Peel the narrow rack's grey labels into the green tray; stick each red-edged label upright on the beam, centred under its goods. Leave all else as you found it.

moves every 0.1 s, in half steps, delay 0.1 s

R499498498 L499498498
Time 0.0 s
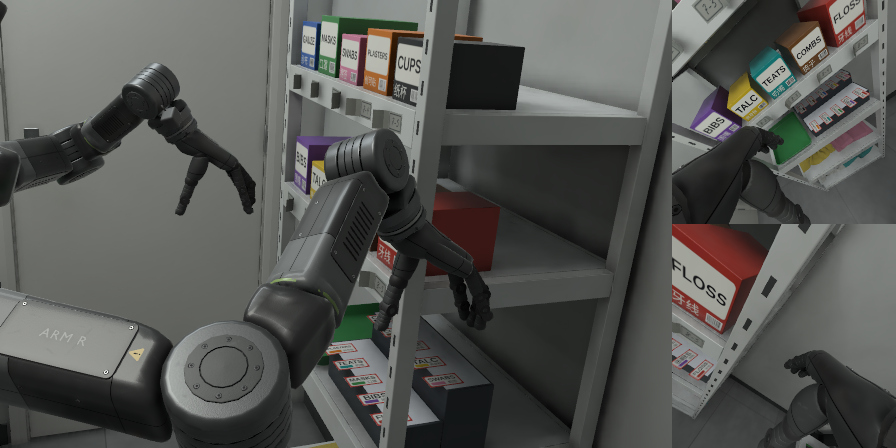C518 R535593442500600500593500536096t515488623i521606624m504606625r487607622l472604602e486578366 L453592533500600500407500464096t515512623i521394624m504394625r487393622l472396602e378581570

E490492
E466472
E432444
E400418
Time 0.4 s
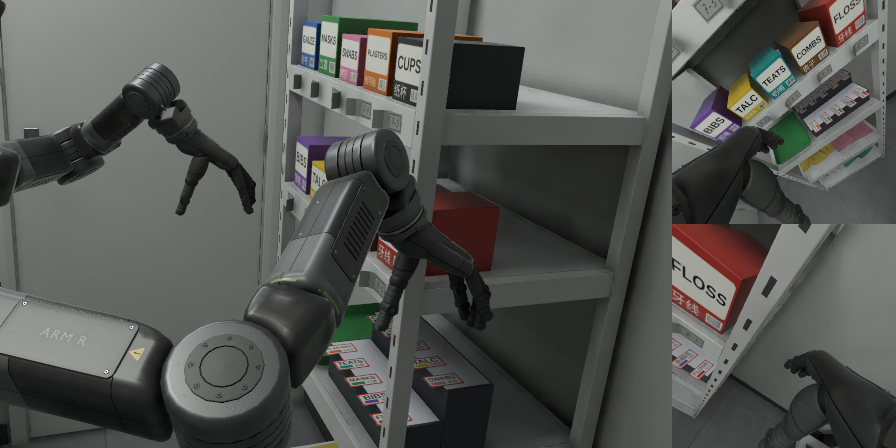C518 R535593442500600500593500536096t515488623i521606624m504606625r487607622l472604602e486578366 L454592534500600500407500464096t515512623i521394624m504394625r487393622l472396602e378581570

E379401
E376399
E389410
E419434
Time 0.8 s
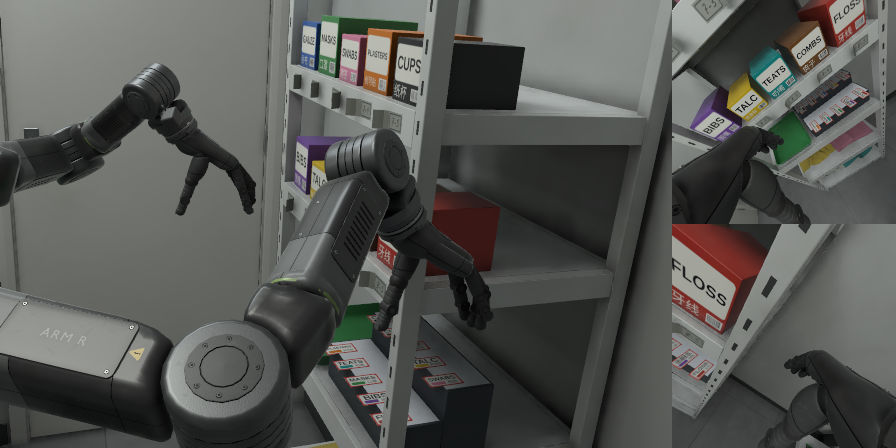C518 R535593442500600500593500536096t515488623i521606624m504606625r487607622l472604602e486578366 L454592534500600500407500464096t515512623i521394624m504394625r487393622l472396602e378581570

hold
hold
hold
hold
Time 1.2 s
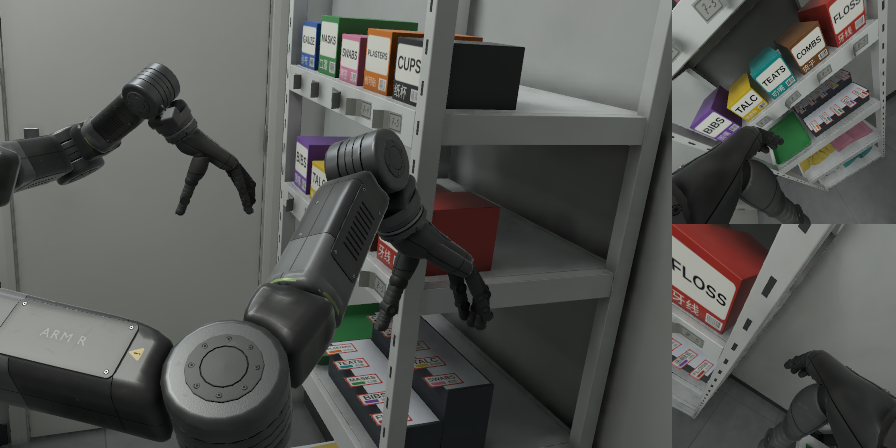C518 R535593442500600500593500536096t515488623i521606624m504606625r487607622l472604602e486578366 L454592533500600500407500464096t515512623i521394624m504394625r487393622l472396602e378581570

hold
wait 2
R472498488
R443498477
R412498465
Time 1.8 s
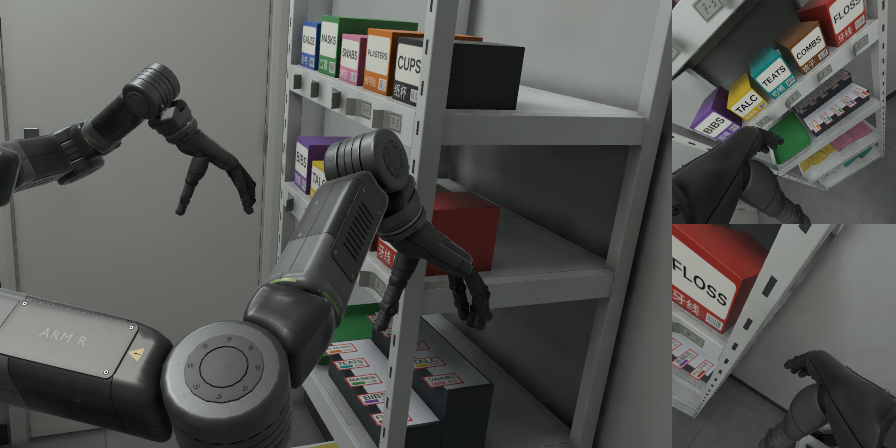C518 R534593441500600500593500536096t515488623i521606624m504606625r487607622l472604602e486579365 L454592534500600500407500464096t515512623i521394624m504394625r487393622l472396602e378581570

R397496458
R407498462
R430500471
R464500486
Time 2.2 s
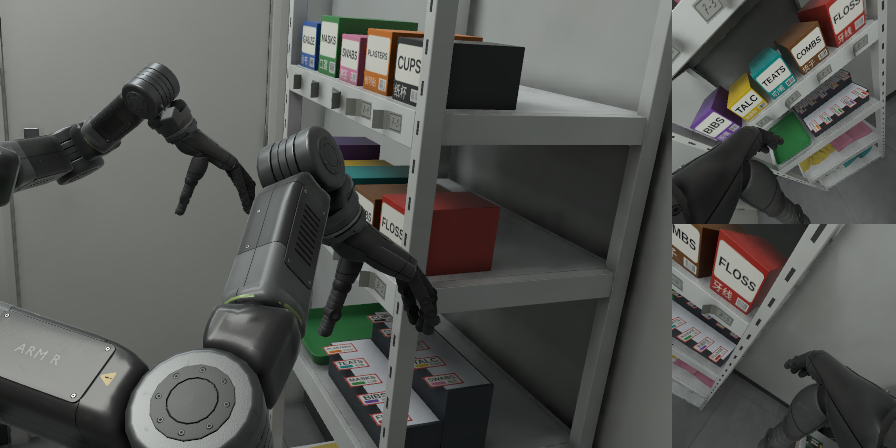C518 R516593434501600500593499536096t515488623i521606624m504606625r487607622l472604602e483580355 L453591533500600500407500464096t515512623i521394624m504394625r487393622l472396602e378581570

R484498496
hold
hold
hold
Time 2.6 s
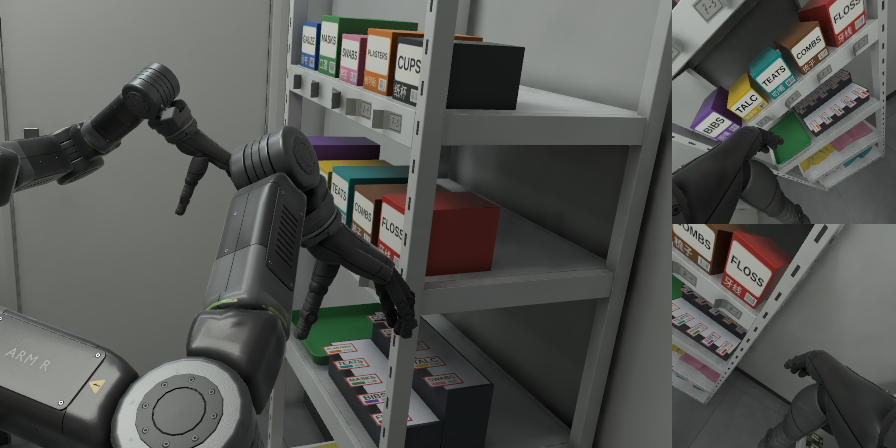C518 R511593433500600500593500536096t515488623i521606624m504606625r487607622l472604602e482580353 L454592533500600500407500464096t515512623i521394624m504394625r487393622l472396602e378581570

R498498498
hold
R497496495
hold
hold
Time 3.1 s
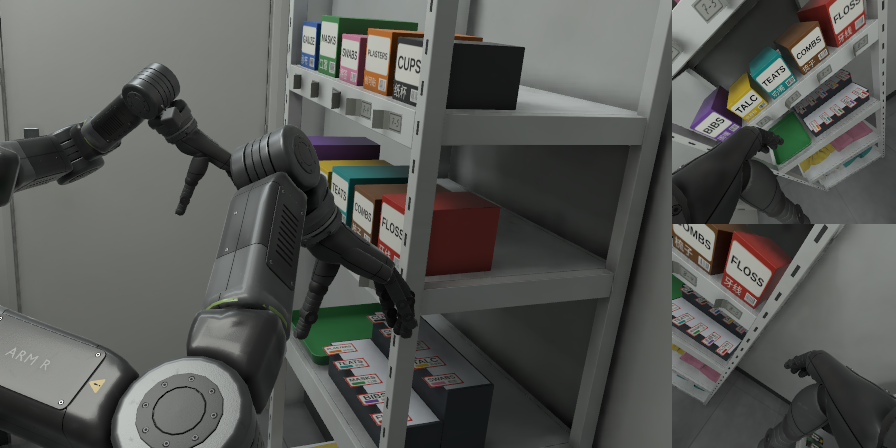C518 R511593432500600500593500536096t515488623i521606624m504606625r487607622l472604602e482580353 L454592533500600500407500464096t515512623i521394624m504394625r487393622l472396602e378581570

hold
hold
B499505500
B498514500
B496525500
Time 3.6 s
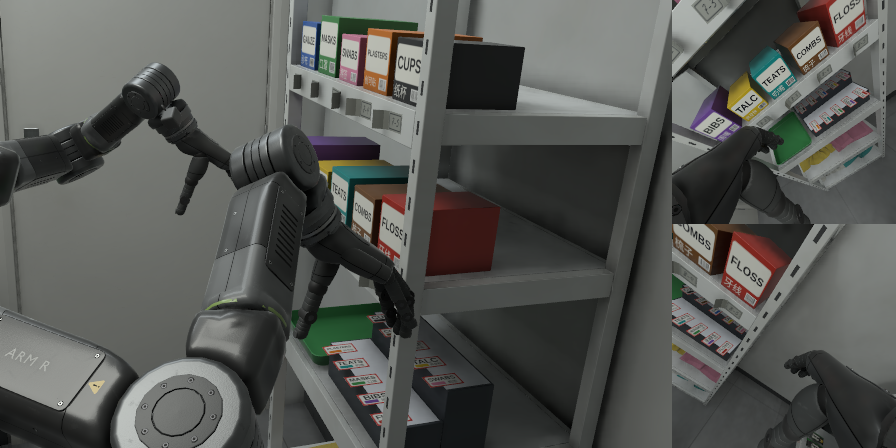C518 R511593433500600500593500536096t515488623i521606624m504606625r487607622l472604602e481579353 L453591534500600500407500464096t515512623i521394624m504394625r487393622l472396602e378581570

B494534500
B493542500
B492550499
B491556499
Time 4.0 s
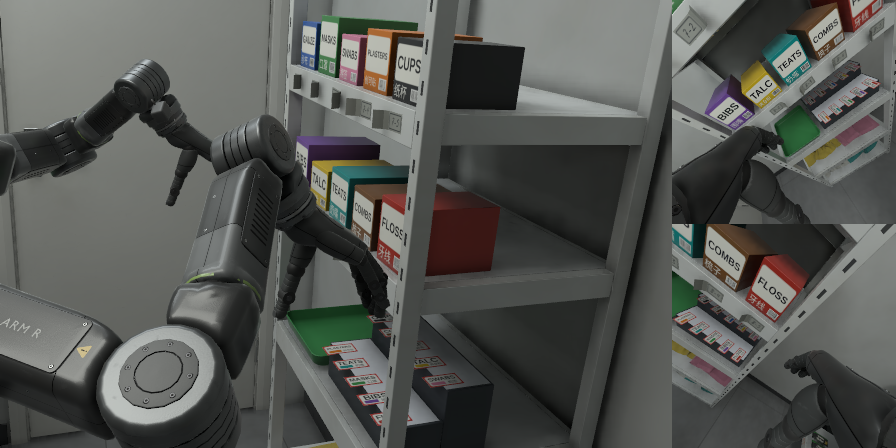C518 R503593447500600500593500536096t515488623i521606624m504606625r487607622l472604602e475579366 L445591548500600500407500464096t515512623i521394624m504394625r487393622l472396602e370581582

B490559500
B489561500
B490561499
B490560499
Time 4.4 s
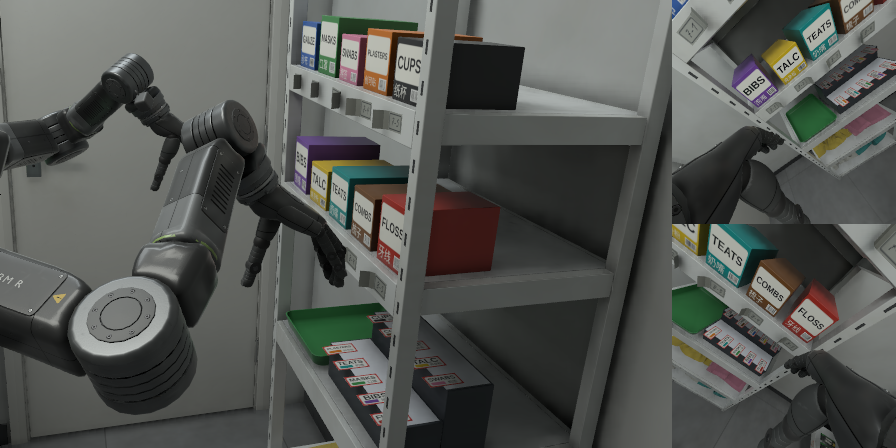C518 R490593469500600500594500535096t515488623i521606624m504606625r487607622l472604602e461579387 L432592571500600500406500465096t515512623i521394624m504394625r487393622l472396602e358581604

B491557500
B491552500
B492546500
B493540500
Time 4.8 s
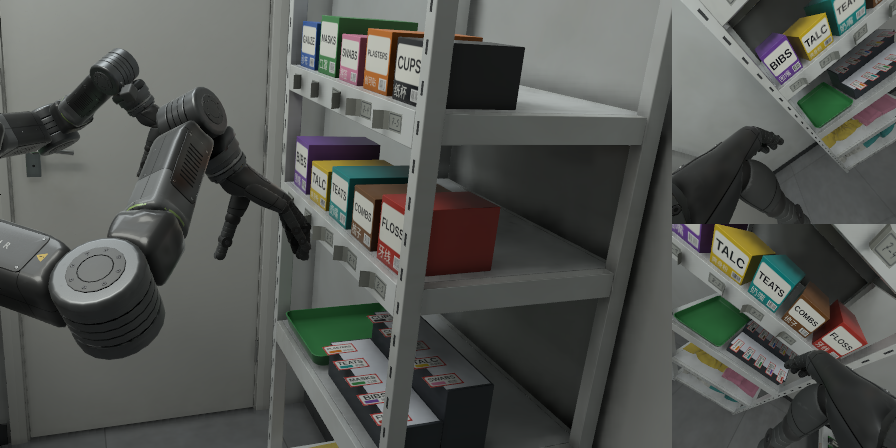C518 R477593491500600500594500535096t515488623i521606624m504606625r487607622l472604602e449579408 L420592592500600499406500465096t515512623i521394624m504394625r487393622l472396602e346581625

B495530500
B497521500
B499511500
hold
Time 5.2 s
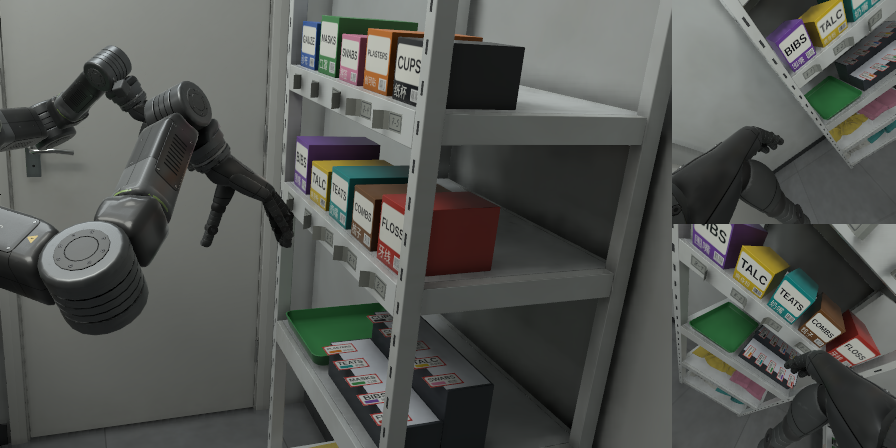C518 R471593501500600500594500535096t515488623i521606624m504606625r487607622l472604602e442580420 L413592602500600499406500465096t515512623i521394624m504394625r487393622l472396602e339581638

hold
hold
L496498501
hold
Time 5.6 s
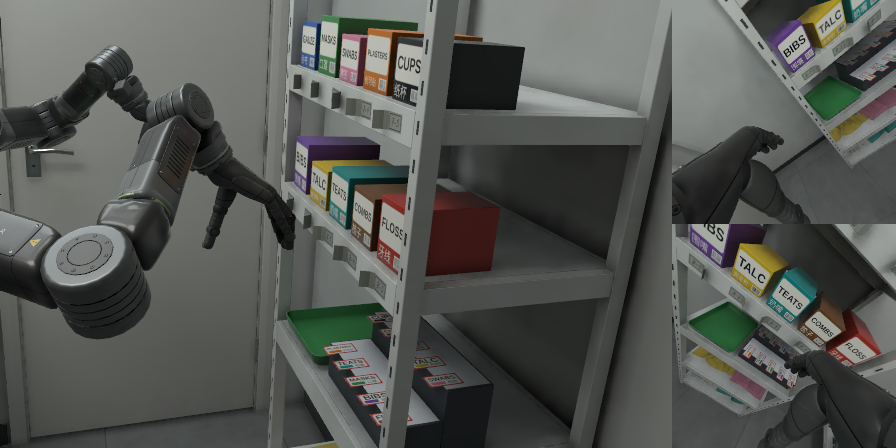C518 R472593500500600500594500535096t515488623i521606624m504606625r487607622l472604602e441580421 L414591601500600500406500465096t515512623i521394624m504394625r487393622l472396602e339581638

hold
hold
hold
hold
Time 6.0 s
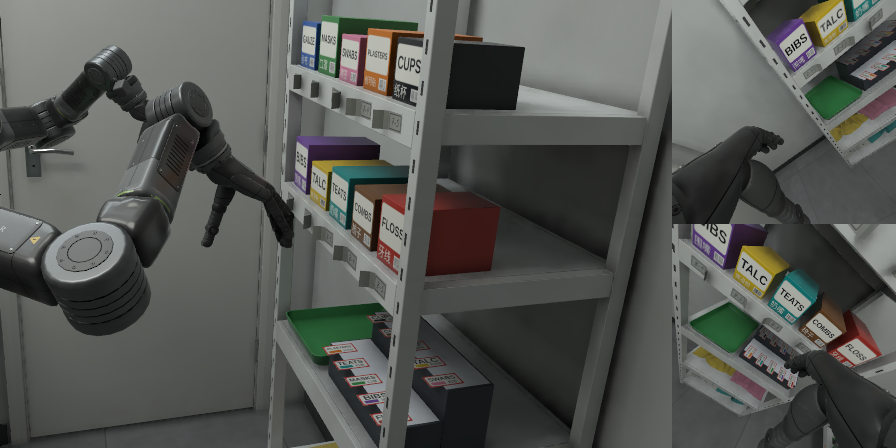C518 R471593501500600500594500535096t515488623i521606624m504606625r487607622l472604602e442579421 L414592602500600500406500465096t515512623i521394624m504394625r487393622l472396602e338581638

R498502498 L498500498
R498510498e500506498 L498510498e504516499
R498522500e503516496 L498522500e508534499
R500534500e504530499 L500534500e512548500
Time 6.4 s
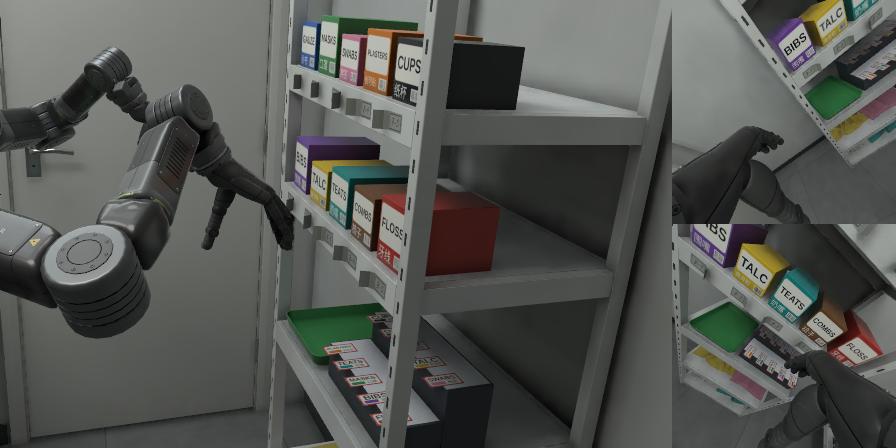C518 R471594501500600500594500535096t515488623i521606624m504606625r487607622l472604602e441580421 L414593602500600500406500465096t515512623i521394624m504394625r487393622l472396602e338582638

R500544500e506542499 L500542500e512556502
R500552498e505548497 L500552498e510560501
R498564498e505554495 L500564498e506566503
R498562498500500502500e507556497 L500562498500500502500e506564503
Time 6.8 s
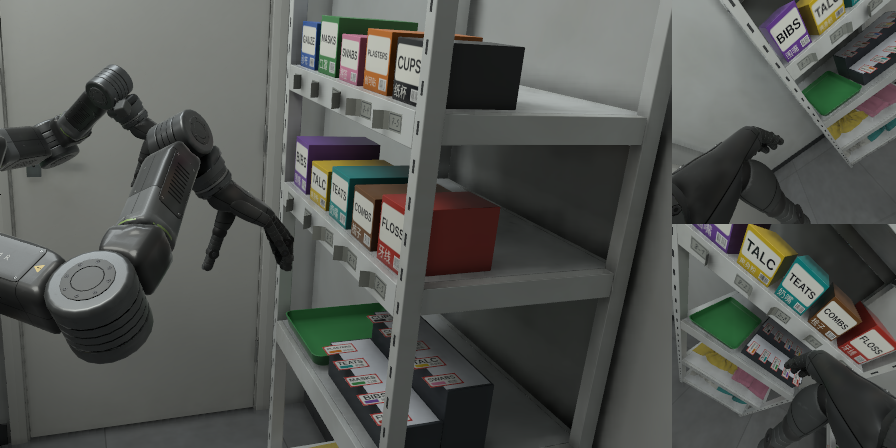C518 R472604501500600500594500535096t515488623i521606624m504606625r487607622l472604602e442587420 L414603602500600500406500465096t515512623i521394624m504394625r487393622l472396602e340593639

R500552498e508550499 L498552500e508556503
R500546500e510548501 L498546500e510554503
R500546500e510548501 L498546500e510554503
R498544500e510548501 L500544498e510552503
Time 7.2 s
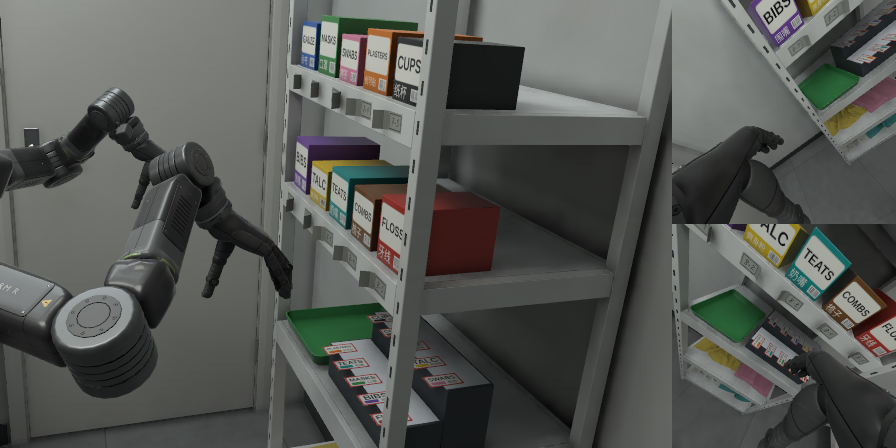C518 R472615501499600500594501535096t515488623i521606624m504606625r487607622l472604602e444597420 L414614602499600499406499465096t515512623i521394624m504394625r487393622l472396602e341604639

R498542498e510546499 L500542498e510548503
R498540498e512544502 L500538498e511546506
R500542498e514548502 L498542500e511552506
R500544500e514550502 L498544500e513554506
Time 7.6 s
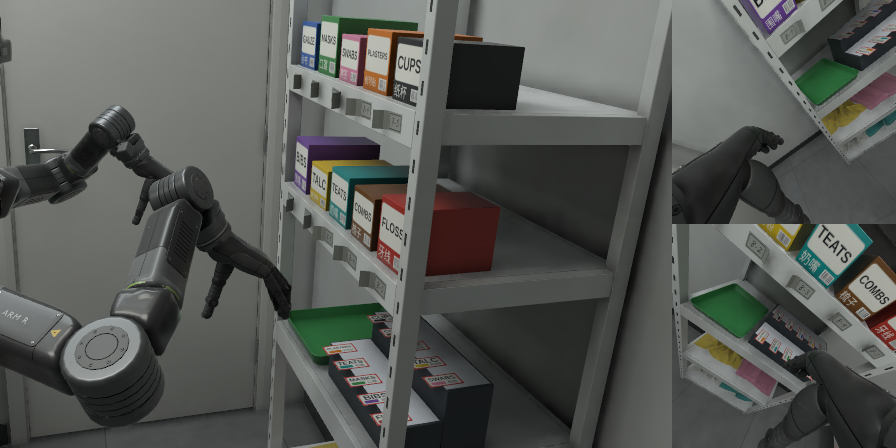C518 R472624501499600500594501535096t515488623i521606624m504606625r487607622l472604602e446607420 L414622602499600499406499465096t515512623i521394624m504394625r487393622l472396602e343614640

R500546500e514550502 L498546500e513554506
R498546500e514552502 L498546498e513554506
R498544498e514550502 L498544498e513552506
R498540498e516548502 L498540498e515548506
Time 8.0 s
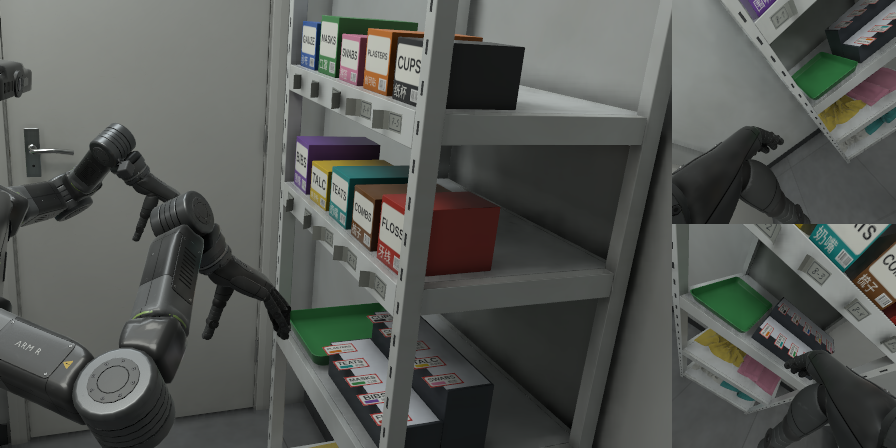C518 R472633501499600500594501535096t515488623i521606624m504606625r487607622l472604602e448617420 L414632602499600500406499465096t515512623i521394624m504394625r487393622l472396602e346625641

R496542497e516550502 L498542500e515550508
R496544499e518552505 L498542500e515552508
R496540497e517550505 L496540497e517550509
R496530497e519544507 L496532497e521546507
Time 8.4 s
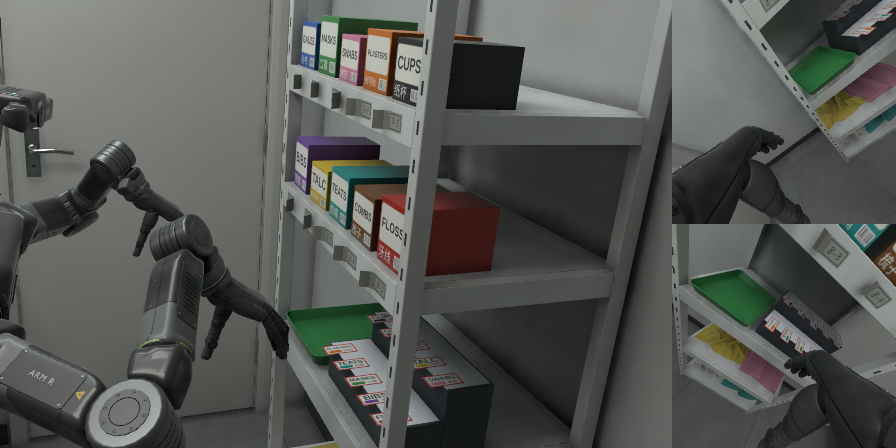C518 R472642501499600500594501535096t515488623i521606624m504606625r487607622l472604602e451626421 L414640602499600500406499465096t515512623i521394624m504394625r487393622l472396602e348635643

R496520497e521536509 L496522497e525540508
R496508499500500498500e513520506 L496508497500500498500e519524505
R496498499 L496498497
hold
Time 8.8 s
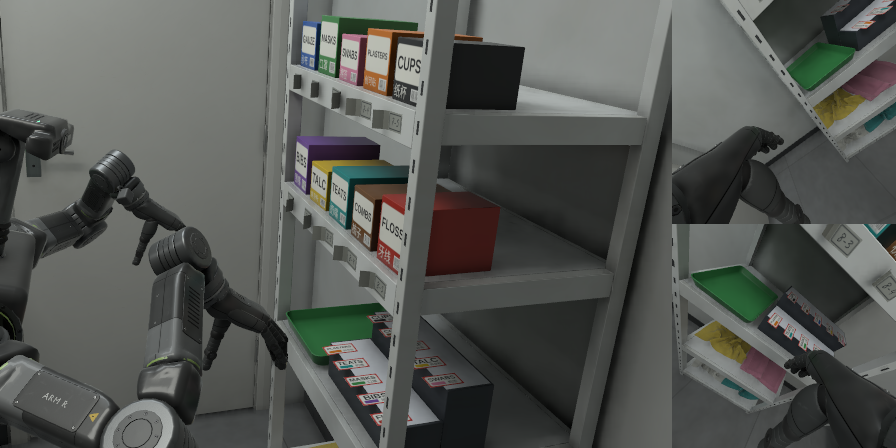C518 R472646501500600500594500535096t515488623i521606624m504606625r487607622l472604602e455634422 L414644602500600500406500465096t515512623i521394624m504394625r487393622l472396602e352642644

hold
hold
L500502500
hold
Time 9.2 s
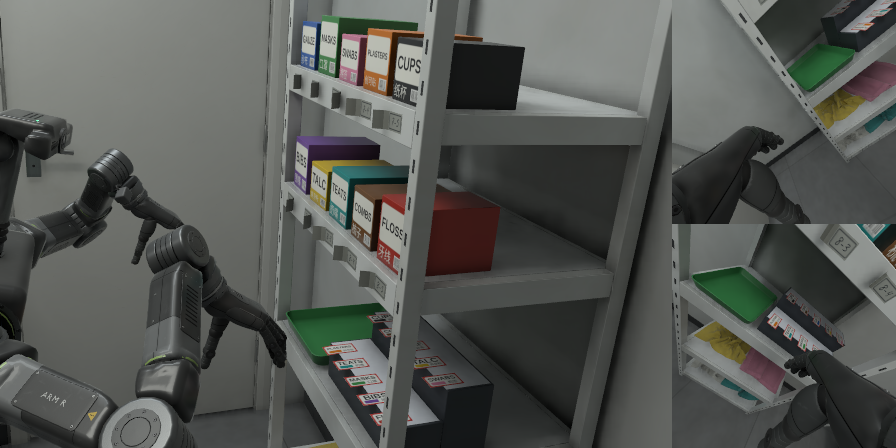C518 R471645501500600500594500535096t515488623i521606624m504606625r487607622l472604602e455633422 L414644602500600500406500465096t515512623i521394624m504394625r487393622l472396602e353642644

Lr500503501
Li501500500m501500500r500525500l501510505
Li502500500m502500500r501555484l504540505
Li502500500r502558458l507562483
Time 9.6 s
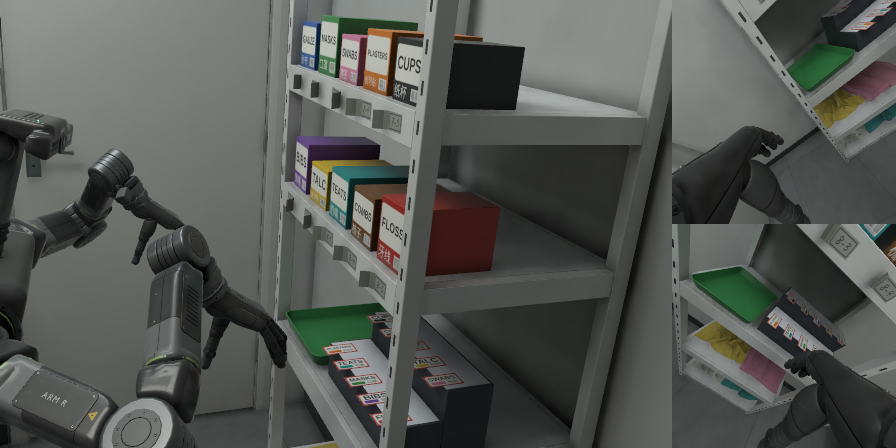C518 R471645501500600500594500535096t515488623i521606624m504606625r487607622l472604602e455633422 L414644602500600500406500465096t515512623i522395624m505394625r487411623l472402606e352642644

Lr502537446l506551456
Lr501512463l503523457
Lr501501485l500502477
Ll500499494
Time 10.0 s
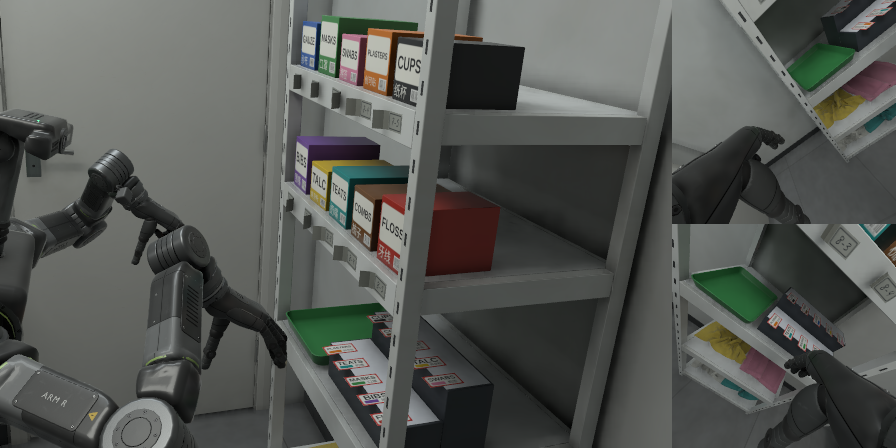C518 R471645501500600500594500535096t515488623i521606624m504606625r487607622l472604602e455633422 L414644602500600500406500465096t515512623i523394624m506394625r490460568l479462566e352642644

Lr500500499l501500498
Rr500498500 Lr500500499l501500498
Ri501500500m501500500r500475500l501490505
Ri502500500m502500500r501445484l504460505 Ll500500498
Ri502500500r502442458l507438483
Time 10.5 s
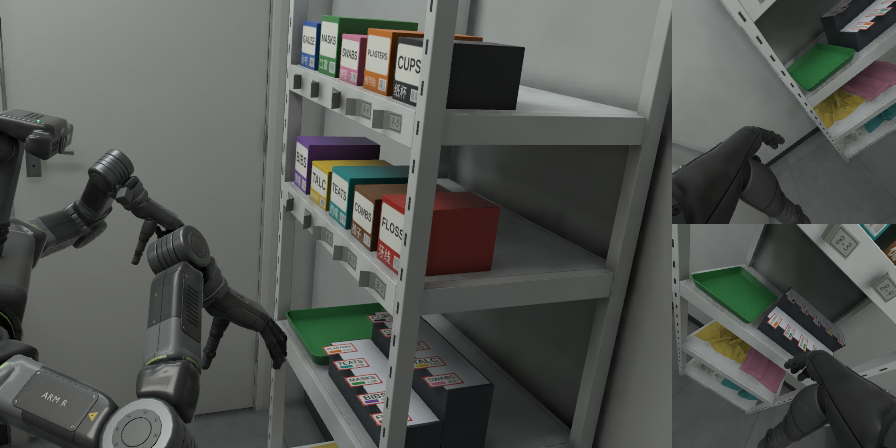C518 R471645501500600500594500535096t515488623i522605624m505606625r487590622l472598606e455633422 L414644602500600500406500465096t515512623i523394624m506394625r490460566l479462561e352642644

Rr502463447l506449456
Rl503477457 Ll500499499
Rl500498477
Rr501500496l500501494
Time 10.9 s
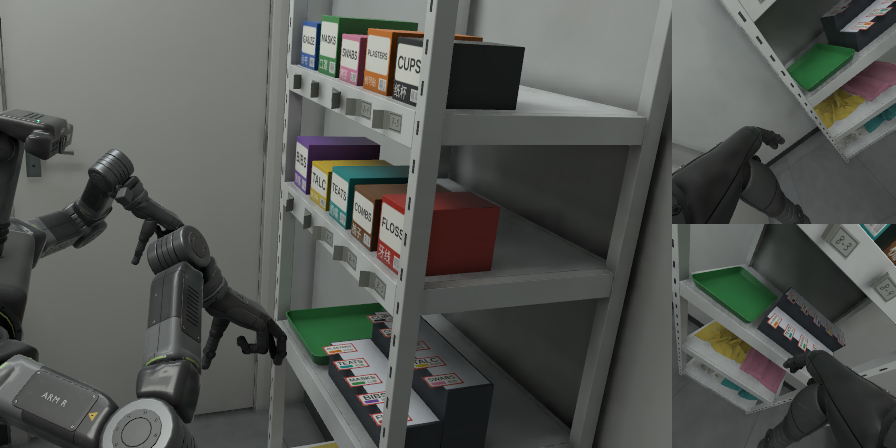C518 R471645501500600500594500535096t515488623i523606624m506606625r490540568l479538566e455633422 L414644602500600500406500465096t515512623i523394624m506394625r490460566l479461560e352642644

R498496498502500502500t500503501i500494501m500497500l500501496 L501496496500502500500t500497501i500506501m500503500
R499492496511500510500t500509501i500488501m500491500r500500499e489494480 L510490489502512498500t500491501i500512501m500509500e506490501
R499486492523500522500t500512501i501486501m500488500e480492460 L521482483504524499500t500488501i501514501m500512500e510480500
R500478488535500534500t500512500i501488500m500488500e469500449 L535472473509538497500t500489500i501512500m500512500e520470501
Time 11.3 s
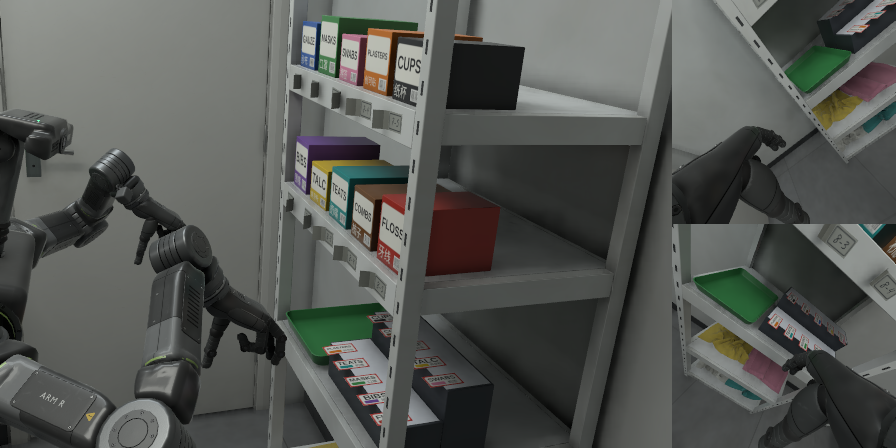C518 R471645501496600504593503535089t515494624i523596626m506600625r490540566l478539560e454633421 L415643601500600500405500469089t515506624i523404626m506400625r490460566l479461560e353641644

R498470486544500543500t500511500i500489500m500488500 L544468464511548496500t500489500i500511500m500512500e529466498
R494466489548502546500t500513500i500489500m500488500 L549466459513554492500t500487500i500511500m500512500e533472497
R491462493550502546500t500514500i500489500m500488500e471528463 L547466459514554488500t500486500i500511500m500512500
R486458496550502546500t500512500i500488500m501488500e474530470 L545466460517554484500t500488500i500512500m500512500
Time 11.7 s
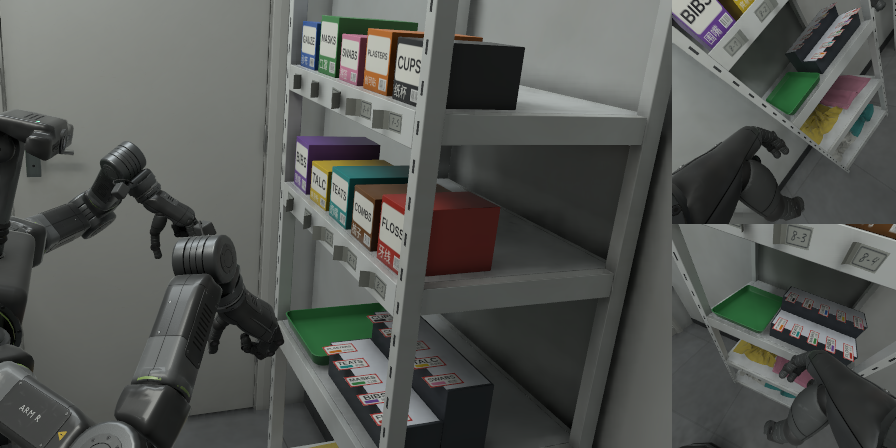C518 R470639500469590532591518538058t515510624i524581626m506584625r490540566l478539560e448634411 L424637595504600508400504501059t515491624i524419626m506416625r490460566l479461560e358635644

R484454498550500546500t500510500i500495500m501488500 L543468460517552480500t500490500i500505500m500512500
R484452500550502546500t500508500i500494500m500495500 L541468460518550476500t500492500i500506500m500505500
R486452500547502548500t500502500m500495500 L540468462518548474500t500498500m500505500
R488454502545504549500t500503500 L539470459520546473500t500497500
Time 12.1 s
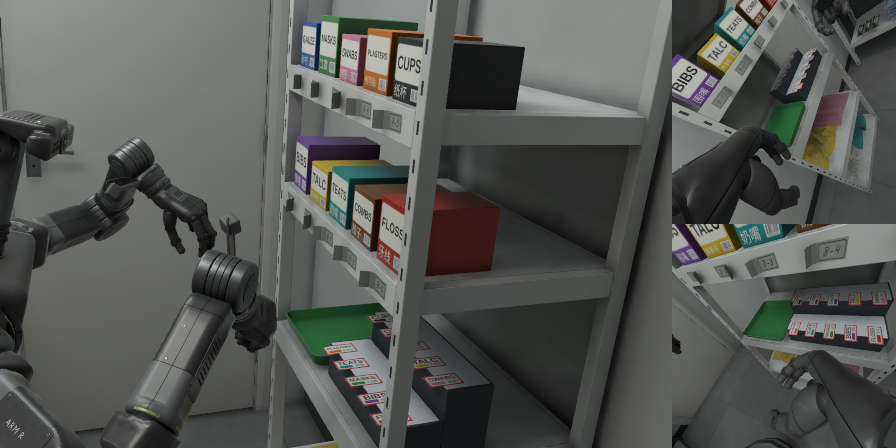C518 R466629501445561558583532545035t515522624i524572626m506573625r490540566l478539560e443639406 L433631587522597515408515536036t515479624i524428626m506427625r490460566l479461560e367635642

R490456502543504551500t500503499i500497499m500496499l501500499 L541470460523546471500i500502499m500503499e539516484
R491458505542504553500t500502500i500500499m500499500 L543470458523544469500t500491499i499505499m500505499r500499498l500500498e541518482
R495458505542504555500i500501500 L545472454523542467500t500498500i500501500m500501500r500499500l501500500
R499456506540504555500 L544474452524540465500t500501500i500498500m501499500r500500501
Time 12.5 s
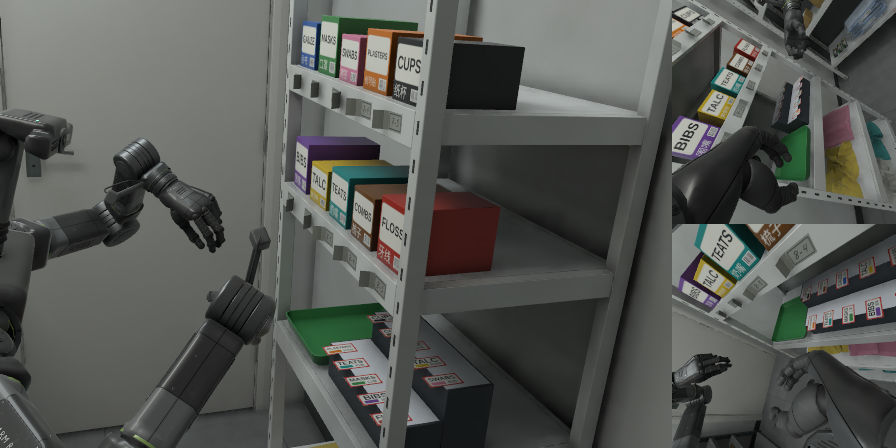C518 R464619502433520571571544555030t515524624i524569625m506569625r490540566l479539560e439644402 L443625579545587519427523565026t515474624i523433625m506432625r490460565l478461559e374637639

R503448507540504553500 L544474452526538464500l500500501
R505442507542504553500 L546472448526536462500i500498500m500498500
R507438509543502551500 L551472447526532460500
R509434509543502551500 L555470444527528458500
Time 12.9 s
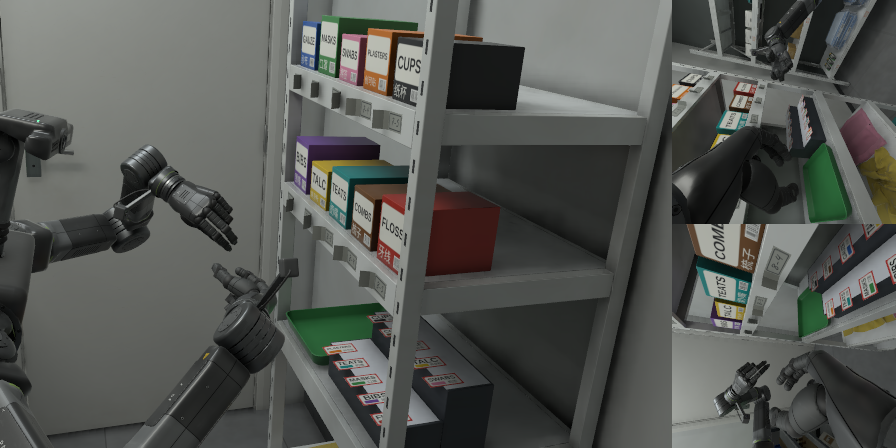C518 R465607503436475572555551566031t515524624i524570625m507570625r490540566l479539559e437649402 L453619569569570518452525584031t515476624i524430625m506430625r490460566l479461560e382639635

R511430510542502553500e504528515 L558470438529524456500
R511430510542502553500e505528517 L561468433529520454500
R510430512542500553500e510530526 L562466427529516454500
R508430513542498553500e515534533 L569464422532510452500
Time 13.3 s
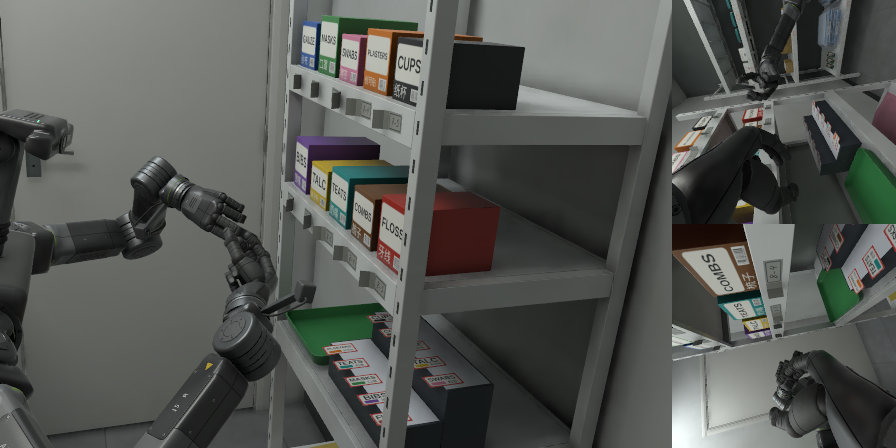C518 R468593504452436560539546580031t515524624i524570625m507570625r490540566l479539559e438655404 L466613557588543517473518594031t515476624i524430625m506430625r490460566l478461560e391641629

R506430513542496553500e519532537 L571460418532504452500
R504434513540494553500 L573460418529496458500
R502436510537492550500 L569460422526492464500
R501448508528494541500 L554466438520490475500
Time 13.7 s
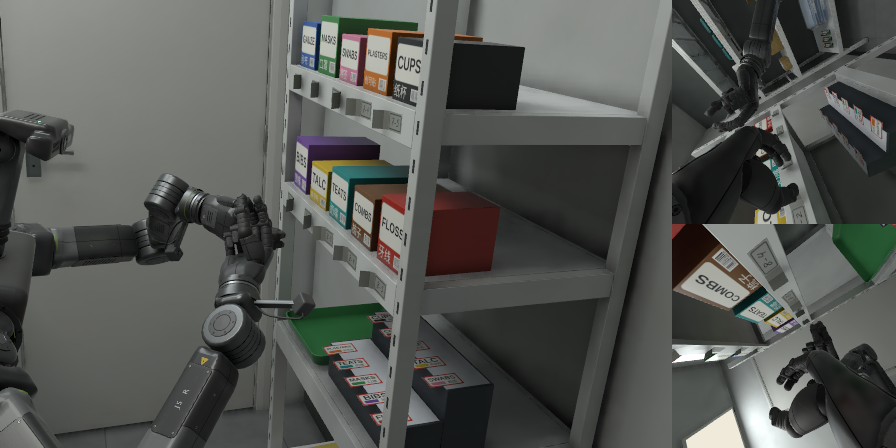C518 R471579506479409537521533592031t515524624i524570625m507570625r490540566l479539559e441661411 L481604541597512522477505597031t515476624i524430625m506430625r490460566l478461560e404640617

R499462506520496529500 L537476457513490484500
R497478506510498516500 L517486480505494491500
hold
hold
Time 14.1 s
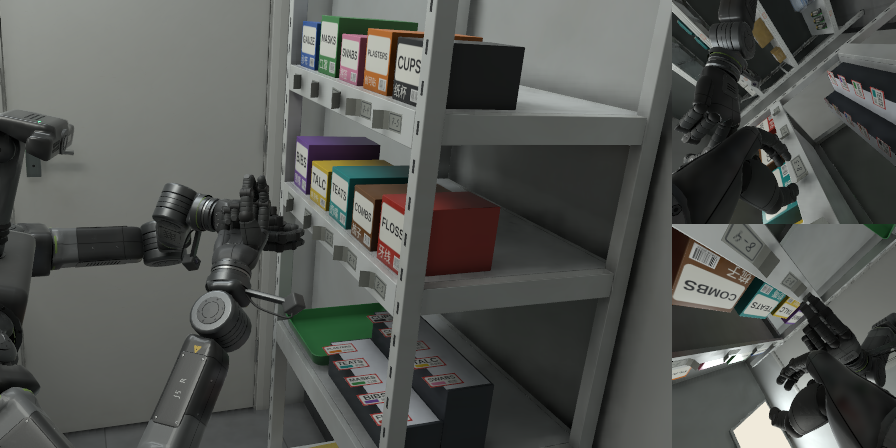C518 R472572506495403525514524596031t515524624i524570625m507570625r490540566l479539559e444662416 L488600533596500527473500596031t515476624i524430625m506430625r490460566l478461560e412636606

R496498501500500500500
L498496502
Rt500501500i500499500m500499500 Lt500499500
R499484504503498507500t500505500i500495500m500495500 L513498508t500495500i500504500m500504500
R500462510507494517500t500502500i500497500m500498500 L537500520
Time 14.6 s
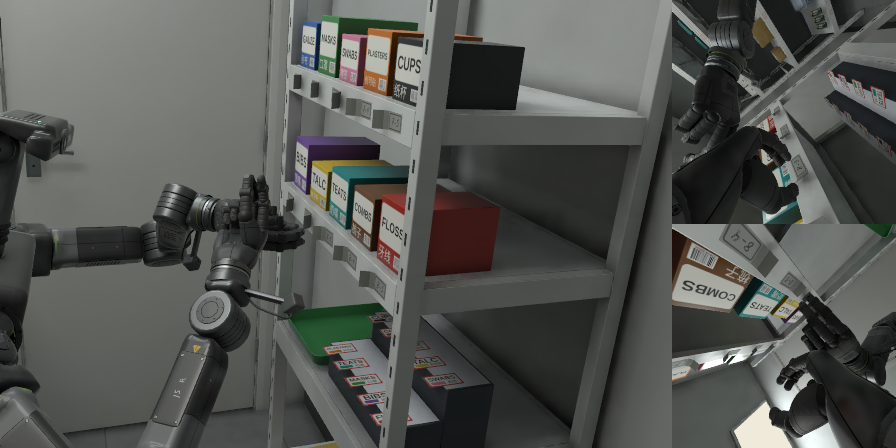C518 R472572506495403525514524596031t515524624i524570625m507570625r490540566l479539559e444662416 L488600534596500527473500596031t515476624i524430625m506430625r490460566l478461560e412636606

R505436517513492534500t500505499i500497499m500497499 L546500527t500495500i500504500m500504500
R511416522519492547500t500502500i500498500m500498500 L537500522t500496500i500504500m500504500
R513404520519496558500t500506499i499497500m500497499r500501499 L518498513t500496500i500504500m500504500
R514404516519498562500t501511497i499495499m500495498r500500497l500500498 Lt500496500i500504500m500504500
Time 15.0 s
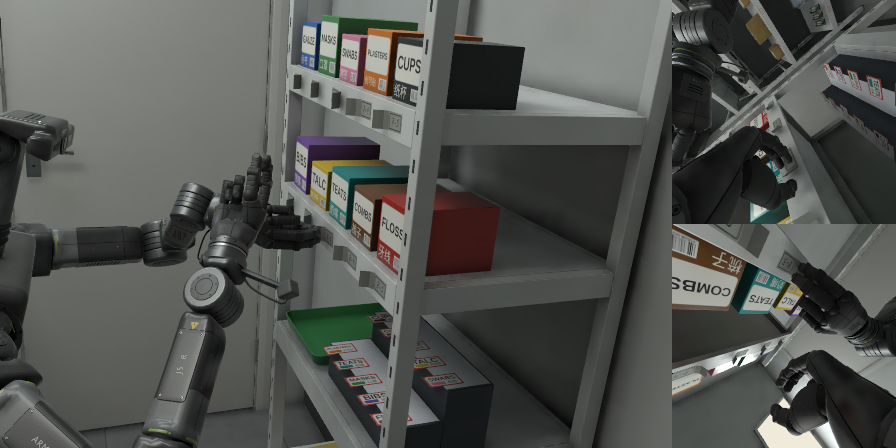C518 R475562508514403518505518598022t515529624i524566625m506566625r490540566l479539559e450654419 L496601537596500527473500596021t515470624i524435625m506435625r490460566l478461560e412637607

R514412504512504565500t500499500i500500501m500501500r500500501l500500501e524376512 Lt500496500i500504500m500504500
R517424493504508565500i501502500m500502501r500500501l500500501e510374504 Lt500496500i500504500m500504500
R522436477494512566500e492374487 Lt500496500i500504500m500504500
R524452463488510565500 Lt500496500i500505500m500504500
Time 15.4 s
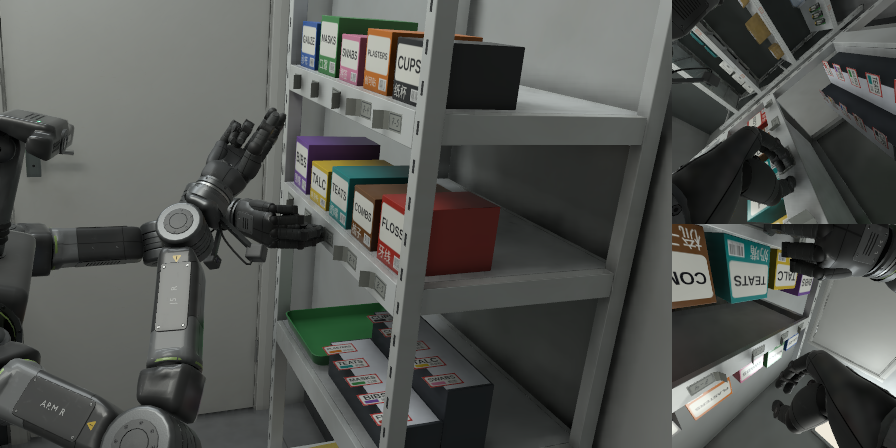C518 R480546509553415508501510600018t516531623i524564626m507564625r490540566l479539560e455631422 L497601538596500527473500596011t515466624i524440625m506440625r490460566l478461560e412636607

R530468450486504565500 Lt500496500i500505500m500504500
R535478443486494563500 Lt500496500i500499500m500504500
R544484440493484562500 Lt499496500i500499500m500505500
R548486441501478561500 Lt500499499i500503499m500501499
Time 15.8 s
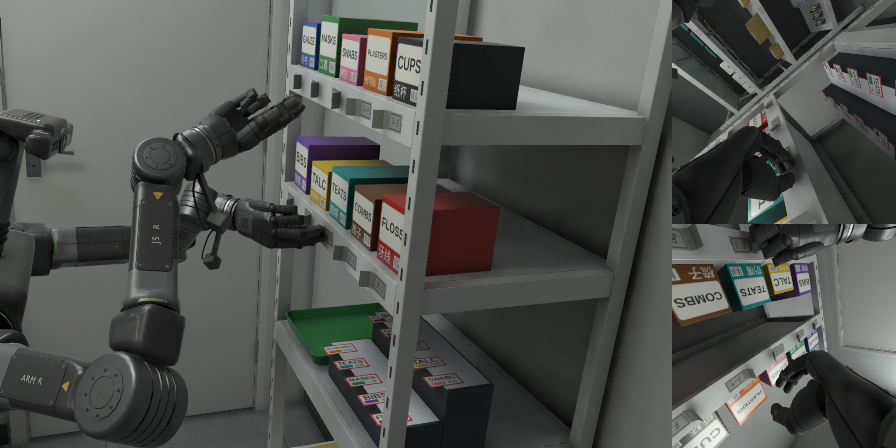C518 R488540500583446512498518598021t515529624i524565625m507565625r490540566l479539560e450613417 L497600537596500527473500596002t516461624i524443626m506444625r490460566l478461560e412636606

R555488444509478562500 Lt500496498i499506499m500502498r500500498l501500499
R564492449513478561500 Lt501495498m500503498r500500497l501500498
R565496459512484550500 L492498497t500494498i499505498r500500497l500500497
R555500470510490538500 L482498485t501494498i499505498r500500497
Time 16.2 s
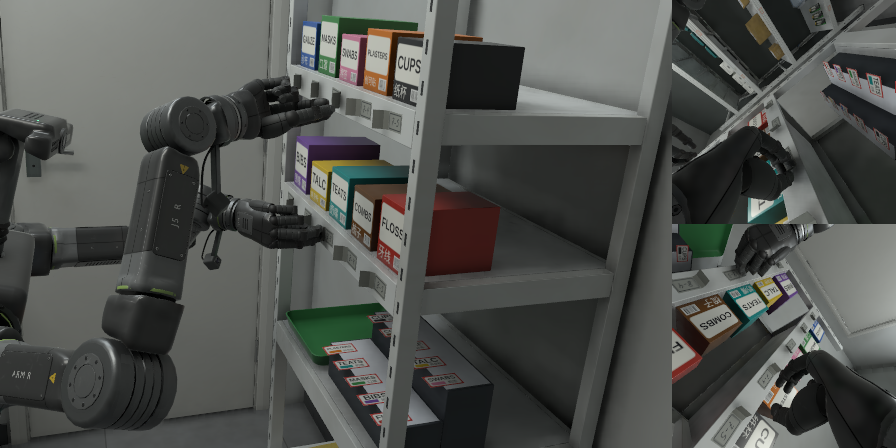C518 R499540489596483523478510597021t515529624i524565625m506565625r490540566l479539560e448607417 L497601537596500527473500596000t515458624i524445626m506445625r490460565l479461559e412636607

R533500483507494523500 L471502475t501492497i499505498m500504498r500500497l500500498
R513498492504498511500 L462506470t501491497l501499498
R500496498 L457534479497496504500t501491497i499505499m499505498r500499498l501499498
L455574493495492507500t501490496i499506498r500499498l500499498
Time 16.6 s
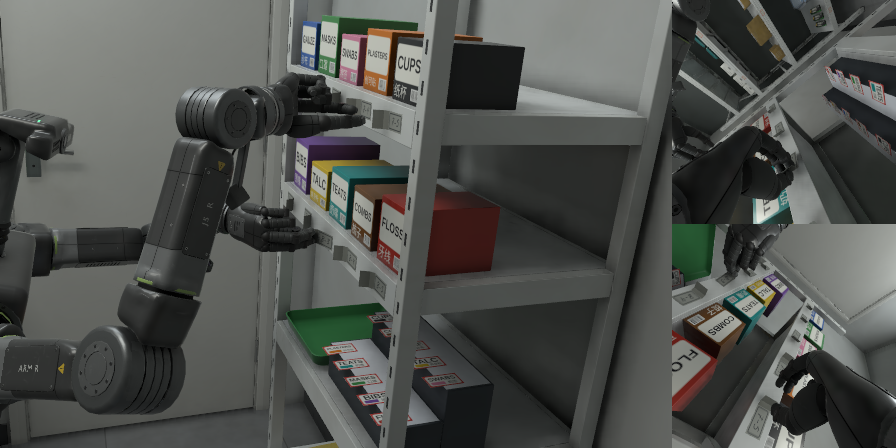C518 R508541485596500528472500596021t515529624i524565625m506565625r490540566l479539560e449605420 L493601534596500527473500596000t515457623i524446625m507446625r490460561l479460556e413637605

L460610510491484517500t501489496m499506498r500499498l500500498
L473626520486476526500t502488495i498507497m500506497r500499498l500500498
L484626528480468537500t502487495i498507497m500507497r499499498l500499498
L491622533475462543500
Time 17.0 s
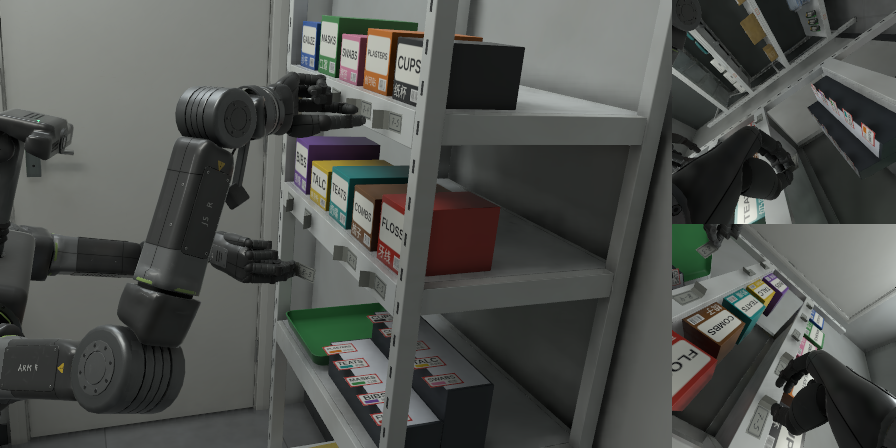C518 R508541485596500528472500596021t515529624i524565625m506565625r490540566l479539560e449605420 L485620535593511536464502593000t515457623i524447625m506446625r490459559l479460553e411649604

L502608555477462541500r500499498l500499499
L513596585480468535500
L525576613486476526500
L531560628491484519500
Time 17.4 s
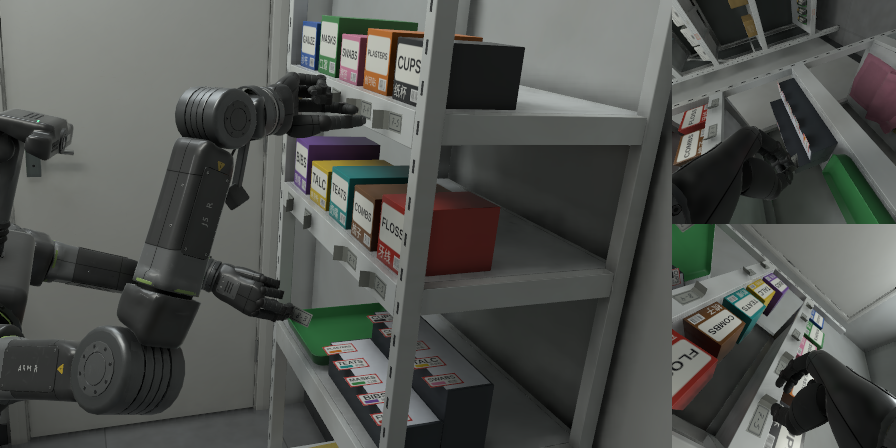C518 R508541484596500528472500596021t515529624i524565625m507565625r490540566l479539560e449605420 L485644545575541552442502582000t515457623i523447625m506446625r490458557l478458552e408659603

L536546631494490511500
L541540628495494507500e450502559
L546540610497496504500
L551542591
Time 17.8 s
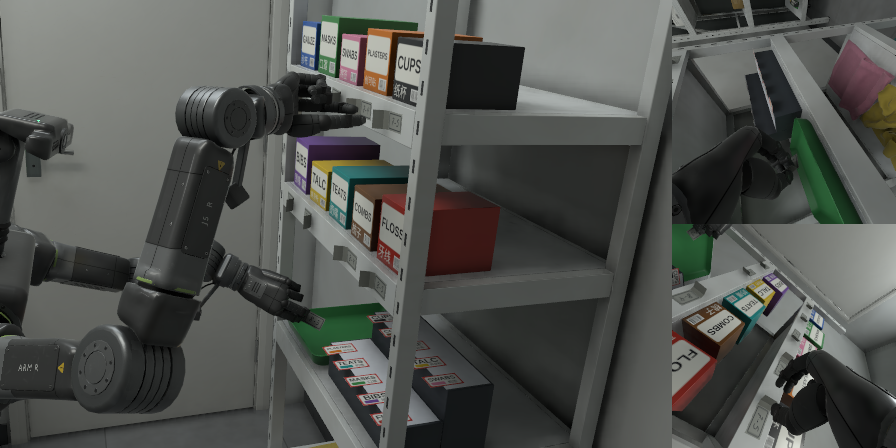C518 R508541485596500528472500596021t515529624i524565625m506565625r490540566l479539560e449605420 L492655570566550556435500576000t515457623i523447625m506446625r490457557l478458552e399662614

L550542566500498502500
L545536549
L532524531
hold
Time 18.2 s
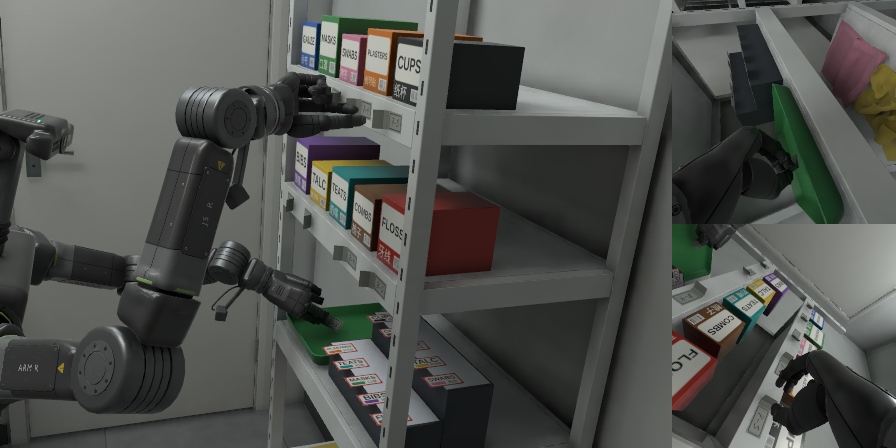C518 R508541485596500528472500596021t515529624i524565625m506565625r490540566l479539560e449605420 L503664586564552557434500575000t515457623i523447625m506446625r490457557l478458552e396663617

L502500502
hold
hold
L498498502
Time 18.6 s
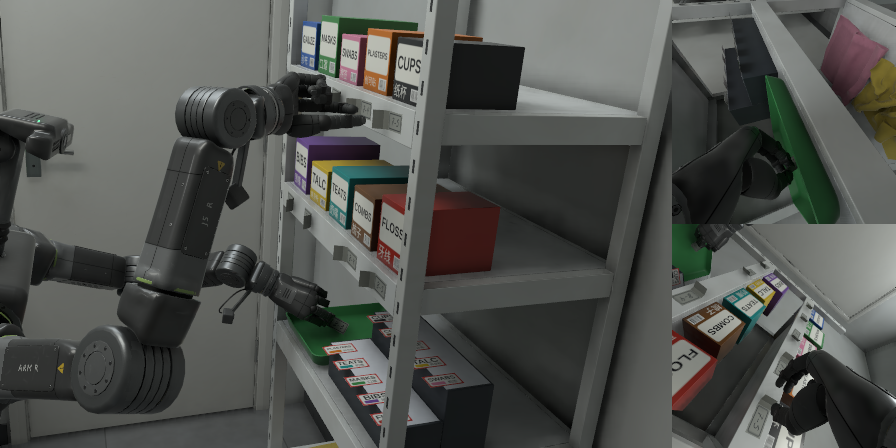C518 R508541485596500528472500596021t515529624i524565625m506565625r490540566l479539560e449605420 L504665586564552556434500575000t515457623i523447625m506446625r490457557l478458552e396663617

hold
R495498503 L495496503
R495496505
hold
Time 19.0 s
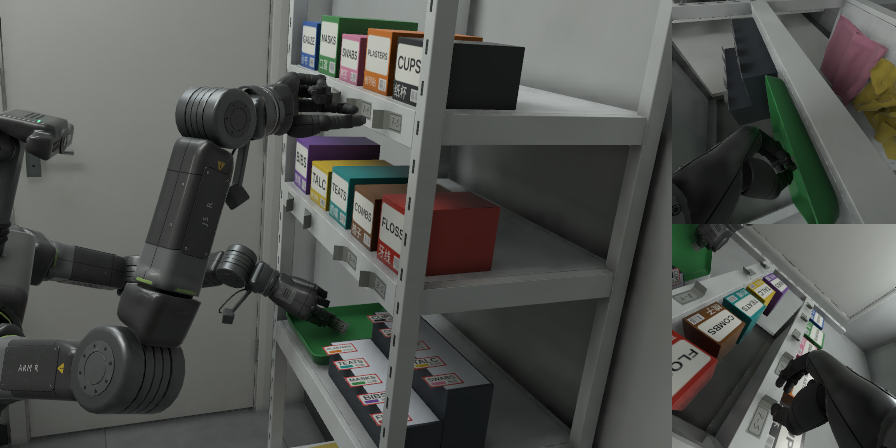C518 R508541485596500528472500596021t515529624i524565625m506565625r490540566l479539560e449605420 L504665587564552556434500575000t515457623i523447625m506446625r490457557l478458552e396663617

hold
hold
R521498509t500503500i500498500m500497500 L496496499t501491496i499505498m500505497
R542498519t500504500i500496500m500495500 L494494497t500497499i500501499m500501499
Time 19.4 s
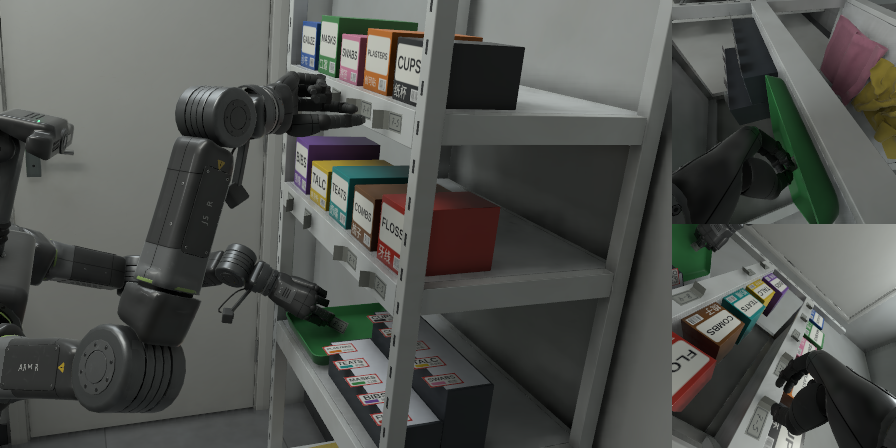C518 R508541485596500528472500596021t515529624i524565625m506565625r490540566l479539560e449605420 L504665587564552556434500575000t515457623i523447625m506446625r490457557l478458552e396663617

R543498521498500502500 L492492497t500501500i500499500m500499500
R528498514t500503500i500496500m500495500 L489490494t500501500i500499500m500499500
R509496505t500503500i500496500m500495500 L474478482t500502500i500498500m500498500
Rt500503500i500496500m500495500 L457464465t500502500i500498500m500498500
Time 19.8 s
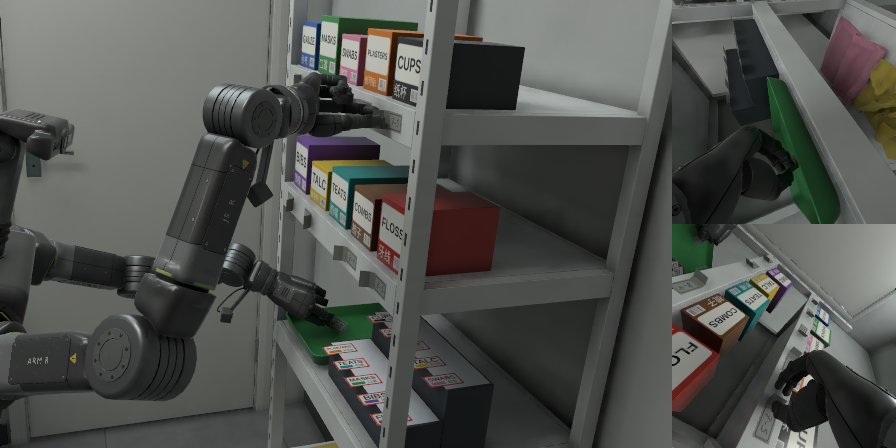C518 R515541488596501528472500596012t515533624i524561625m506560625r490540566l479539560e451604425 L503664586564552556434500575000t515459623i523445625m506445625r490457557l478458552e395663617

R496496499t499503500i500496500m500495500 L440448440t500507500i500494500m500494500r500501502l500501501
Rt499504500i500496500m500495500 L431436423500500498500t500510500i500492500m500492500l500500503
Ri500496500m500496500 L433430407t500509501m500493500r500502506l500502505
Rt500499500i500496500m500497500 L443428400500502498500t500506501i500496500l500501503
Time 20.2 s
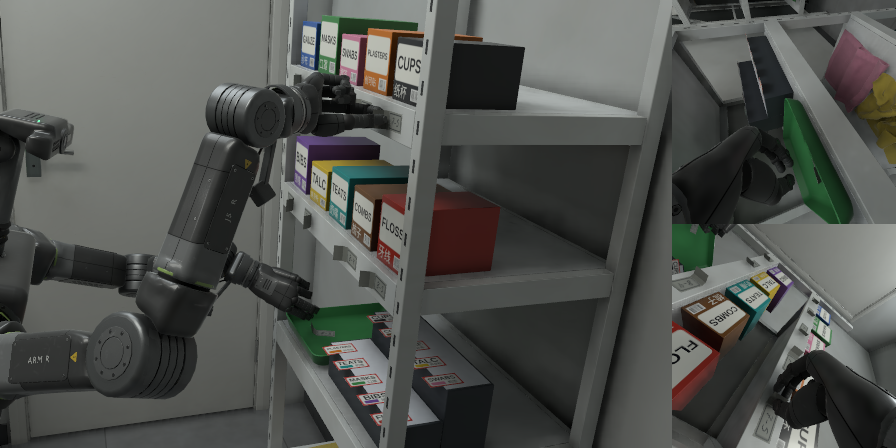C518 R516541488596500528472500596004t515536624i524556625m507553625r490540566l479539560e452604425 L493655576565551556434500575011t515465623i523439625m506439625r490458558l478459553e397661616

Ri499496500 L451420397503502496500
R496498501t501506498i499499499m499497498l500500499 L456410404505502495500r500500502l501501503
R487496492t501514496i498496498m499495497r500500497l500500497 L463394425505504493500r500500502
R479498481t502519494i498495497m499492496l501500497 L472378445505506491500r500500502
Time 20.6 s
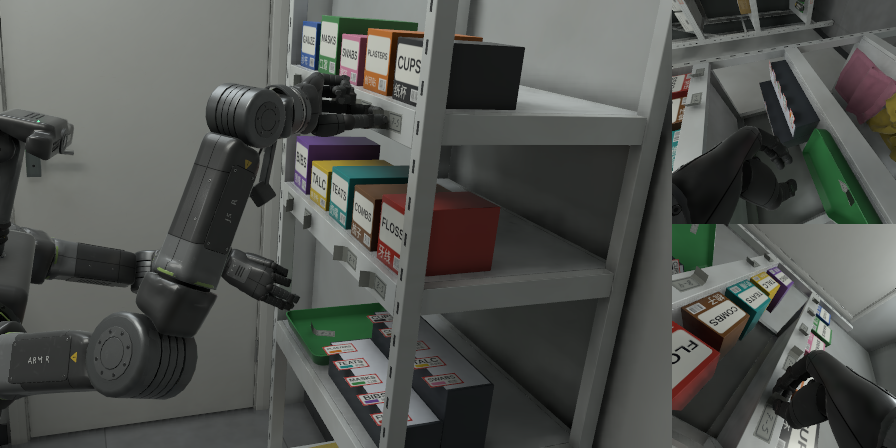C518 R516541488596500528472500596000t515536624i523552625m506550625r490540566l479539560e452604425 L483640556567549556435501576020t515471624i524435625m506435625r490460563l478460556e407655607

R467500475t501515495i499494497r500500497 L481368467508508487500r500500502l500500501e530394486
R461512478i499493497r500500497l501501498e485518463 L489364482510508485500l500500501e516384500
R454540499l501500498 L493360495510508485500e506394501
R450572525r500500497l500500498 L496360497508508485500e504412490
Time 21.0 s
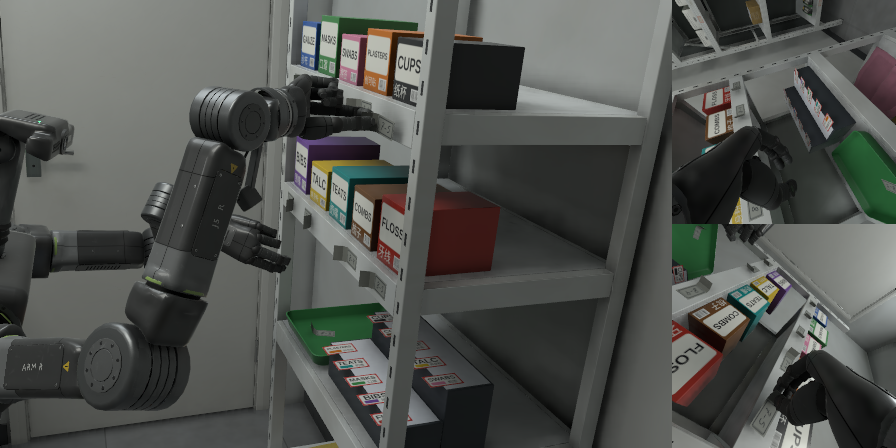C518 R511542484596500528472500596000t515540624i523552624m506550625r490540562l479540556e450606421 L480616548573540556439501579021t515471624i524435625m506435625r490460566l479461559e414636603

R451598553500500502500r500500497l500500498 L496360499508508485500
R459610569499500504500 L498362502511508483500
R462614577499498504500r500501497l500501498 L497360504511510481500
R464616575497498506500 L499364504511512479500
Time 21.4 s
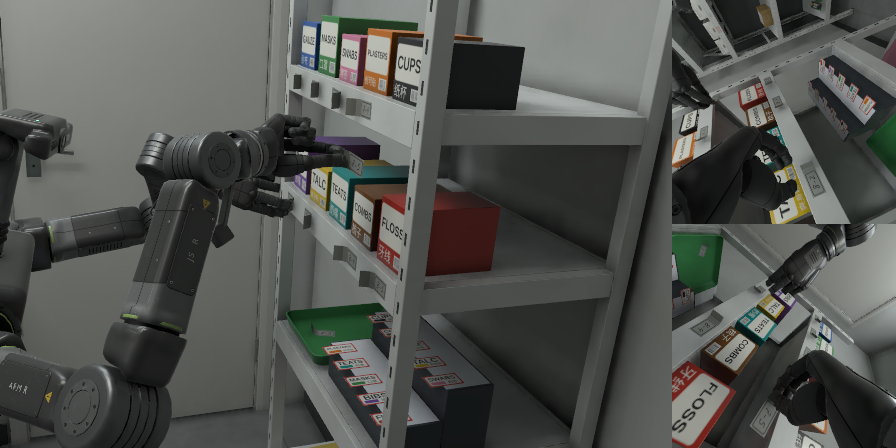C518 R503559491596501527473500596000t515540624i523552624m506550625r490540559l479540554e447616412 L480589547579529554443502582021t515471624i524435625m506435625r490460566l479461560e414619601

R465618571497498508500 L500362502514512478500
R467620568496498512500r500501499l500501499 L502362502516512478500
R472622562496496514500 L501366504516512476500
R474624561494496515500e506534503 L505376507514512478500
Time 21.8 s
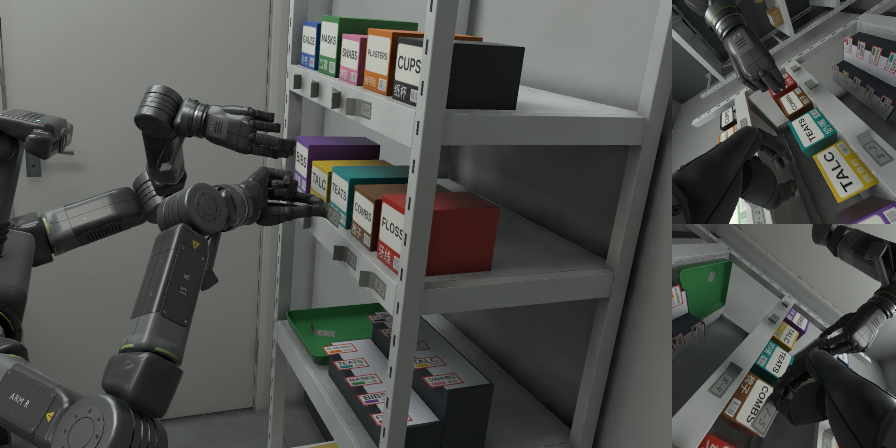C518 R496582505596506528472500596000t515540624i523552624m506550625r490541557l478541552e447624410 L481562547586514549450501587021t515471624i524435625m506435625r490460566l479461560e412605598

R475626559494496515500t500513495r499502499 L512402512511510483500
R475624559493498517500 L520434513505506491500
R479622559493498517500 L515466510
R484620566493496517500 L505486505
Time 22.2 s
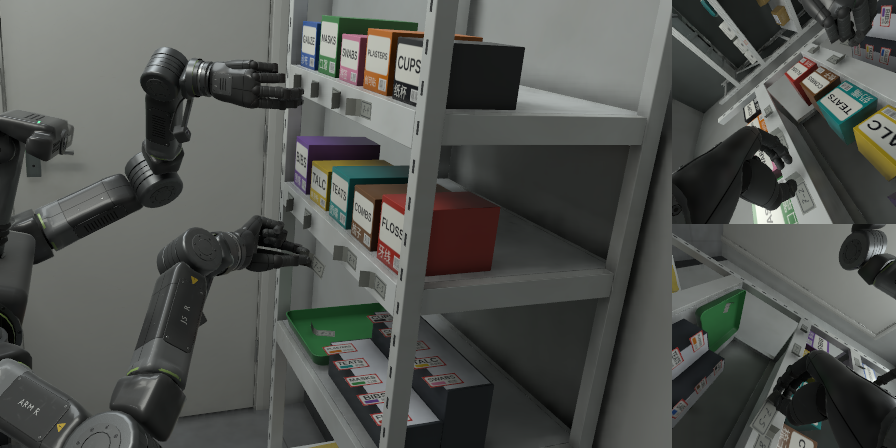C518 R492608516594517530470501595000t515540624i523552624m506550625r490543556l478542551e449632411 L484542549590501544456500590021t515471624i524435625m506435625r490460566l479461560e410596595

R492616576493496519500 L498498502500500498500
R499608587495496519500
R509596599493496521500
R516586606493496521500
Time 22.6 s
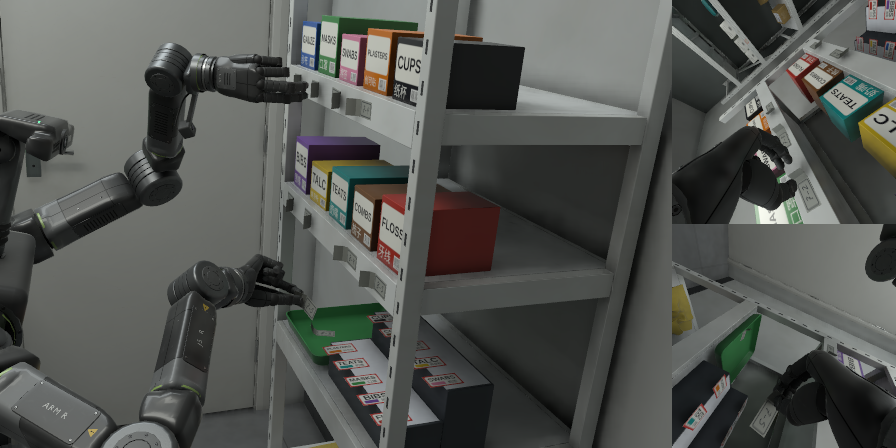C518 R490631531590530531468501595000t515540624i523552624m506550625r490543556l478542551e454641422 L485540549590500544456500590021t515471624i524435625m506435625r490460566l479461560e410596594

R525576615493496519500
R528570618493498519500e525518611
R535564613493498517500
R541562603496498516500 L496496501
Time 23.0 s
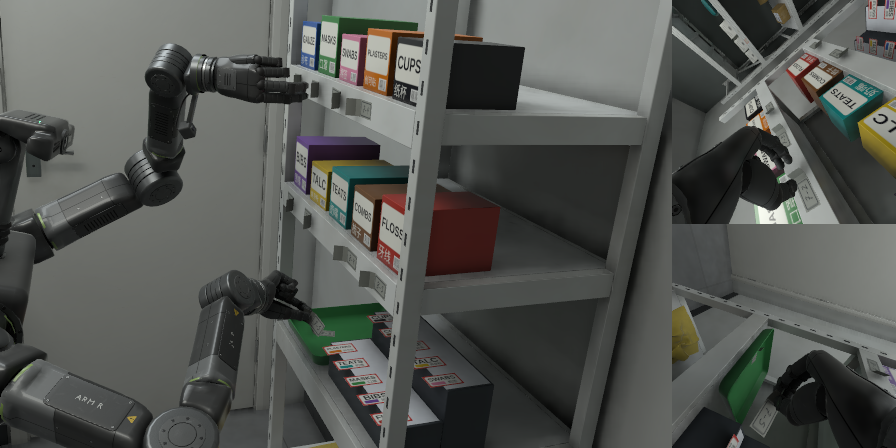C518 R496650555584546531465501594000t515540624i523552624m506550625r490543556l478542551e461647447 L485540549590500544456500590021t515471624i524435625m506435625r490460566l479461560e410596594

R552558581496498510500
R562552558499498506500
R564540534
R554532520
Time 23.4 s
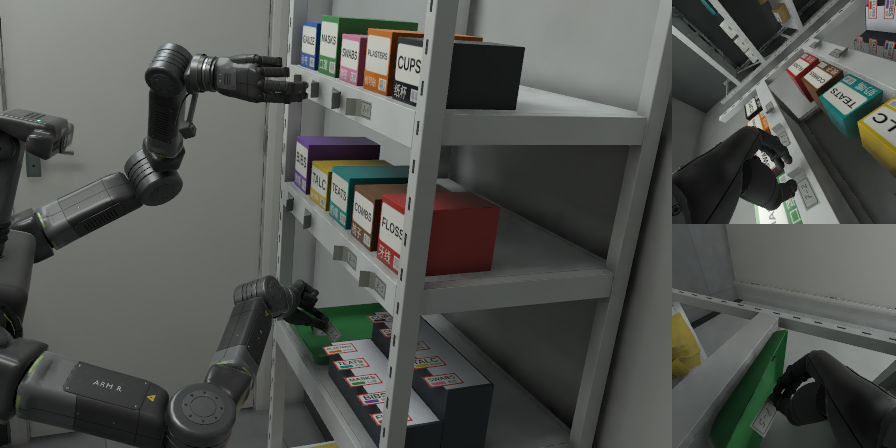C518 R504660569580552530464501593000t515540624i523552624m506550625r490543556l478542551e462649458 L485540550590500544456500590021t515471624i524435625m506435625r490460566l479461560e410596594

R533516509
hold
hold
hold
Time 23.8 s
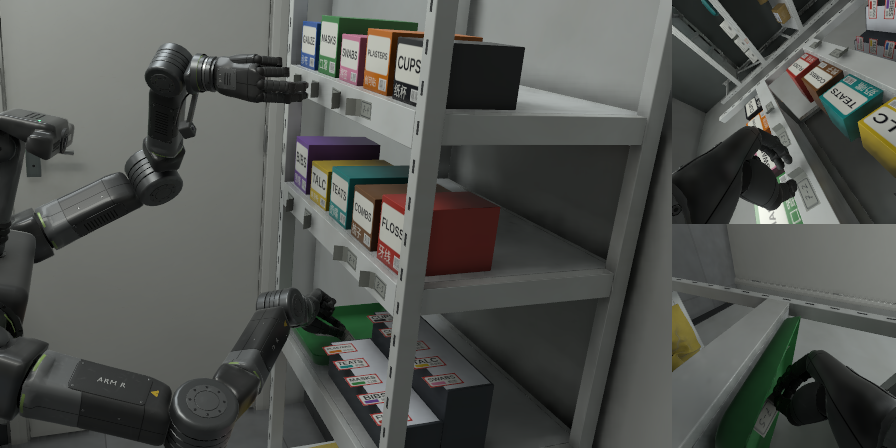C518 R512665572580552531464500593000t515540624i523552624m506550625r490543556l478542551e461650462 L485540550590500544456500590021t515471624i524435625m506435625r490460566l479461560e410596594

hold
hold
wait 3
R496496497t499506498i499496499m500496498 L516498504t500495500i500503500m500504500
R494494497t501500500i500499500m500499500 L533500511
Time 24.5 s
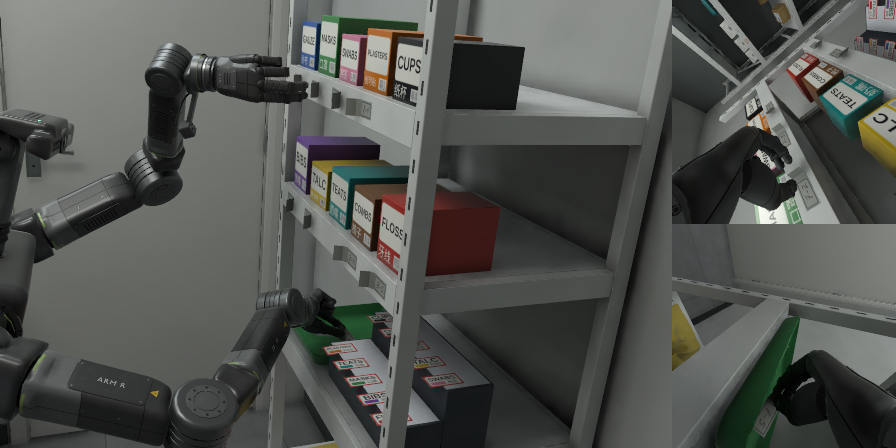C518 R512665572580552531464500593000t515540624i523552624m506550625r490543556l478542551e461650462 L485540550590500544456500590020t515471624i524436625m506435625r490460566l479461560e410596594

R492492497t500499500i500501500m500501500 L535500511t500495500i500504500m500505500
R486490496t500499500i500502500m500502500 L523500508t500495500i500504500m500505500
R465476489t500499500i500503500m500503500 L510498504t500496500i500504500m500505500
R443462477t500498500i500503500m500503500 Lt500496500i500504500m500505500
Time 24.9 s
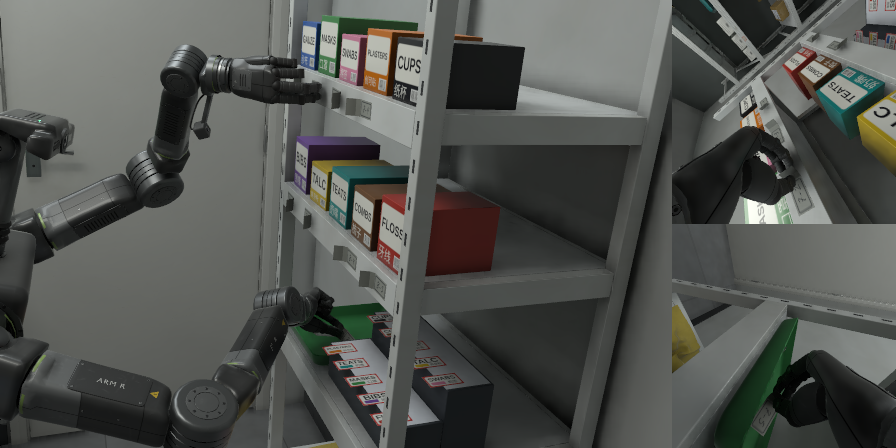C518 R510664571580552531464500593000t516538624i523554625m506552625r490543556l478542551e461650461 L491541551590500544456500590008t515464624i524440625m506442625r490460566l479461560e411596593

R422440456t500491500i500509500m500512500r500499504l500499502 Lt500496500i500504500m500505500
R415426434i500509501m500512500l501497503 Lt500496500i500504500m500505500
R422416413500500498500r500498507l501498505 Lt500495500i500504500m500504500
R435414397501500496500i500503500r500500504 Lt500500499i500504500m500501500
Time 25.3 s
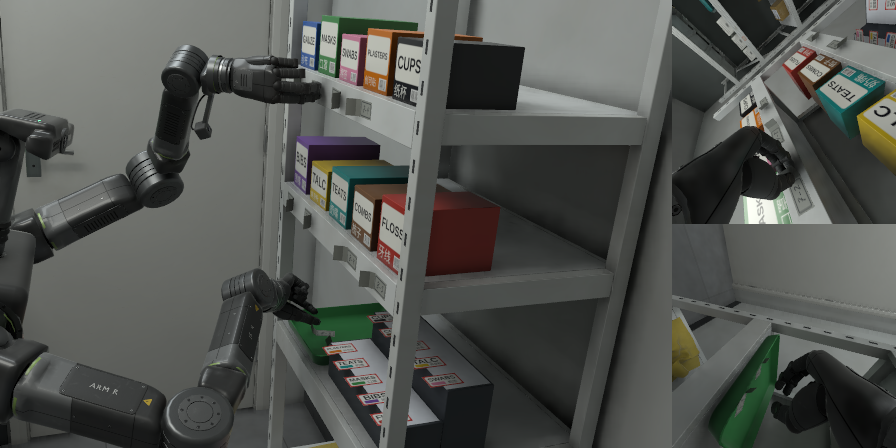C518 R496652562580551531464500593018t515530624i523562625m506563625r490542560l478539554e462648453 L491541552590500544456500590000t515461625i524445625m506447626r490460566l479461560e411596593

R448410389501502494500r500501503e489454401 Lt500495499i500501500m500502499
R459408386504502490500i500501500r500500502l500500502e479452398 L496498501t501489496i499503498m499505497r500500498l500500498
R477404389505504481500 L483498503t502482494i498505498m499508496r500500497l501500497
R498402392509506469500t499500500l500500502 L469498503t502481492i498506497m499509495
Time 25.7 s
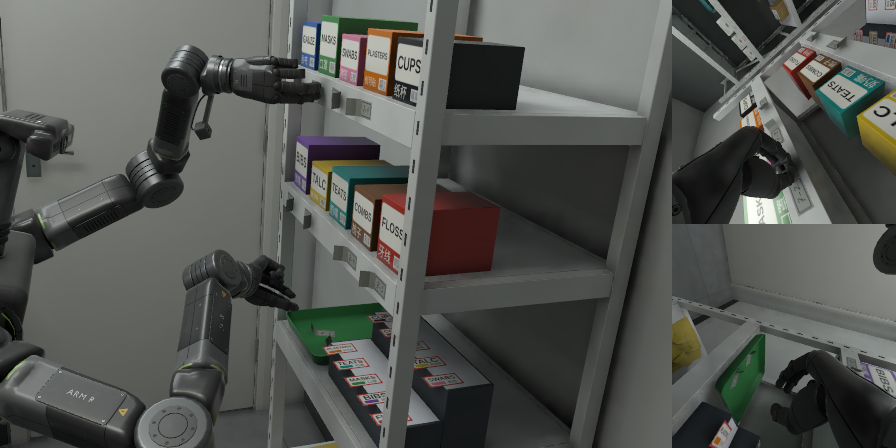C518 R486635540583546531465500594021t516529624i523564625m506565625r490542564l478539558e459640434 L491541552590500544456500590000t515459625i524447625m506448625r490460565l479461558e411596593

R518398396512506459500r500499501 L457504501t502483493i498507497r500500497l501499497
R534398400515508456500 L451514503i499508497r500500497
R541400407515508456500r500499501 L445544516498500502500i499508497l500500498
R545406416515508458500 L444578534497498504500r500500497l500500498
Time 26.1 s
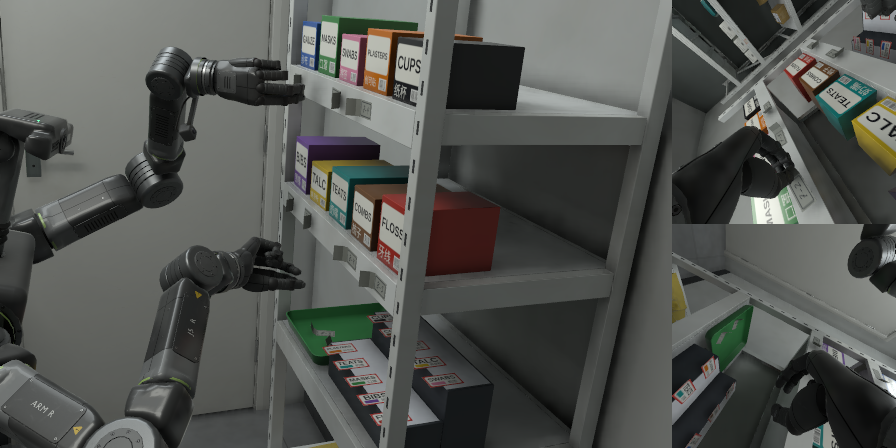C518 R491615520593520530469500595021t515529624i523565625m506565625r490540565l478539559e451635415 L483543552590500544456500590000t515458624i523447625m506448625r491460561l479460555e410598596

R545422444509504469500r500500501 L454610548497496508500
R540442476505502483500 L468626548495494509500t501484494r500499497l500499498
R525466496503502492500 L480638539492494511500
L486642528492494511500
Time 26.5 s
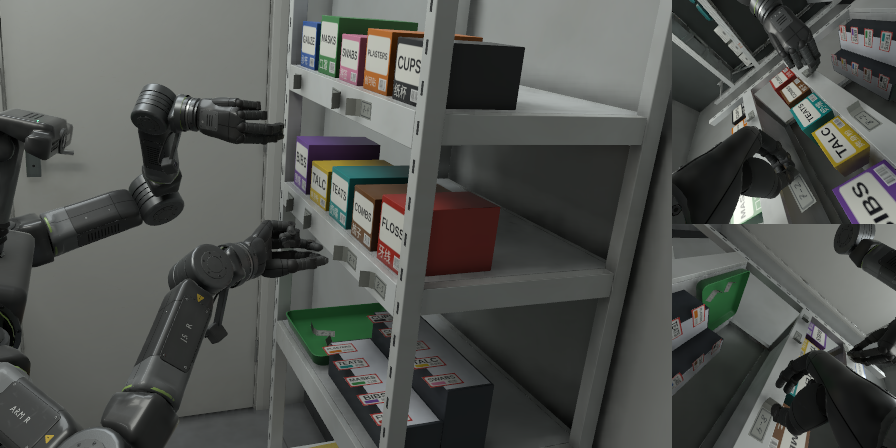C518 R500601510596501528472500596021t515529624i523565625m506565625r490540566l478539559e445634407 L475564560589505546454501589000t515458624i524447625m506448625r491459558l479460553e408612609

L489642521492494513500r499499499l500499499
L489640517492492513500
L491642517492492513500
L493644517492492513500r500499499l500499499
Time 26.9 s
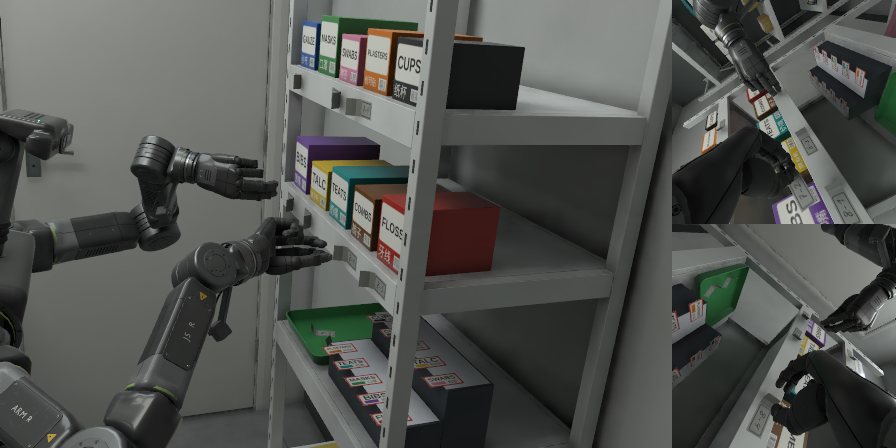C518 R500600510596500528472500596021t515529624i523565625m506565625r490540566l478539559e445634407 L474593564586514549450502587000t515458624i524447625m506448625r490458557l478459552e405630617

L495642519492494513500
L497640518492492515500
L507640519489492517500
L521636519487490516500
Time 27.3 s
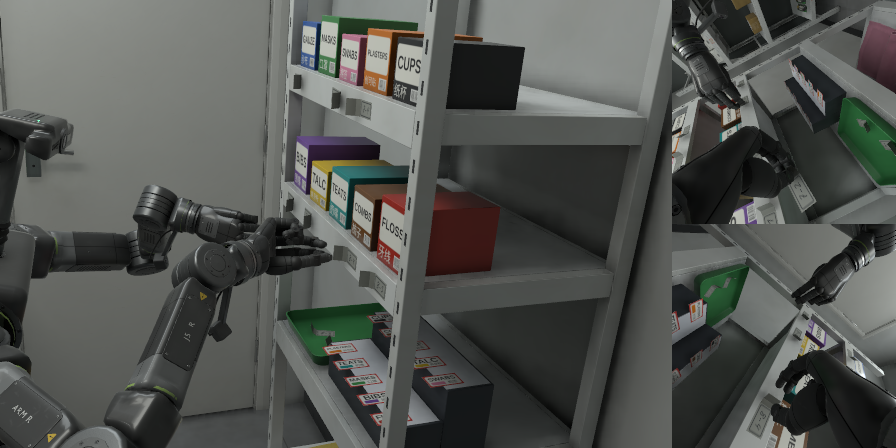C518 R500600510596500528472500596021t515529624i523565625m506565625r490540566l478539559e445634407 L473621567582524552446502584000t515458624i524447625m506448625r490458556l478458551e398648621

L547628523487488520500
L567616525484486524500e497542481
L585600527484486526500
L590588530484488522500
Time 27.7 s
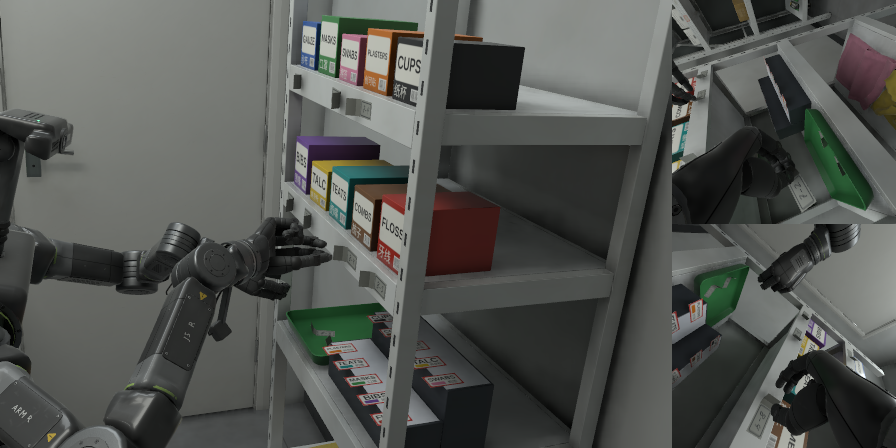C518 R500600510596500527473500596021t515529624i523565625m506565625r490540566l478539559e445634408 L483646572572541556438501579000t515458624i524447625m506448625r490458556l478458551e394661620

L585572537490492515500
L574558546493496509500
L557544547
L543532539
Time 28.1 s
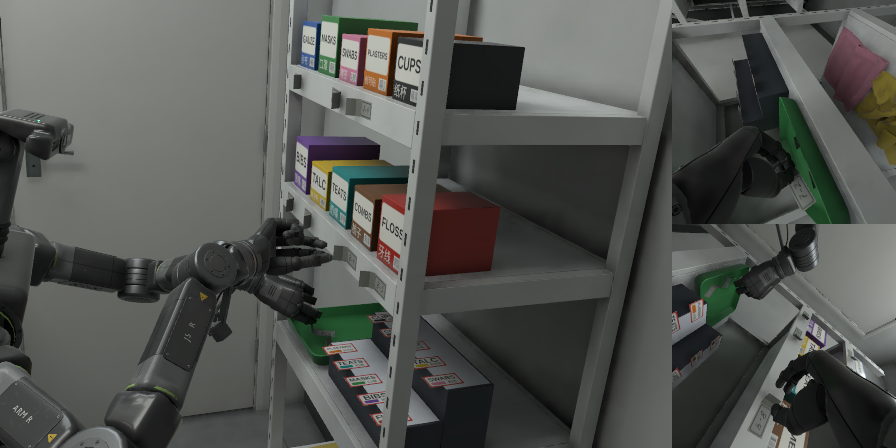C518 R500600510596500527473500596021t515529624i523565625m506565625r490540566l478539559e445634408 L499661579564552556434500575000t515458624i524447625m506448625r490458556l478458551e396664615

L525516524500500498500
hold
hold
L498496500
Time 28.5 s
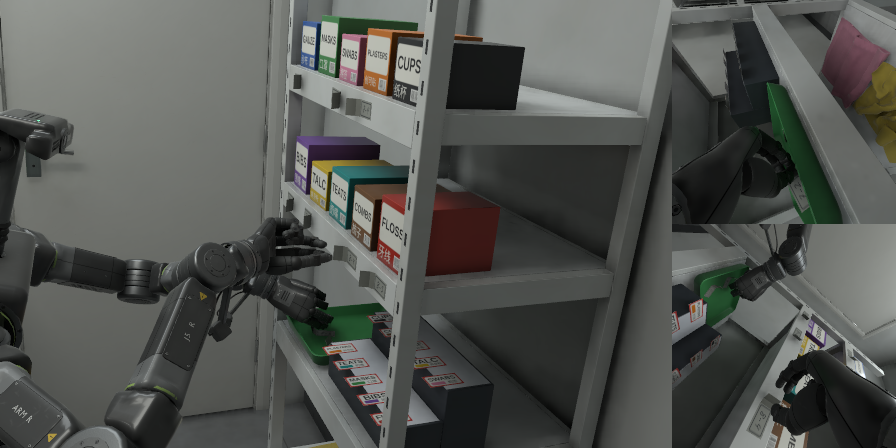C518 R500600510596500527473500596021t515529624i523565625m506565625r490540566l478539559e445634407 L504665583565552556434500575000t515458624i524447625m506448625r490458556l478458551e396664615

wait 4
R497498504
hold
hold
hold
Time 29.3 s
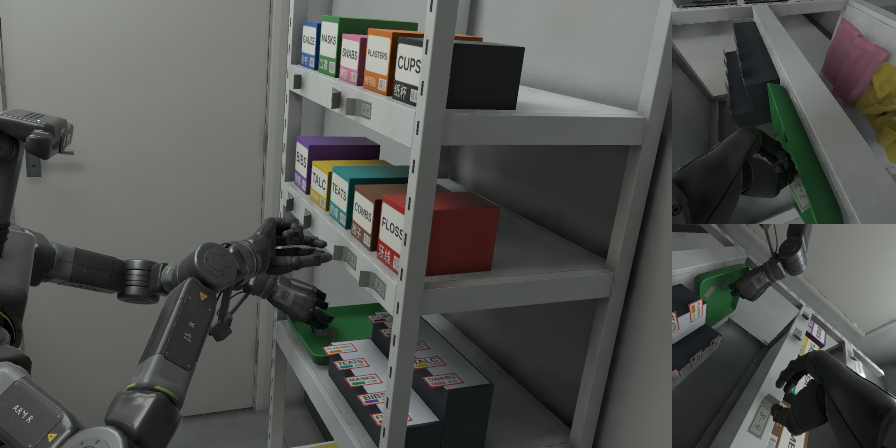C518 R500600511596500528472500596021t515529624i523565625m506565625r490540566l478539559e446634408 L504665583565551556434500575000t515458624i524447625m506448625r490458556l478458551e397664615

R513496508t500502500i500497500m500497500 L496496499t500488495i499506497m500506497r500499500
R528496512t500504500i500495500m500495500 L494496499t500496499i500502499m500502499r500499500
R530498515t500504500i500495500m500495500 L492494497t500501500i500499500m500499500r500501500
R521498511t500504500i500495500m500495500 L489490494t500501500i500498500r500501500
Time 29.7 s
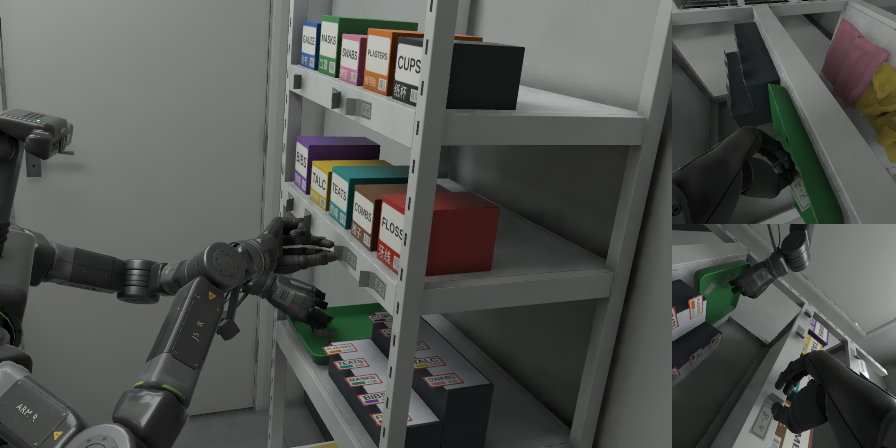C518 R504600512596500527473500596015t515531624i523561625m506561625r490540566l478539559e447634409 L503665583565551556434500575000t515459625i524447625m507448625r490457556l478458551e397664615

Rt500503500i500495500m500495500 L473476478t500501500i500498501m500498500
Rt500503500i500495500m500495500 L451460462t500502499i500497500m500498499
Rt500504500i500495500m500495500 L427438450505504493500t500506500i500495500m500494500r500500501l500501501
Rt500504500i500494500m500495500 L407420447510508485500t500511500i500490500m500489500r500501502
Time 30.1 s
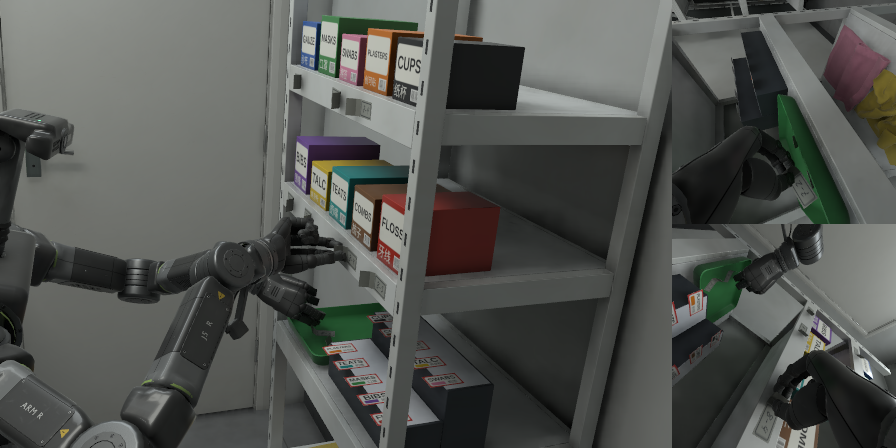C518 R506600513596500527473500596005t515535624i524555626m506555625r490540566l478539559e448634411 L497660578565551556434500575002t515461624i524444625m506445625r490458556l478458551e397664615

Rt500504500m500496500 L396408456518514474500i500492500r500501506l501502505
Rt500501500i500498499m500499499 L396400468524520465500r500501504l500501503
R498498502498498500500t500505498i499497498m500498498r500500499 L414390465526524460500t500502500i500499500l501501506
R496498501t501511496i498495497m500495497r500500497l501500498 L442380455527524458500r500500502
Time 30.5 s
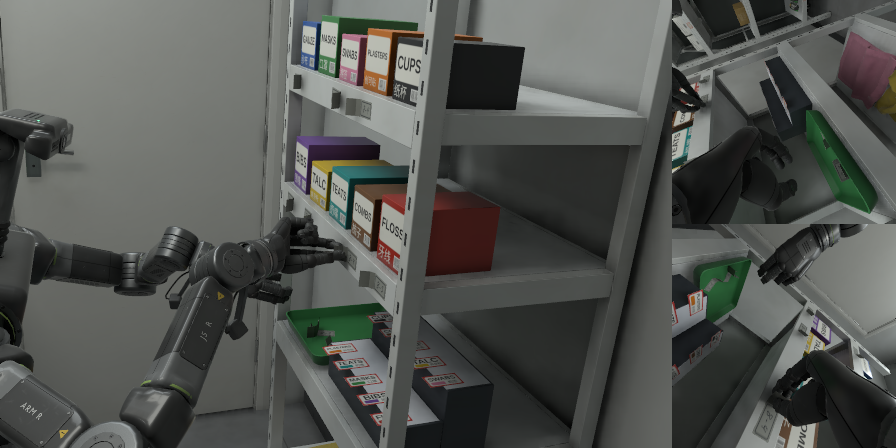C518 R506600513596500528472500596000t515537625i524551625m506552625r490540566l478539559e448634411 L479641569579531554443502582021t515471624i524435625m506435625r490459561l478460555e393662620

R489498490t502517493i498493497m499493496 L481376438526522462500l501501504e535450495
R479498481m499494497r500500497l501501497 L513380429521516469500r500500502e559438473
R470502471t502515495r500500497 L535380420513510480500r500500502e579426449
R462512472t502514495m500494497l501500498 L540386423507506491500r500500502e579422435
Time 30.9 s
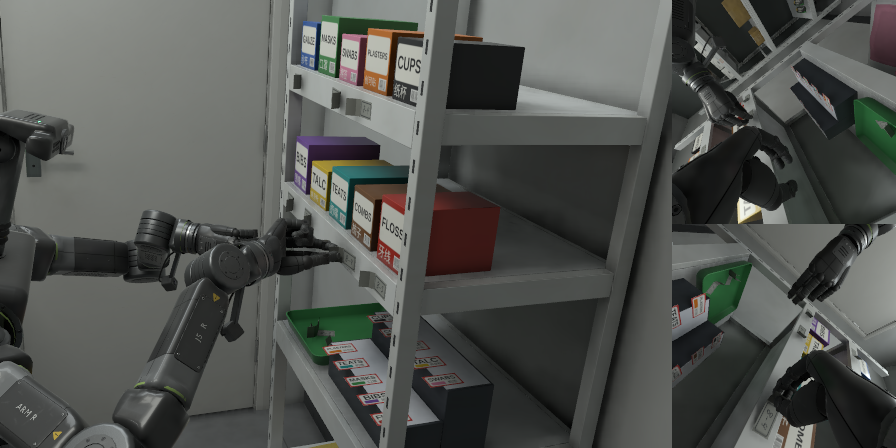C518 R504601511596500528472501596000t515540623i523550625m506550624r490540563l479540556e447634409 L477617557589503545455501589022t515472624i524435625m506435625r490459563l479461559e397654620

R455548487r500500497l500500498 L540410448r500500502e559436446
R454584509497498504500l500500498 L536436477500502498500e533454467
R459614530494494511500 L524466500
R469624542491490519500m499493497r500501497l500501498
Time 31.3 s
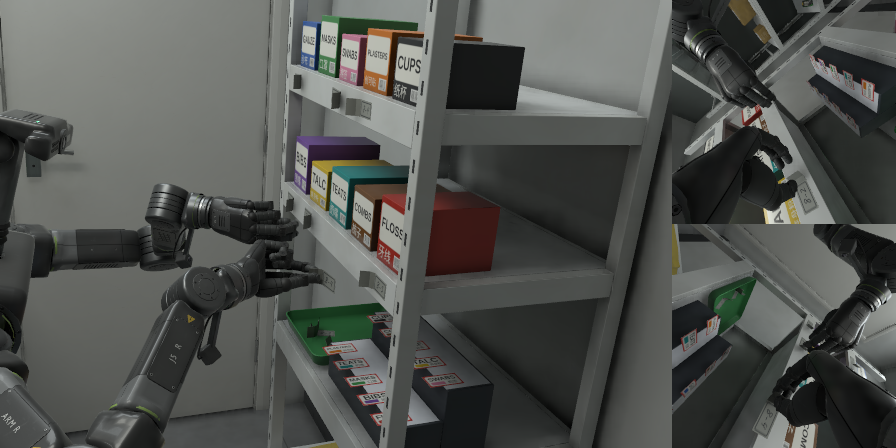C518 R496612509596502529471501596000t515540624i523550625m507550624r490540560l479540554e441637403 L485601548590500544456500590022t515472624i524435625m506435625r490460565l479461559e409641610

R476628551488486526500e508528513
R481622558487484532500e520522527
R490606579487484534500r500501499l500501498
R496588605487484532500
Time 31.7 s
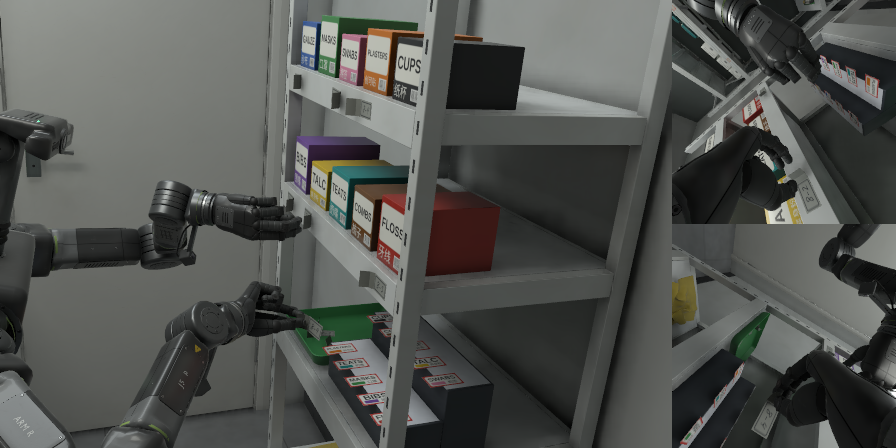C518 R492637519591521537462502593000t515540624i523550625m506550624r490541557l478541552e442642405 L486600548590500544456500590022t515472624i524435625m506435625r490460565l479461559e410639609

R505564626488486526500
R510544635489488521500t501514495m499493496r499501499
R511530639491490519500
R511526639491492517500
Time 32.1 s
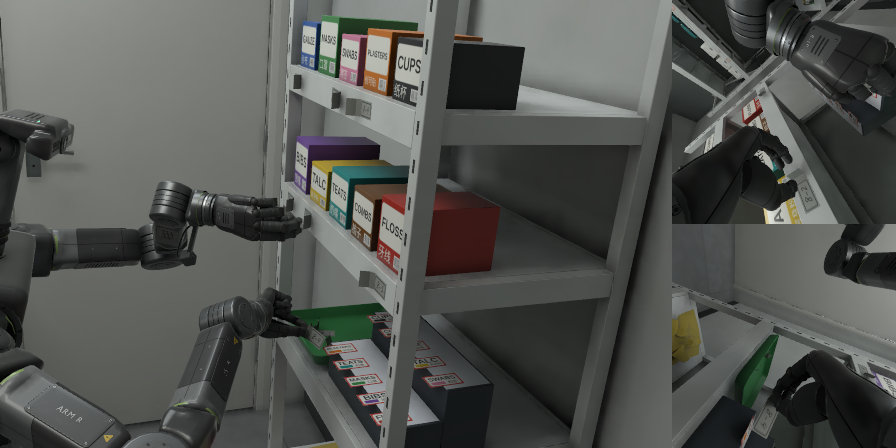C518 R493651543582540542454502589000t515539624i523550625m506550624r490542556l478542551e455647425 L486601548590500544456500590022t515472624i524435625m506435625r490460565l479461559e410639609

R515526636493492517500
R525528627494492515500
R541534603496494510500
R551538575
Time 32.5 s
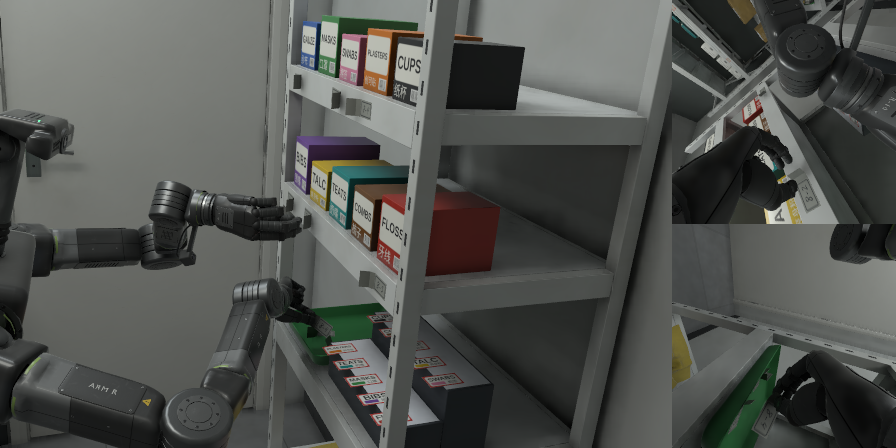C518 R497657570574551544449501586000t515539624i523550625m506550624r489542556l478542551e462647451 L486600548590500544456500590022t515472624i524435625m506435625r490460565l479461559e410639609

R555538547500500500500
R548530532
R530516515
R512506504
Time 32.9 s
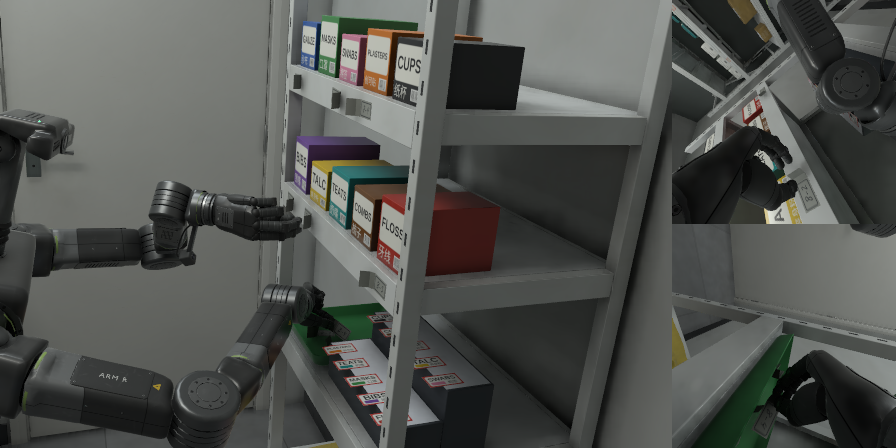C518 R507665579573552544448501586000t515539624i523550625m506550624r489542556l478542551e462648465 L486600548590500544456500590022t515472624i524435625m506435625r490460565l479461559e410639609

R502498498
hold
Ri499495498r500501500
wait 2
R498496498 L498498498
hold
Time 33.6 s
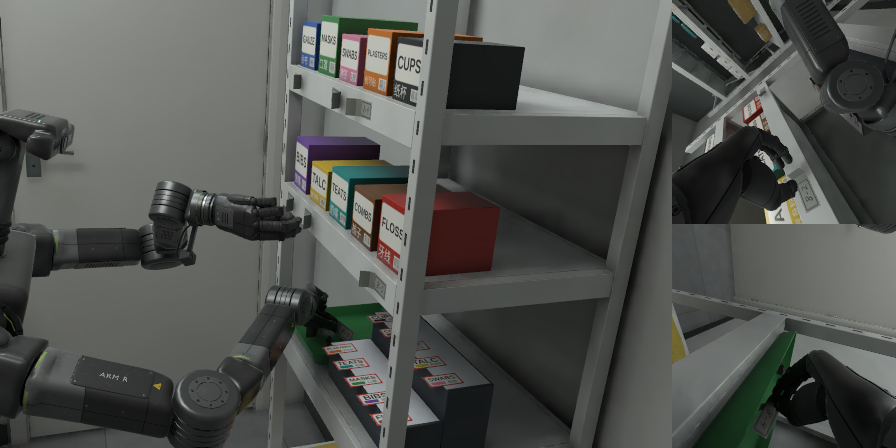C518 R508665580574551544448501586000t515539624i524550625m506550624r490543556l478542551e461649466 L486600548590500544456500590022t515472624i524435625m506435625r490460565l479461559e410639609

hold
hold
R496496497t501511496i499496499m500495497 L516498504t500497500i500502500m500502500
R494496497t500504499i500499500m500498499 L533498511t500495500i500504500m500505500
R491494495t500499500i500500499m500501500 L535500511t500495500i500504500
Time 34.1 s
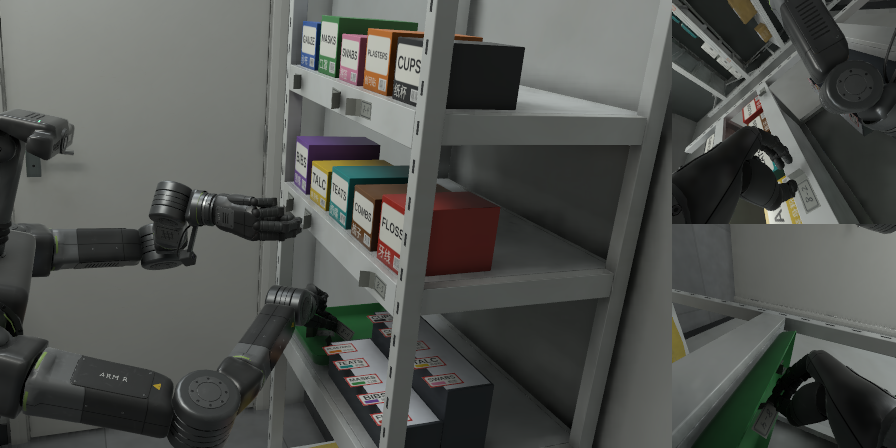C518 R508665579574551544448501586000t515539624i524551625m506550624r490543556l478542551e462649466 L486600548590500544456500590021t515471624i524435625m506435625r490460565l479461559e410639609

R487490492t500499500i500501499m500501500 L521498507t500495500i500504500m500505500
R469478481t500498500i500502500m500502500e504488476 L508498503500500500500t500495500i500504500m500505500
R450462468t500498500i500503501m500502500 Lt500495500i500505500m500505500
R436446440t500495500i500508500m500508500r500499501l500499501 Lt500495500i500505500m500505500
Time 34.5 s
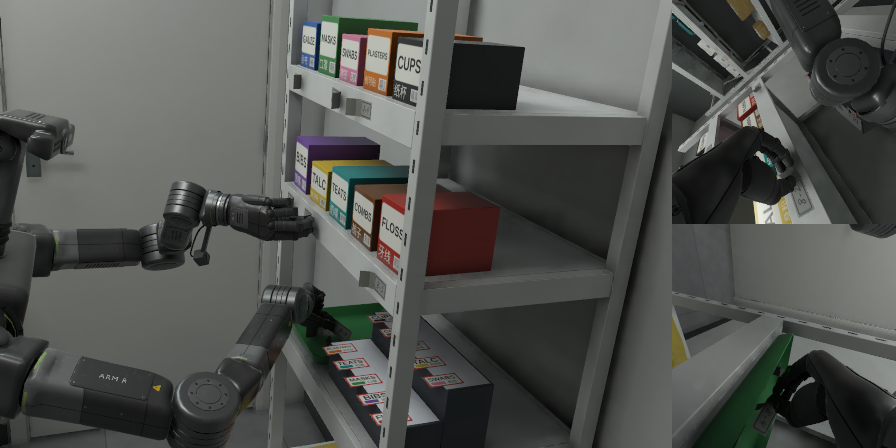C518 R505663578574551544448501586000t515537624i524552625m506552624r490543556l478542551e462648463 L492601550590500544456500590009t515465625i524441625m506442625r490460566l479461559e410639609

R437440409503502496500t500492500i500511500m500512501r500500503 Lt500495500i500505500m500505500
R457442382503504492500t500494500i500510500r500498506l500499504 Lt500495500i500505500m500505500
R480452365505506491500r500499503l501497505 Lt500497499i499500500m500501500
R496456358506506489500m500502500r500497504l501499506 Lt501491497i499502499m499503498r500500499l500500499
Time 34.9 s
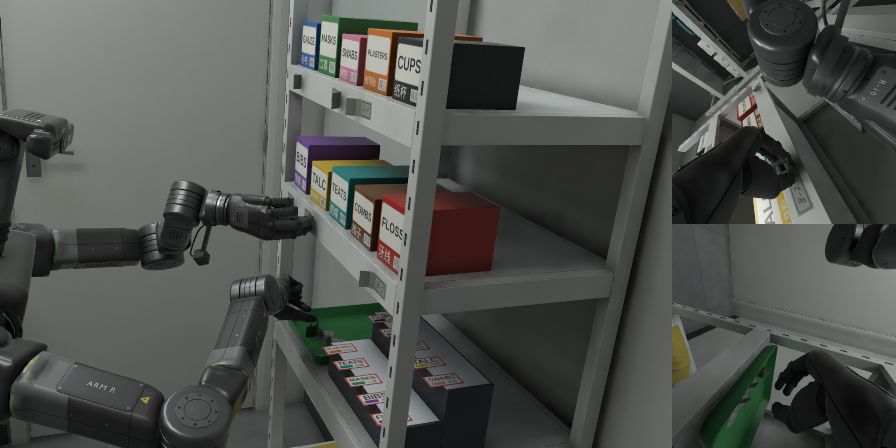C518 R494653562576549544449501586017t515530624i524562625m506563625r490542559l478541552e461645446 L492601550590500544456500590000t515461625i524447626m507447626r490460566l479461559e410639609

R498458356506506489500r500498504l501500503 L498498500t501485493i498505497m499505496r500500497l500500497
R500454356504506488500t500499500l500501503 L486498502t502482493i499506497m499507496
R499448360504506488500 L469498501r500500497l501500497
R499430374506508485500r500501501 L457502501i499507497r500500497l501499497
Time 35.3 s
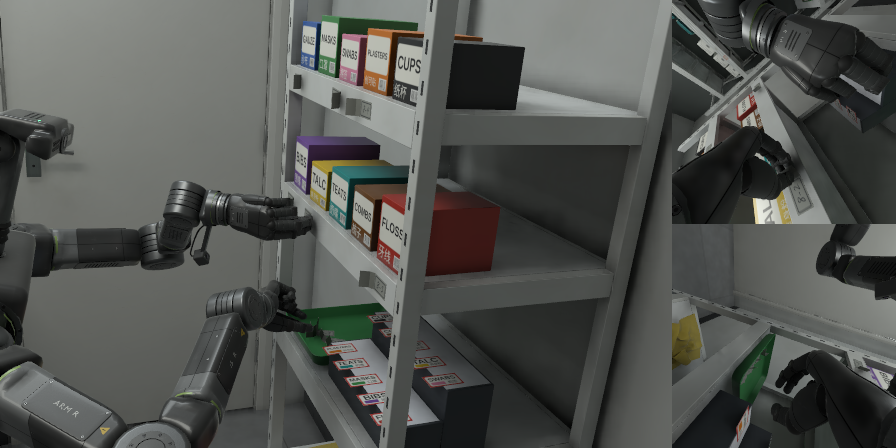C518 R494645534581541542453501588020t515529624i524565625m506565625r490539564l478540558e453643420 L491601550590500544456500590000t515458624i523447625m506448625r491460563l479461557e410640609

R499410391507508483500r500501501l501499501 L453514501
R500384419509510481500 L454550499498498502500r499500497l500500498
R500370447509510479500e480460475 L458588498497496504500l500500498
R502360474509512479500e504458503 L472622500492494511500r500499497l500500498
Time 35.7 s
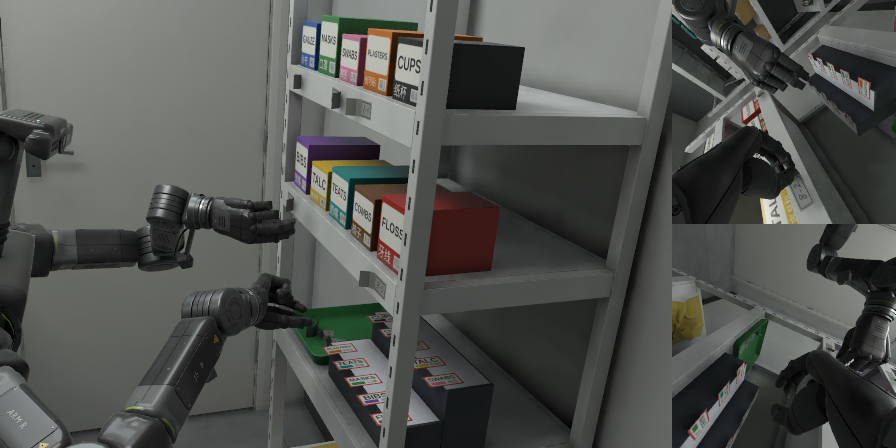C518 R494628512587530540458502591021t515529624i524565625m506565625r490540566l479539560e441636403 L483604550590500544456500590000t515458624i524447624m506448625r490460560l479460554e407643612

R502356488509512479500 L486634502489490519500
R501352496509510479500 L495636503484486526500
R499352496507510479500 L505636505481482529500m500508496r499499499l500499499
R499350496507510481500 L534624517476480535500
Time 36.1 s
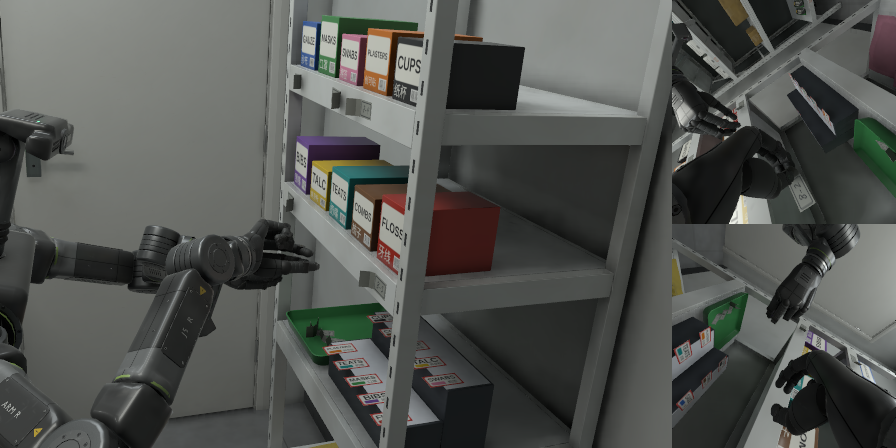C518 R495600508593515534465501594021t515529624i524565625m506565625r490540566l479539560e444628405 L479630550586513549451501587000t515458624i524447624m506448625r490459557l479460552e403658611

R500352498506508485500 L562608534474478538500
R502352502506506489500e526434553 L588578548476480537500m499507496r500499499l500499499
R504350503505504491500e521424558 L601558556479482531500
R504352503503504492500e519422564 L594542557485488520500
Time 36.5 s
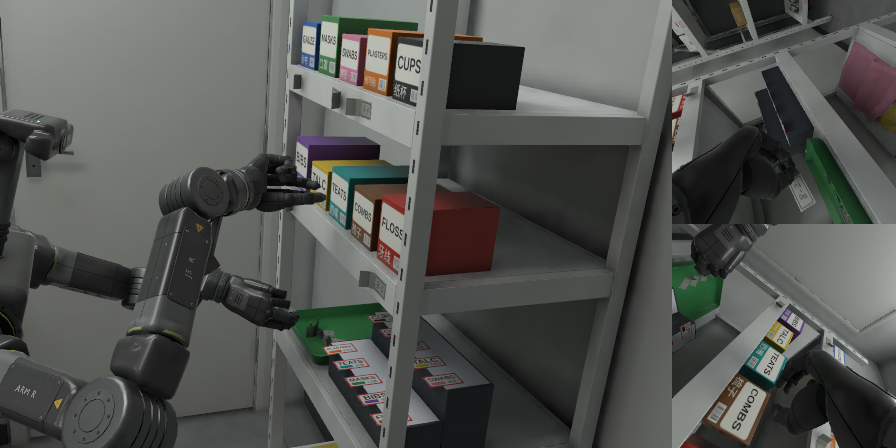C518 R496571507595505530470500595021t515529624i524565625m506565625r490540566l479539560e450618415 L490653556572541556439501579000t516458624i524447624m506448625r490458556l478459551e403666606

R505360505e510420566 L576538556492494511500
R513390510501502496500 L557536549
R522426514 L544532541
R519464509 L527514524
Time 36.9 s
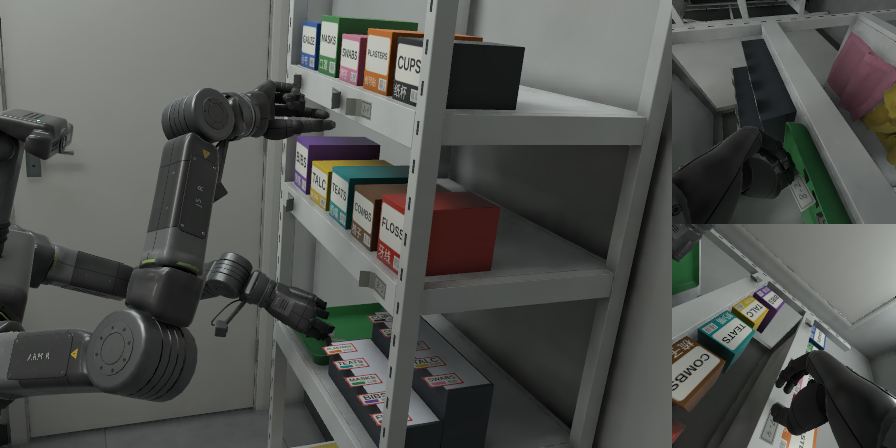C518 R498545508596501528472500596021t515529624i524565625m506565625r490540566l479539560e452602427 L505663566564552557434499575000t515458624i524447624m506448624r490457556l478458551e405664604

hold
hold
L496496501
hold
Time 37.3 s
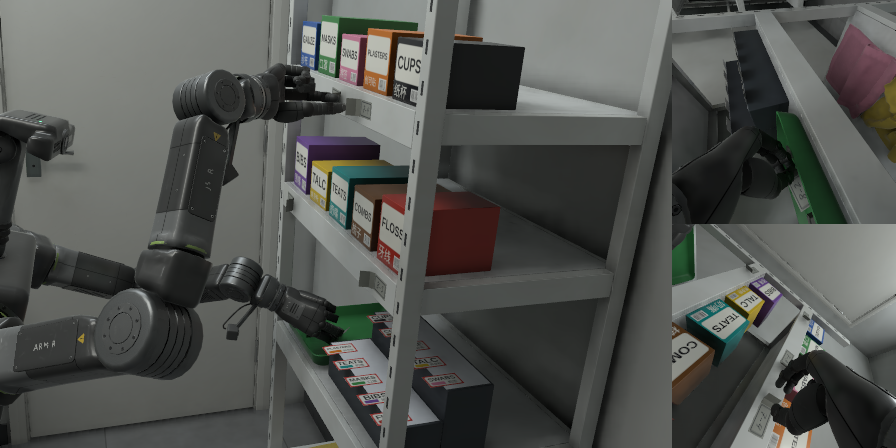C518 R501541509596501528472500596021t515529624i524565625m506565625r490540566l479539560e452600430 L509665569564552556434499575000t515458624i524447624m506448624r490457556l478458551e405665604

hold
R497498504
R497498504 Lt501485494i497508497m500507497r500499500
hold
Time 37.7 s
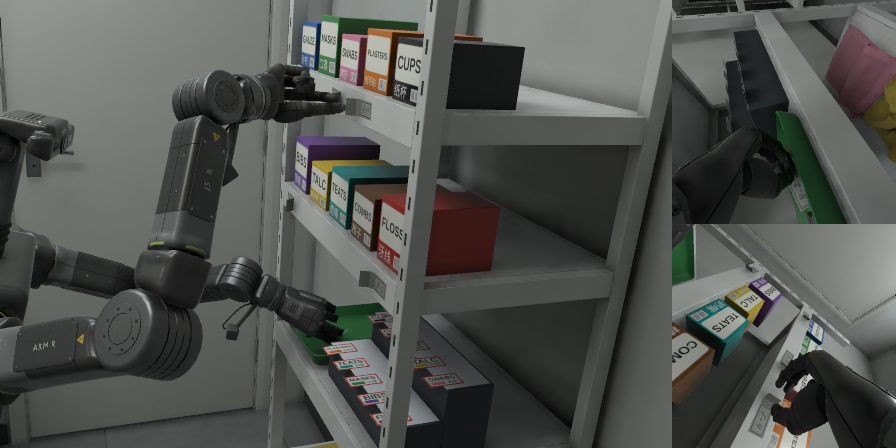C518 R501541509596500528472500596021t515529624i524565625m506565625r490540566l479539560e452600430 L509665569565551556434499575000t515458624i524447624m506448624r490457556l478458551e405665605

hold
hold
hold
hold
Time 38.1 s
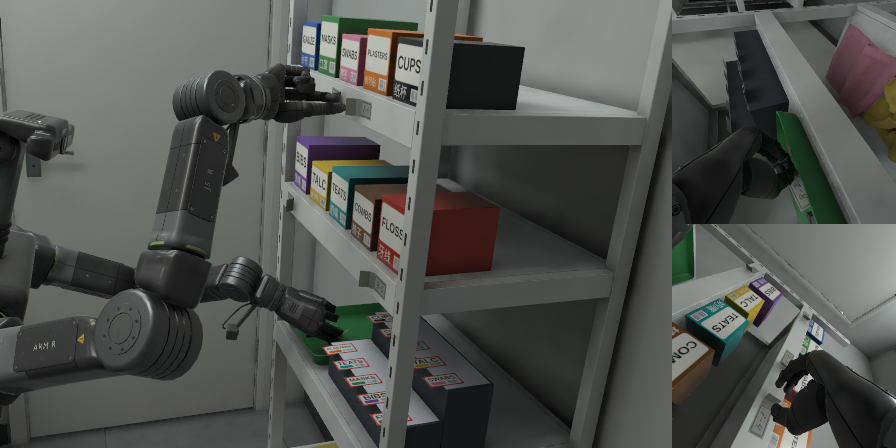C518 R501541509596500528472500596021t515529624i524565625m506565625r490540566l479539560e452600430 L509665569565551556434499575000t515458624i522447625m507448625r490457556l478458551e405665605

hold
hold
hold
hold
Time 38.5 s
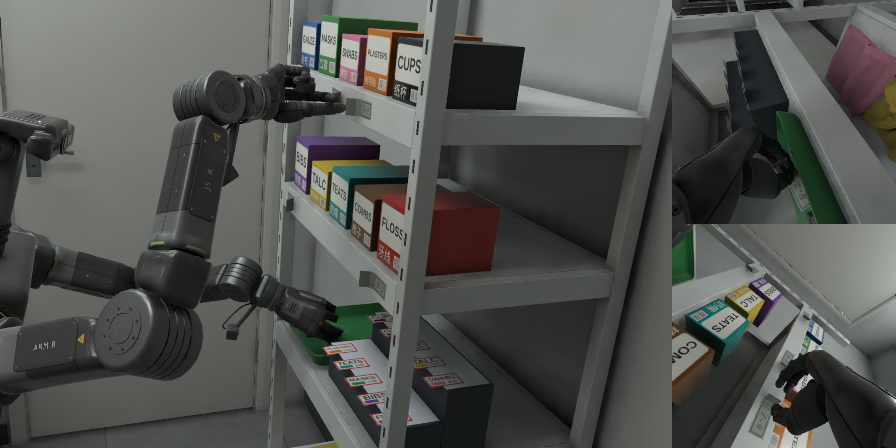C518 R501541509596500528472500596021t515529624i524565625m506565625r490540566l479539560e452600430 L509665569565551556434499575000t515458624i522447625m507448625r490457556l478458551e405665605

hold
R513496510t500501500i500499500m500499500 L496496499t501487495i499507497m499505497
R528496516t500504500i500496500m500496500 L494496497t500494498i500503499m500502499
R530498517m500496500 L493494495t500501500i500499500m500499500
R519498511t500504500i500496500m500495500 L489490492t500501500
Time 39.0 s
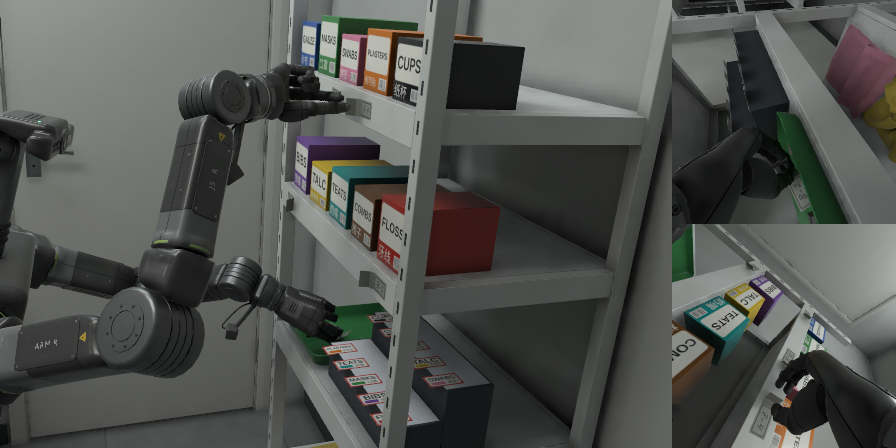C518 R504540511596500528472500596018t515530624i524563625m506563625r490540566l479539560e453600432 L509665569565551556434500575000t515459624i523447625m506448625r490457556l478458551e405665605

R507498505t500504500i500496500m500495500 L473476480t500501500i499498500m500498500
Ri500496500m500495500 L455460465t500502500i500498500m500498500
Rt500504500i500495500m500495500 L431440451t500504500i500495500m500495500
Rt500504500i500495500m500495500 L411420446500500498500t500510500i501490500m500490500r500500503l500501501
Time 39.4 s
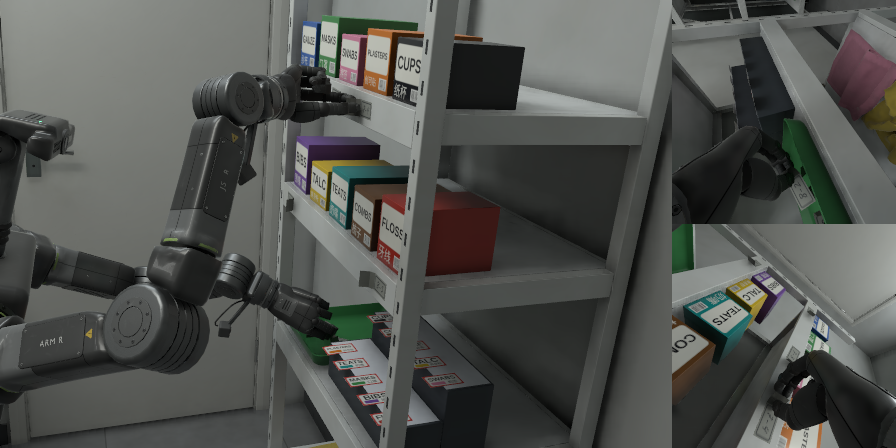C518 R507541512596500528472500596008t515535624i524558625m506557625r490540566l479539560e453600434 L504661565565551556434499576001t515461624i522445625m507446625r490457556l478458551e405664604

Rt500504500i500495500m500495500 L401404456r500502506l501502505e513464506
Rt500499500m500499500 L399394474503502496500i501495501r500504505l500501504
Rt500504499i499499499m500499499l500500499 L405386499508506489500r500502505l501501506
R493498503t501510496i499497498m500497497r500500498l500500498 L414386519513510480500t500501500m500499500r500499503
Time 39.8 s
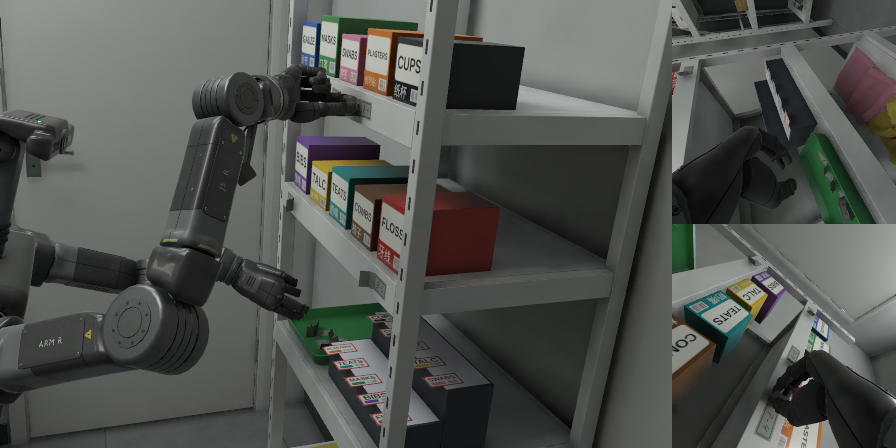C518 R507541512596500528472500596000t515537624i524552625m506552625r490540566l479539560e453600434 L487644557566550556435500576019t515470624i523436625m507436625r490459561l478460554e407658605

R487496492t502517494i498495497m500494496r500500497l501500497 L434384545521516469500r500499503l501501504
R476498482r500500497 L454384564526522460500r500500502l500500502
R466502472t501513495i498494498m499494497r500500497l501501497 L470380574532526452500
R462516474i499493497m499493497r500500497 L484382566529526454500r500501501
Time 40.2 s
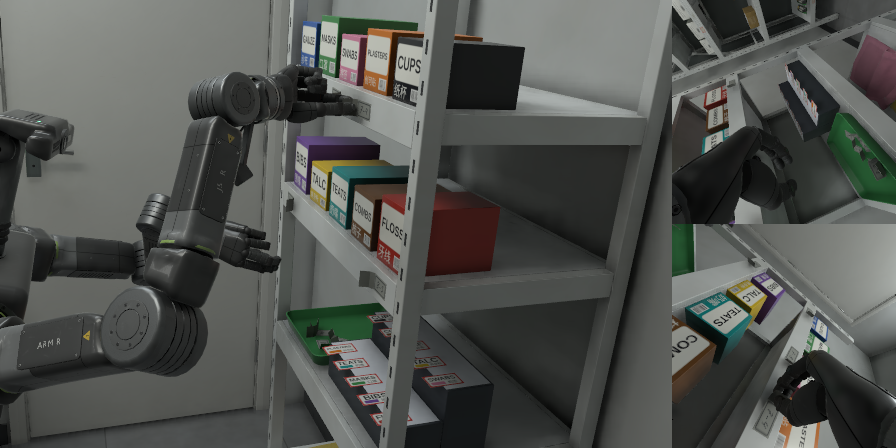C518 R505541510596500528472500596000t515541623i523552624m507551624r490540563l479539557e453600432 L474622563579529554444502583021t515471624i523436626m507435625r490459565l479461559e402651616

R457550491l500500498 L503406549521518467500
R458588512r500501497l500500498e497550453 L517434533513510482500
R465620531499500504500e497560455 L518466517505504491500e495488505
R472632540i498494498m499494497r500501497l500501498
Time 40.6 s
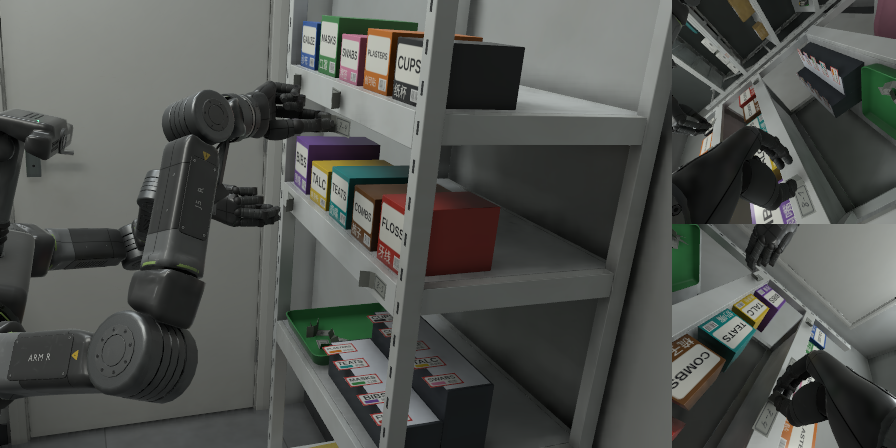C518 R497550508596500528472500596000t515540623i523551624m507551624r490540560l479540554e452606424 L474602573589502545455500589021t515471624i523436626m507435625r490460566l479461559e393646626

R473636544497498506500
R475636541497498508500 L496498501500500500500
R480638535496498510500r500501499l500501499
R483642530496498512500
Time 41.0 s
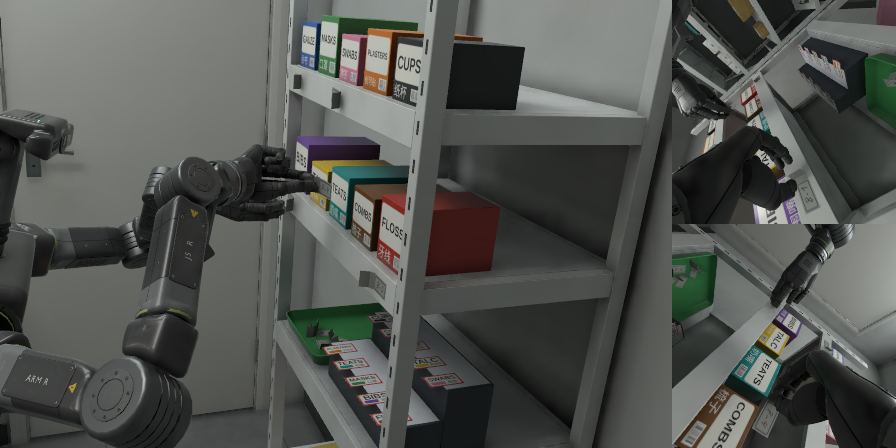C518 R493576516596504528472500596000t515540623i523551624m506551624r490541557l478540552e452618418 L476600574590500544456501590021t515471624i523436626m507435625r490460566l479461560e392646627

R488640524496498514500e495556483
R488640522496496516500r499501499l500501499e492554485
R491642521494496515500e492554489
R490642523494496515500
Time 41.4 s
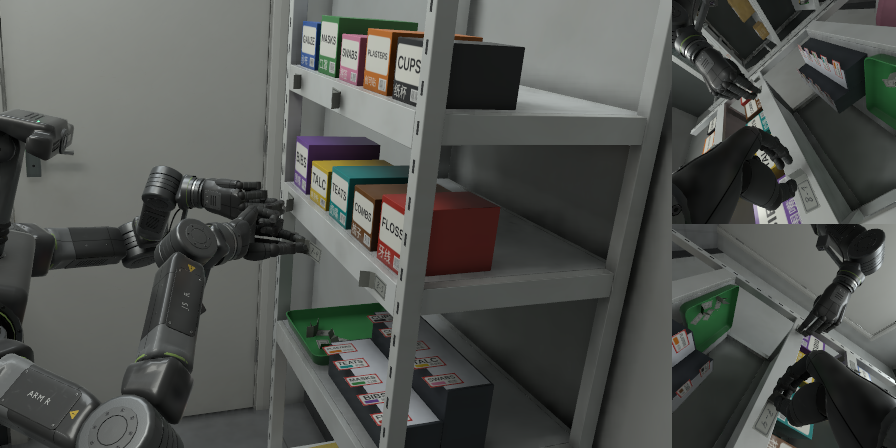C518 R490605521595513529470500596000t515540623i523551624m506551624r490542556l478542551e451630415 L476601574590500544456500590021t515471624i523436626m507435625r490460566l479461560e392646627

R492642525494498515500
R495638534493498517500
R502628555493496521500
R510612578492496523500
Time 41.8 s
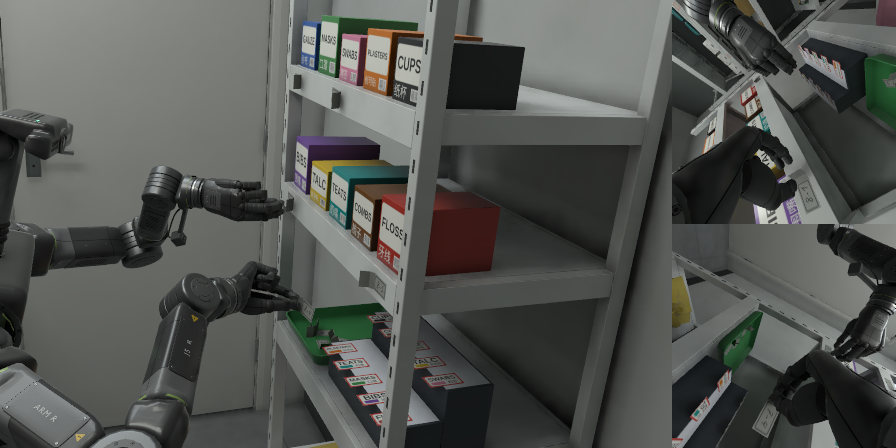C518 R489633526592524530469501595000t515540623i523551624m506551624r489542556l478542551e450641415 L476600574590500544456500590021t515471624i523436626m507435625r490460566l479461560e392646627

R520586604492496525500
R527560624492496525500
R536538631492496525500
R541530626492496523500e535484629
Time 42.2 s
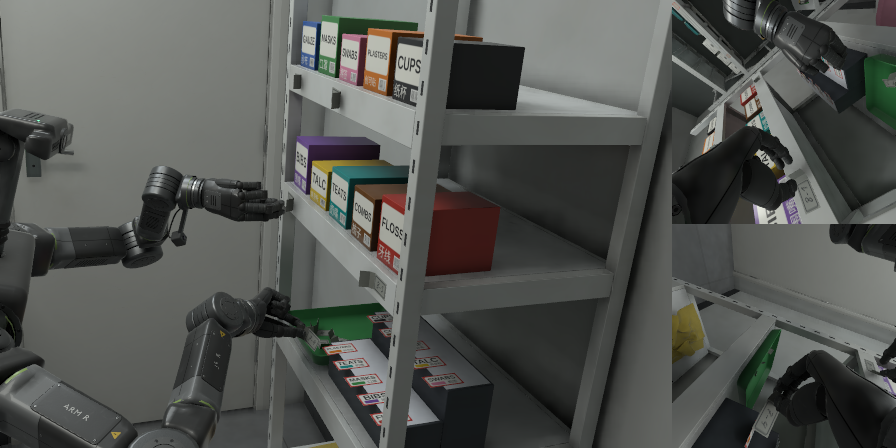C518 R493652545586540531466500594000t515540623i523551624m506551624r489542556l478542551e457649433 L476601574590500544456500590021t515471624i523436626m507435625r490460566l479461560e392646627

R554530597494496515500
R564536569497498508500
R565536540
R555530525
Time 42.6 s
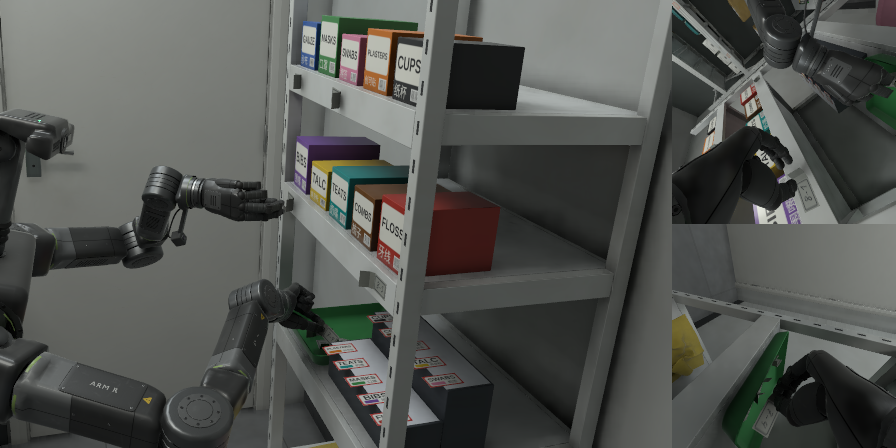C518 R503660565580551530464501593000t515540623i523551624m506551624r489542556l478542551e462647453 L475601574590500544456501590021t515471624i523436626m507435625r490460566l479461560e392646627

R533516511
hold
R500496498
hold
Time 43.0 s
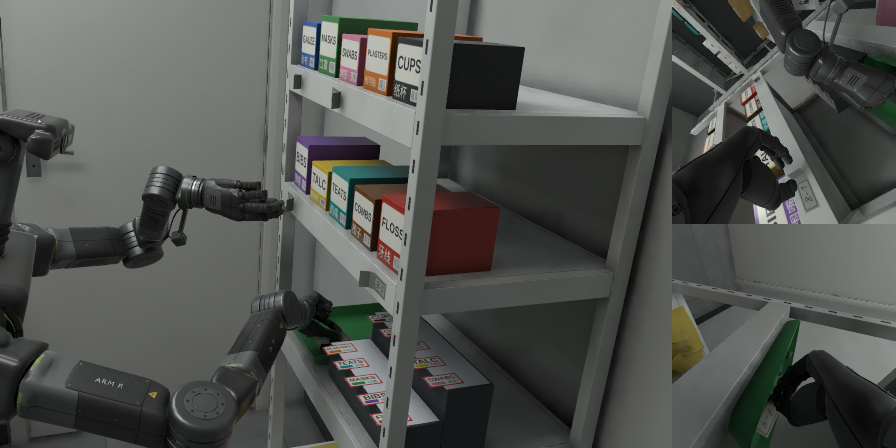C518 R510665569580551531464500593000t515540623i523551624m506551624r489542556l478542551e462648458 L476601574590500544456501590021t515471624i523436626m507435625r490460566l479461560e392646627

hold
hold
hold
R499496496
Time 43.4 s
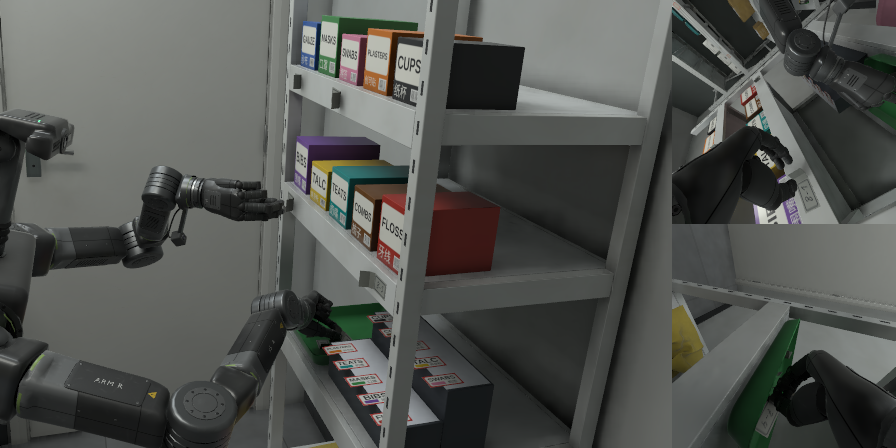C518 R510665569580551531464500593000t515540623i523551624m506551624r489542556l478542551e462648458 L475600574590500544456501590021t515471624i523436626m507435625r490460566l479461560e392646627

R499496494
hold
hold
hold
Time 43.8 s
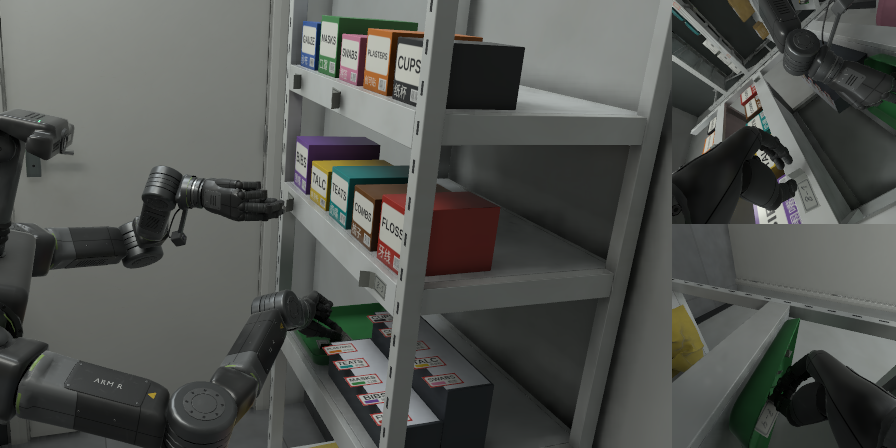C518 R510665568580551531464500593000t515540623i523551624m506551624r489542556l478542551e462648457 L475600574590500544456501590021t515471624i523436626m507435625r490460566l479461560e392646627

R496496499t500507497i499496498m500497498 L517498505t500496500i500505500m500504501
R494496499t500501500i500499500m500499500 L533498511t500495500i500506499
R492494497t500499500i500501500m500501500 L535498511i500506500m500505500
R487490494t500499500i500502500m500502500 L521498505t500496500i500505500m500506500
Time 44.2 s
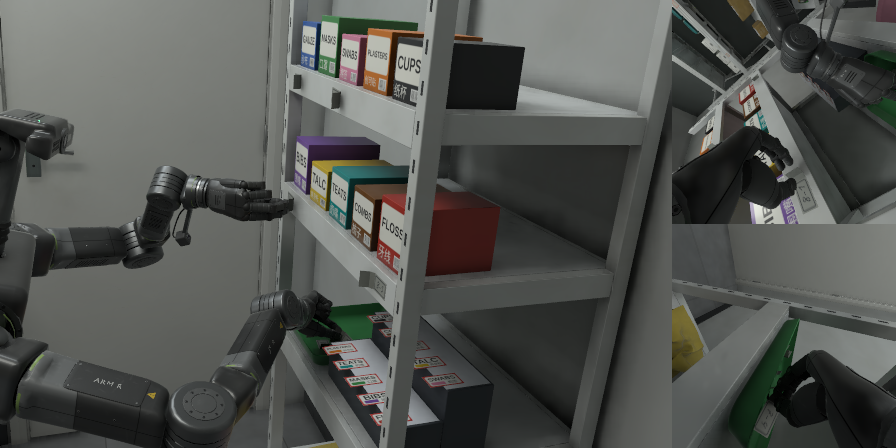C518 R510665568580551531464500593000t515539623i523551624m506551624r489542556l478542551e462648457 L479601575590500544456501590014t515468624i524440626m507438626r490460566l479461560e393646626

R468476487t500499500i500503500m500502500 L510498502t500496500i500505500m500506500
R445464477t500498500i500503500m500503500 L502496498502500500500t500496500i500506500m500506500
R422450456t500493500i500509500m500510500r500499502l501499502 Lt500496500i500506500m500506500
R409444433t500492501i501509501m500511501r500499504l500499502 L498498500t500496500
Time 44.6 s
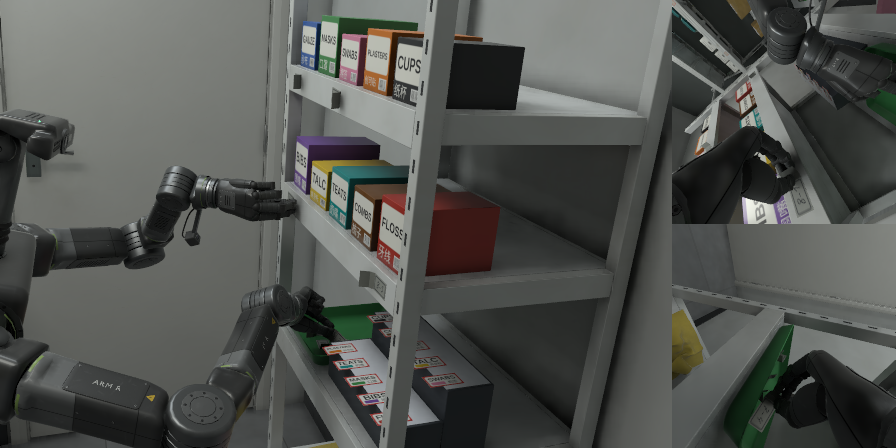C518 R505661566580551531464500593001t515537624i523554625m506553624r489542556l478542551e462648454 L482601576590500544456500590003t515463624i524446626m507445626r490460566l479461560e394646626

R409446407500500498500i501508501r501497505l501498505 Lt500499499i500502499m500501499
R418450390r500499506l500499503e482478396 Lt501493497i499504498m499503497r500500499l500500499
R432440388503498496500t500498500l501499505e476468393 Lt501487495i498507497m499506496r500500497l500500497
R445418400503498492500i500501500m500501500r500501503l501499504e474454405 L496498499t502484494i498508497m499508496l501500497
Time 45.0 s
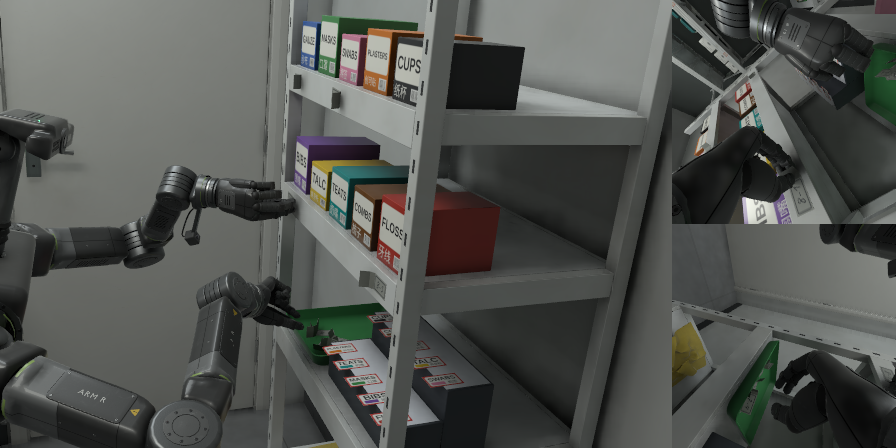C518 R488651550581550531464500593019t515530625i524564625m506564625r490540561l478540555e460645438 L482601576590500544456500590000t515461624i524449625m506448625r490460566l479461559e394645626

R461390423504498488500r500500502 L484496502r500500497
R478372448504498488500r500500502 L467498503r500500497l501499498
R491360468506498487500l500500501 L455506501l501500498
R499354480506498487500 L452518497r500500497l500500498
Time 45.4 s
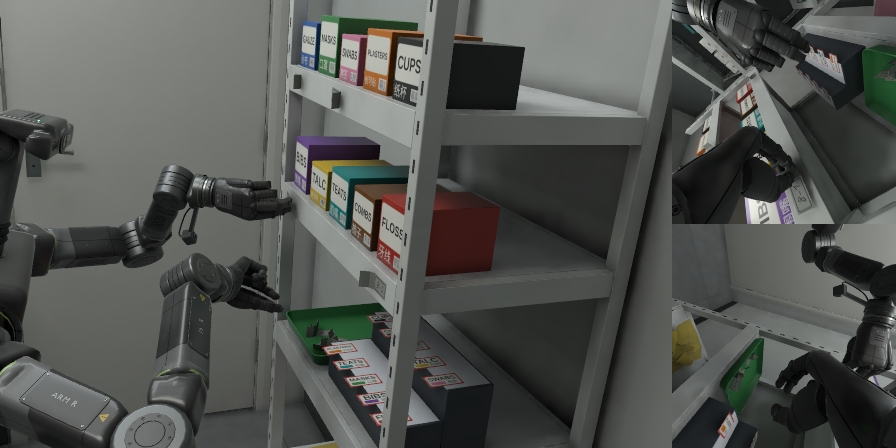C518 R480632534583544534463500593021t515529624i524565625m506565625r490540565l479539559e456635424 L479600576590500544456500590000t515460624i524450625m506449625r490460562l479460556e392645627

R502354484506498485500 L455556493498500502500l500500498
R504354486506498485500 L461596490495498505500r500499497l500500498
R504356486506498485500 L475628490489490517500
R506356485506498485500e499438518 L493634493482484528500l500499498
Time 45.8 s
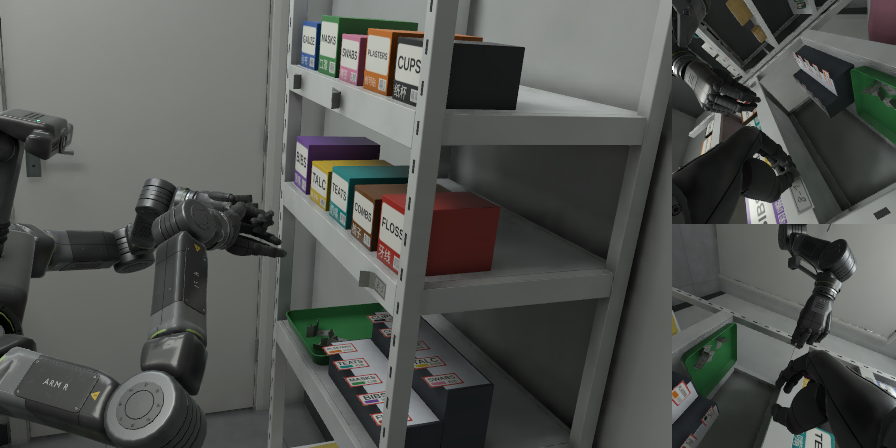C518 R481604531587534537461499592021t515529624i524565625m506565625r490540566l479539560e456624425 L471611575590502544456500590000t515460624i524450625m506449625r491460559l479460553e386653629

R513356484509496483500e497442518 L523632495476480537500m500506497r499499498
R517358480509496481500e497448520 L555620500474478538500
R525360480510496477500e497452522 L588602504476478537500
R532362479510496475500 L612588509479482531500r500498499l500499499
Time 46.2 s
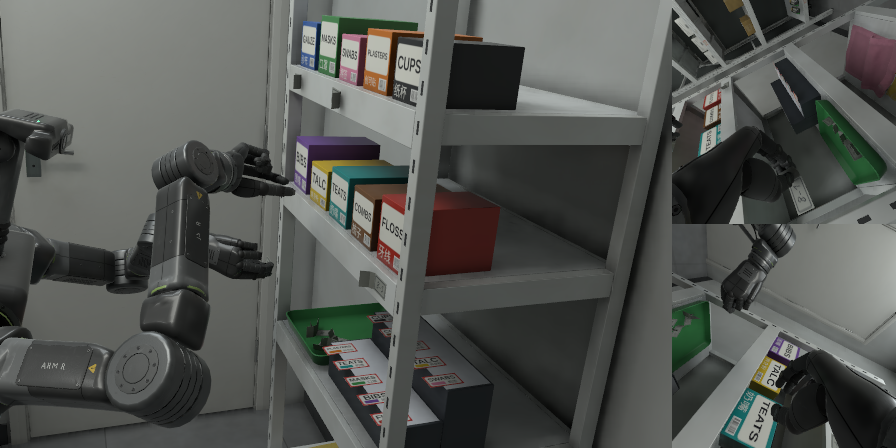C518 R483576528589523540459499591021t515529624i524565625m506565625r490540566l479539560e456612429 L474637575581527553445502583000t515460624i524450625m507449625r490459556l479459551e387664624

R536366477512496474500 L623572513484486526500
R538374479512496476500 L620562521487488520500
R536400489509498483500 L603556530492492513500
R534432501505500491500 L583550541495496507500
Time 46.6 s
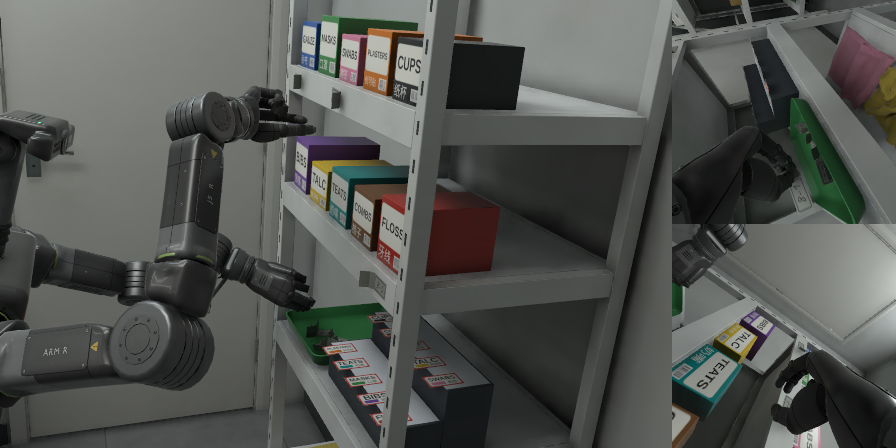C518 R491549524590505544456500590021t515529624i524565625m506565625r490540566l479539560e455604434 L497655578567548557435500576000t515460624i524450625m507449625r490457556l478458551e398666613

R521466507 L562542544
R505486505501500496500 L546530542
L526516526
hold
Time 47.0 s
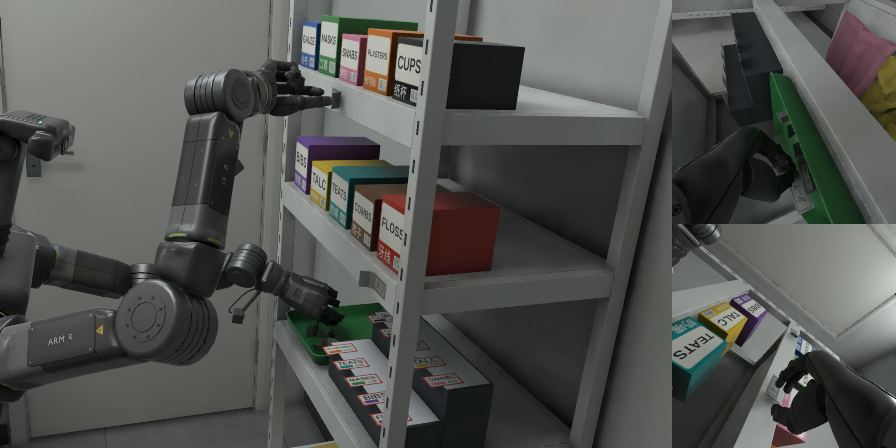C518 R496540524590501544456500590021t515529624i524565625m506565625r490540566l479539560e455600439 L510664585564552557434499575000t515460624i524450625m507449625r490457556l478458551e401665610

hold
hold
hold
hold
R498498502
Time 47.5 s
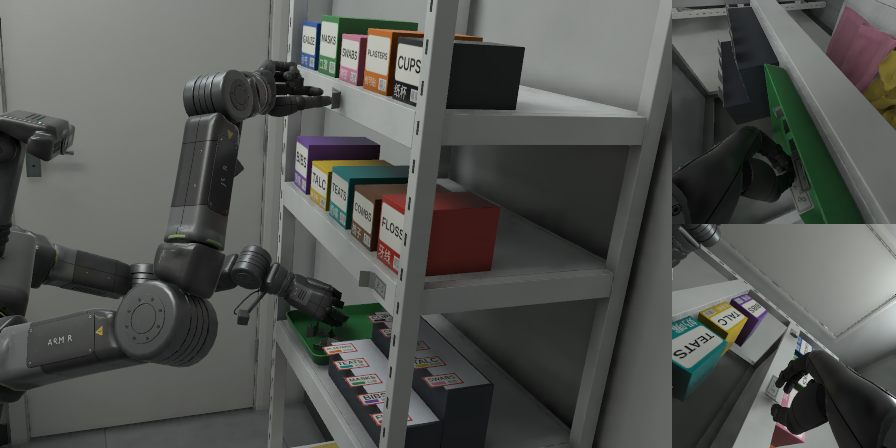C518 R495540524590500544456500590021t515529624i524565625m506565625r490540566l479539560e455600439 L512665587564552557434500575000t515460624i524450625m507449625r490457556l478458551e401665610

R495498503
hold
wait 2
R513498506t500503500i500497500m500498500 L496496499t502489496i498506497m499505498
R528498512t500505500i500495500m500495500 L496494497t500496499i499502499m500502499
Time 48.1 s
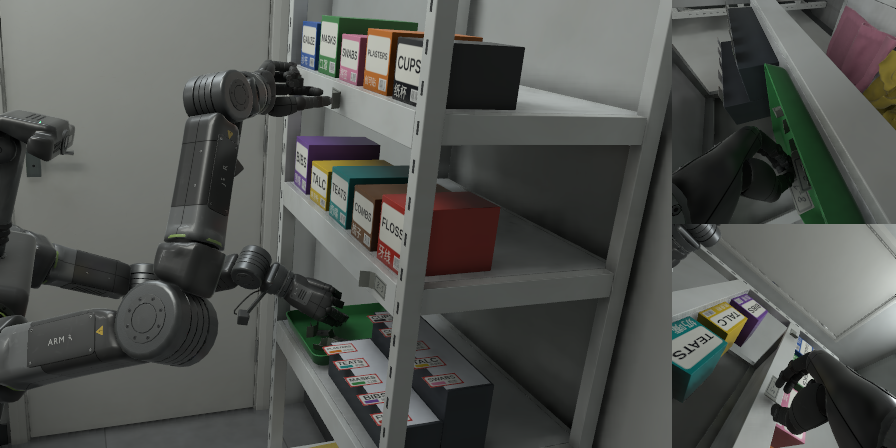C518 R495541524590500544456500590021t515529624i524565625m506565625r490540566l479539560e455600439 L512665587564551557434500575000t515460624i524450625m507449625r490457556l478458551e401665610

R532500515t500505500i500495500 L494494497t500501500i500499500m500499500
R521498511t500505500i500494500m500495500 L489490492t500501500i500499500
R507496505t500504500i500494500m500495500 L471478477t500502500i500498500m500498500
Rt500504500i500494500m500495500 L451460462t500502500i500497500m500498500
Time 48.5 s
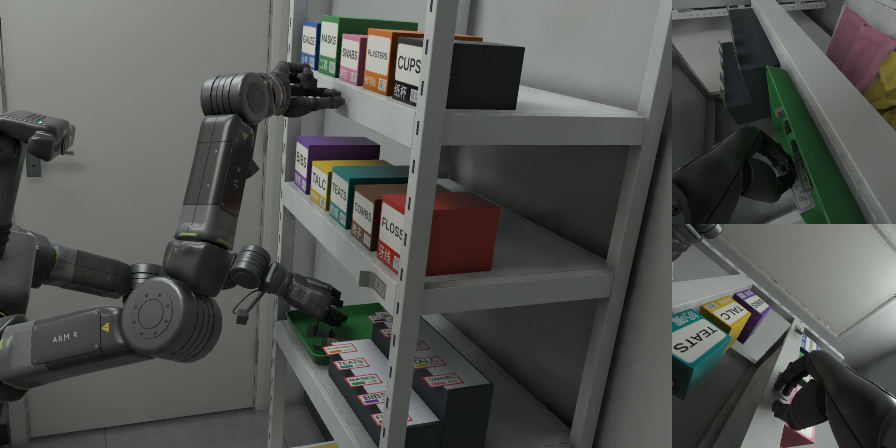C518 R501541527590500544456500590010t515534624i524559626m506560625r490540566l479539560e456600442 L511664586564552557434500575000t515462624i524449625m507448625r490457556l478458551e401665610

Rt500504500i500494500m500495500 L427440446t500506500i500493500m500493500r500501501l500501501
Rt500505500i500499499m500495500 L410424442500500498500t500510500i500488500m500489500r500501502l501503503
Rt500505500m500500499 L397410444t500507500r500502506l500501504
R500500498500502500500t500502499i499496499m500498499 L392404451500502498500m499494500r500501504l500501503
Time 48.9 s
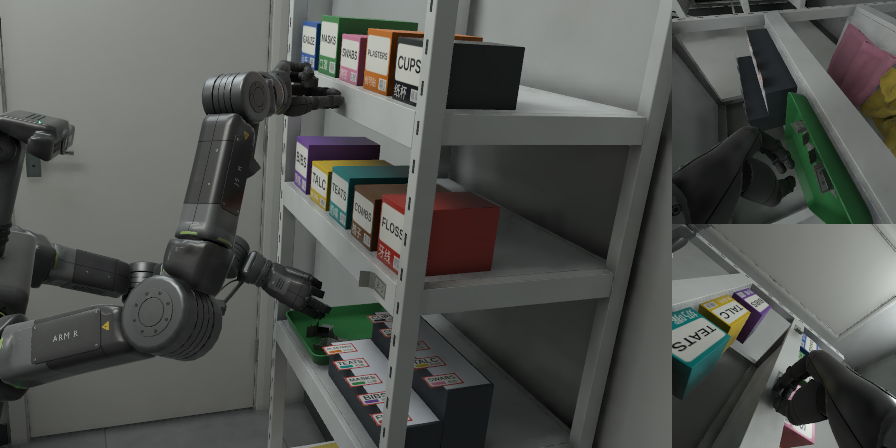C518 R501540527590500544456500590000t515539625i524554626m506555626r490540566l479539560e456600443 L499654577565551556434500575012t515468624i524442625m507441625r490458557l478460552e400664611

Rt501507497i499493499m500496498r500500499l500500499 L399392460503502496500l501500505
R496498499i498492498m499494498r500500497l500500497 L410384468505502497500r500502503l501501504
R486498500t501508497i498492497m499494498 L431370475505504495500r500502504l501500504
R472500500t501510496r500500497l501501497 L450362480505506491500l500500502
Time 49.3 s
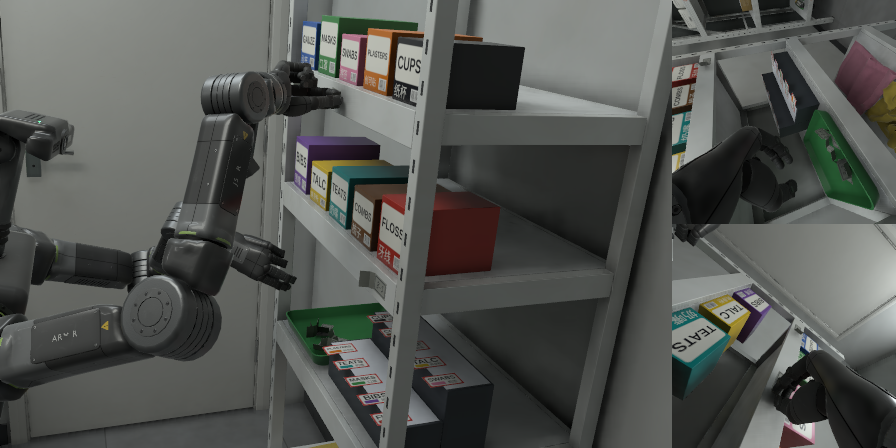C518 R501541527590500544456500590000t515540624i524553626m506553625r490540565l478539558e456600443 L480634569567548556435501576021t515471624i524436625m506435625r490460562l479461557e403657612

R456504499t501512496r500500497l501501498e495498481 L469352489508506489500r500500502
R450516498t502513495i498494498m500496498l501501498 L480350497508506487500r500499501
R454552495t502513495i498493497m500495497r500500497l500500498 L490348502508506487500r500499501
R464596495500500502500t502514495i498492497m500494497l500500498 L493350503508508487500r500499501
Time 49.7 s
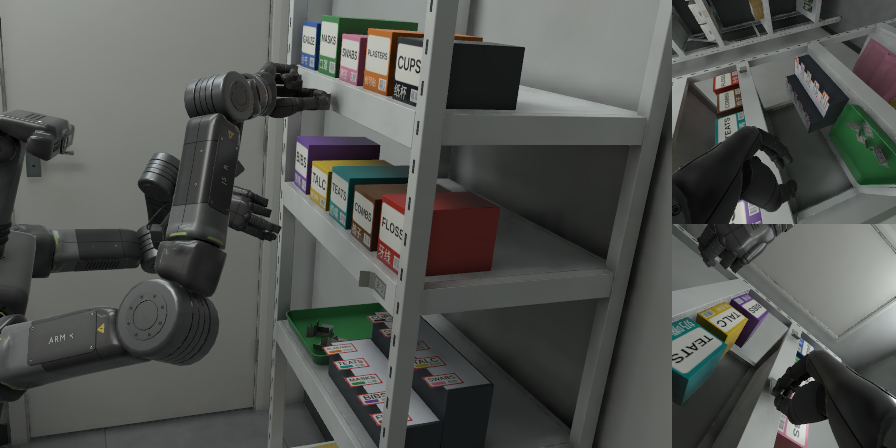C518 R494542526590500544456500590000t515541624i524552625m506552625r490540561l479540555e455600439 L473607566572541556439501579022t515472624i524436625m506435625r490461565l479461559e409639611

R477626494499500504500 L497350504510508487500
R484640498497500506500t502515494i498492497r500501498l500501498 L495350503510508485500
R490644500497500508500e492576444 L495350507511510481500
R491642503495500509500 L494354511514512478500
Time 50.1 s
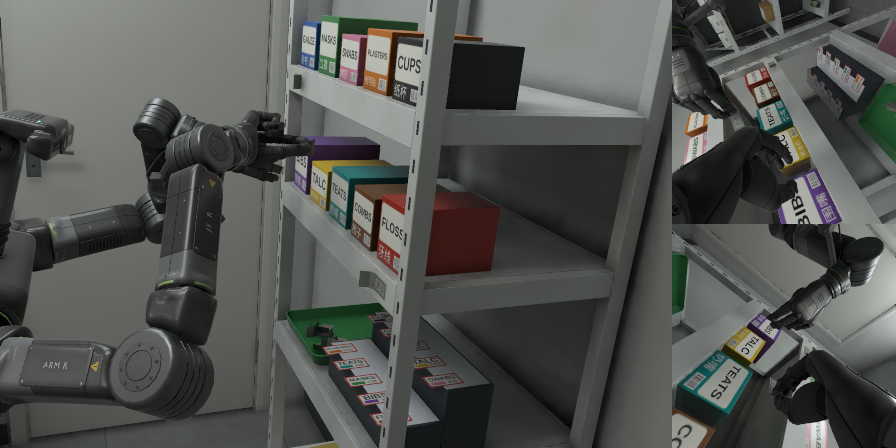C518 R489564525590502543457499590000t515541624i524551625m507553625r490540558l478541553e456614428 L473578567578531554443501582022t515472624i524436625m506435625r490460566l479461559e411619607

R493644503494502511500i498491496r500501499l500501499 L494360523519516471500
R493644505494502513500 L497372530522520463500
R495644505494502515500 L509400534519516469500
R497642508491502517500m499493496r500501499 L520432529511510479500
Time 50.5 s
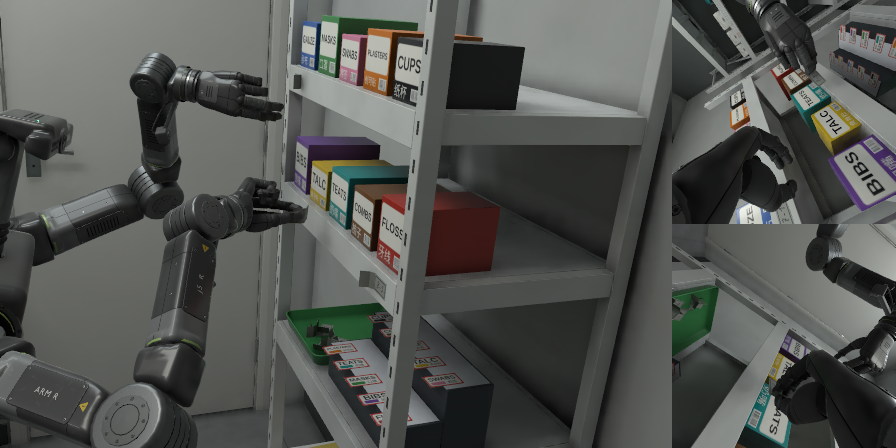C518 R488593525590510542458499591000t515541624i524551625m507553625r490542557l478542551e453628419 L473550570587511548452501588022t515472624i524436625m506435625r490460566l479461559e408606607

R498642510491502519500 L518464517505504491500
R502640516491502519500 L505486505503502496500
R511636534491504519500e504550515
R519626558491504521500
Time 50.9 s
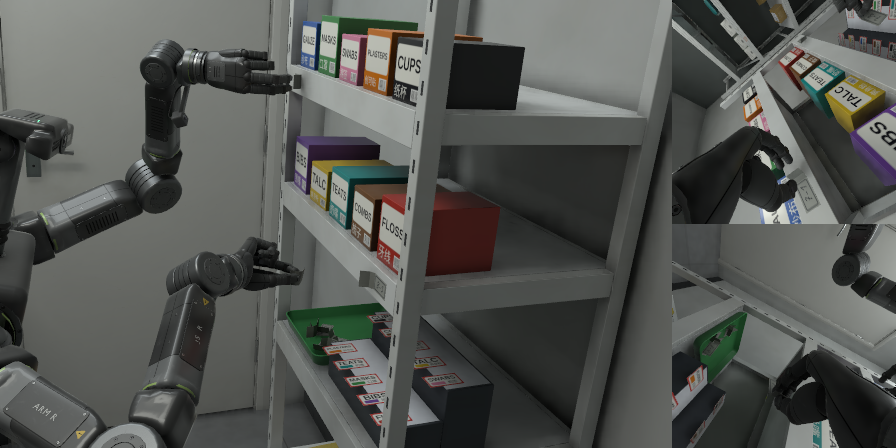C518 R489622527589522540459499591000t515541624i524551625m506553625r490543556l478542551e451639416 L476540573590500544456500590022t515472624i524436625m506435625r490460566l479461559e407604607

R534604584491504521500
R544586606491504521500
R550564619491504519500
R553552626491504519500
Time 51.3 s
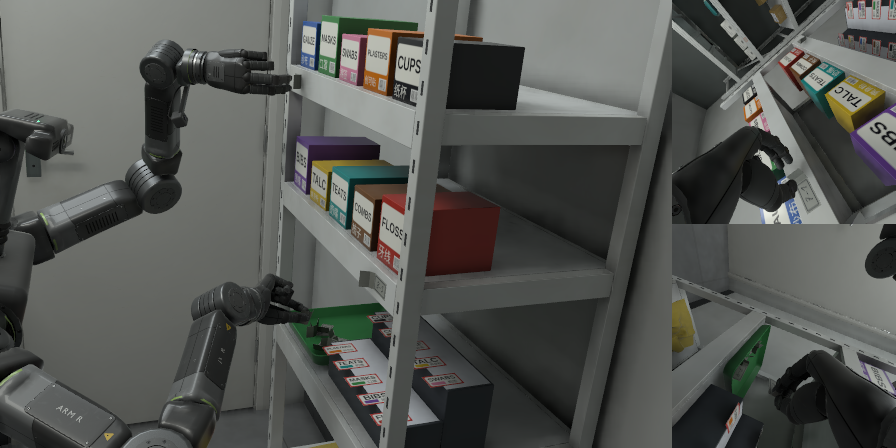C518 R495644541586537536462499592000t515541624i524551625m506553625r490543556l478542551e456648429 L476540573590500544456500590022t515472624i524436625m506435625r490460566l479461559e407604607

R558544622491502517500
R560546612494502515500
R565544589496502512500
R569544563
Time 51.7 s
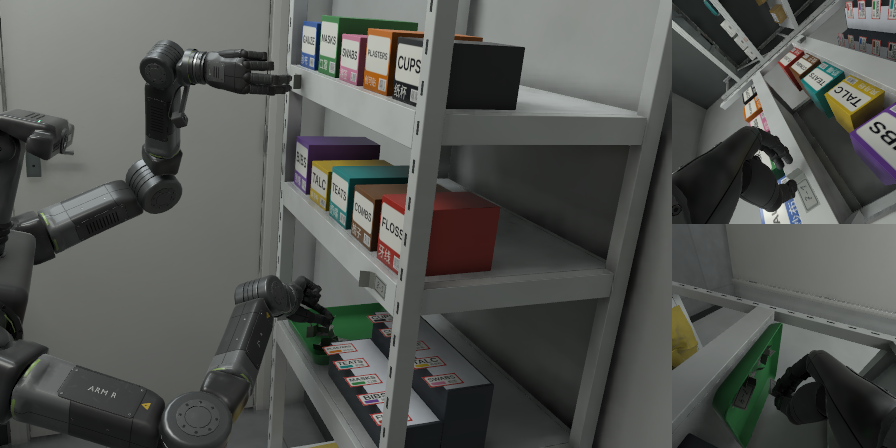C518 R506655565581549532464500593000t515541624i524551625m506553625r490543556l478542551e462649454 L476541573590500544456500590022t515472624i524436625m506435625r490460566l479461559e407604607

R567536539
R555530523
R535514509
R514504502
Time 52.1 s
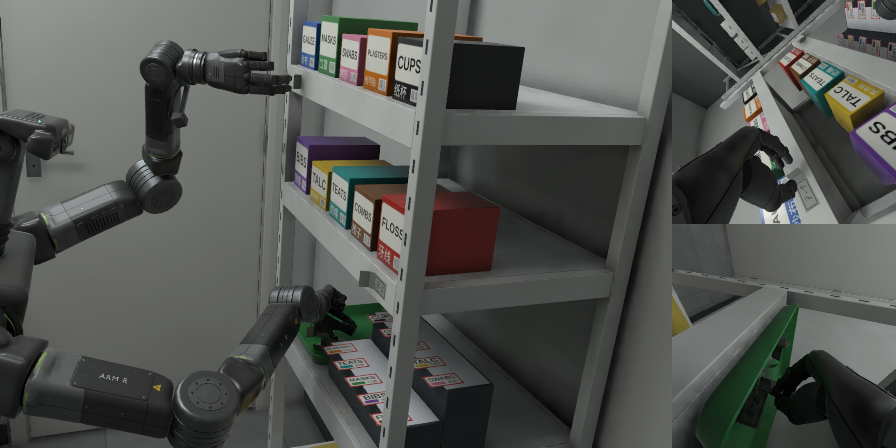C518 R518664574580552531464500593000t515541624i524551625m506553625r490543556l478542551e461649467 L476541573590500544456500590022t515472624i524436625m506435625r490460566l479461559e407604607

R500496500500500500500
hold
hold
R498496498t501507498i498495499m500497499 L517498505t500496500i500505500m500504500
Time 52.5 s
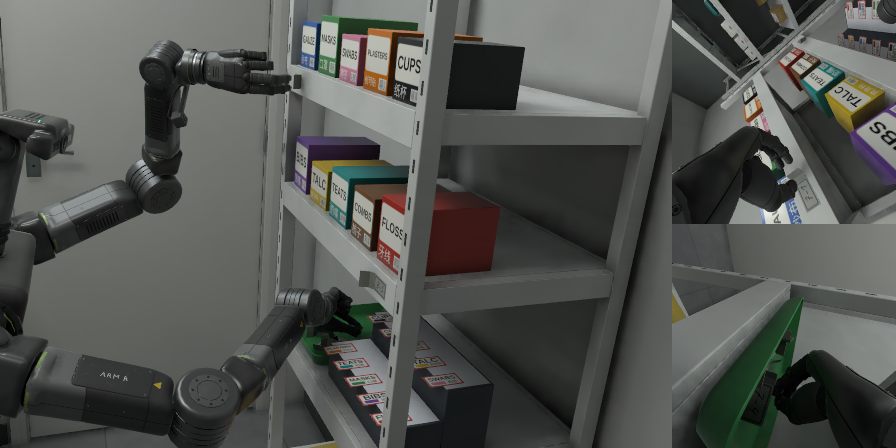C518 R520665575580552531464500593000t515541624i524551625m506552625r490543556l478542551e461649468 L476540573590500544456500590022t515472624i524436625m506435625r490460566l479461559e407604607

R496496497t500499500i500500501m500499500 L533498509
R492494497i500501500m500501500 L535500509i500505500m500504500
R485490494t500499499i501504500m500502499 L523498508t500497500i500505500m500504500
R466476487t500499499i500503499m500503499 Li500505500m500504500
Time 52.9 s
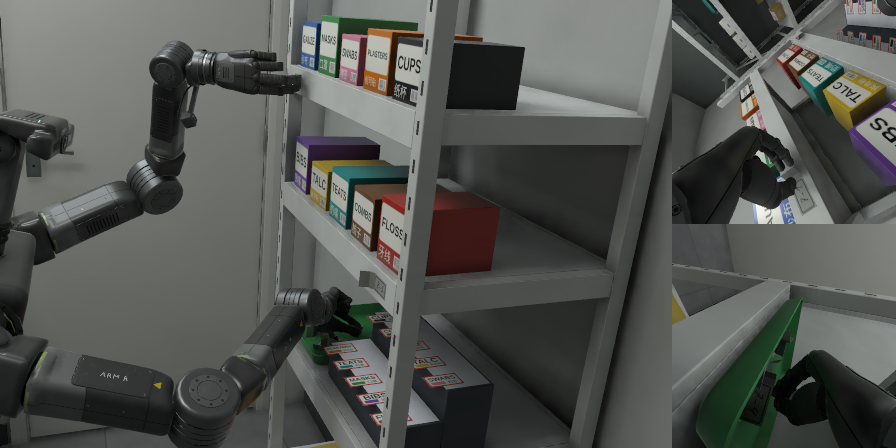C518 R520665575580552531464500593000t515539624i524552626m506553625r490543556l478542551e461649468 L481541575590500544456500590014t515468624i524440625m506439625r490460566l479461559e407604606

R443460475t500498500i500503499m500503500 Lt500497500i500505500m500504500
R422444454t500491501i500509500m500508501r500500503l501498502 Lt500497500i499505500m500504500
R411434432t500491501i500510500m500509501r500499504l500499503 Lt500497500i499505500m500504500
R415432406500500498500r500497504l500498505 Lt500497500m500505500
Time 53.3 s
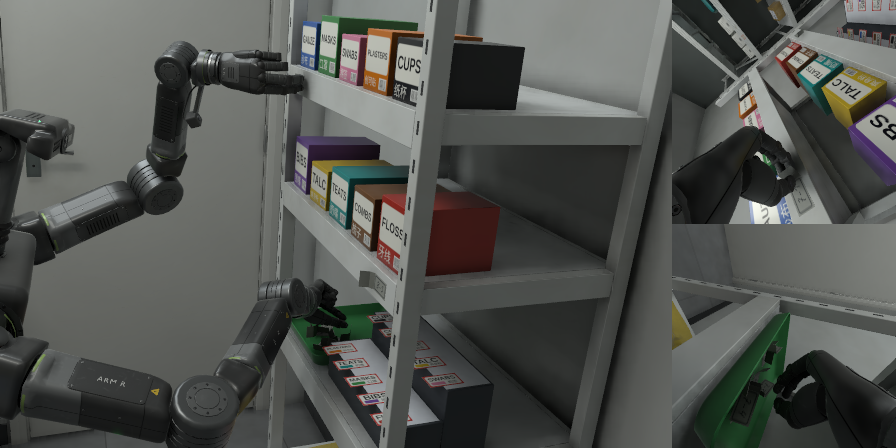C518 R510658570580552531464500593006t515536624i524557625m506558625r490542557l478542552e462649461 L482540575590500544456500590005t515465624i524446626m506443625r490460566l479461559e408604605

R424434389r500498505e492476392 Lt500497500i500501499m500505500
R432440378500500498500r500499505e485470386 L498498500t500497500
R436438377500500498500l501500502 Lt500499500i500501499m501500500
R443438374501502496500t500499500 Lt500495498i499505499m500502498r500500499
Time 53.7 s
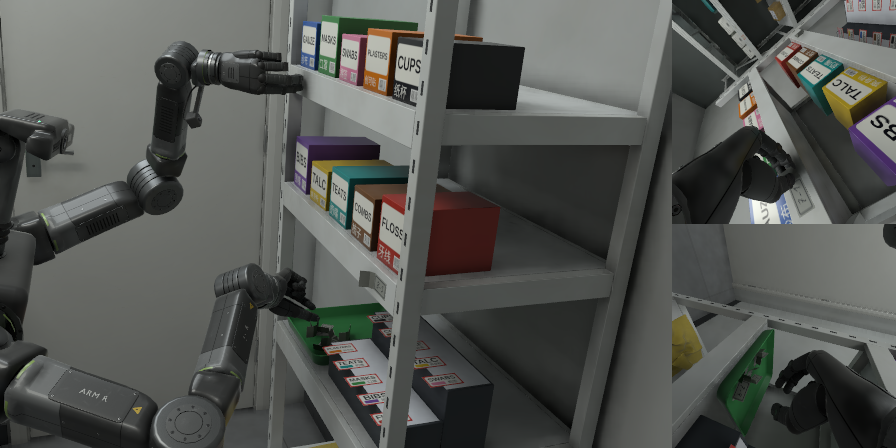C518 R495646550581550531464500593020t515530624i524564625m506565625r490540563l478540556e460645440 L482541575590500544456500590000t515462624i524448625m506449625r490460566l479461559e408604605

R453432373501502492500r500500502l500500502 L496498501t501489496i498508498m499505497r500500497l500500497
R469430372504502486500l500500502 L484498502t501484494i497510497m499508496l501500497
R489426373507504479500 L469500503r500500497
R515422377509504471500 L457504501t502485494r500500497l501499498
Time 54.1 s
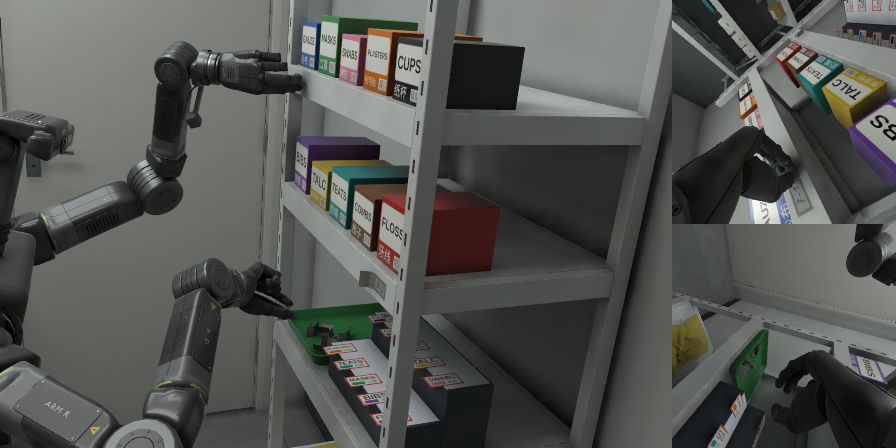C518 R486634526584545531465500594021t515529624i524564625m506565625r490540566l478539559e452639418 L482541575590500544456500590000t515461624i523450626m506449625r490460563l479461557e407604606

R536422384509506465500 L452516499l501499498
R553422391512506463500 L456552495r500500497l500500498
R565422395511506465500 L464592495498498502500r500500497l500500498
R572424400511506465500 L479624495497498504500
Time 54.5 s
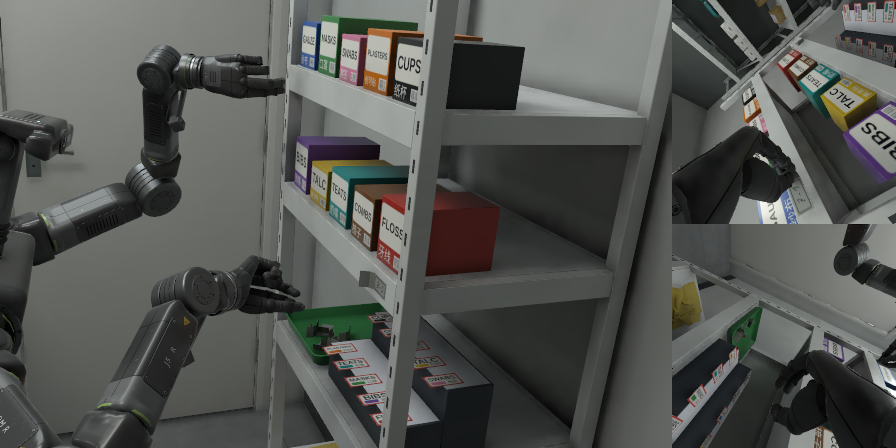C518 R492618503592524531468501595021t515529624i524564625m506565625r490540566l479540559e436635398 L473545575590500544456500590000t515460623i523450626m507450625r490460560l479460555e406608610

R573426410511506467500 L489638494497498504500r500499498l500499498
R564438437508504477500 L493646495497498506500
R551450469504502486500e515498510 L495646495495496507500
R529472496e518498513 L496642497494494511500r499499499l500499499
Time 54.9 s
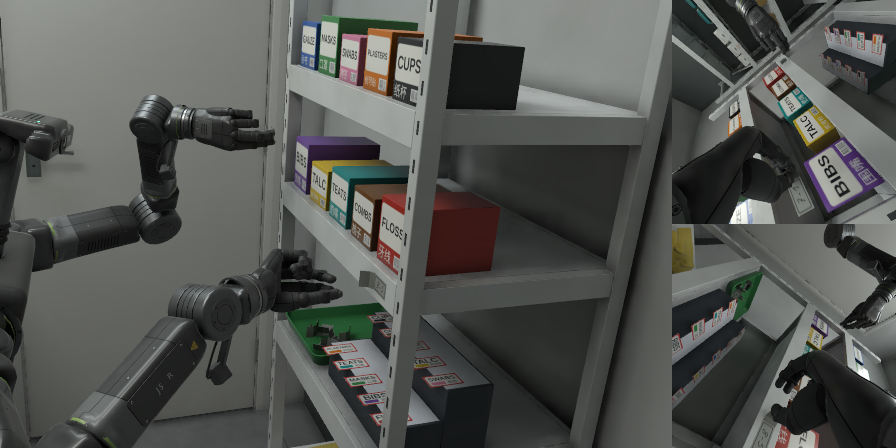C518 R506604485596503528472500596021t515529624i524564625m506565625r490540566l479540559e428633391 L471571573589502545455501589000t515460623i523450626m507450625r491459558l479459552e404628617

R510488502 L498642500492494513500e479600507
L496640497492494513500
L498642498490492515500r500499499
L501642496492492515500
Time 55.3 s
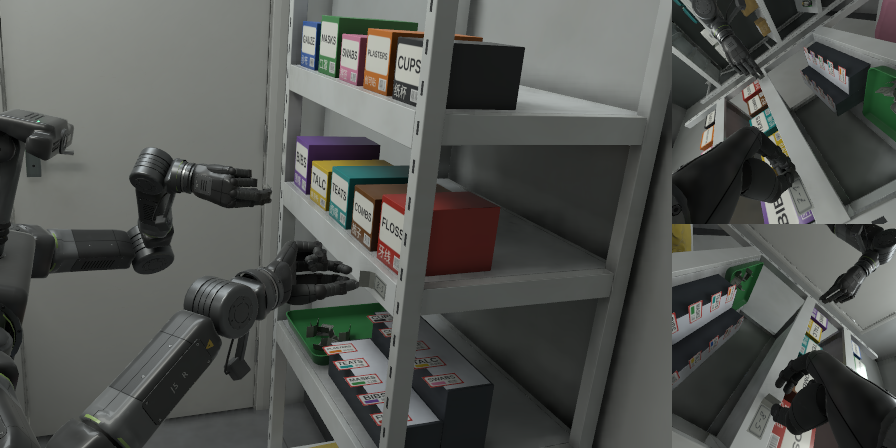C518 R510601484596501528472500596021t515529624i524564625m506565625r490540566l479540559e430633393 L470599573587511548452501588000t515460623i523450626m507450625r490458557l478458551e400648620

L502642498490492515500
L508642499489490517500
L518638501487490518500
L544628501486488522500
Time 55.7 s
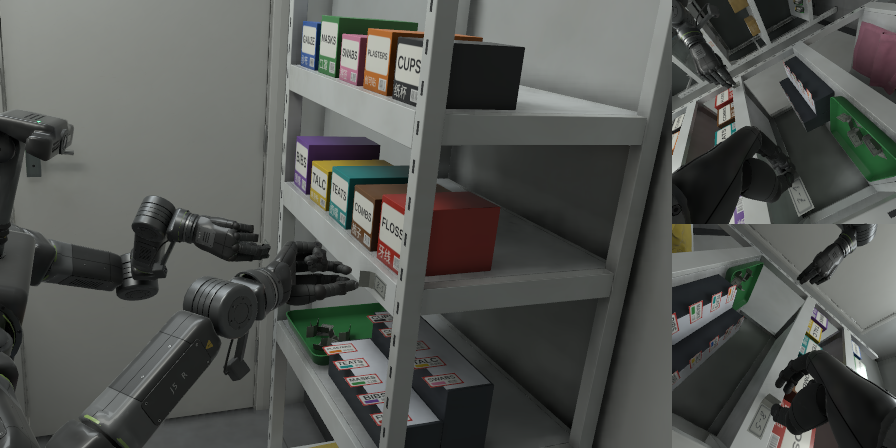C518 R510601484596501528472500596021t515529624i524564625m506565625r490540566l479540559e430633393 L471628572582523552446502584000t515460623i523450626m507450625r490458556l478458551e392665619

L570614505484486526500
L595590513482484528500
L608570521482484526500
L600554532487490518500
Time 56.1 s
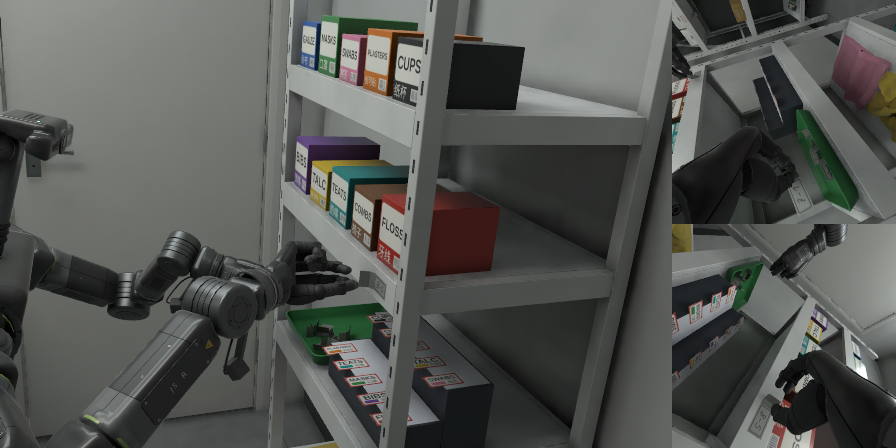C518 R510601484596501528472500596021t515529624i524564625m506565625r490540566l479540559e430633393 L483652573572541556439501579000t515460623i523450626m507450625r490458556l478458551e392674612

L583546541492494511500
L562540546
L544528541
L524514526
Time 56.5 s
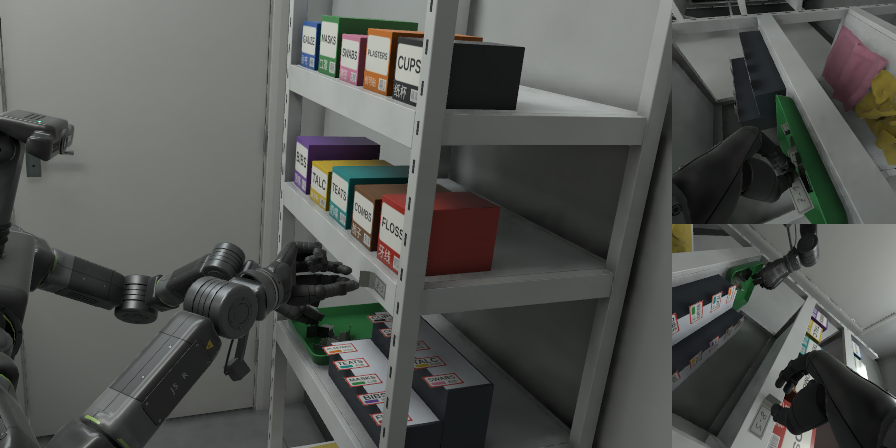C518 R510601484596501528472500596021t515529624i524564625m506565625r490540566l479540559e430633393 L500663580564552557434500575000t515460623i523450626m507450625r490458556l478458551e397672608

L508508511
hold
L501506504
hold
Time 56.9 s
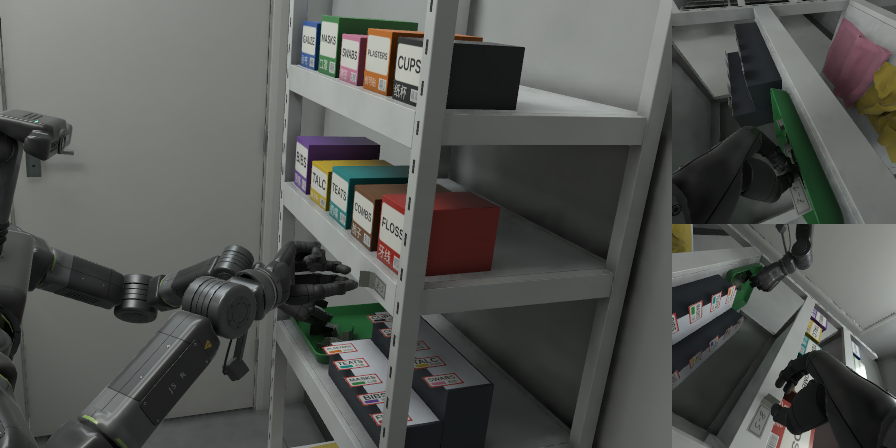C518 R510600484596500528472500596021t515529624i524564625m506565625r490540566l479540559e430633393 L503664583565551556434500575000t515460623i522451625m507449625r490458556l478458551e397672608

hold
hold
R500496502
Lt503485495i499506497m499509495r500499499
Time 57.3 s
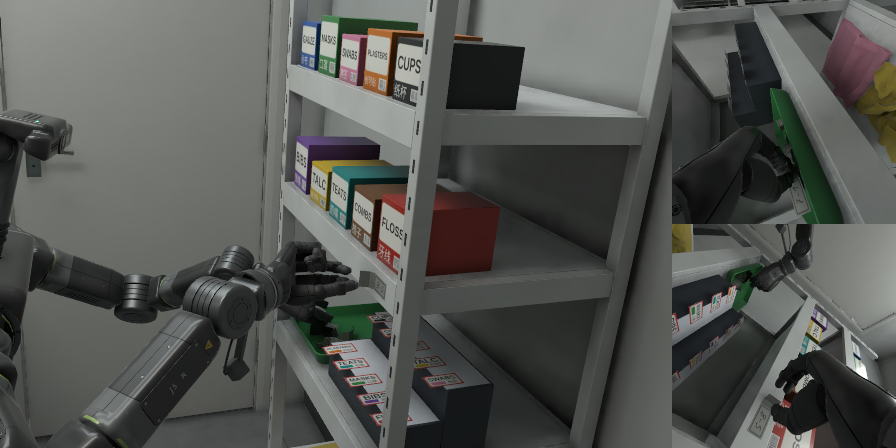C518 R510601484596501528472500596021t515529624i524564625m506565625r490540566l479540559e430633393 L504664583565551556434500575000t514460623i522451625m507449625r490458556l478458551e397672608

hold
hold
R515496510500502498500t500503500i500498500m500497500 L498504502t503489496i499504498m498507496
R530496517t500505500i500496500m500495500 L496502501t501496499i500502500m499502499
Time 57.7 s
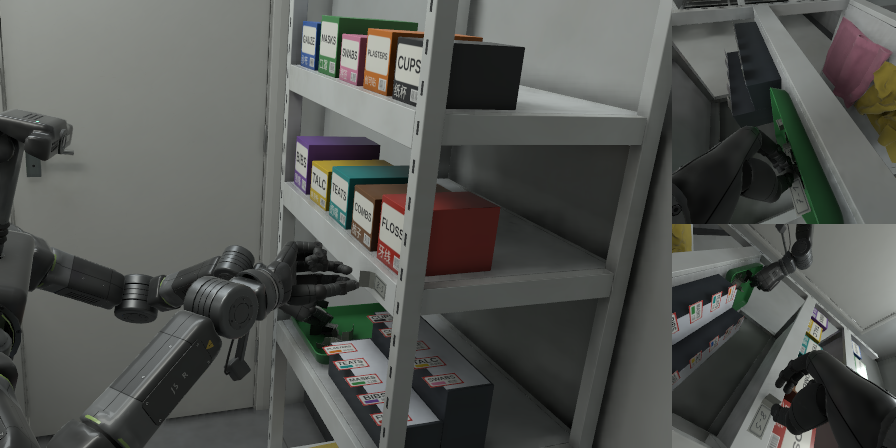C518 R511601484596501528472500596021t515529624i524564625m506565625r490540566l479540559e431633393 L504664583565551556434500575000t514460623i523451625m507449625r490457556l478458551e397672608

R532498517m500495500 L492500499t500501500i500499500m500499500
R521498511t500504500i500496500m500495500 L487494494t500501500m501499500
Rt500504500i500496500m500495500 L471480479t500502500i500496501m501498500
Rt500504500i500496500m500495500 L453462464t501501499i500495500m500498499
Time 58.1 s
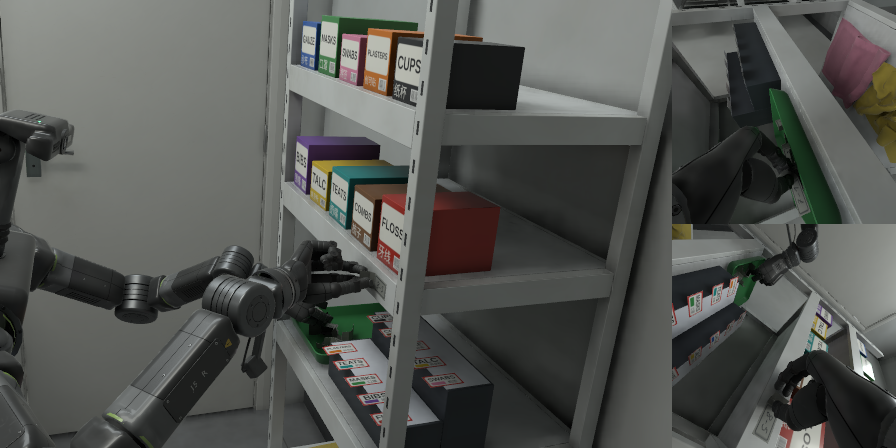C518 R516601487596500528472500596011t515534624i524560625m506559625r490540566l479540559e435634397 L503664583565551557434500575000t513463624i522452625m507447626r490457556l478458551e397672608

Rt500504500i499496500m500495500 L428438456t501505500i501490501m500493500r500501502l500501501
Rt500505500i499495500m500495500 L405422459t501510500i501484500m500489500
Rt500499500i500495500 L390416481m499491501r500502506l500502505
Rt500499500i500495500 L381420508t501504501m499495500r500501504l500501504
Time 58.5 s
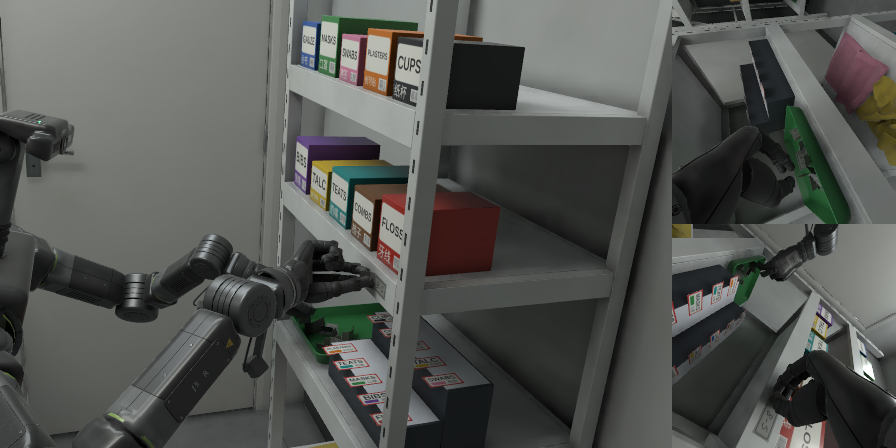C518 R516600487596500527473500596001t515537625i524555625m506553626r490540566l479540559e435634397 L491654575565551556435500576011t514468624i523444626m507440625r490458557l478459552e397671609

Rt500506498i500499499m500498498r500500499 L382436546t501500501
R496498499t501514496i499497498m499494497r500500497l500500498 L385456575r500502503l501500502
R489498490t502520493i498494497m499492496l501500497 L396482599t500499500r500502503e408504571
R478498482t502517494r500500497 L406500613r500501503e384512571
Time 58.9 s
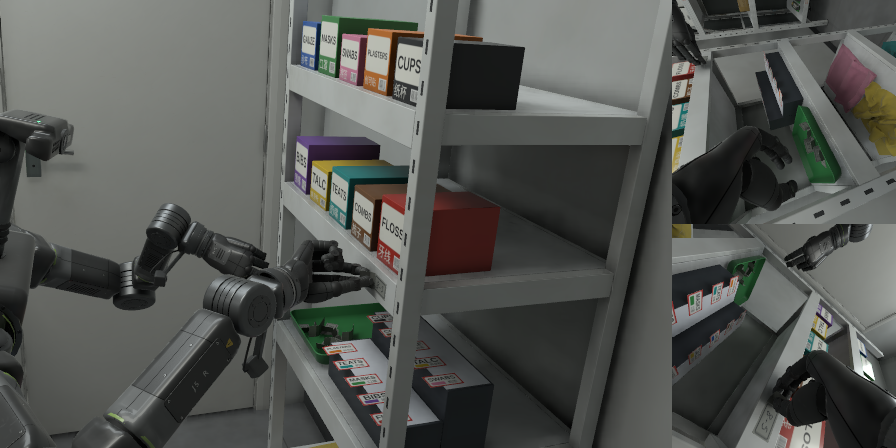C518 R516600487596500527473500596000t515539624i524552625m506551625r490540565l478540559e435634397 L469642581565551556435500576022t515472625i523435625m506435625r490460562l478460556e390668619

R468502473i498493497r500500497l501501498 L412512622l500500502e360512569
R461512478m499492496r500500497l500500498 L416516625r500499501e345504563
R450532510497498506500r500500497l500500498 L418516623r500499501e337498550
R442556550496498512500 L423516616r500499501l500500501e343492532
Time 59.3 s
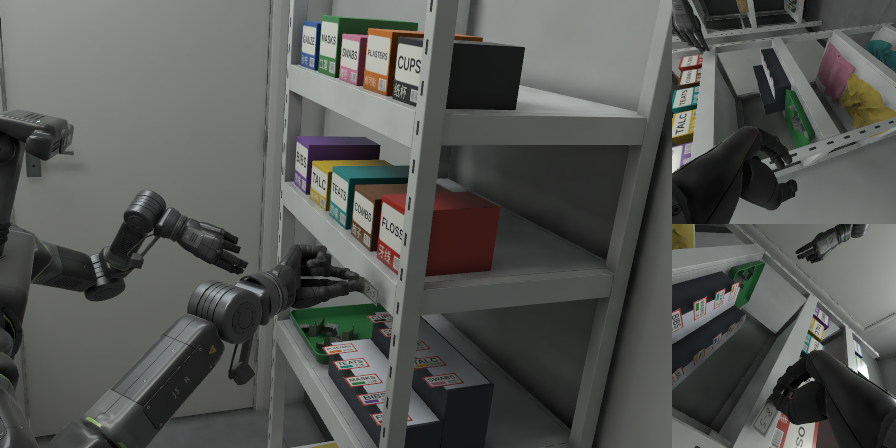C518 R511601482596500527473500596000t515540624i523552625m506550625r490540561l479540556e429633392 L452644603565551556435500576022t515471625i523435625m506435625r490460565l479460558e365670632

R440572586493498519500r500500497l500501498 L439514596e372490515
R446576603493496521500 L455510568e412494505
R450576612492496523500 L476504537
R455580610492496523500t501516494r499501499l500501498
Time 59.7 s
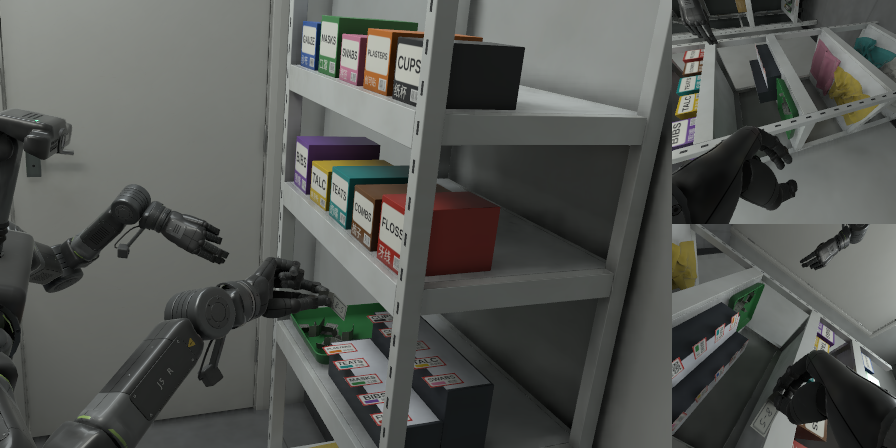C518 R500614496595511529471501596000t515540624i523552625m505550625r491540558l479541553e432635394 L439647622565551556435500576022t515471624i523435625m506435625r490460566l478460559e339669636

R455580608492496523500
R457582609492496523500
R466580612492496523500r500501499
R480578618493496521500e562540611 L496498499
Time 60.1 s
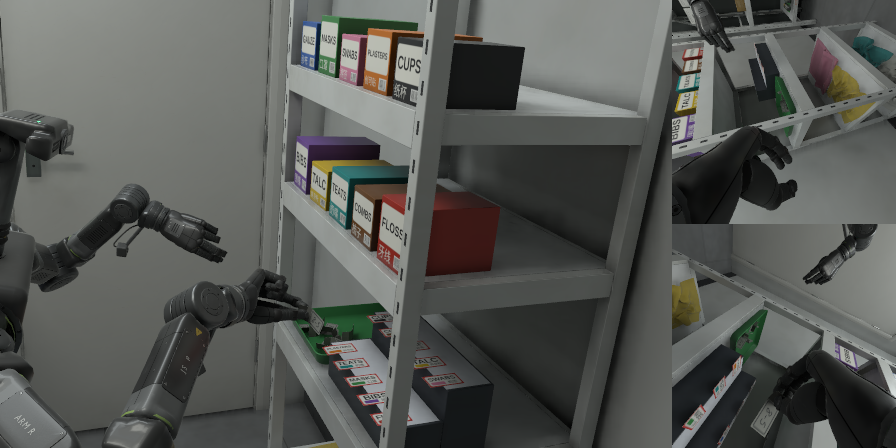C518 R492631518591527530468501595000t515540624i523552625m505550625r490541557l478542552e446643409 L438647624565551556434500575022t515471624i523435625m506435625r490460566l478460559e337669636

R499572621493498521500e555534618
R517562624495498519500r500502499e546528622
R539554625495498517500
R556546624496496514500
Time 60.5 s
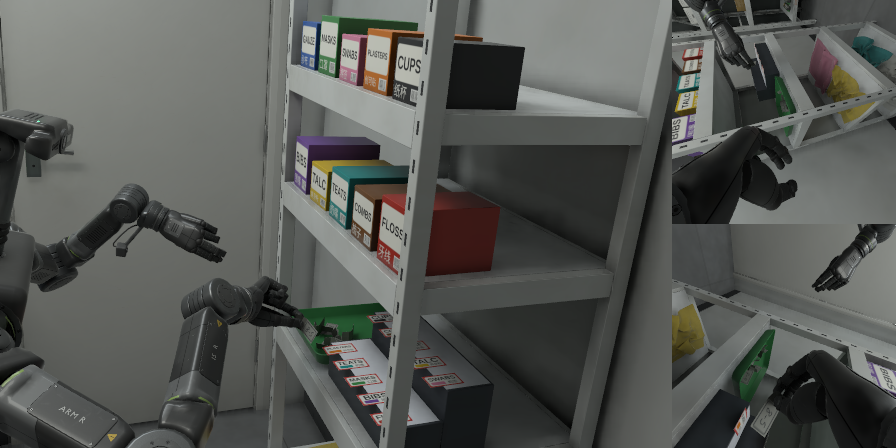C518 R491646541586541530467501594000t515540624i523552625m505550625r490542556l478542551e457650432 L438647624565551556434500575022t515471624i523435625m506435625r490460566l478460559e337669636

R567540618496496512500
R573538606496498510500
R577540581499498508500
R577540554
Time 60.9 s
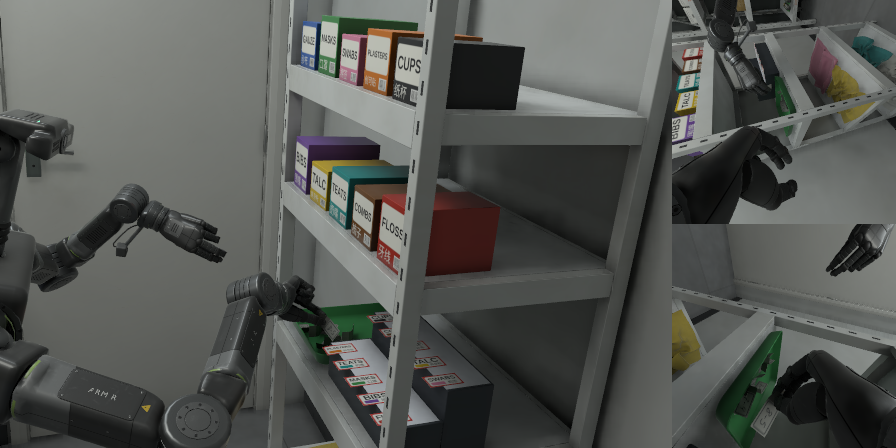C518 R503656565581550530465501594000t515540624i523552625m505550625r490543556l478542551e461651455 L438647624565551556434500575022t515471624i523435625m506435625r490460566l478460559e337669636

R570538531
R558530519
R535516507
R516504500t500515494
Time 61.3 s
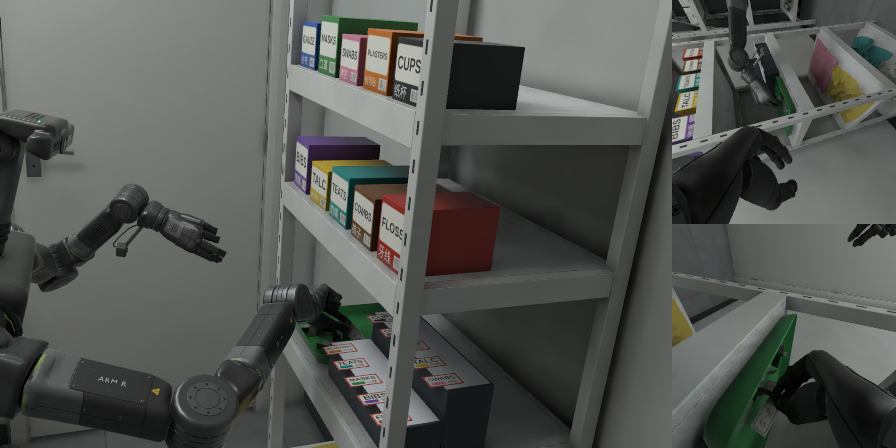C518 R516664574580552530464500593000t515540624i523552625m505550625r490543556l478542551e461651466 L438647624565551556434500575022t515471624i523435625m506435625r490460566l478460559e337669636

hold
hold
hold
hold
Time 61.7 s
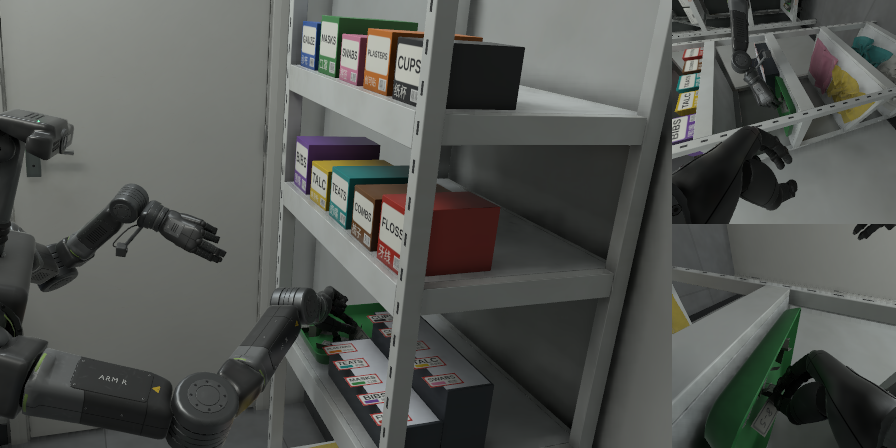C518 R518665575580551531464500593000t514540624i523552625m505550625r490543556l478542551e461651467 L438647624565551556434500575022t515471624i523435625m506435625r490460566l478460559e337669636

R501498496
R501500492 L501496496
hold
hold
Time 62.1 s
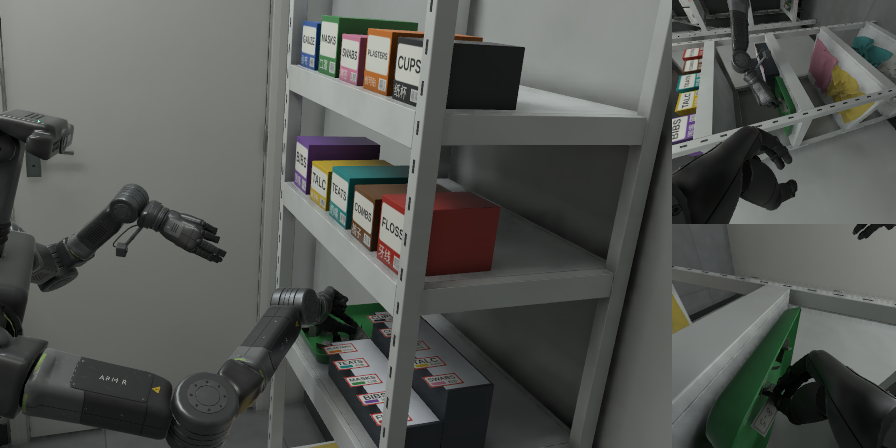C518 R518665574580551531464500593000t514540624i523552625m505550625r490543556l478542551e461651467 L438647624565551556434500575022t515471624i523435625m506435625r490460566l478460559e337669636

hold
R498498498t500514495i499494498 L498498498
R497496495t500506498i500497499m500497498
R493494495t500499500i500500499m500501500
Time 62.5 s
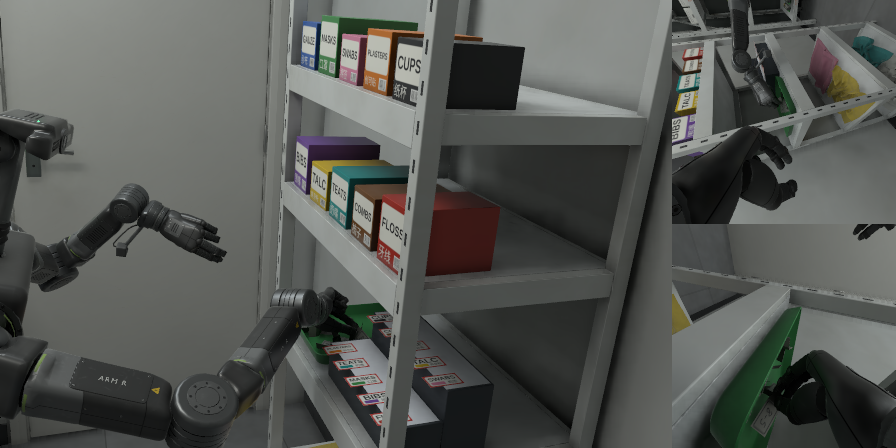C518 R518665574580551531464500593000t514540624i523552625m505550625r490543556l478542551e461651466 L438647624565551556434500575022t515471624i523435625m506435625r490460566l478460559e337669636

R487490494t500499500i500501500
R468478487t500499500i500502500m500502500
R445462473t500499500i500503501m500502500
R421452447495498495500t500497500i500504500m500504500
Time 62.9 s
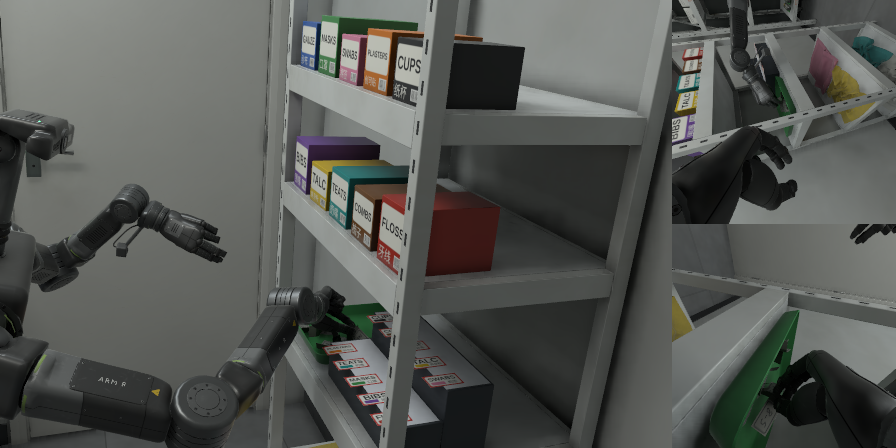C518 R515663573580551531464500593000t514538624i523553625m505552625r490543556l478542551e461651464 L438647624565551556434500575022t515471624i523435625m506435625r490460566l478460559e337669636

R409452419487494492500t500491500i500510500m500512500r500498504l500499501
R418468392478490486500t501492500i500509500r500499504l501498505e499470401
R433486372470488483500m501508500r500498507l500499504
R442498362465486480500l500499503
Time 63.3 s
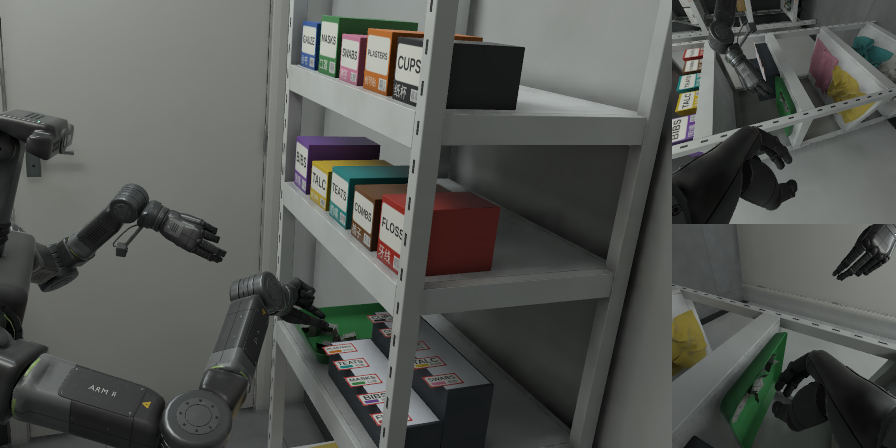C518 R500655559582549530461509592016t514531624i523562625m505562625r490541559l478540553e461648450 L438647624565551556434500575022t515471624i523435625m506435625r490460566l478460559e337669636

R447498358463484478500i500501500r500500503l500500502
R457498358458482473500r500500502
R469498360452480470500r500500502l500500502
R487500373446480467500
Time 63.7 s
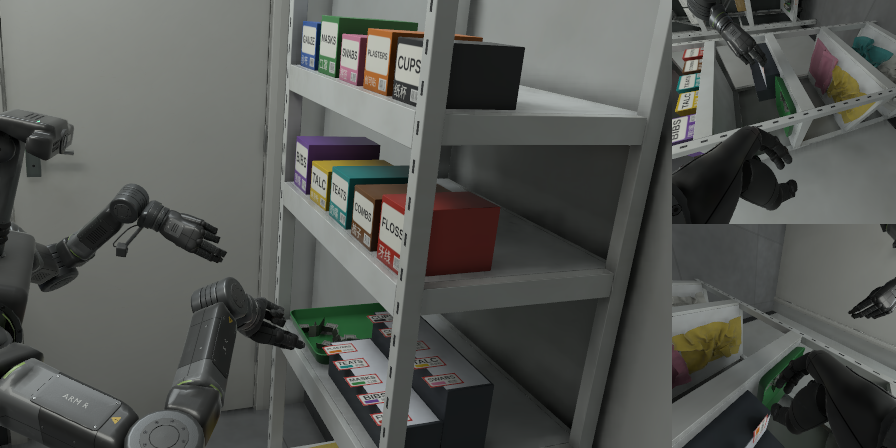C518 R490655532586543527456537582020t515529624i523564625m506565625r490541564l478540557e456642426 L438647624565551556434500575022t515471624i523435625m506435625r490460566l478460559e337669636

R504500385444478467500r500500502l500500502
R519500402444478467500r500500501
R530498408444478467500l501500501
R539498407444478467500
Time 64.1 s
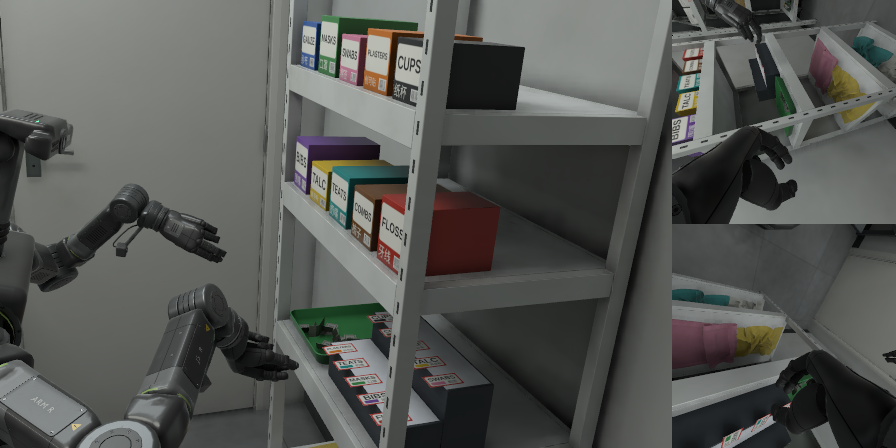C518 R490655510591532527458571556021t515529624i523565625m506565625r490540566l478540559e449635412 L438647624565551556434500575022t515471624i523435625m506435625r490460566l478460559e337669636

R546500402446478467500l501499501
R559498392448478468500
R570498385448478468500e448490445
R582502401456482473500e463492464
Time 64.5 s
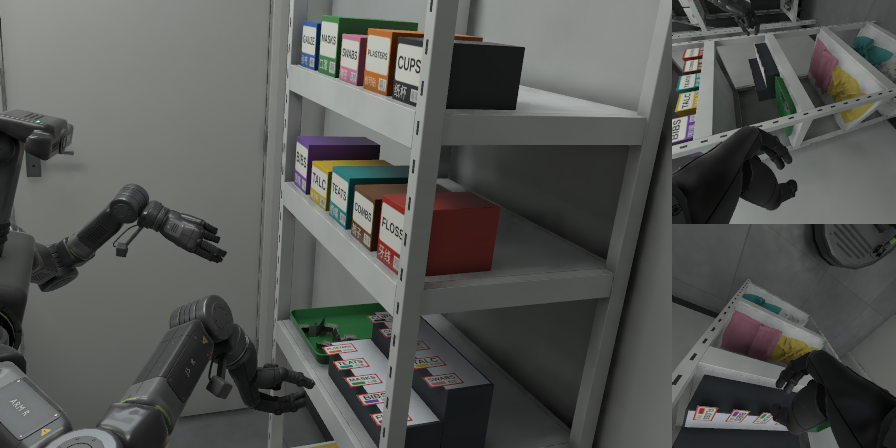C518 R499654491593522531471594520021t515529624i523565625m506565625r490540566l479539560e441633402 L438647624565551556434500575022t515471624i523435625m506435625r490460566l478460559e337669636

R586504430465486478500
R579508472480492487500
R565508500
R536506514
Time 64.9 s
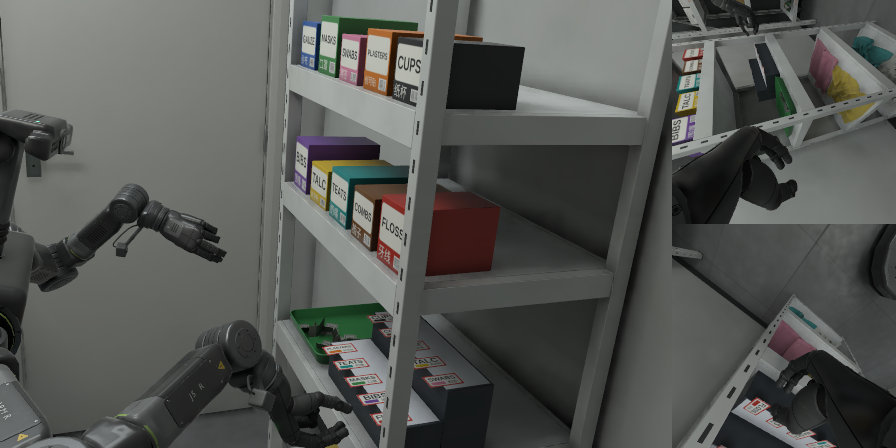C518 R515655477592516536485599495021t515529624i523565625m506565625r490540566l479539560e437632398 L438647623565551556434500575022t515471624i523435625m506435625r490460566l478460559e337669636

R513500508
hold
hold
hold
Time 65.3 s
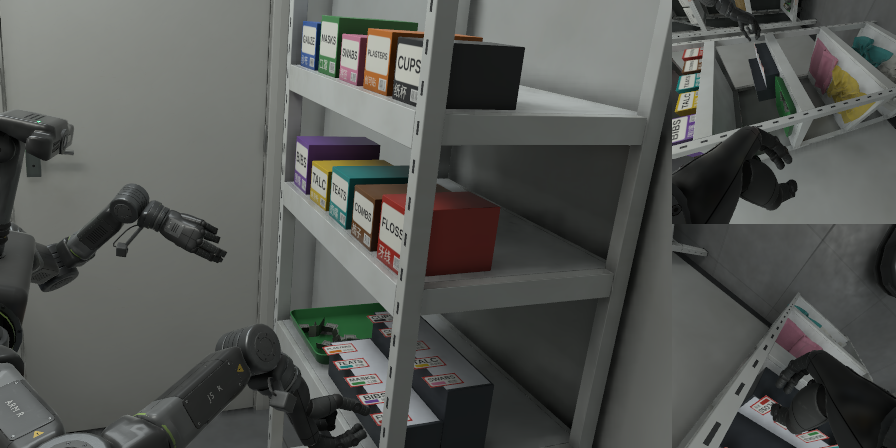C518 R520656478592516536486599494021t515529624i523565625m506565625r490540566l479539560e440633401 L438647624565551556434500575022t515471624i523435625m506435625r490460566l478460559e337669636

hold
hold
R498498502
hold
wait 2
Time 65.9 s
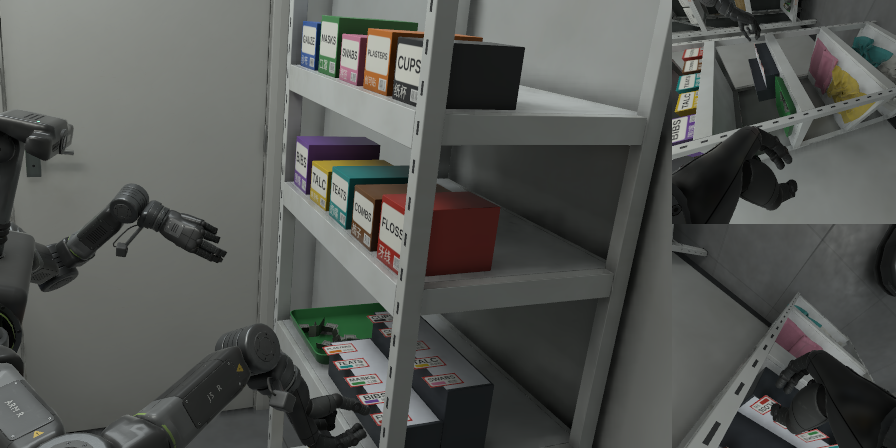C518 R520656479592516536486599494021t515529624i523565625m506565625r490540566l479539560e440633401 L438647624565551556434500575022t515471624i523435625m506435625r490460566l478460559e337669636

R515500508t500503500i500499500m500498500
R532502515t500505500i500497500m500496500
R536502516t500505500m500496500
R525500510t500505500i500497500m500495500
Rt500504500i500497500m500495500
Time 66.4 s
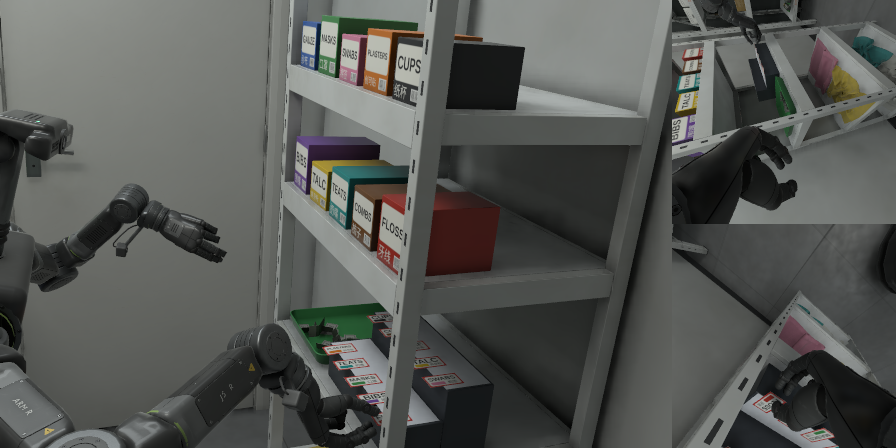C518 R525657481592516536485599494014t515533624i523562625m506561625r490540566l479539560e443633404 L438647624565551556434500575022t515471624i523435625m506435625r490460566l478460559e337669636

Rt500504500i500497500m500495500
R498498500t500505500i500496500m500495500
Rt500505500i500496500m500495500
Rt500505500i500496500m500495500
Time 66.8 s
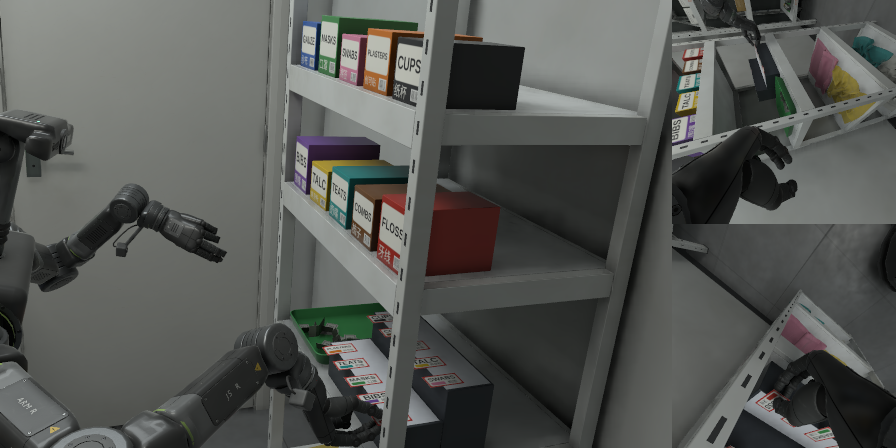C518 R526657481592516536486599494004t515538625i523559625m506555625r490540566l479539560e444633405 L438647623565551556434500575022t515471624i523435625m506435625r490460566l478460559e337669636

Rt500501500i500496500
Ri500496500m500499499
R496496499i500496500m500500499
R485488494t500507498i500500499m500497499l500500499
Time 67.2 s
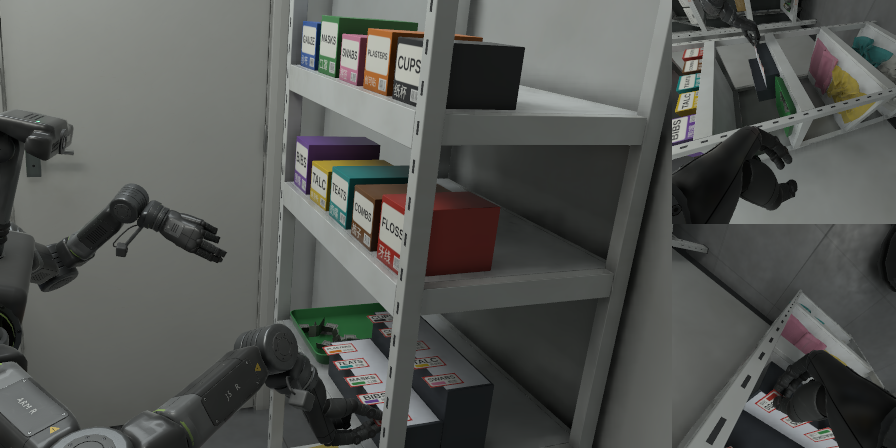C518 R526657481592516536486599494000t515539625i523554625m506553626r490540566l479539560e444633405 L438647624565551556434500575022t515471624i523435625m506435625r490460566l478460559e337669636

R466478487502500500500t501513495i499497498m500493497r500500497l500500498
R439468476506500501500t501519493i498494497m499491496l500500497
R420462469512502502500i498492497r500500497l501500497
R419446471530506505500r500500497
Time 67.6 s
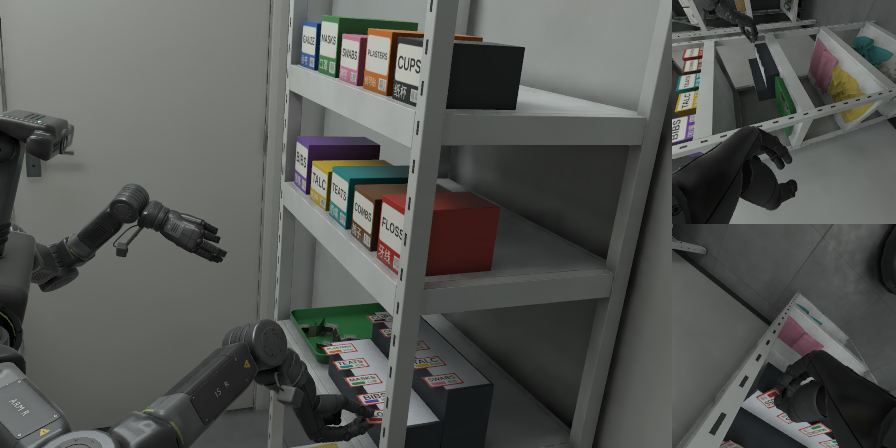C518 R521654479592515536485599495000t516542624i523554625m506552625r490540564l479539558e440632401 L438647624565551556434500575022t515471624i523435625m506435625r490460566l478460559e337669636

R432430481547510507500m500491496r500500497l501501497
R449422490561514509500r500500497
R462424494565514510500r500500497l500500498
R474432498563514510500r500500497l500500498
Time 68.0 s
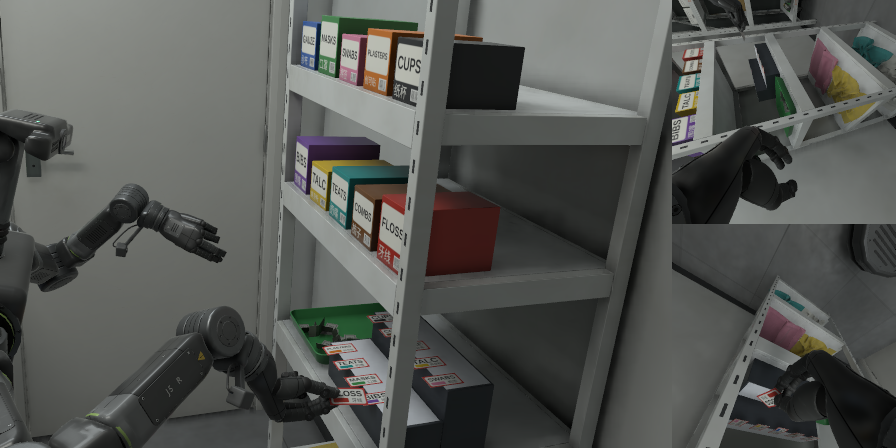C518 R507642475594510534482596523000t516542624i523554625m507551626r491540560l479540554e429630392 L438647623565551556434500575022t515471624i523435625m506435625r490460566l478460559e337669636

R482436499563514510500
R490440500563514510500
R494442501564514508500r499501499l500501499
R496442501564514508500
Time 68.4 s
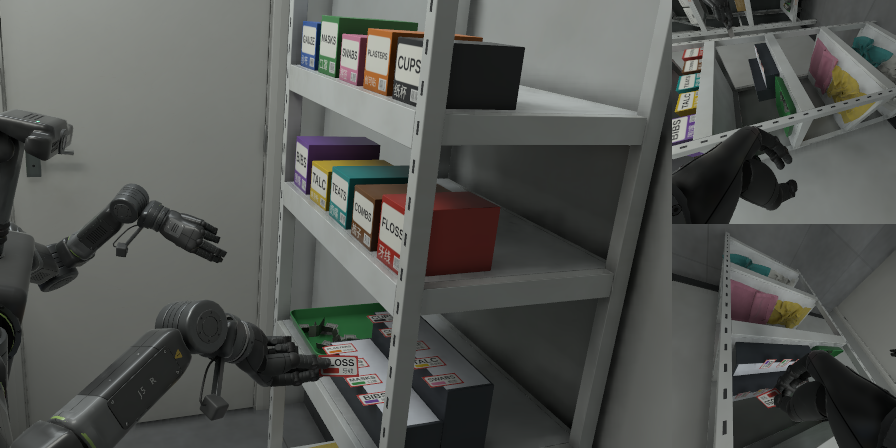C518 R504629474596503527480575563000t516542624i523554625m507551626r491540558l479540553e422630387 L438647624565551556434500575022t515471624i523435625m506435625r490460566l478460559e337669636

R496442501564514508500
R498438502563512510500r500501499l500501499
R498432502561512509500
R500424502562514507500
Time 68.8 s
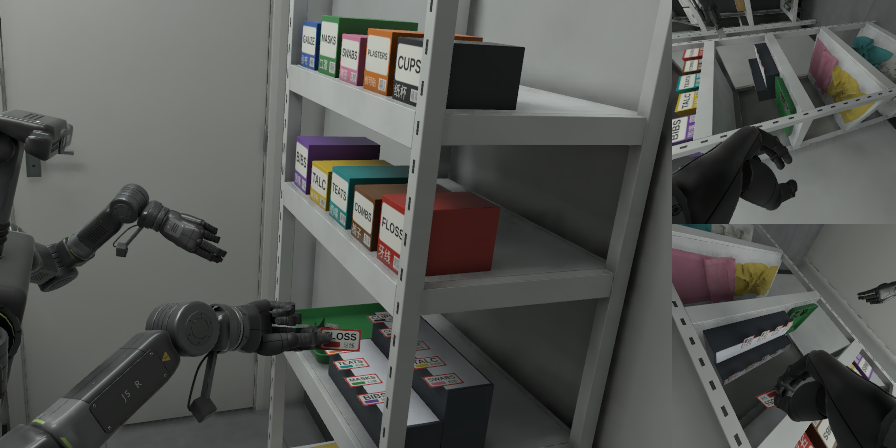C518 R503618474598500518484541590000t516542624i523554625m507551626r490541557l479541552e418629385 L438647623565551556434500575022t515471624i523435625m506435625r490460566l478460559e337669636

R503424505558514507500m498491495r500502499
R513432510543508507500
R522446512526504504500e534492515
R519468507510502502500
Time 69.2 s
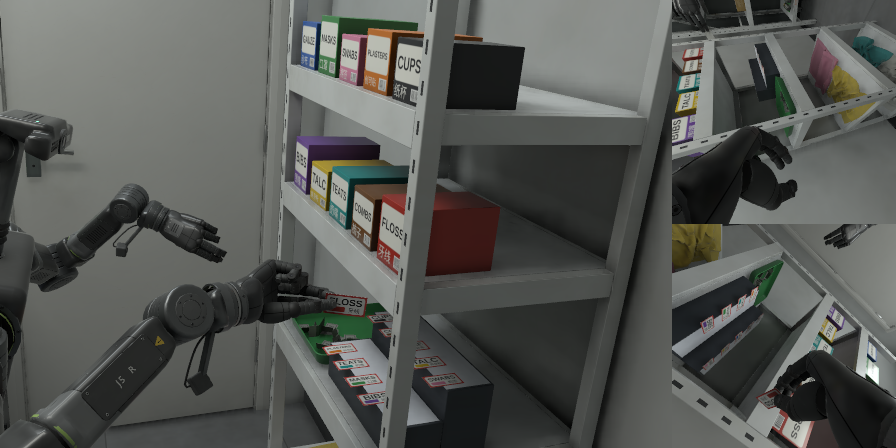C518 R505604475600500510490505599000t515542624i523554625m507551626r490543556l478542551e420629386 L438647623565551556434500575022t515471624i523435625m506435625r490460566l478460559e337669636

hold
hold
R496498499
hold
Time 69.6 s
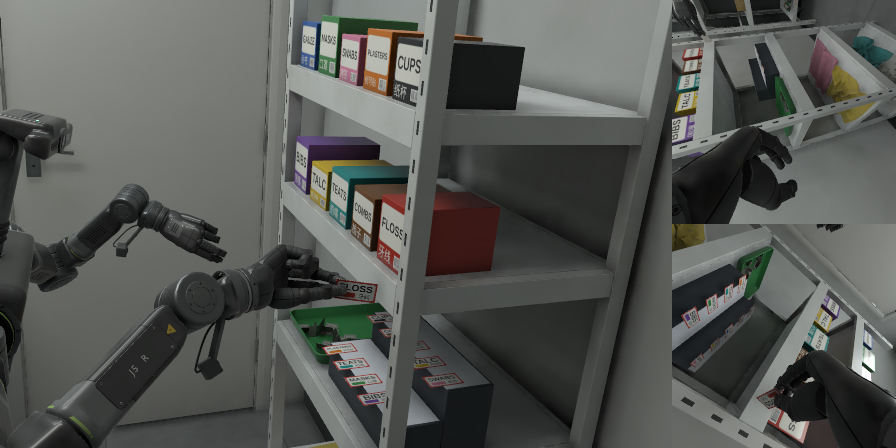C518 R507600476600501509491500600000t515542624i523554625m506551625r490543556l478542551e423628388 L438647624565551556434500575022t515471624i523435625m506435625r490460566l478460559e337669636

R504498503493498495500
R516496504481492489500
R520498513478484488500
R519498523485474492500
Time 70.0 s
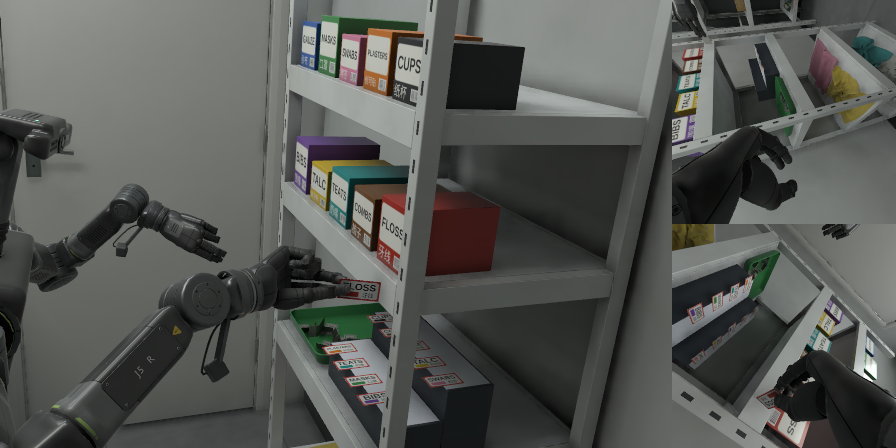C518 R509600477599497512488508599000t515542624i523554625m506551625r490543556l478542551e424628389 L438647624565551556434500575022t515471624i523435625m506435625r490460566l478460559e337669636

R514498526494468497500
R517496521498464500500
R518496513500466500500
R519498505500472500500
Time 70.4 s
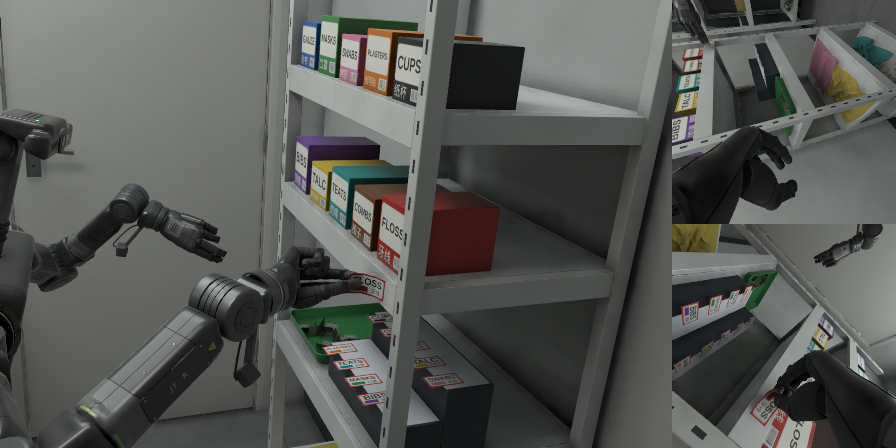C518 R513600482594497533468513594000t515542624i523554625m506551625r490543556l478542551e428628391 L438647624565551556434500575022t515471624i523435625m506435625r490460566l478460559e337669636

R518496501500478498500
R516494498500484498500
R514496500500490498500
R511498506500492500500
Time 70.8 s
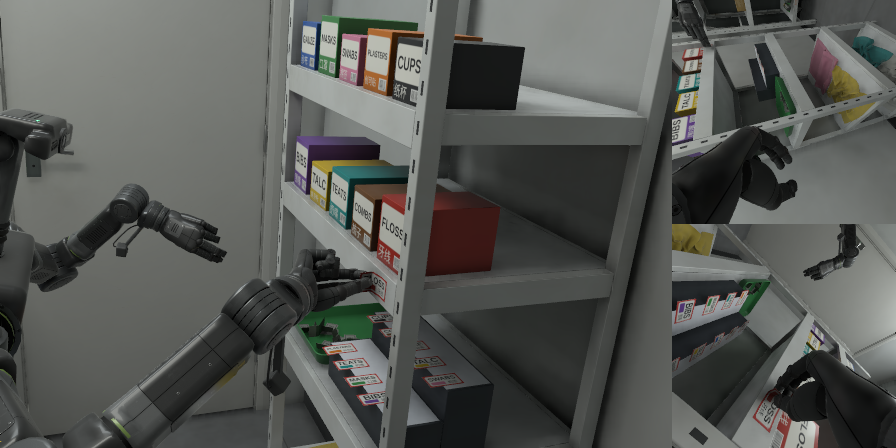C518 R517600483589496546455513588000t515542624i523554625m506551625r490543556l478542551e432630395 L438647623565551556434500575022t515471624i523435625m506435625r490460566l478460559e337669636

R507498507
hold
hold
hold
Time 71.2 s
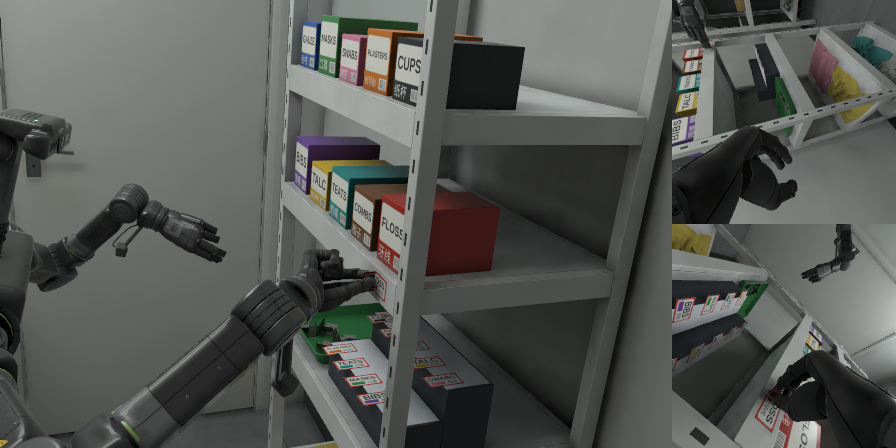C518 R518600483587496548453513587000t515542624i523553625m506551625r490543556l478542551e434631396 L438647623565551556434500575022t515471624i523435625m506435625r490460566l478460559e337669636

R506498503t501508497i499496499m500496498
R510498503t500501500i500500501m500499500
R507498507t500499500i500501500m500501500e505494505
R504498511t500499500i500502499m500502500e504494503
R500498516t500498500i500502499m500503500e504494503
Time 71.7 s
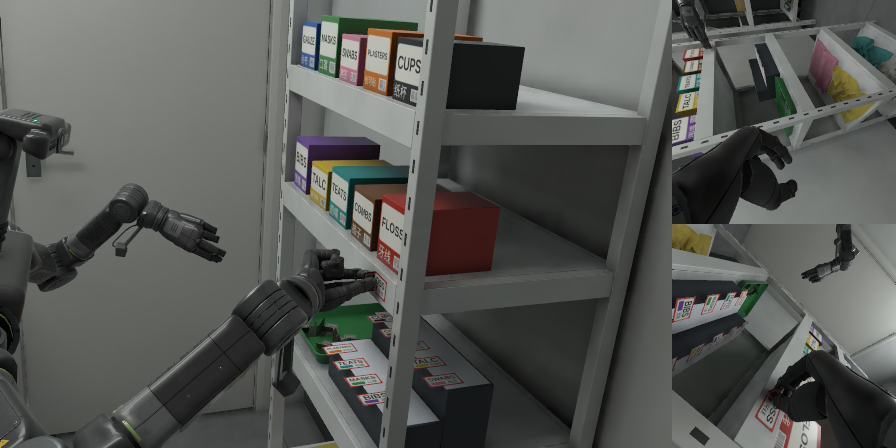C518 R518600483587496548452513587000t516541625i523554626m507551625r490543556l478542551e435630396 L438647623565551556434500575022t515471624i523435625m506435625r490460566l478460559e337669636

R496498524t499497500i500503500m500503500
R493498531t499490499i500509500m500511500r500498504l500500502
R488500539t499483499i500514500m500518499r500499503l500499503
R482500550t499480499m499521499r500498507l501498506
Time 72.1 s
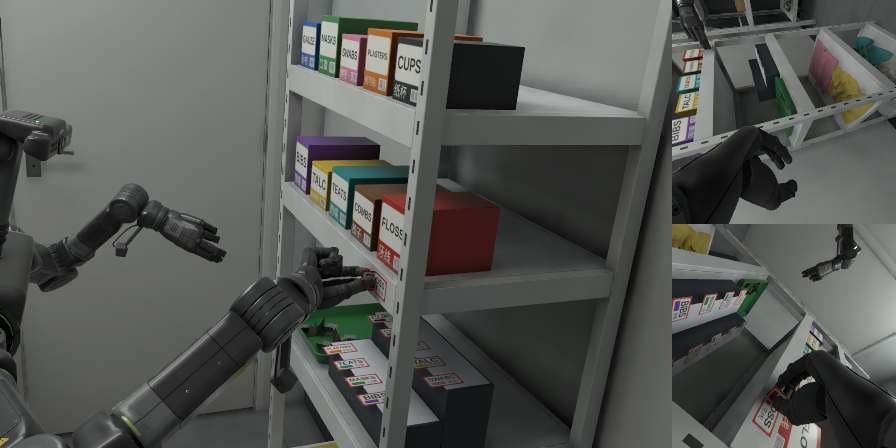C518 R517600485588496547454512588004t516538624i523559625m506555625r490543557l478542551e435630396 L438647623565551556434500575022t515471624i523435625m506435625r490460566l478460559e338669636

R474500561t498481500i500505500m499522499r500500504
R483496544500498498500t499485501m499516500r500500504l500500503
Rm500502501r500500502l500500502
Rm501494501r500500502l500500502
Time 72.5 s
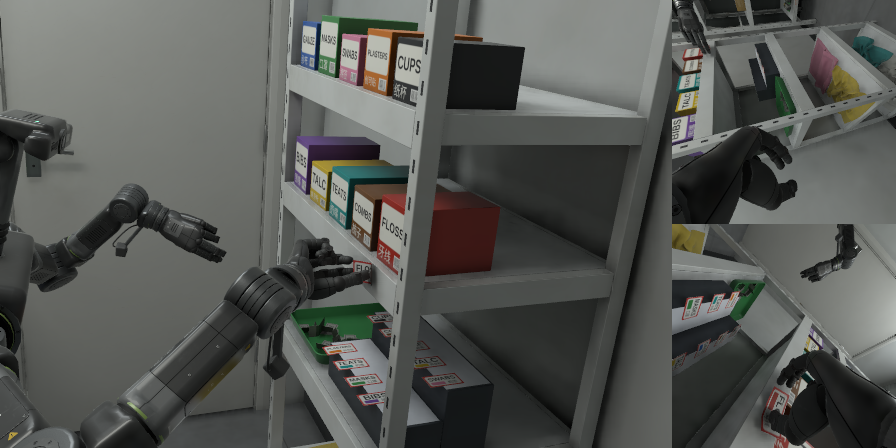C518 R514600494588496548453513587040t515518623i523570625m505577624r490541563l479540557e437629398 L438647624565551556434500575022t515471624i523435625m506435625r490460566l478460559e337669636

Rt500499501m501491501
Rt500501502r500499501
Rt500502502r500499501
Rt500503501
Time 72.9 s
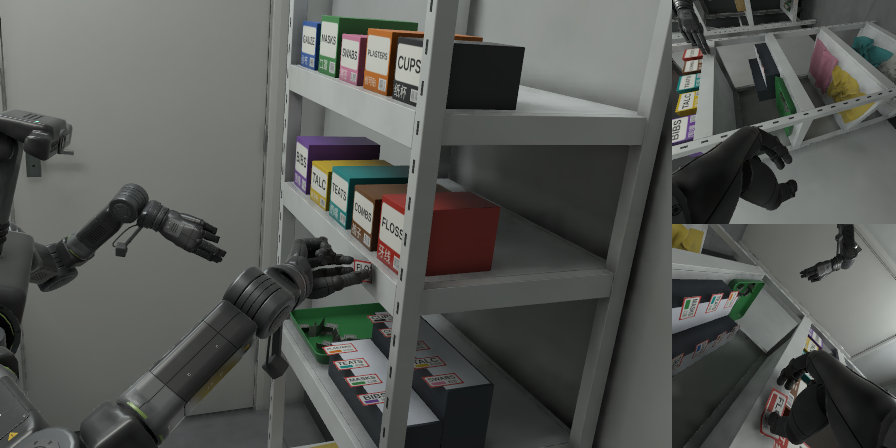C518 R513600494588495548453513587037t514518624i523569625m506570625r490541565l478540559e437629398 L438647623565551556434500575022t515471624i523435625m506435625r490460566l478460559e337669636

Rt500503501
Rt500503500
Rt501504500l500499501
R506500499504498503500t501504500
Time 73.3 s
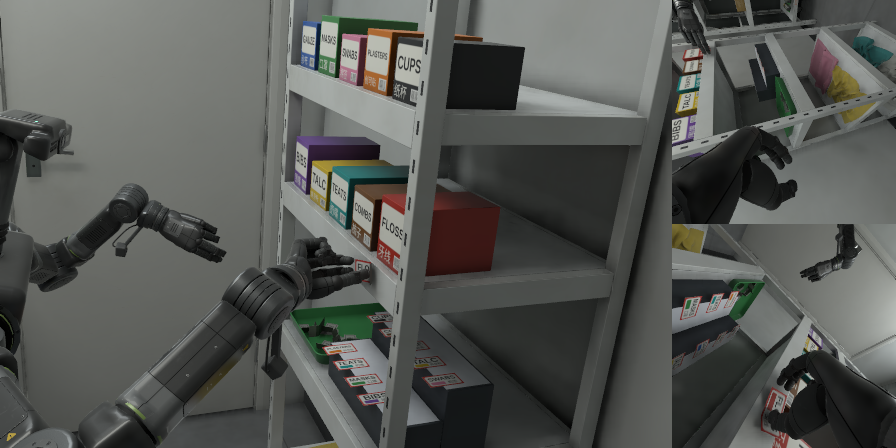C518 R513600493588495548453512588034t515520625i523569625m506570625r490540566l478540559e436629398 L438647623565551556434500575022t515471624i523435625m506435625r490460566l478460559e337669636

R509500493508498503500t501504500
R510500489512498504500t501504500
R510502487511500506500
R510502485513500506500
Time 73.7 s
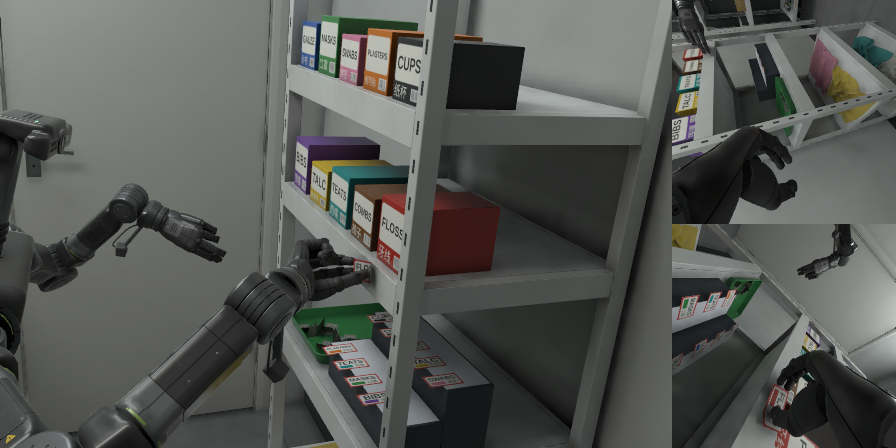C518 R514600492588495548452508588028t514526624i523569625m506570625r490540566l478539560e436630397 L438647623565551556434500575022t515471624i523435625m506435625r490460566l478460559e337669636

R510502485513500506500t502497501
R510502485514500504500t502495501
R511500483512500504500t502494501
R511500483512500504500t502493501
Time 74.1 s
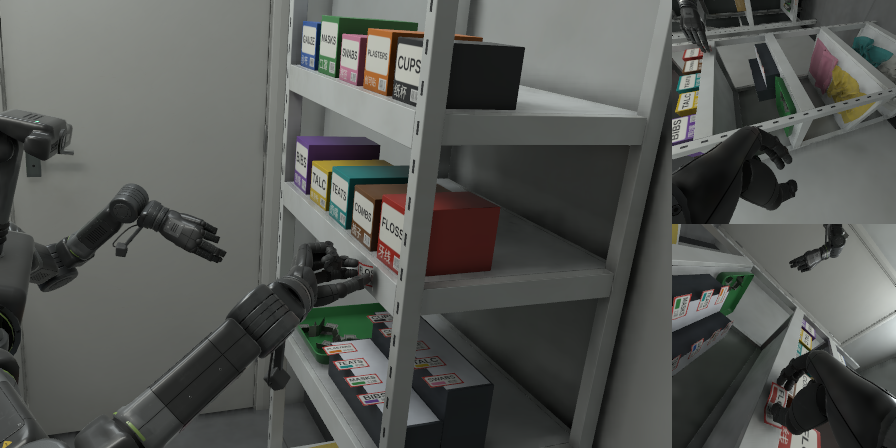C518 R515600489588494548452499588025t515530624i523569625m506570625r490540566l478539560e435632396 L438647624565551556434500575022t515471624i523435625m506435625r490460566l478460559e337669636

R510500485512500504500t501492501
R508500489508500503500t501491501
Rt500491502
Rt500491502
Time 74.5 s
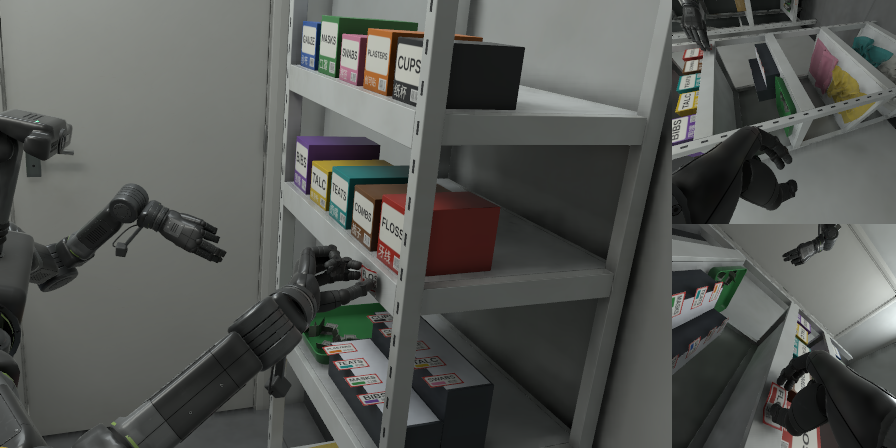C518 R516600487588493547452492587027t516528624i523569625m506570625r490540566l478539560e434634396 L438647623565551556434500575022t515471624i523435625m506435625r490460566l478460559e337669636

Rt500491502
Rt499491501
Rt499491501
R507500497
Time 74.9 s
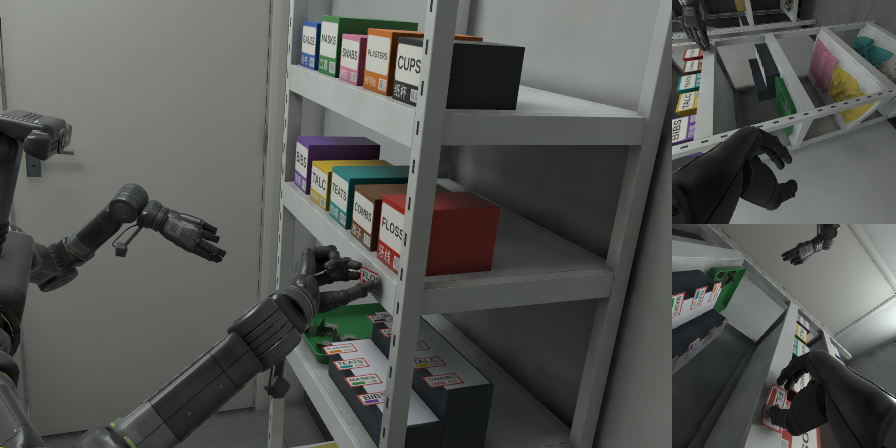C518 R516600486588493547452491587029t516525625i523569625m506570625r490540566l478539560e433634395 L438647623565551556434500575022t515471624i523435625m506435625r490460566l478460559e337669636

R509500493502500500500
R509500491
R510500489502500500500t499492500
R510500489502500500500
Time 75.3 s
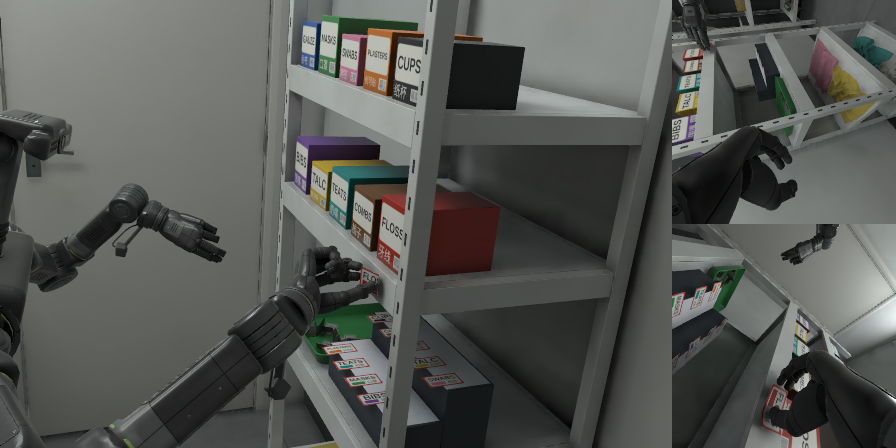C518 R516600486588493547452490587030t516524625i523569625m506570625r490540566l478539560e433634395 L438647623565551556434500575022t515471624i523435625m506435625r490460566l478460559e337669636

R510500489504500501500
Rt499494501
hold
R506500499t500495501
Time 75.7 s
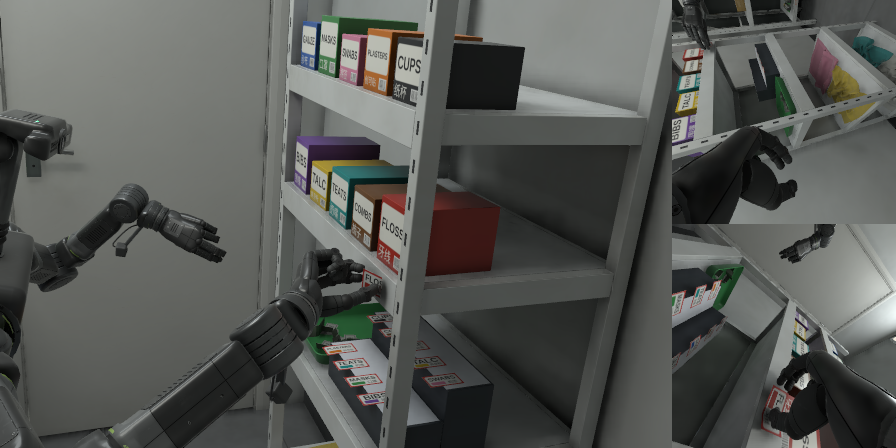C518 R517600484588492547452489587032t515522624i523569625m506570625r490540566l478539560e433635395 L438647623565551556434500575022t515471624i523435625m506435625r490460566l478460559e337669636

Rt500495501
hold
Rt500505500
Rt501508500
Rt501510500
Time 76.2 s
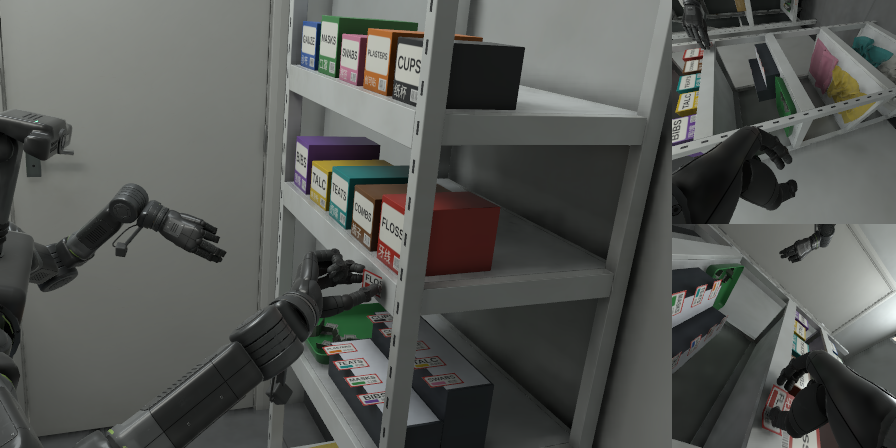C518 R517600483588492547452489587030t515525624i523569625m506570625r490540566l478539560e433635395 L438647623565551556434500575022t515471624i523435625m506435625r490460566l478460559e337669636

Rt502509500
Rt501504500
Rt500497500
Rt500494500
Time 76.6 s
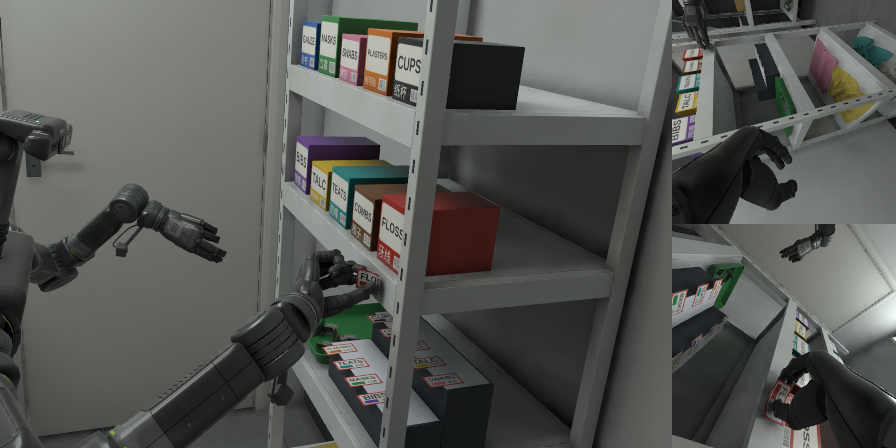C518 R518600483588492547452489587020t516534624i523569625m506570625r490540566l478539560e433635395 L438647623565551556434500575022t515471624i523435625m506435625r490460566l478460559e338669636

Rt500494500
Rt500493500
Rt500490501
Rt500487502
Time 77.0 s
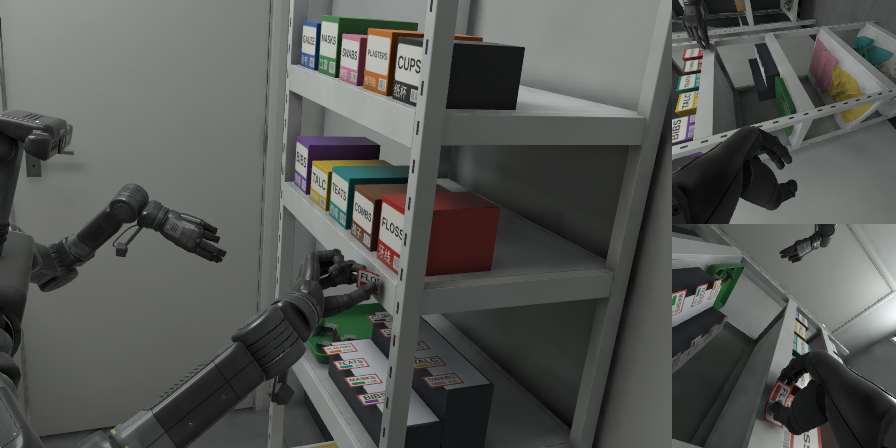C518 R518600484588492547452489587023t515531623i523569625m506570625r490540566l478539560e433635395 L438647624565551556434500575022t515471624i523435625m506435625r490460566l478460559e337669636

Rt500484502
Rt499484502
Rt499487502
Rt500493502
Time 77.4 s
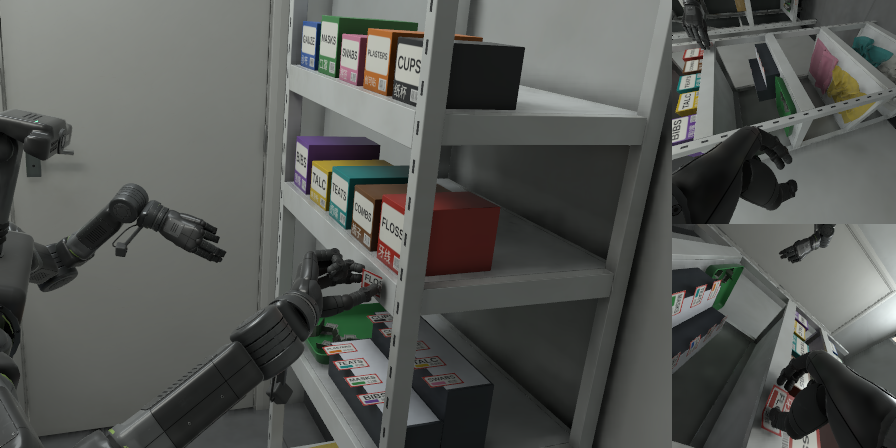C518 R517600484588492547452489587033t515522624i523569625m506570625r490540566l478539560e433635395 L438647623565551556434500575022t515471624i523435625m506435625r490460566l478460559e337669636

Rt501500502
hold
Rt501499501
hold
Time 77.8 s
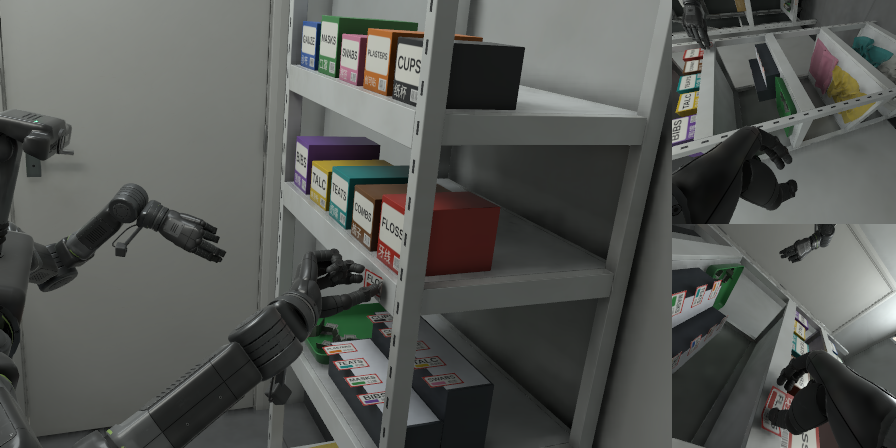C518 R517600483588492547452489587031t515523626i523569625m506570625r490540566l478539560e432635395 L438647623565551556434500575022t515471624i523435625m506435625r490460566l478460559e337669636

hold
R506500501
R504500499
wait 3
R502500502
R499500504
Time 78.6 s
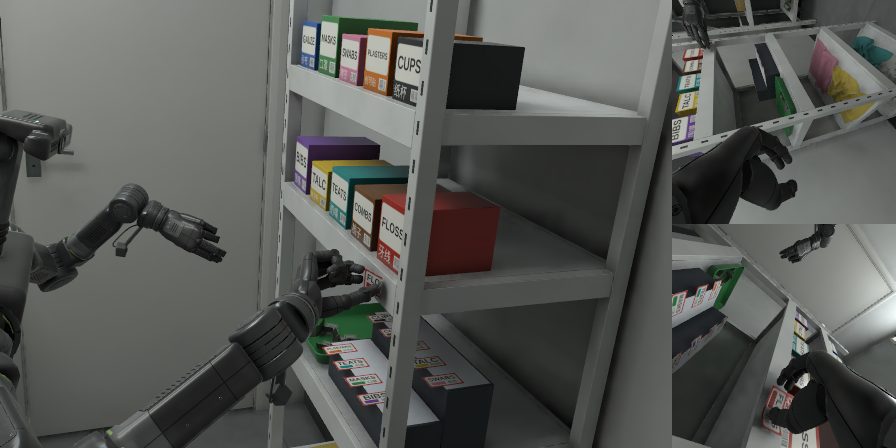C518 R517600483588492547452489587031t515524626i523569625m506570625r490540566l478539560e432635394 L438647623565551556434500575022t515471624i523435625m506435625r490460566l478460559e337669636

R495500503
R493498503
R490498500
R488496498
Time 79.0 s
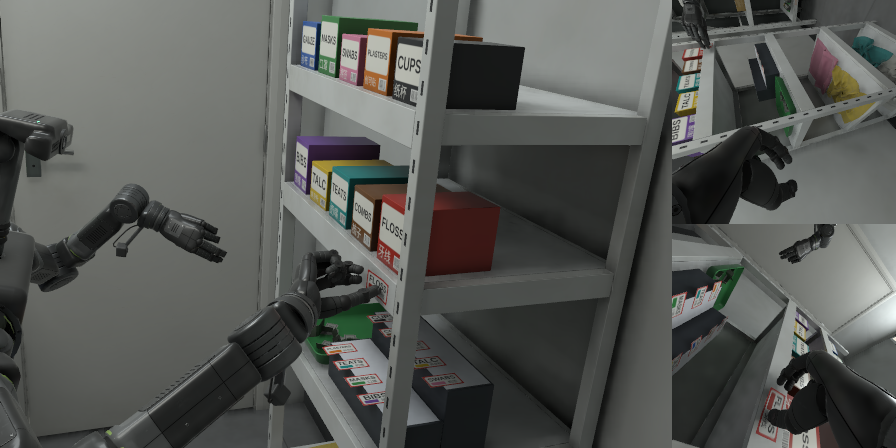C518 R517601484588492547452489587033t515521626i523569625m506570625r490540566l478539560e432635394 L438647624565551556434500575022t515471624i523435625m506435625r490460566l478460559e337669636

R488496500
R490496502
R493498507
R496498510
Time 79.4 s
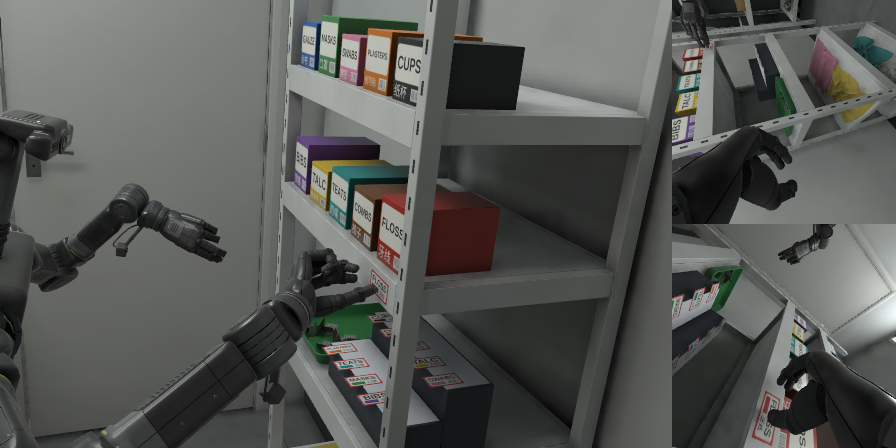C518 R515600484588492547452488587034t515521626i523569625m506570625r490540566l478539560e431635394 L438647623565551556434500575022t515471624i523435625m506435625r490460566l478460559e337669636

R503498509
R507498507
R507498505
R508498503
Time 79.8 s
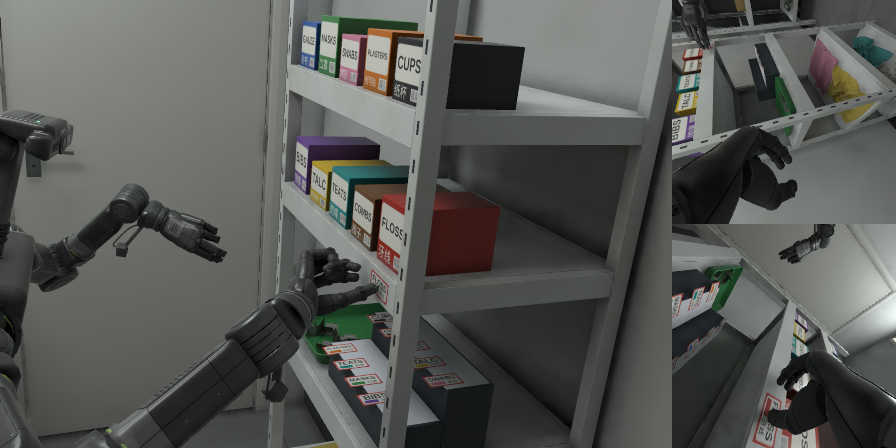C518 R516601485588492547452489587034t515521626i523569625m506570625r490540566l478539560e432635394 L438647623565551556434500575022t515471624i523435625m506435625r490460566l478460559e337669636

hold
hold
hold
R494498527t499507498i501499500m500497500
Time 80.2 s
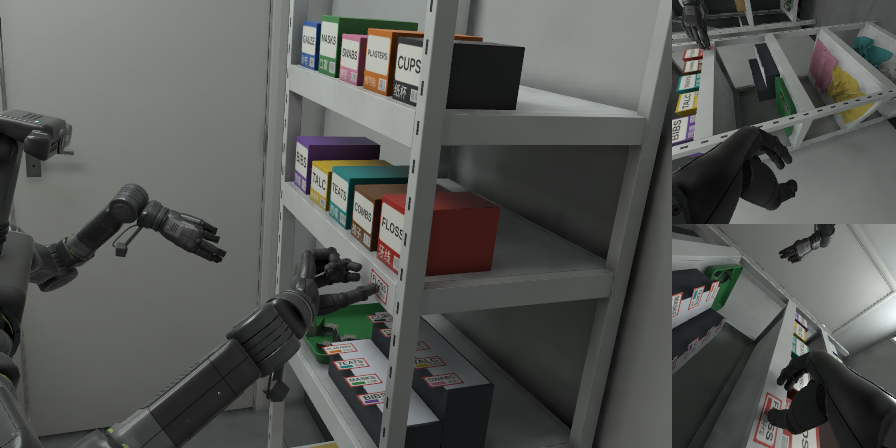C518 R516601485588492547452488587033t516522626i523569625m506570625r490540566l478539560e433635395 L438647623565551556434500575022t515471624i523435625m506435625r490460566l478460559e337669636

R489498543i501497500m500495500
R502500510500492500500i500497500
R523498457498486500500t500506499i500501501m500499500
R537498419500482500500t501506499i499499500m500498499l501501499e508534511
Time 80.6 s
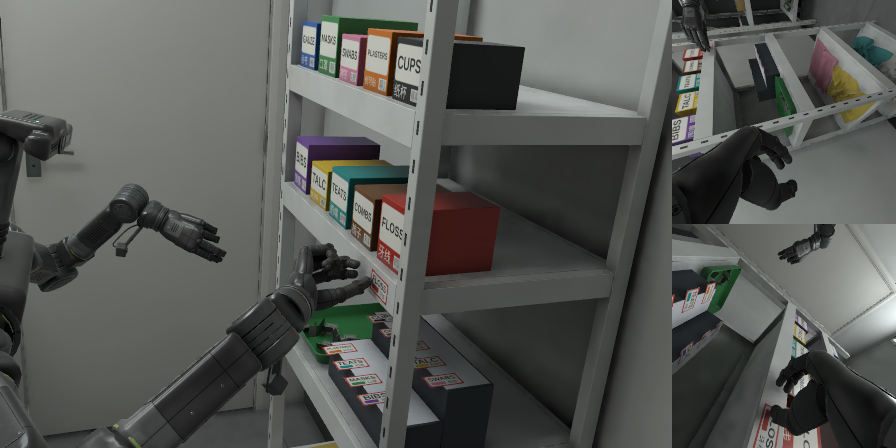C518 R516601488587492549450489586022t515529624i524567625m506565625r490540566l478539560e434635396 L438647624565551556434500575022t515471624i523435625m506435625r490460566l478460559e337669636

R533496416500482500500t501507498i499496499m500496498r500500497l501500497e515538519
R517500432500488500500t500506498m500495498l501500497e508532511
R494500448t500505499i500496499r500500497l501500497e491520495
R464502460496500497500t499491503i501501501m500503502r500500502l500500502e467510475
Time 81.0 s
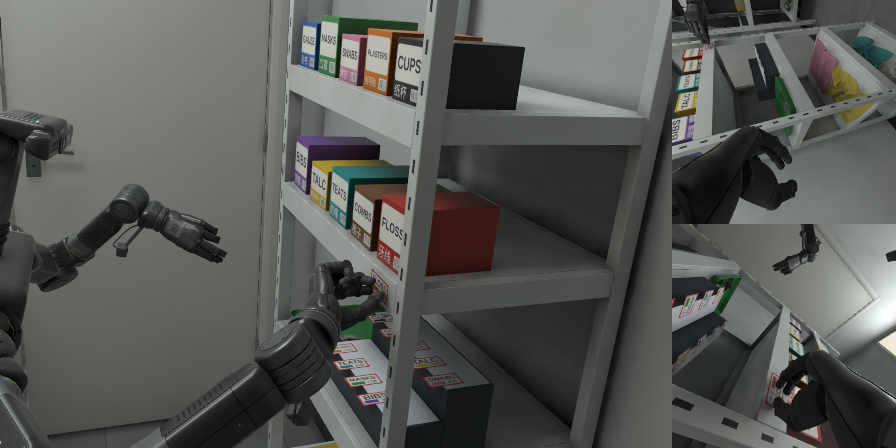C518 R521601474582493557442489581009t516538622i523564624m506561623r490540563l479539557e436641398 L439647623565551556434500575022t515471624i523435625m506435625r490460566l478460559e337669636

R442508469491500495500t499490503r500500502l500500502e453504464
R436530492472502488500e455500467
R442552519454504483500r500500502l500500501
R452566537443504477500
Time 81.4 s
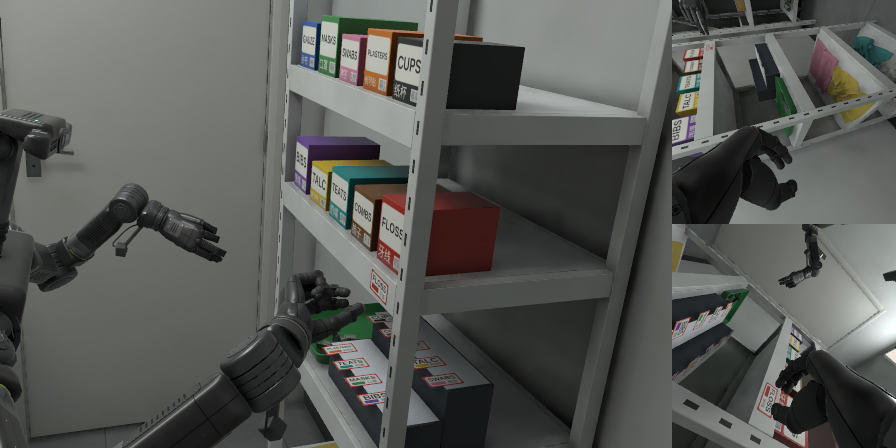C518 R510605470582495557443502582020t515529624i524565625m506564626r490540565l479539559e428642392 L438647623565551556434500575022t515471624i523435625m506435625r490460566l478460559e337669636

R457572540439504474500
R464576537437504474500
R470576534439504476500
R477580533439504476500
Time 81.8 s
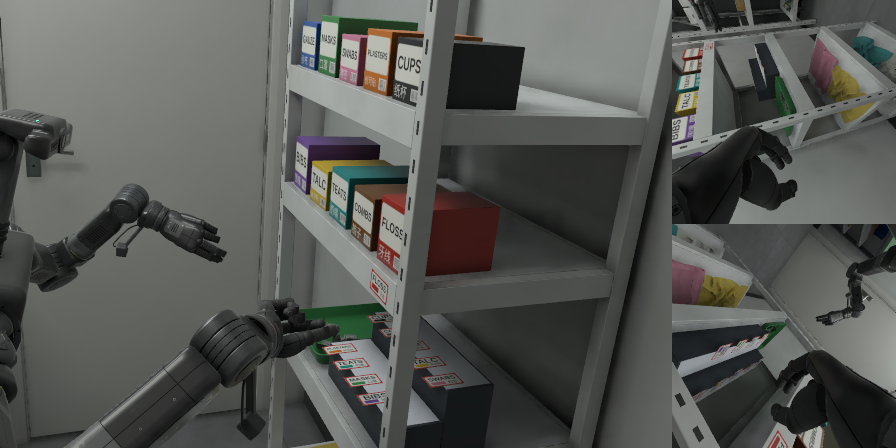C518 R503620478584504555449544574021t515529624i524565625m506565626r490540566l479539559e424638389 L438647624565551556434500575022t515471624i523435625m506435625r490460566l478460559e337669636

R483584534439504476500
R484584536439504476500
R486578540439504476500
R484574554439504474500
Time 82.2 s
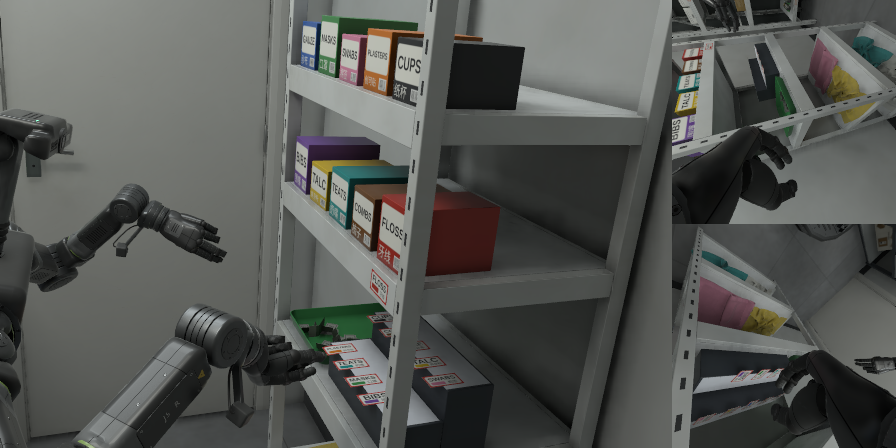C518 R500637484586512549460577550021t515529624i524565625m506565626r490540566l479539559e428640392 L438647623565551556434500575022t515471624i523435625m506435625r490460566l478460559e337669636

R483568572439506474500
R481556596441506475500
R482544617443506475500e611522649
R498532619453504479500e594504652
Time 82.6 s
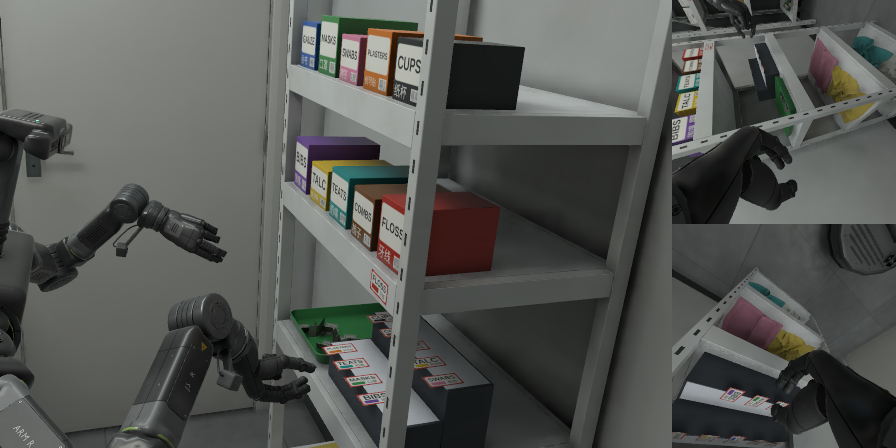C518 R497650499590515541476596516021t515529624i524565625m506565626r490540566l479539559e443648407 L438647623565551556434500575022t515471624i523435625m506435625r490460566l478460559e337669636

R519526602462504484500
R538520569479502491500
R547516540
R534506513498500500500
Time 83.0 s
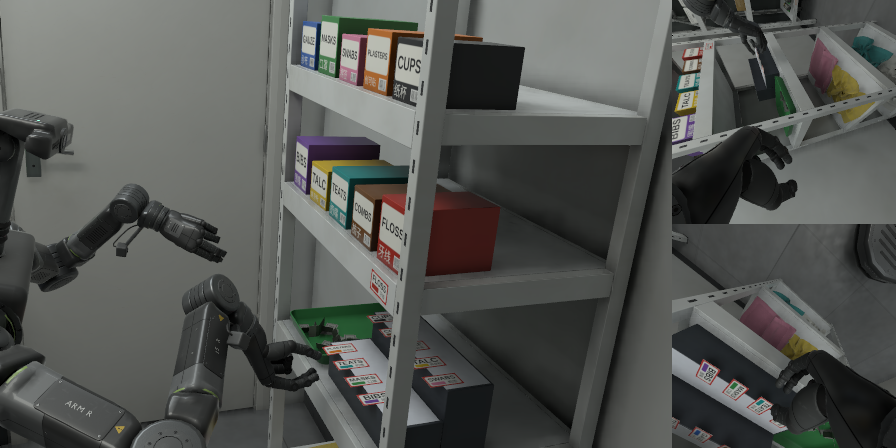C518 R502655517592515536486599495021t515529624i524565625m506565626r490540566l479539559e457648432 L438647624565551556434500575022t515471624i523435625m506435625r490460566l478460559e337669636

hold
R500498498
hold
hold
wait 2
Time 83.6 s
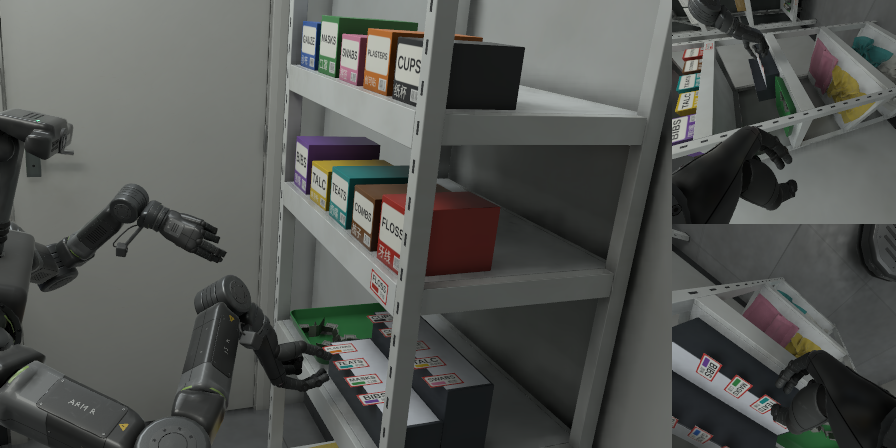C518 R505656519592515536486599494021t515529624i524565625m506565626r490540566l479539559e458649435 L438647624565551556434500575022t515471624i523435625m506435625r490460566l478460559e337669636

R501498496
hold
hold
hold
R517500505t500504500i500497500m500497500
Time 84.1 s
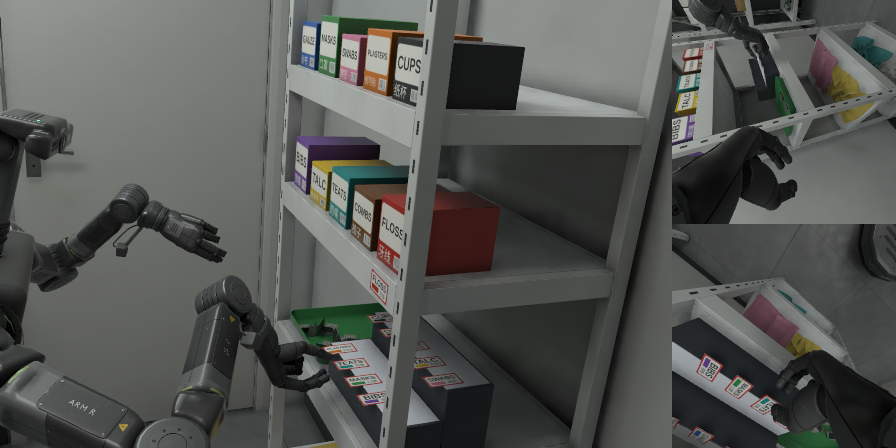C518 R505656518592515536486599494021t515529624i524565625m506565626r490540566l479539559e458649435 L438647624565551556434500575022t515471624i523435625m506435625r490460566l478460559e337669636

R533502511502500500500t500506500i500495500m500494500
R535502511i500495500
R523502510t500505500i500494500m500494500
R510498504500498500500t500505500i500494500m500494500
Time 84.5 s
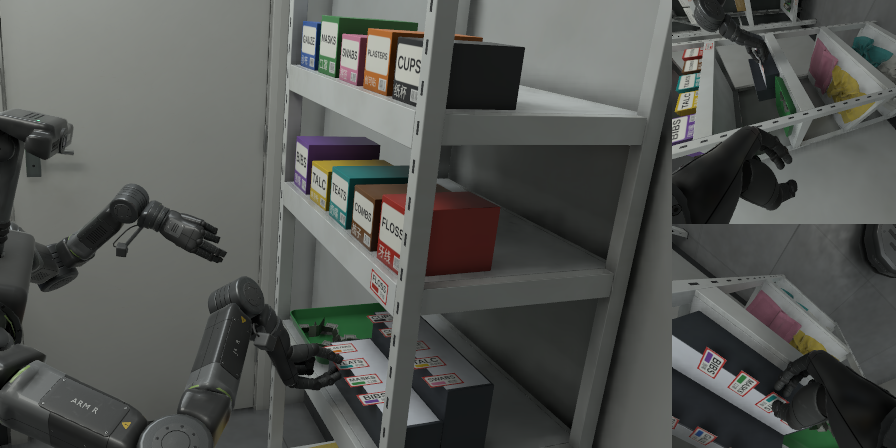C518 R511657520592515536485599495010t515534625i524560626m506559626r490540566l479539559e459649436 L438647624565551556434500575022t515471624i523435625m506435625r490460566l478460559e337669636

Rt500505500i500494500m500494500
Rt500505500i500494500m500494500
Rt500505500i500495500
Rt501504499i499497499m500497499r500500499
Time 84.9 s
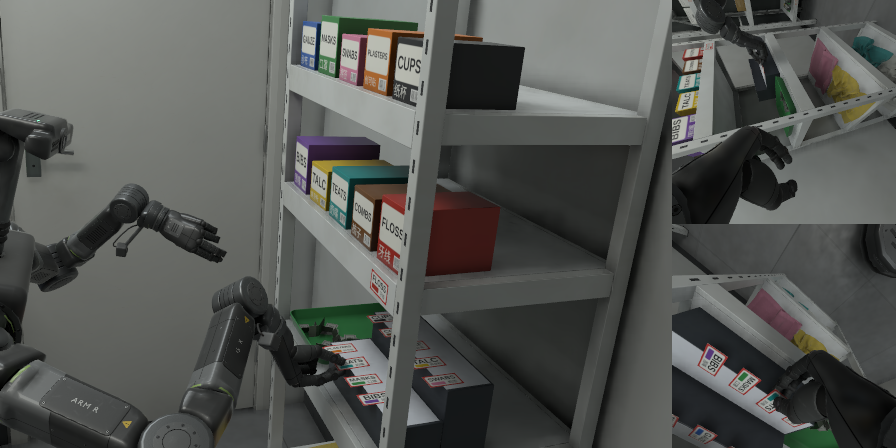C518 R511657521592516537485599495000t515539625i524553626m506552626r490540566l479539559e459649437 L438647624565551556434500575022t515471624i523435625m506435625r490460566l478460559e337669636

Rt501511495i498495497m499495496r500500497l500501498
Rt502517492i498494496m499492494l501500497
R496498497t502517493i498494497m499492495r500500497l501500497
R483490491i498493497r500500497l501500498
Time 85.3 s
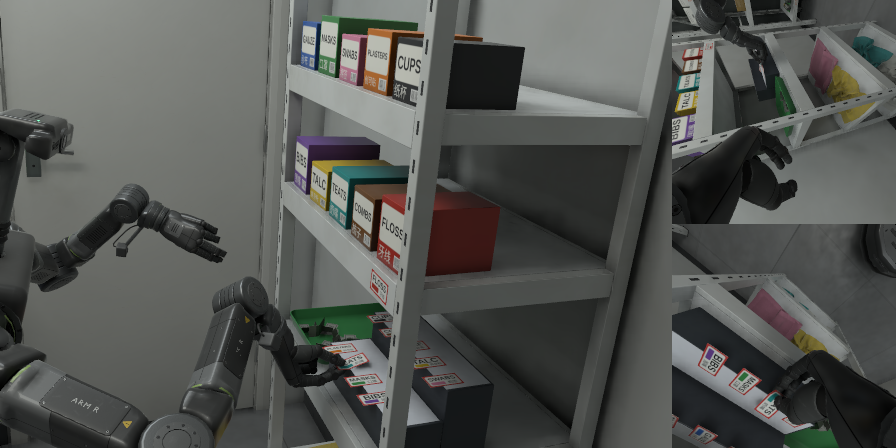C518 R511657521592516537485599494000t515541624i524552625m506551625r491540564l479539557e459649437 L438647624565551556434500575022t515471624i523435625m506435625r490460566l478460559e337669636

R466480485t502515494l500500498
R439470478504502501500r499500497l500500498
R417464477512504502500l500500498
R412446494530508505500r500500497l500501498
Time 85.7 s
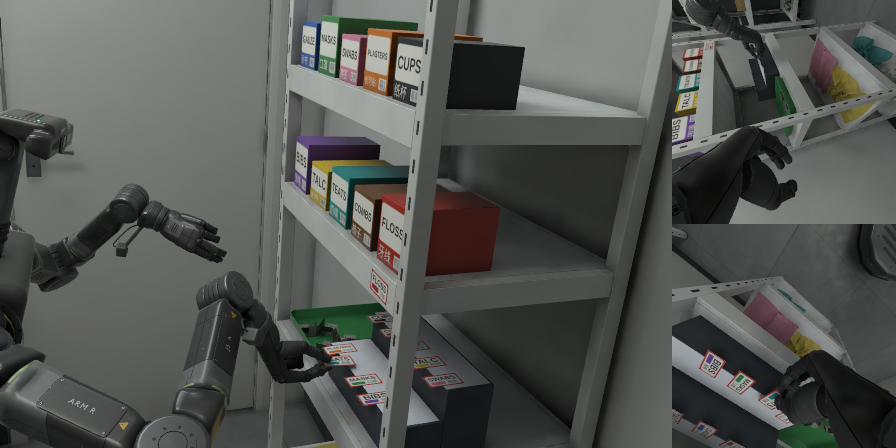C518 R503653518592515536485599496000t515541624i523552625m506551625r490540560l479539555e458648435 L438647624565551556434500575022t515471624i523435625m506435625r490460566l478460559e337669636

R419430516547510507500
R435422530561514509500r500501498l500501498
R449426531563514510500
R464432523563514510500
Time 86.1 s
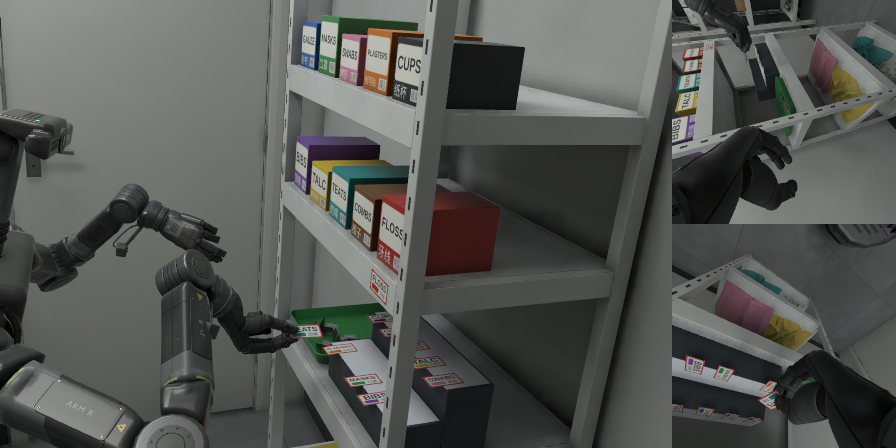C518 R489640521594509533481594529000t515541624i523552625m506551625r490540558l479540552e458647435 L438647624565551556434500575022t515471624i523435625m506435625r490460566l478460559e337669636

R475436516564514508500r500501499l500501499
R484440510566514508500
R491442505565514510500
R496444501563514510500t501515494r499501499
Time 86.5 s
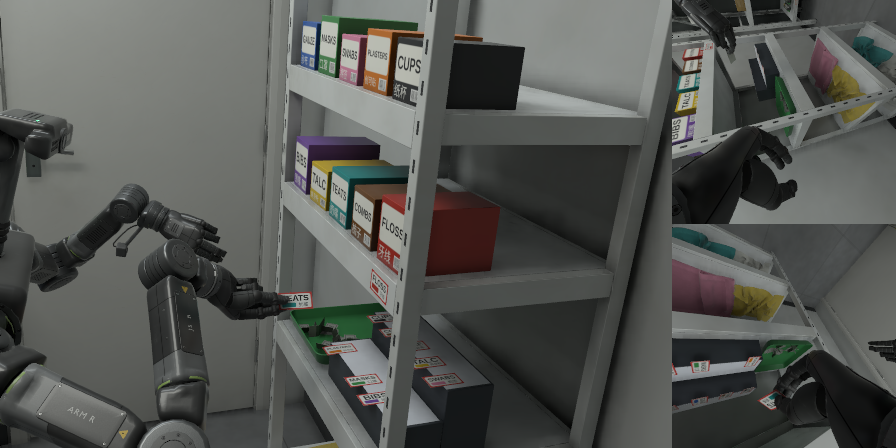C518 R484628524596502526480572567000t515541624i523552625m506551625r490541557l478542551e459651438 L438647624565551556434500575022t515471624i523435625m506435625r490460566l478460559e337669636

R498442502561514509500
R498438502564514508500e497534530
R498432502564514508500e498530540
R500426502562514507500
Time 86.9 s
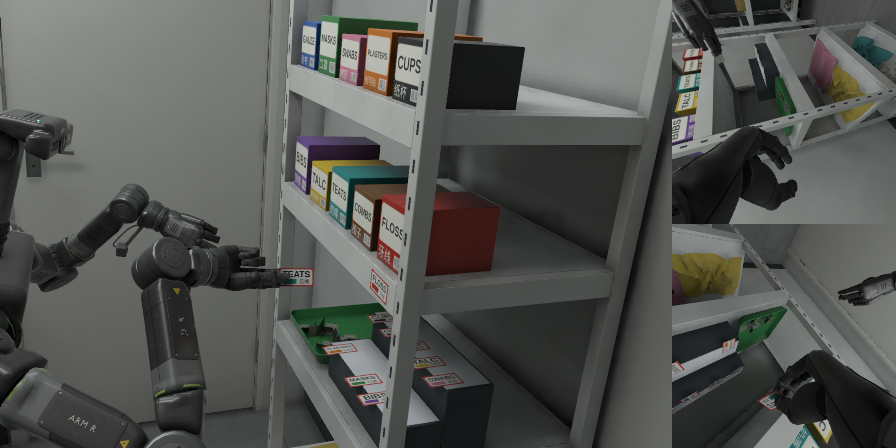C518 R484617524599500517484536592000t514541624i523552625m506551625r490542556l478542551e458656442 L438647624565551556434500575022t515471624i523435625m506435625r490460566l478460559e337669636

R504422503558512507500
R514432504544510505500
R523446508526506504500
R519466507
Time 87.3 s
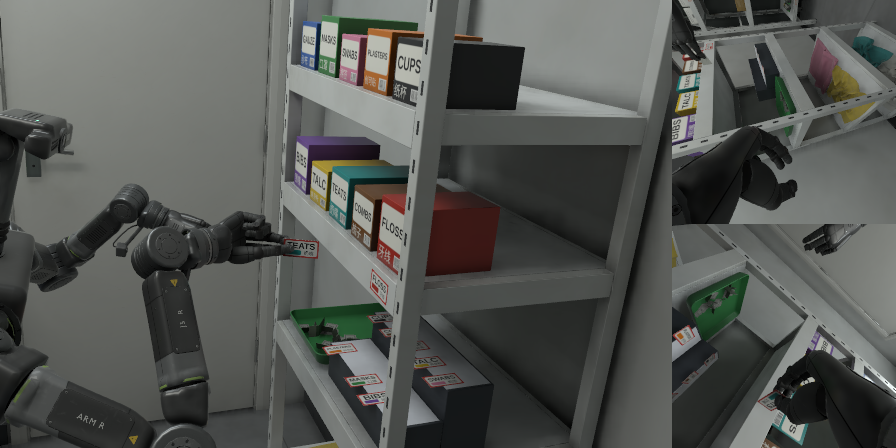C518 R486603525600500509491502600000t514541624i523552625m506551625r490542556l478542551e458658451 L438647624565551556434500575022t515471624i523435625m506435625r490460566l478460559e337669636

hold
R500498498500500498500
hold
hold
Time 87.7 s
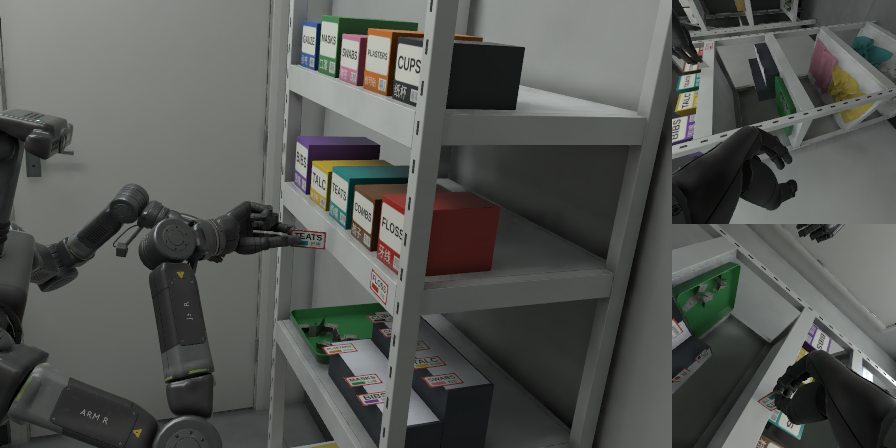C518 R488600526600500509491500600000t514541624i523552625m506551625r490542556l478542551e459657453 L438647624565551556434500575022t515471624i523435625m506435625r490460566l478460559e337669636

R510498504496494497500
R519498509494486497500
R522498517494476499500
R517500523498470500500
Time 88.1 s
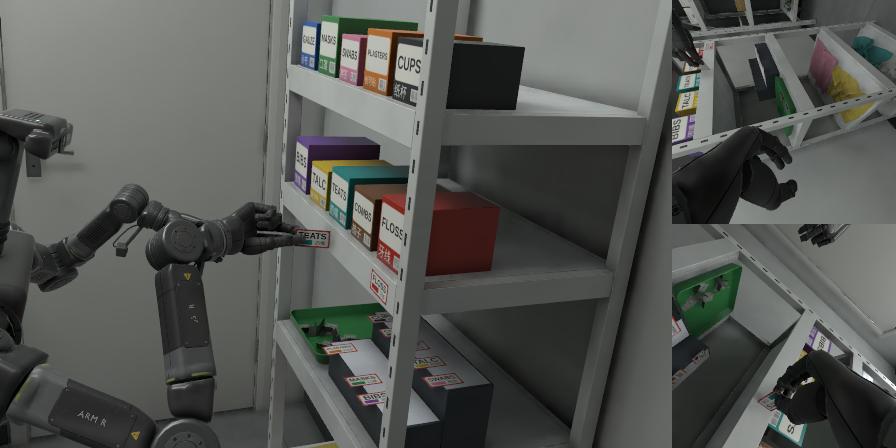C518 R491601528599499514486502599000t514541624i523552625m506551625r490542556l478542551e459657452 L438647624565551556434500575022t515471624i523435625m506435625r490460566l478460559e337669636

R515498523500464500500
R518498515500464500500
R521498505500470500500
R520498499500476498500
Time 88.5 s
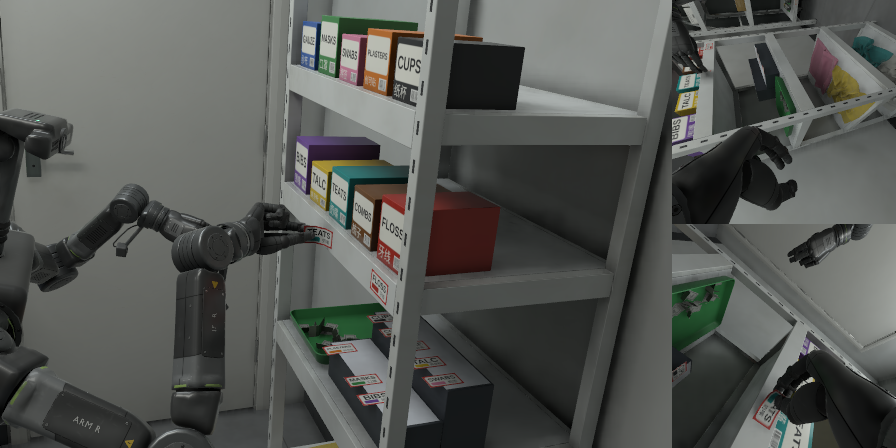C518 R494601533593500536464503593000t514541624i523552625m506551625r490542556l478542551e458658447 L438647624565551556434500575022t515471624i523435625m506435625r490460566l478460559e337669636

R519498497500482498500
R517496495500488500500
R514498498502490500500
R512498504
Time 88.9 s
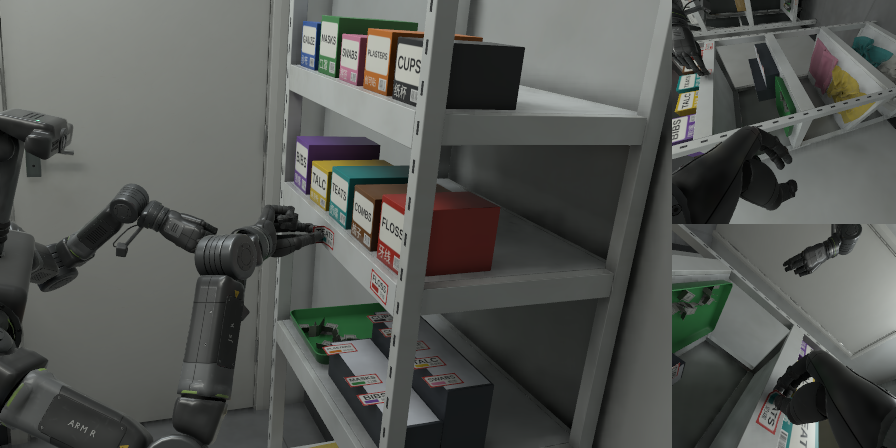C518 R498601533589499547453503588000t514541624i523552625m506551625r490542556l478542551e458657444 L438647624565551556434500575022t515471624i523435625m506435625r490460566l478460559e337669636

R508498503500496500500
hold
R502498500
hold
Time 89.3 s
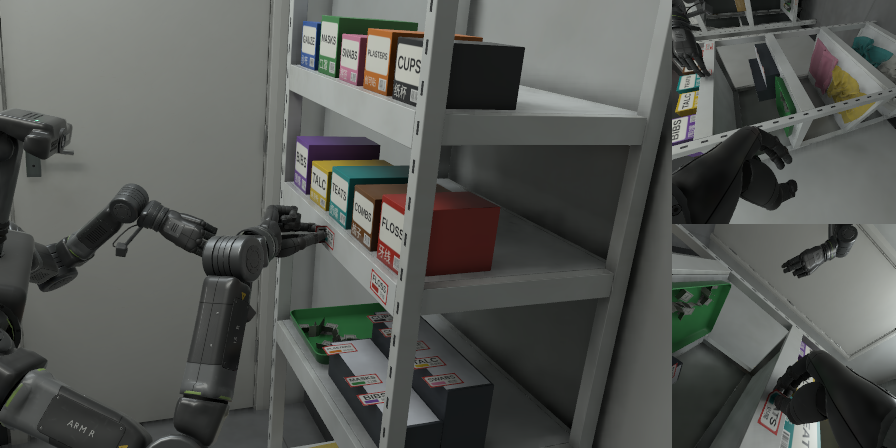C518 R498601534587499549451503587000t515541624i523552625m506551625r490542556l478542551e458657444 L438647624565551556434500575022t515471624i523435625m506435625r490460566l478460559e337669636

hold
R506498501t500508498i500497499m500496499
R508498501t500501500i500499500m500499500
R507498505t500499500i500501500m500501500
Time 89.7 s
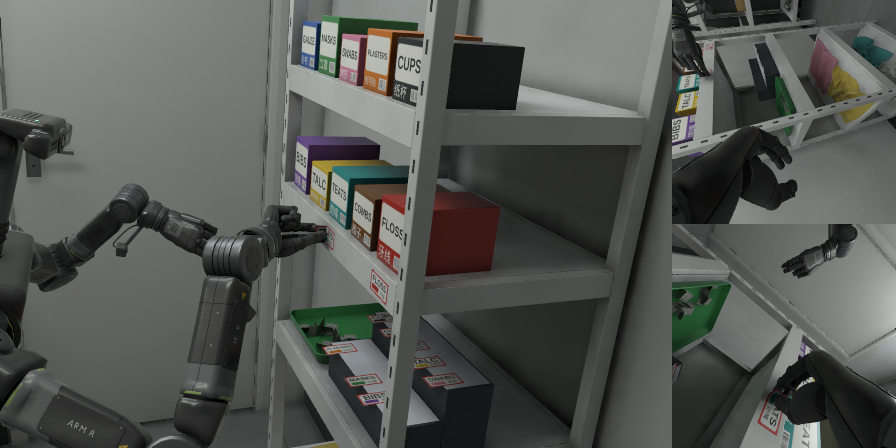C518 R498601534587499549451503587000t515541624i524553625m506552625r490542556l478542551e458657444 L438647624565551556434500575022t515471624i523435625m506435625r490460566l478460559e337669636

R505498509t500498500i499501500m500502500
R502498514t500497499i499502499m500502499
R499500520t500497500i500502499m500503499
R494500527t499490501i500509500m500511500r500500503l501498502
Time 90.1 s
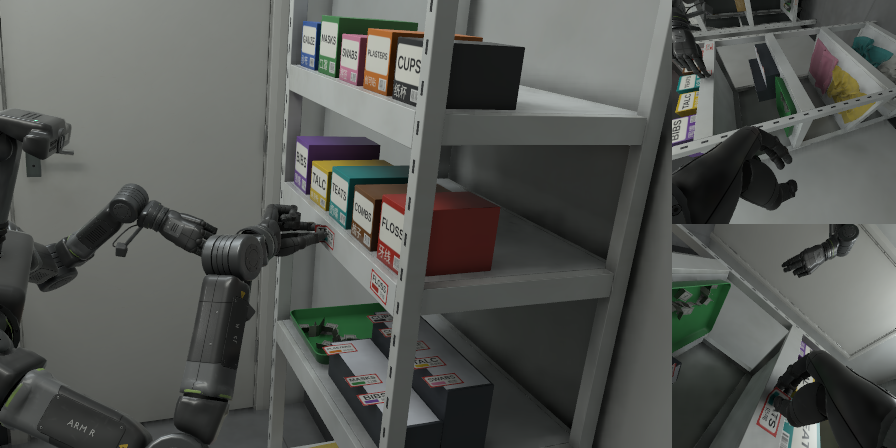C518 R498600535587499548452503587001t515539623i523555625m506554625r490542556l478542551e458657444 L438647623565551556434500575022t515471624i523435625m506435625r490460566l478460559e337669636

R488500537t500482501i501514501m500519500r500499504l501497503
R483500548t500480501m499521500r500498507l500498505e506502541
R477500559t500479501m500523500
R480500552t500482502m500514501r500500504l501500502
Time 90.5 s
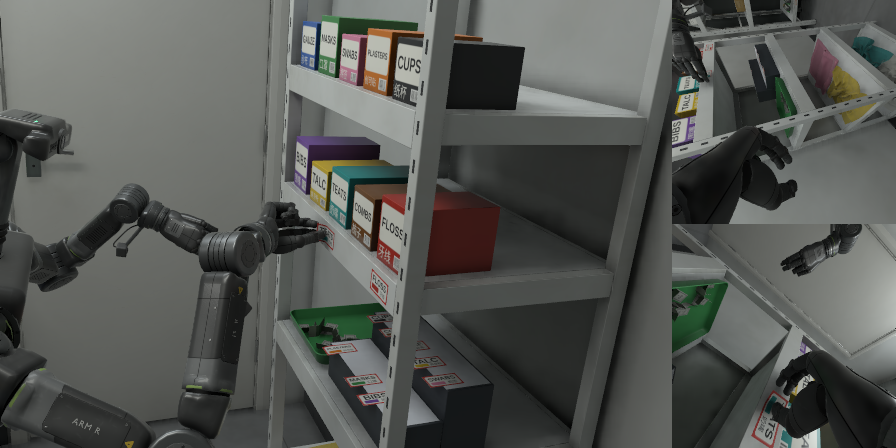C518 R496600539588499548452503588029t515524623i524568626m506569624r490540562l478539555e459657448 L439647623565551556434500575022t515471624i523435625m506435625r490460566l478460559e338669636

Rm501498501r500500502l501500502
Rt499502501m500493501r500500502
Rt499507501r500500502l500500502
R508500503t499509500
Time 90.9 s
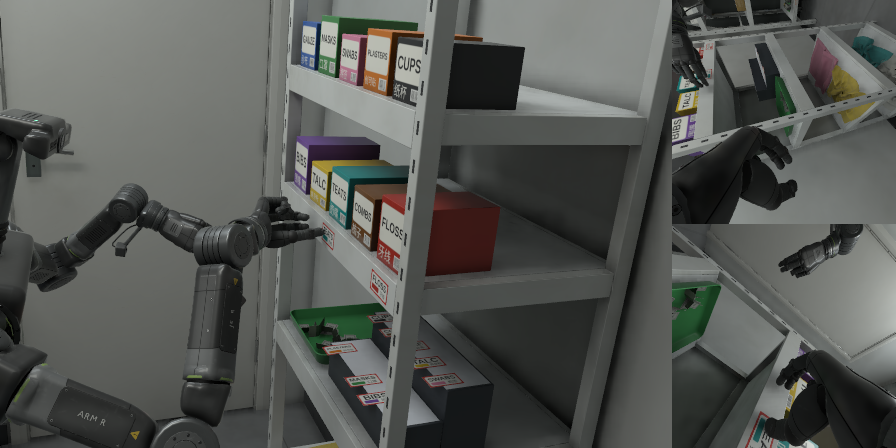C518 R494600544588499548452503588044t515511624i524569626m506571625r490540565l479539558e459657453 L438647624565551556434500575022t515471624i523435625m506435625r490460566l478460559e337669636

Rt499510500l500500502
Rt499512500
Rt499514499
Rt500513499
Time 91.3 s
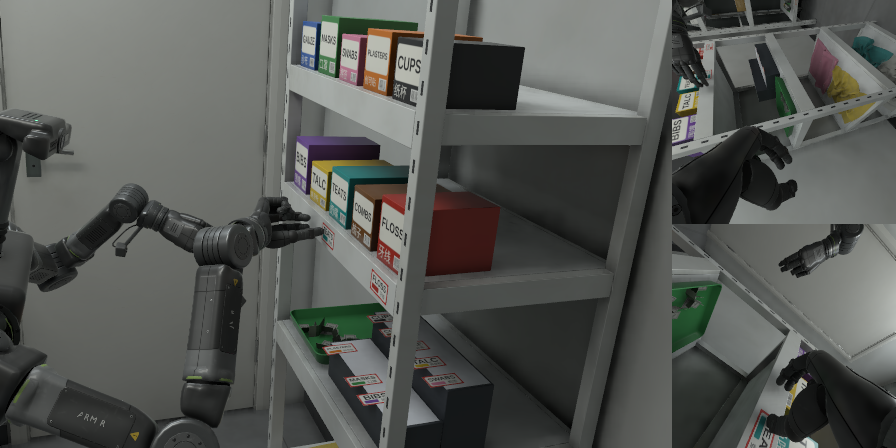C518 R494600543588499548452503588038t515517625i524569626m506569625r490540566l478539560e459657453 L438647623565551556434500575022t515471624i523435625m506435625r490460566l478460559e337669636

R510500498t500506499i500496500m500497500
R522500463500490500500t501505500m500496500
R533502428500484500500
R540500411500482500500t501500501
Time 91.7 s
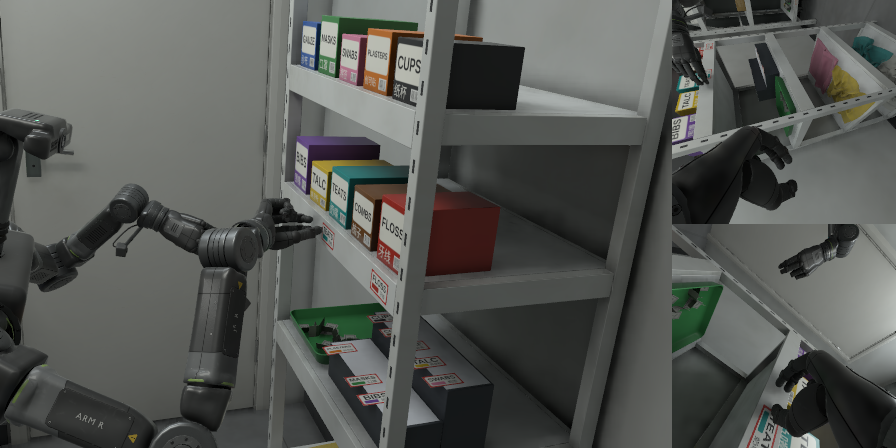C518 R496600540586499551449503586020t515531623i524566626m506566625r490540566l478539560e459657451 L438647624565551556434500575022t515471624i523435625m506435625r490460566l478460559e337669636

R536500414500484500500t500497501i500497499m500498499l501500499
R516498434500490500500t500501500i499495499m500495499r500500498l501501498
R496500447t499494502i500501500m501500500r501500500l501500500
R467502452496498499500t500494502i500502501l500500501
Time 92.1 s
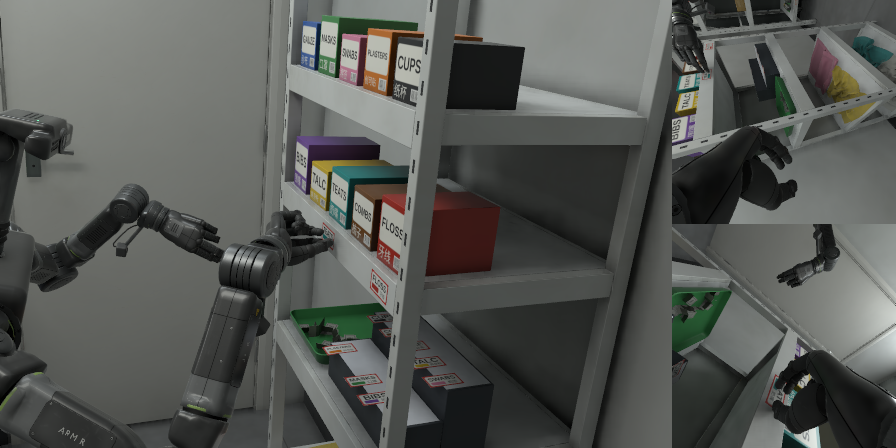C518 R501601526581499559441503581014t515533623i523562625m506563625r490540565l479539559e456658437 L438647624565551556434500575022t515471624i523435625m506435625r490460566l478460559e337669636

R452510442489500494500t500496501r500500501
R462534421470502487500m500501500e471496429
R485556403453504479500
R502568397441504475500
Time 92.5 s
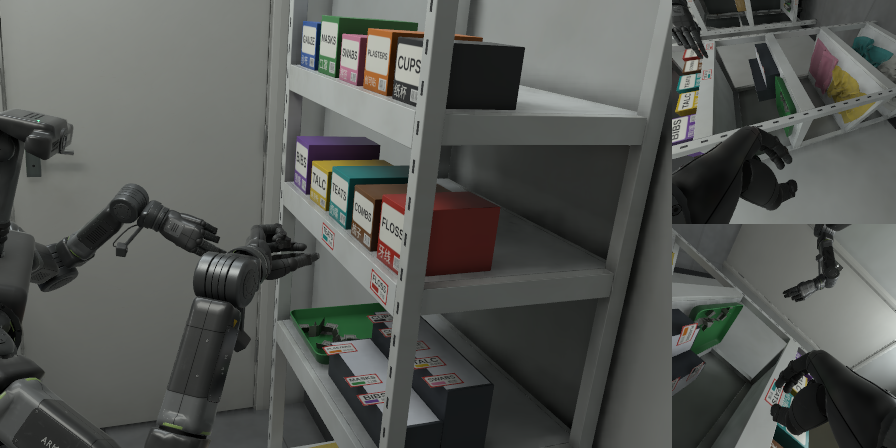C518 R494605513581502558443517580021t515529624i524565626m507565625r490540566l479539560e452658427 L438647624565551556434500575022t515471624i523435625m506435625r490460566l478460559e337669636

R511570405437504474500
R513566417435504474500
R516566425436504472500
R518562434438504472500
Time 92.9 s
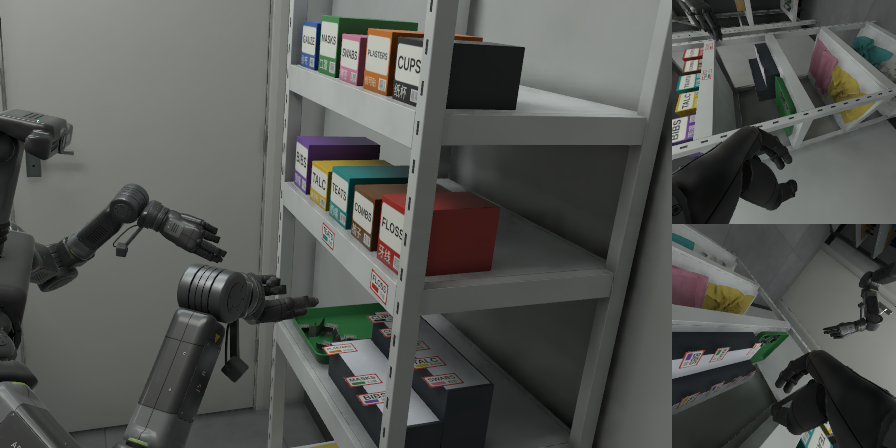C518 R496619496584510553451557566021t515529624i524565626m507565625r490540566l479539560e444653411 L438647623565551556434500575022t515471624i523435625m506435625r490460566l478460559e337669636

R521564443438504472500
R521568455437504474500
R519576469439506474500
R520588489439506474500
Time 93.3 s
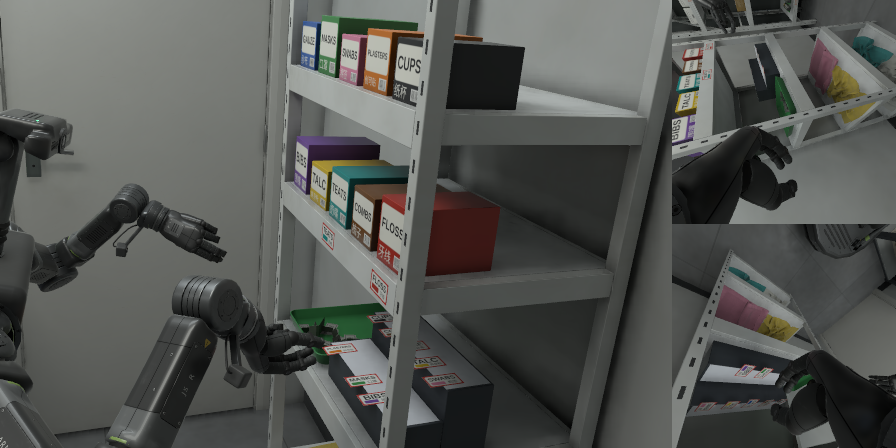C518 R501635484588515545469590531021t515529624i524565626m507565625r490540566l479539560e439649403 L438647624565551556434500575022t515471624i523435625m506435625r490460566l478460559e337669636

R523596510441504475500
R534592530449504478500
R547580540460502482500
R557552537478502488500
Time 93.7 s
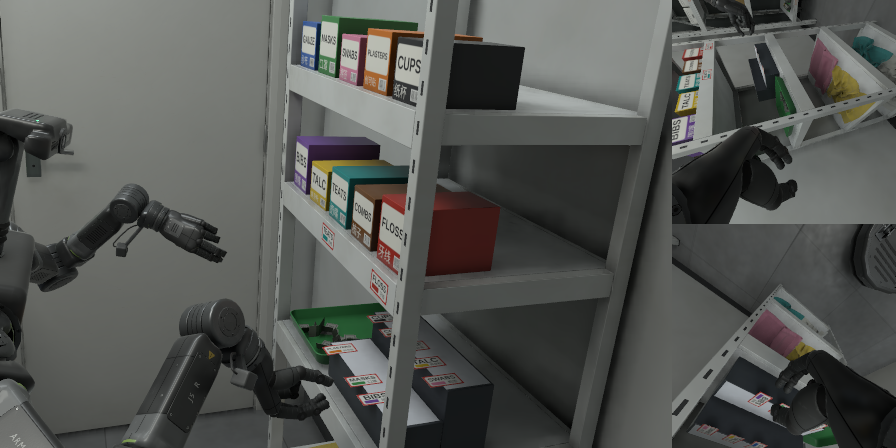C518 R506651487591516538482598501021t515529624i524565626m507565625r490540566l479539560e442652407 L438647624565551556434500575022t515471624i523435625m506435625r490460566l478460559e337669636

R554526529
R534506513498502500500
R512500504
hold
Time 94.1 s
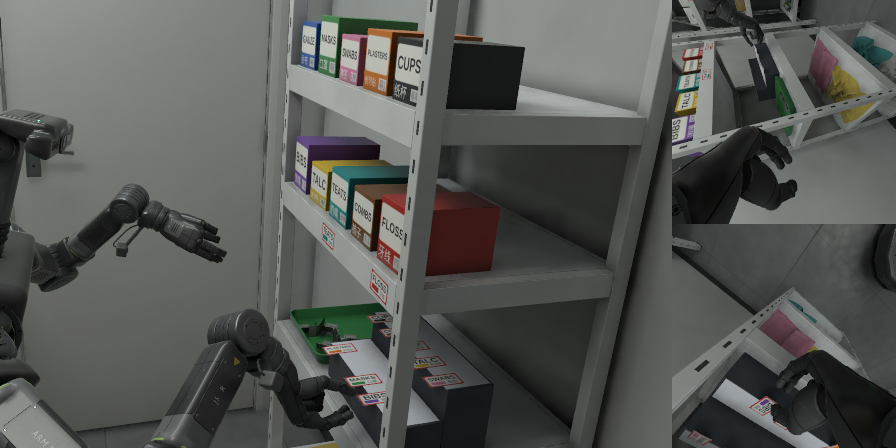C518 R515656492592516536486599494021t515529624i524565626m507565625r490540566l479539560e447656416 L438647624565551556434500575022t515471624i523435625m506435625r490460566l478460559e337669636

hold
R502498500i500498499
R517500507t500505500i500493499m500496500
R532500515502498500500i500494500
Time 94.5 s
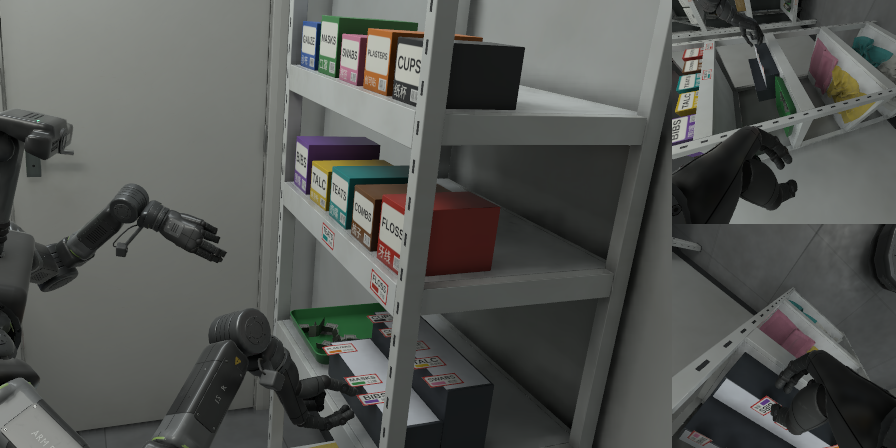C518 R516656492592516536486599494020t515529624i524564625m507565625r490540566l479539560e447656416 L438647624565551556434500575022t515471624i523435625m506435625r490460566l478460559e337669636

R532500515m500496500
R523500510t500504500i500495500m500496500
R510498504t500504500i500494500m500496500
Rt500504500i500494500m500495500
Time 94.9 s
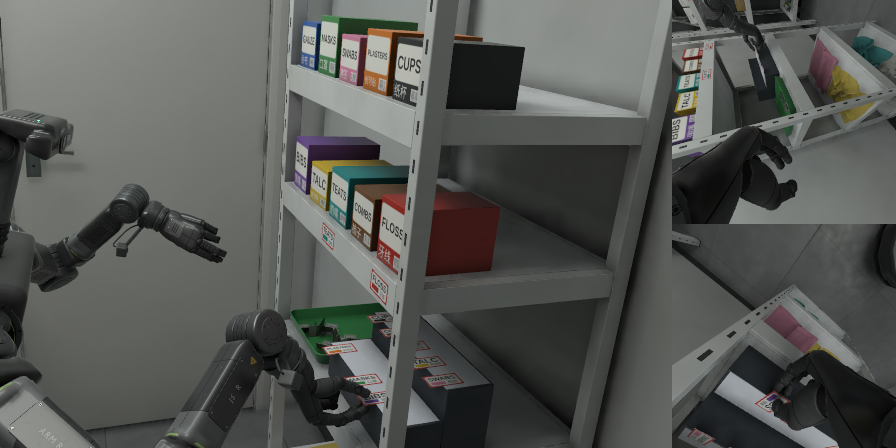C518 R521657494592516537485599495008t515535624i524557626m507559625r490540566l479539560e449656419 L438647624565551556434500575022t515471624i523435625m506435625r490460566l478460559e337669636

Rt500504500i500495500m500495500
Rt500504500m500495500
Rt500504500m500495500
Rt500503499i499497499m500499500
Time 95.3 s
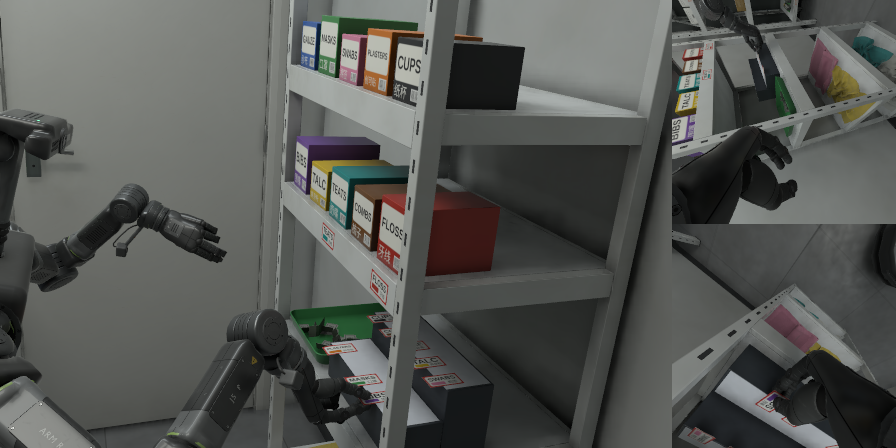C518 R522657495592516537485599495000t515538625i524552626m507553625r490540566l479539560e449656420 L438647624565551556434500575022t515471624i523435625m506435625r490460566l478460559e337669636

Rt501509497i498494498m499498498r500500498l500500498
R496496497t501515494i497491496m499495496r500500497l501500497
R485488494t502516494i497490496r500500497
R466478485t502516494i498490496m500493497r500500497l501501497
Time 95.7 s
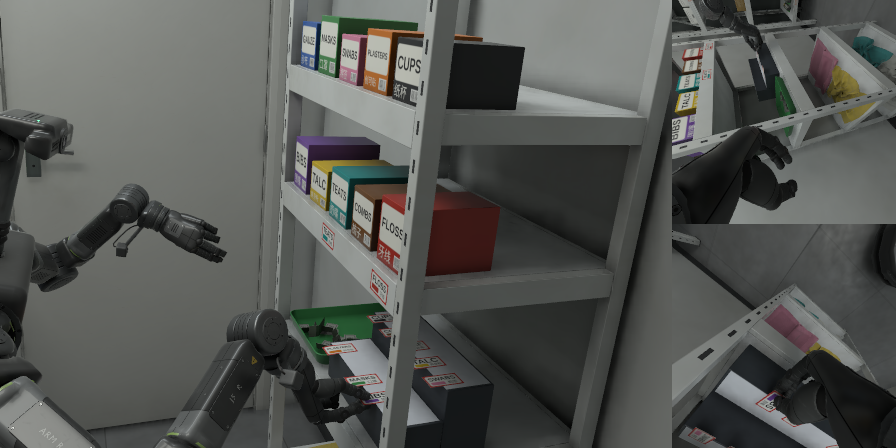C518 R521657494592516537485599495000t515540624i523550625m506552624r490540564l479539558e449656420 L438647624565551556434500575022t515471624i523435625m506435625r490460566l478460559e337669636

R438470470r500500497
R420462455r500500497l500500498
R421442433506502501500i497492497r500500497l500500498
R433418421512504502500
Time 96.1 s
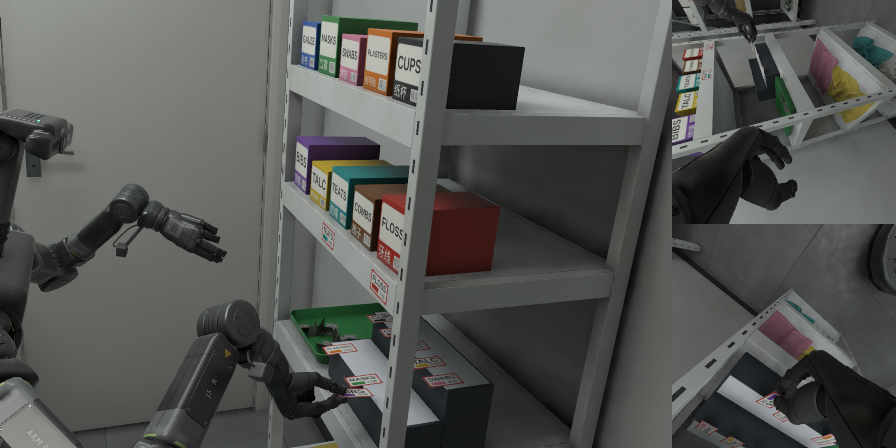C518 R509651488592515537486599495000t515540624i525549625m507552625r490540560l479540555e446653413 L438647624565551556434500575022t515471624i523435625m506435625r490460566l478460559e337669636

R437400448528506504500r500501497l500501498
R436396496542508506500
R435412557555512509500
R440432600561514509500r499501499l500501498
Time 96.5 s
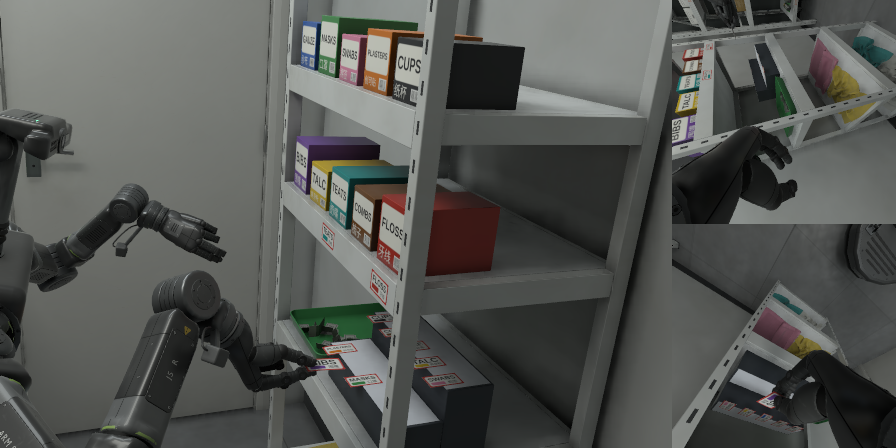C518 R497632481593511535483597516000t515540624i524550626m507552625r490541557l479541552e440646403 L438647623565551556434500575022t515471624i523435625m506435625r490460566l478460559e337669636

R444450625563514510500e572524608
R445456633561512509500e570524626
R447458635559512509500r500501499
R447456635559512509500
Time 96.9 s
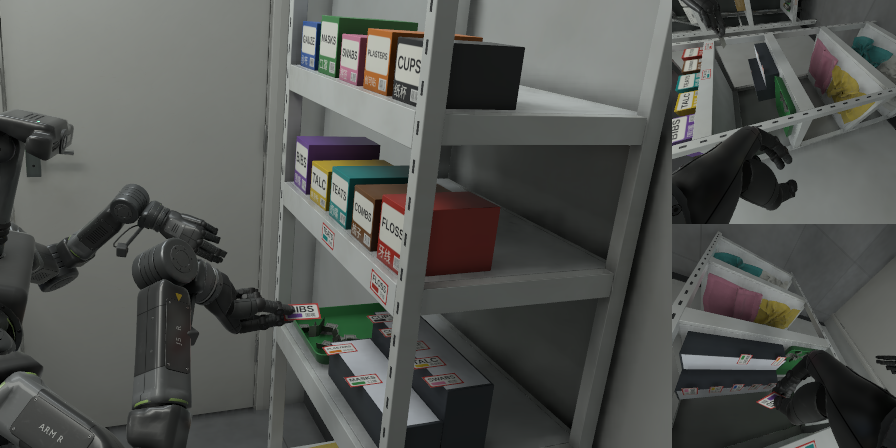C518 R487623505596504529480581555000t515540624i524550626m507552625r490542557l478542551e453649422 L438647624565551556434500575022t515471624i523435625m506435625r490460566l478460559e337669636

R449460636557512509500
R453462636557512509500
R455460637555512509500e510508655
R457460637554510506500
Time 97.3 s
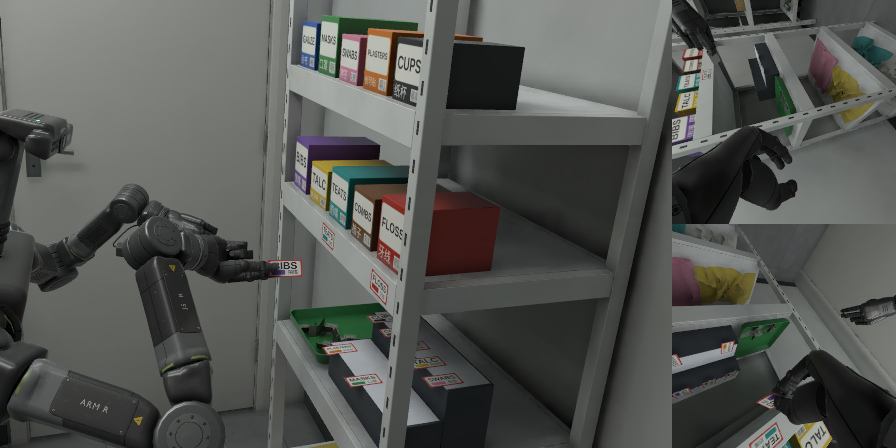C518 R478615532598500521482553583000t515540624i524550626m507552625r490542556l478542551e461650450 L438647624565551556434500575022t515471624i523435625m506435625r490460566l478460559e337669636

R457460637552510506500e492484632
R457462637552510506500e491456608
R459460633551510508500e484454607
R464460628547510507500e469472611
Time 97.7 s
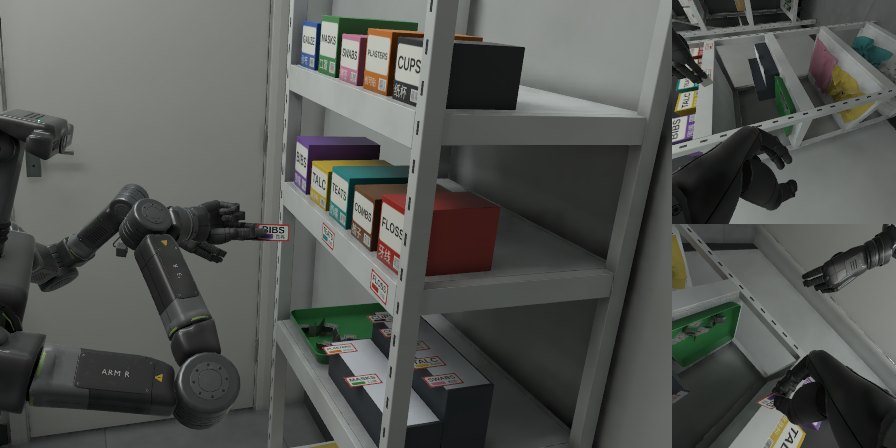C518 R469608559599499513487521597000t515540624i524550626m507552625r490542556l478542551e460647477 L438647624565551556434500575022t515471624i523435625m506435625r490460566l478460559e337669636

R487462595534506505500e471484583
R509464558520504501500e488474539
R519476521
hold
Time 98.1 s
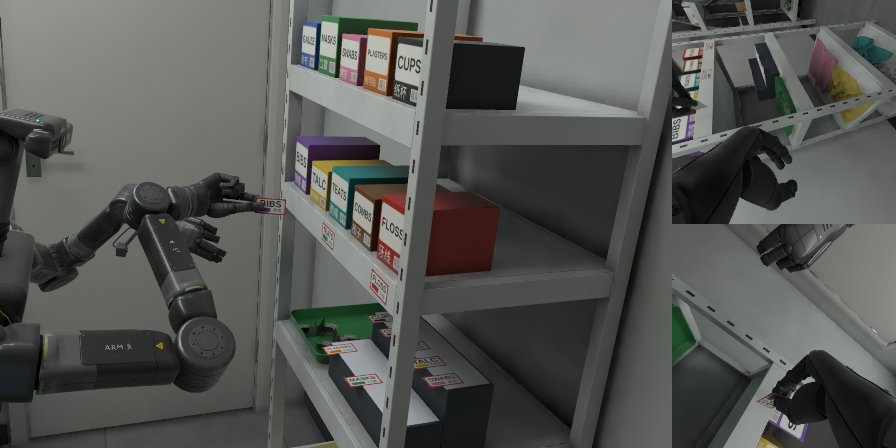C518 R468601576600500509491500600000t515540624i524550626m507552625r490542556l478542551e456641493 L438647624565551556434500575022t515471624i523435625m506435625r490460566l478460559e337669636

R503496496
hold
hold
R512498502512494498500
R525498510520486499500
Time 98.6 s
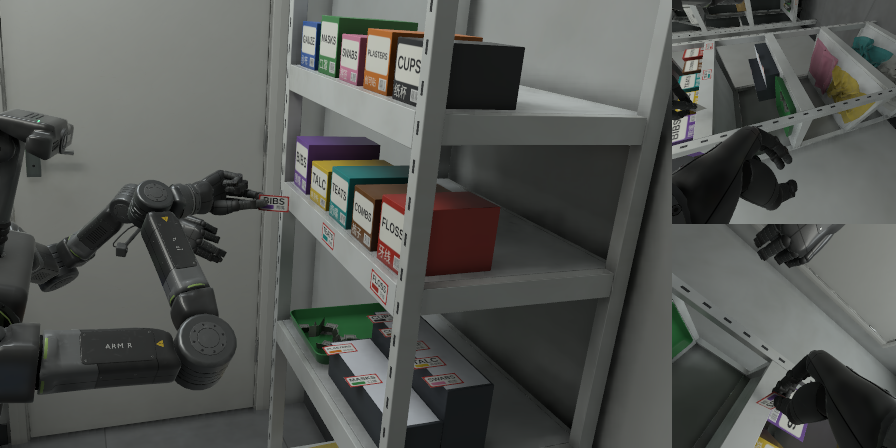C518 R468600576600500509491500600000t515540624i524550626m507552625r490542556l478542551e456640493 L438647624565551556434500575022t515471624i523435625m506435625r490460566l478460559e337669636

R527500520518476499500
R518498525508468499500
R515498523502464500500
R516496515500464500500
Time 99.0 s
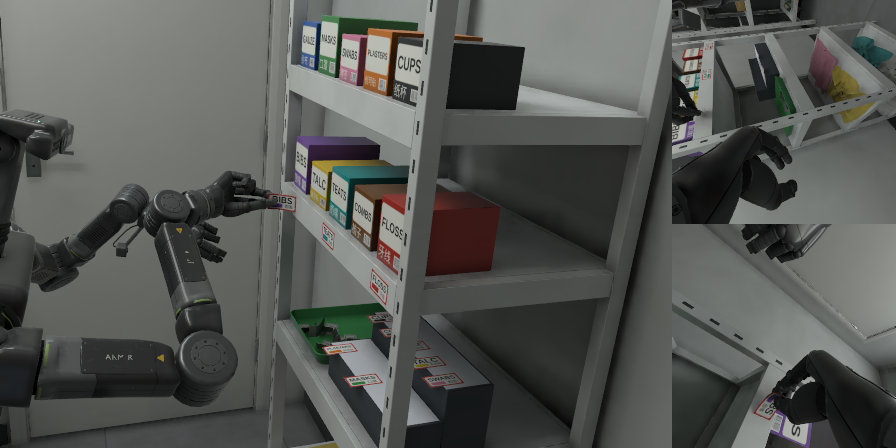C518 R473600581597498522477490597000t515540624i524550626m507552625r490542556l478542551e457645489 L438647624565551556434500575022t515471624i523435625m506435625r490460566l478460559e337669636

R519498505500470500500
R521498497500476500500
R519498495502482500500
R519498495502486500500
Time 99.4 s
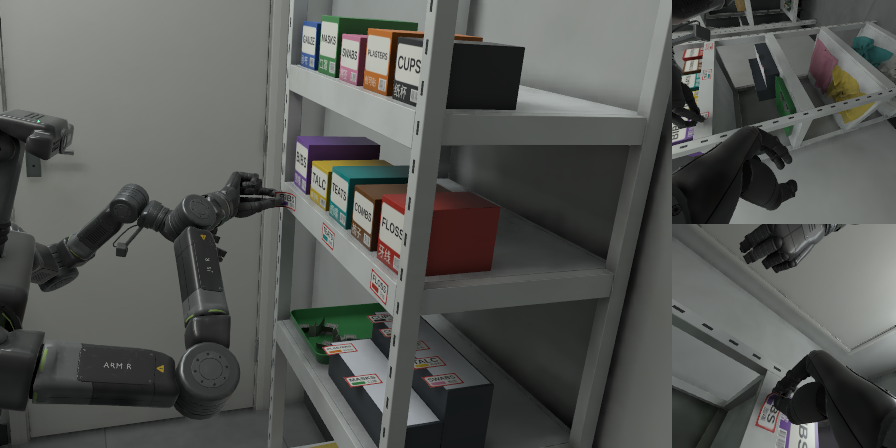C518 R476600584591498542458490590000t515540624i524550626m507552625r490542556l478542551e459646481 L438647624565551556434500575022t515471624i523435625m506435625r490460566l478460559e337669636

R516498498500492500500
R512496504500494500500
hold
R506496501
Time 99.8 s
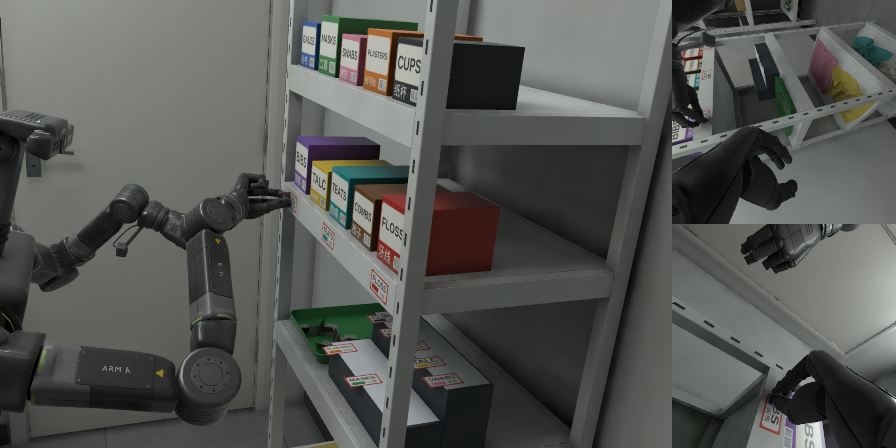C518 R479600584587498548452489587000t515540624i524549625m507552624r490542556l478542551e460645477 L438647624565551556434500575022t515471624i523435625m506435625r490460566l478460559e337669636

hold
hold
R508496499t502512496i498494498m499495498
Rt500504498i499498499m500498499
R508496503t500499500i500501500m500501500
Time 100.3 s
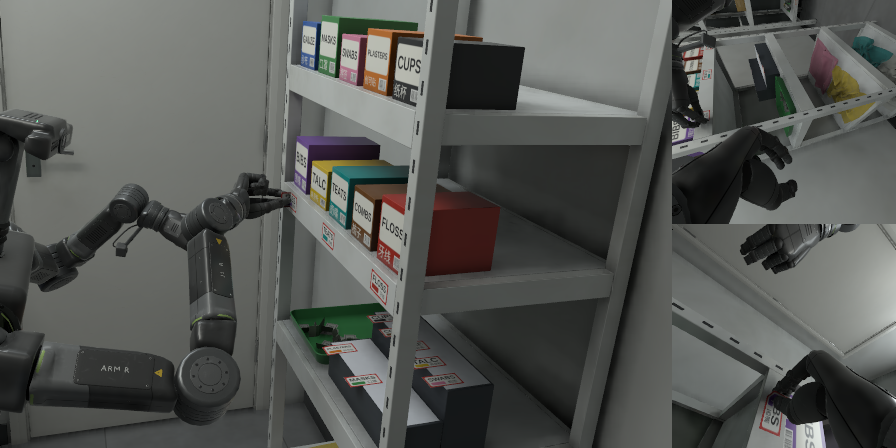C518 R479600584587498549451489586000t515540624i524549625m507552625r490542556l478542551e460645477 L438647624565551556434500575022t515471624i523435625m506435625r490460566l478460559e337669636

R505498507t500499500
R502498512t500499500i501506501m500503500
R499498518t500499500i501506501m500503500
R496498526t500496500i501509500m500506500r500499501l500499501
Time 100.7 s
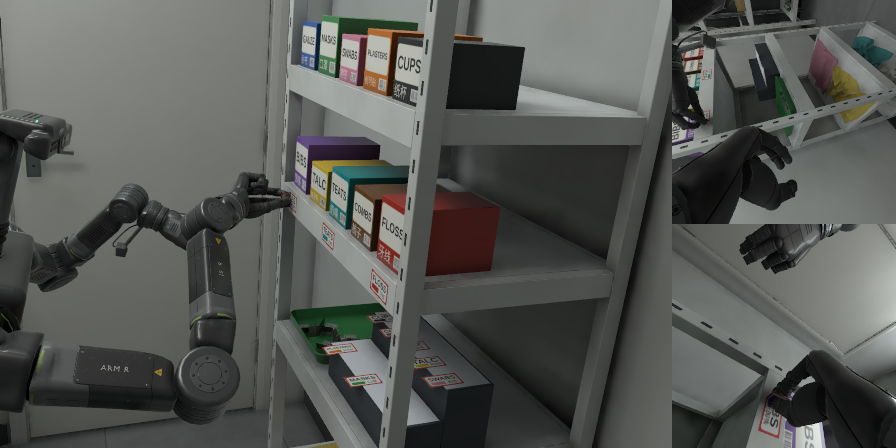C518 R478600585587498549451489587000t515537624i523550625m507553624r490542556l478542551e460645478 L438647624565551556434500575022t515471624i523435625m506435625r490460566l478460559e337669636

R493498533t500490500i501517500m500511501r500497503
R487500547t500484500i500525497m500513501r500499506l500499504
R486500549t500485499i500515499r500499505
R495502534t500494498i500504500m499505500l501499506
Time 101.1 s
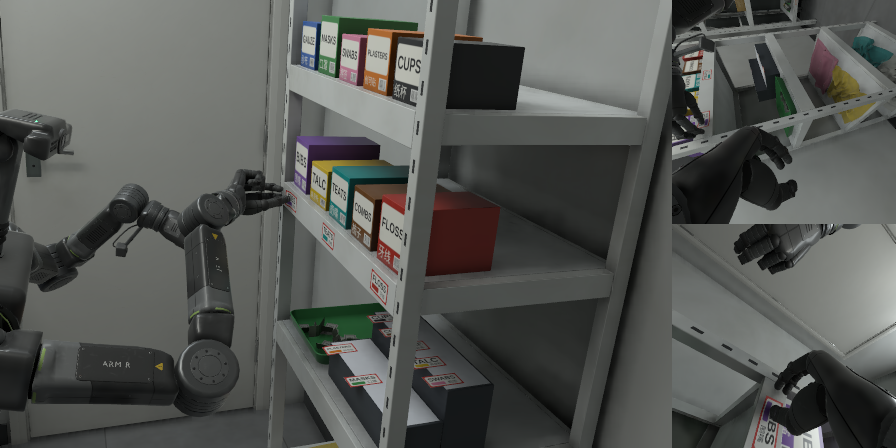C518 R476600590587498548452489587028t515522625i524566625m507564625r490540559l478540552e459644484 L438647623565551556434500575022t515471624i523435625m506435625r490460566l478460559e337669636

R502502516t502504499r500500502
Rt503512499r500500502l501499504
Rt503515499r500500502l500500502
Rt504518499r500500502
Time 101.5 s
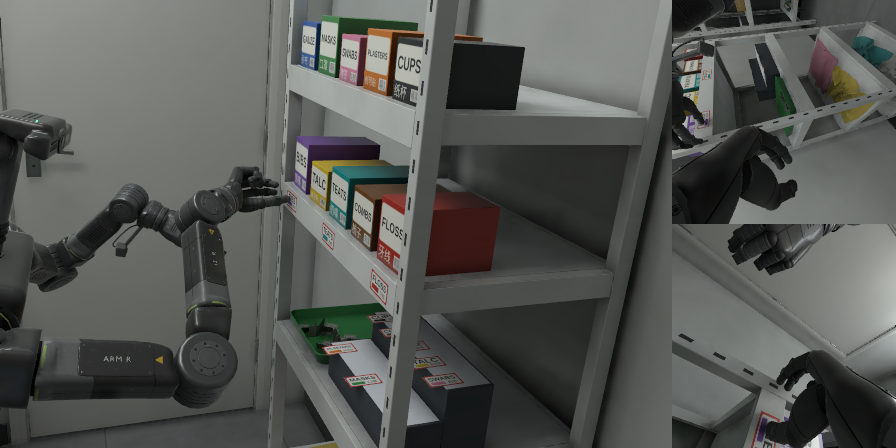C518 R474600594588498547453489587047t513507624i524570625m506569625r490540563l479539558e458644487 L438647624565551556434500575022t515471624i523435625m506435625r490460566l478460559e337669636

Rt504520499r500500502
Rt504523499
Rt505526498
Rt505528498
Rt505529497
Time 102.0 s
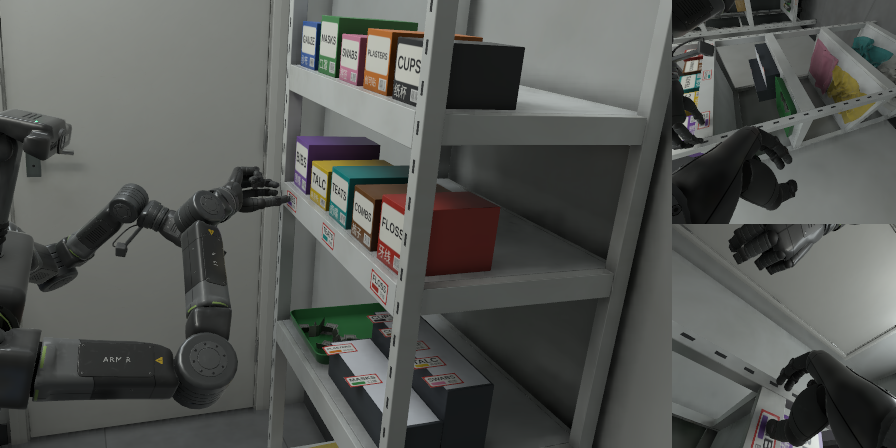C518 R475600593588498547453489588044t513510624i524570625m506569625r490540566l478539560e458644487 L438647623565551556434500575022t515471624i523435625m506435625r490460566l478460559e337669636

Rt505530496
Rt506532495
Rt506532494
Rt506532494
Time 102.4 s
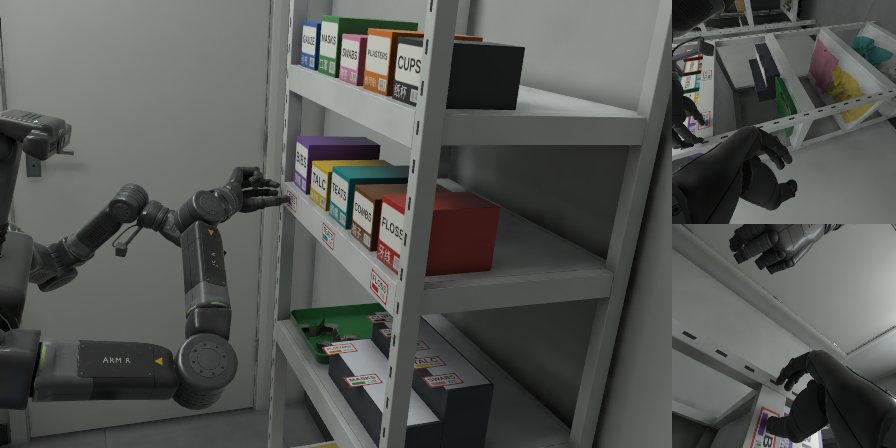C518 R475600592589498546454489588041t514513625i524570625m506569625r490540566l478539560e458644487 L438647623565551556434500575022t515471624i523435625m506435625r490460566l478460559e338669636

R508502503500492500500t503520498i500496500m500496500
R521502469500484500500t501514499
R535500433500480498500t499502500i500496500
R537496407500480498500t499498501i499499500
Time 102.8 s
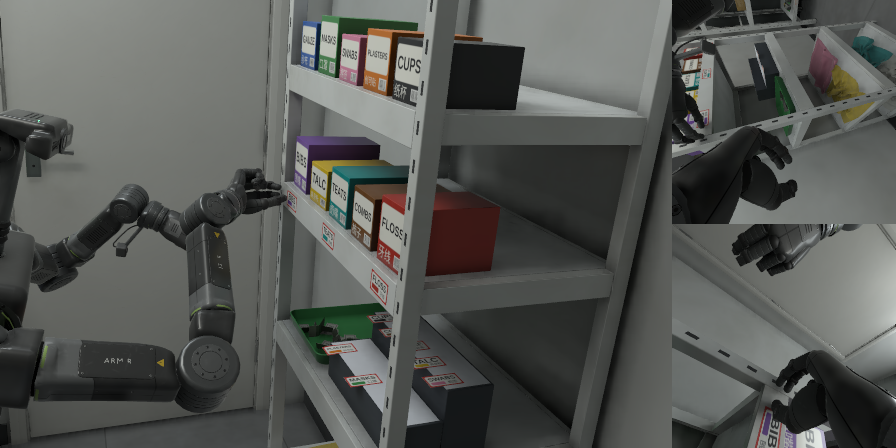C518 R477600589585498553447489584016t517535622i524566625m506566625r490540566l478539560e461644479 L438647625565552556434500575022t515471624i523435625m506435625r490460566l478460559e337669636

R532496412500484500500t499502500i499497499m500496498r500501498l501500498
R512498433t500508497i499494498m500493497r500500497l501500497
R488500449t499493502i500500501m500501501r500500501l500500501
R460502455496500497500m500503502r500500502l500500502
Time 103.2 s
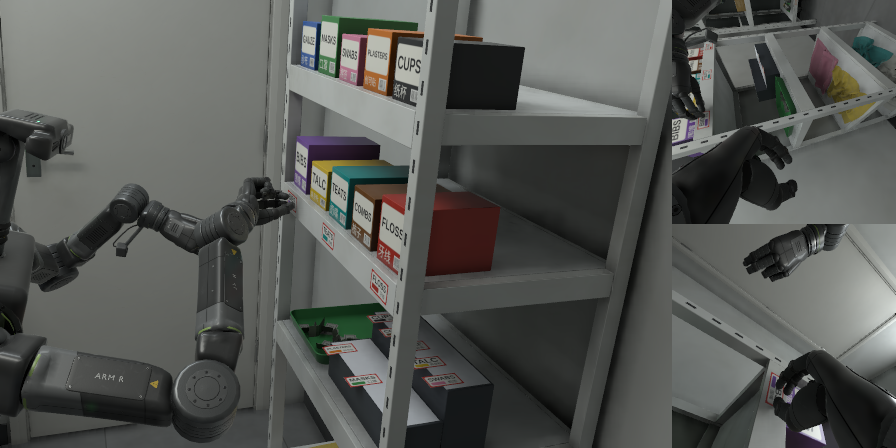C518 R481600576581498559441489580007t516539621i523562624m506561623r490540564l479539557e463643465 L438647623565551556434500575022t515471624i523435625m506435625r490460566l478460559e337669636

R455510438489500494500i501503501
R473530411470502485500
R499550387453502479500
R515560379443504475500
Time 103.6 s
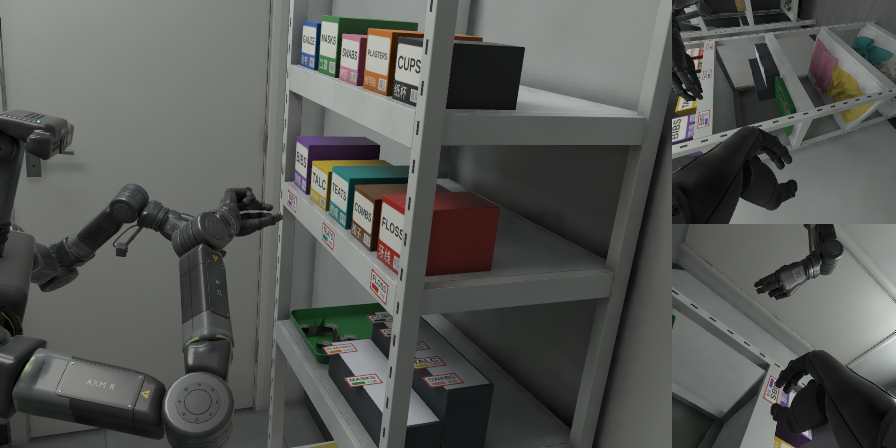C518 R475604563581500559441503581021t515529624i524565625m506565625r490540566l479539560e463642453 L438647624565551556434500575022t515471624i523435625m506435625r490460566l478460559e337669636

R518562385439504474500
R520560398439504474500
R522556410439502474500
R523556417439502474500
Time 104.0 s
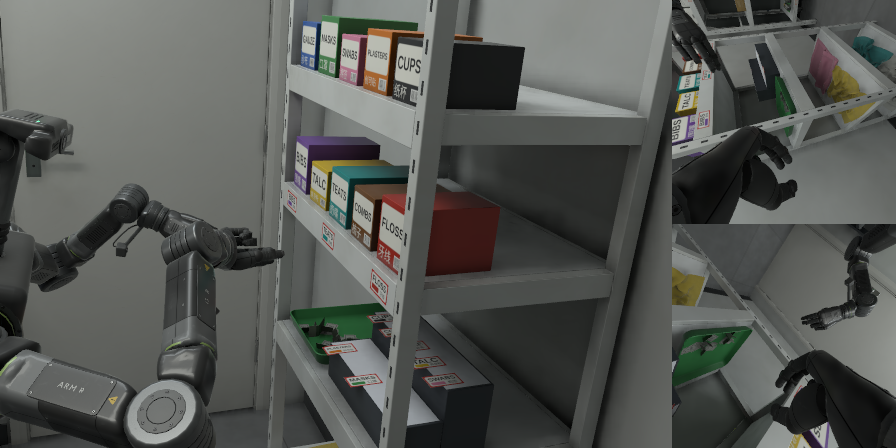C518 R479617541583508555448544573021t515529625i524565625m506565625r490540566l479539560e459632431 L438647624565551556434500575022t515471624i523435625m506435625r490460566l478460559e337669636

R524556425439504474500
R525558433439504474500
R523560445441504473500
R523564459441504473500
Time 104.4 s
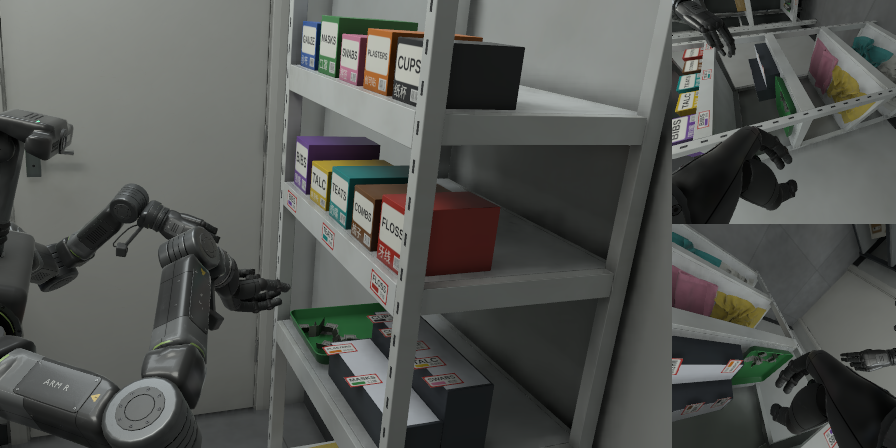C518 R484628527586514549460578548021t515529625i524565625m506565625r490540566l479539560e455627423 L438647624565551556434500575022t515471624i523435625m506435625r490460566l478460559e337669636

R520574477441504473500
R518584501439504474500
R521590521443504475500
R535584538453504479500
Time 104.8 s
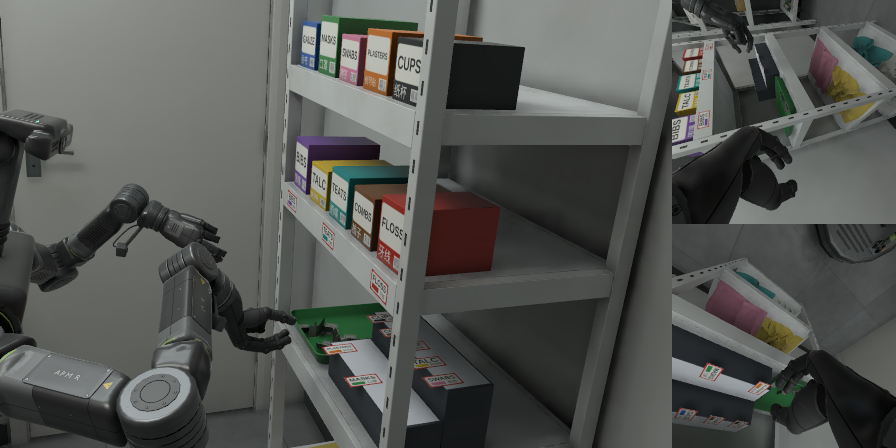C518 R488644524590516541477596514021t515529625i524565625m506565625r490540566l479539560e458626428 L438647624565551556434500575022t515471624i523435625m506435625r490460566l478460559e337669636

R546568542466502485500e521508574
R554540533483502493500
R547518521
R527504508500500500500
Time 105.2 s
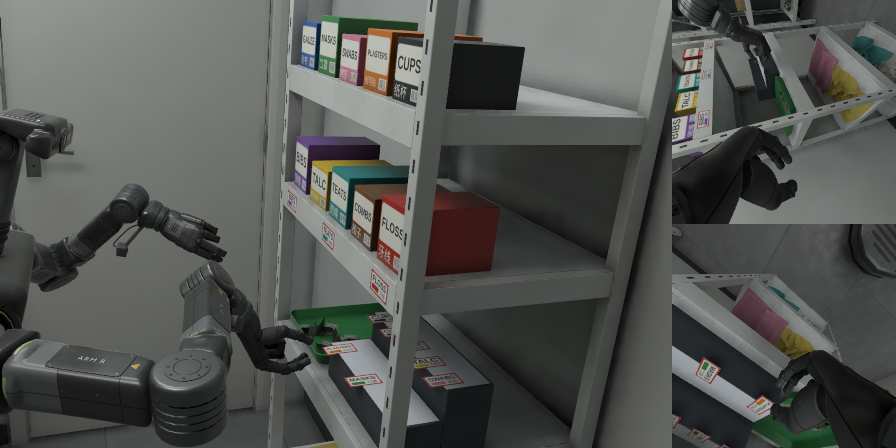C518 R497656531592516536486599494021t515529625i524565625m506565625r490540566l479539560e462627442 L438647624565551556434500575022t515471624i523435625m506435625r490460566l478460559e337668636

hold
R500496498
hold
R500498498t500503500i500499500m500498500
R514500504t500506500i500495500m500495500
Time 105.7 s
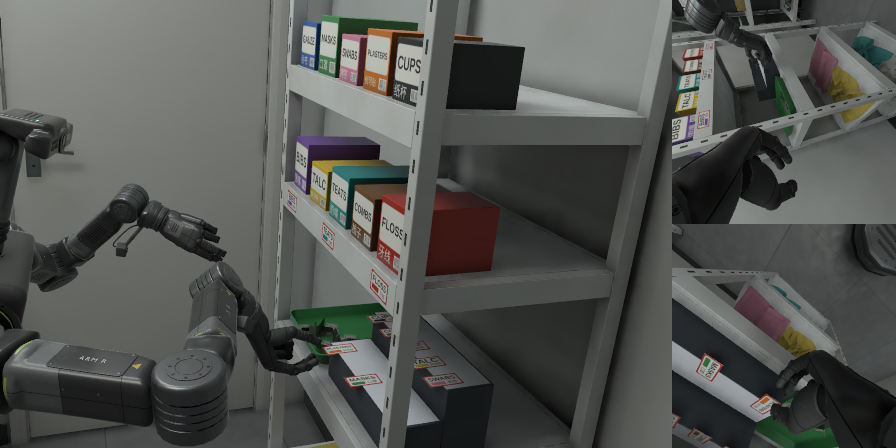C518 R500656532592516537486599494021t515529625i524565625m506565625r490540566l479539560e462628443 L438647624565551556434500575022t515471624i523435625m506435625r490460566l478460559e337669636

R531502511502500500500m500495500
R534502513502498500500t500505500i500495500m500495500
R527502510t500505500i500495500m500495500
R512500504t500505500i500495500m500495500
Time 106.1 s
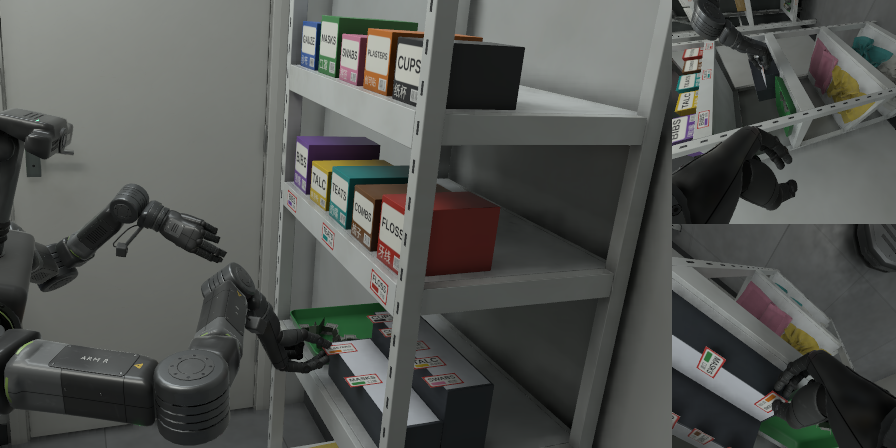C518 R505657534592516537485599495009t515535625i524559625m506559626r490540566l479539560e462629445 L438647624565551556434500575022t515471624i523435625m506435625r490460566l478460559e337669636

Rt500505500i500495500m500494500
Rt500505500i500495500m500494500
Rt500503500m500498500
R500498498t500508497i499497499m500497498r500500499l500500499
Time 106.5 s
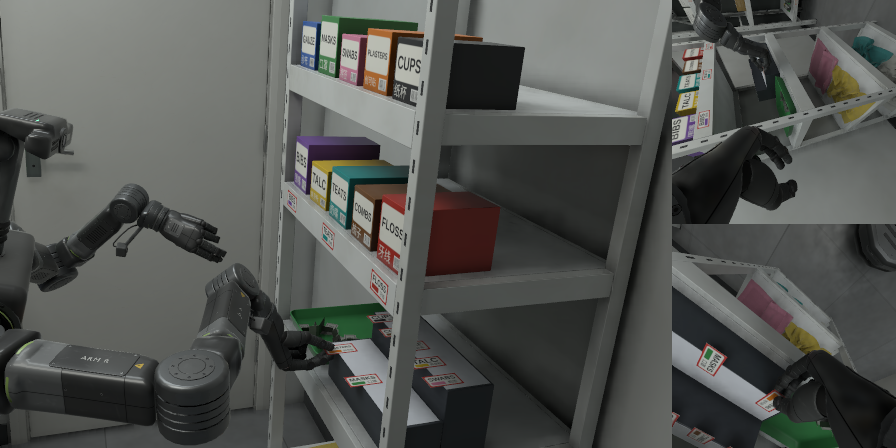C518 R506657534591515537486599495000t515539625i524553626m506553626r490540566l479539560e463629445 L438647624565551556434500575022t515471624i523435625m506435625r490460566l478460559e337669636

Rt501514494i498495497m499494496r500500497l500500497
Rt501517492i498493496m499492495l501500497
R496496497t502516494r500500497
R487490494i498492497m500492496r500500497l501501498
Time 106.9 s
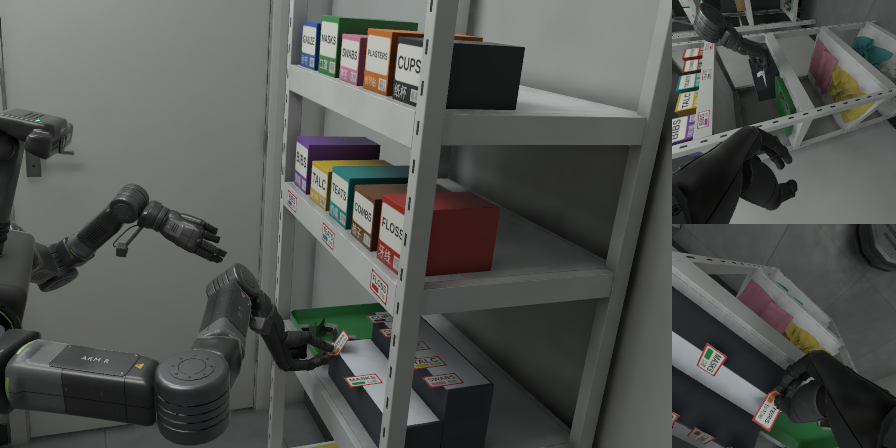C518 R506657534591515537485599495000t515542624i524553625m506552625r490540563l479539557e463629445 L438647624565551556434500575022t515471624i523435625m506435625r490460566l478460559e337669636

R472480488l500500498
R445470473502502500500r500500497l500500498
R419464459508502501500t501515494l500500498
R418442443524506504500r500501497l500501498
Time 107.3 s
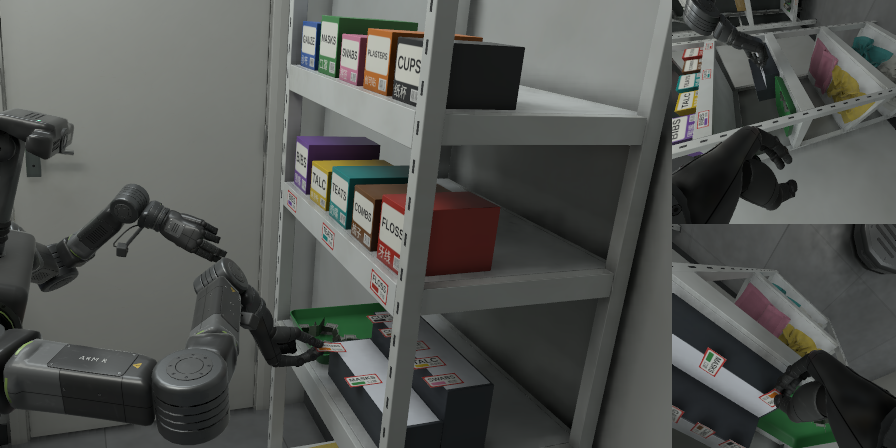C518 R499653531592515537485599496000t516542624i524553625m507552625r490540560l479540555e462628443 L438647624565551556434500575022t515471624i523435625m506435625r490460566l478460559e337669636

R433416433543510507500
R452392428557514509500r500501498l500501498e464482403
R464378432563514510500e458478404
R476370444563514510500
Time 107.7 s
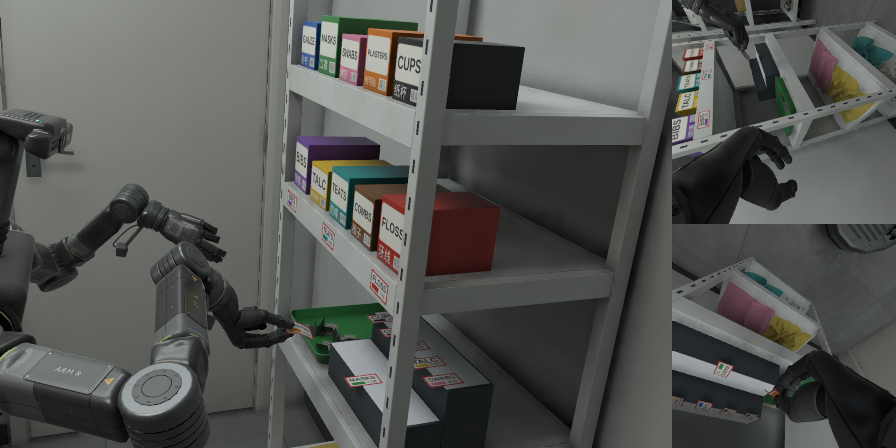C518 R487637519593509534482595525000t516542624i524553625m507552625r490541557l478541552e458625429 L438647624565551556434500575022t515471624i523435625m506435625r490460566l478460559e337669636

R485362455563514510500r499501499l500501499
R495356465561514509500
R500356472557514509500
R506354475557514509500
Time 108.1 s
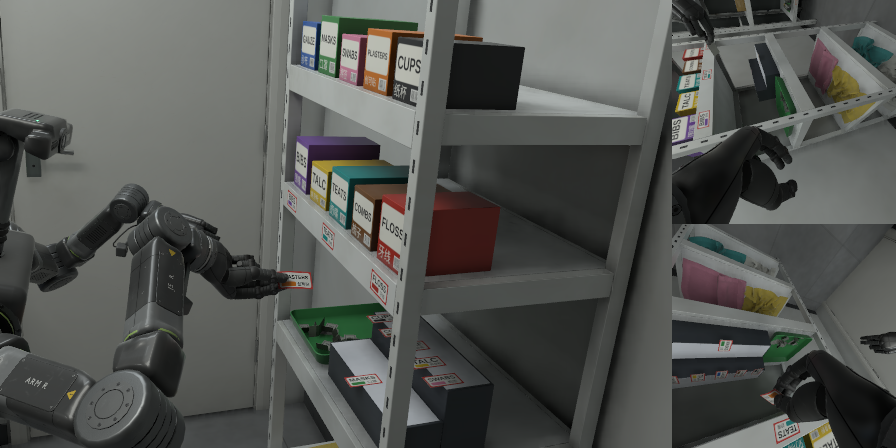C518 R485610511596503528480575563000t516542624i524553625m507552625r490542556l478542551e451621416 L438647624565551556434500575022t515471624i523435625m506435625r490460566l478460559e337669636

R508354477555512509500
R512352478556512507500e498466510
R514352476554512506500e500462514
R518356476553512508500e503460521
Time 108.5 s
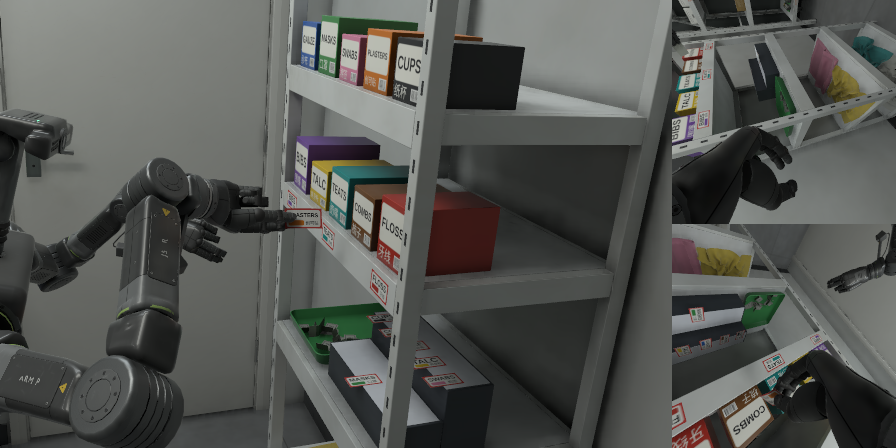C518 R487582506598500520483545587000t516542624i524553625m507552625r490542556l478542551e450615416 L438647624565551556434500575022t515471624i523435625m506435625r490460566l478460559e337669636

R524356475551512508500
R528360476550512506500
R532362477546512505500
R533388485534508503500
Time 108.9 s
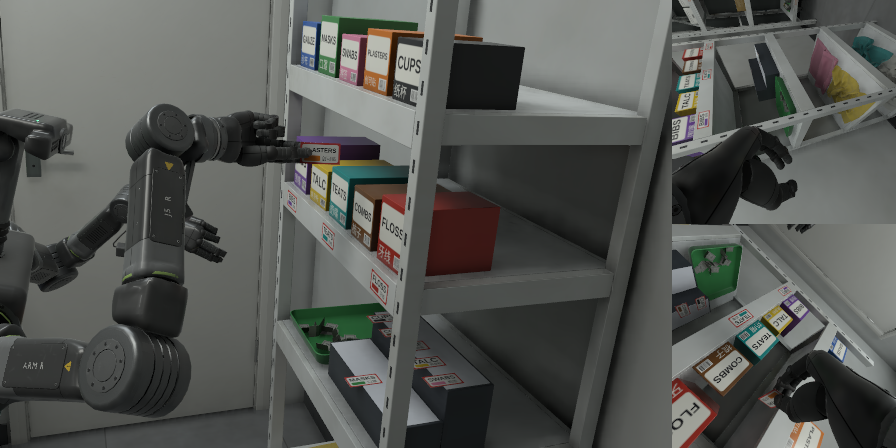C518 R492554501599500512488512599000t516542624i524553625m507552625r490542556l478542551e451607422 L438647624565551556434500575022t515471624i523435625m506435625r490460566l478460559e337669636

R535424497518504501500
R526460504508502499500
R514484502
hold
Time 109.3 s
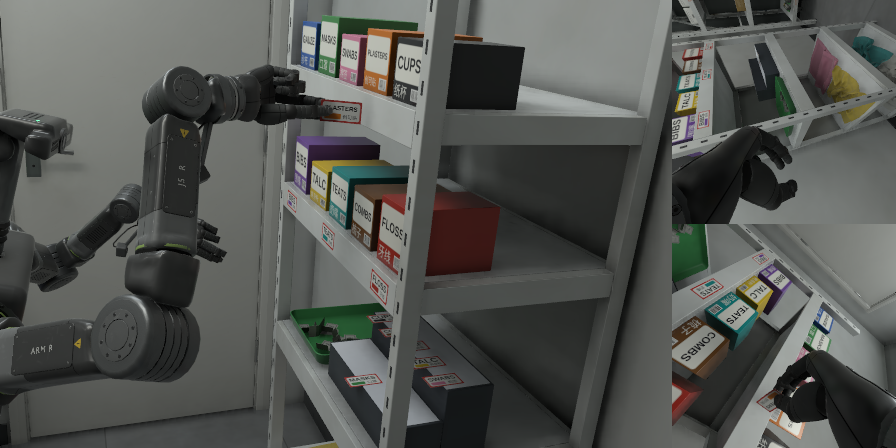C518 R498541501600501509491499600000t516542624i524553625m507552625r490542556l478542551e452601429 L438647624565551556434500575022t515471624i523435625m506435625r490460566l478460559e337669636

hold
hold
R507496505494494499500
R518494513492488501500
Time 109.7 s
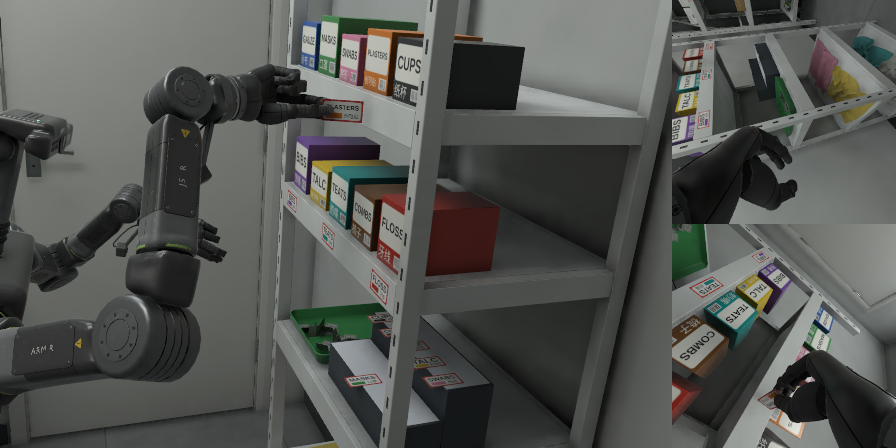C518 R498541501600500509491500600000t516542624i524553625m507552625r490542556l478542551e452601429 L438647624565551556434500575022t515471624i523435625m506435625r490460566l478460559e337669636

R519492521492478501500
R516496527496470499500
R515498523498464500500
R518498515500464500500
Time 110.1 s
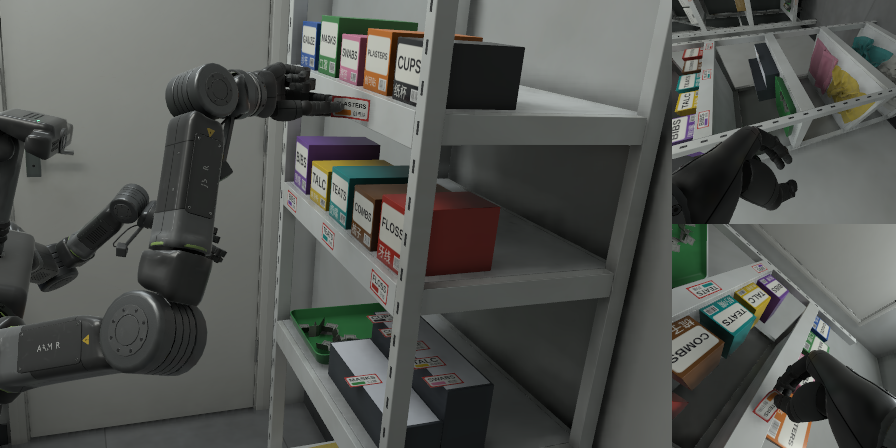C518 R502540506597501525475504597000t516542624i524553625m507552625r490542556l478542551e453601433 L438647624565551556434500575022t515471624i523435625m506435625r490460566l478460559e337669636

R519498507500470500500
R518498501502476498500
R517498497502482498500
R517498497500488500500e499500504
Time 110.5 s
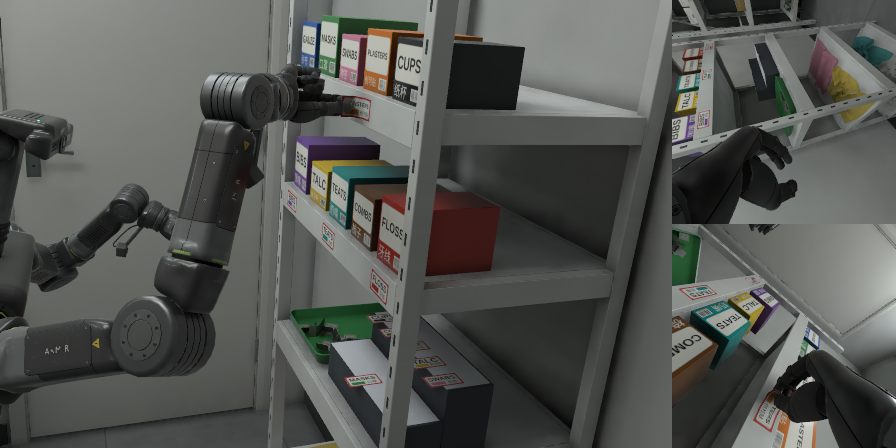C518 R506540508590501543457504590000t516542624i524553625m507552625r490542556l478542551e455603436 L438647624565551556434500575022t515471624i523435625m506435625r490460566l478460559e337669636

R514498500500492500500e502494510
R512498504500494500500e501496508
Re503498509
R504498503
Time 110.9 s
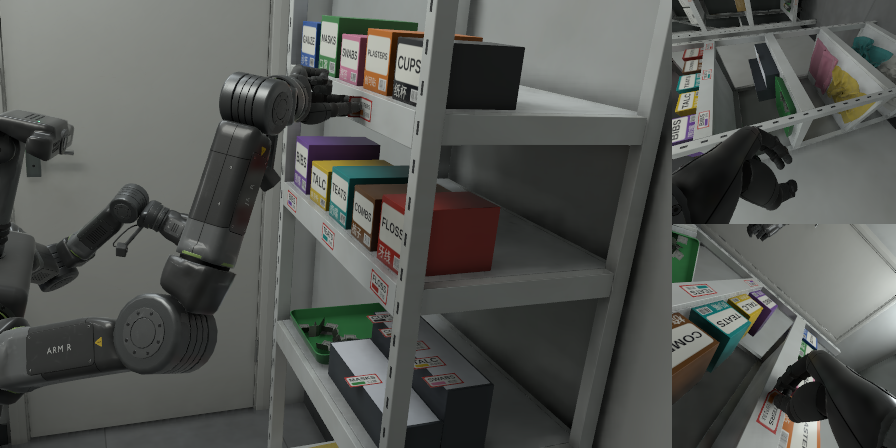C518 R508540509587501549451504587000t516542624i524553625m507552625r490542556l478542551e456603437 L438647623565551556434500575022t515471624i523435625m506435625r490460566l478460559e337669636

hold
hold
hold
R506498503t500508498i499496499m499496498
R508498503t500501500i500499500m500499500
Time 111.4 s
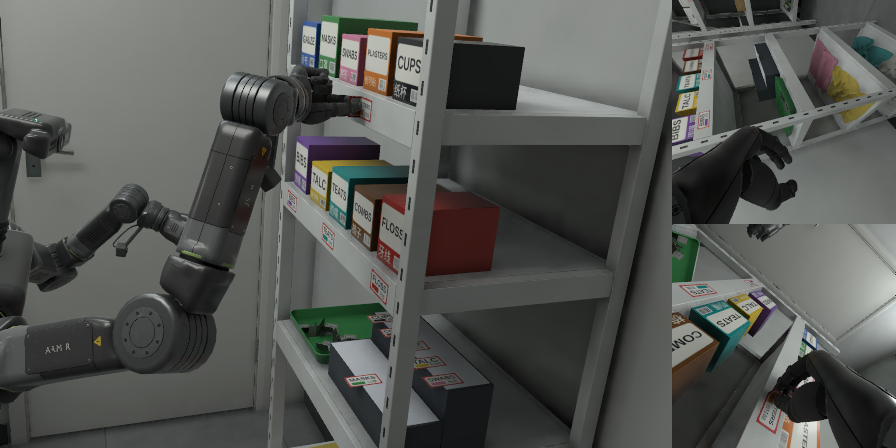C518 R508540509587501549451504587000t516542624i524553625m507552625r490542556l478542551e456603438 L438647623565551556434500575022t515471624i523435625m506435625r490460566l478460559e337669636

R505498507t500499500i500501500m500501500
R502498510t500498500i500502500m500502500
R500500516t500498500m500502500
R497500522t499497500i500502500m500503500
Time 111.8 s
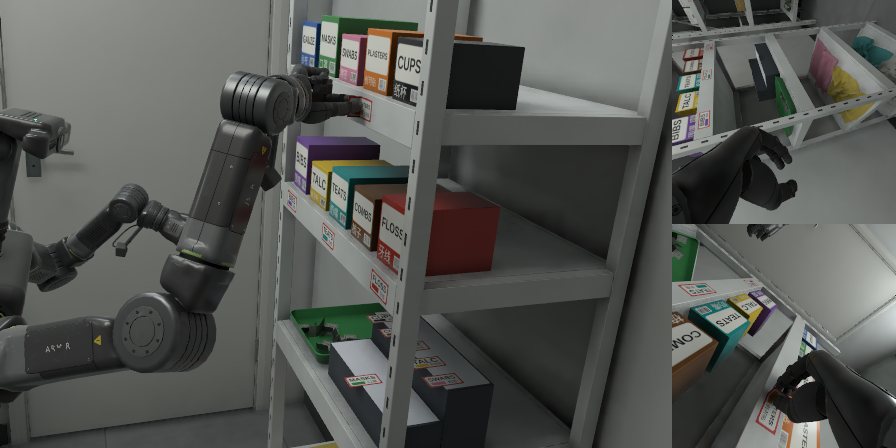C518 R508540509587501549451504587000t516541624i524555626m507554625r490542556l478542551e456603438 L438647623565551556434500575022t515471624i523435625m506435625r490460566l478460559e337669636

R493500529t499490500i500508500m500510500r500500502l501498502
R491500531t499481500i500513500m500517499r500498506l500499503
R486500538t499478500i500512500m500518499l501498505
R482500540t500477501i500507500m499515499r500499503l500499504
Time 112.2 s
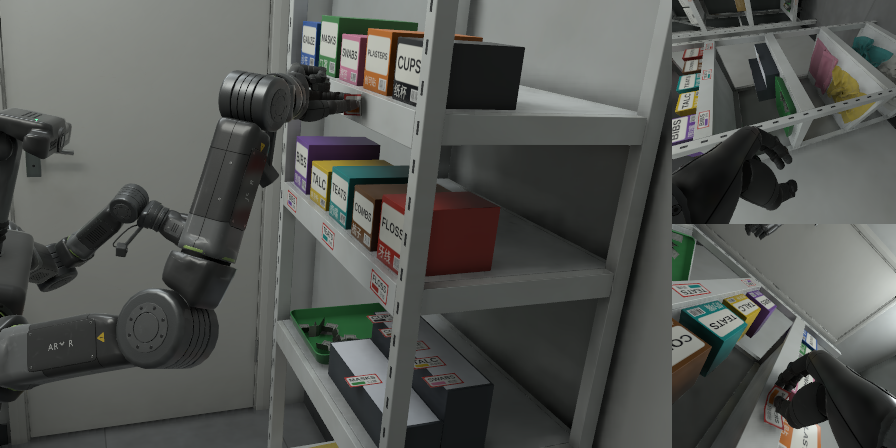C518 R507540513587501549451504587010t515538622i524563626m507563625r490541559l478541553e456602440 L438647624565551556434500575022t515471624i523435625m506435625r490460566l478460559e337669636

R487500530t500479501i500502500m498511499r500500502
Rt500487501r500500502l500500502
Rt500503501i500497499m500501500r500500503l501499503
R504500499t501515500i499494499m501493501r500501500l501500500
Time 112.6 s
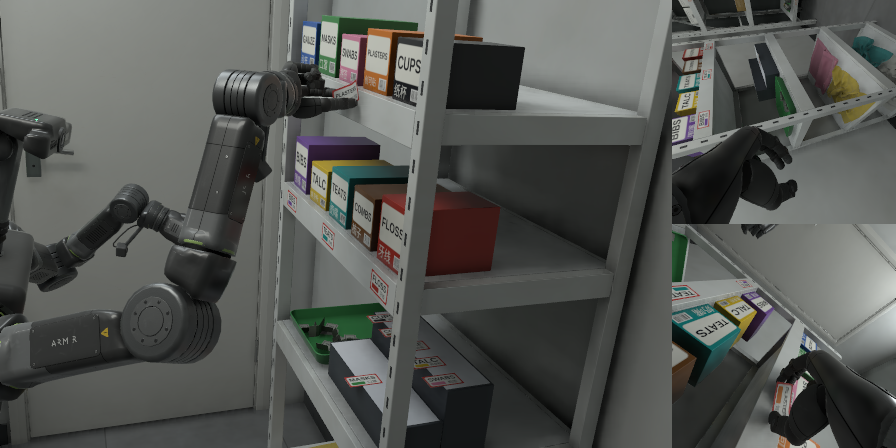C518 R504540519587501549451504587041t515518623i524569626m505577624r490540563l478540557e457602442 L438647624565551556434500575022t515471624i523435625m506435625r490460566l478460559e337669636

R504500499t501522497i499492498m501489499r500500497l501501498
Rt501518497r500500498l501500498
R496498501500504500500t500506499i500500499m500498500
R488496496500510498500t499491502i501509501m500504501r500500502l500500502
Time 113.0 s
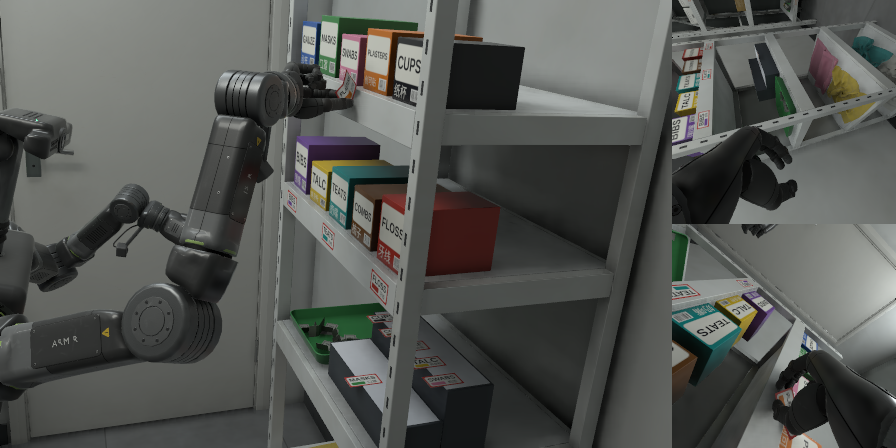C518 R505540519587501549451504587016t516534622i523562624m506569623r490540562l479540556e457602442 L438647624565551556434500575022t515471624i523435625m506435625r490460566l478460559e337669636

R488496496500512498500t499483503i501515502m500508502l500500502
R491496495t499483502m500508501r500500502
R494494497492504497500i500507501m500506501r500500502l500500502
R499494496483502493500
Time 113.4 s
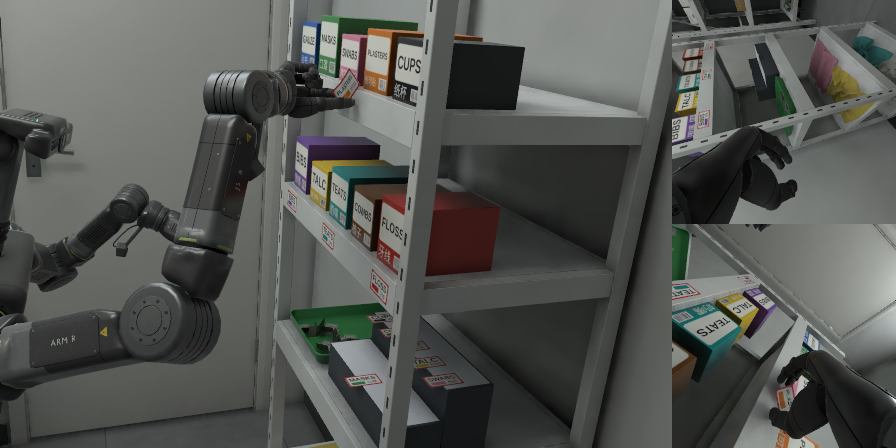C518 R503540519590500543457504590039t515521624i524575625m506576625r490540564l479539558e456601441 L438647624565551556434500575022t515471624i523435625m506435625r490460566l478460559e337669636

R498492498477502492500m500502500l500500501
R498492498477500492500
R496490497477500490500
R499492496477500490500m499499500
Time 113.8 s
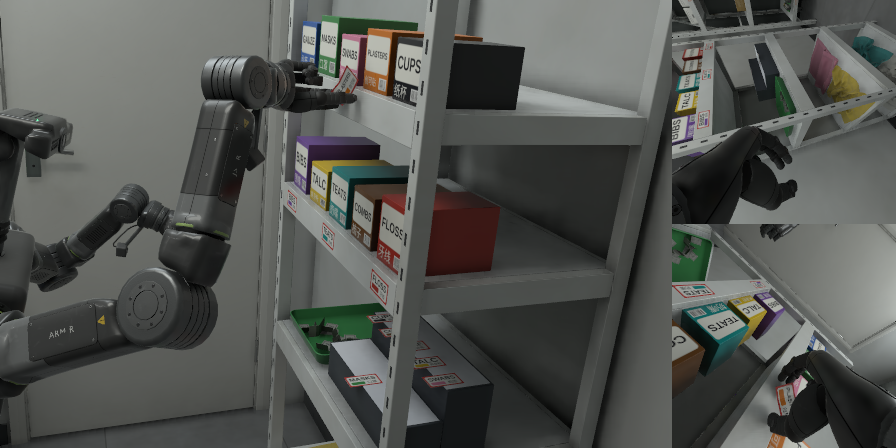C518 R503539519591502542458518589046t515517624i524577626m507579625r490540566l478539560e455597443 L438647624565551556434500575022t515471624i523435625m506435625r490460566l478460559e337669636

R499494496485500494500
hold
Rm500499500
hold
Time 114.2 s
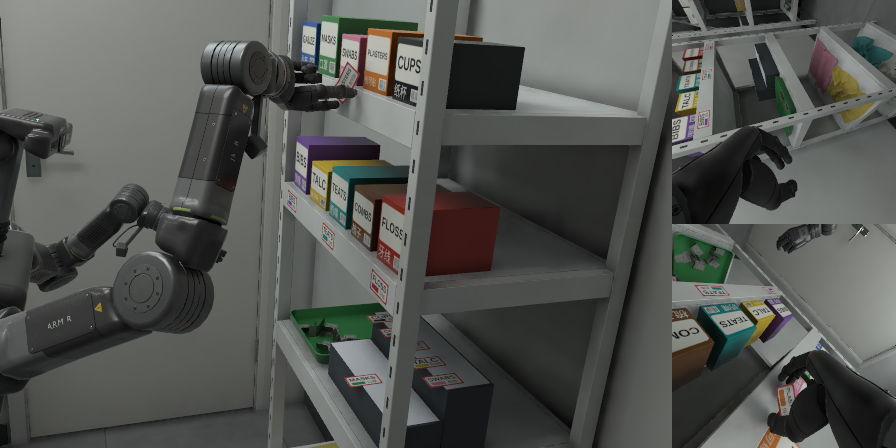C518 R503538518591502542459529587046t515517624i524577626m506578625r490540566l478539560e453593445 L438647624565551556434500575022t515471624i523435625m506435625r490460566l478460559e337669636

Rm501499500
Rt501504500
Rt502513500
hold
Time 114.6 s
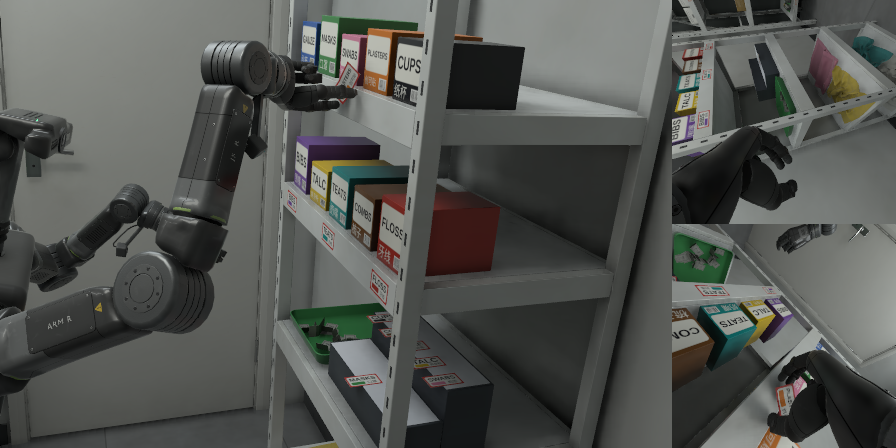C518 R503538518591502542459529587045t515517624i524577626m506577625r490540566l478539560e453593445 L438647624565551556434500575022t515471624i523435625m506435625r490460566l478460559e337669636

Rt501509500
hold
hold
hold
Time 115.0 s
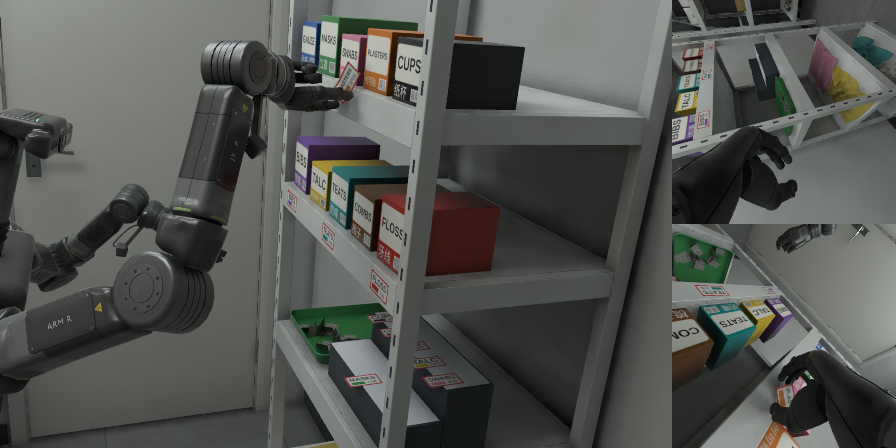C518 R503538518591502542459529587032t517530624i524577626m507577625r490540566l478539560e453593445 L438647624565551556434500575022t515471624i523435625m506435625r490460566l478460559e337669636

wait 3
Rt500498500i497511500
hold
Rt500498500
hold
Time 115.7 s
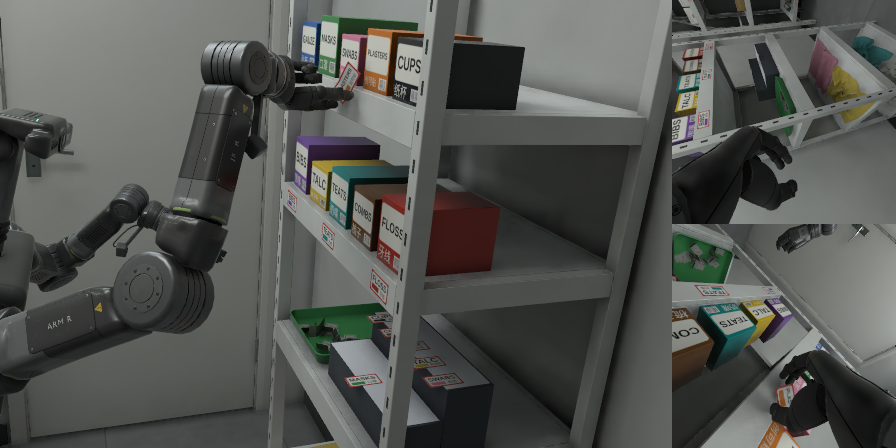C518 R503538518591502542459529587038t517529624i522585626m507577625r490540566l478539560e453593445 L438647624565551556434500575022t515471624i523435625m506435625r490460566l478460559e337669636

hold
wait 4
R496494497492506497500
R494492497485512494500
R494490499479512491500
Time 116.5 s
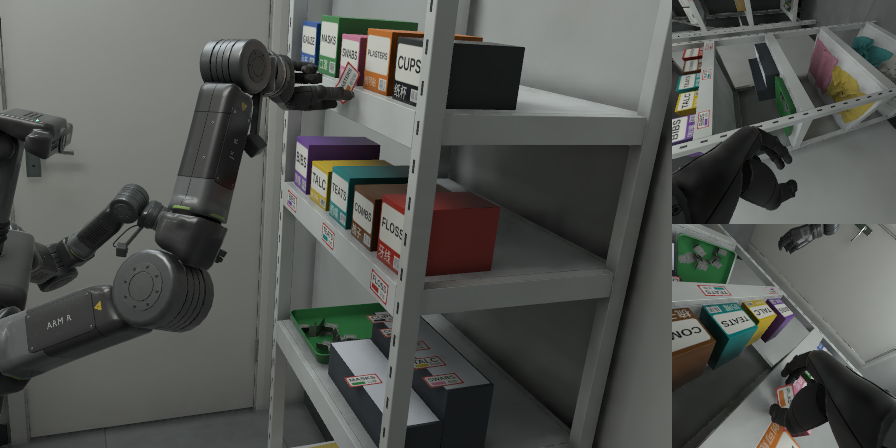C518 R503538518592502540462532587040t517528624i521588626m507577625r490540566l478539560e453592445 L438647624565551556434500575022t515471624i523435625m506435625r490460566l478460559e337669636

R494492499475508490500
R496492497473504490500
R496492497473502490500
R498492498475500490500
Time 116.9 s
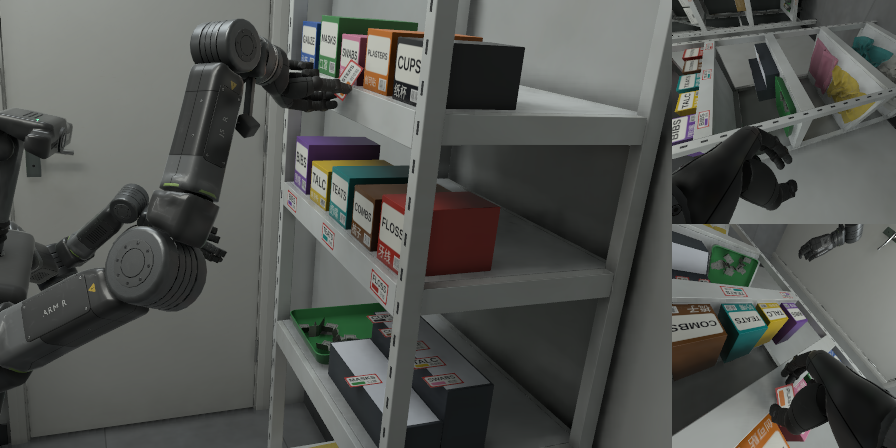C518 R503536518594502535468548582040t517528624i521588626m507577625r490540566l478539560e450587448 L438647624565551556434500575022t515471624i523435625m506435625r490460566l478460559e337669636

R498490500477500490500
R498494498485500494500
hold
hold
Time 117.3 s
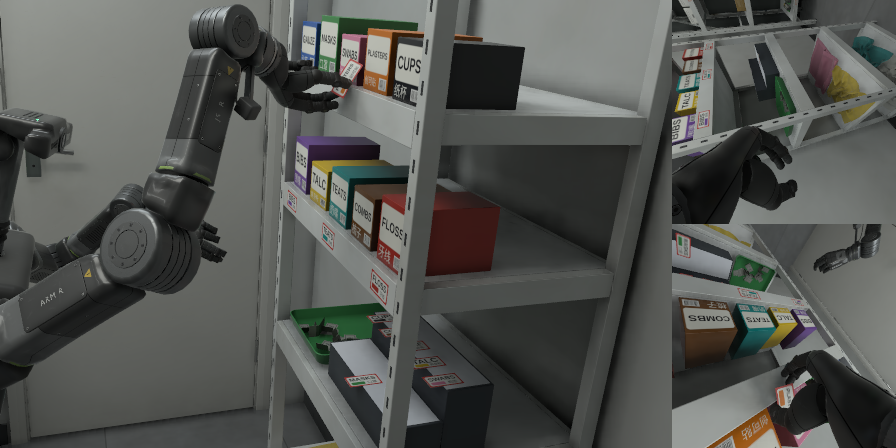C518 R503535519594502535471560574040t517528624i521588626m507577625r490540566l478539560e448582451 L438647624565551556434500575022t515471624i523435625m506435625r490460566l478460559e337669636

hold
hold
R498500498510500504500e502506490
R499502496519500507500
R499506494527500510500
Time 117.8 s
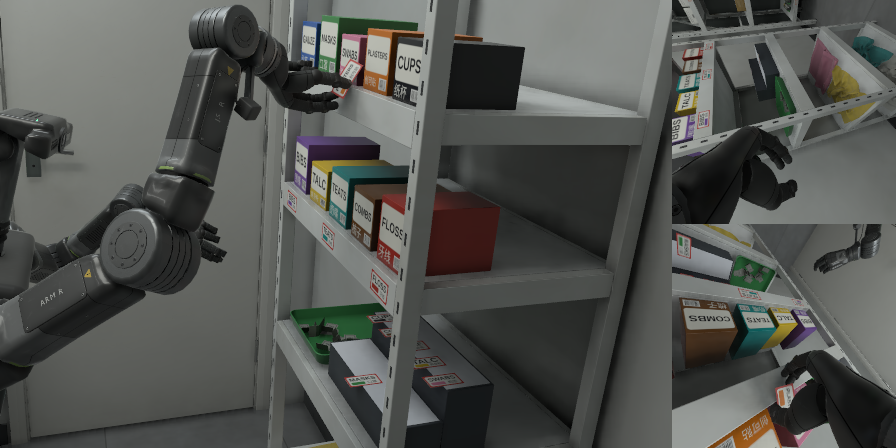C518 R503535519594502535471559575040t517528624i521588626m507577625r490540566l478539560e448582451 L438647624565551556434500575022t515471624i523435625m506435625r490460566l478460559e337669636

R499506494532500513500
R499508494534500513500
R499506492534500513500
R502506490533500511500
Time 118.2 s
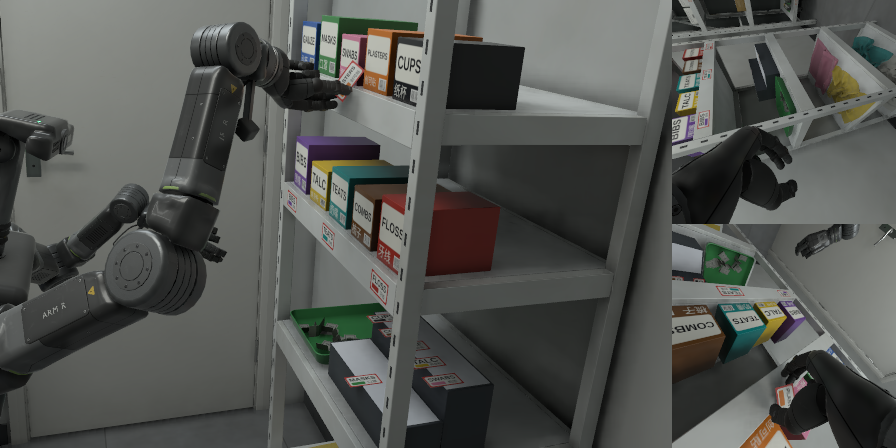C518 R503537518594502535467540586040t517528624i521588626m507577625r490540566l478539560e451588446 L438647624565551556434500575022t515471624i523435625m506435625r490460566l478460559e337669636

R504506484531500511500
R505506481525500508500
R506504475521500507500
R506502473515500506500
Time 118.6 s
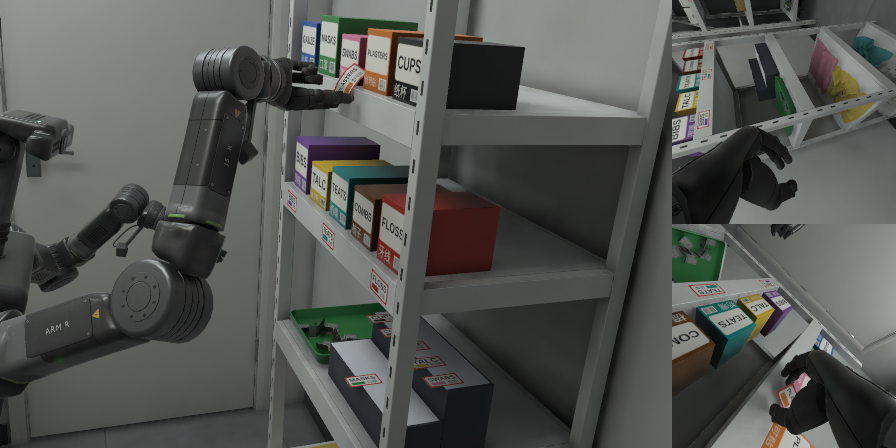C518 R504539516594502535465519592040t517528624i521588626m507577625r490540566l478539560e454595442 L438647624565551556434500575022t515471624i523435625m506435625r490460566l478460559e337669636

R509502471511500506500
R509500471508500503500
R511500471506500501500
R508498473
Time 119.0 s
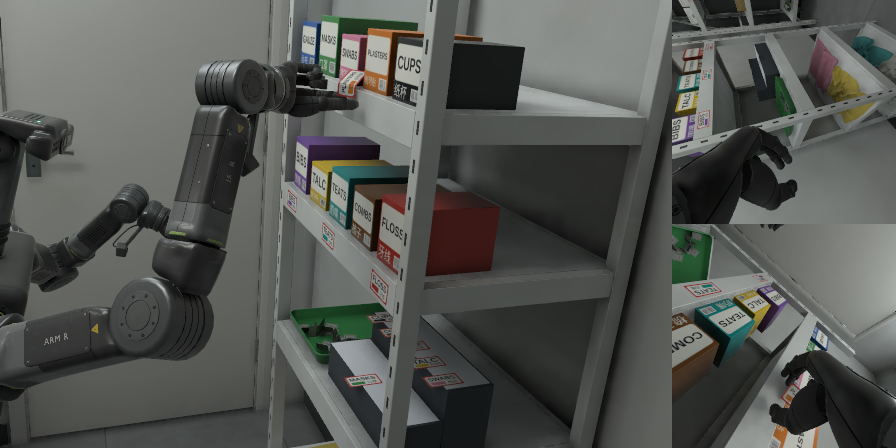C518 R506539511594503535465510593040t517528624i521588626m507577625r490540566l478539560e454599438 L438647624565551556434500575022t515471624i523435625m506435625r490460566l478460559e337669636

R508498477502500500500
hold
R499498494
hold
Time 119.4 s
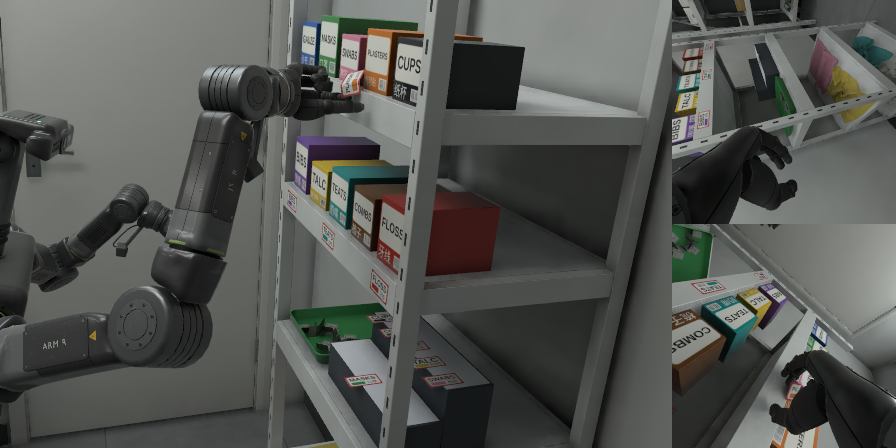C518 R507539506593502535464508593040t517528624i521588626m507577625r490540566l478539560e454600436 L438647624565551556434500575022t515471624i523435625m506435625r490460566l478460559e337669636

hold
hold
hold
hold
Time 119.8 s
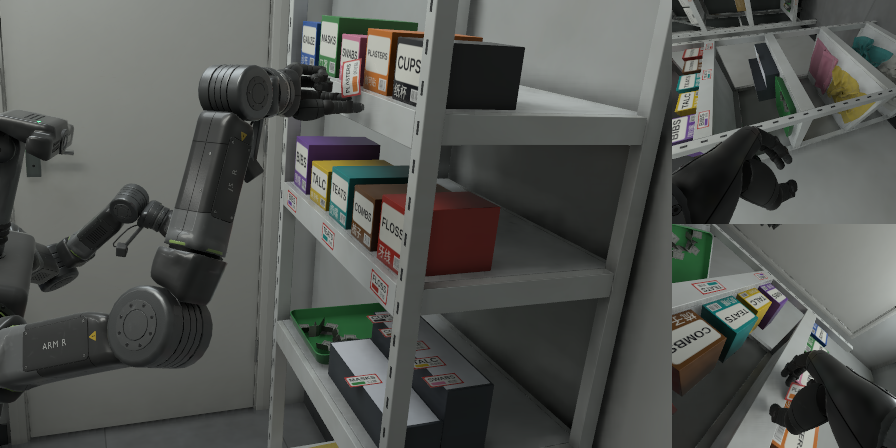C518 R507540506593502535464508593040t517528624i521588626m507577625r490540566l478539560e454600436 L438647624565551556434500575022t515471624i523435625m506435625r490460566l478460559e337669636

hold
R495500503
R495504509e499500496
R494508513504506501500
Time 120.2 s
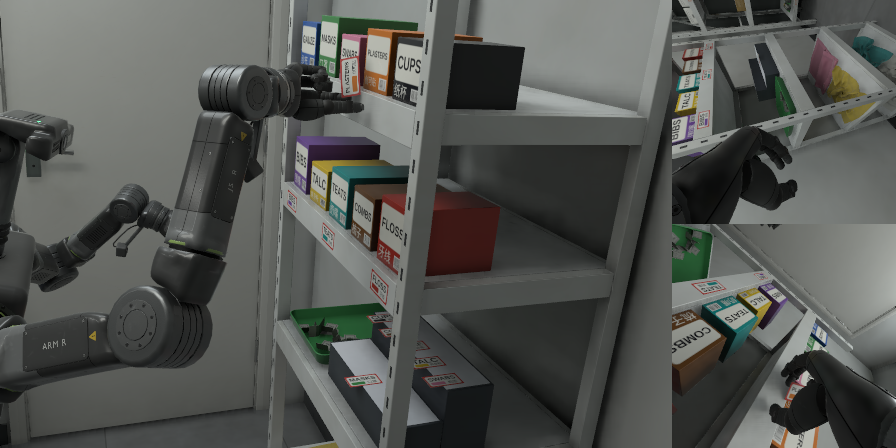C518 R507540507593502535465508593040t517528624i521588626m507577625r490540566l478539560e454600436 L438647624565551556434500575022t515471624i523435625m506435625r490460566l478460559e337669636

R494512513508512503500
R492516515510516504500
R489518517510518504500
R489518517512522502500
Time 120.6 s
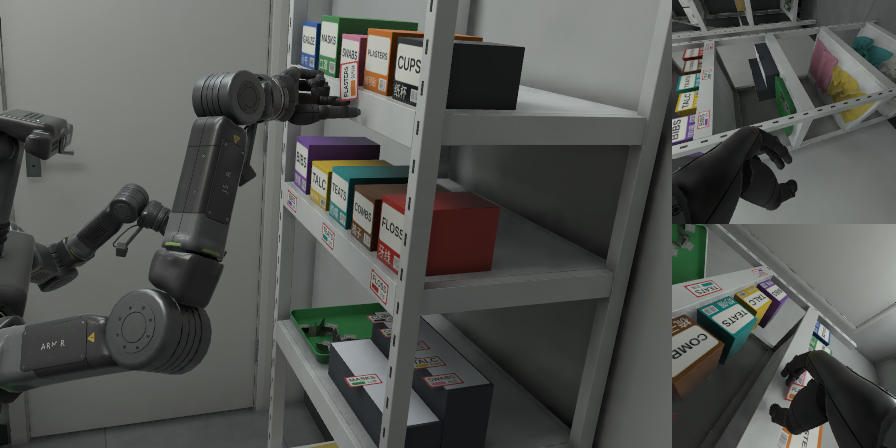C518 R506542510596503529471504595040t517528624i521588626m507577625r490540566l478539560e454601435 L438647624565551556434500575022t515471624i523435625m506435625r490460566l478460559e337669636

R490520515514524502500
R488524514516526502500
R488524512516526502500
R488524512514526502500
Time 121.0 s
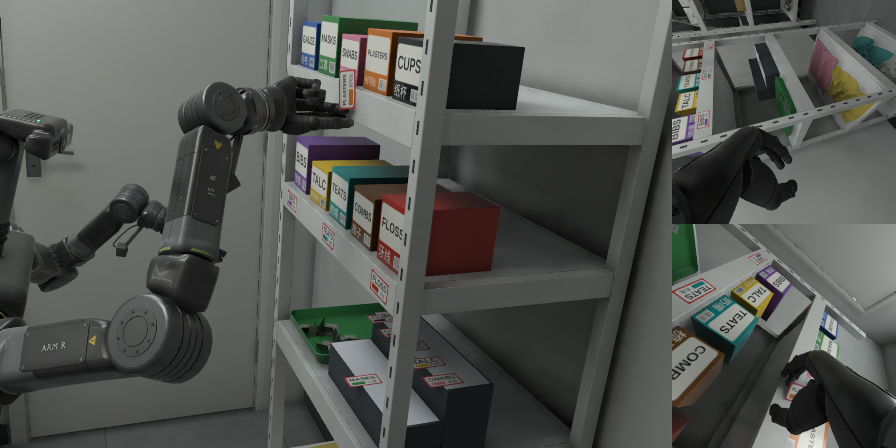C518 R505546512599502514486495599040t517528624i521588626m507577625r490540566l478539560e455603434 L438647624565551556434500575022t515471624i523435625m506435625r490460566l478460559e337669636

R490522511510524500500
R491520509506524499500
R491516505502522500500
R494508501
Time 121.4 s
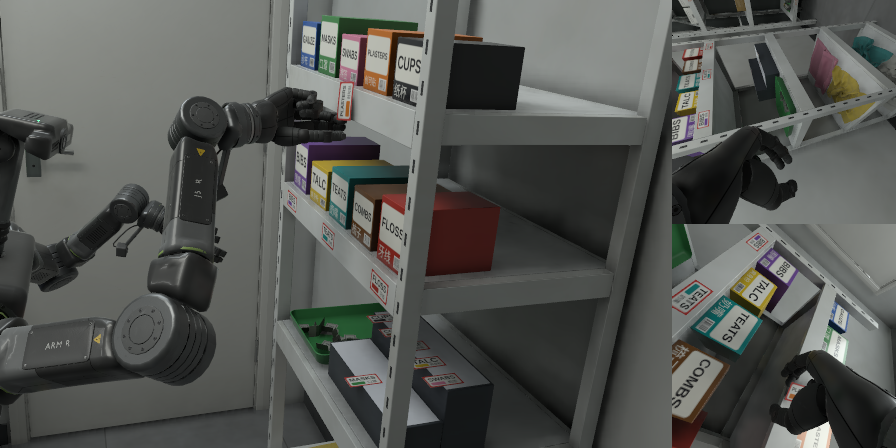C518 R503551514600502498503488599040t517528624i521588626m507577625r490540566l478539560e456604436 L438647624565551556434500575022t515471624i523435625m506435625r490460566l478460559e337669636

R496502499
hold
hold
hold
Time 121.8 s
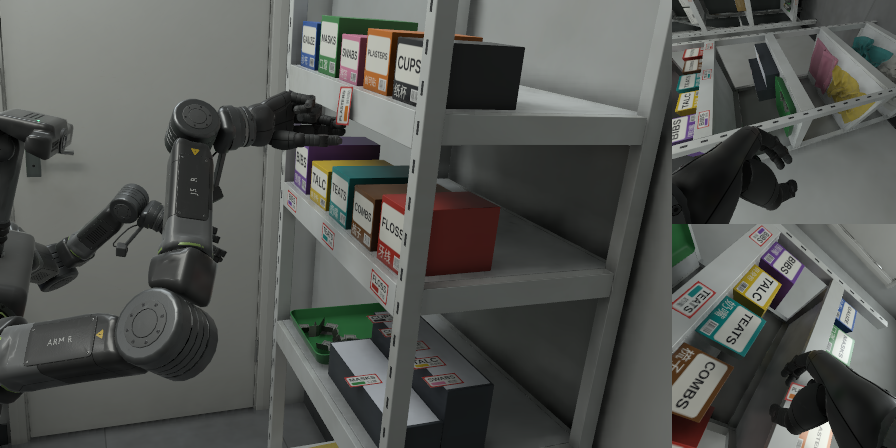C518 R503553514600502492508488599040t517528624i521588626m507577625r490540566l478539560e456603437 L438647624565551556434500575022t515471624i523435625m506435625r490460566l478460559e337669636

R495496495
R491494491502500500500
R486492488509500507500
R486492488518498517500
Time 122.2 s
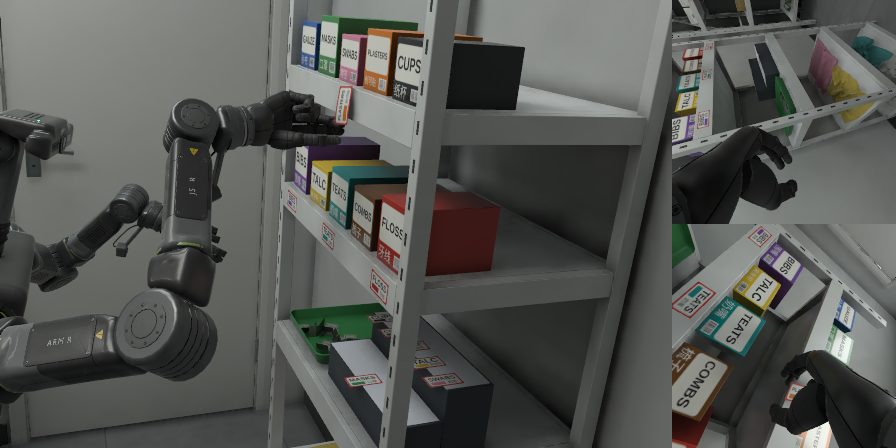C518 R502552514600503492508487599040t517528624i521588626m507577625r490540566l478539560e456603437 L438647624565551556434500575022t515471624i523435625m506435625r490460566l478460559e337669636

R486490488523496524500
R488488488526496526500
R488488488528496529500
R488488488532496531500
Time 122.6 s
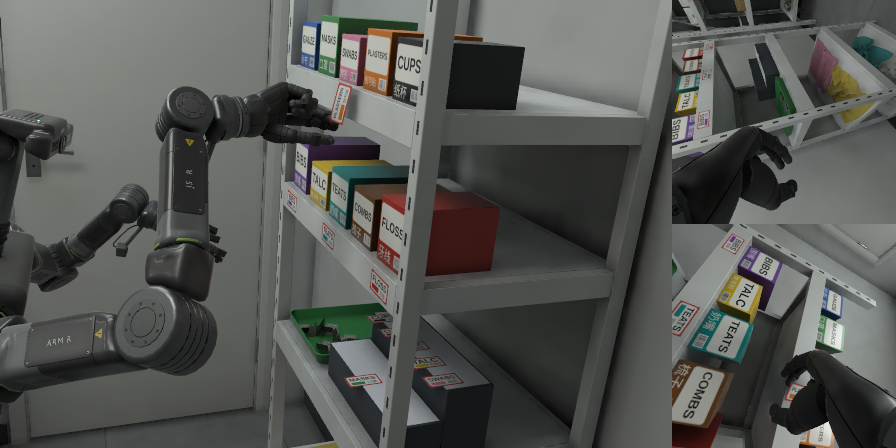C518 R499551512598519496509474596040t517528624i521588626m507577625r490540566l478539560e456602438 L438647624565551556434500575022t515471624i523435625m506435625r490460566l478460559e337669636

R488486488534496531500
R488486488533496533500e498494502
R488486488533494533500e496488501
R488484486535494536500e498494502
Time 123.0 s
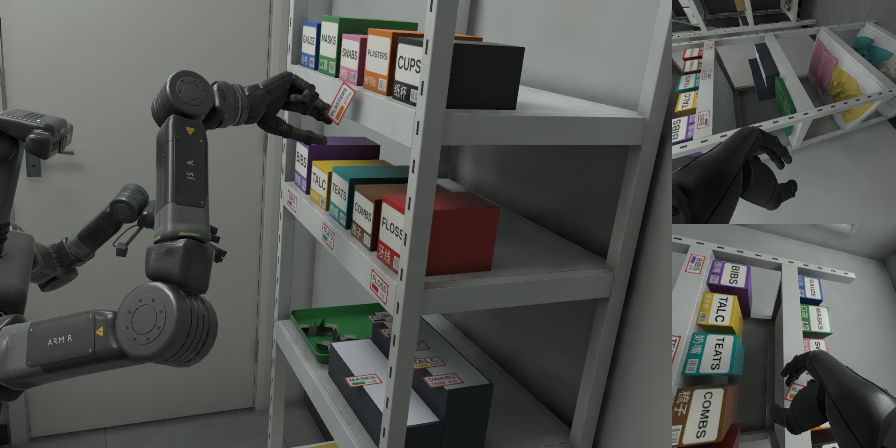C518 R497550511591540505514456589040t517528624i521588626m507577625r490540566l478539560e456601439 L438647624565551556434500575022t515471624i523435625m506435625r490460566l478460559e337669636

R490484486537494536500
R492484487537494536500
R494484487537496538500
R496484487535494536500
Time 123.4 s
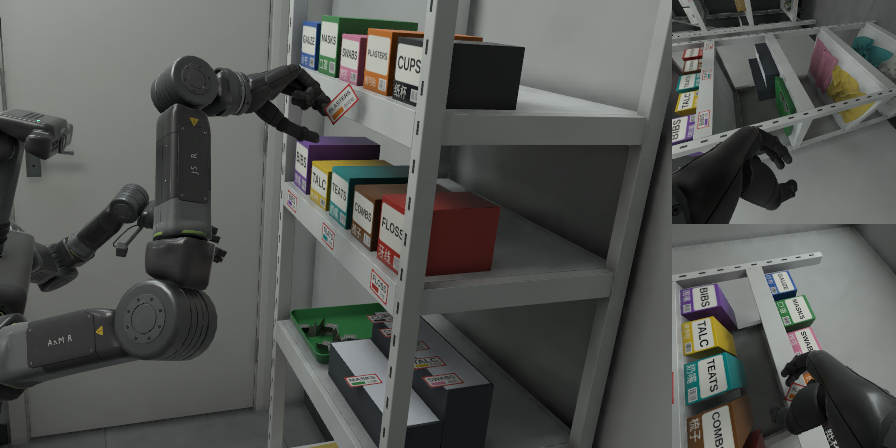C518 R495548509579558521524440577040t517528624i521588626m507577625r490540566l478539560e455600440 L438647624565551556434500575022t515471624i523435625m506435625r490460566l478460559e337669636

R496482489535494536500
R498484490533494533500
R498482490533496533500
R500484490532496531500
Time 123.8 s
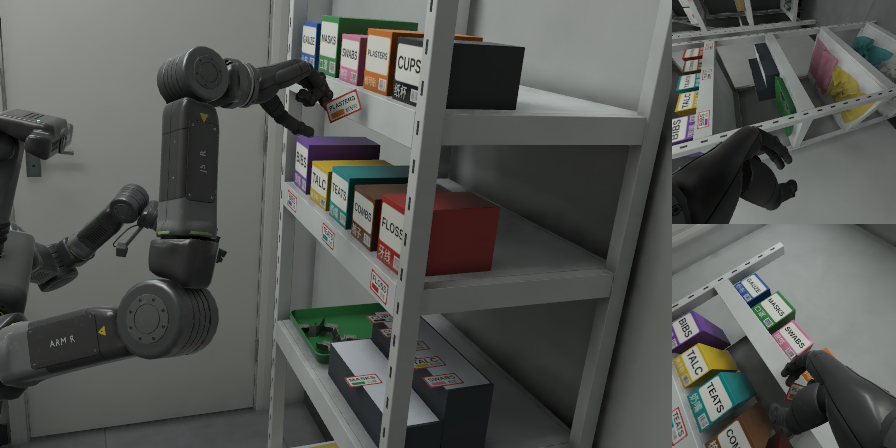C518 R494546508562568539537431563040t517528624i521588626m507577625r490540566l478539560e456600441 L438647624565551556434500575022t515471624i523435625m506435625r490460566l478460559e337669636

R502484490530496531500
R501486492528496529500
R503488492525496524500
R503488494523496522500
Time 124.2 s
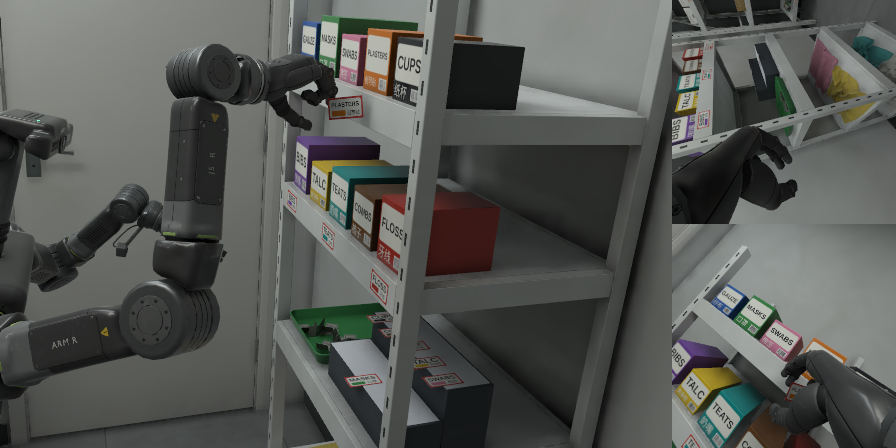C518 R494543507546570554550429550040t517528624i521588626m507577625r490540566l478539560e456600442 L438647624565551556434500575022t515471624i523435625m506435625r490460566l478460559e337669636

R503490494519498519500
R503490494516498517500
hold
R498496498504500503500
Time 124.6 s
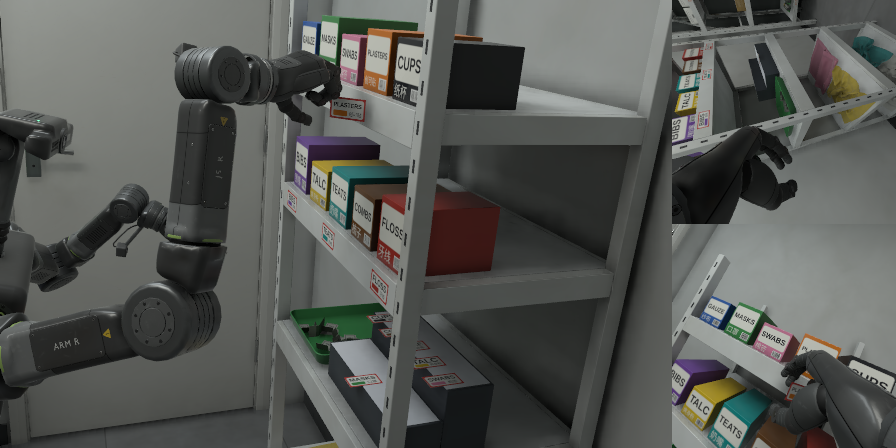C518 R495542507536568563558430542040t517528624i521588626m507577625r490540566l478539560e456600443 L438647624565551556434500575022t515471624i523435625m506435625r490460566l478460559e337669636

hold
R498498498
hold
hold
R504498501500500502500
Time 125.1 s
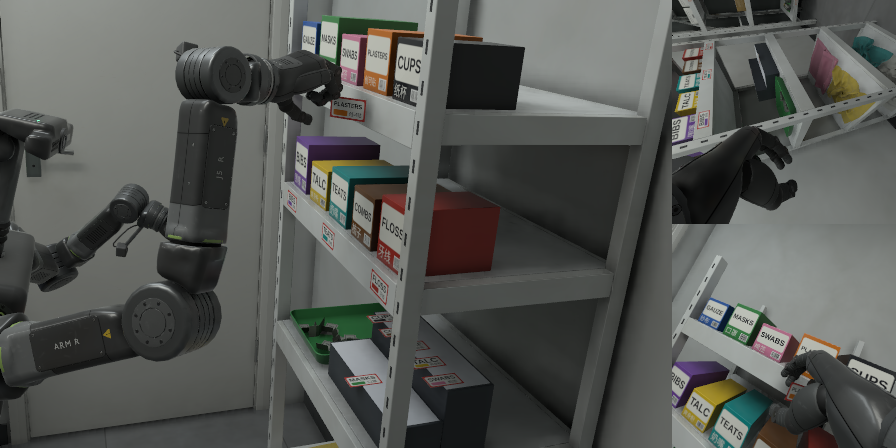C518 R495541507536568564558430542040t517528624i521588626m507577625r490540566l478539560e456600443 L438647624565551556434500575022t515471624i523435625m506435625r490460566l478460559e337669636

R512496504498498502500
R515496508498494502500
R515498510500492500500
R515498510500492500500
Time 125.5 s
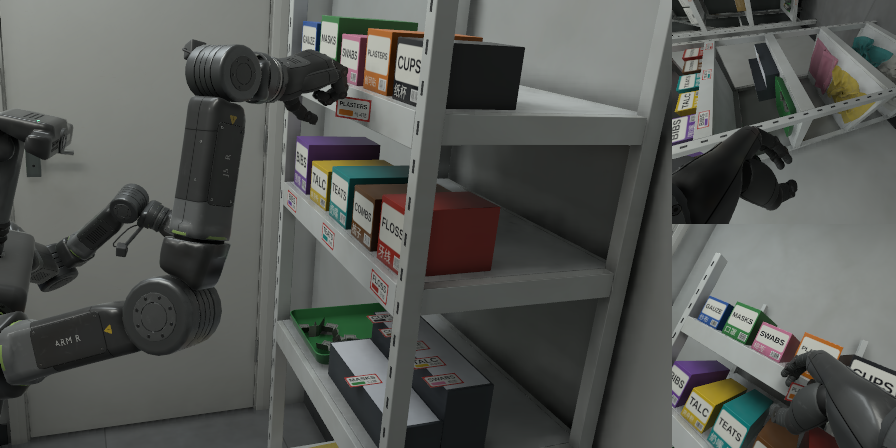C518 R497541508534569564558431544040t517528624i521588626m507577625r490540566l478539560e456599445 L438647624565551556434500575022t515471624i523435625m506435625r490460566l478460559e337669636

R515498508500494500500
R514498504500494500500
R510498504
R508498501500494498500
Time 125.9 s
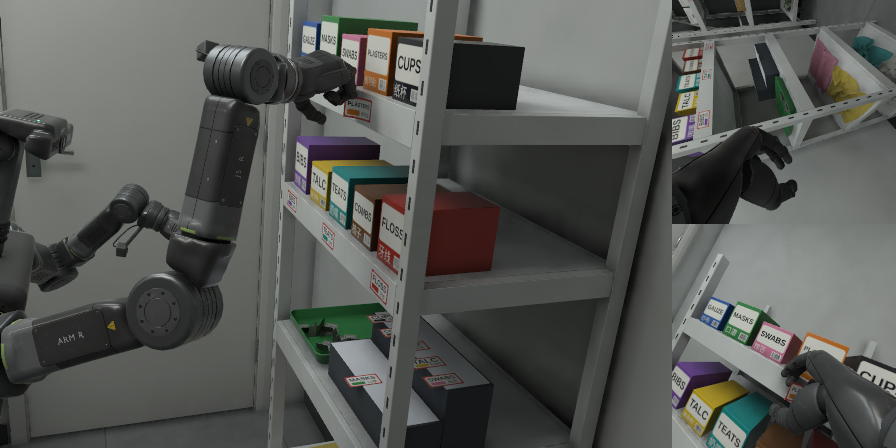C518 R500541510531569565556431546040t517528624i521588626m507577625r490540566l478539560e456599447 L438647624565551556434500575022t515471624i523435625m506435625r490460566l478460559e337669636

R508498501
hold
hold
hold
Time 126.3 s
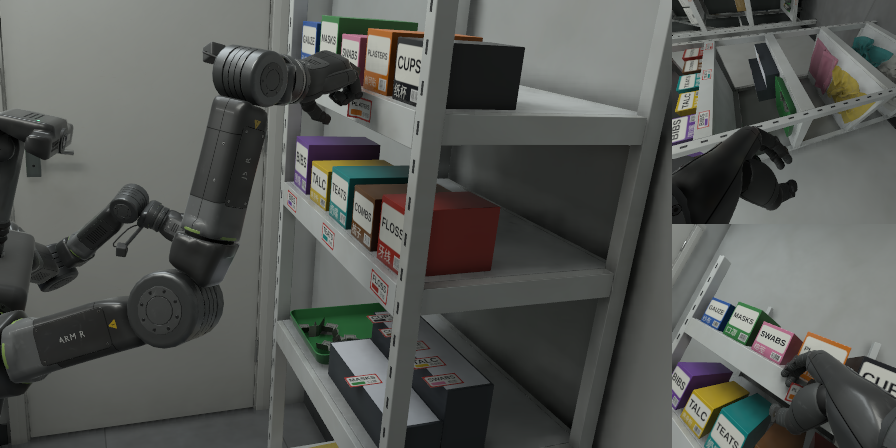C518 R501541511530569566554431548039t517528624i521588626m507577625r490540566l478539560e456598448 L438647624565551556434500575022t515471624i523435625m506435625r490460566l478460559e337669636

hold
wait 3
R500500498497500493500
R500500498494500487500
R500502498489500478500
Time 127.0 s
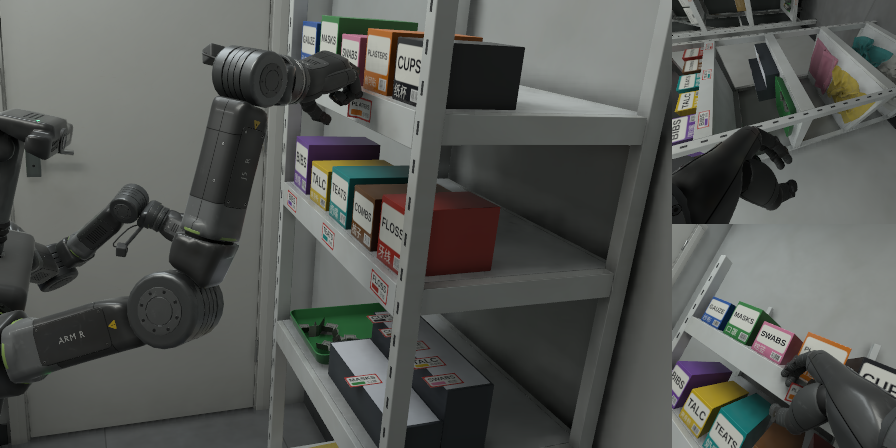C518 R502542510532569565552430548039t517528624i521588626m507576625r490540566l478539560e456599448 L438647624565551556434500575022t515471624i523435625m506435625r490460566l478460559e337669636

R500504498484500471500
R501504496483500465500
R501502496483500465500
R501502496481500463500
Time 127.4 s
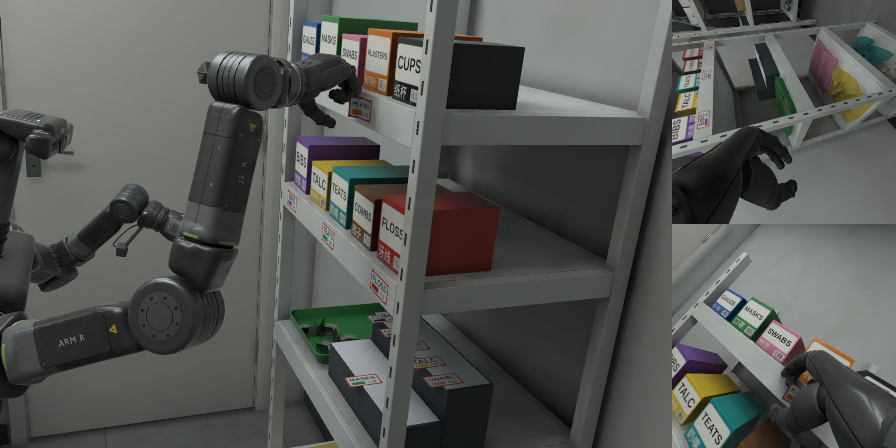C518 R503542510546567558538426555040t517528624i521588626m507577625r490540566l478539560e457600447 L438647624565551556434500575022t515471624i523435625m506435625r490460566l478460559e337669636

R501502496481500465500e499510482
R501502496483500467500
R501502496486500472500
R501500496491500478500
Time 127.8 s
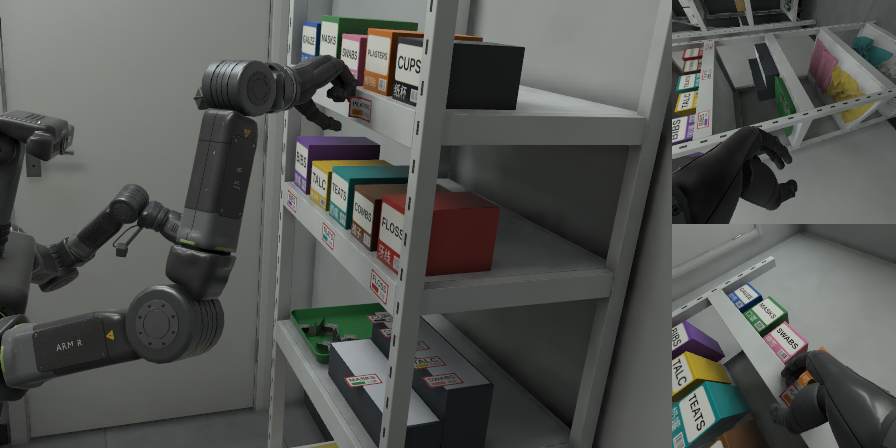C518 R504543510561562550521427564040t517528624i521588626m507577625r490540566l478539560e457602444 L438647624565551556434500575022t515471624i523435625m506435625r490460566l478460559e337669636

R499500496494498485500
hold
hold
hold
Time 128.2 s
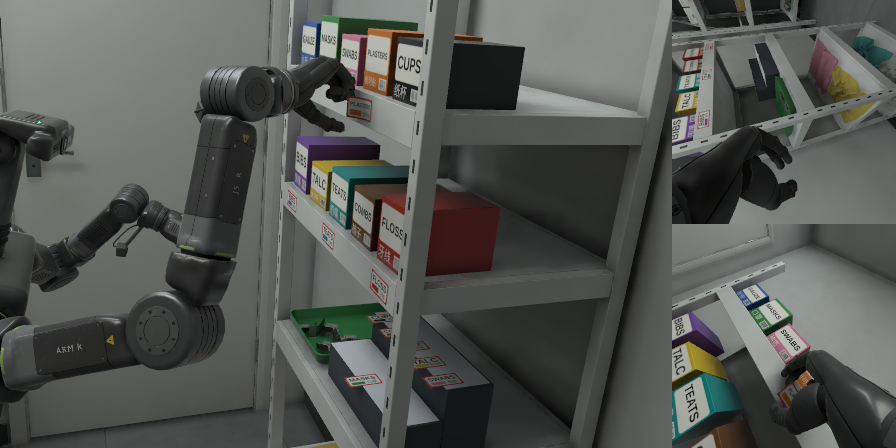C518 R504543509566558549514427567040t517528624i521588626m507577625r490540566l478539560e458604443 L438647624565551556434500575022t515471624i523435625m506435625r490460566l478460559e337669636

hold
hold
R498496500
hold
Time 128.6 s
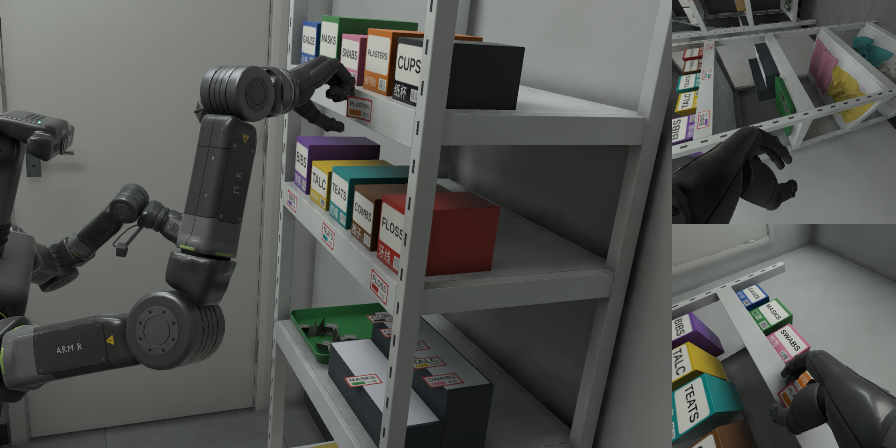C518 R504543509566558549514427567040t517528624i521588626m507577625r490540566l478539560e458604443 L438647624565551556434500575022t515471624i523435625m506435625r490460566l478460559e337669636

hold
hold
R498498498497500495500
R499500496492500489500
R499500496487500480500
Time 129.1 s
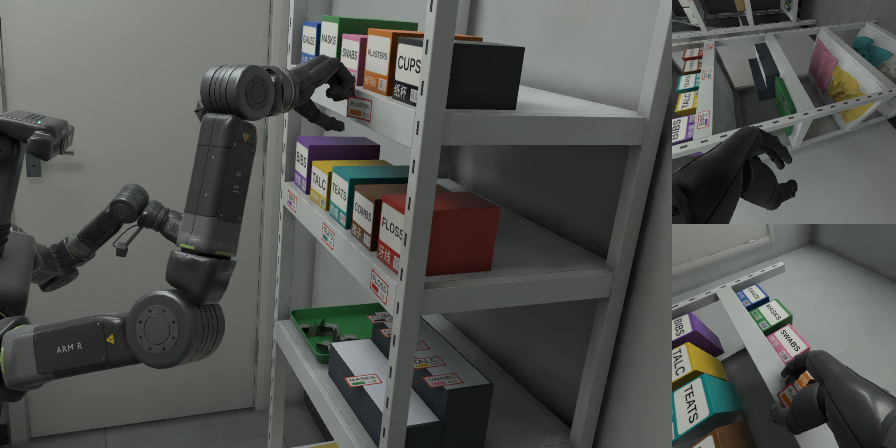C518 R504543509566558548514428568040t517528624i521588626m507577625r490540566l478539560e457603443 L438647624565551556434500575022t515471624i523435625m506435625r490460566l478460559e337669636

R501500496484498473500
R503498496481498469500
R503498494477498466500
R503498492476496462500
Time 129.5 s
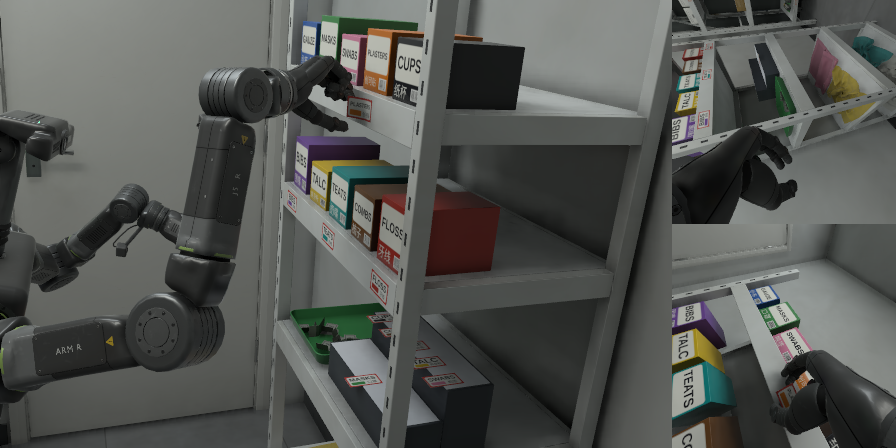C518 R505543509575551543502434575040t517528624i521588626m507577625r490540566l478539560e458604443 L438647624565551556434500575022t515471624i523435625m506435625r490460566l478460559e337669636

R503498492476496460500
R503498494474496460500
R503498494474498462500
R503498494474498462500
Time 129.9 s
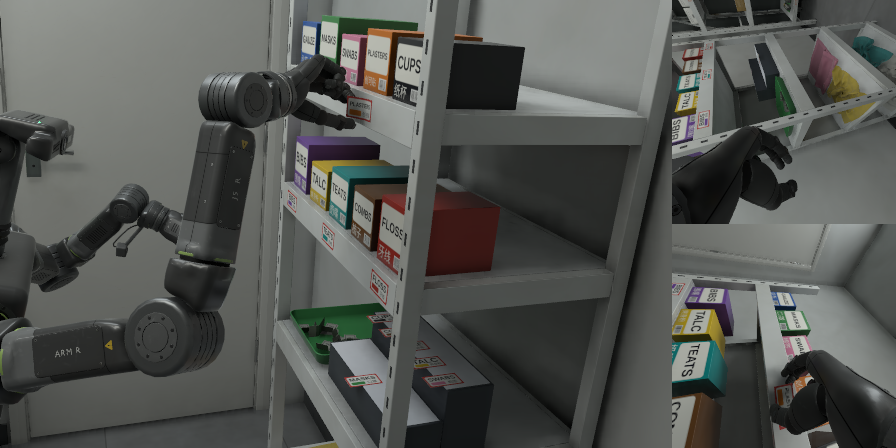C518 R507542508585536537484450585040t517528624i521588626m507577625r490540566l478539560e458605441 L438647624565551556434500575022t515471624i523435625m506435625r490460566l478460559e337669636

R503498494474496460500
R503496496474496460500
R503496494476496462500
R503494494479498466500
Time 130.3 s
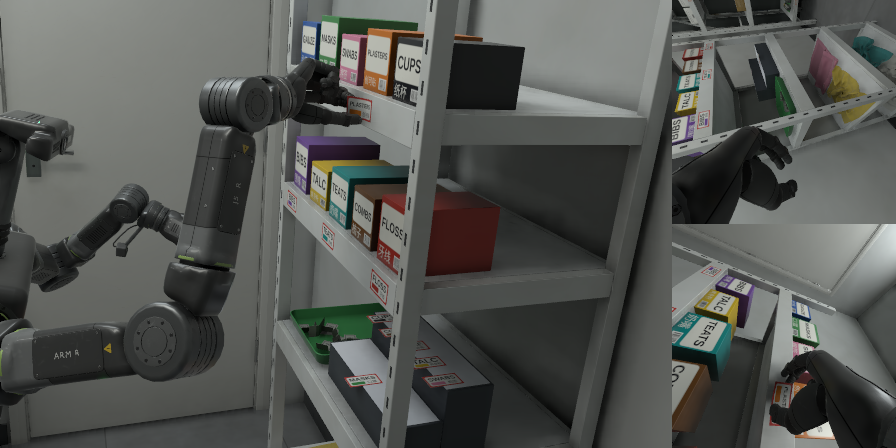C518 R508542507592519534472471592040t517528624i521588626m507577625r490540566l478539560e458606440 L438647624565551556434500575022t515471624i523435625m506435625r490460566l478460559e337669636

R503496496480498471500
R501496496484498475500
R501496496489498482500
R499496496494500489500
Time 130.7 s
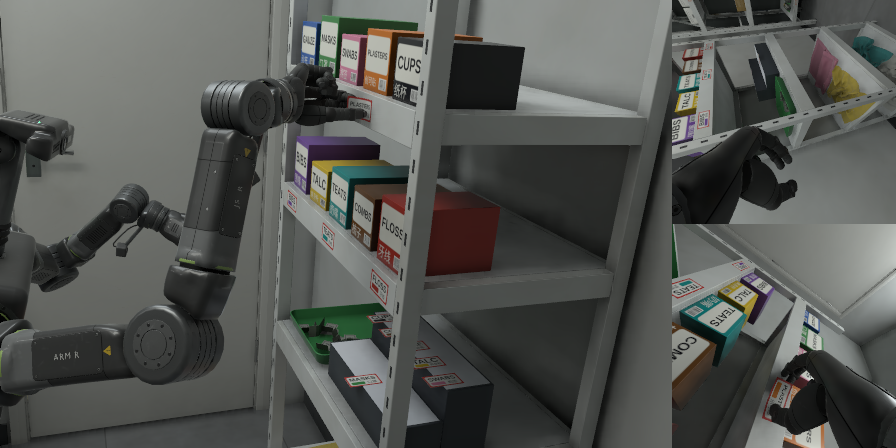C518 R509541507594504534466491594040t517528624i521588626m507577625r490540566l478539560e458607439 L438647624565551556434500575022t515471624i523435625m506435625r490460566l478460559e337669636

R498496498497500493500
hold
hold
hold
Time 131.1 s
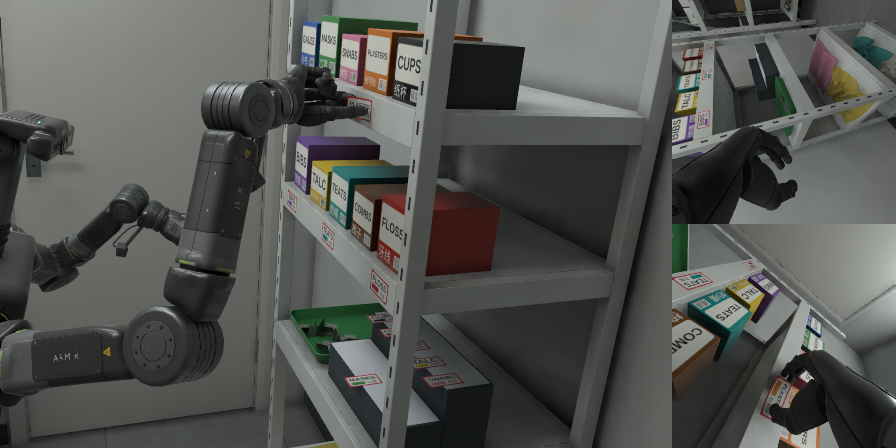C518 R509540506594500534466496594040t517528624i521588626m507577625r490540566l478539560e458607439 L438647624565551556434500575022t515471624i523435625m506435625r490460566l478460559e337669636

R500498498500494500500
R500498498500488500500
R503498496500486500500
R503498496500486500500
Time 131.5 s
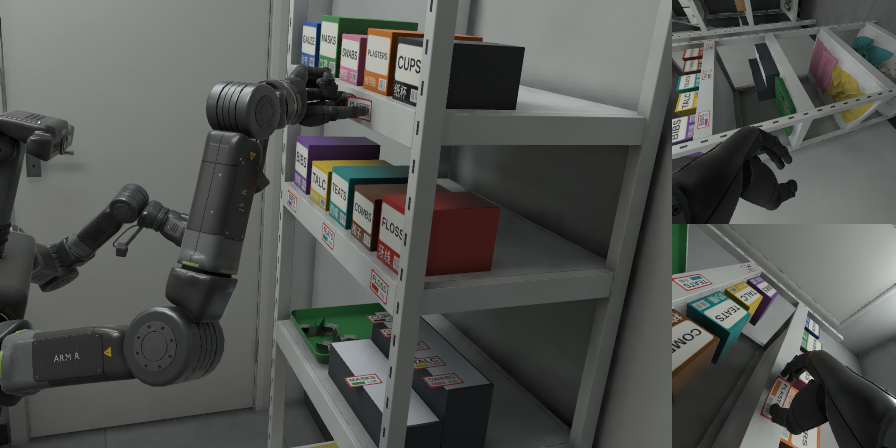C518 R509540507592500539461496592040t517528624i521588626m507577625r490540566l478539560e458607439 L438647624565551556434500575022t515471624i523435625m506435625r490460566l478460559e337669636

R504498499500488500500t499499500
R504500499500490500500
R506500501498492500500
R506500501500494500500
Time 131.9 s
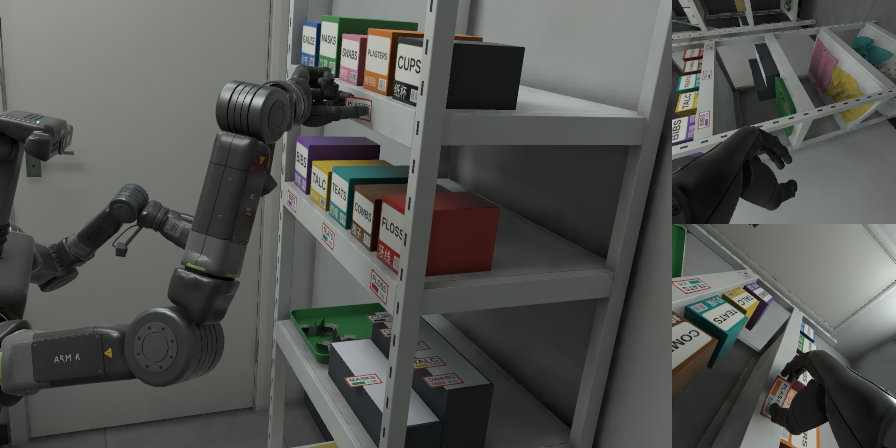C518 R509540506589500546454496589039t517528624i521588626m507577625r490540566l478539560e458608440 L438647623565551556434500575022t515471624i523435625m506435625r490460566l478460559e338669636

R506500503500496500500
hold
hold
Ri500508500m497508500
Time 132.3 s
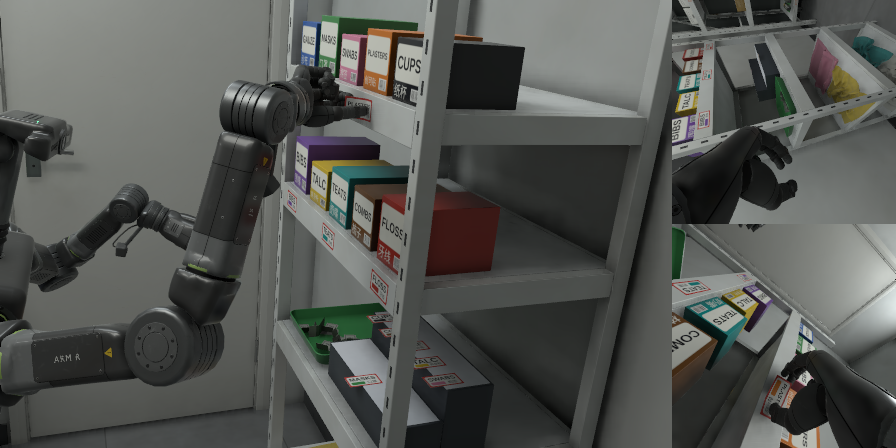C518 R509540506588500548453496588039t517528624i521588626m507577625r490540566l478539560e458608441 L438647623565551556434500575022t515471624i523435625m506435625r490460566l478460559e338669636

Ri500507500m498517501
Ri500507500m498517501
Ri500505500m499513500
hold
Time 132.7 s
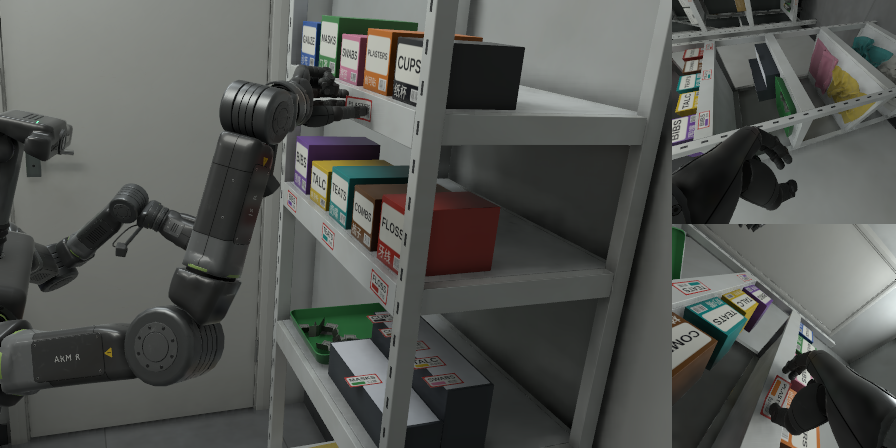C518 R509540506588500547453496588052t517528624i521596626m504594626r490540566l478539560e458608441 L438647623565551556434500575022t515471624i523435625m506435625r490460566l478460559e338669636

Rm500503499
hold
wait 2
R500500502
R494502499
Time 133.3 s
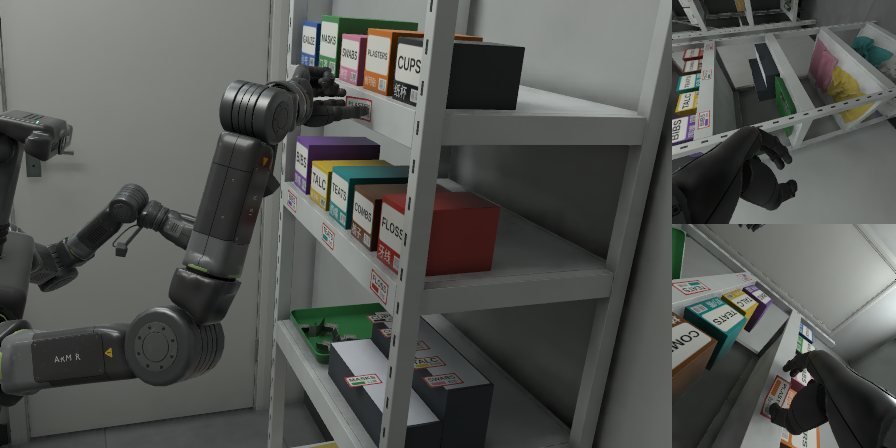C518 R509540506588500547453496588056t517528624i521599626m504598625r490540566l478539560e458608441 L438647623565551556434500575022t515471624i523435625m506435625r490460566l478460559e338669636

R490500496
R488498496
R483496503
R481496515
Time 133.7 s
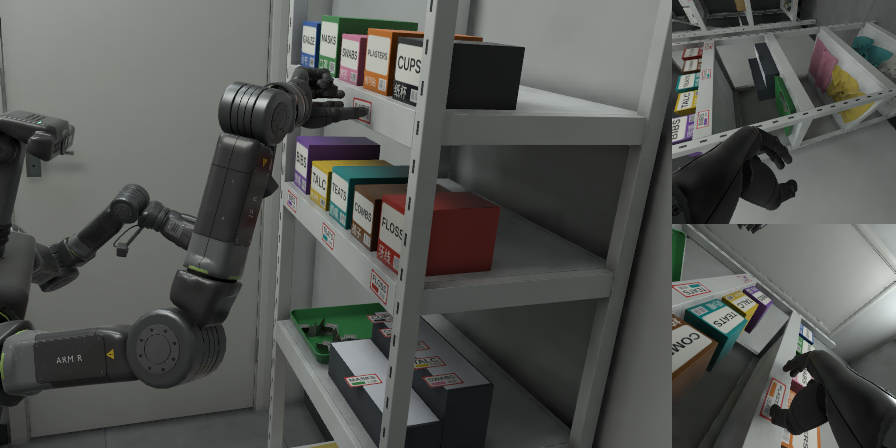C518 R508540506588500548452496588057t516527624i521599626m504598625r490540566l478539560e458608440 L438647624565551556434500575022t515471624i523435625m506435625r490460566l478460559e338669636

R484498526
R489498529
R499498520
R505498509
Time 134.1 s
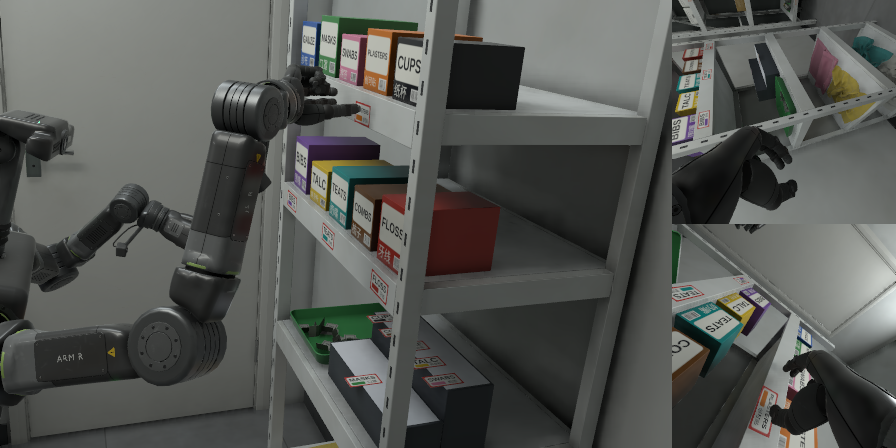C518 R505540510588500548452496588057t516527624i521599626m504598625r490540566l478539560e459608442 L438647624565551556434500575022t515471624i523435625m506435625r490460566l478460559e337669636

R510498502
R510498502
hold
hold
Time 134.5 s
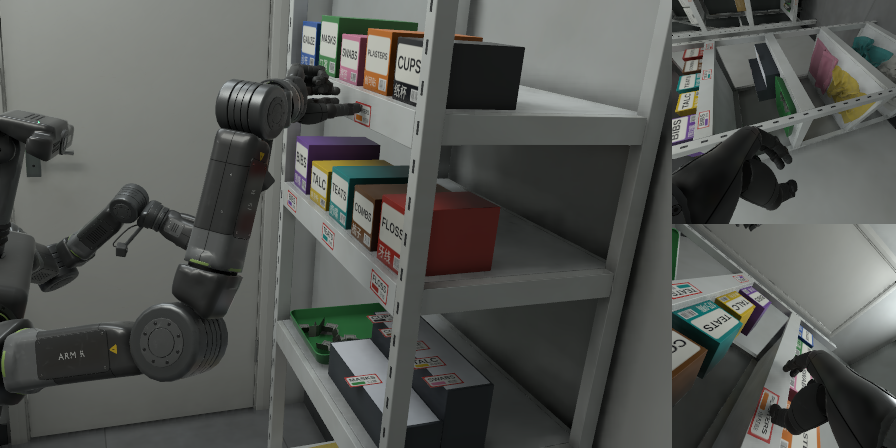C518 R507540512588500548452496588056t517528624i521599626m504598625r490540566l478539560e459607443 L438647623565551556434500575022t515471624i523435625m506435625r490460566l478460559e337669636

hold
R500502500t498499500i503496499m502494500
R494502501i503491499m502489500
R486506510i502490499m502488500
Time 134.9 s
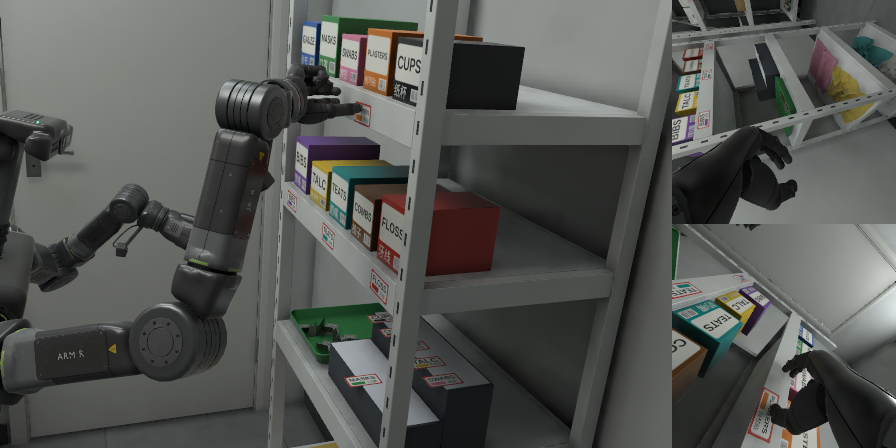C518 R507540512588500547453496588053t516528624i523596626m505595625r490540566l478539560e459607443 L438647624565551556434500575022t515471624i523435625m506435625r490460566l478460559e338669636

R483508520i500488500m501488500
R486508524i500486500m500488500
R494506523t500497500i500487500m500488500e501502504
R502504514t500495500i500488500m500488500
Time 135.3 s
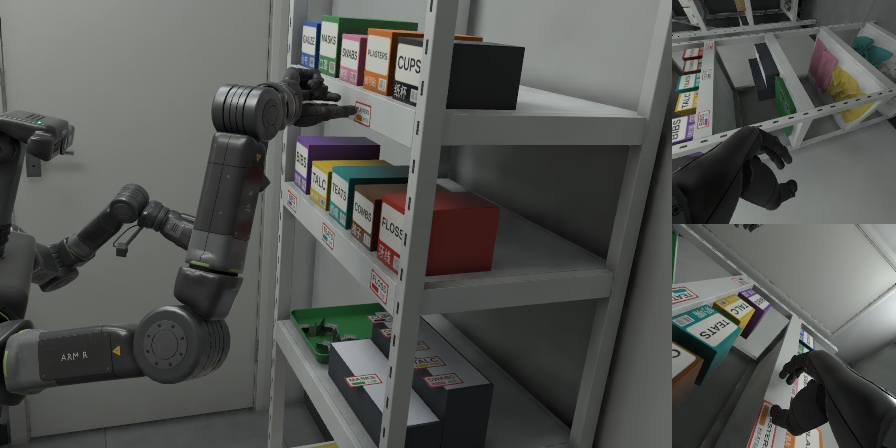C518 R505542516588500548452496588037t515527624i524579625m506579625r490540566l478539560e459609444 L438647624565551556434500575022t515471624i523435625m506435625r490460566l478460559e337669636

R508502501500498500500i500489500m500488500
R520500475500492500500t500499500i500501500m500500499
R531500446500486500500t500507499i500500499m500499499r500500499l500500499
R538500427500484500500t501511498i499497499m500497498r500500497l501500497
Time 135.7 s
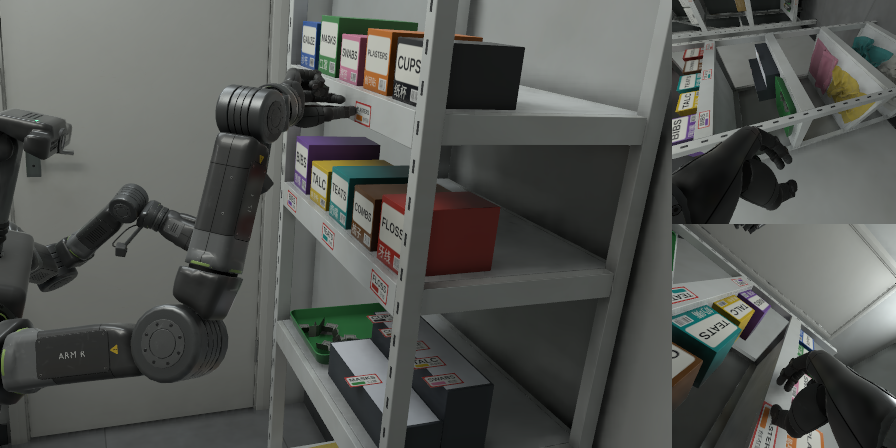C518 R506542515586500550450496586027t516529623i524571625m506570625r490540566l478539560e459609443 L438647624565551556434500575022t515471624i523435625m506435625r490460566l478460559e337669636

R536500427500484500500t501511498i499492499m500493498
R516498436500488500500m500494498r500500497l501501497
R492498448t500503500i500495499m500495499r500500497l501500498
R464502456496500497500t500503500i500496500m500496500l500500498
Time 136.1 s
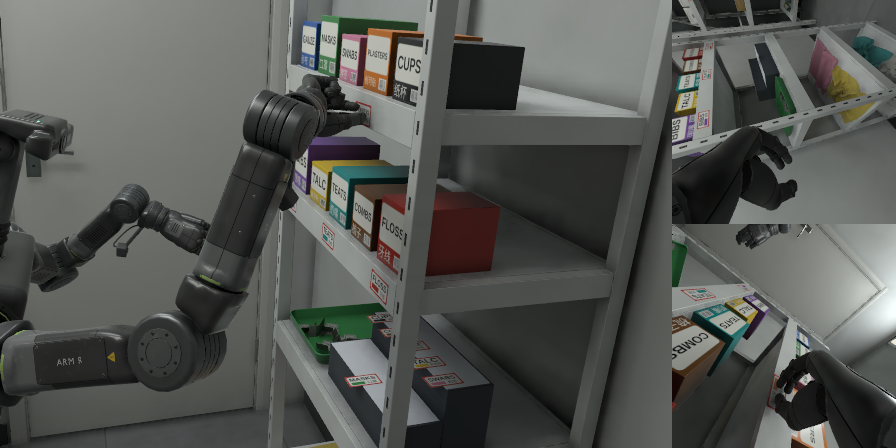C518 R511542503581500558442496581007t517542620i523564624m506563623r490540562l479540556e459609441 L438647624565551556434500575022t515471624i523435625m506435625r490460566l478460559e337669636

R447518461490500496500r500500497l500500498
R455564475476502488500t498486504i501505502m500505503r500500505l500499504
R473612490458502481500i501503501m500505502r500500504l500499503e494554448
R490642502447502478500m500504502r500500503e492560450
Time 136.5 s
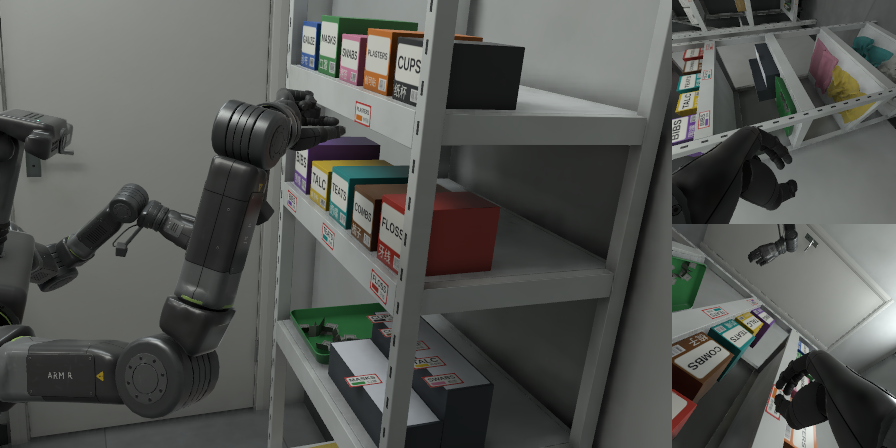C518 R503550496582502557443508582011t516537623i523564625m506563624r490540563l479539557e458613433 L438647624565551556434500575022t515471624i523435625m506435625r490460566l478460559e337669636

R493648505443502477500t500495501r500500502l500500502e489556454
R493648505443502475500e486554457
R493646505445502475500e482552457
R491646505445500477500
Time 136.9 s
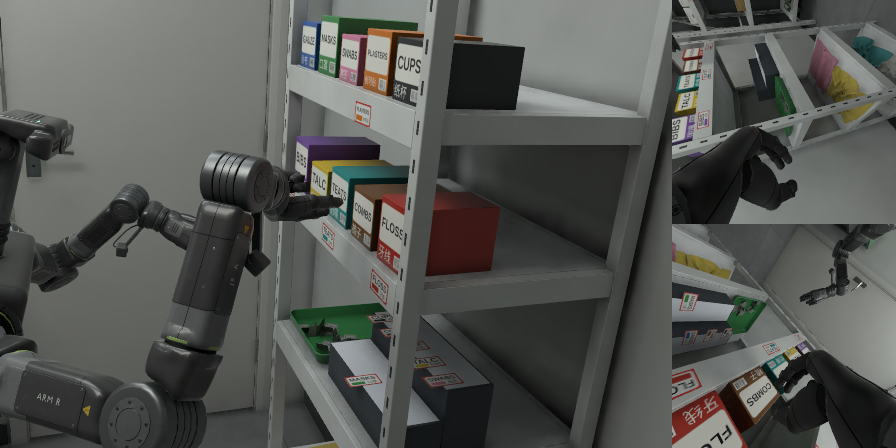C518 R502579497584509554449546573021t515529624i524565625m506565625r490540566l479539559e455625423 L438647624565551556434500575022t515471624i523435625m506435625r490460566l478460559e337669636

R493648503447502478500
R495646503447502478500
R495648505447502478500
R493648507445502477500
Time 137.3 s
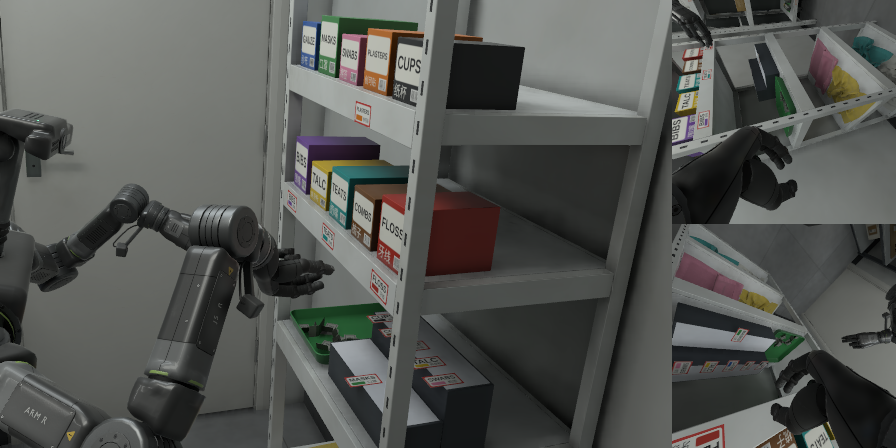C518 R501609498586513548460576551021t515529624i524565625m506565625r490540566l479539560e451634416 L438647624565551556434500575022t515471624i523435625m506435625r490460566l478460559e337669636

R493646507445502477500
R493646509441502475500
R496638512443502475500
R509622518449502478500
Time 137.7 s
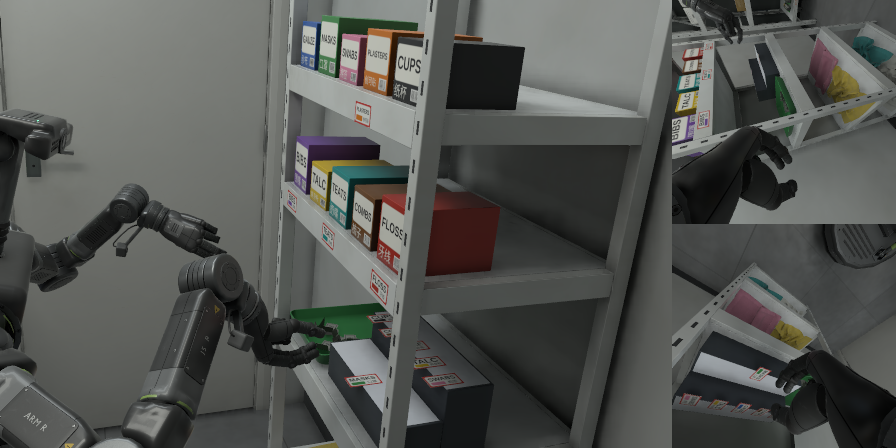C518 R500638499590516541475595518021t515529624i524565625m506565625r490540566l479539560e449641413 L438647624565551556434500575022t515471624i523435625m506435625r490460566l478460559e337669636

R529602523458502481500
R545564525474502488500
R551532522
R534506513
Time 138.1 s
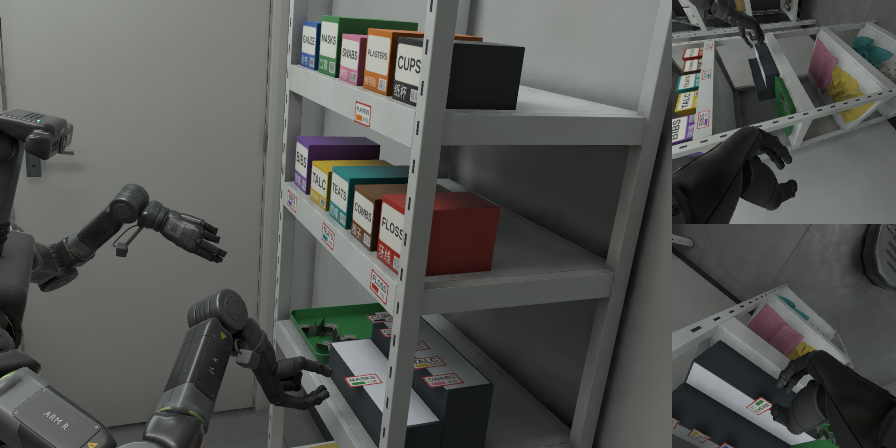C518 R506656504592515537486599494021t515529624i524565625m506565626r490540566l479539560e452647419 L438647624565551556434500575022t515471624i523435625m506435625r490460566l478460559e337669636

R514500504
hold
hold
hold
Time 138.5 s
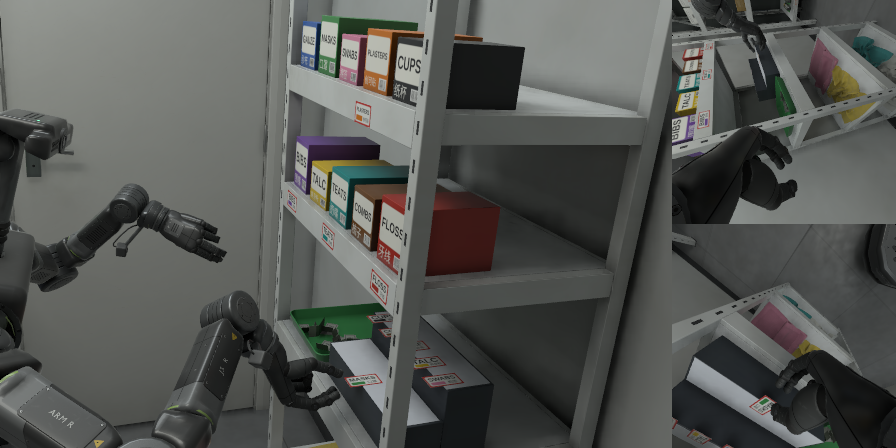C518 R510656505592515536486599494021t515529624i524565625m506565626r490540566l479539560e453648422 L438647624565551556434500575022t515471624i523435625m506435625r490460566l478460559e337669636

R519500507t500505500i500497501m500495500
R536502514
R536500514t500505500i500495500m500494500
R523498510t500504500i500493500m500494500
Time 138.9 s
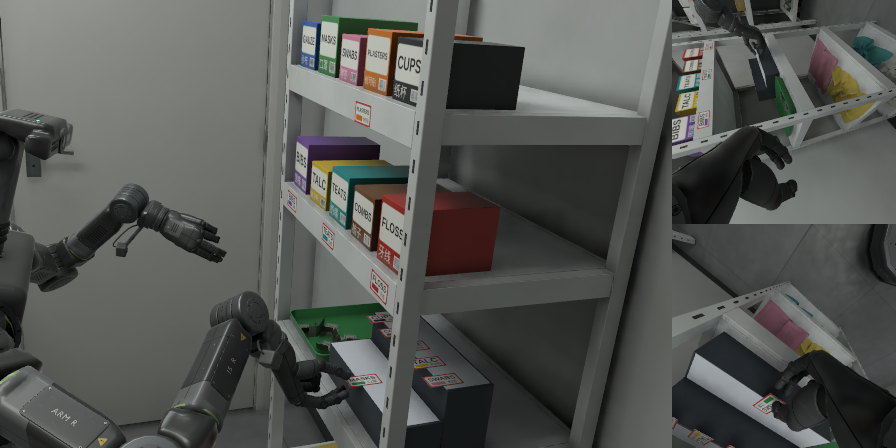C518 R514657507592516536486599494013t515533624i524562626m506561626r490540566l479539560e454648424 L438647624565551556434500575022t515471624i523435625m506435625r490460566l478460559e337669636

R510498504t500504500i500494500m500494500
R502498500t500504500i500494500m500494500
Rt500504500i500493500m500494500
Rt500504500
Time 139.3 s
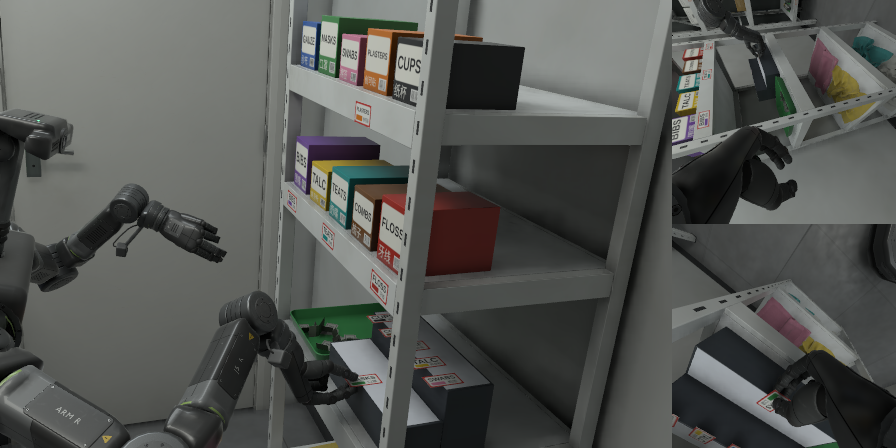C518 R516657508592515536486599494001t515538624i524555626m506554626r490540566l479539560e455648426 L438647624565551556434500575022t515471624i523435625m506435625r490460566l478460559e337669636

Rt500505500
Rt500504498i499497498m500497498
Rt501510496i498494498m499494497r500501498l500501498
R496496497t501516493i497491496m499492495r500500497l501500497
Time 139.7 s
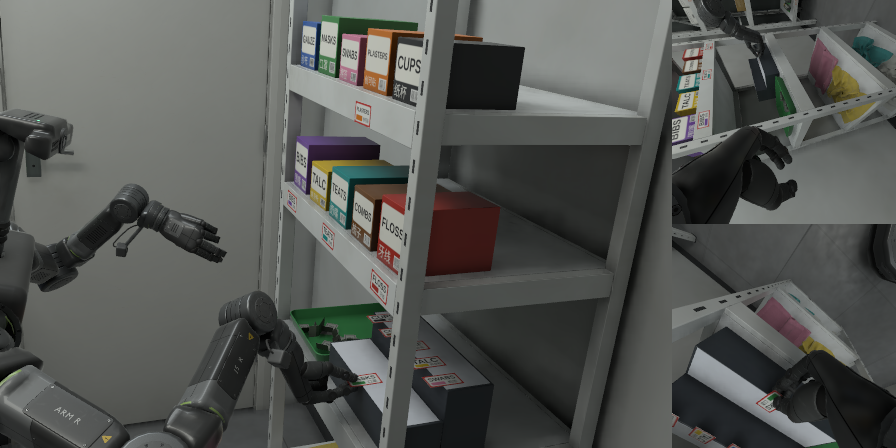C518 R517657508592515536486599494000t515539625i524551626m507551626r490540566l479539560e455648426 L438647624565551556434500575022t515471624i523435625m506435625r490460566l478460559e337669636

R483488493t502517493r500500497l501501497
R464478486502500500500i498491497m499492496r500500497l501501497
R436474482504500501500r500500497
R411472488512502504500i498491496r500500497l500500498
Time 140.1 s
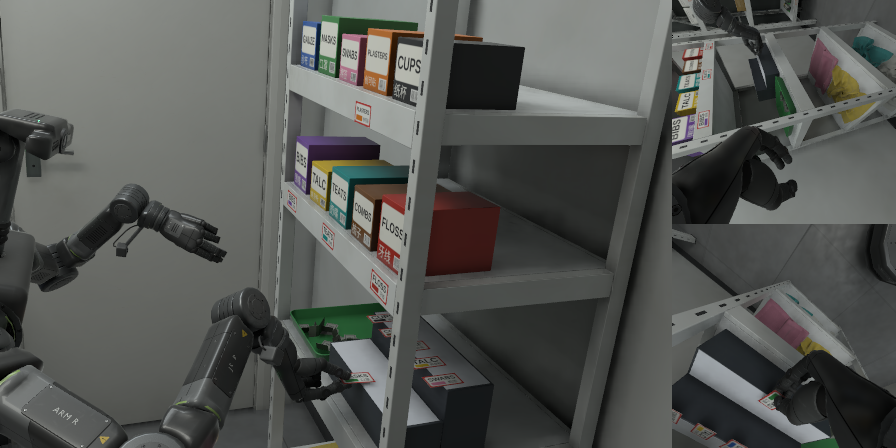C518 R512654506592515536486599495000t515540624i524551626m506550625r490540562l479540556e454647424 L438647624565551556434500575022t515471624i523435625m506435625r490460566l478460559e337669636

R399472527527506506500r500500497l500500498
R400464570547512507500e518510543
R412450598559514509500i498495498r500501497l500501498
R424428598563514510500
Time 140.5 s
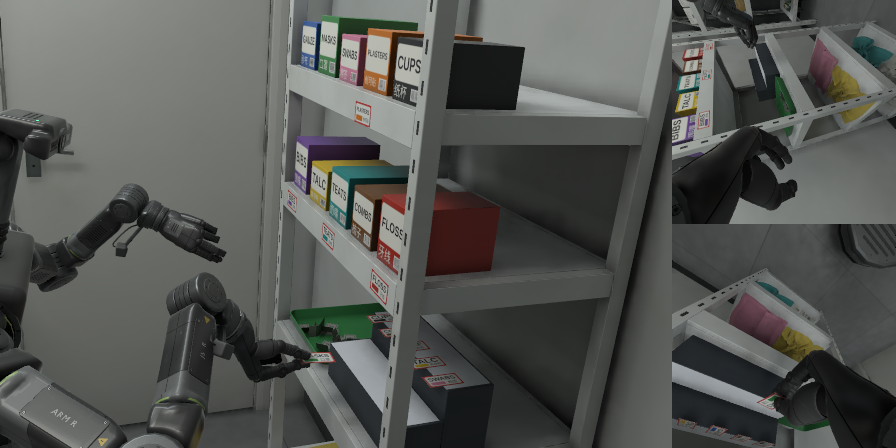C518 R494648514593511535482597517000t515539624i523548625m505550625r490540559l479540553e454648425 L438647624565551556434500575022t515471624i523435625m506435625r490460566l478460559e337669636

R439402580561512509500
R454378562557512509500r499501499l500501499
R474362540551512508500
R484358528547510507500
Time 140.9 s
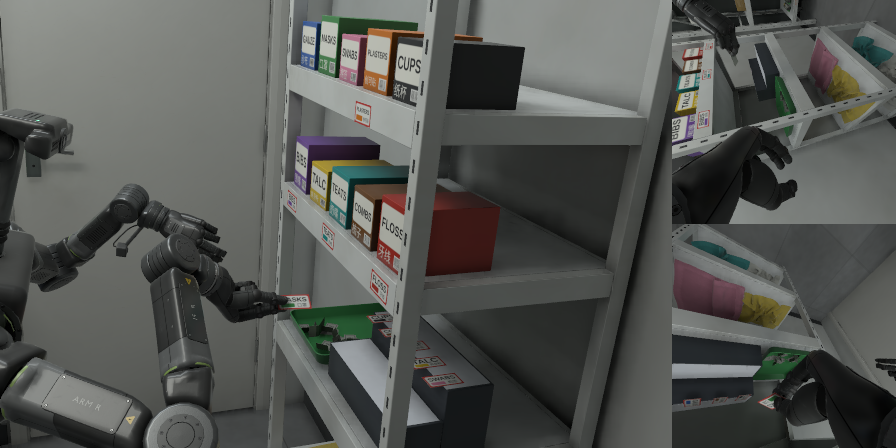C518 R483629528596504529480581555000t514539624i523548625m505550625r490541557l478542552e460647441 L438647624565551556434500575022t515471624i523435625m506435625r490460566l478460559e337669636

R488354522545510507500r500502499
R491352521544510505500
R491352521544510505500
R488354522544510505500
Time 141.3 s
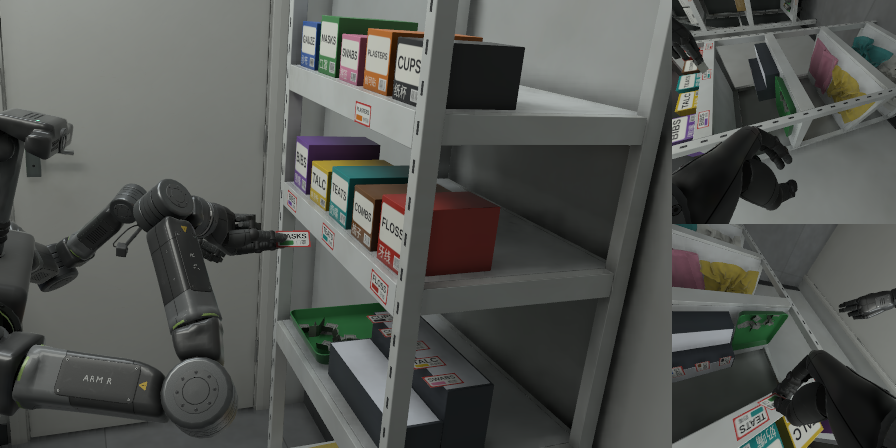C518 R481600533597501523481560578000t514539624i523548625m505550625r490543556l478542551e463635454 L438647624565551556434500575022t515471624i523435625m506435625r490460566l478460559e337669636

R488354526544510505500e495428570
R485354530544510505500
R484358538545510507500
R481358544546510505500e475404543
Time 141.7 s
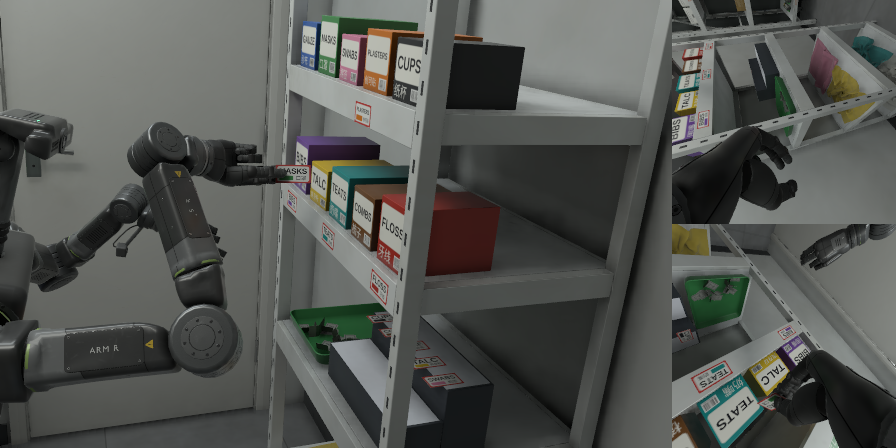C518 R479572539599500516485534593000t514539624i523548625m505550625r490543556l478542551e463620467 L438647624565551556434500575022t515471624i523435625m506435625r490460566l478460559e337669636

R481362548546510505500e467388515
R485368544544510505500e460388508 Le502502498
R501396535532506503500e465422517
R516430525518502501500
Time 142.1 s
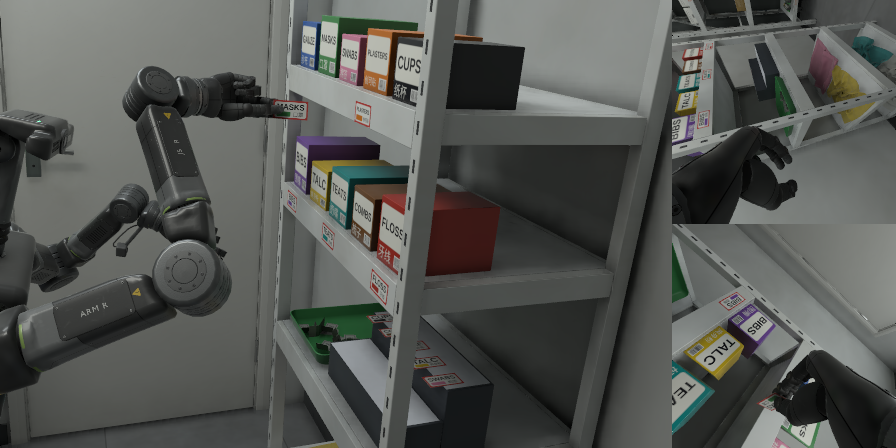C518 R476546548600501510490505599000t514539624i523548625m505550625r490543556l478542551e456600473 L438647624565551556434500575022t515471624i523435625m506435625r490460566l478460559e338669636

R521468511
R514488502502500498500
Rt502518493i499496498
hold
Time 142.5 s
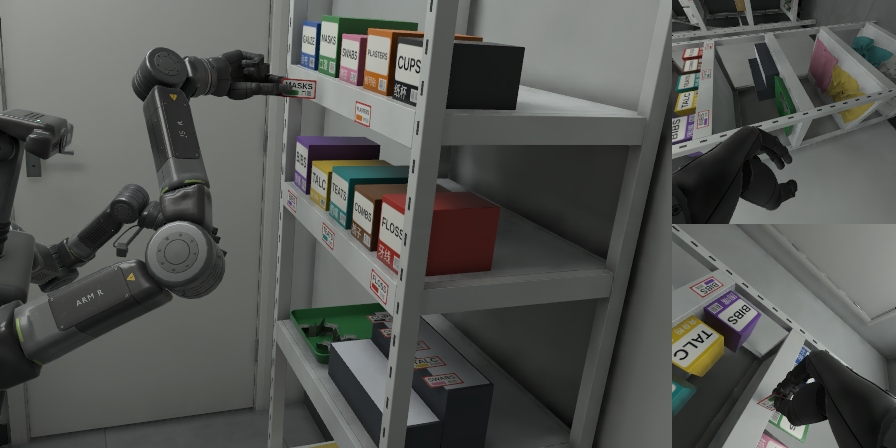C518 R479540551600501509491500600000t514539624i523548625m505550625r490543556l478542551e453594476 L438647624565551556434500575022t515471624i523435625m506435625r490460566l478460559e338669636

hold
hold
hold
R501498494
hold
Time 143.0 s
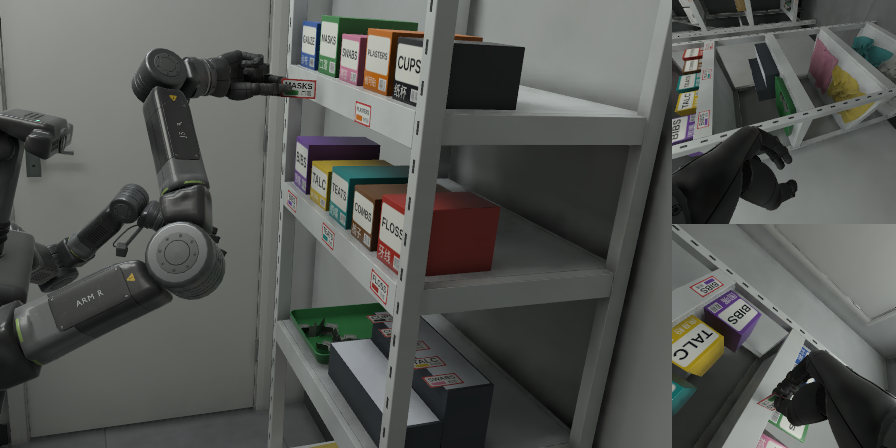C518 R479540551600500509491500600000t514539624i523548625m505550625r490543556l478542551e453594476 L438647624565551556434500575022t515471624i523435625m506435625r490460566l478460559e338669636

hold
hold
R507498505512494502500
R516498513522488503500
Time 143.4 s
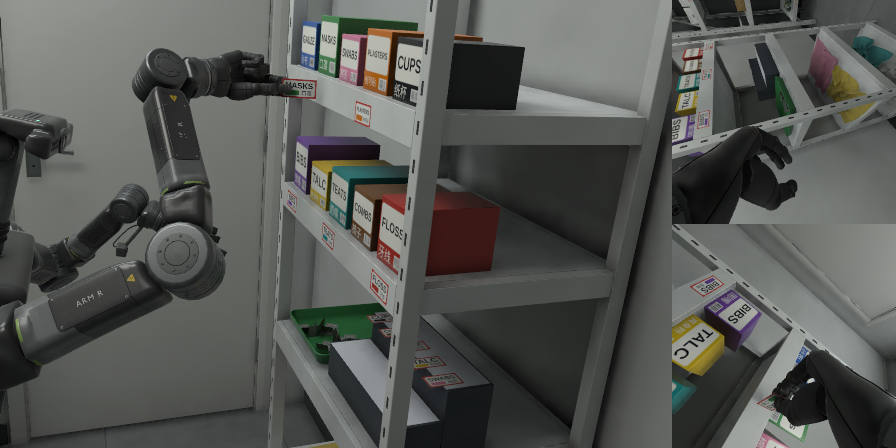C518 R479540551600500509491500600000t514539624i523548625m505550625r490543556l478542551e453594476 L438647624565551556434500575022t515471624i523435625m506435625r490460566l478460559e338669636

R521500521518478503500
R516498525508470501500
R513496520502464500500e510516485
R516496515500464500500e510512475
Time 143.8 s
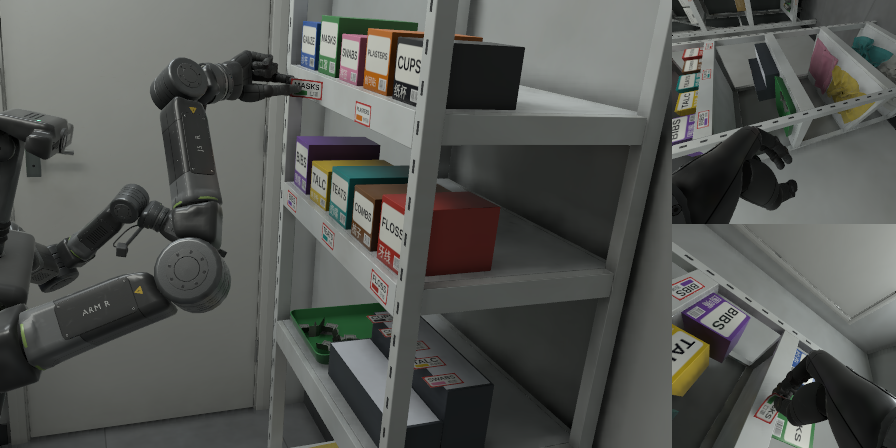C518 R483541556597501525475490596000t514539624i523548625m505550625r490543556l478542551e456600476 L438647624565551556434500575022t515471624i523435625m506435625r490460566l478460559e338669636

R520498503500470498500e510512477
R520498499502476498500e508514485
R517496495502482500500e505510491
R515498494502486500500
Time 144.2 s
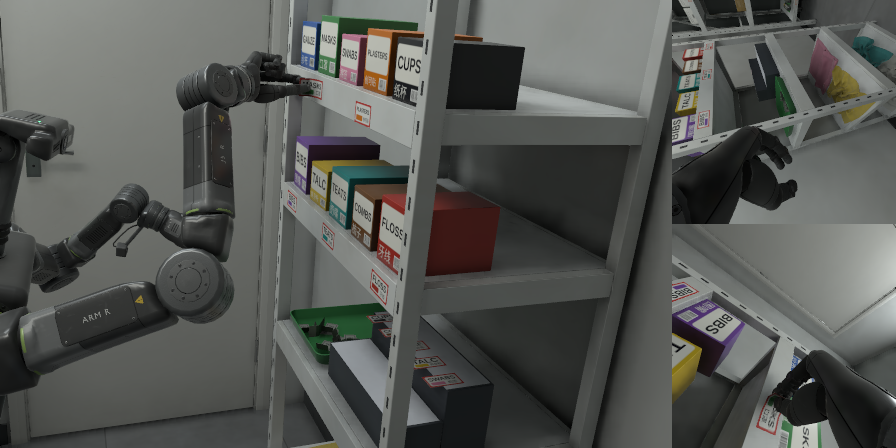C518 R486540559590500543457490590000t514539624i523548625m505550625r490543556l478542551e458602472 L438647624565551556434500575022t515471624i523435625m506435625r490460566l478460559e338669636

R512498498500490500500
R512500504
R508498503500498500500
hold
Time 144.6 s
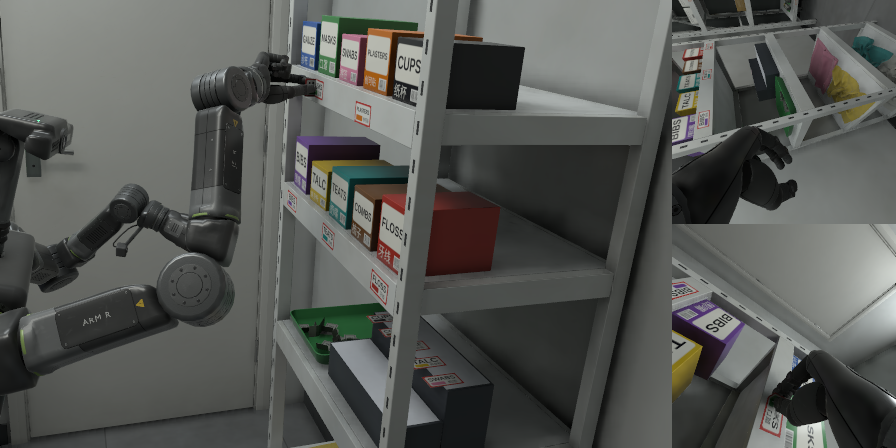C518 R489540559588500548452490587000t514539624i523548625m505550625r490543556l478542551e458603472 L438647624565551556434500575022t515471624i523435625m506435625r490460566l478460559e337669636

hold
Rt499499499i500503501m500504501
Rt499494500m501504500
Rt499494500i500504501
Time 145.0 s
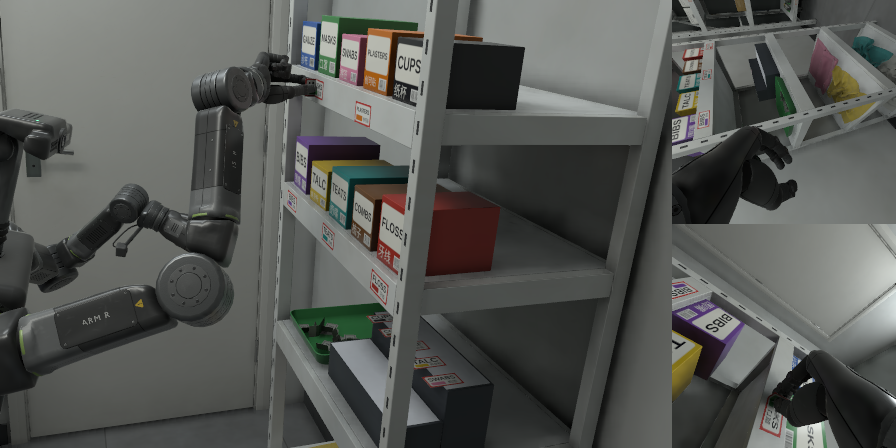C518 R489540559587500549452489587000t514538624i523548625m505552625r490543556l478542551e458603472 L438647624565551556434500575022t515471624i523435625m506435625r490460566l478460559e338669636

Rt499492501m500504500
Ri500504501m500504500
Rt500495502i500504501
Rt501499501m500504499
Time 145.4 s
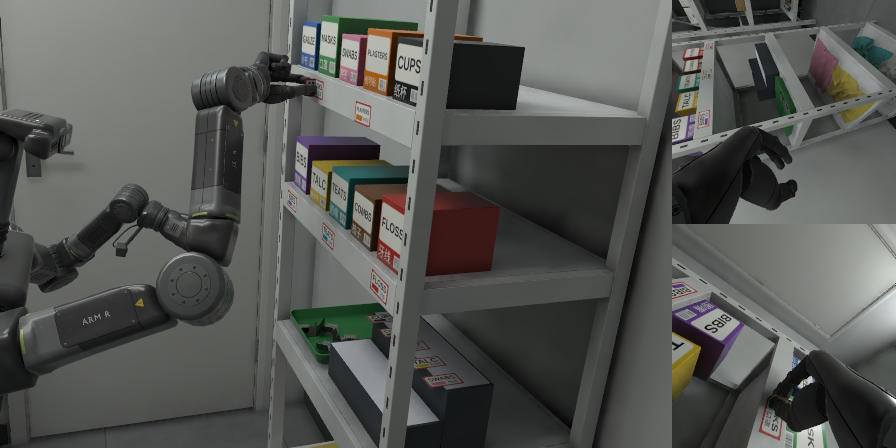C518 R488540560587500549452489587002t514535623i522549625m506556625r490543556l478542551e458603472 L438647624565551556434500575022t515471624i523435625m506435625r490460566l478460559e338669636

Rt502503501i499504501m500504500
hold
hold
hold
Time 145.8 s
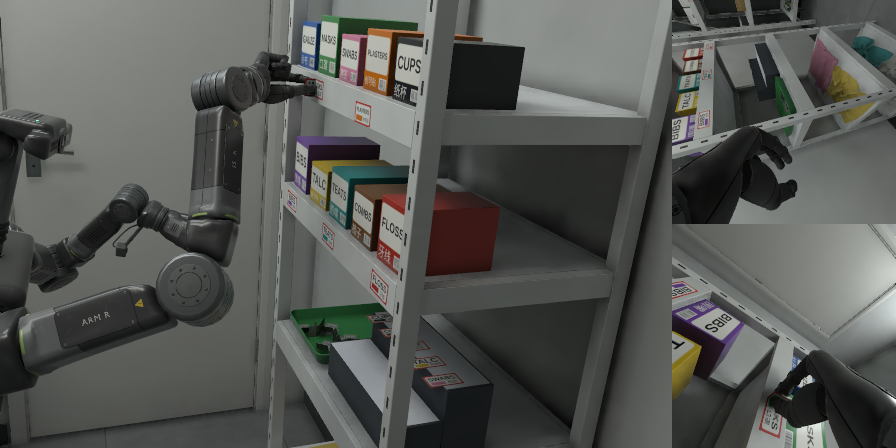C518 R489540559587500548452489587002t515538624i521550626m506561625r490543556l478542551e458603472 L438647624565551556434500575022t515471624i523435625m506435625r490460566l478460559e338669636

hold
Rt500496500i500504501m499504499
Rt499495500i499504501
Rt499493500m499504500
Rt500492501m499505501
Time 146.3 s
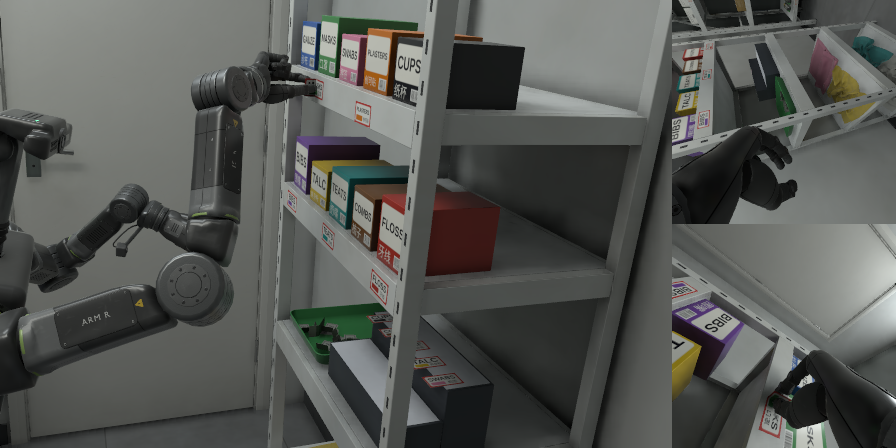C518 R489540559587500549452489587005t515537624i520551626m505563624r490543556l478542551e458603472 L438647624565551556434500575022t515471624i523435625m506435625r490460566l478460559e338669636

Rt500492502i499503501m500505501
Rt501496502m500505500
Rt502500502i499503501m500505500
Rt502502502i500503501m500505501
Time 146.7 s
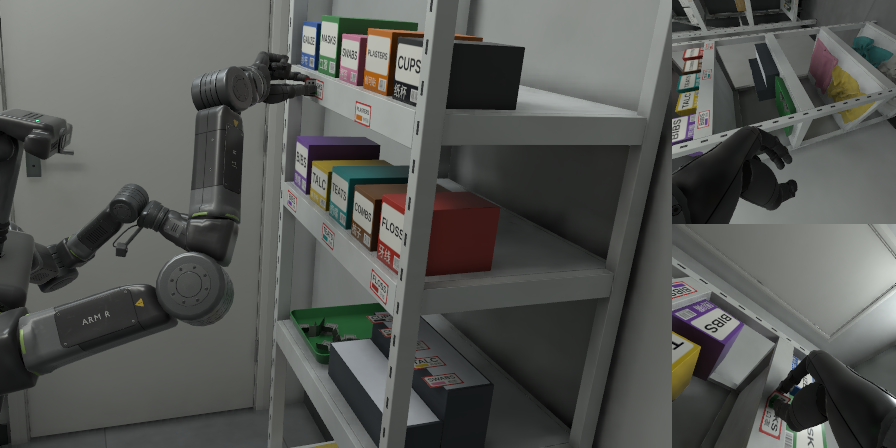C518 R488540559587500549452490587010t514536623i519553626m505569625r490543556l478542551e458603472 L438647624565551556434500575022t515471624i523435625m506435625r490460566l478460559e338669636

Ri501503501m500506501
Rt501499501i501503501m500506500
Rt500497501i501503501m500505500
Rt500494500i500503501m500505500
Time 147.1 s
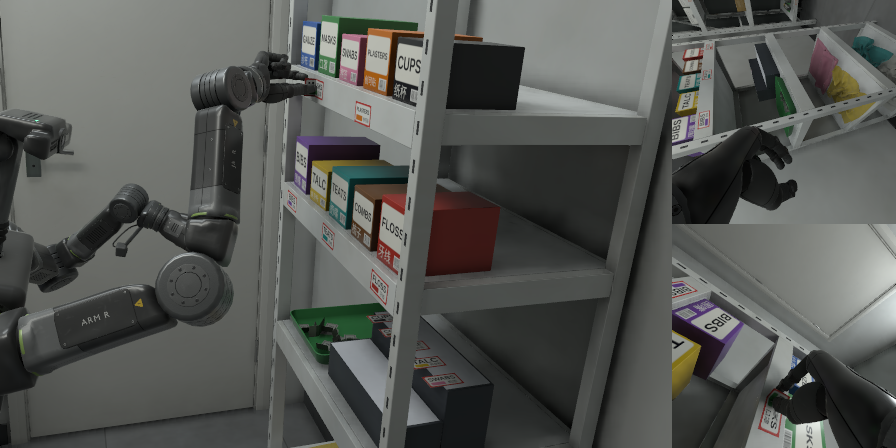C518 R488540559587500548452489587013t516538625i520557627m504576626r490543556l478542551e458603472 L438647624565551556434500575022t515471624i523435625m506435625r490460566l478460559e338669636

Ri500503501m500506500
Rt500494500i500503501m500505500
Rt499493500i500503500m500505499
Rt499494500i500503501m500504500
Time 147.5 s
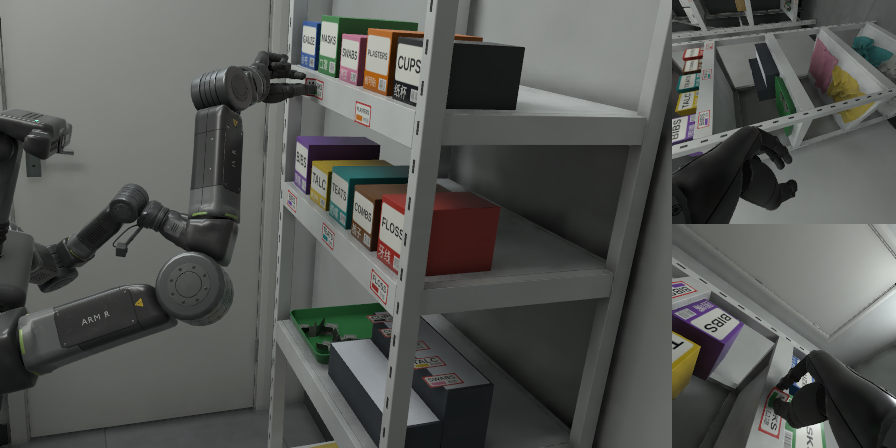C518 R488540559587500549452489587020t515536624i520560628m504583626r490543556l478542551e458603472 L438647624565551556434500575022t515471624i523435625m506435625r490460566l478460559e338669636

Rt500496500i500503500
Rt500499500i500503500
Rt501503500i500503500
Rt501506500i500503500
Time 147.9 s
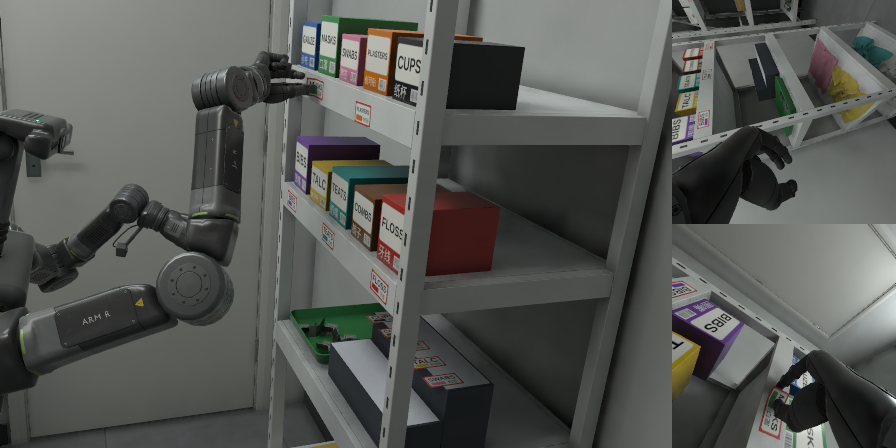C518 R489540559587500549452489587025t515535623i520563628m504587626r490543556l478542551e458603472 L438647624565551556434500575022t515471624i523435625m506435625r490460566l478460559e338669636

Rt501504501i500503500
Rt501504501i500503500
Rt500501501i500503500
Rt499498501i500503500
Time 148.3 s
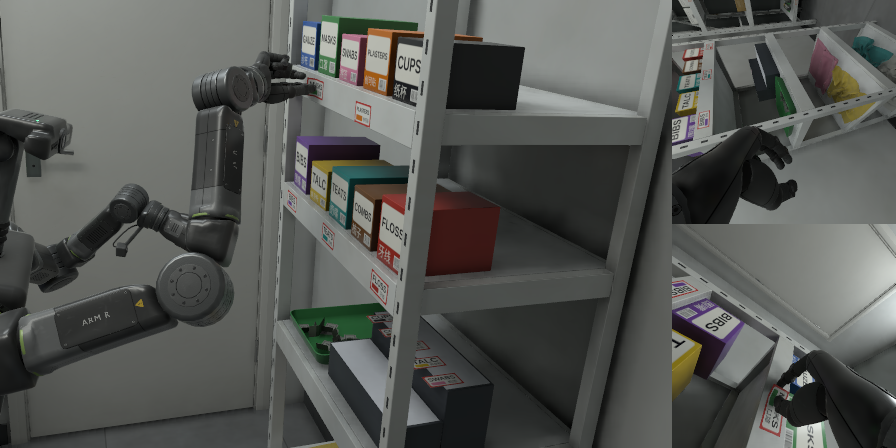C518 R489540559588500548452489587022t516540623i520567628m504587626r490543556l478542551e458603472 L438647624565551556434500575022t515471624i523435625m506435625r490460566l478460559e338669636

Rt498494501i500503500
Ri500503500
Rt498494501i501503500
R504500503t498494500i501503500
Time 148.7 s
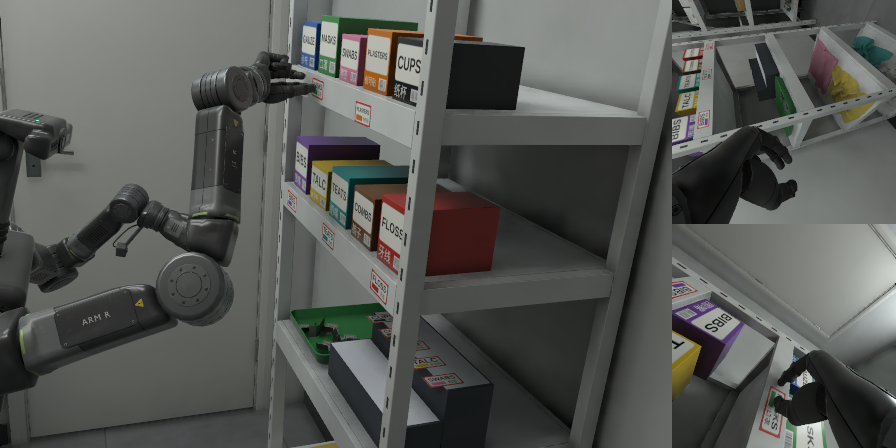C518 R489540559587500549452489587025t515539624i520571628m504587626r490543556l478542551e458603472 L438647624565551556434500575022t515471624i523435625m506435625r490460566l478460559e338669636

R501500506t498494500i500503500
R498500516t498494500i500503500
R495498521t498497500i500503500
R493498529t499502499i500503499
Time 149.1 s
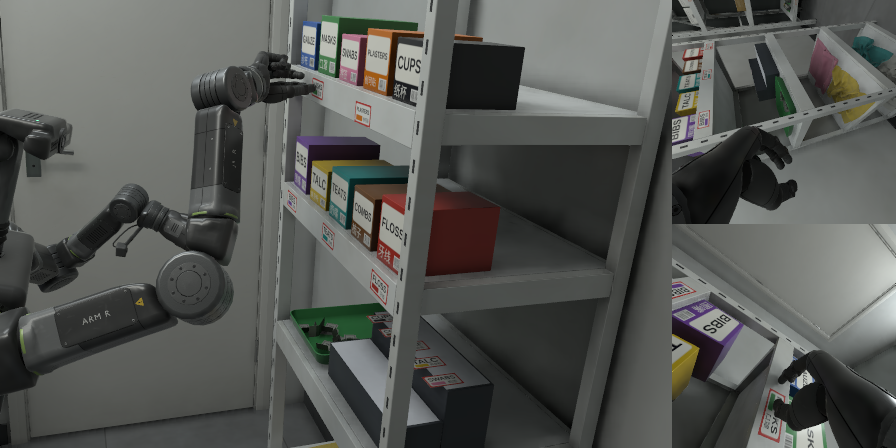C518 R488540560587500548452489587032t514534623i521575628m504587626r490543556l478542551e458603473 L438647624565551556434500575022t515471624i523435625m506435625r490460566l478460559e338669636

R493500529t500509498i500503499
R496502526i500503500
Rt500512498i500503499
Ri500503499
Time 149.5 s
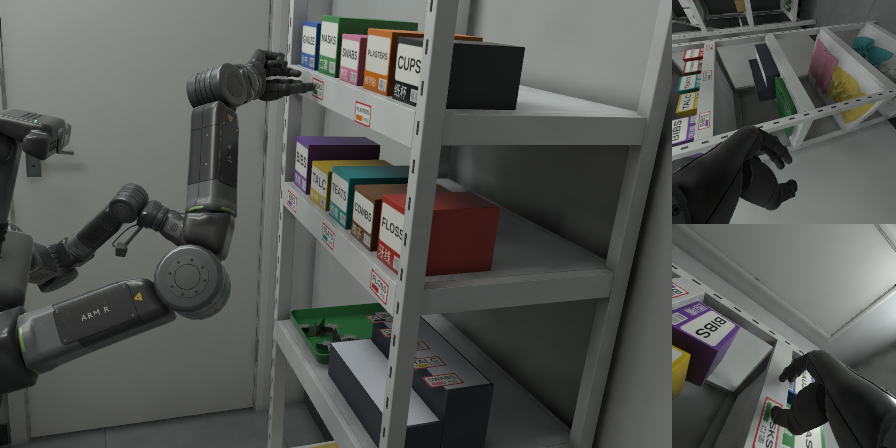C518 R486540563588500547453489588042t514526625i521579627m504587626r490543556l478542551e457602476 L438647623565551556434500575022t515471624i523435625m506435625r490460566l478460559e338669636

Ri500503499
Ri500503499
R501502518t502504499i503498499m502495500r500497510l501497508
R496502526i503492499m502489500
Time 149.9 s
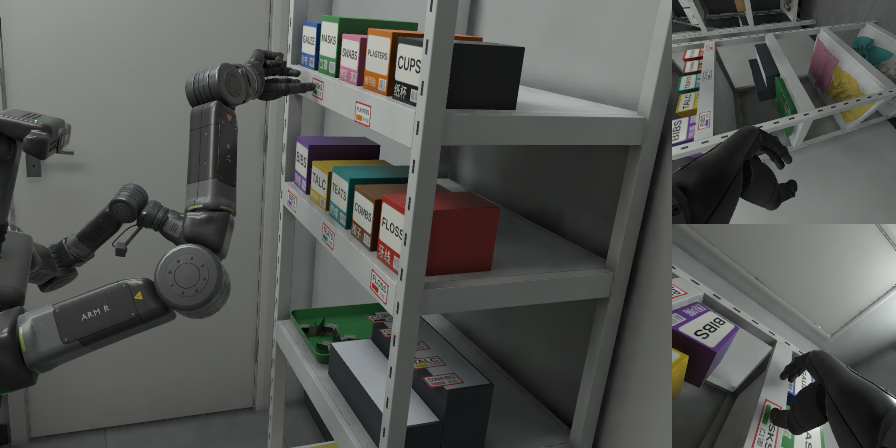C518 R486540564588500547453489588046t513524626i521582626m504587626r490543556l478542551e457602476 L438647623565551556434500575022t515471624i523435625m506435625r490460566l478460559e338669636

R503504509498492500500t501505499i502489500m501488500
R521504467498486500500t501506499i501488500m500488500l500500502
R537504431500482500500t502506499i500493500m500488500r500500501
R543502416500480500500t502506498i500500499m500499499
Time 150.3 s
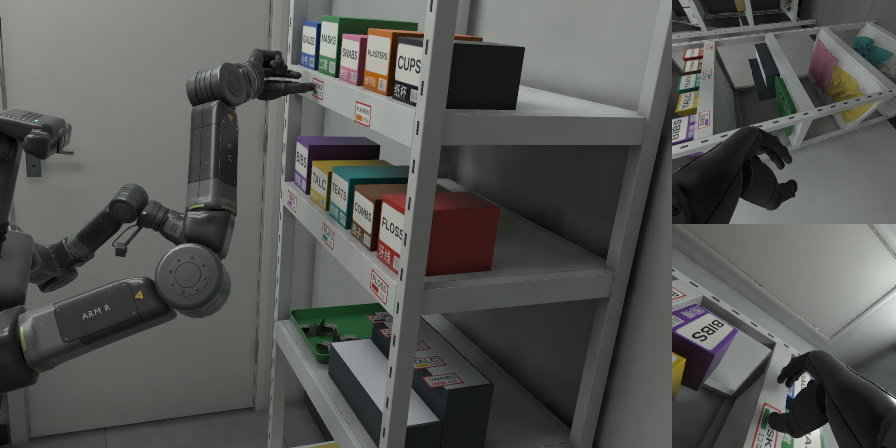C518 R486540564586500550450490586035t513523625i524571626m506574626r490540566l479539559e457602475 L438647624565551556434500575022t515471624i523435625m506435625r490460566l478460559e338669636

R533502420500484500500t501506499i499498499m500498498r500500498l500500498
R512500435t500505499i500497499m500499498r500500497l501500497
R483502451498498500500t500504499i500496499m500497499r500500497
R454508454496500497500t500504499i500497500m500497500r500500497l501501497
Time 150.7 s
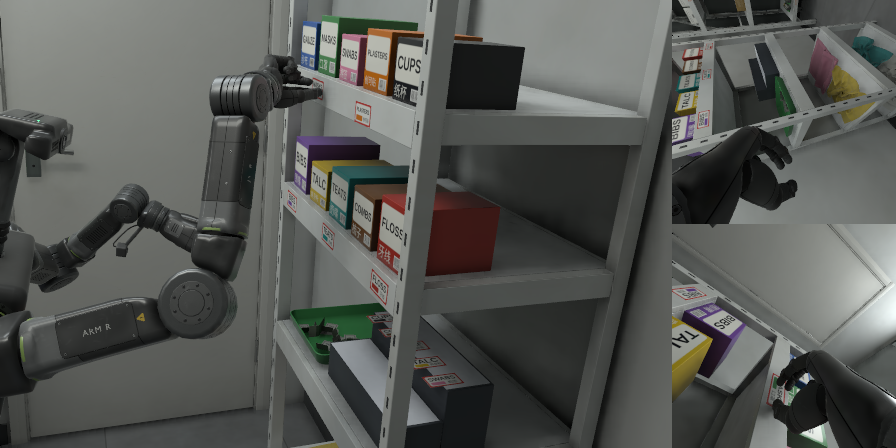C518 R492541550581500559442490581018t516535622i523567625m506569624r490540564l479539558e460607466 L438647624565551556434500575022t515471624i523435625m506435625r490460566l478460559e338669636

R455536453483500491500t500504499i500497500r500500497
R477584452462502484500t499492503i500500501m500499501r500500504l500500503
R501622454445502477500t500495502r500500504
R513640455438502472500t500503500i500498500m500497500r500501501l500500501
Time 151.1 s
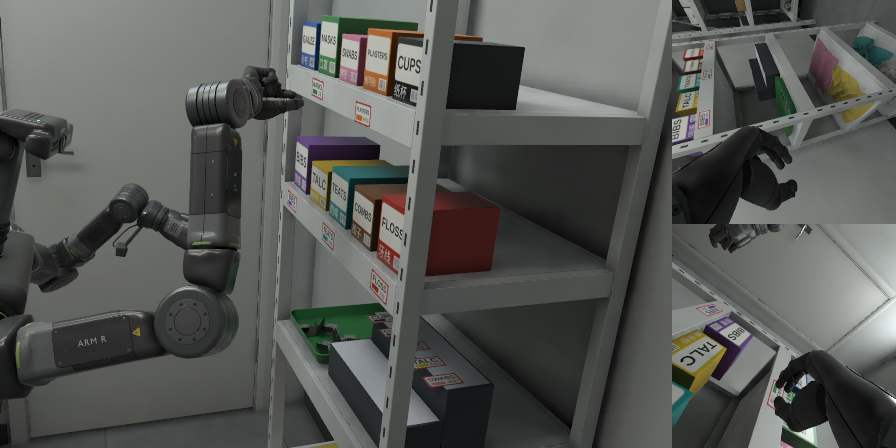C518 R485548542581502558442502581013t515537622i523564625m506566624r490540562l479540556e461610458 L438647624565551556434500575022t515471624i523435625m506435625r490460566l478460559e337669636

R515640454438502472500t500496501i500500501m500499501r500500501l500500501
R515638454438502472500l500500501
R516638452439502474500i500501500
R516638452439502474500
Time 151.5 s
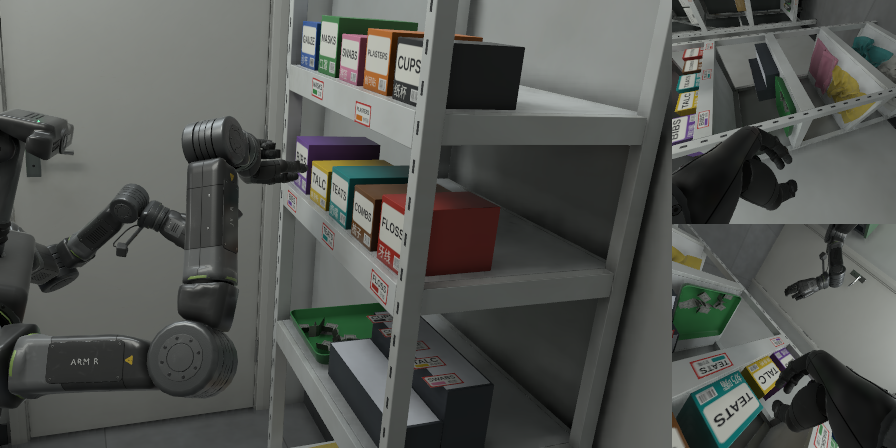C518 R488576533583510554448545572018t515532624i524565626m506565625r490540565l479539559e462618446 L438647624565551556434500575022t515471624i523435625m506435625r490460566l478460559e337669636

R519640452439504474500e490532446
R525638457439504472500
R534634465439504472500
R546636475439502474500
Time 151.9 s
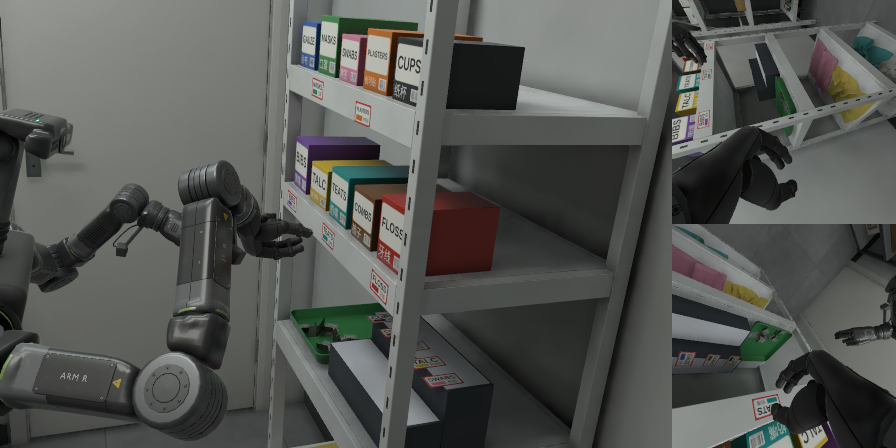C518 R492603524587514547461579548021t515529624i523565625m506565626r490540566l479539559e460625436 L438647624565551556434500575022t515471624i523435625m506435625r490460566l478460559e337669636

R565628488441502475500
R579620500445502475500
R588604509453502479500
R592584518462502484500
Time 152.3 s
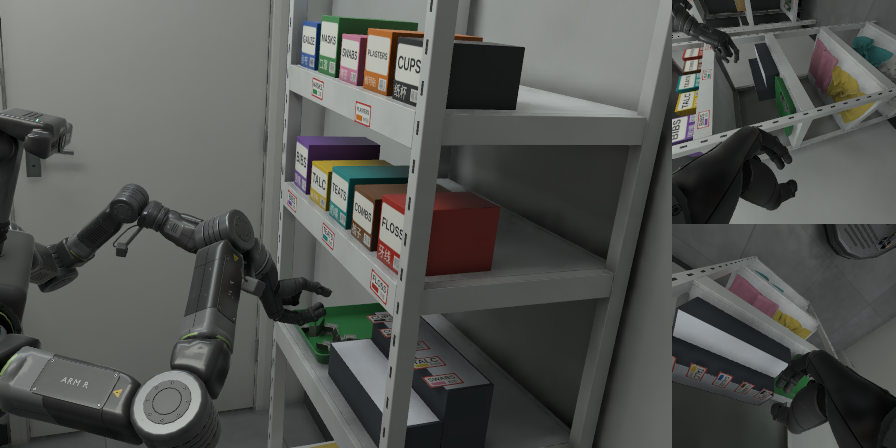C518 R504629521590516540477597513021t515529624i523565625m506565626r490540566l479539559e460631435 L438647624565551556434500575022t515471624i523435625m506435625r490460566l478460559e337669636

R587558524475502490500
R575532526
R552512520498500498500
R525500510
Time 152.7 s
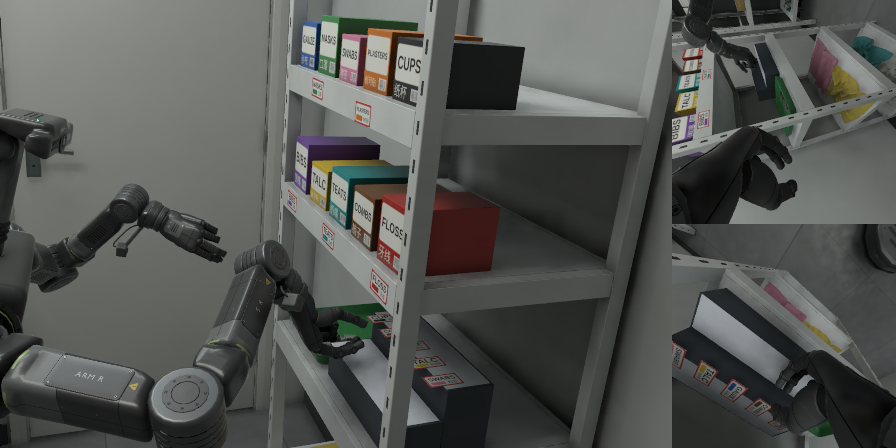C518 R521642525592516536485599494021t515529624i523565625m506565626r490540566l479539559e462634443 L438647624565551556434500575022t515471624i523435625m506435625r490460566l478460559e337669636

hold
hold
hold
hold
hold
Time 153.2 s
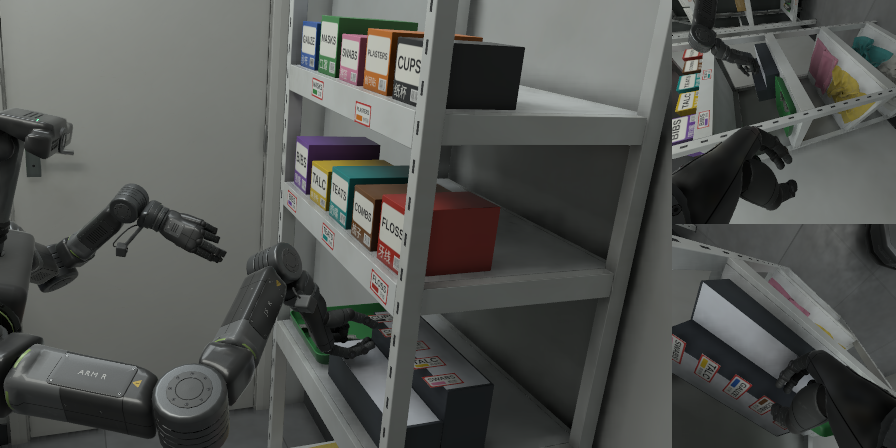C518 R524643526592516536485599494021t515529624i523565625m506565626r490540566l479539559e462634445 L438647624565551556434500575022t515471624i523435625m506435625r490460566l478460559e337669636

hold
R498496500
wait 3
R519500505t500503500i500498500m500497500
R537502512t500506500i500496500m500494500
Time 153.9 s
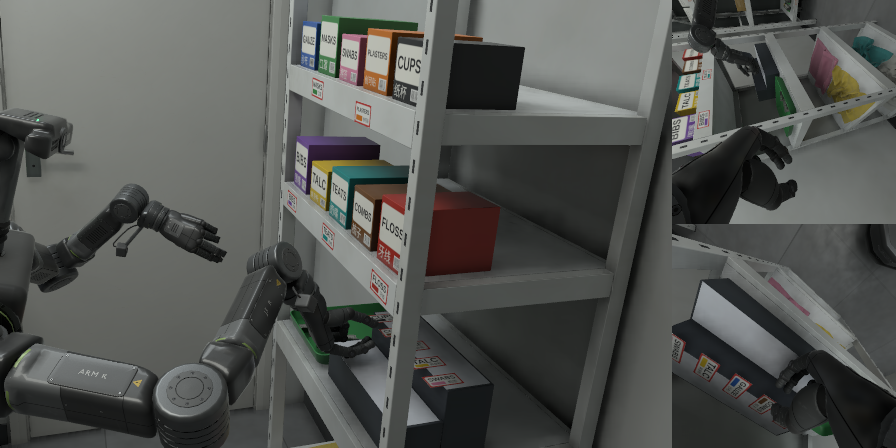C518 R524643527592516536485599494021t515529624i523565625m506565626r490540566l479539559e462634445 L438647624565551556434500575022t515471624i523435625m506435625r490460566l478460559e337669636

R539502512i500496500
R523500508t500505500i500496500m500494500
R510498502t500505500i500496500m500494500
Ri500496500m500494500
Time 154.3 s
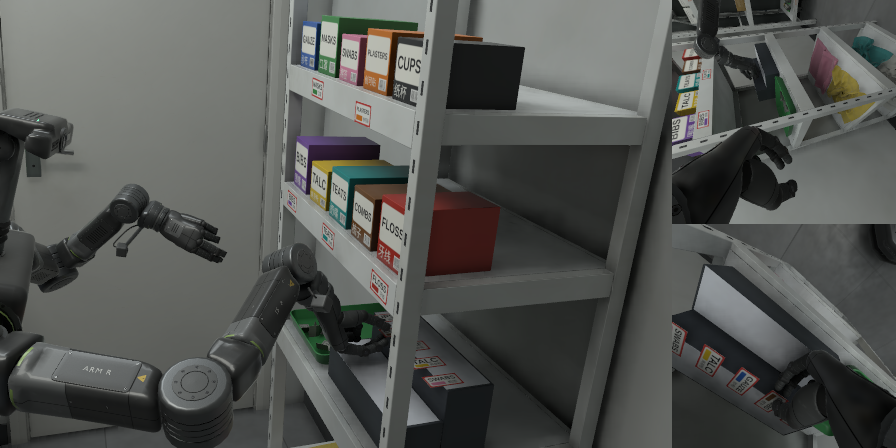C518 R531643529592516536485599494009t515535624i524560625m506559626r490540566l479539559e463634449 L438647624565551556434500575022t515471624i523435625m506435625r490460566l478460559e337669636

Rt500505500i500495500m500494499
Rt500505500i500495500
Rt500503500i500495500
Rt500504499i500499500
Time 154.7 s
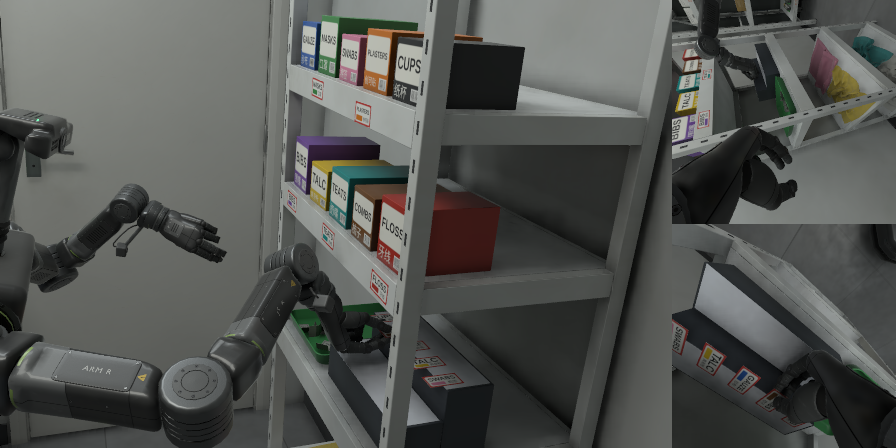C518 R531643529592516536485599494000t515539625i524555625m506553626r490540566l479539559e463634449 L438647624565551556434500575022t515471624i523435625m506435625r490460566l478460559e337669636

Rt501510496i499497498m500495497r500501499l500500499
R496496497t501516494i498495497m499492496r500500497l501500497
R483488491t502518493i498493497m499491496
R464478484r500500497l501501497
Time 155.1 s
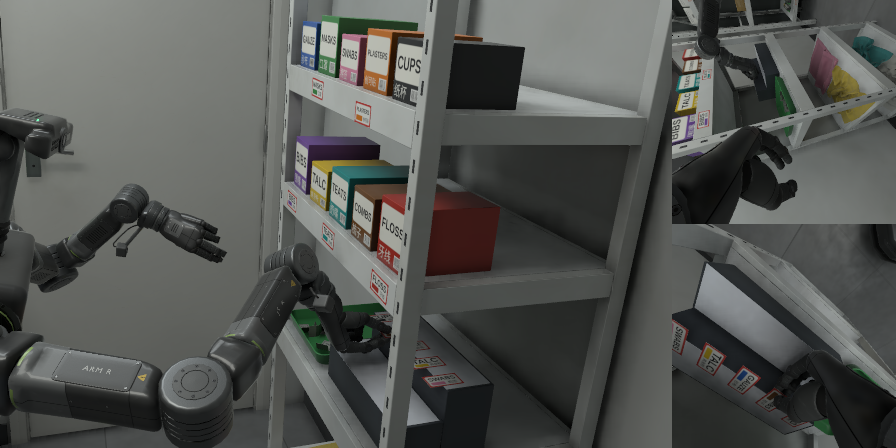C518 R531643529592516536485599494000t515541624i523553625m506552625r490540564l479539558e463634449 L438647624565551556434500575022t515471624i523435625m506435625r490460566l478460559e337669636

R429472473504500501500m499490494r500500497l500500498
R403466461510502500500t501515494i499492497r500500497l500500498
R385460456526506504500r500500497l500500498
R379450457542510506500m500491495r500500497l500501498e482500432
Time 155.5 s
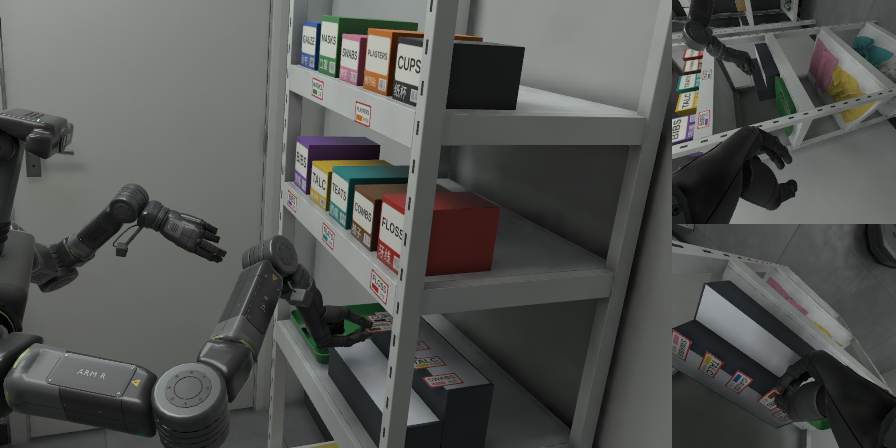C518 R520639525592515537485599497000t515543624i523554625m505552625r490540561l479540555e462633442 L438647624565551556434500575022t515471624i523435625m506435625r490460566l478460559e337669636

R381444459555512511500
R391442461561514511500r500501498l500501498
R414446465565514510500
R442450469565516510500
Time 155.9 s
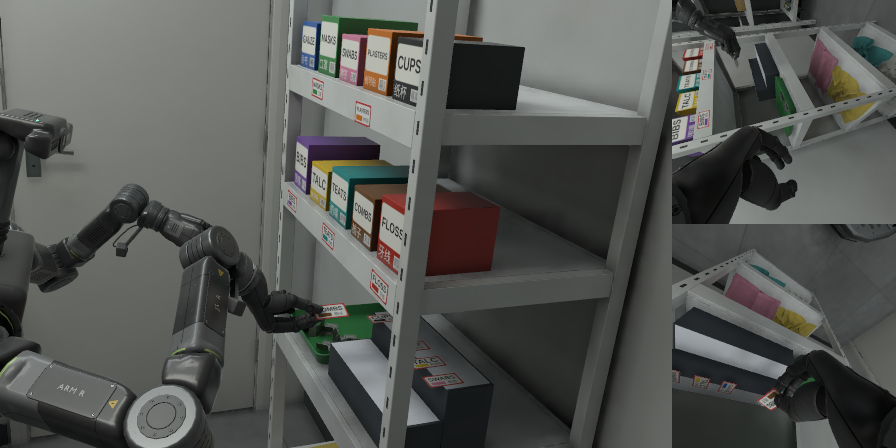C518 R497629517594508533481594530000t515543624i524553625m506552625r491540558l479541552e458634429 L438647624565551556434500575022t515471624i523435625m506435625r490460566l478460559e337669636

R470458473567516510500r499501499l500501499
R488460476567514510500
R500462476565514510500
R506460475565514510500r500502499
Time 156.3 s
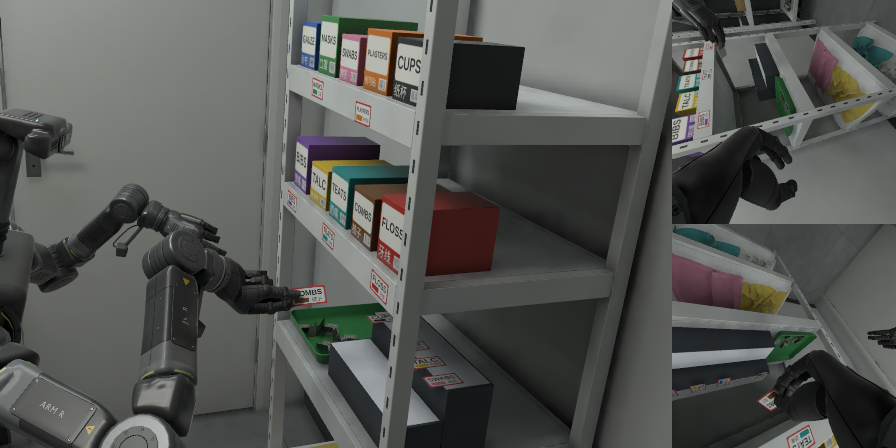C518 R490620512597502526480570569000t515543624i524553625m506552625r490541556l478542551e453639420 L438647624565551556434500575022t515471624i523435625m506435625r490460566l478460559e337669636

R508458473565514510500
R511454469566514508500
R513446466564514508500
R518442464560514507500
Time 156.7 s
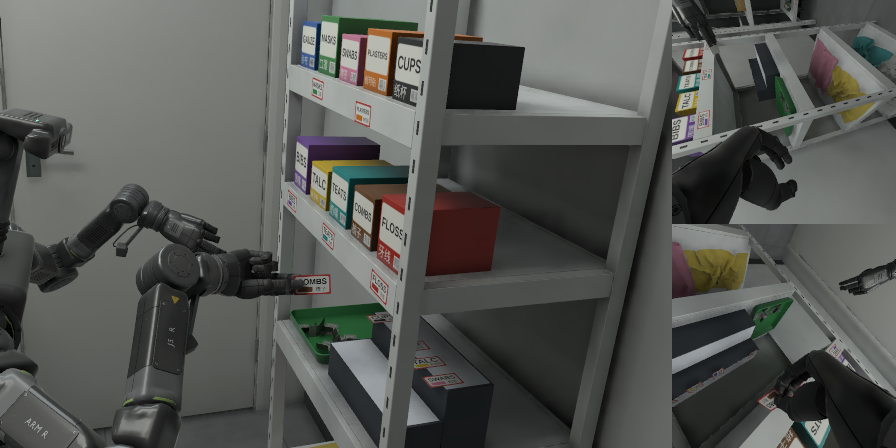C518 R491612506599500516485533593000t515543624i524553625m506552625r490543556l478542551e449645414 L438647624565551556434500575022t515471624i523435625m506435625r490460566l478460559e337669636

R526444478543510507500
R530454492528506504500
R522470501
hold
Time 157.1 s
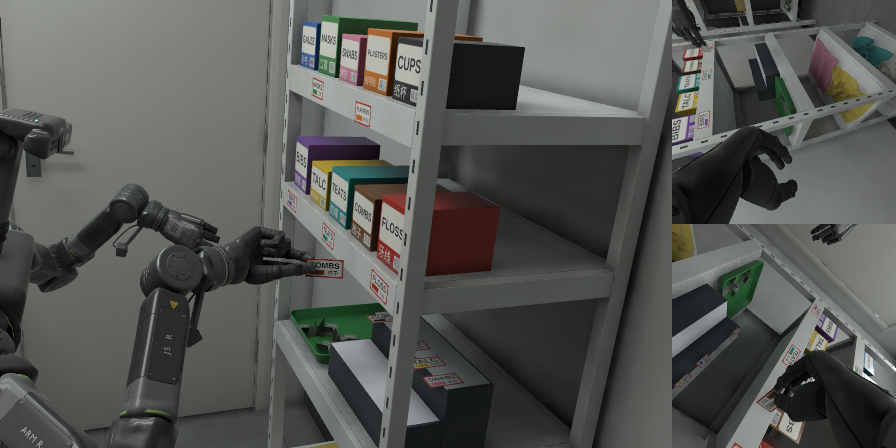C518 R496602501600500509491502600000t515543624i524553625m506552625r490543556l478542551e448648414 L438647624565551556434500575022t515471624i523435625m506435625r490460566l478460559e337669636

hold
hold
hold
hold
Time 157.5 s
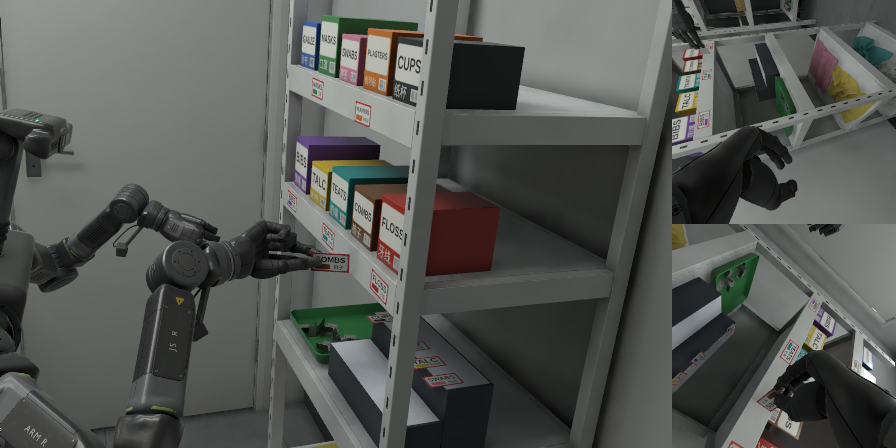C518 R498600502600500509491500600000t515543624i524553625m506552625r490543556l478542551e449647415 L438647624565551556434500575022t515471624i523435625m506435625r490460566l478460559e337669636

R498500500
hold
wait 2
R510496502495494503500
R519494509493488505500
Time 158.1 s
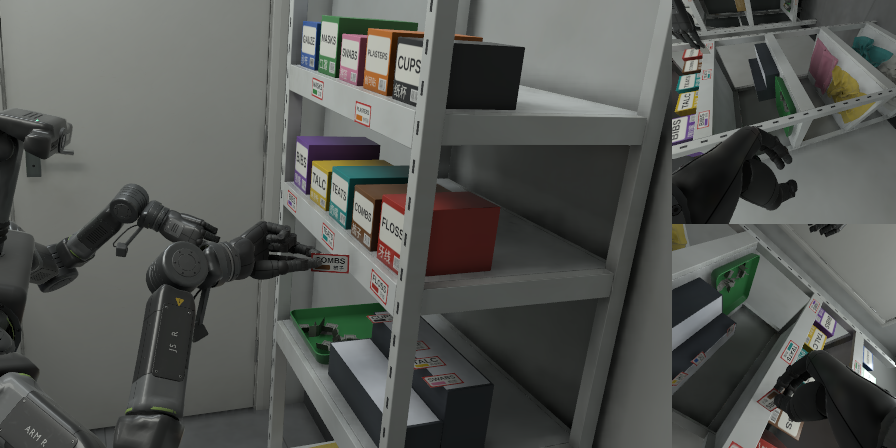C518 R498601502600500509491500600000t515543624i524553625m506552625r490543556l478542551e449647415 L438647624565551556434500575022t515471624i523435625m506435625r490460566l478460559e337669636

R522494517493478505500t500514494m500490495
R516496525496468501500
R515498523498464500500
R518498517500464500500
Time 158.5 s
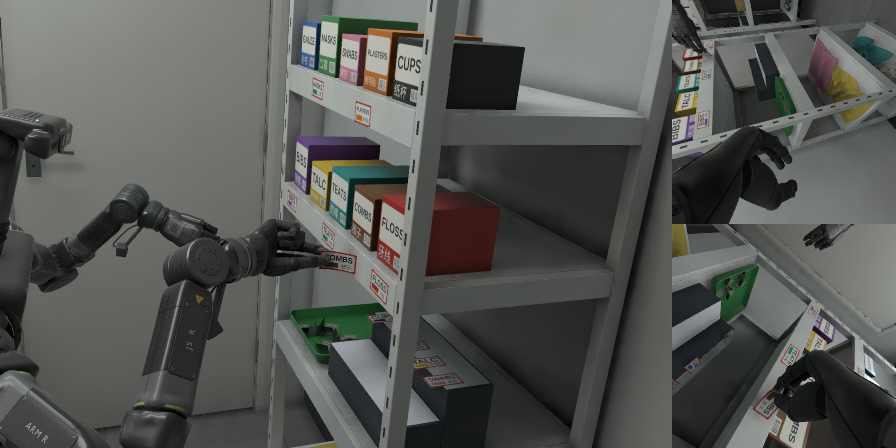C518 R501600506597504522478504597000t515542624i524553625m507552625r490543556l478542551e449646415 L438647624565551556434500575022t515471624i523435625m506435625r490460566l478460559e337669636

R519498507500470500500
R520496501502476500500
R519496497502482500500
R517496497500488500500
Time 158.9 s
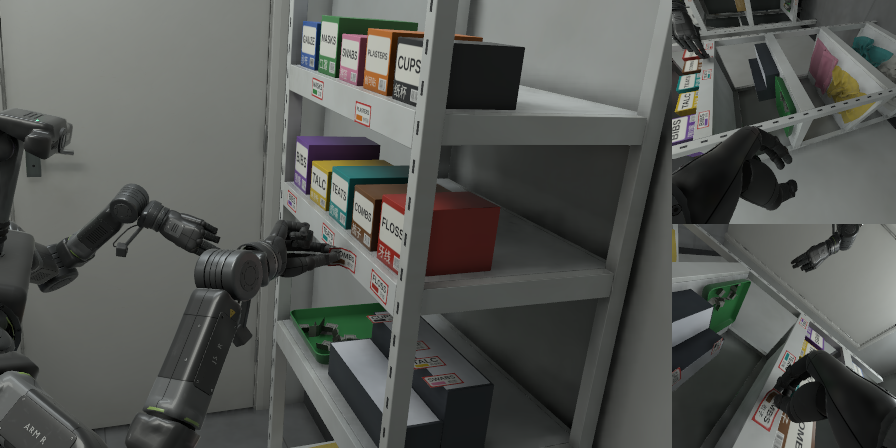C518 R505600509591504542458504591000t515542624i524553625m507552625r490543556l478542551e449646415 L438647624565551556434500575022t515471624i523435625m506435625r490460566l478460559e337669636

R514498500500492498500
R509498505500494498500
R505498505500496500500
hold
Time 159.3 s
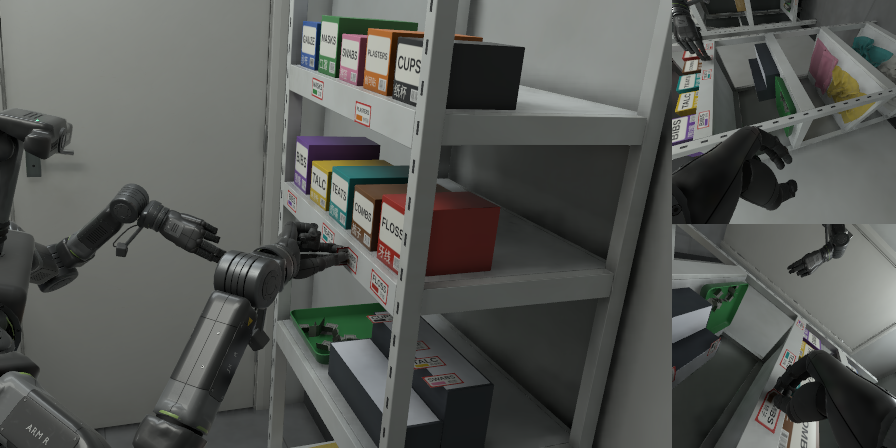C518 R508600509588503548452504588000t515542624i524553625m507551625r490543556l478542551e450647416 L438647623565551556434500575022t515471624i523435625m506435625r490460566l478460559e337669636

hold
R506498503
hold
hold
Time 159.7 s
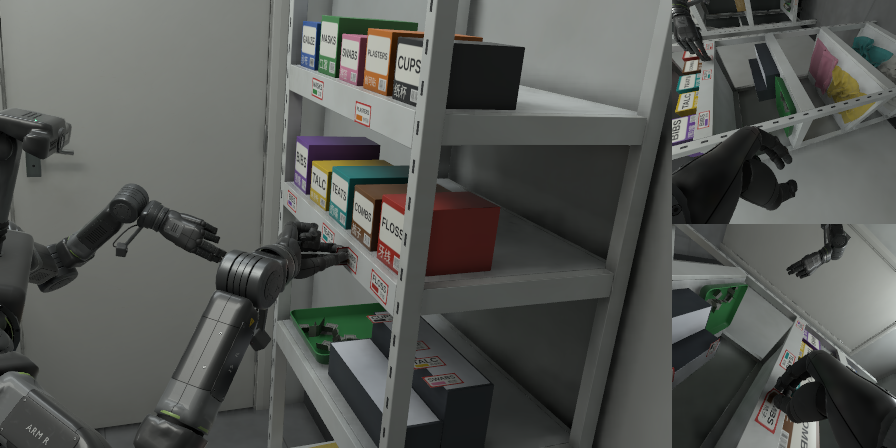C518 R508600509587503549451504587000t515542624i524553625m507551625r490543556l478542551e450647417 L438647623565551556434500575022t515471624i523435625m506435625r490460566l478460559e338669636

Rt499496501i500503501m501504500l501500500
Rt498494501
R506500503t498492501i499504500
Rt497492501i499504500m501504500
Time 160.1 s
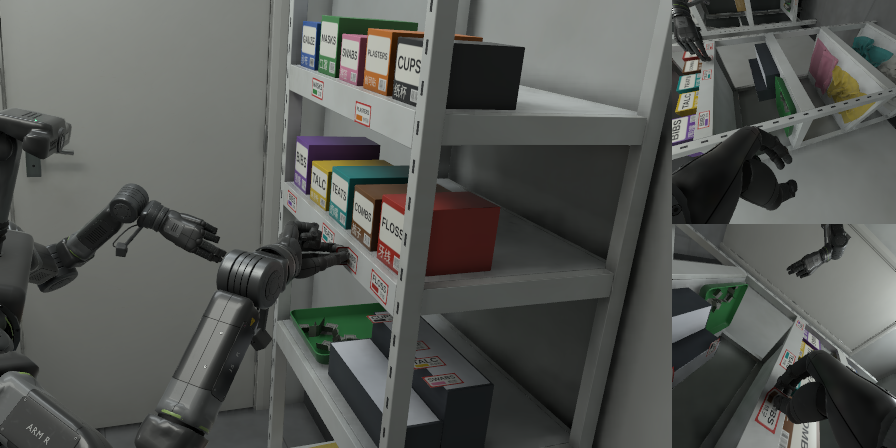C518 R508600509587503549451504587000t515540624i524555626m508553625r490543556l478542551e450647417 L438647623565551556434500575022t515471624i523435625m506435625r490460566l478460559e337669636

Rt497491501
Rt497491502i501503500m502503500
R504500501t497492502i501503500m502503499
Rt497497502i501503500m502504500
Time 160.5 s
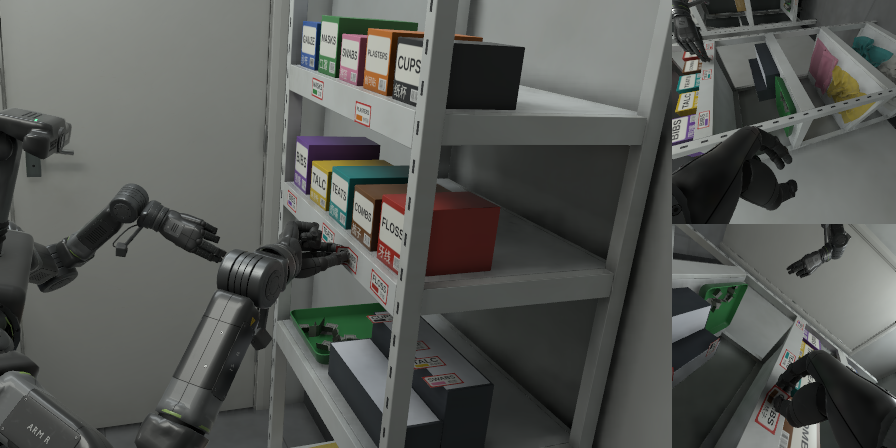C518 R508600509587503549451504587004t515539623i523559626m509556625r490543556l479542551e450647417 L438647624565551556434500575022t515471624i523435625m506435625r490460566l478460559e337669636

hold
hold
hold
Rt498499500i501505501m500506501
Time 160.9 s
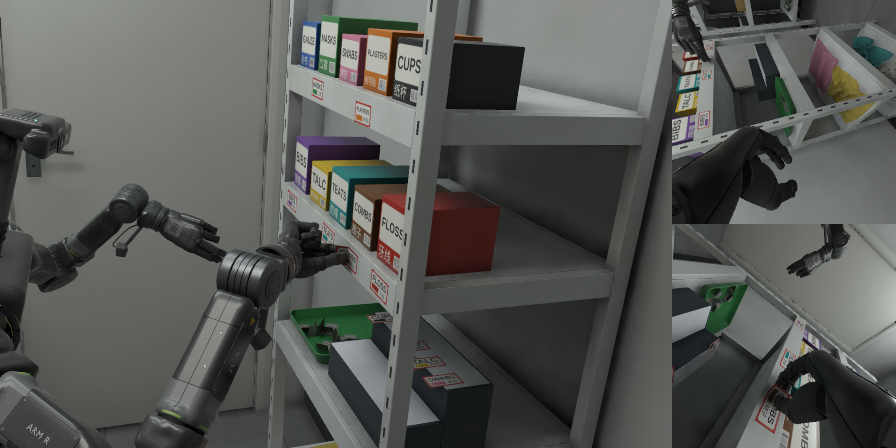C518 R508600509587503549451504587005t515541624i524562626m510560625r490543556l479542551e450647417 L438647623565551556434500575022t515471624i523435625m506435625r490460566l478460559e337669636

Rt498498500
Rt497497500i499504500m499504500
Rt497496500i499505500m499504500
Rt496496500i499506500m499505500
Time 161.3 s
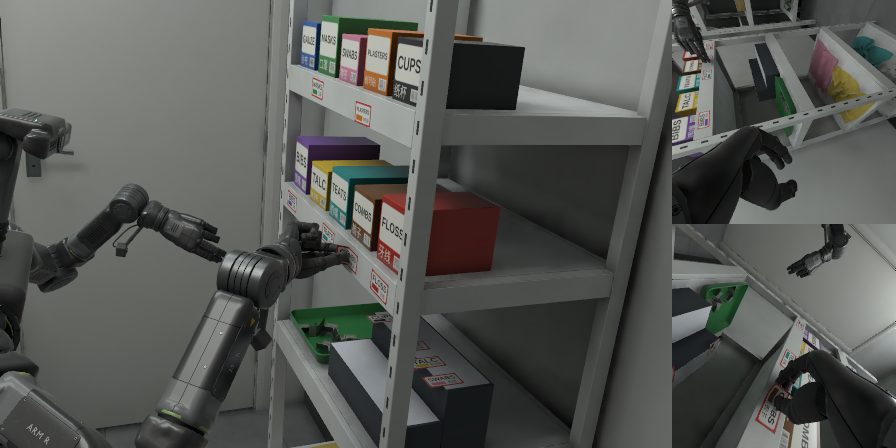C518 R508600509587503549451504587010t515541624i525567626m510565625r490543556l479542551e450647417 L438647623565551556434500575022t515471624i523435625m506435625r490460566l478460559e337669636

Rt496497500i498507501m499505501
Rt496498500i498507500m498505500
Rt496500500i498506500m498505500
Rt497502500i498506500m498505500
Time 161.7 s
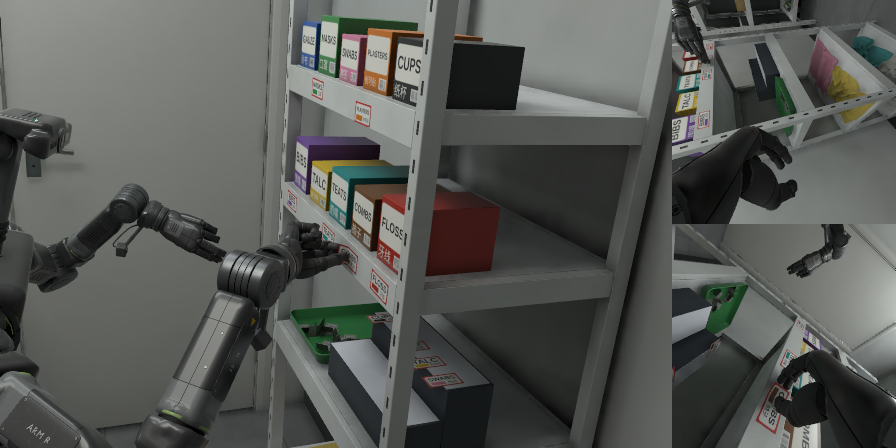C518 R508600509587504549451504587018t514540623i522574627m508571626r490543556l479542551e450647417 L438647623565551556434500575022t515471624i523435625m506435625r490460566l478460559e337669636

Rt497503501i499506500m498506501
Rt497503500i499506499m498506500
Ri500505499m498506500
Rt498499500i500506500m499505500
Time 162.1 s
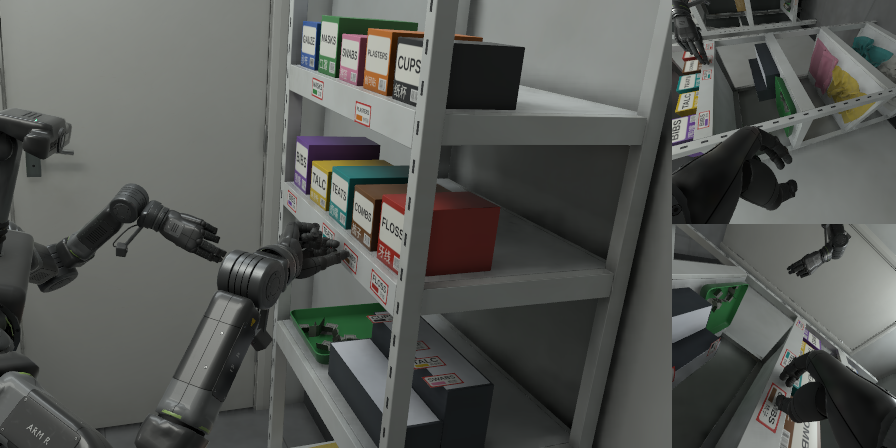C518 R508600509587503549451504587021t512544623i521582626m505578626r490543556l479542551e450647417 L438647623565551556434500575022t515471624i523435625m506435625r490460566l478460559e337669636

Rt498496500i500507500m499506500
Rt498493501m500506500
R499498504t504484502i503501499m502496499r500497510l500497509
R493498519i503494499m502488499
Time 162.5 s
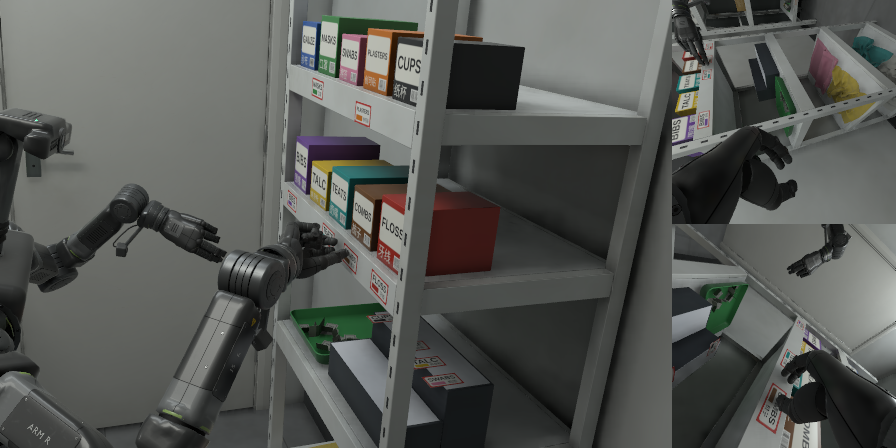C518 R508600509587503549451504587029t511544622i521590626m504585626r490543556l479542551e450647417 L438647624565551556434500575022t515471624i523435625m506435625r490460566l478460559e337669636

R487498534i502491500r500498508
R484502548i501488500m500488500
R487502547500498500500i500488500m500490500
R505502505500492500500i500488500m500495500
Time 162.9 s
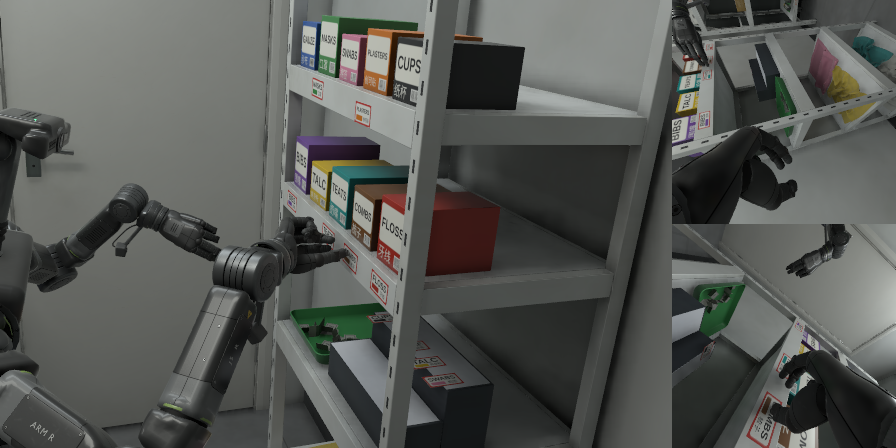C518 R506600514588503548452504587033t515529624i524581626m506573625r490540566l478539560e452646420 L438647623565551556434500575022t515471624i523435625m506435625r490460566l478460559e338669636

R525502453500486500500t500500499i500491500
R540502421500484502500t500505499i500499500m500498500l501500499
R537500417500484500500t501506499i499499499m500494499r500500498l501500497
R519498432500488500500t501510497i499496498m500492497r500500497
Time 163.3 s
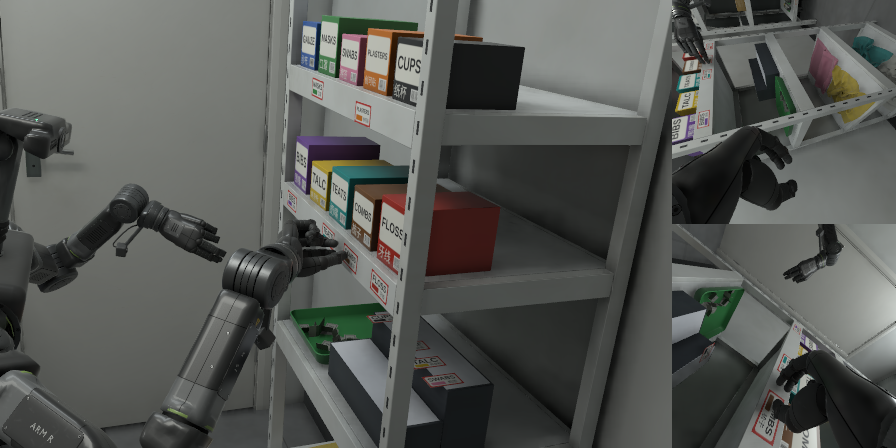C518 R508600510584504555445504584017t516536622i524569626m506567625r490540566l479539560e450648418 L438647624565551556434500575022t515471624i523435625m506435625r490460566l478460559e337669636

R496500449m500493497r500500497l501500497
R466502456494498497500t499488503i501497501m500503501r500500502l500500502
R450508456487502494500r500500502l500500502e462490446
R459526461468502485500l500500503e467480450
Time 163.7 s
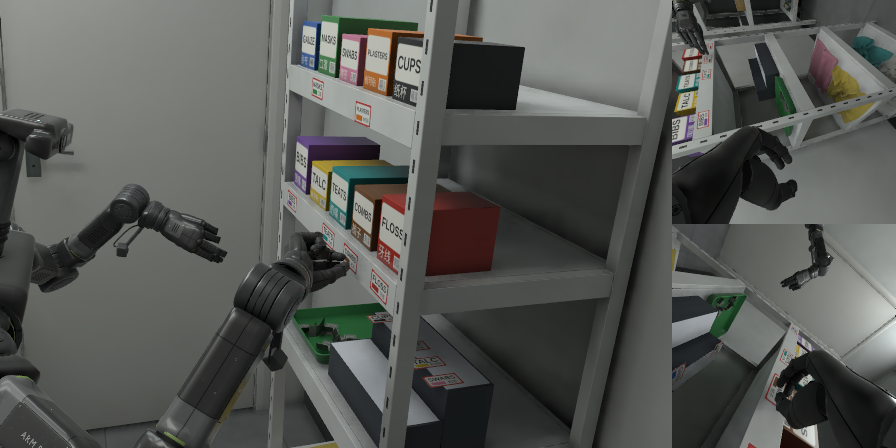C518 R508601499581504559441504580006t516542621i523566624m506560623r490540563l479539557e447649413 L438647624565551556434500575022t515471624i523435625m506435625r490460566l478460559e337669636

R481546469451502476500r500500501e479474466
R497556477439502472500
R503552482438502472500
R502546484438504472500
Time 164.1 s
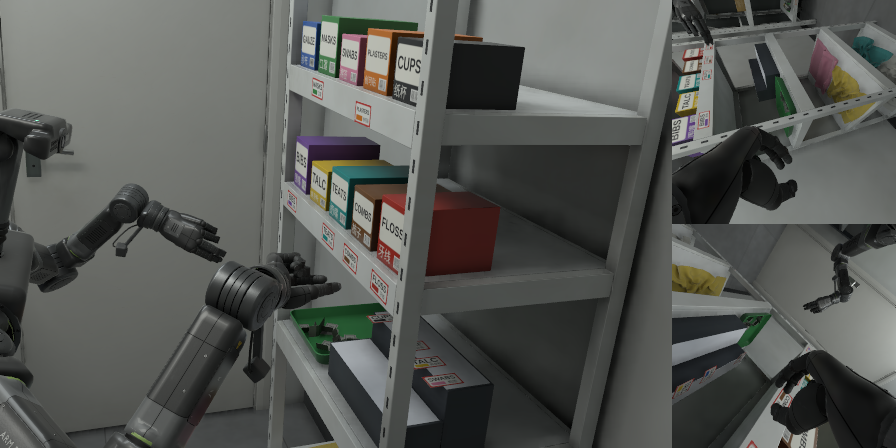C518 R504609492582508556445534576021t515529624i524565626m506565625r490540566l479539560e442645405 L438647623565551556434500575022t515471624i523435625m506435625r490460566l478460559e337669636

R502544484438504472500
R504544486438502470500
R509544491438502472500
R520548501439502472500
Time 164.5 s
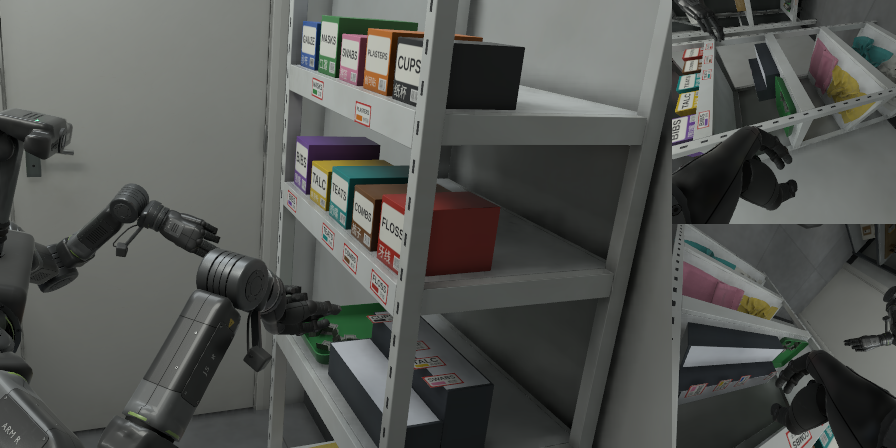C518 R505618489586514549457572554021t515529624i524565626m506565625r490540566l479539560e443640405 L438647624565551556434500575022t515471624i523435625m506435625r490460566l478460559e337669636

R535554509439504472500
R559568523439504472500
R580576535441504473500
R593574541451502478500
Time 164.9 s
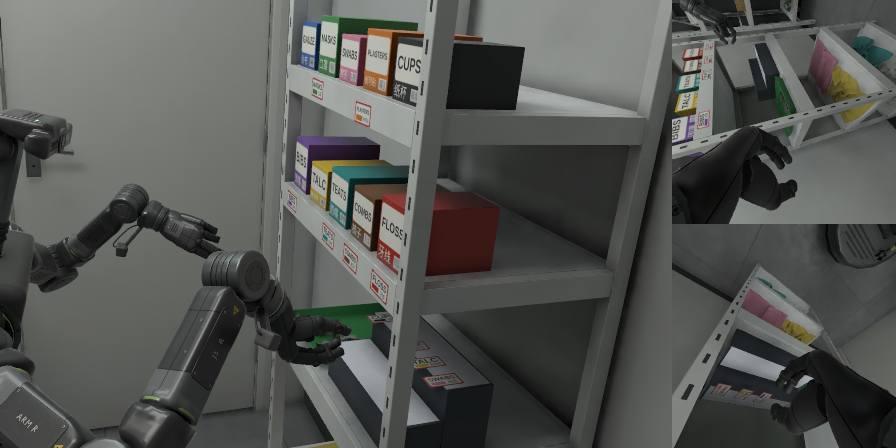C518 R512629490589516542474594520021t515529624i524565626m506565625r490540566l479539560e448639412 L438647624565551556434500575022t515471624i523435625m506435625r490460566l478460559e337669636

R593558541466502483500
R582536535481502491500
R565520526
R538508514
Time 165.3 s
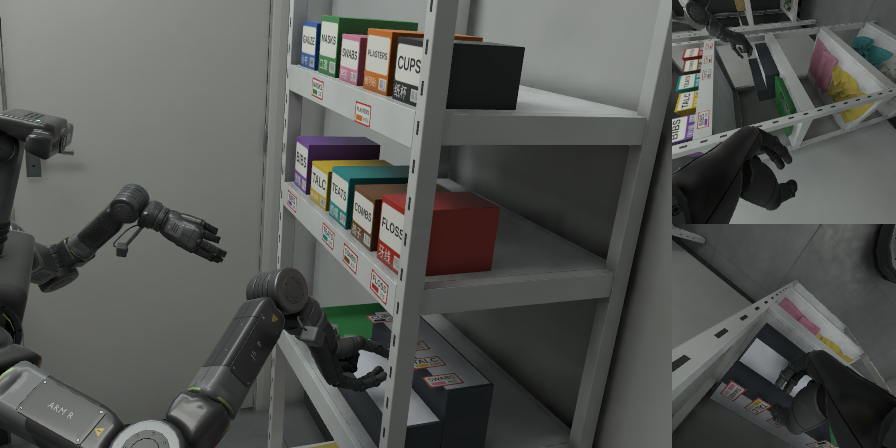C518 R530641498592516536485599495021t515529624i524565626m506565625r490540566l479539560e455642425 L438647624565551556434500575022t515471624i523435625m506435625r490460566l478460559e337669636

R515502506
hold
hold
hold
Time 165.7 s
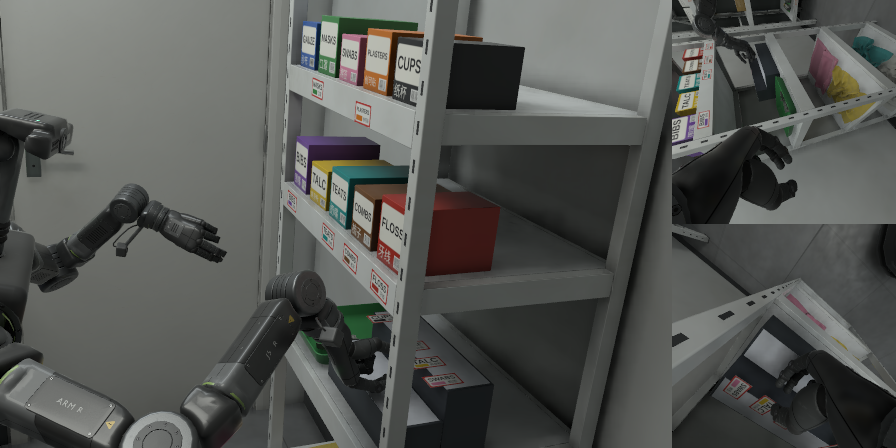C518 R535643500592516536485599494021t515529624i524565626m506565625r490540566l479539560e457642429 L438647624565551556434500575022t515471624i523435625m506435625r490460566l478460559e337669636

R517500505t500505500i500495500m500496500
R535502511
R536502514500498498500t500505500i500494500m500496500
R525500510t500504500i500494500m500496500
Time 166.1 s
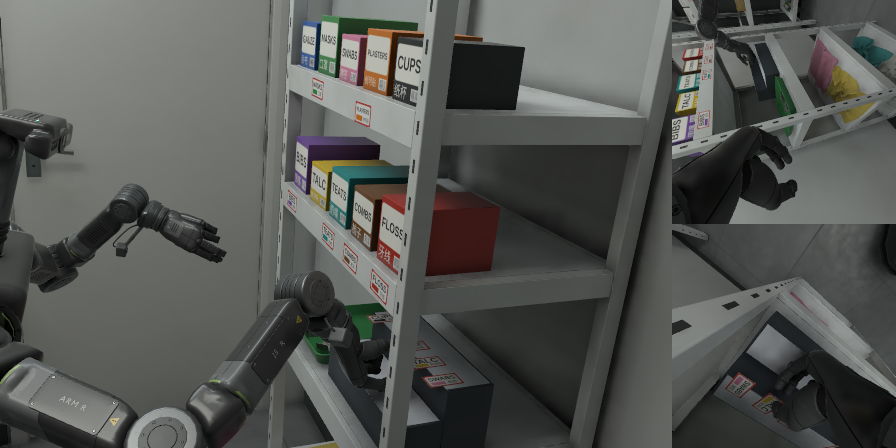C518 R539643501592516536485599494013t515533624i524561626m506561625r490540566l479539560e458642431 L438647624565551556434500575022t515471624i523435625m506435625r490460566l478460559e337669636

R510498504t500504500i500494500m500496500
R502496500t500504500i500494500m500496500
Rt500504500i500494499m500496500
Rt500504500m500496500
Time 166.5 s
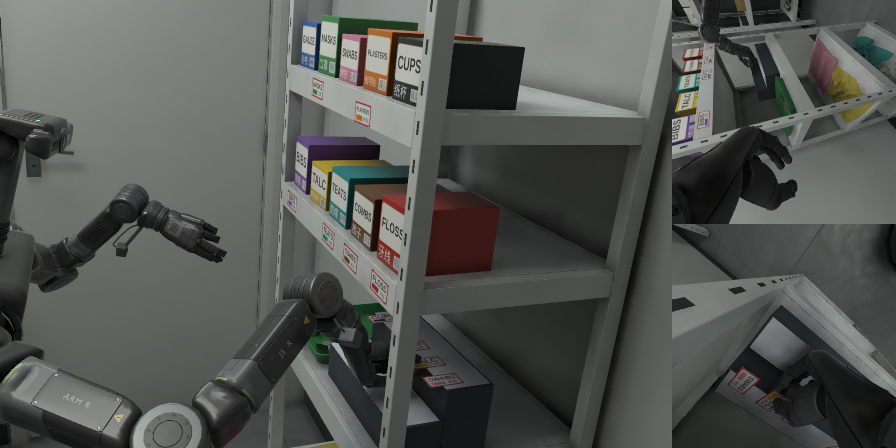C518 R541643502592515537486599494002t515538624i524554626m506556625r490540566l479539560e459642433 L438647624565551556434500575022t515471624i523435625m506435625r490460566l478460559e337669636

Rt500505500m500495500
Rt500501499i499499500m501500500
Rt500507497i498496499m500498499r500501499l500500499
R496496497t501513494i498493497m499496497r500500497l500500497
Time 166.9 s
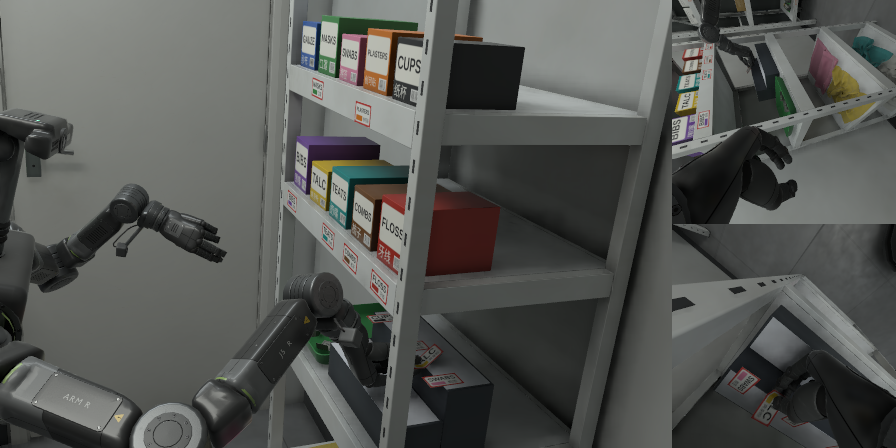C518 R541643502592515537486599494000t516539625i524552626m507554625r490540566l479539560e459642433 L438647624565551556434500575022t515471624i523435625m506435625r490460566l478460559e337669636

R483488491t501517493i498492496m499494496
R464478484502500500500t501515494r500500497l501500497
R433472475504502501500i498492497m500494497r500500497l501501497
R402468469510502502500r500500497
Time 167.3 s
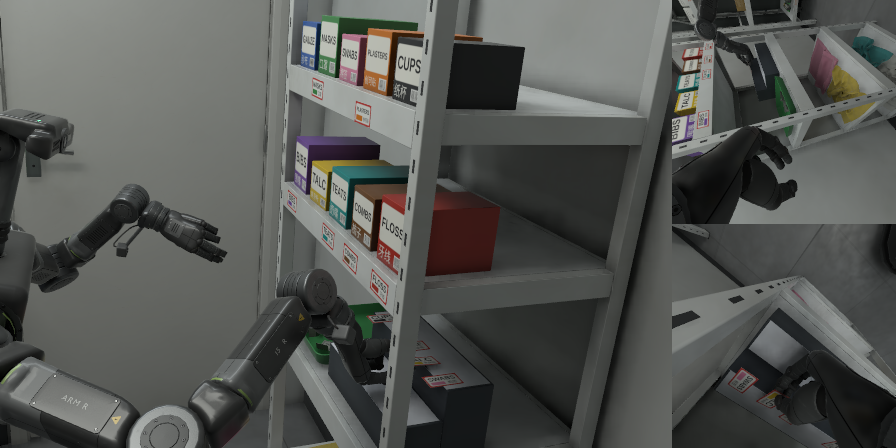C518 R537641501592515537486599495000t515542623i524551625m506553624r490540562l479539556e458641431 L438647624565551556434500575022t515471624i523435625m506435625r490460566l478460559e337669636

R379460471524506504500r500500497l500500498
R369450482542508506500t502514495r500500497l500500498e467498436
R366444500555512509500e470498447
R370442514563514510500
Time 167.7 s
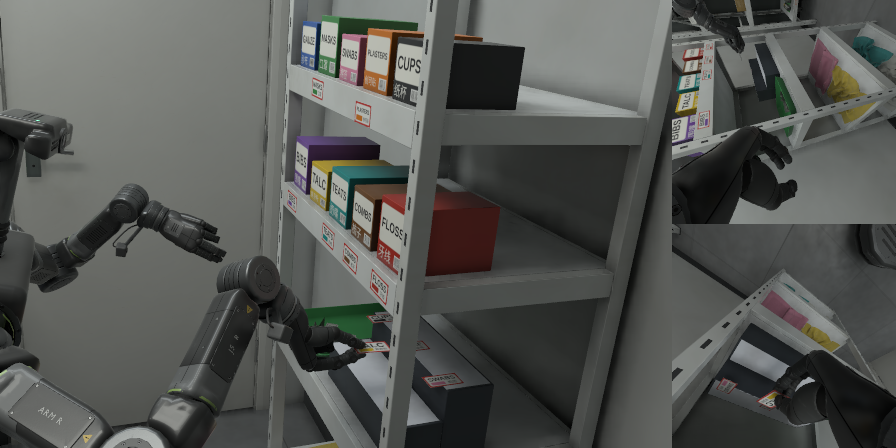C518 R514633496593511535483598514000t515542623i524551625m506553625r491540559l479540553e453641419 L438647624565551556434500575022t515471624i523435625m506435625r490460566l478460559e337669636

R385446539565514512500r499501499l500501498
R404450560567514512500
R424456583567514510500
R438460598567514510500r500501499l500501499
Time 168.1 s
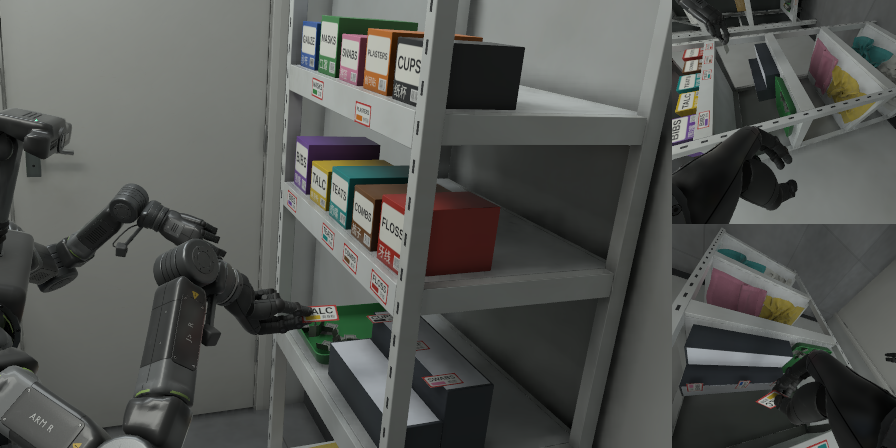C518 R494623504596504529480581555000t515542624i524551625m507554625r490541557l478541551e451642417 L438647624565551556434500575022t515471624i523435625m506435625r490460566l478460559e337669636

R449462607565512510500
R453460610565512510500
R452456614568514508500m499493496r500502499
R454452612567514510500
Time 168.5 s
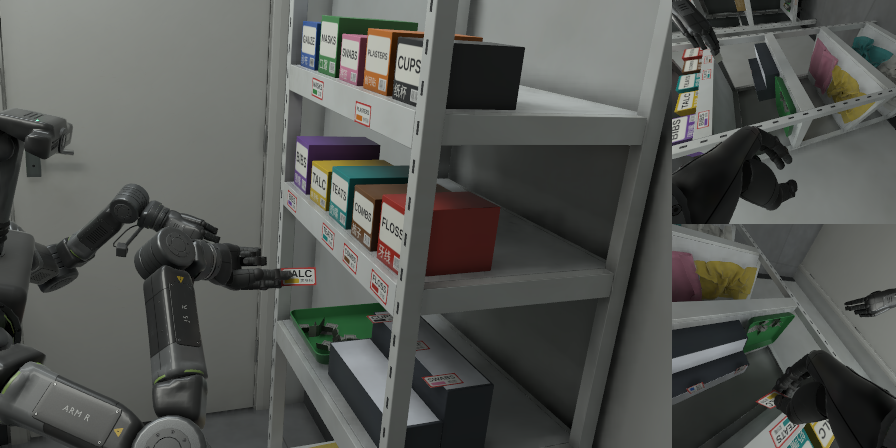C518 R484615525598500520482548586000t515542624i524551625m506554625r490541556l478542551e459647436 L438647624565551556434500575022t515471624i523435625m506435625r490460566l478460559e337669636

R457446611565514510500
R462442603561514509500
R482444580546510505500
R507452550526506502500
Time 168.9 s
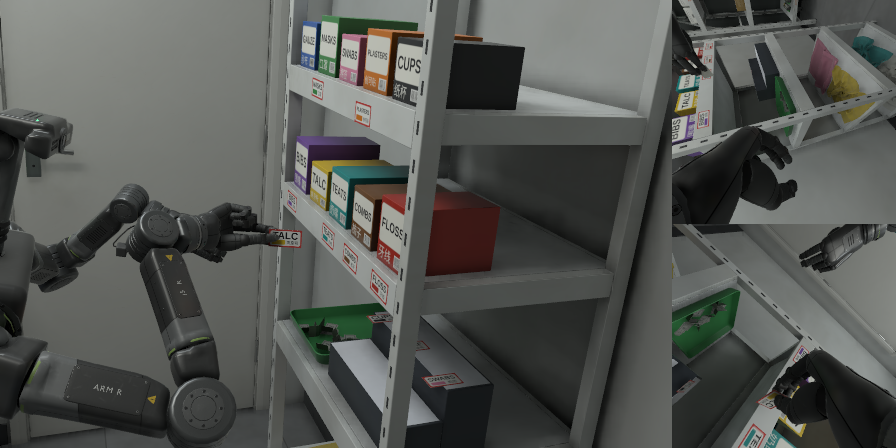C518 R477605546599500511490507599000t515542624i524551625m506553624r490543556l478542551e461650464 L438647624565551556434500575022t515471624i523435625m506435625r490460566l478460559e337669636

R515470519510502500500
hold
hold
Rt502513495i497491496
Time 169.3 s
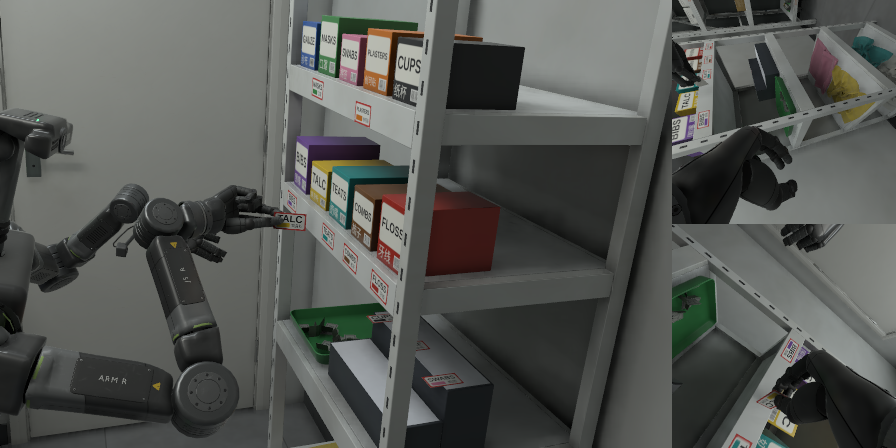C518 R479600551600500509491500600000t515542624i524551625m506553624r490543556l478542551e461648472 L438647624565551556434500575022t515471624i523435625m506435625r490460566l478460559e338669636

hold
R504496499506496501500
R516494500516490500500
R523494510518482501500
R521496519512474502500
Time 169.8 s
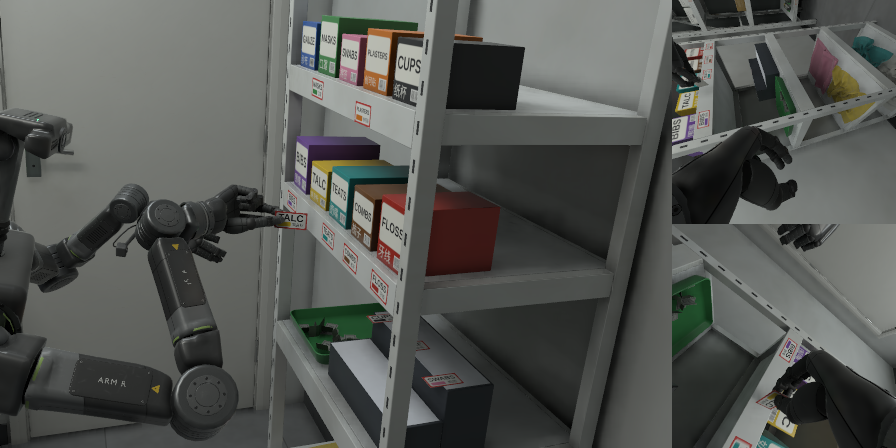C518 R480600551599500512488496599000t515542624i524551625m506553624r490543556l478542551e460650471 L438647624565551556434500575022t515471624i523435625m506435625r490460566l478460559e337669636

R516496525504466501500
R517496519502464500500
R519498511500466500500
R522498501500472500500
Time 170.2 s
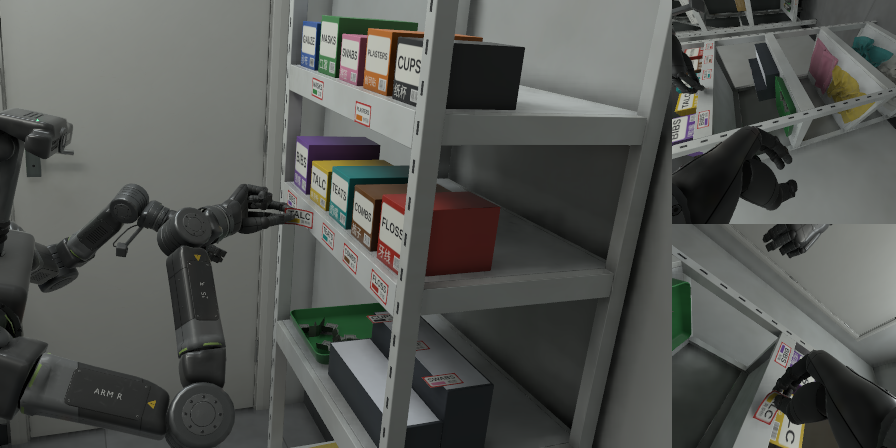C518 R483600557595500531469491595000t515542624i524551625m506553624r490543556l478542551e460653466 L438647624565551556434500575022t515471624i523435625m506435625r490460566l478460559e337669636

R521498497500478500500
R519498495500484498500
R517498497500490498500
R514498500500494500500
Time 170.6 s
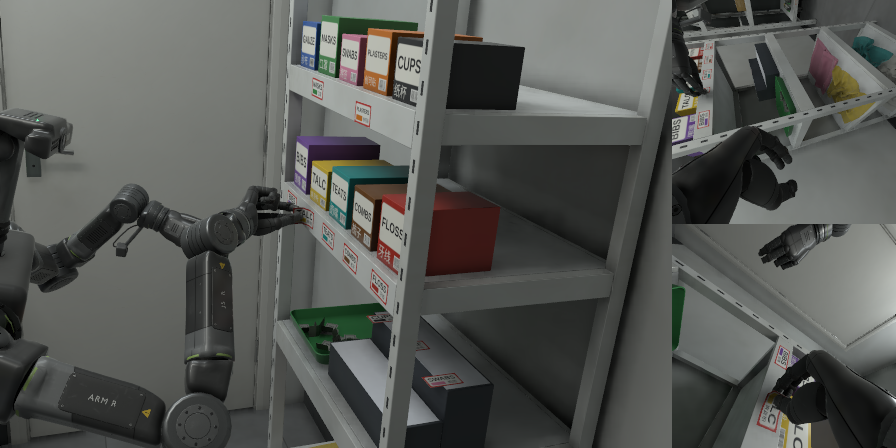C518 R487600558589500546454491588000t515542624i524551625m506553624r490543556l478542551e461652459 L438647624565551556434500575022t515471624i523435625m506435625r490460566l478460559e337669636

R510496504502496500500
hold
hold
R502498498500500500500
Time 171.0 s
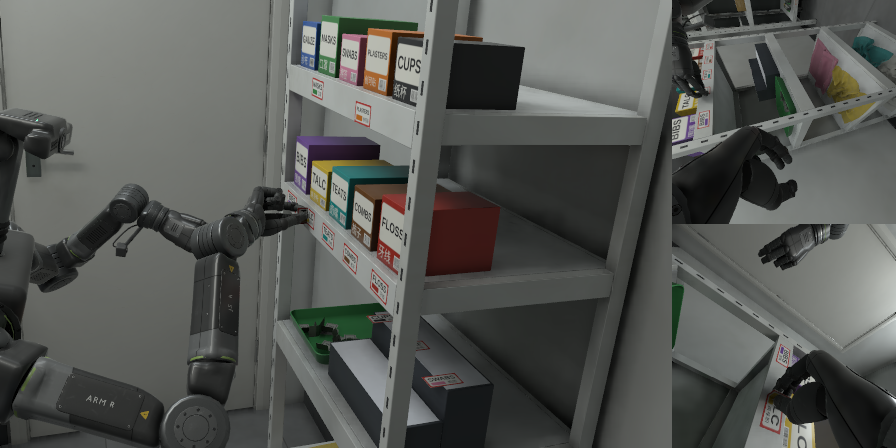C518 R489600558587499549451490587000t515542624i524551625m506553624r490543556l478542551e461652457 L438647624565551556434500575022t515471624i523435625m506435625r490460566l478460559e337669636

hold
hold
R504498501
hold
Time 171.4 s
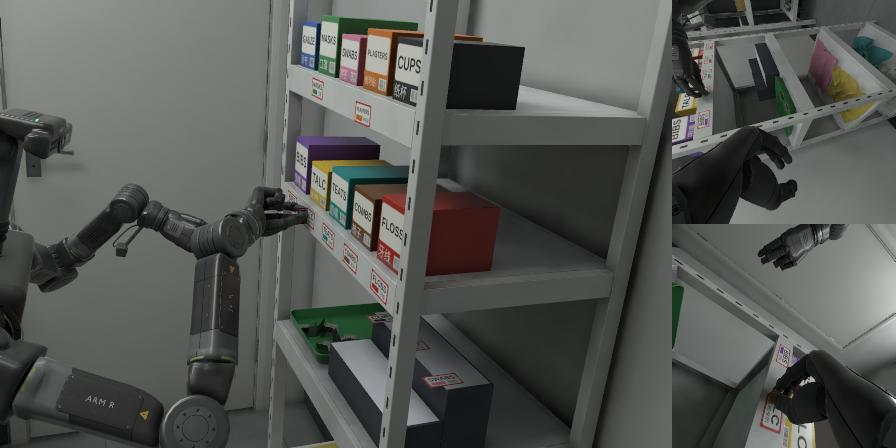C518 R489600558587499549451490587000t515542624i524551625m506553624r490543556l478542551e461652457 L438647624565551556434500575022t515471624i523435625m506435625r490460566l478460559e337669636

hold
hold
Rt500499501i500503501m501504500l501500500
hold
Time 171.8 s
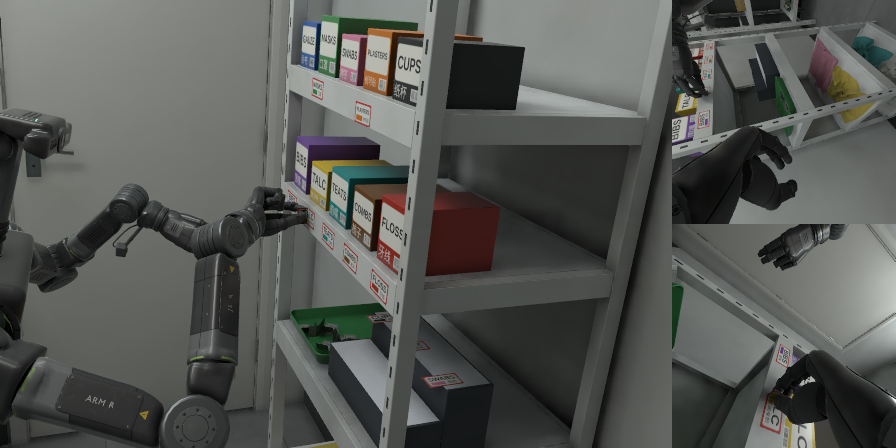C518 R489600558587499549451490587000t515542624i524551625m506553624r490543556l478542551e461652457 L438647624565551556434500575022t515471624i523435625m506435625r490460566l478460559e337669636

Ri500504501
Rt500499500i499504500m501504499
hold
Rt500497499i499504500m501504499
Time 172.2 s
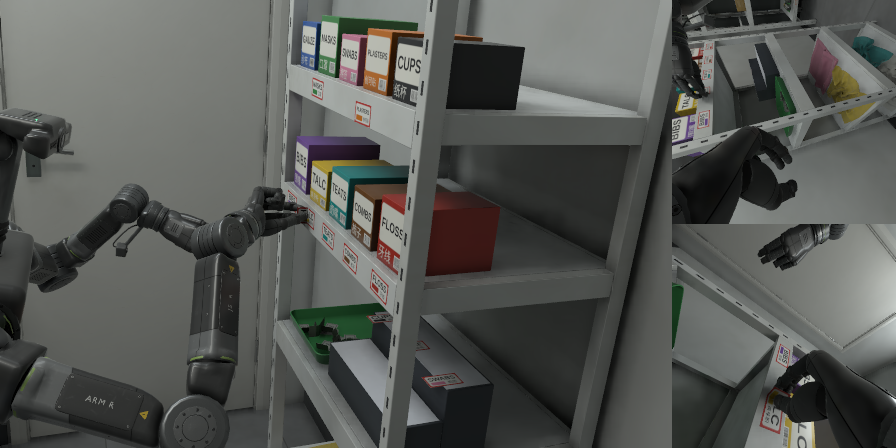C518 R489600558587499549451490587000t515542624i524555626m507558624r490543556l479542550e461652457 L438647624565551556434500575022t515471624i523435625m506435625r490460566l478460559e337669636

Rt500496500i501503500m500504500
Ri502503500m500505501
hold
Rt500500502i502506501m500505501
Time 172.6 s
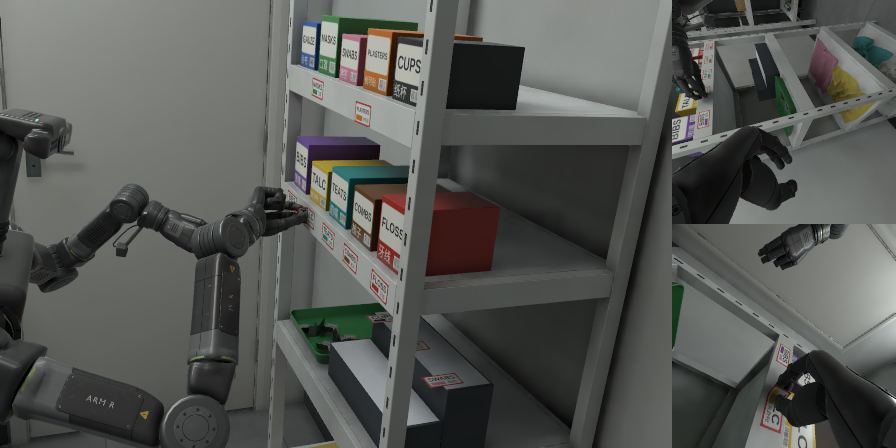C518 R489600558587499549451490587004t516541622i524558626m508564624r490543556l479542550e461652457 L438647624565551556434500575022t515471624i523435625m506435625r490460566l478460559e337669636

Rt500502501i502507501m500505500
Rt500503501i501506501m501505500
Rt499503501i501506501m501505501
Rt499501500i499504500m498506501
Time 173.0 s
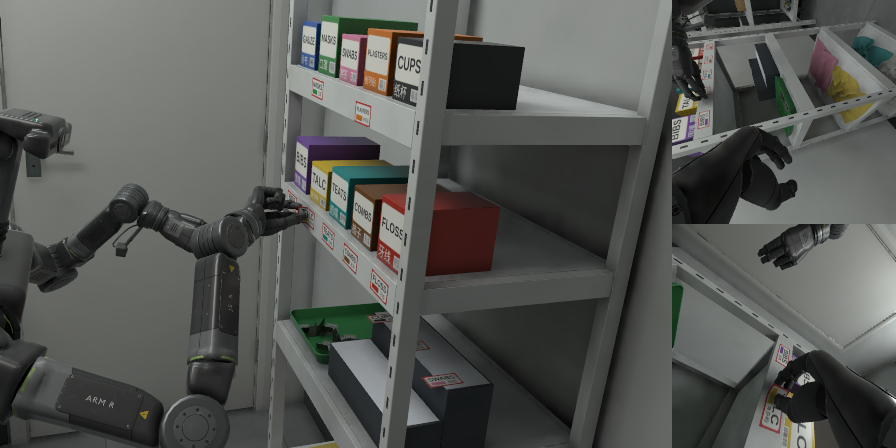C518 R489600558587499549451490587010t516543624i526565627m508570624r490543556l479542550e461652458 L438647624565551556434500575022t515471624i523435625m506435625r490460566l478460559e337669636

Rt498498500i498504500m498507502
Rt497494501i498504500m498507501
Rt497494500i498505500m498506500
Rt496494500i498505500m498505500
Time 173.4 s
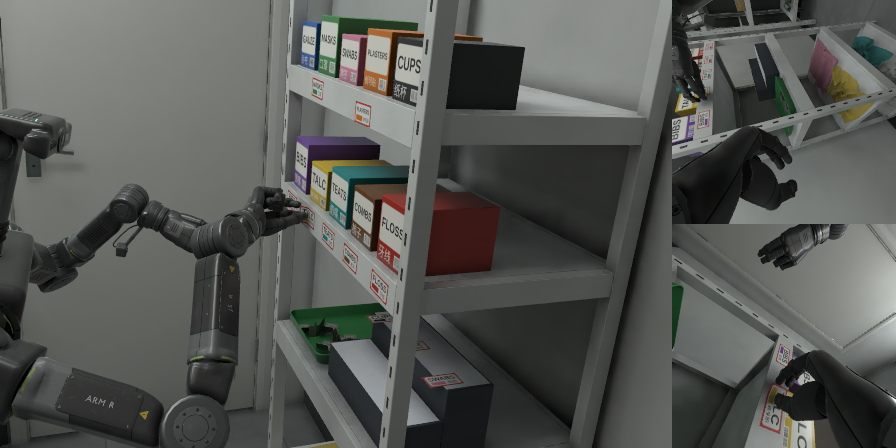C518 R489600558587499549451490587016t515543624i524571627m507578626r490543556l479542550e461652457 L438647624565551556434500575022t515471624i523435625m506435625r490460566l478460559e337669636

Rt496494500i498505500m498505500
Rt496495500i498505500m499506500
Rt497497500i498505500m500505500
Rt497500499i499505499m500505499
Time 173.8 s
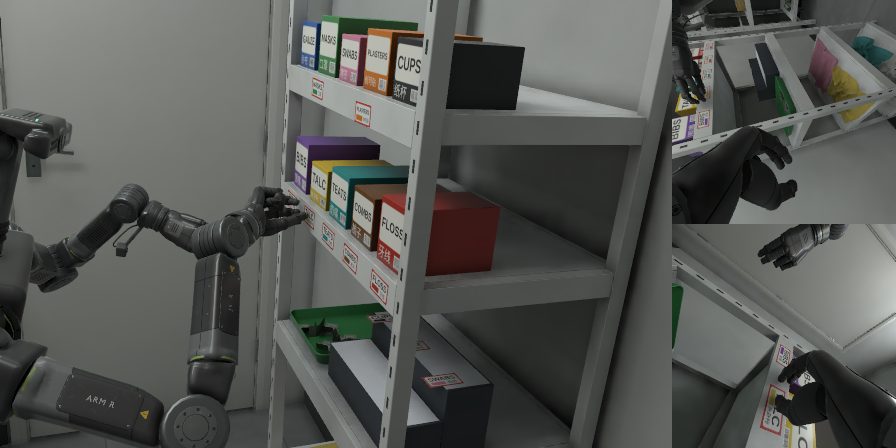C518 R489600559587500549451490587024t514541623i522577627m504585626r490543556l479542550e461652458 L438647624565551556434500575022t515471624i523435625m506435625r490460566l478460559e337669636

Rt497503498i499505499m500504499
Rt498506498i500505499
Rt499505499i500507500
Ri500507499
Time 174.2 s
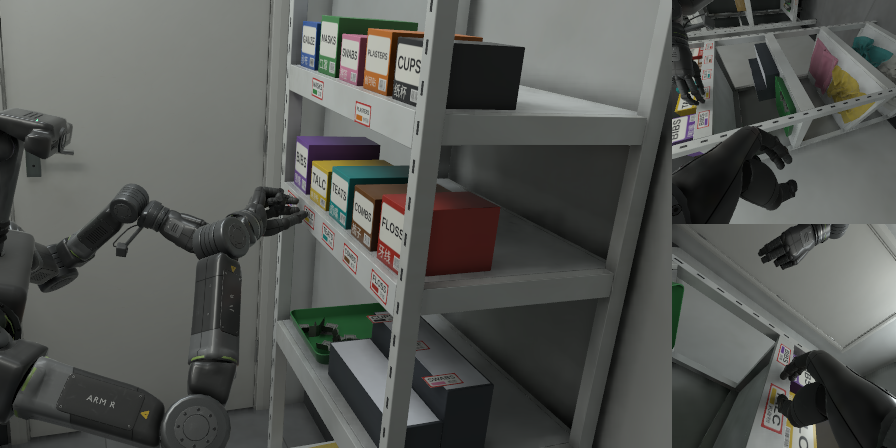C518 R490600559587499549451490587027t512544621i521583626m504590625r490543556l479542550e461652458 L438647624565551556434500575022t515471624i523435625m506435625r490460566l478460559e337669636

hold
hold
hold
R499496496
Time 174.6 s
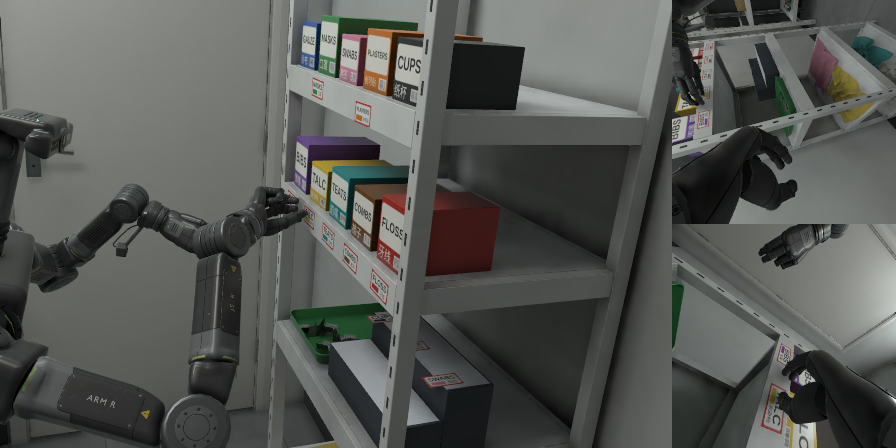C518 R490600559587499549451490587028t512548620i521590625m504590625r490543556l479542550e461652458 L438647624565551556434500575022t515471624i523435625m506435625r490460566l478460559e337669636

hold
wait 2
R492498515t503482504i503497500m502497500r500497510l500497509
R485498534t503481504i503491500m502492500
R481498546i502487500m502488500
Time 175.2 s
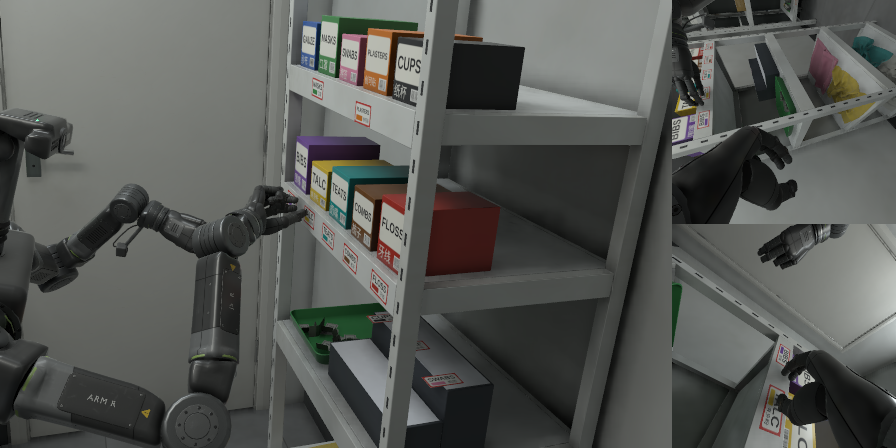C518 R489599560587499549451490587034t512540622i522588625m505589625r490541561l479539555e461652458 L438647624565551556434500575022t515471624i523435625m506435625r490460566l478460559e337669636

R488502541i501487500m500488500
R506502499498494500500i500488500m500488500
R528502452498486500500i500489500m500488500e503498438
R541500419500482500500i500499500m500498500
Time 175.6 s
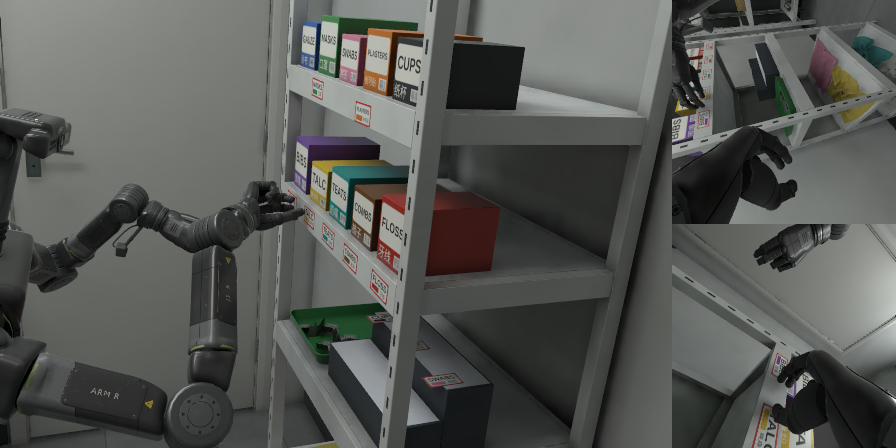C518 R486599564586499551449491586026t514532623i524572625m506573625r490540566l479539559e461651464 L438647624565551556434500575022t515471624i523435625m506435625r490460566l478460559e337669636

R537498415502482500500t501501500i500499500m500499499r500500499l500500499
R521496428t501504499i499497499m500497498r500500497l501501498
R498498445500494500500t501509497i499492498m500493498l501501497
R469504453r500500497
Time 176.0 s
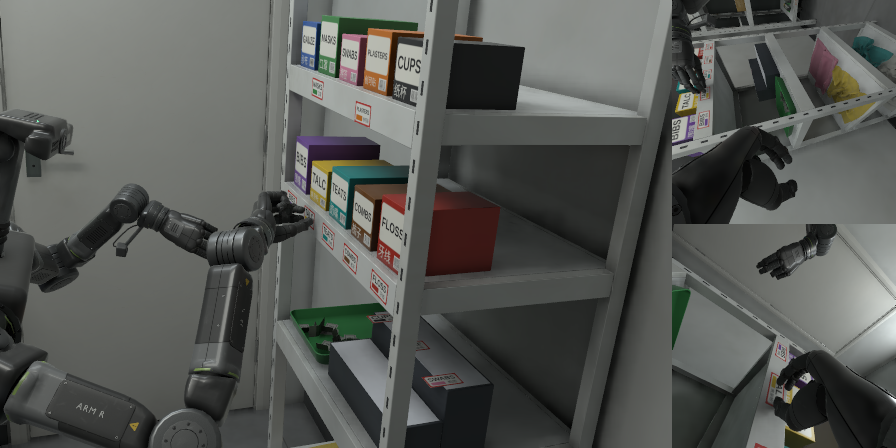C518 R492600550581499559442490581015t516538622i523568625m506568624r490540564l479539558e460651447 L438647624565551556434500575022t515471624i523435625m506435625r490460566l478460559e338669636

R455514449496500499500r500500497l500500498
R470544433485502494500t499485504i501504502m500502502r500500504l500499503
R498574423470502485500t499486504i501505502m500503502r500500504
R515576429455502479500t499487504i501501502m500500502l500500503
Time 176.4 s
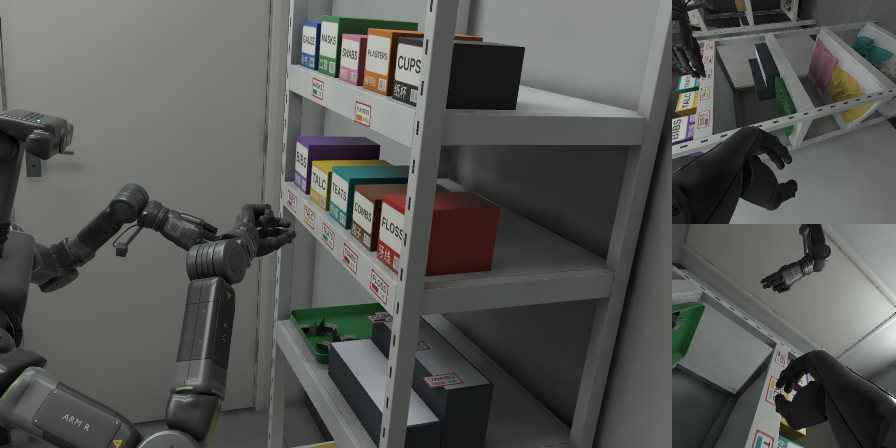C518 R486605540581501559441497581013t516537622i523566625m506566624r490540564l479539558e458652436 L438647624565551556434500575022t515471624i523435625m506435625r490460566l478460559e337669636

R514560448445502475500
R509542465439502472500i500498500
R510536475438502472500t500499500
R513534482438504472500
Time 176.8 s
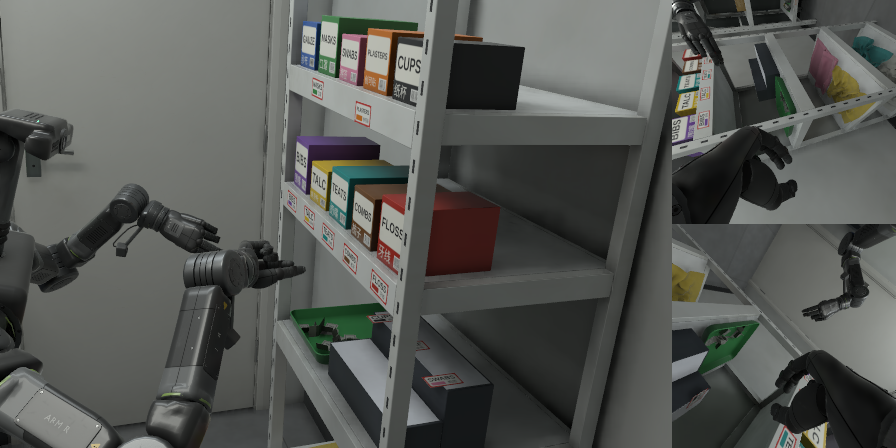C518 R489617530582507556445536576021t515529625i524565626m506565626r490540566l479539560e454647424 L438647624565551556434500575022t515471624i523435625m506435625r490460566l478460559e338669636

R518534487438504472500
R525536494438504472500
R530538501439504472500
R537542512439504474500
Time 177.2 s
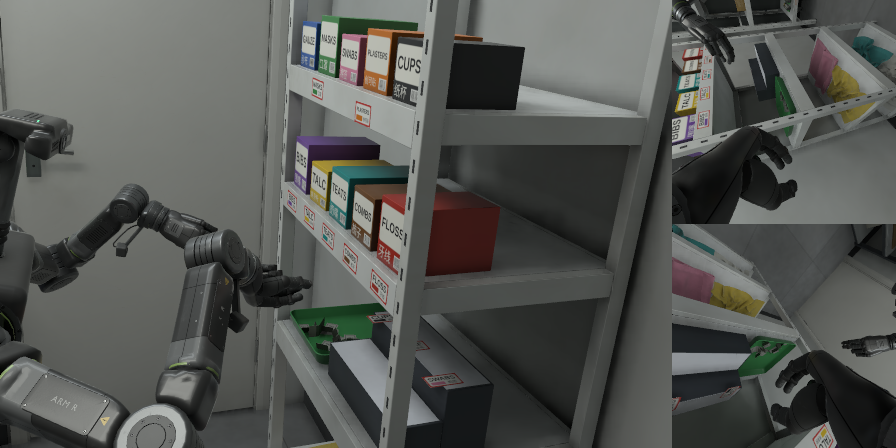C518 R493625528586514550458573553021t515529624i524565625m506565626r490540566l479539560e457638427 L438647624565551556434500575022t515471624i523435625m506435625r490460566l478460559e338669636

R542544519439504472500
R549546526439502472500
R552546530439502472500
R564544534447504476500
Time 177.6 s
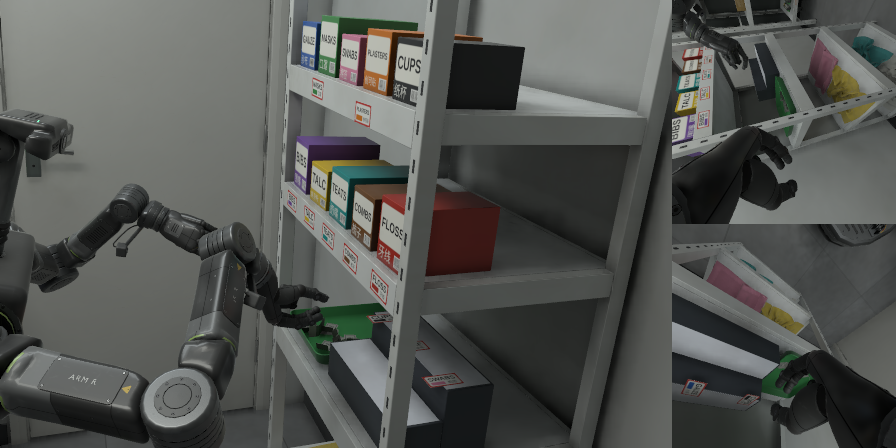C518 R502634532589516542474595519021t515529624i524565625m506565626r490540566l479539560e461632438 L438647624565551556434500575022t515471624i523435625m506435625r490460566l478460559e338669636

R571540535459504479500
R572530531474502488500
R561518524
R537506512
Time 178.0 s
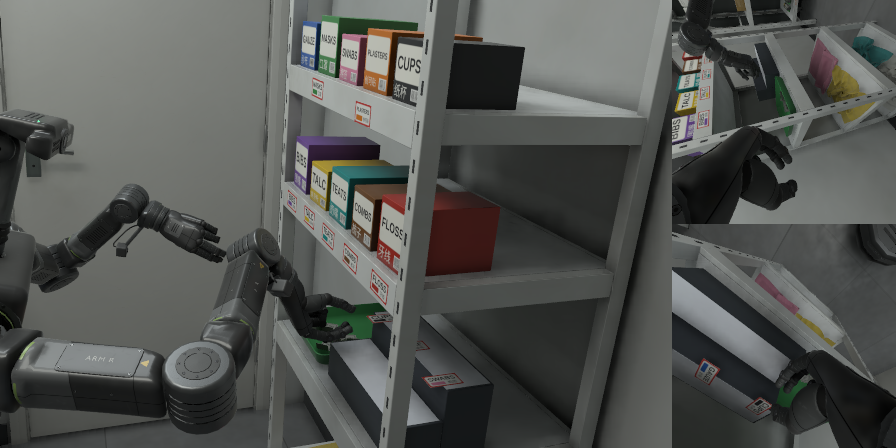C518 R516642538592516536486599494021t515529624i524565625m506565626r490540566l479539560e464630452 L438647624565551556434500575022t515471624i523435625m506435625r490460566l478460559e338669636

R514500502
hold
hold
hold
R519502507t500505500i500495500m500494500
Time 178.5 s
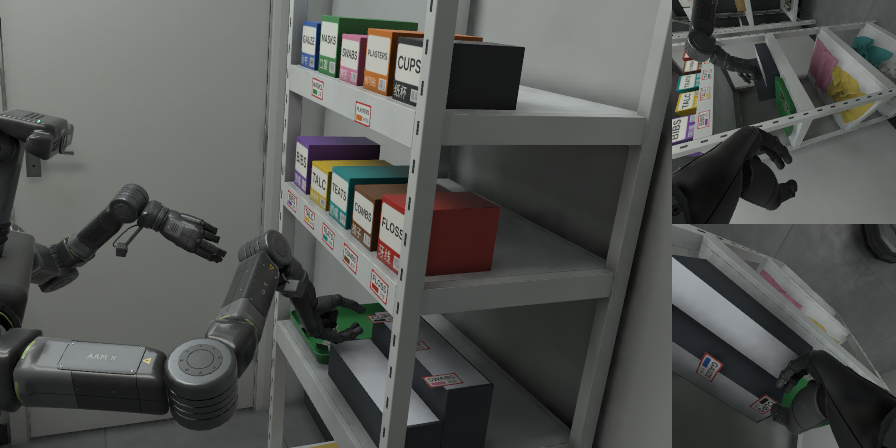C518 R519642539592515536486599494021t515529624i524565625m506565626r490540566l479539560e464630455 L438647624565551556434500575022t515471624i523435625m506435625r490460566l478460559e337669636

R536504514
R538504514t500505500i500494500m500494500
R525500508t500505500i500494500m500494500
R512498504t500504500i500494500m500494500
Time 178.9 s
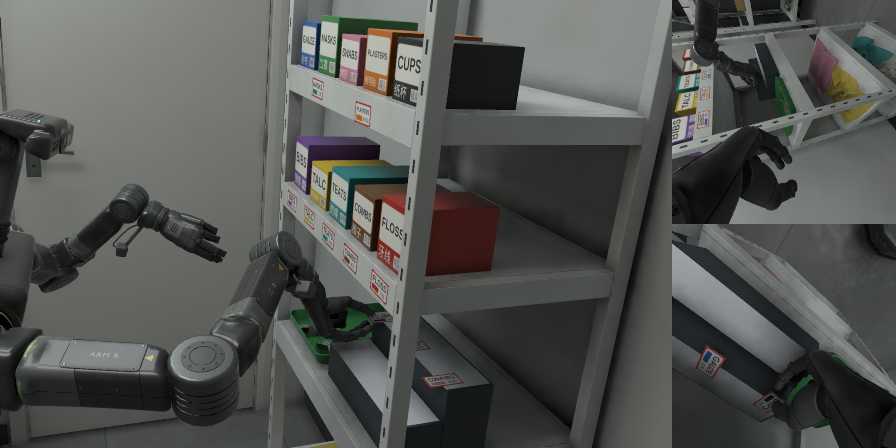C518 R524643542592516536485599494011t515533624i524560626m506559626r490540566l479539560e464630458 L438647624565551556434500575022t515471624i523435625m506435625r490460566l478460559e337669636

Rt500505500i500494500m500494500
Rt500505500i500494500m500495500
Rt500505500
Rt500501499i499498499m500498499
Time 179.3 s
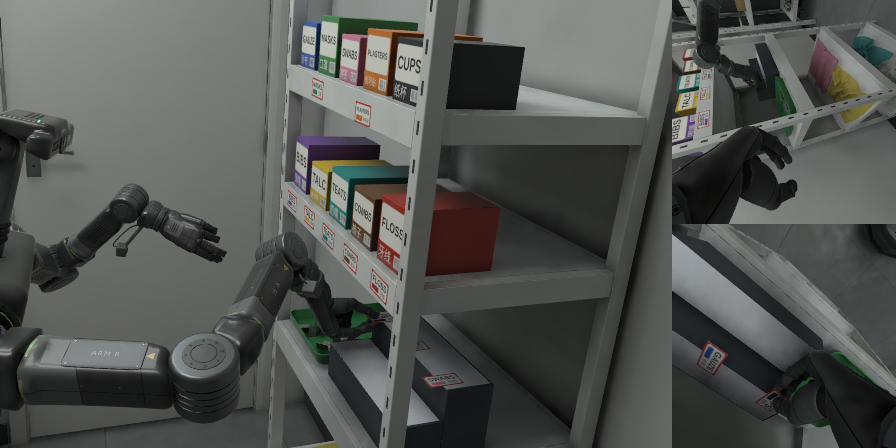C518 R526643542592515536486599494000t515539625i524553626m506552626r490540566l479539560e464630459 L438647624565551556434500575022t515471624i523435625m506435625r490460566l478460559e337669636

Rt500507497i499496498m500496497r500500499l500500499
Rt501514495i498494497m499493496r500500497l500500497
R495496495t502518493i498493497m499492496l501500497
R481488489i498493497r500500497
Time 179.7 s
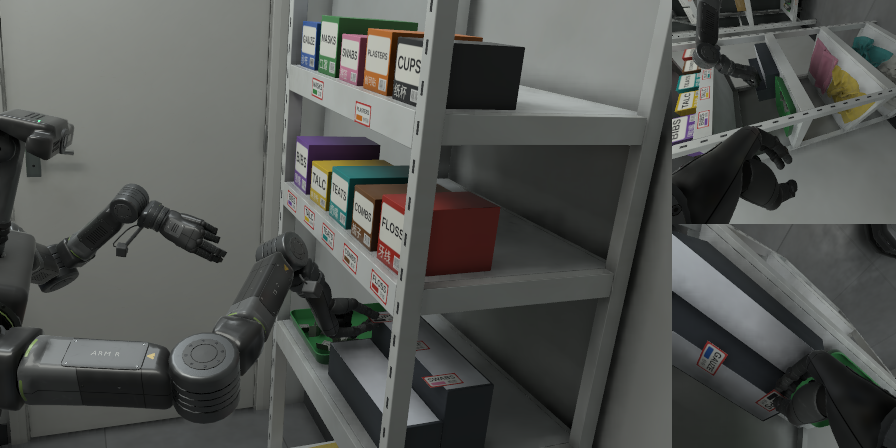C518 R526643542592515536486599494000t515540624i524551625m506551625r490540564l479539558e464630459 L438647624565551556434500575022t515471624i523435625m506435625r490460566l478460559e337669636

R464478482i498492497m499492496r500500497l501501498
R438472466504500501500l500500498
R423470446506500501500r500500497l500500498
R431468408516502502500l500500498
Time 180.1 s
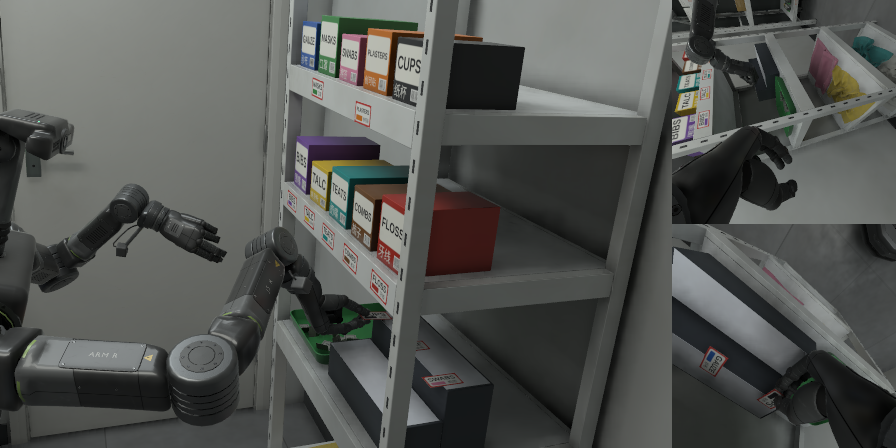C518 R520640540592515536486599495000t515541624i524551625m505551625r490540561l479540555e464629455 L438647624565551556434500575022t515471624i523435625m506435625r490460566l478460559e337669636

R452462377524506504500r500501497l500501498
R469460358529508507500
R476458355531508507500e446506354
R476458355534506505500r499501499l500501498
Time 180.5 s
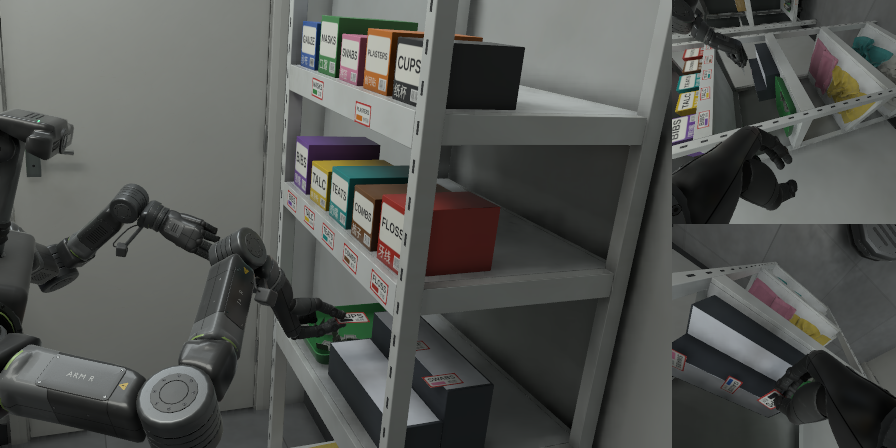C518 R509633519593512536484598509000t515541624i524551625m505551625r490541558l479540553e459631433 L438647624565551556434500575022t515471624i523435625m506435625r490460566l478460559e337669636

R477452359536508505500
R478438367540510506500
R482418380545510507500t501515494r500501499
R486394405553512508500
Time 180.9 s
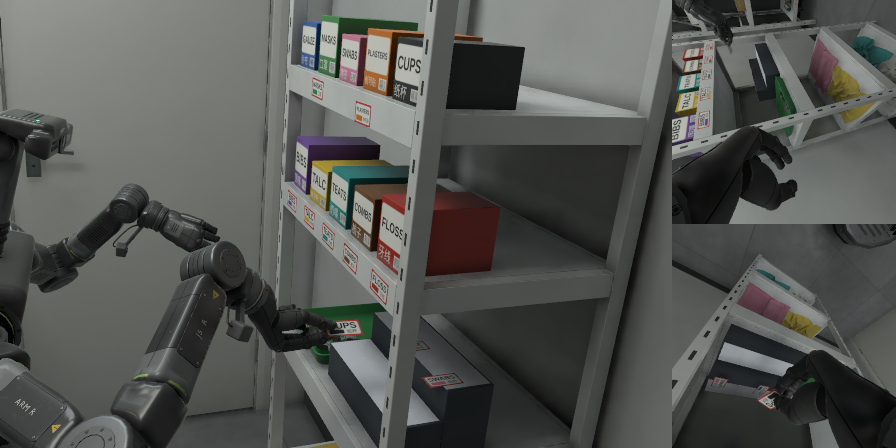C518 R505624491594508533481593533000t515541624i524551625m505551625r490541557l478541551e445631406 L438647623565551556434500575022t515471624i523435625m506435625r490460566l478460559e337669636

R491374430557512509500
R496358459561514509500
R499354480561514509500e516470517
R501350494563514510500
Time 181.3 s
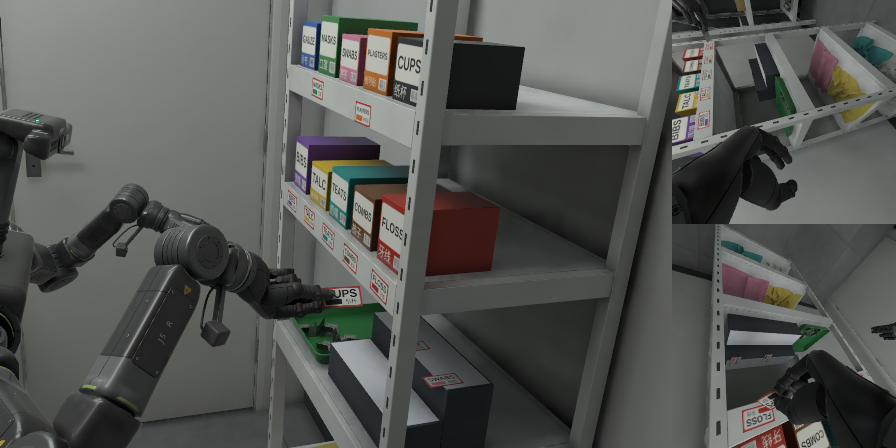C518 R503601476596502527480572566000t515541624i524551625m505551625r490542556l478541551e436628397 L438647623565551556434500575022t515471624i523435625m506435625r490460566l478460559e338669636

R499348496561514509500
R498346498562514507500
R498346498560514507500
R500350500558514507500e531440551
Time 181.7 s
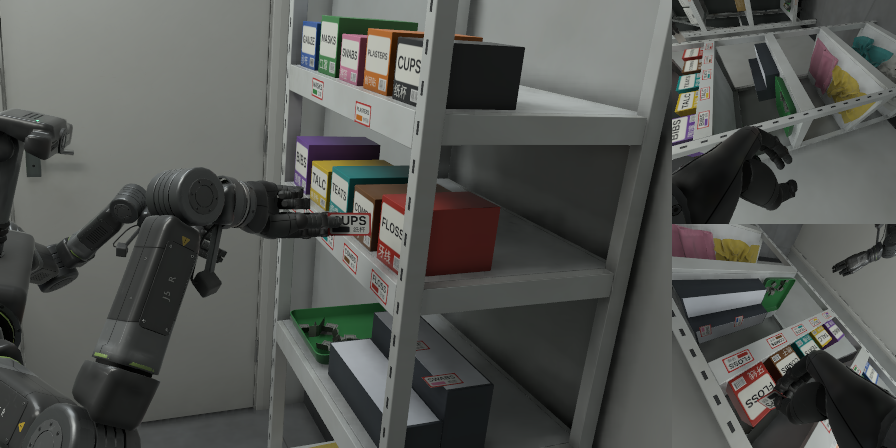C518 R504572475598500518483538591000t515540624i524551625m505551625r490542556l478541551e443621405 L438647623565551556434500575022t515471624i523435625m506435625r490460566l478460559e338669636

R502356502555514509500
R511388506540510504500
R522424512522506501500
R521464507
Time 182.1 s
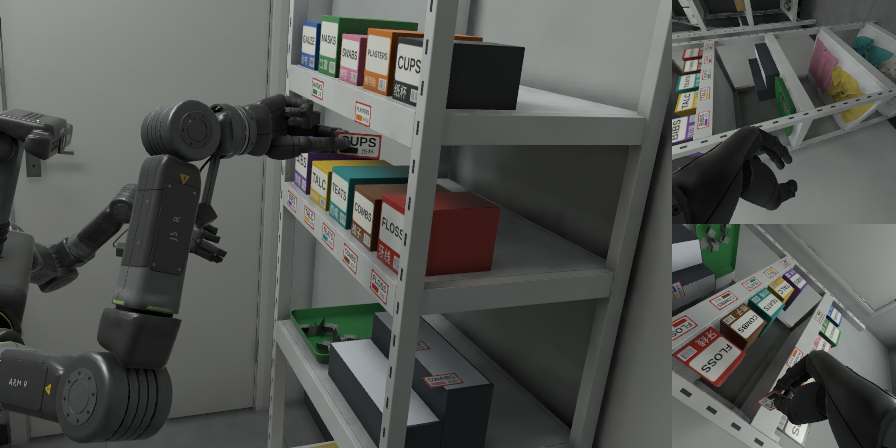C518 R505545475599501510490503599000t515540624i524551625m505551625r490542556l478541551e448610415 L438647624565551556434500575022t515471624i523435625m506435625r490460566l478460559e338669636

R510486504
hold
hold
hold
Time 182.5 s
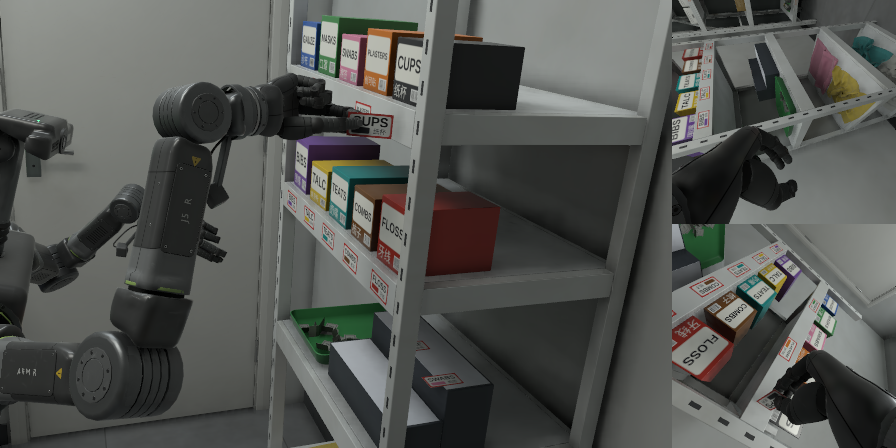C518 R508541476600500509491500600000t515540624i524551625m505551625r490542556l478541551e449607419 L438647624565551556434500575022t515471624i523435625m506435625r490460566l478460559e338669636

R498498500
hold
R498498502
hold
hold
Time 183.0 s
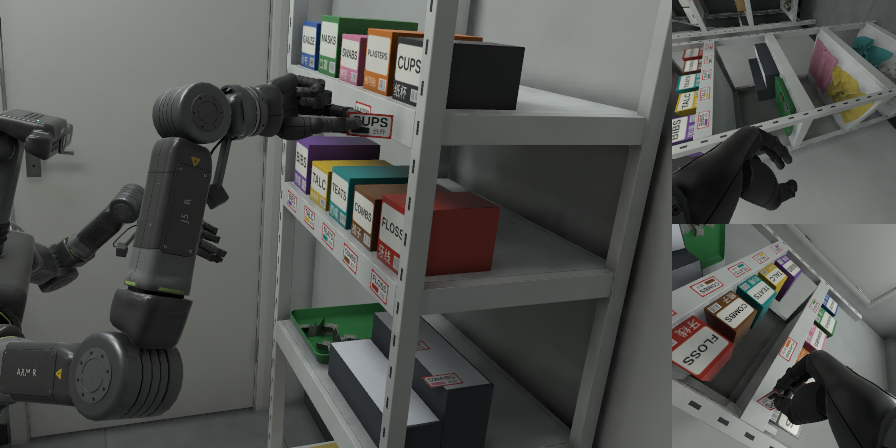C518 R508541476600500509491500600000t515540624i524551625m505551625r490542556l478541551e449607419 L438647624565551556434500575022t515471624i523435625m506435625r490460566l478460559e338669636

hold
R509496505500494500500
R518494513498486500500
R521494523498476500500
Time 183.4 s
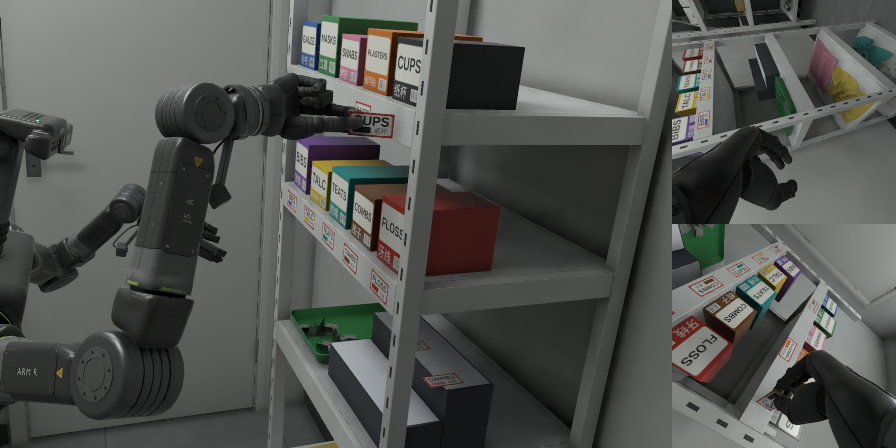C518 R509541477599500511489500599000t515540624i524551625m505551625r490542556l478541551e449607419 L438647624565551556434500575022t515471624i523435625m506435625r490460566l478460559e338669636

R514496526500470498500
R512496524500466498500
R516496517500464500500
R519498507500468500500
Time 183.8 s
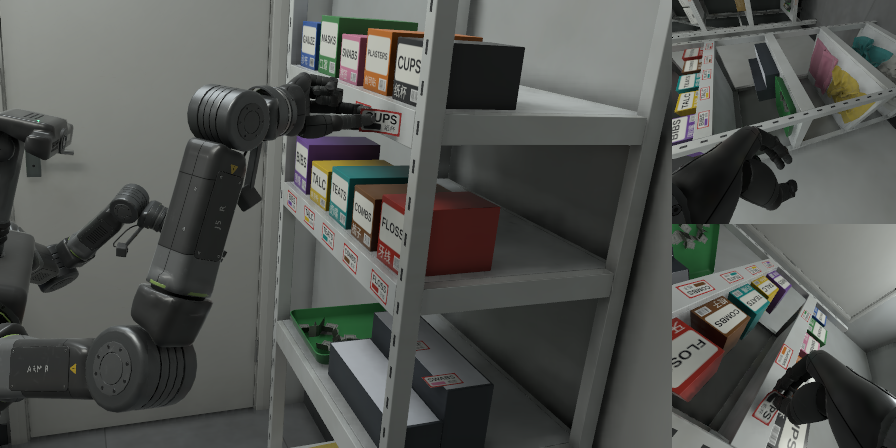C518 R512540483595500531469501595000t515540624i524551625m505551625r490542556l478541551e452607424 L438647624565551556434500575022t515471624i523435625m506435625r490460566l478460559e338669636

R520498501500476500500
R516498498500484500500
R515498496500488500500
R512498500500492500500
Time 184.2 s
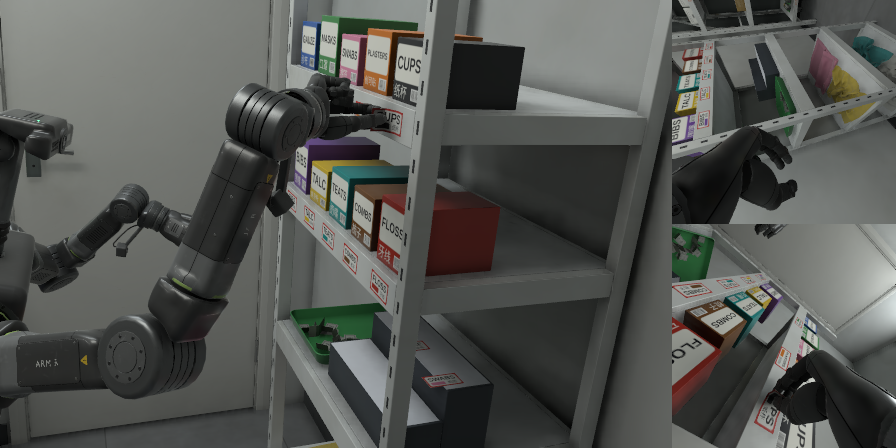C518 R516540484589500546454501589000t515540624i524551625m505551625r490542556l478541551e454605429 L438647624565551556434500575022t515471624i523435625m506435625r490460566l478460559e337669636

R512498504500494500500
hold
R501498504
hold
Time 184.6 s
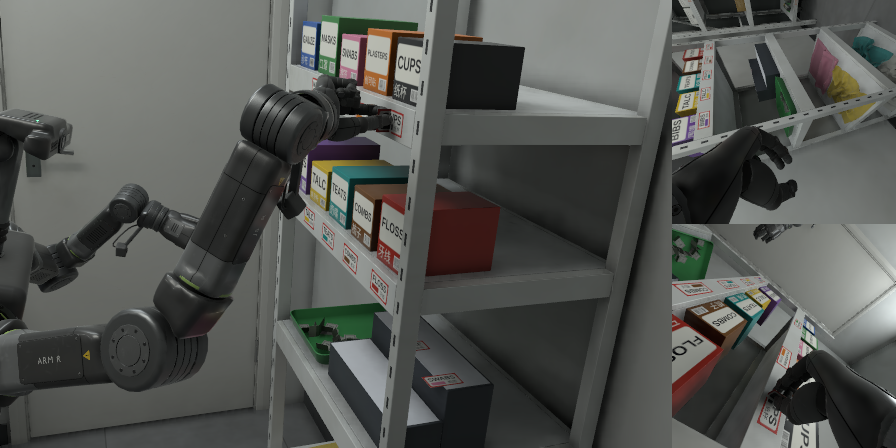C518 R518540484587500549451501587000t515541624i524551625m505551625r490542556l478541551e454604431 L438647623565551556434500575022t515471624i523435625m506435625r490460566l478460559e338669636

hold
R503498505
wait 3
Rt499496500i500503501m500504500r500501500
Rt499495500m501504500
Ri500504501
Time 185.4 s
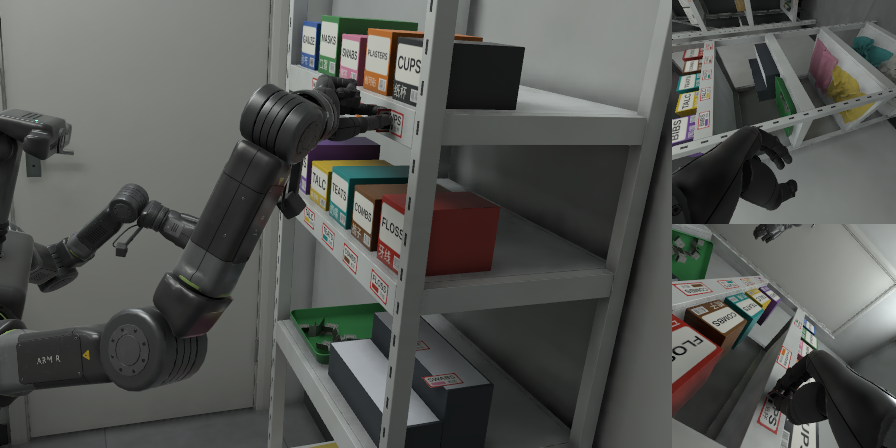C518 R518540484587500549451500587000t515540624i524551626m505552625r490542556l478541551e454604432 L438647623565551556434500575022t515471624i523435625m506435625r490460566l478460559e338669636

Rt499494500i499504501m501504500
Rt499493501
R504498503t499493502i499504501m500504500
Rt500497502i501503500m500504499
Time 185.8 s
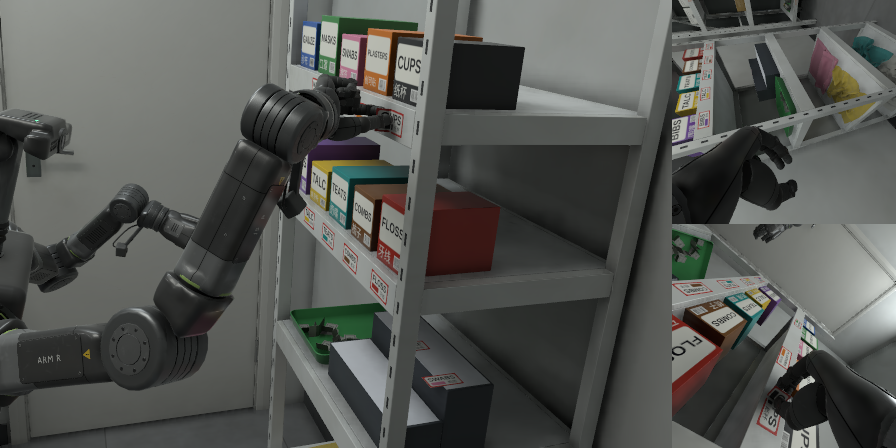C518 R518540485587500549451501587003t515538622i523556627m506557625r490543556l478541551e454604432 L438647623565551556434500575022t515471624i523435625m506435625r490460566l478460559e338669636

Rt500501502m500504500
hold
hold
Rt499496501i501503500m500505501
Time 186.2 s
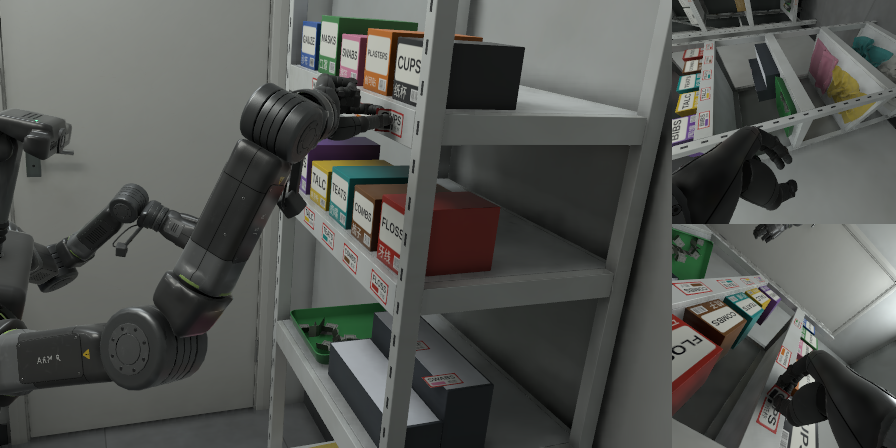C518 R518540484587500549451500587005t516540624i524559627m506561625r490543556l478541551e454603432 L438647623565551556434500575022t515471624i523435625m506435625r490460566l478460559e338669636

Rt498494500i501503500
Rt498495500i501503500m500505501
Rt498494500i499504500m498504499
Rt497494501i499504500m498504499
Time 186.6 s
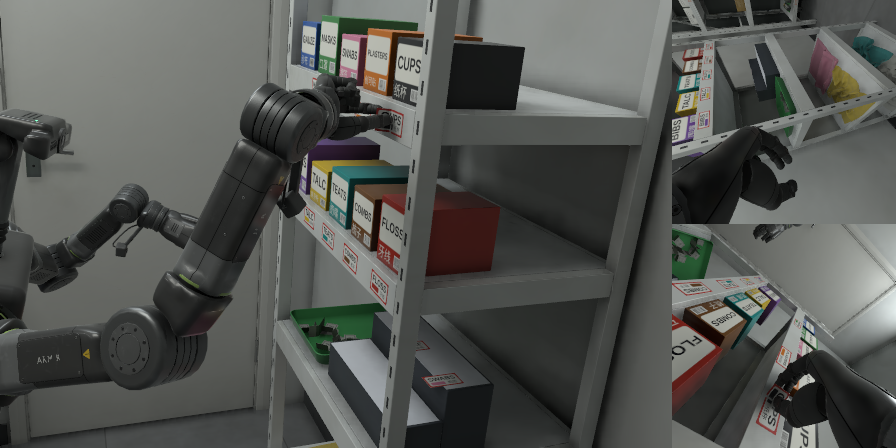C518 R518540484587500549451501587010t516539623i525562627m506566626r490543556l478541551e454604432 L438647623565551556434500575022t515471624i523435625m506435625r490460566l478460559e338669636

Rt497495501i499504500m498504499
Rt497497501i498504500m499505500
Rt497499502i498504500m500505501
Rt498501502i498504500m500506501
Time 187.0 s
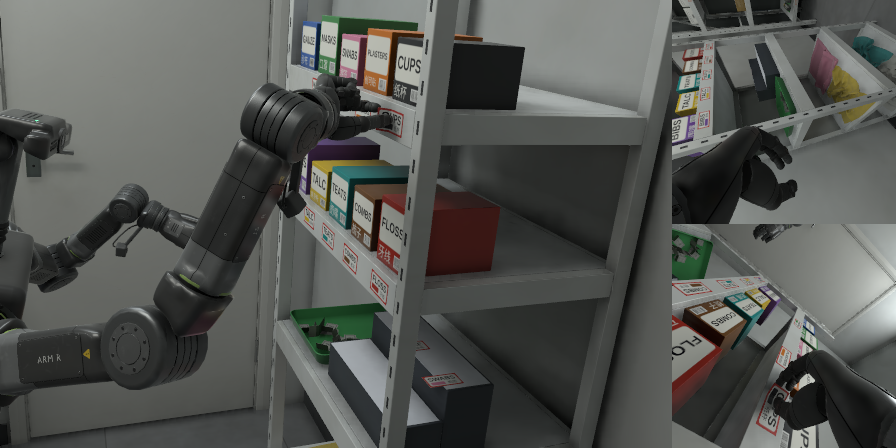C518 R518540484587500549451501587016t515538623i523567627m504572625r490543556l478541551e454604432 L438647623565551556434500575022t515471624i523435625m506435625r490460566l478460559e338669636

Rt498502501i498504499m500506500
Rt497501500i499503499
Rt496500500i499503500m500505500
Rt496496500i500505500m500506500
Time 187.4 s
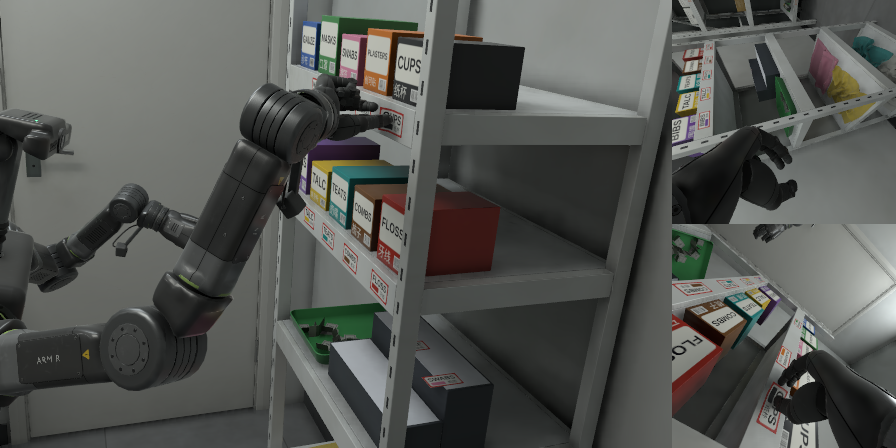C518 R518540484587500549451500587019t515541624i521571626m504579625r490543556l478541551e454604432 L438647623565551556434500575022t515471624i523435625m506435625r490460566l478460559e338669636

Rt496494500i500505500m500506500
Ri500504500
Rt497494500i500505500
R503500507t502489502i503496500m502497500r500497510l501498509
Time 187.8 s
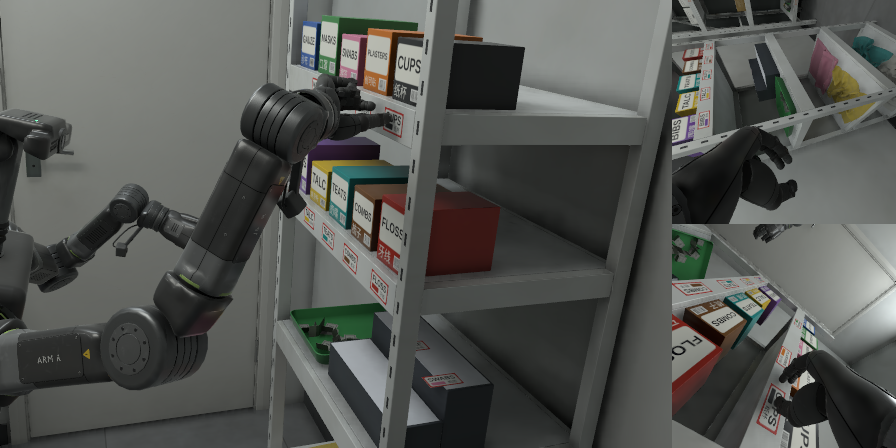C518 R518540484587500549451501587026t513540623i520577626m504585625r490543556l478541551e454604432 L438647623565551556434500575022t515471624i523435625m506435625r490460566l478460559e338669636

R497500520i503489499m502491500
R490500537i502487499m502488500
R486502548500500500500t501494501i501493499m501488500l500500502
R491502547500498500500i500497500m500488500
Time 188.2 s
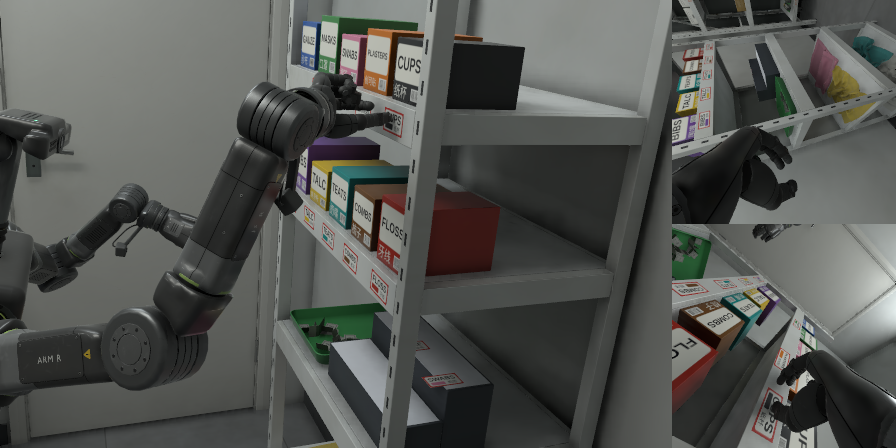C518 R516540487587500549451500587028t515530624i523568625m506577626r490540566l479539559e455604432 L438647623565551556434500575022t515471624i523435625m506435625r490460566l478460559e338669636

R507502507500492500500t500506499i500499500m500500499
R526502463498486500500t501517497i499496499m500500499r500501498l500500498
R538502435498480500500t502522494i499493498m500498498r500500497
R535502429500482500500t502514495i499493498r500500497l501500497
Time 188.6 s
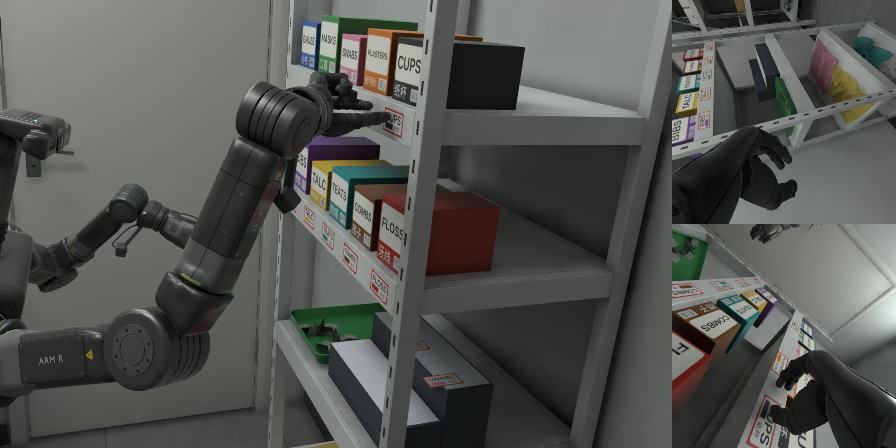C518 R516540487586499552448501586020t515532624i523565625m506571625r490540566l479539559e455604433 L438647623565551556434500575022t515471624i523435625m506435625r490460566l478460559e338669636

R516500436500488500500t501503499m500496499r500500497
R490498446t500498502r500500497l501501497
R462502456496498499500t499483505i501507502m500498502r500500502l500500502e490516462
R448520459490500496500m500499502r500500504l500500504
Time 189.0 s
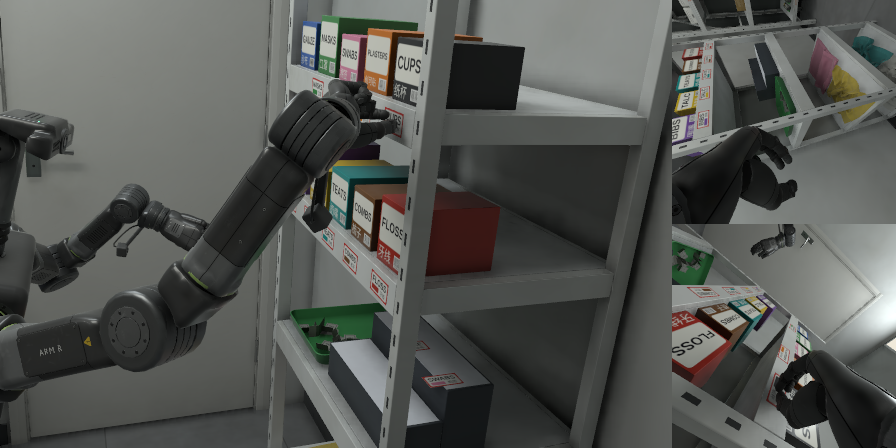C518 R520540476580500559441501580002t516545620i522558623m506566623r490540562l479539556e453598433 L438647624565551556434500575022t515471624i523435625m506435625r490460566l478460559e337669636

R458566473472502488500t499488503r500501504
R476614488455504479500r500500502
R492642501445504475500
R495648503443502475500e486576443
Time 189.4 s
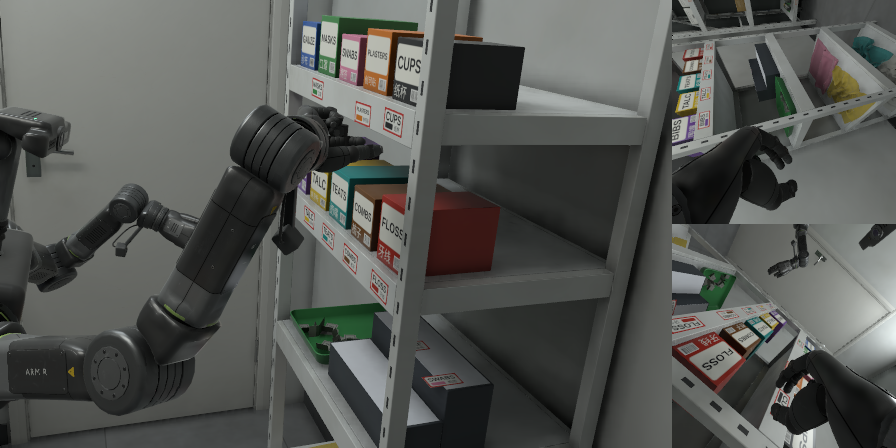C518 R513552470582503558443519580021t515529624i523565625m506565625r490541566l479539560e452609423 L438647623565551556434500575022t515471624i523435625m506435625r490460566l478460559e337669635

R493646503445502477500e477572442
R493646503447502478500e469564441
R493644503449502478500
R497648504451502478500
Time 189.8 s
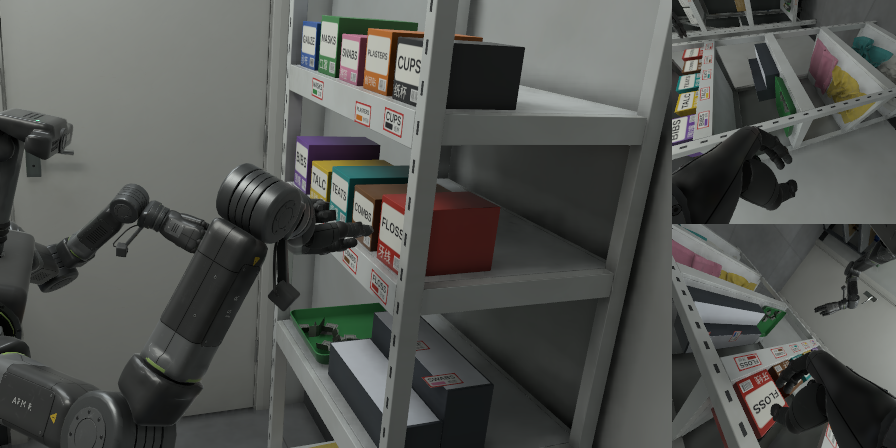C518 R512581471584510553451555567021t515529625i523565625m506565625r490540566l479539560e448623411 L438647623565551556434500575022t515471624i523435625m506435625r490460566l478460559e337669636

R499648506450502480500
R501648506450502480500
R510644514447502478500
R527636522445502475500
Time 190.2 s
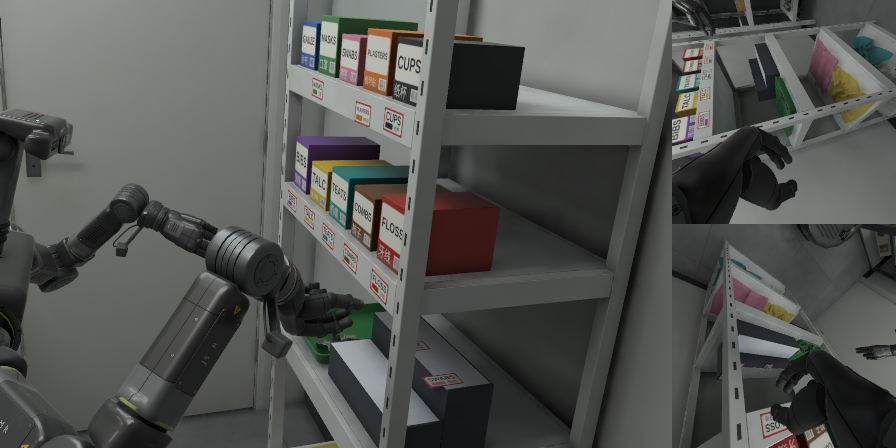C518 R512611472587514547462581545021t515529625i523565625m506565625r490540566l479539560e440633401 L438647623565551556434500575022t515471624i523435625m506435625r490460566l478460559e337669636

R553618538441502475500
R575596550441502475500e553520561
R590568556451504478500
R593546553464504484500
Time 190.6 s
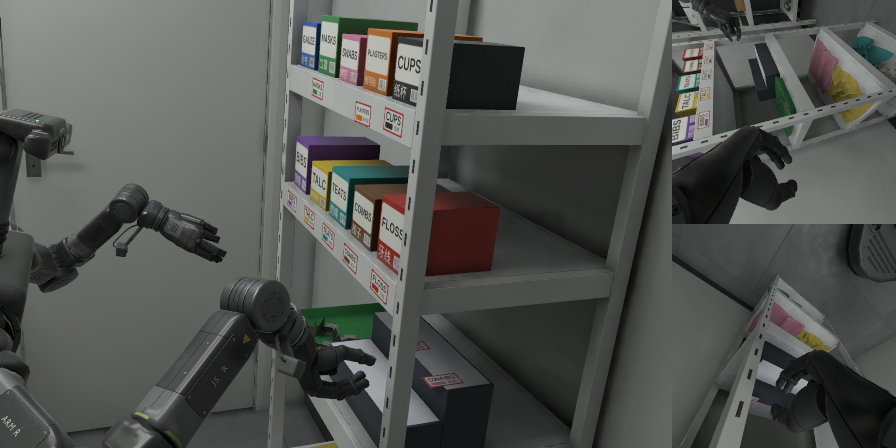C518 R522635478590516541478597511021t515529625i523565625m506565625r490540566l479539560e443639406 L438647623565551556434500575022t515471624i523435625m506435625r490460566l478460559e338669636

R581526541481502491500
R564512528
R538502514
hold
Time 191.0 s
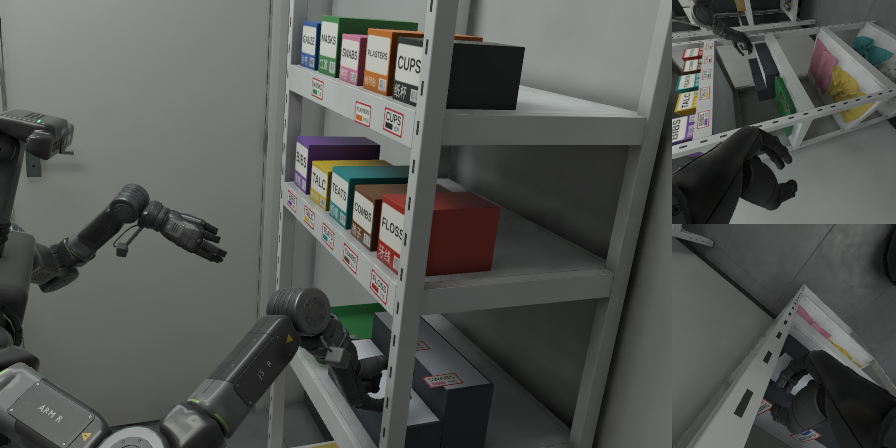C518 R538643486592516537485599494021t515529625i523565625m506565625r490540566l479539560e453641419 L438647624565551556434500575022t515471624i523435625m506435625r490460566l478460559e338669636

hold
hold
hold
hold
R486496502500510500500
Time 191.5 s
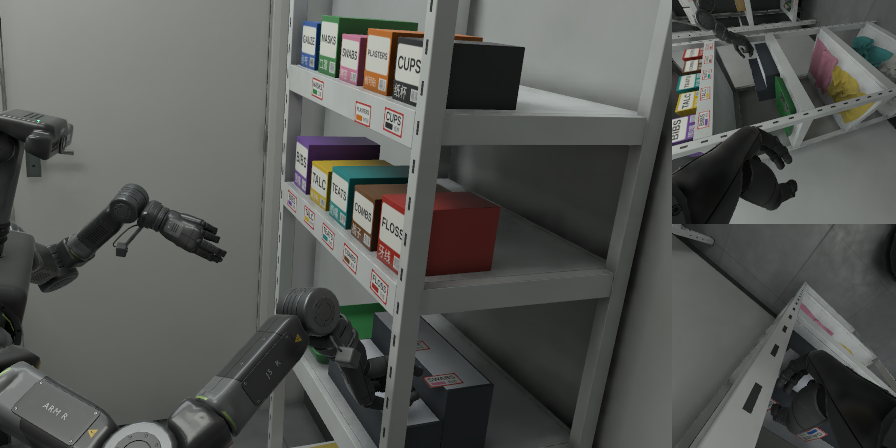C518 R540643487592515537485599495021t515529625i523565625m506565625r490540566l479539560e454641421 L438647624565551556434500575022t515471624i523435625m506435625r490460566l478460559e337669636

R473496506500518500500
R482496513500522500500
R502498514500520500500
R508498511500514500500
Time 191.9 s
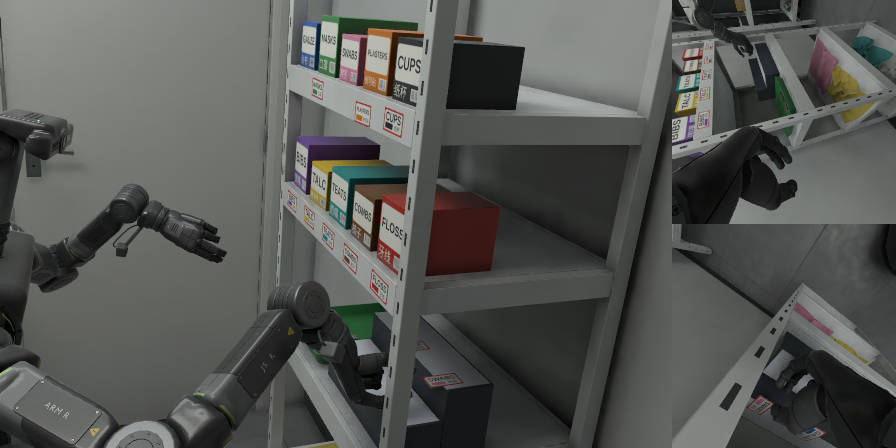C518 R537642488595516528485599496021t515529625i523565625m506565625r490540566l479539560e454641422 L438647624565551556434500575022t515471624i523435625m506435625r490460566l478460559e337669636

hold
hold
R498498498
hold
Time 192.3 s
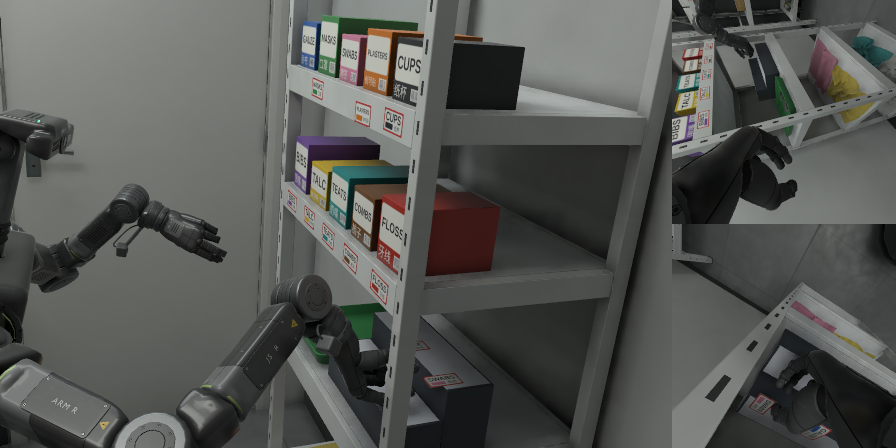C518 R539642489596516522485599497021t515529625i523565625m506565625r490540566l479539560e456640425 L438647624565551556434500575022t515471624i523435625m506435625r490460566l478460559e337669636

R510500498498492500500t500506500i500496500m500495500
R531502499498482500500
R541502496500480500500t500506500i500495500m500495500
R533502499500486500500t500505500i500495500m500495500
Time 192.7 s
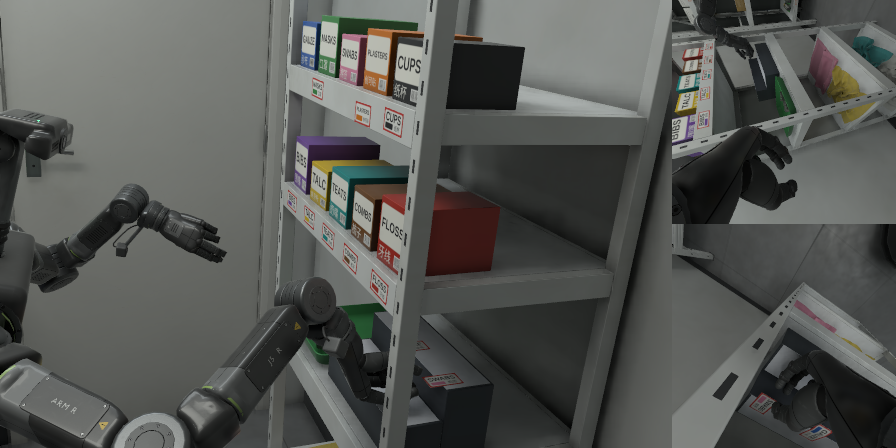C518 R541643489595516527485599495014t515533625i523562625m506561625r490540566l479539560e456640425 L438647624565551556434500575022t515471624i523435625m506435625r490460566l478460559e337669636

R518500501t500505500i500495500m500495500
Rt500505500i500495500m500494500
Rt500505500i500495500m500494500
Rt500505500i500495500m500495500
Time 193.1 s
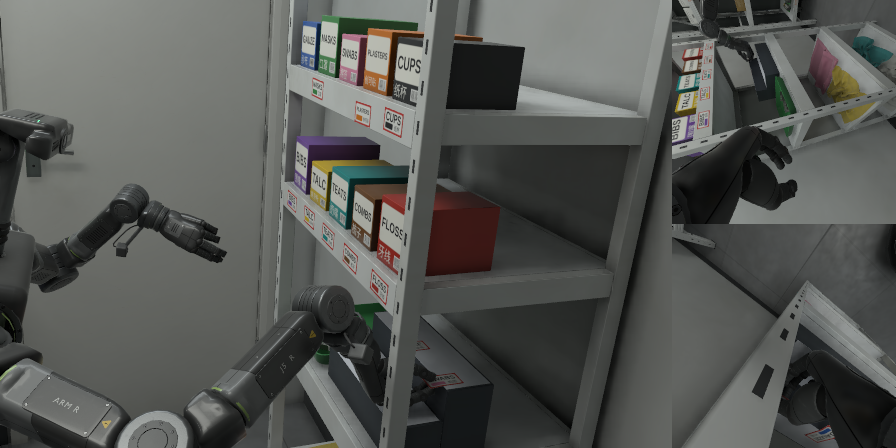C518 R546643489593516533485599494002t515539625i523556625m506555626r490540566l479539560e456640427 L438647624565551556434500575022t515471624i523435625m506435625r490460566l478460559e337669636

Rt500503499i500499500m500499499
R498498498t501509496i499498498m499497497r500500499l500500499
Rt501515494i499495497m499494496r500500497l500500497
Rt502517493i498493497m499491496
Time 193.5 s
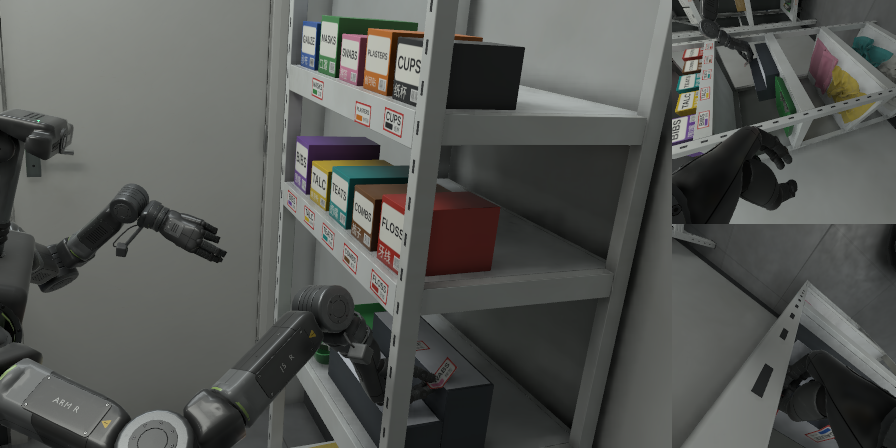C518 R546643489593516533485599494000t515541625i523554625m506553625r490540566l479539560e456640427 L438647624565551556434500575022t515471624i523435625m506435625r490460566l478460559e337669636

R490492496r500500497l501500497
R475482490r500500497l501500498
R448474486502500500500m500493496r500500497l500500498
R416472483504500501500r500500497l500500498
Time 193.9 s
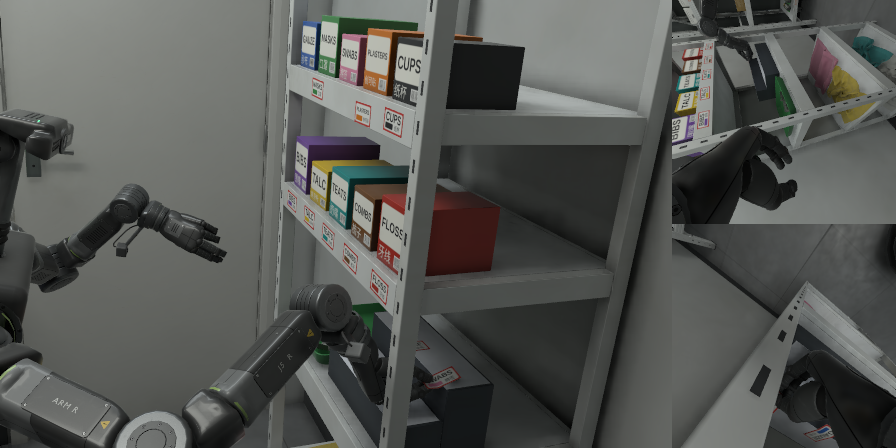C518 R544642489593516533485599494000t515542624i523554625m506552625r490540562l479540556e456640425 L438647624565551556434500575022t515471624i523435625m506435625r490460566l478460559e337669636

R394470502510502502500
R385464537520504503500t501515494i499492497r500501497l500501498
R383460573528506504500
R383458589532506505500
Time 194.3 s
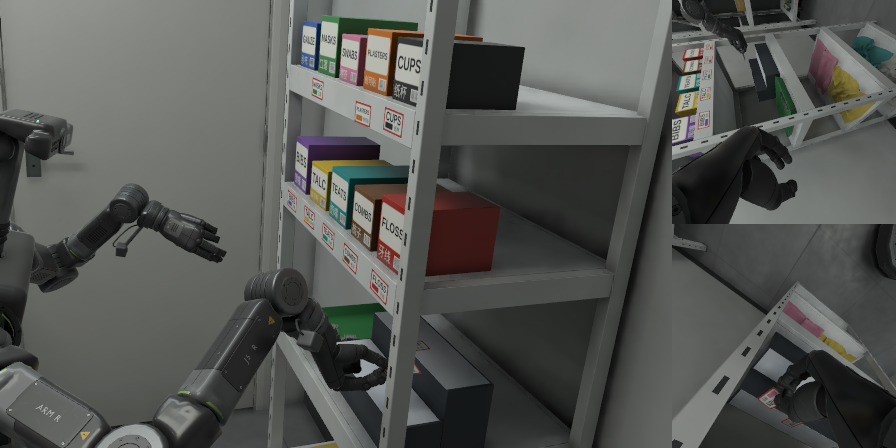C518 R526636489593514533485599501000t515542624i523554625m507552625r491540559l479540554e452640418 L438647623565551556434500575022t515471624i523435625m506435625r490460566l478460559e337669636

R384454593534506505500i499493497r499501499l500501498
R386452594534506505500
R389444590538508504500
R398428585544510505500r500501499e531474576
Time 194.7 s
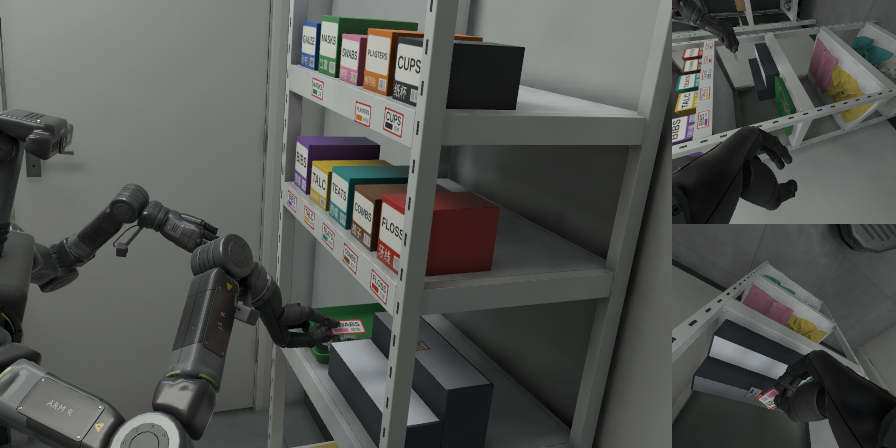C518 R504628507594511531482596522000t515542624i524553625m507552625r490541557l478541551e456639426 L438647624565551556434500575022t515471624i523435625m506435625r490460566l478460559e337669636

R414406572552510506500
R435382557557510509500
R456366538561512509500
R477356521561512509500
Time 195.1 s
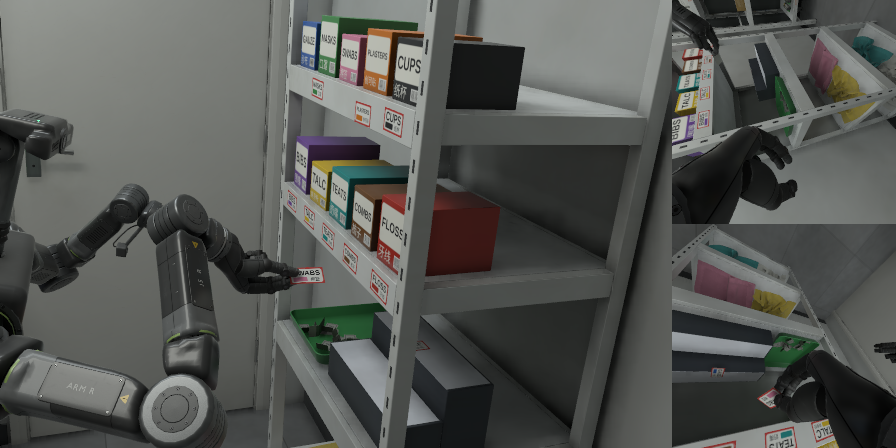C518 R487611521596505527481582553000t515542624i524553625m507552625r490542556l478541551e462633441 L438647624565551556434500575022t515471624i523435625m506435625r490460566l478460559e338669636

R490350513564512508500
R495348507564512508500
R497350506562512506500
R497346504562512506500
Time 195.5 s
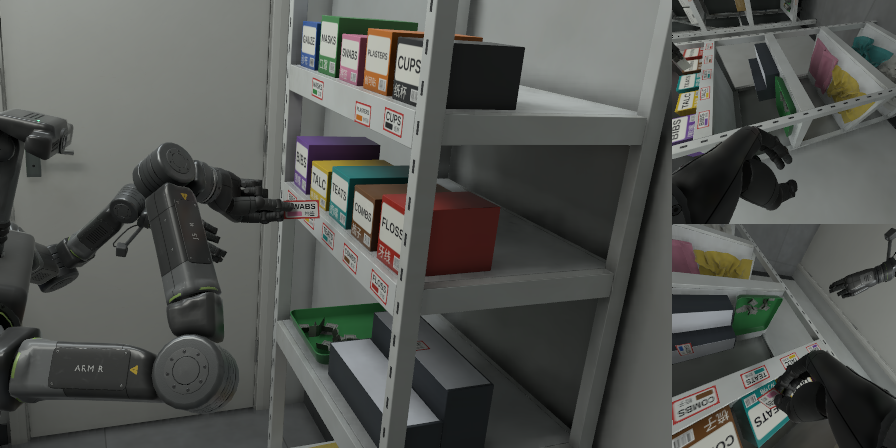C518 R484583525598502520482552583000t515542624i524553625m507552625r490542556l478541551e463622450 L438647624565551556434500575022t515471624i523435625m506435625r490460566l478460559e337669636

R498348502560512507500
R500350500558512507500
R508372501548510505500
R521404505530508501500
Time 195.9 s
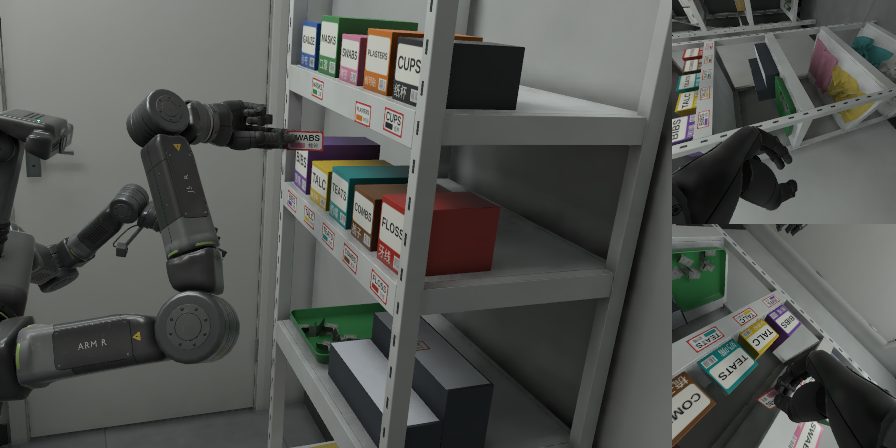C518 R484554526599501512488515598000t515542624i524553625m507552625r490542556l478541551e461609459 L438647624565551556434500575022t515471624i523435625m506435625r490460566l478460559e337669636

R525444506514504498500
R518476503
hold
hold
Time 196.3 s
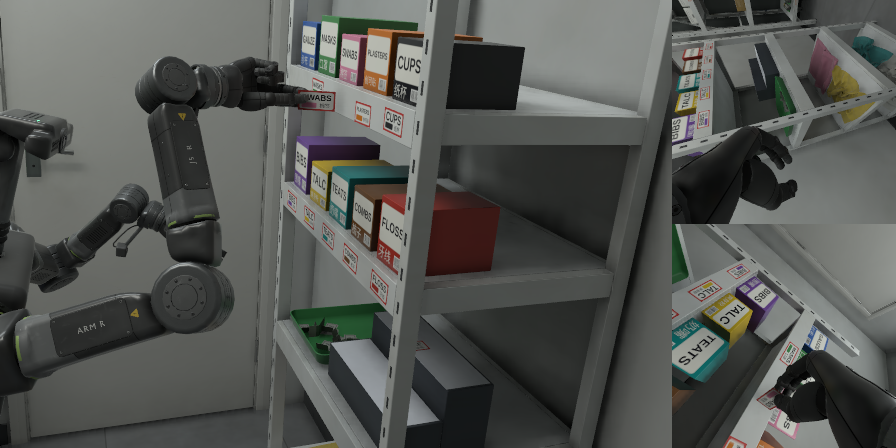C518 R488541527600500509491500600000t515542624i524553625m507552625r490542556l478541551e459603464 L438647624565551556434500575022t515471624i523435625m506435625r490460566l478460559e338669636

R499498496
R501496496498500500500
R510492500491494503500
R520488503485488504500
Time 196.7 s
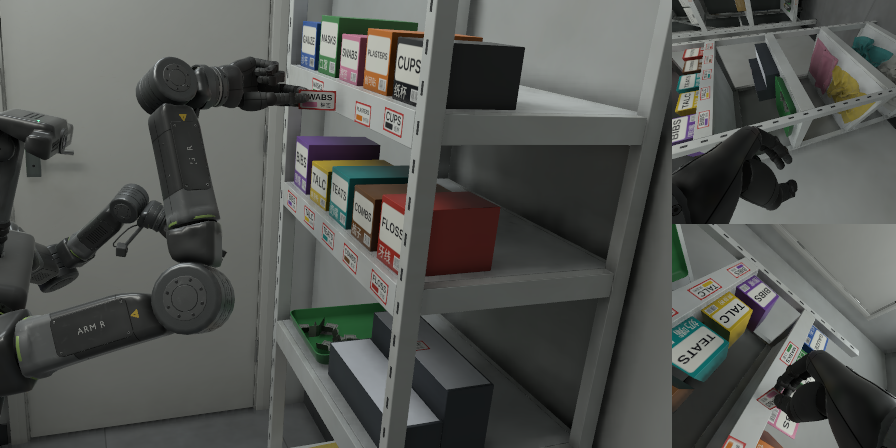C518 R488541527600500509491501600000t515542624i524553625m507552625r490542556l478541551e459603464 L438647624565551556434500575022t515471624i523435625m506435625r490460566l478460559e338669636

R520490513490478502500
R517496521496470501500
R517498521500464500500
R520498515500464500500
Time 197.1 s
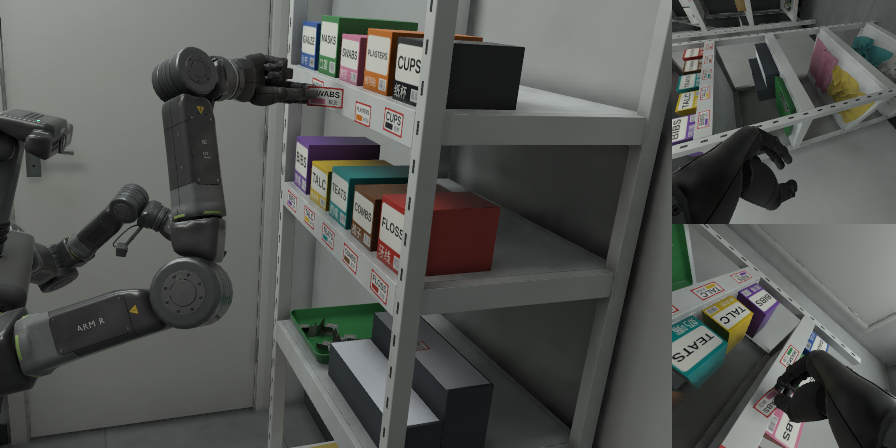C518 R491539531598503522478507597000t515542624i524553625m507552625r490542556l478541551e458601465 L438647624565551556434500575022t515471624i523435625m506435625r490460566l478460559e337669636

R521498505500470500500
R520498499500476500500
R517498495500482498500
R515498494500486498500
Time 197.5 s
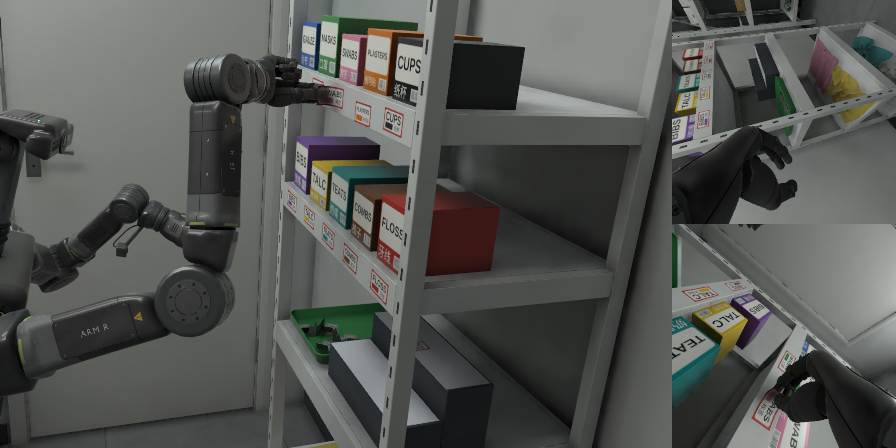C518 R495539534591503542458507591000t515542624i524553625m507552625r490542556l478541551e459604465 L438647624565551556434500575022t515471624i523435625m506435625r490460566l478460559e337669636

R514498498500492500500
R512498504500494500500
hold
hold
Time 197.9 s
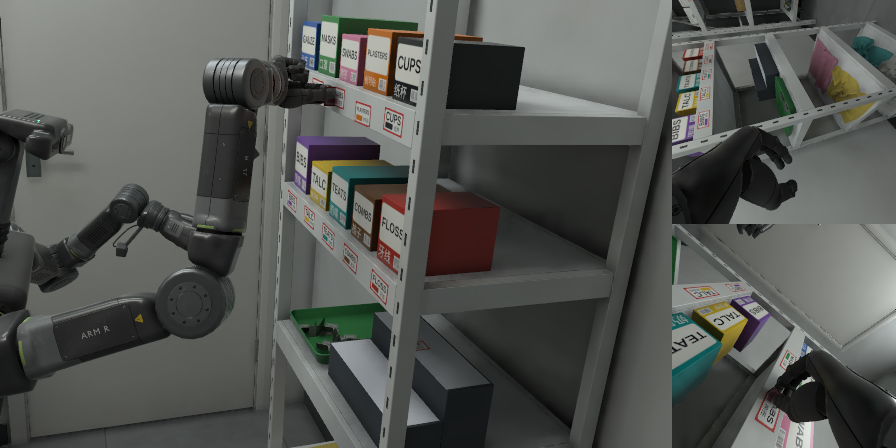C518 R498539534588503548452508587000t516542624i524553625m507552625r490542556l478541551e459604466 L438647624565551556434500575022t515471624i523435625m506435625r490460566l478460559e337669636

hold
R508498501
R510498503
hold
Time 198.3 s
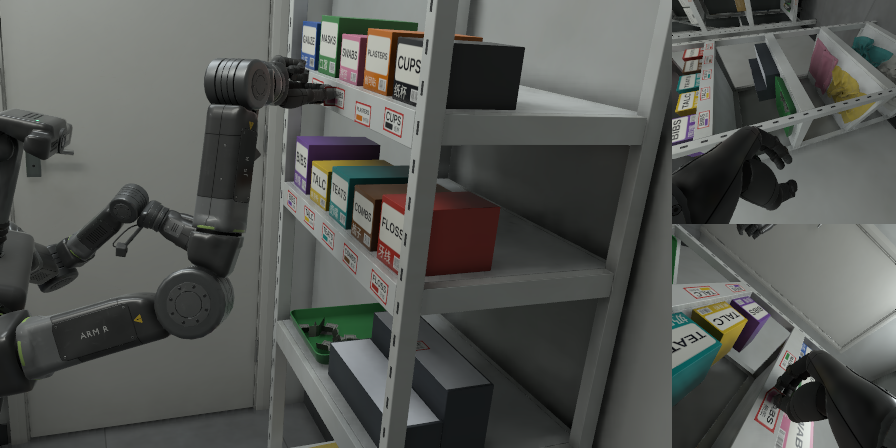C518 R498539534587502549451508587000t516543624i524553625m507552625r490542556l478541551e459604466 L438647624565551556434500575022t515471624i523435625m506435625r490460566l478460559e338669636

hold
hold
Rt498494500i500503500m501504500r500501499
Rt499496499i499504500
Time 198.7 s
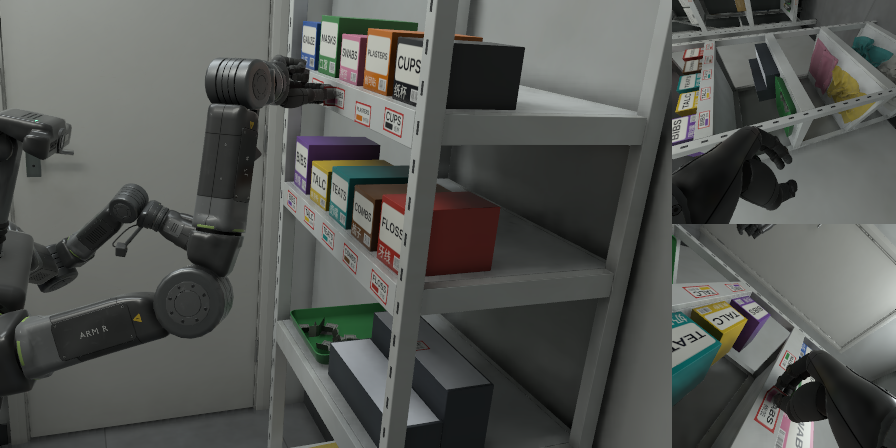C518 R498539534587502549451508587000t516543624i524554625m507553625r490542556l478541551e459604466 L438647624565551556434500575022t515471624i523435625m506435625r490460566l478460559e338669636

Rt499495499
Rt499492501i499504500m502503500
Rt499490503m502503500
Rt500495503i501503500m501504500
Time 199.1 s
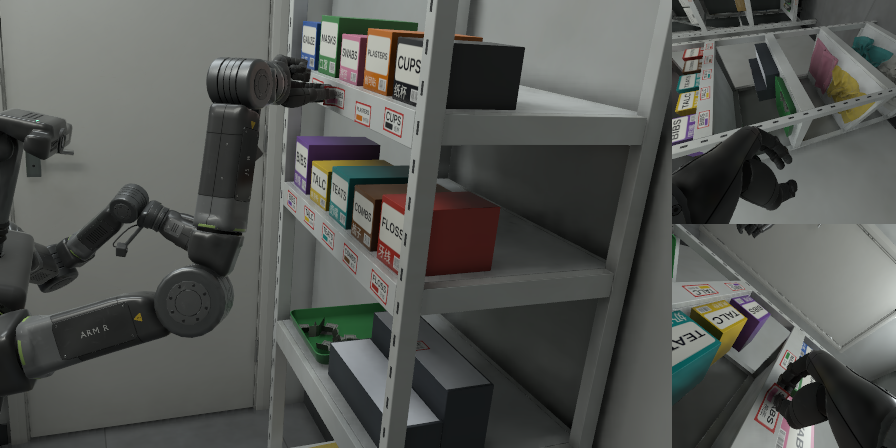C518 R499539535587502549451508587001t516541622i523558625m508556624r490543556l478541551e459604466 L438647624565551556434500575022t515471624i523435625m506435625r490460566l478460559e338669636

Rt500499502i501503500
Rt501500502i501503500m499504500
hold
hold
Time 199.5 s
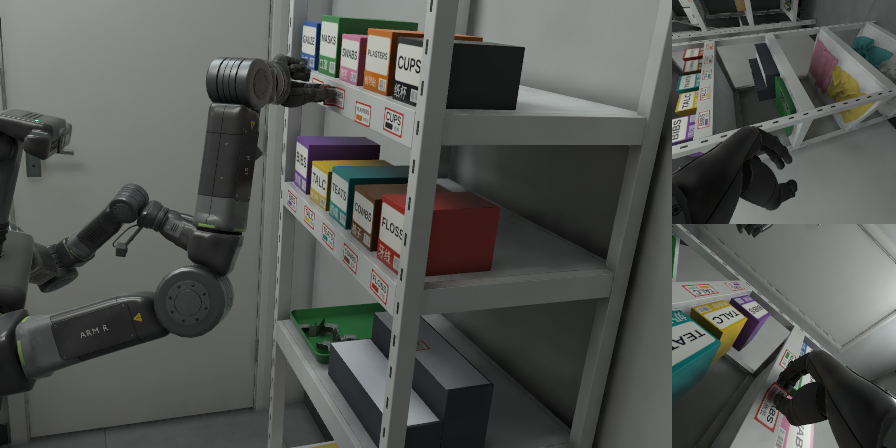C518 R499539534587502549451508587003t517543623i524562625m509560625r490543556l478541551e459604466 L438647624565551556434500575022t515471624i523435625m506435625r490460566l478460559e338669636

hold
Rt499491501i499505500m501504499
Rt499491501i499506501
R506502501t499490502i499507501m501504500
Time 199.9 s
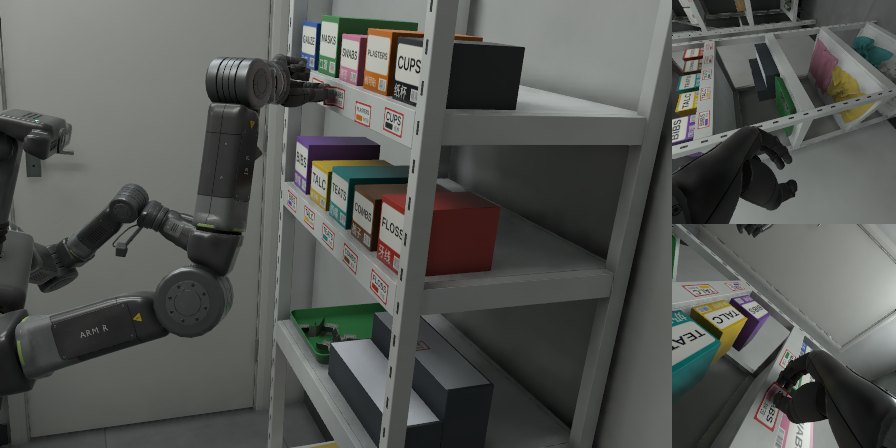C518 R499539534587502549451508587006t517543623i524564625m508563624r490543556l478541551e459604466 L438647624565551556434500575022t515471624i523435625m506435625r490460566l478460559e338669636

Rt498487503i498507501m501505501
Ri498506500m501505500
Rt499490503i498506500m501505500
Rt499493503i499506500m501505500
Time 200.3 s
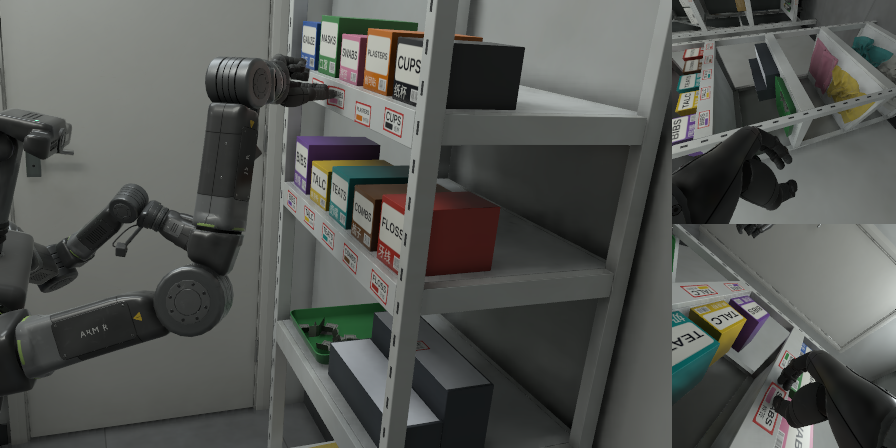C518 R498539535587502549451508587017t517539623i522573626m509569624r490543556l478541551e459604466 L438647624565551556434500575022t515471624i523435625m506435625r490460566l478460559e338669636

Rt499496503i499506500m501506501
Rt499497502i499506500m501506501
Ri499506499m501506500
Rt499495501i499505500m502505500
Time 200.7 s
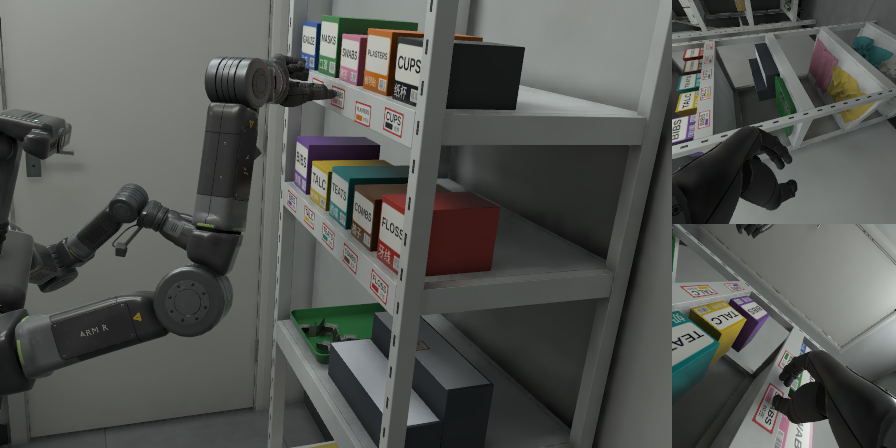C518 R498539535587502549451508587022t517541624i522580626m510576625r490543556l478541551e459604466 L438647624565551556434500575022t515471624i523435625m506435625r490460566l478460559e338669636

Rt498493501m502505500
Ri499502500m502505500
R505502509t498487500i502494499m496494500r500497510l501498509
R496502526t498488501i501490499m496488500
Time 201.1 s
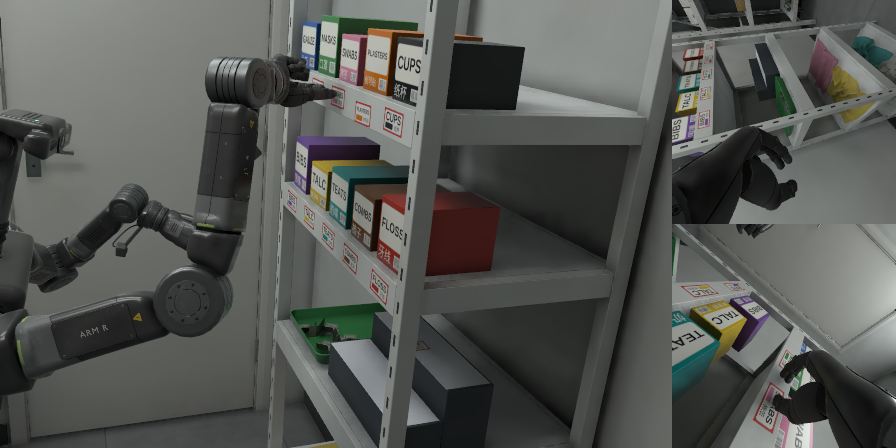C518 R498539535587502549451508587028t517541623i522586626m510582625r490543556l478541551e459604467 L438647624565551556434500575022t515471624i523435625m506435625r490460566l478460559e338669636

R490502541i501489500m497488500
R488502551i500488500m499489500r500500503l500500502
R498502528500496500500i500489500m500495500
R519502479500490502500i500495500m500496500
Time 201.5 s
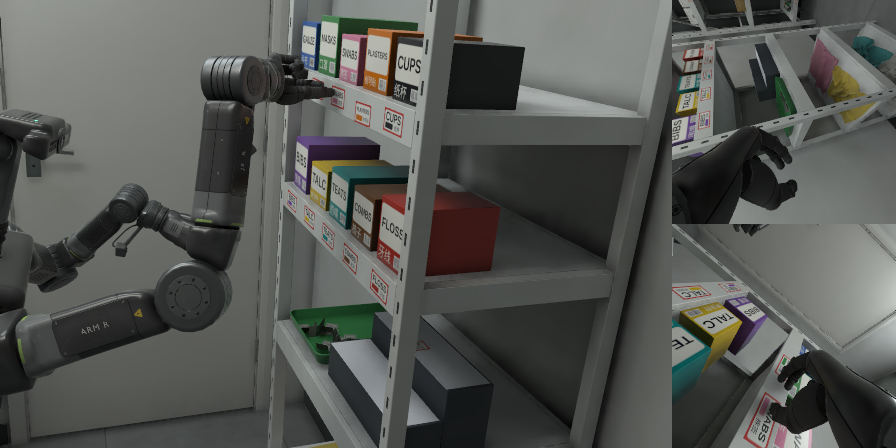C518 R496539540588502548452508587027t516529624i524573625m507569625r490540566l479539560e458603470 L438647623565551556434500575022t515471624i523435625m506435625r490460566l478460559e338669636

R538504435500484502500t499499500m499500500
R543502416500482500500t500501500i500499500m500497500r500500499l500500499
R533502420500484500500t500502500i500496499m500495499r500500497l500500497
R514502437t500505499i499494499m500493498
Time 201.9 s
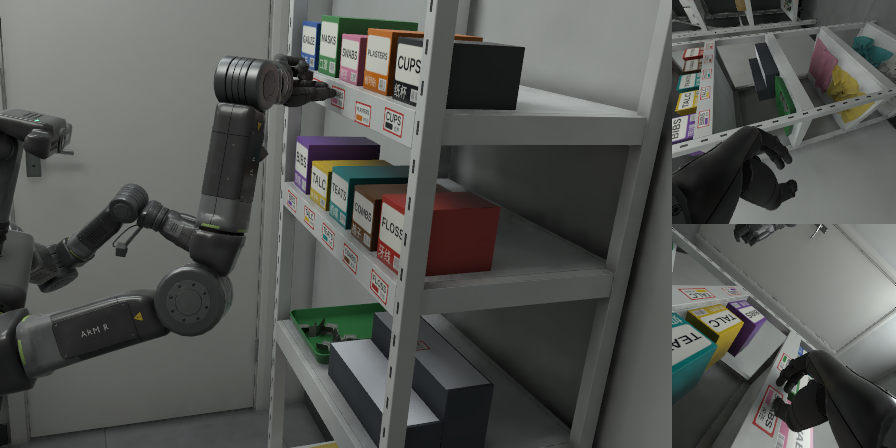C518 R499539533583503556444508582014t516537622i524567625m506566625r490540566l479539560e459604466 L438647624565551556434500575022t515471624i523435625m506435625r490460566l478460559e338669636

R485504451t499489503i500499500m500502500r500500501l500500501
R456508455496500497500t499487503m500504501l500500502
R452536454485502492500t499490502
R470584459466502485500
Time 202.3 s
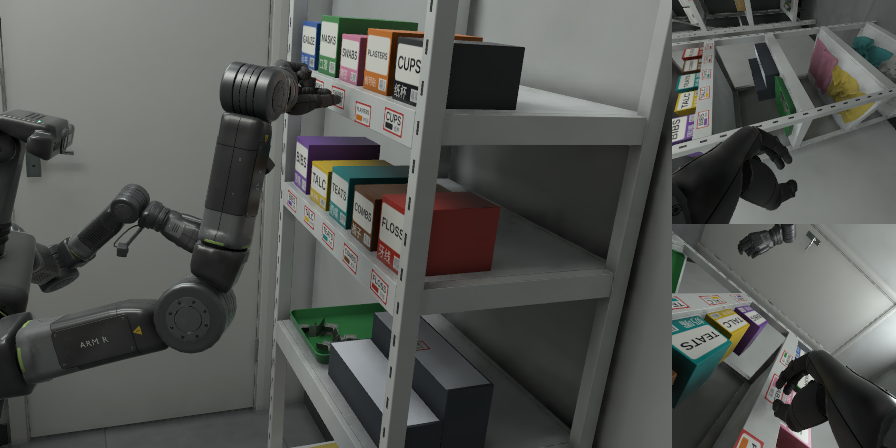C518 R498540523581503559441508580017t515532624i523564625m506564625r490540565l478539559e460606460 L438647624565551556434500575022t515471624i523435625m506435625r490460566l478460559e338669636

R493626467451502478500
R507642469445502477500
R509642469443504475500
R507640469443504475500
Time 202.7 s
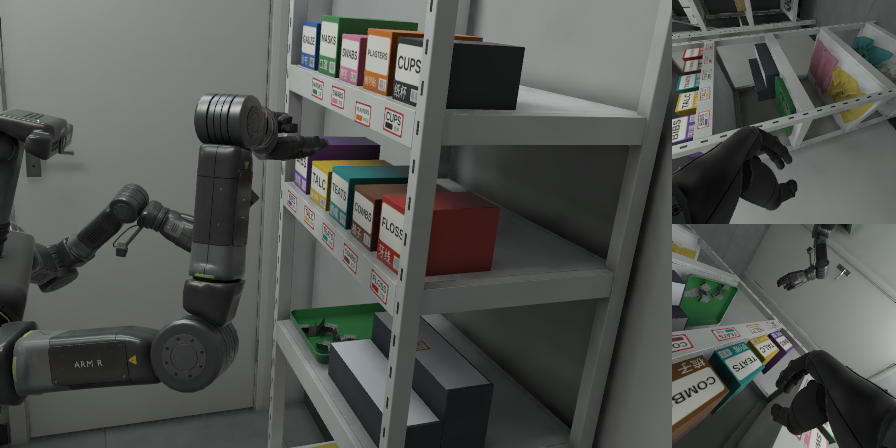C518 R495561516582508556445537575021t515529624i524565625m506565625r490540566l478539559e462617451 L438647624565551556434500575022t515471624i523435625m506435625r490460566l478460559e338669636

R505638468445502475500
R509640469445502477500
R515642470445502477500
R520642473445502477500
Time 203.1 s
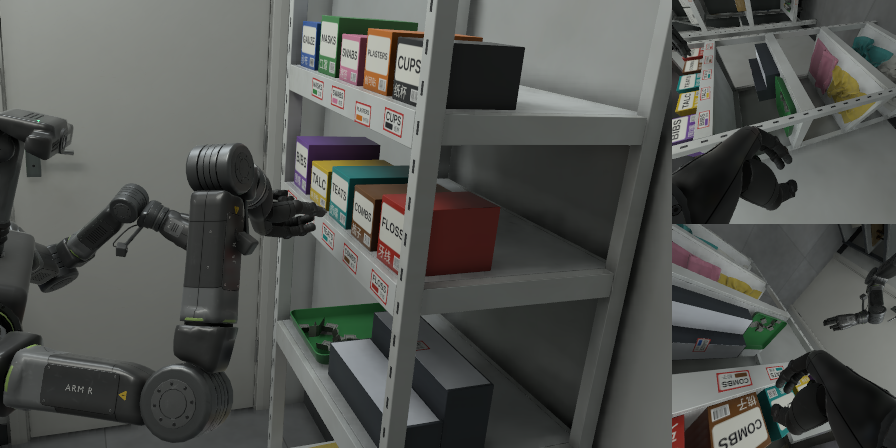C518 R497589510585513550456571555021t515529624i524565625m506565625r490540566l478539559e461629440 L438647624565551556434500575022t515471624i523435625m506435625r490460566l478460559e337669636

R529638480447502476500
R542634488447504476500
R559628499449504478500
R575620510451502478500
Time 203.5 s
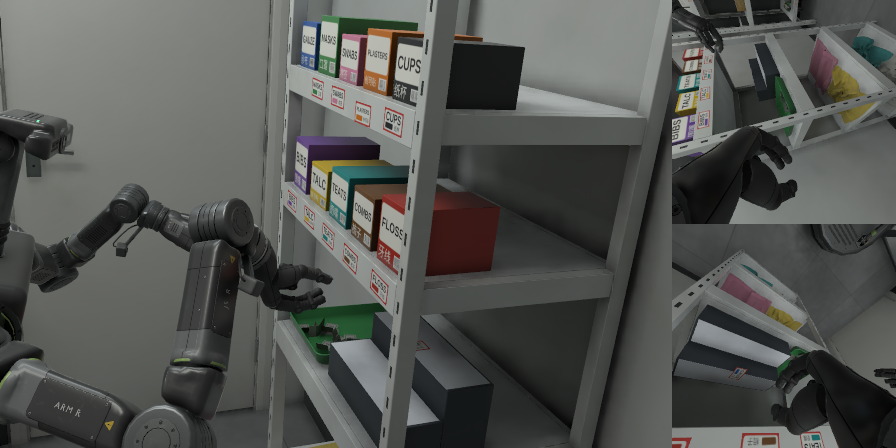C518 R503617506589516543471592526021t515529624i524565625m506565625r490540566l478539559e458640431 L438647624565551556434500575022t515471624i523435625m506435625r490460566l478460559e337669636

R586604519458502481500
R589580526468502485500
R583554527479502491500
R573530525
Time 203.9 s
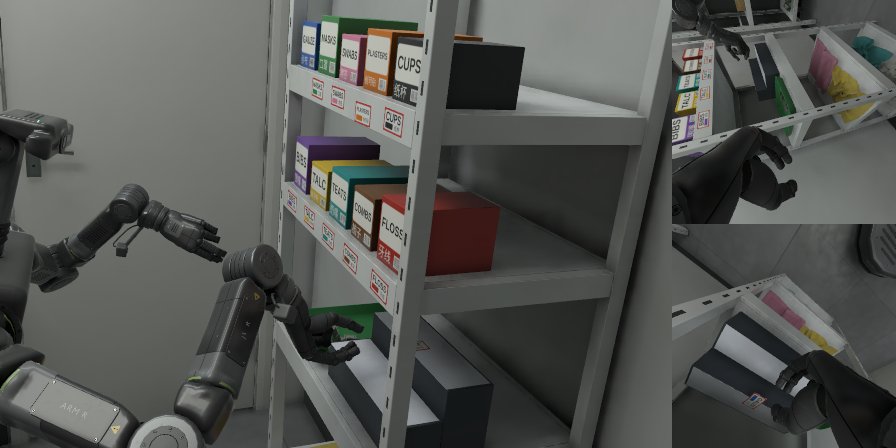C518 R519638509591516537484599498021t515529624i524565625m506565625r490540566l478539559e458645433 L438647624565551556434500575022t515471624i523435625m506435625r490460566l478460559e338669636

R550510518
R525500510
R506496503
hold
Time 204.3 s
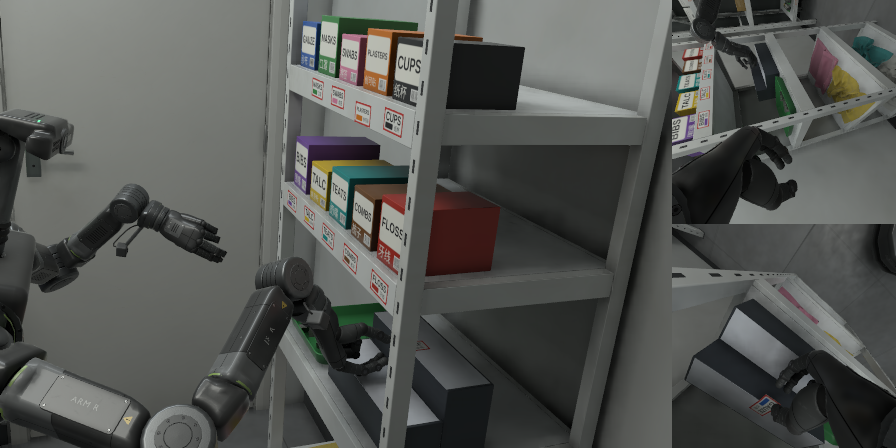C518 R530643513592516536485599494021t515529624i524565625m506565625r490540566l478539559e460646439 L438647624565551556434500575022t515471624i523435625m506435625r490460566l478460559e337669636

hold
hold
hold
R517500507500498500500t500505500i500496500m500495500
R534502513
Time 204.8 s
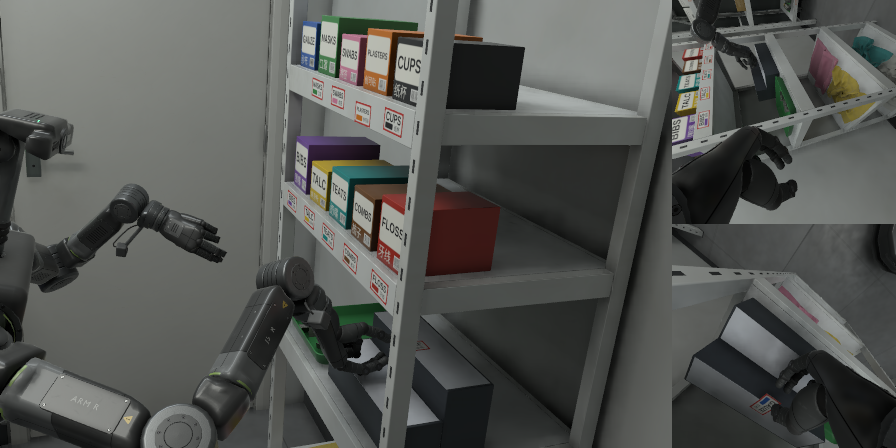C518 R530642513592516536485599494021t515529624i524565625m506565625r490540566l478539559e460645439 L438647624565551556434500575022t515471624i523435625m506435625r490460566l478460559e337669636

R536502514t500505500i500496500m500495500
R523500510t500504500i500496500m500495500
Rt500504500i500496500m500495500
R502498500t500504500i500496500m500495500
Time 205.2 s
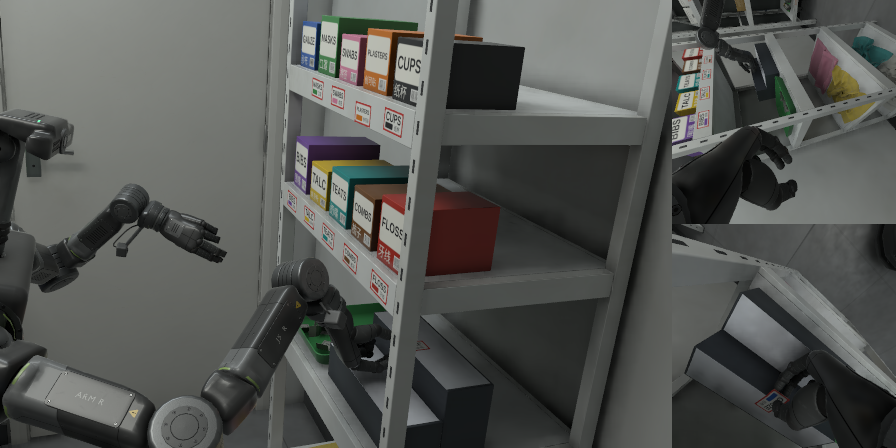C518 R536643515592516537485599494010t515534624i524560625m506559625r490540566l478539559e461645443 L438647624565551556434500575022t515471624i523435625m506435625r490460566l478460559e337669636

Rt500504500i500496500m500495500
Rt500504500i500496500m500495500
Rt500504500i500495500
Rt500501500m500499500
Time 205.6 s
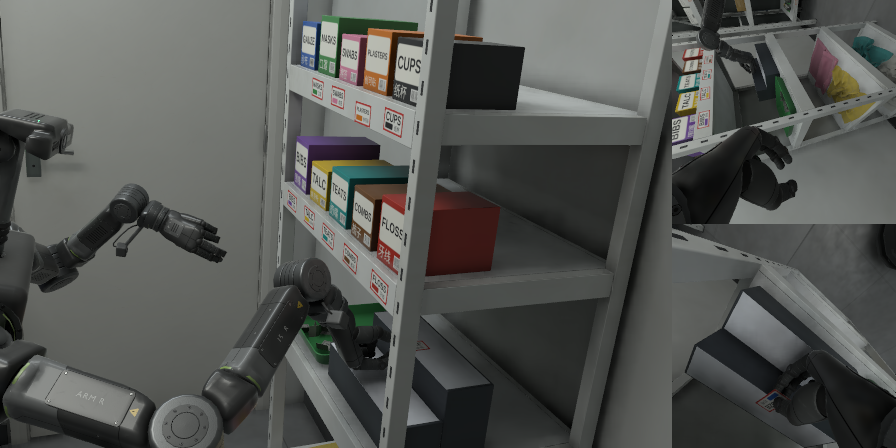C518 R536643516592516537485599494000t515539624i524555625m506553626r490540566l478539559e461645444 L438647624565551556434500575022t515471624i523435625m506435625r490460566l478460559e337669636

Rt501506498i499498499m500497498r500500499
R494496497t501513495i499496498m499494497r500500497l501500497
R483488491t502518493i498495497m499492495
R466478485502500500500t502516494r500500497
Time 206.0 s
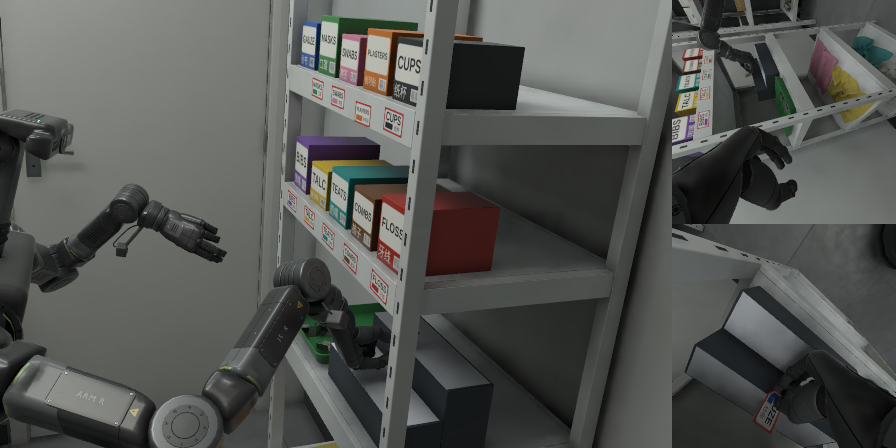C518 R536643516592516537485599494000t515540624i523553625m506551625r490540565l479539559e461645444 L438647624565551556434500575022t515471624i523435625m506435625r490460566l478460559e337669636

R438470472504500501500t502516494i498493497m499491496r500500497l501500498
R413466462508502501500i499492497m499492496r500500497l500500498
R396448456526506504500r500500497l500500498
R389428457543510507500r500500497l500500498e480510446
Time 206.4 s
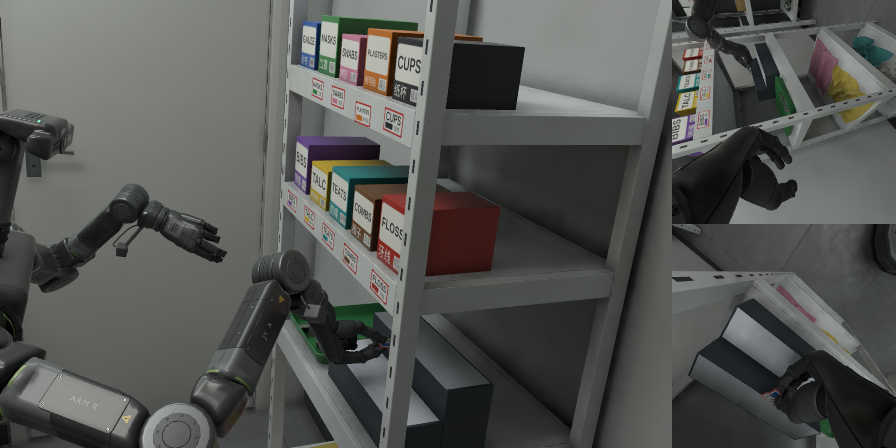C518 R526639511592515537485599496000t515541624i523553625m505551625r491540561l479539555e460644437 L438647624565551556434500575022t515471624i523435625m506435625r490460566l478460559e337669636

R391412459555512509500e482506457
R396404464561514511500i498493497r500501498l500501498
R411392476565514512500
R427384491565514512500
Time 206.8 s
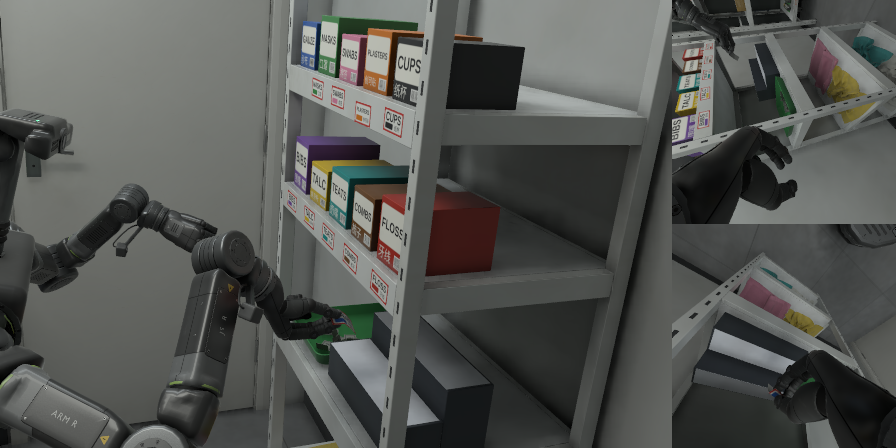C518 R505623503594508534481594530000t515541624i524553625m505551625r491540558l479540553e456645428 L438647624565551556434500575022t515471624i523435625m506435625r490460566l478460559e337669636

R444378508565514510500t501515494r499501499l500501499
R459372518565516510500
R472370526565516510500
R479368533563514510500r500502499l500501499e525450575
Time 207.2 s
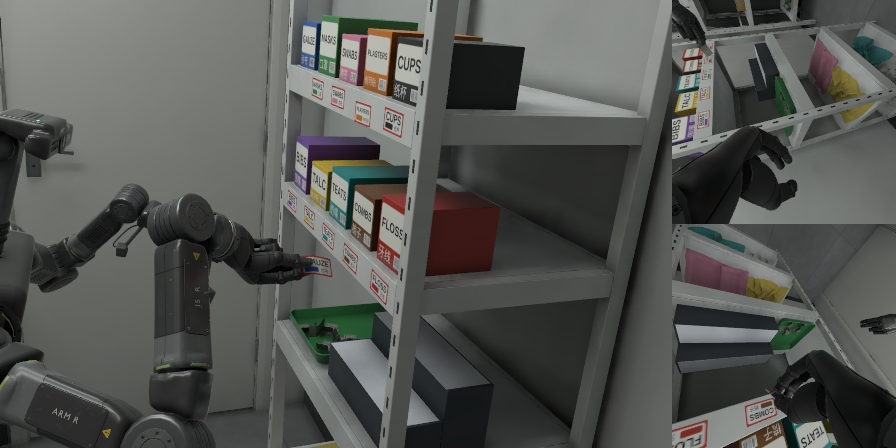C518 R493600503596502527480570568000t515541624i523553625m505551625r490541557l478541551e459640432 L438647624565551556434500575022t515471624i523435625m506435625r490460566l478460559e338669636

R480366539564514508500e521444584
R479366547564514508500
R472374564558514507500
R467386584549512508500
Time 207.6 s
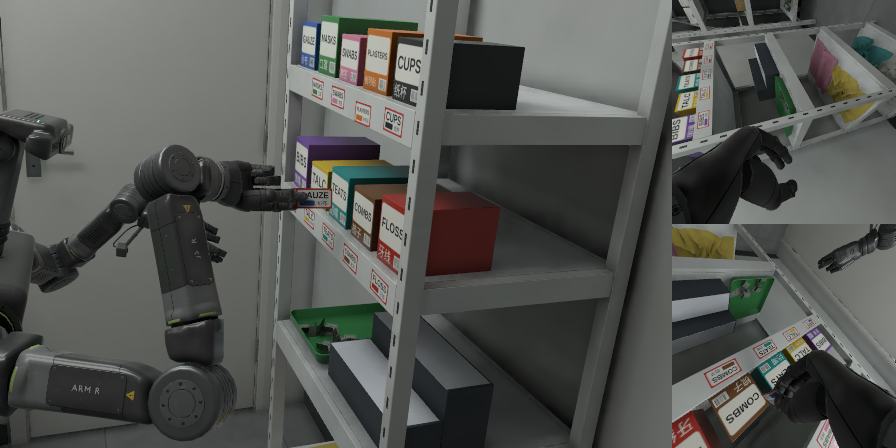C518 R490574511599500517484534593000t515541624i523553625m505551625r490543556l478542551e463628448 L438647624565551556434500575022t515471624i523435625m506435625r490460566l478460559e338669636

R458406603538508504500
R452426616526506502500
R448446626514502500500e474430587
R445458631508502499500e467414558
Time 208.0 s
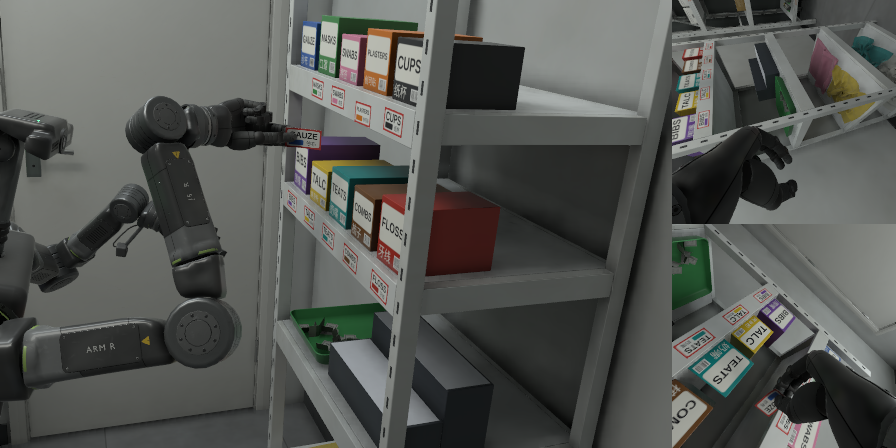C518 R483556529599500511489507599000t515541624i523553625m505551625r490543556l478542551e462614467 L438647624565551556434500575022t515471624i523435625m506435625r490460566l478460559e338669636

R447464632506500499500e461408545
R448464630506500499500e451422565 L499496496
R448466630506500499500e444440590
R454470625504500501500e438446588
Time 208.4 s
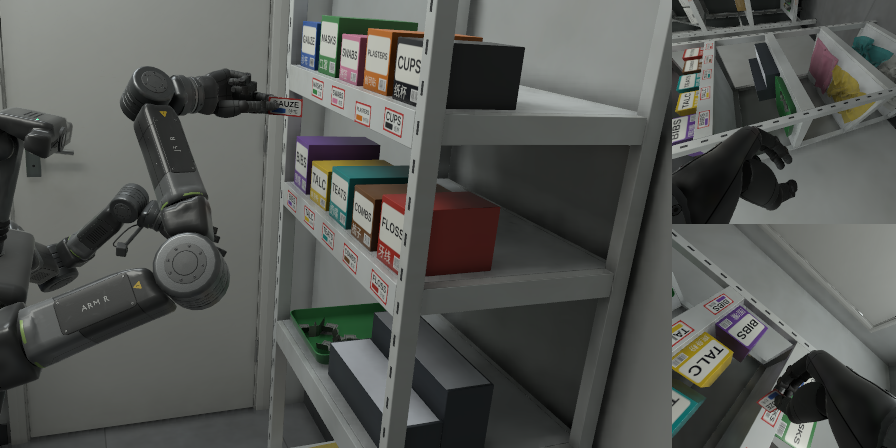C518 R472547555600500509491502600000t515541624i523553625m505551625r490543556l478542551e454597479 L438647624565551556434500575022t515471624i523435625m506435625r490460566l478460559e337669636

R481466594e445448554
R506464554e460456522
R515476519e481476505
Re494490499
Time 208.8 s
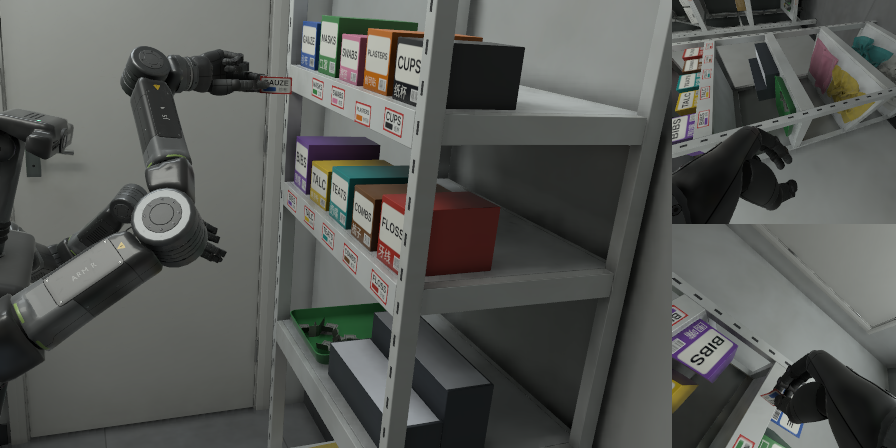C518 R468542575600501508492501600000t515541624i523553625m505551625r490543556l478542551e443587492 L438647624565551556434500575022t515471624i523435625m506435625r490460566l478460559e338669636

hold
hold
hold
R501498496502500500500
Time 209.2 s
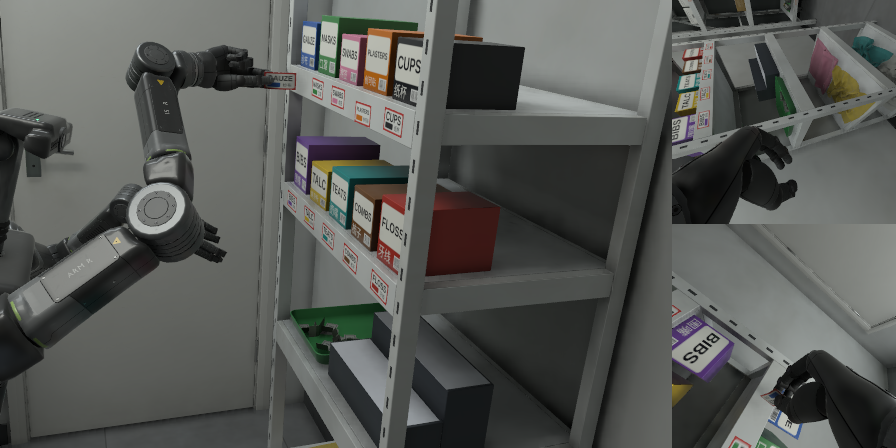C518 R469540576600500509491501600000t515541624i523553625m505551625r490543556l478542551e442586491 L438647624565551556434500575022t515471624i523435625m506435625r490460566l478460559e338669636

R503498496500500500500
R510498500492494501500e497492493
R519498505486488502500e494484485
R522496512488478502500t500515494e499486480
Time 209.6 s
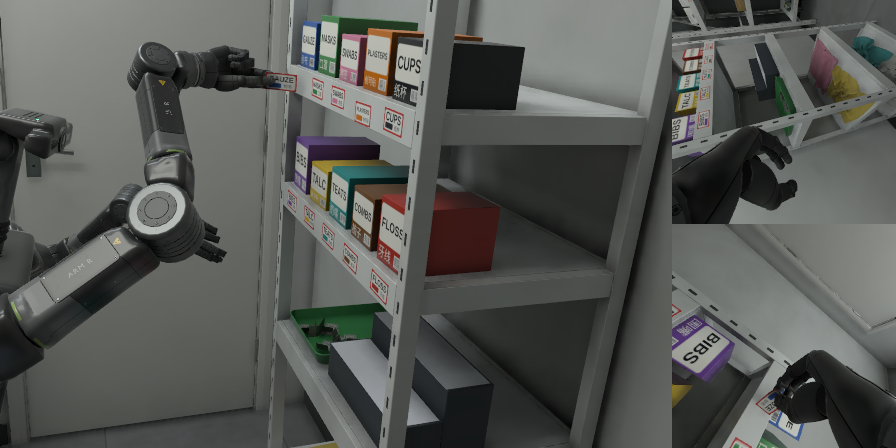C518 R470541577599501510490502599000t515541624i523553625m505551625r490543556l478542551e442585491 L438647624565551556434500575022t515471624i523435625m506435625r490460566l478460559e338669636

R517496519494468501500e507494481
R515496521498464500500
R518498515500464500500
R521498507500470500500
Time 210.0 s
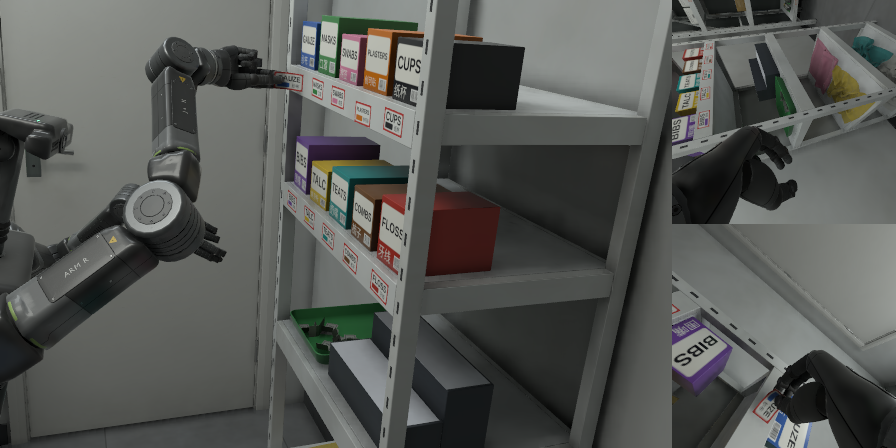C518 R474540581596502528472508596000t514541624i523553625m505551625r490543556l478542551e443584487 L438647624565551556434500575022t515471624i523435625m506435625r490460566l478460559e338669636

R522498499500474500500
R519498495502482498500
R517496493502488498500
R514498498500492500500
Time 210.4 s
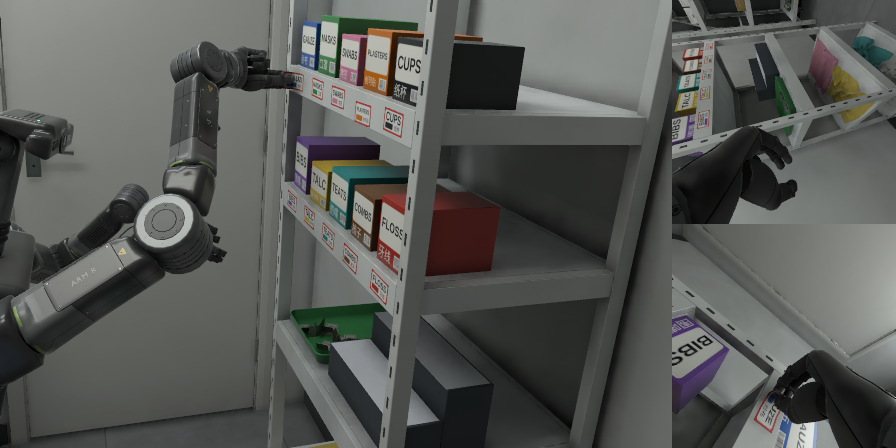C518 R478541583590502545455508589000t514541624i523552625m505551625r490543556l478542551e447589486 L438647624565551556434500575022t515471624i523435625m506435625r490460566l478460559e338669636

R510498504500494500500
R505498505500496500500
hold
hold
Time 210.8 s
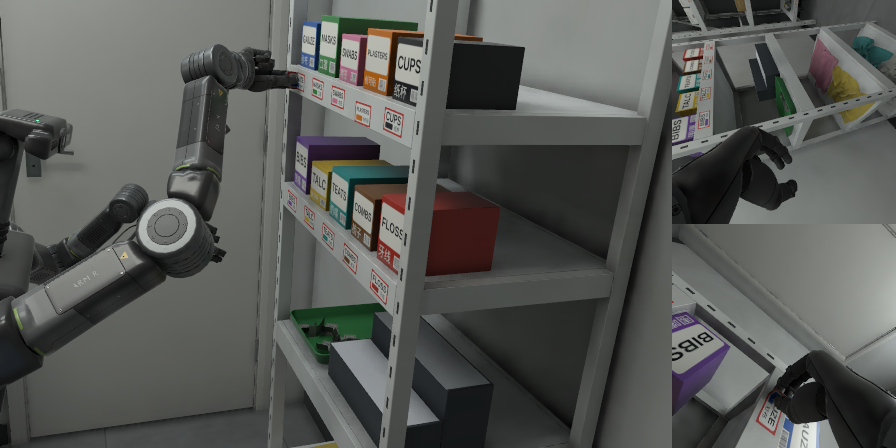C518 R479540583587502548452508587000t514541624i523552625m505551625r490543556l478542551e448590486 L438647623565551556434500575022t515471624i523435625m506435625r490460566l478460559e338669636

hold
Rt498492501i500503500m500504500
Rm501504500
Rt498492501i499504500
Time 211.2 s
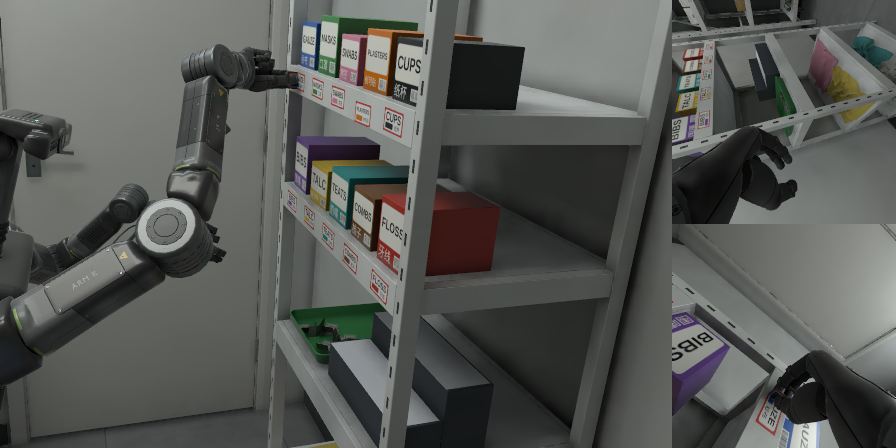C518 R479540583587502549451508587000t515541624i523553625m505551625r490543556l478542551e447590486 L438647624565551556434500575022t515471624i523435625m506435625r490460566l478460559e338669636

Rt497489502i499504500m501504500
Rt497489502m501504500
Ri501503500
R507500497i501503500m500504500
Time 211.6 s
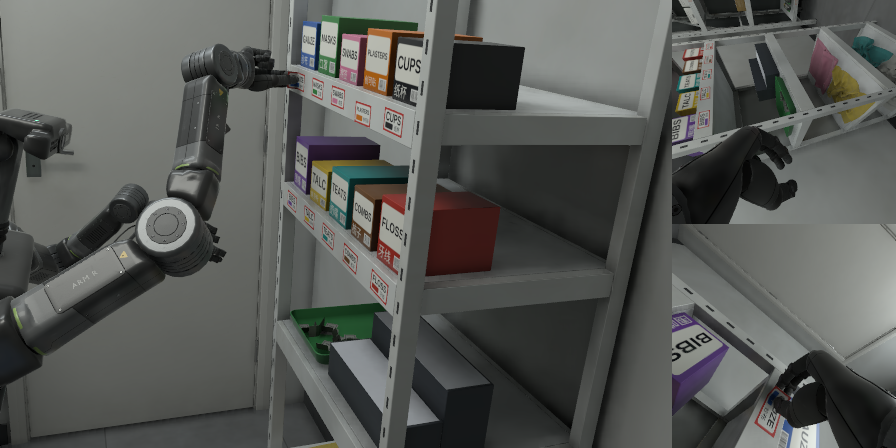C518 R479540584587502549451508587003t515538624i522559625m506555625r490543556l478542551e447590486 L438647624565551556434500575022t515471624i523435625m506435625r490460566l478460559e338669636

Ri501503500
hold
hold
hold
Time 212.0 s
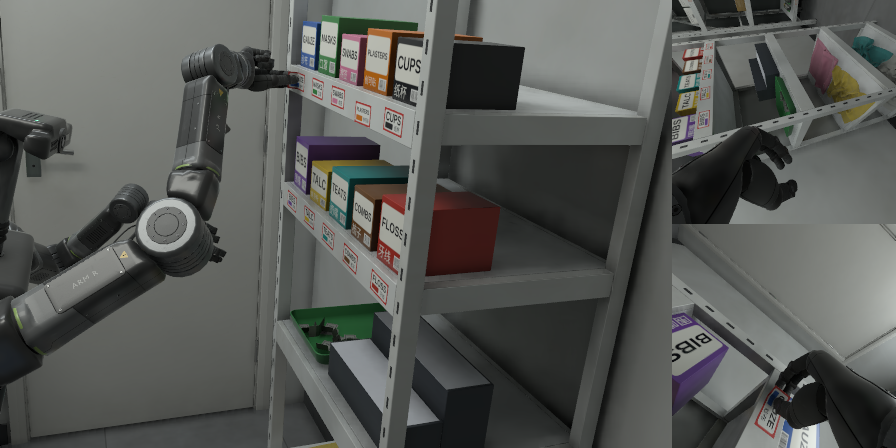C518 R479540584587502549451508587007t515537624i524562625m506558625r490543556l478542551e447590486 L438647624565551556434500575022t515471624i523435625m506435625r490460566l478460559e338669636

Rt498491501i501504500m500506501
Rt498490501
Ri499505500m499504499
Rt498490502i499507501m498504499
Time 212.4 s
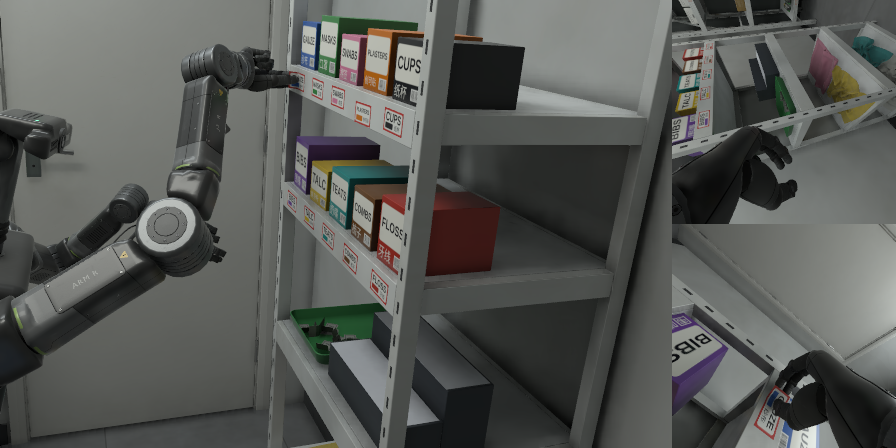C518 R479540584587502549451508587013t514536623i524565625m506563626r490543556l478542551e447590486 L438647624565551556434500575022t515471624i523435625m506435625r490460566l478460559e338669636

Rt498490502i499508501m498504499
Rt498490502i498507501m499505501
Rt498490501i498507500m500505500
Rt498490501i498506500m500506501
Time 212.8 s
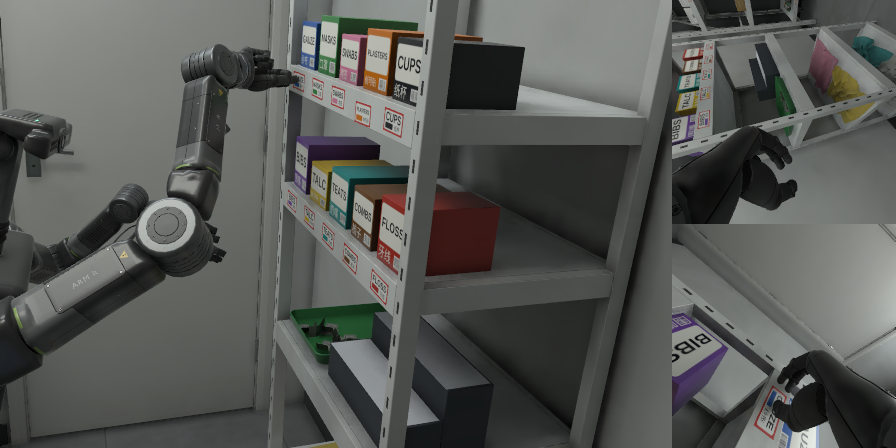C518 R479540584587502549451508587022t514534623i523574626m504568625r490543556l478542551e447590486 L438647624565551556434500575022t515471624i523435625m506435625r490460566l478460559e338669636

Rt499490501i499506500m500505500
Rt499490502i500506500m500506501
Ri500506499m500506500
Rt499490501m500506500
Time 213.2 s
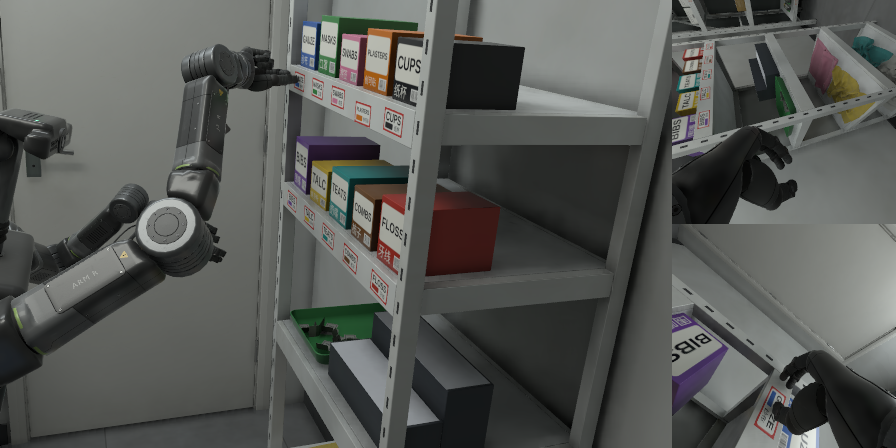C518 R479540584587502549451508587031t514532623i521581626m504575625r490543556l478542551e447590486 L438647624565551556434500575022t515471624i523435625m506435625r490460566l478460559e338669636

Rt499490501i500502500m500505500
Rt499490501m500506500
Rt499490501m500505500
R507500497t502483502i503494500m502498500r500498507l501498506
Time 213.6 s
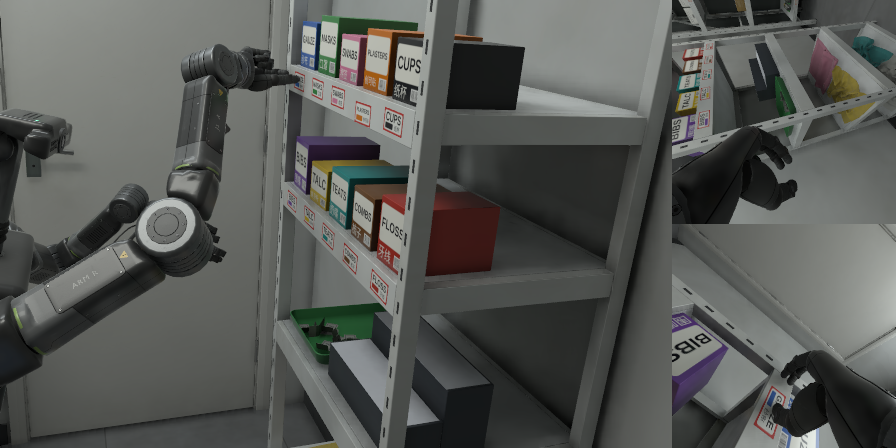C518 R479540584587502549451508587039t514529623i521585625m504582626r490543556l478542551e447590486 L438647624565551556434500575022t515471624i523435625m506435625r490460566l478460559e338669636

R502500512t502474501i503500500m502501500
R495500532t503466500i502507500m501507500e481484521
R493500543t502467499e472476524
R498500536500500500500t501472497m500505500r500500502l500500502e475476518
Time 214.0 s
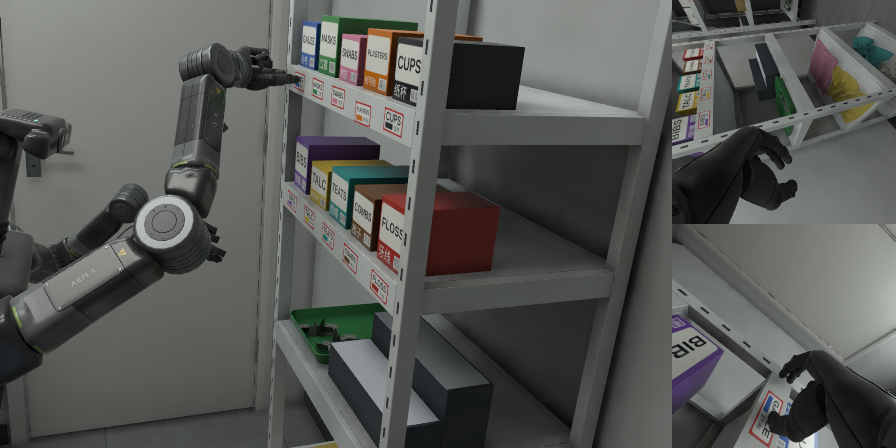C518 R477540587587502549451508587057t515513624i524586626m506586626r490541562l479540556e446589488 L438647624565551556434500575022t515471624i523435625m506435625r490460566l478460559e338669636

R518502491500494500500t500481497e503492482
R537502443500486500500t499490498r500500502l500500502e530510448
R550502413500482502500t499496499r500500502
R552504413500482502500t499499499l500499501
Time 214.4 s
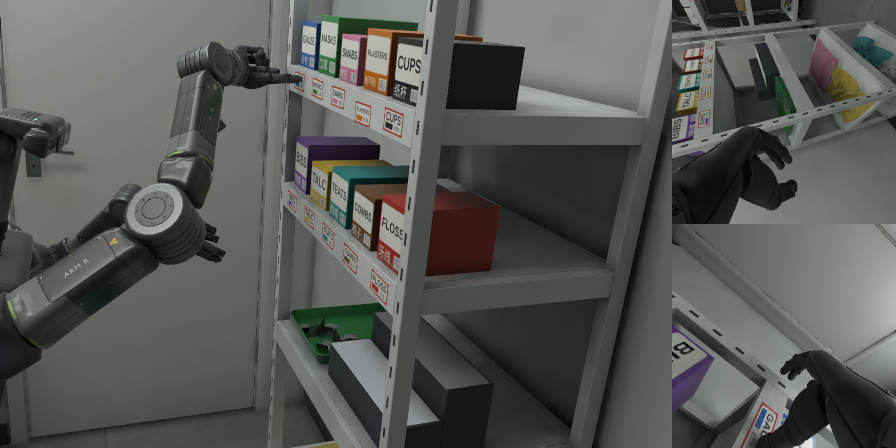C518 R476540588586501552448508585085t517490623i524591626m506590626r490541564l478540558e445586485 L438647624565551556434500575022t515471624i523435625m506435625r490460566l478460559e338669636

R537506431500486502500t499501500r500499501
R518508448t499501500
R488508458t500500499
R456510455t500501499
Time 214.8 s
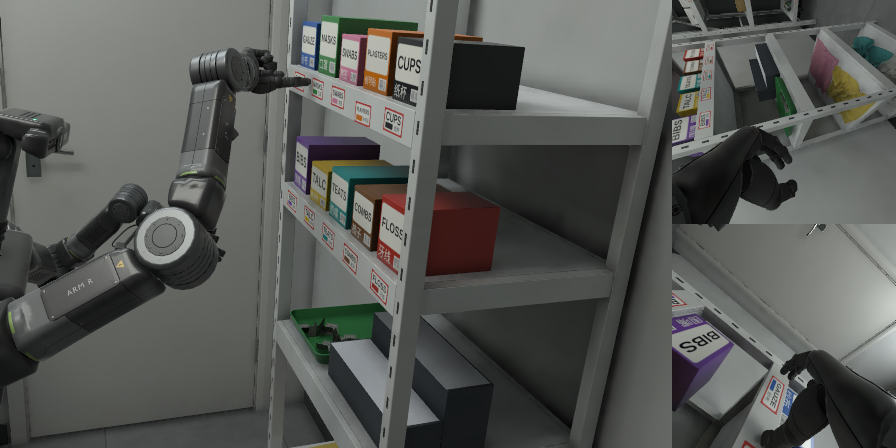C518 R480540574581501558442508581079t515497624i524591626m506590626r490540566l478539559e451590475 L438647623565551556434500575022t515471624i523435625m506435625r490460566l478460559e338669636

R423524437t500504501
R411546420t500506502
R436574405502496500500
R472596403502494502500
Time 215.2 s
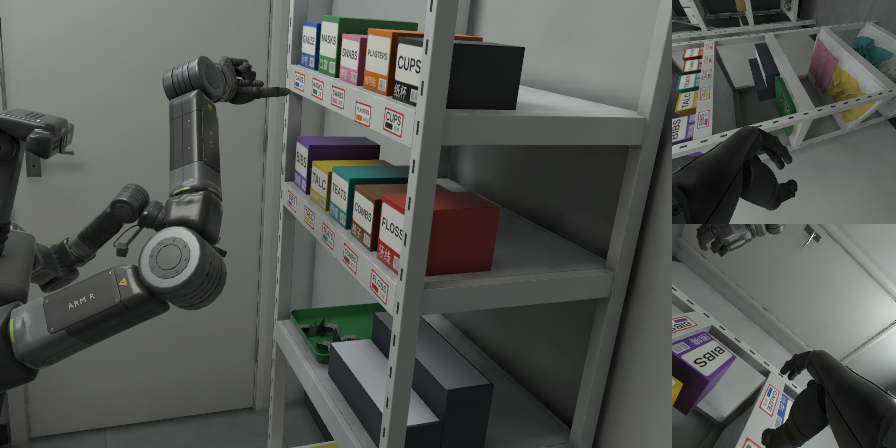C518 R469545564581502559441508580076t515500624i524591626m506590626r490540566l478539559e455594463 L438647624565551556434500575022t515471624i523435625m506435625r490460566l478460559e338669636

R503608401502492502500
R517608403502492502500
R521608404504492503500
R521610402504492503500
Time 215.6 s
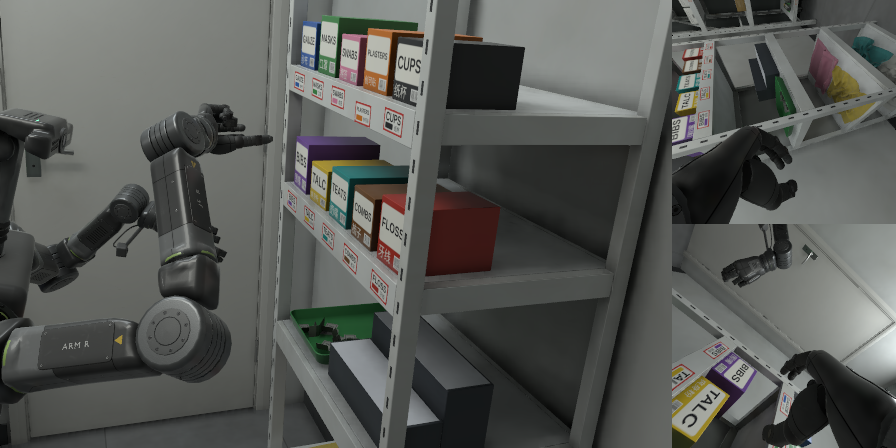C518 R466564546578501563437506578073t515502625i524591626m506590626r490540566l478539559e460611443 L438647624565551556434500575022t515471624i523435625m506435625r490460566l478460559e338669636

R523610402502492502500
R525610403502492502500
R525608405504492503500
R525608407504492503500
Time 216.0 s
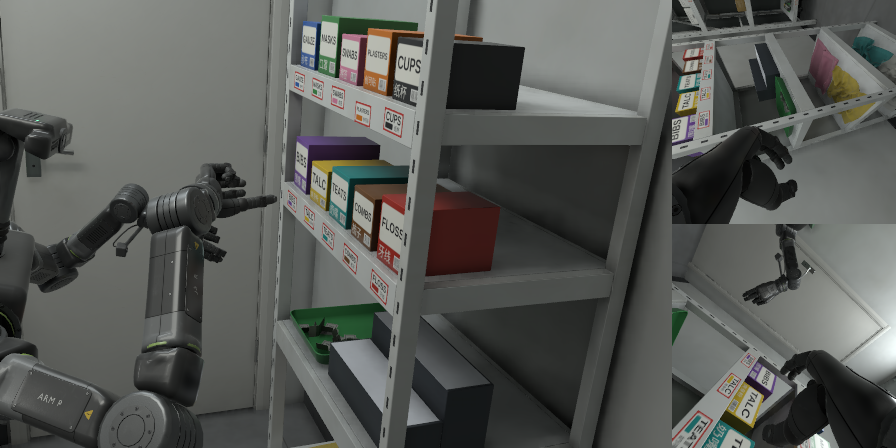C518 R471586527574500567433503574073t515502625i524591626m506590626r490540566l478539559e454632420 L438647624565551556434500575022t515471624i523435625m506435625r490460566l478460559e337669636

R522602410502492502500
R521594418502494502500e405540410
R519578432502494500500
R516562446502496500500
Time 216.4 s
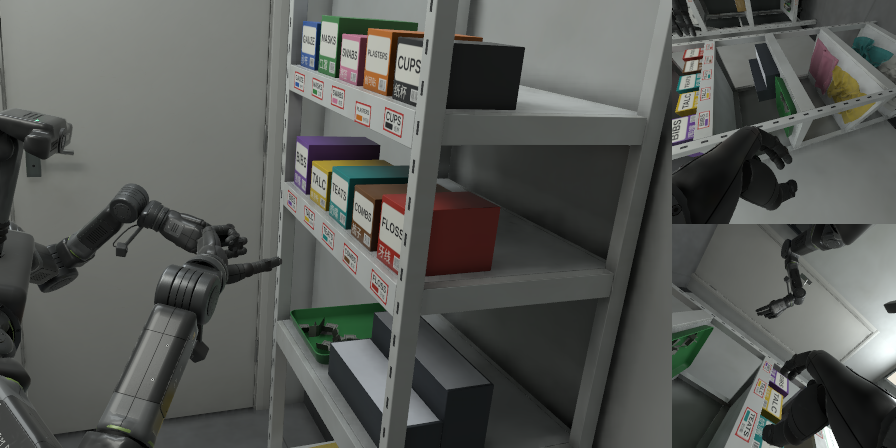C518 R475606510571500571429501571073t515502625i524591626m506590626r490540566l478539559e436645399 L438647623565551556434500575022t515471624i523435625m506435625r490460566l478460559e337669636

R509538465
hold
R499502496500500500500
hold
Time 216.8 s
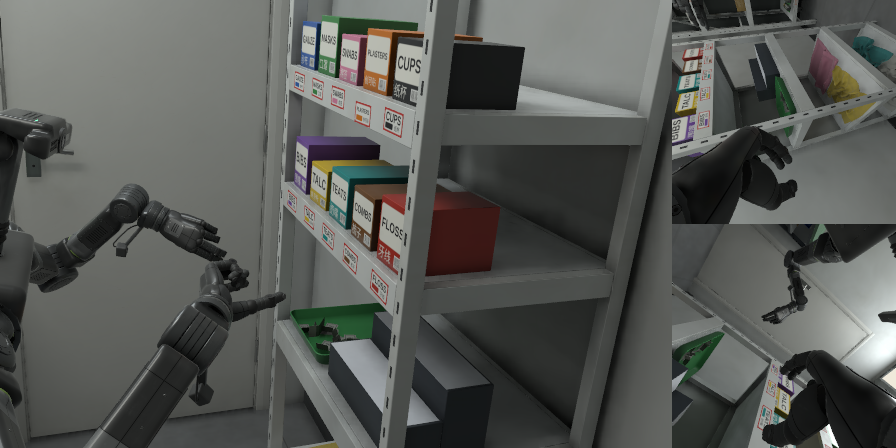C518 R477615503569499572428500569073t515502625i524591626m506590626r490540566l478539559e427648393 L438647623565551556434500575022t515471624i523435625m506435625r490460566l478460559e338669636

hold
hold
hold
hold
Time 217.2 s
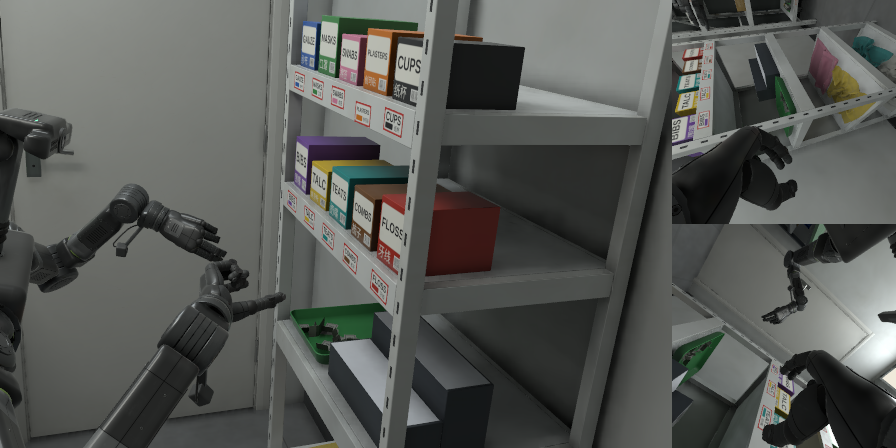C518 R477614503569499572428500569073t515502625i524591626m506590626r490540566l478539559e427648393 L438647623565551556434500575022t515471624i523435625m506435625r490460566l478460559e338669636

hold
hold
hold
hold
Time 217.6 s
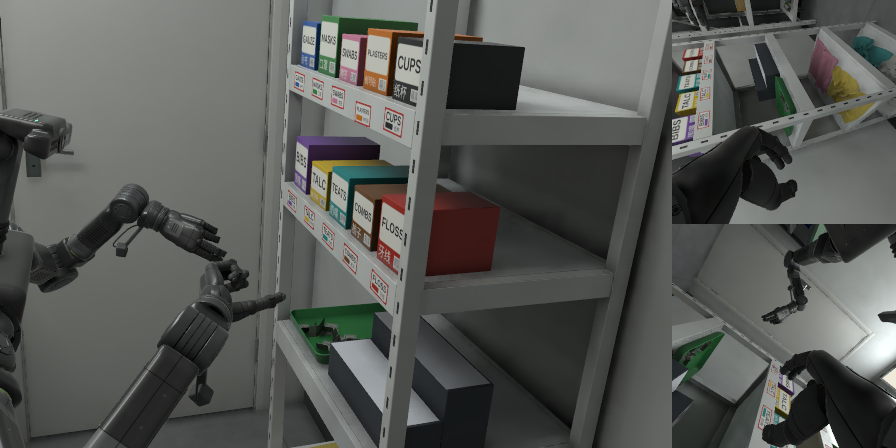C518 R477614503569499572428500569073t515502625i524591626m506590626r490540566l478539559e427648393 L438647623565551556434500575022t515471624i523435625m506435625r490460566l478460559e338669636

done
